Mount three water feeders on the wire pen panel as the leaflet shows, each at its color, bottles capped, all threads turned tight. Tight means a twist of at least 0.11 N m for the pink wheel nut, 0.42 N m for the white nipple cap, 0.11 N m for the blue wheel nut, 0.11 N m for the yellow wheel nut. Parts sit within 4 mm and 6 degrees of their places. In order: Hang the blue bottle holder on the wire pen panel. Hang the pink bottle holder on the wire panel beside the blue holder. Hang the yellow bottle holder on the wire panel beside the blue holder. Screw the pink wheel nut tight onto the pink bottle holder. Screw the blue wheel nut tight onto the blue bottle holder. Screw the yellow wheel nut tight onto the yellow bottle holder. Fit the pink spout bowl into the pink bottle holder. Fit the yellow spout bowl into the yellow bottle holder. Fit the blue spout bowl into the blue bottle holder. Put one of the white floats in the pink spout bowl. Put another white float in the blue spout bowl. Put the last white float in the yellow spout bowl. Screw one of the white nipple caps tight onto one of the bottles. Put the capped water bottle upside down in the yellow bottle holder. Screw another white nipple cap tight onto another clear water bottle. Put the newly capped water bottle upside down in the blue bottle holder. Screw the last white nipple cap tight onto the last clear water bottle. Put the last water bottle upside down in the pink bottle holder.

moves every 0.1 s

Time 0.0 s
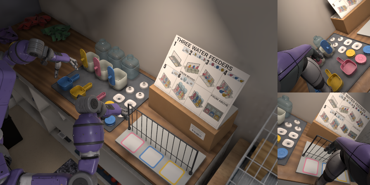C547 R473738427500600500583500556096t515488623i521606624m504606625r487607622e453731350 L406735504500600500417500444096t515512623i521394624m504394625r487393622e323725510

hold
R500497500 L500497500
R500490500e499487497 L500490500e507503499
R499481500e497476495 L499481499e512500499
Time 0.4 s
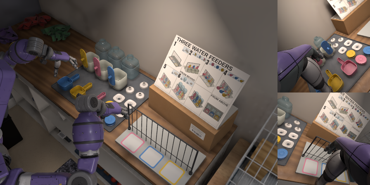C547 R473735427500600500583500556096t515488623i521606624m504606625r487607622e453729350 L406732504500600500417500444096t515512623i521394624m504394625r487393622e324725510

R499475499e497470495 L499476499e511493497
R500472499e497470497 L500472500501500500500e512489497
R500476500500500499500e497474498 L500476500e510489497
R500480500e497477498 L500480500500500500500e507489497
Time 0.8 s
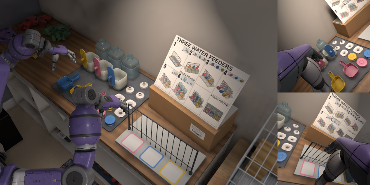C547 R473725427501600500583499556096t515488623i521606624m504606625r487607622e451717349 L405721504500600501417501444096t515512623i521394624m504394625r487393622e329721509

R500478500e497475497 L500478500e506486497
R500481500e497478498 L501482500e505487497
R500482500e497479498 L500483500e506488496
R501484501e497478497 L501483501e505488496
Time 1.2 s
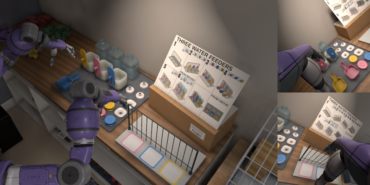C547 R473717427501600500583499556096t515488623i521606624m504606625r487607622e450707348 L405714504500600500417501444096t515512623i521394624m504394625r487393622e332716507

R501490500500500501500e497482496 L501490501e505494496
R501498500 L501498500500500501500e506502497
hold
R500501500
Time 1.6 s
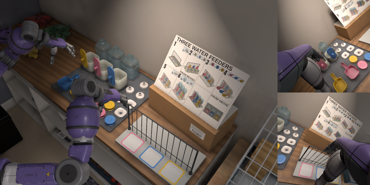C547 R473715427500600500583500556096t515488623i521606624m504606625r487607622e449703347 L406712504500600500417500444096t515512623i521394624m504394625r487393622e334715506

hold
hold
L500500500
R499500501501500501500
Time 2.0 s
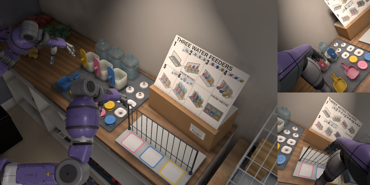C547 R473715427500600500583500556096t515488623i521606624m504606625r487607622e449703347 L406712504500600500417500444096t515512623i521394624m504394625r487393622e334715506

R497501503503500503500
R493502505505500506500e500500498
R489504507507500508500e500500496
R486504510510501511500e500501494
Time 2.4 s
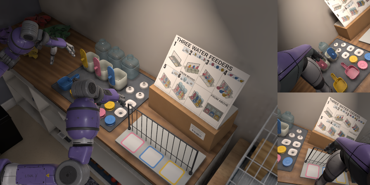C547 R469716430490599508583503556096t515488623i521606624m504606625r487607622e449703346 L406712504500600500417500444096t515512623i521394624m504394625r487393622e334715506

R482503512512502515500e499501491
R479501512513503518500e499502490
R475500513515503522500e499503489
R472501513516505526500e499506487
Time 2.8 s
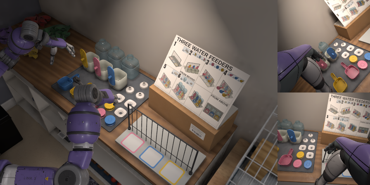C547 R459717436464589528582516554096t515488623i521606624m504606625r487607622e449704342 L406712504500600500417500444096t515512623i521394624m504394625r487393622e333715506

R470491513518507530500e498503485
R469487512518508534500e498504485
R470481511518509539500e498505486
R473475509517511544500e497505483
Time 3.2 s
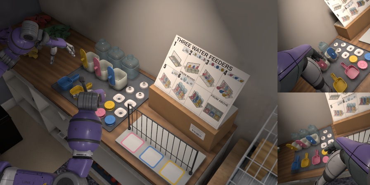C547 R444709442432551552573544552096t515488623i521606624m504606625r487607622e448706336 L406712504500600500417500444096t515512623i521394624m504394625r487393622e334715506

R478469506516512548500e496505482
R485464503515514553500e496505483
R495460500513515556500e495506481
R505460497511515560500e495507482
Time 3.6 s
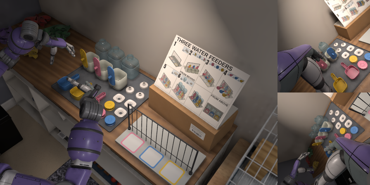C547 R439691444432482571534578552096t515488623i521606624m504606625r487607622e447708329 L406712504500600500417500444096t515512623i521394624m504394625r487393622e333715506

R517460494510515564500e494505481
R528464490509515567500e493505480
R538466488510515568500e493503482
R544469487512514568500e494504485
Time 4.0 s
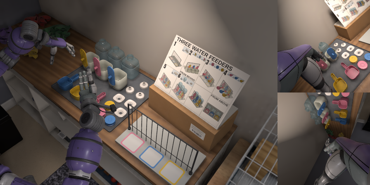C547 R452675441485436575475576560096t515488623i521606624m504606625r487607622e444709321 L406712504500600500417500444096t515512623i521394624m504394625r487393622e334715506

R547473487514514565500e496503490
R544479487515514558500e498501495
R542486485514515556500e498499495
R539498482512514555500e498498496
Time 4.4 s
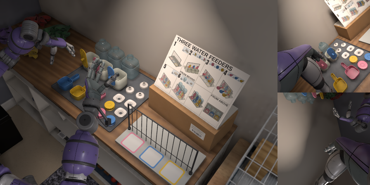C547 R476666433566448555443514581096t515488623i521606624m504606625r487607622e443709318 L406712504500600500417500444096t515512623i521394624m504394625r487393622e334715506

R536508479512513556500
R532519477512513557500
R524527475511513556500
R515534475510513555500
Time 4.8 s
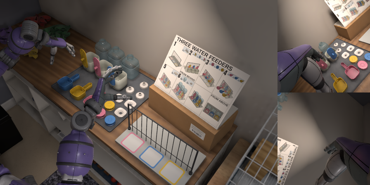C547 R490678423593511536470462588096t515488623i521606624m504606625r487607622e442708316 L406712504500600500417500444096t515512623i521394624m504394625r487393622e333715506

R505537475509513552500
R495540476507513550500
R487539477504513546500
R481536478502513542500
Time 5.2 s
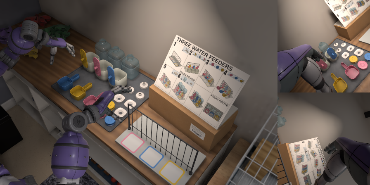C547 R486697412569569523521451585096t515488623i521606624m504606625r487607622e441707313 L406712504500600500417500444096t515512623i521394624m504394625r487393622e333715506

R476533478500513539500
R473529478498512534500
R472524479497511530500
R473520480496510527500
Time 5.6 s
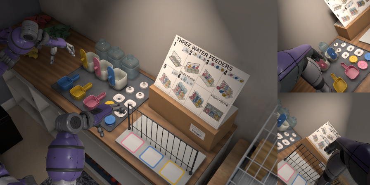C547 R473710402532594512554472579096t515488623i521606624m504606625r487607622e439706311 L406712504500600500417500444096t515512623i521394624m504394625r487393622e333715506

R475517481495509523500
R477513483495508519500
R481509486495506515500
R484507488496505512500
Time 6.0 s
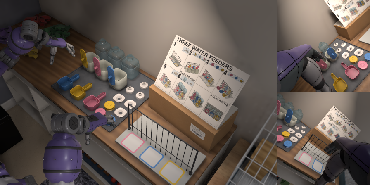C547 R463715395507600503567493574096t515488623i521606624m504606625r487607622e439706310 L406712504500600500417500444096t515512623i521394624m504394625r487393622e333715506

R488505491497504509500
R492503494498502506500
R497501498498501503500
hold
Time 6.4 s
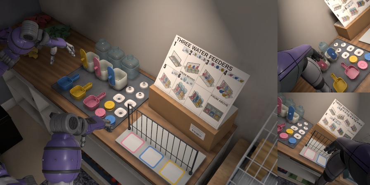C547 R460716393500600500570500572096t515488623i521606624m504606625r487607622e439705310 L406712504500600500417500444096t515512623i521394624m504394625r487393622e334715506

hold
hold
R500500499
Lt500501500i500498500
Lt500507497i500492496m500495498r500498499
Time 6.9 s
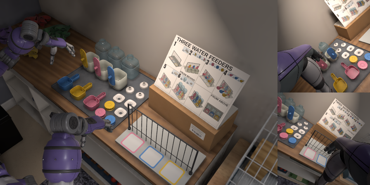C547 R460716393500600500570500572096t515488623i521606624m504606625r487607622e439705310 L406712504500600500417500444096t515512623i521394624m504394625r487393622e334715506

Lt498514492i500483490m500489493r500491495
Lt500519488i500479485m500481487r500487492
Lt500517488i500483487m500482486r500481486
Lt501510491i500491491
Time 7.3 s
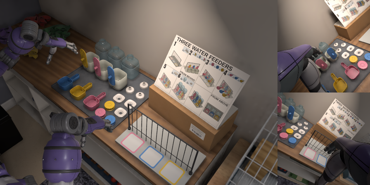C547 R460716393500600500570500572096t515488623i521606624m504606625r487607622e439705310 L406712504500600500417500444096t515532612i521375612m504375613r487379613e334715506

Li500496495m500494495r500491492
Lt500502497r500496496
hold
L498502503499502501500t500493506i500507506m500506505r500506506
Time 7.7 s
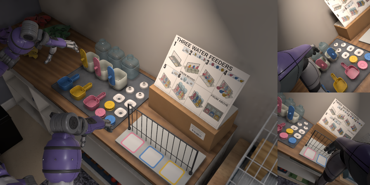C547 R460716393500600500570500572096t515488623i521606624m504606625r487607622e439705310 L406712504500600500417500444096t515536606i521371607m504370608r487370604e334715506

L496506507498506502500t500488510i500511510m500512510r500511510e487497503
L492513514497513504500i500512509m500512509r500512509e475494505
L486520523495519506500t500492506i500513509m500512509r500513509e470496505
L482524529493524506500t500495503i500507504m500505504r500506504
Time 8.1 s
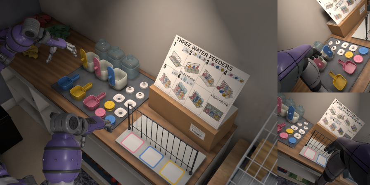C547 R460716393500600500570500572096t515488623i521606624m504606625r487607622e439706310 L402717510493600496409492460096t515524616i521384618m504383619r487383616e325714508

R500500501 L480526532491527504500t500496502i500505503m500505503r500505503
L480526533490529501500t500496502
L478527535490529498500t500497502i500502501m500503501
L477526536492528496500t500493502i500508503m500506502
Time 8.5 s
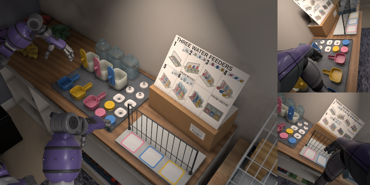C547 R460716393500600500570500572096t515488623i521606624m504606625r487607622e439706310 L393728523487598486401487501096t515519620i521389621m504388622r487388619e319718508

L476526536493527493500t500502499i501500500m500501501
L480522530494522493500t501500500i500498499m500499500
L485515522496516494500t500501500
L491509513498510496500
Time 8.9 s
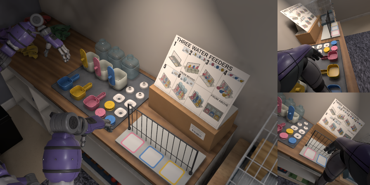C547 R460716393500600500570500572096t515488623i521606624m504606625r487607622e439706310 L384737535492598480406499533096t515517620i521390621m504389623r487388619e321719507

L496503506
hold
L500500500
hold
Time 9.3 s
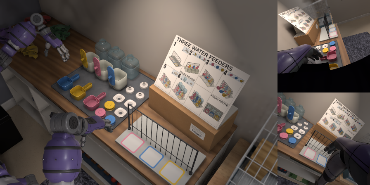C547 R460716393500600500570500572096t515488623i521606624m504606625r487607622e439706310 L383738537493598480407501537096t515517621i521389621m504389623r487388619e322719507

B503501496
B513504486
B527508472
R503502503500500500500 B541512458
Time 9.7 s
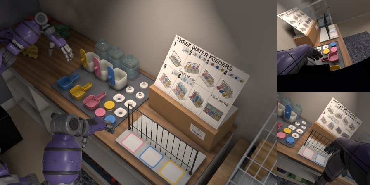C547 R463716391500600500573500569096t515488623i521606624m504606625r487607622e439706310 L392737538492598481408501540096t515517621i521389621m504389623r487388619e330719512

B551514448
B558515441
B561515438
B558515440
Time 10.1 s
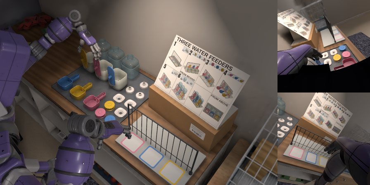C547 R480716388500600500583500556096t515488623i521606624m504606625r487607622e443706311 L434738544489598482416500555096t515517621i521389621m504389623r487388619e368719528

B551514447
L499499499 B540511457
B528507471
B513503486
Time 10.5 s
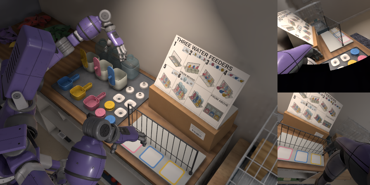C547 R493717382500600500590500545096t515488623i521606624m504606625r487607622e445706310 L468738543486598484424500565096t515517621i521389621m504389623r487388619e400719535

R498499498
hold
hold
hold
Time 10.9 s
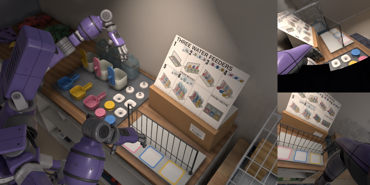C547 R492716381500600500590500544096t515488623i521606624m504606625r487607622e445706310 L468738542487598484424500565096t515517621i521389621m504389623r487388619e400719535

hold
hold
hold
L500509501
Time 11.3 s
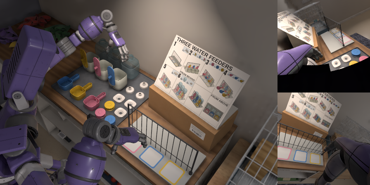C547 R493716381500600500590500544096t515488623i521606624m504606625r487607622e445706310 L468738542486598484424500565096t515517621i521389621m504389623r487388619e401719535

L501519501
L501524502
L500522502
L500513501
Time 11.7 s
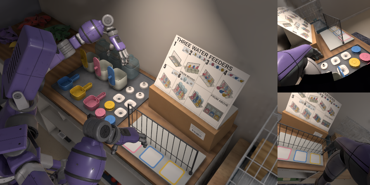C547 R493717381500600500590500544096t515488623i521606624m504606625r487607622e445706310 L469745543486598484424500565096t515517621i521389621m504389623r487388619e399723535

hold
hold
hold
Le497495502
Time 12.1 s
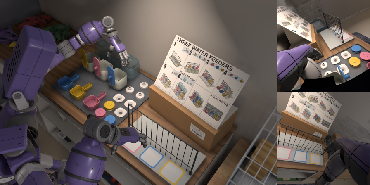C547 R493716381500600500590500544096t515488623i521606624m504606625r487607622e445706310 L469748543486598484424500565096t515517621i521389621m504389623r487388619e399723535

Le495490504
Le493486505
L500500500e492486504
Le494485504
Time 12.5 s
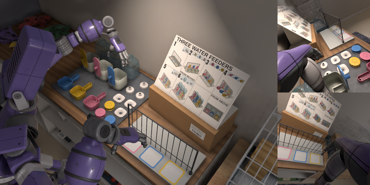C547 R493716381500600500590500544096t515488623i521606624m504606625r487607622e445706310 L469748543486598484424500565096t515517621i521389621m504389623r487388619e396718537

Le494486503
Le494487502
Le496486502
Le496487501
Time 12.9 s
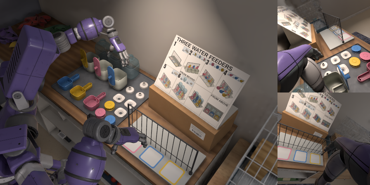C547 R493716381500600500590500544096t515488623i521606624m504606625r487607622e445706310 L469748543486598484424500565096t515517621i521389621m504389623r487388619e395712538

Le497486501
Le497487500
L500500500e497486500
Le499486500
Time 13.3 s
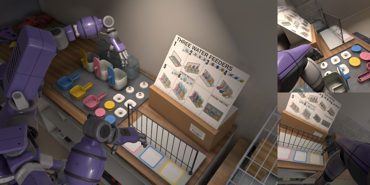C547 R493717381500600500590500544096t515488623i521606624m504606625r487607622e445705310 L469748543486598484424500565096t515517621i521389621m504389623r487388619e394707538

Le499486500
Re501500500 Le500486499
Re501501500 Le500486498
Le501486497
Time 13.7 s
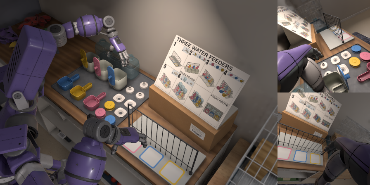C547 R493716381500600500590500544096t515488623i521606624m504606625r487607622e445706310 L469748543487598484424500565096t515517621i521389621m504389623r487388619e394701538

Le501486497
Le502487497
Le504485496
L500501500e504485495
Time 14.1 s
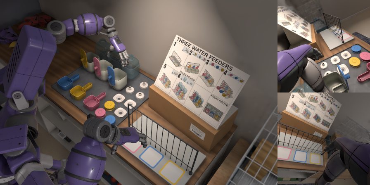C547 R493717381500600500590500544096t515488623i521606624m504606625r487607622e445706310 L469748543486598484424500565096t515517621i521389621m504389623r487388619e395695536

Le504486495
hold
hold
hold
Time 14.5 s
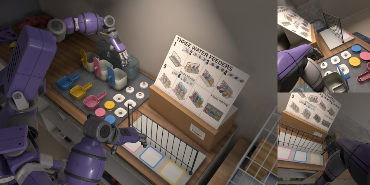C547 R493716381500600500590500544096t515488623i521606624m504606625r487607622e445706310 L469748543487598484424500565096t515517621i521389621m504389623r487388619e396691535

L500509500
L500519501500499500500e499511503
L500531501e498520505
L500539501e501525505
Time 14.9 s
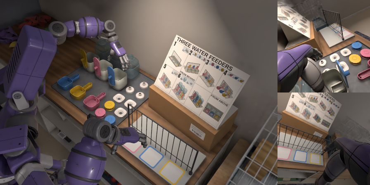C547 R493716381500600500590500544096t515488623i521606624m504606625r487607622e445706310 L469757543487598484424500565096t515517621i521389621m504389623r487388619e396696536

L500542501501500500500
Re499500500 L500542501e502526502
L500541500e503529502
L500538501e504526500
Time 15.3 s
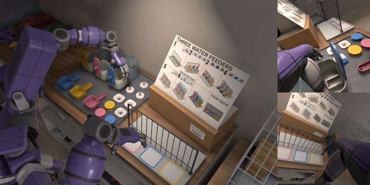C547 R493716381500600500590500544096t515488623i521606624m504606625r487607622e445706310 L469775543486598484424500565096t515517621i521389621m504389623r487388619e397707537

L500528501e503518499
L500519500e502513499
L500507499
L500503499
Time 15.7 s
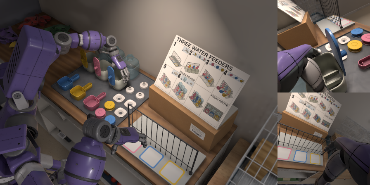C547 R493716381500600500590500544096t515488623i521606624m504606625r487607622e445705310 L469781544486598485424499565096t515518620i521389621m504389623r487388619e398713537

hold
Li500502501m500503501r500502501
Li500507504m500508503r500508503
Lt500498501i500503501m501500500r500505503
Lt500491503i500502500m500499499
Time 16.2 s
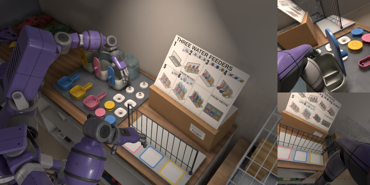C547 R493717381500600500590500544096t515488623i521606624m504606625r487607622e445705310 L469781543487598485424500565096t515520619i521388621m504392624r487394621e398713537

Li500504501
Li500505501
Li499505501
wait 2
L500496499
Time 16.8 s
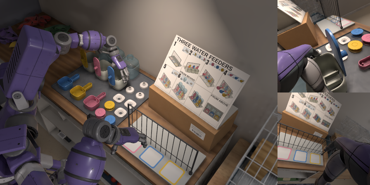C547 R493716381500600500590500544096t515488623i521606624m504606625r487607622e445705310 L469781544487598485424500565096t515517620i521387621m504391623r487393622e398713537

L501487498
L504475493t500494502i500507502
L508466484
L514465472
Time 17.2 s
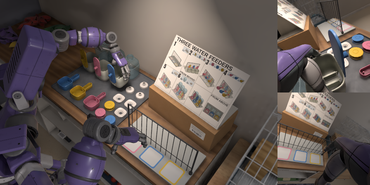C547 R493716381500600500590500544096t515488623i521606624m504606625r487607622e445705310 L471770539487598485424500565096t515517620i521387621m504391623r487393622e396709538

L520466462
L524468456
L525470455499500500500
L525470454
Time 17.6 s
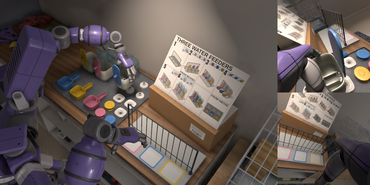C547 R493716381500600500590500544096t515488623i521606624m504606625r487607622e445705310 L480759523486598485424499565096t515517620i521387621m504391623r487393622e399703536

L525469452
L524470453e520482487
L525470453e523480484
L525471454e524483482
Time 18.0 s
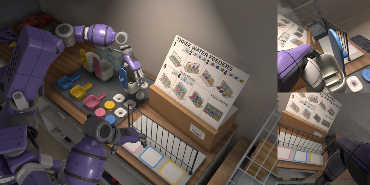C547 R493716381500600500590500544096t515488623i521606624m504606625r487607622e445705310 L492744501486598484424500565096t515517620i521387621m504391623r487393622e408696531

L525470454e526483479
L524471454e527482476
L524471454
L525470453
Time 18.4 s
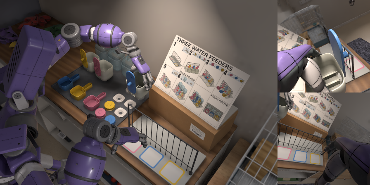C547 R493716381500600500590500544096t515488623i521606624m504606625r487607622e445705310 L503732481486598484424500565096t515517620i521387621m504391623r487393622e419689521

L525470453
L525470453e528485461
L524471455e525486458
L524471455e526489453
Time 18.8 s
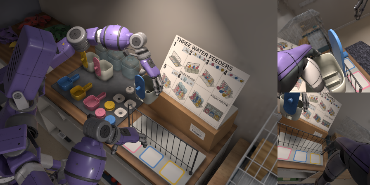C547 R493717381500600500590500544096t515488623i521606624m504606625r487607622e445705310 L514719462486598484424500565096t515517620i521387621m504391623r487393622e431683505

L522473458e524496453
L516481469e518500462
L511488480e512502472
L505494491
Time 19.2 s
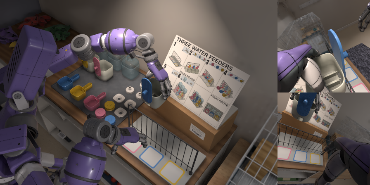C547 R493717381500600500590500544096t515488623i521606624m504606625r487607622e445705310 L520712451486598484424500565096t515517620i521387621m504391623r487393622e439682488

hold
hold
hold
B500499500
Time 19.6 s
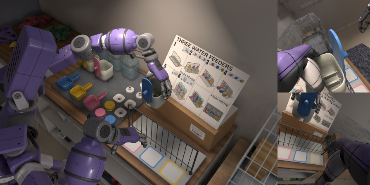C547 R493717381500600500590500544096t515488623i521606624m504606625r487607622e445705310 L520712450487598484424500565096t515517620i521387621m504391623r487393622e440682487

B506495501
B516487502
B527479502
Li499508502 B534473502
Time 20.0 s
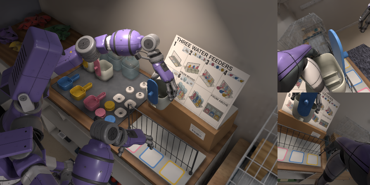C547 R502716378500600500590500545096t515488623i521606624m504606625r487607622e452705307 L529712447487598484423500564096t515517620i521387621m504391623r487393622e446682485

B536472503
B531476503
L498498501i500506501 B522483502
B510492500
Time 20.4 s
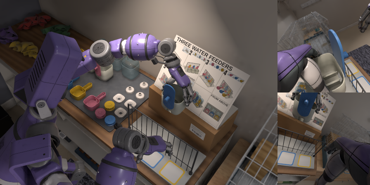C547 R517717372500600500589500545096t515488623i521606624m504606625r487607622e468705301 L544712441487598484423500564096t515517620i521387621m504391623r487393622e461682478

Li500507502
hold
hold
hold
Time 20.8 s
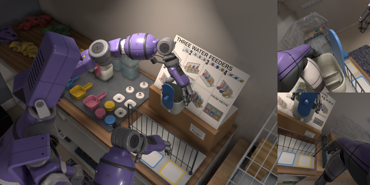C547 R515716373500600500589500545096t515488623i521606624m504606625r487607622e469705301 L542712442487598484423500564096t515517620i521388621m504391623r487393622e462682478

hold
hold
hold
hold
hold
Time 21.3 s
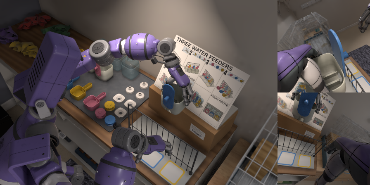C547 R516716373500600500589500545096t515488623i521606624m504606625r487607622e469705301 L543712442487598484423500564096t515517620i521388621m504391623r487393622e462682478

L500510500
L501522500
L501540501
L502554501
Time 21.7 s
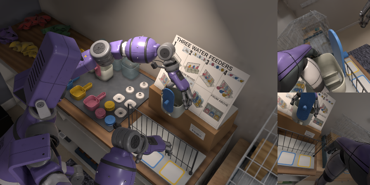C547 R516716373500600500589500545096t515488623i521606624m504606625r487607622e469705301 L543721442487598484423500564096t515517620i521388621m504391623r487393622e462686482

L501562500e502523515
L500558499500501500500
L499546499
L498532500500500499500
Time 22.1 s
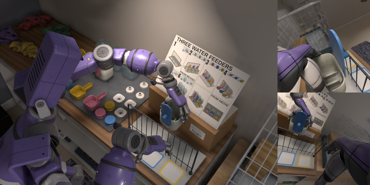C547 R516717373500600500589500545096t515488623i521606624m504606625r487607622e469705301 L543745441486598484424500564096t515517620i521388621m504391623r487393622e462696487

L499515500t501495502i499508502
hold
hold
hold
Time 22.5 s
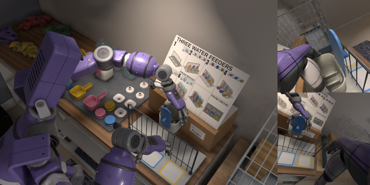C547 R516716373500600500589500545096t515488623i521606624m504606625r487607622e469705301 L543749441488598484423501564096t516519620i521388622m504391623r487393622e462698488

L500509499499500502500
L499520498497500504500
L499535498497501505500t499493502i500506501
L500541499498501503500e505523494
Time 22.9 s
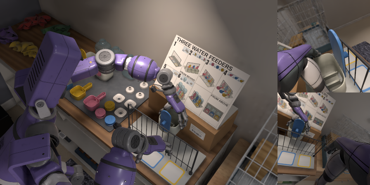C547 R516716373500600500589500545096t515488623i521606624m504606625r487607622e469705301 L543756441483597481424499565096t516519620i521388622m504391623r487393622e463704487

L499545498
L498540498
L496529497
L494518494
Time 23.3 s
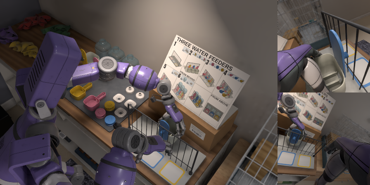C547 R516716373500600500589500545096t515488623i521606624m504606625r487607622e469705301 L542773440482596481424499565096t516517620i521388622m504391623r487393622e464713486

L492509491
L490504489
L492501490
L494500493
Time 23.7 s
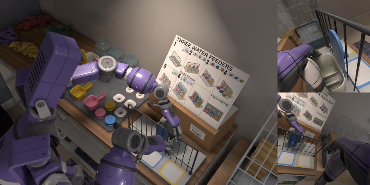C547 R516716373500600500589500545096t515488623i521606624m504606625r487607622e469705301 L538776435482597481424499565096t516517621i521388621m504391623r487393622e463712488

L496501496
hold
hold
L499503500i499505501
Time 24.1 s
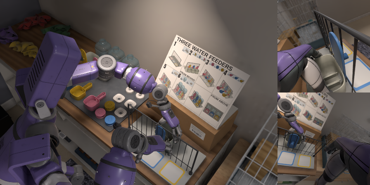C547 R516716373500600500589500545096t515488623i521606624m504606625r487607622e469705301 L537775434482597481424499565096t516516621i521390622m504391623r487393622e463712489

Lt499495501i499506501m500501500
L499503500500500501500t499493501i500506501
L500500500500500500500t498492502i500507501
hold
Lt499491503i499509502m500503501r500502500
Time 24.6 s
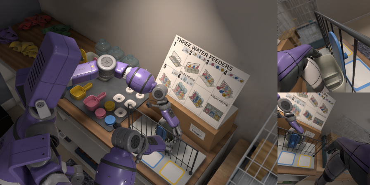C547 R516717373500600500589500545096t515488623i521606624m504606625r487607622e469705301 L538775434483597480424500565096t515513622i521394623m504392623r487393622e463712489

Lt500490503
Lt501489503i500506502r500501500
L500500500t501487503i500508502m500502501
Lr500501500
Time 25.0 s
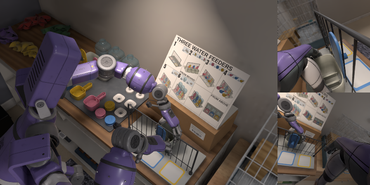C547 R516716373500600500589500545096t515488623i521606624m504606625r487607622e469705301 L537775434483597480424500565096t515512622i521394623m504394624r488395622e463712489

Lm500503501r500504501
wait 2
Lt500494501i499504501m500502500r500502500
Lt500499500i500501500m500501500r501500500
Lt499501500i500499500m500499500r500499500
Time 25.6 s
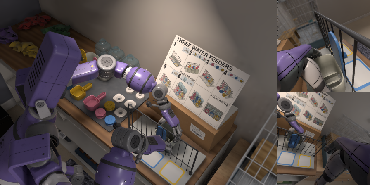C547 R516716373500600500589500545096t515488623i521606624m504606625r487607622e469705301 L537775435483597480424500565096t516511623i521393622m504393624r488394621e463712489

Lt499503499i500499499m500498500r500498500
Lt499502500i500498499m500497500r500498499
Lt500502500i500498498m500497499r500497499
Lt500506498i500492496m500496498r500495497
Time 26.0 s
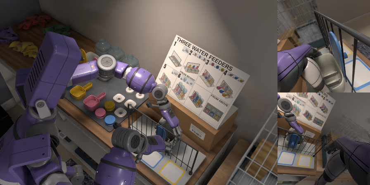C547 R516716373500600500589500545096t515488623i521606624m504606625r487607622e469705301 L537775435482596480424499565096t515516622i522390621m504390624r488391621e463712489

Lt500506497i500492495m500498498r500497498
Lt500504497i500494497m500499499r500498499
Lt500499500i500498500
Lt500497501i499501502m500500501
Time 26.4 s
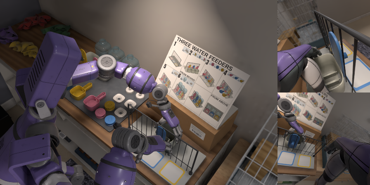C547 R516716373500600500589500545096t515488623i521606624m504606625r487607622e469705301 L537775434483597480424499565096t515520619i522383617m504389622r487388619e463712489

Li499503502
L500498500t500498501i500504503
L499493499500500501500i500504502m500501500
L499483499i500504502
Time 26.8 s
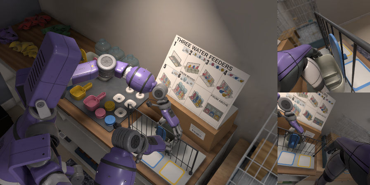C547 R516716373500600500589500545096t515488623i521606624m504606625r487607622e469705301 L537773434482596480424499565096t515517621i521388621m504389623r487388619e463711489

L500470500
L501459500
L500455500e497473501
L500454502t500499500i500501501r500501500
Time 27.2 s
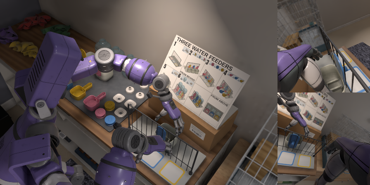C547 R516717373500600500589500545096t515488623i521606624m504606625r487607622e469705301 L537756434482596481424499565096t515517621i521389621m504389623r487388619e462702490

L499457505
L496463514500501500500
L491476528
L487488543501502500500e483493525
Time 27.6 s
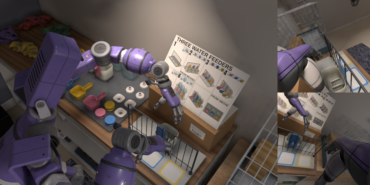C547 R516717372500600500589500545096t515488623i521606624m504606625r487607622e469705301 L535743443482597481424499565096t515516621i521390622m504389623r487389619e458696494

L483498554501503499500e479500532
L479503559501504499500e476504534
L477506562501504500500e474507533
L476504560500504500500e473506529
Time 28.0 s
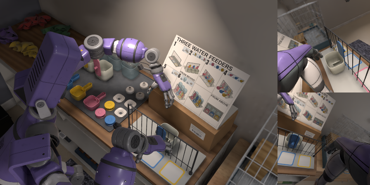C547 R516716373500600500589500545096t515488623i521606624m504606625r487607622e469705301 L525744468483597483428499569096t515516621i521390622m504389623r487389619e448696507

L474506558500503500500e473507527
L473505558501503500500e472507525
L472504559501504500500e473507521
L470505558501504500500e474507519
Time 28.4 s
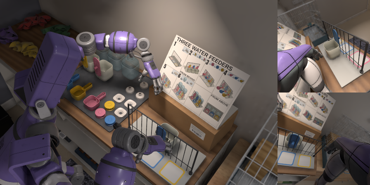C547 R516717373500600500589500545096t515488623i521606624m504606625r487607622e469705301 L515746489482597485431499572096t515516621i521390622m504389623r487389619e436699518

L469505557501504499500e475506517
L469505554501504499500e476505515
L469504551500503499500e479504512
L471504544500503500500
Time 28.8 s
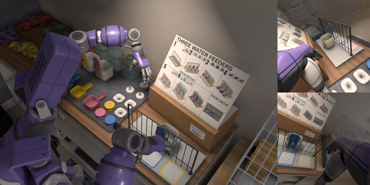C547 R516716373500600500589500545096t515488623i521606624m504606625r487607622e469706301 L500748514484598486435500576096t515516621i521390622m504389623r487389619e425702525

L480502531
L488503518
L495501508501501500500
hold
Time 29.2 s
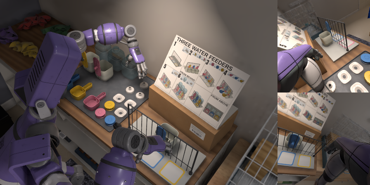C547 R516717373500600500589500545096t515488623i521606624m504606625r487607622e469705301 L495749521484598487437500578096t515516621i521390622m504389623r487389619e421703526

hold
hold
B499501501
B497506506
B493513512
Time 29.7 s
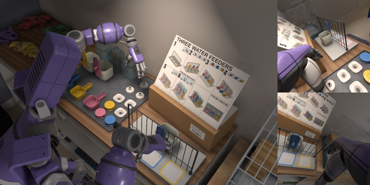C547 R515717375500600500589500546096t515488623i521606624m504606625r487607622e469705302 L493749523484598487436499577096t515516621i521390622m504389623r487389619e420703527

B489521519
L498500502 B486527524
B484530528
B482533531
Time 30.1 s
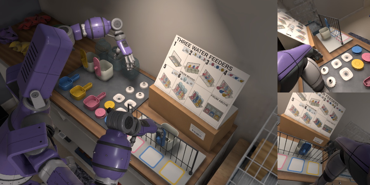C547 R508717394500600500585500552096t515488623i521606624m504606625r487607622e467705316 L475749540485598486431500572096t515516621i521390622m504389623r487389619e403703537

B482534531
B483532530
B485529526
B487524522
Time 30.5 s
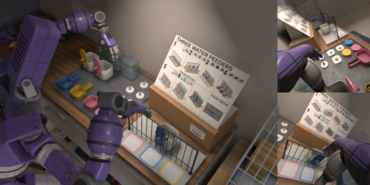C547 R498716413500600500581500559096t515488623i521606624m504606625r487607622e464705335 L454749556486598484425500566096t515516621i521390622m504389623r487389619e381703549

B490518517
B494511511
hold
hold
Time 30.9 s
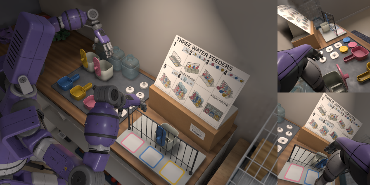C547 R494716421500600500579500562096t515488623i521606624m504606625r487607622e462705342 L444749563487598484423500564096t515516621i521390622m504389623r487389619e371703553

hold
hold
hold
hold
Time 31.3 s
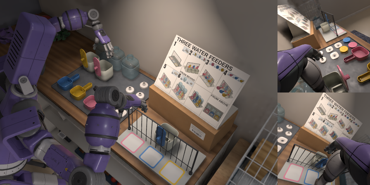C547 R494716421500600500579500562096t515488623i521606624m504606625r487607622e462705341 L445749563486598484423500564096t515516621i521390622m504389623r487389619e372703553

hold
hold
hold
Re501500500 Le501491499
Le502485497
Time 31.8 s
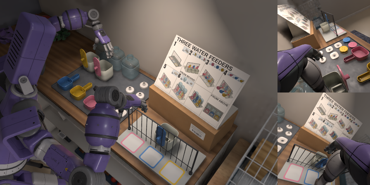C547 R494716421500600500579500562096t515488623i521606624m504606625r487607622e462705342 L445749563486598484423500564096t515516621i521390622m504389623r487389619e372702553

Le502484497
Le503485497
Le503484496
Le503486496
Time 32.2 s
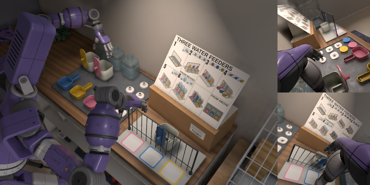C547 R494717421500600500579500562096t515488623i521606624m504606625r487607622e462705342 L445749563486598484423500564096t515516621i521390622m504389623r487389619e373695552

Le505486496
Le507485495
Le506485494
hold
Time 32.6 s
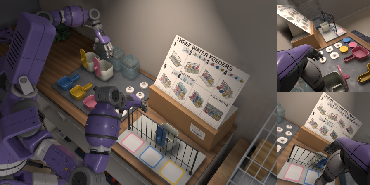C547 R494717421500600500579500562096t515488623i521606624m504606625r487607622e462706342 L445749563486598484423500564096t515516621i521390622m504389623r487389619e375689550

hold
hold
L500509501
L500519502500501500500e501515504
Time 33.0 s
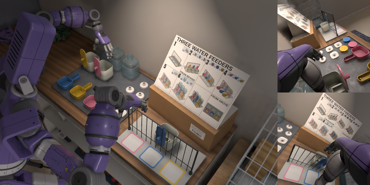C547 R494716421500600500579500562096t515488623i521606624m504606625r487607622e462705342 L445751563486598484423500564096t515516621i521390622m504389623r487389619e375689550

L500530503e500522505
L500538503e502527506
L500541502e502528505
Re501501501 L500541500e502529503
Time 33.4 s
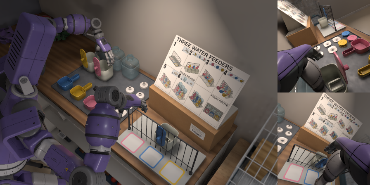C547 R494717421500600500579500562096t515488623i521606624m504606625r487607622e462706342 L445767564486598484424500565096t515516621i521390622m504389623r487389619e376700552

L500541500e501528502
L500537500e503525501
L500528500e502521500
L500516500
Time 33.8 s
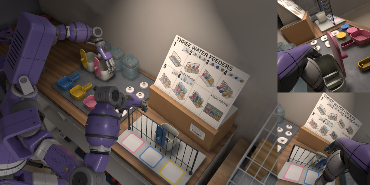C547 R494716421500600500579500562096t515488623i521606624m504606625r487607622e462706342 L445780564486598484424500564096t515517621i521390622m504389623r487389619e377710552

L500508500
hold
L500503499
Lt499499500i500503501m500503501r500501501
Lm500505502r500507503
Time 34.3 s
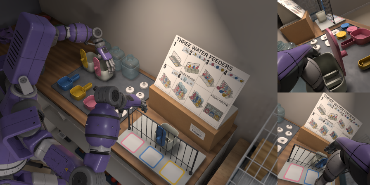C547 R494717421500600500579500562096t515488623i521606624m504606625r487607622e462706342 L445781564486598485424499564096t516518620i521390622m504391624r488390620e377711552

Li500502501r500509502
Lt499500500m500504501r500503501
Lm500503500r500503500
Lt499497501i500504502m500502501
Lt499490503i500507503m500503501
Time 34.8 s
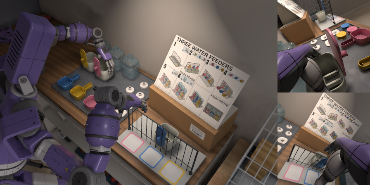C547 R494716421500600500579500562096t515488623i521606624m504606625r487607622e462706342 L445781564486598485423500564096t516519620i521389622m504396625r488397621e377712552

Lt499484504i500511503m500504501
Lt499483504i499514504m500505500
Lt499486503i499514504r500504501
Lm500507501r500506501
hold
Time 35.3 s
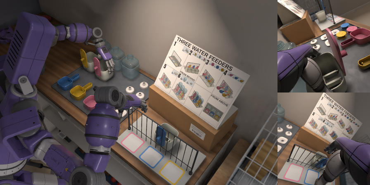C547 R494716421500600500579500562096t515488623i521606624m504606625r487607622e462706342 L445781564486598485424499565096t516513621i521391622m504397626r487398621e377711552

hold
L501495498
L502486497e495500502
L509474493e495498501
L517466486500499500500
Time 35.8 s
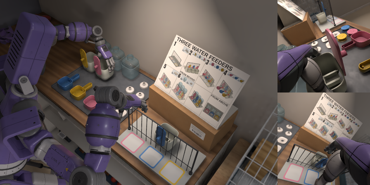C547 R494717421500600500579500562096t515488623i521606624m504606625r487607622e462706342 L447776563486598484424500565096t517513621i521392623m504397626r487398621e376711553

L529464477500498500500
L538467468500497500500
L544469462501497500500t497489503r501504501
L544471460501497500500e527481488
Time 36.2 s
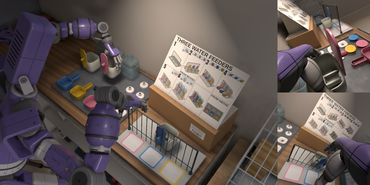C547 R494716421500600500579500562096t515488623i521606624m504606625r487607622e462706342 L462762551487598485421499562096t516513621i521392623m504397626r487398621e383705550

L542471458500496500500
L541471457500496500500
L539471457500496500500
L539471455500497499500e529483479
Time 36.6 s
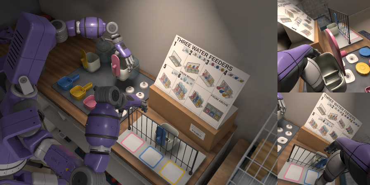C547 R494716421500600500579500562096t515488623i521606624m504606625r487607622e462706342 L479749533487598484418498557096t515515621i521392623m504397626r488398621e395698544

L538471454500497499500e528482476
L537471452500496499500e530484474
L535472451499496499500e528486472
L532472452499496499500t500487502i500510503e527486470
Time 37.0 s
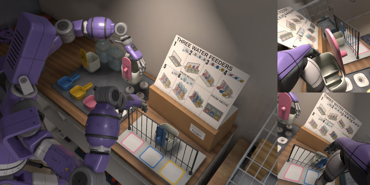C547 R494716421500600500579500561096t515488623i521606624m504606625r487607622e462706342 L493739516488598484415499553096t515515621i521392623m504397626r488398621e408691533

L530473451499497499500e527487467
L527475456499497499500
L521481465499497500500t497491502i500512504m500509501r500506501
L513488476499498500500
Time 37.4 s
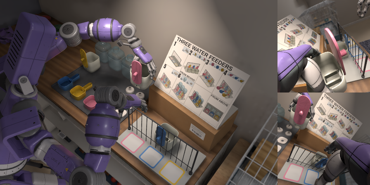C547 R494716421500600500579500561096t515488623i521606624m504606625r487607622e462706342 L507727495490598482413500549096t517512622i521390622m504396626r488397621e419687520

L506495489
L502498497
hold
hold
B500500499
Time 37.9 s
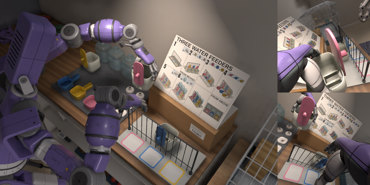C547 R494716421500600500579500562096t515488623i521606624m504606625r487607622e462706342 L508726492490598481412500548096t516513622i521391622m504397626r487398621e420687517

B500500489
B500500471
B499500454
B499501445
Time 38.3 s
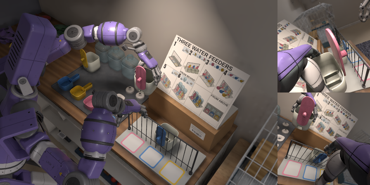C547 R493717411500600500583500556096t515488623i521606624m504606625r487607622e455706335 L513726481489598482416500555096t516513622i521391622m504397626r487398621e427687513

Lt497490502m501507501 B499501446
B499501457
B499500475
hold
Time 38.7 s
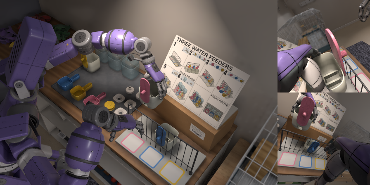C547 R490716395500600500590500544096t515488623i521606624m504606625r487607622e442706324 L518726461486598484424500565096t516513622i521391622m504396626r487398621e437687504

hold
hold
hold
hold
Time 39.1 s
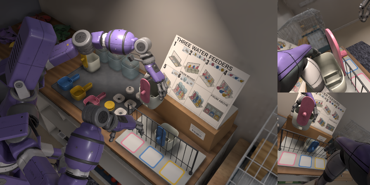C547 R490717395500600500590500545096t515488623i521606624m504606625r487607622e443706324 L518726462486598484424500565096t515513622i521391622m504396626r487398621e437687504

Lt498492502i499512504
hold
hold
L500510500
L500523500e501514508
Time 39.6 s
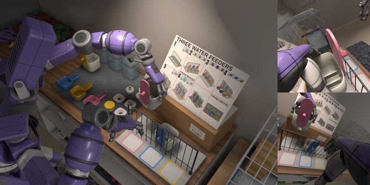C547 R490716395500600500590500545096t515488623i521606624m504606625r487607622e442706324 L518729461486598484424500565096t515514621i521391623m504397626r487398622e437688505

L501539501
L501547501501500500500
L501542501
L500529501t499490502m500507500
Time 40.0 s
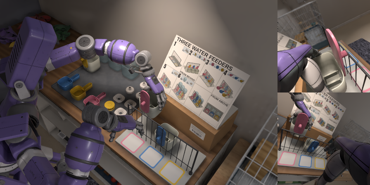C547 R490717395500600500590500545096t515488623i521606624m504606625r487607622e443706324 L518746462486598485424500565096t515514621i521391623m504397626r487398622e438697508

L500515500
hold
hold
hold
L499509499500499500500
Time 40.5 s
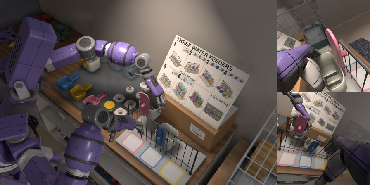C547 R490716395500600500590500545096t515488623i521606624m504606625r487607622e443706324 L518749462486598485424500565096t516513621i521391622m504397626r487398622e438699509

L499521499
L498534500500499501500e501514502
L499542500e502519500
L499544499e501521499
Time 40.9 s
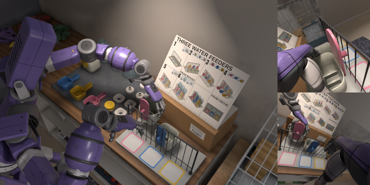C547 R490716395500600500590500545096t515488623i521606624m504606625r487607622e443706324 L518761462486598484423499564096t516513621i521391622m504397626r487398622e438705509

L498541498e502521498
L497528496
L494519494
L492509491
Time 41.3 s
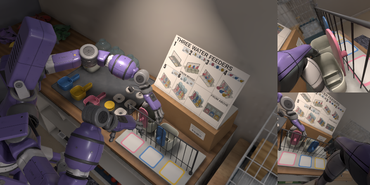C547 R490717395500600500590500545096t515488623i521606624m504606625r487607622e442706324 L517775460486598484423499564096t516513621i521391623m504397626r487399622e439711509

L490504489
L491501490
L493501493
L497501496
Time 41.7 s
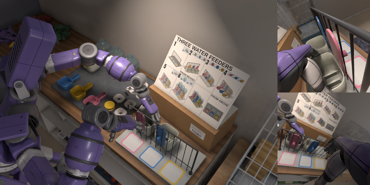C547 R490717395500600500590500545096t515488623i521606624m504606625r487607622e442706324 L513776456486598485423499564096t516513621i521391623m504397626r487399622e438710511

L499501498
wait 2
Lt499496501i500507502m500504500r501503501
Lt500501500i500501500m500501500r500501500
Lt500501499i500499499m500499500r500499500
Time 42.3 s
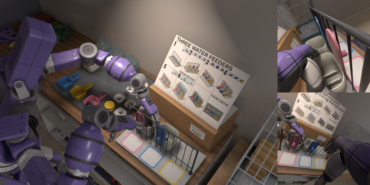C547 R490717395500600500590500545096t515488623i521606624m504606625r487607622e442706324 L513777455486598484423499564096t516515621i521390622m504396625r487398621e438710511

Lt500501499i500498499m500499500r500499500
Lr500499500
hold
hold
L500493500
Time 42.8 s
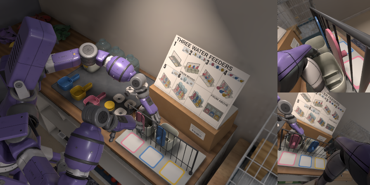C547 R490717395500600500590500545096t515488623i521606624m504606625r487607622e442706324 L513776455486598484423499564096t516516620i521389621m504395625r487397621e438710511

L500485500
L500472500t500499500
L500464500t499499501m500494498r500494499e497477502
L500457500t499500501i500501500r500493498e496472501
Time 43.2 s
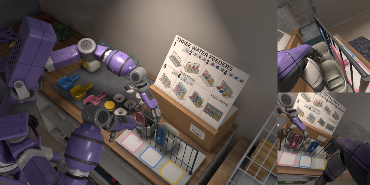C547 R490716395500600500590500545096t515488623i521606624m504606625r487607622e442706324 L513764456486598484423499564096t516515621i521389621m504392624r487393621e437704512

L500454500t499503499i500499499m500493497r500492497
L499455502
L498458507t500503499
L494469520501501500500r500499499
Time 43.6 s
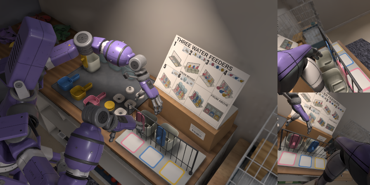C547 R490717395500600500590500545096t515488623i521606624m504606625r487607622e442706324 L512746457486598485423499564096t515518620i521388620m504387622r487387618e435695512

L491480534501502500500e486491520
L486492548500503501500e482497528
L483500556500503501500e480504532
L480503560501503501500e476504533
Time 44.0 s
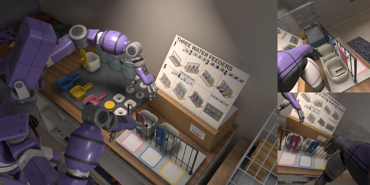C547 R490716395500600500590500545096t515488623i521606624m504606625r487607622e442706324 L507742475486598486425499566096t515519620i521388620m504387622r487387618e427693524

L478505559501504501500e474506531
L477503558500504500500e474507529
L475505559500504501500e474510527
L474505559500504501500e473510524
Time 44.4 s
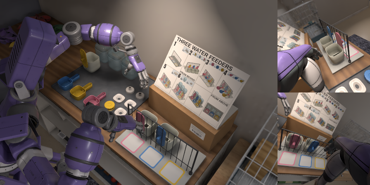C547 R490716395500600500590500545096t515488623i521606624m504606625r487607622e442706324 L495744503484598487429498571096t515519620i521388620m504387622r487387618e416696536

L474503556500504500500e476506520
L471504557500504501500e475506518
L470503555500504501500e476507516
L468504555500503500500e476506515
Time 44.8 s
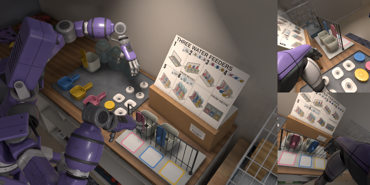C547 R490717395500600500590500545096t515488623i521606624m504606625r487607622e443706324 L482746527484598488434498575096t515519620i521388620m504387622r487387618e405699544

L468504553500504500500
L468503550499504500500
L469503547499504500500
L477503535
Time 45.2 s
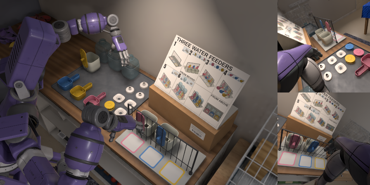C547 R490716395500600500590500545096t515488623i521606624m504606625r487607622e442706324 L469747547484598487438500578096t515519620i521388620m504387622r487387618e396702549

L485502523500502500500
L492501511
hold
hold
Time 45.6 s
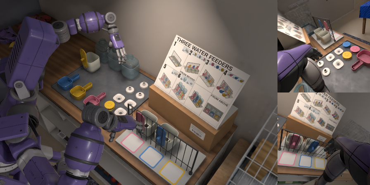C547 R490717395500600500590500545096t515488623i521606624m504606625r487607622e443706324 L465748551484598487439501579096t515519620i521388620m504387622r487387618e395703550

hold
B499502504
B495508513
B490517526
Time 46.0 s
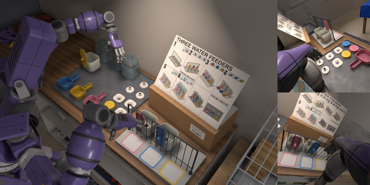C547 R489717399500600500588500547096t515488623i521606624m504606625r487607622e443706326 L461748555484598487437500578096t515519620i521388620m504387622r487387618e392703551

B486524538
B483528545
B482529547
B483527544
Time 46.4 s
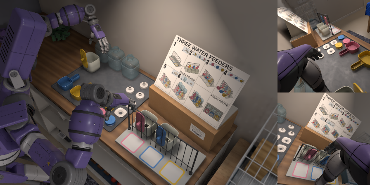C547 R481716426500600500582500558096t515488623i521606624m504606625r487607622e445706346 L433748576486598485427500569096t515519620i521388620m504387622r487387618e367703562

B487522535
B492514523
B497506510
hold
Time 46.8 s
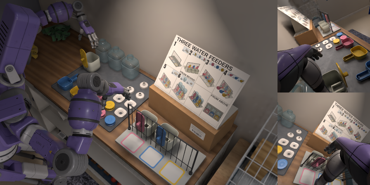C547 R476716437500600500578500563096t515488623i521606624m504606625r487607622e445706357 L419748585487598484423501564096t515519620i521388620m504387622r487387618e351703568

hold
hold
hold
hold
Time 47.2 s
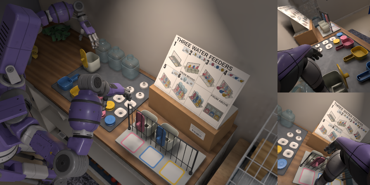C547 R476716436500600500578500562096t515488623i521606624m504606625r487607622e445706357 L420748584487598484423500564096t515519620i521388620m504387622r487387618e351703568

hold
L500501500
L500509500
L501519500
L502530500
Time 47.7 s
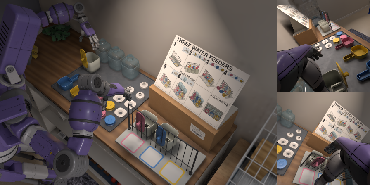C547 R476716436500600500578500562096t515488623i521606624m504606625r487607622e445706357 L420750584487598484423500564096t515519620i521388620m504387622r487387618e351705568

L502538500500501500500
L501542500
L500542500
L499542500e505514499
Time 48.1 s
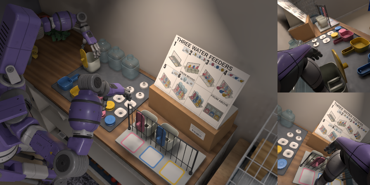C547 R477717436500600500578500562096t515488623i521606624m504606625r487607622e445706357 L421769584487598484424500565096t515519620i521388620m504387622r487387618e353712568

L500538500
L500528500
L500518500
L500508501
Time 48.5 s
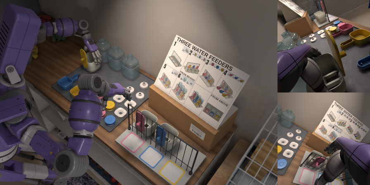C547 R477717437500600500578500562096t515488623i521606624m504606625r487607622e445706357 L421781584487598484424500565096t515519620i521388620m504387622r487387618e355717567

hold
hold
Lt500496502i500502501m500504502r500502501
Lt500491504i500507504m500509503r500507504
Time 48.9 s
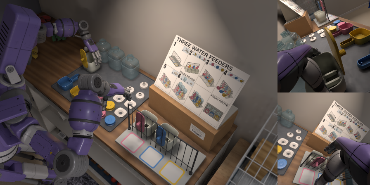C547 R477716436500600500578500562096t515488623i521606624m504606625r487607622e445706357 L421781584487598484424500565096t515518620i521388621m504389623r487388618e355717567

Lt500498501i500508505m500511503r500511504
Lt500494501i499502500m500500499r500504502
Lt500486503i499509502m500497498
Lt500481505i499510502m500499499
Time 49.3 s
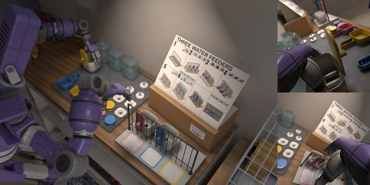C547 R477717436500600500578500562096t515488623i521606624m504606625r487607622e445706357 L421781584487598484424501565096t516515621i521387621m504393623r487394621e355717567

Li499511502
hold
hold
hold
hold
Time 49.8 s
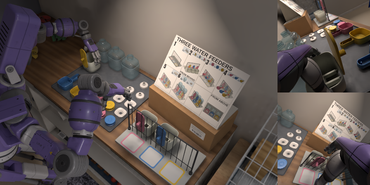C547 R476716436500600500578500562096t515488623i521606624m504606625r487607622e445706357 L420781585486598485424500565096t516512622i521391621m504393623r487393621e355717567

L501494498
L502486497
L507474493t499490502i500508503m500503501r500501501
L513467486
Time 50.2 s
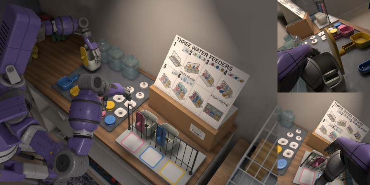C547 R477717437500600500578500562096t515488623i521606624m504606625r487607622e445706357 L422776583487598484424500565096t516511622i521390621m504392623r487393621e354715567

L524466475499502499500r501503501e507484499
L532469466r501504501e513483497
L536470460500503500500
L535472458500503500500
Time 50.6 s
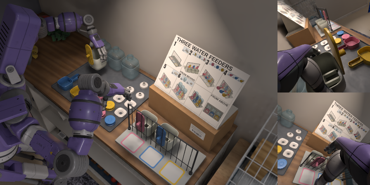C547 R477716436500600500578500562096t515488623i521606624m504606625r487607622e445706357 L436761568487598485426500568096t516510622i521390621m504393624r488393622e359708567

L535472456
L534472456499502499500e523485491
L533471454500503499500
L530472454
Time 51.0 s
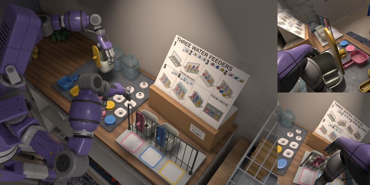C547 R477717436500600500578500562096t515488623i521606624m504606625r487607622e445706357 L450749549487598485429501570096t516510622i521390621m504393624r488393622e369702563

L529472453500502499500t498492501i500510503r500502501
L528471452499502499500e527484483
L526473452499502500500e528483481
L526472450499503500500i500509503m500504500r500504501e528482477
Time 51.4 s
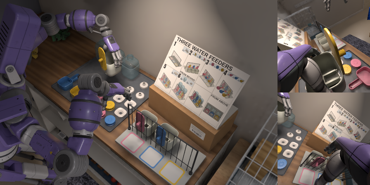C547 R477716436500600500578500562096t515488623i521606624m504606625r487607622e445706357 L462737529486598485431501572096t515509622i521391621m504393624r487393622e380695556

L524473449
L523471447500502499500
L521472447500502499500
L520474447500503500500e526484467
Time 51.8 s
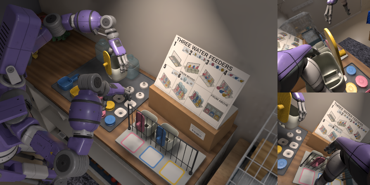C547 R477716436500600500578500562096t515488623i521606624m504606625r487607622e446706357 L472725507486598486434501575096t515510622i521392621m504394623r487394622e392689545

L518474448t500493502m500503501r500501501
L517474446500502500500
L515477448500502500500
L513478451500502500500i500506502m500502500r500503500
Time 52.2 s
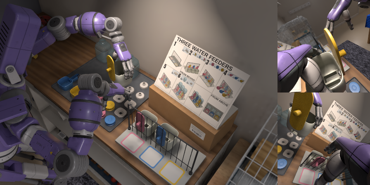C547 R477717436500600500578500562096t515488623i521606624m504606625r487607622e445706357 L479715484485598486436501577096t515512622i521392622m504394624r487394622e402684529

L509484463500502500500
L506489475
L503494488r500499500
hold
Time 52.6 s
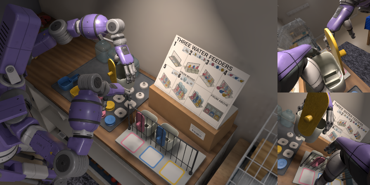C547 R477717436500600500578500562096t515488623i521606624m504606625r487607622e445706357 L482711475485598487437501578096t515511622i522391621m504394624r487394622e407682518

hold
Lm500503501r500503501
hold
B501498500
B501496501
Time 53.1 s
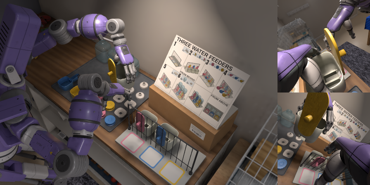C547 R477716436500600500578500562096t515488623i521606624m504606625r487607622e446706357 L482711475485598487437501578096t515511622i522391621m504394624r487394622e407682519

B502493502
B503490503
B505486503
B506484504
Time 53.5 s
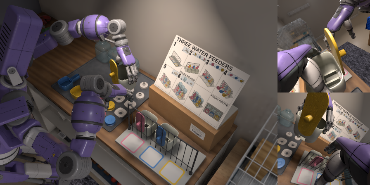C547 R480716434500600500578500563096t515488623i521606624m504606625r487607622e449706355 L484711473485598486437501577096t515511622i522391621m504394624r487394622e410682516

L501500500500500501500 B506481504
B507478505
B508476506
B509473507
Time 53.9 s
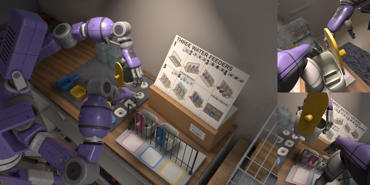C547 R486716430500600500577500564096t515488623i521606624m504606625r487607622e457706350 L491711469484598486435501576096t515511622i522391621m504394624r487394622e415682510

Li499508503 B509471507
B510469508
B511467508
B512465509
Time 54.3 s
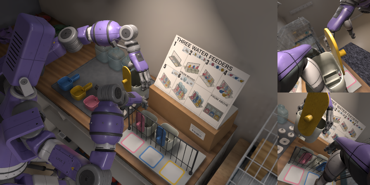C547 R496716423500600500575500566096t515488623i521606624m504606625r487607622e469706343 L500711462485598486434501575096t515511622i521391621m504394624r487394622e424682502

B512464509
B512463509
B513462509
B513461510
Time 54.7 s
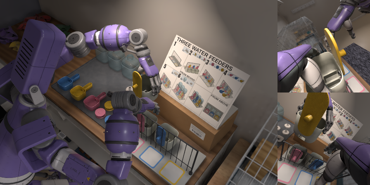C547 R507717417500600500574500568096t515488623i521606624m504606625r487607622e483706334 L510711456485598486432500573096t515511622i521390621m504394624r487394622e434682492

B513460510
B514459510
B514460510
B513460510
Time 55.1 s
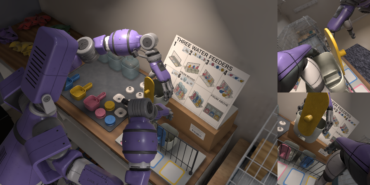C547 R522717408500600500571500570096t515488623i521606624m504606625r487607622e499706326 L524711447486598485430500571096t515511622i521390621m504394624r487394622e445682483

B513460510
B513460510
B513460510
B513461509
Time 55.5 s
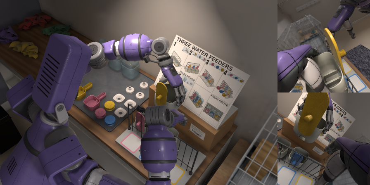C547 R536717401500600500569500572096t515488623i521606624m504606625r487607622e515706318 L536711440486598485428500569096t515511622i521390621m504394624r487394622e457682473

B513463509
B512464509
B511467508
B510469508
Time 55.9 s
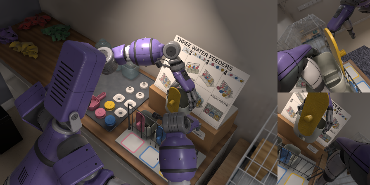C547 R549717394500600500567500574096t515488623i521606624m504606625r487607622e530706311 L548711434486598484426500567096t515511622i521390621m504394624r487394622e467682465

B510470507
B509472507
B509474506
B508476506
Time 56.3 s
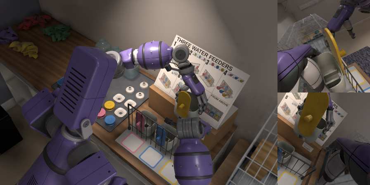C547 R559717390500600500566500575096t515488623i521606624m504606625r487607622e542706306 L557711429487598484424500565096t515511622i521390621m504394624r487394622e476682458

B507479505
B506482505
B505484504
B504487503
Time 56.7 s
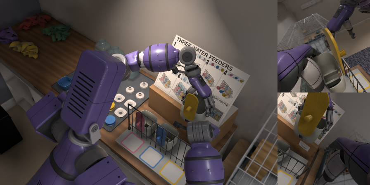C547 R565717387500600500565500576096t515488623i521606624m504606625r487607622e550706303 L562711426487598484424500564096t515511622i521390621m504394624r487394622e482682454

B503490502
B502494502
B501497501
hold
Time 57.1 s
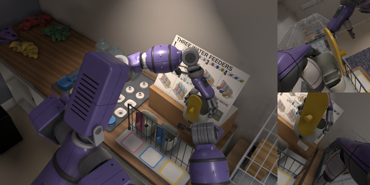C547 R568717386500600500564500577096t515488623i521606624m504606625r487607622e553706302 L565711425487598484423500564096t515511622i521390621m504394624r487394622e484682452

hold
L500510499
L501523499
L503541498500500501500
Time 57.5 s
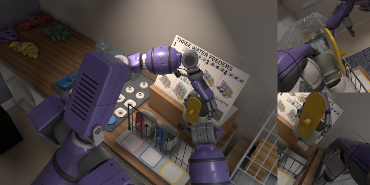C547 R568716386500600500564500576096t515488623i521606624m504606625r487607622e553706302 L565715425487598484423500564096t515511622i521390621m504394624r487394622e483685454

L503556497e500522512
L502564495
L501561494501500500500
L500548494
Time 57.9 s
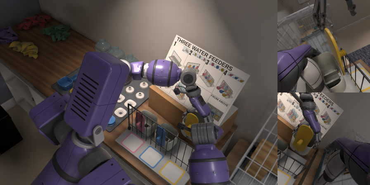C547 R568717386500600500564500576096t515488623i521606624m504606625r487607622e553706302 L566740423486598484423499564096t515511622i521391621m504394624r487394622e484696459

L500531496500500499500
L500515498
L499505500
hold
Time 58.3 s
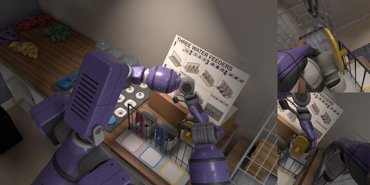C547 R568716386500600500564500576096t515488623i521606624m504606625r487607622e553706302 L566749422487598484423500564096t515511622i521391621m504394624r487394622e484700460

hold
L500509498
L499520497500501500500e501507500
L498534497e503513500
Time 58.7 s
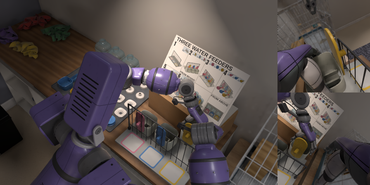C547 R568716386500600500564500576096t515488623i521606624m504606625r487607622e553706302 L566753421486598485424500564096t515511622i521391621m504394624r487394622e484702460

L499542497
L499546498
L499539499
L497530497
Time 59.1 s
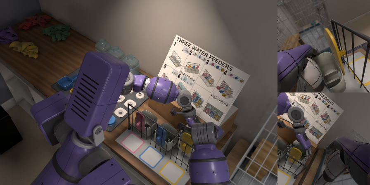C547 R568717386500600500564500576096t515488623i521606624m504606625r487607622e553706302 L566771420486598484424500565096t515511622i521391621m504394624r487394622e485711460

L494519493
L491509491
L490503489
L492501490e498492503
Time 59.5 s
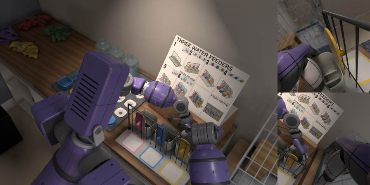C547 R568716386500600500564500576096t515488623i521606624m504606625r487607622e553706302 L562776417487598485424500565096t515511622i521391621m504394624r487394622e483713462

L494501493e498493502
L496501496
hold
hold
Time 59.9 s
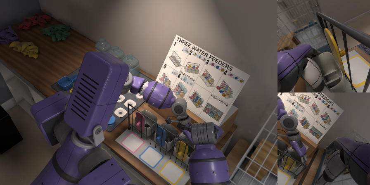C547 R568716386500600500564500576096t515488623i521606624m504606625r487607622e553706302 L561777414487598485424500565096t515511622i521390621m504394624r487394622e483712463

L500500500
hold
hold
Lt499496501i500504501m500501500
Lt500501500i500500501m500501500r500500501
Lt500499500i500500501m500501500r500500501
Lt500499500i500502500m500501500r500501500
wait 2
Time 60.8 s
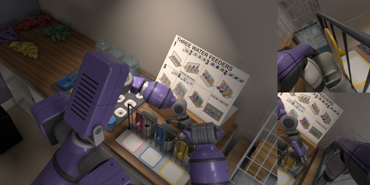C547 R568717386500600500564500576096t515488623i521606624m504606625r487607622e553706302 L561777414487598485424500565096t516512622i521389621m504393624r487394622e483712463

Li500501501
L500497500t499503500i500496499m500497500r501499500
L500491500t499499501i500499500m500499500
L500481500t500494501i500502500
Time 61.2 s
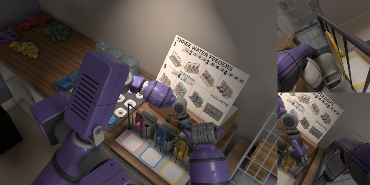C547 R568717386500600500564500576096t515488623i521606624m504606625r487607622e553706302 L561774414487598485424500565096t515513622i521388620m504392624r488393622e483711463

L500471500t500496501m500499500r500497498
L500463500t500505498i500501501m500497499r500496497
L500461499e497475500
L500460500r500498499
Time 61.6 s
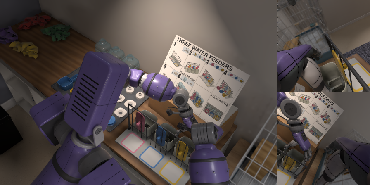C547 R568717386500600500564500576096t515488623i521606624m504606625r487607622e553706302 L561759414487598485424500565096t515515621i521389621m504389623r488389619e481703463

L500459500
L500458500t500501500
L500458500
L500464500e500482495
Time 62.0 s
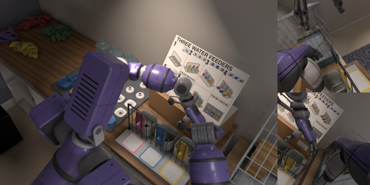C547 R568716386500600500564500576096t515488623i521606624m504606625r487607622e553706302 L561741414487598485424500565096t515517621i521390621m504389623r488389619e480694463

L500473500e499483495
L500485500e499490497
L500494500e501496498
L501498500e501500499
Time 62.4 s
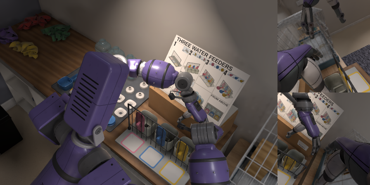C547 R568717386500600500564500576096t515488623i521606624m504606625r487607622e553706302 L561736414487598485424500565096t515517621i521390621m504389623r488389619e480689461

Le502501499
hold
hold
Lt500499500i501501501m501501500r500509502
Lt500497501i502503502m501502501r500541498
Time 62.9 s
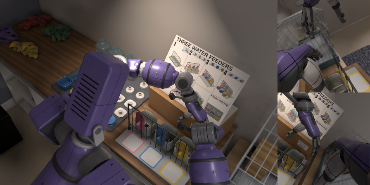C547 R568716386500600500564500576096t515488623i521606624m504606625r487607622e553706302 L561735414486598485424500565096t515517621i521390622m504389623r488391620e480690461

Lt500496502i502506503m502504502r501566473
Lt500495502i502504502r502555452
Lt500496502i501502501r502526453
Lt500499501
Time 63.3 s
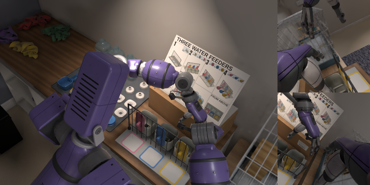C547 R568716386500600500564500576096t515488623i521606624m504606625r487607622e553706302 L561735414487598485424500565096t515512623i524394624m506393625r489460576e480690461

hold
Lr500500497
L498500504501499500500t500495501i500505501m500507500
L495500512501498500500t500489501i500511501m500513500
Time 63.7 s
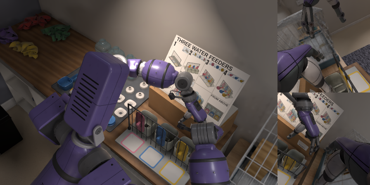C547 R568717386500600500564500576096t515488623i521606624m504606625r487607622e553706302 L560736415487598485423499564096t515510624i524398625m506398625r490460566e480689462

L489501525501496499500t500486501i500512500m500513500
L482502539502493499500t500496501i500501500m500500501
L474504547502492499500t500493502i500501501m500501501r500500498e464494530
L468506550502491499500t500504499i500504500m500504500r500501500
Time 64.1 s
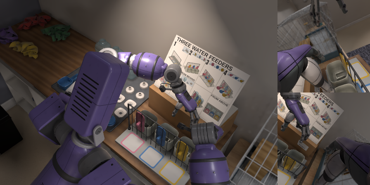C547 R568717386500600500564500576096t515488623i521606624m504606625r487607622e553706302 L551737432490599486417499556079t515498626i524405626m506404626r490460565e469688471

L464509548502491499500t500499498i500503500m500504500r500500501
L461512547503491500500t500502499i500502500m500503500r500500501e451500527
L458514544503491500500t500498500i500501500e449500523
L458514539503491499500t500498500i500501500m500502500e449503519
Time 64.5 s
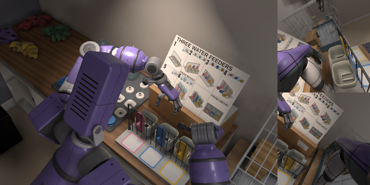C547 R568716386500600500564500576096t515488623i521606624m504606625r487607622e552706302 L534742451493599489410499544076t515499625i524409626m506409626r490460566e448688483

L455517537503491499500t500491501i500504500m500505500r500500498e446506516
L453518536503491500500t500498500i500500499m501500500r500500499e446507512
L451520534502491500500t500497500i500502500m500502500e444512509
L450521531502492500500t499503499i500498500m500498500r500500501e444515505
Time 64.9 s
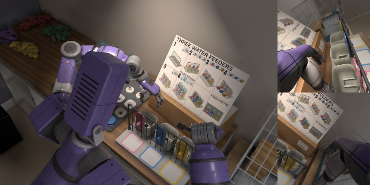C547 R568716386500600500564500576096t515488623i521606624m504606625r487607622e553706302 L514750466496600492405499532069t515495625i524411626m506411626r490460565e424692488

L450522527502492500500e445516500
L449523525502492500500e444520496
L448523523502493500500t500501500
L447524521503493500500
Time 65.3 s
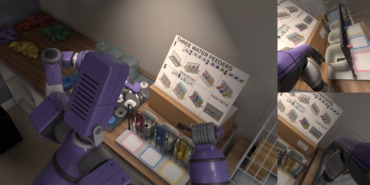C547 R568716386500600500564500576096t515488623i521606624m504606625r487607622e553706302 L492760476498600495402499521073t515497625i524409626m506410626r490460566e400701486

L448526519503493500500
L447526518502493500500
L447526516502493500500
L446527514502493500500
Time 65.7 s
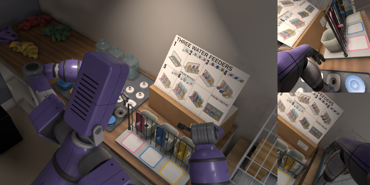C547 R568717386500600500564500576096t515488623i521606624m504606625r487607622e553706302 L470771483499600498401500510073t515497625i524409626m506409626r490460566e377713476

L446527511502493500500
L449526509502494500500
L458522506501495500500
L469517504501497500500
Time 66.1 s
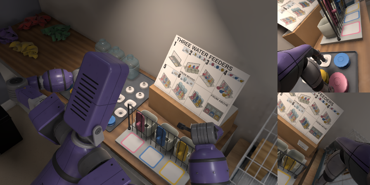C547 R568716386500600500564500576096t515488623i521606624m504606625r487607622e553706302 L450781486500600500400500502073t515497625i524409626m506409626r490460566e361721459

L482510503501498500500
L493504501
hold
hold
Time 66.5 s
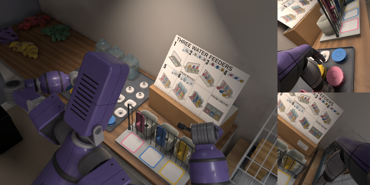C547 R568717386500600500564500576096t515488623i521606624m504606625r487607622e553706302 L447783486500600501400500501073t515497625i524409626m506409626r490460566e358722455

L500506498
L500513495499500501500
L500520494
L500524496
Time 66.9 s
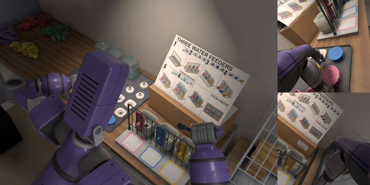C547 R568716386500600500564500576096t515488623i521606624m504606625r487607622e553706302 L447789485499600500400499501073t515497625i524409626m506409626r490460566e359722456

L500521498
L500513499
L500506499e502497503
Le501496502
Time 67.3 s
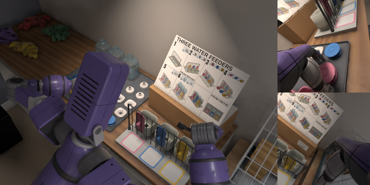C547 R568716386500600500564500576096t515488623i521606624m504606625r487607622e553706302 L447794484499600500400499501073t515497625i524409626m506409626r490460566e360721458

hold
Lt500498500i500502500m500503500
Lt500493500i500507500m500508500
Lt500489500i500511500m500512500
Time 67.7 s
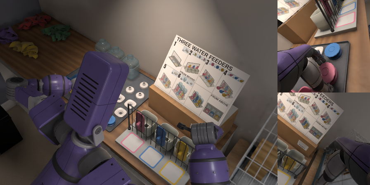C547 R568717386500600500564500576096t515488623i521606624m504606625r487607622e553706302 L447794484499600500400499501064t515493625i524414626m506415626r490460566e360720458

Lt500489500i500511500m500512500
Lt500496500i500509500m500501500
Li500499500m500501499
Lt501492500i499499500m500503499r500500498
Lt501488499i499502499m500505498r500500497
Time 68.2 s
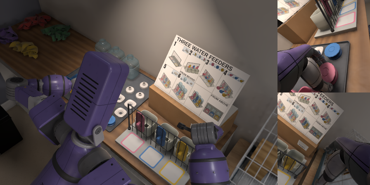C547 R568716386500600500564500576096t515488623i521606624m504606625r487607622e553706302 L447794484499600500400499501057t515490625i524418626m506418625r490460565e360720458

Lm500505499r500500497
Lt501489499i500506500m500507499r500500497
Li500507500m500508499r500500497
Lt500489499r500500497
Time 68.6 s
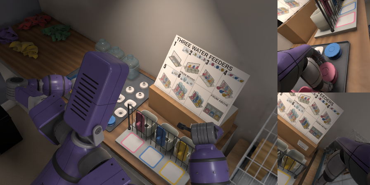C547 R568716386500600500564500576096t515488623i521606624m504606625r487607622e553706302 L447794484499600500400499501056t515489625i524418626m506419625r490460561e360720458

Li499506499r500500497
hold
Li499505500r500499498
hold
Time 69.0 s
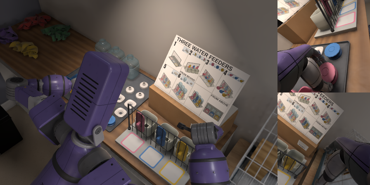C547 R568716386500600500564500576096t515488623i521606624m504606625r487607622e553706302 L447794484499600500400499501056t515490624i524419625m506419625r490459558e360720458

Rt500497499i500504498m500502499
Rt500489495i500513494m500508496r500505498 Lm500506499r500499499
Rt500482490i500519488m500516490r500512493
Rt501481486i500520485m500517487r500519487
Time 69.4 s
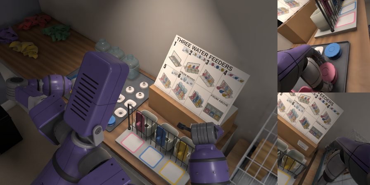C547 R568716386500600500564500576096t515477618i521617619m504615621r487612619e553706302 L447794484499600500400499501056t515490624i524419626m506419625r490458557e360720458

Rt503486488 Lr500499499
Rt501493492i500507493m500509492
Rt498498497r500506494
Rt498499499
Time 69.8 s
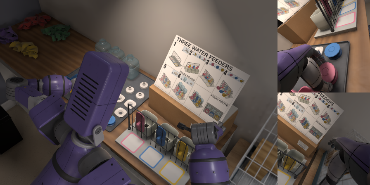C547 R568716386500600500564500576096t516464606i521630607m504629609r487628607e553706302 L447794484499600500400499501056t515490624i524419626m506419625r490457556e360720458

hold
Le502492504
Le503485507
Le504483509
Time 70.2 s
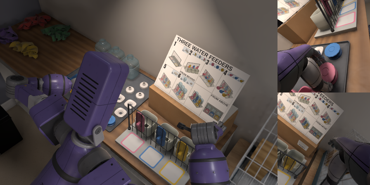C547 R568716386500600500564500576096t515463606i521630607m504630608r487631604e553706302 L447794484499600500400499501056t515490624i524419626m506419625r490457556e361717460

Re501501500 Le505484507
Le506484507
Le505485506
L500500501e504487505
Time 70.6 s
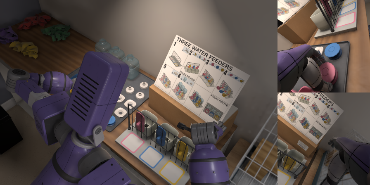C547 R568716386500600500564500576096t515463606i521630607m504630608r487631604e553706302 L447794484500600500400500501056t515490624i524419626m506419625r490457556e363710463

Le506488506
Le506487506
Le507489506
Le506489505
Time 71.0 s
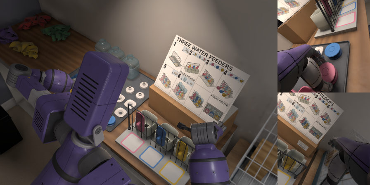C547 R568716386500600500564500576096t515463606i521630607m504630608r487631604e552706302 L447794484499600500400499501056t515490624i524419626m506419625r490457556e365705465

Le505490504
Le507490505
Le507489505
Le506491504
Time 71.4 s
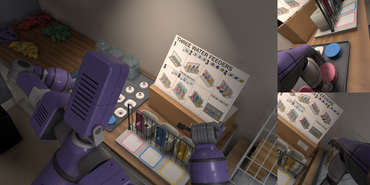C547 R568716386500600500564500576096t515463606i521630607m504630608r487631604e553706302 L447794484499600500400499501056t515490624i524419626m506419625r490457556e368701467

Le506491504
Le508490505
Rt500502502i500498502m500499502r500499502 L500499500e507490504
R498503507500496501500t500507507i500492507m500493507r500493506 L500494499500501500500e504490501
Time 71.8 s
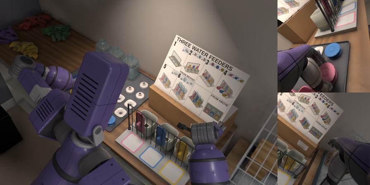C547 R568717386500600500564500576096t515464607i521630607m504630608r487630605e553706302 L447794484499600500400499501056t515490624i524419626m506419625r490457556e371697469

R495505516500490503500t500512509i500487510m500488510r500488510 L501487499501501499500
R490510530500482505500t500511508i500487510m500487510r500488509 L506480494503503497500
R486514543500474506500t500509505i500487508m500487508r500488508 L513474487505506494500
R482517553501469508500t500505503i500494504m500494504r500495503 L523477476506510490500
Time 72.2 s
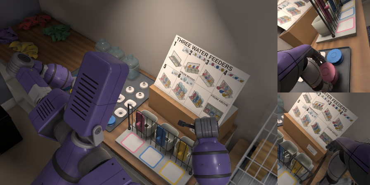C547 R563720397494600499543504590096t515476617i521614619m504615620r487616616e556708311 L450786482504600504400504506056t515490624i524419626m506419625r490457556e370691467

R480519557502467509500t500503502i500495503m500495503r500496503 L533485467506513486500
R479519557503467508500t500503502i500498501r500497502 L538494461504513484500
R478517553504470507500t500504503m500499501 L538499457501511483500
R482513542504477506500t500502500i500496502m500497501 L537501453497510482500e516523518
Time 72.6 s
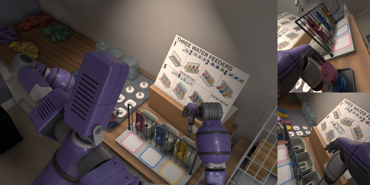C547 R555727418484599496502504600096t515481619i521610622m504611623r487612619e561714333 L463782469523597508405521522056t515490624i524419626m506419625r490457556e372696470

R487509529504484504500t500497498i500501500m500499500e499505520 L535501451495508483500e516532518
R493505515503492502500t500501501i500501500e500503514 L532500450493507483500
R497502505501497501500t500502501 L531499448491505482500
R500499500m500501500 L529496448489504482500
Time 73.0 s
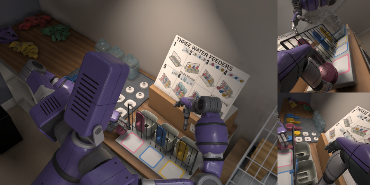C547 R550730429479598496481500598096t515482621i521610622m504610623r487611619e561716341 L480781446550586495418549529056t515490624i524419626m506419625r490457556e377712476

L527495448488502482500
L525493449486500481500
L524490448483499480500
L521487452480496480500
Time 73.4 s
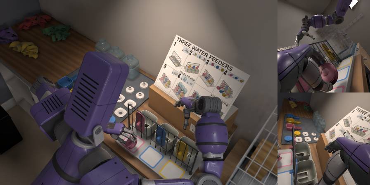C547 R550730429479598497481499598096t515484621i521610622m504610623r487611619e561716341 L493778423572566479436575517055t515489624i524419626m506420625r490457556e383738474

L519485457479493480500
L517484465478491480500
L515484472477489481500
L511487482476486483500e516544463
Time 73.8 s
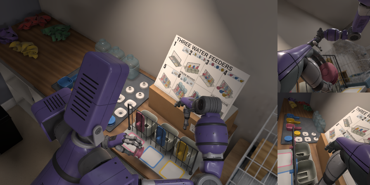C547 R550730429479598497481499598096t515484621i521610622m504610623r487611619e561716341 L501770408590534474461591484055t515489624i524419626m506420625r490457556e390762461

L509489490476483485500e515540460
L507493498476481487500
L505497505477480489500
L504502511478480491500
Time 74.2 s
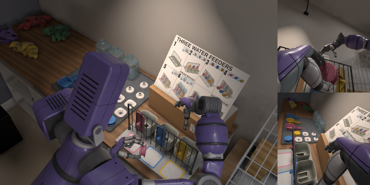C547 R550730429479598497481499598096t515484621i521610622m504610623r487611619e561716341 L504765407599508492489583446055t515489624i524419626m506420625r490457556e395777443

L503505515480480492500
L502506514484483494500
L502505510489488497500
L501503505494494499500
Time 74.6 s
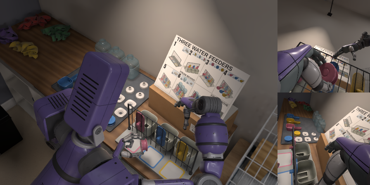C547 R550730429479598497481499598096t515484621i521610622m504610623r487611619e561716341 L505767413599500515511568428055t515489624i524419626m506420625r490457556e399784429

L500501502498498500500
hold
hold
hold
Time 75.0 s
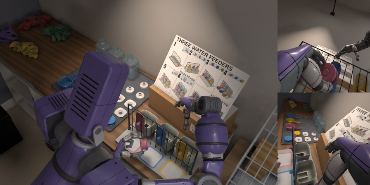C547 R550730429479598497481499598096t515484621i521610622m504610623r487611619e561716341 L505767414599500517513567427055t515489624i524419626m506420625r490457556e399784428

R500495500e499502504 L501496500e502496503
R500486500500500499500e496501509 L501487500e503488503
R500477500e494496511 L500478501501500499500t499488499i499505499m501506499e502480502
R500472500e493490511 L500473500e500477500
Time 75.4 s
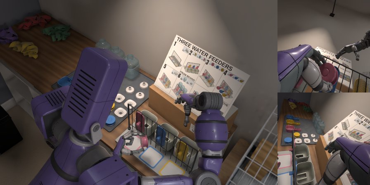C547 R550723429480598497481499598096t515484621i521610622m504610623r487611619e559715344 L505760414599499517513568427055t514489624i524419625m506420625r490457556e400779429

R499472500500500500500e493487511 L500473500e500477500
R499475500e492486508 L500475500e500477500
R500480500e491486507 L500480500e500476500
R501490500e490490504 L500488500e500476499
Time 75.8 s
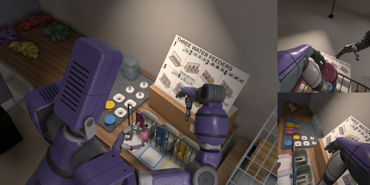C547 R550713429480598497481499598096t515484621i521610622m504610623r487611619e556710348 L505751414599499517513568427055t514489624i524419625m506419625r490457556e400770429

R501498501499500501500e491498505 L499496499499500501500e500484499
R501504500 Lt502488499
hold
hold
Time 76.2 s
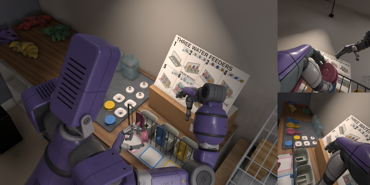C547 R550714429479598496482500598096t515484621i521610622m504610623r487611619e553710349 L505751413599500517512567427055t515489624i524419625m506419625r490457556e400766429

hold
B500500501
B499497507
B498492517
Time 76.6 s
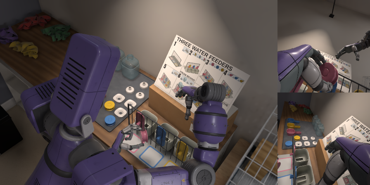C547 R549714430479598496480500598096t515484621i521610622m504610623r487611619e554709349 L505751414598500518514567427055t515489624i524419625m506419625r490457556e399766428

B498487530
B497482543
L501500500 B496478554
R500500500 B495474563
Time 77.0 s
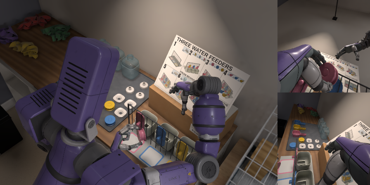C547 R544714437480598493467500595096t515484621i521610622m504610623r487611619e558709356 L501751415595500531523567429055t515489624i524419625m506419625r490457556e396766417

B495470570
B495468574
B495467577
B494467579
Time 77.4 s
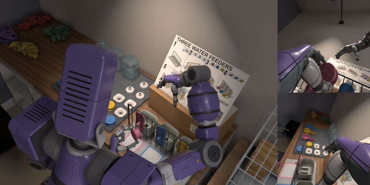C547 R532714446482598489447500585096t515484621i521610622m504610623r487611619e564709371 L496751416586500551538567436055t515489624i524419625m506419625r490457556e392766395

B494468578
B495470573
B496472566
B496475559
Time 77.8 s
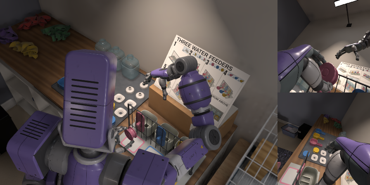C547 R519714453485598485431500572096t515484621i521610622m504610623r487611619e566709386 L490751416573500568550567446055t515489624i524419625m506419625r490457556e393766373

B496479550
B497483540
B498489527
B499494514
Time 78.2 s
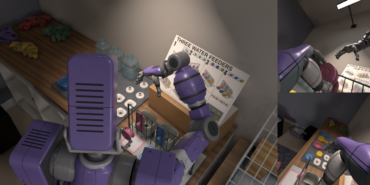C547 R513714455486598484423500564096t515484621i521610622m504610623r487611619e566709395 L488751415566500575556567451055t515489624i524419625m506419625r490457556e396766361

hold
hold
hold
hold
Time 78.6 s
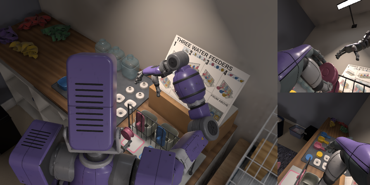C547 R512714455486598484423500564096t515484621i521610622m504610623r487611619e566709396 L487751415566500575556567451055t515489624i524419625m506419625r490457556e396766360

R500501500 L501501501
R500507500 L501508507
R499516500 L502516515500499500500
R498529501500499500500 L504527525
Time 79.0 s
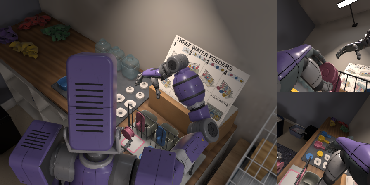C547 R512718455486598484423500564096t515484621i521610622m504610623r487611619e566711395 L488755419565500576557567452055t515489624i524419625m506419625r490457556e398766361

R498539501 L505534531500499500500
R498545501500499500500 L505531528
R498543501 L503522520499499500500
R498533501 L501511510
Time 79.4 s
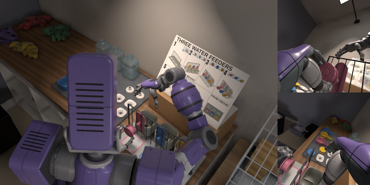C547 R511737456486598484422500563096t515484621i521610622m504610623r487611619e566721391 L490767430564499577557567453055t515489624i524419625m506419625r490457556e403767366

R499521500
R499511500 L500501500
hold
hold
hold
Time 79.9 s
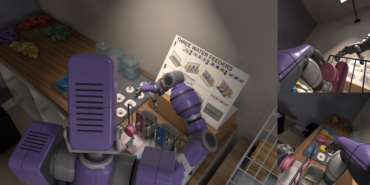C547 R511741456487598484422500563096t515484621i521610622m504610623r487611619e566724389 L490768430564500577557567452055t515489624i524419625m506419625r490457556e404767367

Re505494499
Re510485498
Re514480497
Re513479498
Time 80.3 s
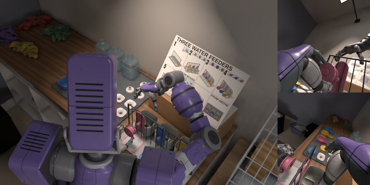C547 R511740456487598484422500563096t515484621i521610622m504610623r487611619e570718389 L490767430564500577557567452055t515489624i524419625m506419625r490457556e404767367

Re512479498
Re510478498 L500499500
hold
hold
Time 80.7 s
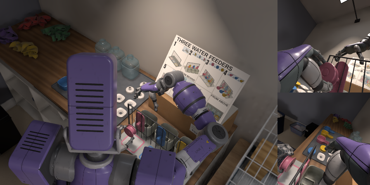C547 R511740456487598484422500563096t515484621i521610622m504610623r487611619e573711388 L490767430564500577557567452055t515489624i524419625m506419625r490457556e404767367

hold
hold
R501509499e502501497
R502520498
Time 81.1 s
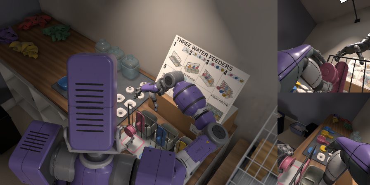C547 R511742456487598484422500563096t515484621i521610622m504610623r487611619e574711388 L490767430564500577557567452055t515489624i524419625m506419625r490457556e404767366

R503532498
R503540499
R502545499
R500544499
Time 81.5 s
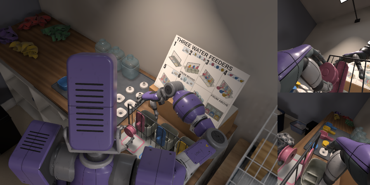C547 R512757455486598484422500563096t515484621i521610622m504610623r487611619e574718385 L490767430564500577557567452055t515489624i524419625m506419625r490457556e404767366

R500544500501501499500
R500539500e496513497
R500528500
R500517500
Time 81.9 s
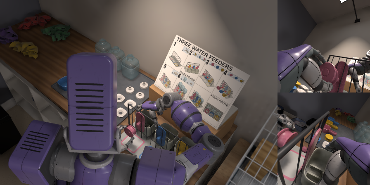C547 R512773455487598484423500564096t515484621i521610622m504610623r487611619e572724383 L490767430564500577557567452055t515489624i524419625m506419625r490457556e404767366

hold
R500503500
Ri500499500
Rt500504503i500492503m500494502r500495502
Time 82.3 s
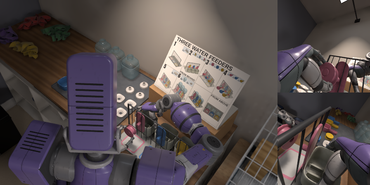C547 R512775455487598485423500564096t515484621i521610622m504610623r487611619e571725383 L490767430564500577557567452055t515489624i524419625m506419625r490457556e404767366

Rt500509504i500487503m500488502r500489502
Rt500503501i500499500m500498500r500494502
Rt500510502i500499500
hold
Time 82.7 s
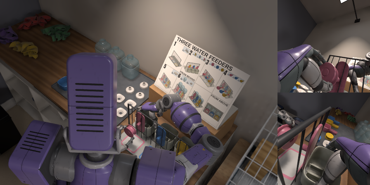C547 R512775455487598484423500564096t515485622i521608623m504606624r487604621e571725383 L490767430564500577557567452055t515489624i524419625m506419625r490457556e404767366

Rt500509503i500495503m500499501r500498500
Ri499492503m500497501r500497500
Rt500507502i499490504m500497501r500498500
Rt500511503
Rt500513504i500489504
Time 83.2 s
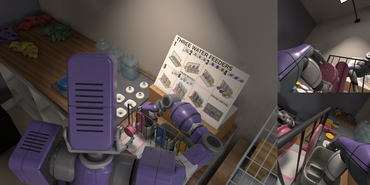C547 R512775455487598485423500564096t515486622i521610622m504605625r487603621e571725383 L490767430564500577557567452055t515489624i524419625m506419625r490457556e404767366

hold
Rt501515504 L501500501
R499502500 L504500504
L507499507
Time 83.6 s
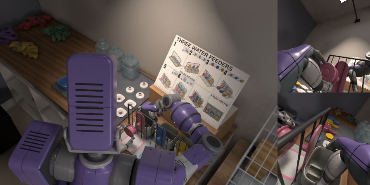C547 R512775455487598485423500564096t515484622i522610623m504604625r487603621e571725383 L490767431564500577557567452055t515489624i524419625m506419625r490457556e404767367

L509499510e508501510
R499502499 L509500510500501500500
L508500508
L505500505
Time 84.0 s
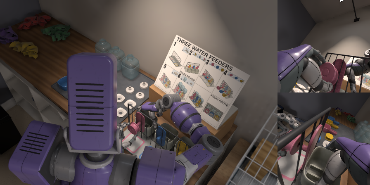C547 R512775455487598485423500564096t515485622i521609623m504604625r487603621e571725383 L494767434565500576557567452055t515489624i524419625m506419625r490457556e408768370

R499501500499500500500t501514504i499489504r500497501 L502500503
hold
L500499500
Rm500499501r501500500 Lt502488499i500505500m499506499
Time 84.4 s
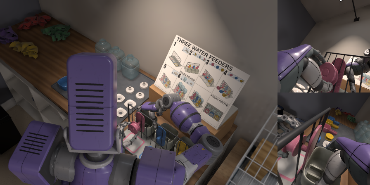C547 R512775455487598484423500564096t515483621i521609623m504604625r487601622e571725384 L495767435565500576557567452055t515489624i524419625m506419625r490457556e408768371

R500502499
L502500500
L503500501500499501500
L504499503
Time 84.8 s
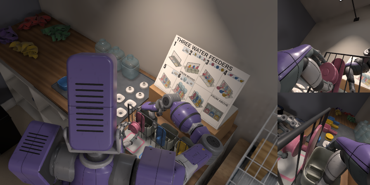C547 R512775455487598484423500564096t515483621i521609623m504604626r488602622e571725384 L495767435565500576557567452055t516489624i524418625m505420625r490457556e409768371

L504499504
L504500504
L503500504t499489499
L503500504
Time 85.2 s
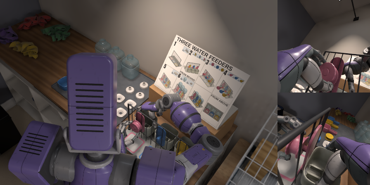C547 R512775455487598484423500564096t515483621i521609623m504604626r488602622e571725384 L497767437564500577557567452055t516489624i524418625m505420625r490457556e411768371

Rt502515504i499490503r499500500 L503500504
L503500503
Rr500499500 L502500502
hold
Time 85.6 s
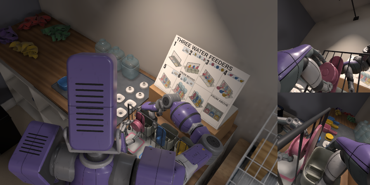C547 R512775455487598484423500564096t516484621i521610623m504603626r487602622e571725384 L498767438564500577557567452055t515489624i524419625m505420625r490457556e412768372

hold
L500499500514500516500
L500499500528500532500
L500500501534501540500e477487529
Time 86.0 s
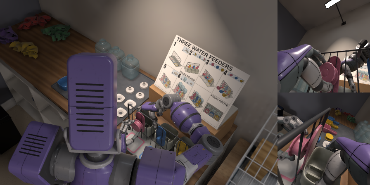C547 R512775455486598484423499564096t516484621i521610623m504603626r488602622e571725384 L498767438564500577539586467055t514490624i524419625m505420625r490457556e409767376

L500500501534501540500
L501500500534501540500
L501500500534500540500
L501500500534500540500e470477524
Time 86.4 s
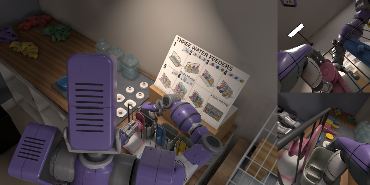C547 R512775455487598484423500564096t515484621i521610623m504603626r488602622e571725384 L498767438564500577483597514055t515490624i524419625m505420625r490457556e398760386

Rt501514504r500498500 L500500501534501541500
L500500501533501540500
L500500500534501540500
L501500500534501540500
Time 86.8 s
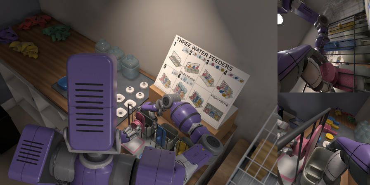C547 R512775455487598484423500564096t515483621i521609623m504603626r488601622e571725384 L498767438564500577436554554055t515489624i524419625m505420625r490457556e386750393

L501500501534500541500
L500501501533500540500
L500501501534500540500
L500500501534500540500
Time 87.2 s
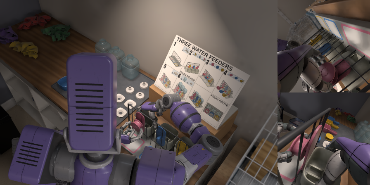C547 R512775455487598484423500564096t515483621i521609623m504603626r488601621e571725384 L498767438564500577424489564055t515489624i524419625m505420625r490457556e380745395

L500500501533500539500e509501508
L500501501533500540500
L500501501534500541500
L500501501533499539500
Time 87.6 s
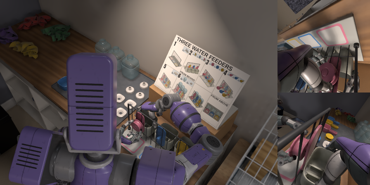C547 R512775455487598484423500564096t515483621i521609623m504603626r488601621e571725384 L498767438565500576457417536055t514489624i524419625m505420625r490457556e386745401

L500500501533499539500
L501500501534499540500
Rt499515504i501490503r500500501 L501501501534499539500
L500501500534499539500
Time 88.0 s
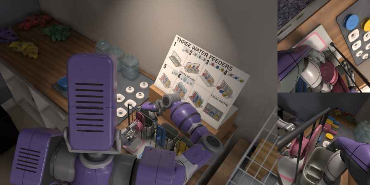C547 R512775455487598484423500564096t516483621i521609623m504603626r488601622e571725384 L498767438565500576512401489055t514489624i524419625m505419625r490457556e401747408

R500502499 L500500500532499537500t501491500i499504500m501505500
L501500501520499523500t500497500i500501500m500502500
Lt500501500i500499500m500499500
Lt500501500i500499500
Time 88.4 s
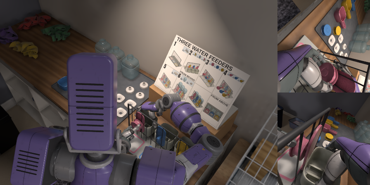C547 R512775455487598484423500564096t515483621i521609623m504603626r488601622e571725384 L498767439564500577545420462057t514490624i524418625m505418626r490457556e412748410

Lt500502500i500498500m500498500
Lt501502500i500497500m500498500
Lt501505500i500494500m500494500r500501502
Lt501505500i500494500m501493500r500501505
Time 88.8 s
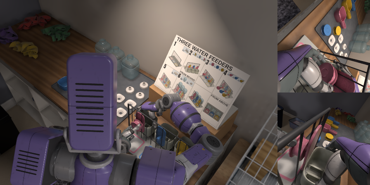C547 R512775455487598484423500564096t515483621i522609623m504603626r488601622e571725384 L498767439564500577545419462066t515494624i524413626m505413626r490458557e412748410

Lr500501505
Lr500501506
L500500499498500498500r500501505
L500500500486500484500r500501504
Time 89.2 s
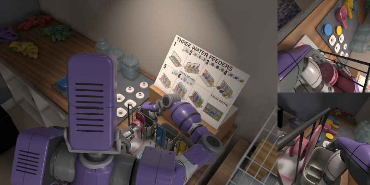C547 R512775455487598484423500564096t515483621i522609623m504603626r488601622e571725384 L499767438564500577542417464072t515497624i524410626m506410626r490459564e412748410

L500501500473500469500
L499500500467500462500
L500500500466500460500
Rt502514504i499491503 L500499500466500460500
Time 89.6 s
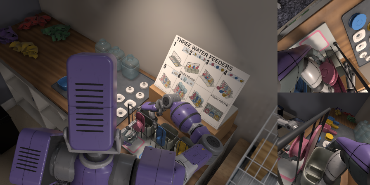C547 R512775455487598484423500564096t514483621i522609623m504603626r488601622e571725384 L499767439564500577490401509072t515497624i524410626m506410626r490460566e398748406

L500499500465501460500
L499499499465501459500
L499500500466501460500
L499500500466500459500
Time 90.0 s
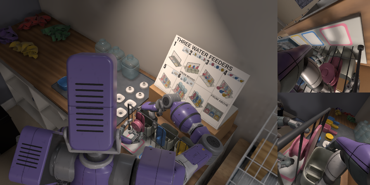C547 R512775455487598484423500564096t515483621i521609623m504603626r488601622e571725384 L499767438564501577440438551072t515497624i524410626m506410626r490460566e384745399

L499500501465500459500
L499500500466500459500
L499500501466500459500
L499500501466500459500
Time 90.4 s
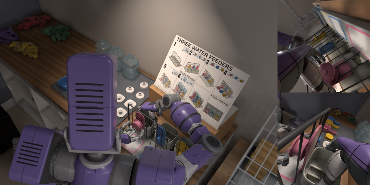C547 R512775455487598484423500564096t515483621i521609623m504603626r488601622e571725384 L498767438564501577424511564072t515497624i524410626m506410626r490460566e381745395

L499500501467500460500e515512500
L500501500466500460500
L500501500466500459500
L500500500466500460500
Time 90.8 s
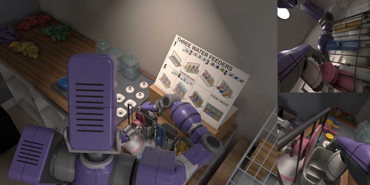C547 R512775455487598484423500564096t515483621i521609623m504603626r488601622e571725384 L498767438565500576451577541072t515497624i524410626m506410626r490460566e389752394

L500500500466499460500
L500501500466499460500e531523480
L501502499466499460500
L501501500465499460500
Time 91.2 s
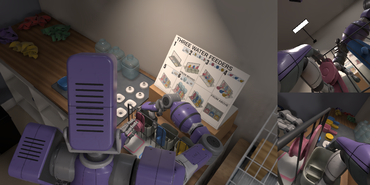C547 R512775455487598484423500564096t515483621i521609623m504603626r488601622e571725384 L498767439565500576506600495072t515497624i524410626m506410626r490460566e401761386

L500501500465499460500
L500500500466499460500e524513476
L501500499468499462500
L501500499479500476500
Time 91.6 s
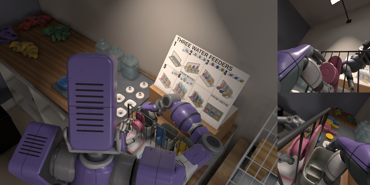C547 R512775455487598484423500564096t515483621i521609623m504603626r488601622e571725384 L498767439564500577554570454072t515497624i524410626m506410626r490460566e411767375

L500501499492500491500
hold
Lt500497500i500502500m500503500
L501500500t500491500i500508500m500508500
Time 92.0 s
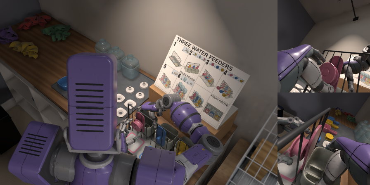C547 R512775455487598484423500564096t515483621i521609623m504603626r488601622e571725384 L498767439564500577556568453069t515495624i524411626m506412626r490460566e412768374

Rt500514504r500500499 Lt500488500i500512500m500512500
Lt500488500i500512500m500512500
Lt500499500i500499500m500499499
Rt500515504r500498500 Lt500494500i499499500m500499499r500500499
Lt501489500i499501500m500502499r500500497
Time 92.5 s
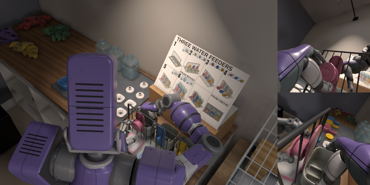C547 R512775455487598484423500564096t515483621i521609623m504603626r488601621e571725384 L498767438564500577556568453058t515490625i524417626m506417625r490460565e412768374

Lt501489499i499503499
Lt500488499i500506499m500506499r500500497
Li500507500m500507499r500500497
Rt500517504i500490503m500499499r500499500
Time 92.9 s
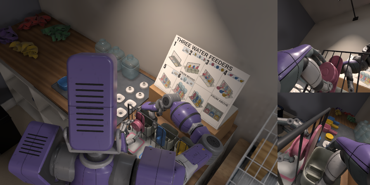C547 R512775455487598484423500564096t515484621i521609623m504603626r487601621e571725384 L498767439564500577556568453056t515489624i524418625m506418625r490460561e412768374

Li499506500m500506499r500500497
Rt500519505i500488504m500498500
Lt501488499r500499497
Rt500521505i500487505m500497501r500499501
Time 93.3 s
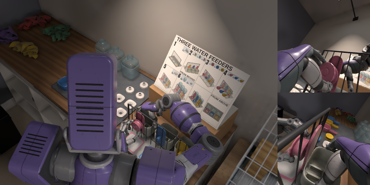C547 R512775455487598484423500564096t515483621i521609623m504603626r487601621e571725384 L498767438564500577556568453056t515489624i524418626m506418625r490459558e412768374

L500500500502500502500
L500500500513500516500r500499499
Rt501523505r500496501 L500500501526500531500
L500500501533500538500e479488527
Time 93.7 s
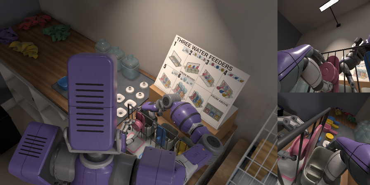C547 R512775455487598484423500564096t515485622i521608623m504603626r487602622e571725384 L498767439564500577532591473056t515489624i524418626m506418625r490458556e409767377

Rt501524505i499487504m500495501 L500500500535500540500
L500500500534501539500
L500500500533501540500
L500500501534501540500e470476524
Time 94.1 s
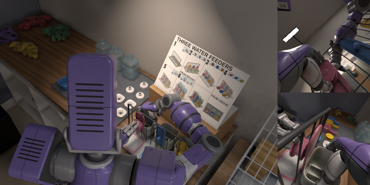C547 R512775455487598484423500564096t515485622i521609623m504603626r487602622e571725384 L498767439564500577475595520056t515489624i524418626m506418625r490458556e398760387

L500501500534501539500
L500501500534500539500
L500501500534500541500
L500500500533501540500e476476514
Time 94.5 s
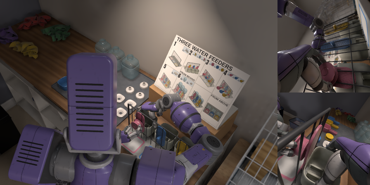C547 R512775455487598484423500564096t515485622i521609623m504603626r487602622e571725384 L498767439564500577431545557056t514489624i524418626m506418625r490458556e386750394

L500500501533501540500
L500501501533501539500
L500501500534500540500
L500501500533500540500
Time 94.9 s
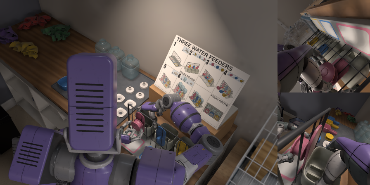C547 R512775455487598484423500564096t515485622i521609623m504603626r487602622e571725384 L498767439564499577427470561056t514489624i524418626m506418625r490458556e380745396

L500501500532500539500
L500501501533500540500
L500501501534499541500e524505514
L500501501533499540500
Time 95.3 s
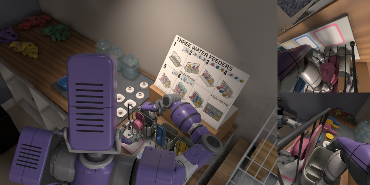C547 R512775455487598484423500564096t515485622i521609623m504603626r487602622e571725384 L499767439565499576457417536056t515489624i524418626m506418625r490458556e386746400

L500501501533499540500
L500501501533499539500
L500501500533499539500
L500501500534499540500
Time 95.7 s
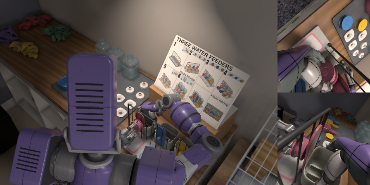C547 R512775455487598484423500564096t516485622i521609623m504603626r487602622e571725384 L498767439565500576519403483056t515489624i524418626m506418625r490458556e401748407

L501501500532499538500t501491500i500504500m500504500r500499499
L501500500520499524500t500497500i500501500m500501500r500499500
Rt499523504 L500500500t500501500i500499500m500499500r500501500
Lt500502500i500499500m500499500r500501501
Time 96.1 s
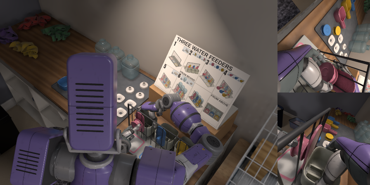C547 R512775455487598484423500564096t515485622i521609623m504603626r487602622e571725384 L499767439564500577546420462058t515489625i524417626m505417626r490457556e412749409

Lt500502500i500499500m500499500
Lt500502500i500498500m500498500
L500501500500500500500t500505500i500495500m500494500r500500501
Lt500506500i500494500m500494500r500501505
Lm501496500r500502506
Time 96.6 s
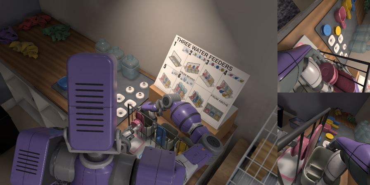C547 R512775455487598484423500564096t516486622i521609623m504604626r487602622e571725384 L498767439564500577546420462068t515495625i524412626m506411626r490458558e412749409

Lr500501506
Rt498521504i500484505m500493500r501496501 L500500500497500497500r500500504
L500500500485500483500r500500503
L500500501473500468500
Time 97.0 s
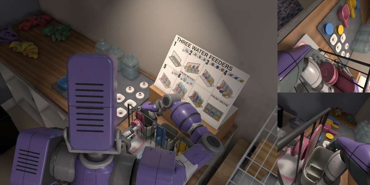C547 R512775455487598484423500564096t515486622i521610623m504604626r487602622e571725384 L499767439564500577542416465072t515497625i524410626m506410626r490459565e409749409

L499500501466500460500
L499500500464500458500
L500500500464501458500
L500500500464501458500
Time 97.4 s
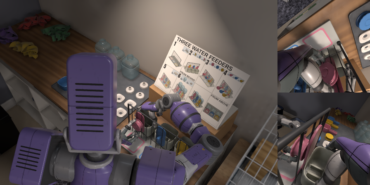C547 R512775455487598484423500564096t515486622i521609623m504603626r488602622e571725384 L499767439564500577479404518072t515497625i524410626m506410626r490460566e393747403

L499500500465501459500
L499500500464501458500
L500500500465500459500
L499499501465500458500
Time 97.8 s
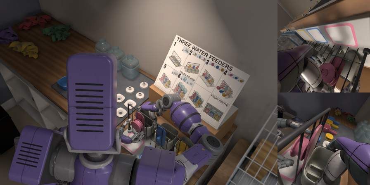C547 R512775455487598484423500564096t515486622i521609623m504603626r488602622e571725384 L499767439564501577433452557072t515497625i524410626m506410626r490460566e382745397

L499499501465500458500
L498500502465500458500
L499501501465500458500
L500501500465500458500
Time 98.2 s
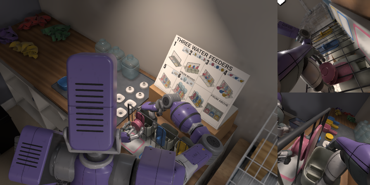C547 R512775455487598484423500564096t515486622i521609623m504603626r488602622e571725384 L498767439564500577427530561072t515497625i524410626m506410626r490460566e383746397

L500501499464500458500e525523492
L500501500464500458500
L500501500465499459500
L501501500465499459500
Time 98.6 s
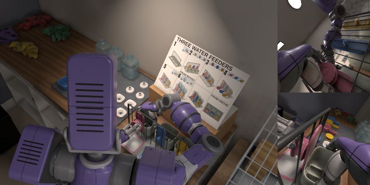C547 R512775455487598484423500564096t515486622i521609623m504603626r488602622e571725384 L498767439565501576465589529072t515497625i524410626m506410626r490460566e394756392

L501501500465499458500e532523478
L500500500465499459500
Rt500521504m500494501 L500501499464499459500
L501501499466499461500e525514475
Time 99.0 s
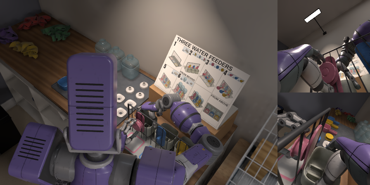C547 R512775455487598484423500564096t515486622i521609623m504603626r488602622e571725384 L498767439565500576525594478072t515497625i524410626m506410626r490460566e406764382

L501501500479499476500
L501500500492499491500
hold
Lt500498500i500502500m500503500
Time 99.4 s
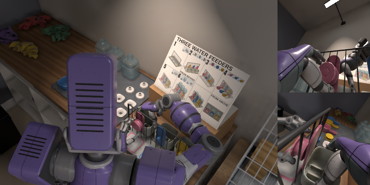C547 R512775455487598484423500564096t515486622i521609623m504603626r488602622e571725384 L498767439564500577545581462072t515497625i524410626m506410626r490460566e410766378

Lt500493500i500507500m500508500
Lt500489500i500511500m500512500
Lt500489500i500511500m500512500
Lt500490500i500501500m500500499
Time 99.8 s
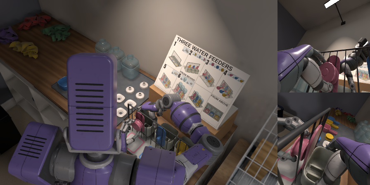C547 R512775455487598484423500564096t515486622i521609623m504603626r488602622e571725384 L498767439564500577545581463057t515490625i524418626m506419626r490460566e410766378

Lt500498500i499500500m500502499
Lt501493500i499503500m500504499r500500498
Lt501491499i499506499m500508499r500500497
Lm500507499r500500497
Lt501489499i500507500m500508499r500500497
Li500506500r500500497
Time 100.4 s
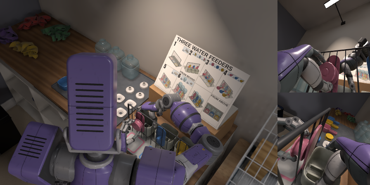C547 R512775455487598484423500564096t515486622i521609623m504603626r488602622e571725384 L498767439564501577545581462056t515489625i524418625m506418625r490460562e410766378

Rt500519504m500493501r500497500 Lr500500497
Lt500489499r500500497
hold
Rr500496501 Lr500499498
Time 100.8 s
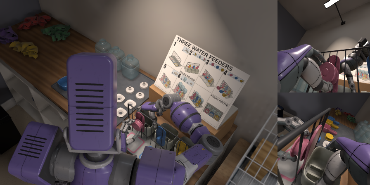C547 R512775455487598484423500564096t515486622i521609623m504603626r488602622e571725384 L498767439564500577545581463056t515489624i524418626m506419626r490460558e410766378

L500500500503500502500
L500500500515501517500
L500500500527501532500r500499499
L500500501534500540500
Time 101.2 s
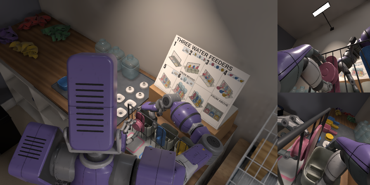C547 R512775455487598484423500564096t515485622i521609623m504603626r487602622e571725384 L499767439564500577530592475056t514489624i524418626m506419626r490459557e406764382

L500501500535500541500e472481527
L500501500535500541500t501489499r499499499
L500501501535501541500
L500501500535501542500
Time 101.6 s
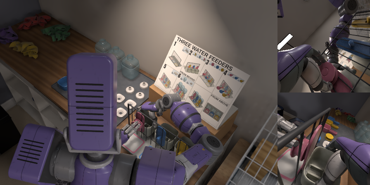C547 R512775455487598484423500564096t515485622i521609623m504603626r487602622e571725384 L499767439564500577464588530056t514489624i524418626m506418626r489457556e394756392

L500501500535501542500e471472518
L500501501535501542500
Rt502520504 L500501501535501542500
L500501501534500541500
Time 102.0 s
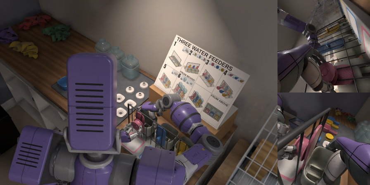C547 R512775455487598484423500564096t515485622i521609623m504603626r487602622e571725384 L499767439564500577426528562056t514489624i524418626m506418626r489457556e383746397

L500501500535500541500
L500501500535501541500
L500501500534500541500e507507499
L500501500534499542500t503488499
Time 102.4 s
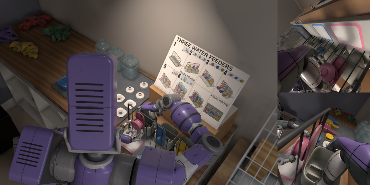C547 R512775455487598484423500564096t516486622i521609623m504603626r487602622e571725384 L499767439565499576433451556056t514490624i524419626m506419626r489457556e382745396

L499501501535499542500
Rt500519504 L499501501535499542500
L500501501535499542500
L500500501534499541500e539509513
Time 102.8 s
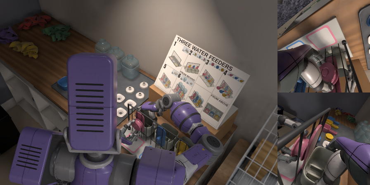C547 R512775455487598484423500564096t516485622i521609623m504603626r487602622e571725384 L499767439565500576481403516056t518490624i524419626m506420626r489457556e393748403

L499500501535499541500t496488500m500505499
Rt498519504 L499500501535499541500
L501500500533499539500t490489499
L501500500522499525500
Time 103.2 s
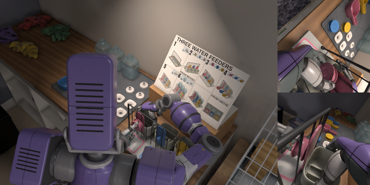C547 R512775455486598484423500564096t516485622i521609623m504603626r487602622e571725384 L499767439565500576538413468055t520489625i524419626m505419626r489457556e409750407

L500500500509499510500
Lt491490499m502506499
hold
hold
hold
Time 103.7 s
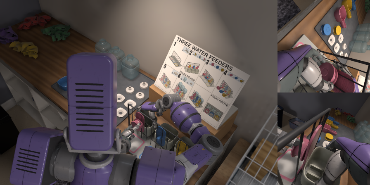C547 R512775455486598485423499564096t515485622i521609623m504603626r487602622e571725383 L499767439564500577545419462056t517489625i523418626m506419626r489457556e411750408

R500500500500500500500
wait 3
Rt499512503i500491503m500496501r500498500 Lt495493499i500503500m501504499
Rt500502500i500499500m500499500r500499500 Lt499499500i500501500m500501500
Rt500499500i500501500m500501500r500501500 Lt500501500i500499500m500499500
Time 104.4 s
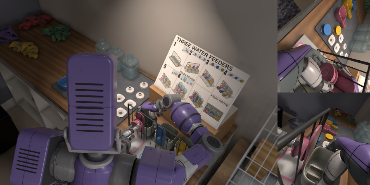C547 R512775455486598485423499564096t515485622i521610622m504603626r487602622e571725383 L499767439564500577545419462057t518490625i523418626m506419626r489457556e411750408

Rt500499500i500501500m500502500r500502500 Lt500501500i500498500m500498500
Rt500499500i500502499m500503499r500503500 Lt499502500i500497500m500498500
Ri500503498m500503498r500503500 Lt499502500i500497500m500497500
Rt500497498i500504497m500505497r500507498 Lt499507500i500493500m500492500r500501503
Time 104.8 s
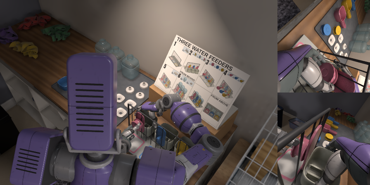C547 R512775455486598485423499564096t515481620i521612622m504606625r487605622e571725383 L499767439564500577545419462062t517492625i523415626m506416626r489457556e411750408

Rt500499499i500501499m500504498 Lt498505500r500501505
Rt500501500i500498501 Lr501501505
Rt500503501i500496502m500501500 Lr501501505
Rt500503501 Lr500501505
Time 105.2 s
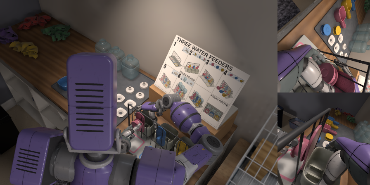C547 R512775455486598485423499564096t516481620i521611621m504610623r487610620e571725383 L499767439564500577545419462073t516497625i524410626m506409626r490459562e411750408

Lr500501504
hold
Rt500501500
hold
R500498500 L499500499499500499500
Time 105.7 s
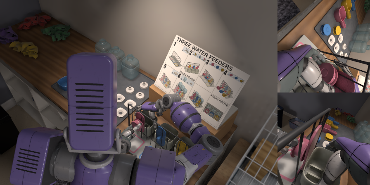C547 R512775455486598485423499564096t516484620i521610622m504610623r487610620e571725383 L499767439564500577545419462073t516498625i524410626m506409626r490460566e411750408

R500493500500500499500 L497500496496500495500
R500483499 L493500493492500490500
R499471499 L489500488486500484500
R499462500 L485501489482498480500
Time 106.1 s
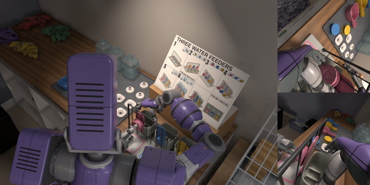C547 R511766455487598485423500564096t516484620i521610622m504610623r487610620e572722384 L495767436564500577530408475073t516498625i523410626m506409626r490460566e406751406

R500457501 L482504498482494480500
R500454500 L479506512482488483500
R500452500499501500500 L476508528482481486500
R498453499499504499500e504475506 L473509538483477489500
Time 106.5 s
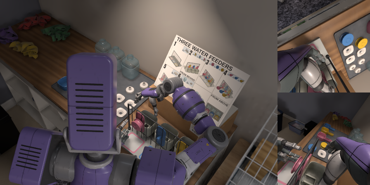C547 R511746455487598485424500565096t515484620i521610622m504610623r487610620e574714386 L485770443547508588508400504073t516498625i523410626m506409626r490460566e396750402

R496450497499510497500 L471509542483475491500
R495445494499516494500 L469508542483474491500
R493441492499523492500 L469506539483473490500
R493440491501527491500 L468505537483473490500
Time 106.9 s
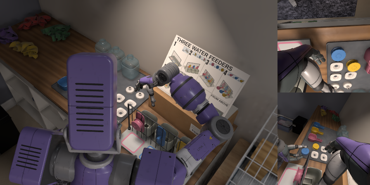C547 R509723453493599487445507583096t515484620i521610622m504610623r487610620e575701389 L471774460513526596487405528073t516498625i524410626m506409626r490460566e395748403

R493441490503530492500 L469503534484474489500
R494442489504531493500e491455509 L469502532484474488500
R495447490505530494500 L470501528484474487500
R496453491506527495500 L471500527484474487500
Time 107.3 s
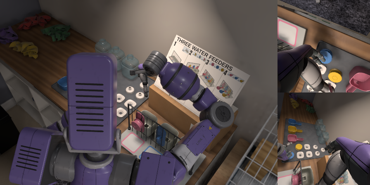C547 R507699448499600496486504599096t515484620i521610622m504610623r487610620e572683392 L456776473485549586457418539073t516498625i524410626m506409626r490460566e395746406

R497467493505519497500 L473500525484475487500
R498479496503511498500 L474500524484475486500
R500491499501505499500 L475499522484475485500
L476499520485476485500
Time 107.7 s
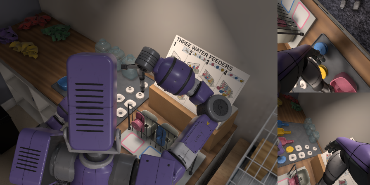C547 R507691447501600500501500600096t515484620i521610622m504610623r487610620e568676394 L445777482470572563428440534073t516498625i524410626m506409626r490460566e397744409

L477497520485476484500
L480497518485476484500
L481496517485476483500
L482496517485477483500
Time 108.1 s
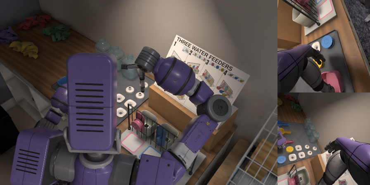C547 R507692447501600500501500600096t515484620i521610622m504610623r487610620e568676394 L436776488473590534407466515073t516498625i524410626m506409626r490460566e399740413

L483494517485478483500
L485494516485478483500
L486494516485479482500
L488494514488482485500
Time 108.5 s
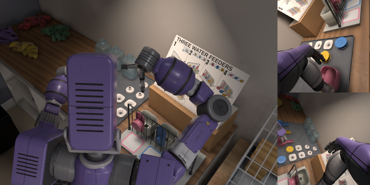C547 R507692447501600500501500600096t515484620i521610622m504610623r487610620e569676394 L430774494492599507401493489073t516498625i524410626m506409626r490460566e402734419

L491495510491487489500
L495497506495492493500
L498499502498496497500
hold
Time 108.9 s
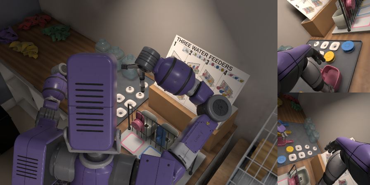C547 R507692447501600500501500600096t515484620i521610622m504610623r487610620e569676394 L429773496501600500402500479073t516498625i524410626m506409626r490460566e403730422

hold
hold
B499499499
B495494496
R500500499 B488486492
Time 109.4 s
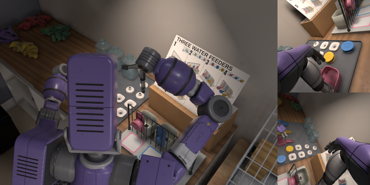C547 R508692446501600499501501600096t515484620i521610622m504610623r487610620e569676392 L431773495500600500402500480073t516498625i524410626m506409626r490460566e403730421

B481478487
B476472483
B473469481
B473469481
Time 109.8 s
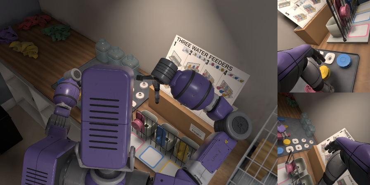C547 R522692433501600500506500600096t515484620i521610622m504610623r487610620e580676376 L446773485500600500401500484073t516498625i524410626m506409626r490460566e416730412

B475471483
B478475485
B484482489
B491490493
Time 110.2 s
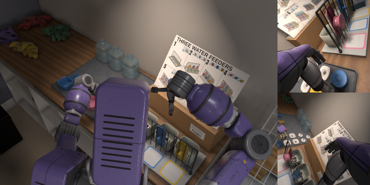C547 R536691417501600500510500599096t515484620i521610622m504610623r487610620e591676360 L462772473500600500401500489073t516498625i524410626m506409626r490460566e428730403

hold
hold
L499501502
hold
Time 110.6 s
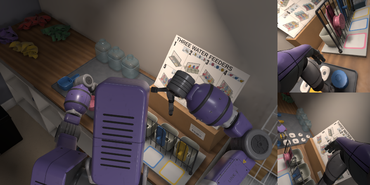C547 R535692418501600500511500599096t515484620i521610622m504610623r487610620e591676358 L462773474500600500401500489073t516498625i524410626m506409626r490460566e429730403

hold
hold
hold
L500510500
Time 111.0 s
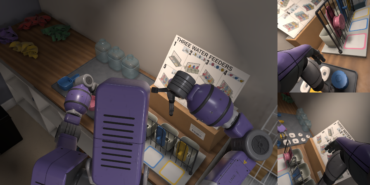C547 R535692418501600500511500599096t515484620i521610622m504610623r487610620e591676358 L462773474500600500401500489073t516498625i524410626m506409626r490460566e429730403

L500520500
L500524500
L499522501
L499514501
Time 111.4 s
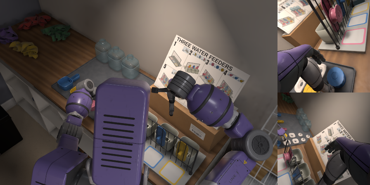C547 R535692418501600500511500599096t515484620i521610622m504610623r487610620e591676358 L462782474500600500401500489073t516498625i524410626m506409626r490460566e430731402

L500505500
hold
L500500500
hold
L500501500
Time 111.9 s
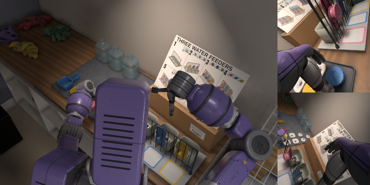C547 R535692418501600500511500599096t515484620i521610622m504610623r487610620e591676358 L462783474500600500401500489073t516498625i524410626m506409626r490460566e431731402

L500506497
L500512494
L500520494
L500525496
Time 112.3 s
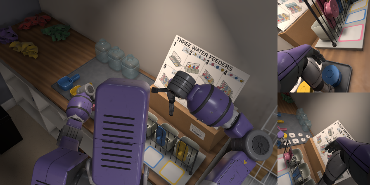C547 R535692418501600500511500599096t515484620i521610622m504610623r487610620e591676358 L462789472500600500401500489073t516498625i524410626m506409626r490460566e431734401

L500521498
L500513499
hold
hold
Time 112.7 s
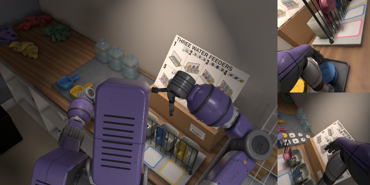C547 R535692418501600500511500599096t515484620i521610622m504610623r487610620e591676358 L462794471500600500401500489073t516498625i524410626m506409626r490460566e432734401

hold
Lt499499500i500502500m501503500
Lt499493500i500507500m501508500
Lt500489500i500511500m500512500
Lt500490500i500511500m500512500
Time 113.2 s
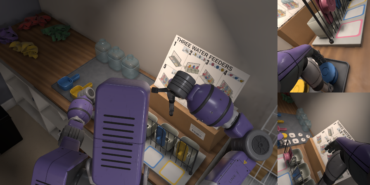C547 R535692418501600500511500599096t515484620i521610622m504610623r487610620e591676358 L462794471500600500401500489060t515491625i523416626m507417626r490460566e432734401

Lt500490500i500505500m500505500
Lt500499500i500500499m500500499
Lt501494500i500501500m500502499r500500499
Lt501490499i499504499m500505498r500500497
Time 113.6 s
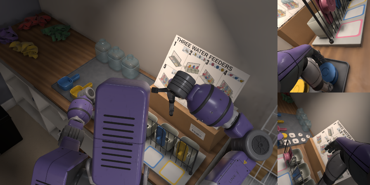C547 R535692418501600500511500599096t515484620i521610622m504610623r487610620e591676358 L462794471500600500401500489057t515491625i524418625m506419625r490460565e432734401

Lt501489499i499505500
Lt500488499i499507500m500507499r500500497
Lr500500497
hold
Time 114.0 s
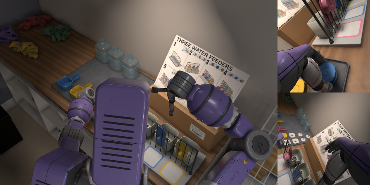C547 R535692418501600500511500599096t515484620i521610622m504610623r487610620e591676358 L462794471500600500401500489056t515490625i523419626m506420625r490459561e432734401

Lr500500497
hold
Lr500499497
R500501501500499500500 L500499500
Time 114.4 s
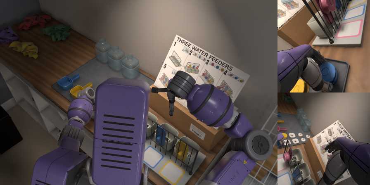C547 R535692418501600500511500599096t515484620i521610622m504610623r487610620e591676358 L462794471500600500401500489055t515490625i523419626m506420625r490459558e432734401

R502507504499496501500 L500493499
R504515508497491502500 L500485497501499500500r500499499
R506525513496486503500 L500478491502497500500
R508532517495482504500 L500473483503495501500
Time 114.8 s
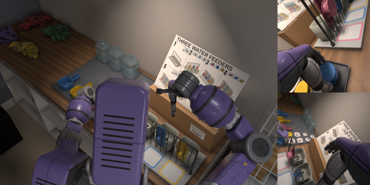C547 R536696420499600497501503600096t515484620i521610622m504610623r487610620e593681358 L462789471500600501401500488055t515490625i523419626m506420625r490458556e428738397

R509535518495481505500 L501473475505492500500
R510535518497481506500 L504476467507490499500
R510535518498481506500 L506480462509489499500
R511539519499480506500 L511482456511487497500
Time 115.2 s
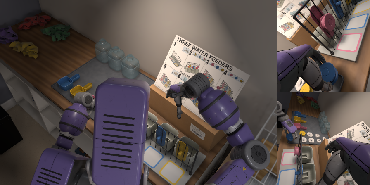C547 R540712428493599489470509595096t515484620i521610622m504610623r487610620e595692357 L464778457498599512404502474055t515490625i523419626m506420625r490458556e417750382

R513546522500478507500 L520482449514484493500
R499501499500499500500 L498502506498502501500e502497507
L488509529492509504500
hold
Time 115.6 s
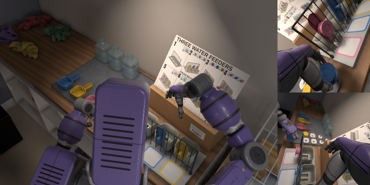C547 R541714430493599489466508594096t515484620i521610622m504610623r487610620e595693357 L465776454499599516405504470055t515490625i523419626m506420625r490458556e415752378

R500500500
hold
R500500500500500500500
Re501496499
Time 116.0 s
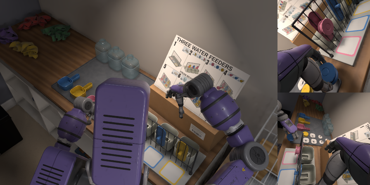C547 R541714430493599489465508593096t515484620i521610622m504610623r487610620e594693357 L464776454499599515404503471055t515490625i523419626m506420625r490458556e415751378

hold
Re502491497
R500500500 L500499500
hold
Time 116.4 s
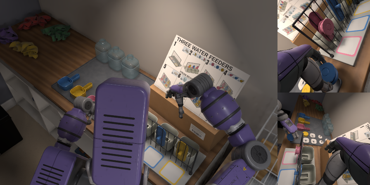C547 R541714430493599489465508593096t515484620i521610622m504610623r487610620e595691357 L464776454499599515404503471055t515490625i523419626m506420625r490458556e415751378

hold
hold
hold
Re502492497
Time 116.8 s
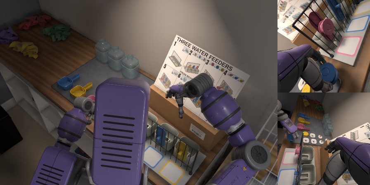C547 R541714430493599489465508593096t515484620i521610622m504610623r487610620e595691357 L464776454499599515404503471055t515490625i523419626m506420625r490458556e415751378

Re503482495
Re504477493
Re502476494
R500500500e501477494
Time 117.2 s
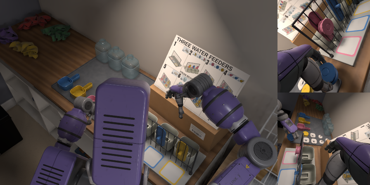C547 R541714430493599489465508593096t515484620i521610622m504610623r487610620e596683354 L464776454499599515404503471055t515490625i523419626m506420625r490458556e415751378

Re500478494
hold
hold
hold
L500496500
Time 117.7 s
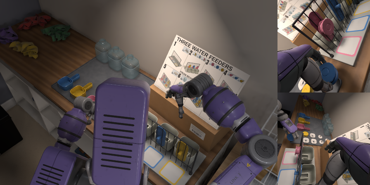C547 R541714430493599489465508593096t515484620i521610622m504610623r487610620e596677353 L464776454499599515404503471055t515490625i523419626m506420625r490458556e415751378

L500490500
L500484502
L499485506498500500500
L498496515496500500500
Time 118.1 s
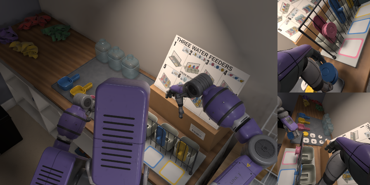C547 R541714430493599489465508593096t515484620i521610622m504610623r487610620e596677353 L464771456499599515404503471055t515490625i523419626m506420625r490458556e415749381

L496511524494500499500
L495524532492500499500
L494531535492500499500
L496527527494500500500
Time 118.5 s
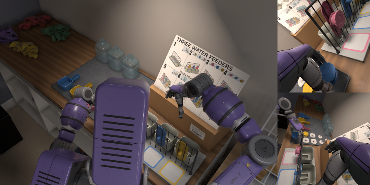C547 R541714430493599489465508593096t515484620i521610622m504610623r487610620e596677353 L462779467500600504404501471055t515490625i523419626m506420625r490458556e422743391

L497519519496500500500
L499509509
L500503503
hold
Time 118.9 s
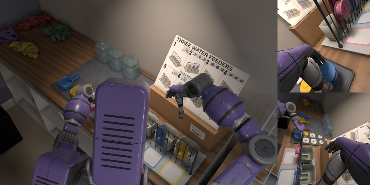C547 R541714430493599489465508593096t515484620i521610622m504610623r487610620e596677353 L461784472500600500404500471055t515490625i523419626m506420625r490458556e426739396

hold
L500504500
L500509500
L500515500500499500500
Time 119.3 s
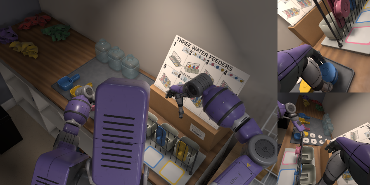C547 R541714430493599489465508593096t515484620i521610622m504610623r487610620e596677353 L461786472500600500404500470055t515490625i523419626m506420625r490458556e427739396

L500519500
L500518500
L499513500
L499508500
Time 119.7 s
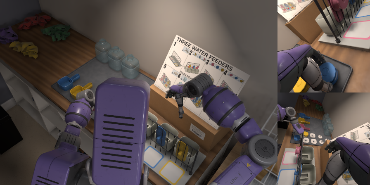C547 R541714430493599489465508593096t515484620i521610622m504610623r487610620e596677353 L461793472500600500405500470055t515490625i523419626m506420625r490458556e428740396

L500505500
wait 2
Lt500491499i500505499m500504499r500499500
Lt500497500i500502500m500502500r500499500
Lt500501500i500499500m500499500r500501500
Lt500501500i500498500m500498500r500501500
Lt500501500i500498500m500498500
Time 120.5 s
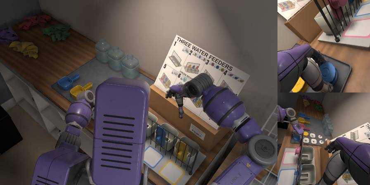C547 R541714430493599489465508593096t515484620i521610622m504610623r487610620e596677353 L461794472500600500405500470060t515492624i524417626m506418625r490458556e428740396

Lt500502500i500497500m500497500
Lt500505500i500494500m500493500r500500501
Lt500505500i500494500m500493500r500501505
Lt500502500r500501505
Lr500501506
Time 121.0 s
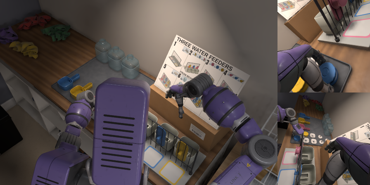C547 R541714430493599489465508593096t515484620i521610622m504610623r487610620e596677353 L461794472500600500405500470071t515497624i524411626m507411625r490459560e428740396

Lr500501505
hold
Lr500500502
Lr500500501
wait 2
Rt500501501r500499500
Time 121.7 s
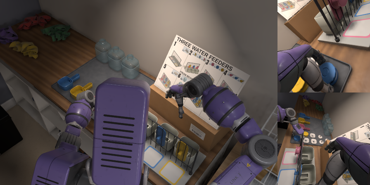C547 R541714430493599489465508593096t515484621i521610622m504610623r487610620e596677353 L461794472500600500405500470071t515496624i524410626m507411625r490460566e428740396

Rt500502501i501498501m501499500r500480501
Rt500503502i502497502m502498501r501447489
Rt500503502i502497502m502497502r502435460
Rr502457450
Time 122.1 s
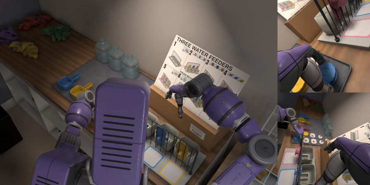C547 R541714430493599489465508593096t515486623i523607624m506608625r489545594e596677353 L461794472500600500405500470071t515496624i524410626m507411625r490460566e428740396

Ri501498501m501498501r502484464
hold
Rr501500494
R499500499500501500500t500508502i500497501m500497500r500501496 L500499500
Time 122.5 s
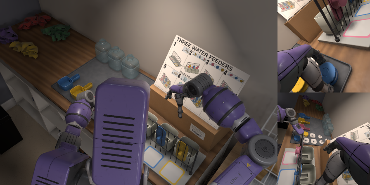C547 R541714430493599489465508593096t515488623i524606624m506606625r490540568e596677353 L461794472500600500405500470071t515496624i524410626m507411625r490460566e428740396

R495499496498505499500t500513502i500492501m500492500 L500492500
R490499492495510499500t500514501i500489501m500488500 L499483500
R481502486492517498500t500504500i500489500m500488500 L499471500
R474506481490525496500t500502500i500496500m500495500 L499463500
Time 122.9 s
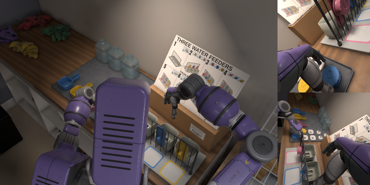C547 R535714425492598482484517597077t515500625i524592626m506593625r490540567e595674354 L461785472500600500405500470071t515496624i524410626m507411625r490460566e427739396

R470514476491530494500i500501500m500501500e481480514 L500467500
R469524474492532493500t500508500i500499500m500498500r500500499e478483517 L500476500
R471533473494532493500t499500500i500498500e474488521 L500488500
R473541473497532492500t500503500e470496525
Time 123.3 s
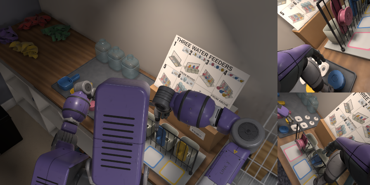C547 R523726413492597475530526592073t515504625i524592626m506591625r490540566e585667361 L461777472500600500405500470071t515496624i524410626m507411625r490460566e425738397

R474547473500532491500t500511500i500494500m500493499r500500498
R475552474502531491500t500501500i500499500m500499500r500500501
R478555476504527492500t500496499m500502500r500500501
R479557477506525493500e458526529
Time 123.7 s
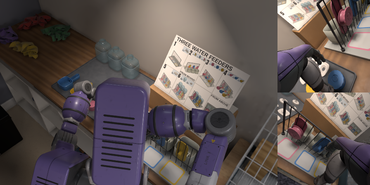C547 R513748403495598483568516571070t515505625i524590626m506590625r490540566e570672374 L461776472500600500405500470071t515496624i524410626m507411625r490460566e425738397

R481557480507523494500e458530525
R482559481508521495500
R484558484509518496500
R486555486508515497500e472557509 L500500500
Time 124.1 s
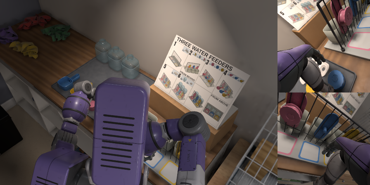C547 R506773396499600495587503550073t515503624i524590626m506591625r490540566e552688382 L461777472500600500405500470071t515496624i524410626m507411625r490460566e425737397

R490540490506511498500e485553501
R493528493504507499500e493542497
R497513497e497520497
R499506499501501500500
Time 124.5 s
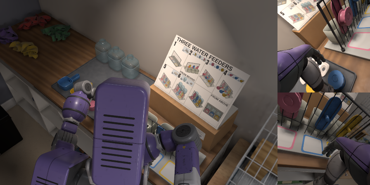C547 R504783393500600500591500542073t515503624i524590626m506591625r490540566e548705382 L461776472500600500405500470071t515496624i524410626m507411625r490460566e425737397

hold
hold
hold
B500502499
B501505498
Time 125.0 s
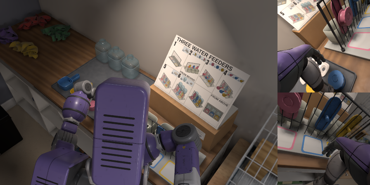C547 R504783393500600500591500541073t515503624i524590626m506591625r490540566e548705382 L461776472500600500405500470071t515496624i524410626m507411625r490460566e425737397

B502509497
R499500500 B503513496
B504517495
B505520494
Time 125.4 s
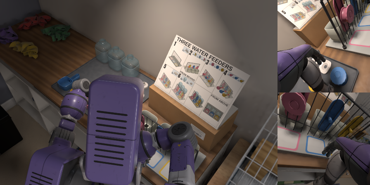C547 R499783396500600500591500540073t515503624i524590626m506591625r490540566e544705384 L458776476500600500404500471071t515496624i524410626m507411625r490460566e421737400

B505523493
B506526492
B507529491
B508532490
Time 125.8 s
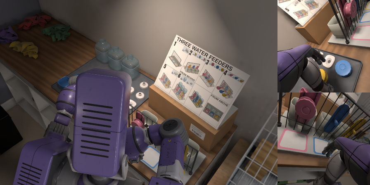C547 R492783402500600500592500538073t515503624i524590626m506591625r490540566e536705389 L452776482500600500404500473071t515496624i524410626m507411625r490460566e414737407

B508534489
B508536489
B508537488
B509538488
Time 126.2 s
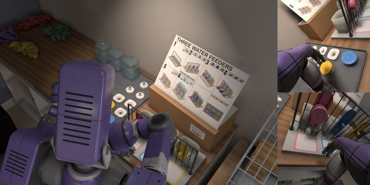C547 R481783410500600500594500535073t515503624i524590626m506591625r490540566e526705395 L444776492500600500403500477071t515496624i524410626m507411625r490460566e404737418

B509539488
R500500501 B509539488
B509540487
B509539487
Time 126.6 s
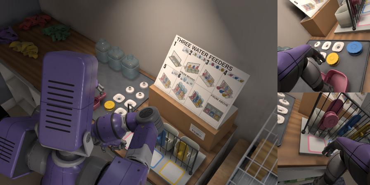C547 R470783419500600500595500531073t515503624i524590626m506591625r490540566e514705402 L436776502500600500402500480071t515496624i524410626m507411625r490460566e393737430

B509538488
B509538488
B509536489
B509535489
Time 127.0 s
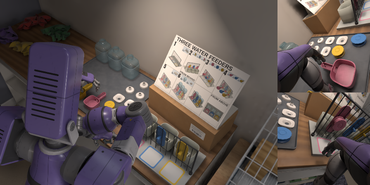C547 R460783428500600500596500528073t515503624i524590626m506591625r490540566e504705410 L429776512500600500401500484071t515496624i524410626m507411625r490460566e384737441

B508533490
B507530490
B506527491
B505525492
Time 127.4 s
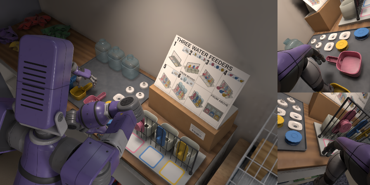C547 R453783435500600500597500525073t515503624i524590626m506591625r490540566e495705416 L424776520500600500401500486071t515496624i524410626m507411625r490460566e376737451

B505521493
B504518495
B503514496
B502511497
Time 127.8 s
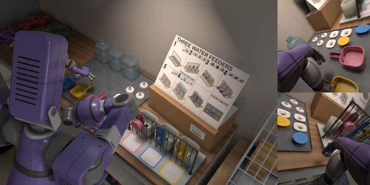C547 R448783440500600500597500524073t515503624i524590626m506591625r490540566e490705420 L421776525500600500401500488071t515496624i524410626m507411625r490460566e372737457

B502507497
hold
hold
hold
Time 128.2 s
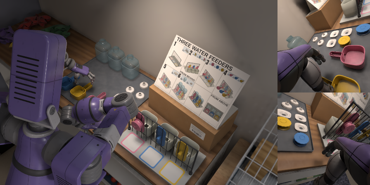C547 R448783440500600500597500524073t515503624i524590626m506591625r490540566e489705421 L421776526500600500401500488071t515496624i524410626m507411625r490460566e371737459

hold
hold
hold
hold
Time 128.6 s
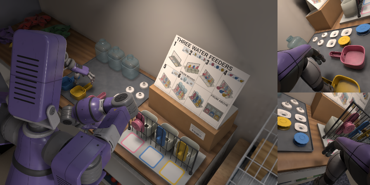C547 R448783440500600500597500524073t515503624i524590626m506591625r490540566e489705421 L421776526500600500401500488071t515496624i524410626m507411625r490460566e371737459

R504500508e504505497
R509500518e508508495
R517500530
R522500541
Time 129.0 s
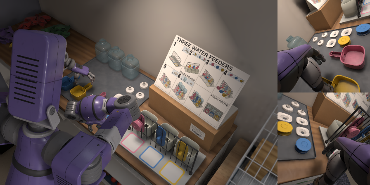C547 R452783450500600500597500524073t515503624i524590626m506591625r490540566e491707420 L421776526500600500401500488071t515496624i524410626m507411625r490460566e371737459

R524499547
R524500546e499493502
R519500535
R513499525
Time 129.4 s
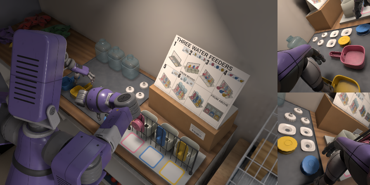C547 R461783467500600500597500523073t515503624i524590626m506591625r490540566e491705420 L421776526500600500401500488071t515496624i524410626m507411625r490460566e371737459

R506499512
hold
hold
hold
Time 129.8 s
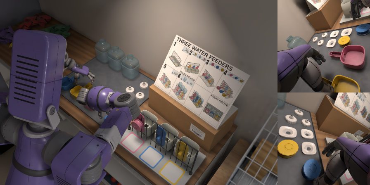C547 R462782469500600500597500524073t515503624i524590626m506591625r490540566e491705420 L421776526500600500401500488071t515496624i524410626m507411625r490460566e371737459

R498506504e497509500
R497513507e494519498
R497522506e492529496
R498525505500500500500e492531494
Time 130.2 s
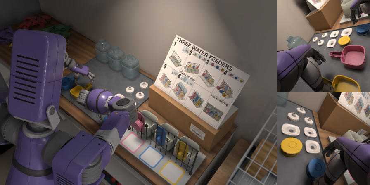C547 R461789471500600500597500524073t515503624i524590626m506591625r490540566e489711419 L421776526500600500401500488071t515496624i524410626m507411625r490460566e371737459

R499522502e494526494
R500513501e497515495
R501506500e499507497
hold
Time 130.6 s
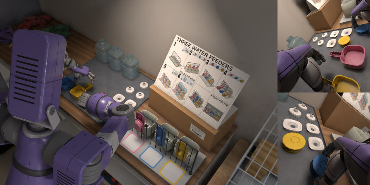C547 R461794472500600500597500524073t515503624i524590626m506591625r490540566e487719417 L421776526500600500401500488071t515496624i524410626m507411625r490460566e371737459

R500500500
Rt500505500i500498500m500497500
R500500500t500510500i500493500m500492500
Rt500514500i500489500m500488500
Rt500511500i500489500m500488500
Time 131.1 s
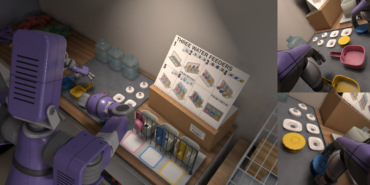C547 R461794472500600500597500524056t515511624i524583626m506583625r490540566e487719417 L421776526500600500401500488071t515496624i524410626m507411625r490460566e371737459

Rt500500501i500501500m500500499
Rt500505500i499500500m500500499r500500499
Rt501511499i499499499m500498499r500500497
Rt501513499i499496500m500495500
Rt500510499i500495500r500500497
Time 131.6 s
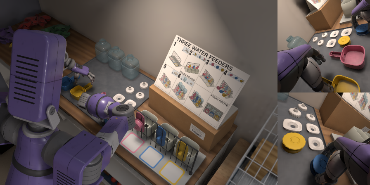C547 R461794472500600500597500524056t515513624i523584625m506584625r490540564e487719417 L421776526500600500401500488071t515496624i524410626m507411625r490460566e371737459

Rt500511499i500493500m500492499r500500497
Rr500500497
Rm500493499r500500497
hold
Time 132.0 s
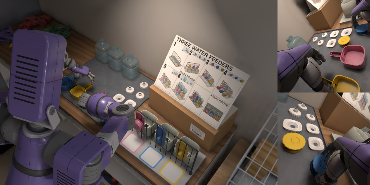C547 R461794472500600500597500524055t515513624i524583626m506583625r490541560e487719417 L421776526500600500401500488071t515496624i524410626m507411625r490460566e371737459

Rr500501497
hold
hold
Rr500501499 Lt500505500i500493498m500497499r500500501
Lt499518498i499480494m499486497r499500513
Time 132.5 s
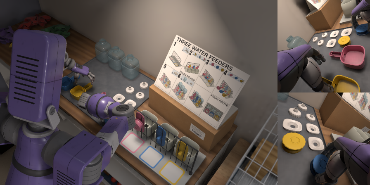C547 R461794472500600500597500524055t515513624i524583626m506583625r490542557e487719417 L421776526500600500401500488071t515496624i524410626m507410625r490460566e371737459

Lt499529491i498469487m499475492r497475542
Rr500501499 Lt502531484i497470485m498468486r497438546
Lt502521485i498480487m498478489r498413520
Lt499511490m499486492r500435496
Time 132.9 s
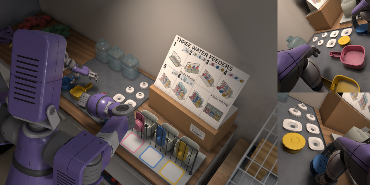C547 R461794472500600500597500524055t515513624i524583626m506583625r490543556e487719417 L421776526500600500401500488096t516532611i521374609m505377613r487401616e371737459

Lm499493495
Lt500502498r500491495
R500499500 L501499499t501498502i500502503m500503503r500502502
R499493500e503501499 L504493496t501492507i500508508m500510509r500509508
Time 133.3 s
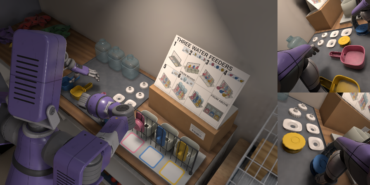C547 R461794471500600500597500524055t515513624i524583626m506583625r490543556e487719417 L421776526500600500401500488096t515536607i521371607m504371609r487371606e371737459

R497486499502500501500 L507485490499500499500t500488510i500511510m500511510r500512510
R489482496507500504500 L513473481497500498500t500489508i500514510m500512509r500512509
R479479493512500508500 L518463473496500498500t500492505i500513508m500508505
R468483489519501513500e515509489 L521460466495501498500i500507504m500506503r500506504
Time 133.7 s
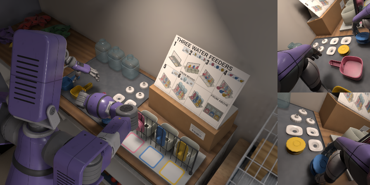C547 R456787470494599509597503524055t515513624i524583626m506583625r490543556e492718416 L426766519502600497401502488096t515523617i521386620m504385621r487385617e370739457

R461487486525502516500 L522460460494502498500t500497501i500504502m500504502r500504502
R461486485527504518500e510526482 L521463457493502499500t500496502
R464481485528506519500e505537476 L519465455493502500500t500499501i500503501e503500500
R471476486528508519500e500545470 L516469454493502501500t500500499i500504502m500503501e493494504
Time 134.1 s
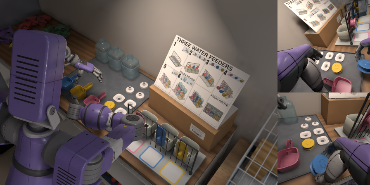C547 R439779466472584546595520523055t515513624i524583626m506583625r490543556e496729408 L435750500503599489400502491096t515518620i521390622m504389623r487389619e371740457

R477472486528510519500e494547466 L513473456493502501500t500501499i501500500m500501500e486488507
R485468486528513519500e490546463 L509481464493502501500t500497501i500498499e487488507
R493466486528515517500e486543462 L506488476495502500500t500493503i500500499m500501500e494493505
R502467485527516516500e481542458 L503494489497501500500t500498502i500499500m500499500
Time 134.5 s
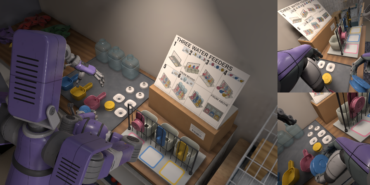C547 R432764461464550579591537518055t515513624i524583626m506583625r490543556e493748394 L440741485502598481400500493096t515515620i521391622m504391623r487389619e367736459

R508466483527518515500e475544449 Lt500499500i500501501m500500501
R514468480525519513500e469540444 Lt500502500i500498500m500499500
R518472479523518511500e465534442 L500500500i500499500
R516479482518515507500e468524451 Lt500501500i500499500
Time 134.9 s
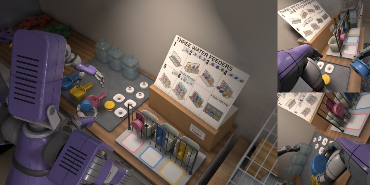C547 R438749454480512597585551511055t515513624i524583626m506583625r490543556e481764372 L440740484502598480400500493096t515516621i521389622m504390623r487389619e367736459

R512486488512511504500e474515464 Li500501500
R506493494507506502500e484507480
hold
hold
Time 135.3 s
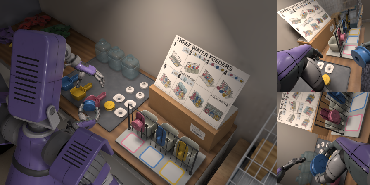C547 R442745450490500600584553508055t515513624i524583626m506583625r490543556e474768362 L440740484502598480400500493096t515516621i521391622m504390623r487389619e367736459

hold
hold
B501500494
B502499484
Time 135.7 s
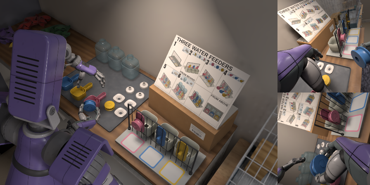C547 R443745450492500600584553507055t515513624i524583626m506583625r490543556e474768362 L441740484501598480400500494096t515516621i521390622m504390623r487389619e368736459

B504498472
B506498462
B508497451
B509497442
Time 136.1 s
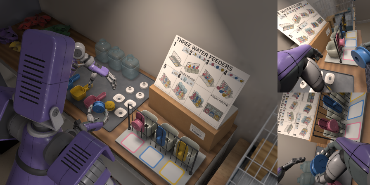C547 R456745448504500600585553497055t515513624i524583626m506583625r490543556e476768357 L458740481499598480400500507096t515516621i521390622m504390623r487389619e380736465

B510496434
B511496428
B511495425
B512495421
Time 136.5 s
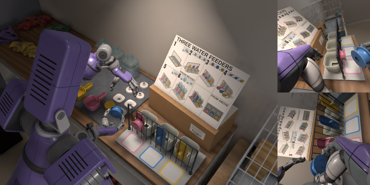C547 R477745440525500597582553479055t515513624i524583626m506583625r490543556e478768347 L487740472494598481404500528096t515516621i521390622m504390623r487389619e406736473

B512495420
B512496420
B511496422
B511496426
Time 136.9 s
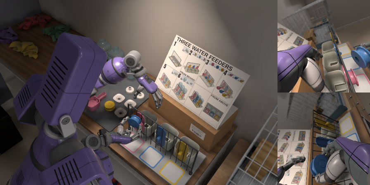C547 R498745426547500588575553460055t515513624i524583626m506583625r490543556e477768336 L515740455490598482413500549096t515516621i521390622m504390623r487389619e437736475

B510496433
B509496440
B508497446
B507498457
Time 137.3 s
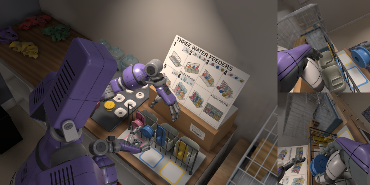C547 R511745413561500579567553448055t515513624i524583626m506583625r490543556e474768327 L533740439487598484423500564096t515516621i521390622m504390623r487389619e461736471

L499500500 B505498467
B503499478
B501499489
hold
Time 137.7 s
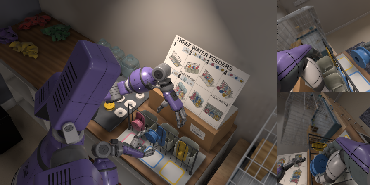C547 R515745408565500576564553445055t515513624i524583626m506583625r490543556e473768324 L538740433486598485426500568096t515516621i521390622m504390623r487389619e470736469

hold
hold
hold
R500500500486500484500e496501495
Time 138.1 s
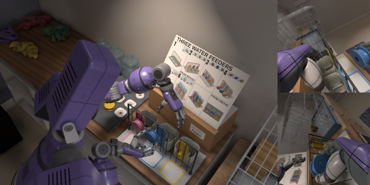C547 R515744408565500576565550444055t515513624i524583626m506583625r490543556e473768324 L538740433487598485426500568096t515516621i521390622m504390623r487389619e469736468

R500500500472500468500
R499501500466500462500t502512498i498493499
R500502500464500460500e526492484
R501502500465500460500
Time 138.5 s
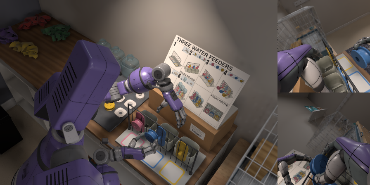C547 R515745408565500576574478436055t516512624i523583625m506583625r490543556e478766319 L538740433486598485426500568096t515516621i521390622m504390623r487389619e470736468

R501502500466500461500
R500503500465500461500e529485480
R500504500466500462500t500512499i500494500
R501504500466500462500
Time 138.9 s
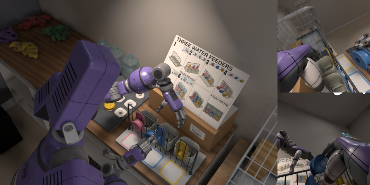C547 R515746408566500575541417464055t516512624i523583625m506582625r490543556e490761311 L538740433487598485426500568096t515516621i521390622m504390623r487389619e470736469

R501504500465500461500e529477476
R500504500465499461500e530473476
R500505500465499461500
R501506500466500462500
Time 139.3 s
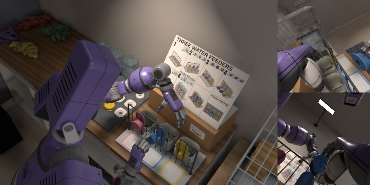C547 R515748409566500575485402513055t516512624i524583625m506582625r490543556e501750301 L538740433487598485426500568096t515516621i521390622m504390623r487389619e469736468

R501506500465500461500t499512499
R500506500466499462500
R500506500466499462500
R500507501465500463500e512473481
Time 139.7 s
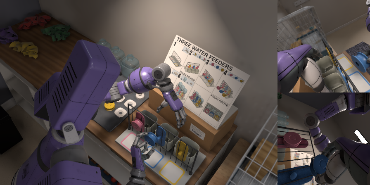C547 R515751408567499575438443554055t515512624i524583625m506582625r490543556e509738291 L538740433486598485426500568096t515516621i521390622m504390623r487389619e469736468

R500506501467500464500e505480483
R499505501474499472500e494494486
R500504500481499480500e488505489
R500504500485500484500e490506493
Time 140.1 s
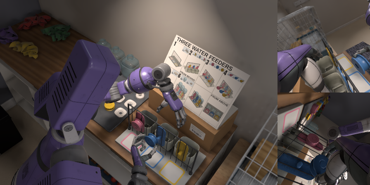C547 R515754409566499575425492566055t515512624i524583625m506583625r490543556e508735285 L538741433486598485426500568096t515516621i521390622m504390623r487389619e469736468

R499502500486500484500e504495499
R498501501485499482500
R500505501481500479500e536463515
R502506501478501476500e537458523
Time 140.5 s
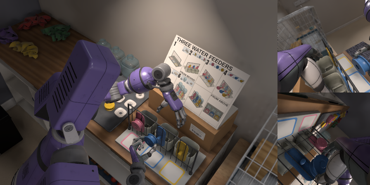C547 R515755409566498575428529563055t515512624i524583625m506583625r490543556e515727288 L538740433486598485426500568096t515516621i521390622m504390623r487389619e470736468

R500508500475500473500e538454534
R500510500471500468500
R501512500466500463500
R501512500464501461500
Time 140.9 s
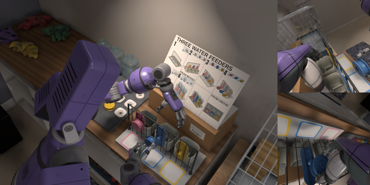C547 R515759409565498576457581539055t515512624i524583625m506583625r490543556e530708307 L538740433486598485426500568096t515516621i521390622m504390623r487389619e470736468

R501512500463501460500e512479577
R500511501465501461500e500506565
R499511501465501461500e491533550
R499513502465501461500e484552538
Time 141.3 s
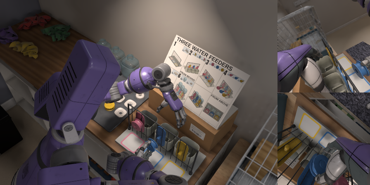C547 R515765409564499577513599490055t515512624i524583625m506583625r490543556e531708333 L538741433486598485426500568096t515516621i521390622m504390623r487389619e469736468

R499511502470501466500e481550527
R498507501483502480500e486531515
Re493512506
R499500501500501500500
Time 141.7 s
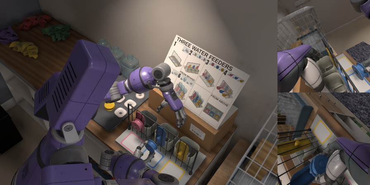C547 R515767409565500576536588470055t515512624i524583625m506583625r490543556e526721340 L538740433487598485426500568096t515516621i521390622m504390623r487389619e470736468

hold
hold
R500500500
hold
Re497512491
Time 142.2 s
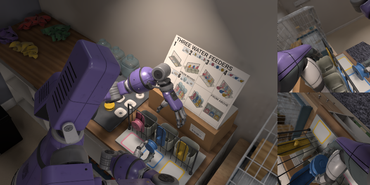C547 R515767409565500576536588470055t515512624i524583625m506583625r490543556e526721340 L538740433487598485426500568096t515516621i521390622m504390623r487389619e469736468

Re492525480
R500501500e488533474
R500500500e484533474
Re481533475
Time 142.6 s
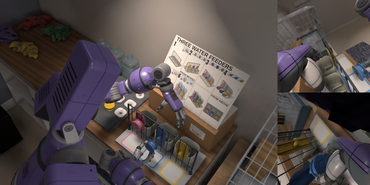C547 R515767409565501576535588469055t515512624i524583625m506583625r490543556e521733331 L538740433487598485426500568096t515516621i521390622m504390623r487389619e470736468

Re479531476
Re476531478
Re475528481
hold
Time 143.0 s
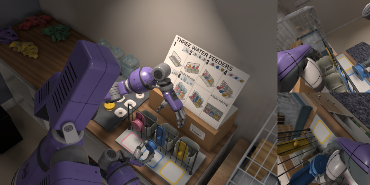C547 R515767409565501576535588469055t515512624i524583625m506583625r490543556e512746322 L538740433487598485426500568096t515516621i521390622m504390623r487389619e469736468

Re494506496
hold
hold
hold
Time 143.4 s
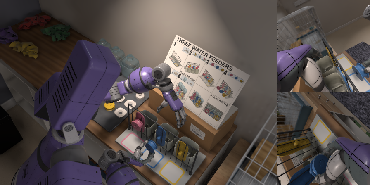C547 R515767409565500576536588470055t515512624i524583625m506583625r490543556e510747321 L538740433486598485426500568096t515516621i521390622m504390623r487389619e470736468

R499500500498500497500 L500500501
R500500500495500494500 L499499502500499500500
R500500500492500490500t502512499 L499499503
R500500500490500488500 L499499503
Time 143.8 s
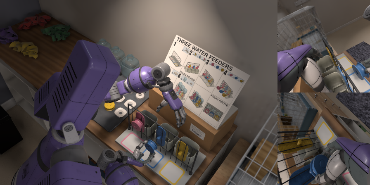C547 R515767409564500576545581463055t515512624i524583625m506582625r490543556e510747323 L537740434487598485426500567096t515516621i521390622m504390623r487389619e469736469

R499500500491500489500
R500500500493500492500
hold
hold
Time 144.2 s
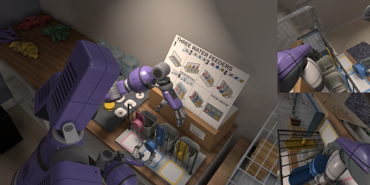C547 R515767409564500577552573456055t516512624i524583625m506582625r490543556e510747327 L537740434487598485426500567096t515516621i521390622m504390623r487389619e469736469

hold
Le496492510
Rt500513499 Le492483519
Le490478522
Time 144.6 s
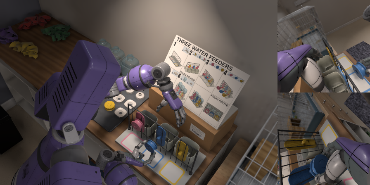C547 R515767409564500577552573456055t516512624i524583625m506583625r490543556e510747327 L537740434487598485426500567096t515516621i521390622m504390623r487389619e467733473

Le491478520
Le491477519
Le494483513
L500500500499499500500
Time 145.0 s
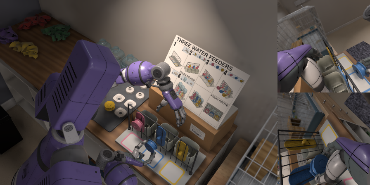C547 R515767409564500577552573456055t516512624i524583625m506583625r490543556e510747327 L537740434486598485426500567096t515516621i521390622m504390623r487389619e464724480

hold
hold
L500509500
L500520500
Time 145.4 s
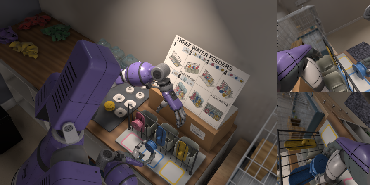C547 R515767409564500577552573456055t516512624i524583625m506583625r490543556e510747327 L537743434486598484425500566096t515516621i521390622m504390623r487389619e463724480

L500532500
L501540500
L500546500
Rt499512499m501494499 L500546500
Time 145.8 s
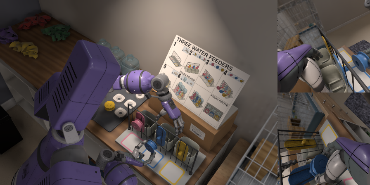C547 R515767409564500577552573456055t515512624i524583625m506583625r490543556e510747327 L537760434486598484425500566096t515516621i521390622m504390623r487389619e460730479

L500544500500500500500
L500540500
L500529500
L499516500
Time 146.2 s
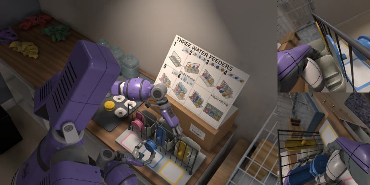C547 R515767409564500576552573456055t514512624i524583625m507583625r490543556e510747327 L537774434486598484425500566096t515516621i521390622m504390623r487389619e457736476

L499508500
L500503500
hold
Rt502513499m500494499 Lt500498502i500499500m500502502r500502501
Lt500492503m500508502r500508502
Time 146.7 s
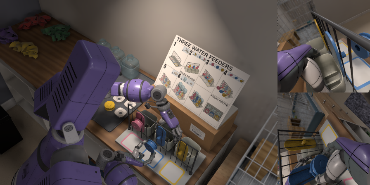C547 R515767409564500577552573456055t514512624i524583625m507583625r490543556e510747327 L537775434486598484425500566096t515516621i521389622m504390624r487389619e456737476

Lt500494502m500512502r500511502
Lt500493502i500506502m500500499r500504501
Lt499490503i500509503
Lt499489503i500509503m500501500r500502501
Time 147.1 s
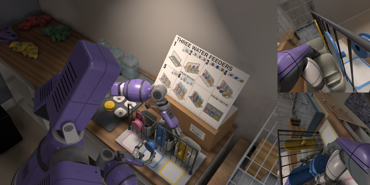C547 R515767409564500576552573456055t515512624i524583625m507583625r490543556e510747327 L537775434486598484425500566096t516514622i521390622m504394624r487395621e456737476

Lt499490503m500502501r500504501
hold
Lt499489503m500502501
Lr501503501
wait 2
R504500505 L499501500
R508500510499500499500e497503504
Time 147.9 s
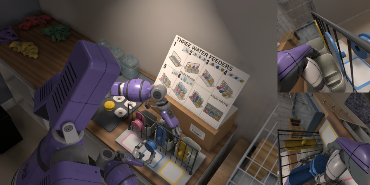C547 R515767410564500576552573456055t515512624i524583625m507583625r490543556e510747327 L537775434486598485425500566096t515514622i521391622m504394625r488395621e456737476

R510500513e493506503 L498501501499499500500
R508500512e495505503 L496501501t500487504r500503501
R505499507 L496501501500499500500
R502500502 L497502501500499500500t501486504i499508503r500503501
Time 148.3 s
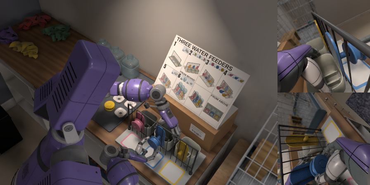C547 R518767414564500576553572456055t515512624i524583625m507583625r490543556e509749329 L536775434487598484425501566096t514514622i521391622m504393625r487395621e455737476

R501500500 Lt501488504i499507503r500502501
hold
Lt500491503i500508503m500501500
hold
Lr500501500
R500499501
R501499502500500501500
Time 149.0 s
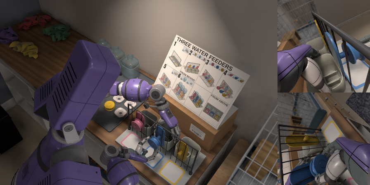C547 R519767415564500577553573456055t515512624i524583625m507583625r490543556e509749329 L536775434487598484424501565096t515514622i521389622m504393625r487394621e455737477

R503499503
R504500504
R504500504500501500500
R503500505
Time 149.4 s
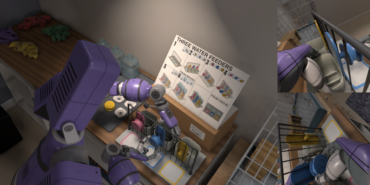C547 R520767416565500576552573456055t515512624i524583625m507583625r490543556e509748330 L536775434487598484424501565096t515514622i521389622m504393625r487394621e455737477

R503500505
R504499504
R503499503
R502500503
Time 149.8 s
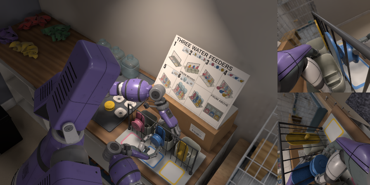C547 R521767418565500576552573455055t515512624i524583625m507583625r490543556e509748331 L536775434487598484424501565096t515514622i521389622m504393625r487394621e455737477

hold
hold
R500500500
Lt502491503i499508503r501502500
R500500500503500503500
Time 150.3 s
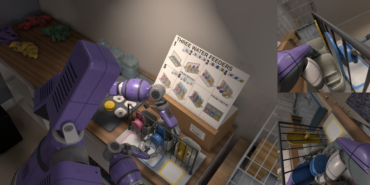C547 R522767418565500576552573455055t516512624i524583625m507583625r490543556e509748331 L536775434487598483424501565096t514514622i521389622m504393625r487394621e455737477

R500500500514500516500
R500500500527500531500
R500500500534500539500
R501500500534500539500
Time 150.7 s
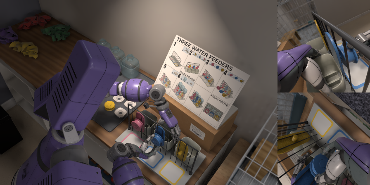C547 R522767418565500576519597483055t516512624i524583625m507582625r490543556e508750321 L536775434487598483424501565096t515515622i521389622m504393625r488395621e455737477

R501500500534499539500
R500500500534499539500
R500500500534500539500
R501500500535500539500
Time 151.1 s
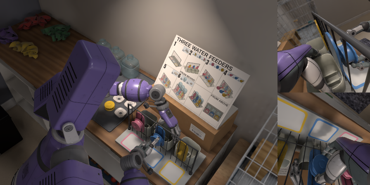C547 R522767418565501576463587531055t516512624i524583625m507582625r490543556e504750304 L536775434487598483424501565096t515514622i521389622m504393625r488395621e455737477

R500500500535499539500
R500500500534499538500
R500501500534500538500
R501500500535500538500
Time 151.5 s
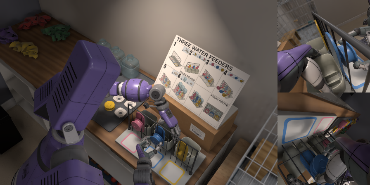C547 R522767418565501576427529562055t516512624i524583625m507582625r490543556e500749294 L536775434487598483424501565096t515515622i521389622m504393625r488395621e455737477

R501500500535500539500
R501500500534500538500
R501500500535500539500
R500500501535500539500
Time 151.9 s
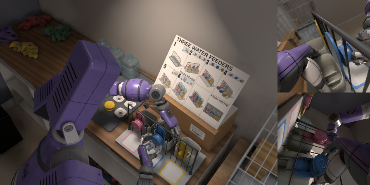C547 R523767418565501576433454558055t516512624i524583625m507583625r490543556e501749297 L536775434487598484424501565096t516514622i521389622m504393625r488395621e455737477

R500500501535500539500 Lt500492502i500509503r500502501
R499501501536501539500e480523529
R499501501535501539500
R499500501534501539500
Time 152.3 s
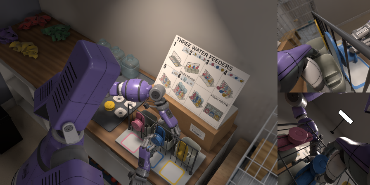C547 R523767418564501577476405521055t516512624i524583625m507583625r490543556e494758308 L536775434487598484424501565096t516513622i521391622m504393625r488396622e455737477

R500500501534501539500 Lt499492503i500508503m500502501
R500500501534501539500 Lt499490503
R499500501534501539500e471514524
R499500501532501537500t500509499i500496500m499495499
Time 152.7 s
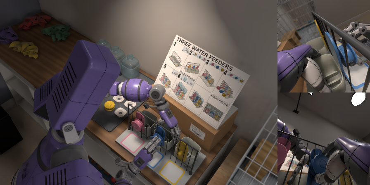C547 R522767418564500577533410473055t516512624i524583625m507583625r490543556e481766319 L536775434487598484424501565096t515514622i521390622m504394625r488395622e455737477

R499500501520501523500t500503500i500499500m500498500 Lt499488503i500510503r500501500
Rt500499500i500501500m500501500
R500500501501500501500t500499500i500501500
Rt500498500i500502500m500502500
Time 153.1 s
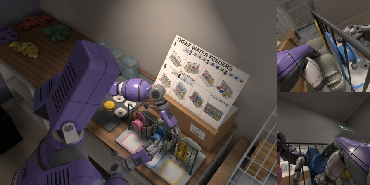C547 R522767418565500576550425457059t515510624i524585625m507585625r490543556e476767322 L536775434487598484424500565096t515513623i521391623m504394625r487395621e455737477

Rt500498500i500502500m500502500
Rt500494500i500505500m500506500r500499502
Rt500493500r500499505
Rt500495500r500497506
Ri499501500r500498506
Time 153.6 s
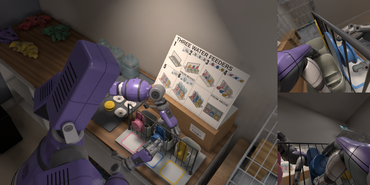C547 R522767418565500576550425458071t515504624i524590625m507590625r490541560e476767322 L536775434487598484424500565096t515513623i521391623m504394625r487395621e455737477

R500500500498500497500r500499505
R500500500486500484500
R501500499473500470500r500500502e524491485
R501500499467500462500 L500501500
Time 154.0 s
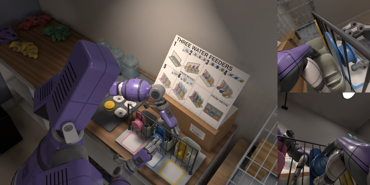C547 R522767418565500576531408474072t515503624i523590625m507590625r490540565e481765319 L536775434487598484424501565096t515513623i521391622m504394625r487395621e455737477

R501500499466500461500 Lt499488503i501509503m500503500r500502501
R501500499465500461500e531482474 L500501500500500500500t499486503i501510503
R501500499465499460500
R500500500466499461500 Lt499484504i500511504m500504501
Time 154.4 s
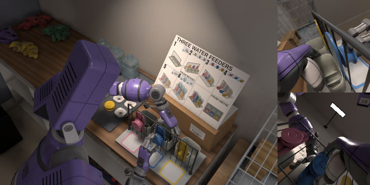C547 R523767418565500576474406522072t515503624i523590625m507590625r490540566e493758309 L536775434487598484424500565096t515512623i522392623m504394625r488395622e455737477

R500499500465499461500
R500499500465499461500 Lt499481505i500512504m500505501
R500500499466499461500e518477477
R500500500465499460500 Lt500481505m500503500r500501500
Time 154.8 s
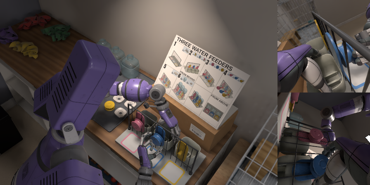C547 R522767418565500576432455559072t515503624i523590625m507590625r490540566e501749298 L536775434486598484424500565096t514515622i522391623m504394625r487395622e455736477

R500499500464499460500
R499499500465499461500
R498500500465499461500 Lt500482504i499511503
R499501500466500462500 Lt500489503i499508502m500501500
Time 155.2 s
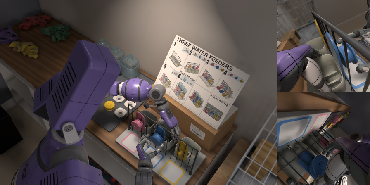C547 R522767418564499576428532561072t515503624i523590625m507590625r490540566e500749294 L536775434486598484424500565096t515514622i522391623m504394625r487395622e455736477

R501501500465500462500
R502501500466501462500
R501500500466501462500 Lm500503501
R500500500465501461500 Lt500489503i500507503
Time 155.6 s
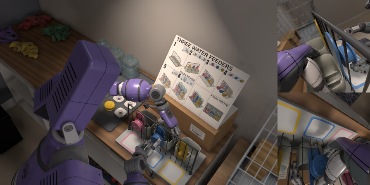C547 R522767418564499577464588531072t515503624i523590625m507590625r490540566e502751303 L536775434486598484424500565096t515513622i521392623m504394625r487395622e455737477

R500501500465501461500e510503540
R500501500465501461500 Lt501487503i500509503m500503500
R499501500465501461500 Lt501485504i500511503
R499502501465500461500
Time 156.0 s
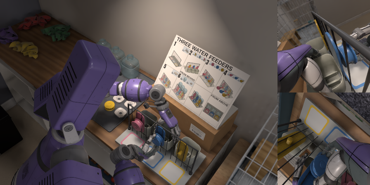C547 R522767418565500576521596483072t515503624i523590625m507590625r490540566e506751320 L536775434487598484424500565096t515513623i521392623m504394625r487395622e455737477

R499502501467501464500 Lt500483504i500511503m500504500r500502500
R500501501479501476500
hold
R500502500498500499500
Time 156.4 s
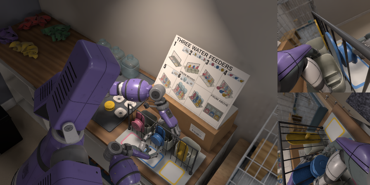C547 R522767418565499576552573456072t515503624i523590625m507590625r490540566e508749330 L536775435486598484424500565096t515513623i521392623m504394625r487395621e455737477

Rt500503500i500498500m500497500 Lm500505501r500503501
Rt500509500i500492500m500492500
Rt500512500i500489500m500488500
Rt500512500i500489500m500488500
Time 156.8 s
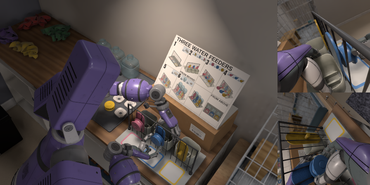C547 R522767418565500576552573456058t515510624i523583626m507583625r490540566e508749330 L536775434486598484424500565096t515513623i521392623m504394625r487395622e455737477

Rt500501500i500501500m500501500
Rt500506500i500501500m500500499r500500499
R500500500t501511500i500498500m500498499r500500497
Rt501511499i500496500
Rt501512499i500493499m499494499r500500497
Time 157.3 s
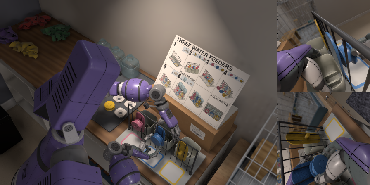C547 R522767418565500576552573456056t515512625i524583626m506583625r490540563e508749330 L536775434486598484424500565096t515513623i521392623m504394625r487395622e455737477

Rr500500497
Rm500494499
Rr500500497
Ri499495500
Rr500501497
hold
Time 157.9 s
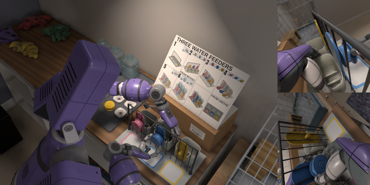C547 R522767418565500576552573456056t515511625i524582625m507582625r490541558e508749330 L536775434486598484424500565096t515513623i521392623m504394625r487395622e455737477

R500500500503500503500
R500501500514500516500r500501499
R500501500526500531500
R500501500533500538500
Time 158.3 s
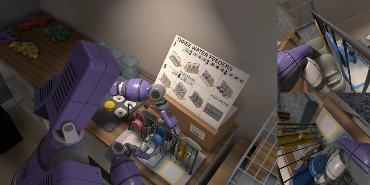C547 R522767418565500576534590471056t516511625i524582625m507582625r490542557e507751324 L536775434486598484424500565096t515513623i521392623m504394625r487395622e455737477

R500500500535500540500t500512499r500501499
R500500500534500540500
R500501500535500540500
R500501500535500539500
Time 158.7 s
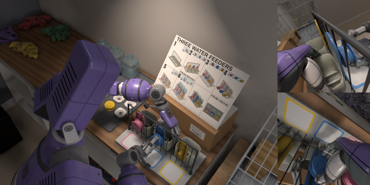C547 R522767418565500576477595519056t515510625i524582625m507581625r490543556e503751308 L536775434486598484424500565096t515513623i521392623m504394625r487395622e455737477

R500501499535499540500
R500501500534499539500
R500501500535499541500
R499501500536500540500
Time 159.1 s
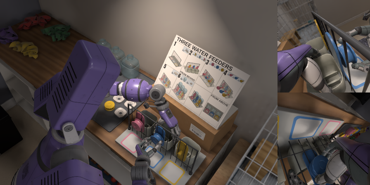C547 R522767418565501576432547557056t515510624i523581625m507581625r490543556e500750296 L536775434486598484424500565096t515513623i521392623m504394625r487395622e455737477

R500501500535500539500
R501501500535500539500
R501501500535500539500
R500501500535500540500
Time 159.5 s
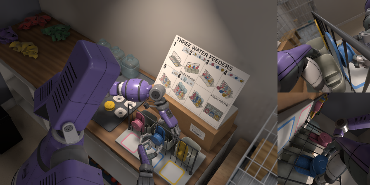C547 R522767418565500576427472563056t515511624i524582625m507582625r490543556e503747296 L536775434486598484424500565096t515513623i521392623m504394625r487396622e455737477

R500501500534500539500
R500501500535500539500e485521525
R499501501536500540500
R499501501535500539500
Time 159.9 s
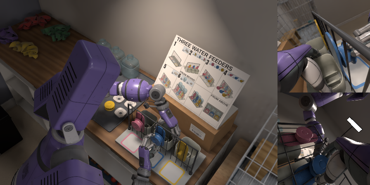C547 R523767418564500576463413532056t515511624i524582625m507582625r490543556e497755306 L536775434486598484424500565096t515513623i521392623m504394625r487396622e455737477

R499501501534501539500
R499501501534501539500e472519527
R499500501535501540500 Lt500484504i499509503m500506501r501502500
R500500501534501539500
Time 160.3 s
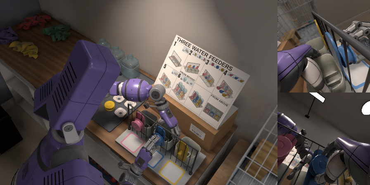C547 R523767418565500576519403484056t515511624i524582625m507582625r490543556e485764317 L536775434486598484424500565096t515513623i521392623m504394625r488396622e455737477

R499500501532501536500t502509500i499496500m500496500e473511519
R499500501521500524500t500503500i500499500m500499500
Rt500499500i500501500m500501500
Rt500499500i500501500m500501500 Lt499481504i500511503r500503501
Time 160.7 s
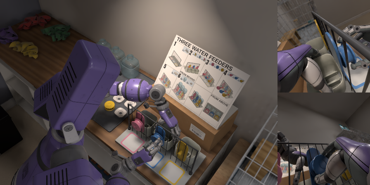C547 R523767418565500576550425457058t515510625i524583625m507583625r490543556e478767322 L536775434486598484424500565096t515514623i521392623m504395625r488396621e455736477

Rt500498500i500502500m500502500
Rt500498500i500502500m500502500 Lt499479505i500512504
Rt500494500i500505500m500505500r500499502 Lm500507501
Ri500505500m500506500r500499505
Ri500504500m500504500r500499505
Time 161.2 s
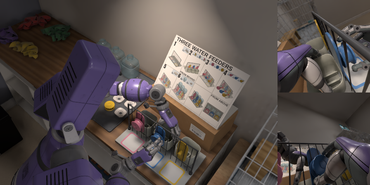C547 R522767419565500576550425458067t515506625i524587626m507587625r490542557e478767322 L536775435486598484424500565096t515514622i521391623m504395625r488396622e455736477

Rr500499506
R500500500498500497500r500499505
R500500500485500483500r500499504
R500500500472500469500
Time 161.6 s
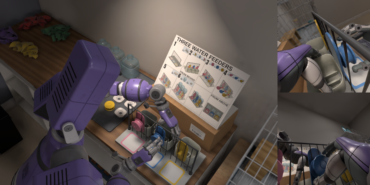C547 R522767419565500576542417464072t515503625i524590626m507590625r490541565e480766321 L536775435486598484424500565096t515514622i521391623m504395625r488396622e455736477

R501501499465500461500r500500501e530486479
R501501499464500458500r500500501
R501500500465499459500
R501500500463499458500e531477471
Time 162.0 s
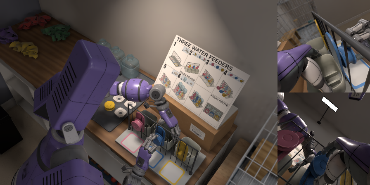C547 R522767419565500576485402513072t515503625i524590626m507590625r490540566e492760311 L536775434486598484424500565096t515515622i521391623m504395625r488396622e455736477

R501500500464499459500
R501500499464500459500
R500500499464500459500
R500500500463499459500e516477476
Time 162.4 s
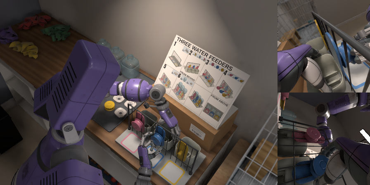C547 R522767418566500575437445555072t515503625i524590626m507590625r490540566e501750300 L536775434486598484424500565096t515514622i521391623m504395625r488396622e455736477

R500500500463499460500
R500500500464499459500
R499500500464499459500
R499500500464499460500
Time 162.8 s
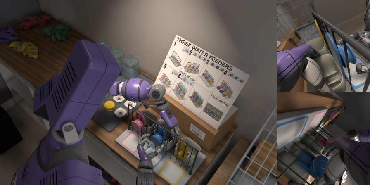C547 R522767419565499576426522563072t515503625i524590626m507590625r490540566e500749294 L536775434486598484424500565096t515515622i521391623m504395625r488396622e455736477

R500500500463500459500
R502501499463501459500
R502501499463501460500
R501500500464501461500
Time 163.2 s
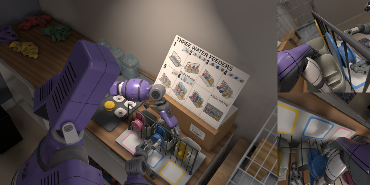C547 R523767418564500577461586533072t515503625i524590626m507590625r490540566e500752303 L536775434486598484424500565096t515514622i521391623m504395625r488396622e455736477

R500500501465501460500
R500501501464501459500
R500501500463501459500
R499501500466501462500
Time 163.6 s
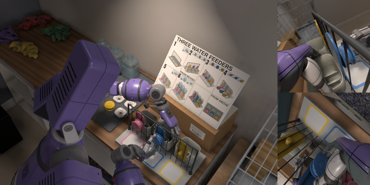C547 R523767418565500576520597484072t515503625i524590626m507590625r490540566e505752319 L536775434486598484424500565096t515514622i521391623m504395625r488396622e455736477

R499501501479500477500
R500501501491500491500 Lt498477505r500502500
hold
Rt500502500i500498500m500497500
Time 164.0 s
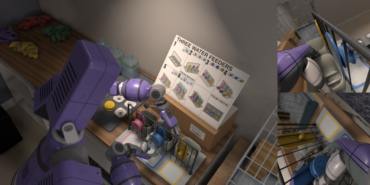C547 R523767418565500576539586466072t515503625i524590626m507590625r490540566e506751325 L536775434486598484424500565096t515514623i521391623m504395625r487395621e455736477

Rt500507500i500492500m500492500
Rt500511500i500489500m500488500
Rt500511500i500489500m500488500
Rt500498500i500499500m499500500
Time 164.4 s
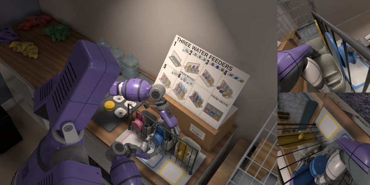C547 R523767418565500576539586466057t515509625i524581626m507581626r490540566e506751325 L536775434486598484424500565096t515513623i521391623m504395625r487395621e455736477

Rt500503500m500499499r500500499
Rt501508500i500498500m500497499r500500497
Rt501512499i500495500m500494499
Rr500500497
Rt501512499i499493499m500493499r500500497
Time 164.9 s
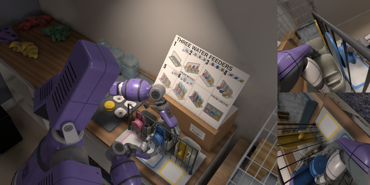C547 R523767418565500576539586467056t515511625i524582626m506582625r490540563e506751325 L536775434486598484424500565096t515513623i521391623m504395625r487395621e455736477

R500501500r500500497 Lr501503501
Rr500500497
Rr500501497
hold
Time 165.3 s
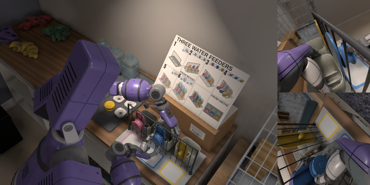C547 R523767418565500576539586467056t515510625i524581625m506581625r490541559e506751325 L536775434486598484424500565096t515513623i521391623m504395625r488395621e455736477

Lt499477505i499514504m500508502
R500500500502500503500t500512499r500501498
R500500500515500517500
R500501500528500532500
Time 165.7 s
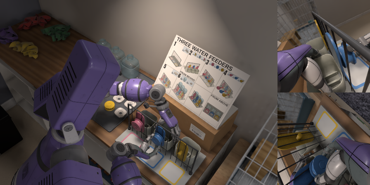C547 R523767419565500576530592474056t515510625i524581625m507581625r490542557e505752323 L536775434486598484424500565096t515514622i521392623m504395626r488396621e455736477

R500501500534500539500
R500500500536500541500
R500500500536500541500
R500500500537500542500e486500462
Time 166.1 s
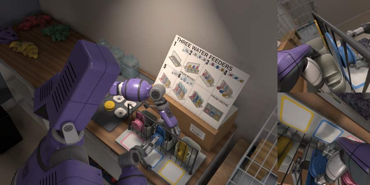C547 R523767419565500576473593523056t515510624i524581625m507580625r490542556e501752307 L536775434486598484424500565096t515515622i521392623m504395626r488396622e455736477

R500501500536499541500
R500501500536499541500
R500500500536500541500
R500500500536500541500 Lt501476505i500512503r499502500
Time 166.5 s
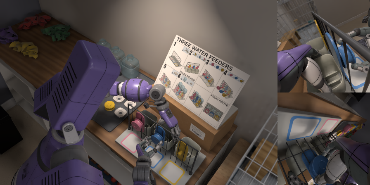C547 R522767419565501576430540559056t515509624i524580625m507580625r490542556e498751296 L536775434486598484424500565096t515515622i521392623m504395626r488396622e455736477

R501500500537500541500
R502501499536500541500
R501501499536500541500 Lt500477505r500504501
R501501500536500541500
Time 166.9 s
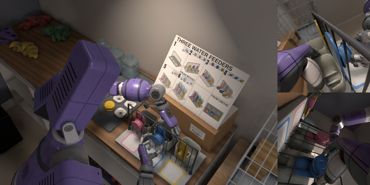C547 R523767419565501576430460560056t514510624i524581625m506581625r490542556e505746298 L536775434487598484424500565096t516512623i521392623m504394626r487395621e455737477

R500501500535500540500
R500501500536500541500
R500502500536501541500e475526530
R500502501535501540500 Lt498476505r501503501
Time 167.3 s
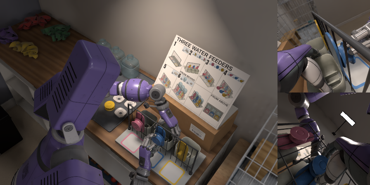C547 R523767419564500577473407523056t514510624i524581625m507581625r490542556e497756309 L536775434486598484424500565096t516514622i521392623m503394626r487395621e455736477

R499502501535501541500
R499501501537501542500e468520527
R500501501536501542500t503512500i499494500r499501499
R501502500533501539500t506511500m499492499
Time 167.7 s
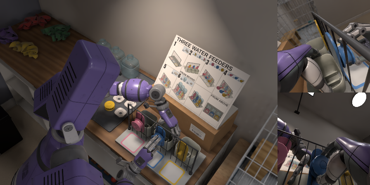C547 R523767419564500577532409473055t510511624i525581625m507582625r490543556e484764320 L536775434487598484424500565096t515512623i521392623m504394626r487395621e455737477

R500502500521501524500t509511500
R498500502508500509500
hold
R500501501500500501500
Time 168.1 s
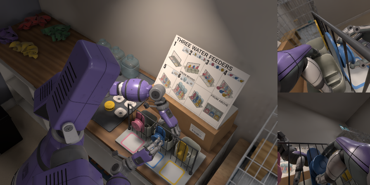C547 R523767419565500576549424457055t512511625i525582626m507582626r489543555e479766322 L536775434487598484424500565096t515513623i521392623m504394626r487395621e455736477

L500500500
Rt508511499m499492498
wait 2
Rt507509500m499493499 Lt499481504i500510503m501508500
Rt503504500i499497500m500497500 Lt499492502i500504501m500503500r500501500
Rt499500500i500501500m500501500 Lt500501500i500499500m500499500r500499500
Rt500499500m500501500 Li500499500m500499500
Rt500498500i500502500m500501500 Lt500502499i500499499m500498499r500498500
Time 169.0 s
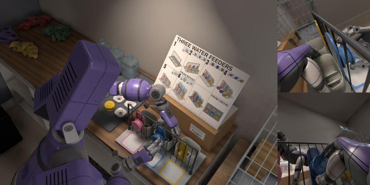C547 R523767419565500576550424457058t513510624i525584626m507584626r489543555e479766322 L536775434487598484424500565096t515514622i521389622m504392626r487394621e455737477

Rt500497500i500502500m500502500 Li500500499
Rt500495500i500504500m500504500r500500501
Rt501493500i499507500m500507500r500498505 Lt500501499m500498499r500498499
Rt502495500i499505500r500499505 Lt500501499i500500501r500497498
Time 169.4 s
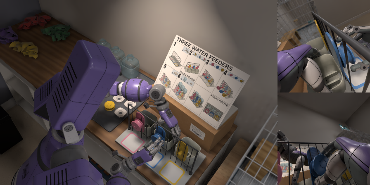C547 R523767419565500576550425457070t513504624i525590626m507590626r489542558e479766322 L536775434487598484424500565096t515515621i521390621m504390624r487391621e455737477

Rm500503500r501499505 Li500501501m500499499
Rr501499505
Ri499500500r500499505
Rr500499504
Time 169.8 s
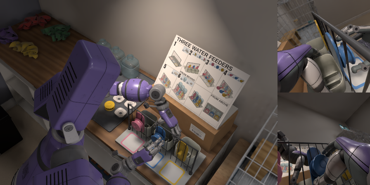C547 R523767419565500576550425457073t514503624i524591626m507591626r490541565e479766322 L536775434487598484424500565096t515516621i521390622m504390624r487389619e455736477

hold
hold
R497500496497500496500 L500494500
R493499492493500492500 L499486500
R489499487487500485500 L499474500
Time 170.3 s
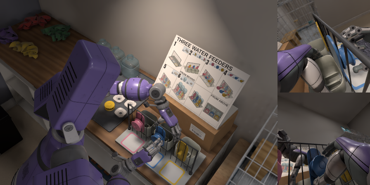C547 R522767417565500576545420461073t514503624i523591626m507591626r490540566e480766320 L536772434487598484424500565096t515516621i521390622m504390624r487389619e455736477

R486499482482498481500 L500463500
R485497473481493482500 L501455500
R485494464481487486500e522475439 L500453500
R488489456480481493500e527459426 L499451502501498501500
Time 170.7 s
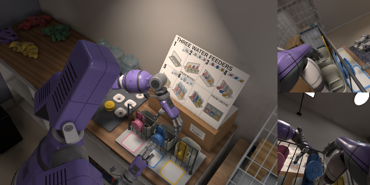C547 R515766406558506581525404489073t515503624i523591626m507591626r490540566e485760301 L536754435487598484424501565096t515516621i521391622m504390624r487389619e458730480

R494485452479477501500e526444422 L498451505502495501500
R502480451477477507500e521430423 L495450513504488500500
R510476451474479510500e513419430 L492449522507481499500
R516472452473484512500e501416441 L488449529509474498500
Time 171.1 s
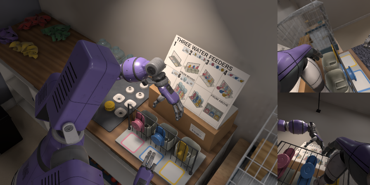C547 R515759387529538588529409529073t515503624i523591626m507591626r490540566e494733270 L534733440489599488414497551096t515516621i521391622m504390624r487389619e459720484

R521469452473489513500e489417450 L486449533509470498500
R520471459476495511500 L487458528507473498500
R518475469481499509500 L490468520505479497500
R518477473483500509500 L491473518504481497500
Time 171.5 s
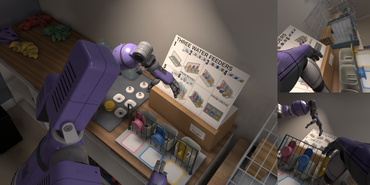C547 R522749369513569571537430561073t515503624i523591626m507591626r490540566e488705254 L529715452496600496401497515096t515516621i521391622m504390624r487389619e455709489

R520476473484503508500 L493477515504485498500
R521475473484505507500 L494484511503489499500
R521475474484506507500 L496488508502492499500
R523470473483508508500 L497492505501495499500
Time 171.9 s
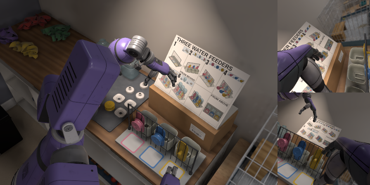C547 R530740358508584554547449572073t515503624i523591626m507591626r490540566e482694250 L526708457499600499400499498096t515516621i521391622m504390624r487389619e454705491

R528463469481512510500
R532457467479517510500
R534455469479521509500e525496509 L501500500500500500500
R536455475480524508500e538492516
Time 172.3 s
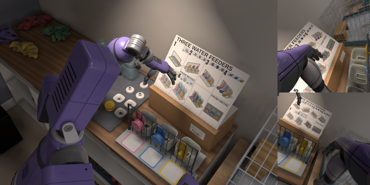C547 R543723343504597524570480569073t515503624i523591626m507591626r490540566e486691252 L526706457500600500400500494096t515516621i521391622m504390624r487389619e454704491

R537456481481524506500
R532464489485521505500
R523475496490516503500
R513486499494510501500
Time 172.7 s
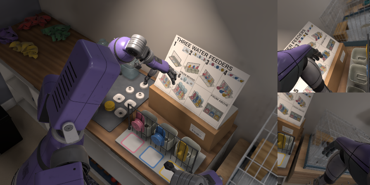C547 R556707337500600503588499547073t515503624i523591626m507591626r490540566e502687261 L526706458500600500400500494096t515516621i521391622m504390624r487389619e454704491

R506494500
hold
hold
hold
hold
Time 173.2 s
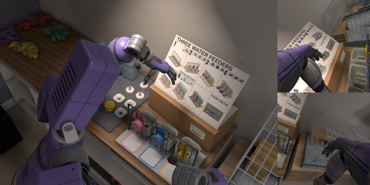C547 R558706337500600501590500544073t515503624i523591626m507591626r490540566e504686263 L526706457500600500400500494096t515516621i521391622m504390624r487389619e454704491

hold
R500501500
hold
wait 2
B499501504
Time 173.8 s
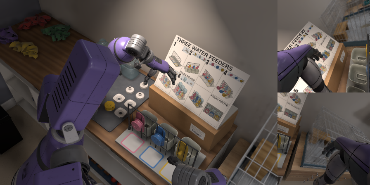C547 R558706337500600501590500544073t515503624i523591626m507591626r490540566e504686263 L526706458500600500400500494096t515516621i521391622m504390624r487389619e454704491

B496504513
B492508527
R499499501499500500500 B488512541
B484516553
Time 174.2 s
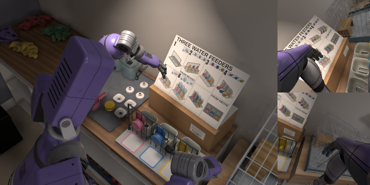C547 R556706351500600500585500552073t515503624i523591626m507591626r490540566e508686271 L513706468500600500401500485096t515516621i521391622m504390624r487389619e442704494

B480519562
B478521570
L498500500 B476522575
R499500500 B476522577
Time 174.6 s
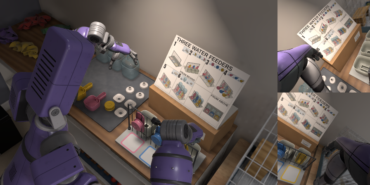C547 R545706383500600500573500569073t515503624i523591626m507591626r490540566e514686293 L478707489500600500406500465096t515516621i521391622m504390624r487389619e405704499

B476522577
B478521572
B479519566
B482517558
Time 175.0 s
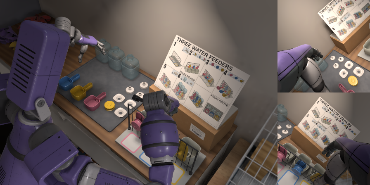C547 R527706412500600500557500582073t515503624i523591626m507591626r490540566e516686319 L440707502500600500415500447096t515516621i521391622m504390624r487389619e365704496

B485514548
B489511537
B493507523
B498503509
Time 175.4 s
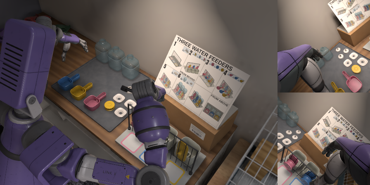C547 R517706423500600500549500587073t515503624i523591626m507591626r490540566e515686332 L422706505500600500421500439096t515516621i521391622m504390624r487389619e345704491

hold
hold
hold
hold
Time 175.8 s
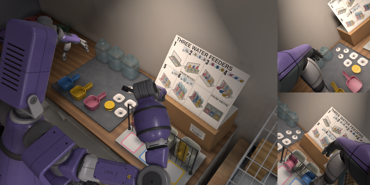C547 R518706423500600500549500587073t515503624i523591626m507591626r490540566e515686333 L423706505500600500421500439096t515516621i521391622m504390624r487389619e345704491

hold
hold
hold
R500504508500499500500
R499510518500498501500
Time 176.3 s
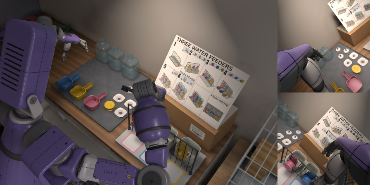C547 R518707424500600500549500587073t515503624i523591626m507591626r490540566e515686334 L423706505500600500421500439096t515516621i521391622m504390624r487389619e345704491

R499519533500496501500
R498525544500494501500
R495531550500493501500
R491535552500493501500
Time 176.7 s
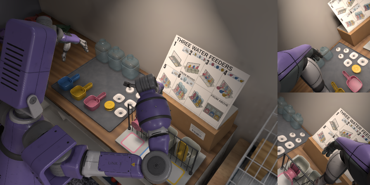C547 R516716441498600499542502591073t515503624i523591626m507591626r490540566e518690348 L423706505500600500421500439096t515516621i521391622m504390624r487389619e345704491

R488538550500493501500
R485539548500492501500e499514541
R481541547500492500500e496515541
R478540543501493500500e493517539
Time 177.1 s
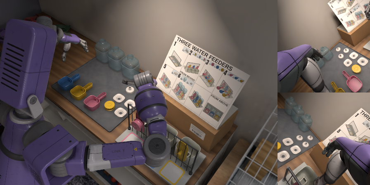C547 R510733461497600498531503595073t515503624i523591626m507591626r490540566e517696366 L423707505500600500421500439096t515516621i521391622m504390624r487389619e345705491

R474542541501493500500e491519538
R473542538500493499500e489520536
R468544537500492499500e485522538
R466542535501492499500e483521534
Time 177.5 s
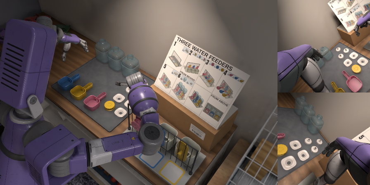C547 R498750478497600497521504598073t515503624i523591626m507591626r490540566e512704382 L423706505500600500421500439096t515516621i521391622m504390624r487389619e345704491

R462542532501491499500e481521532
R460541529501491499500e479522531
R457540527502491499500e477522529
R455539525502491499500e475522527
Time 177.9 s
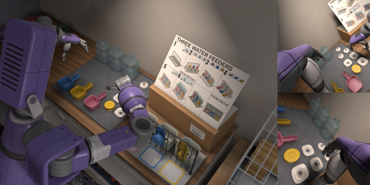C547 R481768490499600497508503600073t515503624i523591626m507591626r490540566e503713396 L423706505500600500421500439096t515516621i521391622m504390624r487389619e345704491

R455535522502492499500e474520525
R458531518502492499500e475518522
R465524513502494499500e480514516
R477516509501496500500
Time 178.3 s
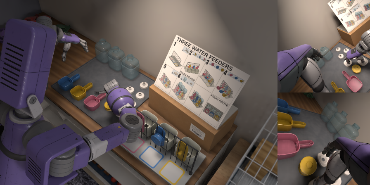C547 R464781498500600499497501600073t515503624i523591626m507591626r490540566e493720405 L423707505500600500421500439096t515516621i521391622m504390624r487389619e345704491

R489507504501498500500
hold
R499500500
hold
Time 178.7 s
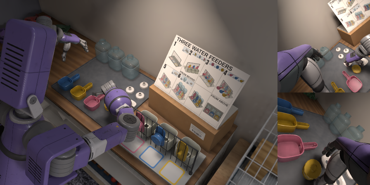C547 R461783499500600500495500600073t515503624i523591626m507591626r490540566e491721406 L423706505500600500421500439096t515516621i521391622m504390624r487389619e345704491

R500501500
R498506500
R495512499
R494520499
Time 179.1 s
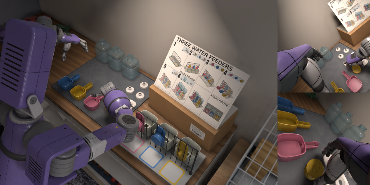C547 R460785499500600500495500600073t515503624i523591626m507591626r490540566e490723406 L423706505500600500421500439096t515516621i521391622m504390624r487389619e345705491

R496525499
R498520499
R500512500
R500505500
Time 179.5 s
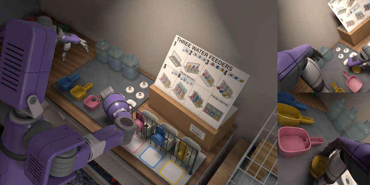C547 R459793498500600500495500600073t515503624i523591626m507591626r490540566e487727406 L423706505500600500421500439096t515516621i521391622m504390624r487389619e345705491

R500502500
hold
Rt500502500i500499500m500498500
Rt500508500i500493500m500492500
Rt500512500i500489500m500488500
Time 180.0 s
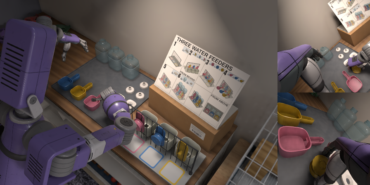C547 R459794498500600500495500600068t515505624i523588626m507588626r490540566e487727406 L423706505500600500421500439096t515516621i521391622m504390624r487389619e345705491

Rt500511500i500489500m500488500
Rt501500500i500501500m500499500
Rt501504500i500501500m500500499r500500499
Rt501510499i500499499m500498498r500500497
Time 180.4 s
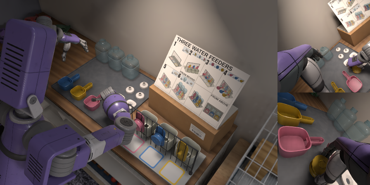C547 R459794498500600500495500600058t515510625i524584626m507582626r490540566e487727406 L423706505500600500421500439096t515516621i521391622m504390624r487389619e345705491

Rt500511499i500496499m500495498
Ri500495500r500500497
Rt500511499i499492500m500492499r500500497
hold
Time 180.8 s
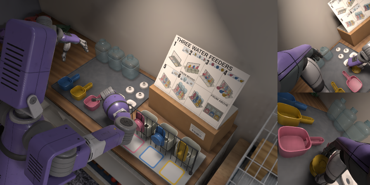C547 R459794498500600500495500600056t515512624i524583625m507582625r490540562e487727406 L423706505500600500421500439096t515516621i521391622m504390624r487389619e345705491

Rr500500497
hold
Rt500512499i500494499r500501497
hold
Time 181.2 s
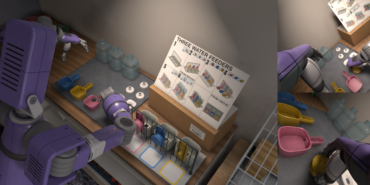C547 R459794498500600500495500600055t515511624i524582625m507581625r490541559e487727406 L423706505500600500421500439096t515516621i521391622m504390624r487389619e345705491

hold
Ri499495500r500501498
hold
R500499500
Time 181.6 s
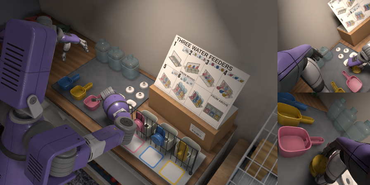C547 R459794498500600500495500600055t515511624i524582625m507581625r490542556e487727406 L423706505500600500421500439096t515516621i521391622m504390624r487389619e345705491

hold
hold
hold
R500493500 L507505500499504500500
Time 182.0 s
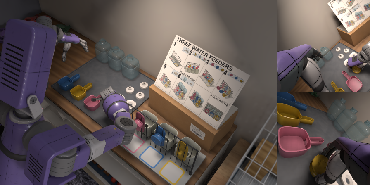C547 R459793498500600500495500600055t515511624i524582625m507581625r490542556e487727406 L423707505500600500421500439096t515516621i521391622m504390624r487389619e345705491

R499485499500499499500 L516511501497510500500
R497479496499494495500 L528520501495517501500
R494477492497489490500e508480504 L539527501493523501500
R491483488495484485500e505478507 L545532500493527500500
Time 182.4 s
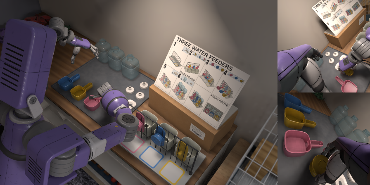C547 R458784496511599498484503599055t515511624i524582625m507581625r490542556e490722407 L436716505497600491407495464096t515516621i521391622m504390624r487389619e353709493

R489489484494479480500e502479509 L547534499493528498500
R488493482493476478500 L547535497493527497500
R489494481493475477500 L547535495494526497500
R491495482493475477500 L545534494495525497500
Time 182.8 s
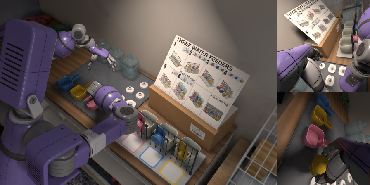C547 R454781488543590500455521587055t515511624i524582625m507581625r490542556e490714410 L456731504495598483400496504096t515516621i521391622m504390624r487389619e371716492

R493495482493475477500 L541532493496522496500
R495494483493476477500 L531525494498516497500
R495494483492476477500e493479512 L520516496499511498500
R496494483492475477500e492478512 L510507498
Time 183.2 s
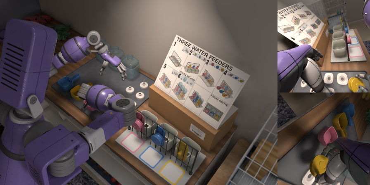C547 R453778481569571512439547564055t515511624i524582625m507581625r490542556e488707415 L468740501495598480403500526096t515516621i521391622m504390624r487389619e386718489

R497494483492475477500 L503503500500502499500
R499493484492476477500
R499493485492476476500e490489509 L500500500
R500494486492477476500e494502504
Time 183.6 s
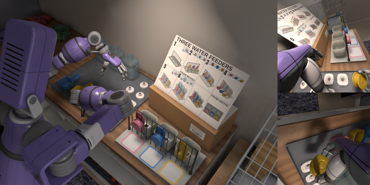C547 R454774476581547534442574535055t515511624i524582625m507581625r490542556e485699418 L468740502495598480404501526096t515516621i521391622m504390624r487389619e387718489

R500494486491477476500e498513500
R500493486491477476500e498512500
R500493486491478476500e498511499
R500494487491478475500e498514498
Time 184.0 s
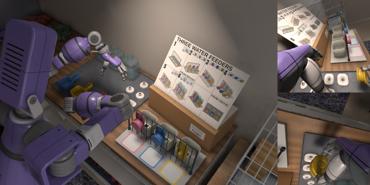C547 R454771471580527554461592512055t515511624i524582625m507581625r490542556e484704418 L468740502495598480403501526096t515516621i521391622m504390624r487389619e387718489

R500495487491478475500e499515497
R499495487491478475500e499511498
R499494487491478474500e497506500
R499495487490479474500e498509499
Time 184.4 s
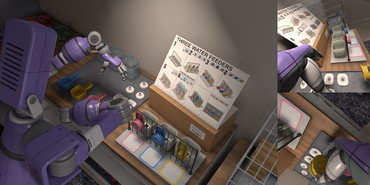C547 R453768466562506579502600490055t515511624i524582625m507581625r490542556e484708417 L468740502495598480403501526096t515516621i521391622m504390624r487389619e387718489

R499496486490479473500e499511498
R499498486490480473500e499510498
R499499487491481473500e498507499
R498501487491482474500e499509497
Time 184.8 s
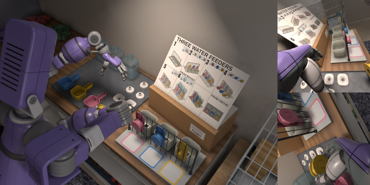C547 R452766461537499593544588484055t515511624i524582625m507581625r490542556e483712417 L468740502495598480403501526096t515516621i521391622m504390624r487389619e387718489

R498502488491484476500e502513494
R499502490493488482500e504513493
R500502493496492488500e504510494
R500500497498496494500e502505496
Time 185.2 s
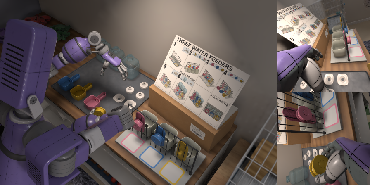C547 R450767457521500598566574486055t515511624i524582625m507581625r490542556e485717414 L468740502495598480403500526096t515516621i521391622m504390624r487389619e387718489

hold
R500500500
hold
Ri499494500m500494500r500501500
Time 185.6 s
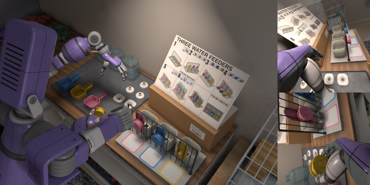C547 R450767457521500598566573486055t515511624i524582625m507581625r490542556e485717414 L468740502495598480403500526096t515516621i521391622m504390624r487389619e387718489

B501497497
B502493492
B502488485
B503483480
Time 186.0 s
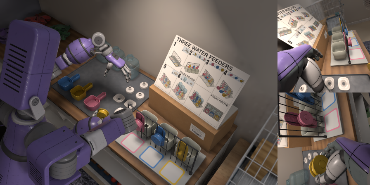C547 R456767454524500597566573484055t515511624i524582626m507582626r490543556e488717410 L475740498495598480404501529096t515516621i521391622m504390624r487389619e391718488

B504478474
B506474470
B506470465
B506467462
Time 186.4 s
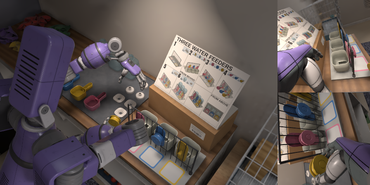C547 R473767442533500595564573478055t515511624i524582626m507582626r490543556e500717397 L496740484493598481407501538096t515516621i521391622m504390624r487389619e410718482

B506465459
B507463457
B507462456
B507462454
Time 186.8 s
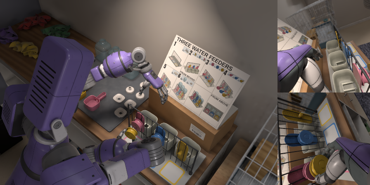C547 R492767426543500590561573471055t515511624i524582626m507582626r490543556e515717375 L519740465491598482412500548096t515516621i521391622m504390624r487389619e437718471

B507462455
B507463457
B507465459
B506468462
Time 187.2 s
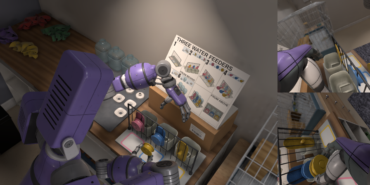C547 R513767402555500583556573462055t515511624i524582626m507582626r490543556e527717352 L546740437488598483420500560096t515516621i521391622m504390624r487389619e462718457

B505470465
B505474469
B505478473
B504483480
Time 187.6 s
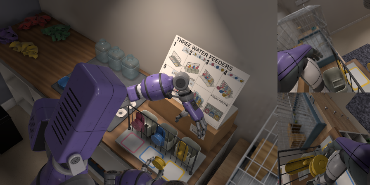C547 R524767386562500578553574458055t515511624i524582626m507582626r490543556e534717333 L560740418486598485425500567096t515516621i521391622m504390624r487389619e480718444

B502488486
B501493491
hold
hold
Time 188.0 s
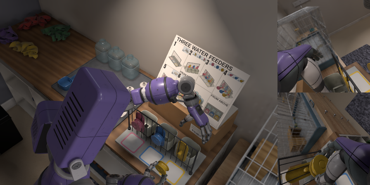C547 R526767382564500577552573456055t515511624i524582626m507582626r490543556e536717327 L563740413486598485427500568096t515516621i521391622m504390624r487389619e485718440

hold
hold
hold
R506500502e502502493
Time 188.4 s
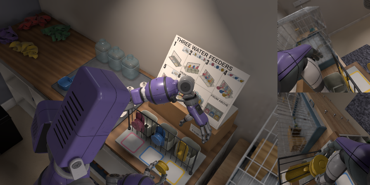C547 R526767382564500577552573456055t515511624i524582626m507582626r490543556e536717328 L562740413486598485427500568096t515516621i521391622m504390624r487389619e484718440

R514500505e504505486
R523500508500501500500e506506480
R529500510e505507477
R526499509e503507479
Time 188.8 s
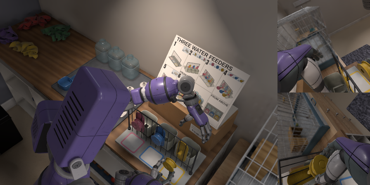C547 R537767386565500576551573456055t515511624i524582626m507582626r490543556e538720320 L563740413486598485427501568096t515516621i521391622m504390624r487389619e484718440

R518499506e501508484
R509500503500500500500
hold
hold
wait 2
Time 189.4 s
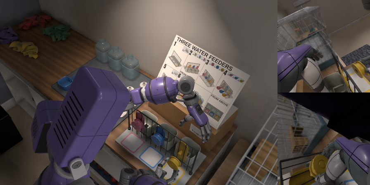C547 R540767387565500576552573456055t515511624i524582626m507582626r490543556e539721316 L562740413486598485427501568096t515516621i521391622m504390624r487389619e484718440

hold
Le499496503
Le497490508
Le495484511
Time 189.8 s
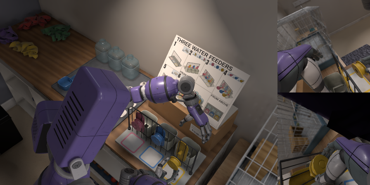C547 R540767387565500576552573456055t515511624i524582626m507582626r490543556e539721316 L563740413486598485427500568096t515516621i521391622m504390624r487389619e484716441

Le495482512
Le495482510
Le496483509
Le497482508
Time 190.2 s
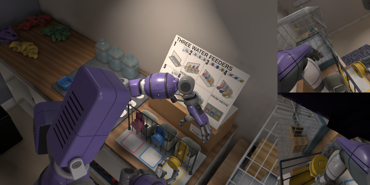C547 R540767387565500576552573456055t515511624i524582626m507582626r490543556e539721316 L563740413486598485427500568096t515516621i521391622m504390624r487389619e482708446

hold
hold
R500500500
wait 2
L499509500500501500500
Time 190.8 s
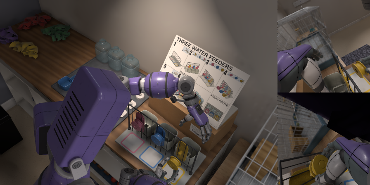C547 R540767387565500576552573456055t515511624i524582626m507582626r490543556e539721316 L562740413486598485427500568096t515516621i521391622m504390624r487389619e481706447

L499520500500502500500
L499533500500503500500
L499541501500503500500
L499545501e498517495
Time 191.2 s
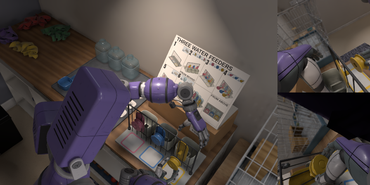C547 R540767387565500576551573456055t515511624i524582626m507582626r490543556e539722316 L562752413486598485429500571096t515516621i521391622m504390624r487389619e481712445

L499545500e498516495
L500543500
L500540500
L500529500
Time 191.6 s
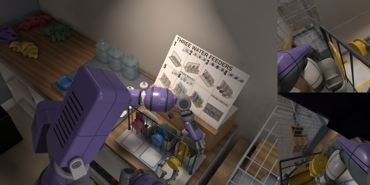C547 R540767387565500576551573456055t515511624i524582626m507582626r490543556e539721316 L562769413485598485430500571096t515516621i521391622m504390624r487389619e481719442

L500517500
L500507500
hold
hold
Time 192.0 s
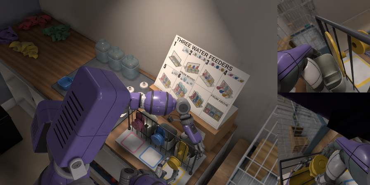C547 R540767387565500576552573456055t515511624i524582626m507582626r490543556e539721316 L562775413486598485430501571096t515516621i521390622m504390624r487389619e481721441

Lt500498501i500499499m500504501r500502501
Lt500493503m500509501r500507502
Lt500490503i500499499m500512501r500511502
Lt500494502i500497499m500498500r500509501
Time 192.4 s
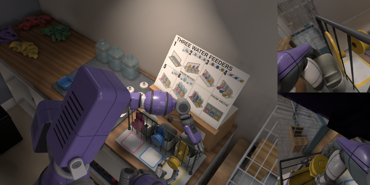C547 R540767387565500576552573456055t515511624i524582626m507582626r490543556e539721316 L562775413486598485430500571096t515513622i521390621m503395624r487396621e481721441

Li500502501m501504501r500501501
Lt499486503i499507503m501507502r501499501
Lt499478503i499512503m501511501r501502501
Lr501505501
Lt499476504i500514505m500517500
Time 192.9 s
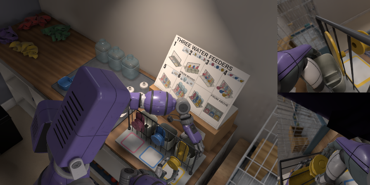C547 R540767387565500576552573456055t515511624i524582626m507582626r490543556e539721316 L562775413486598485430500571096t516509623i521393622m504394625r487395621e481721441

Lr500506501
Li500513505
Lt499474505m501515501r500504501
hold
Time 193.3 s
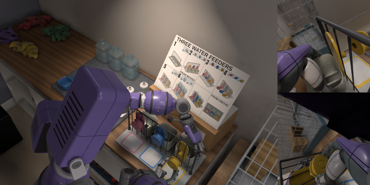C547 R540767387565500576552573456055t515511624i524582626m507582626r490543556e539721316 L562775413486598485430501571096t515513623i521391623m504396625r487396622e481721441

R500500501
R502500503e499504499 L499502501501499500500
R503500507e498507498 L498502501500498500500
R505501510e497508498 L497502501500496500500
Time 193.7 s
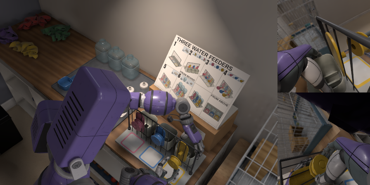C547 R540767389565500576551573456055t515511624i524582626m507582626r490543556e538723316 L562775413486598485429501570096t516514622i521391623m504395625r487396622e480721442

R507501513500499499500e497505502 L496502502500495500500t498471505i499513504m500514500r501503501
R506500512 L496503502500496500500
R504500509t502512499 L497503501500497500500
hold
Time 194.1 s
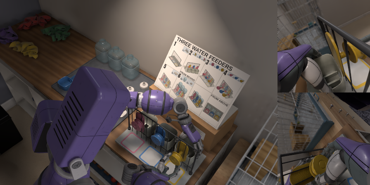C547 R543767393565500576552573456055t515511624i524582626m507582626r490543556e537724317 L561775414487598484425501566096t515512623i521391623m503395625r487395622e478721444

R501500501
hold
hold
R500500501
R501500501
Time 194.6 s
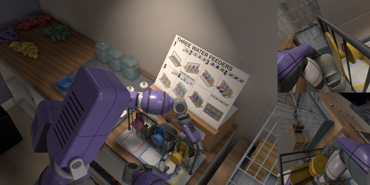C547 R543767394565500576552573456055t516511624i524582626m507581626r490543556e537724317 L561775414487598484424501565096t515512623i521391623m503395625r487395622e478721444

R502500502
R504500503t500512499
R504500504500500501500
R504500504
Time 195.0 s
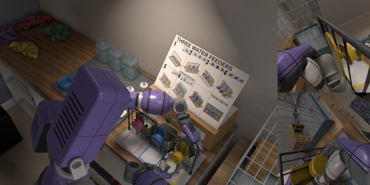C547 R544767395565500576552573456055t515511624i524582626m507581626r490543556e537724317 L561775414487598484424501565096t515512623i521391623m503395625r487395622e478721444

R504499504
R503499504
R503500504
R503500503
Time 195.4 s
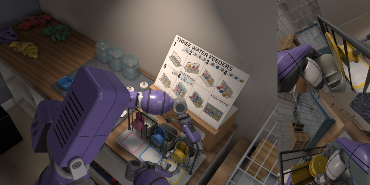C547 R546767397565500576552573456055t515511624i524582626m507582626r490543556e537723318 L561775414487598484424501565096t515512623i521391623m503395625r487395622e478721444

R502500502
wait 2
Rt499512499
hold
R500500500508500508500
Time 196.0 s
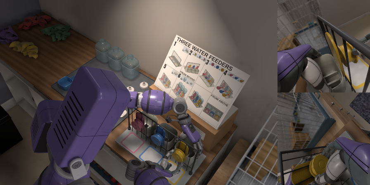C547 R546767397565500576551574457055t515512624i524582626m507582626r490543556e537723318 L561775414487598483424501565096t515512623i521391623m503395625r487395622e478721444

R500500501521500524500
R500500500531500535500
R501500500534500539500
R501500500535499540500
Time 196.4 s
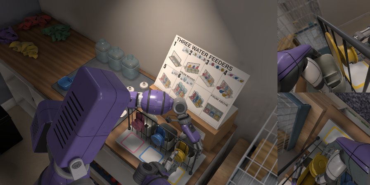C547 R546767397565500576505600495055t514511624i524582626m507581626r490543556e540725303 L561775414487598484424501565096t514512623i521391623m503395625r487395622e478721444

R500499500535499540500
R500499500535499539500
R501499500535499539500
R501500500535499539500
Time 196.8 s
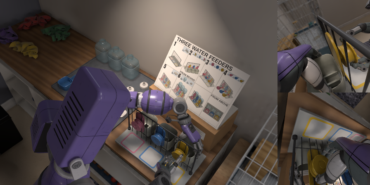C547 R546767397565500576451577542055t514512624i524582626m507582626r490543556e535731282 L561775414487598484424501565096t514512623i521391623m503395625r487395622e478721444

R501500500535499540500
R501500500535499539500 Lt501473505i500513504m501515501r500503501
R501500500535500539500
R501500500535500539500t502512499m500493498
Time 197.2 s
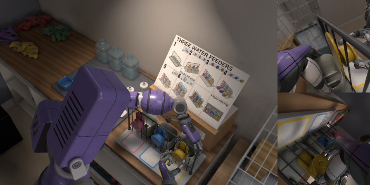C547 R547767397565501576424510564055t514512624i524582626m507582626r490543556e524743274 L561775414487598484424501565096t515513623i521391623m504395625r487395622e478721444

R501500500535500539500
R501501500535500538500
R500501500535500539500e476524521
R500501501535501539500
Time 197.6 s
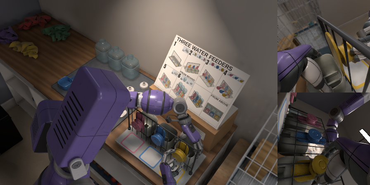C547 R547767397564500577436445554055t515511624i524582626m507581625r490543556e512755279 L561775414487598484424501565096t516513623i521391623m504395625r487395622e478721444

R500501501534501538500
R500501501534501539500 Lt498472505
R500501501534500539500
R500501501534500539500
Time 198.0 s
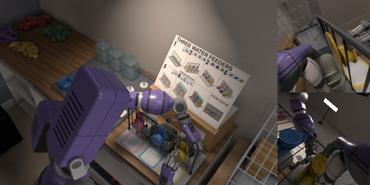C547 R547767397564500577490401508055t515511624i524582626m507581625r490543556e501763291 L561775414487598484424501565096t516513623i521391623m504395625r487395622e478721444

R499501502534501539500e471512528
R499501502533501539500
R499501502534500540500
R499501501526500530500t500506500i499497500m500497500
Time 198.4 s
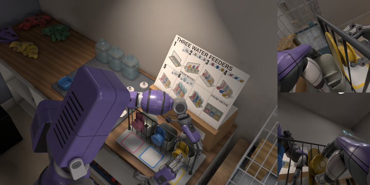C547 R547767397564500577545419462055t515512624i524582626m507582625r490543556e488767301 L561775414487598484424501565096t515513623i521391623m504395625r487395622e478721444

R499501501513501515500t500499500i500499500m500499500
Ri500501500m500501500
Rt500498500i500501500m500501500
Rt500498500i500502500m500502500 Lt497472505i500512504r501502500
Rt500497500i500502500m500502500
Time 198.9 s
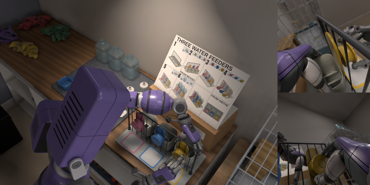C547 R547768397565500576550425457061t516509624i524585626m507584626r490543556e484768303 L561775414487598484424501565096t515513623i521390622m504395625r487395622e478721444

Rt500493500i500507500m500507500r500498504
Ri500506500r500499505
Rt499497500i500503500r500499505 Lr501504501
Rm499501500r500499505
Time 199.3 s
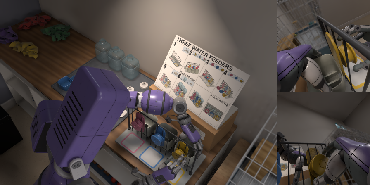C547 R547768397565500576550425457073t515503624i524591626m507591626r490541561e484768303 L561775414487598484424501565096t515513623i521390622m504395625r487395622e478721444

R501499501493500492500r500499505
R501499500479500476500r500499504
R501500499469500465500e532493480
R501501499466499461500
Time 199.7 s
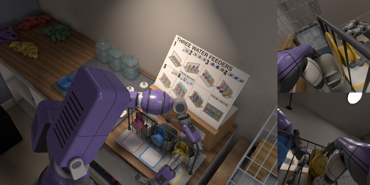C547 R547767397565500576518403485072t515503624i524591626m506591626r490540566e491767299 L561775414487598484424501565096t515513623i521390622m504395625r488395622e478721444

R501500500465499460500
R500500500465500460500
R500499500465500459500
R500500500466499461500
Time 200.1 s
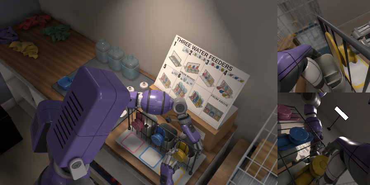C547 R547767397565499576460414533072t515504624i524591626m506591626r490540566e503761288 L561775414487598484424501565096t515513623i521390622m504395625r488395622e478721444

R500500500465499461500e530477471
R500500500465499461500
R500499500465500460500
R500500500465500461500
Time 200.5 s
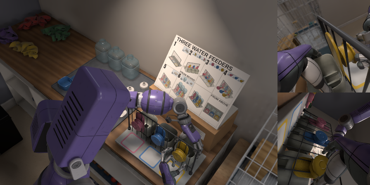C547 R547767398565499576427474563072t515504624i524591626m506591626r490540566e515752277 L561775414487598484424501565096t515513623i521390622m504395625r488395622e478721444

R500500500465499462500
R501500500465499461500
R501500500466500461500
R500500500465500461500e534465512
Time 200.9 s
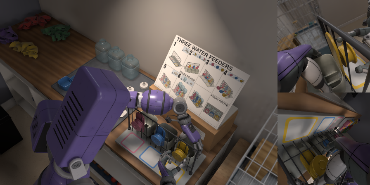C547 R547767398565499576434549557072t515504624i524591626m506591626r490540566e527740275 L561775414487598484424501565096t515513623i521390622m504395625r488395622e478721444

R500500500465500461500
R500501500465500462500
R501500500465501461500
R501501500466501462500 Lt499472505r500503501
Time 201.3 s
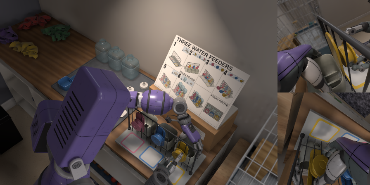C547 R547767397564499577479596519072t515504624i524591626m506591626r490540566e538728287 L561775414487598484424501565096t515513623i521390622m504395625r488395622e478721444

R500500501465501461500
R500500501465501462500
R500501501466501462500
R500501501466501462500
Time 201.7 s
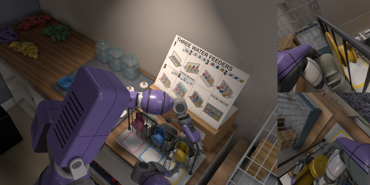C547 R547767397564499577535589472072t515504624i524591626m506591626r490540566e540723308 L561775414487598484424501565096t515513623i521390622m504395625r487395622e478721444

R499500502474502470500
R499500502486502484500
hold
hold
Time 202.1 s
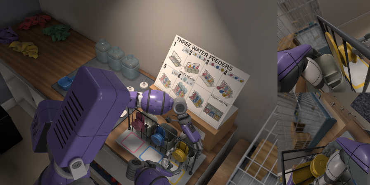C547 R547767397565500576552573456072t515504624i524591626m506591626r490540566e538722319 L561775414487598484424501565096t515512623i521390622m504395625r487395622e478721444

Rt500505500i500496500m500495500
Rt500511500i500490500m500489500
Rt500511500i500489500m500488500
Rt500510500i500489500m500489500
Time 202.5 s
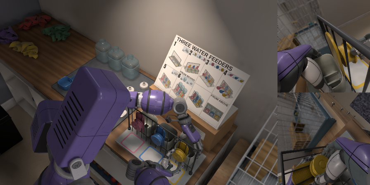C547 R547767397565500576552573456056t515511625i525582626m506582626r490540566e538723319 L561775414487598484424501565096t515512623i522390622m504395625r487395622e478721444

Rt500501500i499501500m500499499
Rt501506500i499500500m500498499r500500498
Rt501511499i499498499m500496498r500500497
Ri499496500r500500497
Rt501511499i500494500m500493499r500500497
Rt501511499i500493500m500492499r500500497
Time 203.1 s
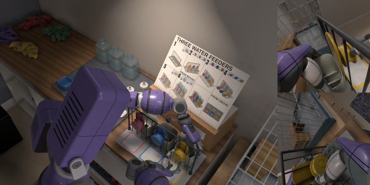C547 R547767398565500576552573456056t515512625i524583626m506583625r490540562e538723319 L561775414487598484424501565096t515512623i521390622m504395625r487395622e478721444

Rr500500497
Rr500500497
hold
Rt500512499r500501497
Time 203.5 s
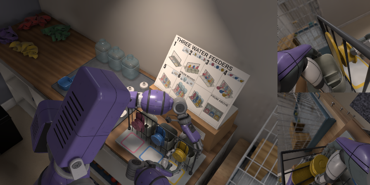C547 R547767397565500576552573456056t515512625i524583626m506582625r490540559e537723319 L561775414487598484424501565096t515512623i521390622m504395625r487395622e478721444

hold
R500500500508500509500
R500501500521500524500r500501499
R500501500531499535500e508502455
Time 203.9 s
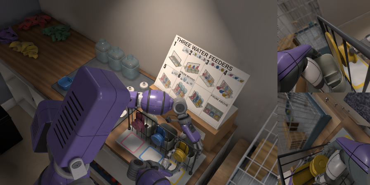C547 R547767398565500576540585466055t515512625i524582626m506582625r490541556e539723313 L561775414487598484424501565096t515512623i522390622m504395625r487395622e478721444

R500501500534499540500
R500500500535499540500
R500500500535499540500
R500500500535499540500
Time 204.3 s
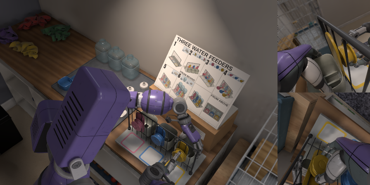C547 R547767398565500576484598514055t515511625i524582626m506582625r490542556e539726292 L561775414487598484424501565096t515512623i521390622m504395625r487395622e478721444

R500500500535499540500
R500501500535499540500
R500501500535499540500
R500501500535499539500
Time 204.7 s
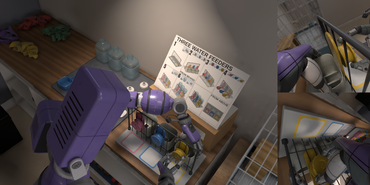C547 R547767398565501576436555554055t515511625i524582626m506582625r490542556e531736277 L561775414487598484424501565096t515512623i522390622m504395625r487395622e478721444

R499501500535500539500
R499501500535500539500
R500501501535500539500
R500501501536500540500
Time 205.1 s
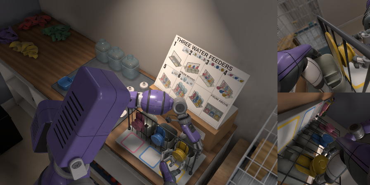C547 R547767398565501576425481564055t515511625i524582626m506582625r490542556e517750276 L561775414487598484424501565096t515512623i522390622m504395625r487395622e478721444

R499500500535500539500e475524521
R499500501535500539500
R500500501535501540500
R499501501535501539500
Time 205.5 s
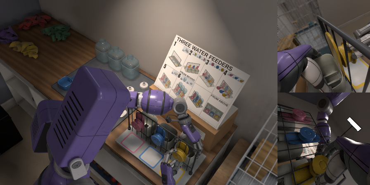C547 R547767398564500577456419538055t515511625i524582626m506581625r490542556e507759285 L561775414487598484424501565096t515512623i522390622m504395625r487395622e477721444

R499501501535501540500
R499500501534500539500e472514529
R499500501534500539500
R499500501535501541500 Li500512504m500517501
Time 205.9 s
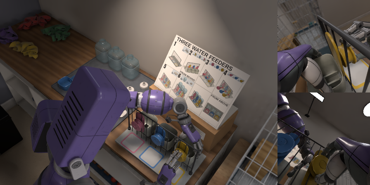C547 R547767398564500577511401491056t515511625i524582626m506581625r490542556e494766297 L561775414487598484424501565096t515513623i522390622m504395625r487395622e478721444

R499500501535501540500
R499500501527501531500t501506500i499498500m500497500e476505517
R499500501514500516500t501500500i500499500m500499500
R499500501504500505500t500499500i500501500m500501500
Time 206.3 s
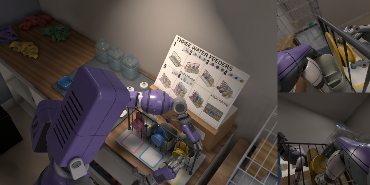C547 R547767398565500576550424458057t515510625i524582626m506582626r490542556e485768304 L561775414487598484424501565096t515512623i522390622m503395625r487395622e478721444

Rt500499500i500502500m500502500
Rt500498500i500503500m500502500
Rt500497500i500503500m500503500
Rt500494500i500506500m500507500r500499504
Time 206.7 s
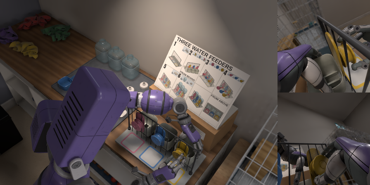C547 R547767398565500576550425457064t514507625i524586626m506585626r490542556e484768304 L561775414487598484424501565096t515512623i522390622m503395625r487395622e478721444

Rr500499505
Rr500500506
Rr500499506
R501500500492500491500
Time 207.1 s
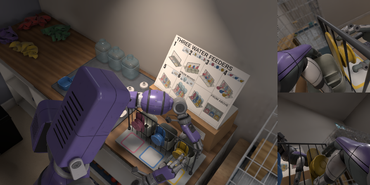C547 R547767398565500576549424458072t514503625i524590626m506590626r490541564e484768304 L561775414487598484424501565096t515512623i522390622m503395625r487395622e478721444

R501500500478500475500r500499503
R501501500468500463500t500501500
R500501500465500460500
R500501500464500459500
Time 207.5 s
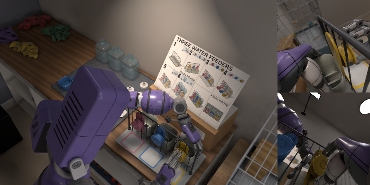C547 R547767398565500576501400499072t515503625i524590626m506590626r490540566e494766297 L561775414487598484424501565096t515512623i521390622m503395625r487395622e478721444

R500500500464499459500
R501500500464499459500e534482468
R501501499464499459500
R500501499464499459500
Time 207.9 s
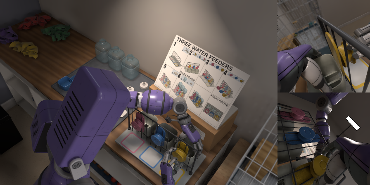C547 R547767398565500576446430546072t515503625i524590626m506590626r490540566e507759285 L561775414487598484424501565096t515512623i521390622m503395625r487395622e478721444

R500500500464500459500 Lt497472505
R500500500464500459500
R500500500463499459500
R501500499463499459500
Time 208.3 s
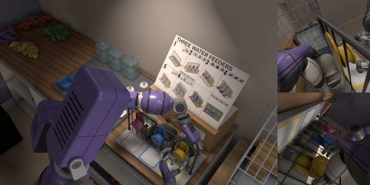C547 R547767398565499576424503565072t515503625i524590626m506590626r490540566e518749276 L560774414487598484424501565096t515513622i522390622m503395625r487395622e478721444

R501500499464500460500 L500503501
R501500500464500460500e536461509
R501500500464500460500
R500501500463500460500
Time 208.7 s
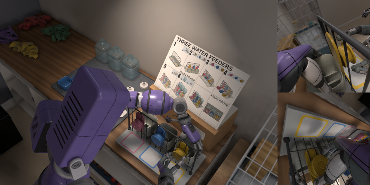C547 R547767398564499576449574544072t515503625i524590626m506591626r490540566e533734279 L561774414487598484424501565096t515513622i522390622m503395625r487395622e478721444

R501501500464501460500
R501500501464501460500
R500500501464501460500
R500500501464501460500
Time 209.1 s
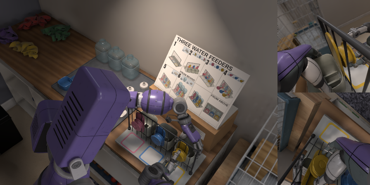C547 R547767398564499577505600497072t515503625i524590626m506591626r490540566e540724297 L560774414487598484424501565096t515513622i522390622m503395625r487395622e478721444

R500501501464501461500e500489557 Lt498471505i499511503m501516500
R500500501472501468500
R500500502487501485500
R499501501496502496500
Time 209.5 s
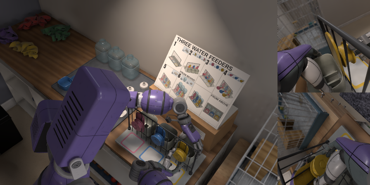C547 R547767398564499577540586467072t515503625i524590626m506591626r490540566e540721313 L560775414487598484424501565096t515511623i521391622m504394625r487395622e478721444

Lm501518500r501504501
Rt500504500i500497500m500495500
Rt500510500i500491500m500489500
Rt500511500i500490500m500488500
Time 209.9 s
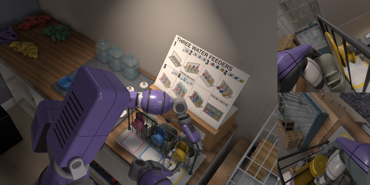C547 R547767398565500576540586467059t515510625i524584626m506583626r490540566e539721314 L560775414487598484424501565096t515511623i521391622m504395625r487395622e478721444

Rt500510500i500490500m501490500
Rt501500500i499501500m500499499
Rt501505499i499500499m500497498r500500499
Rt501510499i499498499m500495498r500500497
Ri500496499
Rt501512499i500493500m500492499r500500497
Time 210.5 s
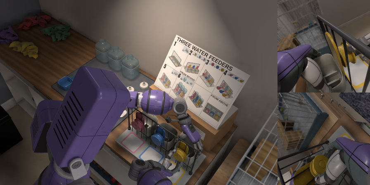C547 R547767398565500576539586467056t515511624i524583625m506582625r490540563e539721314 L560775414487598484424501565096t515512623i521392623m504395625r488395622e478721444

Rr500500497
hold
Rm500492499r500500497
hold
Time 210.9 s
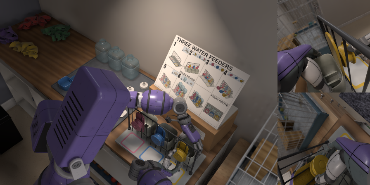C547 R547767398565500576539586467056t515511624i524582625m506582625r490540560e539721314 L560775414487598484424501565096t515512623i521392623m504395625r488395622e478721444

Rr500501497
hold
R501500500508499509500
R501501500522499525500r500501499
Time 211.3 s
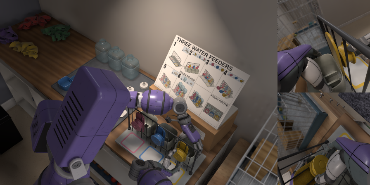C547 R547767398565500576535589470056t515511624i524582626m506582625r490541557e540721313 L560775414487598484424501565096t515511623i521391623m504394625r488395622e478721444

R500501500532500537500
R500500500536500542500
R500500500537499542500t500512499i499495500r500501499
R500500500537499542500
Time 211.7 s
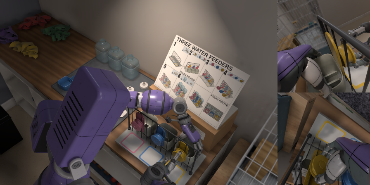C547 R547767398565500576480597517056t515511624i524582626m506581625r490542556e539726292 L561775414487598484424501565096t515512623i521392623m504395625r488395622e478721444

R501500500537499542500
R501500500537499541500 Lt499473505m501518501r500504501
R500500500537499541500
R500500500536499541500
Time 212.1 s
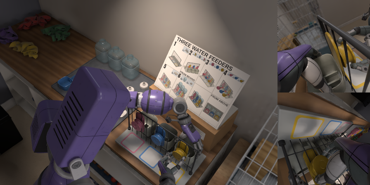C547 R547767398565500576433548557056t515511624i524582626m506581626r490543556e530737277 L561775414487598484424501565096t515513622i521392623m504395625r487395622e478721444

R500500500536500541500
R500500500536500540500
R500501500537500541500
R500501500537500541500e472528520
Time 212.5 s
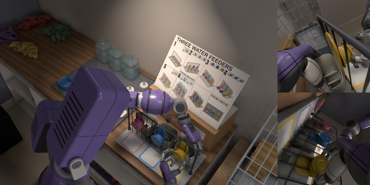C547 R547767398564501577427470562056t515511624i524582626m506581626r490543556e516752277 L561775414487598484424500566096t515514622i521392623m504394625r487395622e478721444

R500500500537501541500
R501500500537501541500
R500500501537501542500
R500501501537501542500
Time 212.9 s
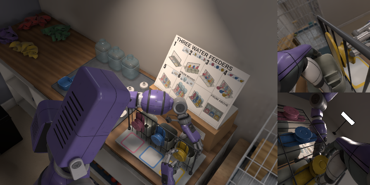C547 R547767398564500577465411529056t514511624i524581626m506581626r490543556e504761288 L561775414487598484424500565096t515514622i521392623m504394625r487395622e478721444

R500501501536501542500e470515531
R500500501536501542500
R500500501536501541500 Li500508503m500517501r501503501
R500501500536501542500t505513499i499496499
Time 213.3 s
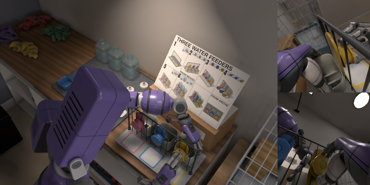C547 R547767398564500577524405479055t510511624i524581626m507581626r490543556e491767300 L560775414487598484424500565096t515513622i521391622m504394625r487395622e478721444

R500501500528501533500
R500501501516500518500t510513500
hold
L500503500
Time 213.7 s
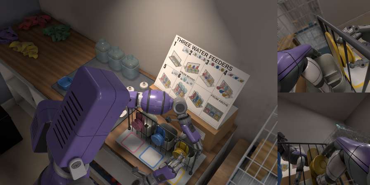C547 R547767398564500577550424458055t511512624i525582625m507582626r490543556e483768304 L560774414487598484424500565096t515513623i522390622m503394625r488394622e478721444

hold
Rt509512499i498495500m499492498 L501500500
hold
hold
Rt509512500
L500500500500500500500
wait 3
Rt506508499i499496500m499494499 Lt498480505i500507503m501513501r500502500
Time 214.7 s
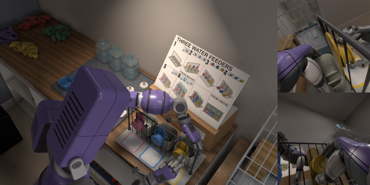C547 R547767398564500577550424458056t514512625i524582625m507582625r490543556e483768304 L560774414486598484424500565096t515513623i522390622m503394625r487394622e478721444

Rt502502500i500499500m500498500 Lt499494502i500502501m500504501r500501500
Rt500499500i500501500m500501500 Lt500501500i500501500m500499500r500499500
Rt500499500i500501500m500501500 Lt500501500i500501500m500498499r500498499
Rt500498500i500502500m500502500 Lt500501500i500498499r500497499
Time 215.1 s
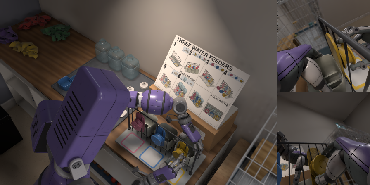C547 R548767398564500577550425458059t513510625i524584625m507584625r490543556e483768305 L561774414487598483424501565096t515515622i522389622m503393625r487394622e478721444

Rt500498500i500503500m500502500 Lt500501499i500495497m500497498r500497498
Rt501494500i500506500m500506500r500499502 Lt500502499i500496497r500497499
Rt501494500i500506500m500506500r500499505 Lt500502499i500497496r500499499
Rr500497506 Lt500501500i500497496
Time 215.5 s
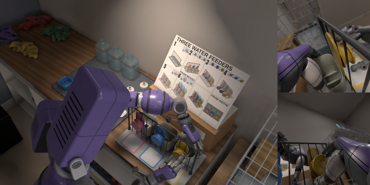C547 R548767398564500577550425457071t514504625i524590625m507590625r490541559e483768305 L560774414487598484424500565096t515517621i521386620m503390623r487390620e478721444

Rt501498500r500498506 Lt500502499i500499497
Ri499500500r500499505 Li500502501r500499500
Li500504504
Lt500501499i500504504
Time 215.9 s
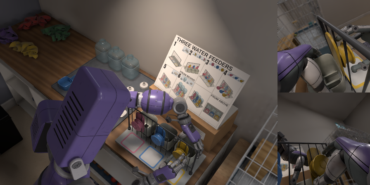C547 R548767398564500577550425457073t515503625i524591625m507590625r490540565e483768305 L560774414487598484424500565096t515518620i522387620m503390623r487390620e478721444

Rr500500501 Lt500501499i500503502
hold
R499500499499500499500 L500499500
R496500497496500496500 L500494500
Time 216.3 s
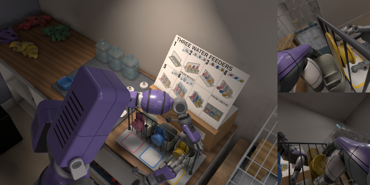C547 R547767398564500577550424458073t515503625i523591625m507590625r490540566e483768304 L560774414486598484424500565096t515518620i521389622m503390623r487390620e478721444

R493500493492500491500t500496500i500504500m500504500 L499486501
R489499488487500485500t500491500i500509500m500510500 L499474501
R485498487483499480500t500489499i500509500m500512500 L499463500t500501500
R481495496481497479500 L500455500
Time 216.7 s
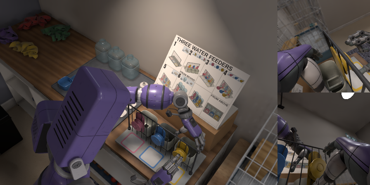C547 R542766394564500577530408476093t515493624i524600625m507601626r490540566e485768296 L560762414487598484424500565096t515519620i521389622m503390623r487390620e477717446

R477490508481495480500i500504500 L500455500500500500500t500499501i500501500
R472483523482492481500 L500455500t500498501m501500500
R468479534483490483500 L500460500e502480505
R463476540482488483500e514497502 L500468500
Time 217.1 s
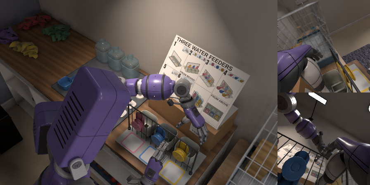C547 R529759404555505583504400504096t515491624i524603625m507603625r490540566e488767292 L560744414487598484424501565096t515517621i521390622m504390623r487390620e478709449

R460478539481487482500e515496504 L499481500t500499500
R458480536481486480500e516495505 L500490500
R456484532481486478500e516495507
R456488527481486476500e518494507
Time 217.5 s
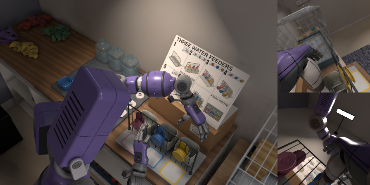C547 R510752419542514590471409528096t515491624i524603625m507603625r490540566e494766294 L560740414487598484424500565096t515516621i521390622m504390623r487390620e478706449

R457493521482487476500e520493508
R459497516483487475500
R460500511483486474500
R464504506484486474500
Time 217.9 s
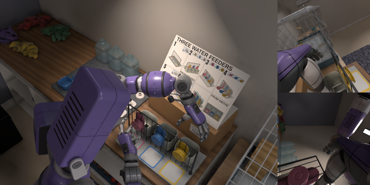C547 R493751425533523592434436539096t515491624i524603625m507603625r490540566e502763298 L560740414487598484424500565096t515516621i521390622m504390623r487390620e478706449

R467508502484486473500
R472511498485487473500
R475512494486486473500
R480515490486486473500
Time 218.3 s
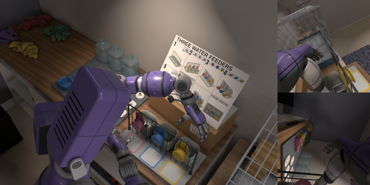C547 R481756423526529592409476533096t515491624i524603625m507603625r490540566e515755302 L560740414487598484424500565096t515516621i521390622m504390623r487390620e478706449

R484517487486486473500
R489517484487486473500
R493517481487485473500
R498519478486484473500
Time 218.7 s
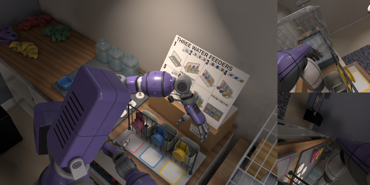C547 R476764416520537591403520514096t515491624i524603625m507603625r490540566e530739308 L560740414487598484424500565096t515516621i521390622m504390623r487390620e478706449

R502519477485485474500
R507518474485485474500
R511516472485484474500
R517515470485483475500
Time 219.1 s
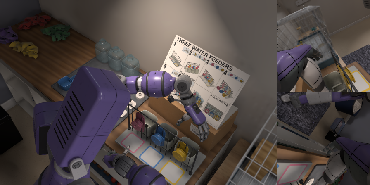C547 R480772404517547587418556485096t515491624i524603625m507603625r490540566e540719316 L560740414487598484424500565096t515516621i521390622m504390623r487390620e478706449

R520513469484484476500e509450516
R525511466483484475500e506454513
R527509465483484476500e504468506
R531506465482484477500e504483497
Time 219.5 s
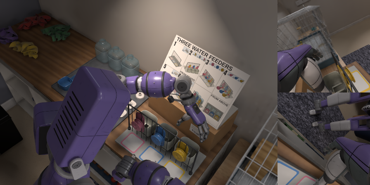C547 R491777389516560578450573454096t515491624i524603625m507603625r490540566e543701320 L560740414487598484424500565096t515516621i521390622m504390623r487390620e478706449

R535502463481483477500e504492490
R537498462480484478500e504493488
R539496462480485479500e503493488
R540492463479486481500e503485490
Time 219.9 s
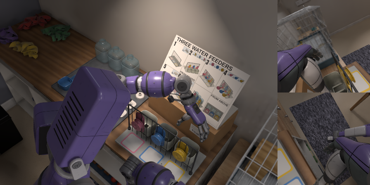C547 R508777373521574564487567427096t515491624i524603625m507603625r490540566e545697315 L560740414487598484424501565096t515516621i521390622m504390623r487390620e478706449

R543488461478486481500e502475494
R543484462477487481500
R543481463477488483500
R542477466477490485500
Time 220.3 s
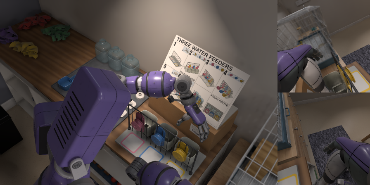C547 R527770356531585543518539410096t515491624i524603625m507603625r490540566e545685312 L560740414487598484424501565096t515516621i521390622m504390623r487390620e478706449

R541475467478491486500
R539474469478492486500
R537475472480493487500
R527481480485495491500
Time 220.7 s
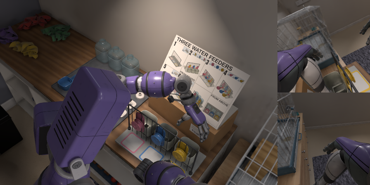C547 R544759343544587523534507406096t515491624i524603625m507603625r490540566e544673310 L560740414487598484424501565096t515516621i521390622m504390623r487390620e478706449

R518488486490497494500
R508495493495499497500
R503498498498500499500
R500500501
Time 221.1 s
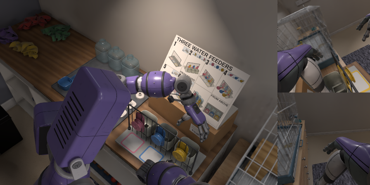C547 R547757340547587517535500406096t515491624i524603625m507603625r490540566e543670309 L560740414487598484424501565096t515516621i521390622m504390623r487390620e478706449

hold
R500499500 L500498500
R500491500500500499500e498494496 L500490500500500499500e501504493
R500481500501500498500e495486493 L500478499501500498500e501502486
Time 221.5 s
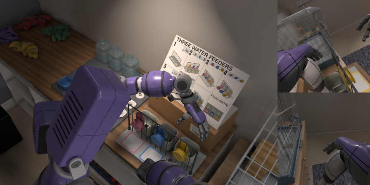C547 R547754340548586518535499406096t515491624i524603625m507603625r490540566e543669309 L560736414488598484424501565096t515516621i521390622m504390623r487390620e479707448

R501474501e491480491 L500472500e502494481
R500475500e490480490 L499475500e503490478
R500480500e489483491 L500481500e502489476
R499491499500500501500e490490493 L500493500500500501500e502491476
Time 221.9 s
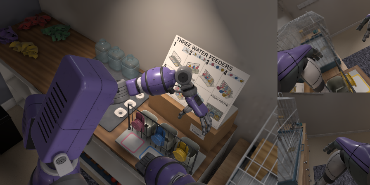C547 R547745341549585518535500406096t515491624i524603625m507603625r490540566e539660305 L560727414489598485424502565096t515516621i521390622m504390623r487390620e480703439

R499501499499500502500e496502495 L500505500499500502500e503500482
R499505499 Le502505491
L500505500
hold
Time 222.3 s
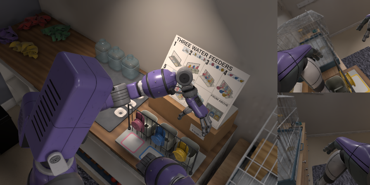C547 R547745340547587517535499406096t515491624i524603625m507603625r490540566e538661304 L560728414487598483424501565096t515516621i521390622m504390623r487390620e480704434

hold
hold
B499502501
B498506503
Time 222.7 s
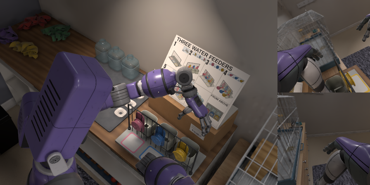C547 R547745341547587517535500406096t515491624i524603625m507603625r490540566e538661304 L560728415487598484424501565096t515516621i521390622m504390623r487390620e480704435

B497511505
R499499502 B496516508
B495520510
B494523511
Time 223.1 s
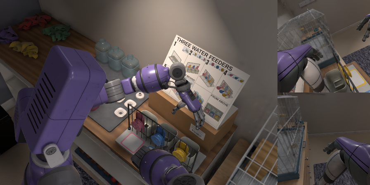C547 R542745349547586519538500407096t515491624i524603625m507603625r490540566e535661311 L553728424488598483423501563096t515516621i521390622m504390623r487390620e474704441

B493526513
B493528514
B492531516
B491534517
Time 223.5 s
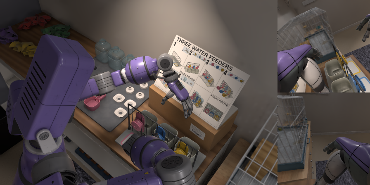C547 R534745364546587521542500409096t515491624i524603625m507603625r490540566e528661325 L542728439488598483420501560096t515516621i521390622m504390623r487390620e463704452

B490536518
B489537519
B489539519
B489540520
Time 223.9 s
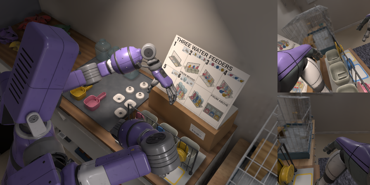C547 R522745383545586523547500412096t515491624i524603625m507603625r490540566e519661343 L526728457489598482417501555096t515516621i521390622m504390623r487390620e446704466

B490539519
B490537519
B490537518
B490536518
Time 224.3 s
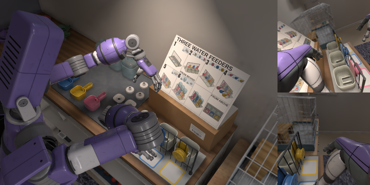C547 R509745400543586525552499414096t515491624i524603625m507603625r490540566e508661361 L509728475490598482414501551096t515516621i521390622m504390623r487390620e429704480

B490534517
B491532516
B492529515
B494526513
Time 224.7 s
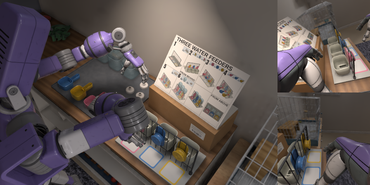C547 R499745413542586527555499417096t515491624i524603625m507603625r490540566e498661375 L495728488491598481412501547096t515516621i521390622m504390623r487390620e413704490

B495522511
B495518509
B496514507
B497510505
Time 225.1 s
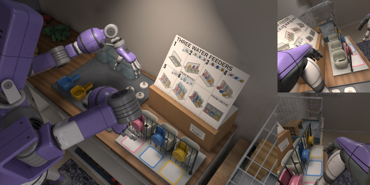C547 R491745422541586528558499418096t515491624i524603625m507603625r490540566e492661384 L485728497492598481410501544096t515516621i521390622m504390623r487390620e404704496

B499506503
hold
B500503501
B500507503
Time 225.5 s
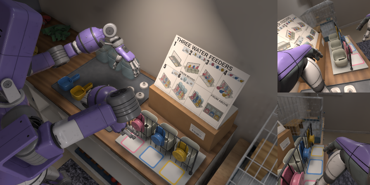C547 R491745423541586529558499418096t515491624i524603625m507603625r490540566e491661386 L485728498492598481410501544096t515516621i521390622m504390623r487390620e402704498

B499511505
B499516508
B500520509
B500524511
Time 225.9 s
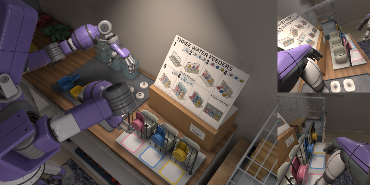C547 R485745432541586530560500420096t515491624i524603625m507603625r490540566e487661393 L477728506492598481409501542096t515516621i521390622m504390623r487390620e396704503

B499526512
B499530514
B499532515
L500500500 B499535516
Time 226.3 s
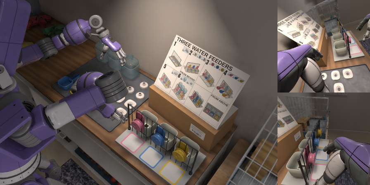C547 R476745446539586531563500422096t515491624i524603625m507603625r490540566e479661406 L464728520493598481407501538096t515516621i521390622m504390623r487390620e384704513

B499536517
B499538518
B499539519
B499539518
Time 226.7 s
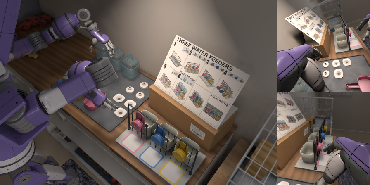C547 R462745463538586533567499426096t515491624i524603625m507603625r490540566e469661424 L448728537494598480406501533096t515516621i521390622m504390623r487390620e368704525

B499539518
B499539518
B499537517
B499536517
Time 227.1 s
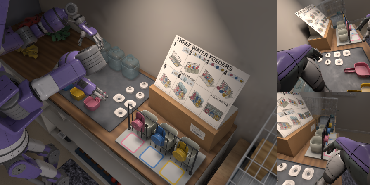C547 R449745480536586535571499430096t515491624i524603625m507603625r490540566e457661441 L430728552495598480404501528096t515516621i521390622m504390623r487390620e351704536

B500534516
B500533515
B499530514
B499526513
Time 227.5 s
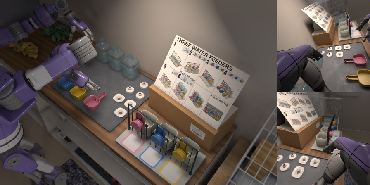C547 R436745493534587537574499433096t515491624i524603625m507603625r490540566e446661455 L415728565496598480403501524096t515516621i521390622m504390623r487390620e336704546

B500522511
B500519509
B500515507
B500512505
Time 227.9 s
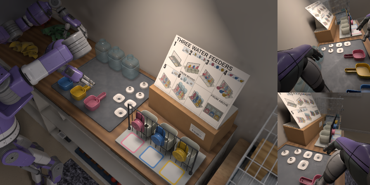C547 R430745500533586538576499435096t515491624i524603625m507603625r490540566e439661463 L406728572497598480402501521096t515516621i521390622m504390623r487390620e327704551

B500507503
hold
hold
hold
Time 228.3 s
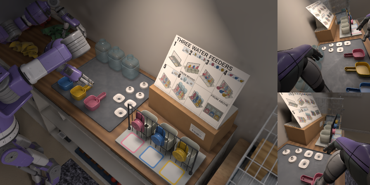C547 R429745501533586538576499435096t515491624i524603625m507603625r490540566e438661465 L405728572497598480402501521096t515516621i521390622m504390623r487390620e325704552

hold
hold
R500509501
R502522500
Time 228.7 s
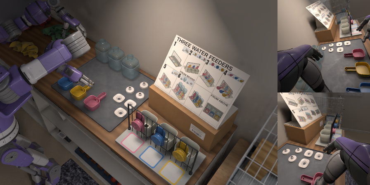C547 R429748501533586538576499435096t515491624i524603625m507603625r490540566e438662465 L405728572497598480402501521096t515516621i521390622m504390623r487390620e325704552

R504538500
R504551500
R503558499
R502556497
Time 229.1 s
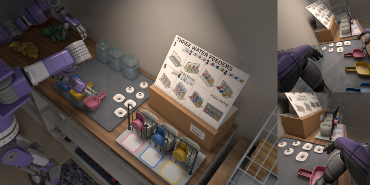C547 R430769501533587538576499435096t515491624i524603625m507603625r490540566e437676470 L405728572497598480402501521096t515516621i521390622m504390623r487390620e325704552

R501544497e498537501
R501530497e502530494
R501514498e503516494
hold
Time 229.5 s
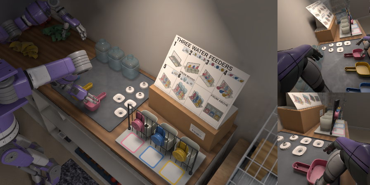C547 R431780500533586538576499435096t515491624i524603625m507603625r490540566e436689469 L405728572497598480402501521096t515516621i521390622m504390623r487390620e325704552

hold
hold
R501508500500499501500
R501517499
R501526499e497521498
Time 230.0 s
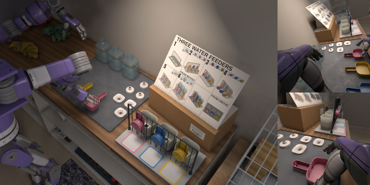C547 R431783500532587538576500435096t515491624i524603625m507603625r490540566e436691469 L405728572497598480402501521096t515516621i521390622m504390623r487390620e325704552

R501529500e497529493
R501524500e498524493
R500515499
R500507500501499500500
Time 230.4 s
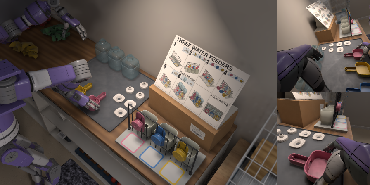C547 R431793500532587538576500435096t515491624i524603625m507603625r490540566e435700467 L405728572497598480402501521096t515516621i521390622m504390623r487390620e325704552

hold
hold
Rt500506501i500497500m500498500
Rt500511501i500492500m500492500
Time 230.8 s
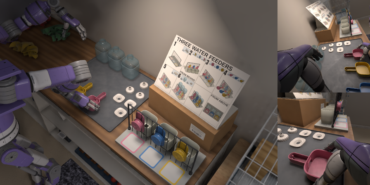C547 R431793500532586539577500436092t515494624i523600626m507602625r490540566e435701467 L405728572497598480402501521096t515516621i521390622m504390623r487390620e325704552

Rt500514501i500488500m500488500
Rt500510500i500489500m500488500
Rt500503500i500498500m500499500
Rt501516501i500495501m500496500r500501498
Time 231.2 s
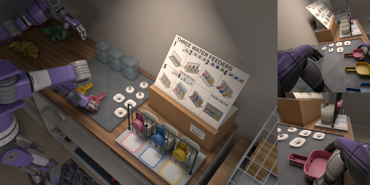C547 R431793500532587539577501436079t515500624i524594625m507594625r490540566e435701467 L405728572497598480402501521096t515516621i521390622m504390623r487390620e325704552

Rt502528500i499490502m499491500r500500497
Rt502530499i499485501m499488499r500500497
Rt502529498i499482501m500485499r500500497
Rr500500497
Rr500500497
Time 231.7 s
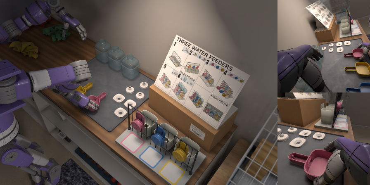C547 R431793500532586539577500436076t515503625i524595626m506594625r490540561e435701467 L405728572497598480402501521096t515516621i521390622m504390623r487390620e325704552

Rr500500497
hold
Rr500501498
hold
R499499500
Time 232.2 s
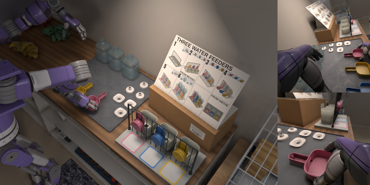C547 R431793500532587539577500436076t515503625i524594626m507594625r490541557e435701467 L405728572497598480402501521096t515516621i521390622m504390623r487390620e325704552

R499493500r500501499
R500484499
R502476493500501500500
R504472484500502500500r500501499
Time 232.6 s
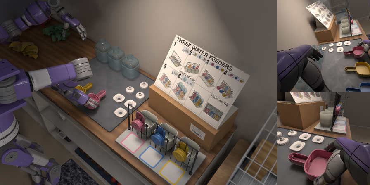C547 R431786498532587539576501435076t515503625i524594626m507594625r490542557e437696466 L405728572497598480402501521096t515516621i521390622m504390623r487390620e325704552

R506478469500503500500
R508488455500504500500
R510496446500505500500
R512499441499506499500e519503459
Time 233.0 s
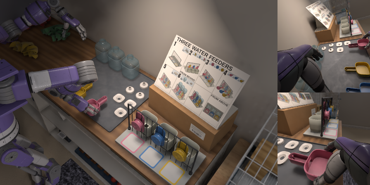C547 R436781479534587537572501431076t515503625i524594626m507594625r490543556e445691456 L405728572497598480402501521096t515516621i521390622m504390623r487390620e325704552

R512501437499506499500e519508450
R511501439500506500500e516512439
R510502437500506500500e513515425
R511501438500506499500e505514417
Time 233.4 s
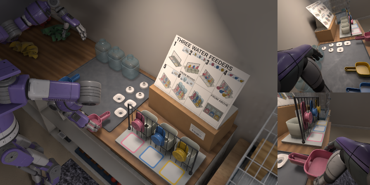C547 R440781456537587534567501426076t515503625i524594626m507594625r490543556e452696430 L405728572497598480402501521096t515516621i521390622m504390623r487390620e325704552

R511501438500506499500e496509415
R511500438500506499500e488501414
R510501439500506500500e481494420
R511501438500506500500e475486426
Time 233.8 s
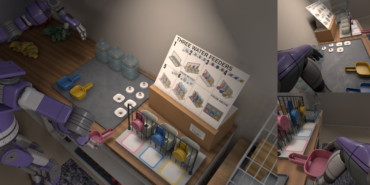C547 R446782426540587529559500419076t515503625i524594626m507594625r490543556e448697394 L405728572497598480402501521096t515516621i521390622m504390623r487390620e325704552

R512500437500506499500e474479438
R512499437500505499500e474473450
R511501439500505499500
R511500438500506499500
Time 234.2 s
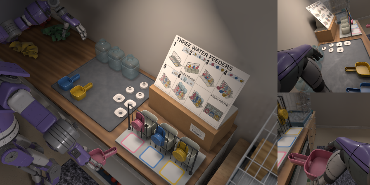C547 R451782400544586526553499415076t515503625i524594626m507594625r490543556e438686372 L405728572497598480402501521096t515516621i521390622m504390623r487390620e325703552

R510500440500506500500
R509500446500505500500e488476486
R508500458500504500500e492483492
R505500472499503500500
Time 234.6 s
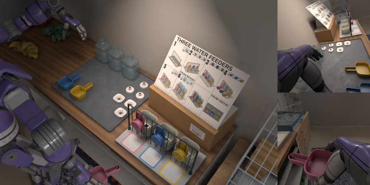C547 R455782381545586524548499412076t515503625i524594626m507594625r490543556e433677365 L405728572497598480402501521096t515516621i521390622m504390623r487390620e325704552

R503499487
hold
R500500500
hold
B500499501
B499498509
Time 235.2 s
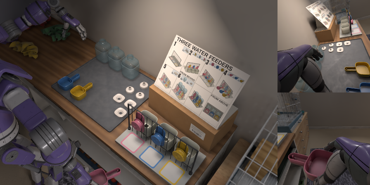C547 R456782377546586523546499411076t515503625i524594626m507594625r490543556e432675364 L405728572497598480402501521096t515516621i521390622m504390623r487390620e325704552

B496496524
B493493540
B491490554
B490488564
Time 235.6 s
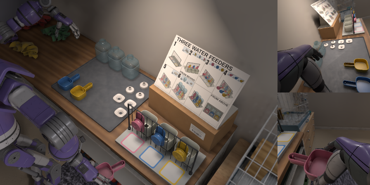C547 R463782387543586527555499417076t515503625i524594626m507594625r490543556e441675371 L391728575499598479401501510096t515516621i521390622m504390623r487390620e314704546

Ri497483501 B490487568
B490487568
B491488563
B492490553
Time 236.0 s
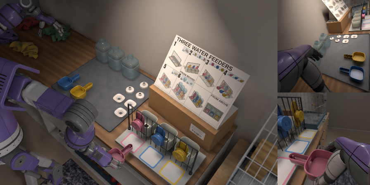C547 R473782404537586534569499428076t515503625i523594626m506594625r490543556e455675387 L369728577503598480400501493096t515516621i521390622m504390623r487390620e297704533

B494493538
B496496522
hold
hold
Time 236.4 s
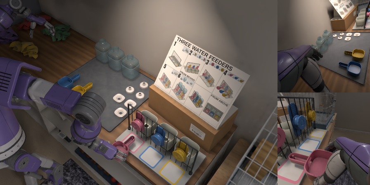C547 R477782414534586538576499435076t515503625i523594626m506594625r490543556e460675393 L357728576505598480401501483096t515516621i521390622m504390623r487390620e291704527

hold
hold
hold
R502505502
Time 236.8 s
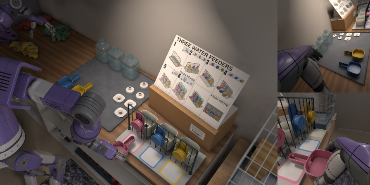C547 R477782414534586538576499435076t515503625i523594626m506594625r490543556e460675393 L357728576504598480401501483096t515516621i521390622m504390623r487390620e291704528

R503509506501499500500
R506513510t500529498i499483501m501486499
R508514511
R510511512
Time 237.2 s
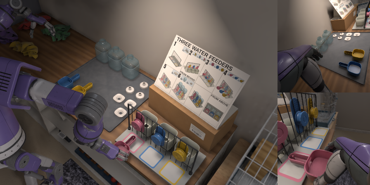C547 R479787417533586539576499435076t514503625i523594626m507594625r490543556e461680396 L357728576504598480401501483096t515516621i521390622m504390623r487390620e291704528

R510506512
R508502509
R506501507
hold
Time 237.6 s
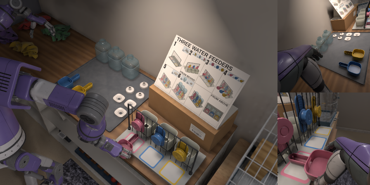C547 R483789421534586539576499435076t514503625i523594626m507594625r490543556e462682398 L357728576504598480401501483096t515516621i521390622m504390623r487390620e291704528

Rt503529498
R500499500
hold
hold
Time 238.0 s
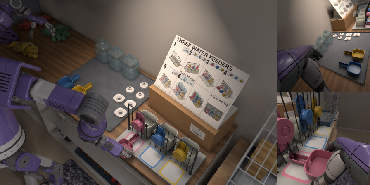C547 R483789422534586539576499435076t515503625i523594626m507594625r490543556e462682398 L357728576504598480401501483096t515516621i521390622m504390623r487390620e291704528

R501500502
R503500504
R504500505501500501500
R504499504
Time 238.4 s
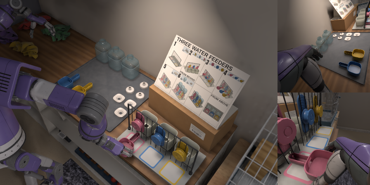C547 R484789423533586540576500435076t515503625i523594626m507594625r490543556e462682398 L357728576504598480401501483096t515516621i521390622m504390623r487390620e291704528

R504499504500500500500
R504500504
R504501505
R503501505501500499500
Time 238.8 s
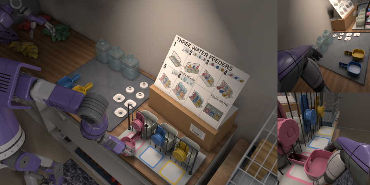C547 R486789425533586539576500435076t515503625i523594626m507594625r490543556e462682398 L357728576504598480401501483096t515516621i521390622m504390623r487390620e291704528

R503501504
R504501504
R504500504
R503500504501500499500
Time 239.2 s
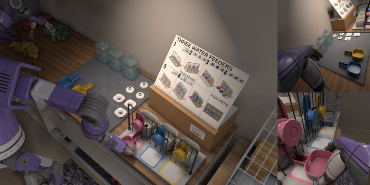C547 R487789427534585540576500435076t515503625i523594626m507594625r490543556e462682399 L357728576504598480401501483096t515516621i521390622m504390623r487390620e291704528

R503500503
R502500503
R503500503
R503500503
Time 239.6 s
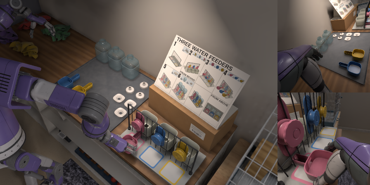C547 R488789428534585541576500435076t515503625i523594626m507594625r490543556e462683399 L357728576504598480401501483096t515516621i521390622m504390623r487390620e291704528

R503499504
R504499505
R500500500
hold
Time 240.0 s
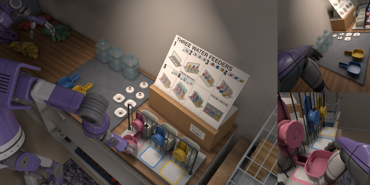C547 R489789428534585541576500435076t514503625i523594626m507594625r490543556e462682399 L357728576505598480401501483096t515516621i521390622m504390623r487390620e291704528

hold
R500500501
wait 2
R500500500
R499501500
R499501499
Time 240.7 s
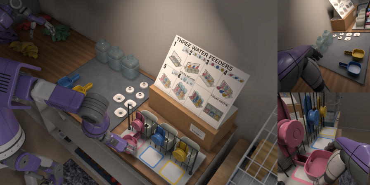C547 R488789428535585541576500435076t515503625i523594626m507594625r490543556e462683399 L357728576504598480401501483096t515516621i521390622m504390623r487390620e291704528

R499501498
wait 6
R500501499
hold
hold
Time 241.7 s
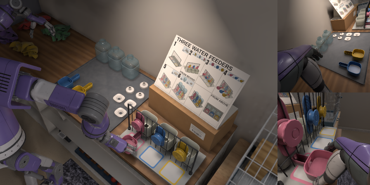C547 R488789427534585541576500436076t516503625i523594626m507594625r490543556e462683399 L357728576505598480401501483096t515516621i521390622m504390623r487390620e291704528

hold
R501500500
R502500501
R503500503
R504500504
R503500504
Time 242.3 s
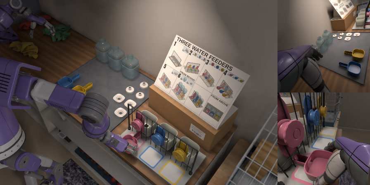C547 R489789428534585541576500436076t515503625i523594626m507594625r490543556e462683399 L357728576504598480401501483096t515516621i521390622m504390623r487390620e291704528

R503500504
R504500505
R504500505
R504500505
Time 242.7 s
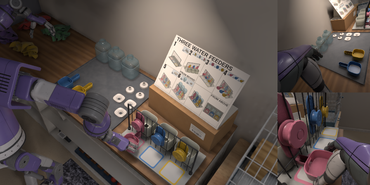C547 R491789430534585541576500435076t515503625i523594626m507594625r490543556e462683400 L357728576504598480401501483096t515516621i521390622m504390623r487390620e291704528

R504500504
R503500504
R503500504
R504500505
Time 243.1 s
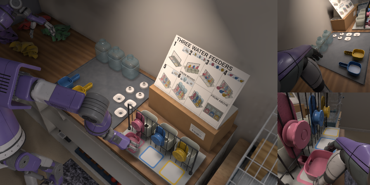C547 R492789432534585541576500435076t515503625i523594626m507594625r490543556e462683400 L357728576504598480401501483096t515516621i521390622m504390623r487390620e291704528

R504500505
R504500505
R504500505
R504500505
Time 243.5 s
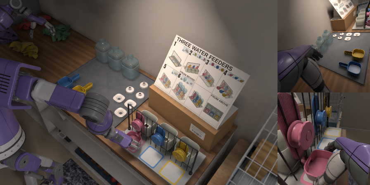C547 R494789434534585541576500435076t515503625i523594626m507594625r490543556e463684401 L357728576504598480401501483096t515516621i521390622m504390623r487390620e291704528

R504500504
R504500504
R504500504
hold
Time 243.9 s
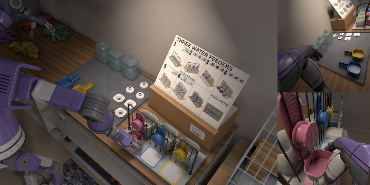C547 R495789436534585541576500436076t515503625i523594626m507594625r490543556e463684401 L357728576504598480401501483096t515516621i521390622m504390623r487390620e291704528

Ri499484501m499486499
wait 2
Rt501520500i500489501m500491500
Rt500505500i500497500m500498500
Rt500499500i500501500m500501500
Rt500499500i500501500m500501500
Rt500499500i500502500m500502500
Rt500498500i500502500m500502500
Rt500494500i500506500m500506500r500499502
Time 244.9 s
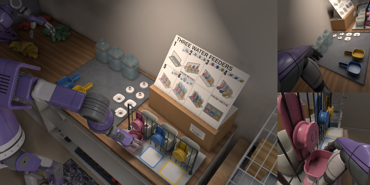C547 R495789436534585541576500435083t515499625i524597625m506597626r490543556e463684401 L357728576505598480401501483096t515516621i521390622m504390623r487390620e291704528

Rt500493500m500506500r500499505
Rt500495500i500502500r500499505
Rt500498500r500499506
Rt500499500r500499505
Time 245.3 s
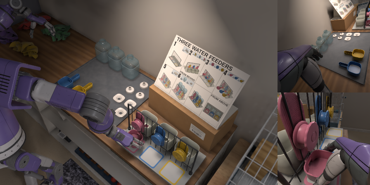C547 R495789436535585541576500435095t515492624i524602626m506602626r490541562e463684401 L357728576504598480401501483096t515516621i521390622m504390623r487390620e291704528

Rr500499504
hold
Ri500501500
hold
R499498499
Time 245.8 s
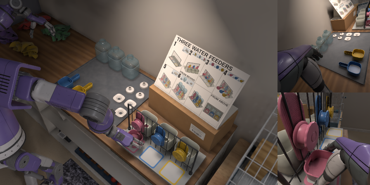C547 R495789436534585541576500435096t515491624i524603625m506602626r490540566e463684401 L357728576504598480401501483096t515516621i521390622m504390623r487390620e291704528

R497493497
R493486493t500499500m500501500
R487480487501500501500
R479479482501501501500
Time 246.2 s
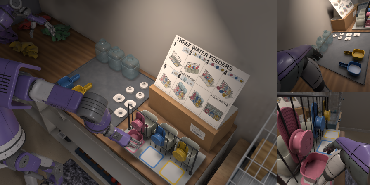C547 R491783432534585541576501435096t515490624i524603625m506603626r490540566e462679397 L357728576504598480401501483096t515516621i521390622m504390623r487390620e291704528

R468488478501502502500
R458500478501502503500
R450510484501502503500
R445515492501502503500
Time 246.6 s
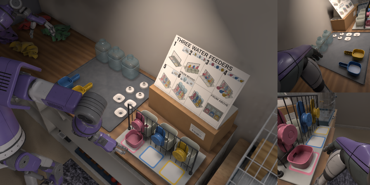C547 R472783424532585541574504433096t515491624i524603625m506603626r490540566e461678395 L357728576504598480401501483096t515516621i521390622m504390623r487390620e291704528

R442516503500503504500
R443514514500502504500
R444511525500502503500e503545535
R448507533499501502500
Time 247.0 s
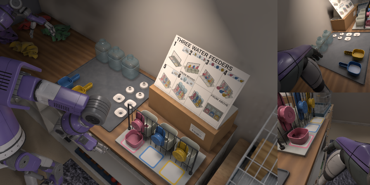C547 R448789431529587540572508431096t515491624i524603625m506603626r490540566e463694407 L357728576504598480401501483096t515516621i521390622m504390623r487390620e291704528

R453504541
R456502545499500501500i500501500
R460499550499500501500
R464496553
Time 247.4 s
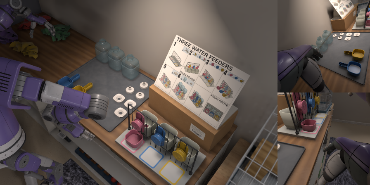C547 R430789450528588539571508430096t515491624i524602625m506603626r490540566e458712426 L357728576504598480401501483096t515516621i521390622m504390623r487390620e291704528

R469496554499499500500e482521557
R472495556499499499500e480507572
R476493557499499498500e478496573
R477491559499499498500e476490566
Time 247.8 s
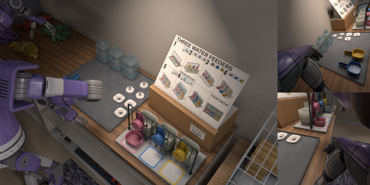C547 R418786473530588538573505431096t515491624i524602626m506603626r490540566e449717453 L357728576504598480401501483096t515516621i521390622m504390623r487390620e291704528

R479491559499499499500e473483562
R481491559499499499500e471473560
R484491561499499498500e468466556
R487491561499499498500e467466547
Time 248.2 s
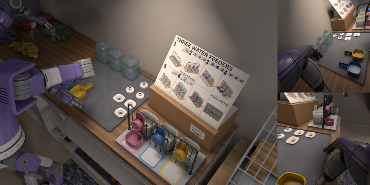C547 R410782499532587537574502432096t515491624i524602626m506603626r490540566e436707478 L357728576504598480401501483096t515516621i521390622m504390623r487390620e291704528

R490491559500499499500e469474536
R492491553500498499500e474484524
R494493540500499499500
R496496526
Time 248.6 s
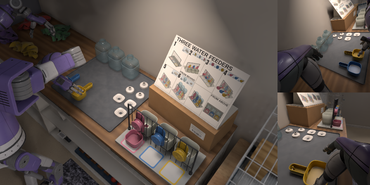C547 R407779519533587537574500433096t515491624i524602626m506603626r490540566e425699490 L357728576504598480401501483096t515516621i521390622m504390623r487390620e291704528

R498499512
hold
hold
R501500500
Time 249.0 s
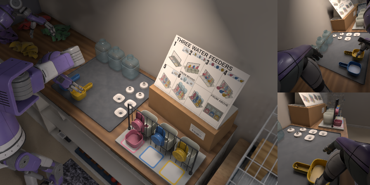C547 R407779521533587537574501433096t515491624i524602626m506603626r490540566e423699490 L357728576504598480401501483096t515516621i521390622m504390623r487390620e291704527

R501502500500499500500
R502509499500498499500
R502518498500497499500
R502527498
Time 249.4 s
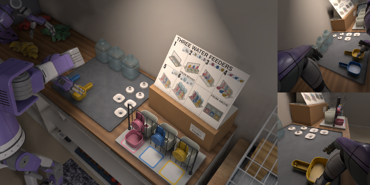C547 R407784521532587538576500436096t515491624i524602626m506603626r490540566e423701490 L357728576504598480401501483096t515516621i521390622m504390623r487390620e291704527

R502531499500498500500
R501526499
R500515500
R500506500
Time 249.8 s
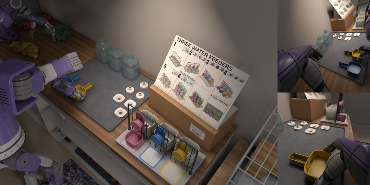C547 R408793520532587538577500436096t515491624i524602626m506603626r490540566e420707489 L357728576504598480401501483096t515516621i521390622m504390623r487390620e291704528

hold
Rt500501501
Rt500507501i500496500m500494500
Rt500512501i500490500m500489500
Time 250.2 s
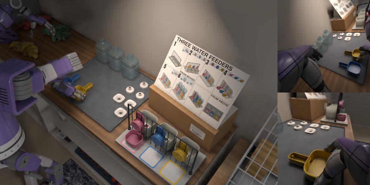C547 R408793520532587538577500437094t515491623i524601626m506600626r490540566e420707489 L357728576505598480401501483096t515516621i521390622m504390623r487390620e291704527

Rt500501501i500498500m500489500
Ri500503499m500494500
Rt500508503i500502500m500497500r500500499
Rt500509502i500499501r500500498
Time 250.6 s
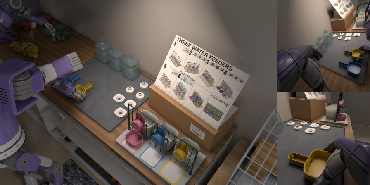C547 R408793520532587538577500437088t515495625i524601626m506594626r490540565e420707489 L357728576504598480401501483096t515516621i521390622m504390623r487390620e291704527

Rt500511502i499495502m500498500r500500497
Rm500495500
Rt499507501i499494501m500493500r500501498
Rt499507501m500493500r500501498
Rt499509501i500495501m500492500r500501498
Rt500511501i500496501m500491500
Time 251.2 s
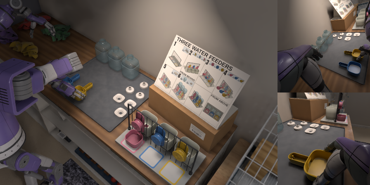C547 R408793520532587538577500437081t514500626i524598626m506594626r490542561e420707489 L357728576504598480401501483096t515516621i521390622m504390623r487390620e291704527

Rt500512501i500495501m500491499r500500499
R500496500t500512501i500494501m500490499r500500499
R500488500t500514501i499493501m500489499r500500498
R501479496t500516501i499493501m500489499
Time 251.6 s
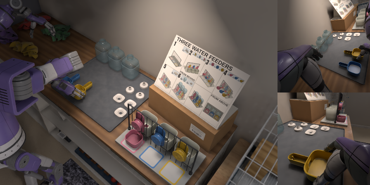C547 R408790520532587539577500437079t514500626i524596627m506593625r490542559e421706489 L357728576505598480401501483096t515516621i521390622m504390623r487390620e291704528

R502473488t500517501m500488499
R505475474t501518501i500493501m500487499r500501499
R508484459t501519500i500492501
R511493447t501520500m500486499
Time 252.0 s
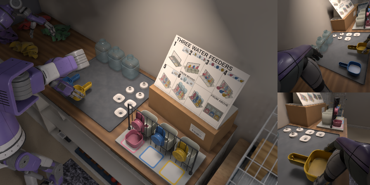C547 R410781507531587539578500437078t514501625i524595627m506593626r490543558e429701486 L357728576505598480401501483096t515516621i521390622m504390623r487390620e291704527

R512498440t501522500i499491501m500485499r500500499
R514500439
R515501439t501524500i499491501m500485498
R517501439
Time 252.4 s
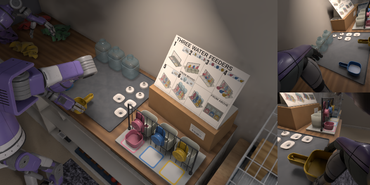C547 R416781485531587539578500437077t514501625i524594627m506592626r490542557e440702477 L357728576505598480401501483096t515516621i521390622m504390623r487390620e291704527

R519501438
R521501438t501525500r499501499
R522500440499501499500
R524500440e523506459
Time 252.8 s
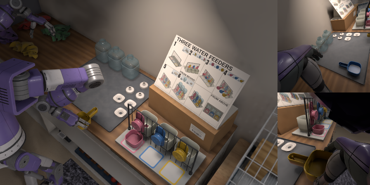C547 R426781456532587538577500437077t514501625i524594627m506592625r489543556e449705465 L357728576505598480401501483096t515516621i521390622m504390623r487390620e291704528

R524501442e528507438
R526501441e530503417
R528500441e525491410
R529500442e517479413
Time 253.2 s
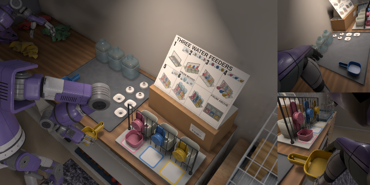C547 R438782431532587538577499436077t514501625i524594627m506592625r489543556e461705434 L357728576505598480401501483096t515516621i521390622m504390623r487390620e291704527

R530500445e509468418
R532500447e501461426
R535499448e495457439
R539499448e492457453
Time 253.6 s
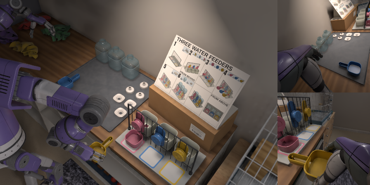C547 R452782409533587538577499436077t514501625i524594627m506592625r489543556e462690403 L357728576505598480401501483096t515516621i521390622m504390623r487390620e291704528

R540500450e495463472
R542500453500501500500e497470487
R546499455e498477495
R548500459
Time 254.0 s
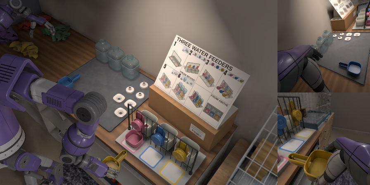C547 R471782390533586538577499436077t514501625i524594627m506592625r489543556e461677395 L357728576505598480401501483096t515516621i521390622m504390623r487390620e291703527

R551500461
R553500466499500499500t500524500m500484499
R555499469
R557500476
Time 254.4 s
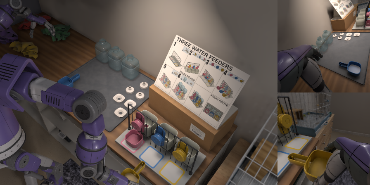C547 R494782376533586538577499436077t514501625i524594627m506592626r489543556e460674395 L357728576505598480401501483096t515516621i521390622m504390623r487390620e291704527

R559500482499501500500
R559500489
R558500496
R546501501
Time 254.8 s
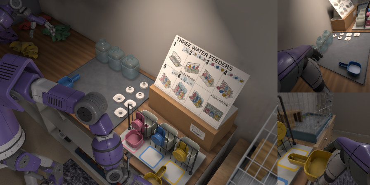C547 R519782372533587538577499436077t514501625i524594627m506592626r489543556e461678396 L357728576505598480401501483096t515516621i521390622m504390623r487390620e291704528

R534500503
R519500503
hold
hold
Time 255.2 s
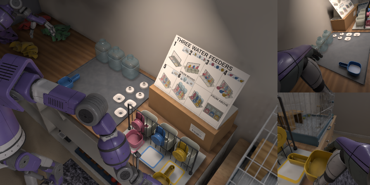C547 R526782373533587537577498436077t514501625i524594627m506592626r489543556e461681397 L357728576504598480401501483096t515516621i521390622m504390623r487390620e291704528

hold
R500501500
R501502501
R502505502
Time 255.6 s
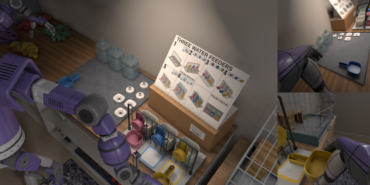C547 R526783373533587537577498436077t514501625i524594627m506592626r489543556e461681397 L357728576504598480401501483096t515516621i521390622m504390623r487390620e291704528

R503510505500501499500
R506514508
R509514510500501499500
R510510511
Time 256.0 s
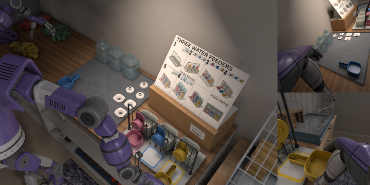C547 R529788377535586537576497435077t514501625i524594627m506592626r489543556e461687398 L357728576504598480401501483096t515516621i521390622m504390623r487390620e291704528

R510506511
R508502509
R506500507
hold
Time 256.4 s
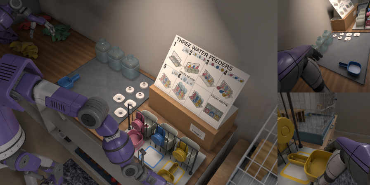C547 R532789380535586537576497435077t514501625i524594627m506592626r489543556e462689399 L357728576504598480401501483096t515516621i521390622m504390623r487390620e291704528

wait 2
R500500500
R502499502500500501500
R503499504
R504499504
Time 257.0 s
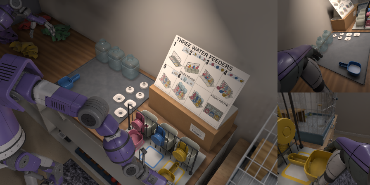C547 R533789381534587537576498435077t514501625i524594627m506592626r489543556e462688399 L357728576504598480401501483096t515516621i521390622m504390623r487390620e291704528

R504500504
R504500505
R503500505
R503500504
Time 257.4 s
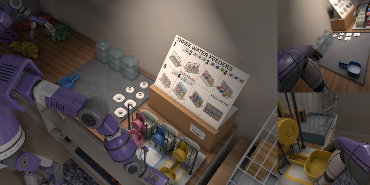C547 R534789383534587537576498435077t514501625i524594627m506592626r489543556e462688400 L357728576504598480401501483096t515516621i521390622m504390623r487390620e291704528

R503501504
R504501505501500499500t502523500i499491501
R505501506
R500500500500500500500
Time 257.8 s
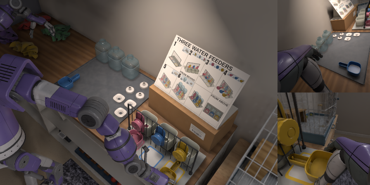C547 R535789383534586537575498434077t511501625i522594627m505592626r489543556e462689400 L357728576505598480401501483096t515516621i521390622m504390623r487390620e291704528

hold
hold
hold
hold
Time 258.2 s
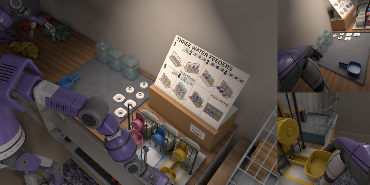C547 R535789383534587537575498434077t513501625i523594627m505592626r489543556e462689400 L357728576505598480401501483096t515516621i521390622m504390623r487390620e291704528

Rt504524500
R500500500
R498500498501500499500
R497499496
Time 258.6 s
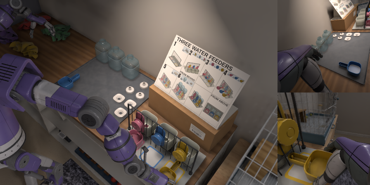C547 R534789383535586537575498434077t515501625i523594627m506592626r489543556e462689400 L357728576505598480401501483096t515516621i521390622m504390623r487390620e291704527

R496500495
R497499495
R498500498t500524500m500485499
R500500501
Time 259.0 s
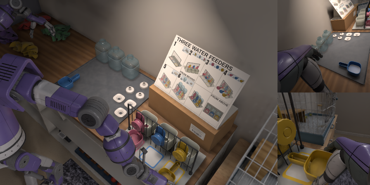C547 R533789381535586537575498434077t515501625i523594627m505592626r489543556e462689399 L357728576505598480401501483096t515516621i521390622m504390623r487390620e291704527

hold
hold
hold
R501499500499499500500t499524500i500491501
R503499502497499501500
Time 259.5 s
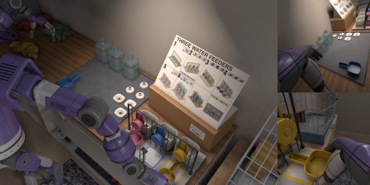C547 R533789382535586537576498435077t515501625i523594627m505592626r489543556e462689399 L357728576504598480401501483096t515516621i521390622m504390623r487390620e291704528

R505499504496499502500
R505500505496499502500
R504501505
R503501504501500500500
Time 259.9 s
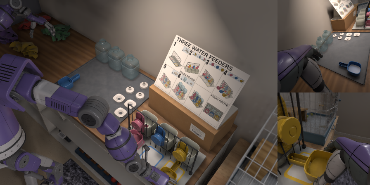C547 R535789383532589533577496436077t514501625i524594627m506592626r489543556e462688400 L357728576504598480401501483096t515516621i521390622m504390623r487390620e291704528

R503501504
R504501504
R503500504
R503500504500500499500
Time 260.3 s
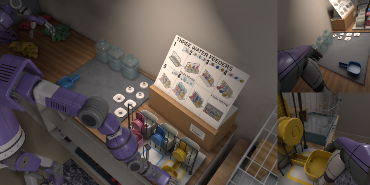C547 R536789385532588534576497436077t514501625i524594627m506592626r489543556e462689400 L357728576504598480401501483096t515516621i521390622m504390623r487390620e291704528

R503500503
R503500503501500499500
R503500504
R503500504500500500500
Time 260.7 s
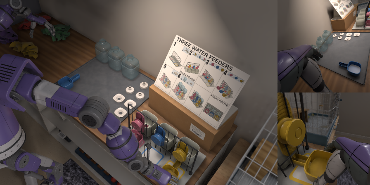C547 R538789386534587535576497435077t514501625i524594627m505592626r489543556e462690400 L357728576504598480401501483096t515516621i521390622m504390623r487390620e291704528

R503500504
R504500505
R504501507
R499501500
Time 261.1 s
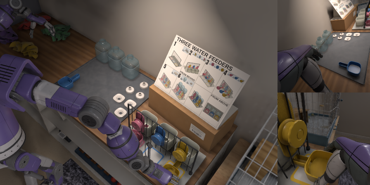C547 R539789388533588535576497435077t513501625i523594627m505592626r489543556e462690401 L357728576505598480401501483096t515516621i521390622m504390623r487390620e291704527

hold
hold
hold
hold
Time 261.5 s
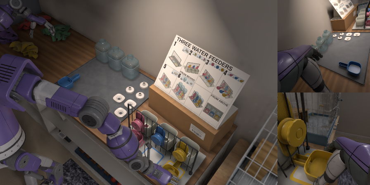C547 R538789387533588535576497435077t514501625i524594627m506592626r489543556e462690401 L357728576504598480401501483096t515516621i521390622m504390623r487390620e291704527

hold
hold
R500500502
R501500504
R502500505
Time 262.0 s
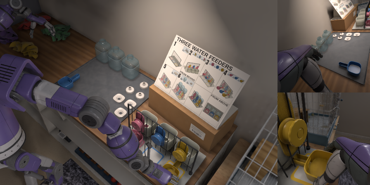C547 R538789387533588535576496435077t514501625i523594627m505592626r489543556e462690401 L357728576504598480401501483096t515516621i521390622m504390623r487390620e291704527

R503500506
R504500506
R504500505
R503500505
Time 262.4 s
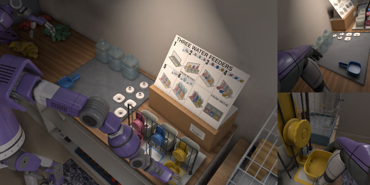C547 R540789390533588535576497435077t515501625i523594627m505592626r489543556e462690401 L357728576504598480401501483096t515516621i521390622m504390623r487390620e291704528

R503500505
R504500505
R504500505
R504499505
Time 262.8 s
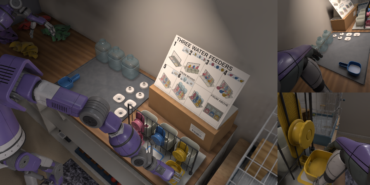C547 R542789392533588535576497435077t515501625i523594627m505592626r489543556e462691402 L357728576504598480401501483096t515516621i521390622m504390623r487390620e291704528

R503499505
R503500505
R503500505
R504500505
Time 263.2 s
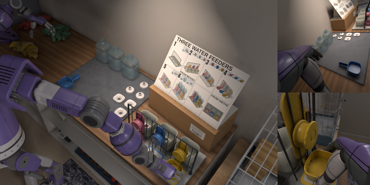C547 R543789393533588535576497435077t515501625i523594627m505592626r489543556e462692402 L357728576504598480401501483096t515516621i521390622m504390623r487390620e291704528

R504500505
R503500504
Rt499523500i499490501m501484499
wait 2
Rt499512501i500495501m501492500
Rt500501500i501500500m499500500
Rt500499500i500501500m500501500
Rt500499500i500501500m500501500
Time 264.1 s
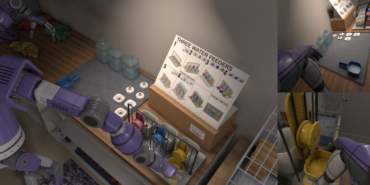C547 R544789395533588535576497435081t515499625i524596626m505594626r489543556e462693403 L357728576504598480401501483096t515516621i521390622m504390623r487390620e291704528

Rt500498500i500501500m500502500
Rt500498500i500502500m500503500
Rt500497500i500503500m500504500
hold
Rm500501500
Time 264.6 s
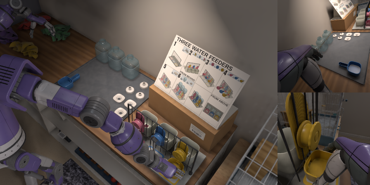C547 R544789395533588535576497435089t515495625i524600626m505598626r489543556e462693403 L357728576504598480401501483096t515516621i521390622m504390623r487390620e291704528

hold
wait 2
R497494498
R494487495t500499500i499501500m500503500r500499502
R488478494t500497499i500503499m501505499r501498505
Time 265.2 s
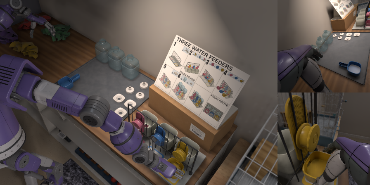C547 R543786394533588535576496435090t515495625i523600626m505599626r489543556e462689401 L357728576504598480401501483096t515516621i521390622m504390623r487390620e291704528

R482474497t500497499r501497507
R471477506501501501500t500497499r500498506
R462485518r500499504
R454493529r500500503
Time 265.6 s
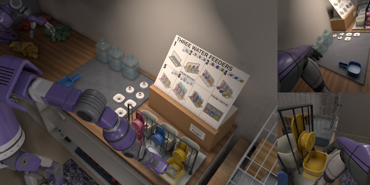C547 R531778396534588535575497434096t515491624i523601626m506603625r490540564e461673395 L357728576504598480401501483096t515516621i521390622m504390623r487390620e291704527

R451498535
R450501539
R449501540501499500500e498495497
R449501540e499501497
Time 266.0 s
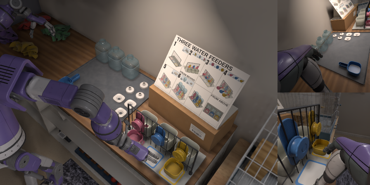C547 R510777411534588535576497435096t515491624i523601626m506603625r490540566e460667394 L357728576504598480401501483096t515516621i521390622m504390623r487390620e291704527

R448501541
R450502541
R450502543
R451502542
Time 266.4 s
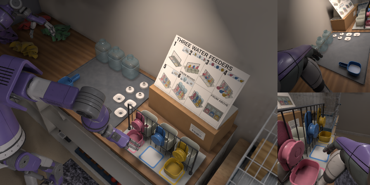C547 R489777427533587535576497435096t515491624i523601626m506603625r490540566e461671396 L357728576504598480401501483096t515516621i521390622m504390623r487390620e291704527

R450502542
R450502543
R450501544501500501500
R452501544
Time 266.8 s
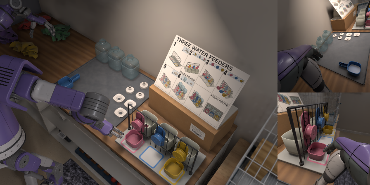C547 R468777445533588535576498435096t515491624i523601626m506603625r490540566e463686403 L357728576504598480401501483096t515516621i521390622m504390623r487390620e291704527

R452501544
R453502544e495549541
R453501543e491547545
R464501535501500500500e491532543
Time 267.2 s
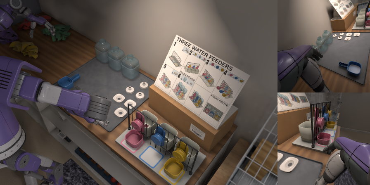C547 R447777463533588536576498435096t515491624i523601626m506603625r490540566e461706419 L357728576504598480401501483096t515516621i521390622m504390623r487390620e291703527

R473502525e495512547
R479501521e498497552
R481500521e495493553
R475500526e488494557
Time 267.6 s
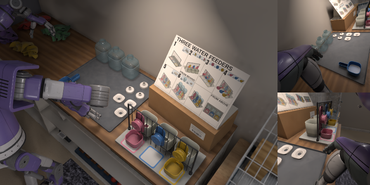C547 R437778472533587537576499435096t515491624i523601626m506603625r490540566e459708440 L357728576504598480401501483096t515516621i521390622m504390623r487390620e291704528

R465500536e478497568
R458500544500500500500e468499571
R456501546e462496566
R457500547e458494557
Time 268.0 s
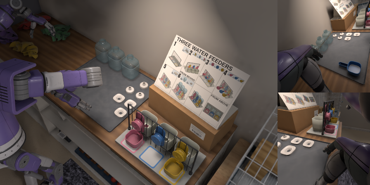C547 R421778489533587537576499435096t515491624i523601626m506603625r490540566e446707468 L357728576504598480401501483096t515516621i521390622m504390623r487390620e291704528

R458500548e458499546
R459500549501499501500
R459501550
R461500551
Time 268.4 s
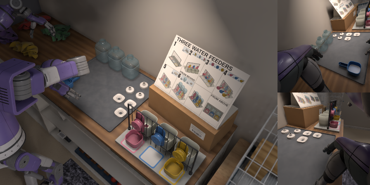C547 R403778510533587537576499435096t515491624i523601626m506603625r490540566e427707485 L357728576504598480401501483096t515516621i521390622m504390623r487390620e291704528

R463501551
R466501552
R470501552
R477500544
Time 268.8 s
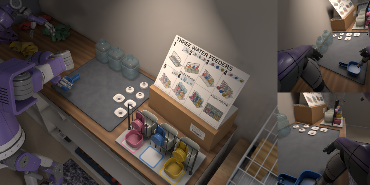C547 R388778532533587537576499435096t515491624i523601626m506603625r490540566e406707494 L357728576504598480401501483096t515516621i521390622m504390623r487390620e291704528

R485500532e471504504
R493500519e485506500
R499501508e496504499
Re502501499
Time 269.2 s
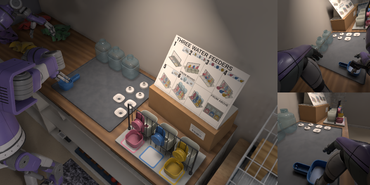C547 R383778541532587537576499435096t515491624i523601626m506603625r490540566e397709495 L357728576504598480401501483096t515516621i521390622m504390623r487390620e291704528

R502501500501500500500
hold
R500505499
R501513499500499500500e499512494
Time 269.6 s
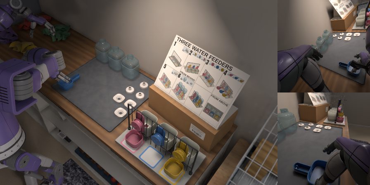C547 R384779541532587538576500435096t515491624i523601626m506603625r490540566e398709495 L357728576505598480401501483096t515516621i521390622m504390623r487390620e291704528

R501523499501498500500e495521490
R502532500e490525488
R500531500e486520490
R500523499
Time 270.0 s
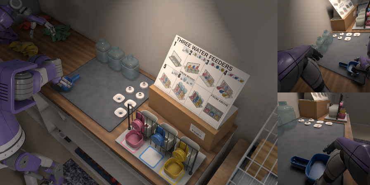C547 R384791541532587539577500436096t515491624i523601626m506603625r490540566e393718491 L357728576504598480401501483096t515516621i521390622m504390623r487390620e291704528

R500511500500499500500
R500505500
hold
Ri500503499
Rt500508501m500495500
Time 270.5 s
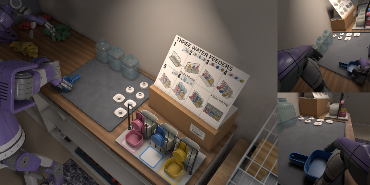C547 R384794541531587539578500437096t515491624i524602626m506603625r490540566e392720490 L357728576504598480401501483096t515516621i521390622m504390623r487390620e291704528

Rt500514501m500489500
Rt500513500m500488500
Rt500506500i500501500m500494500
Rt500507501i500494502m500498500r500500499
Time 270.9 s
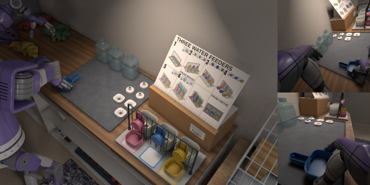C547 R384794541531587539578500437083t515501624i524603625m506595625r490540566e392720490 L357728576504598480401501483096t515516621i521390622m504390623r487390620e291704528

Rt501519502i500489503m500492500r500500497
Rt501528500i499486503m500487499
Rr500500497
Rt501529498i499487502m500486499r500500497
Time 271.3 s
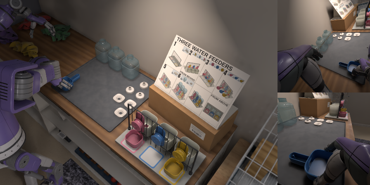C547 R384793541531587539578500437079t515502625i524599626m506594625r490540563e392720490 L357728576505598480401501483096t515516621i521390622m504390623r487390620e291704528

Ri499489502
Rt502528498r500500497
hold
Rm500485499r500501497
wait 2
R500493500r500501499
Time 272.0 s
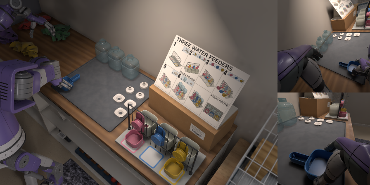C547 R384794541531587539578500437078t515503625i523599626m506594625r490541557e392720490 L357728576504598480401501483096t515516621i521390622m504390623r487390620e291704528

R500484499
R504475495
R509472488r500501499e531485503
R518477476500499500500e540479502
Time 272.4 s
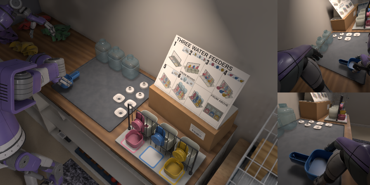C547 R386784538531587539578501437078t515503625i523599626m506594625r490542556e400715492 L357728576505598480401501483096t515516621i521390622m504390623r487390620e291704528

R526485465500499500500e545474500
R533491455500499500500e547470497
R535496451500499500500e543470495
R536498450499499500500e536469494
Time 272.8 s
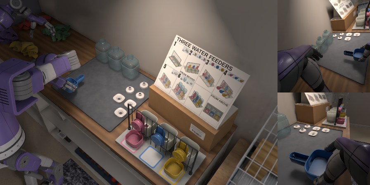C547 R398780522530586541580502439078t515503625i523599626m506594625r490543556e419704491 L357728576505598480401501483096t515516621i521390622m504390623r487390620e291704527

R537498448499499500500e535475490
R537497448499499500500e536484482
R536498449499499500500
R537497448499499499500e538495469
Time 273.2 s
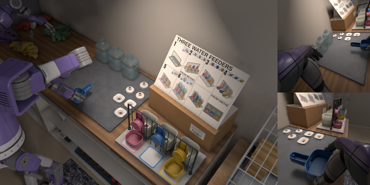C547 R414778500528586542581502442078t515503625i523599626m506594625r490543556e435696484 L357728576505598480401501483096t515516621i521390622m504390623r487390620e291704528

R535498450499499499500t500527498i500490502e536498466
R536497449500498500500
R535497450500498500500
R535497450e536500445
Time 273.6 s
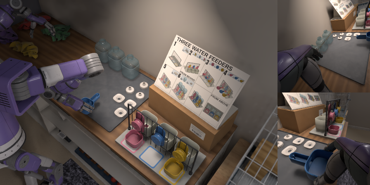C547 R429777479527586543583502444078t515503625i524599626m506594625r490543556e450693468 L357728576505598480401501483096t515516621i521390622m504390623r487390620e291704527

R536498449500499500500e538505423
R536498448500498500500e533502408
R535497449e522494402
R535497449500499499500e509487398
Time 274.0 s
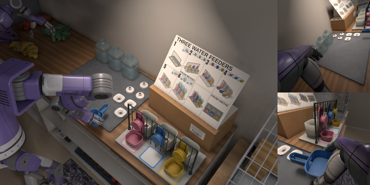C547 R444776458526587543584502446078t515503625i524599626m506594625r490543556e464693433 L357728576505598480401501483096t515516621i521390622m504390623r487390620e291704528

R536496449501498499500e497477398
R537496449501498499500e488468410
R537497448500498499500e482461430 Le500501500
R537496449500498499500e483457453
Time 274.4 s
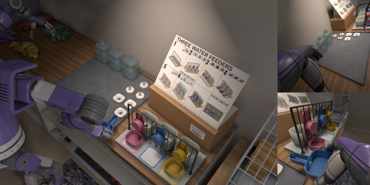C547 R459775437525586544585502448078t514503625i524599626m506594625r490543556e461681396 L357728576505598480401501483096t515516621i521390622m504390623r487390620e291704527

R537496448500498499500e487456473
R536496450501498500500e490462488
R535496451t502528499
R535497451500499500500
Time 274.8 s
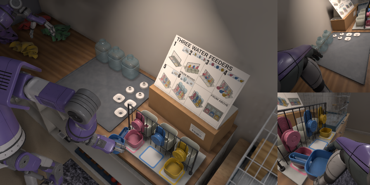C547 R475774416524586546587502451078t515503625i524599626m506594625r490543556e456665388 L357728576505598480401501483096t515516621i521390622m504390623r487390620e291704527

R532497454500498500500e496484500
R524497465e499490503
R516498477e499495500
R507499490
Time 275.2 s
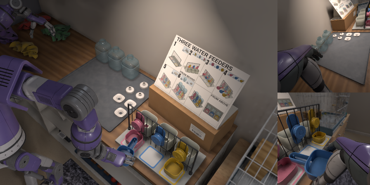C547 R486773401523586546588502453078t515503625i524599626m506594625r490543556e455660387 L357728576505598480401501483096t515516621i521390622m504390623r487390620e291704527

R502500496
hold
hold
hold
hold
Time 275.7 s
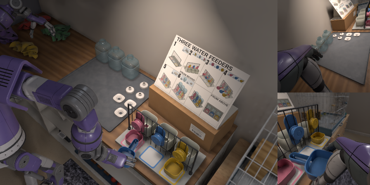C547 R486773400523586546588502452078t515503625i524599626m506594625r490543556e455660387 L357728576504598480401501483096t515516621i521390622m504390623r487390620e291703527

B499498495
B497493481
B495486463
B493480449
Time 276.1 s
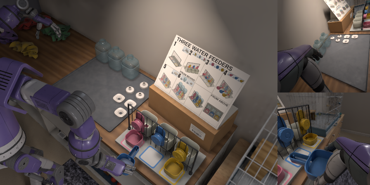C547 R486772387527586544584502446078t515503625i524599626m506594625r490543556e454660379 L370728572503598479400501490096t515516621i521390622m504390623r487390620e298703528

B492479446
B493482452
B495487466
B498494485
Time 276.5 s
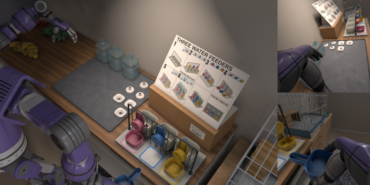C547 R486773364532586541577502436078t515503625i524599626m506594625r490543556e452660359 L394728562500598479400501503096t515516621i521390622m504390623r487390620e318703528

hold
hold
Rt502528498i499491501
hold
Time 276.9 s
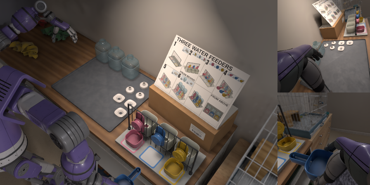C547 R485773365532586541577502436078t515503625i524598626m506594625r490543556e452660358 L393728563501598479400501502096t515516621i521390622m504390623r487390620e318703528

hold
hold
hold
R504502508
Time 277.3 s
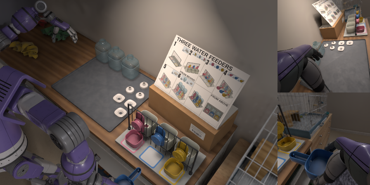C547 R486773365532586540577502436077t516504625i523598626m506595625r490543556e452660358 L393728563501598479400501502096t515516621i521390622m504390623r487390620e318703528

R510506518
R518511532
R525514543
R528515549
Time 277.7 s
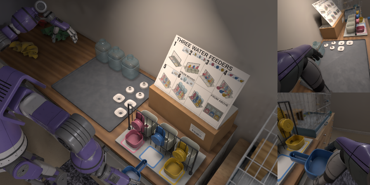C547 R494778380532586541577502436077t516504625i523598626m506595625r490543556e455665361 L393728563500598479400501502096t515516621i521390622m504390623r487390620e318703528

R526514546
R519511536
R513508525500499499500
R507503511t500527498m499484499
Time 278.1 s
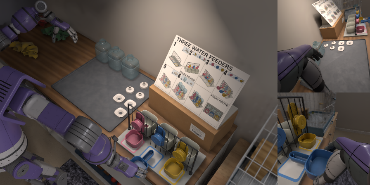C547 R501782394532586541577502437077t516504625i523598626m506595625r490543556e459673365 L393728563500598479400501503096t515516621i521390622m504390623r487390620e318703528

hold
hold
R500500500
hold
R502504503498500501500
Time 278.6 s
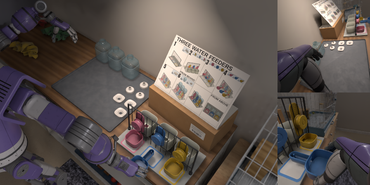C547 R501782394532586540577501437077t516504625i523598626m506595625r490543556e460674365 L393728563501598479400501503096t515516621i521390622m504390623r487390620e318703528

R504509505497500502500
R507514508497500502500t499527498i500493502
R509515511497499502500
R509511512
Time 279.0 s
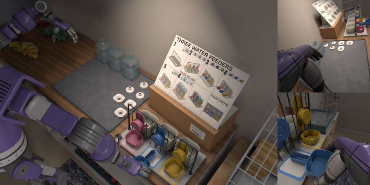C547 R505788398529588537578501437078t515504625i523599626m506595625r490543556e461678368 L393728563500598479400501503096t515516621i521390622m504390623r487390620e318703528

R509506511
R508501509499500500500
R506500507
R503500503
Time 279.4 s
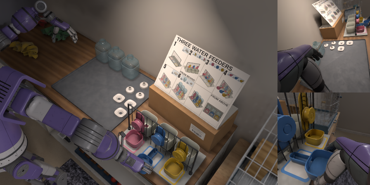C547 R507789401529589536578500437078t514504625i523599626m506595625r490543556e462681369 L393728563500598479400501503096t515516621i521390622m504390623r487390620e318703528

R501500501
hold
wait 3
R501500502502501498500
R502501504504502497500
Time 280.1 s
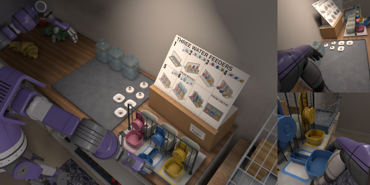C547 R508789402530588537578500437078t514504625i523599626m506595625r490543556e462682370 L393728563501598479400501503096t515516621i521390622m504390623r487390620e318703528

R503501504503501497500
R504500504
R504500504
R504500505
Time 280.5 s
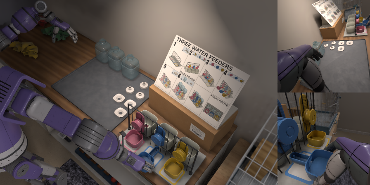C547 R509789404532586539577500436078t514504625i523599626m506595625r490543556e463683370 L393728563500598479400501503096t515516621i521390622m504390623r487390620e318703528

R504500505
R504501504501500500500
R503501503
R503501504501500499500
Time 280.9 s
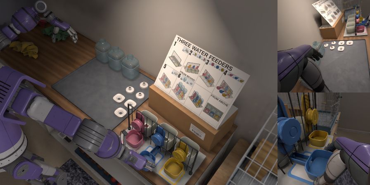C547 R511789405532586540577500436078t514504625i523599626m506595625r490543556e463684371 L393728563500598479400501503096t515516621i521390622m504390623r487390620e318703528

R504500504
R503500504
R503501503501500499500
R503500504
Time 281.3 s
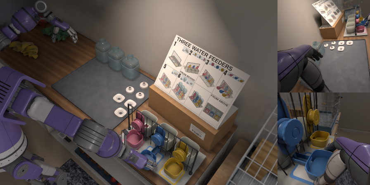C547 R512789407533585540577500436078t514504625i523599626m505595625r490543556e463685372 L393728562501598479400501503096t515516621i521390622m504390623r487390620e319703528

R503500505
R504500506
R500501500500500500500
Rt504527499m502484500
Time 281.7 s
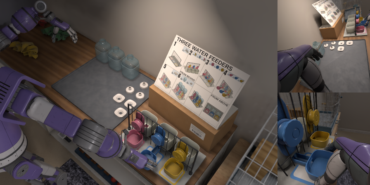C547 R512789407534585541577500436078t513504625i523599626m505595625r490543556e463685372 L393728562501598479400501503096t515516621i521390622m504390623r487390620e318703528

R500501501
hold
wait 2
R500501501t502524499i499493502m500486500
R499501500t502519500i499496501m500489500
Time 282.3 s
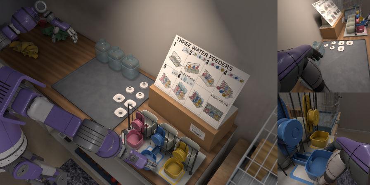C547 R512789407534585540577500436079t514504625i523600626m506595626r490543556e463685372 L393728562501598479400501503096t515516621i521390622m504390623r487390620e318703528

R498501499t502516500i499496501m500490500
R498501499t501511500i500496501m500493500
Rt500505500i500498500m500498500
Rt499501500i499500500m500501500
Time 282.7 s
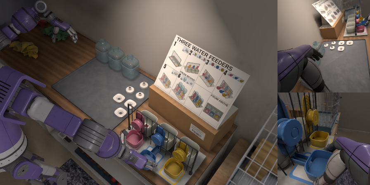C547 R511789406534585540577500436082t515501625i524602626m506595626r490543556e463684372 L393728563500598479400501502096t515516621i521390622m504390623r487390620e318703528

Rt499501500i500501499m500502500
Rt499501500m500503500
hold
Rt500499500i500502500m500498500r500497510
Rm500491500
Rt500502500i499500500m500500499
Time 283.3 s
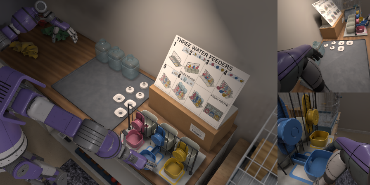C547 R511790406534585540577500436085t515499624i524603625m506594626r490540564e463685372 L393728563500598479400501503096t515516621i521390622m504390623r487390620e318703528

Rt500508501i500497501m500500499r500500501
Rt500513501i500494502m500499500r500500497
Rm500495500
Rt500510500i499494501m500494500r500500497
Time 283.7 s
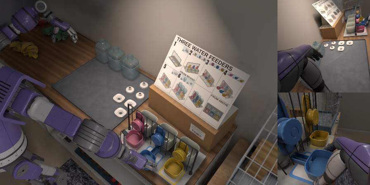C547 R511790406533585541577500436082t515502625i524602625m506595625r490540563e463685372 L393728563501598479400501503096t515516621i521390622m504390623r487390620e318703528

Rr500500497
hold
Ri500498501r500501497
hold
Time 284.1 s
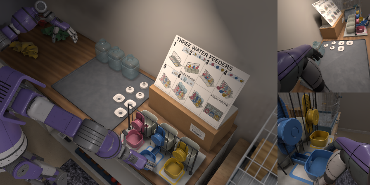C547 R511790406533585541577500436080t515503625i523600626m506595625r490540560e463685372 L393728563501598479400501503096t515516621i521390622m504390623r487390620e318703528

hold
Ri500495501r500501498
hold
R501500502
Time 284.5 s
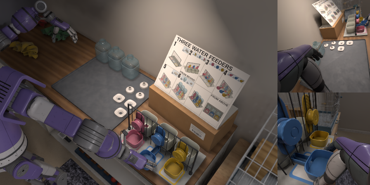C547 R511790406534585540577500436080t515502625i524600626m506595625r490542557e463685372 L393728563500598479400501503096t515516621i521390622m504390623r487390620e318703528

R503500503t501511501i500498501r500501499
R503500503
R503500503
R503499504
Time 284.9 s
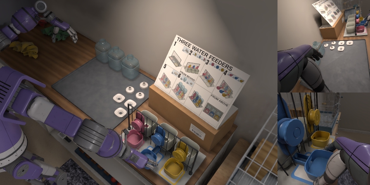C547 R513789408533585541577500436081t515502625i524602626m506595625r490543556e463685372 L393728563501598479400501503096t515516621i521390622m504390623r487390620e318703528

R503499504
R503500504
R503500504
R504499504
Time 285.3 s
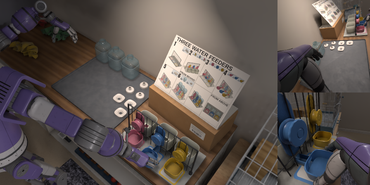C547 R514789409533585541577500436081t515502625i524602626m506595625r490543556e463686373 L393728563500598479400501503096t515516621i521390622m504390623r487390620e318703528

R504499504
R504500504
R503501504
R503500504e504499506
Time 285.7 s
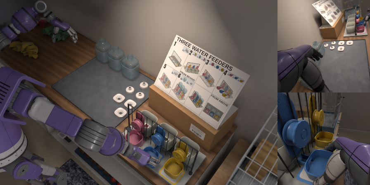C547 R515789411534585541577500436081t515502625i524602626m506595625r490543556e464686373 L393728563500598479400501502096t515516621i521390622m504390623r487390620e318703528

R503500504t501510500i499495501
R505499506
R506500505
R504500504500500500500e503499505
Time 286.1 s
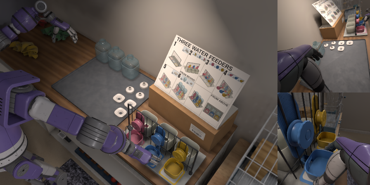C547 R517789413533585540577500436080t515503625i523600626m506595625r490543556e465686375 L393728563500598479400501503096t515516621i521390622m504390623r487390620e319703527

R504500504e503499506
R504499505e503499506
R504500504
R504500504
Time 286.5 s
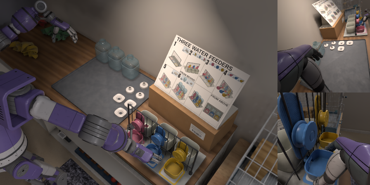C547 R519789415534585541577500436080t515503625i523600626m506595625r490543556e466686378 L393728563501598479400501503096t515516621i521390622m504390623r487390620e318703528

R503500503
R502499502
Ri500499501m500494501
hold
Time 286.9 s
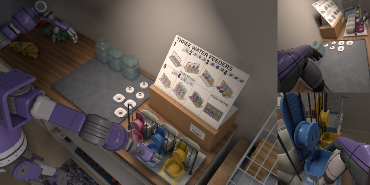C547 R520789416534585541577500436081t515503625i523601626m506595626r490543556e466686379 L393728563500598479400501503096t515516621i521390622m504390623r487390620e318703528

R500500500
Rt500506501m500496500
Rt500502500i500499500m500499500
Rt500499500i500501500m500501500
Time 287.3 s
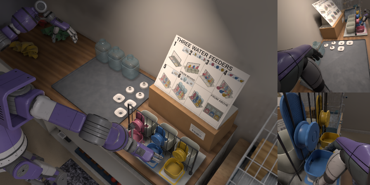C547 R520789416534585541577500436082t515501625i524601626m506595626r490543556e466686379 L393728563500598479400501503096t515516621i521390622m504390623r487390620e318703528

Rt500499500m500502500
Rt500498500i500502500m500502500
Rt500498500i500502499m500503500
Rt500493500m500505500r500499502
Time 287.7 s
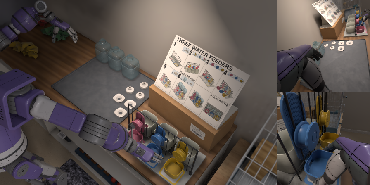C547 R520789416534585541577500436087t515498624i523602625m506599626r490543556e466686379 L393728563500598479400501503096t515516621i521390622m504390623r487390620e318703528

Rt500492500i500503499r500499505
Ri500505499r500498506
Rr500498506
Rr500499505
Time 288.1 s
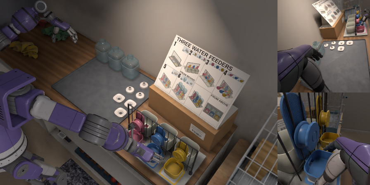C547 R520789416534585541577500436096t515491624i523606624m506602626r490540563e466686379 L393728563500598479400501503096t515516621i521390622m504390623r487390620e318703528

hold
Ri500499501
Ri500497501r500500501
Ri500496501m500501499
Ri500497501
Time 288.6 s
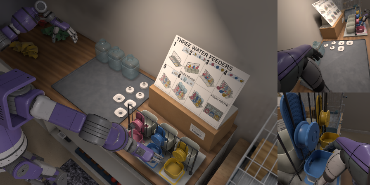C547 R520789416534585541577500436096t515491624i523603625m506602625r490540566e466686379 L393728563500598479400501503096t515516621i521390622m504390623r487390620e318703528

Lt500499501i499501501m500510501r500503501
Lt500498501i497502501m500534494r500524500
Lt500497502i495504502m501560470r501559484
Lt500497501i495503501m502551454r502561458
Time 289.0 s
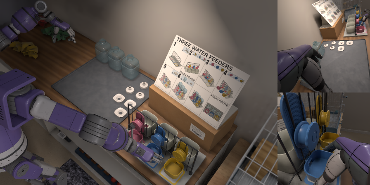C547 R520789416534585541577500436096t515491624i523602625m506603625r490540566e466686379 L393728563500598479400501502082t515515622i517392623m505442605r487436612e318703528

Lt500497501m502527461r503539452
Lm501506485
Lm500501494
Lr500501494
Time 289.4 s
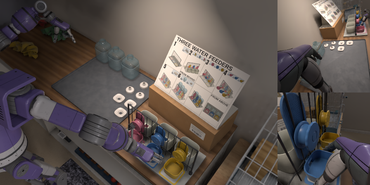C547 R520789416534585541577500436096t515491624i523602625m506603625r490540566e466686379 L393728563501598479400501502072t515512623i515394623m506456576r490460571e318703528

Lr500500495
hold
hold
R498498497501498499500 L499509501503502499500t500492502i500511502
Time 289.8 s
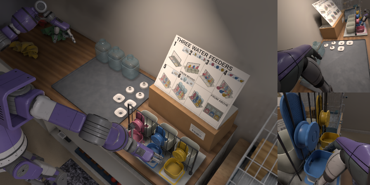C547 R520789416534585541577500437096t515491624i523602625m506603625r490540566e466686379 L393728563501598480400501503071t515512623i515395624m506456575r490460566e318703528

R496494493502496499500 L497519503507505497500i500512502
R493490488504493498500 L494534506512508494500
R492485484506490497500 L492545508517510492500i500504500
R490482481507489496500 L489554508520512492500
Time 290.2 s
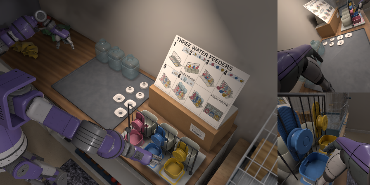C547 R517784411531581550584501446096t515491624i523602625m506603625r490540566e462684370 L391744566508600499402508516058t515504625i515407625m506456575r490460566e313711525

R490480480508490496500 L487557508523513492500
R491481483512496497500e485485478 L485559508524513492500i500504501m500500499
R493481488516503499500e491485488 L484558508525513493500t500492501i500512501m500500497r500499498
R495482492521510501500e494487492 L483558507525512494500t500499499i500499500m500500499r500499500
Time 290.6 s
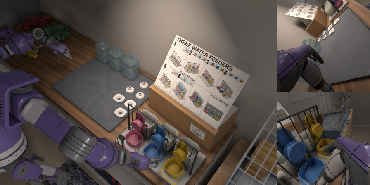C547 R513775405532569565585508448096t515491624i523602625m506603625r490540566e456678359 L385769571520593531408508538049t515500626i515415626m506456573r490459565e303724517

R498481496524515502500e496490495 L483551506523511495500t500499499m500500501r500500501
R498481499526518503500e497491497 L486538504518508497500t500501499i500493499r500501501
R498483500527519504500 L490529502512506498500t500499500i500503500
R499481502527519505500 L496513501507503499500t500490501i500512501m500500498r500500497
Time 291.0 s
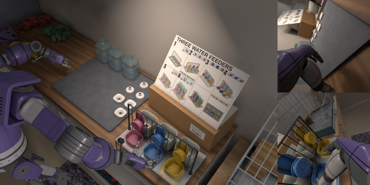C547 R513768404546547575571531437096t515491624i523602625m506603625r490540566e454674357 L380783572528583547412502548053t515500625i515409625m506456574r490460566e298732510

R500481504527519506500 Lt500499500i500501500m500501500r500499500
R499482504527519506500 Li500495499r500500501
R499482505527519506500 L500500500m500500501
R498483506526518506500
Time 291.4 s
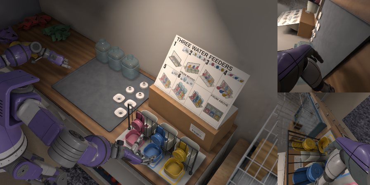C547 R513758406566520572545566440096t515491624i523602625m506603625r490540566e450673353 L380784573529582549413501549051t516499625i515408625m506457574r490460566e298732510

R498483507527518507500e489503489 Li500499500
R497484507527517507500e488504488
R496484508527517508500e489503490
R494484509526517509500e490503492
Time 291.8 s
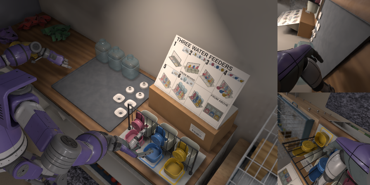C547 R512750409582503557523590462096t515491624i523602625m506603625r490540566e445674348 L380784573529582549413501549052t515499625i515408625m506456574r490460566e298732510

R494485511526517509500e492504493
R493484512527518509500e493506494
R493486513526517510500e494506495
R492486514526517511500e495507496
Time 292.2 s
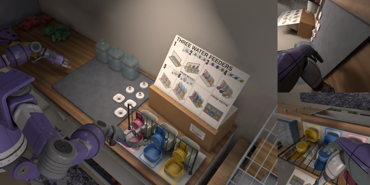C547 R510744413594499534503600496096t515491624i523602625m506603625r490540566e442676346 L380784573529582549413501549052t515499625i515408625m506456574r490460566e298732510

R490486516525517511500e497508497
R489486519525517512500
R488487520525517512500
R487486522525517513500
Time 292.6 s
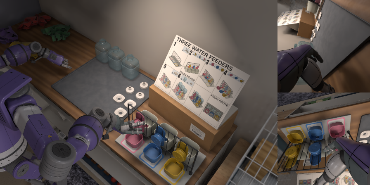C547 R505738420599508510489594534096t515491624i523602625m506603625r490540566e442679345 L380784573529582549413501549052t515499625i515408625m506456574r490460566e298732509

R486486524525517514500
R485486526523516514500e508511507
R484485529523517515500e512512511
R482484532523517516500
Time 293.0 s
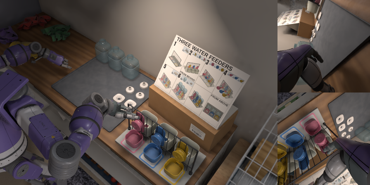C547 R498733431595530492483573566096t515491624i523602625m506603625r490540566e446684349 L380784573529582549413501549052t515499625i515408625m506456574r490460566e298732509

R481483533523517517500
R480482536522517518500
R479481537521517519500
R478479539521517519500
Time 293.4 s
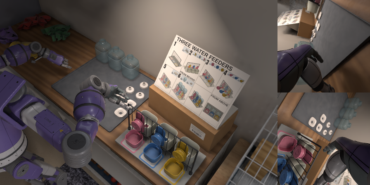C547 R489727443582555484486547587096t515491624i523602625m506603625r490540566e454684358 L380783573529582549413501549052t515499625i515408625m506456574r490460566e298732510

R477478541520517520500
R476477542518516521500
R474475545518516522500
R474474546516516523500
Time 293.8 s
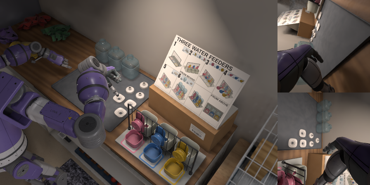C547 R476717464553584486500516599096t515491624i523602625m506603625r490540566e463678372 L380783573529582549413501549052t515499625i515408625m506456574r490460566e298732509

R475473545515516523500
R476471546513515523500
R478472547511514522500e510476539
R480473546510513521500
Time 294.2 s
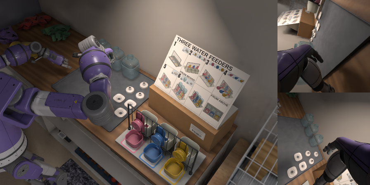C547 R465705484520598493519503598096t515491624i523602625m506603625r490540566e469670389 L380783573529582549413501549052t515499625i515408625m506456574r490460566e298732509

R483474543508512519500
R487482533506508514500
R492487522504505509500
R496494511503503505500
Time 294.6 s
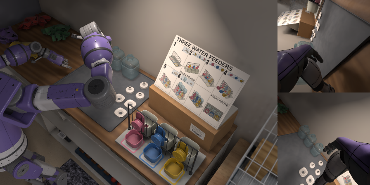C547 R459698496501600499530501595096t515491624i523602625m506603625r490540566e470664401 L380784573529582549413501549052t515499625i515408625m506456574r490460566e298732509

R499498503
hold
hold
hold
B500498499
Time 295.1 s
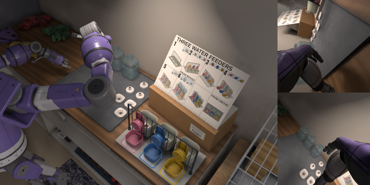C547 R459698497500600500530500595096t515491624i523602625m506603625r490540566e470664401 L380783573529582549413501549052t515499625i515408625m506456574r490460566e298732509

B500494498
B500490496
B500486495
B500482494
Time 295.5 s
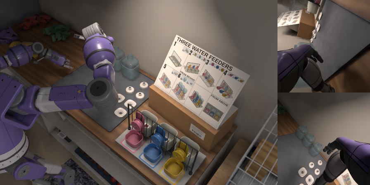C547 R462698494500600500531500595096t515491624i523602625m506603625r490540566e473664398 L384783571529582549413501550052t515499625i515408625m506456574r490460566e302732508

B500478493
B500475491
B500472490
B500469489
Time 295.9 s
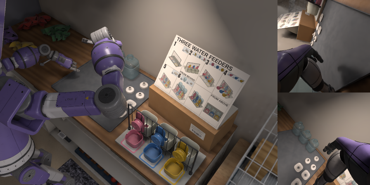C547 R473698486500600500534500594096t515491624i523602625m506603625r490540566e481664390 L397784565530582548414501552052t515499625i515408625m506456574r490460566e313732504

B500467488
B500464487
B500463487
B500461486
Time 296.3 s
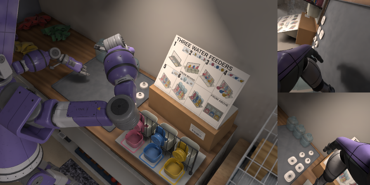C547 R488698474500600500537500593096t515491624i523602625m506603625r490540566e493664378 L415784555532582547416501555052t515499625i515408625m506456574r490460566e329732498

B499462486
B499460486
B500460486
B500461486
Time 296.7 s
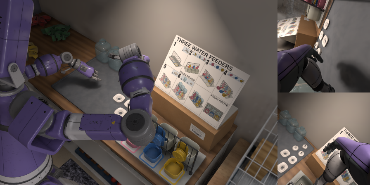C547 R504698459500600500541500591096t515491624i523602625m506603625r490540566e505664364 L434783544534582546419501558052t515499625i515408625m506456574r490460566e346732490

B500462486
B500464487
B500467488
B500467489
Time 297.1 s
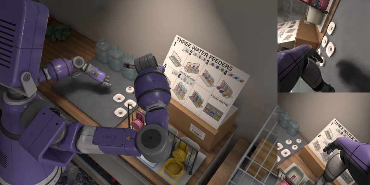C547 R519698446500600500544500590096t515491624i523602625m506603625r490540566e516664350 L452783533536582544421501561052t515499625i515408625m506456574r490460566e362732483

B500470490
B500473491
B500476491
B500480492
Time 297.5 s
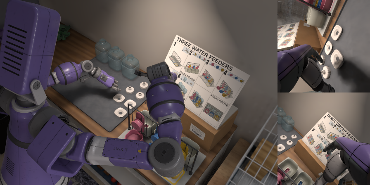C547 R530698435500600500547500588096t515491624i523602625m506603625r490540566e524664339 L466783524537582543423501564052t515499625i515408625m506456574r490460566e374732477

B500484494
B500488496
B500492498
hold
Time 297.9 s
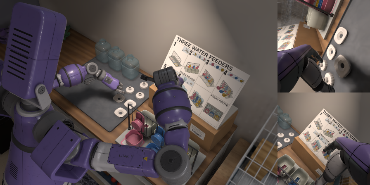C547 R535698430500600500548500588096t515491624i523602625m506603625r490540566e527664334 L472783520537582543424501565052t515499625i515408625m506456574r490460566e379732474

hold
hold
hold
hold
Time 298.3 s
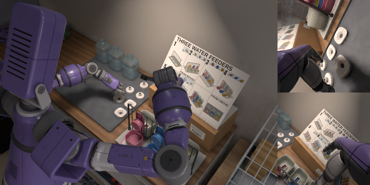C547 R534698430500600500548500588096t515491624i523602625m506603625r490540566e527664334 L472784520538582543424501565052t515499625i515408625m506456574r490460566e379732474

L499507494
L498515490500499500500
L497526488
L497531489
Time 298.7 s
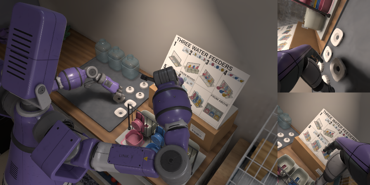C547 R534698430500600500548500588096t515491624i523602625m506603625r490540566e527664334 L471789517537582543423501564052t515499625i515408625m506456574r490460566e379734471

L498527493500499500500
L500517498
L500508500
hold
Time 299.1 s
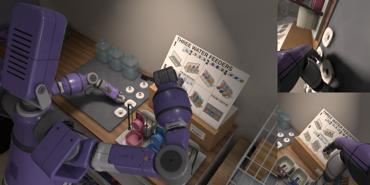C547 R534698430500600500548500588096t515491624i523602625m506603625r490540566e527664334 L471798515537582543423501563052t515499625i515408625m506456574r490460566e381737468

L500500500
Lt500498500i500504500
Lt500493500i500510500
Lt500489500i500513500
Lt500489500i500506500
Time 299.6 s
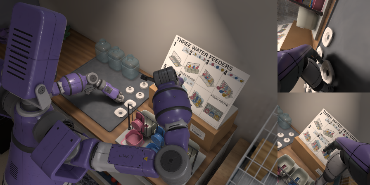C547 R534698430500600500548500588096t515491624i523602625m506603625r490540566e527664334 L471798515537582543423501563043t515494625i515416625m506456574r490460566e381737468

Lt500501500i500501500
Lt500496500i500507500m500500499r500500499
Lt501491500i501514500m500500497r500500497
Lt501486500i501515499
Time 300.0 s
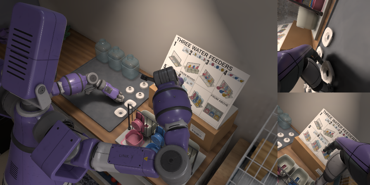C547 R534698430500600500548500588096t515491624i523602625m506603625r490540566e527664334 L471798515537582543423501563042t515494625i515418625m506456573r490460565e381737468

Lm500500497r500500497
Lt500484499i501514498m500500497r500500497
Lm500500497r500500497
Lt501484499m500500497r500500497
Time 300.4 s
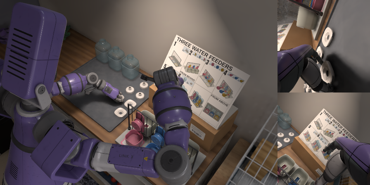C547 R534698430500600500548500588096t515491624i523602625m506603625r490540566e527664334 L471798515537582543423501563041t515493625i515418625m506456568r490460560e381737468

hold
Lt501485499m501500497r500499497
hold
L500499500m500500497r500499498
L500493500
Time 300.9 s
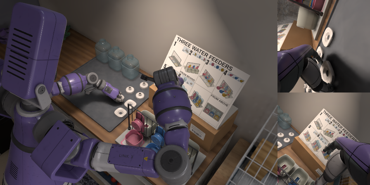C547 R534698430500600500548500588096t515491624i523602625m506603625r490540566e527664334 L471797515537582543423501563041t515493624i515418625m506456564r490459557e381737468

L499486497m500499498r500499499
L496481488
L494479476
L492483462r500499499
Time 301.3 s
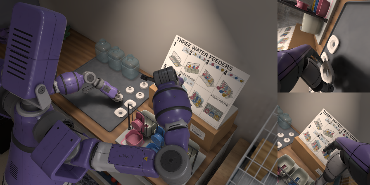C547 R534698430500600500548500588096t515491624i523602625m506603625r490540566e527664334 L469789508537582544422501563041t515493624i515418625m507455563r490458556e374736469

L490489450
L490494443500501499500
L492494441
L496494441
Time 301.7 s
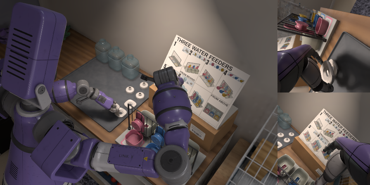C547 R534698430500600500548500588096t515491624i523602625m506603625r490540566e527664334 L466786484538582544423501564041t515493624i515418625m507455563r490457556e361739462

L498494440
L501494439
L505493439e501519464
L510492441e508521461
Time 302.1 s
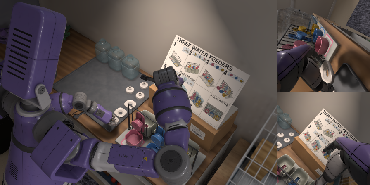C547 R534698430500600500548500588096t515491624i523602625m506603625r490540566e527663334 L467783458538582543423502564041t515493624i515418625m507455563r490457556e358746449

L514491443
L521491445
L527490449500500499500
L533490455
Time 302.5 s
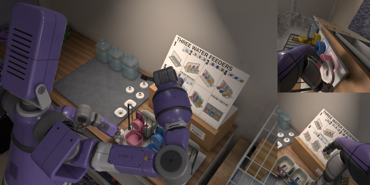C547 R534698430500600500548500588096t515491624i523602625m506603625r490540566e527664334 L477779436538582543423502564041t515493624i515418625m507455563r490457556e368753434

L536491464e539506486
L531493477e534501504
L522496487e524498511
L512498494e513498508
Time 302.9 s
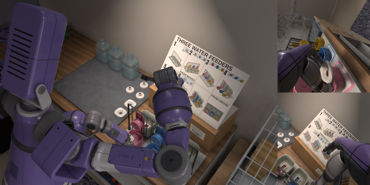C547 R535698430500600500548500588096t515491624i523602625m506603625r490540566e528664334 L489777427538581544423502563041t515493624i515418625m507455563r490457556e381755432

Le504499504
hold
hold
hold
hold
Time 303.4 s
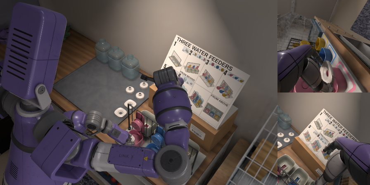C547 R534698430500600500548500588096t515491624i523602625m506603625r490540566e527663334 L489776427538581543423502564041t515493624i515418625m507455563r490457556e383754433

hold
L499501501
hold
L500500501
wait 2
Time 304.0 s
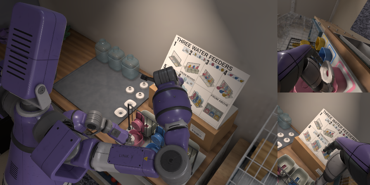C547 R534698430500600500548500588096t515491624i523602625m506603625r490540566e527664334 L489777428538582543423502564041t515493624i515418625m507455563r490457556e382754433

L503501503t500489500i501511499
L506502506t500491500i501509500
L510504510t500493500i501507500
L513505513t500494500i501506500m500500501r500500501
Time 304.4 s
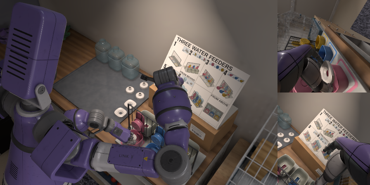C547 R534698430500600500548500588096t515491624i523602625m506603625r490540566e527664334 L492778431538582543423502564042t515494624i515418626m507455563r490457556e384754435

L515506515t500495500i500505500m500500502r500501502
L513506513t500496500m500500503r500501503
L509507509i500504500m500501503r500501503
L504508505t500496500m500501503
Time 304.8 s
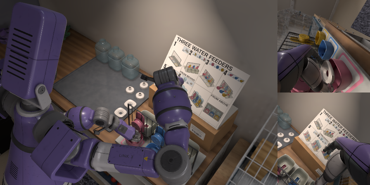C547 R534698430500600500548500588096t515491624i523602625m506603625r490540566e527663334 L497781436538582543423502564042t515494624i515417626m507456567r490458559e389753438

L501507502t500497500r500501502
L500505500m500500502
L500503500r500500502
hold
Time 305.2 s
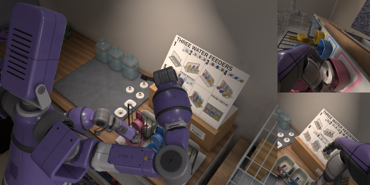C547 R534698430500600500548500588096t515491624i523602625m506603625r490540566e527664334 L497783436538582543423502564042t515494624i515418626m507456569r490459561e388753438

Lm500500501r500500501
hold
Lt500498500i500502500
Lt500499500i500501500
Lt500501500i500499500m500500499
Lt500501500i500499500
Lt500502500i500498500
Lt500503500i500497500
Lt500504500i500494500m500500501
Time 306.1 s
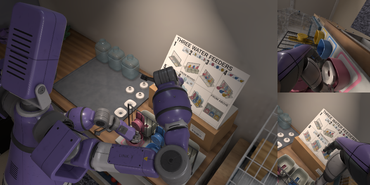C547 R534698430500600500548500588096t515491624i523602625m506603625r490540566e527664334 L497783436538582543423502564046t515497624i515415626m507456569r490459562e388753438

Lt500502500i500494500m500500503r500500502
Lt500499500m500500504r500501503
Lt500499500m500500504r500501503
Lr500500502
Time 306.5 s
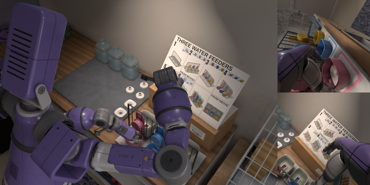C547 R534698430500600500548500588096t515491624i523602625m506603625r490540566e527664334 L497783436538582543423502564050t515498624i515409626m507456574r490460565e388753438

hold
Lr500500501
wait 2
L497495496
L493490492t500503500i500497500
L487483486
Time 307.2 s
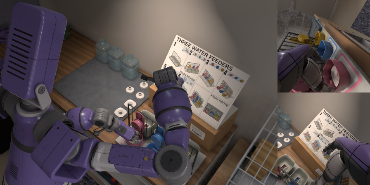C547 R535698430500600500548500588096t515491624i523602625m506603625r490540566e527664334 L495781434538582543423502564051t515499624i515408626m507456574r490460566e388753437

L482479482
L473484483
L466495489500501502500
L459508502500502503500
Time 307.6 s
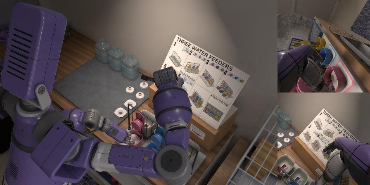C547 R535698430500600500548500588096t515491624i523602625m506603625r490540566e527664334 L487774428538582543423502564054t515501624i515406626m507456574r490460566e379754435

L457517517499502503500e455493514
L461520532499502502500
L468519542499502502500
L477516550
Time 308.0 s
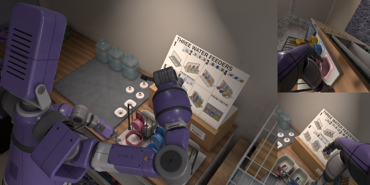C547 R534698430500600500548500588096t515491624i523602625m506603625r490540566e527664334 L468782439537584541425500567055t515501624i515406626m507456574r490460566e361749444

L483513555
L490509559500499500500
L495507560499499499500
L500504560499498498500
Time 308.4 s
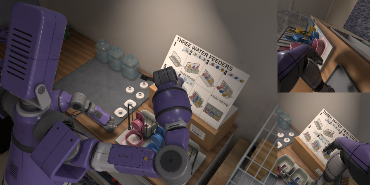C547 R534698430500600500548500588096t515491624i523602625m506603625r490540566e527664334 L463786463537584541425501566055t515501624i515406626m507456574r490460566e355739459

L503503559
L505501557501498499500e510487520
L507500552501498498500
L507500540
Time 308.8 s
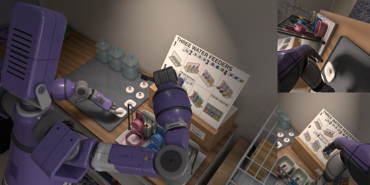C547 R534698430500600500548500588096t515491624i523602625m506603625r490540566e527663334 L465787487538583542423502564055t515501624i515406626m507456574r490460566e359733468

L505500526
L502500512
L501500504
hold
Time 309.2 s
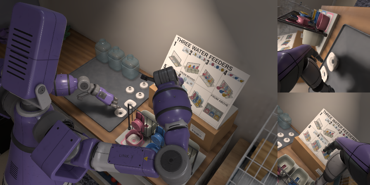C547 R534698430500600500548500588096t515491624i523602625m506603625r490540566e527664334 L466787494538582542423503564055t515501624i515406626m507456574r490460566e362732471

L500500500
L500501500
L500509500
L500517499500499500500
L500520499
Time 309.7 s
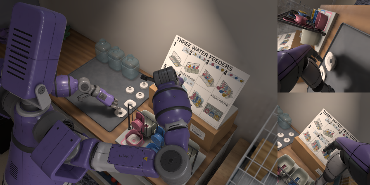C547 R534698430500600500548500588096t515491624i523602625m506603625r490540566e527664334 L466790494538582542423503563055t515501624i515406626m507456574r490460566e362733470

L501518499
L501511500
L500504500
hold
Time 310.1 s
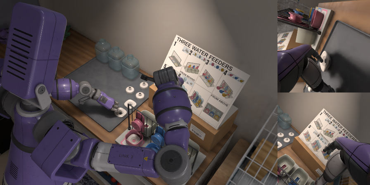C547 R534698430500600500548500588096t515491624i523602625m506603625r490540566e527664334 L466795494538582542423503563055t515501624i515406626m507456574r490460566e364734469

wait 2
L500501501
L500503501
L500504500
L500504500
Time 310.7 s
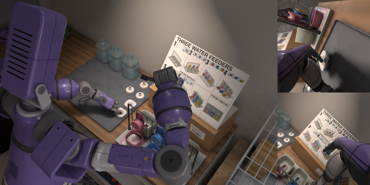C547 R534698430500600500548500588096t515491624i523602625m506603625r490540566e527664334 L466796494537582542423503563055t515501624i515406626m507456574r490460566e364735468

L500503500
L500502500
hold
L500501500
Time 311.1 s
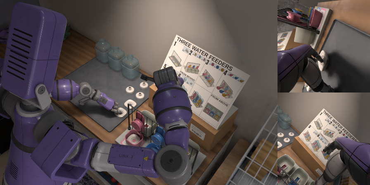C547 R534698430500600500548500588096t515491624i523602625m506603625r490540566e527664334 L466797494537582542423503563055t515501624i515406626m507456574r490460566e364735468

hold
hold
L498500502
L495500505
L491500508
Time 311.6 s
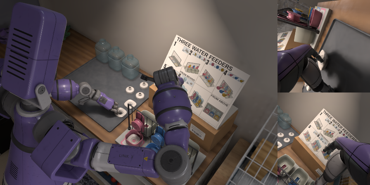C547 R534698430500600500548500588096t515491624i523602625m506603625r490540566e527664334 L465797495537582542423503563055t515501624i515406626m507456574r490460566e364735468

L489500509
L488500509
L489500509
L491500508
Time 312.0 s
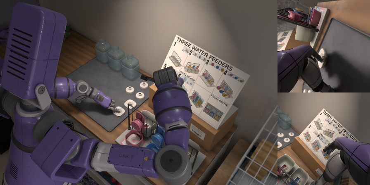C547 R534698430500600500548500588096t515491624i523602625m506603625r490540566e527664334 L460797499538582543423503563055t515501624i515406626m507456574r490460566e361733469

L493501506
L496501503
hold
hold
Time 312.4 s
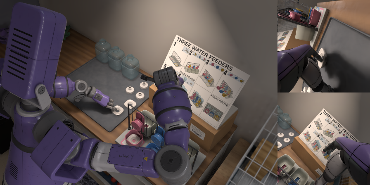C547 R534698430500600500548500588096t515491624i523602625m506603625r490540566e527664334 L459797500538582542423503563055t515501624i515405625m507456574r490460566e360733469

hold
L501496500
L502491499
L508483496
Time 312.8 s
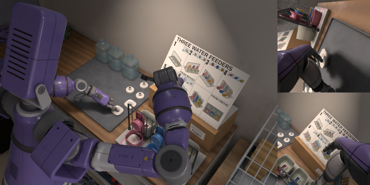C547 R534698430500600500548500588096t515491624i523602625m506603625r490540566e527664334 L459795500537582543422503563055t515501624i515406626m507456574r490460566e360732470

L516479492500501501500
L525477489
L531478487
L527483489
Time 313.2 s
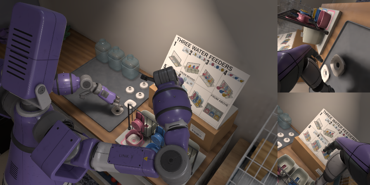C547 R534698430500600500548500588096t515491624i523602625m506603625r490540566e527663334 L470786495537583542423502564055t515501624i515406626m507456574r490460566e365731472

L518489492
L509494496
hold
hold
hold
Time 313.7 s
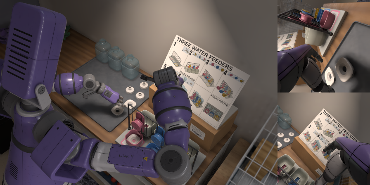C547 R534698430500600500548500588096t515491624i523602625m506603625r490540566e527663334 L473784494537583542423502564055t515501624i515406626m507456574r490460566e368732472

L497508497501502500500
L493516493501503499500
L492526492500504499500
L493531493
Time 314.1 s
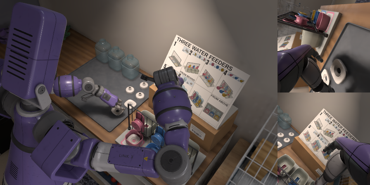C547 R534698430500600500548500588096t515491624i523602625m506603625r490540566e527664334 L471790492539582541426502567055t515501624i515406626m507456574r490460566e367733471

L496526496500502500500
L499517498
L500508499
hold
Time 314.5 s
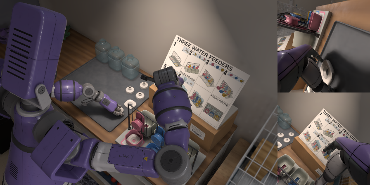C547 R534698430500600500548500588096t515491624i523602625m506603625r490540566e527664334 L470798491540582541427502568055t514501624i515406626m507456574r490460566e368735468

hold
Lt501497500i500502500
Lt501491500i500507500
Lt501487500i500511500
Lt501487500i500511500
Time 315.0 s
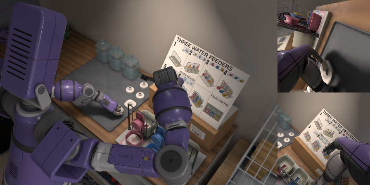C547 R534698430500600500548500588096t515491624i523602625m506603625r490540566e527663334 L470798491540582541427502568045t514494624i515413626m507456574r490460566e368735468

Lt501499500i500501500
Lt501495500i500504500r500500499
Lt501489500i501510500m500500497r500500497
Lt501485499i501514499
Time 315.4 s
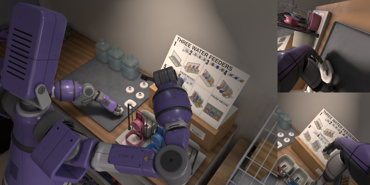C547 R534698430500600500548500588096t515491624i523602625m506603625r490540566e527664334 L470798491540582541427502568041t514492624i515416626m507456573r490460565e368735469

Lt502485499m500500497r500500497
Lt502484499i501514499m500500497r500500497
Lm500500497
Lm500500497r500500497
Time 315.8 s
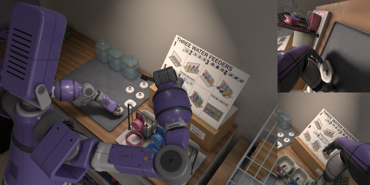C547 R534698430500600500548500588096t515491624i523602625m506603625r490540566e527664334 L470798491540582541427502568040t514491624i515416626m507456568r490460560e368735468

Lm500500497
Lm500500497r500499497
hold
L500499500m500500497r500499498
L501493500
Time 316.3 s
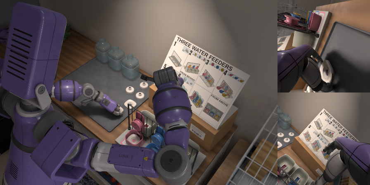C547 R534698430500600500548500588096t515491624i523602625m506603625r490540566e527664334 L470798491540582541427502568040t515491624i515416626m507456564r490459557e368735469

L501486498
L500479488499500500500m500499499r500499499
L500477476499501500500
L501480461499502501500
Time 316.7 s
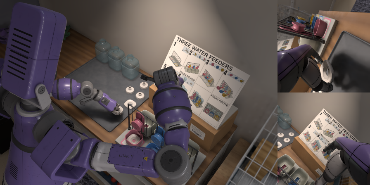C547 R534698430500600500548500588096t515491624i523602625m506603625r490540566e527663334 L470790485540582540427502568040t515491624i515416626m507455562r490458556e365734469

L502485450498502502500
L505488443498502502500
L507487441499502502500
L510486441499502502500
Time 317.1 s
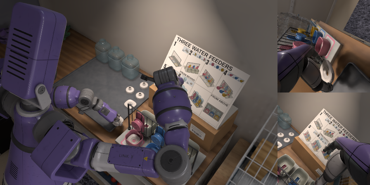C547 R534698430500600500548500588096t515491624i523602625m506603625r490540566e527664334 L473783459539584537429501571040t515491624i515416626m507455562r490457556e365739463

L512484443
L515482445500501501500
L518479445500501501500e530520471
L521477448
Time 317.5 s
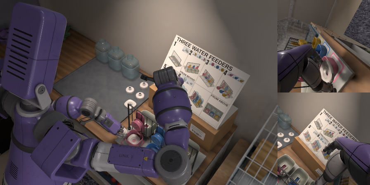C547 R534698430500600500548500588096t515491624i523602625m506603625r490540566e527664334 L480775436538585536430501572040t515491624i515416626m507455562r490457556e374747453

L525475449501500501500
L529472454502499500500
L532470458502498499500
L535468464501497499500
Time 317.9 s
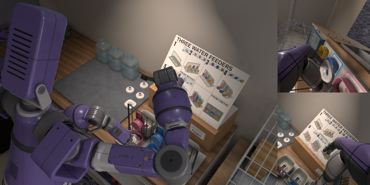C547 R534698430500600500548500588096t515491624i523602625m506603625r490540566e528664334 L493763417537584539429499570040t515491624i515416626m507455562r490457556e393751441

L538466468501497498500e554490480
L539467476501496497500e553480498
L539468482501496496500e551473511
L531475489500497497500e540474514
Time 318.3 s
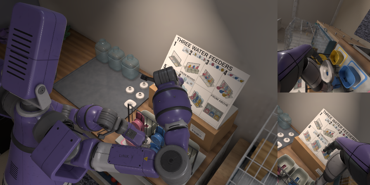C547 R534698430500600500548500588096t515491624i523602625m506603625r490540566e527664334 L509749408538582543425501566040t515491624i515416626m507455562r490457556e416744438

L521484494500499498500e526480512
L510492498e511489507
Le503496503
L500500501499500499500
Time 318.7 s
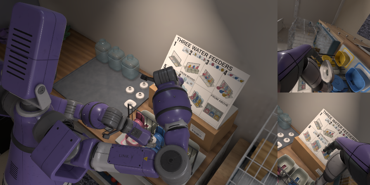C547 R534698430500600500548500588096t515491624i523602625m506603625r490540566e527663334 L513746407539581543424502565040t515491624i515416626m507455562r490457556e423738441

hold
hold
R500501500
R501507501499500501500e504513503 L500506499500500501500e501506499
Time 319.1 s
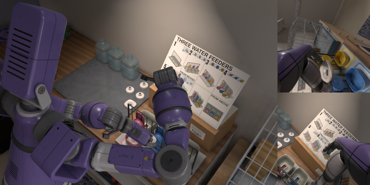C547 R534698430500600500548500588096t515491624i523602625m506603625r490540566e527664334 L513746407539582543424503565040t515491624i515416626m507455562r490457556e423738442

R501517501e508528506 L499515499499500501500e502517498
R501526501499500501500e511541508 L499524499499500501500e503528498
R501527500e510544506 L500526500e504532498
R500526500500500500500e509542505 L500526500500500500500e503531498
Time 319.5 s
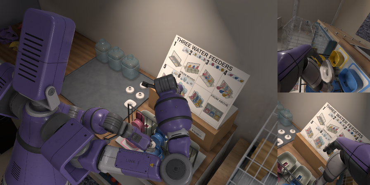C547 R535710431499600499548502588096t515491624i523602625m506603625r490540566e531679337 L513757407538583541424502565040t515491624i515416626m507455562r490457556e423748441

R500523500e507537505 L500523500e504529498
R500519500e506533505 L500520500e505528498
R500519499e506532504 L500519500e505528497
R499518499e505532505 L500519500e505527497
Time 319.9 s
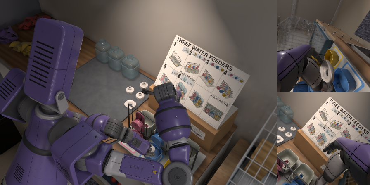C547 R535719430499600499548502588096t515491624i523602625m506603625r490540566e534693339 L513766407538583541424502565040t515491624i515416626m507455562r490457556e425761440

R499518499e505532505 L501519501501500499500e504526497
R499518500501500499500e504531505 L501518501e503525497
R500517500e504530505 L500517500e504524497
R500515500e504531508 L500516500501499500500e505524497
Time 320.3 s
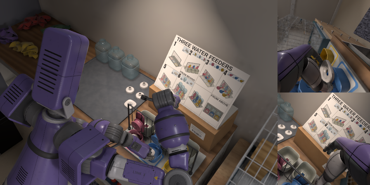C547 R535726430500600500548500588096t515491624i523602625m506603625r490540566e536707341 L513774407539582542424502565040t515491624i515416626m507455562r490457556e426772439

R500510500e505529510 L501511501e506520496
R500503500e503520508 L501504500501500499500t500484499r500499500e503511497
R499500500500500499500e501509504 Le501503499
hold
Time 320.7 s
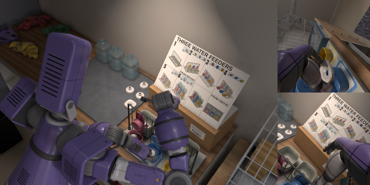C547 R534727430500600500548499588096t515491624i523602625m506603625r490540566e537715344 L513775407539581543424502565040t514491624i515416626m507455562r490457556e428777438

R500502500500500500500
hold
L500501501t501487499i501512499
L502502503t501490499i501509499
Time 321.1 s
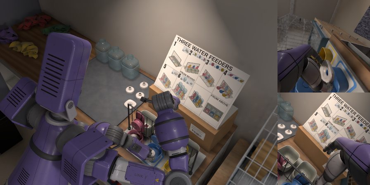C547 R534727430500600501548499588096t515491624i523602625m506603625r490540566e537715344 L513776407539581543424502565040t514491624i515416625m507455562r490457556e427777438

L505504506t500492500i500507500e503497510
L509506511t500493500i500506500m500500501e506493518
L512507514500500501500t500495500i500505500m500500502r500501501e507490523
L513508514m500500503r500501502e507489523
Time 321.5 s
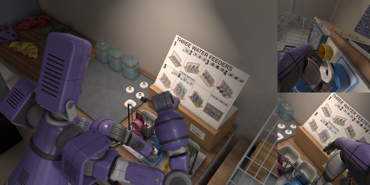C547 R535727430500600501548499588096t515491624i523602625m506603625r490540566e537715344 L517778411539581543424502565041t514491624i515415625m507455563r490457556e429775444

L512509514t500496500i500504500m500501503r500501503e506489523
L508509509m500501503r500501503e503492517
L505509505500499500500t500497500e501494512
L502507502m500500502r500501502e500496509
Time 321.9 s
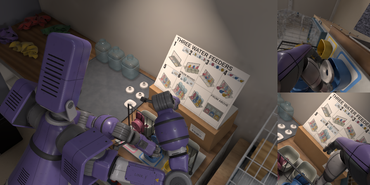C547 R534727430500600501548499588096t515491624i523602625m506603625r490540566e537715344 L520782416538582544423501564041t514491624i515415625m507456567r490458560e431771452

L500506501i500503500m500500502e500497508
Lr500500502e500498505
Lr500500501
Lm500500501
hold
Lt500497500i500503500
Lt500499500i500501500
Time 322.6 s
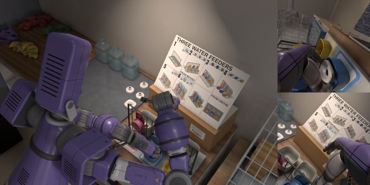C547 R534728430500600500548500588096t515491624i523602625m506603625r490540566e537715344 L520783416538582544423501564042t514492624i515414625m507456569r490459561e431770454

Lt500501500i500499500m500500499
Lt500501500i500499500
Lt500502500i500498500
Lt500503500i500497500
Lt500504500i500496500
Lt500504500m500500502r500500502
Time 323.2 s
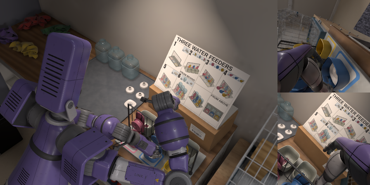C547 R535728430500600500548500588096t515491624i523602625m506603625r490540566e537715344 L520783416538582544423501564047t514495624i515410625m507456569r490459561e431770454

Lt501502500m500500504r500501503
Lt501501500m500500504r500501503
Lm500500503r500501502
Lr500500502
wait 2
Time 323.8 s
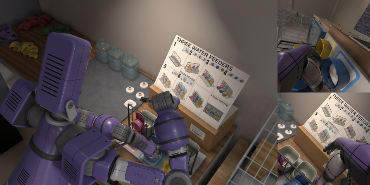C547 R535728430500600500548500588096t515491624i523602625m506603625r490540566e537715344 L520783416538582544423501564049t515497624i515409625m507457574r490460566e431770454

L497495496e504495505
L493489492t500503500i500497500e508489510
L488480487e514483513
L484473484t500503500e518477514
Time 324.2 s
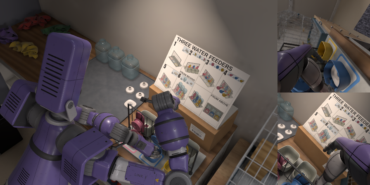C547 R535728430500600500548500588096t515491624i523602625m506603625r490540566e537715344 L518778413538581544423501564053t515499624i515407625m507457574r490460566e434766457

L484464489500501501500e523467519
L486457498500501502500e524455525
L490451512499501503500e522441534
L493447524499501503500e514430541
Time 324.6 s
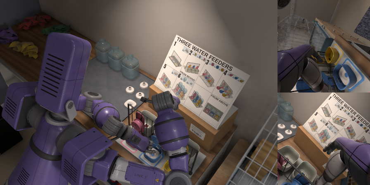C547 R535727430500600501548499588096t515491624i523602625m506603625r490540566e537715344 L512761412537582543424500565054t515501624i515406625m507457574r490460566e443748468

L494446532500501503500e503430541
L493446537500501503500e492445534
L492451542499501504500e483465530
L491457547499501503500
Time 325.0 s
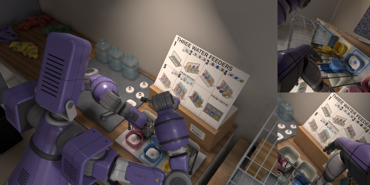C547 R535728430500600501548499588096t515491624i523602625m506603625r490540566e537715343 L508739427535584542425497566054t515501624i515406625m507457574r490460566e441725483

L489465551499501503500
L487472555499501502500
L485483559498501501500e462505524
L484494560e460512521
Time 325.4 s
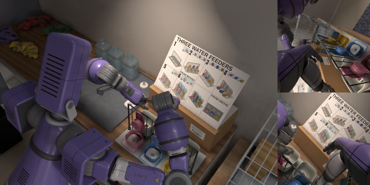C547 R535728430500600501548499588096t515491624i523602625m506603625r490540566e537715344 L502728449533585540427497568054t515501624i515406625m507457574r490460566e427722494

L483508559
L483518557
L483527554499499499500
L484534550
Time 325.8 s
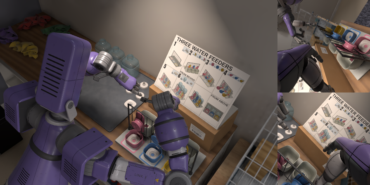C547 R534728430500600501548499588096t515491624i523602625m506603625r490540566e537715344 L495734473534586539427498568054t515501624i515406625m507457574r490460566e407730500

L484541548500499499500
L485544544501499498500
L485548540501499498500
L485551538501499498500
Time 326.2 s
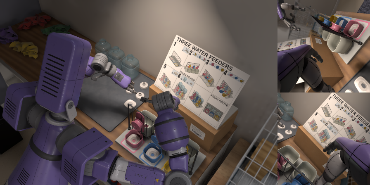C547 R534728430500600501548499588096t515491624i523602625m506603625r490540566e537715344 L488752492535585539426500567054t515501624i515406625m507457574r490460566e389740500

L487552534501499498500
L488553531501499498500
L489553527502499498500
L490549523502499498500
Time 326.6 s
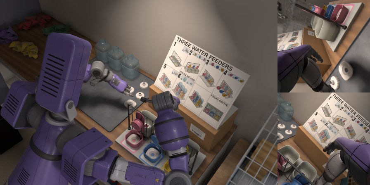C547 R534728430500600501548499588096t515491624i523602625m506603625r490540566e537715344 L483774505537583541425501566054t515501624i515406625m507457574r490460566e377747495

L492540518
L495525511
L498513505
L500504502
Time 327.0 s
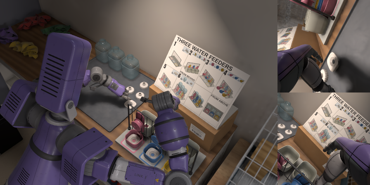C547 R535728430500600500548500588096t515491624i523602625m506603625r490540566e537715344 L480787511538583542425501566054t515501624i515406625m507457574r490460566e374750493

hold
L500500500500500499500
hold
hold
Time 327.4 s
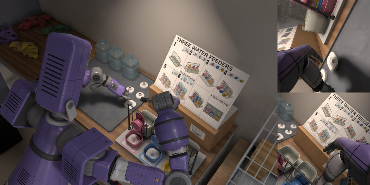C547 R534728430500600500548500588096t515491624i523602625m506603625r490540566e537715344 L481787511539582542425502566054t515501624i515406625m507457574r490460566e374751493

hold
hold
L499508499500499500500
L498516498501498500500
L498520498501498501500
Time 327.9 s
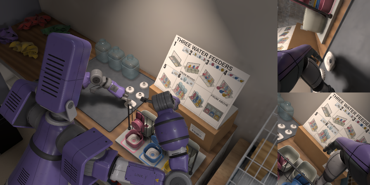C547 R534728430500600500548500588096t515491624i523602625m506603625r490540566e537715344 L480791510538582543424501564054t515501624i515406625m507457574r490460566e373752492

L499519498
L500511499
hold
hold
L500501500
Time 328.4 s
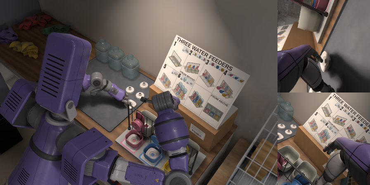C547 R534728430500600500548500588096t515491624i523602625m506603625r490540566e537715344 L480795510537582543423501564054t515501624i515406625m507457574r490460566e374754490

L500502500
L500503500
L500504500500499499500
L500505500
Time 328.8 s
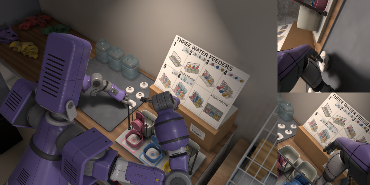C547 R535728430500600500548500588096t515491624i523602625m506603625r490540566e537715344 L480797510537582544423501563054t515501624i515406625m507457574r490460566e373754490

L500504500
L500503500
hold
hold
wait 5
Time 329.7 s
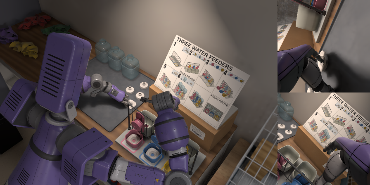C547 R534728430500600500548500588096t515491624i523602625m506603625r490540566e537715344 L480798510537582544423501563054t515501624i515406625m507457574r490460566e373755490

L497500502
L495500504
L492500507
L490500509
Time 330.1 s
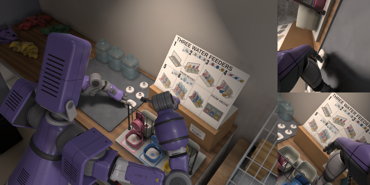C547 R535728430500600500548500588096t515491624i523602625m506603625r490540566e537715344 L477797512537582544423501563055t515501624i515406625m507457574r490460566e372754490

L488500510
L488501510499500500500
L491501508
L493501506
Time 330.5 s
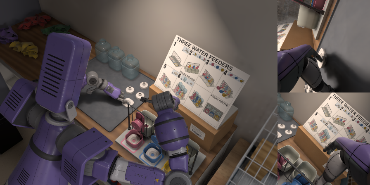C547 R534728430500600500548500588096t515491624i523602625m506603625r490540566e537715344 L473798516538582543423502563055t515501624i515405625m507457574r490460566e368752490

L496500504
hold
Li501501501
hold
hold
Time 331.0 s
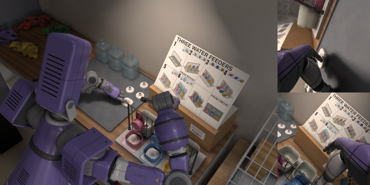C547 R534728430500600500548500588096t515491624i523602625m506603625r490540566e537715344 L472797516538582543423502563055t515501624i515405626m507457574r490460566e368752490

L501496499i501502500
L503491498
L509484496
L516479493i499499500
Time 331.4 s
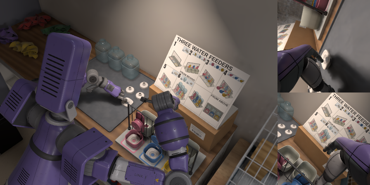C547 R534728430500600500548500588096t515491624i523602625m506603625r490540566e537715344 L475793515537582543423502563054t515501624i516407626m507457574r490460566e369751491

L524476489501501500500e520496507
L529478487e525497507
L527482489
L519489492
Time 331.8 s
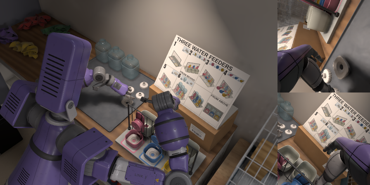C547 R535728430500600500548500588096t515491624i523602625m506603625r490540566e537715344 L486784511538582543423501564055t515501624i515406626m507457574r490460566e378750493

L510494496
hold
hold
hold
L496507496500502500500
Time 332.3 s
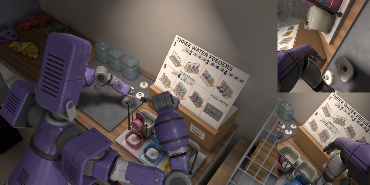C547 R534728430500600500548500588096t515491624i523602625m506603625r490540566e537715344 L487783510538582543423501564055t515501624i515406626m507457574r490460566e380750494

L492516493500504500500
L491526492500504500500
L492531494499504500500
L495527496
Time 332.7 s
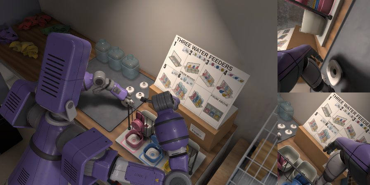C547 R534728430500600500548500588096t515491624i523602625m506603625r490540566e537715344 L484793507540582541427502568055t515501624i515406626m507457574r490460566e377753491

L498518499500501500500
L500508500
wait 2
Lt500497500i500501500
L500500500t500492500i500507500
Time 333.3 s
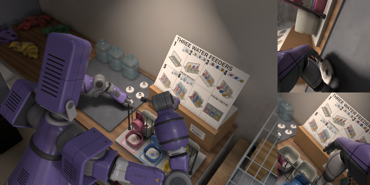C547 R535728430500600500548500588096t515491624i523602625m506603625r490540566e537715344 L484798507540582540427502569054t515500624i515406626m507457574r490460566e377755490

Lt500488500i500510500
Lt500488500i500510500
Lt500490500i500510500
Lt501498500i501502500r500500499
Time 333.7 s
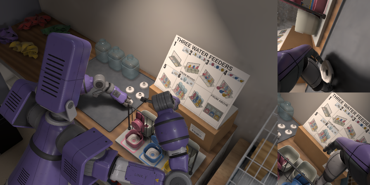C547 R534728430500600500548500588096t515491624i523602625m506603625r490540566e537715344 L484798507540582541427502569041t514491624i515415626m507457574r490460566e377755490

Lt501493500i501507500m500500497r500500497
Lt502487499i501512499
Lm500500497r500500497
Lt502485499i501515499m500500497r500500497
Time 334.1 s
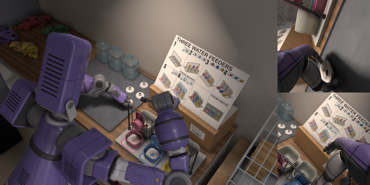C547 R534728430500600500548500588096t515491624i523602625m506603625r490540566e537715344 L484798507540582541427502569040t514491624i515415625m507456571r490460563e377755490

Lt502484499m500500497
Lm500500497r500500497
Lm500500497
Lm500500497r500499497
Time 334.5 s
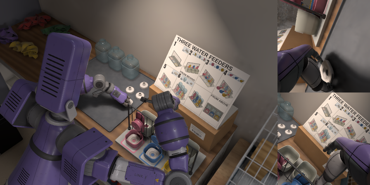C547 R534728430500600500548500588096t515491624i523602625m506603625r490540566e537715344 L484798507540582541428502569040t514491624i515416625m507456566r490460559e377755490

hold
L500499500m500499498r500499498
L500493499
L499486498
L492478492499501502500m500499499r500499499
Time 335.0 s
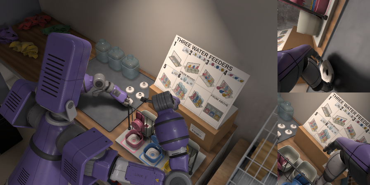C547 R535728430500600500548500588096t515491624i523602625m506603625r490540566e537715344 L484795506541582541427502569040t515490624i515416625m507455564r490458557e376754491

L485473484499501504500
L477474471499502506500
L472479461498503508500
L472483452498503509500
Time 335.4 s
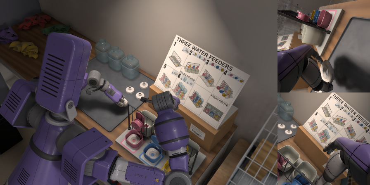C547 R534728430500600500548500588096t515491624i523602625m506603625r490540566e537715344 L475785495535586538429497571040t515490625i515416625m507455563r490457556e370749493

L476486448499502509500
L483488445500501509500
L490489443500500508500
L497489441501499506500
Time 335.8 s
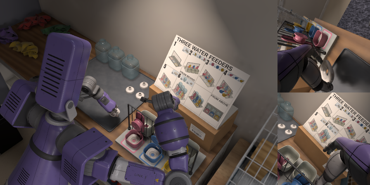C547 R534728430500600500548500588096t515491624i523602625m506603625r490540566e537715344 L467779472525589537431489572040t515490625i515416625m507455563r490457556e372749493

L504490440503498504500
L513491442503496501500
L520492444503495499500
L526493446503494498500
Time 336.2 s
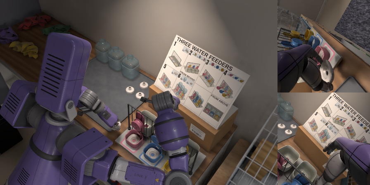C547 R534728430500600500548500588096t515491624i523602625m506603625r490540566e537715344 L471775448521588543428484568040t515490625i515416625m507455563r490457556e395759488

L531494448502493496500
L535496450501492494500
L538498453501493493500
L541500456500493492500
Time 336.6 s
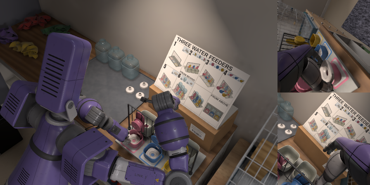C547 R535728430500600500548500588096t515491624i523602625m506603625r490540566e537715344 L486774427522585547420488559040t515490625i515416625m507455563r490457556e422764473

L544502459500493491500e539499464
L544505464499493491500e535488477
L542506469498494491500e534479486
L533506478498496493500e523485489
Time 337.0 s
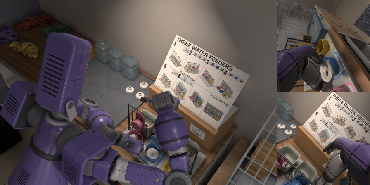C547 R535728430500600500548500588096t515491624i523602625m506603625r490540566e537715344 L505775411527583549413499549040t515490625i515416625m507455563r490457556e438760461

L523505485498498495500e512494489
L511503493e504499494
L503502499499500499500
Lt500485499r500499500
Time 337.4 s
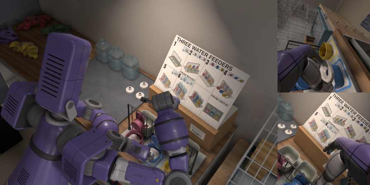C547 R534728430500600500548500588096t515491624i523602625m506603625r490540566e537715344 L511776407529582549412503547040t515490625i515416625m507455563r490457556e442758458

hold
L500500500
hold
B497498495
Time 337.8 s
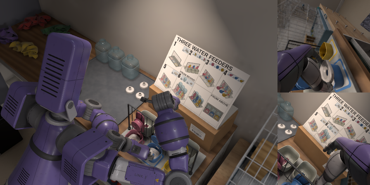C547 R535728430500600500548500588096t515491624i523602625m506603625r490540566e537715344 L511776407529582549412503547040t515490625i515416625m507455563r490457556e441758459

B490492481
B480484462
B471477448
B469475444
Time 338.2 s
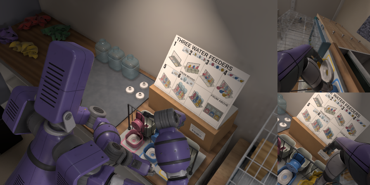C547 R539728404500600500558500581096t515491624i523602625m506603625r490540566e532715323 L513776384535582545418503557040t515490625i515416625m507455563r490457556e448758446

B472477449
B479484462
B490493482
hold
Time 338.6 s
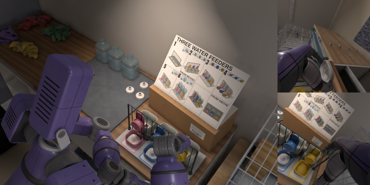C547 R539727382500600501565499576096t515491624i523602625m506603625r490540566e524715298 L511776365539582542424503565040t515490625i515416625m507455563r490457556e454758430

hold
hold
hold
hold
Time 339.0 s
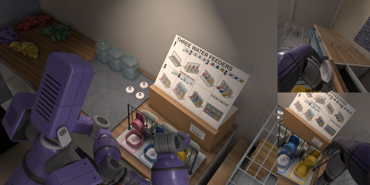C547 R540728384500600501565499576096t515491624i523602625m506603625r490540566e524715299 L512776367539582542424503564040t515490625i515416625m507455563r490457556e454758431

hold
hold
L507500505
L516500511e505489512
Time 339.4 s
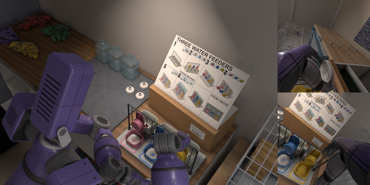C547 R540728384500600500565499576096t515491624i523602625m506603625r490540566e524715299 L514776368539582542424503564040t515490625i515416625m507455563r490457556e454758431

L529500521e509478521
L539500529e511469527
L543500532e510467526
L541500531e507470521
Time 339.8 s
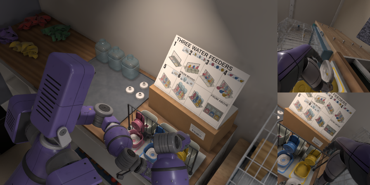C547 R540728384500600500565500576096t515491624i523602625m506603625r490540566e524715299 L530776380538582542423503564040t515490625i515416625m507455563r490457556e459747441

L532500524e503481513
L523499517500501499500
L511500508
hold
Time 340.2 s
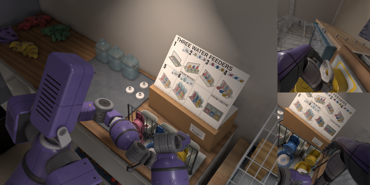C547 R540728384500600500565500576096t515491624i523602625m506603625r490540566e524715299 L538776386539582542424503565040t515490625i515416625m507455563r490457556e460741444

L500500500
hold
L500501501t501486499i501513499
L502502503t501489499i500510499
L505503507t501492500i500508500
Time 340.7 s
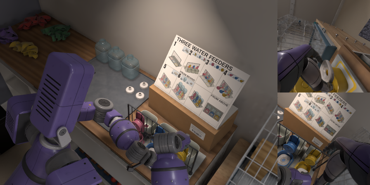C547 R540728384500600500565500576096t515491624i523602625m506603625r490540566e524715299 L538777387539582542424503565041t515490624i515415625m507455563r490457556e459741445

L509505511t501493500i500506500m500501500r500501500
L512506514t500494500i500506500m500501501r500501501
L513507515500499500500t500495500i501505500m500501502r500501502
L511507514t500496500m500501503r500501503
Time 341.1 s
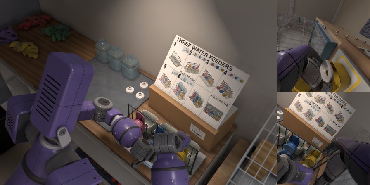C547 R540728384500600500565500576096t515491624i523602625m506603625r490540566e524715299 L543779393539582542424503564041t515491625i515415625m507456565r490458557e459742446

L508508510i500504500m500500503r500501503
L504509506m500500503
L501507502r500500502
L500505500t500496500m500500502
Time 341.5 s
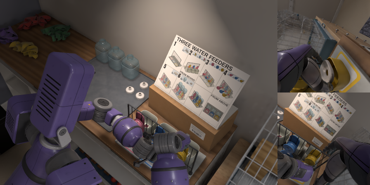C547 R540728384500600500565500576096t515491624i523602625m506603625r490540566e524715299 L545782395539582542423503564041t515491625i515415625m507456568r490458560e458743446

L500503500
Li501503500r500501501
L500501500
Lm500500501
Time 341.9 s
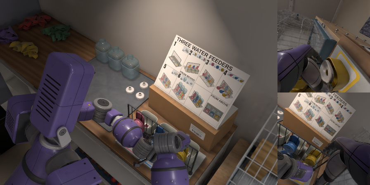C547 R540728384500600500565500576096t515491624i523602625m506603625r490540566e524715299 L545783395539582542423503564041t514491625i515414625m507456569r490459562e458743446

Lt501497500i500503500
Lt501499500i500501500m500501500
Lt500501500i500499500m500500499
Lt500501500i500499500
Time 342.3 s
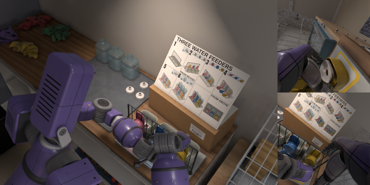C547 R540728384500600500565500576096t515491624i523602625m506603625r490540566e524715299 L545783395539582542423503564043t515492625i515413625m507456569r490459562e458743446

Lt500502500i500498500
Lt500503500i500497500
Lt500504500i500496500
Lm500500502r500500502
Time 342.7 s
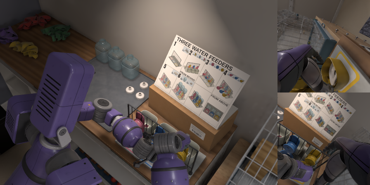C547 R540728384500600500565500576096t515491624i523602625m506603625r490540566e524715299 L545783395539582542423503564047t515495625i515410625m507456569r490459562e458743446

Lt500502500m500500504r500500503
Lm500500504r500500503
Lm500500503
Lr500500501
Lr500500501
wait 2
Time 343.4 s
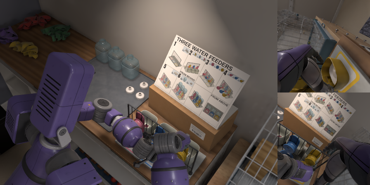C547 R540728384500600500565500576096t515491624i523602625m506603625r490540566e524715299 L545783395539582542423503564049t515497625i515409625m507456574r490459566e458743446

L498495497
L494490493
L489483487m500500501
L485477483e507488498
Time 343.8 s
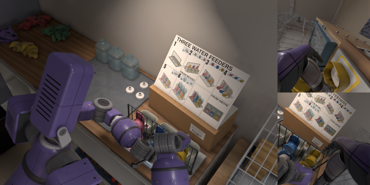C547 R540728384500600500565500576096t515491624i523602625m506603625r490540566e524715299 L542779392539582542424504564049t515497625i515409625m507456574r490459566e458742446

L485472483e511476500
L487471485501500501500e511474500
L492476490e508481499
L496482495e505489499
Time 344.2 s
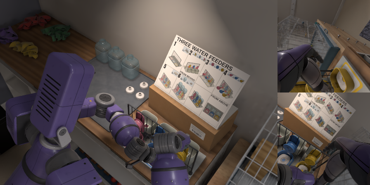C547 R540728384500600500565500576096t515491624i523602625m506603625r490540566e524715299 L537767386539582543424503564049t515497625i515409625m507456575r490459566e462733446

L499491499e502495500
L500497500
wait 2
Lt500501500i500499500
Lt500506500i500493499m499499505r500500501
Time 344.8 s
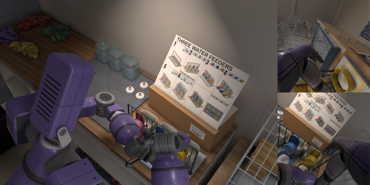C547 R540728384500600500565500576096t515491624i523602625m506603625r490540566e524715299 L537765386538582543423502564049t515497625i515409625m507456575r490459566e463732445

Lt500518497i502480494m498490521r499499515
Lt499529490i504471487m497456539r497475542
Lt500530484i505474486m498424529r497439546
Lt499521486i504482488m500426508r498414519
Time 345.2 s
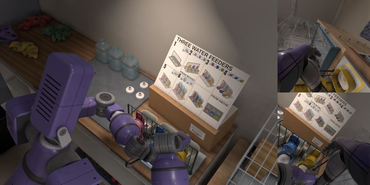C547 R540728384500600500565500576096t515491624i523602625m506603625r490540566e524715299 L537765386538582543423502564096t514525616i519380614m503414616r487435610e463732445

Lt501511490i502490493
hold
Lt501502497r501491494
R501499501t500504500i500497500m500496500 L499499500t500497503i500502503m500503503r501502502
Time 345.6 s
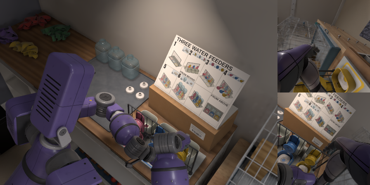C547 R540728384500600500565500576096t515491624i523602625m506603625r490540566e524715299 L537765386538582543424502564096t515536606i521370607m504370608r487371605e463732445

R508497505500499500500t500509500i500491500m500491500 L494495504499498500500t500491508i500508507m500509508r500509508e499491506
R517494511501498500500t500513500i500488500m500487500 L487490510497495501500t500489509i500513510m500512510r500511509e498484513
R530489521501496501500t500508500i500493500m500494500 L477482518495492502500t500490507i500514510m500513509r500512509e493484520
R542484530501494501500t500506500i500498500m500497500r500500499 L468476525494489503500t500493504i500512508m500511507e488489524
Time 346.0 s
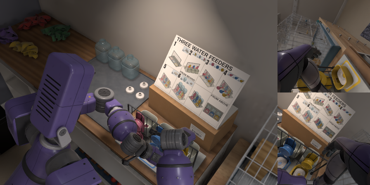C547 R547725388499600501563499578072t515504624i523591626m506591625r490540566e527716305 L531761389535584542420504559096t515525615i521383617m504382619r488382615e461728451

R550481536501493500500i500499500m500498500r500501500 L464471531493487504500t500495503i500506504m500506504r500505503e484491527
R552482537500493499500t500503500m500499500r500501500 L463471535493485504500t500496502i500504502m500504502r500504502e482492528
R550482536499493499500t500507500i500497500m500497500r500500499 L463471537493485504500t500496503e480491528
R547483534499493498500t500501500i500501500m501500500r500499500 L463471539492485504500t500500501i500502501e476491529
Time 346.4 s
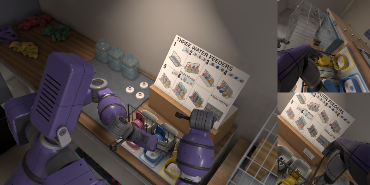C547 R568717404498600501554501584066t515508624i523589626m506590625r490541566e533712327 L515749403523589538409506542096t515519619i521390622m504389623r488388619e453724462

R535487527499494498500t500503500i500498500m500497500 L464473541492485503500t500504497e473492529
R524492518t500496500m500498500r500500501 L465473543492485503500t500502499i500499500e471491527
R512496508500499498500t500497500 L465474543492485503500t500497501e468490527
R504498502 L466474543493485503500t502496502e461480531
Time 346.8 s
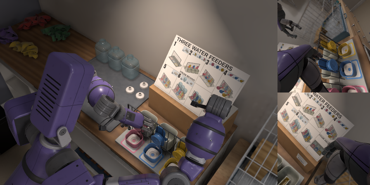C547 R578713412499600499549501587065t515507624i523588626m506587625r490540566e533705340 L499738420513594530402507521096t515520619i521389622m504389623r488389619e440721475

L466475544493485502500t500497501e455478530
L467476545492485502500i500501500e453485525
L468477547492485502500e451491521
L470478548492485502500
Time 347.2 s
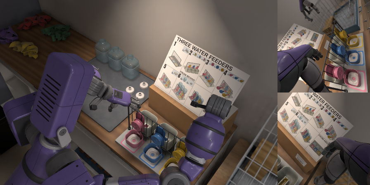C547 R578713412500600500549500587066t515507624i523587626m506587625r490540566e533706340 L485728438505598521400506499096t515517620i521390622m504389623r488389619e420714485

L470480550492485501500
L471482551492485501500
L473484551493485501500
L475486552493485501500
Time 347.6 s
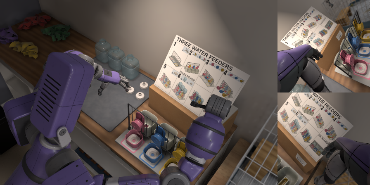C547 R578713412500600500549500587066t515507624i523587626m506587625r490540566e533706340 L472720459501599510403504476096t515517620i521390622m504389623r488389619e398713489

L479489552493486500500
L482493550494487500500
L488496540496489500500
L493498527498493500500
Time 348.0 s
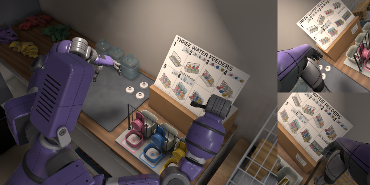C547 R578713412500600500549500587066t515507624i523587626m506587625r490540566e533706340 L464717477500600501409501460096t515517620i521390622m504389623r488389619e384713488

L497500512499497500500
L499500503
hold
hold
hold
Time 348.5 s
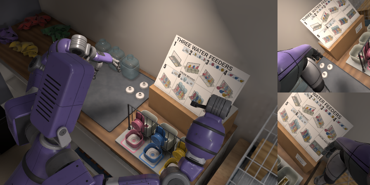C547 R578713412500600500549500587066t515507624i523587626m506587625r490540566e533706340 L463717482500600500410500456096t515517620i521390622m504389623r488389619e382713488

hold
R501500501
R501499501
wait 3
B500501501
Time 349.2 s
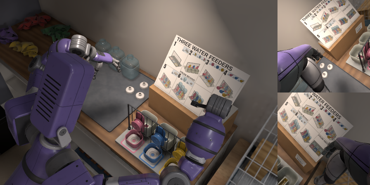C547 R579713412500600500549500587066t515507624i523587626m506587625r490540566e533705341 L463717482500600500410500456096t515517620i521390622m504389623r488389619e382713488

B501504503
B502509507
B503513511
B504518515
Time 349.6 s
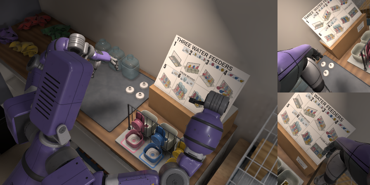C547 R577713418500600500548500588066t515507624i523587626m506587625r490540566e532705346 L460717486500600500411500454096t515517620i521390622m504389623r488389619e379713490

B505522518
L500500501 B506526521
B506528524
B507531527
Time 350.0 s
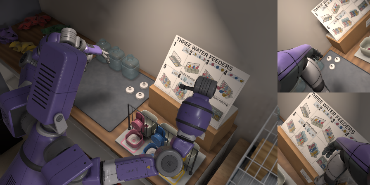C547 R568713438500600500542500591066t515507624i523587626m506587625r490540566e528705363 L447717498500600500414500449096t515517620i521390622m504389623r488389619e366713498

B507534528
B507536530
B507537531
B508538533
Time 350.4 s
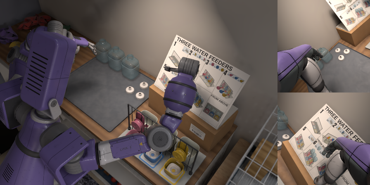C547 R554713465500600500534500594066t515507624i523587626m506587625r490540566e520705387 L428717515500600500419500441096t515517620i521390622m504389623r488389619e347713507

B508539532
B508539532
B508539532
B508536531
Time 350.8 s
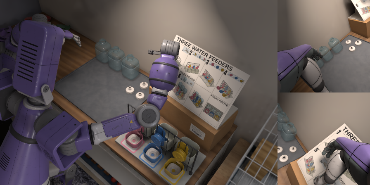C547 R535713494500600500525500597066t515507624i523587626m506587625r490540566e510705412 L406717531501600500425500434096t515517620i521390622m504389623r488389619e326713515

B507535530
B507533528
B506530525
B506527522
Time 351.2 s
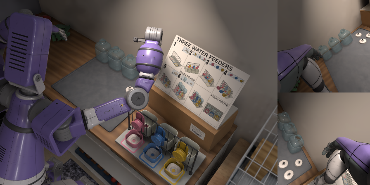C547 R517713516500600500517500599066t515507624i523587626m506587625r490540566e499705433 L385717542501600500431500428096t515517620i521390622m504389623r488389619e307713520

B505523519
B504519516
B504515513
B503511509
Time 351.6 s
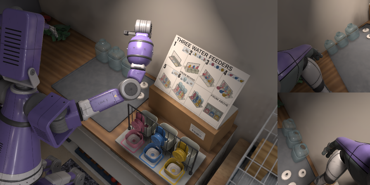C547 R506713529500600500512500599066t515507624i523587626m506587625r490540566e491705445 L372717549501600500434500425096t515517620i521390622m504389623r488389619e296713523

B501506505
hold
hold
hold
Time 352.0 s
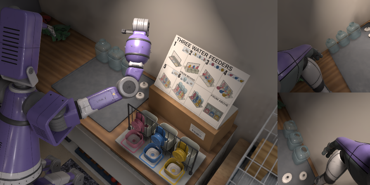C547 R504713531500600500511500599066t515507624i523587626m506587625r490540566e490705447 L370717549501600500435500424096t515517620i521390622m504389623r488389619e294713523

R500501501
hold
hold
hold
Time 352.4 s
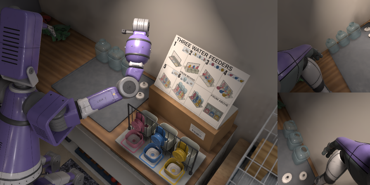C547 R504713531500600500511500599066t515507624i523587626m506587625r490540566e490705447 L370717550500600500435500424096t515517620i521390622m504389623r488389619e294713523

hold
Re502494495
Re503489492
Re503486491
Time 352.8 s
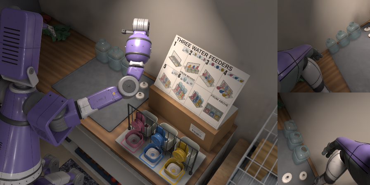C547 R504713531500600500511500599066t515507624i523587626m506587625r490540566e491703445 L370717550501600500435500424096t515517620i521390622m504389623r488389619e294713523

Re503484489
Re503483489
Re501483490 Le498499499
Re500483492
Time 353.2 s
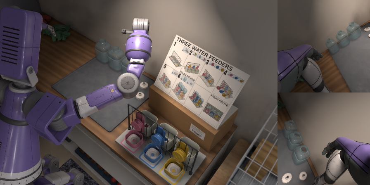C547 R504713531500600499511500599066t515507624i523587626m506587625r490540566e491696441 L370717550500600500435500424096t515517620i521390622m504389623r488389619e293712523

Re499482491
Re498481491
hold
Re499493497
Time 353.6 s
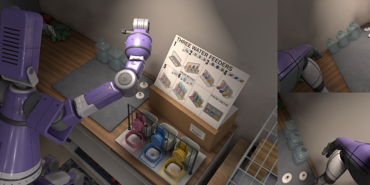C547 R504713531500600500511500599066t515507624i523587626m506587625r490540566e491689438 L370717550501600500435500424096t515517620i521390622m504389623r488389619e294712523

hold
hold
hold
hold
R502509503 L508502502502504500500
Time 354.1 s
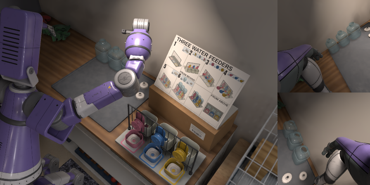C547 R504713531500600500511500599066t515507624i523587626m506587625r490540566e491689438 L370717550500600500435500424096t515517620i521390622m504389623r488389619e293712523

R503520506 L519506504504508500500
R506536510 L534511508507514500500
R508548514501499501500 L545514511511518499500
R509556515e503523508 L551517511513521499500
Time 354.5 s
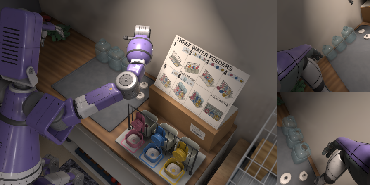C547 R506727535500600500510500599066t515507624i523587626m506587625r490540566e492695440 L383721553501600510422507438096t515517620i521390622m504389623r488389619e301716527

R509561515e500524510 L555519511514522498500
R508560513 L555520510515521498500
R507563511 L555522509516521498500
R507562509 L555522509517521499500
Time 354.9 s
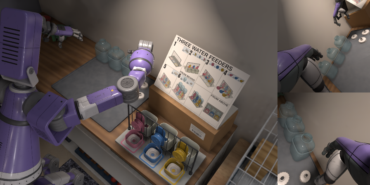C547 R509753541499600500510500599066t515507624i523587626m506587625r490540566e491707445 L406729559509595529407518468096t515517620i521390622m504389623r488389619e314723532

R507562507 L555523508517520499500
R506561505500500499500e493528511 L556524506518520498500
R505554504e491524510 L554525505518519498500
R503542502 L553525504518518498500
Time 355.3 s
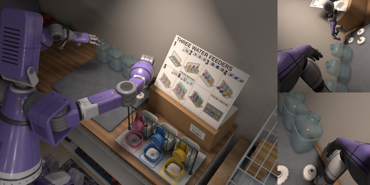C547 R512778543500600500510500600066t515507624i523587626m506587625r490540566e488719450 L430738562521586547403523501096t515517620i521390622m504389623r488389619e328730533

R502529501 L555527502519518499500
R501515500 L556527501520518499500
L554526499521517498500
L553527497521517498500
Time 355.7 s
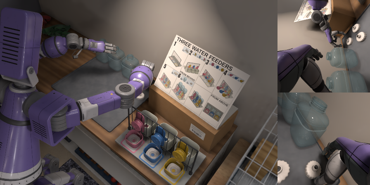C547 R512786544500600500510500599066t515507624i523587626m506587625r490540566e486723451 L454749564536570562407519532096t515517620i521390622m504389623r488389619e344735531

L553527495521517499500
L552525494522516499500
L548523494521515499500
L537518495516512500500
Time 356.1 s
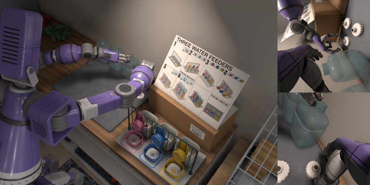C547 R512786544500600500510500599066t515507624i523587626m506587625r490540566e486723451 L476759562552549570418506557096t515517620i521390622m504389623r488389619e360736527

L524510497511507500500
L511505498505503499500
hold
hold
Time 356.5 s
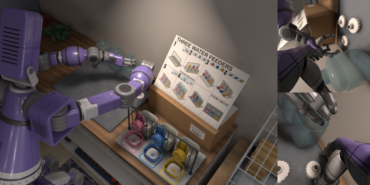C547 R512786544500600500510500599066t515507624i523587626m506587625r490540566e486723451 L483762561556542571422500562096t515517620i521390622m504389623r488389619e366735526

L500500501500500500500
hold
hold
hold
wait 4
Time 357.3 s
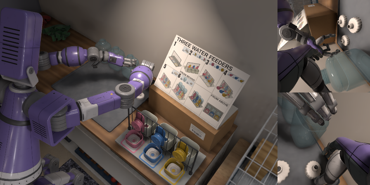C547 R512786544500600500510500599066t515507624i523587626m506587625r490540566e486723451 L483762561556542571422500562096t515517620i521390622m504389623r488389619e366735526

R499504499 L500506501500501500500
R497508499 L501512502500502500500e503497500
R496513499 L503520502500502500500e506498498
R496516500500501499500 L504523504500502500500e508503495
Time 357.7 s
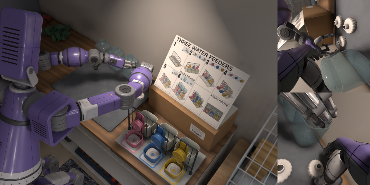C547 R511790543500600500510500599066t515507624i523587626m506587625r490540566e486724451 L484768562558542570423500564096t515517620i521390622m504389623r488389619e367734525

R497519500 L503524504e509510492
R499518500500500500500 L503520504e509513490
R500513500 L504519505
R500510499t500503500i500498500m500497500 L504519504
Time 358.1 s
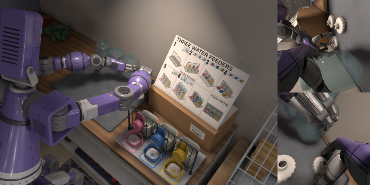C547 R510796543500600500511500599065t515507624i523587626m506587625r490540566e485728452 L485776564559543569424501565096t515517620i521390622m504389623r488389619e371739521

Rt500508500i500492500m500492500 L503516503
Rt500512500i500489500m500488500 L502511503
Rt500511500i500489500m500488500 L501506502
Rt500502500i500492500m500493500
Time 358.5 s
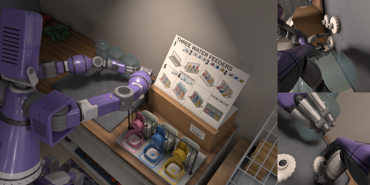C547 R510797543500600500511500599049t515513625i523578626m506577626r490540566e485729452 L486780565559542569424500565096t515517620i521390622m504389623r488389619e375743517

Rt501513498i500496499m500496498r500500498
Rt502528494i499491498m500491497r500500497 Lt500498501i500503501m500502501r500502501
Rt503538490i499486497m500487496r500500497 Lt500493504i500508504m500508503r500507503
Rt502535491i498484497m500485496r500500497 Lt500490504i500511503m500511502r500511502
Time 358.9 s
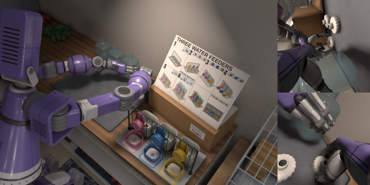C547 R510797543500600500511500599047t516516624i524578625m506578625r490540563e485729452 L486780565559542569424500565096t515516622i521392623m504394625r488393621e375743517

Rt502536489i498481496m499481494r500500497 Lt500499500i500498499m500511501r500510501
Rr500500497 Lt501490504i500502501m500502501r500501500
Rr500500497 Lt500474506i500508503m500504501r500503501
Lt500461506i500519505m500509501r500506501
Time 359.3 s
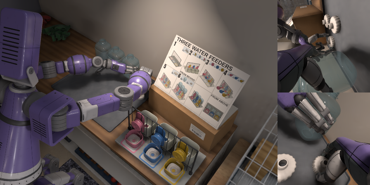C547 R510797543500600500511500599046t515517624i524578625m505578625r490540559e485729452 L486780565559542569424500565096t516512623i521392623m504395625r487395621e375743517

Rr500501497 Lt500460504i499524505m500513501r500508502
Lt499464503i499524505m501515501r501509502
hold
Rr500501499 Lt498464503i499521504
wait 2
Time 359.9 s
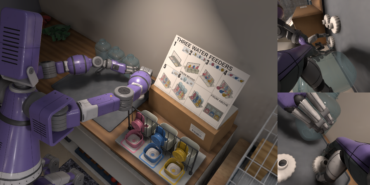C547 R510797543500600500511500599046t515517624i524578625m505578625r490542556e485729452 L486780565559542569424500565096t515511623i521395624m504395625r487395621e375743517

R500493500 L500494499
R500486500 L499489497
R499482500500499500500 L498488494501498500500
R498482499499498500500 L495492489
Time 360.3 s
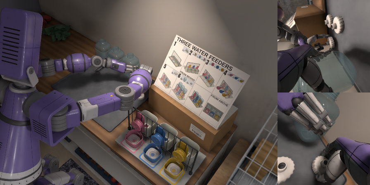C547 R510792543500600500510500599046t515517624i524578625m505578625r490542556e486726451 L485777564558542570423500564096t515511623i521395624m504395625r487395621e372740520

R498482500 L495493487500498500500
R498482500500498500500 L495494485e488500507
R497482500500498500500 L495494484498498500500e488512501
R496476499499496500500 L492493478499496500500t497464503e485529493
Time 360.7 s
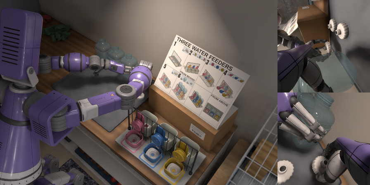C547 R509785543501600500507500600046t515517624i524578625m505578625r490542556e488722450 L483774558556542571421500562096t515511623i521395624m504395625r487395621e367740523

R493468499499493501500 L487493469500494500500
R490463498499491501500e504480497 L484492464501492500500
R487457497498488500500 L481491455501490500500
R484450496498485500500 L478491446501488500500
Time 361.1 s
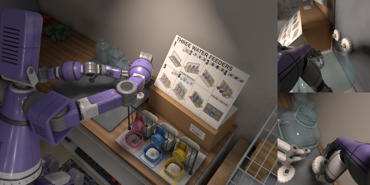C547 R505769542501600498494502600046t515517624i524578625m505578625r490542556e489714448 L477771542548543577415500553096t514511623i521395624m504395625r487395621e361757516

R481445496498482501500 L476491442501488499500
R479445495497480501500 L477491443500488499500
R476445494497477501500 L482493453500490500500
R474447493498475501500e491475510 L488495467500493501500
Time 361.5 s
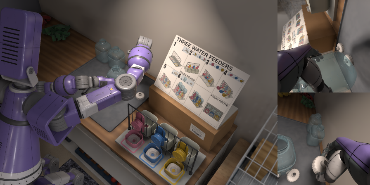C547 R497746540501600495466505594046t515517624i524578625m505578625r490542556e488706450 L467767520535542584408501538096t514511623i521395624m504395625r487395621e360770502

R473449492499473501500e490474513 L494498481
R471452490499471502500 L498500492501499500500
R470460488499470502500 L500501498t500464504i499519504r501509502
R470462488500468502500
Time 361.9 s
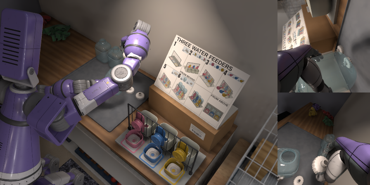C547 R485726535502600495431505572046t515517624i524578625m505578625r490542556e484696455 L465767515532542585406501535096t514511623i521395624m504395625r488395621e361773499

R471474486500468501500
R471482486501467502500
R473492485501469502500
R475501486502470502500e497501505
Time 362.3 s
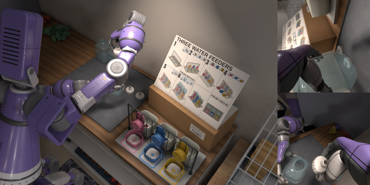C547 R473717529502600498406502533046t515517624i524578625m505578625r490542556e479693460 L465767515532542585406500535096t514512623i521395624m504396625r488395621e361773499

R481506488501477502500
R487507491501484502500
R493506495500491501500
hold
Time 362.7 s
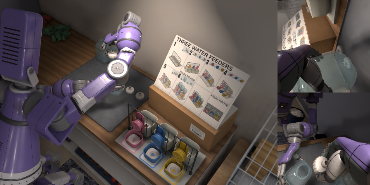C547 R467719525500600500400500508045t515517624i524577625m505578625r490542556e480695460 L465767515532542585406500535096t514512623i521395624m504396625r488395621e361772499

hold
hold
B500501498
B500505486
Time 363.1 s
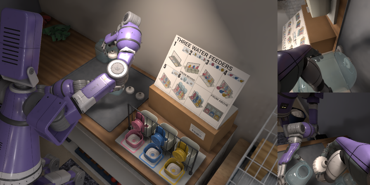C547 R467720525500600500400500507045t515517624i524577625m505578625r490542556e479695460 L465767515532542585407500536096t514512623i521395624m504396625r488395621e361772499

Rt501535490m501480494r500501499 B501511468
B502517452
B503520444
Lt501464504 B503519446
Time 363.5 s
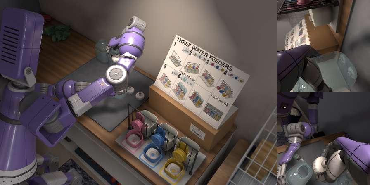C547 R474720516500600500402500520045t514517624i524576625m506578625r490543555e479695450 L471767506542542580412500547096t514512623i521395624m504396625r488395621e366772503

B502514459
B501507479
Rt504536490
hold
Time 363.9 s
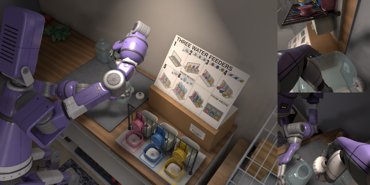C547 R478720510500600500404500527046t514517624i524576625m506578625r490543555e478695444 L475767500549542577416500554096t515512623i521395624m504396625r488396621e370772506

hold
Lt499465504i498519504
hold
hold
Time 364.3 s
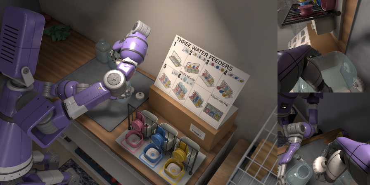C547 R478720510500600500404500527046t514516624i524576625m506578625r490543555e478695444 L475767500549542577415500553096t515512623i520395624m504396625r488396621e370772506

R500510500 L500510500
R500523500 L500519500
R500538500 L500524500
R500546500t505536489i497482496 L500521500
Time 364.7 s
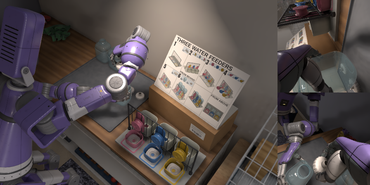C547 R478729510500600500404500527046t514516624i524576625m506578625r490543555e480701442 L475773500549542577415500553096t515512623i520395624m504396625r487396621e367774504

R500542500 L499514500t498465504i499519504
R500530500e504512495
R500515500
hold
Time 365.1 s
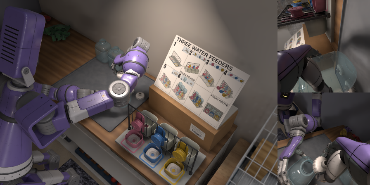C547 R479742510500600499404500527046t516516624i524576625m506577625r490543555e482707440 L475777500549542577415500553096t515512623i520395624m504396625r487396621e366776504

hold
hold
L500502500500499501500
L500505499500498501500
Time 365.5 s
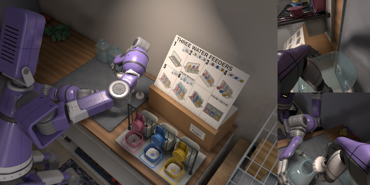C547 R478742510500600500404500527046t516516624i524576625m506577625r490543555e482707439 L475777500548542577415500553096t515512623i520395624m504396625r487396621e366776504

L500507498500498501500t497465503
L500508498500498501500
L500506499
L500504499
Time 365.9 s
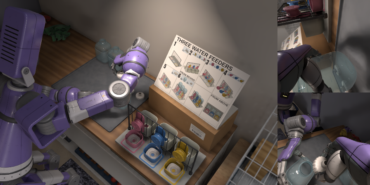C547 R478742510500600500404500527046t516516624i524576625m506577625r490543555e482707439 L475780500545543578414499551096t514511623i520395624m504396625r487395621e366777501

hold
Rt502536489m501481494
hold
hold
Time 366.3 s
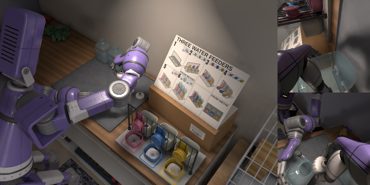C547 R478742510500600500404500527046t516516624i524576625m507577625r490543555e482707440 L475780500546543578414499551096t513511623i520395624m504396625r487395621e366777501

R500502497502496501500
R500505494503492502500
R501508491504488504500
R502509489505485505500 Lt499466504r501510502
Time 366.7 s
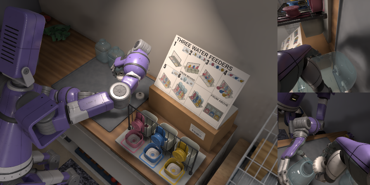C547 R478744508496600504401495514046t516516624i524576625m507577625r490543555e482709439 L475780500546543578414499551096t513511623i520395624m504396625r487395621e366777501

R502510488505483506500
R502510488506483506500
R502512490506485507500
R503514490506488508500
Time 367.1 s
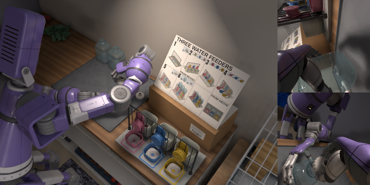C547 R479749503484598511402485490046t516516624i524576625m507577625r490543555e482713439 L475780500546543578414499551096t513512623i520395624m504396625r487396622e366777501

R503513493506493508500
R503510497505497507500
R502506499 Lt500466504
R500503500501500501500
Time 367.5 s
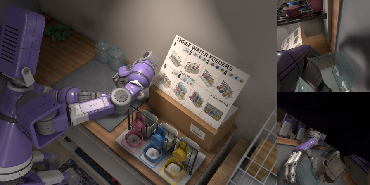C547 R480753502476596516404478484046t516516624i524576625m507577625r490543555e482717439 L475780500546543578414499551096t514512623i520395624m504396625r487396622e366777501

hold
hold
hold
R500501500
R499503501499501501500
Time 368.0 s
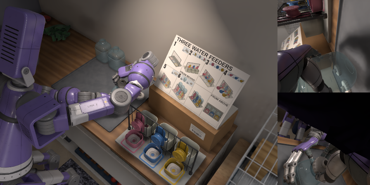C547 R479753502476596516404478485046t516516624i524576625m507577625r490543555e482718438 L475780500546543578414499551096t514512623i520395624m504396625r487396622e366777501

R498504501
R498503502
R497501502
R496500503
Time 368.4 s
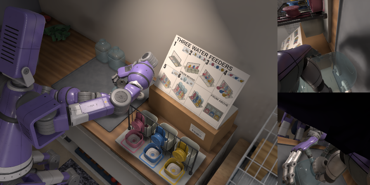C547 R478754503475596515404477486046t516516624i524576625m507577625r490543555e482719439 L475780500546543578414499551096t514512623i520395624m504396625r487396622e366777501

R495500503500500499500
R495500503499500497500
R496501503496500493500e499492502
R495502503492500488500 L501501500500500501500
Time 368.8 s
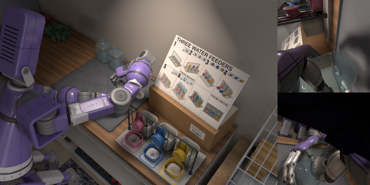C547 R477754503482598511402484486046t516516624i524576625m507577625r490543555e482717439 L475780500545542578414499551096t516512623i520395624m504397626r487397622e366777501

R495502504491500486500
R495503503491500486500
R498503502494500490500
R500504500497500495500 Lt496465504i500518504r502508502
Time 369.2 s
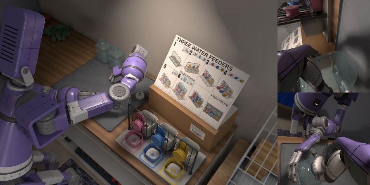C547 R476756504499600501401499487046t516516624i524576625m507577625r490543555e481714442 L475780500545543578414499550096t515512623i520395624m503396626r487397622e366776501

R501503499
R502503499
hold
L500500500
hold
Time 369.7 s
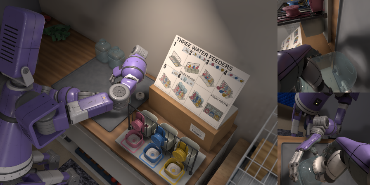C547 R477756503499600500401500487046t516516624i524576625m507577625r490543555e481714442 L475780500545543578414499551096t514512623i520395624m504396626r488396622e366776501

hold
R500501500500520499500
R500502501499541499500e515504459
R501502499500551500500
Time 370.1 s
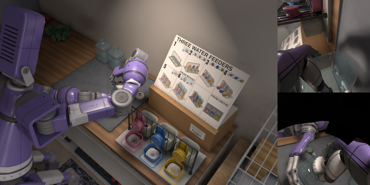C547 R477757504500600500403500524046t515516624i524576625m507577625r490543555e484715434 L475780500546543578414499551096t514512623i520395624m504396626r488396622e366776501

R501502500500552500500e513500448
R502502500500552500500
R502502500500552500500
R501502499501551500500
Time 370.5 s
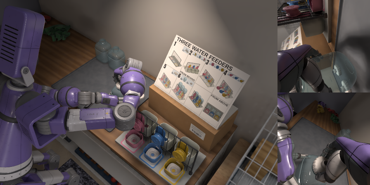C547 R477757504500600499445501584046t515516624i524576625m507577625r490543555e488714414 L475780500546543578414499551096t513512623i520395624m504396626r488396622e366776501

R501502499501550500500e501489470
R501502500500549500500
R501502500500548500500
R501502500500548500500
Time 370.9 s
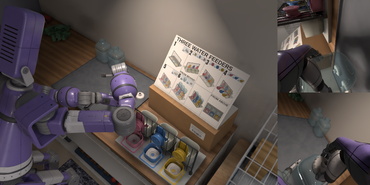C547 R477757504500600500513500599046t515516624i524576625m507577625r490543555e489710406 L475780500546543578414499551096t513511623i521396624m504396626r488396622e366776501

R501502499500550500500
R501502500500552499500e500497525
R501502500500552499500
R501502500499551499500e496496541 Lt500467504r500508502
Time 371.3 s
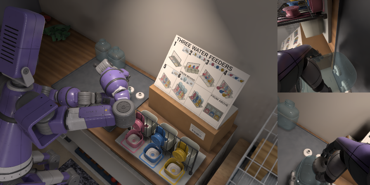C547 R477757504499600501577500564046t515516624i524576625m507577625r490543555e488709415 L475780500546543578414499551096t513511623i521396624m504396626r488396622e366777501

R501502500499551500500t504533491i497485497m499483494
R501502499499537499500t502515497i499493499m500492498
Rt500499500i500501500m501500500 Lt501467504
R501501499499504499500m501501500
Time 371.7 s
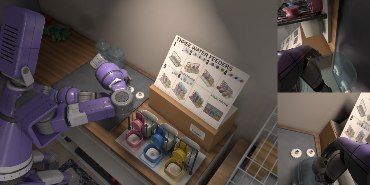C547 R477757504500600500596500527049t516514624i524577625m507578625r490543555e486709428 L475780500545543578414499551096t513511623i521396624m504396626r488396622e366776501

R500501499t499499500i500502500m500502500
Rt499499500i500502500m500502500
Rt500497500i500504500m500504500
Rt500491500i499510500m500509500r500498504 Lt502467504
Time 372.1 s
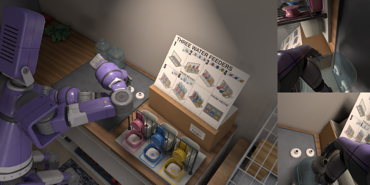C547 R477757504500600500596500527055t515511624i524581625m507582625r490543555e486709428 L475780500545543578414499551096t514512623i521396624m504396626r488396622e366776501

Rt500494500i499510500m499507500r500497506
Rt500497500i499504500m499503500r500497507
R501500500500499500500i500499500r500499506
R501500500500485500500t500501500r500500504
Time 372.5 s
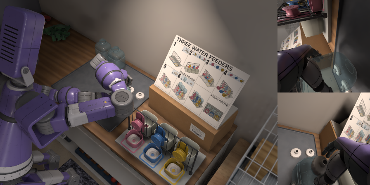C547 R477757504500600500596500529066t515506624i524587625m506587625r490540564e486709428 L475780500545543578414499551096t515512623i521396624m504396626r488396622e366776501

R500500500500465500500r500501503e507498467
R500500500501452500500
R500500500501449501500r500500501
R500500500500448501500e502501464
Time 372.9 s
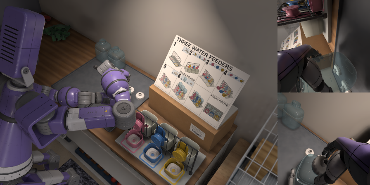C547 R477758504500600499556501583065t515507624i524587625m506587625r490540566e488710413 L475780500545543578414499551096t515512623i521396624m504396626r488396622e366777501

R500499500501448500500
R500499500501450500500
R501500500501452501500 Lt499466504i499517504r501507501
R501499501501453501500
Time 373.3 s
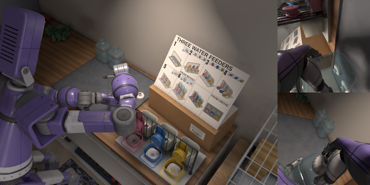C547 R477758503500600499488501599065t515507624i524587625m506587625r490540566e489711406 L475780500545543578414499551096t515512623i521395624m504396626r488396622e366776501

R500499501501453501500
R500500501501452501500
R500500501501451500500e498506533
R500500500500450500500
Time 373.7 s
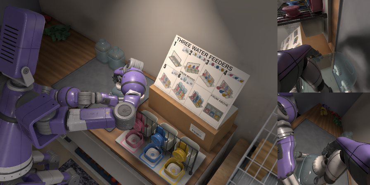C547 R477757504500600500426500568065t515507624i524587625m506587625r490540566e488714415 L475780500545543578414499551096t514512623i521395624m504396626r488396622e366776501

R500500500500448500500
R500501500500448500500
R500500500500449499500e485494553
R499499500499456499500
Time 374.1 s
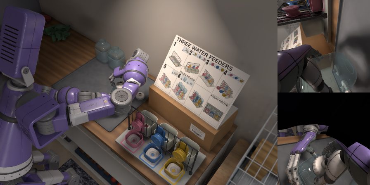C547 R477757504499600501400499500065t515507624i524587625m506587625r490540566e483715435 L475780500545543578414499551096t514512623i521395624m504396626r488396622e366776501

R500499500499475499500
hold
R501501499
Rt500505500i500495500m500496500
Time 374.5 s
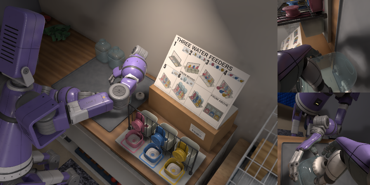C547 R477757503499600500401499487064t515507624i524586625m506587625r490540566e481714442 L475780500545543578414499551096t514512623i521395624m504396626r488396622e366776501

Rt500510500i500489500m500490500
Rt500512500i500488500m500488500
Rt500511500i500488500m500488500
Rt500505500i500499500m500499500
Rt501520497i499493499m500494498r500500497
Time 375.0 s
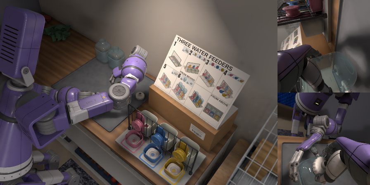C547 R477757503500600500401500487049t515513625i524576626m506578626r490540566e481714442 L475780500545543578414499551096t514512623i521395624m504396626r488396622e366776501

Rt503533492i498487497m500488495
Rt503536490i498484497m500484495r500500497
Rt503537489i498481496m499481494r500500497
Rr500500497
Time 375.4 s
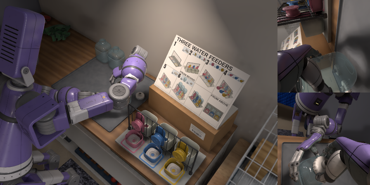C547 R477757503500600500401500487046t515516624i524577625m506578625r490540563e481714442 L475780500545543578414499551096t514512623i521395624m504396626r488396622e366777501

Rr500500497
Rr500501497
hold
Rr500501498
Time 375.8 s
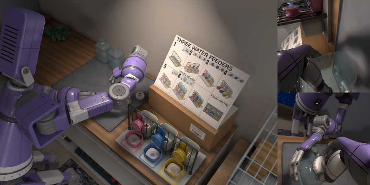C547 R477757503500600500401500487046t515516625i524576625m505578625r490541558e481714442 L475780500545543578414499551096t514512623i521395624m504397626r488396622e366777501

hold
R500500500500508500500t504536489r500501498
R500500500500527500500
R501500500500543500500e516502458
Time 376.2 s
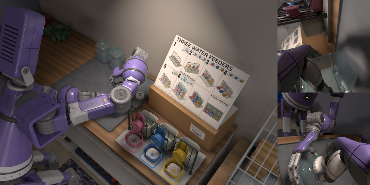C547 R477757504500600500401500511046t515516624i524576625m505578625r490542556e483714437 L475780500546543578414499551096t515512623i521395624m504397626r488396622e366777501

R501500500500550500500
R501500500501552500500
R501501500501553500500
R501501500501552500500e505492457
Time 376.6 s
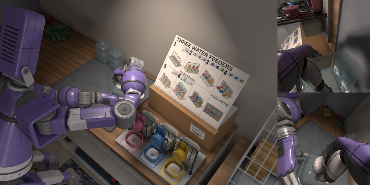C547 R477757504500600499435501576046t515516624i525577625m505578625r490542556e488715417 L475780500545543578414499551096t514512623i521395624m504396626r488396622e366777501

R501501500501550500500
R501501500501549500500
R501501500501547500500t503536489i497480495r500501500
R501501500500547500500
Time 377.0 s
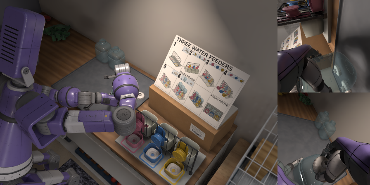C547 R477758504500600500499500600046t516516624i524577625m505578625r490543556e489710406 L475780500545543578414499551096t514512623i521395624m504396626r488396622e366777501

R501501500500548500500e500502505
R501501500500550500500
R501501500501552500500
R501501500500552499500
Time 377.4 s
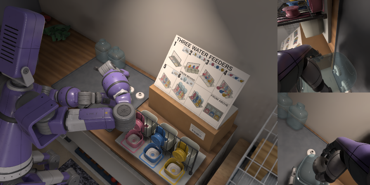C547 R477758503499600500565501576046t516516624i524576625m505578625r490543556e489711412 L475780500545543578414498551096t513512623i521395624m504396626r488396622e366776501

R501501500500553499500e495493544 Lt502467504m501514501r500508502
R501501500500550499500t502530493i498484497m501485496
R501500500500533499500t500512498i499494499m500494499
R501500500500514499500t500499500i500501500m500501500
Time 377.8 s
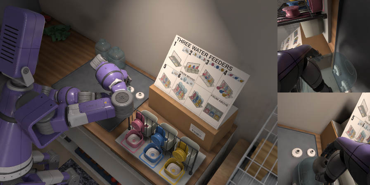C547 R477758504499600500596500528048t515515624i524577625m506578625r490543556e486710427 L475780500546543578414498551096t514512623i521395624m504396626r488396622e366777501

Ri500501500m499501500
Rt500499500i500502500m500502500
Rt500499500i500502500m500502500
Rt500496500i500505500m500505500r500499501
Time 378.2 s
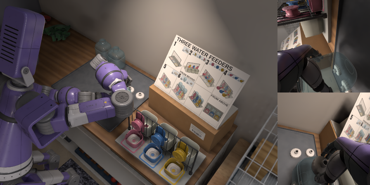C547 R478758504500600500596500527053t516512624i524580625m506581625r490543556e486710428 L475780500545543578414498551096t515512623i521395624m504397626r487396622e366776501

Rt499491500i500509500m500508500r500498505
Rt499494500i499506500m500506500r500499505
Rt499498500m501502500r500499506
R500500500500498500500r500499505
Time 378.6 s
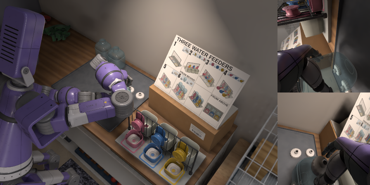C547 R477758504500600500596500527066t515506625i523587625m506587625r490541563e486710428 L475780500545543578414499551096t515512623i521395624m504397626r487396622e366777501

R500500500500481500500r500499504e504496482
R500500500500462501500t500501500
R500500500500451501500
R500500500500450500500e504501460
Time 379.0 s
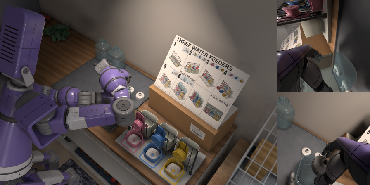C547 R477758504500600499569501572065t515507625i523587625m506587625r490540565e488709417 L475780500545543578414499551096t515512623i521395624m504397626r487396622e366776501

R500500500501448500500
R500499500501449500500 Lt499467504r501506501
R500499500501452501500
R500500500501453501500
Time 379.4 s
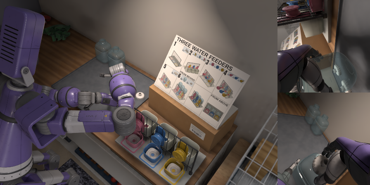C547 R477758503500600499504501600065t515507625i523587625m506587625r490540566e489710406 L475780500545543578414499551096t515512623i521395624m504397626r488396622e366776501

R500500501501453501500
R500499501501453501500
R500499501501453501500e499507523
R500500500500451500500
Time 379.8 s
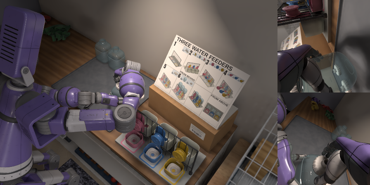C547 R477758504500600500440500580065t515507625i523587625m506587625r490540566e488714411 L475780500545543578414499551096t515512623i521395624m504397626r488396622e366776501

R500500500500449500500
R499501500500449500500
R500500500500461500500e492499537
R500500500500480500500
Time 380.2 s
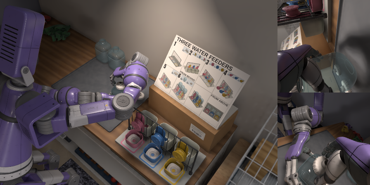C547 R477758504499600500404499529065t515507625i523587625m506587625r490540566e486715428 L475780500545543578414499551096t515512623i521395624m504397626r488396622e366776501

hold
hold
Rt500505500i500495500m500494500
Rt500511500i500489500m500489500
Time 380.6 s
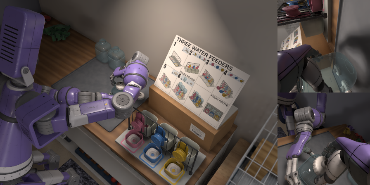C547 R477758504499600500404499528059t515510625i523584625m506583626r490540566e485715430 L475780500545543578414499551096t515512623i521395624m504397626r488396622e366776501

Rt500511500i500488500m500488500 Lt498467504i498517504m502514501r500507501
Rt500511500i500488500m500492500
Rt500505500i500498500m500497499
Rt501520496i499493498m500492497r500500498
Rt503533491i499487497m499485495r500500497
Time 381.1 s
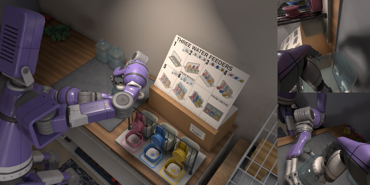C547 R477758504499600500404499528049t515514625i524577626m506578626r490540565e485715430 L475780500545543578414499551096t513512623i520394624m504397626r487396622e366776501

Rt503536490i498484497m499483495
Rt503536489i498481496m499480494r500500497
Ri498480496m500480494r500500497
hold
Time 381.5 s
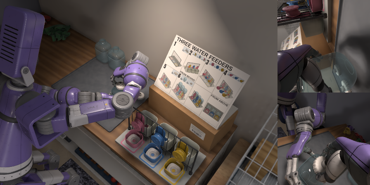C547 R477758504499600500404499528046t515516624i524577625m505578625r490541561e485715430 L475780500545543578414499551096t514512623i520394624m504397626r487396622e366776501

Rr500501497
hold
hold
R500500500500516499500r500501498 Lt501467504i499518504m501514501r501508502
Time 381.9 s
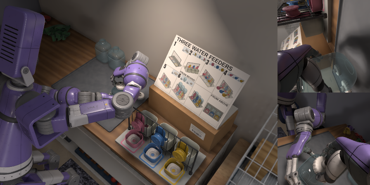C547 R477758504499600500404499528046t515516624i524577625m506578625r490542558e485715430 L475780500545543578414499551096t514512623i520394624m504397626r487396622e366776501

R500500500500532499500
R501500499500539500500e508497464
R501500500500539500500
R501500500500540500500
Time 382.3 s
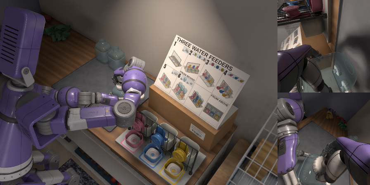C547 R477758504500600500429500571046t514516624i525577625m506578625r490542557e488714417 L475780500545543578414499551096t514512623i520395624m504397626r487396622e366777501

R501500500500540500500
R501501500500540500500t505536490r500501499
R501501500501539500500e500489482
R501501500501540500500
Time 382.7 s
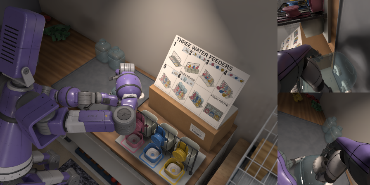C547 R477758504500600500479500598046t515516624i525577625m506578625r490543556e489711407 L475780500545543578414498551096t514512623i520395624m504397626r488396622e366777501

R501501499500540500500
R501501500500540500500
R501501500500540500500
R501501500500540500500
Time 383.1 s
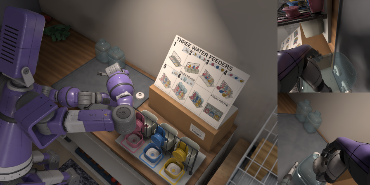C547 R477758504499600500535500594046t512516624i525576625m507578625r490543556e489709408 L475780500546543578414498551096t513512623i521395624m504396626r488396622e366777501

R501501500500539500500e499496523
R501501500500530499500t511537490i496482496
R500500500500487500500t516537490 L500500500500500500500t504467504r500508502
hold
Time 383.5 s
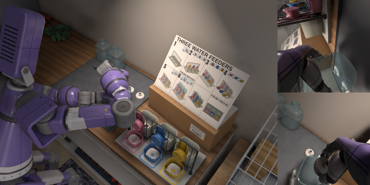C547 R477758504499600500557501582046t509516624i524576625m507578626r490543556e488708412 L475780500547543577415498553096t513512623i521395624m504396626r488396622e366776502

hold
hold
hold
R500500500500505500500
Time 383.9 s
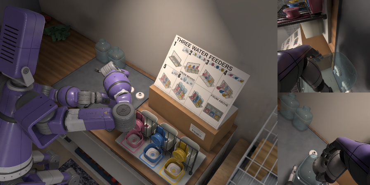C547 R477758504499600500549500587047t514515624i523576625m506577625r490543556e489709410 L475780500547542577415498552096t515512623i521395624m504397626r488396623e366776502

R501500500500510500500
R500500500500512500500
R500500500500511500500t512538489
R500500500500500500500 L500500500500500500500
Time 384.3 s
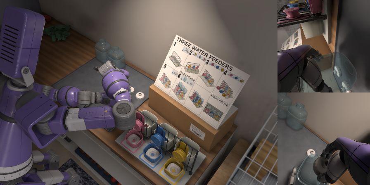C547 R477758504499600500560501580046t509516624i524576625m507578625r490543556e488709412 L475780499547543577415498553096t514512623i521395624m504396626r488396622e366776502

Rt516538489
hold
hold
hold
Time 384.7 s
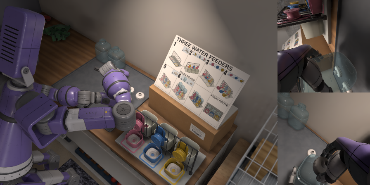C547 R477758504499600500556501583046t512515624i524576625m507577625r490543556e489709411 L475780499548542577416498554096t515512623i521395624m504397626r488396623e366776503

R500500500500506500500t515538489
R500500500500510500500
R500500500500512500500
R500500500500497500500t517538489 L500500500500500500500
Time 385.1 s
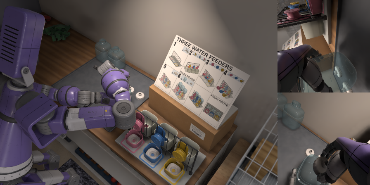C547 R477758504499600500563501577046t511515624i524576625m507578625r490543556e488709413 L475780499549542576416498555096t515512623i521395624m504397626r488396623e365776503

hold
Lr500506501
hold
hold
R500500500500507500500
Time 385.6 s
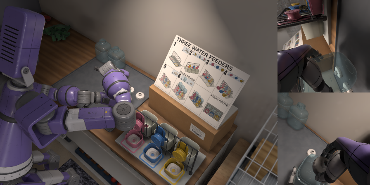C547 R477758504499600500557501582047t515515624i524576625m507577625r490543556e489709411 L475780499550542576417499555096t516512623i521395624m504397626r488396622e365776504

R500500500500511500500
R500500500500513500500
R500500500500497500500 L500500500500500500500
Rt517538488i497481495
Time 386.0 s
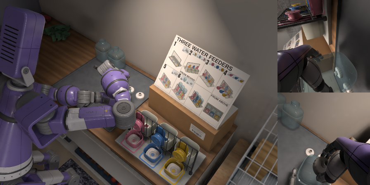C547 R477758504498600499561501579047t514515624i524576625m507577625r490543556e488710413 L475780499551542575418499557096t516512623i520395624m504397626r487396622e365776504

Lt498466504
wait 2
Rt508524495i498488498m499489497
Rt501504500i500498500m500498500
Rt500499500i500501500m500501500
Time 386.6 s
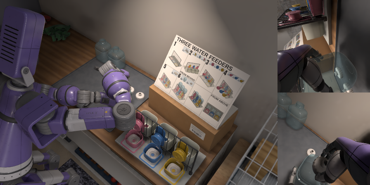C547 R477758504498600499559501581047t516515624i524577625m506577625r490543556e489710412 L475780499551542575418499557096t516512623i520395624m504397626r487396622e364776504

Rt501499500i500501500m500501500
Rt502499500i500502500m500501500 Lt497466504r501506501
Rt502498500i500502500m500502500
Rt501493500i500507500m500507500r500499503
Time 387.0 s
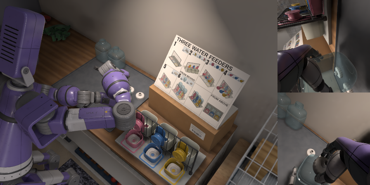C547 R477758504498600499560501580053t516512625i524579626m506580626r490543556e488710412 L475780499550542576417499556096t515512623i520395624m504397626r488396622e365776504

Rt500492500i500509500m500511500r500497506
Rt499495500i500506500m500508500r500497507
Rt499499500m500502500r500499506
Rm500498500r500500504
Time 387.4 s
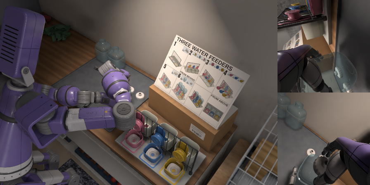C547 R477758504499600499560501580068t516505625i524587626m506589626r490540563e488710412 L475780499550542576417499556096t514512623i520395624m504397626r488396622e365776503

Rr500500503
hold
hold
R500493500t500501500
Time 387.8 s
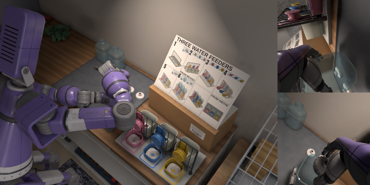C547 R477758504498600499560501580067t515506625i524587626m506588626r490540566e488710412 L475780499550542576417499556096t514512623i520395624m504397626r488396622e365776504

R500484500
R500471500500499500500
R500464500e499482500
R500466500500499500500
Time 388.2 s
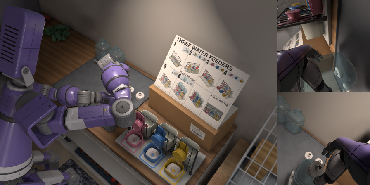C547 R477745504499600500559501581066t515506625i524587626m506588626r490540566e488705412 L475780499550542576417499556096t514512623i520395624m504397626r488396622e365776504

R500474500
R500487500
hold
Lt500466504i500516503
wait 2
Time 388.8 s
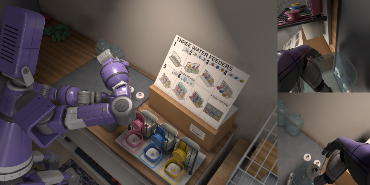C547 R477741504499600500559501581066t515506625i524587626m506588626r490540566e488702412 L475780499550542576417499556096t514512623i521397624m504397626r488396622e365776503

Rt499495500i500507498m500503499r500500501
Rt498481498i499522494m500514497r499500513
Rt499469491i498529490m499528492r497525542
Rt501468486i497533484m498535486r496562546
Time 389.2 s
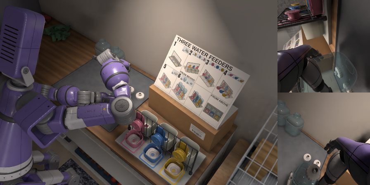C547 R477741504499600499559501581096t514482620i523613618m506609620r488550599e488702412 L475780499550542576417499556096t514512623i521397624m504397626r488396622e365776503

Rt499477485i498521488r498587520
Rt500488489i499512492m499513492
Rm499506495
Rt501498498r501509494
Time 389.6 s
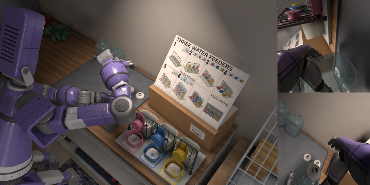C547 R477741504499600499559501581096t515464607i521630607m504629609r487628606e488702412 L475780499550542576417499556096t514512623i521397624m504397626r488396622e365776503

R500500500500500501500t501502502i500496503m500497503r500498502 L500499500t501466504m500514500r500507502
R501500500500503504500t500508508i500490508m500490509r500491508 L500492500
R501500499501506509500t500512509i500487510m500488509r500489509 L500484501500499500500
R502499499501511516500t500511508i500489508m500495504 L500475505499497498500
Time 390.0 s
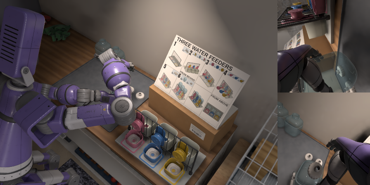C547 R477740503489599501563506577096t515473615i521619616m504619617r487620613e488702412 L475776500549542576416499555096t515512623i521396624m504397626r488396623e366775504

R503499499502515522500t500508505i500495504m500495504r500495504 L499471511497493495500
R503498499502517526500t500501501i500499500m500499500r500497502 L497475520494487489500
R503498499502518528500t500504501i500493502m500494502 L495483528492482484500
R504497500502519528500t500496497i500499500m500498501 L494487532491480479500
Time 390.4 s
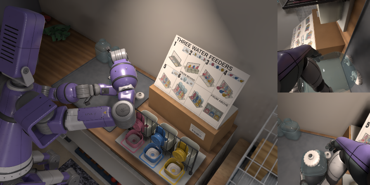C547 R477739503453588510574532560096t515479618i521612619m504615619r487616616e488705410 L473766509541542581409520536096t515512623i521396624m504397626r488396623e366777501

R505495500502520528500t500500499i500501500e500503492 L494487533491481475500
R505494499501519528500t500505502i500501500e500504492 L494484531492484472500e490512480
R505494499501520529500t500518506i500493502m500496500e500506492 L493481528492487469500e491511483
R506495499501520529500t500499500i500501500m500500501 L493479524494492468500e490508494
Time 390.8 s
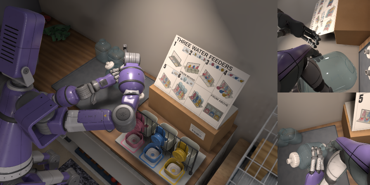C547 R478736504427562528568562539096t515488621i521610620m504613620r487616616e489708407 L470759522539536585420559512096t515512623i521396624m504397626r488396623e362782492

R507491499502519527500t500501501i500500501m500499501 L493475519496496467500e490502506
R508492499501519528500t500490497i500504499m500502500 L492474515496501466500e489500512
R508492499501518528500t500495498 L492474510497506467500e490499512
R509490499501518527500i500502499 L491473506498510467500t498466504r500506501e489497515
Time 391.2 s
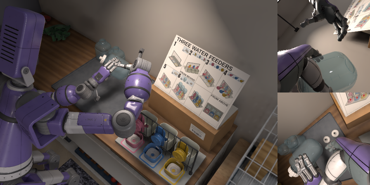C547 R481731505419530551546586524096t515479618i521614619m504615620r487616616e489711403 L467747528555517581458590510096t515512623i521396624m504397626r488396623e358782496

R508492498501517524500 L491474500499514469500e490494522
R507493498501513519500 L490475495500518471500
R505495499501508513500 L489478491501521473500
R503498500500504507500 L487480489502523476500
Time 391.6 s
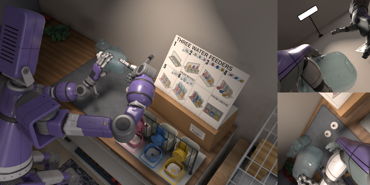C547 R484727505424509564527595518096t515479618i521615619m504615620r487616616e488713399 L464736524577489563501599516096t515512623i521396624m504397626r488396623e353778506

L488483487503523480500
L490488489502519486500
L494493492501513491500
L497497496501507495500
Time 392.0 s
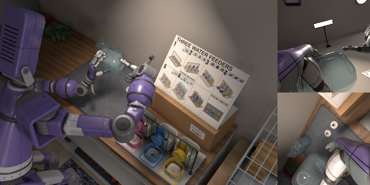C547 R484728505424509564526595518096t515479618i521615619m504615620r487616616e488713399 L460731519586473543523596516096t515512623i521396624m504397626r488396623e351773516

hold
hold
hold
R495500503501501500500
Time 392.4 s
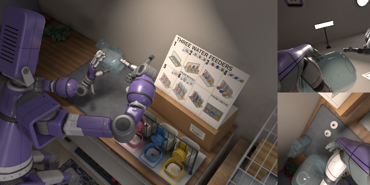C547 R484728505424509564526595518096t515479618i521615619m504615620r487616616e488713399 L460731519586472542524596516096t515512623i521396624m504397626r488396623e351772517

R490501507501501501500
R485502511
R481502515500501501500
R480502517
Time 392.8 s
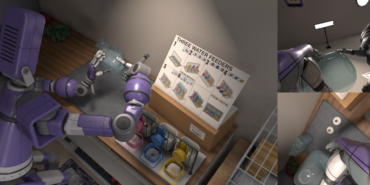C547 R478728509425507565525595518096t515479618i521615619m504615620r487616616e488714401 L460731519586472542524596516096t515512623i521396624m504397626r488396623e351772517

R482502515
R487501512
R492501508
R496501504
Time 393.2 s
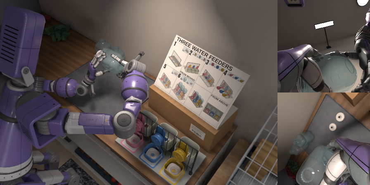C547 R472729514425507566525595518096t515479618i521615619m504615620r487616616e489714404 L460731519586472542524596516096t515512623i521396624m504397626r488396623e351772517

hold
hold
Rt500502502i500497502m500498502r500498502
Rt500508505i500492505m500492505r500492505
Rt500511506i500488506m500488505r500488505
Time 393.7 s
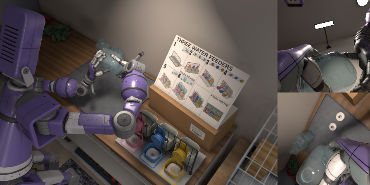C547 R472729514425507566525595518096t515481620i521612621m504612622r488613618e489714405 L460731519586472542524596516096t515512623i521396624m504397626r488396623e351772517

Rt500514504i500486504m500487503r500487503
Rt500504502i500497501m500500499r500494501
R500499500t500512503i500495502m500501500
Rt500523504i499490503m500497500 Lt497466504r501506501
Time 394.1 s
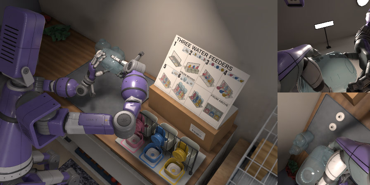C547 R472729514425507566525595518096t515489623i521606624m504606624r488603621e488714405 L460731519586472542524596516096t515512623i520396624m504396626r487396622e351772517

Rt501530504i499483504m500493501r500497501
Ri499482504r500495501
Rt501533504i499478505m500489502r500494501
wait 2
Lt499483503i500508502m500508501r500504501
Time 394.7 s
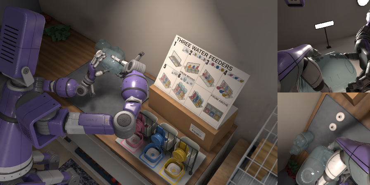C547 R472729514425507566525595518096t515489623i521605624m504604626r487602622e489714404 L460731519586472542524596516096t514512623i520396624m504396626r488395622e351772517

Lt501500500i500501500m500501500r500501500
Lt500501500i500499500m500499500r500499500
Lt500501500m500498500r500498499
Lt500501500i500499500m500498499r500498499
Lt500501500i500499500m500498499r500497499
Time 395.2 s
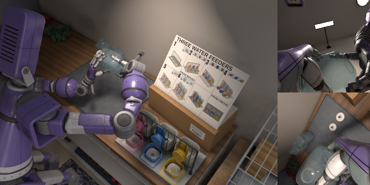C547 R472729514425507566525595518096t515489623i521605624m504604626r487602622e489714404 L460731519586472542524596516096t514516622i520392623m504393625r487394621e351772517

Lt500507497i500493497m500492495r500491495
Lt500509494i501490494m500489494
Li501489493m500493495r500492495
Lt501502498i501498498m501498499r500497498
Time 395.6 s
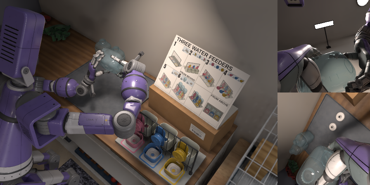C547 R472729514425507566525595518096t515489623i521605625m504603626r487602622e488714405 L460731519586472542524596516096t514524617i521382618m503384619r487384616e351772517

L500500500t501498501i500502501r501500500
Li500504502m500501501r500501501
Lt501498500
Lt500499500
Lt501500500
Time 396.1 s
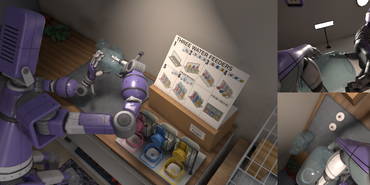C547 R472729514425507566525595518096t515489623i521605625m504603626r487602622e489714405 L460731519586472542524596516096t516521618i521385619m504385620r487384616e351772517

hold
Lt499500500
R504500497499500499500 L497501498
R511501492497501496500 L491503496
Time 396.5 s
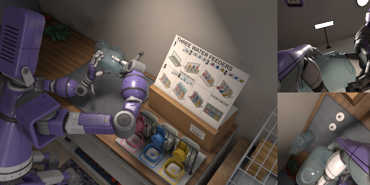C547 R472729514425508566526595518096t515489623i521605625m504603626r487602622e489714404 L460731519586472542524596516096t515521618i521385619m504385620r487384616e351772517

R523502485495501491500 L482506492
R534503476492502487500i500480504m501492500r501495501e499487487 L473508487
R542502470490503484500 L472508487
R546501467489503483500 L478506490
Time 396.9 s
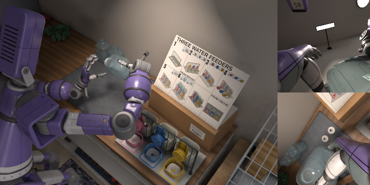C547 R486730505430527566542590507096t515489623i521605625m504604625r488602622e488710400 L450734514586472542523596516096t515521618i521385619m504385620r487384616e342774516

R548502464488503482500 L487504494
R547502463487503483500 L495502497
R547500462486504484500
R545499461486504484500e498488491 L500500500
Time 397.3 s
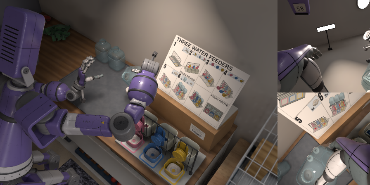C547 R507732489444555562563577489096t515490624i521605625m504604625r488602622e488706396 L447735512586472542524596516096t515521618i521385619m504385620r487384616e339775515

R543498460486504485500
R542497459486504486500
R542497457485504487500
R539496457486504487500
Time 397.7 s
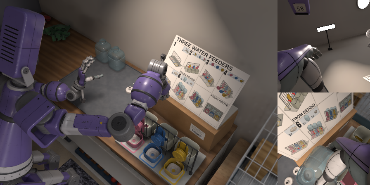C547 R526732472461577551576558471096t515490624i521605625m504604625r488602622e487703393 L447735512586472542524596516096t515521618i521385619m504385620r487384616e339775515

R539495455485505487500
R537495454485506488500e498492495
R536494453485506489500
R535494452485506490500
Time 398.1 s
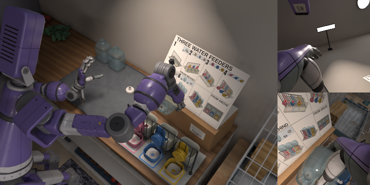C547 R542730452479591536581537455096t515490624i521605625m504604625r488602622e486700390 L447735513586472542524596516096t515521618i521385619m504385620r487384616e339775515

R533494451484506490500
R531493450484506491500
R528492451484506491500
R526492452485507492500
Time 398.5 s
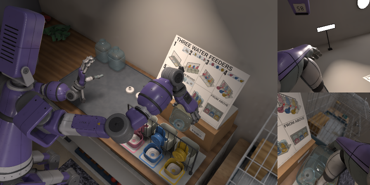C547 R556728430493599516580515442096t515490624i521605625m504604625r488602622e486699389 L447735513586472542524596516096t515521618i521385619m504385620r487384616e339775515

R521494459488506494500e498496497
R515496470491504495500
R508497483494502497500
hold
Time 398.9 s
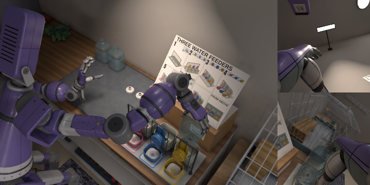C547 R563726417501600503577501436096t515490624i521605625m504604625r488602622e485698388 L447735512586472542524596516096t515521618i521385619m504385620r487384616e339775515

hold
hold
hold
R499507499500501500500
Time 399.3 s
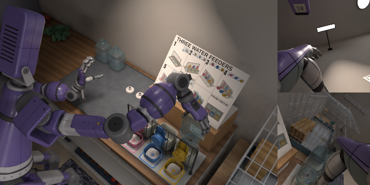C547 R564726416501600502577500436096t515490624i521605625m504604625r488602622e485698388 L447735513586472542524596516096t515521618i521385619m504385620r487384616e339775515

R497515497501501500500
R496524496
R497530496
R498533497
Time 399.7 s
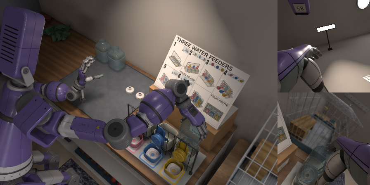C547 R562735415501600503576501435096t515490624i521605625m504604625r488602622e484702384 L447735512586472542524596516096t515521618i521385619m504385620r487384616e339775515

R499530498500501501500
R500522500
R500514500499500501500
R500506500
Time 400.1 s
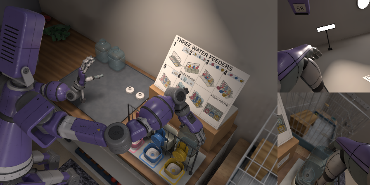C547 R562745415500600502576501435096t515490624i521605625m504604625r488602622e484705382 L447735513586472542524596516096t515521618i521385619m504385620r487384616e339775515

hold
hold
hold
R499500500
R499501500
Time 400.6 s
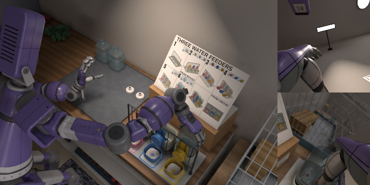C547 R562745415500600502576501435096t515490624i521605625m504604625r488602622e484706382 L447735513586472542524596516096t515521618i521385619m504385620r487384616e339775515

R499503500
R500505500
R500506500t501533504i499481504m500491501r500494501
R500505500
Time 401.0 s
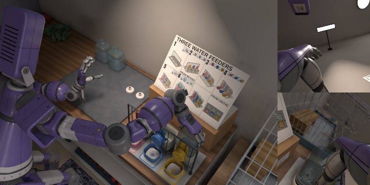C547 R562748415500600501576501435096t515490624i521605625m504604625r488602622e484706382 L447735513586472542524596516096t515521618i521385619m504385620r487384616e339775515

R500505501501500500500
R500506500
R500506500
R500505500
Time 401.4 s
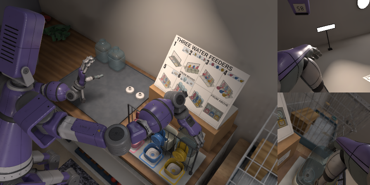C547 R562750415500600502576502435096t515489624i521605625m504604625r487602622e484707382 L447735512586472542524596516096t515521618i521385619m504385620r487384616e339775515

R500505500
R500506500
R500506500t500532504
R500504500
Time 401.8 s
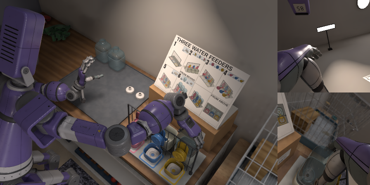C547 R562752415500600502576502435096t515489624i521605625m504604625r487602622e484708381 L447735513586472542524596516096t515521618i521385619m504385620r487384616e339775515

R500503500
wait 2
Rt500529504i499483504m501492501
Rt500513503i500493502m500496500r500497501
Rt500499500i500499500m500501500r500501500
Ri500501499r500501500
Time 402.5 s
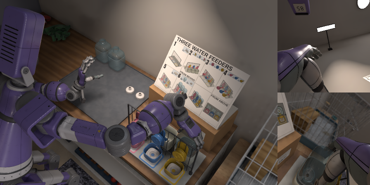C547 R562753415500600502576502435096t515488623i521606624m504605625r487603622e484708381 L447735513586472542524596516096t515521618i521385619m504385620r487384616e339775515

Rt500499499i500501499m500502500r500502500
Rt500499499i500502499m500502500r500502500
Rt500496498i500503498m500503499r500503500
Rt500498499i500502499m500504498r500504499
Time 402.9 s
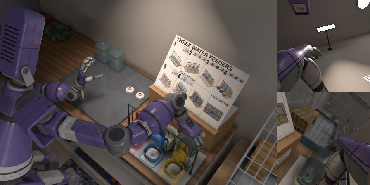C547 R562753415500600502576502435096t515486622i521608623m504607625r487606622e484708381 L447735513586472542524596516096t515521618i521385619m504385620r487384616e339775515

Rt500498499i500502499r500506498
Rt501499500
hold
Rt501499500
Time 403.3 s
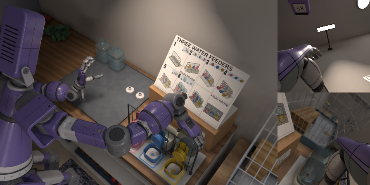C547 R562753415500600502576502435096t516483621i521610622m504610623r487611620e484708381 L447735513586472542524596516096t515521618i521385619m504385620r487384616e339775515

Rt500500499
hold
Ri500501500
hold
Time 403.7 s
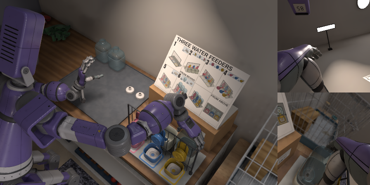C547 R562753415500600502576502435096t516484620i521610622m504610623r487611620e484708381 L447735513586472542524596516096t515521618i521385619m504385620r487384616e339775515

R500496500
R500489500
R500478500e500491502 Le500500501
R500468500e500487504
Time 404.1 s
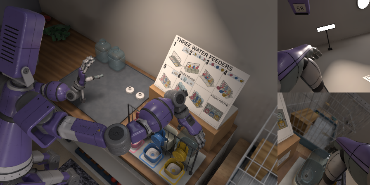C547 R562747415500600502576502435096t516484620i521611622m504610623r487611620e484706382 L447735513586472542524596516096t515521618i521385619m504385620r487384616e339775515

R500458500
R499454500
R500462500
R500477500
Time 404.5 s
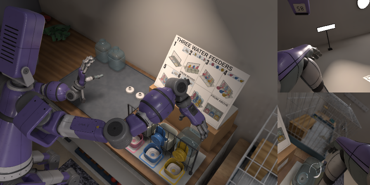C547 R562730415500600502576502435096t516484620i521611622m504610623r487612620e484701384 L447735513586472542524596516096t515521618i521385619m504385620r487384616e339775515

R500495500
R500507500
R500510500
hold
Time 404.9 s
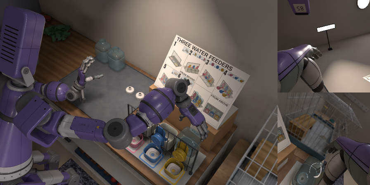C547 R562732415500600502576502435096t516484620i521611622m504610623r487612620e484701384 L447735513586472542524596516096t515521618i521385619m504385620r487384616e339775515

hold
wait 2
Rt499501501i501498501m501499500r500488502
Rt499502502i502496502m502498501r501452494
Rt500504502i502496502m502497502r502436470
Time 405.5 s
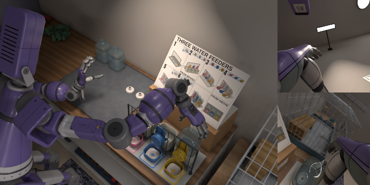C547 R562732415500600502576502435096t515484621i522609623m505610623r487591621e484701384 L447735513586472542524596516096t515521618i521385619m504385620r487384616e339775515

Rt500504502m502497502r503449447
Rr502478456
hold
Rr500499494
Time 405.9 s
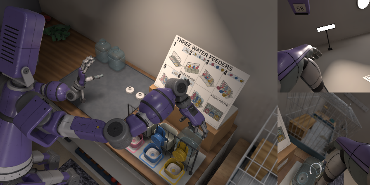C547 R562732415500600502576502435096t515488623i523606624m506607625r490540569e484701384 L447735513586472542524596516096t515521618i521385619m504385620r487384616e339775515

Rt500501500i500496501m500499500r500500498
R498496504500498500500t500506501i500489501m500493500 L499499506498499500500
R494490510500496500500t500511501i500484501m500488500 L499497515496496500500
R488480521500492500500t500515501i501487500m500488500 L497494530494493501500
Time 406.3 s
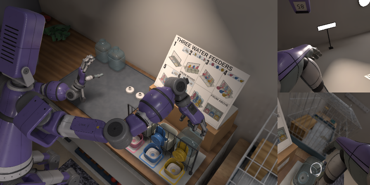C547 R560730416500600502578502437088t515494624i523595625m506600625r490540567e484701384 L447734516585473545523596514096t515521618i521385619m504385620r487384616e338775515

R483472531500489500500t500512500i501494500m500488500 L496492544491490502500
R477469539499486500500t500505500i500497500m500495500 L493490554488487503500
R474472543499484500500t500503500m500495500e500487509 L492490558486486503500
R473477546500482500500e501487511 L490491559486486504500
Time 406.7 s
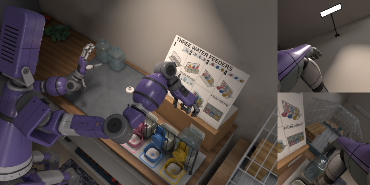C547 R551718432500600501588501453069t515505624i524588625m506589625r490540567e485696387 L444731538577484562519598502096t515521618i521385619m504385620r487384616e337775515

R472482548500481500500m500498500e501490512 L488492559485485505500
R470489550500480501500e502493514 L486493559483485507500
R469495551500480501500e502495515 L484494559482485508500
R469501552500480500500e502496516 L480494558480485509500e505492511
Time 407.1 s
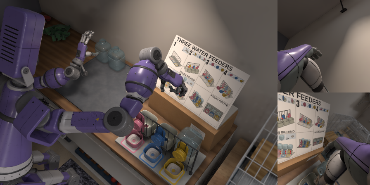C547 R540712450499600501597501477066t515506624i523587625m506587625r490540567e485693393 L438729560565504576512598484096t515521618i521385619m504385620r487384616e338774517

R470507551500480500500e503498517 L477495556477485511500e505486517
R470513550500481500500e503501517 L475496550475487514500e503480522
R471519549500481500500e503503518 L473498544473490517500e501476526
R471524548501482501500e503505518 L471498532472494519500e499472527
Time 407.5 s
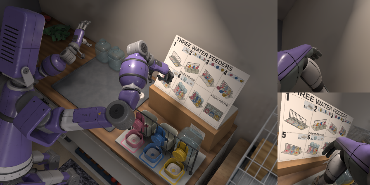C547 R525718474500600500600500509066t515506624i523587625m506587625r490540567e486693401 L426729585543546578500586449096t515521618i521385619m504385620r487384617e339766526

R473527545501483501500e503507519 L471497519473498519500e498470527
R473532544500483500500e503509520 L471495505473503520500e496468525
R475535542500483500500e502511520 L473495493474508520500e497469522
R476537541501484500500e502512521 L472490481475512520500e496469520
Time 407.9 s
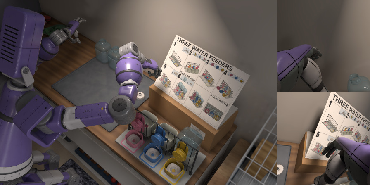C547 R514730492500600500594500533066t515506624i523587625m506587625r490540567e487696409 L413729588527581552478558422096t515521618i521385619m504385620r487384617e337754536

R477540539501485500500e502515522 L472488471476516519500
R478541537501486500500e500515522 L472485463479520517500e492468516
R478544536500486500500 L471483457481523517500e480461517
R479546535500486500500 L470482454484524515500e472456515
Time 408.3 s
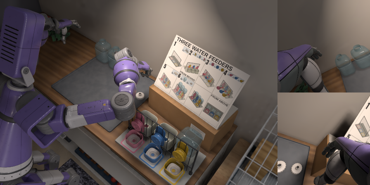C547 R505746507500600500586501551066t515506624i523587625m506587625r490540567e487703420 L402725574515596522448527419096t515521618i521385619m504385620r487384617e332740543

R481545533501487500500 L471482456486522512500e470459510
R482548531501488500500 L477485464489518509500e475467505
R483549529501489500500 L485489476492513506500e482476502
R484551527500489499500 L492495486494508503500e489486501
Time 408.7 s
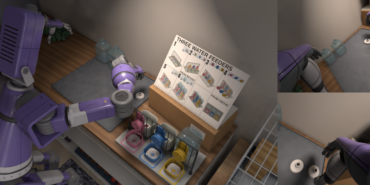C547 R495768522499600499574501568066t515506624i523587625m506587625r490540567e485711430 L390717555501600503423502437096t515521618i521385619m504385620r487384617e322726545

R486548524500490499500 L498499495497503501500
R489538519501493500500
R493527514501495500500
R498515507
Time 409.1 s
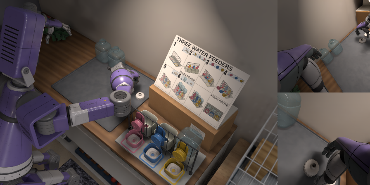C547 R490785530500600499565501576066t515506624i523587625m506587625r490540567e482720438 L389717554500600500421500439096t515521618i521385619m504385620r487384617e321724546

R499506502
L500500500
hold
R501500500
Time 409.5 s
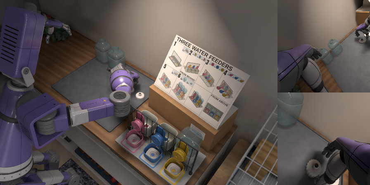C547 R489786531500600499565501576066t515506624i523587625m506587625r490540567e482721438 L389717554500600500421500439096t515521618i521385619m504385620r487384617e321724545

R499504502
R497509504
R497517504
R498524503e495510506
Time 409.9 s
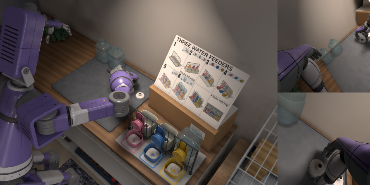C547 R488791532500600499565501576066t515506624i523587625m506587625r490540567e480724440 L389717554500600500421500439096t515521618i521385619m504385620r487384617e321724545

R499522501501500500500
R499514501
R499507500
hold
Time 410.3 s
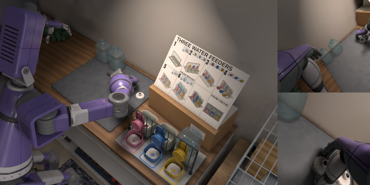C547 R488797533500600500565500576066t515506624i523587625m506587625r490540567e479727441 L389717554500600500421500439096t515521618i521385619m504385620r487384617e321724545

R500501500
Rt500504500i500495500m500496500
Rt500509500i500490500m500490500
Rt500512500i500487500m500488500
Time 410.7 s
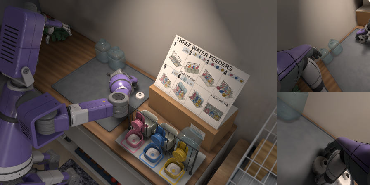C547 R488797533500600500565500576053t515512624i523580625m506581625r490540567e479727441 L389717554500600500421500439096t515521618i521385619m504385620r487384617e321724545

Rt500511500i500488500m500488500
Rt500500499i500499500m500499500
Rt501514498i499496499m500496498r500500498
Rt502527495i499491498m500491496r500500497
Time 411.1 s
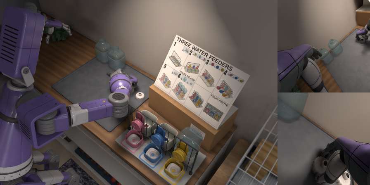C547 R488797533500600500565500576049t515514624i524578625m506578625r490540565e479727441 L389717554500600500421500439096t515521618i521385619m504385620r487384617e321724545

Rt502532493i499486498m499486496r500500497
Ri499485497r500500497
Rt502532492i498482497m500483496r500500497
Rr500500497
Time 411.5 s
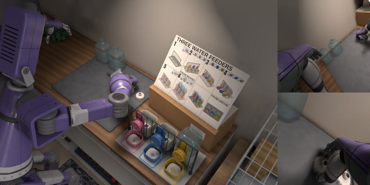C547 R488797533500600500565500576047t515515624i524577625m506577625r490540561e479727441 L389717554500600500421500439096t515521618i521385619m504385620r487384617e321724545

Rr500500497
hold
Rt503532492i498484497r500501497
hold
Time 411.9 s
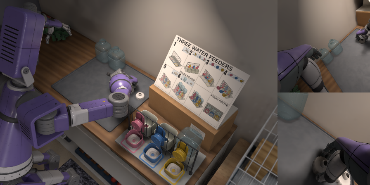C547 R488797533500600500565500576047t515515624i524577625m506577625r490541558e479727441 L389717554500600500421500439096t515521618i521385619m504385620r487384617e321724545

R500498500 L502501501500501500500t500497502i500504502m500504502r500504503
R500494500r500501499 L508504502502505500500t500496502i500503501m500502500r500505503e497499500
R501489500 L517509505506510499500t500501499i500500501m500501500r500502501e493496499
R500482500 L527514508510516498500t500498502i500502502m500502502r500501500e494498499
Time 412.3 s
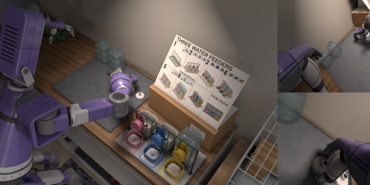C547 R488794532500600500565500576047t515515624i524577625m506577625r490542557e480726441 L394719556501600505415504447096t515520619i521386620m504387621r487388619e320724545

R500477501 L536519512513522498500t500492502i500502500m500501500e502506499
R500481500 L542524514516525497500t500501499i500500499m500499500e512518499
R500487501 L546526515518526496500t501500500i500501501m500501501e517525498
R500496500499500500500r500501499 L546528515520525496500t500491503i500505503m500503501
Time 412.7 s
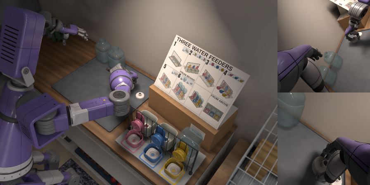C547 R488787533500600500565500576047t515515624i524577625m506577625r490542556e481722440 L412729562510596526403515482096t515517620i521388621m504388622r487388619e324729545

R500497500 L546528515521524495500t500501500i500500501m500501500
L544529515522523495500t500502500i500500499m500500501
L544531516523523495500i500499499
L543532516524521495500
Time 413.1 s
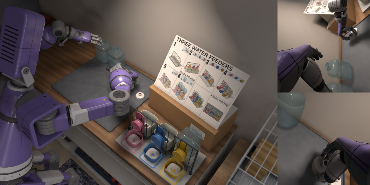C547 R488786533500600500565500576047t515515624i524577625m506577625r490543556e481722440 L431741570528583549404520521096t515517621i521390621m504389623r487388619e330738543

L542533516524520495500
L541534516526519495500
L539533515526518495500
L537532514526516496500
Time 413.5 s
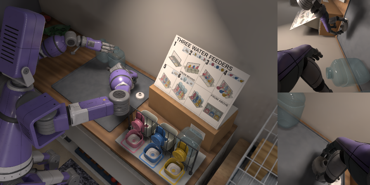C547 R488786533500600500565500576047t515515624i524577625m506577625r490543556e481722440 L449754577548560564415512552096t515517621i521390621m504389623r487388619e338745541

L532529512523513497500
L524524509518510498500
L515514505512506499500
R500500500 L507506503506503499500
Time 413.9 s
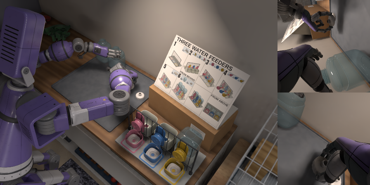C547 R488786533500600500565500576047t515515624i524577625m506577625r490543556e481722440 L459762581557543570423500563096t515517621i521390621m504389623r487388619e344747539

hold
hold
L500507501500501500500
L502513502500502500500
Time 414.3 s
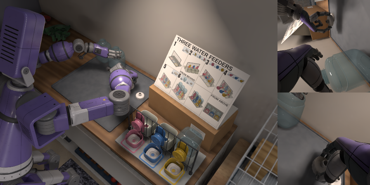C547 R488786533500600500565500576047t515515624i524577625m506577625r490543556e481722440 L459763582558543569424500565096t515517621i521390621m504389623r487388619e345748539

Rt504533491i497483496 L503520504500502500500
L503523505
L504523504500501500500
L504521504
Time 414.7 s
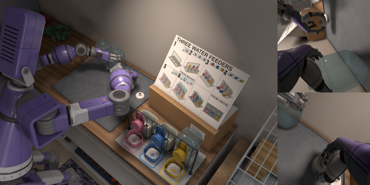C547 R488786533500600500565500576047t517515624i523577625m506577625r490543556e481722440 L461772583560542568425500566096t515517621i521390621m504389623r487388619e347750537

L504519505
L504518504
Rt501532492 L503515503
L502512502
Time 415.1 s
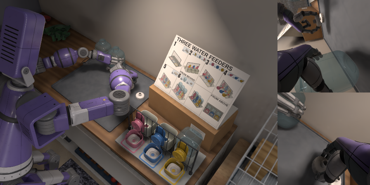C547 R488786533500600500565500576047t517515624i523577625m506577625r490543556e481722440 L462780585560542568425500566096t515517621i521390621m504389623r487388619e351753535

hold
hold
L500500500
Lt500496502i500501501m500504502r500503502
Lt500490504i500506504m500510502r500508503
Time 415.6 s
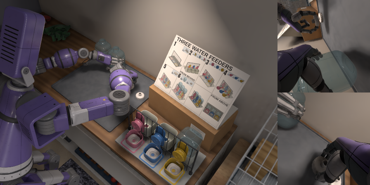C547 R488786533500600500565500576047t516515624i523577625m506577625r490543556e481722440 L462780585560542568425500566096t515516621i521390622m504390624r487389619e352754534

Lt500494502i500507503m500513502r500512502
Lt500496502i500502501m501500500r500505501
Lt499482504i500508502m500502500
Lt499465506i500514503m500505500r500502501
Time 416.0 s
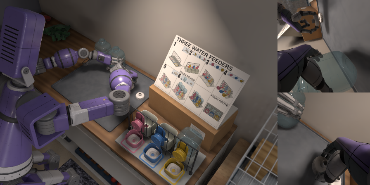C547 R488786533500600500565500576047t516515624i523577625m506577625r490543556e481722440 L462780585560542568425500566096t515518621i521390622m504393625r487394621e352754534

Rt500532492i499483497 Lt501455506i499521505m500511501r501506502
Lm501513502r501504501
Lt500465503i499521505m501516502r501506502
Lt500468503i499523505r501507502
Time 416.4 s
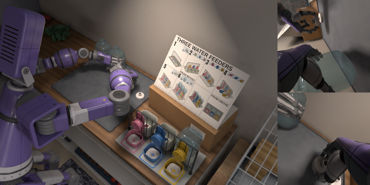C547 R488786533500600500565500576047t515515624i524577625m506577625r490543556e481722440 L462780585560542568425500566096t515507624i521391622m504392625r487392621e352753534

hold
hold
R502493497498496500500 L500495500
R504485494496490499500 L501490497
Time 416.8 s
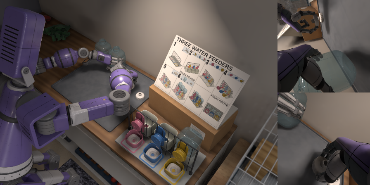C547 R489785532500600498562501579047t514515624i524577625m506577626r490543556e481721440 L462779585560542568425500566096t516509624i521392622m504393625r487393621e352753534

R507472489493482499500 L503485488
R507464484491475500500 L505484476
R506458483490471502500 L507487462500501500500t498466503i500521505m500515501
R503456483491469503500t503532492i497483496e504477490 L510491449
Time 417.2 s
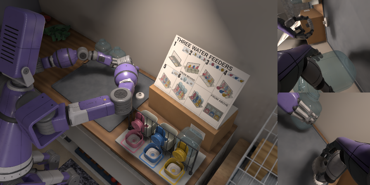C547 R491769525503599486529512595047t514515624i524577625m506577626r490543556e484713434 L465774573560542568425500567096t516509624i521392622m504393625r488393621e349753535

R500455484493467505500e502478491 L512494443500501500500
R498457484494467506500e501486497 L512494443
R497458486496467506500e499490501 L512495442500501500500e510523480
R495459487498466506500e498492505 L512495442
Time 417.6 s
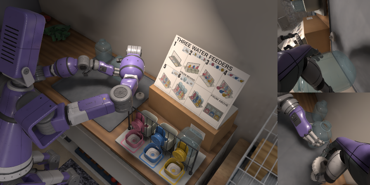C547 R491751518505598481481519596047t515515624i524577625m506577625r490543556e485706432 L470771548561542567426500568096t515509624i522392622m504393625r488393621e351762528

R494457489501466506500e496488506 L513492443
R494461489502467506500 L512497442
R494460489504468506500 L512494443500501499500
R494461489505467506500 L512496441
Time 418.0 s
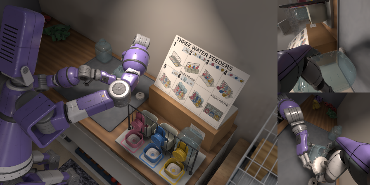C547 R488734514504599488436512576047t515515624i524577625m506577625r490543556e483702435 L476769524562542566427501568096t515509624i522392622m504393625r488393621e359769516

R494461490507468505500 L512494443500501500500
R494466492507472504500 L511495449t499467503i499521505r500508502
R495473494506479503500 L508496461
R496483496504486503500 L505498474
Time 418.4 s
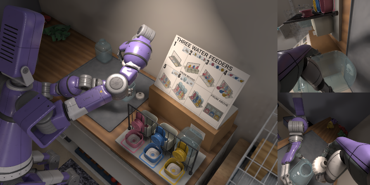C547 R486721511501600500413501549047t515515624i524577625m506577625r490543556e480697441 L480767504562542566427500568096t515509624i521392622m504393625r487393621e367774505

R498492498502493502500 L502499487500501500500r501510502
Rt504532491
hold
R500500500499500499500
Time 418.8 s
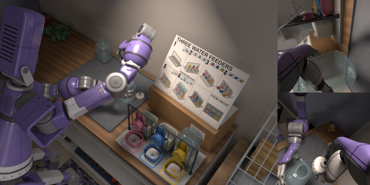C547 R486720511500600501411499546047t516515624i524577625m506577625r490543556e479696442 L480767502563542566428500569096t515510624i521393623m504394625r487394621e368774503

hold
R500500500500500500500
B500500501
B500504511
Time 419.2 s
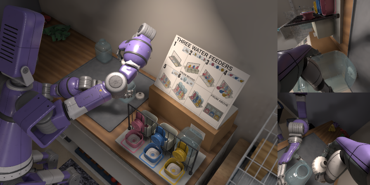C547 R486720511500600501411500545047t516515624i524577625m506577625r490543556e479696442 L480767503562542566427500569096t515510624i521393623m504394625r487393621e368774503

B501510528
B501516545
B501519556
B501520556
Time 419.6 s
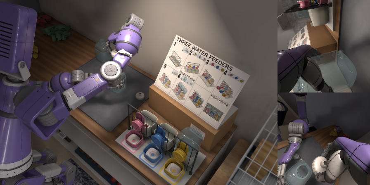C547 R468720532500600500406500533047t516515624i524577625m506577625r490543556e472696459 L464767523553542573419500558096t515510624i521393623m504394625r487394621e355774507

B501517547
Rt501532492 Lt498467503m501514501 B500511531
hold
hold
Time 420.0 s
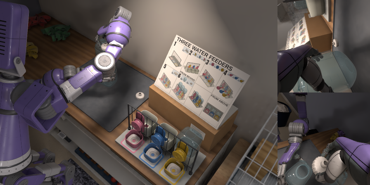C547 R456720542500600500403500525047t515515624i524577625m506577625r490543556e464696474 L453767533547542577415500552096t515510623i521393623m504394625r488394621e343774509

hold
hold
hold
hold
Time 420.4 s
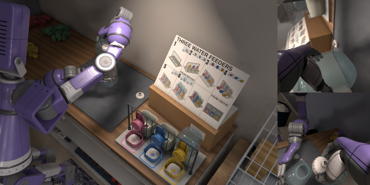C547 R457720542500600500403500526047t515515624i524577625m506577625r490543556e465696473 L453767532547542577415500552096t515510623i521393623m504394625r488394621e343774509

hold
R501510499 L501510499
R501523499 L502520499
R502538499 L503524498
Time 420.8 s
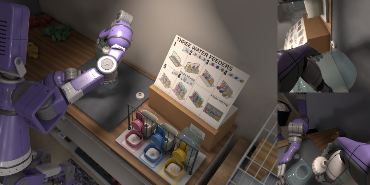C547 R457726541500600500403500526047t515515624i524577625m506577625r490543556e466699472 L454772532547542577415500552096t515510623i521393623m504394625r488394621e343775508

R502547499 L503522498
R502542499500501500500 L502514498
R501529499
R501515499
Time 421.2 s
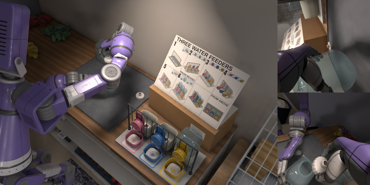C547 R458742541500600500404500527047t515515624i524577625m506577625r490543556e469709469 L455777531547542577415500552096t515510623i521393623m504394625r488394621e342777506

R500505500
Lt499468503i499519504m500515501r500510502
hold
hold
L499502500500501500500
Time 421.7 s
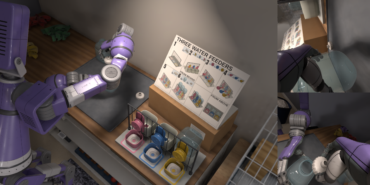C547 R458742541500600500404500527047t515515624i524577625m506577625r490543556e470710468 L455777531548542577415500552096t515510623i521394623m504394625r487394621e342777506

L498504500
L497506500
L497506499500501501500
L498505499
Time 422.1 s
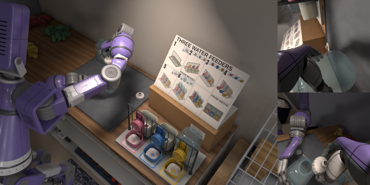C547 R458742541500600500404500527047t515515624i524577625m506577625r490543556e470710468 L454779531548543577415500553096t515510623i521394623m504394625r487394621e340777506

L499503500
L500502500
hold
hold
hold
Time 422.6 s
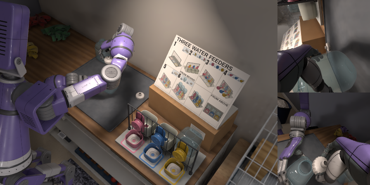C547 R458742541500600500404500527047t515515624i524577625m506577625r490543556e470710468 L453780531548543576416499554096t515510623i521394623m504394625r487394621e340777506

R500502497501496501500e501498499
R500504494502492502500
R501507491504488504500
R500510488505485506500
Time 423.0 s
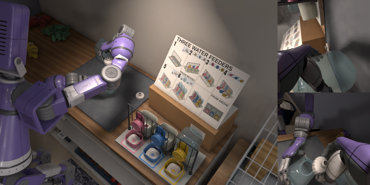C547 R458744539497600503401496516047t515515624i524577625m506577625r490543556e470710468 L453780531548543576416500554096t515510623i521394623m504394625r487394621e340777506

R500510487505484506500
R500510487505483506500
R500512489506485507500
R501513490507488508500
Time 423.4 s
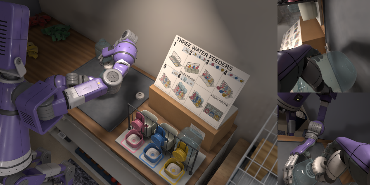C547 R457748534485598510401486492047t515515624i524577625m506577625r490543556e471715466 L453780531548543576416500554096t515510623i521394623m504394625r487394621e340777506

R503513493506493508500
R503511496504497507500
R501506498502499504500
R500502499
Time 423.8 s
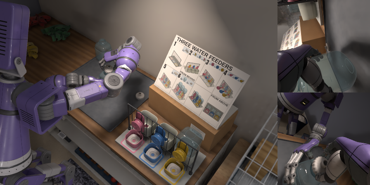C547 R458752532475596515404478485047t515515624i524577625m506577625r490543556e471719465 L453780531548543576416499554096t515510623i521394623m504394625r487394621e340777506

hold
hold
R500501501500501500500
R500503502
R499504502 Lt499468504i499517504m501514502r501510502
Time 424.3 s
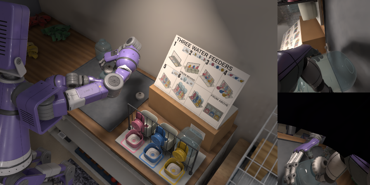C547 R458753532475596515404478485047t515515624i524577625m506577625r490543556e471720464 L453780531548543576416499554096t515510623i521394623m504394625r487394621e340777506

R498504502
R497503502
R497501502
R496500503
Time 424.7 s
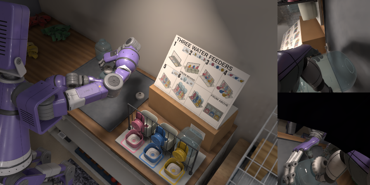C547 R457754533475596515404478485047t515515624i524577625m506577625r490543556e471720465 L453780531548543576416499554096t515511623i521394623m504395626r487395621e340777506

R496500503500500499500
R495500503498500495500
R495501503494500490500
R494502503491500487500e496486510
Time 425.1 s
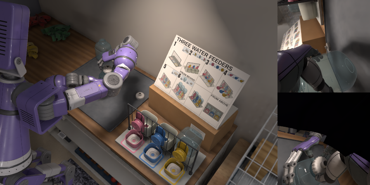C547 R456754534480597513403482486047t515515624i524576625m506576625r490543556e470719467 L453780531548543576416500554096t516511623i520394623m504395626r487395622e339777506

R495502503490500485500e494486512
R497502502492500488500e494491510
R499503501496500493500 Lt496467504m501513501
R501504499498500497500
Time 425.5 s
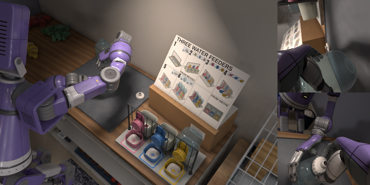C547 R455756534499600501401499487047t515515624i524576625m506576625r490543556e468715470 L453780531548543576416500554096t516511623i520394623m504395626r487395622e340777506

R502503498
hold
R501502500
hold
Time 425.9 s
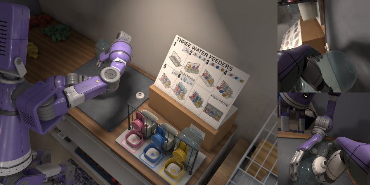C547 R455757534500600500401500487047t515515624i523576625m506577625r490543556e468715470 L453780531548543576416500554096t515511623i521394623m504395626r487395622e340777506

hold
R501502500500521499500 Lt495467504i500516504
R501502500500542499500
R502502499500551500500e525505450
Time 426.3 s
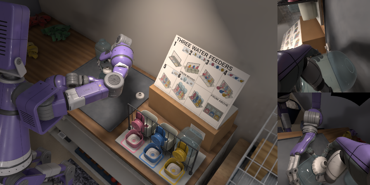C547 R456757534500600500403500524047t514515624i524576625m506576625r490543556e473717463 L453780531549543576416500554096t515512623i521394623m504395626r487395622e340777506

R501502499500552500500
R501502500500553500500
R501502500501552500500
R501502499501551500500e509491468
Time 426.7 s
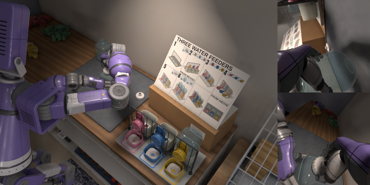C547 R456757534500600500446500584047t514515624i524576625m506576625r490543556e480717445 L454780531549543576416500554096t514511623i521393623m504394626r487394621e340777506

R500502499500550500500
R500502499500549500500t504533492
R500502500500549500500
R500502500500550500500 Lt498468504
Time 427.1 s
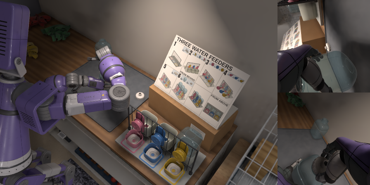C547 R456757534500600499514501599047t514515624i524576625m506577625r490543556e481714440 L453780531549543576416500554096t514511623i521393623m504394626r488394621e339777506

R500502500500552500500
R500502500500551500500e492498531
R500502500500552499500
R500502499500553499500
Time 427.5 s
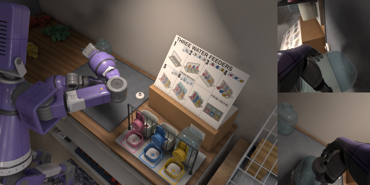C547 R456757534499600500577500564047t514515624i524576625m506576625r490543556e478713452 L453780531548543576416500554096t514511623i521393623m504395626r488394621e339777506

R500502499500551499500t504528494i498486497m500487496e481499543
R500502499500536499500t502512499i499494500m500494499
R500501499499515499500t500499500i500501500m500500501
Rt500499500i500501500m500501500
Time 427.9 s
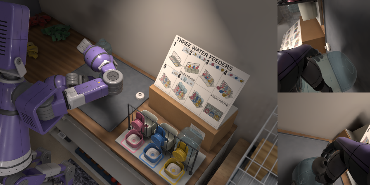C547 R456757534500600500596500528050t514513624i524578625m506578626r490543556e473713463 L453780531548543576416500554096t514511623i521394623m504395626r488394621e339777506

Rt500499500i500501500m500501500
Rt500498500i500502500m500502500
Rt500496500i500504500m500504500
R500501500t500493500i500510500m500509499r500498505 L500500500500500500500
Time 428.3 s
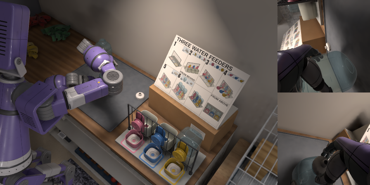C547 R456757534500600500596500527057t514510624i524581625m506581626r490543556e473713463 L453780531548543576416500554096t514511623i521394623m504395626r488394621e340777506

Rt501495500i500507500m500506499r500497506 Lt499468504r501511503
Rt501498500i500503500r500498508
R500500500500499500500
R500500501500484500500t500501500r500500504e507495487 Lm500514501r500509502
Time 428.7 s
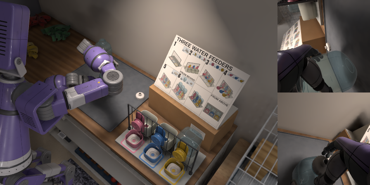C547 R456757534500600500596500528065t515506624i524587625m506586625r490540564e473713463 L453780531548543576416500554096t514511623i521393623m504395626r488395622e340777506

R500500501500464500500
R500499500500451500500
R500500499500449500500e516499457
R499500500501448501500
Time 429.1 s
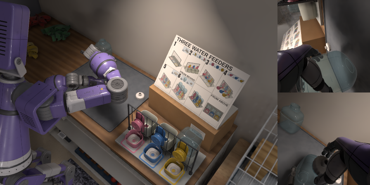C547 R456758534501600499555500584064t515507624i524587625m506586625r490540566e479712449 L453780531548543576416500554096t514511623i521393623m504395626r487395622e340777506

R499499500501448501500
R500499500501449501500
R501499500501452501500
R500499500501453500500
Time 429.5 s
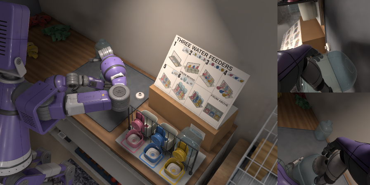C547 R456757534500600500486501599064t515507624i524587625m506586625r490540566e482713439 L453780531548543576416500554096t514511623i521393623m504395626r487395622e339777506

R500499501501454500500
R500500501500453501500e496505518
R500500500500451501500
R499500500500449500500
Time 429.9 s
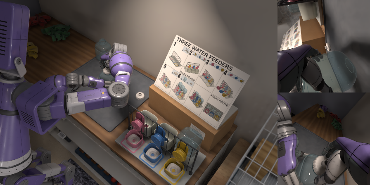C547 R456757534500600500425500566064t515507624i524587625m506586625r490540566e480715446 L453780531548543576416499554096t514511623i521393623m504395626r487395622e340777506

R499500500500449500500
R499500500500449500500e481497547
R500500500500448500500
R500499500500459499500 Lt500469504
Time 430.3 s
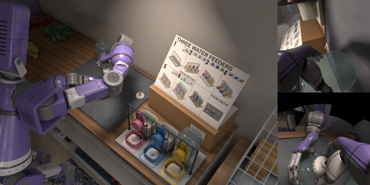C547 R456757534499600501400499498064t515507624i524587625m506586625r490540566e472716464 L453780531548543576416499554096t515511623i521393623m504395626r487395622e340777506

R499499500499478499500
hold
hold
Rt500505500i500495500m500495500
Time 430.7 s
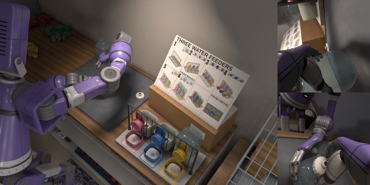C547 R456757534500600500401500487064t515507624i524586625m506586625r490540566e468715470 L453780531548543576416500554096t515511623i521393623m504395626r487395622e340777506

Rt500511500i500489500m500489500
Rt500512500i500488500m500488500
Rt500499500i500488500m500488500
Rt501506499i499499499m500499499
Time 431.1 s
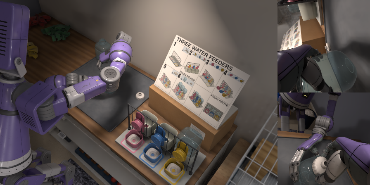C547 R455757534500600500401500487050t515511625i524575626m506575626r490540566e468715470 L453780531548543576416500554096t515511623i521393623m504395626r487395622e340777506

Rt502520497i499496499m500495498r500500497
Rt502534493i499491498m500491496
Ri499487498m499488496r500500497 Lt497469504i500517504r501509502
Rt503532492i498483497m499483496r500500497
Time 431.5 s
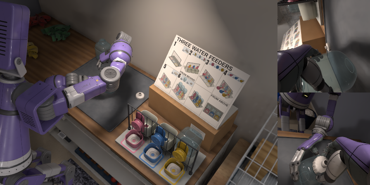C547 R456757534500600500401500487047t515515624i524577625m506577625r490540562e468715470 L453780531549542576416500554096t516511623i521393623m504395626r487395622e339777506

Rt503532492
Rr500500497
Rr500501497
hold
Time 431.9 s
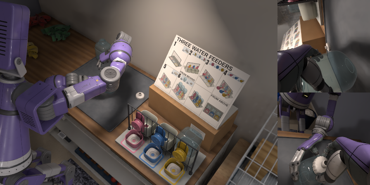C547 R456757534500600500401500487047t515515624i524576625m506576625r490541559e468715470 L453780531549542576416500554096t516511623i521393623m504395626r487395622e339777506

Rt503533491m500485495r500501498
hold
R500501500500509500500r500501498 Lt496469504
R500501500500529500500
R501501500500545500500e524504456
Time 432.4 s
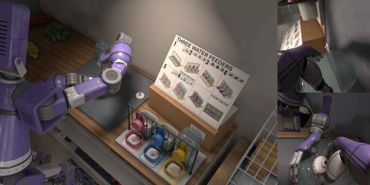C547 R455757534500600500400500505046t514515624i524576625m506577625r490542556e471716465 L453780531549543576416500554096t515511623i521394623m504395626r487395622e339777506

R501501500501551500500
R500501500501552500500
R500501500501552500500e515495457
R501501500501551501500
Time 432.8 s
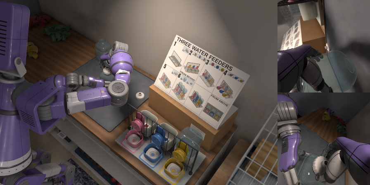C547 R456757534501600500423501564046t514515624i524576625m506577625r490542556e480715447 L453780531549543576416500554096t515511623i521394623m504395626r487395622e339777506

R501501500501549501500
R500501500501547500500
R499501500500546500500
R500501500500547501500e499502504
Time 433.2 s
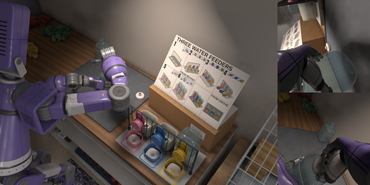C547 R456758534501600499492501600046t514515624i524577625m506577625r490542556e482712439 L453780531549543576416500554096t514511623i521394623m504395626r488395622e339777506

R500501500501549500500
R500501500501551500500
R500501501500552500500
R501501501500552500500e487496541
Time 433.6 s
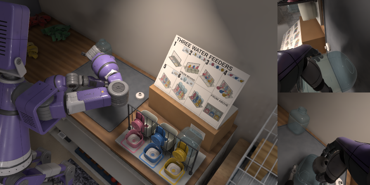C547 R456758534499600500560500580046t514515624i524577625m506577625r490542556e479714448 L453780531549542576416499554096t514511623i521394623m504395626r488394622e339777506

R501501500500552499500
R500501499499549499500t503525495i499488498m500488497r500501500e482494541 Lt499469504
R500501499499531499500t501509499i500496499m500496499r500501500
Rt500499500i500501500m500501500r500499500
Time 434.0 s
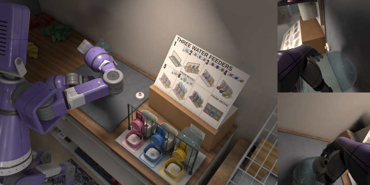C547 R456758534500600501596500529047t514515624i524577625m506577625r490543556e473712463 L453780531549542576416500554096t514511623i521394623m504395626r488394622e340777506

Rt500499500i500501500m500501500r500499500
Rt500499500i499502500m500502500
Rt500499500i499502500m500502500
Rt500495500i500506500m500505500r500500502
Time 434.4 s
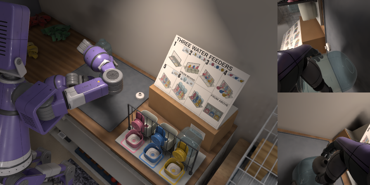C547 R456758534500600500596500527052t514512624i523579625m506580625r490542556e473712463 L453780531549542576416499554096t514511623i521394623m504395626r488394622e340777506

Rt501493500i500508500m500507500r500499505
Rt501495500i500505500m500505500r500498506
Rt501498500r500498506 Lt500469504
R500499501500497500500r500499505
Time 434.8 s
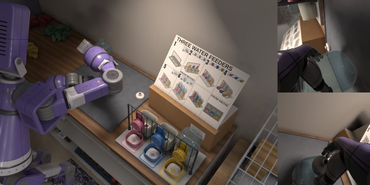C547 R456758534500600500596500527064t515507624i523586625m506586625r490540562e473712463 L453780531548543576416500554096t515511623i521394623m504395626r488395622e340777506

R500500501500480500500t500501500
R500500500500461500500e515496468
R500500499500451500500
R500499500500450501500
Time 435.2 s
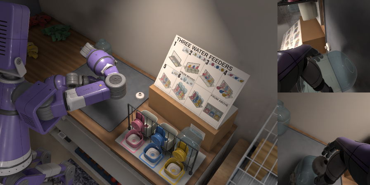C547 R456758534501600500574500568064t515507624i523586625m506586625r490540565e478711453 L454780531549543576416500554096t515511623i521394623m504395626r488395622e340777506

R499501500500449501500r500500501e512501461
R500500500501450501500
R500499500501451500500
R500499500501452500500
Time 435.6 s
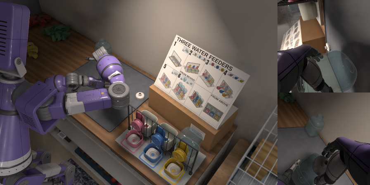C547 R456758534501600499510501600064t515507624i523586625m506586625r490540566e481711440 L453780531549543576416500554096t515511623i521394623m504395626r488395622e340777506

R500499500501454501500
R501500500500454501500
R500500501500453501500
R500500501500452501500e493505527
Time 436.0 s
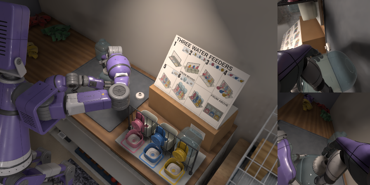C547 R456758534501600499445501583064t515507624i523586625m506586625r490540566e481714443 L453780531548543576416499554096t515511623i521394623m504395626r488395622e340777506

R500500500500450500500
R499499500501449500500
R499500500500463500500
R500500500500483500500
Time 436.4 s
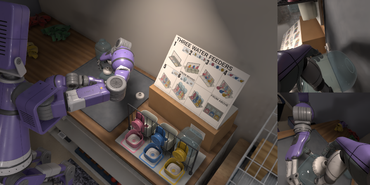C547 R456758534500600501405499532064t515507624i523586625m506586625r490540566e476716457 L453780531548543576416500554096t515511623i521394623m504395626r488395622e340777506

hold
Rt500501500m500499500 Lt498469504
Rt500507500i500494500m500494500
Rt500512500i500489500m500488500
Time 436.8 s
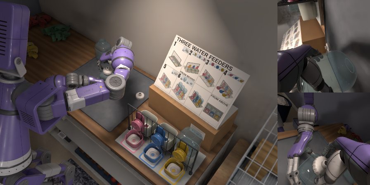C547 R456758534500600501404499528063t515508624i523586625m506585625r490540566e475716458 L453780531548543576416500554096t515511623i521394623m504395626r488395622e340777506

Rt500512500i500488500m500488500
Rt500499500
Rt501512498i500497499m500496498r500501498
Rt502525495i499493498m500492496r500500497
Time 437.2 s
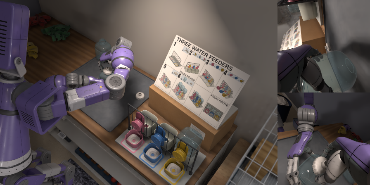C547 R456758534500600501404500528049t515512624i524576626m506576626r490540566e475716458 L453780531548543576416499554096t515511623i521394623m504395626r488395622e340777506

Rt502534492i499489498m500488496r500500497
Rt502531493i499487498r500500497
Rt502532492i499484497m500483496r500500497
Ri498484497r500500497
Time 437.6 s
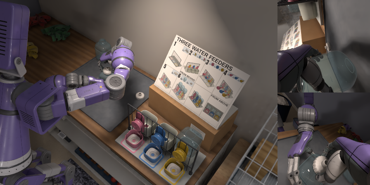C547 R456758534500600500404500529047t515516624i524577625m506578625r490540562e475716458 L453780531548543576416500554096t515511623i521394623m504395626r487395622e339777506

Rr500501497
R499500500500499500500r500501497
hold
Rr500501498
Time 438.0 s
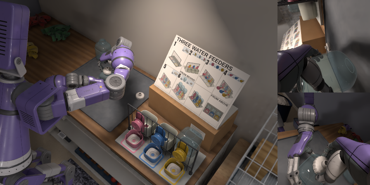C547 R456758534500600500404500528047t515515624i524576625m506577625r490541558e475716458 L453780531548543576416500554096t515511623i521394623m504395626r487395622e339777506

hold
R500500500500510500500
R500500500500526500500r500501499e510498477 Lt497469504
R501500500500536500500
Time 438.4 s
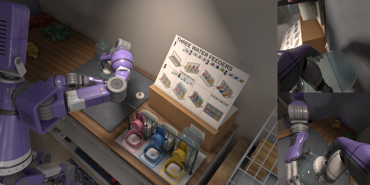C547 R456758534501600500413501550046t514515624i524576625m506577625r490543556e477716454 L453780531549543576416500554096t515511623i521394623m504395626r487395622e339777506

R501500500500539500500
R500501500500539501500e509493471
R500500500501539501500
R500500500501539500500
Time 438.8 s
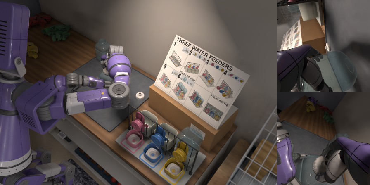C547 R456758534501600500454500589046t514515624i524576625m506577625r490543556e481713442 L453780531549543576416500554096t514511623i521394623m504395626r488395622e339777506

R500501500500540500500
R500501500500540501500
R501501500501540501500
R501500500501540500500
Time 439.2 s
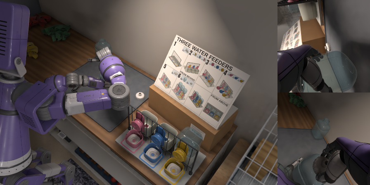C547 R456758534500600500510500600046t514515624i524576625m506577625r490543556e482711439 L453780531549543576416499554096t514511623i521394623m504394626r488394622e340777506

R501500501500540500500e497496515
R500501501500539500500
R500501501500540500500
R501501500501540500500t508532492e491498529 Lt501469504
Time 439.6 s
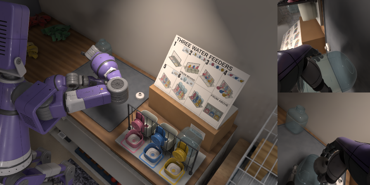C547 R456758534500600500562500579046t508516624i524575625m507578626r490543556e480710447 L454780531549543576416499554096t513511623i522394623m504394626r488394622e340777506

R501501500500541500500
R500500500500500500500t513532492m498482494 L500500500500500500500
Rt515532492i497487497 Lt503470504m499515501r499510502
hold
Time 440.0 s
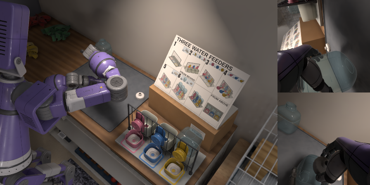C547 R456758534499600500567500574046t514515624i524576625m506577625r490543556e479710450 L454780531549543576417499555096t515511623i521394623m503395626r487395622e339776507

hold
hold
hold
R501500500500505500500
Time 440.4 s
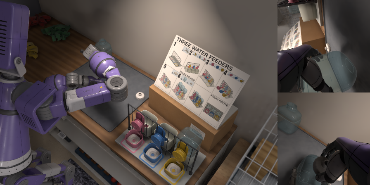C547 R456758534499600500567501574046t514515624i524576625m506577625r490543556e479710450 L454780531550543576417499555096t516511623i521394623m503395626r487395622e339776507

R500500500500510500500
R500500500501512500500
R500500500501512499500
R501500500500509499500 L500500500500498500500
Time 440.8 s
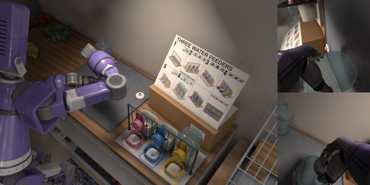C547 R456758534499600501577500564046t509516624i524575625m506578625r490543556e478710453 L454780531550542575417499556096t515511623i521394623m503394626r487394622e339776507

R501500500500507500500t514533492
R500500500500499500500 L500500500500500500500
Rt517533492
hold
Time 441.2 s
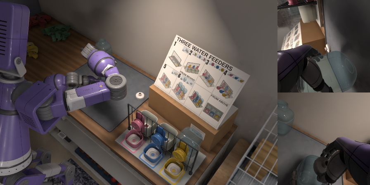C547 R456758534499600500576501565046t511516624i524575625m506578625r490543556e478710453 L454780531551542575418499557096t515511623i521394623m503394626r487394622e339776508

L500500499500497500500
Lt499469504i499517504m501515501r501509502
Rt512524495i498490498m499487497
Rt504507500i499497500m500496500
Rt500499500i500501500m500501500
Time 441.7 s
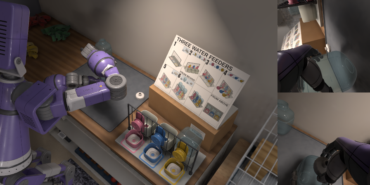C547 R456758534499600500576501565047t511515624i524576625m506578626r490543556e478710453 L454780531550542575417499556096t515511623i521394623m504394626r488394622e339776507

Rt500499500i500501500m500501500
Rt501499500i500502500m500502500
Rt501498500i500503500m500502500
Rt502494500i500507500m500506500r500499502
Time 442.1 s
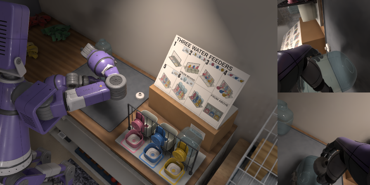C547 R456758534499600500577500564052t511513624i524578625m507581626r490543556e477710453 L454780531549542576417499555096t515511623i521394623m504395626r487395622e339776507

Rt503491500i500510500m500509500r500499505
Rt503494500i499507500m500506500r500497506
Rt502498500m500502500r500498506 L500500500500501500500
Rt502501500r500499505
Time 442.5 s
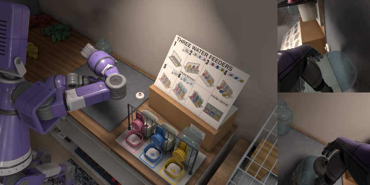C547 R456758534499600500577500564067t514505624i524587625m507588626r490540563e477711454 L454780531550542576417499555096t515511623i521394623m504395626r487395622e339776507

hold
hold
R500493500
R500484500
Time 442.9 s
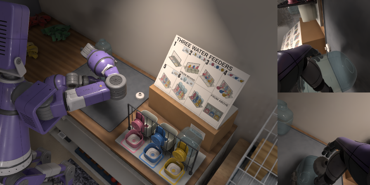C547 R456757534499600500577500564066t515506624i523587625m507588626r490540566e477710454 L454780531550542576417499556096t515511623i521394623m504395626r487395622e339776507

R499471500500499500500
R499463500
R500467500500499500500e499483500
R500475500
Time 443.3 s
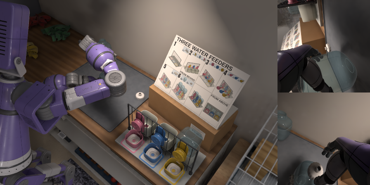C547 R456744534499600500576500565066t515506624i523587625m507588626r490540566e477704454 L454780531550542576417499556096t515511623i521394623m504395626r487395622e339776507

R500486500
hold
hold
hold
Rt500499501i500503500
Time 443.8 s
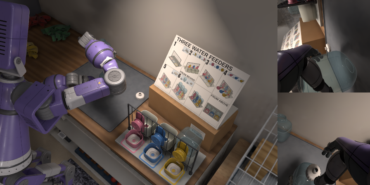C547 R456741534499600500576500565066t515506624i523587625m507588626r490540566e477703454 L454780531550542576417499556096t515511623i521394623m504395626r487395622e339776507

Rt500489500i500514497m500507498r500500506
Rt500474495i499524493m499519495r499509529 Lt498469504
Rt500465486i498533486m498529491r497547548
Rt500471485i498529485m498534485r498575535
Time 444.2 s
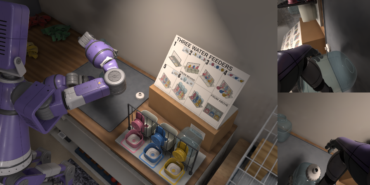C547 R456741534499600500576500565096t515475617i522618615m505612619r489566610e477703454 L454780531550542576417499556096t515511623i521394623m504395626r487395622e339776507

Rt500483487r499573509
Rm499512492
Rt500497496r500516493
Rr500510495
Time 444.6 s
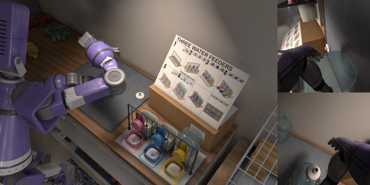C547 R456741534499600500576500565096t515464607i521630608m504630608r488625608e477703454 L454780531550542576417499556096t515511623i521394623m504395626r487395622e339776507

R500500500500501503500t500506505i500492506m500494505r500498504 L500496500
R500501500500503507500t500512510i500487510m500488510r500491509 L500489500
R500501499500506514500i500487510m500488510r500488509 L499481502499499500500
R500501498500509522500t500509506i500494504m500495504r500494504 L498476506498496500500
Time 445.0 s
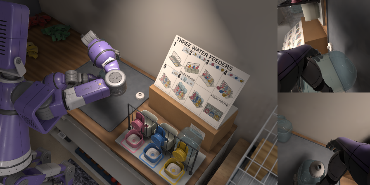C547 R455741534489599500579509561096t515473615i521619617m504620617r488619615e477704453 L453776531550543576417499555096t515511623i521394623m504395626r487395622e340775508

R500500498501512528500t500504503r500497502 L495479512497490498500
R500499499501514531500t500500499i500496502m500498501 L491488520495482496500
R500497499501514531500t500493496i500498502e505508487 L488497527494476493500e504509484
R500496499502515531500t500499499i500499501m500497502 L486501532494474489500e502509483
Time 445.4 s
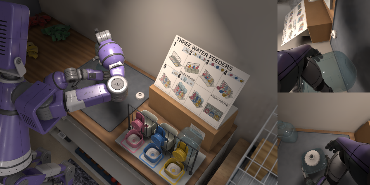C547 R453740534444582509576547544096t515474615i521614619m504617619r488616617e479708448 L448770541531546583405510529096t515511623i521394623m504395626r487395622e343776504

R501493500502515532500t500504502m500499500 L484499533496474484500e498508486
R502492500502515531500t500511505i500494502m500497501 L485493530498476480500e496504493
R504490500502515531500t500501500i500500499m500500501 L486488528499479477500e494503497
R506489500502515531500t501500500i500501500m500501500 L488484525501483474500e494503497
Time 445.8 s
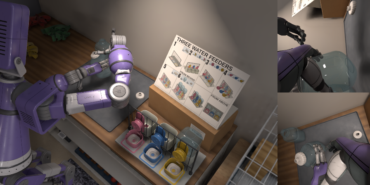C547 R453734535417549526555578530096t515480618i521612619m504615620r488616617e481712442 L441767554515543589408539497096t515511623i521394623m504395626r487395622e342779500

R508488500502515531500t500497499i500504499m500501500 L488480521503487471500e493504496
R508487500502515529500t502499500 L489478516504492470500e492503499
R507488500501513525500t499500500 L490475512505496469500e490501505
R506492500501509518500t499500500 L492473508506500469500e490499509
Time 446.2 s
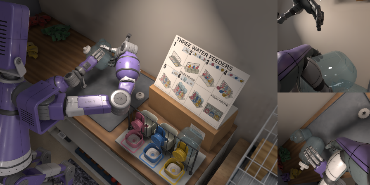C547 R456728535411514544527594523096t516479618i521615619m504616620r488616617e482717436 L437756560522529593434575492096t515511623i521394623m504395626r487395622e339780500

R503496500501505510500 L492472504507504469500e490498509
R502498500500502504500 L492472500508508470500e489497512
L493473494508512472500e488494517
R499500500500500500500 L493475491508515473500
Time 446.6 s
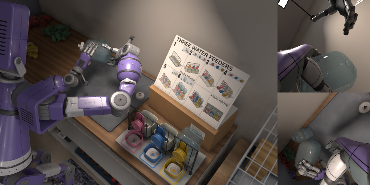C547 R457727535412509547521595523096t515479618i521615619m504616620r488616617e482718434 L435744559542505591471595508096t515511623i521394623m504395626r487395622e334778506

L492476487508518475500t497469504i500516504
L492479483508521477500
L492481481508523480500
L492484480508523483500
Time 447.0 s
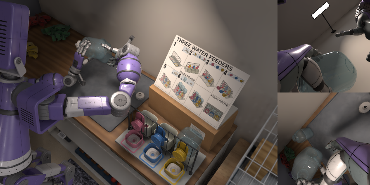C547 R456727535412509547522595523096t515479618i521615619m504616620r488616617e482718434 L432734551565478573507597523096t514511623i521394623m504395626r487395622e328773515

L493488483507520486500
L495492487505515491500
L497495492503509495500
L499498497501504498500
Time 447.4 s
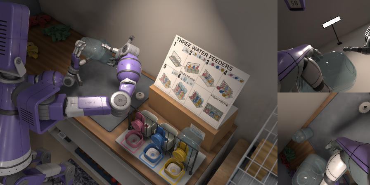C547 R456727535412509547522595523096t515479618i521615619m504616620r488616617e482718434 L431731545574466558523594526096t514511623i521394623m504395626r487395622e326769521

L500499500500501499500
hold
L500500500
R498500501 Lt499469504r500509502
R493501504501499500500
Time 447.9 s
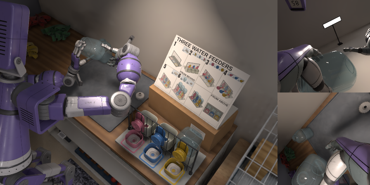C547 R456727535412509547522595523096t515479618i521615619m504616620r488616617e482718434 L431731546574465557523594526096t514511623i521394623m504395626r487395622e326769521

R487502508502499501500
R481503511
R478503512
R478502513501500500500
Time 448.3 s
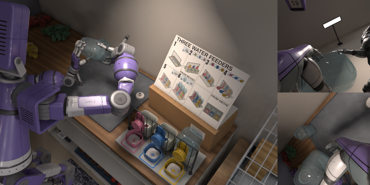C547 R449728540412507546521595525096t515479618i521615619m504616620r488616617e481719437 L431731546574465558523594526096t514511623i521394623m504395626r487395622e326769521

R482501510
R487501507500500500500 Lt500469504m500514501
R493501504
hold
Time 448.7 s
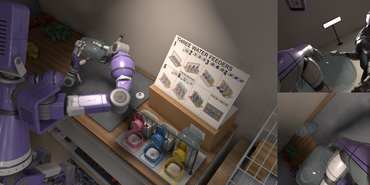C547 R443728543412507546521594525096t515479618i521615619m504616620r488616617e481720440 L431731546574465558523594526096t515511623i521394623m504395626r487395622e326769521

hold
Rt500502501i500495503m500497502r500496502
Rt500508505i500489506m500491505r500490505
Rt500511506i500485506m500487505r500487504
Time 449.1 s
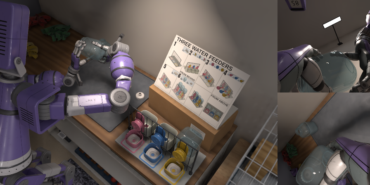C547 R443729543412507546521594525096t515481620i521611622m504612622r488612619e481720440 L431731546574465558523594526096t515511623i521394623m504395626r487395622e326769521

Rt500511505i500487504m500487503r500488503
Rt500504501i500501500m500501500r500496501
Rt500512503i499497501m500501499
Rt500523504i499489503m500497500r500498500
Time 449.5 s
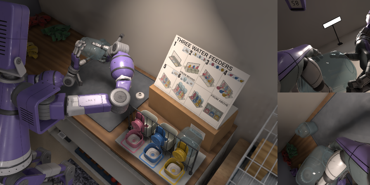C547 R443729543412507546521594525096t515489623i521606624m504606625r488603622e481720440 L431731546574465558523594526096t515511623i521394623m503395626r487395622e326769521

Rt501529504i499482504m500493501r500495501
hold
Rt501532504i500478504m500489501r500494501
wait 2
Rt500533504 Lt499477504i500512503m501511501r501507502
Lt500492502i500504502m500504501r500502501
Lt500501500i500499500m500499500r500499500
Li500499499m500499499r500499499
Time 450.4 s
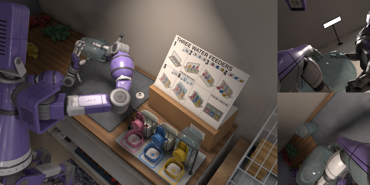C547 R443729543412507546521594526096t515489623i521604625m504604625r487602622e481720440 L431731546574465558524594526096t515514622i521391622m503394626r487394622e326769521

Lt500499500i500500499m500498498r500498499
Lt500499501i500499499m500498499r500498498
Lt500503499i500494497m500494497r500494497
Lt500511494i500490494m501491495r500491495
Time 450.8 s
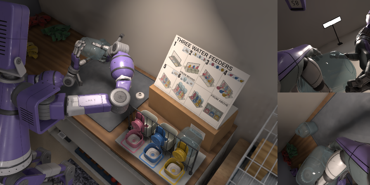C547 R443728543412507546521594526096t515489623i521604625m504604625r487602622e481720440 L431731545574466558523594526096t515516621i521389621m503390624r487390620e326769521

Lt501511493i500492495m501494496r501494497
Lt500506495i500497498
Lt501499500i500501501
Lt499496502i500503502
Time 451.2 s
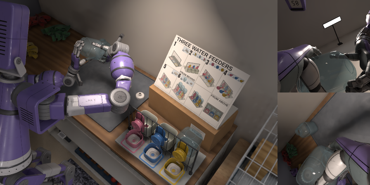C547 R443729543412507546521594525096t515489623i521604625m504604625r487602622e481720440 L431731546574465557523594526096t515525616i521382617m504384620r488384617e326769521

Li500503502
Lt500498501
hold
Rt499532504i499479504r501495501
hold
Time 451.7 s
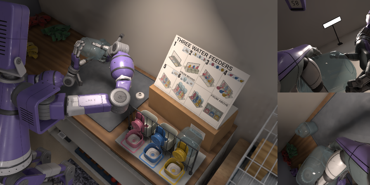C547 R443729543412507546521594525096t515489623i521604625m504604625r488602622e481720440 L431731546574465557523594526096t515522618i521385619m504384620r488384617e326769521

hold
R508498497499500496500 L495503496
R518495494497500490500 L488506491
R531491490494500483500 L480509485
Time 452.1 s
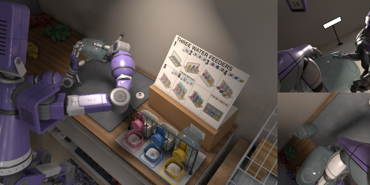C547 R447728542412514546527593524096t514489623i521604625m504604625r488602622e481718440 L429732544574465558523594526096t515522618i521385619m504384620r488384617e324770520

R541488487492499477500 L475511482
R549484484491500474500e500471503 L478510484
R552482482490500474500e499471502 L485506488
R553480479489501474500e499470504 L492503493
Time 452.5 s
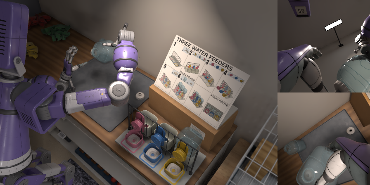C547 R466723535423548542558581513096t514489623i521604625m504604625r488602622e481707441 L420736537574465558523594526096t515522618i521385619m504384620r488384617e316771518

R551480478488501475500 Le497504500
R547476477488502477500
R546474477488503478500
R545476475488503480500
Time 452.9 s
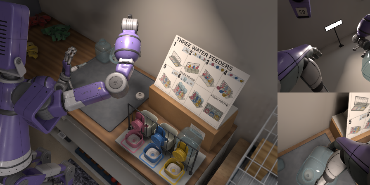C547 R488715526446577533582558499096t514489623i521604625m504604625r488602622e480696443 L419736537574465558523594526096t515522618i521385619m504384620r488384617e315772518

R544472473488504480500
R541472471488504481500
R540471470488505482500
R537471469488505483500t501531504r500495501
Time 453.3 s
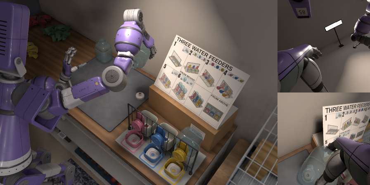C547 R507704513471593521594532486096t514489623i521604625m504604625r488602622e477687444 L419736537574465557523594526096t515522618i521385619m504384620r488384617e315772518

R535470467488506484500
R531470467489506485500
R528471468489506487500e493482496
R521479476492505490500
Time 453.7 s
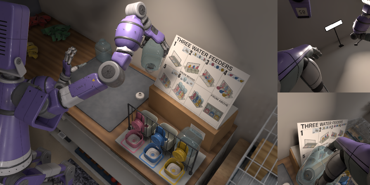C547 R522692499492599507596509475096t515489623i521604625m504603625r487602622e475680443 L419736537574465557523594526096t515522618i521385619m504384620r488384617e315772518

R514485483494503493500
R507493492497502496500
hold
R500500500
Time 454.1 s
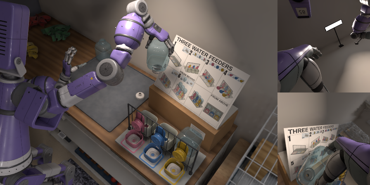C547 R526688494499600502596501471096t515489623i521604625m504603625r487602622e474678442 L419736537574465557523594526096t515522618i521385619m504384620r488384617e315772518

hold
B500500499
B500502491
B500505477
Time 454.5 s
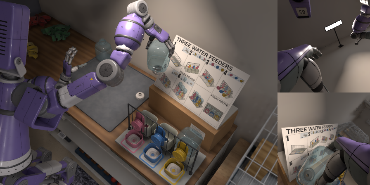C547 R527688492499600502595501470096t515489623i521604625m504603625r487602622e474678441 L421736536575465556524594526096t515522618i521385619m504384620r488384617e315772518

B500509460
B500512446
B501513436
R500500500 B501514430
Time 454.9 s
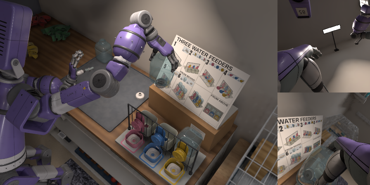C547 R529688470500600502590501457096t515489623i521604625m504603625r487602622e470678426 L430736528582465545527594522096t515522618i521385619m504384620r488384617e324772525

B501515429
B501514435
B501513441
B500510453
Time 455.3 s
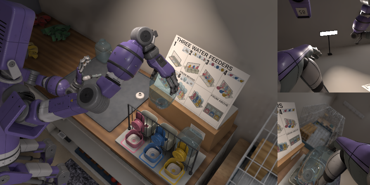C547 R528688435500600503579501439096t515489623i521604625m504603625r487602622e462678407 L444736513590465527531594516096t515522618i521385619m504384620r488384617e338772532

B500506470
B500502487
hold
hold
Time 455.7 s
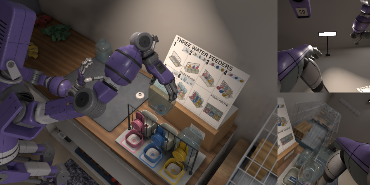C547 R527688429500600503577501436096t515489623i521604625m504603625r487602622e459678402 L446736510591465524532594515096t515522618i521385619m504384620r488384617e342772534

Rt499530504i500479504r500495501
hold
hold
R503507502
R506516504
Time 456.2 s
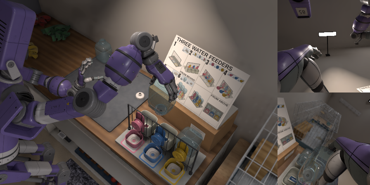C547 R528689430500600502577501436096t514489623i521604625m504603625r487602622e459678402 L446736510591465524532594515096t515522618i521385619m504384620r488384617e342772534

R511529506
R514539508
R516546509
R516549509500501500500
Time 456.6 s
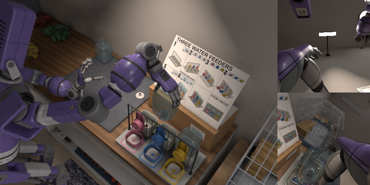C547 R532701432500600502577501436096t514489623i521604625m504603625r487602622e462686402 L446736510591465524532594515096t515522618i521385619m504384620r488384617e342772534

R514547508e505517501
R513545508
R509534506
R506522504
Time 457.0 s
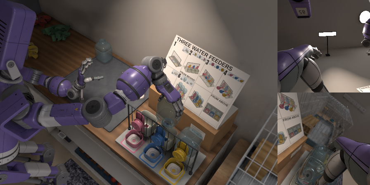C547 R538723436500600502576501435096t514489623i521604625m504603625r487602622e464693403 L446736510591465524532594515096t515522618i521385619m504384620r488384617e342772534

R503510502
hold
Rt501530504i499479504m500490501
hold
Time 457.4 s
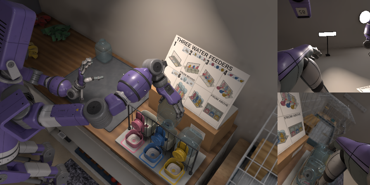C547 R539725437500600502576501435096t514489623i521604625m504603625r487602622e464695403 L446736510591465524532594515096t515522618i521385619m504384620r488384617e342772534

R499501499
R498507499
R497515498501500500500
R497524497
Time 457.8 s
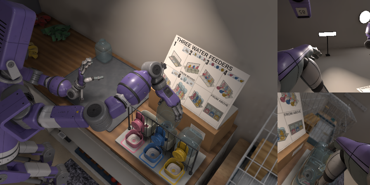C547 R538728436500600503576502435096t515489623i521604625m504603625r487601622e464696401 L446736510591465524532594515096t515522618i521385619m504384620r488384617e342772534

R498530497
R498532498
R499530499
R499523500499500501500
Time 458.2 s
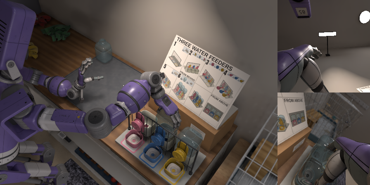C547 R538743435500600503576502435096t515489623i521604625m504603625r487601622e465702397 L446736510591465524532594515096t515522618i521385619m504384620r488384617e342772534

R500514500
hold
R500501500
hold
R500500500
Rt499530504
R500501500
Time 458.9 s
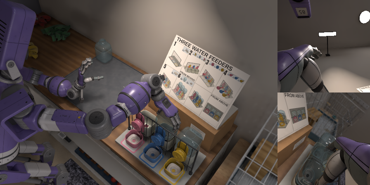C547 R538745435499600502576502435096t515489623i521604625m504603625r487601622e465704397 L446736510591465524532594515096t515522618i521385619m504384620r488384617e342772534

R500502500
R500504500
R500505500
R500505500
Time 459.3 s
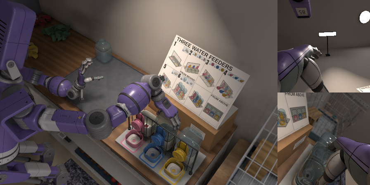C547 R538747435499600502576502435096t514489623i521603625m504603625r487601622e465704397 L446736510591465524532594515096t515522618i521385619m504384620r488384617e342772534

R500505500
R500505500e501498501
R500505500
R500504500
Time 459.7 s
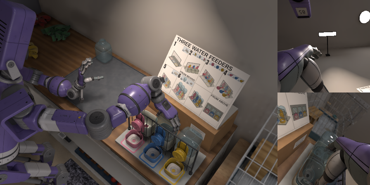C547 R538749435499600502576502435096t514489623i521603625m504603625r487601622e465704397 L446736510591465524532594515096t515522618i521385619m504384620r488384617e342772534

R500505499
R500505500
R500506500
R500505500
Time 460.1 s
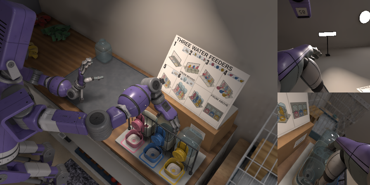C547 R538751435499600502576502435096t514489623i521603625m504603625r487601622e465705397 L446736510591465524532594515096t515522618i521385619m504384620r488384617e342772534

R500505500
R500504500
R500503500
hold
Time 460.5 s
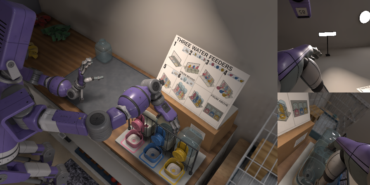C547 R538753435500600502576502435096t514489623i521603625m504603625r487601622e465706397 L446736510591465524532594515096t515522618i521385619m504384620r488384617e342772534

hold
Rt500514504i500490503m500495501r500497500
Rt501500500i500499500m500499500r501500500
Rt500499500i500501500m500501500r500501500
Rt500500499i500501500m500502500r500502500
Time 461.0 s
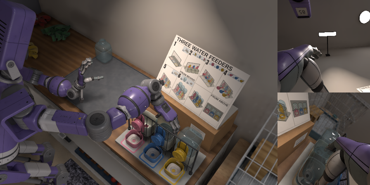C547 R538753435500600502576501435096t514485622i521605624m504604625r487602622e465706397 L446736510591465524532594515096t515522618i521385619m504384620r488384617e342772534

Rt500501500i500501500m500503500r500503500
Rt500498498i500502499m500503499r500503500
Rt501496498i500506497m500506498r500507498
Ri500507496m500505498r500506497
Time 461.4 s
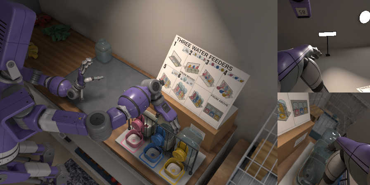C547 R538753435500600502576502435096t514483620i521607624m504609624r487608621e465706397 L446736510591465524532594515096t515522618i521385619m504384620r488384617e342772534

Rt501499499i501508495r500505498
Rt501501501i501505497
Ri500502499
Ri500501499
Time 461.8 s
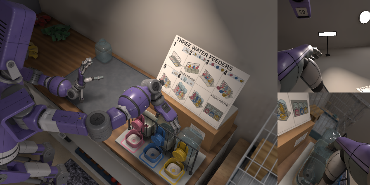C547 R538753435499600502576502435096t515483621i521608623m504611623r487611619e465706397 L446736510591465524532594515096t515522618i521385619m504384620r488384617e342772534

hold
hold
R500494500i500504498
R500486500i500505497
R500474500i500504498
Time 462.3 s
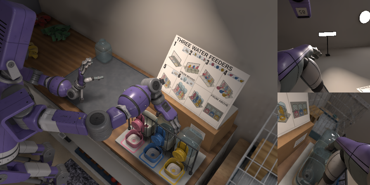C547 R538750435499600502576502435096t515484621i521607624m504611623r487611619e465705397 L446736510591465524532594515096t515522618i521385619m504384620r488384617e342772534

R500464500
R500457500
R500456500i500503498e499479509
R500468500
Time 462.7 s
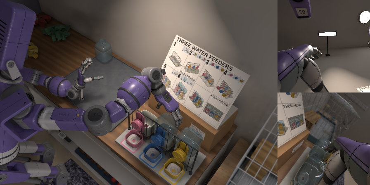C547 R538733435499600502576502435096t515484621i521607624m504611623r487611619e465699399 L446736510591465524532594515096t515522618i521385619m504384620r488384617e342772534

R499482500
R500500500
R500508500
R500508500
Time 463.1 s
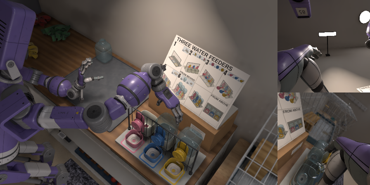C547 R537731435499600502576502435096t515484621i520606624m504611623r487611619e464697399 L446736510591465524532594515096t515522618i521385619m504384620r488384617e342772534

hold
hold
Ri501506497
Ri501505498r500498500
Rt500501501i502503499m501498501r500480502
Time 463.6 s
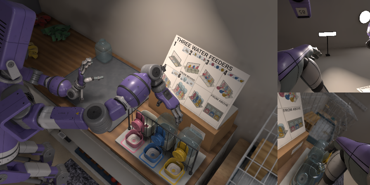C547 R537731435499600502576502435096t515484621i521608623m504611623r487609620e464698399 L446736510591465524532594515096t515522618i521385619m504384620r488384617e342772534

Rt500503501i502500500m502497501r501448490
Rt500504502i502498501m502496502r502435461
Rr502456450
Rm501498501r502483464
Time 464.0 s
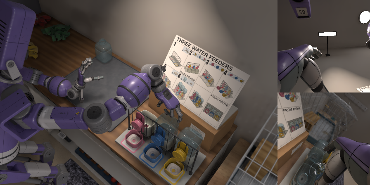C547 R537731435499600502576502435096t515487623i523606624m506607625r489542584e464698399 L446736510591465524532594515096t515522618i521385619m504384620r488384617e342772534

hold
Rr501499493
R500500501t500503501i500497501m500497500r500501495
R496501508500499500500t500508501i500492501m500492500
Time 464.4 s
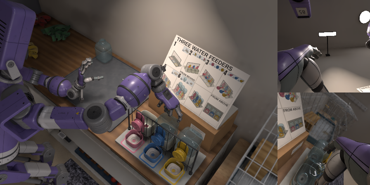C547 R537731436499600502576502435096t515489623i523604625m506605625r490540567e464698399 L446736510591465524532594515096t515522618i521385619m504384620r488384617e342772534

R491501517500496500500t500511501i500489501m500488500
R483502531500492500500t500511501i500488500m500488500
R476502542500489500500t500511500i500490500m500489500
R473504549500486500500t500508501i500498500m500497500r500500499e502499513
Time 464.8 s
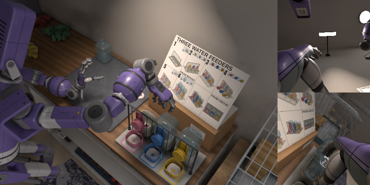C547 R529732450500600502584501445071t515504625i523589626m506590625r490541566e465698401 L446736510591465524532594515096t515522618i521385619m504384620r488384617e342772534

R472506553500484500500t499500500i500499500m500499500r500499500e502498515
R472509553500483500500t500501500m500499500e503500518
R474511552500483500500t500512499i500493500m500493499r500500499e502503520
R474514553500482500500t500499500i500499500m500498500r500501500e502504522
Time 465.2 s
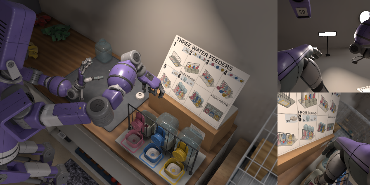C547 R518737472500600501595501468060t515511625i523586626m506586625r490540565e466698408 L446736510591465524532594515096t515522618i521385619m504384620r488384617e342772534

R475516553500480500500t500501500i500499500m500498500e502506524
R477518551500479500500t500496500i500502500m500502501r500500501e501507522
R478522551500478501500m500501500e500509522
R480526550500476500500e500512523
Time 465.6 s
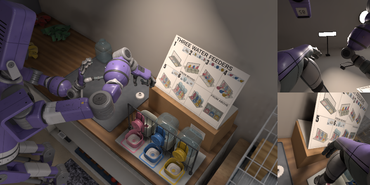C547 R507745494499600500600501499065t515507625i523587626m506587625r490540566e466701418 L446736510591465524532594515096t515522618i521385619m504384620r488384617e342772534

R483530548501475500500e499513519
R486536545501473500500
R490540541500471500500
R496547534500470499500
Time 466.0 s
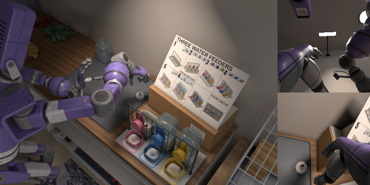C547 R501760512499600499592501538066t515507625i523588626m506587625r490540566e465708427 L446736510591465524532594515096t515522618i521385619m504384620r488384617e342772534

R502550528501470499500
R507552519501472500500
R511549511501475500500e496524507
R512537504501482499500
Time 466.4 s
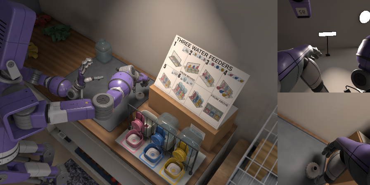C547 R504781520499600499571501570066t515507625i523588626m506587625r490540566e464719432 L446736510591465524532594515096t515522618i521385619m504384620r488384617e342772534

R511525499501488499500
R506513498501494499500
hold
hold
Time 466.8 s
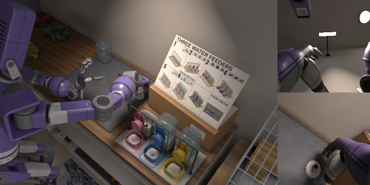C547 R506786520500600500565500576066t515507625i523588626m506587625r490540566e463723432 L446736510591465524532594515096t515522618i521385619m504384620r488384617e342772534

R498506501500500500500
R496513503
R496521503
R498525501
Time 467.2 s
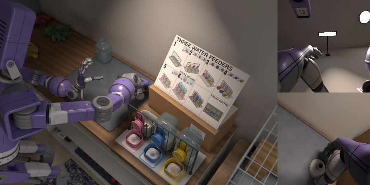C547 R505792520500600500565500576066t515507625i523588626m506587625r490540566e462726434 L446736510591465524532594515096t515522618i521385619m504384620r488384617e342772534

R499520500
R499513501
R500505500
hold
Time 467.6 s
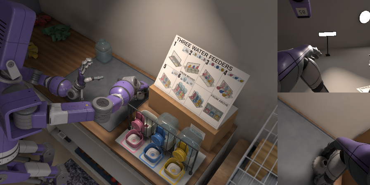C547 R504797521500600500565500576066t515507625i523588626m506587625r490540566e461729435 L446736510591465524532594515096t515522618i521385619m504384620r488384617e342772534

hold
Rt500501500i500498500m500497500
Rt500507500i500493500m500492500
Rt500511500i500489500m500488500
Rt500510500i500489500m500488500
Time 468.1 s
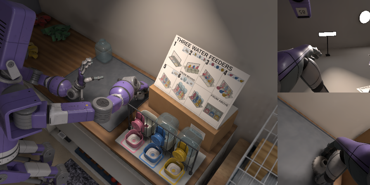C547 R504797520500600500565500576052t515513625i523581626m506580625r490540566e461729435 L446736510591465524532594515096t515522618i521385619m504384620r488384617e342772534

Rt500510500i500490500m500495500
Rt501509498i500497499m500497498r500500499
Rt502522496i499493498m500492497r500500497
Rt503532492i499487497m500486496
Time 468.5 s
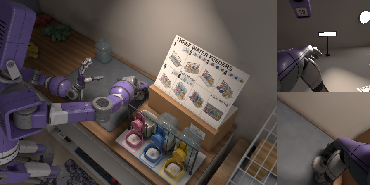C547 R504797520500600500565500576048t515515624i524578625m506577625r490540565e461729435 L446736510591465524532594515096t515522618i521385619m504384620r488384617e342772534

Rt502530493r500500497
Rt502532492i498482497m499483496r500500497
Ri498482497r500500497
Rr500500497
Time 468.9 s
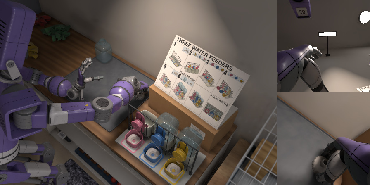C547 R504797520500600500565500576046t515516624i524577625m506576625r490540561e461729435 L446736510591465524532594515096t515522618i521385619m504384620r488384617e342772534

hold
Rt503532491r500501497
hold
L500499501t500498501i500503502m500503502r500504502
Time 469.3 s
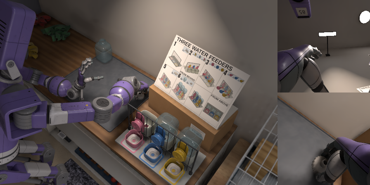C547 R504797520500600500565500576046t515516624i524577625m505576625r490541557e461729435 L446736510591465524532594515096t515521618i521385619m504384620r488385617e342772534

R500495500r500501498 L499494507502499503500t500496502i500505503m500505503
R500490500 L498487516505498507500t500496502
R500482500 L496479529509496512500
R500478500e505486497 L495473541513495517500t500499500
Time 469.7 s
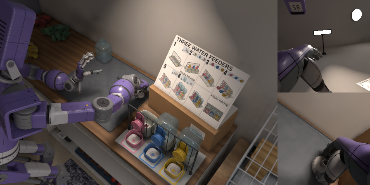C547 R504792520500600500565500576046t515516624i524577625m505576625r490542556e462727434 L445730519594475525519595524096t515517620i521390622m504389623r488388619e337768540

R500479501 L494473550516494521500t500496501i500503501m500502500
R500487500 L493478554517494524500t500500501i500499500m500499500
R500493500 L493486556518493525500t500499500i500501500m500501500
L493492559519493525500t500501500i500499500m500499500
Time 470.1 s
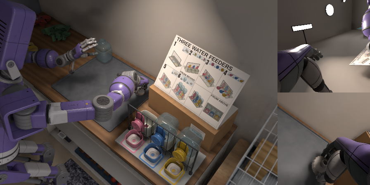C547 R504787520500600500565500576046t515516624i524577625m505576625r490542556e463723433 L442723542595502531483586548096t515516621i521391622m504390623r488388619e321751555

L493502558519493525500
L494509558518493525500
L495517555518493524500
L495524553517493523500
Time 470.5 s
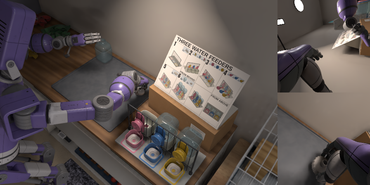C547 R504787520500600500565500576046t515516624i524577625m505576625r490542556e463723433 L439729566586525544450558564096t515516621i521390622m504389623r488388619e312735560

L495530552516493523500e500491503
L496534549515493521500e505500501
L496538546514494520500
L497542544513494519500
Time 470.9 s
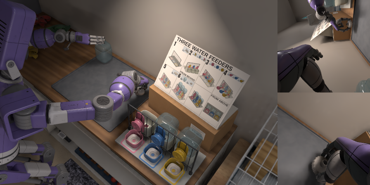C547 R504786520500600500565500576046t515516624i524577625m505576625r490542556e463723433 L437744587572538558431526568096t515516621i521390622m504389623r488388619e313734561

L497544539512495517500
L497541534511495515500
L498533525508496511500
L499521515505498507500
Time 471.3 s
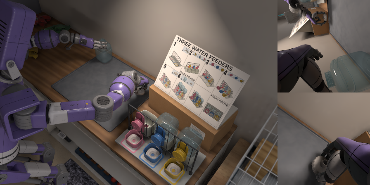C547 R504787520500600500565500576046t515516624i524577625m505576625r490542556e463723433 L435760600560542568425503566096t515516621i521390622m504389623r488388619e318736561

L499511507502499504500
hold
L500500500
hold
L500501500
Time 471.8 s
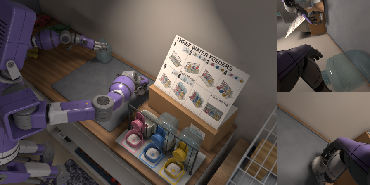C547 R504787520500600500565500576046t515516624i524577625m505576625r490542556e463723433 L435762601559543569424500565096t515516621i521390622m504389623r488388619e319736561

L501506501
L502512503
L503519504501501499500
L504523505
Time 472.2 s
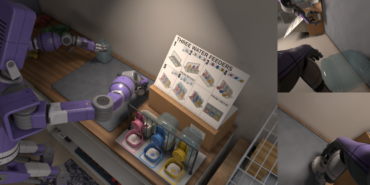C547 R504787520500600500565500576046t515516624i524577625m505576625r490542556e463723433 L436768602560542568425500566096t515516621i521390622m504389623r488388619e321738561

L504524506
L504521505
L504520504
L503518504
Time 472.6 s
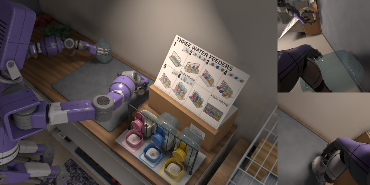C547 R504787520500600500565500576046t515516624i524577625m505576625r490542556e463723433 L438777604560542568425500566096t515516621i521390622m504389623r488388619e325744558

L503515504
L502511503
L501506501
Rt504532492m501484495r500501500
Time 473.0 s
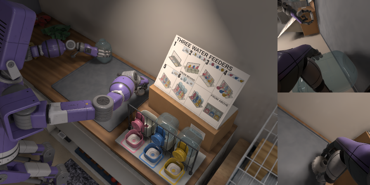C547 R504787520500600500565500576046t515516624i524577625m506576625r490542556e463723433 L438780605560542568425500566096t515516621i521390622m504389623r488388619e327748557

hold
Lt500497501i500504502m500503501r500502501
Lt500492503i500510503m500509502r500508503
Lt500489504i500502501m500512502r500511503
Lt500501500m500510502r500510502
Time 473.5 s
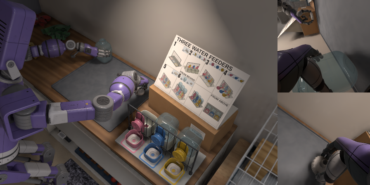C547 R504787520500600500565500576046t516515624i524577625m507576625r490543556e463723433 L438780605560542568425500566096t515515622i521393623m504396625r488395621e327747557

Lt500495501i500503501m500503501r500502500
Lt500479504i500514504m500506501r500502500
Lt500464505i500520505m500509501r500503501
Lt500463503i499521504m500512500r500506501
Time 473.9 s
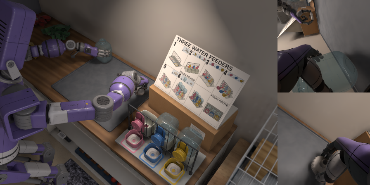C547 R504787520500600500565500576046t516515624i524577625m507576625r490543556e463723433 L438780605560542568425500566096t516511623i521395624m504397625r487396621e327747557

Lt500465503m500513501r500507502
hold
Lm501514501
Lt499467502
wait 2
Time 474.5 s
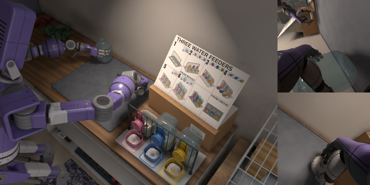C547 R504787520500600500565500576046t516515624i524577625m507576625r490543556e463723433 L438780605560542568425500566096t516510623i521393623m504395625r487395621e327747557

R499496496499495501500 L500494500
R497490491497489501500 L500486500499500499500
R494481484495481501500 L500472498498499495500t497470502i500524505m501517501r501508502
R490475479493474502500 L498460496496498490500
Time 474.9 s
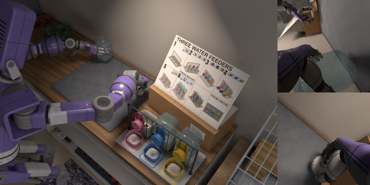C547 R504784518500600497556503583046t516515624i524577625m507576625r490543556e464721429 L438776605560541568425502566096t517509623i521392623m504394625r487394621e326745558

R488470477494469503500 L496449494495496485500
R486470477495468504500 L495445493493495482500t495470502
R488475482497473503500 L496453494494495483500
R491481488498479503500 L496465496495496487500
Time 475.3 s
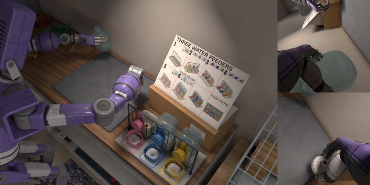C547 R498771507500599489513511599046t516515624i524577625m507576625r490543556e466717422 L437753603565532569424526559096t516509623i521393623m504394625r488394621e318740560

R493485491498483503500 L498472496496497489500e491478507
R493485491499484502500 L497471497496497490500e491469509
R491481488500480502500 L493463499493495487500e490467508
R488474485501473503500e501489499 L488451500490493483500
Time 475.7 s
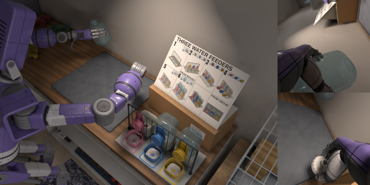C547 R495764503500599487486513598046t516515624i524577625m507576625r490543556e466716421 L435740602565526571426543552096t515509623i521393623m504394625r488394621e314728563

R486468483502468503500 L483442501487491480500
R486467483504467503500 L480443501485490481500
R486468484505467503500 L478444503482488481500
R487469485506469503500 L476449503479488482500
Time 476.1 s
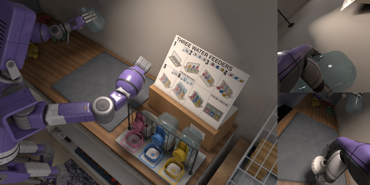C547 R489750496501600494443506582046t516515624i524577625m507576625r490543556e466711421 L427715603561524575437572529096t515509623i521393623m504394625r488394621e307720563

R489475488505474503500 L474456503475488485500i499525505r501509502
R492483492504482502500 L474466501473489488500
R495490495502490501500 L476477496470490493500
L479487490468492498500
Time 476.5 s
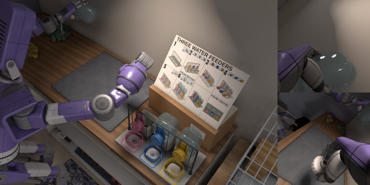C547 R486743493500600500422500563046t516515624i524577625m507576625r490543556e466709422 L417702603556539574449586494096t515509623i521393623m504394625r488394621e302713562

L483497482468495504500
L486506475469498509500e497485500
L488512467471502514500
L488516461473505517500t496471502
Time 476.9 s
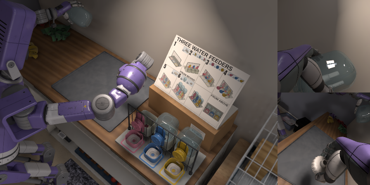C547 R486742492500600500422500562046t516515624i524577625m507576625r490543556e466710423 L409704592546575548443566451096t515509623i521393623m504394625r488394621e301708561

L486518456475508521500
L484518454477511523500
L483516456481513524500
L483515459484514524500
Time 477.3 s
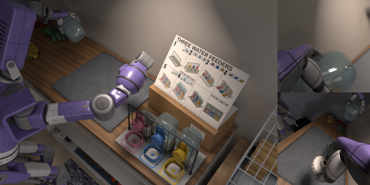C547 R486742492500600500422500562046t516515624i524577625m507576625r490543556e466709423 L401712572522597514420526445096t515509623i521393623m504394625r488394621e304704562

L485511468488512520500
L489507479492509515500
L494504488496505509500i499526505
L498502495498502503500
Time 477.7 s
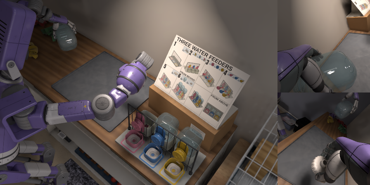C547 R486742492500600500422500562046t516515624i524577625m507576625r490543556e466709423 L396716561501600501411502455096t515509623i521393623m504394625r488394621e308703563

hold
hold
L501500501
hold
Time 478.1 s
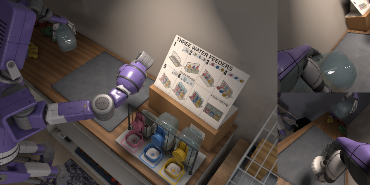C547 R486742492500600500422500562046t516515624i524577625m507576625r490543556e466709423 L395716561500600500410500456096t515509623i521393623m504394625r488394621e308703563

hold
L501500500
Lt497472502i498527505
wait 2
L500500500 B500500502
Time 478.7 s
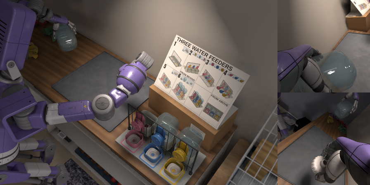C547 R486742492500600500422500562046t516515624i524577625m507576625r490543556e466709423 L396716561500600500410500456096t515509623i521393623m504394625r488394621e308703564

B500502510
B500504525
R499499501500499500500 B500507541
B500509555
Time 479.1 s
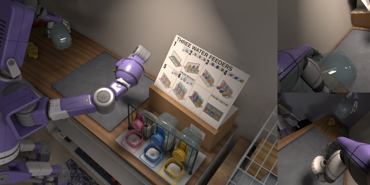C547 R479742506499600500416499554046t516515624i524577625m507576625r490543556e466709432 L384716566500600500415500448096t515509623i521393623m504394625r488394621e299703562

B501511564
B501512569
B500512570
B500511565
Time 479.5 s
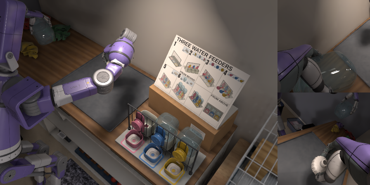C547 R460742536499600500407500536046t516515624i524577625m507576625r490543556e462709460 L355716576501600500427500432096t514509623i521395624m504395625r488395622e273703554

R500500499 B500510556
B500508545
B500505528
B500502512
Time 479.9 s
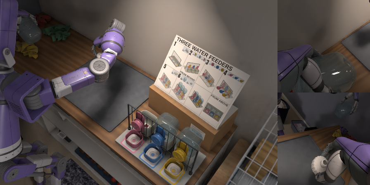C547 R446742551500600500403500525046t516515624i524577625m507576625r490543556e456709479 L336716578501600500435500424096t514509623i521395624m504395625r488395622e256703546

hold
Lt499473502i499525504m501516500
hold
hold
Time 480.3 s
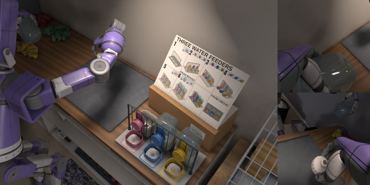C547 R447742550500600500403500526046t516515624i524577625m507576625r490543556e456709479 L337716578501600500435500424096t514509623i521395624m504395625r488395622e255703546

L508505501502502501500
L519511501505505502500
L533520501510509503500
L544527501514513504500
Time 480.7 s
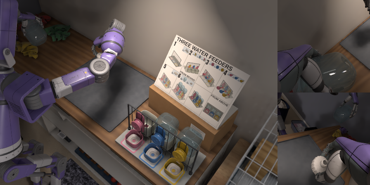C547 R446742550500600500403500525046t516515624i524577625m507576625r490543556e456709479 L347722579497599510428505431096t514509623i521395624m504395625r488395622e260704549

L551532500516515504500
L555535498517516505500
L555535494517517505500e539513518
L555535491517518504500e539514515
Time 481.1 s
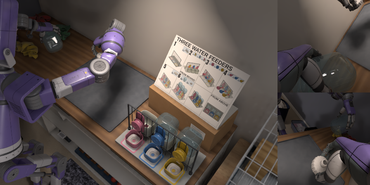C547 R446742550500600500403500525046t516515624i524577625m507576625r490543556e456710479 L367734579495595531415512449096t514509623i521395624m504395625r488395622e275709558

L555536488517518504500e543516512
L555535486517518504500e543518510
L555535482518519504500e544519507
L552534480517519503500e543521503
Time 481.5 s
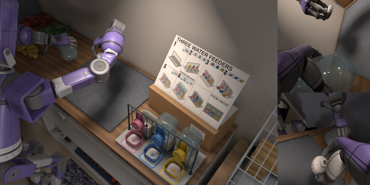C547 R446742550500600500403500525046t516515624i524577625m507576625r490543556e456710479 L393751574502582557403515480096t514509623i521395624m504395625r488395622e293716562

Rm499483494 L553532476517520502500e542519500
L551533474517520503500t500474502
L551531471517520502500
L550530468517520502500
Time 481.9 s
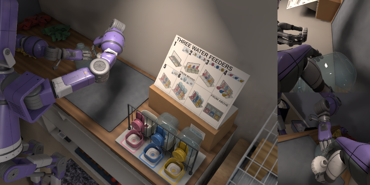C547 R446742550500600500403500525046t516515624i524577625m506576625r490543556e456709479 L415763563517567572401512512096t516509623i521395624m504395625r488395622e312724561

L547528465517520501500e540519488
L546527463517521501500e539516486
L543525462516520500500e536514485
L538521465514518500500
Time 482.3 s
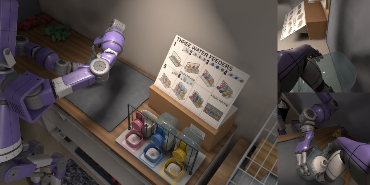C547 R446742550500600500403500525046t516515624i524577625m506576625r490543556e456709479 L435773548538550578409504541096t516509623i521395624m504395625r488395622e329731556

L529516471511514500500t497474502i499526504r500508502
L519511480507510500500
L509505491504505500500
hold
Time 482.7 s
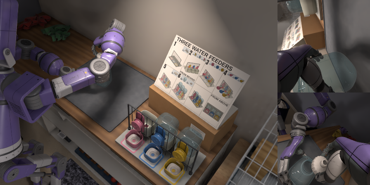C547 R446742550500600500403500525046t516515624i524577625m506576625r490543556e456709479 L442777541547542578415499552096t516509623i521395624m504395625r488395622e336735552

hold
hold
L500500500
Lt496474502m502516500
L500500499
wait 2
Rt501532492
hold
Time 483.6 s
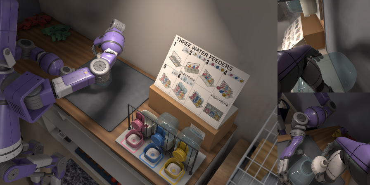C547 R446742550499600500403500525046t516515624i524577625m506576625r490543556e456709479 L442777541547542578415500552096t515509623i521395624m504395625r488395622e336735552

hold
L500502499499501499500
L499504498499503499500
L498506498499503500500
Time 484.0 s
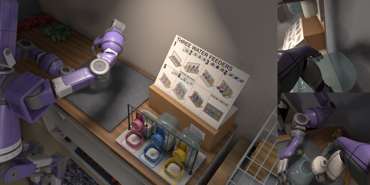C547 R446742550499600500403500525046t515515624i524577625m506576625r490543556e456709479 L442778541549543576416501554096t515509623i521395624m504395625r488395622e335736552

L498507498499503500500
L499506498
L500504499
hold
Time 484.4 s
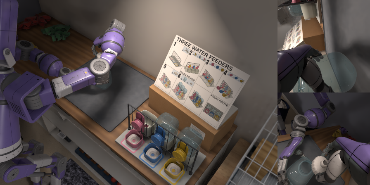C547 R446742550499600500403500525046t515515624i524577625m506576625r490543556e456709479 L442780540551543575417501556096t515509623i521395624m504395625r488395622e334737552

L500501500
hold
hold
R500502497501497501500
R500504495503493502500
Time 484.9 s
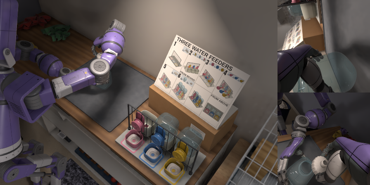C547 R446743550499600501403498523046t515515624i524577625m506576625r490543556e456710479 L442780540551543575417501556096t515509623i521395624m504395625r488395622e334737551

R500507491504488504500t503532492
R500509489505485505500
R500510488505484506500 Li499527504m501516500r501508502
R501511488505484506500
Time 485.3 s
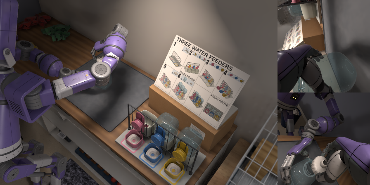C547 R446746545490599507401490501046t515515624i524577625m506576625r490543556e456713477 L442780540551543575417501556096t515509623i521395624m504395625r488395622e334737552

R501512489506486507500
R501513491507488508500
R502512494506493508500
R502511496505497507500
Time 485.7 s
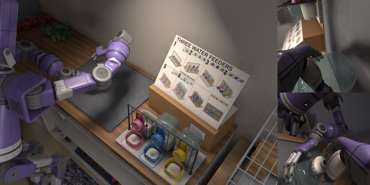C547 R446751542477596514403479485046t515515624i524577625m506576625r490543556e457718476 L442780540551543575417501556096t515509623i521395624m504395625r488395622e334737552

R502507499
R501502500
hold
hold
R500500500
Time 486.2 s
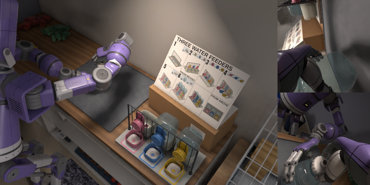C547 R447753542476596515404478485046t515515624i524577625m506576625r490543556e457720476 L442780540551543575417501556096t515509623i521395624m504395625r488395622e334737552

R499502500500500501500
R498504501
R498505502
R498503502
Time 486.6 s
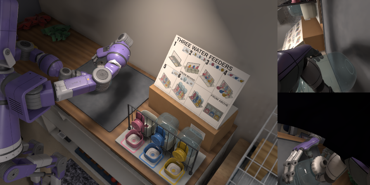C547 R446754543475596515404477485046t515515624i524577625m506576625r490543556e457720476 L442780540551543575417501556096t515509623i521395624m504395625r488395622e334737552

R497502502
R496501502
R495500502499500499500
R495500503498500498500
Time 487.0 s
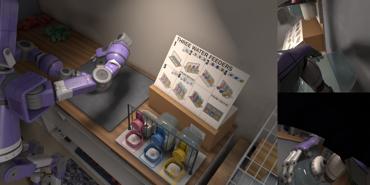C547 R445754543476596514404478485046t515515624i524577625m506575625r490543556e456721476 L442780540551543575417502556096t516509623i521395624m504395625r488395622e334737552

R495500503496500493500e499492504
R495501503493500488500 Lr501506501
R495502503491500486500
R495503503491500486500
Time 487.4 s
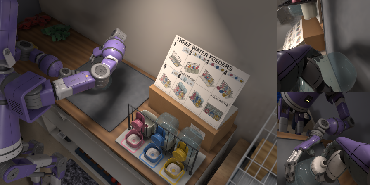C547 R443755544493600504401493487046t516515624i524577625m506575625r490543556e455717479 L442780540551543575417502555096t516509623i521395624m504395625r488395622e334738551

R497503502494500490500
R500503500497500495500
R502503499
R502503499
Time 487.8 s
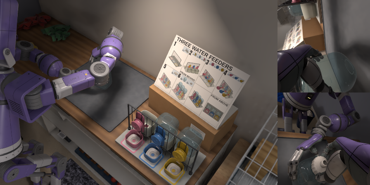C547 R444757544500600500401500487046t516515624i524577625m506575625r490543556e454716481 L442780540551543575417502556096t515509623i521395624m504395625r488395622e334737551

hold
hold
hold
R500501500500521500500
R500502500500542500500e521505459
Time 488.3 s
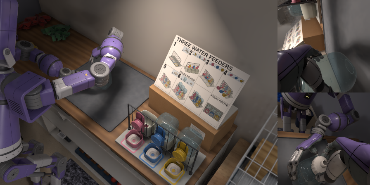C547 R444757544500600500400500497046t515515624i524577625m506575625r490543556e456717478 L442780540551543575417502556096t515509623i521395624m504395625r488395622e334737551

R501502499500552501500
R501502499500552501500t504533492i497484496m500485495
R500502500500553501500
R500502500500551501500e510494460
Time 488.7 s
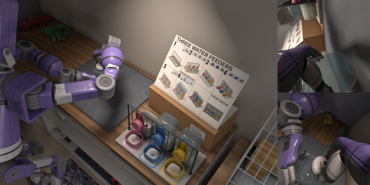C547 R444757544500600499425501566046t515515624i523576625m507575625r490543556e464718458 L442780540551543574417501556096t515509623i521395624m505395625r488395622e334737551

R500502500501551500500
R500502500501550500500
R499502500501550501500
R499502500500550501500
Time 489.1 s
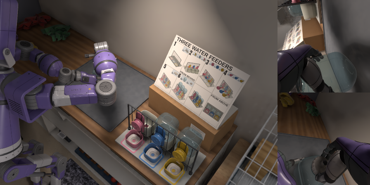C547 R444757544500600499488501599046t515514624i523576625m507575625r490543556e466715448 L442780540551543574417502556096t515509623i521395624m505395625r488395622e334737551

R499502500500550500500
R500502500500551500500e497498521
R500502500500552500500
R500502501500552499500
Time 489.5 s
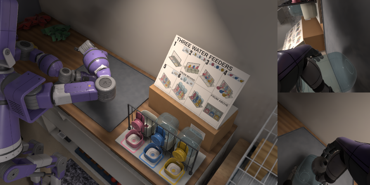C547 R444757544499600499549501587046t514515624i523576625m507576624r490543556e465714456 L442780540551543575417502556096t515509623i521395624m504395625r488395622e334737551

R499502501500552499500e487501545
R499502500500551499500t505528494i499487498m500487496e484497546
R499501500499535499500t502512499i499494500m500494499
R499501500499515500500t500499500i499500500m500500501
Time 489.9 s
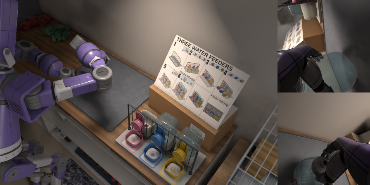C547 R444757544500600500595500530047t514514624i523577625m507576625r490543556e459714471 L442780540551543575417502556096t515509623i521395624m504395625r488395622e334737551

Rt500499500i500501500m500501500
Rt501499500i500501500m500501500
Rt501498500i500502500m500502500
Rt501495500i500504500m500504500
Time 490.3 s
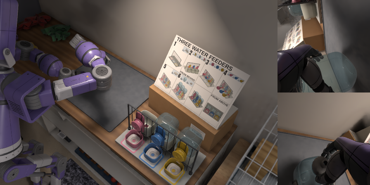C547 R444757544499600500596501527052t514512624i523579625m506579625r490543556e459714472 L442780540551543575417502556096t515509623i521395624m504395625r488395622e334737551

R500501500t501493500i500510500m500509500r500498505
Rt501495500i501507500m500510500r500497506
Rt501498500i501503500m500504500r500497507
R500500500500499500500t500501500r500499505
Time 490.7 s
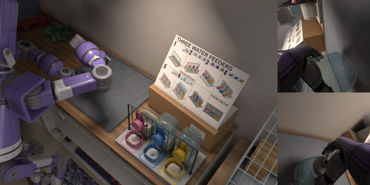C547 R444757544499600500596501527067t515506624i524587625m506588625r490540562e459714472 L442780540551543575417501556096t515509623i521395624m504395625r488395622e334737551

R501500500500483500500t500501500i500499500m500498500r500500504
R501500500500463500500e513496467
R500500500501452500500
R499500500501448500500
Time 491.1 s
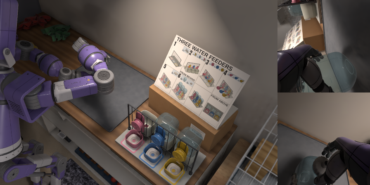C547 R444758544500600499576501565065t515507624i524586625m506587625r490540566e463713462 L442780540551543575417501556096t515509623i521395624m504395625r488395622e334737551

R499500500501448501500e509500460
R500499500501448501500
R501498500501451501500
R501499500501452500500
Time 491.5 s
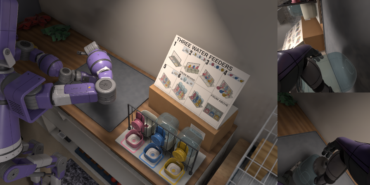C547 R444758544500600499512501599064t515507624i524586625m506586625r490540566e466714449 L442780540551543575417501556096t515509623i521395624m504395625r488395622e334737551

R501499500501452501500
R500500500501454501500
R500499501501452501500e497504519
R500500501500451500500
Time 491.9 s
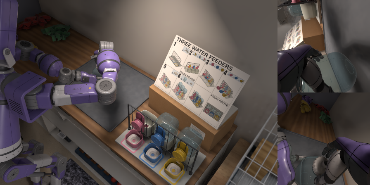C547 R444758544500600499446500584064t515507624i524586625m506586625r490540566e465715452 L442780540551543575417501556096t515509623i521395624m504395625r488395622e334737551

R500500501500449500500
R499500500500449500500
R499500500500448500500e483498548
R500500500500449500500
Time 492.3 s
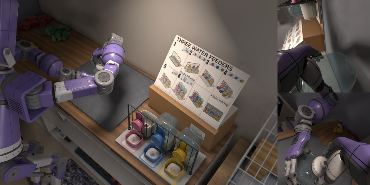C547 R444758544500600500404500526064t515507624i524586625m506586625r490540566e460717469 L442780540551543575417501556096t515509623i521395624m504395625r488395622e334737551

R500499500500457500500
R500499500499477499500
R500500499
hold
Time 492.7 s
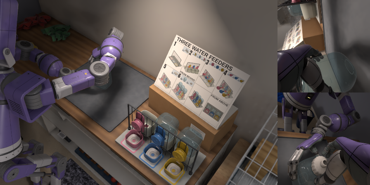C547 R444757544499600500401499487064t515507624i524586625m506586625r490540566e454715481 L442780540551543575417501556096t515509623i521395624m504395625r488395622e334737551

Rt500505500i500495500m500495500
R500500500500500500500t500510500i500489500m500489500
Rt500511500i500488500m500488500 Lt498475502r501508502
Rt500501500i500488500m500488500
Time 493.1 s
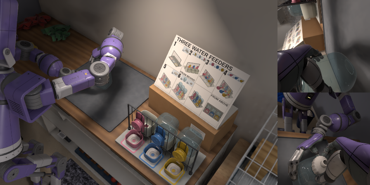C547 R444757544500600500401500487049t515513625i524578625m506577625r490540566e454716481 L442780540551543575417501556096t515509623i521395624m504395625r488395622e334737551

R500500500t500506500i500499500m500500499
Rt501520497i499495499m500497498r500501498
Rt503533493i499490498m500492497r500500497
Ri499487497m499489497r500500497
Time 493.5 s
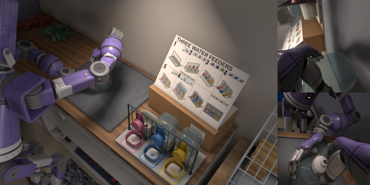C547 R444757544500600500401500487047t515515624i524578626m506577625r490541564e454716481 L442780540551543575417501556096t516509623i522395624m504395625r488395622e334737551

Rt503532492i498481496m499484496r500500497
Rr500500497
Rr500500497
Rt503533491r500501497
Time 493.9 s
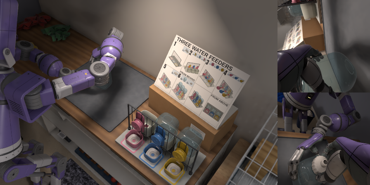C547 R444757544500600500401500487046t515515625i524577625m506575625r490540561e454716481 L442780540551543575417502556096t515509623i522395624m505395625r488395622e334737551

hold
Rr500501498
hold
R500500500500510500500r500501498
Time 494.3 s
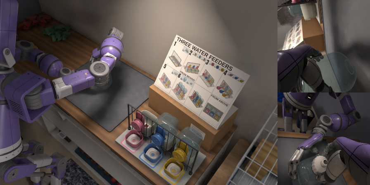C547 R444757544500600500401500488046t514515624i524577625m506575625r490542557e454716481 L442780540551543575417502556096t516509623i521395624m504395625r488395622e334737551

R500500500500529500500e516501471
R501500500500545500500
R501500500500551500500
R500500500500553500500
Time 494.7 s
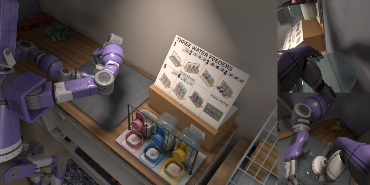C547 R444758544500600499413501549046t514515624i524577625m506575625r490543556e462716466 L442780540551543574417502556096t516509623i521395624m504395625r488395622e334737552

R500500500501552500500
R500501500501552500500e509492461 Lr501506501
R500501500501549501500
R500500500501547501500
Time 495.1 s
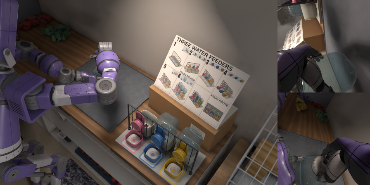C547 R444758544499600500468500595046t513515624i524576625m506576625r490543556e466714450 L442780540551543574417502556096t516509623i521395624m504395625r488395622e334738552

R500501500500546500500t505533491r500501500
R500501501500547500500
R500501501500548500500
R500501501500552499500e496496526
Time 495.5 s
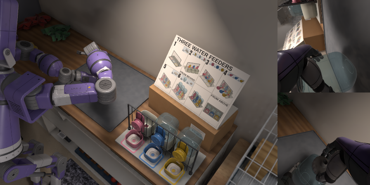C547 R444758544499600500535500594046t513515624i524576625m505576625r490543556e466713450 L442780540551543574417502556096t516509623i521395624m504395625r488395622e334738552

R500501501499552499500
R500500500499553499500
R500501500499552500500 Lt496474502r501507501
R499500500499549499500t504525495i499487498m500489497e484500545
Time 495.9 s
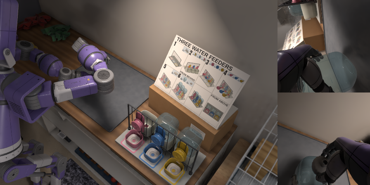C547 R445758544499600501590501544046t514515624i524576625m505576625r490543556e462713465 L442780540551543574417502556096t515509623i521395624m504395625r488395622e334737552

R499500501499532499500t501509499i500495499m500496499
R499500501t500499500i500501500m500501500
Rt500499500i500501500m500501500
Rt501499500i500502500m500501500
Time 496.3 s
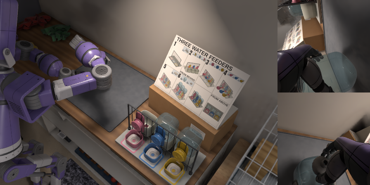C547 R444758544500600500596500527050t513513624i524578625m505578625r490543556e459713472 L442780540551543574417502556096t515509623i521395624m504395625r488395622e334737551

Rt501498500i500502500m500502500
Rt501494500i500505500m500505500r500499501
Rt502492500i500508500m501510500r500498505
Rt501495500i500506500m501508500r500497507
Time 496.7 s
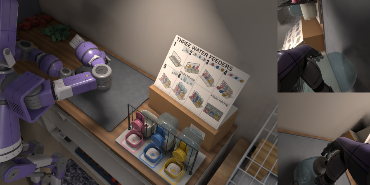C547 R444758544500600500596500527064t514506624i524585625m506585625r490542559e459713472 L442780540551543574417501556096t515509623i521395624m504395625r488395622e334737551

Rt501499500m501503500r500498506
R500500500500497500500r500499505
R500500500500480500500
R500500500500461501500t500501500
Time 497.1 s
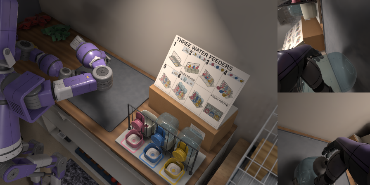C547 R444758544500600500589500545065t515506624i524587625m507587625r490540565e460713470 L442780540551543575417501556096t515509623i521395624m504395625r488395622e334737551

R500500500500452501500r500500501e514497458
R500500499500449500500
R500500500501450500500
R500500500501450501500
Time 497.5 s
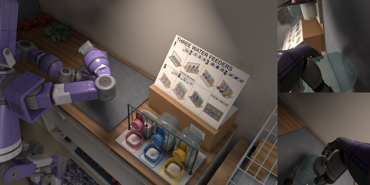C547 R444758544500600499537501593065t515507624i524587625m507586625r490540566e465712453 L442780540551543575417501556096t515509623i521395624m504395625r488395622e334737551

R500500500501450501500
R500499500501451501500e501500490
R501500500501452501500
R501500501501452501500
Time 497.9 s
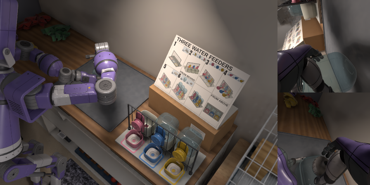C547 R444758544500600499467501594065t515507624i524587625m507586625r490540566e466713449 L442780540551543575417501556096t515509623i521395624m504395625r488395622e334737551

R500500501501452501500 L500500500
R499499500501450500500
R499500500500450500500e491503538
R500500500500450500500
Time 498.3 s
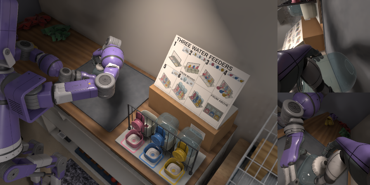C547 R444758544500600500413500549065t515507624i524587625m507586625r490540566e463716460 L442780540551543575417501556096t515509623i521395624m504395625r488395622e334737551

R500499500500466500500
R499500500500485500500
hold
Rt500501500i500498500m500498500
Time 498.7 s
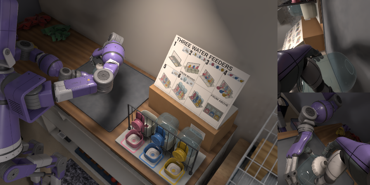C547 R444758544499600500404499528064t515507624i524587625m507586625r490540566e460716468 L442780540551543575417501556096t515509623i521395624m504395625r488395622e334737551

Rt500507500i500493500m500493500
Rt500512500i500488500m500488500 Lt498475502m502517501r500508502
Rt500511500i500488500m500488500
Rt501500500i500496500m500496500
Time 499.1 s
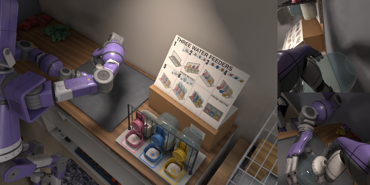C547 R444758544499600500404499529049t514512625i524577626m507576626r490540566e460716469 L442780540551543575417502556096t516509623i522395624m505395625r488395622e334737551

Rt501511499i499498499m500498499r500500499
Rt502524496i499492498m499493497r500500497
Rt503533492i499488497m499489496
Rt503531493i499487498r500500497
Rt503533492i498483497m500485496r500500497
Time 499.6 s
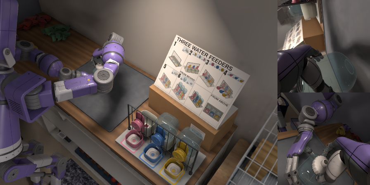C547 R444758544500600500404500529047t514515624i524577625m506576625r490540563e460716469 L442780540551543575417502556096t516509623i521395624m505395626r488395622e334737551

Rm500484496r500500497
Rr500500497
Rm500485496r500501497
hold
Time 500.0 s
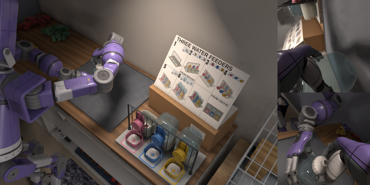C547 R444758544500600500404500529046t514514624i524576625m506576625r490540559e460716469 L442780540551543575417502556096t516509623i521395624m505395626r488395622e334737551

hold
R500500500500516500500r500501498
R500500500500532500500
R501500499500539500500e511496465
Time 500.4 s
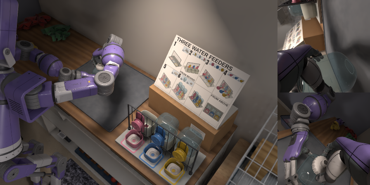C547 R444758544500600500413500549046t514514624i524576625m506576625r490542556e463717463 L442780540551543574417502556096t516509623i521395624m505395626r488395622e334737551

R500500500500539500500t504533492r500501499
R500500501500540500500
R500500500500539500500 Lt496474502m501516500r501507501
R500500500500539501500
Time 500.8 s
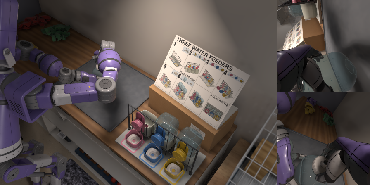C547 R444758544500600499454501589046t514514624i524576625m506576625r490543556e466714451 L442780540551543574417502556096t516509623i521395624m505395625r488395622e334737552

R500500500501539501500
R500500500500539500500e501492494
R500500500500539500500
R500500500500539500500
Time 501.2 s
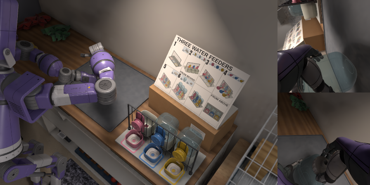C547 R444758544499600500508500600046t513514624i524576625m506576625r490543556e466712448 L442780540551543574417502556096t516509623i521395624m505395625r488396622e334737552

R500500500499540500500t506533492
R500500500499540500500
R500500501499540499500e495497528
R500500500499541499500
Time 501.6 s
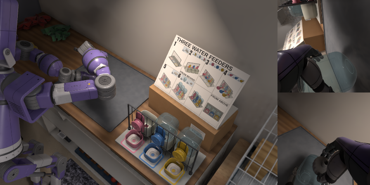C547 R444758544499600501561500580046t510515624i524576625m507577625r490543556e465711456 L442780540551543574417502556096t516509623i521395624m505395625r488395622e334737552

R501500500499539500500t512533492
R500500500500498500500 L500500500500500500500
Rt517533492m498482495
hold
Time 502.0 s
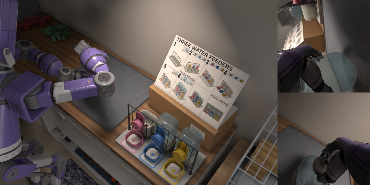C547 R444758544500600502569499572047t512514624i524576625m507577625r490543556e464712458 L442780540552543573418502557096t515509623i522395624m505395625r488395622e334737552

hold
hold
R500500500499506500500e499496505
R500500499499510500500
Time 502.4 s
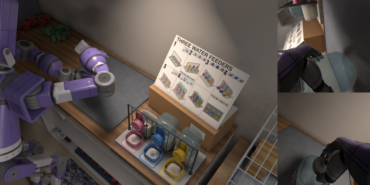C547 R444758544500600501571499571046t512514624i524575625m506576625r490543556e464711459 L442780540552543573418502557096t515509623i522395624m505395625r488395622e334737552

R500500500499512500500
R500500501499512501500t514534491m499484495
R500500500500500500500 L500500500500500500500
Rt518534491m498483495
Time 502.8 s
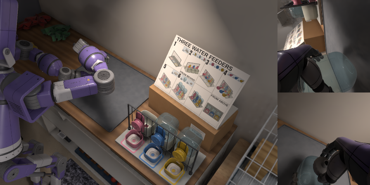C547 R444758544500600501576499565046t509515624i525575625m507577625r490543556e463711461 L442780540553543573419503558096t515509623i522395624m505395625r489395622e333737552

hold
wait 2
Rt514532492m499484495
Rt508516498i498493499m500492498
Rt501500500i500501500m500500501
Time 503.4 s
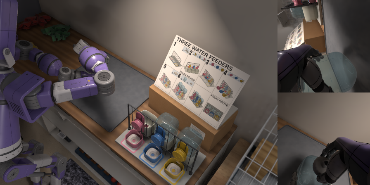C547 R444758544500600501574499567047t511514624i524576625m506577625r490543556e464711460 L442780540554544572419503559096t515509623i522395624m505395625r489395622e333737552

Rt500499500m500501500
Rt501499500i500502500m500502500
Rt501499500i500502500m500502500 Lt499474502r500509502
Rt501498500i500503500m500503500
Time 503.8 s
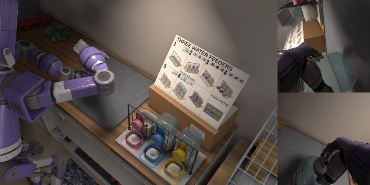C547 R444758544500600501575499566052t511512624i525578625m506580625r490543556e463711461 L442780540553543573418502558096t515509623i522395624m505395625r488395622e333737552

Rt502492500i500508500m500508500r500498504
Rt503493500i499509500m500508500r500499505
Rt503496500m500505500r500499505
Rt502500500r500499506
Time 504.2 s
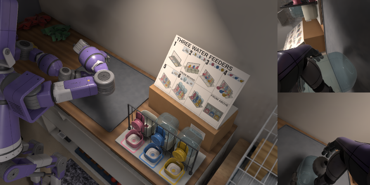C547 R444758544500600501576499566067t514505624i524587625m506587625r490541561e463711461 L442780540553543573418502557096t516509623i522395624m505395625r488395622e334737552

Rr500499505
hold
Rr500500502
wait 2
R500495500
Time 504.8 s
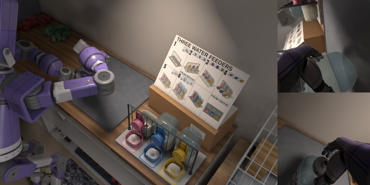C547 R444758544500600501576499566066t515506624i524587625m506587625r490540566e463711461 L442780540553543573418502557096t516509623i522395624m505395625r488395622e334737552

R500488500
R500477500500499500500
R500466500
R500465500500499500500e499482501
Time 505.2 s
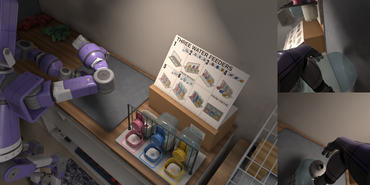C547 R444749544500600501575499566066t515506624i524587625m506587625r490540566e463708461 L442780540553543573418502557096t516509623i522395624m505395625r488395622e334737552

R499471500
R500483500
R500493500
hold
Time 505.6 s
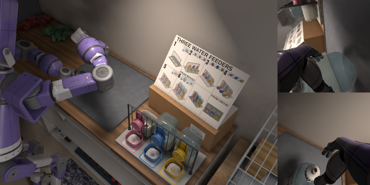C547 R444741544500600501575499567066t515506624i524587625m506587625r490540566e463704461 L442780540553543573418502557096t516509623i522395624m505395625r488395622e334737552

hold
hold
Rt500494500i500508498m500504499r500500502
Rt500480498i499523494m500516497r499503518
Rt500468490i498534486m499530490r497529544
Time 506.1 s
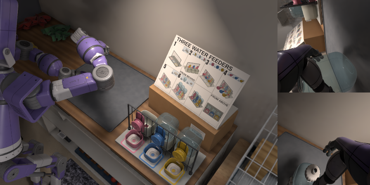C547 R444741544500600501575499567094t515492624i523604622m506598624r490541579e463704461 L442780540553543573418502557096t516509623i522395624m505395625r488395622e334737552

Rt500470486i498532484m498531488r496566543
Rt499478486m498526487r497580518
Rt500489490r501556496
Rt501495494m499507495
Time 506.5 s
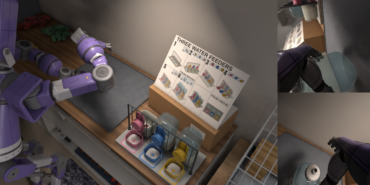C547 R444741544500600501575499567096t514465608i522629608m504629609r487622609e463704461 L442780540553543573418502557096t516509623i522395624m505395625r488395622e334737552

Rm500502498r501512494 Lt497474502m500516500r501508502
L500498500
L500492500
Rr500501499 L500483501500499499500
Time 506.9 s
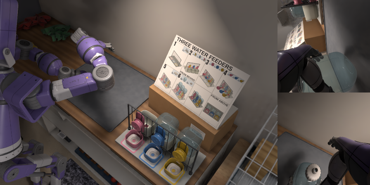C547 R444741544500600501575499567096t516464606i522629607m504630608r488631605e463704461 L442778540553543573418502557096t516509623i521395624m504395625r488395622e334736552

L500473506499497497500
R500497500500500501500t500503503i500497503m500497503r500496504 L500468512497494494500
R501489500501502504500t500509508i500491508m500491508r500490508 L501470522494490487500e490504503
R503479499501505509500t500511510i500488510m500488510r500487510 L500474530492487481500
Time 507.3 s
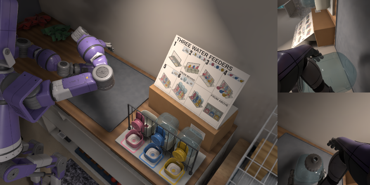C547 R444738544496600502576502565096t515469612i521624613m504625614r488624611e463703461 L442765546550541576414517548096t516509623i521395624m504395625r488395622e331734554

R506466499502509517500t500510507m500488508r500494504 L499476534491485475500
R508457498502512523500t500507504i500494504m500494504r500495504 L497477534490486472500
R509456498503514528500t500501502m500499500r500497502 L496477530491490470500e484535487
R509461497503515530500t500504501i499492503m500497500 L494475526491494468500e486531486
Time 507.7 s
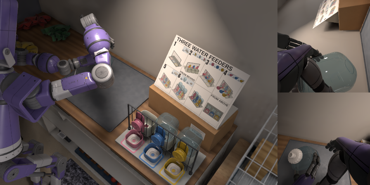C547 R446722544467594507581524553096t515478618i521616619m504617619r488617615e463699459 L441756559551533580420552529096t516509623i521395624m504395625r488395622e325748550

R509470497503516530500t500496497i500499500m500499501 L492474520492499467500e487529485
R509477497503516531500t500499499 L491473514493503467500e488525486
R509487497503516530500t500503502i500501500m500501500 L489474507494507469500e491518490
R509495497503516531500t500512505i500493503m500497500 L488474502495511469500e492510494
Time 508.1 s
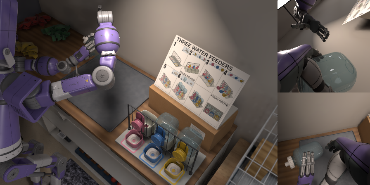C547 R449711543430567525571562534096t515479618i521613619m504615620r488616616e464700456 L437742565567512574458588523096t516509623i521395624m504395625r488395622e320757545

R508503497503516531500t499500500i500501500m499500500 L486477496496515471500e492502500
R507510496503516531500t500500499i500501499m500500501 L485479491497519473500e494495505
R506519496503515530500t500495498i500505498m500501500 L485483486499522476500e495491509
R506527496503516530500t500498499i500502499 L485486484500522480500
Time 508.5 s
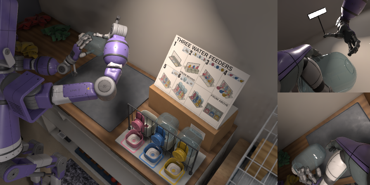C547 R451715542416529545543587524096t515480618i521614619m504615620r488616616e466708448 L431733560584486552501597526096t516509623i521395624m504395625r488395622e317756546

R505535497503515529500 L489490486500518486500t496474502r501507501
R504538497503514526500e499521469 L493494490500512491500
R503534497502511520500e499513477 L496498495500506495500
R502523498501507513500
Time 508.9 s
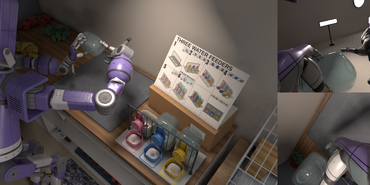C547 R453728542421499561515597521096t515479618i521615619m504615620r488616616e466717436 L429730556589476539515596524096t515509623i521395624m504395625r488395622e316754548

R501513499
hold
R500500500500500500500
hold
R499500501
R495500504
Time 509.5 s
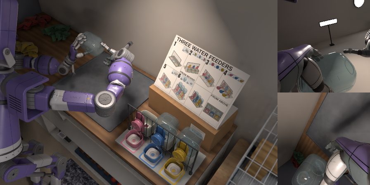C547 R453730542422496562512597521096t515479618i521615619m504615620r488616616e466718434 L429730556589476539515596524096t515509623i521395624m504395625r488395622e317754548

R491500508
R485499513500499501500
R481499516
R479499517
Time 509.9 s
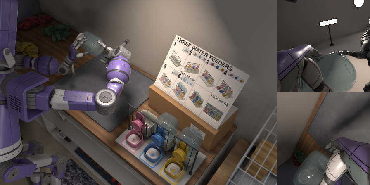C547 R447730547421496561511597521096t515479618i521615619m504615620r488616616e466719438 L429730556589476539515596524096t515509623i521395624m504395625r488395622e317754548

R481499515
R486499511
R492500507
R497500503
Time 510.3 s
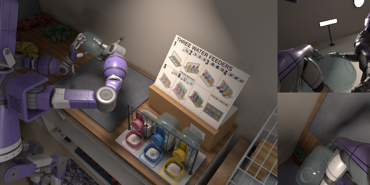C547 R441729552421496561511597521096t515479618i521615619m504615620r488616616e466720442 L429730556589476539515596524096t515509623i521395624m504395625r488395622e317754548

R499500501
hold
Rt500503502i500497502m500498502r500497502
Rt500508505i500492505m500492505r500492505
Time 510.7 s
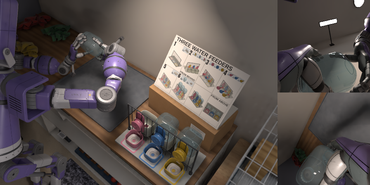C547 R441729552421496561511597521096t515480619i521613620m504614621r488615617e466720443 L429730556589476539515596524096t515509623i521395624m504395625r488395622e317754548

Rt500511506i500489506m500489505r500489505 Lt498474502i499526504m501516501r500508502
Rt500511504i500487504m500488503r500488503
Rt500503501i500497501m500501500r500494501
Rt500512503i500495502m500501500
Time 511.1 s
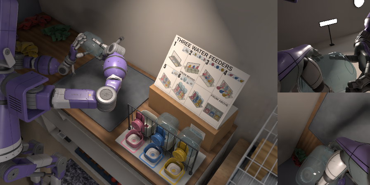C547 R441729552421496561511597521096t515487623i521606624m504606625r488603621e466720443 L429730556589476539515596524096t515509623i521395624m504395625r488395622e317754548

Rt500524504i499490503m500497500
Rt501531504i499483504m500493501r500498501
Rt501528503i499482504r500496501
Rt501532504i499478505m500488502r500493502
hold
Rm500489501
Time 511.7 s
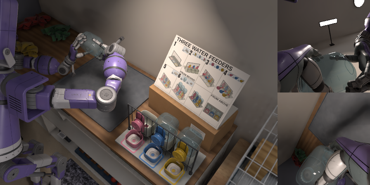C547 R441729552421496561511597521096t515489623i521605624m504604625r487602622e466720443 L429730556589476539515596524096t515509623i521395624m504395625r488395622e316754548

Rt501534504m500491501r500496501
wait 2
Lt499482503i499518504m501511501r500505501
Lt500495501i500505501m500503500r500502500
Lt500501500i500499500m500499500r500499500
Li500499499m500499500r500499500
Lt500501500i500499499m500498499r500498499
Lt500501500i500499499m500498499r500498499
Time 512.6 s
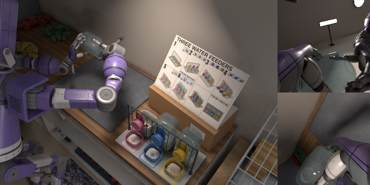C547 R441729552421496561511597521096t515489623i521605624m504604626r487602622e466720443 L429730556589476539515596524096t515513622i521393622m504392625r488393621e316754548

Lt500504498i500493496m500494496r500494496
Rt500534504r501497500 Lt501511494i500488493m500491495r500492495
Lt500510494i500490494m500494496r500493496
Lt500505497i500496498
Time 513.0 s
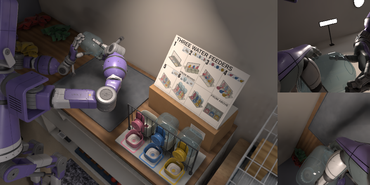C547 R441729552421496561511597521096t515489623i521605624m503604625r488602622e466720443 L429730556589476539515596524096t515523617i521381616m504385620r488385616e317754548

Rt499534504r500496501 Lt500499500i500501501
Li500503502
Li500503502
hold
hold
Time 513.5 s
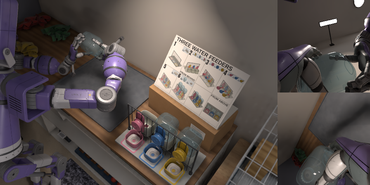C547 R441729552421496561511597521096t514489623i521605624m503604626r487603622e466720443 L429730556589476539515596524096t515521618i521385618m504385620r488384616e317754548

R508500498498500496500 L494502497
R519500495496500491500 L486504494
R532499492492500484500 L476506490
R543498489489500478500 L470507488
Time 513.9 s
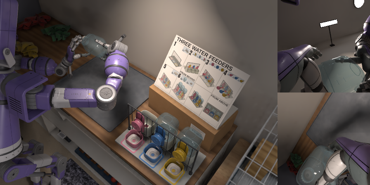C547 R448730550421510561524596515096t514489623i521605624m503604626r487603622e466717444 L423732553589476539515596524096t515521618i521385619m504385620r488384616e311756548

R550496486487500475500 L474506489
R555495482485500474500e500476513 L481504492
R555493480484500475500t501534504i500480504e499475514 L491502496
R554490479483501476500e498475516
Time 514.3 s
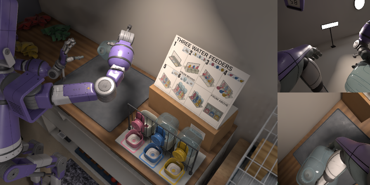C547 R471729543432549555557582497096t514489623i521605624m503604626r487603622e466708448 L415734550589476539515596524096t515521618i521385619m504385620r488384616e303757547

R552488477483502477500
R550485476483502478500
R548482474483502479500
R546480472483503481500
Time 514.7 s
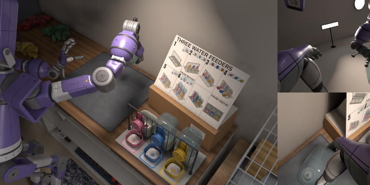C547 R494724532454579540579557478096t514489623i521605624m504604626r487603622e464699455 L415734550589476539515596524096t515521618i521385619m504385620r488384616e303757548

R543478470484504482500
R542476468484504482500
R540474467483505483500e492478509
R536473467484505484500
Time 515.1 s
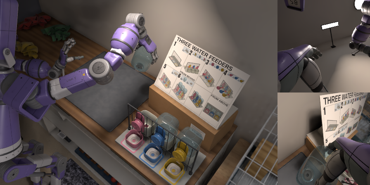C547 R512715519478595522588529463096t514489623i521605624m504604626r487603622e461691459 L415734550589476539515596524096t515521618i521385619m504385620r488384616e303757547

R533472466485506485500
R529474466485506486500
R521480475489505490500t502534504
R513486483493503493500
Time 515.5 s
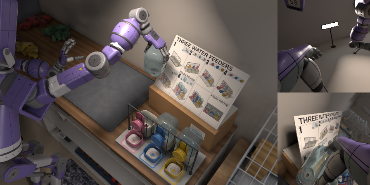C547 R525705505497600505588505453096t514489623i521605624m504604626r487603622e459685461 L415734550589476539515596524096t515521618i521385619m504385620r488384616e303757547

R507492492496501496500
hold
hold
R500501500
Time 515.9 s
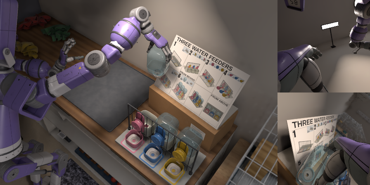C547 R527703503500600501588500452096t515489624i521605624m504604626r487603622e458684462 L415734550589476539515596524096t515521618i521385619m504385620r488384616e303757547

hold
hold
B499501499
B495505490
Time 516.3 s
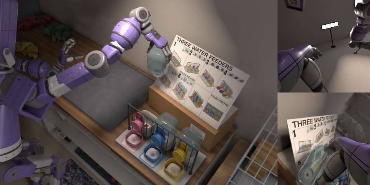C547 R527703503500600501588500452096t515489624i521605624m504604626r487602622e458684461 L415734550589476539515596524096t515521618i521385619m504385620r488384616e303757547

B487513473
B478522455
B473528445
Rt500533504m501491501 B472529444
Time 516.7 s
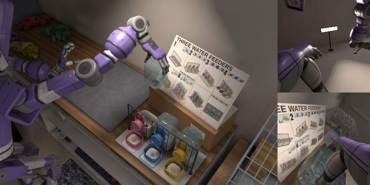C547 R521703478500600501582500442096t515489624i521605624m504604626r487602622e449684445 L415734537593476529518596522096t515521618i521385619m504385620r488384616e304757548

B477524453
B484516467
hold
hold
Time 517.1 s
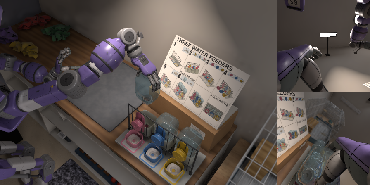C547 R513703456501600501575500434096t515489623i521605624m504604626r488602622e438684431 L413733526595476520520596520096t515521618i521385619m504385620r488384616e304757548

hold
hold
hold
hold
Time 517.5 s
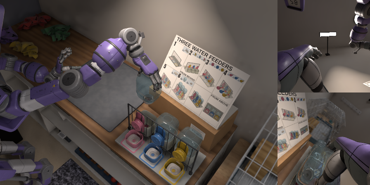C547 R514703458501600501576500435096t515489623i521605624m504604626r488602622e439684431 L414734527595476520520596520096t515521618i521385619m504385620r488384616e305757548

hold
R501502500
R500510500
R500521500
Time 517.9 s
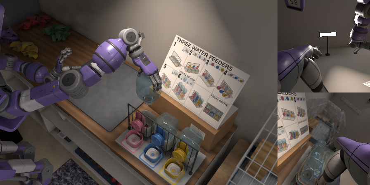C547 R514705457501600501576500435096t515489623i521605624m504604626r488602622e439685430 L414734527595476520520596520096t515521618i521385619m504385620r488384616e305757548

R501537501
R502547501
R502543500
R501529500
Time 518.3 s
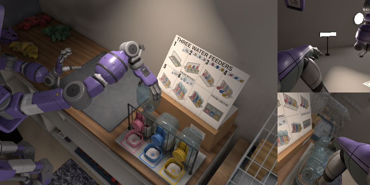C547 R515722458501600501576500435096t515489623i521605624m504604626r488602622e442694424 L414734527595476520520596520096t515521618i521385619m504385620r488384616e304757548

R500515500
hold
Rt499533504i499481504r501495501
hold
R499501500
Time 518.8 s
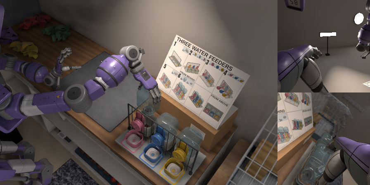C547 R515726458501600501576500435096t515489623i521605624m504604626r488603622e442696423 L414734527595476520520596520096t515521618i521385619m504385620r488384616e304757548

R498507499499500501500
R497515498
R497524497e500507489
R497531497500499501500
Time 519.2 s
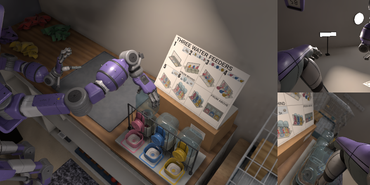C547 R513733457500600500576500435096t514489623i521605624m504604626r488603622e442698420 L414734527595476520520596520096t515521618i521385619m504385620r488384616e305757548

R498532497
R498530498499500501500
R499522499
R500514500
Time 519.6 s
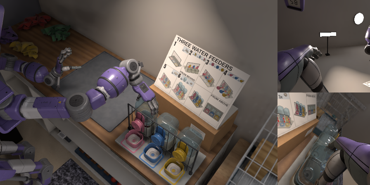C547 R513745456499600499576500435096t514489623i521605624m504604626r488603622e443703417 L414734527595476520520596520096t515521618i521385619m504385620r488384616e304757548

R500506501
hold
hold
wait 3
R501501500
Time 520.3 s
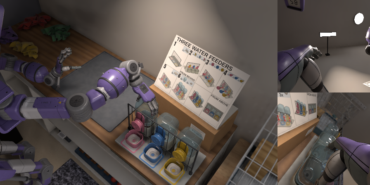C547 R513746456499600499576500435096t514489623i521605624m504604626r488603622e443704417 L414734527595476520520596520096t515521618i521385619m504385620r488384616e304757548

R501502500
R500504500
R500505500
R500506499t501533504r500495501
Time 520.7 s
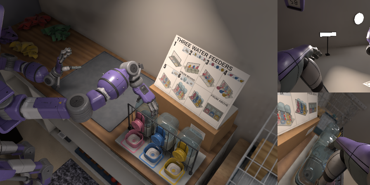C547 R513748456499600499576500435096t515489623i521605624m504604626r488603622e443704417 L414734527595476520520596520096t515521618i521385619m504385620r488384616e305757548

R500506499
R500506500
R500506500
R500506500
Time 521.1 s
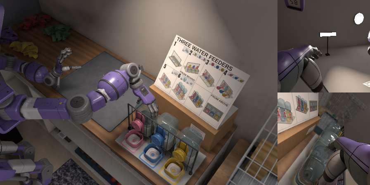C547 R513750456499600499576500435096t515489624i521605624m504604626r488603622e443706417 L414734527595476520520596520096t515521618i521385619m504385620r488384616e305757548

R500505500
R500505500
R500505500
R500505500
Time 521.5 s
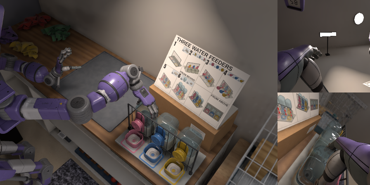C547 R513753456499600499576500435096t515489624i521605624m504604626r488603622e443706417 L414734527595476520520596520096t515521618i521385619m504385620r488384616e305757548

R500504500
R500503500
hold
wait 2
Rt500516504i500491503m500495501r500498501
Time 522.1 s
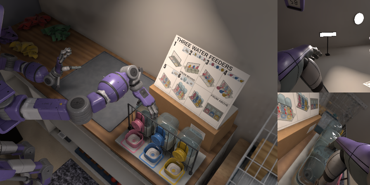C547 R513753456499600499576500435096t515489623i521605624m504604626r488603622e443707417 L414734527595476520520596520096t515521618i521385619m504385620r488384616e305757548

R500502500499499501500t501500500i500499500m500499500r501500500
Rt500499500i500500499m500501500r500501500
Rt500501500i500500499m500502499r500502500
Rt500501501i500502499m500503499r500503500
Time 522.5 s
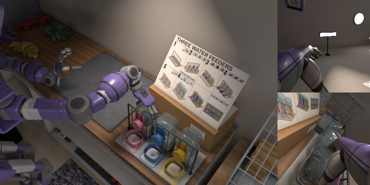C547 R513753456498600498576500435096t514486622i521607624m504605625r488604622e443707417 L414734527595476520520596520096t515521618i521385619m504385620r488384616e305757548

Rt501500500i501506497m500503499r500503499
Rt501495497i501506496m500504498r500506497
Ri501507495
Ri501508494
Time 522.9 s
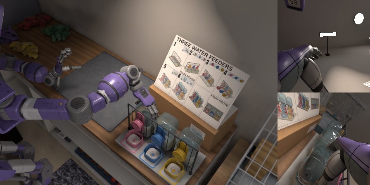C547 R513754456498600498577500436096t515480619i521612622m504610623r488610620e443707417 L414734527595476520520596520096t515521618i521385619m504385620r488384616e304757548

Rt500500499i500503497
Rt500499499i500498501
Rt500500499i500496503
Rt500502501i500495503
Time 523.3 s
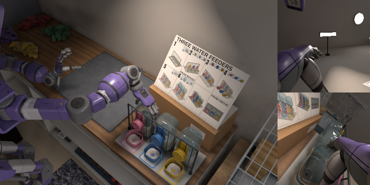C547 R513754456498600498576501436096t515480619i521613620m504610623r488611619e443707417 L414734527595476520520596520096t515521618i521385619m504385620r488384616e305757548

Ri500497502
hold
hold
hold
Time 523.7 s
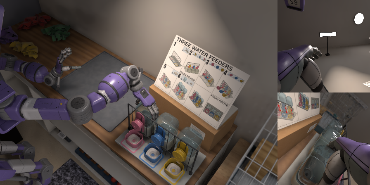C547 R513754456498600498576501436096t515483620i521610622m504610623r488611619e443707417 L414734527595476520520596520096t515521618i521385619m504385620r488384616e305757548

R500492500 L499497508498497500500
R500484500501500500500 L498494519496494500500
R498472501 L496489533493490500500
R495464504501497500500e499484498 L495485545491486500500
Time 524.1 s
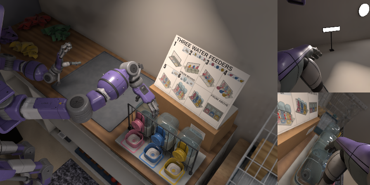C547 R512745456498600499577501436096t515483620i521610622m504610623r488611619e443705417 L413730537592478532518597515096t515521618i521385619m504385620r488384616e303757548

R486458512502490500500 L493483553489484501500
R477459519502482502500 L491483557488483501500
R466463526503474503500 L488484558487482502500
R459467531503469503500 L486486558486481503500e493496504
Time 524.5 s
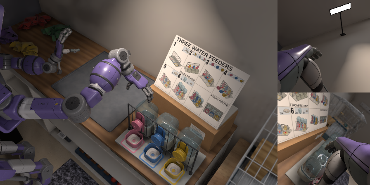C547 R501729465496600502592505461096t515483620i521610622m504611623r488611619e442699413 L408724562582488556514599502096t515521618i521385619m504385620r488384616e299757549

R454471532503466503500 L482488558485481504500e493494505
R452474530503465503500 L480489557484481504500e494494505
R451477528502465502500 L477492555483481506500e493493505
R450480525502465501500 L473494554481482508500e493490507
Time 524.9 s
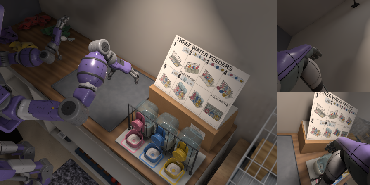C547 R480718477493600502599507511096t515483620i521610622m504611623r488611619e440697407 L398720587564509576509598481096t515521618i521385619m504385620r488384616e296754551

R449484522502466500500 L470496550479483509500e491487509
R447487521502465499500 L466498547476483511500e491484511
R446491518502464498500 L464500541474485514500e489480512
R447497515502465498500 L464503531473489516500e488477512
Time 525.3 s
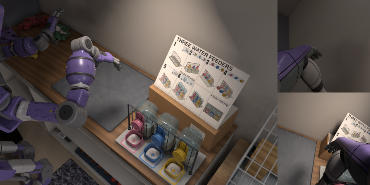C547 R458713485496600501581503558096t515483620i521610622m504611623r488611619e439697403 L383722606542546578501586449096t515521618i521385619m504385620r488384616e291747555

R447502513501466498500 L463503520472494517500e485474512
R451506511501469497500 L464503508472499518500e483473511
R464508507501477498500 L467502494473504519500
R476507504500484499500 L469499483474509519500
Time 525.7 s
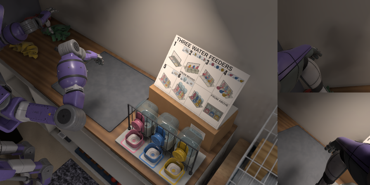C547 R440715488500600500553499585096t515483620i521610622m504611623r488611619e438698399 L368724606525581552481557420096t515521618i521385619m504385620r488384616e284736560

R488505502500492500500 L470496472476514518500
L470493464477518518500
L470490458480521517500
L471487454482524515500
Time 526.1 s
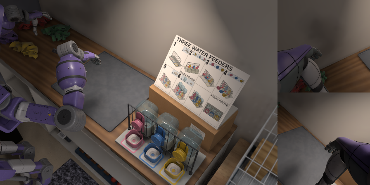C547 R439716489500600500549499587096t515483620i521610622m504611623r488611619e438698399 L354721589512597520448523418096t515521618i521385619m504385620r488384616e277727561

R500500500500500500500 L472486453485525513500e480476500
L474486456488524511500e476472499
L479490466491518509500e480476498
L486493477493512506500e487484498
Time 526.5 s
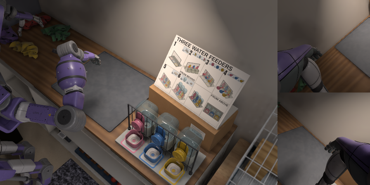C547 R438716489500600501549499587096t515483620i521610622m504611623r488611619e438699399 L344717572501600503423503436096t515521618i521385619m504385620r488384616e268717561

L494496489496506502500e496494499
Le500500500
hold
hold
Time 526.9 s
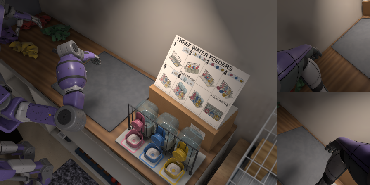C547 R439716489500600500549499587096t515483620i521610622m504611623r488611619e438699399 L343716570500600500421500438096t515521618i521385619m504385620r488384616e267716560

hold
hold
hold
hold
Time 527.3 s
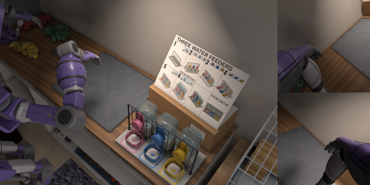C547 R439716489500600500549499587096t515483620i521610622m504611623r488611619e438699399 L343716570500600500421500438096t515521618i521385619m504385620r488384616e267716561

hold
hold
hold
hold
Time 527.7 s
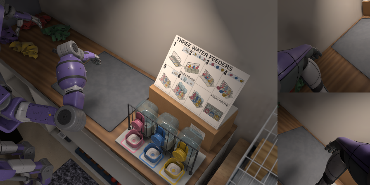C547 R439716489500600500549499587096t515483620i521610622m504611623r488611619e438699399 L343716570500600500421500438096t515521618i521385619m504385620r488384616e267716561

done
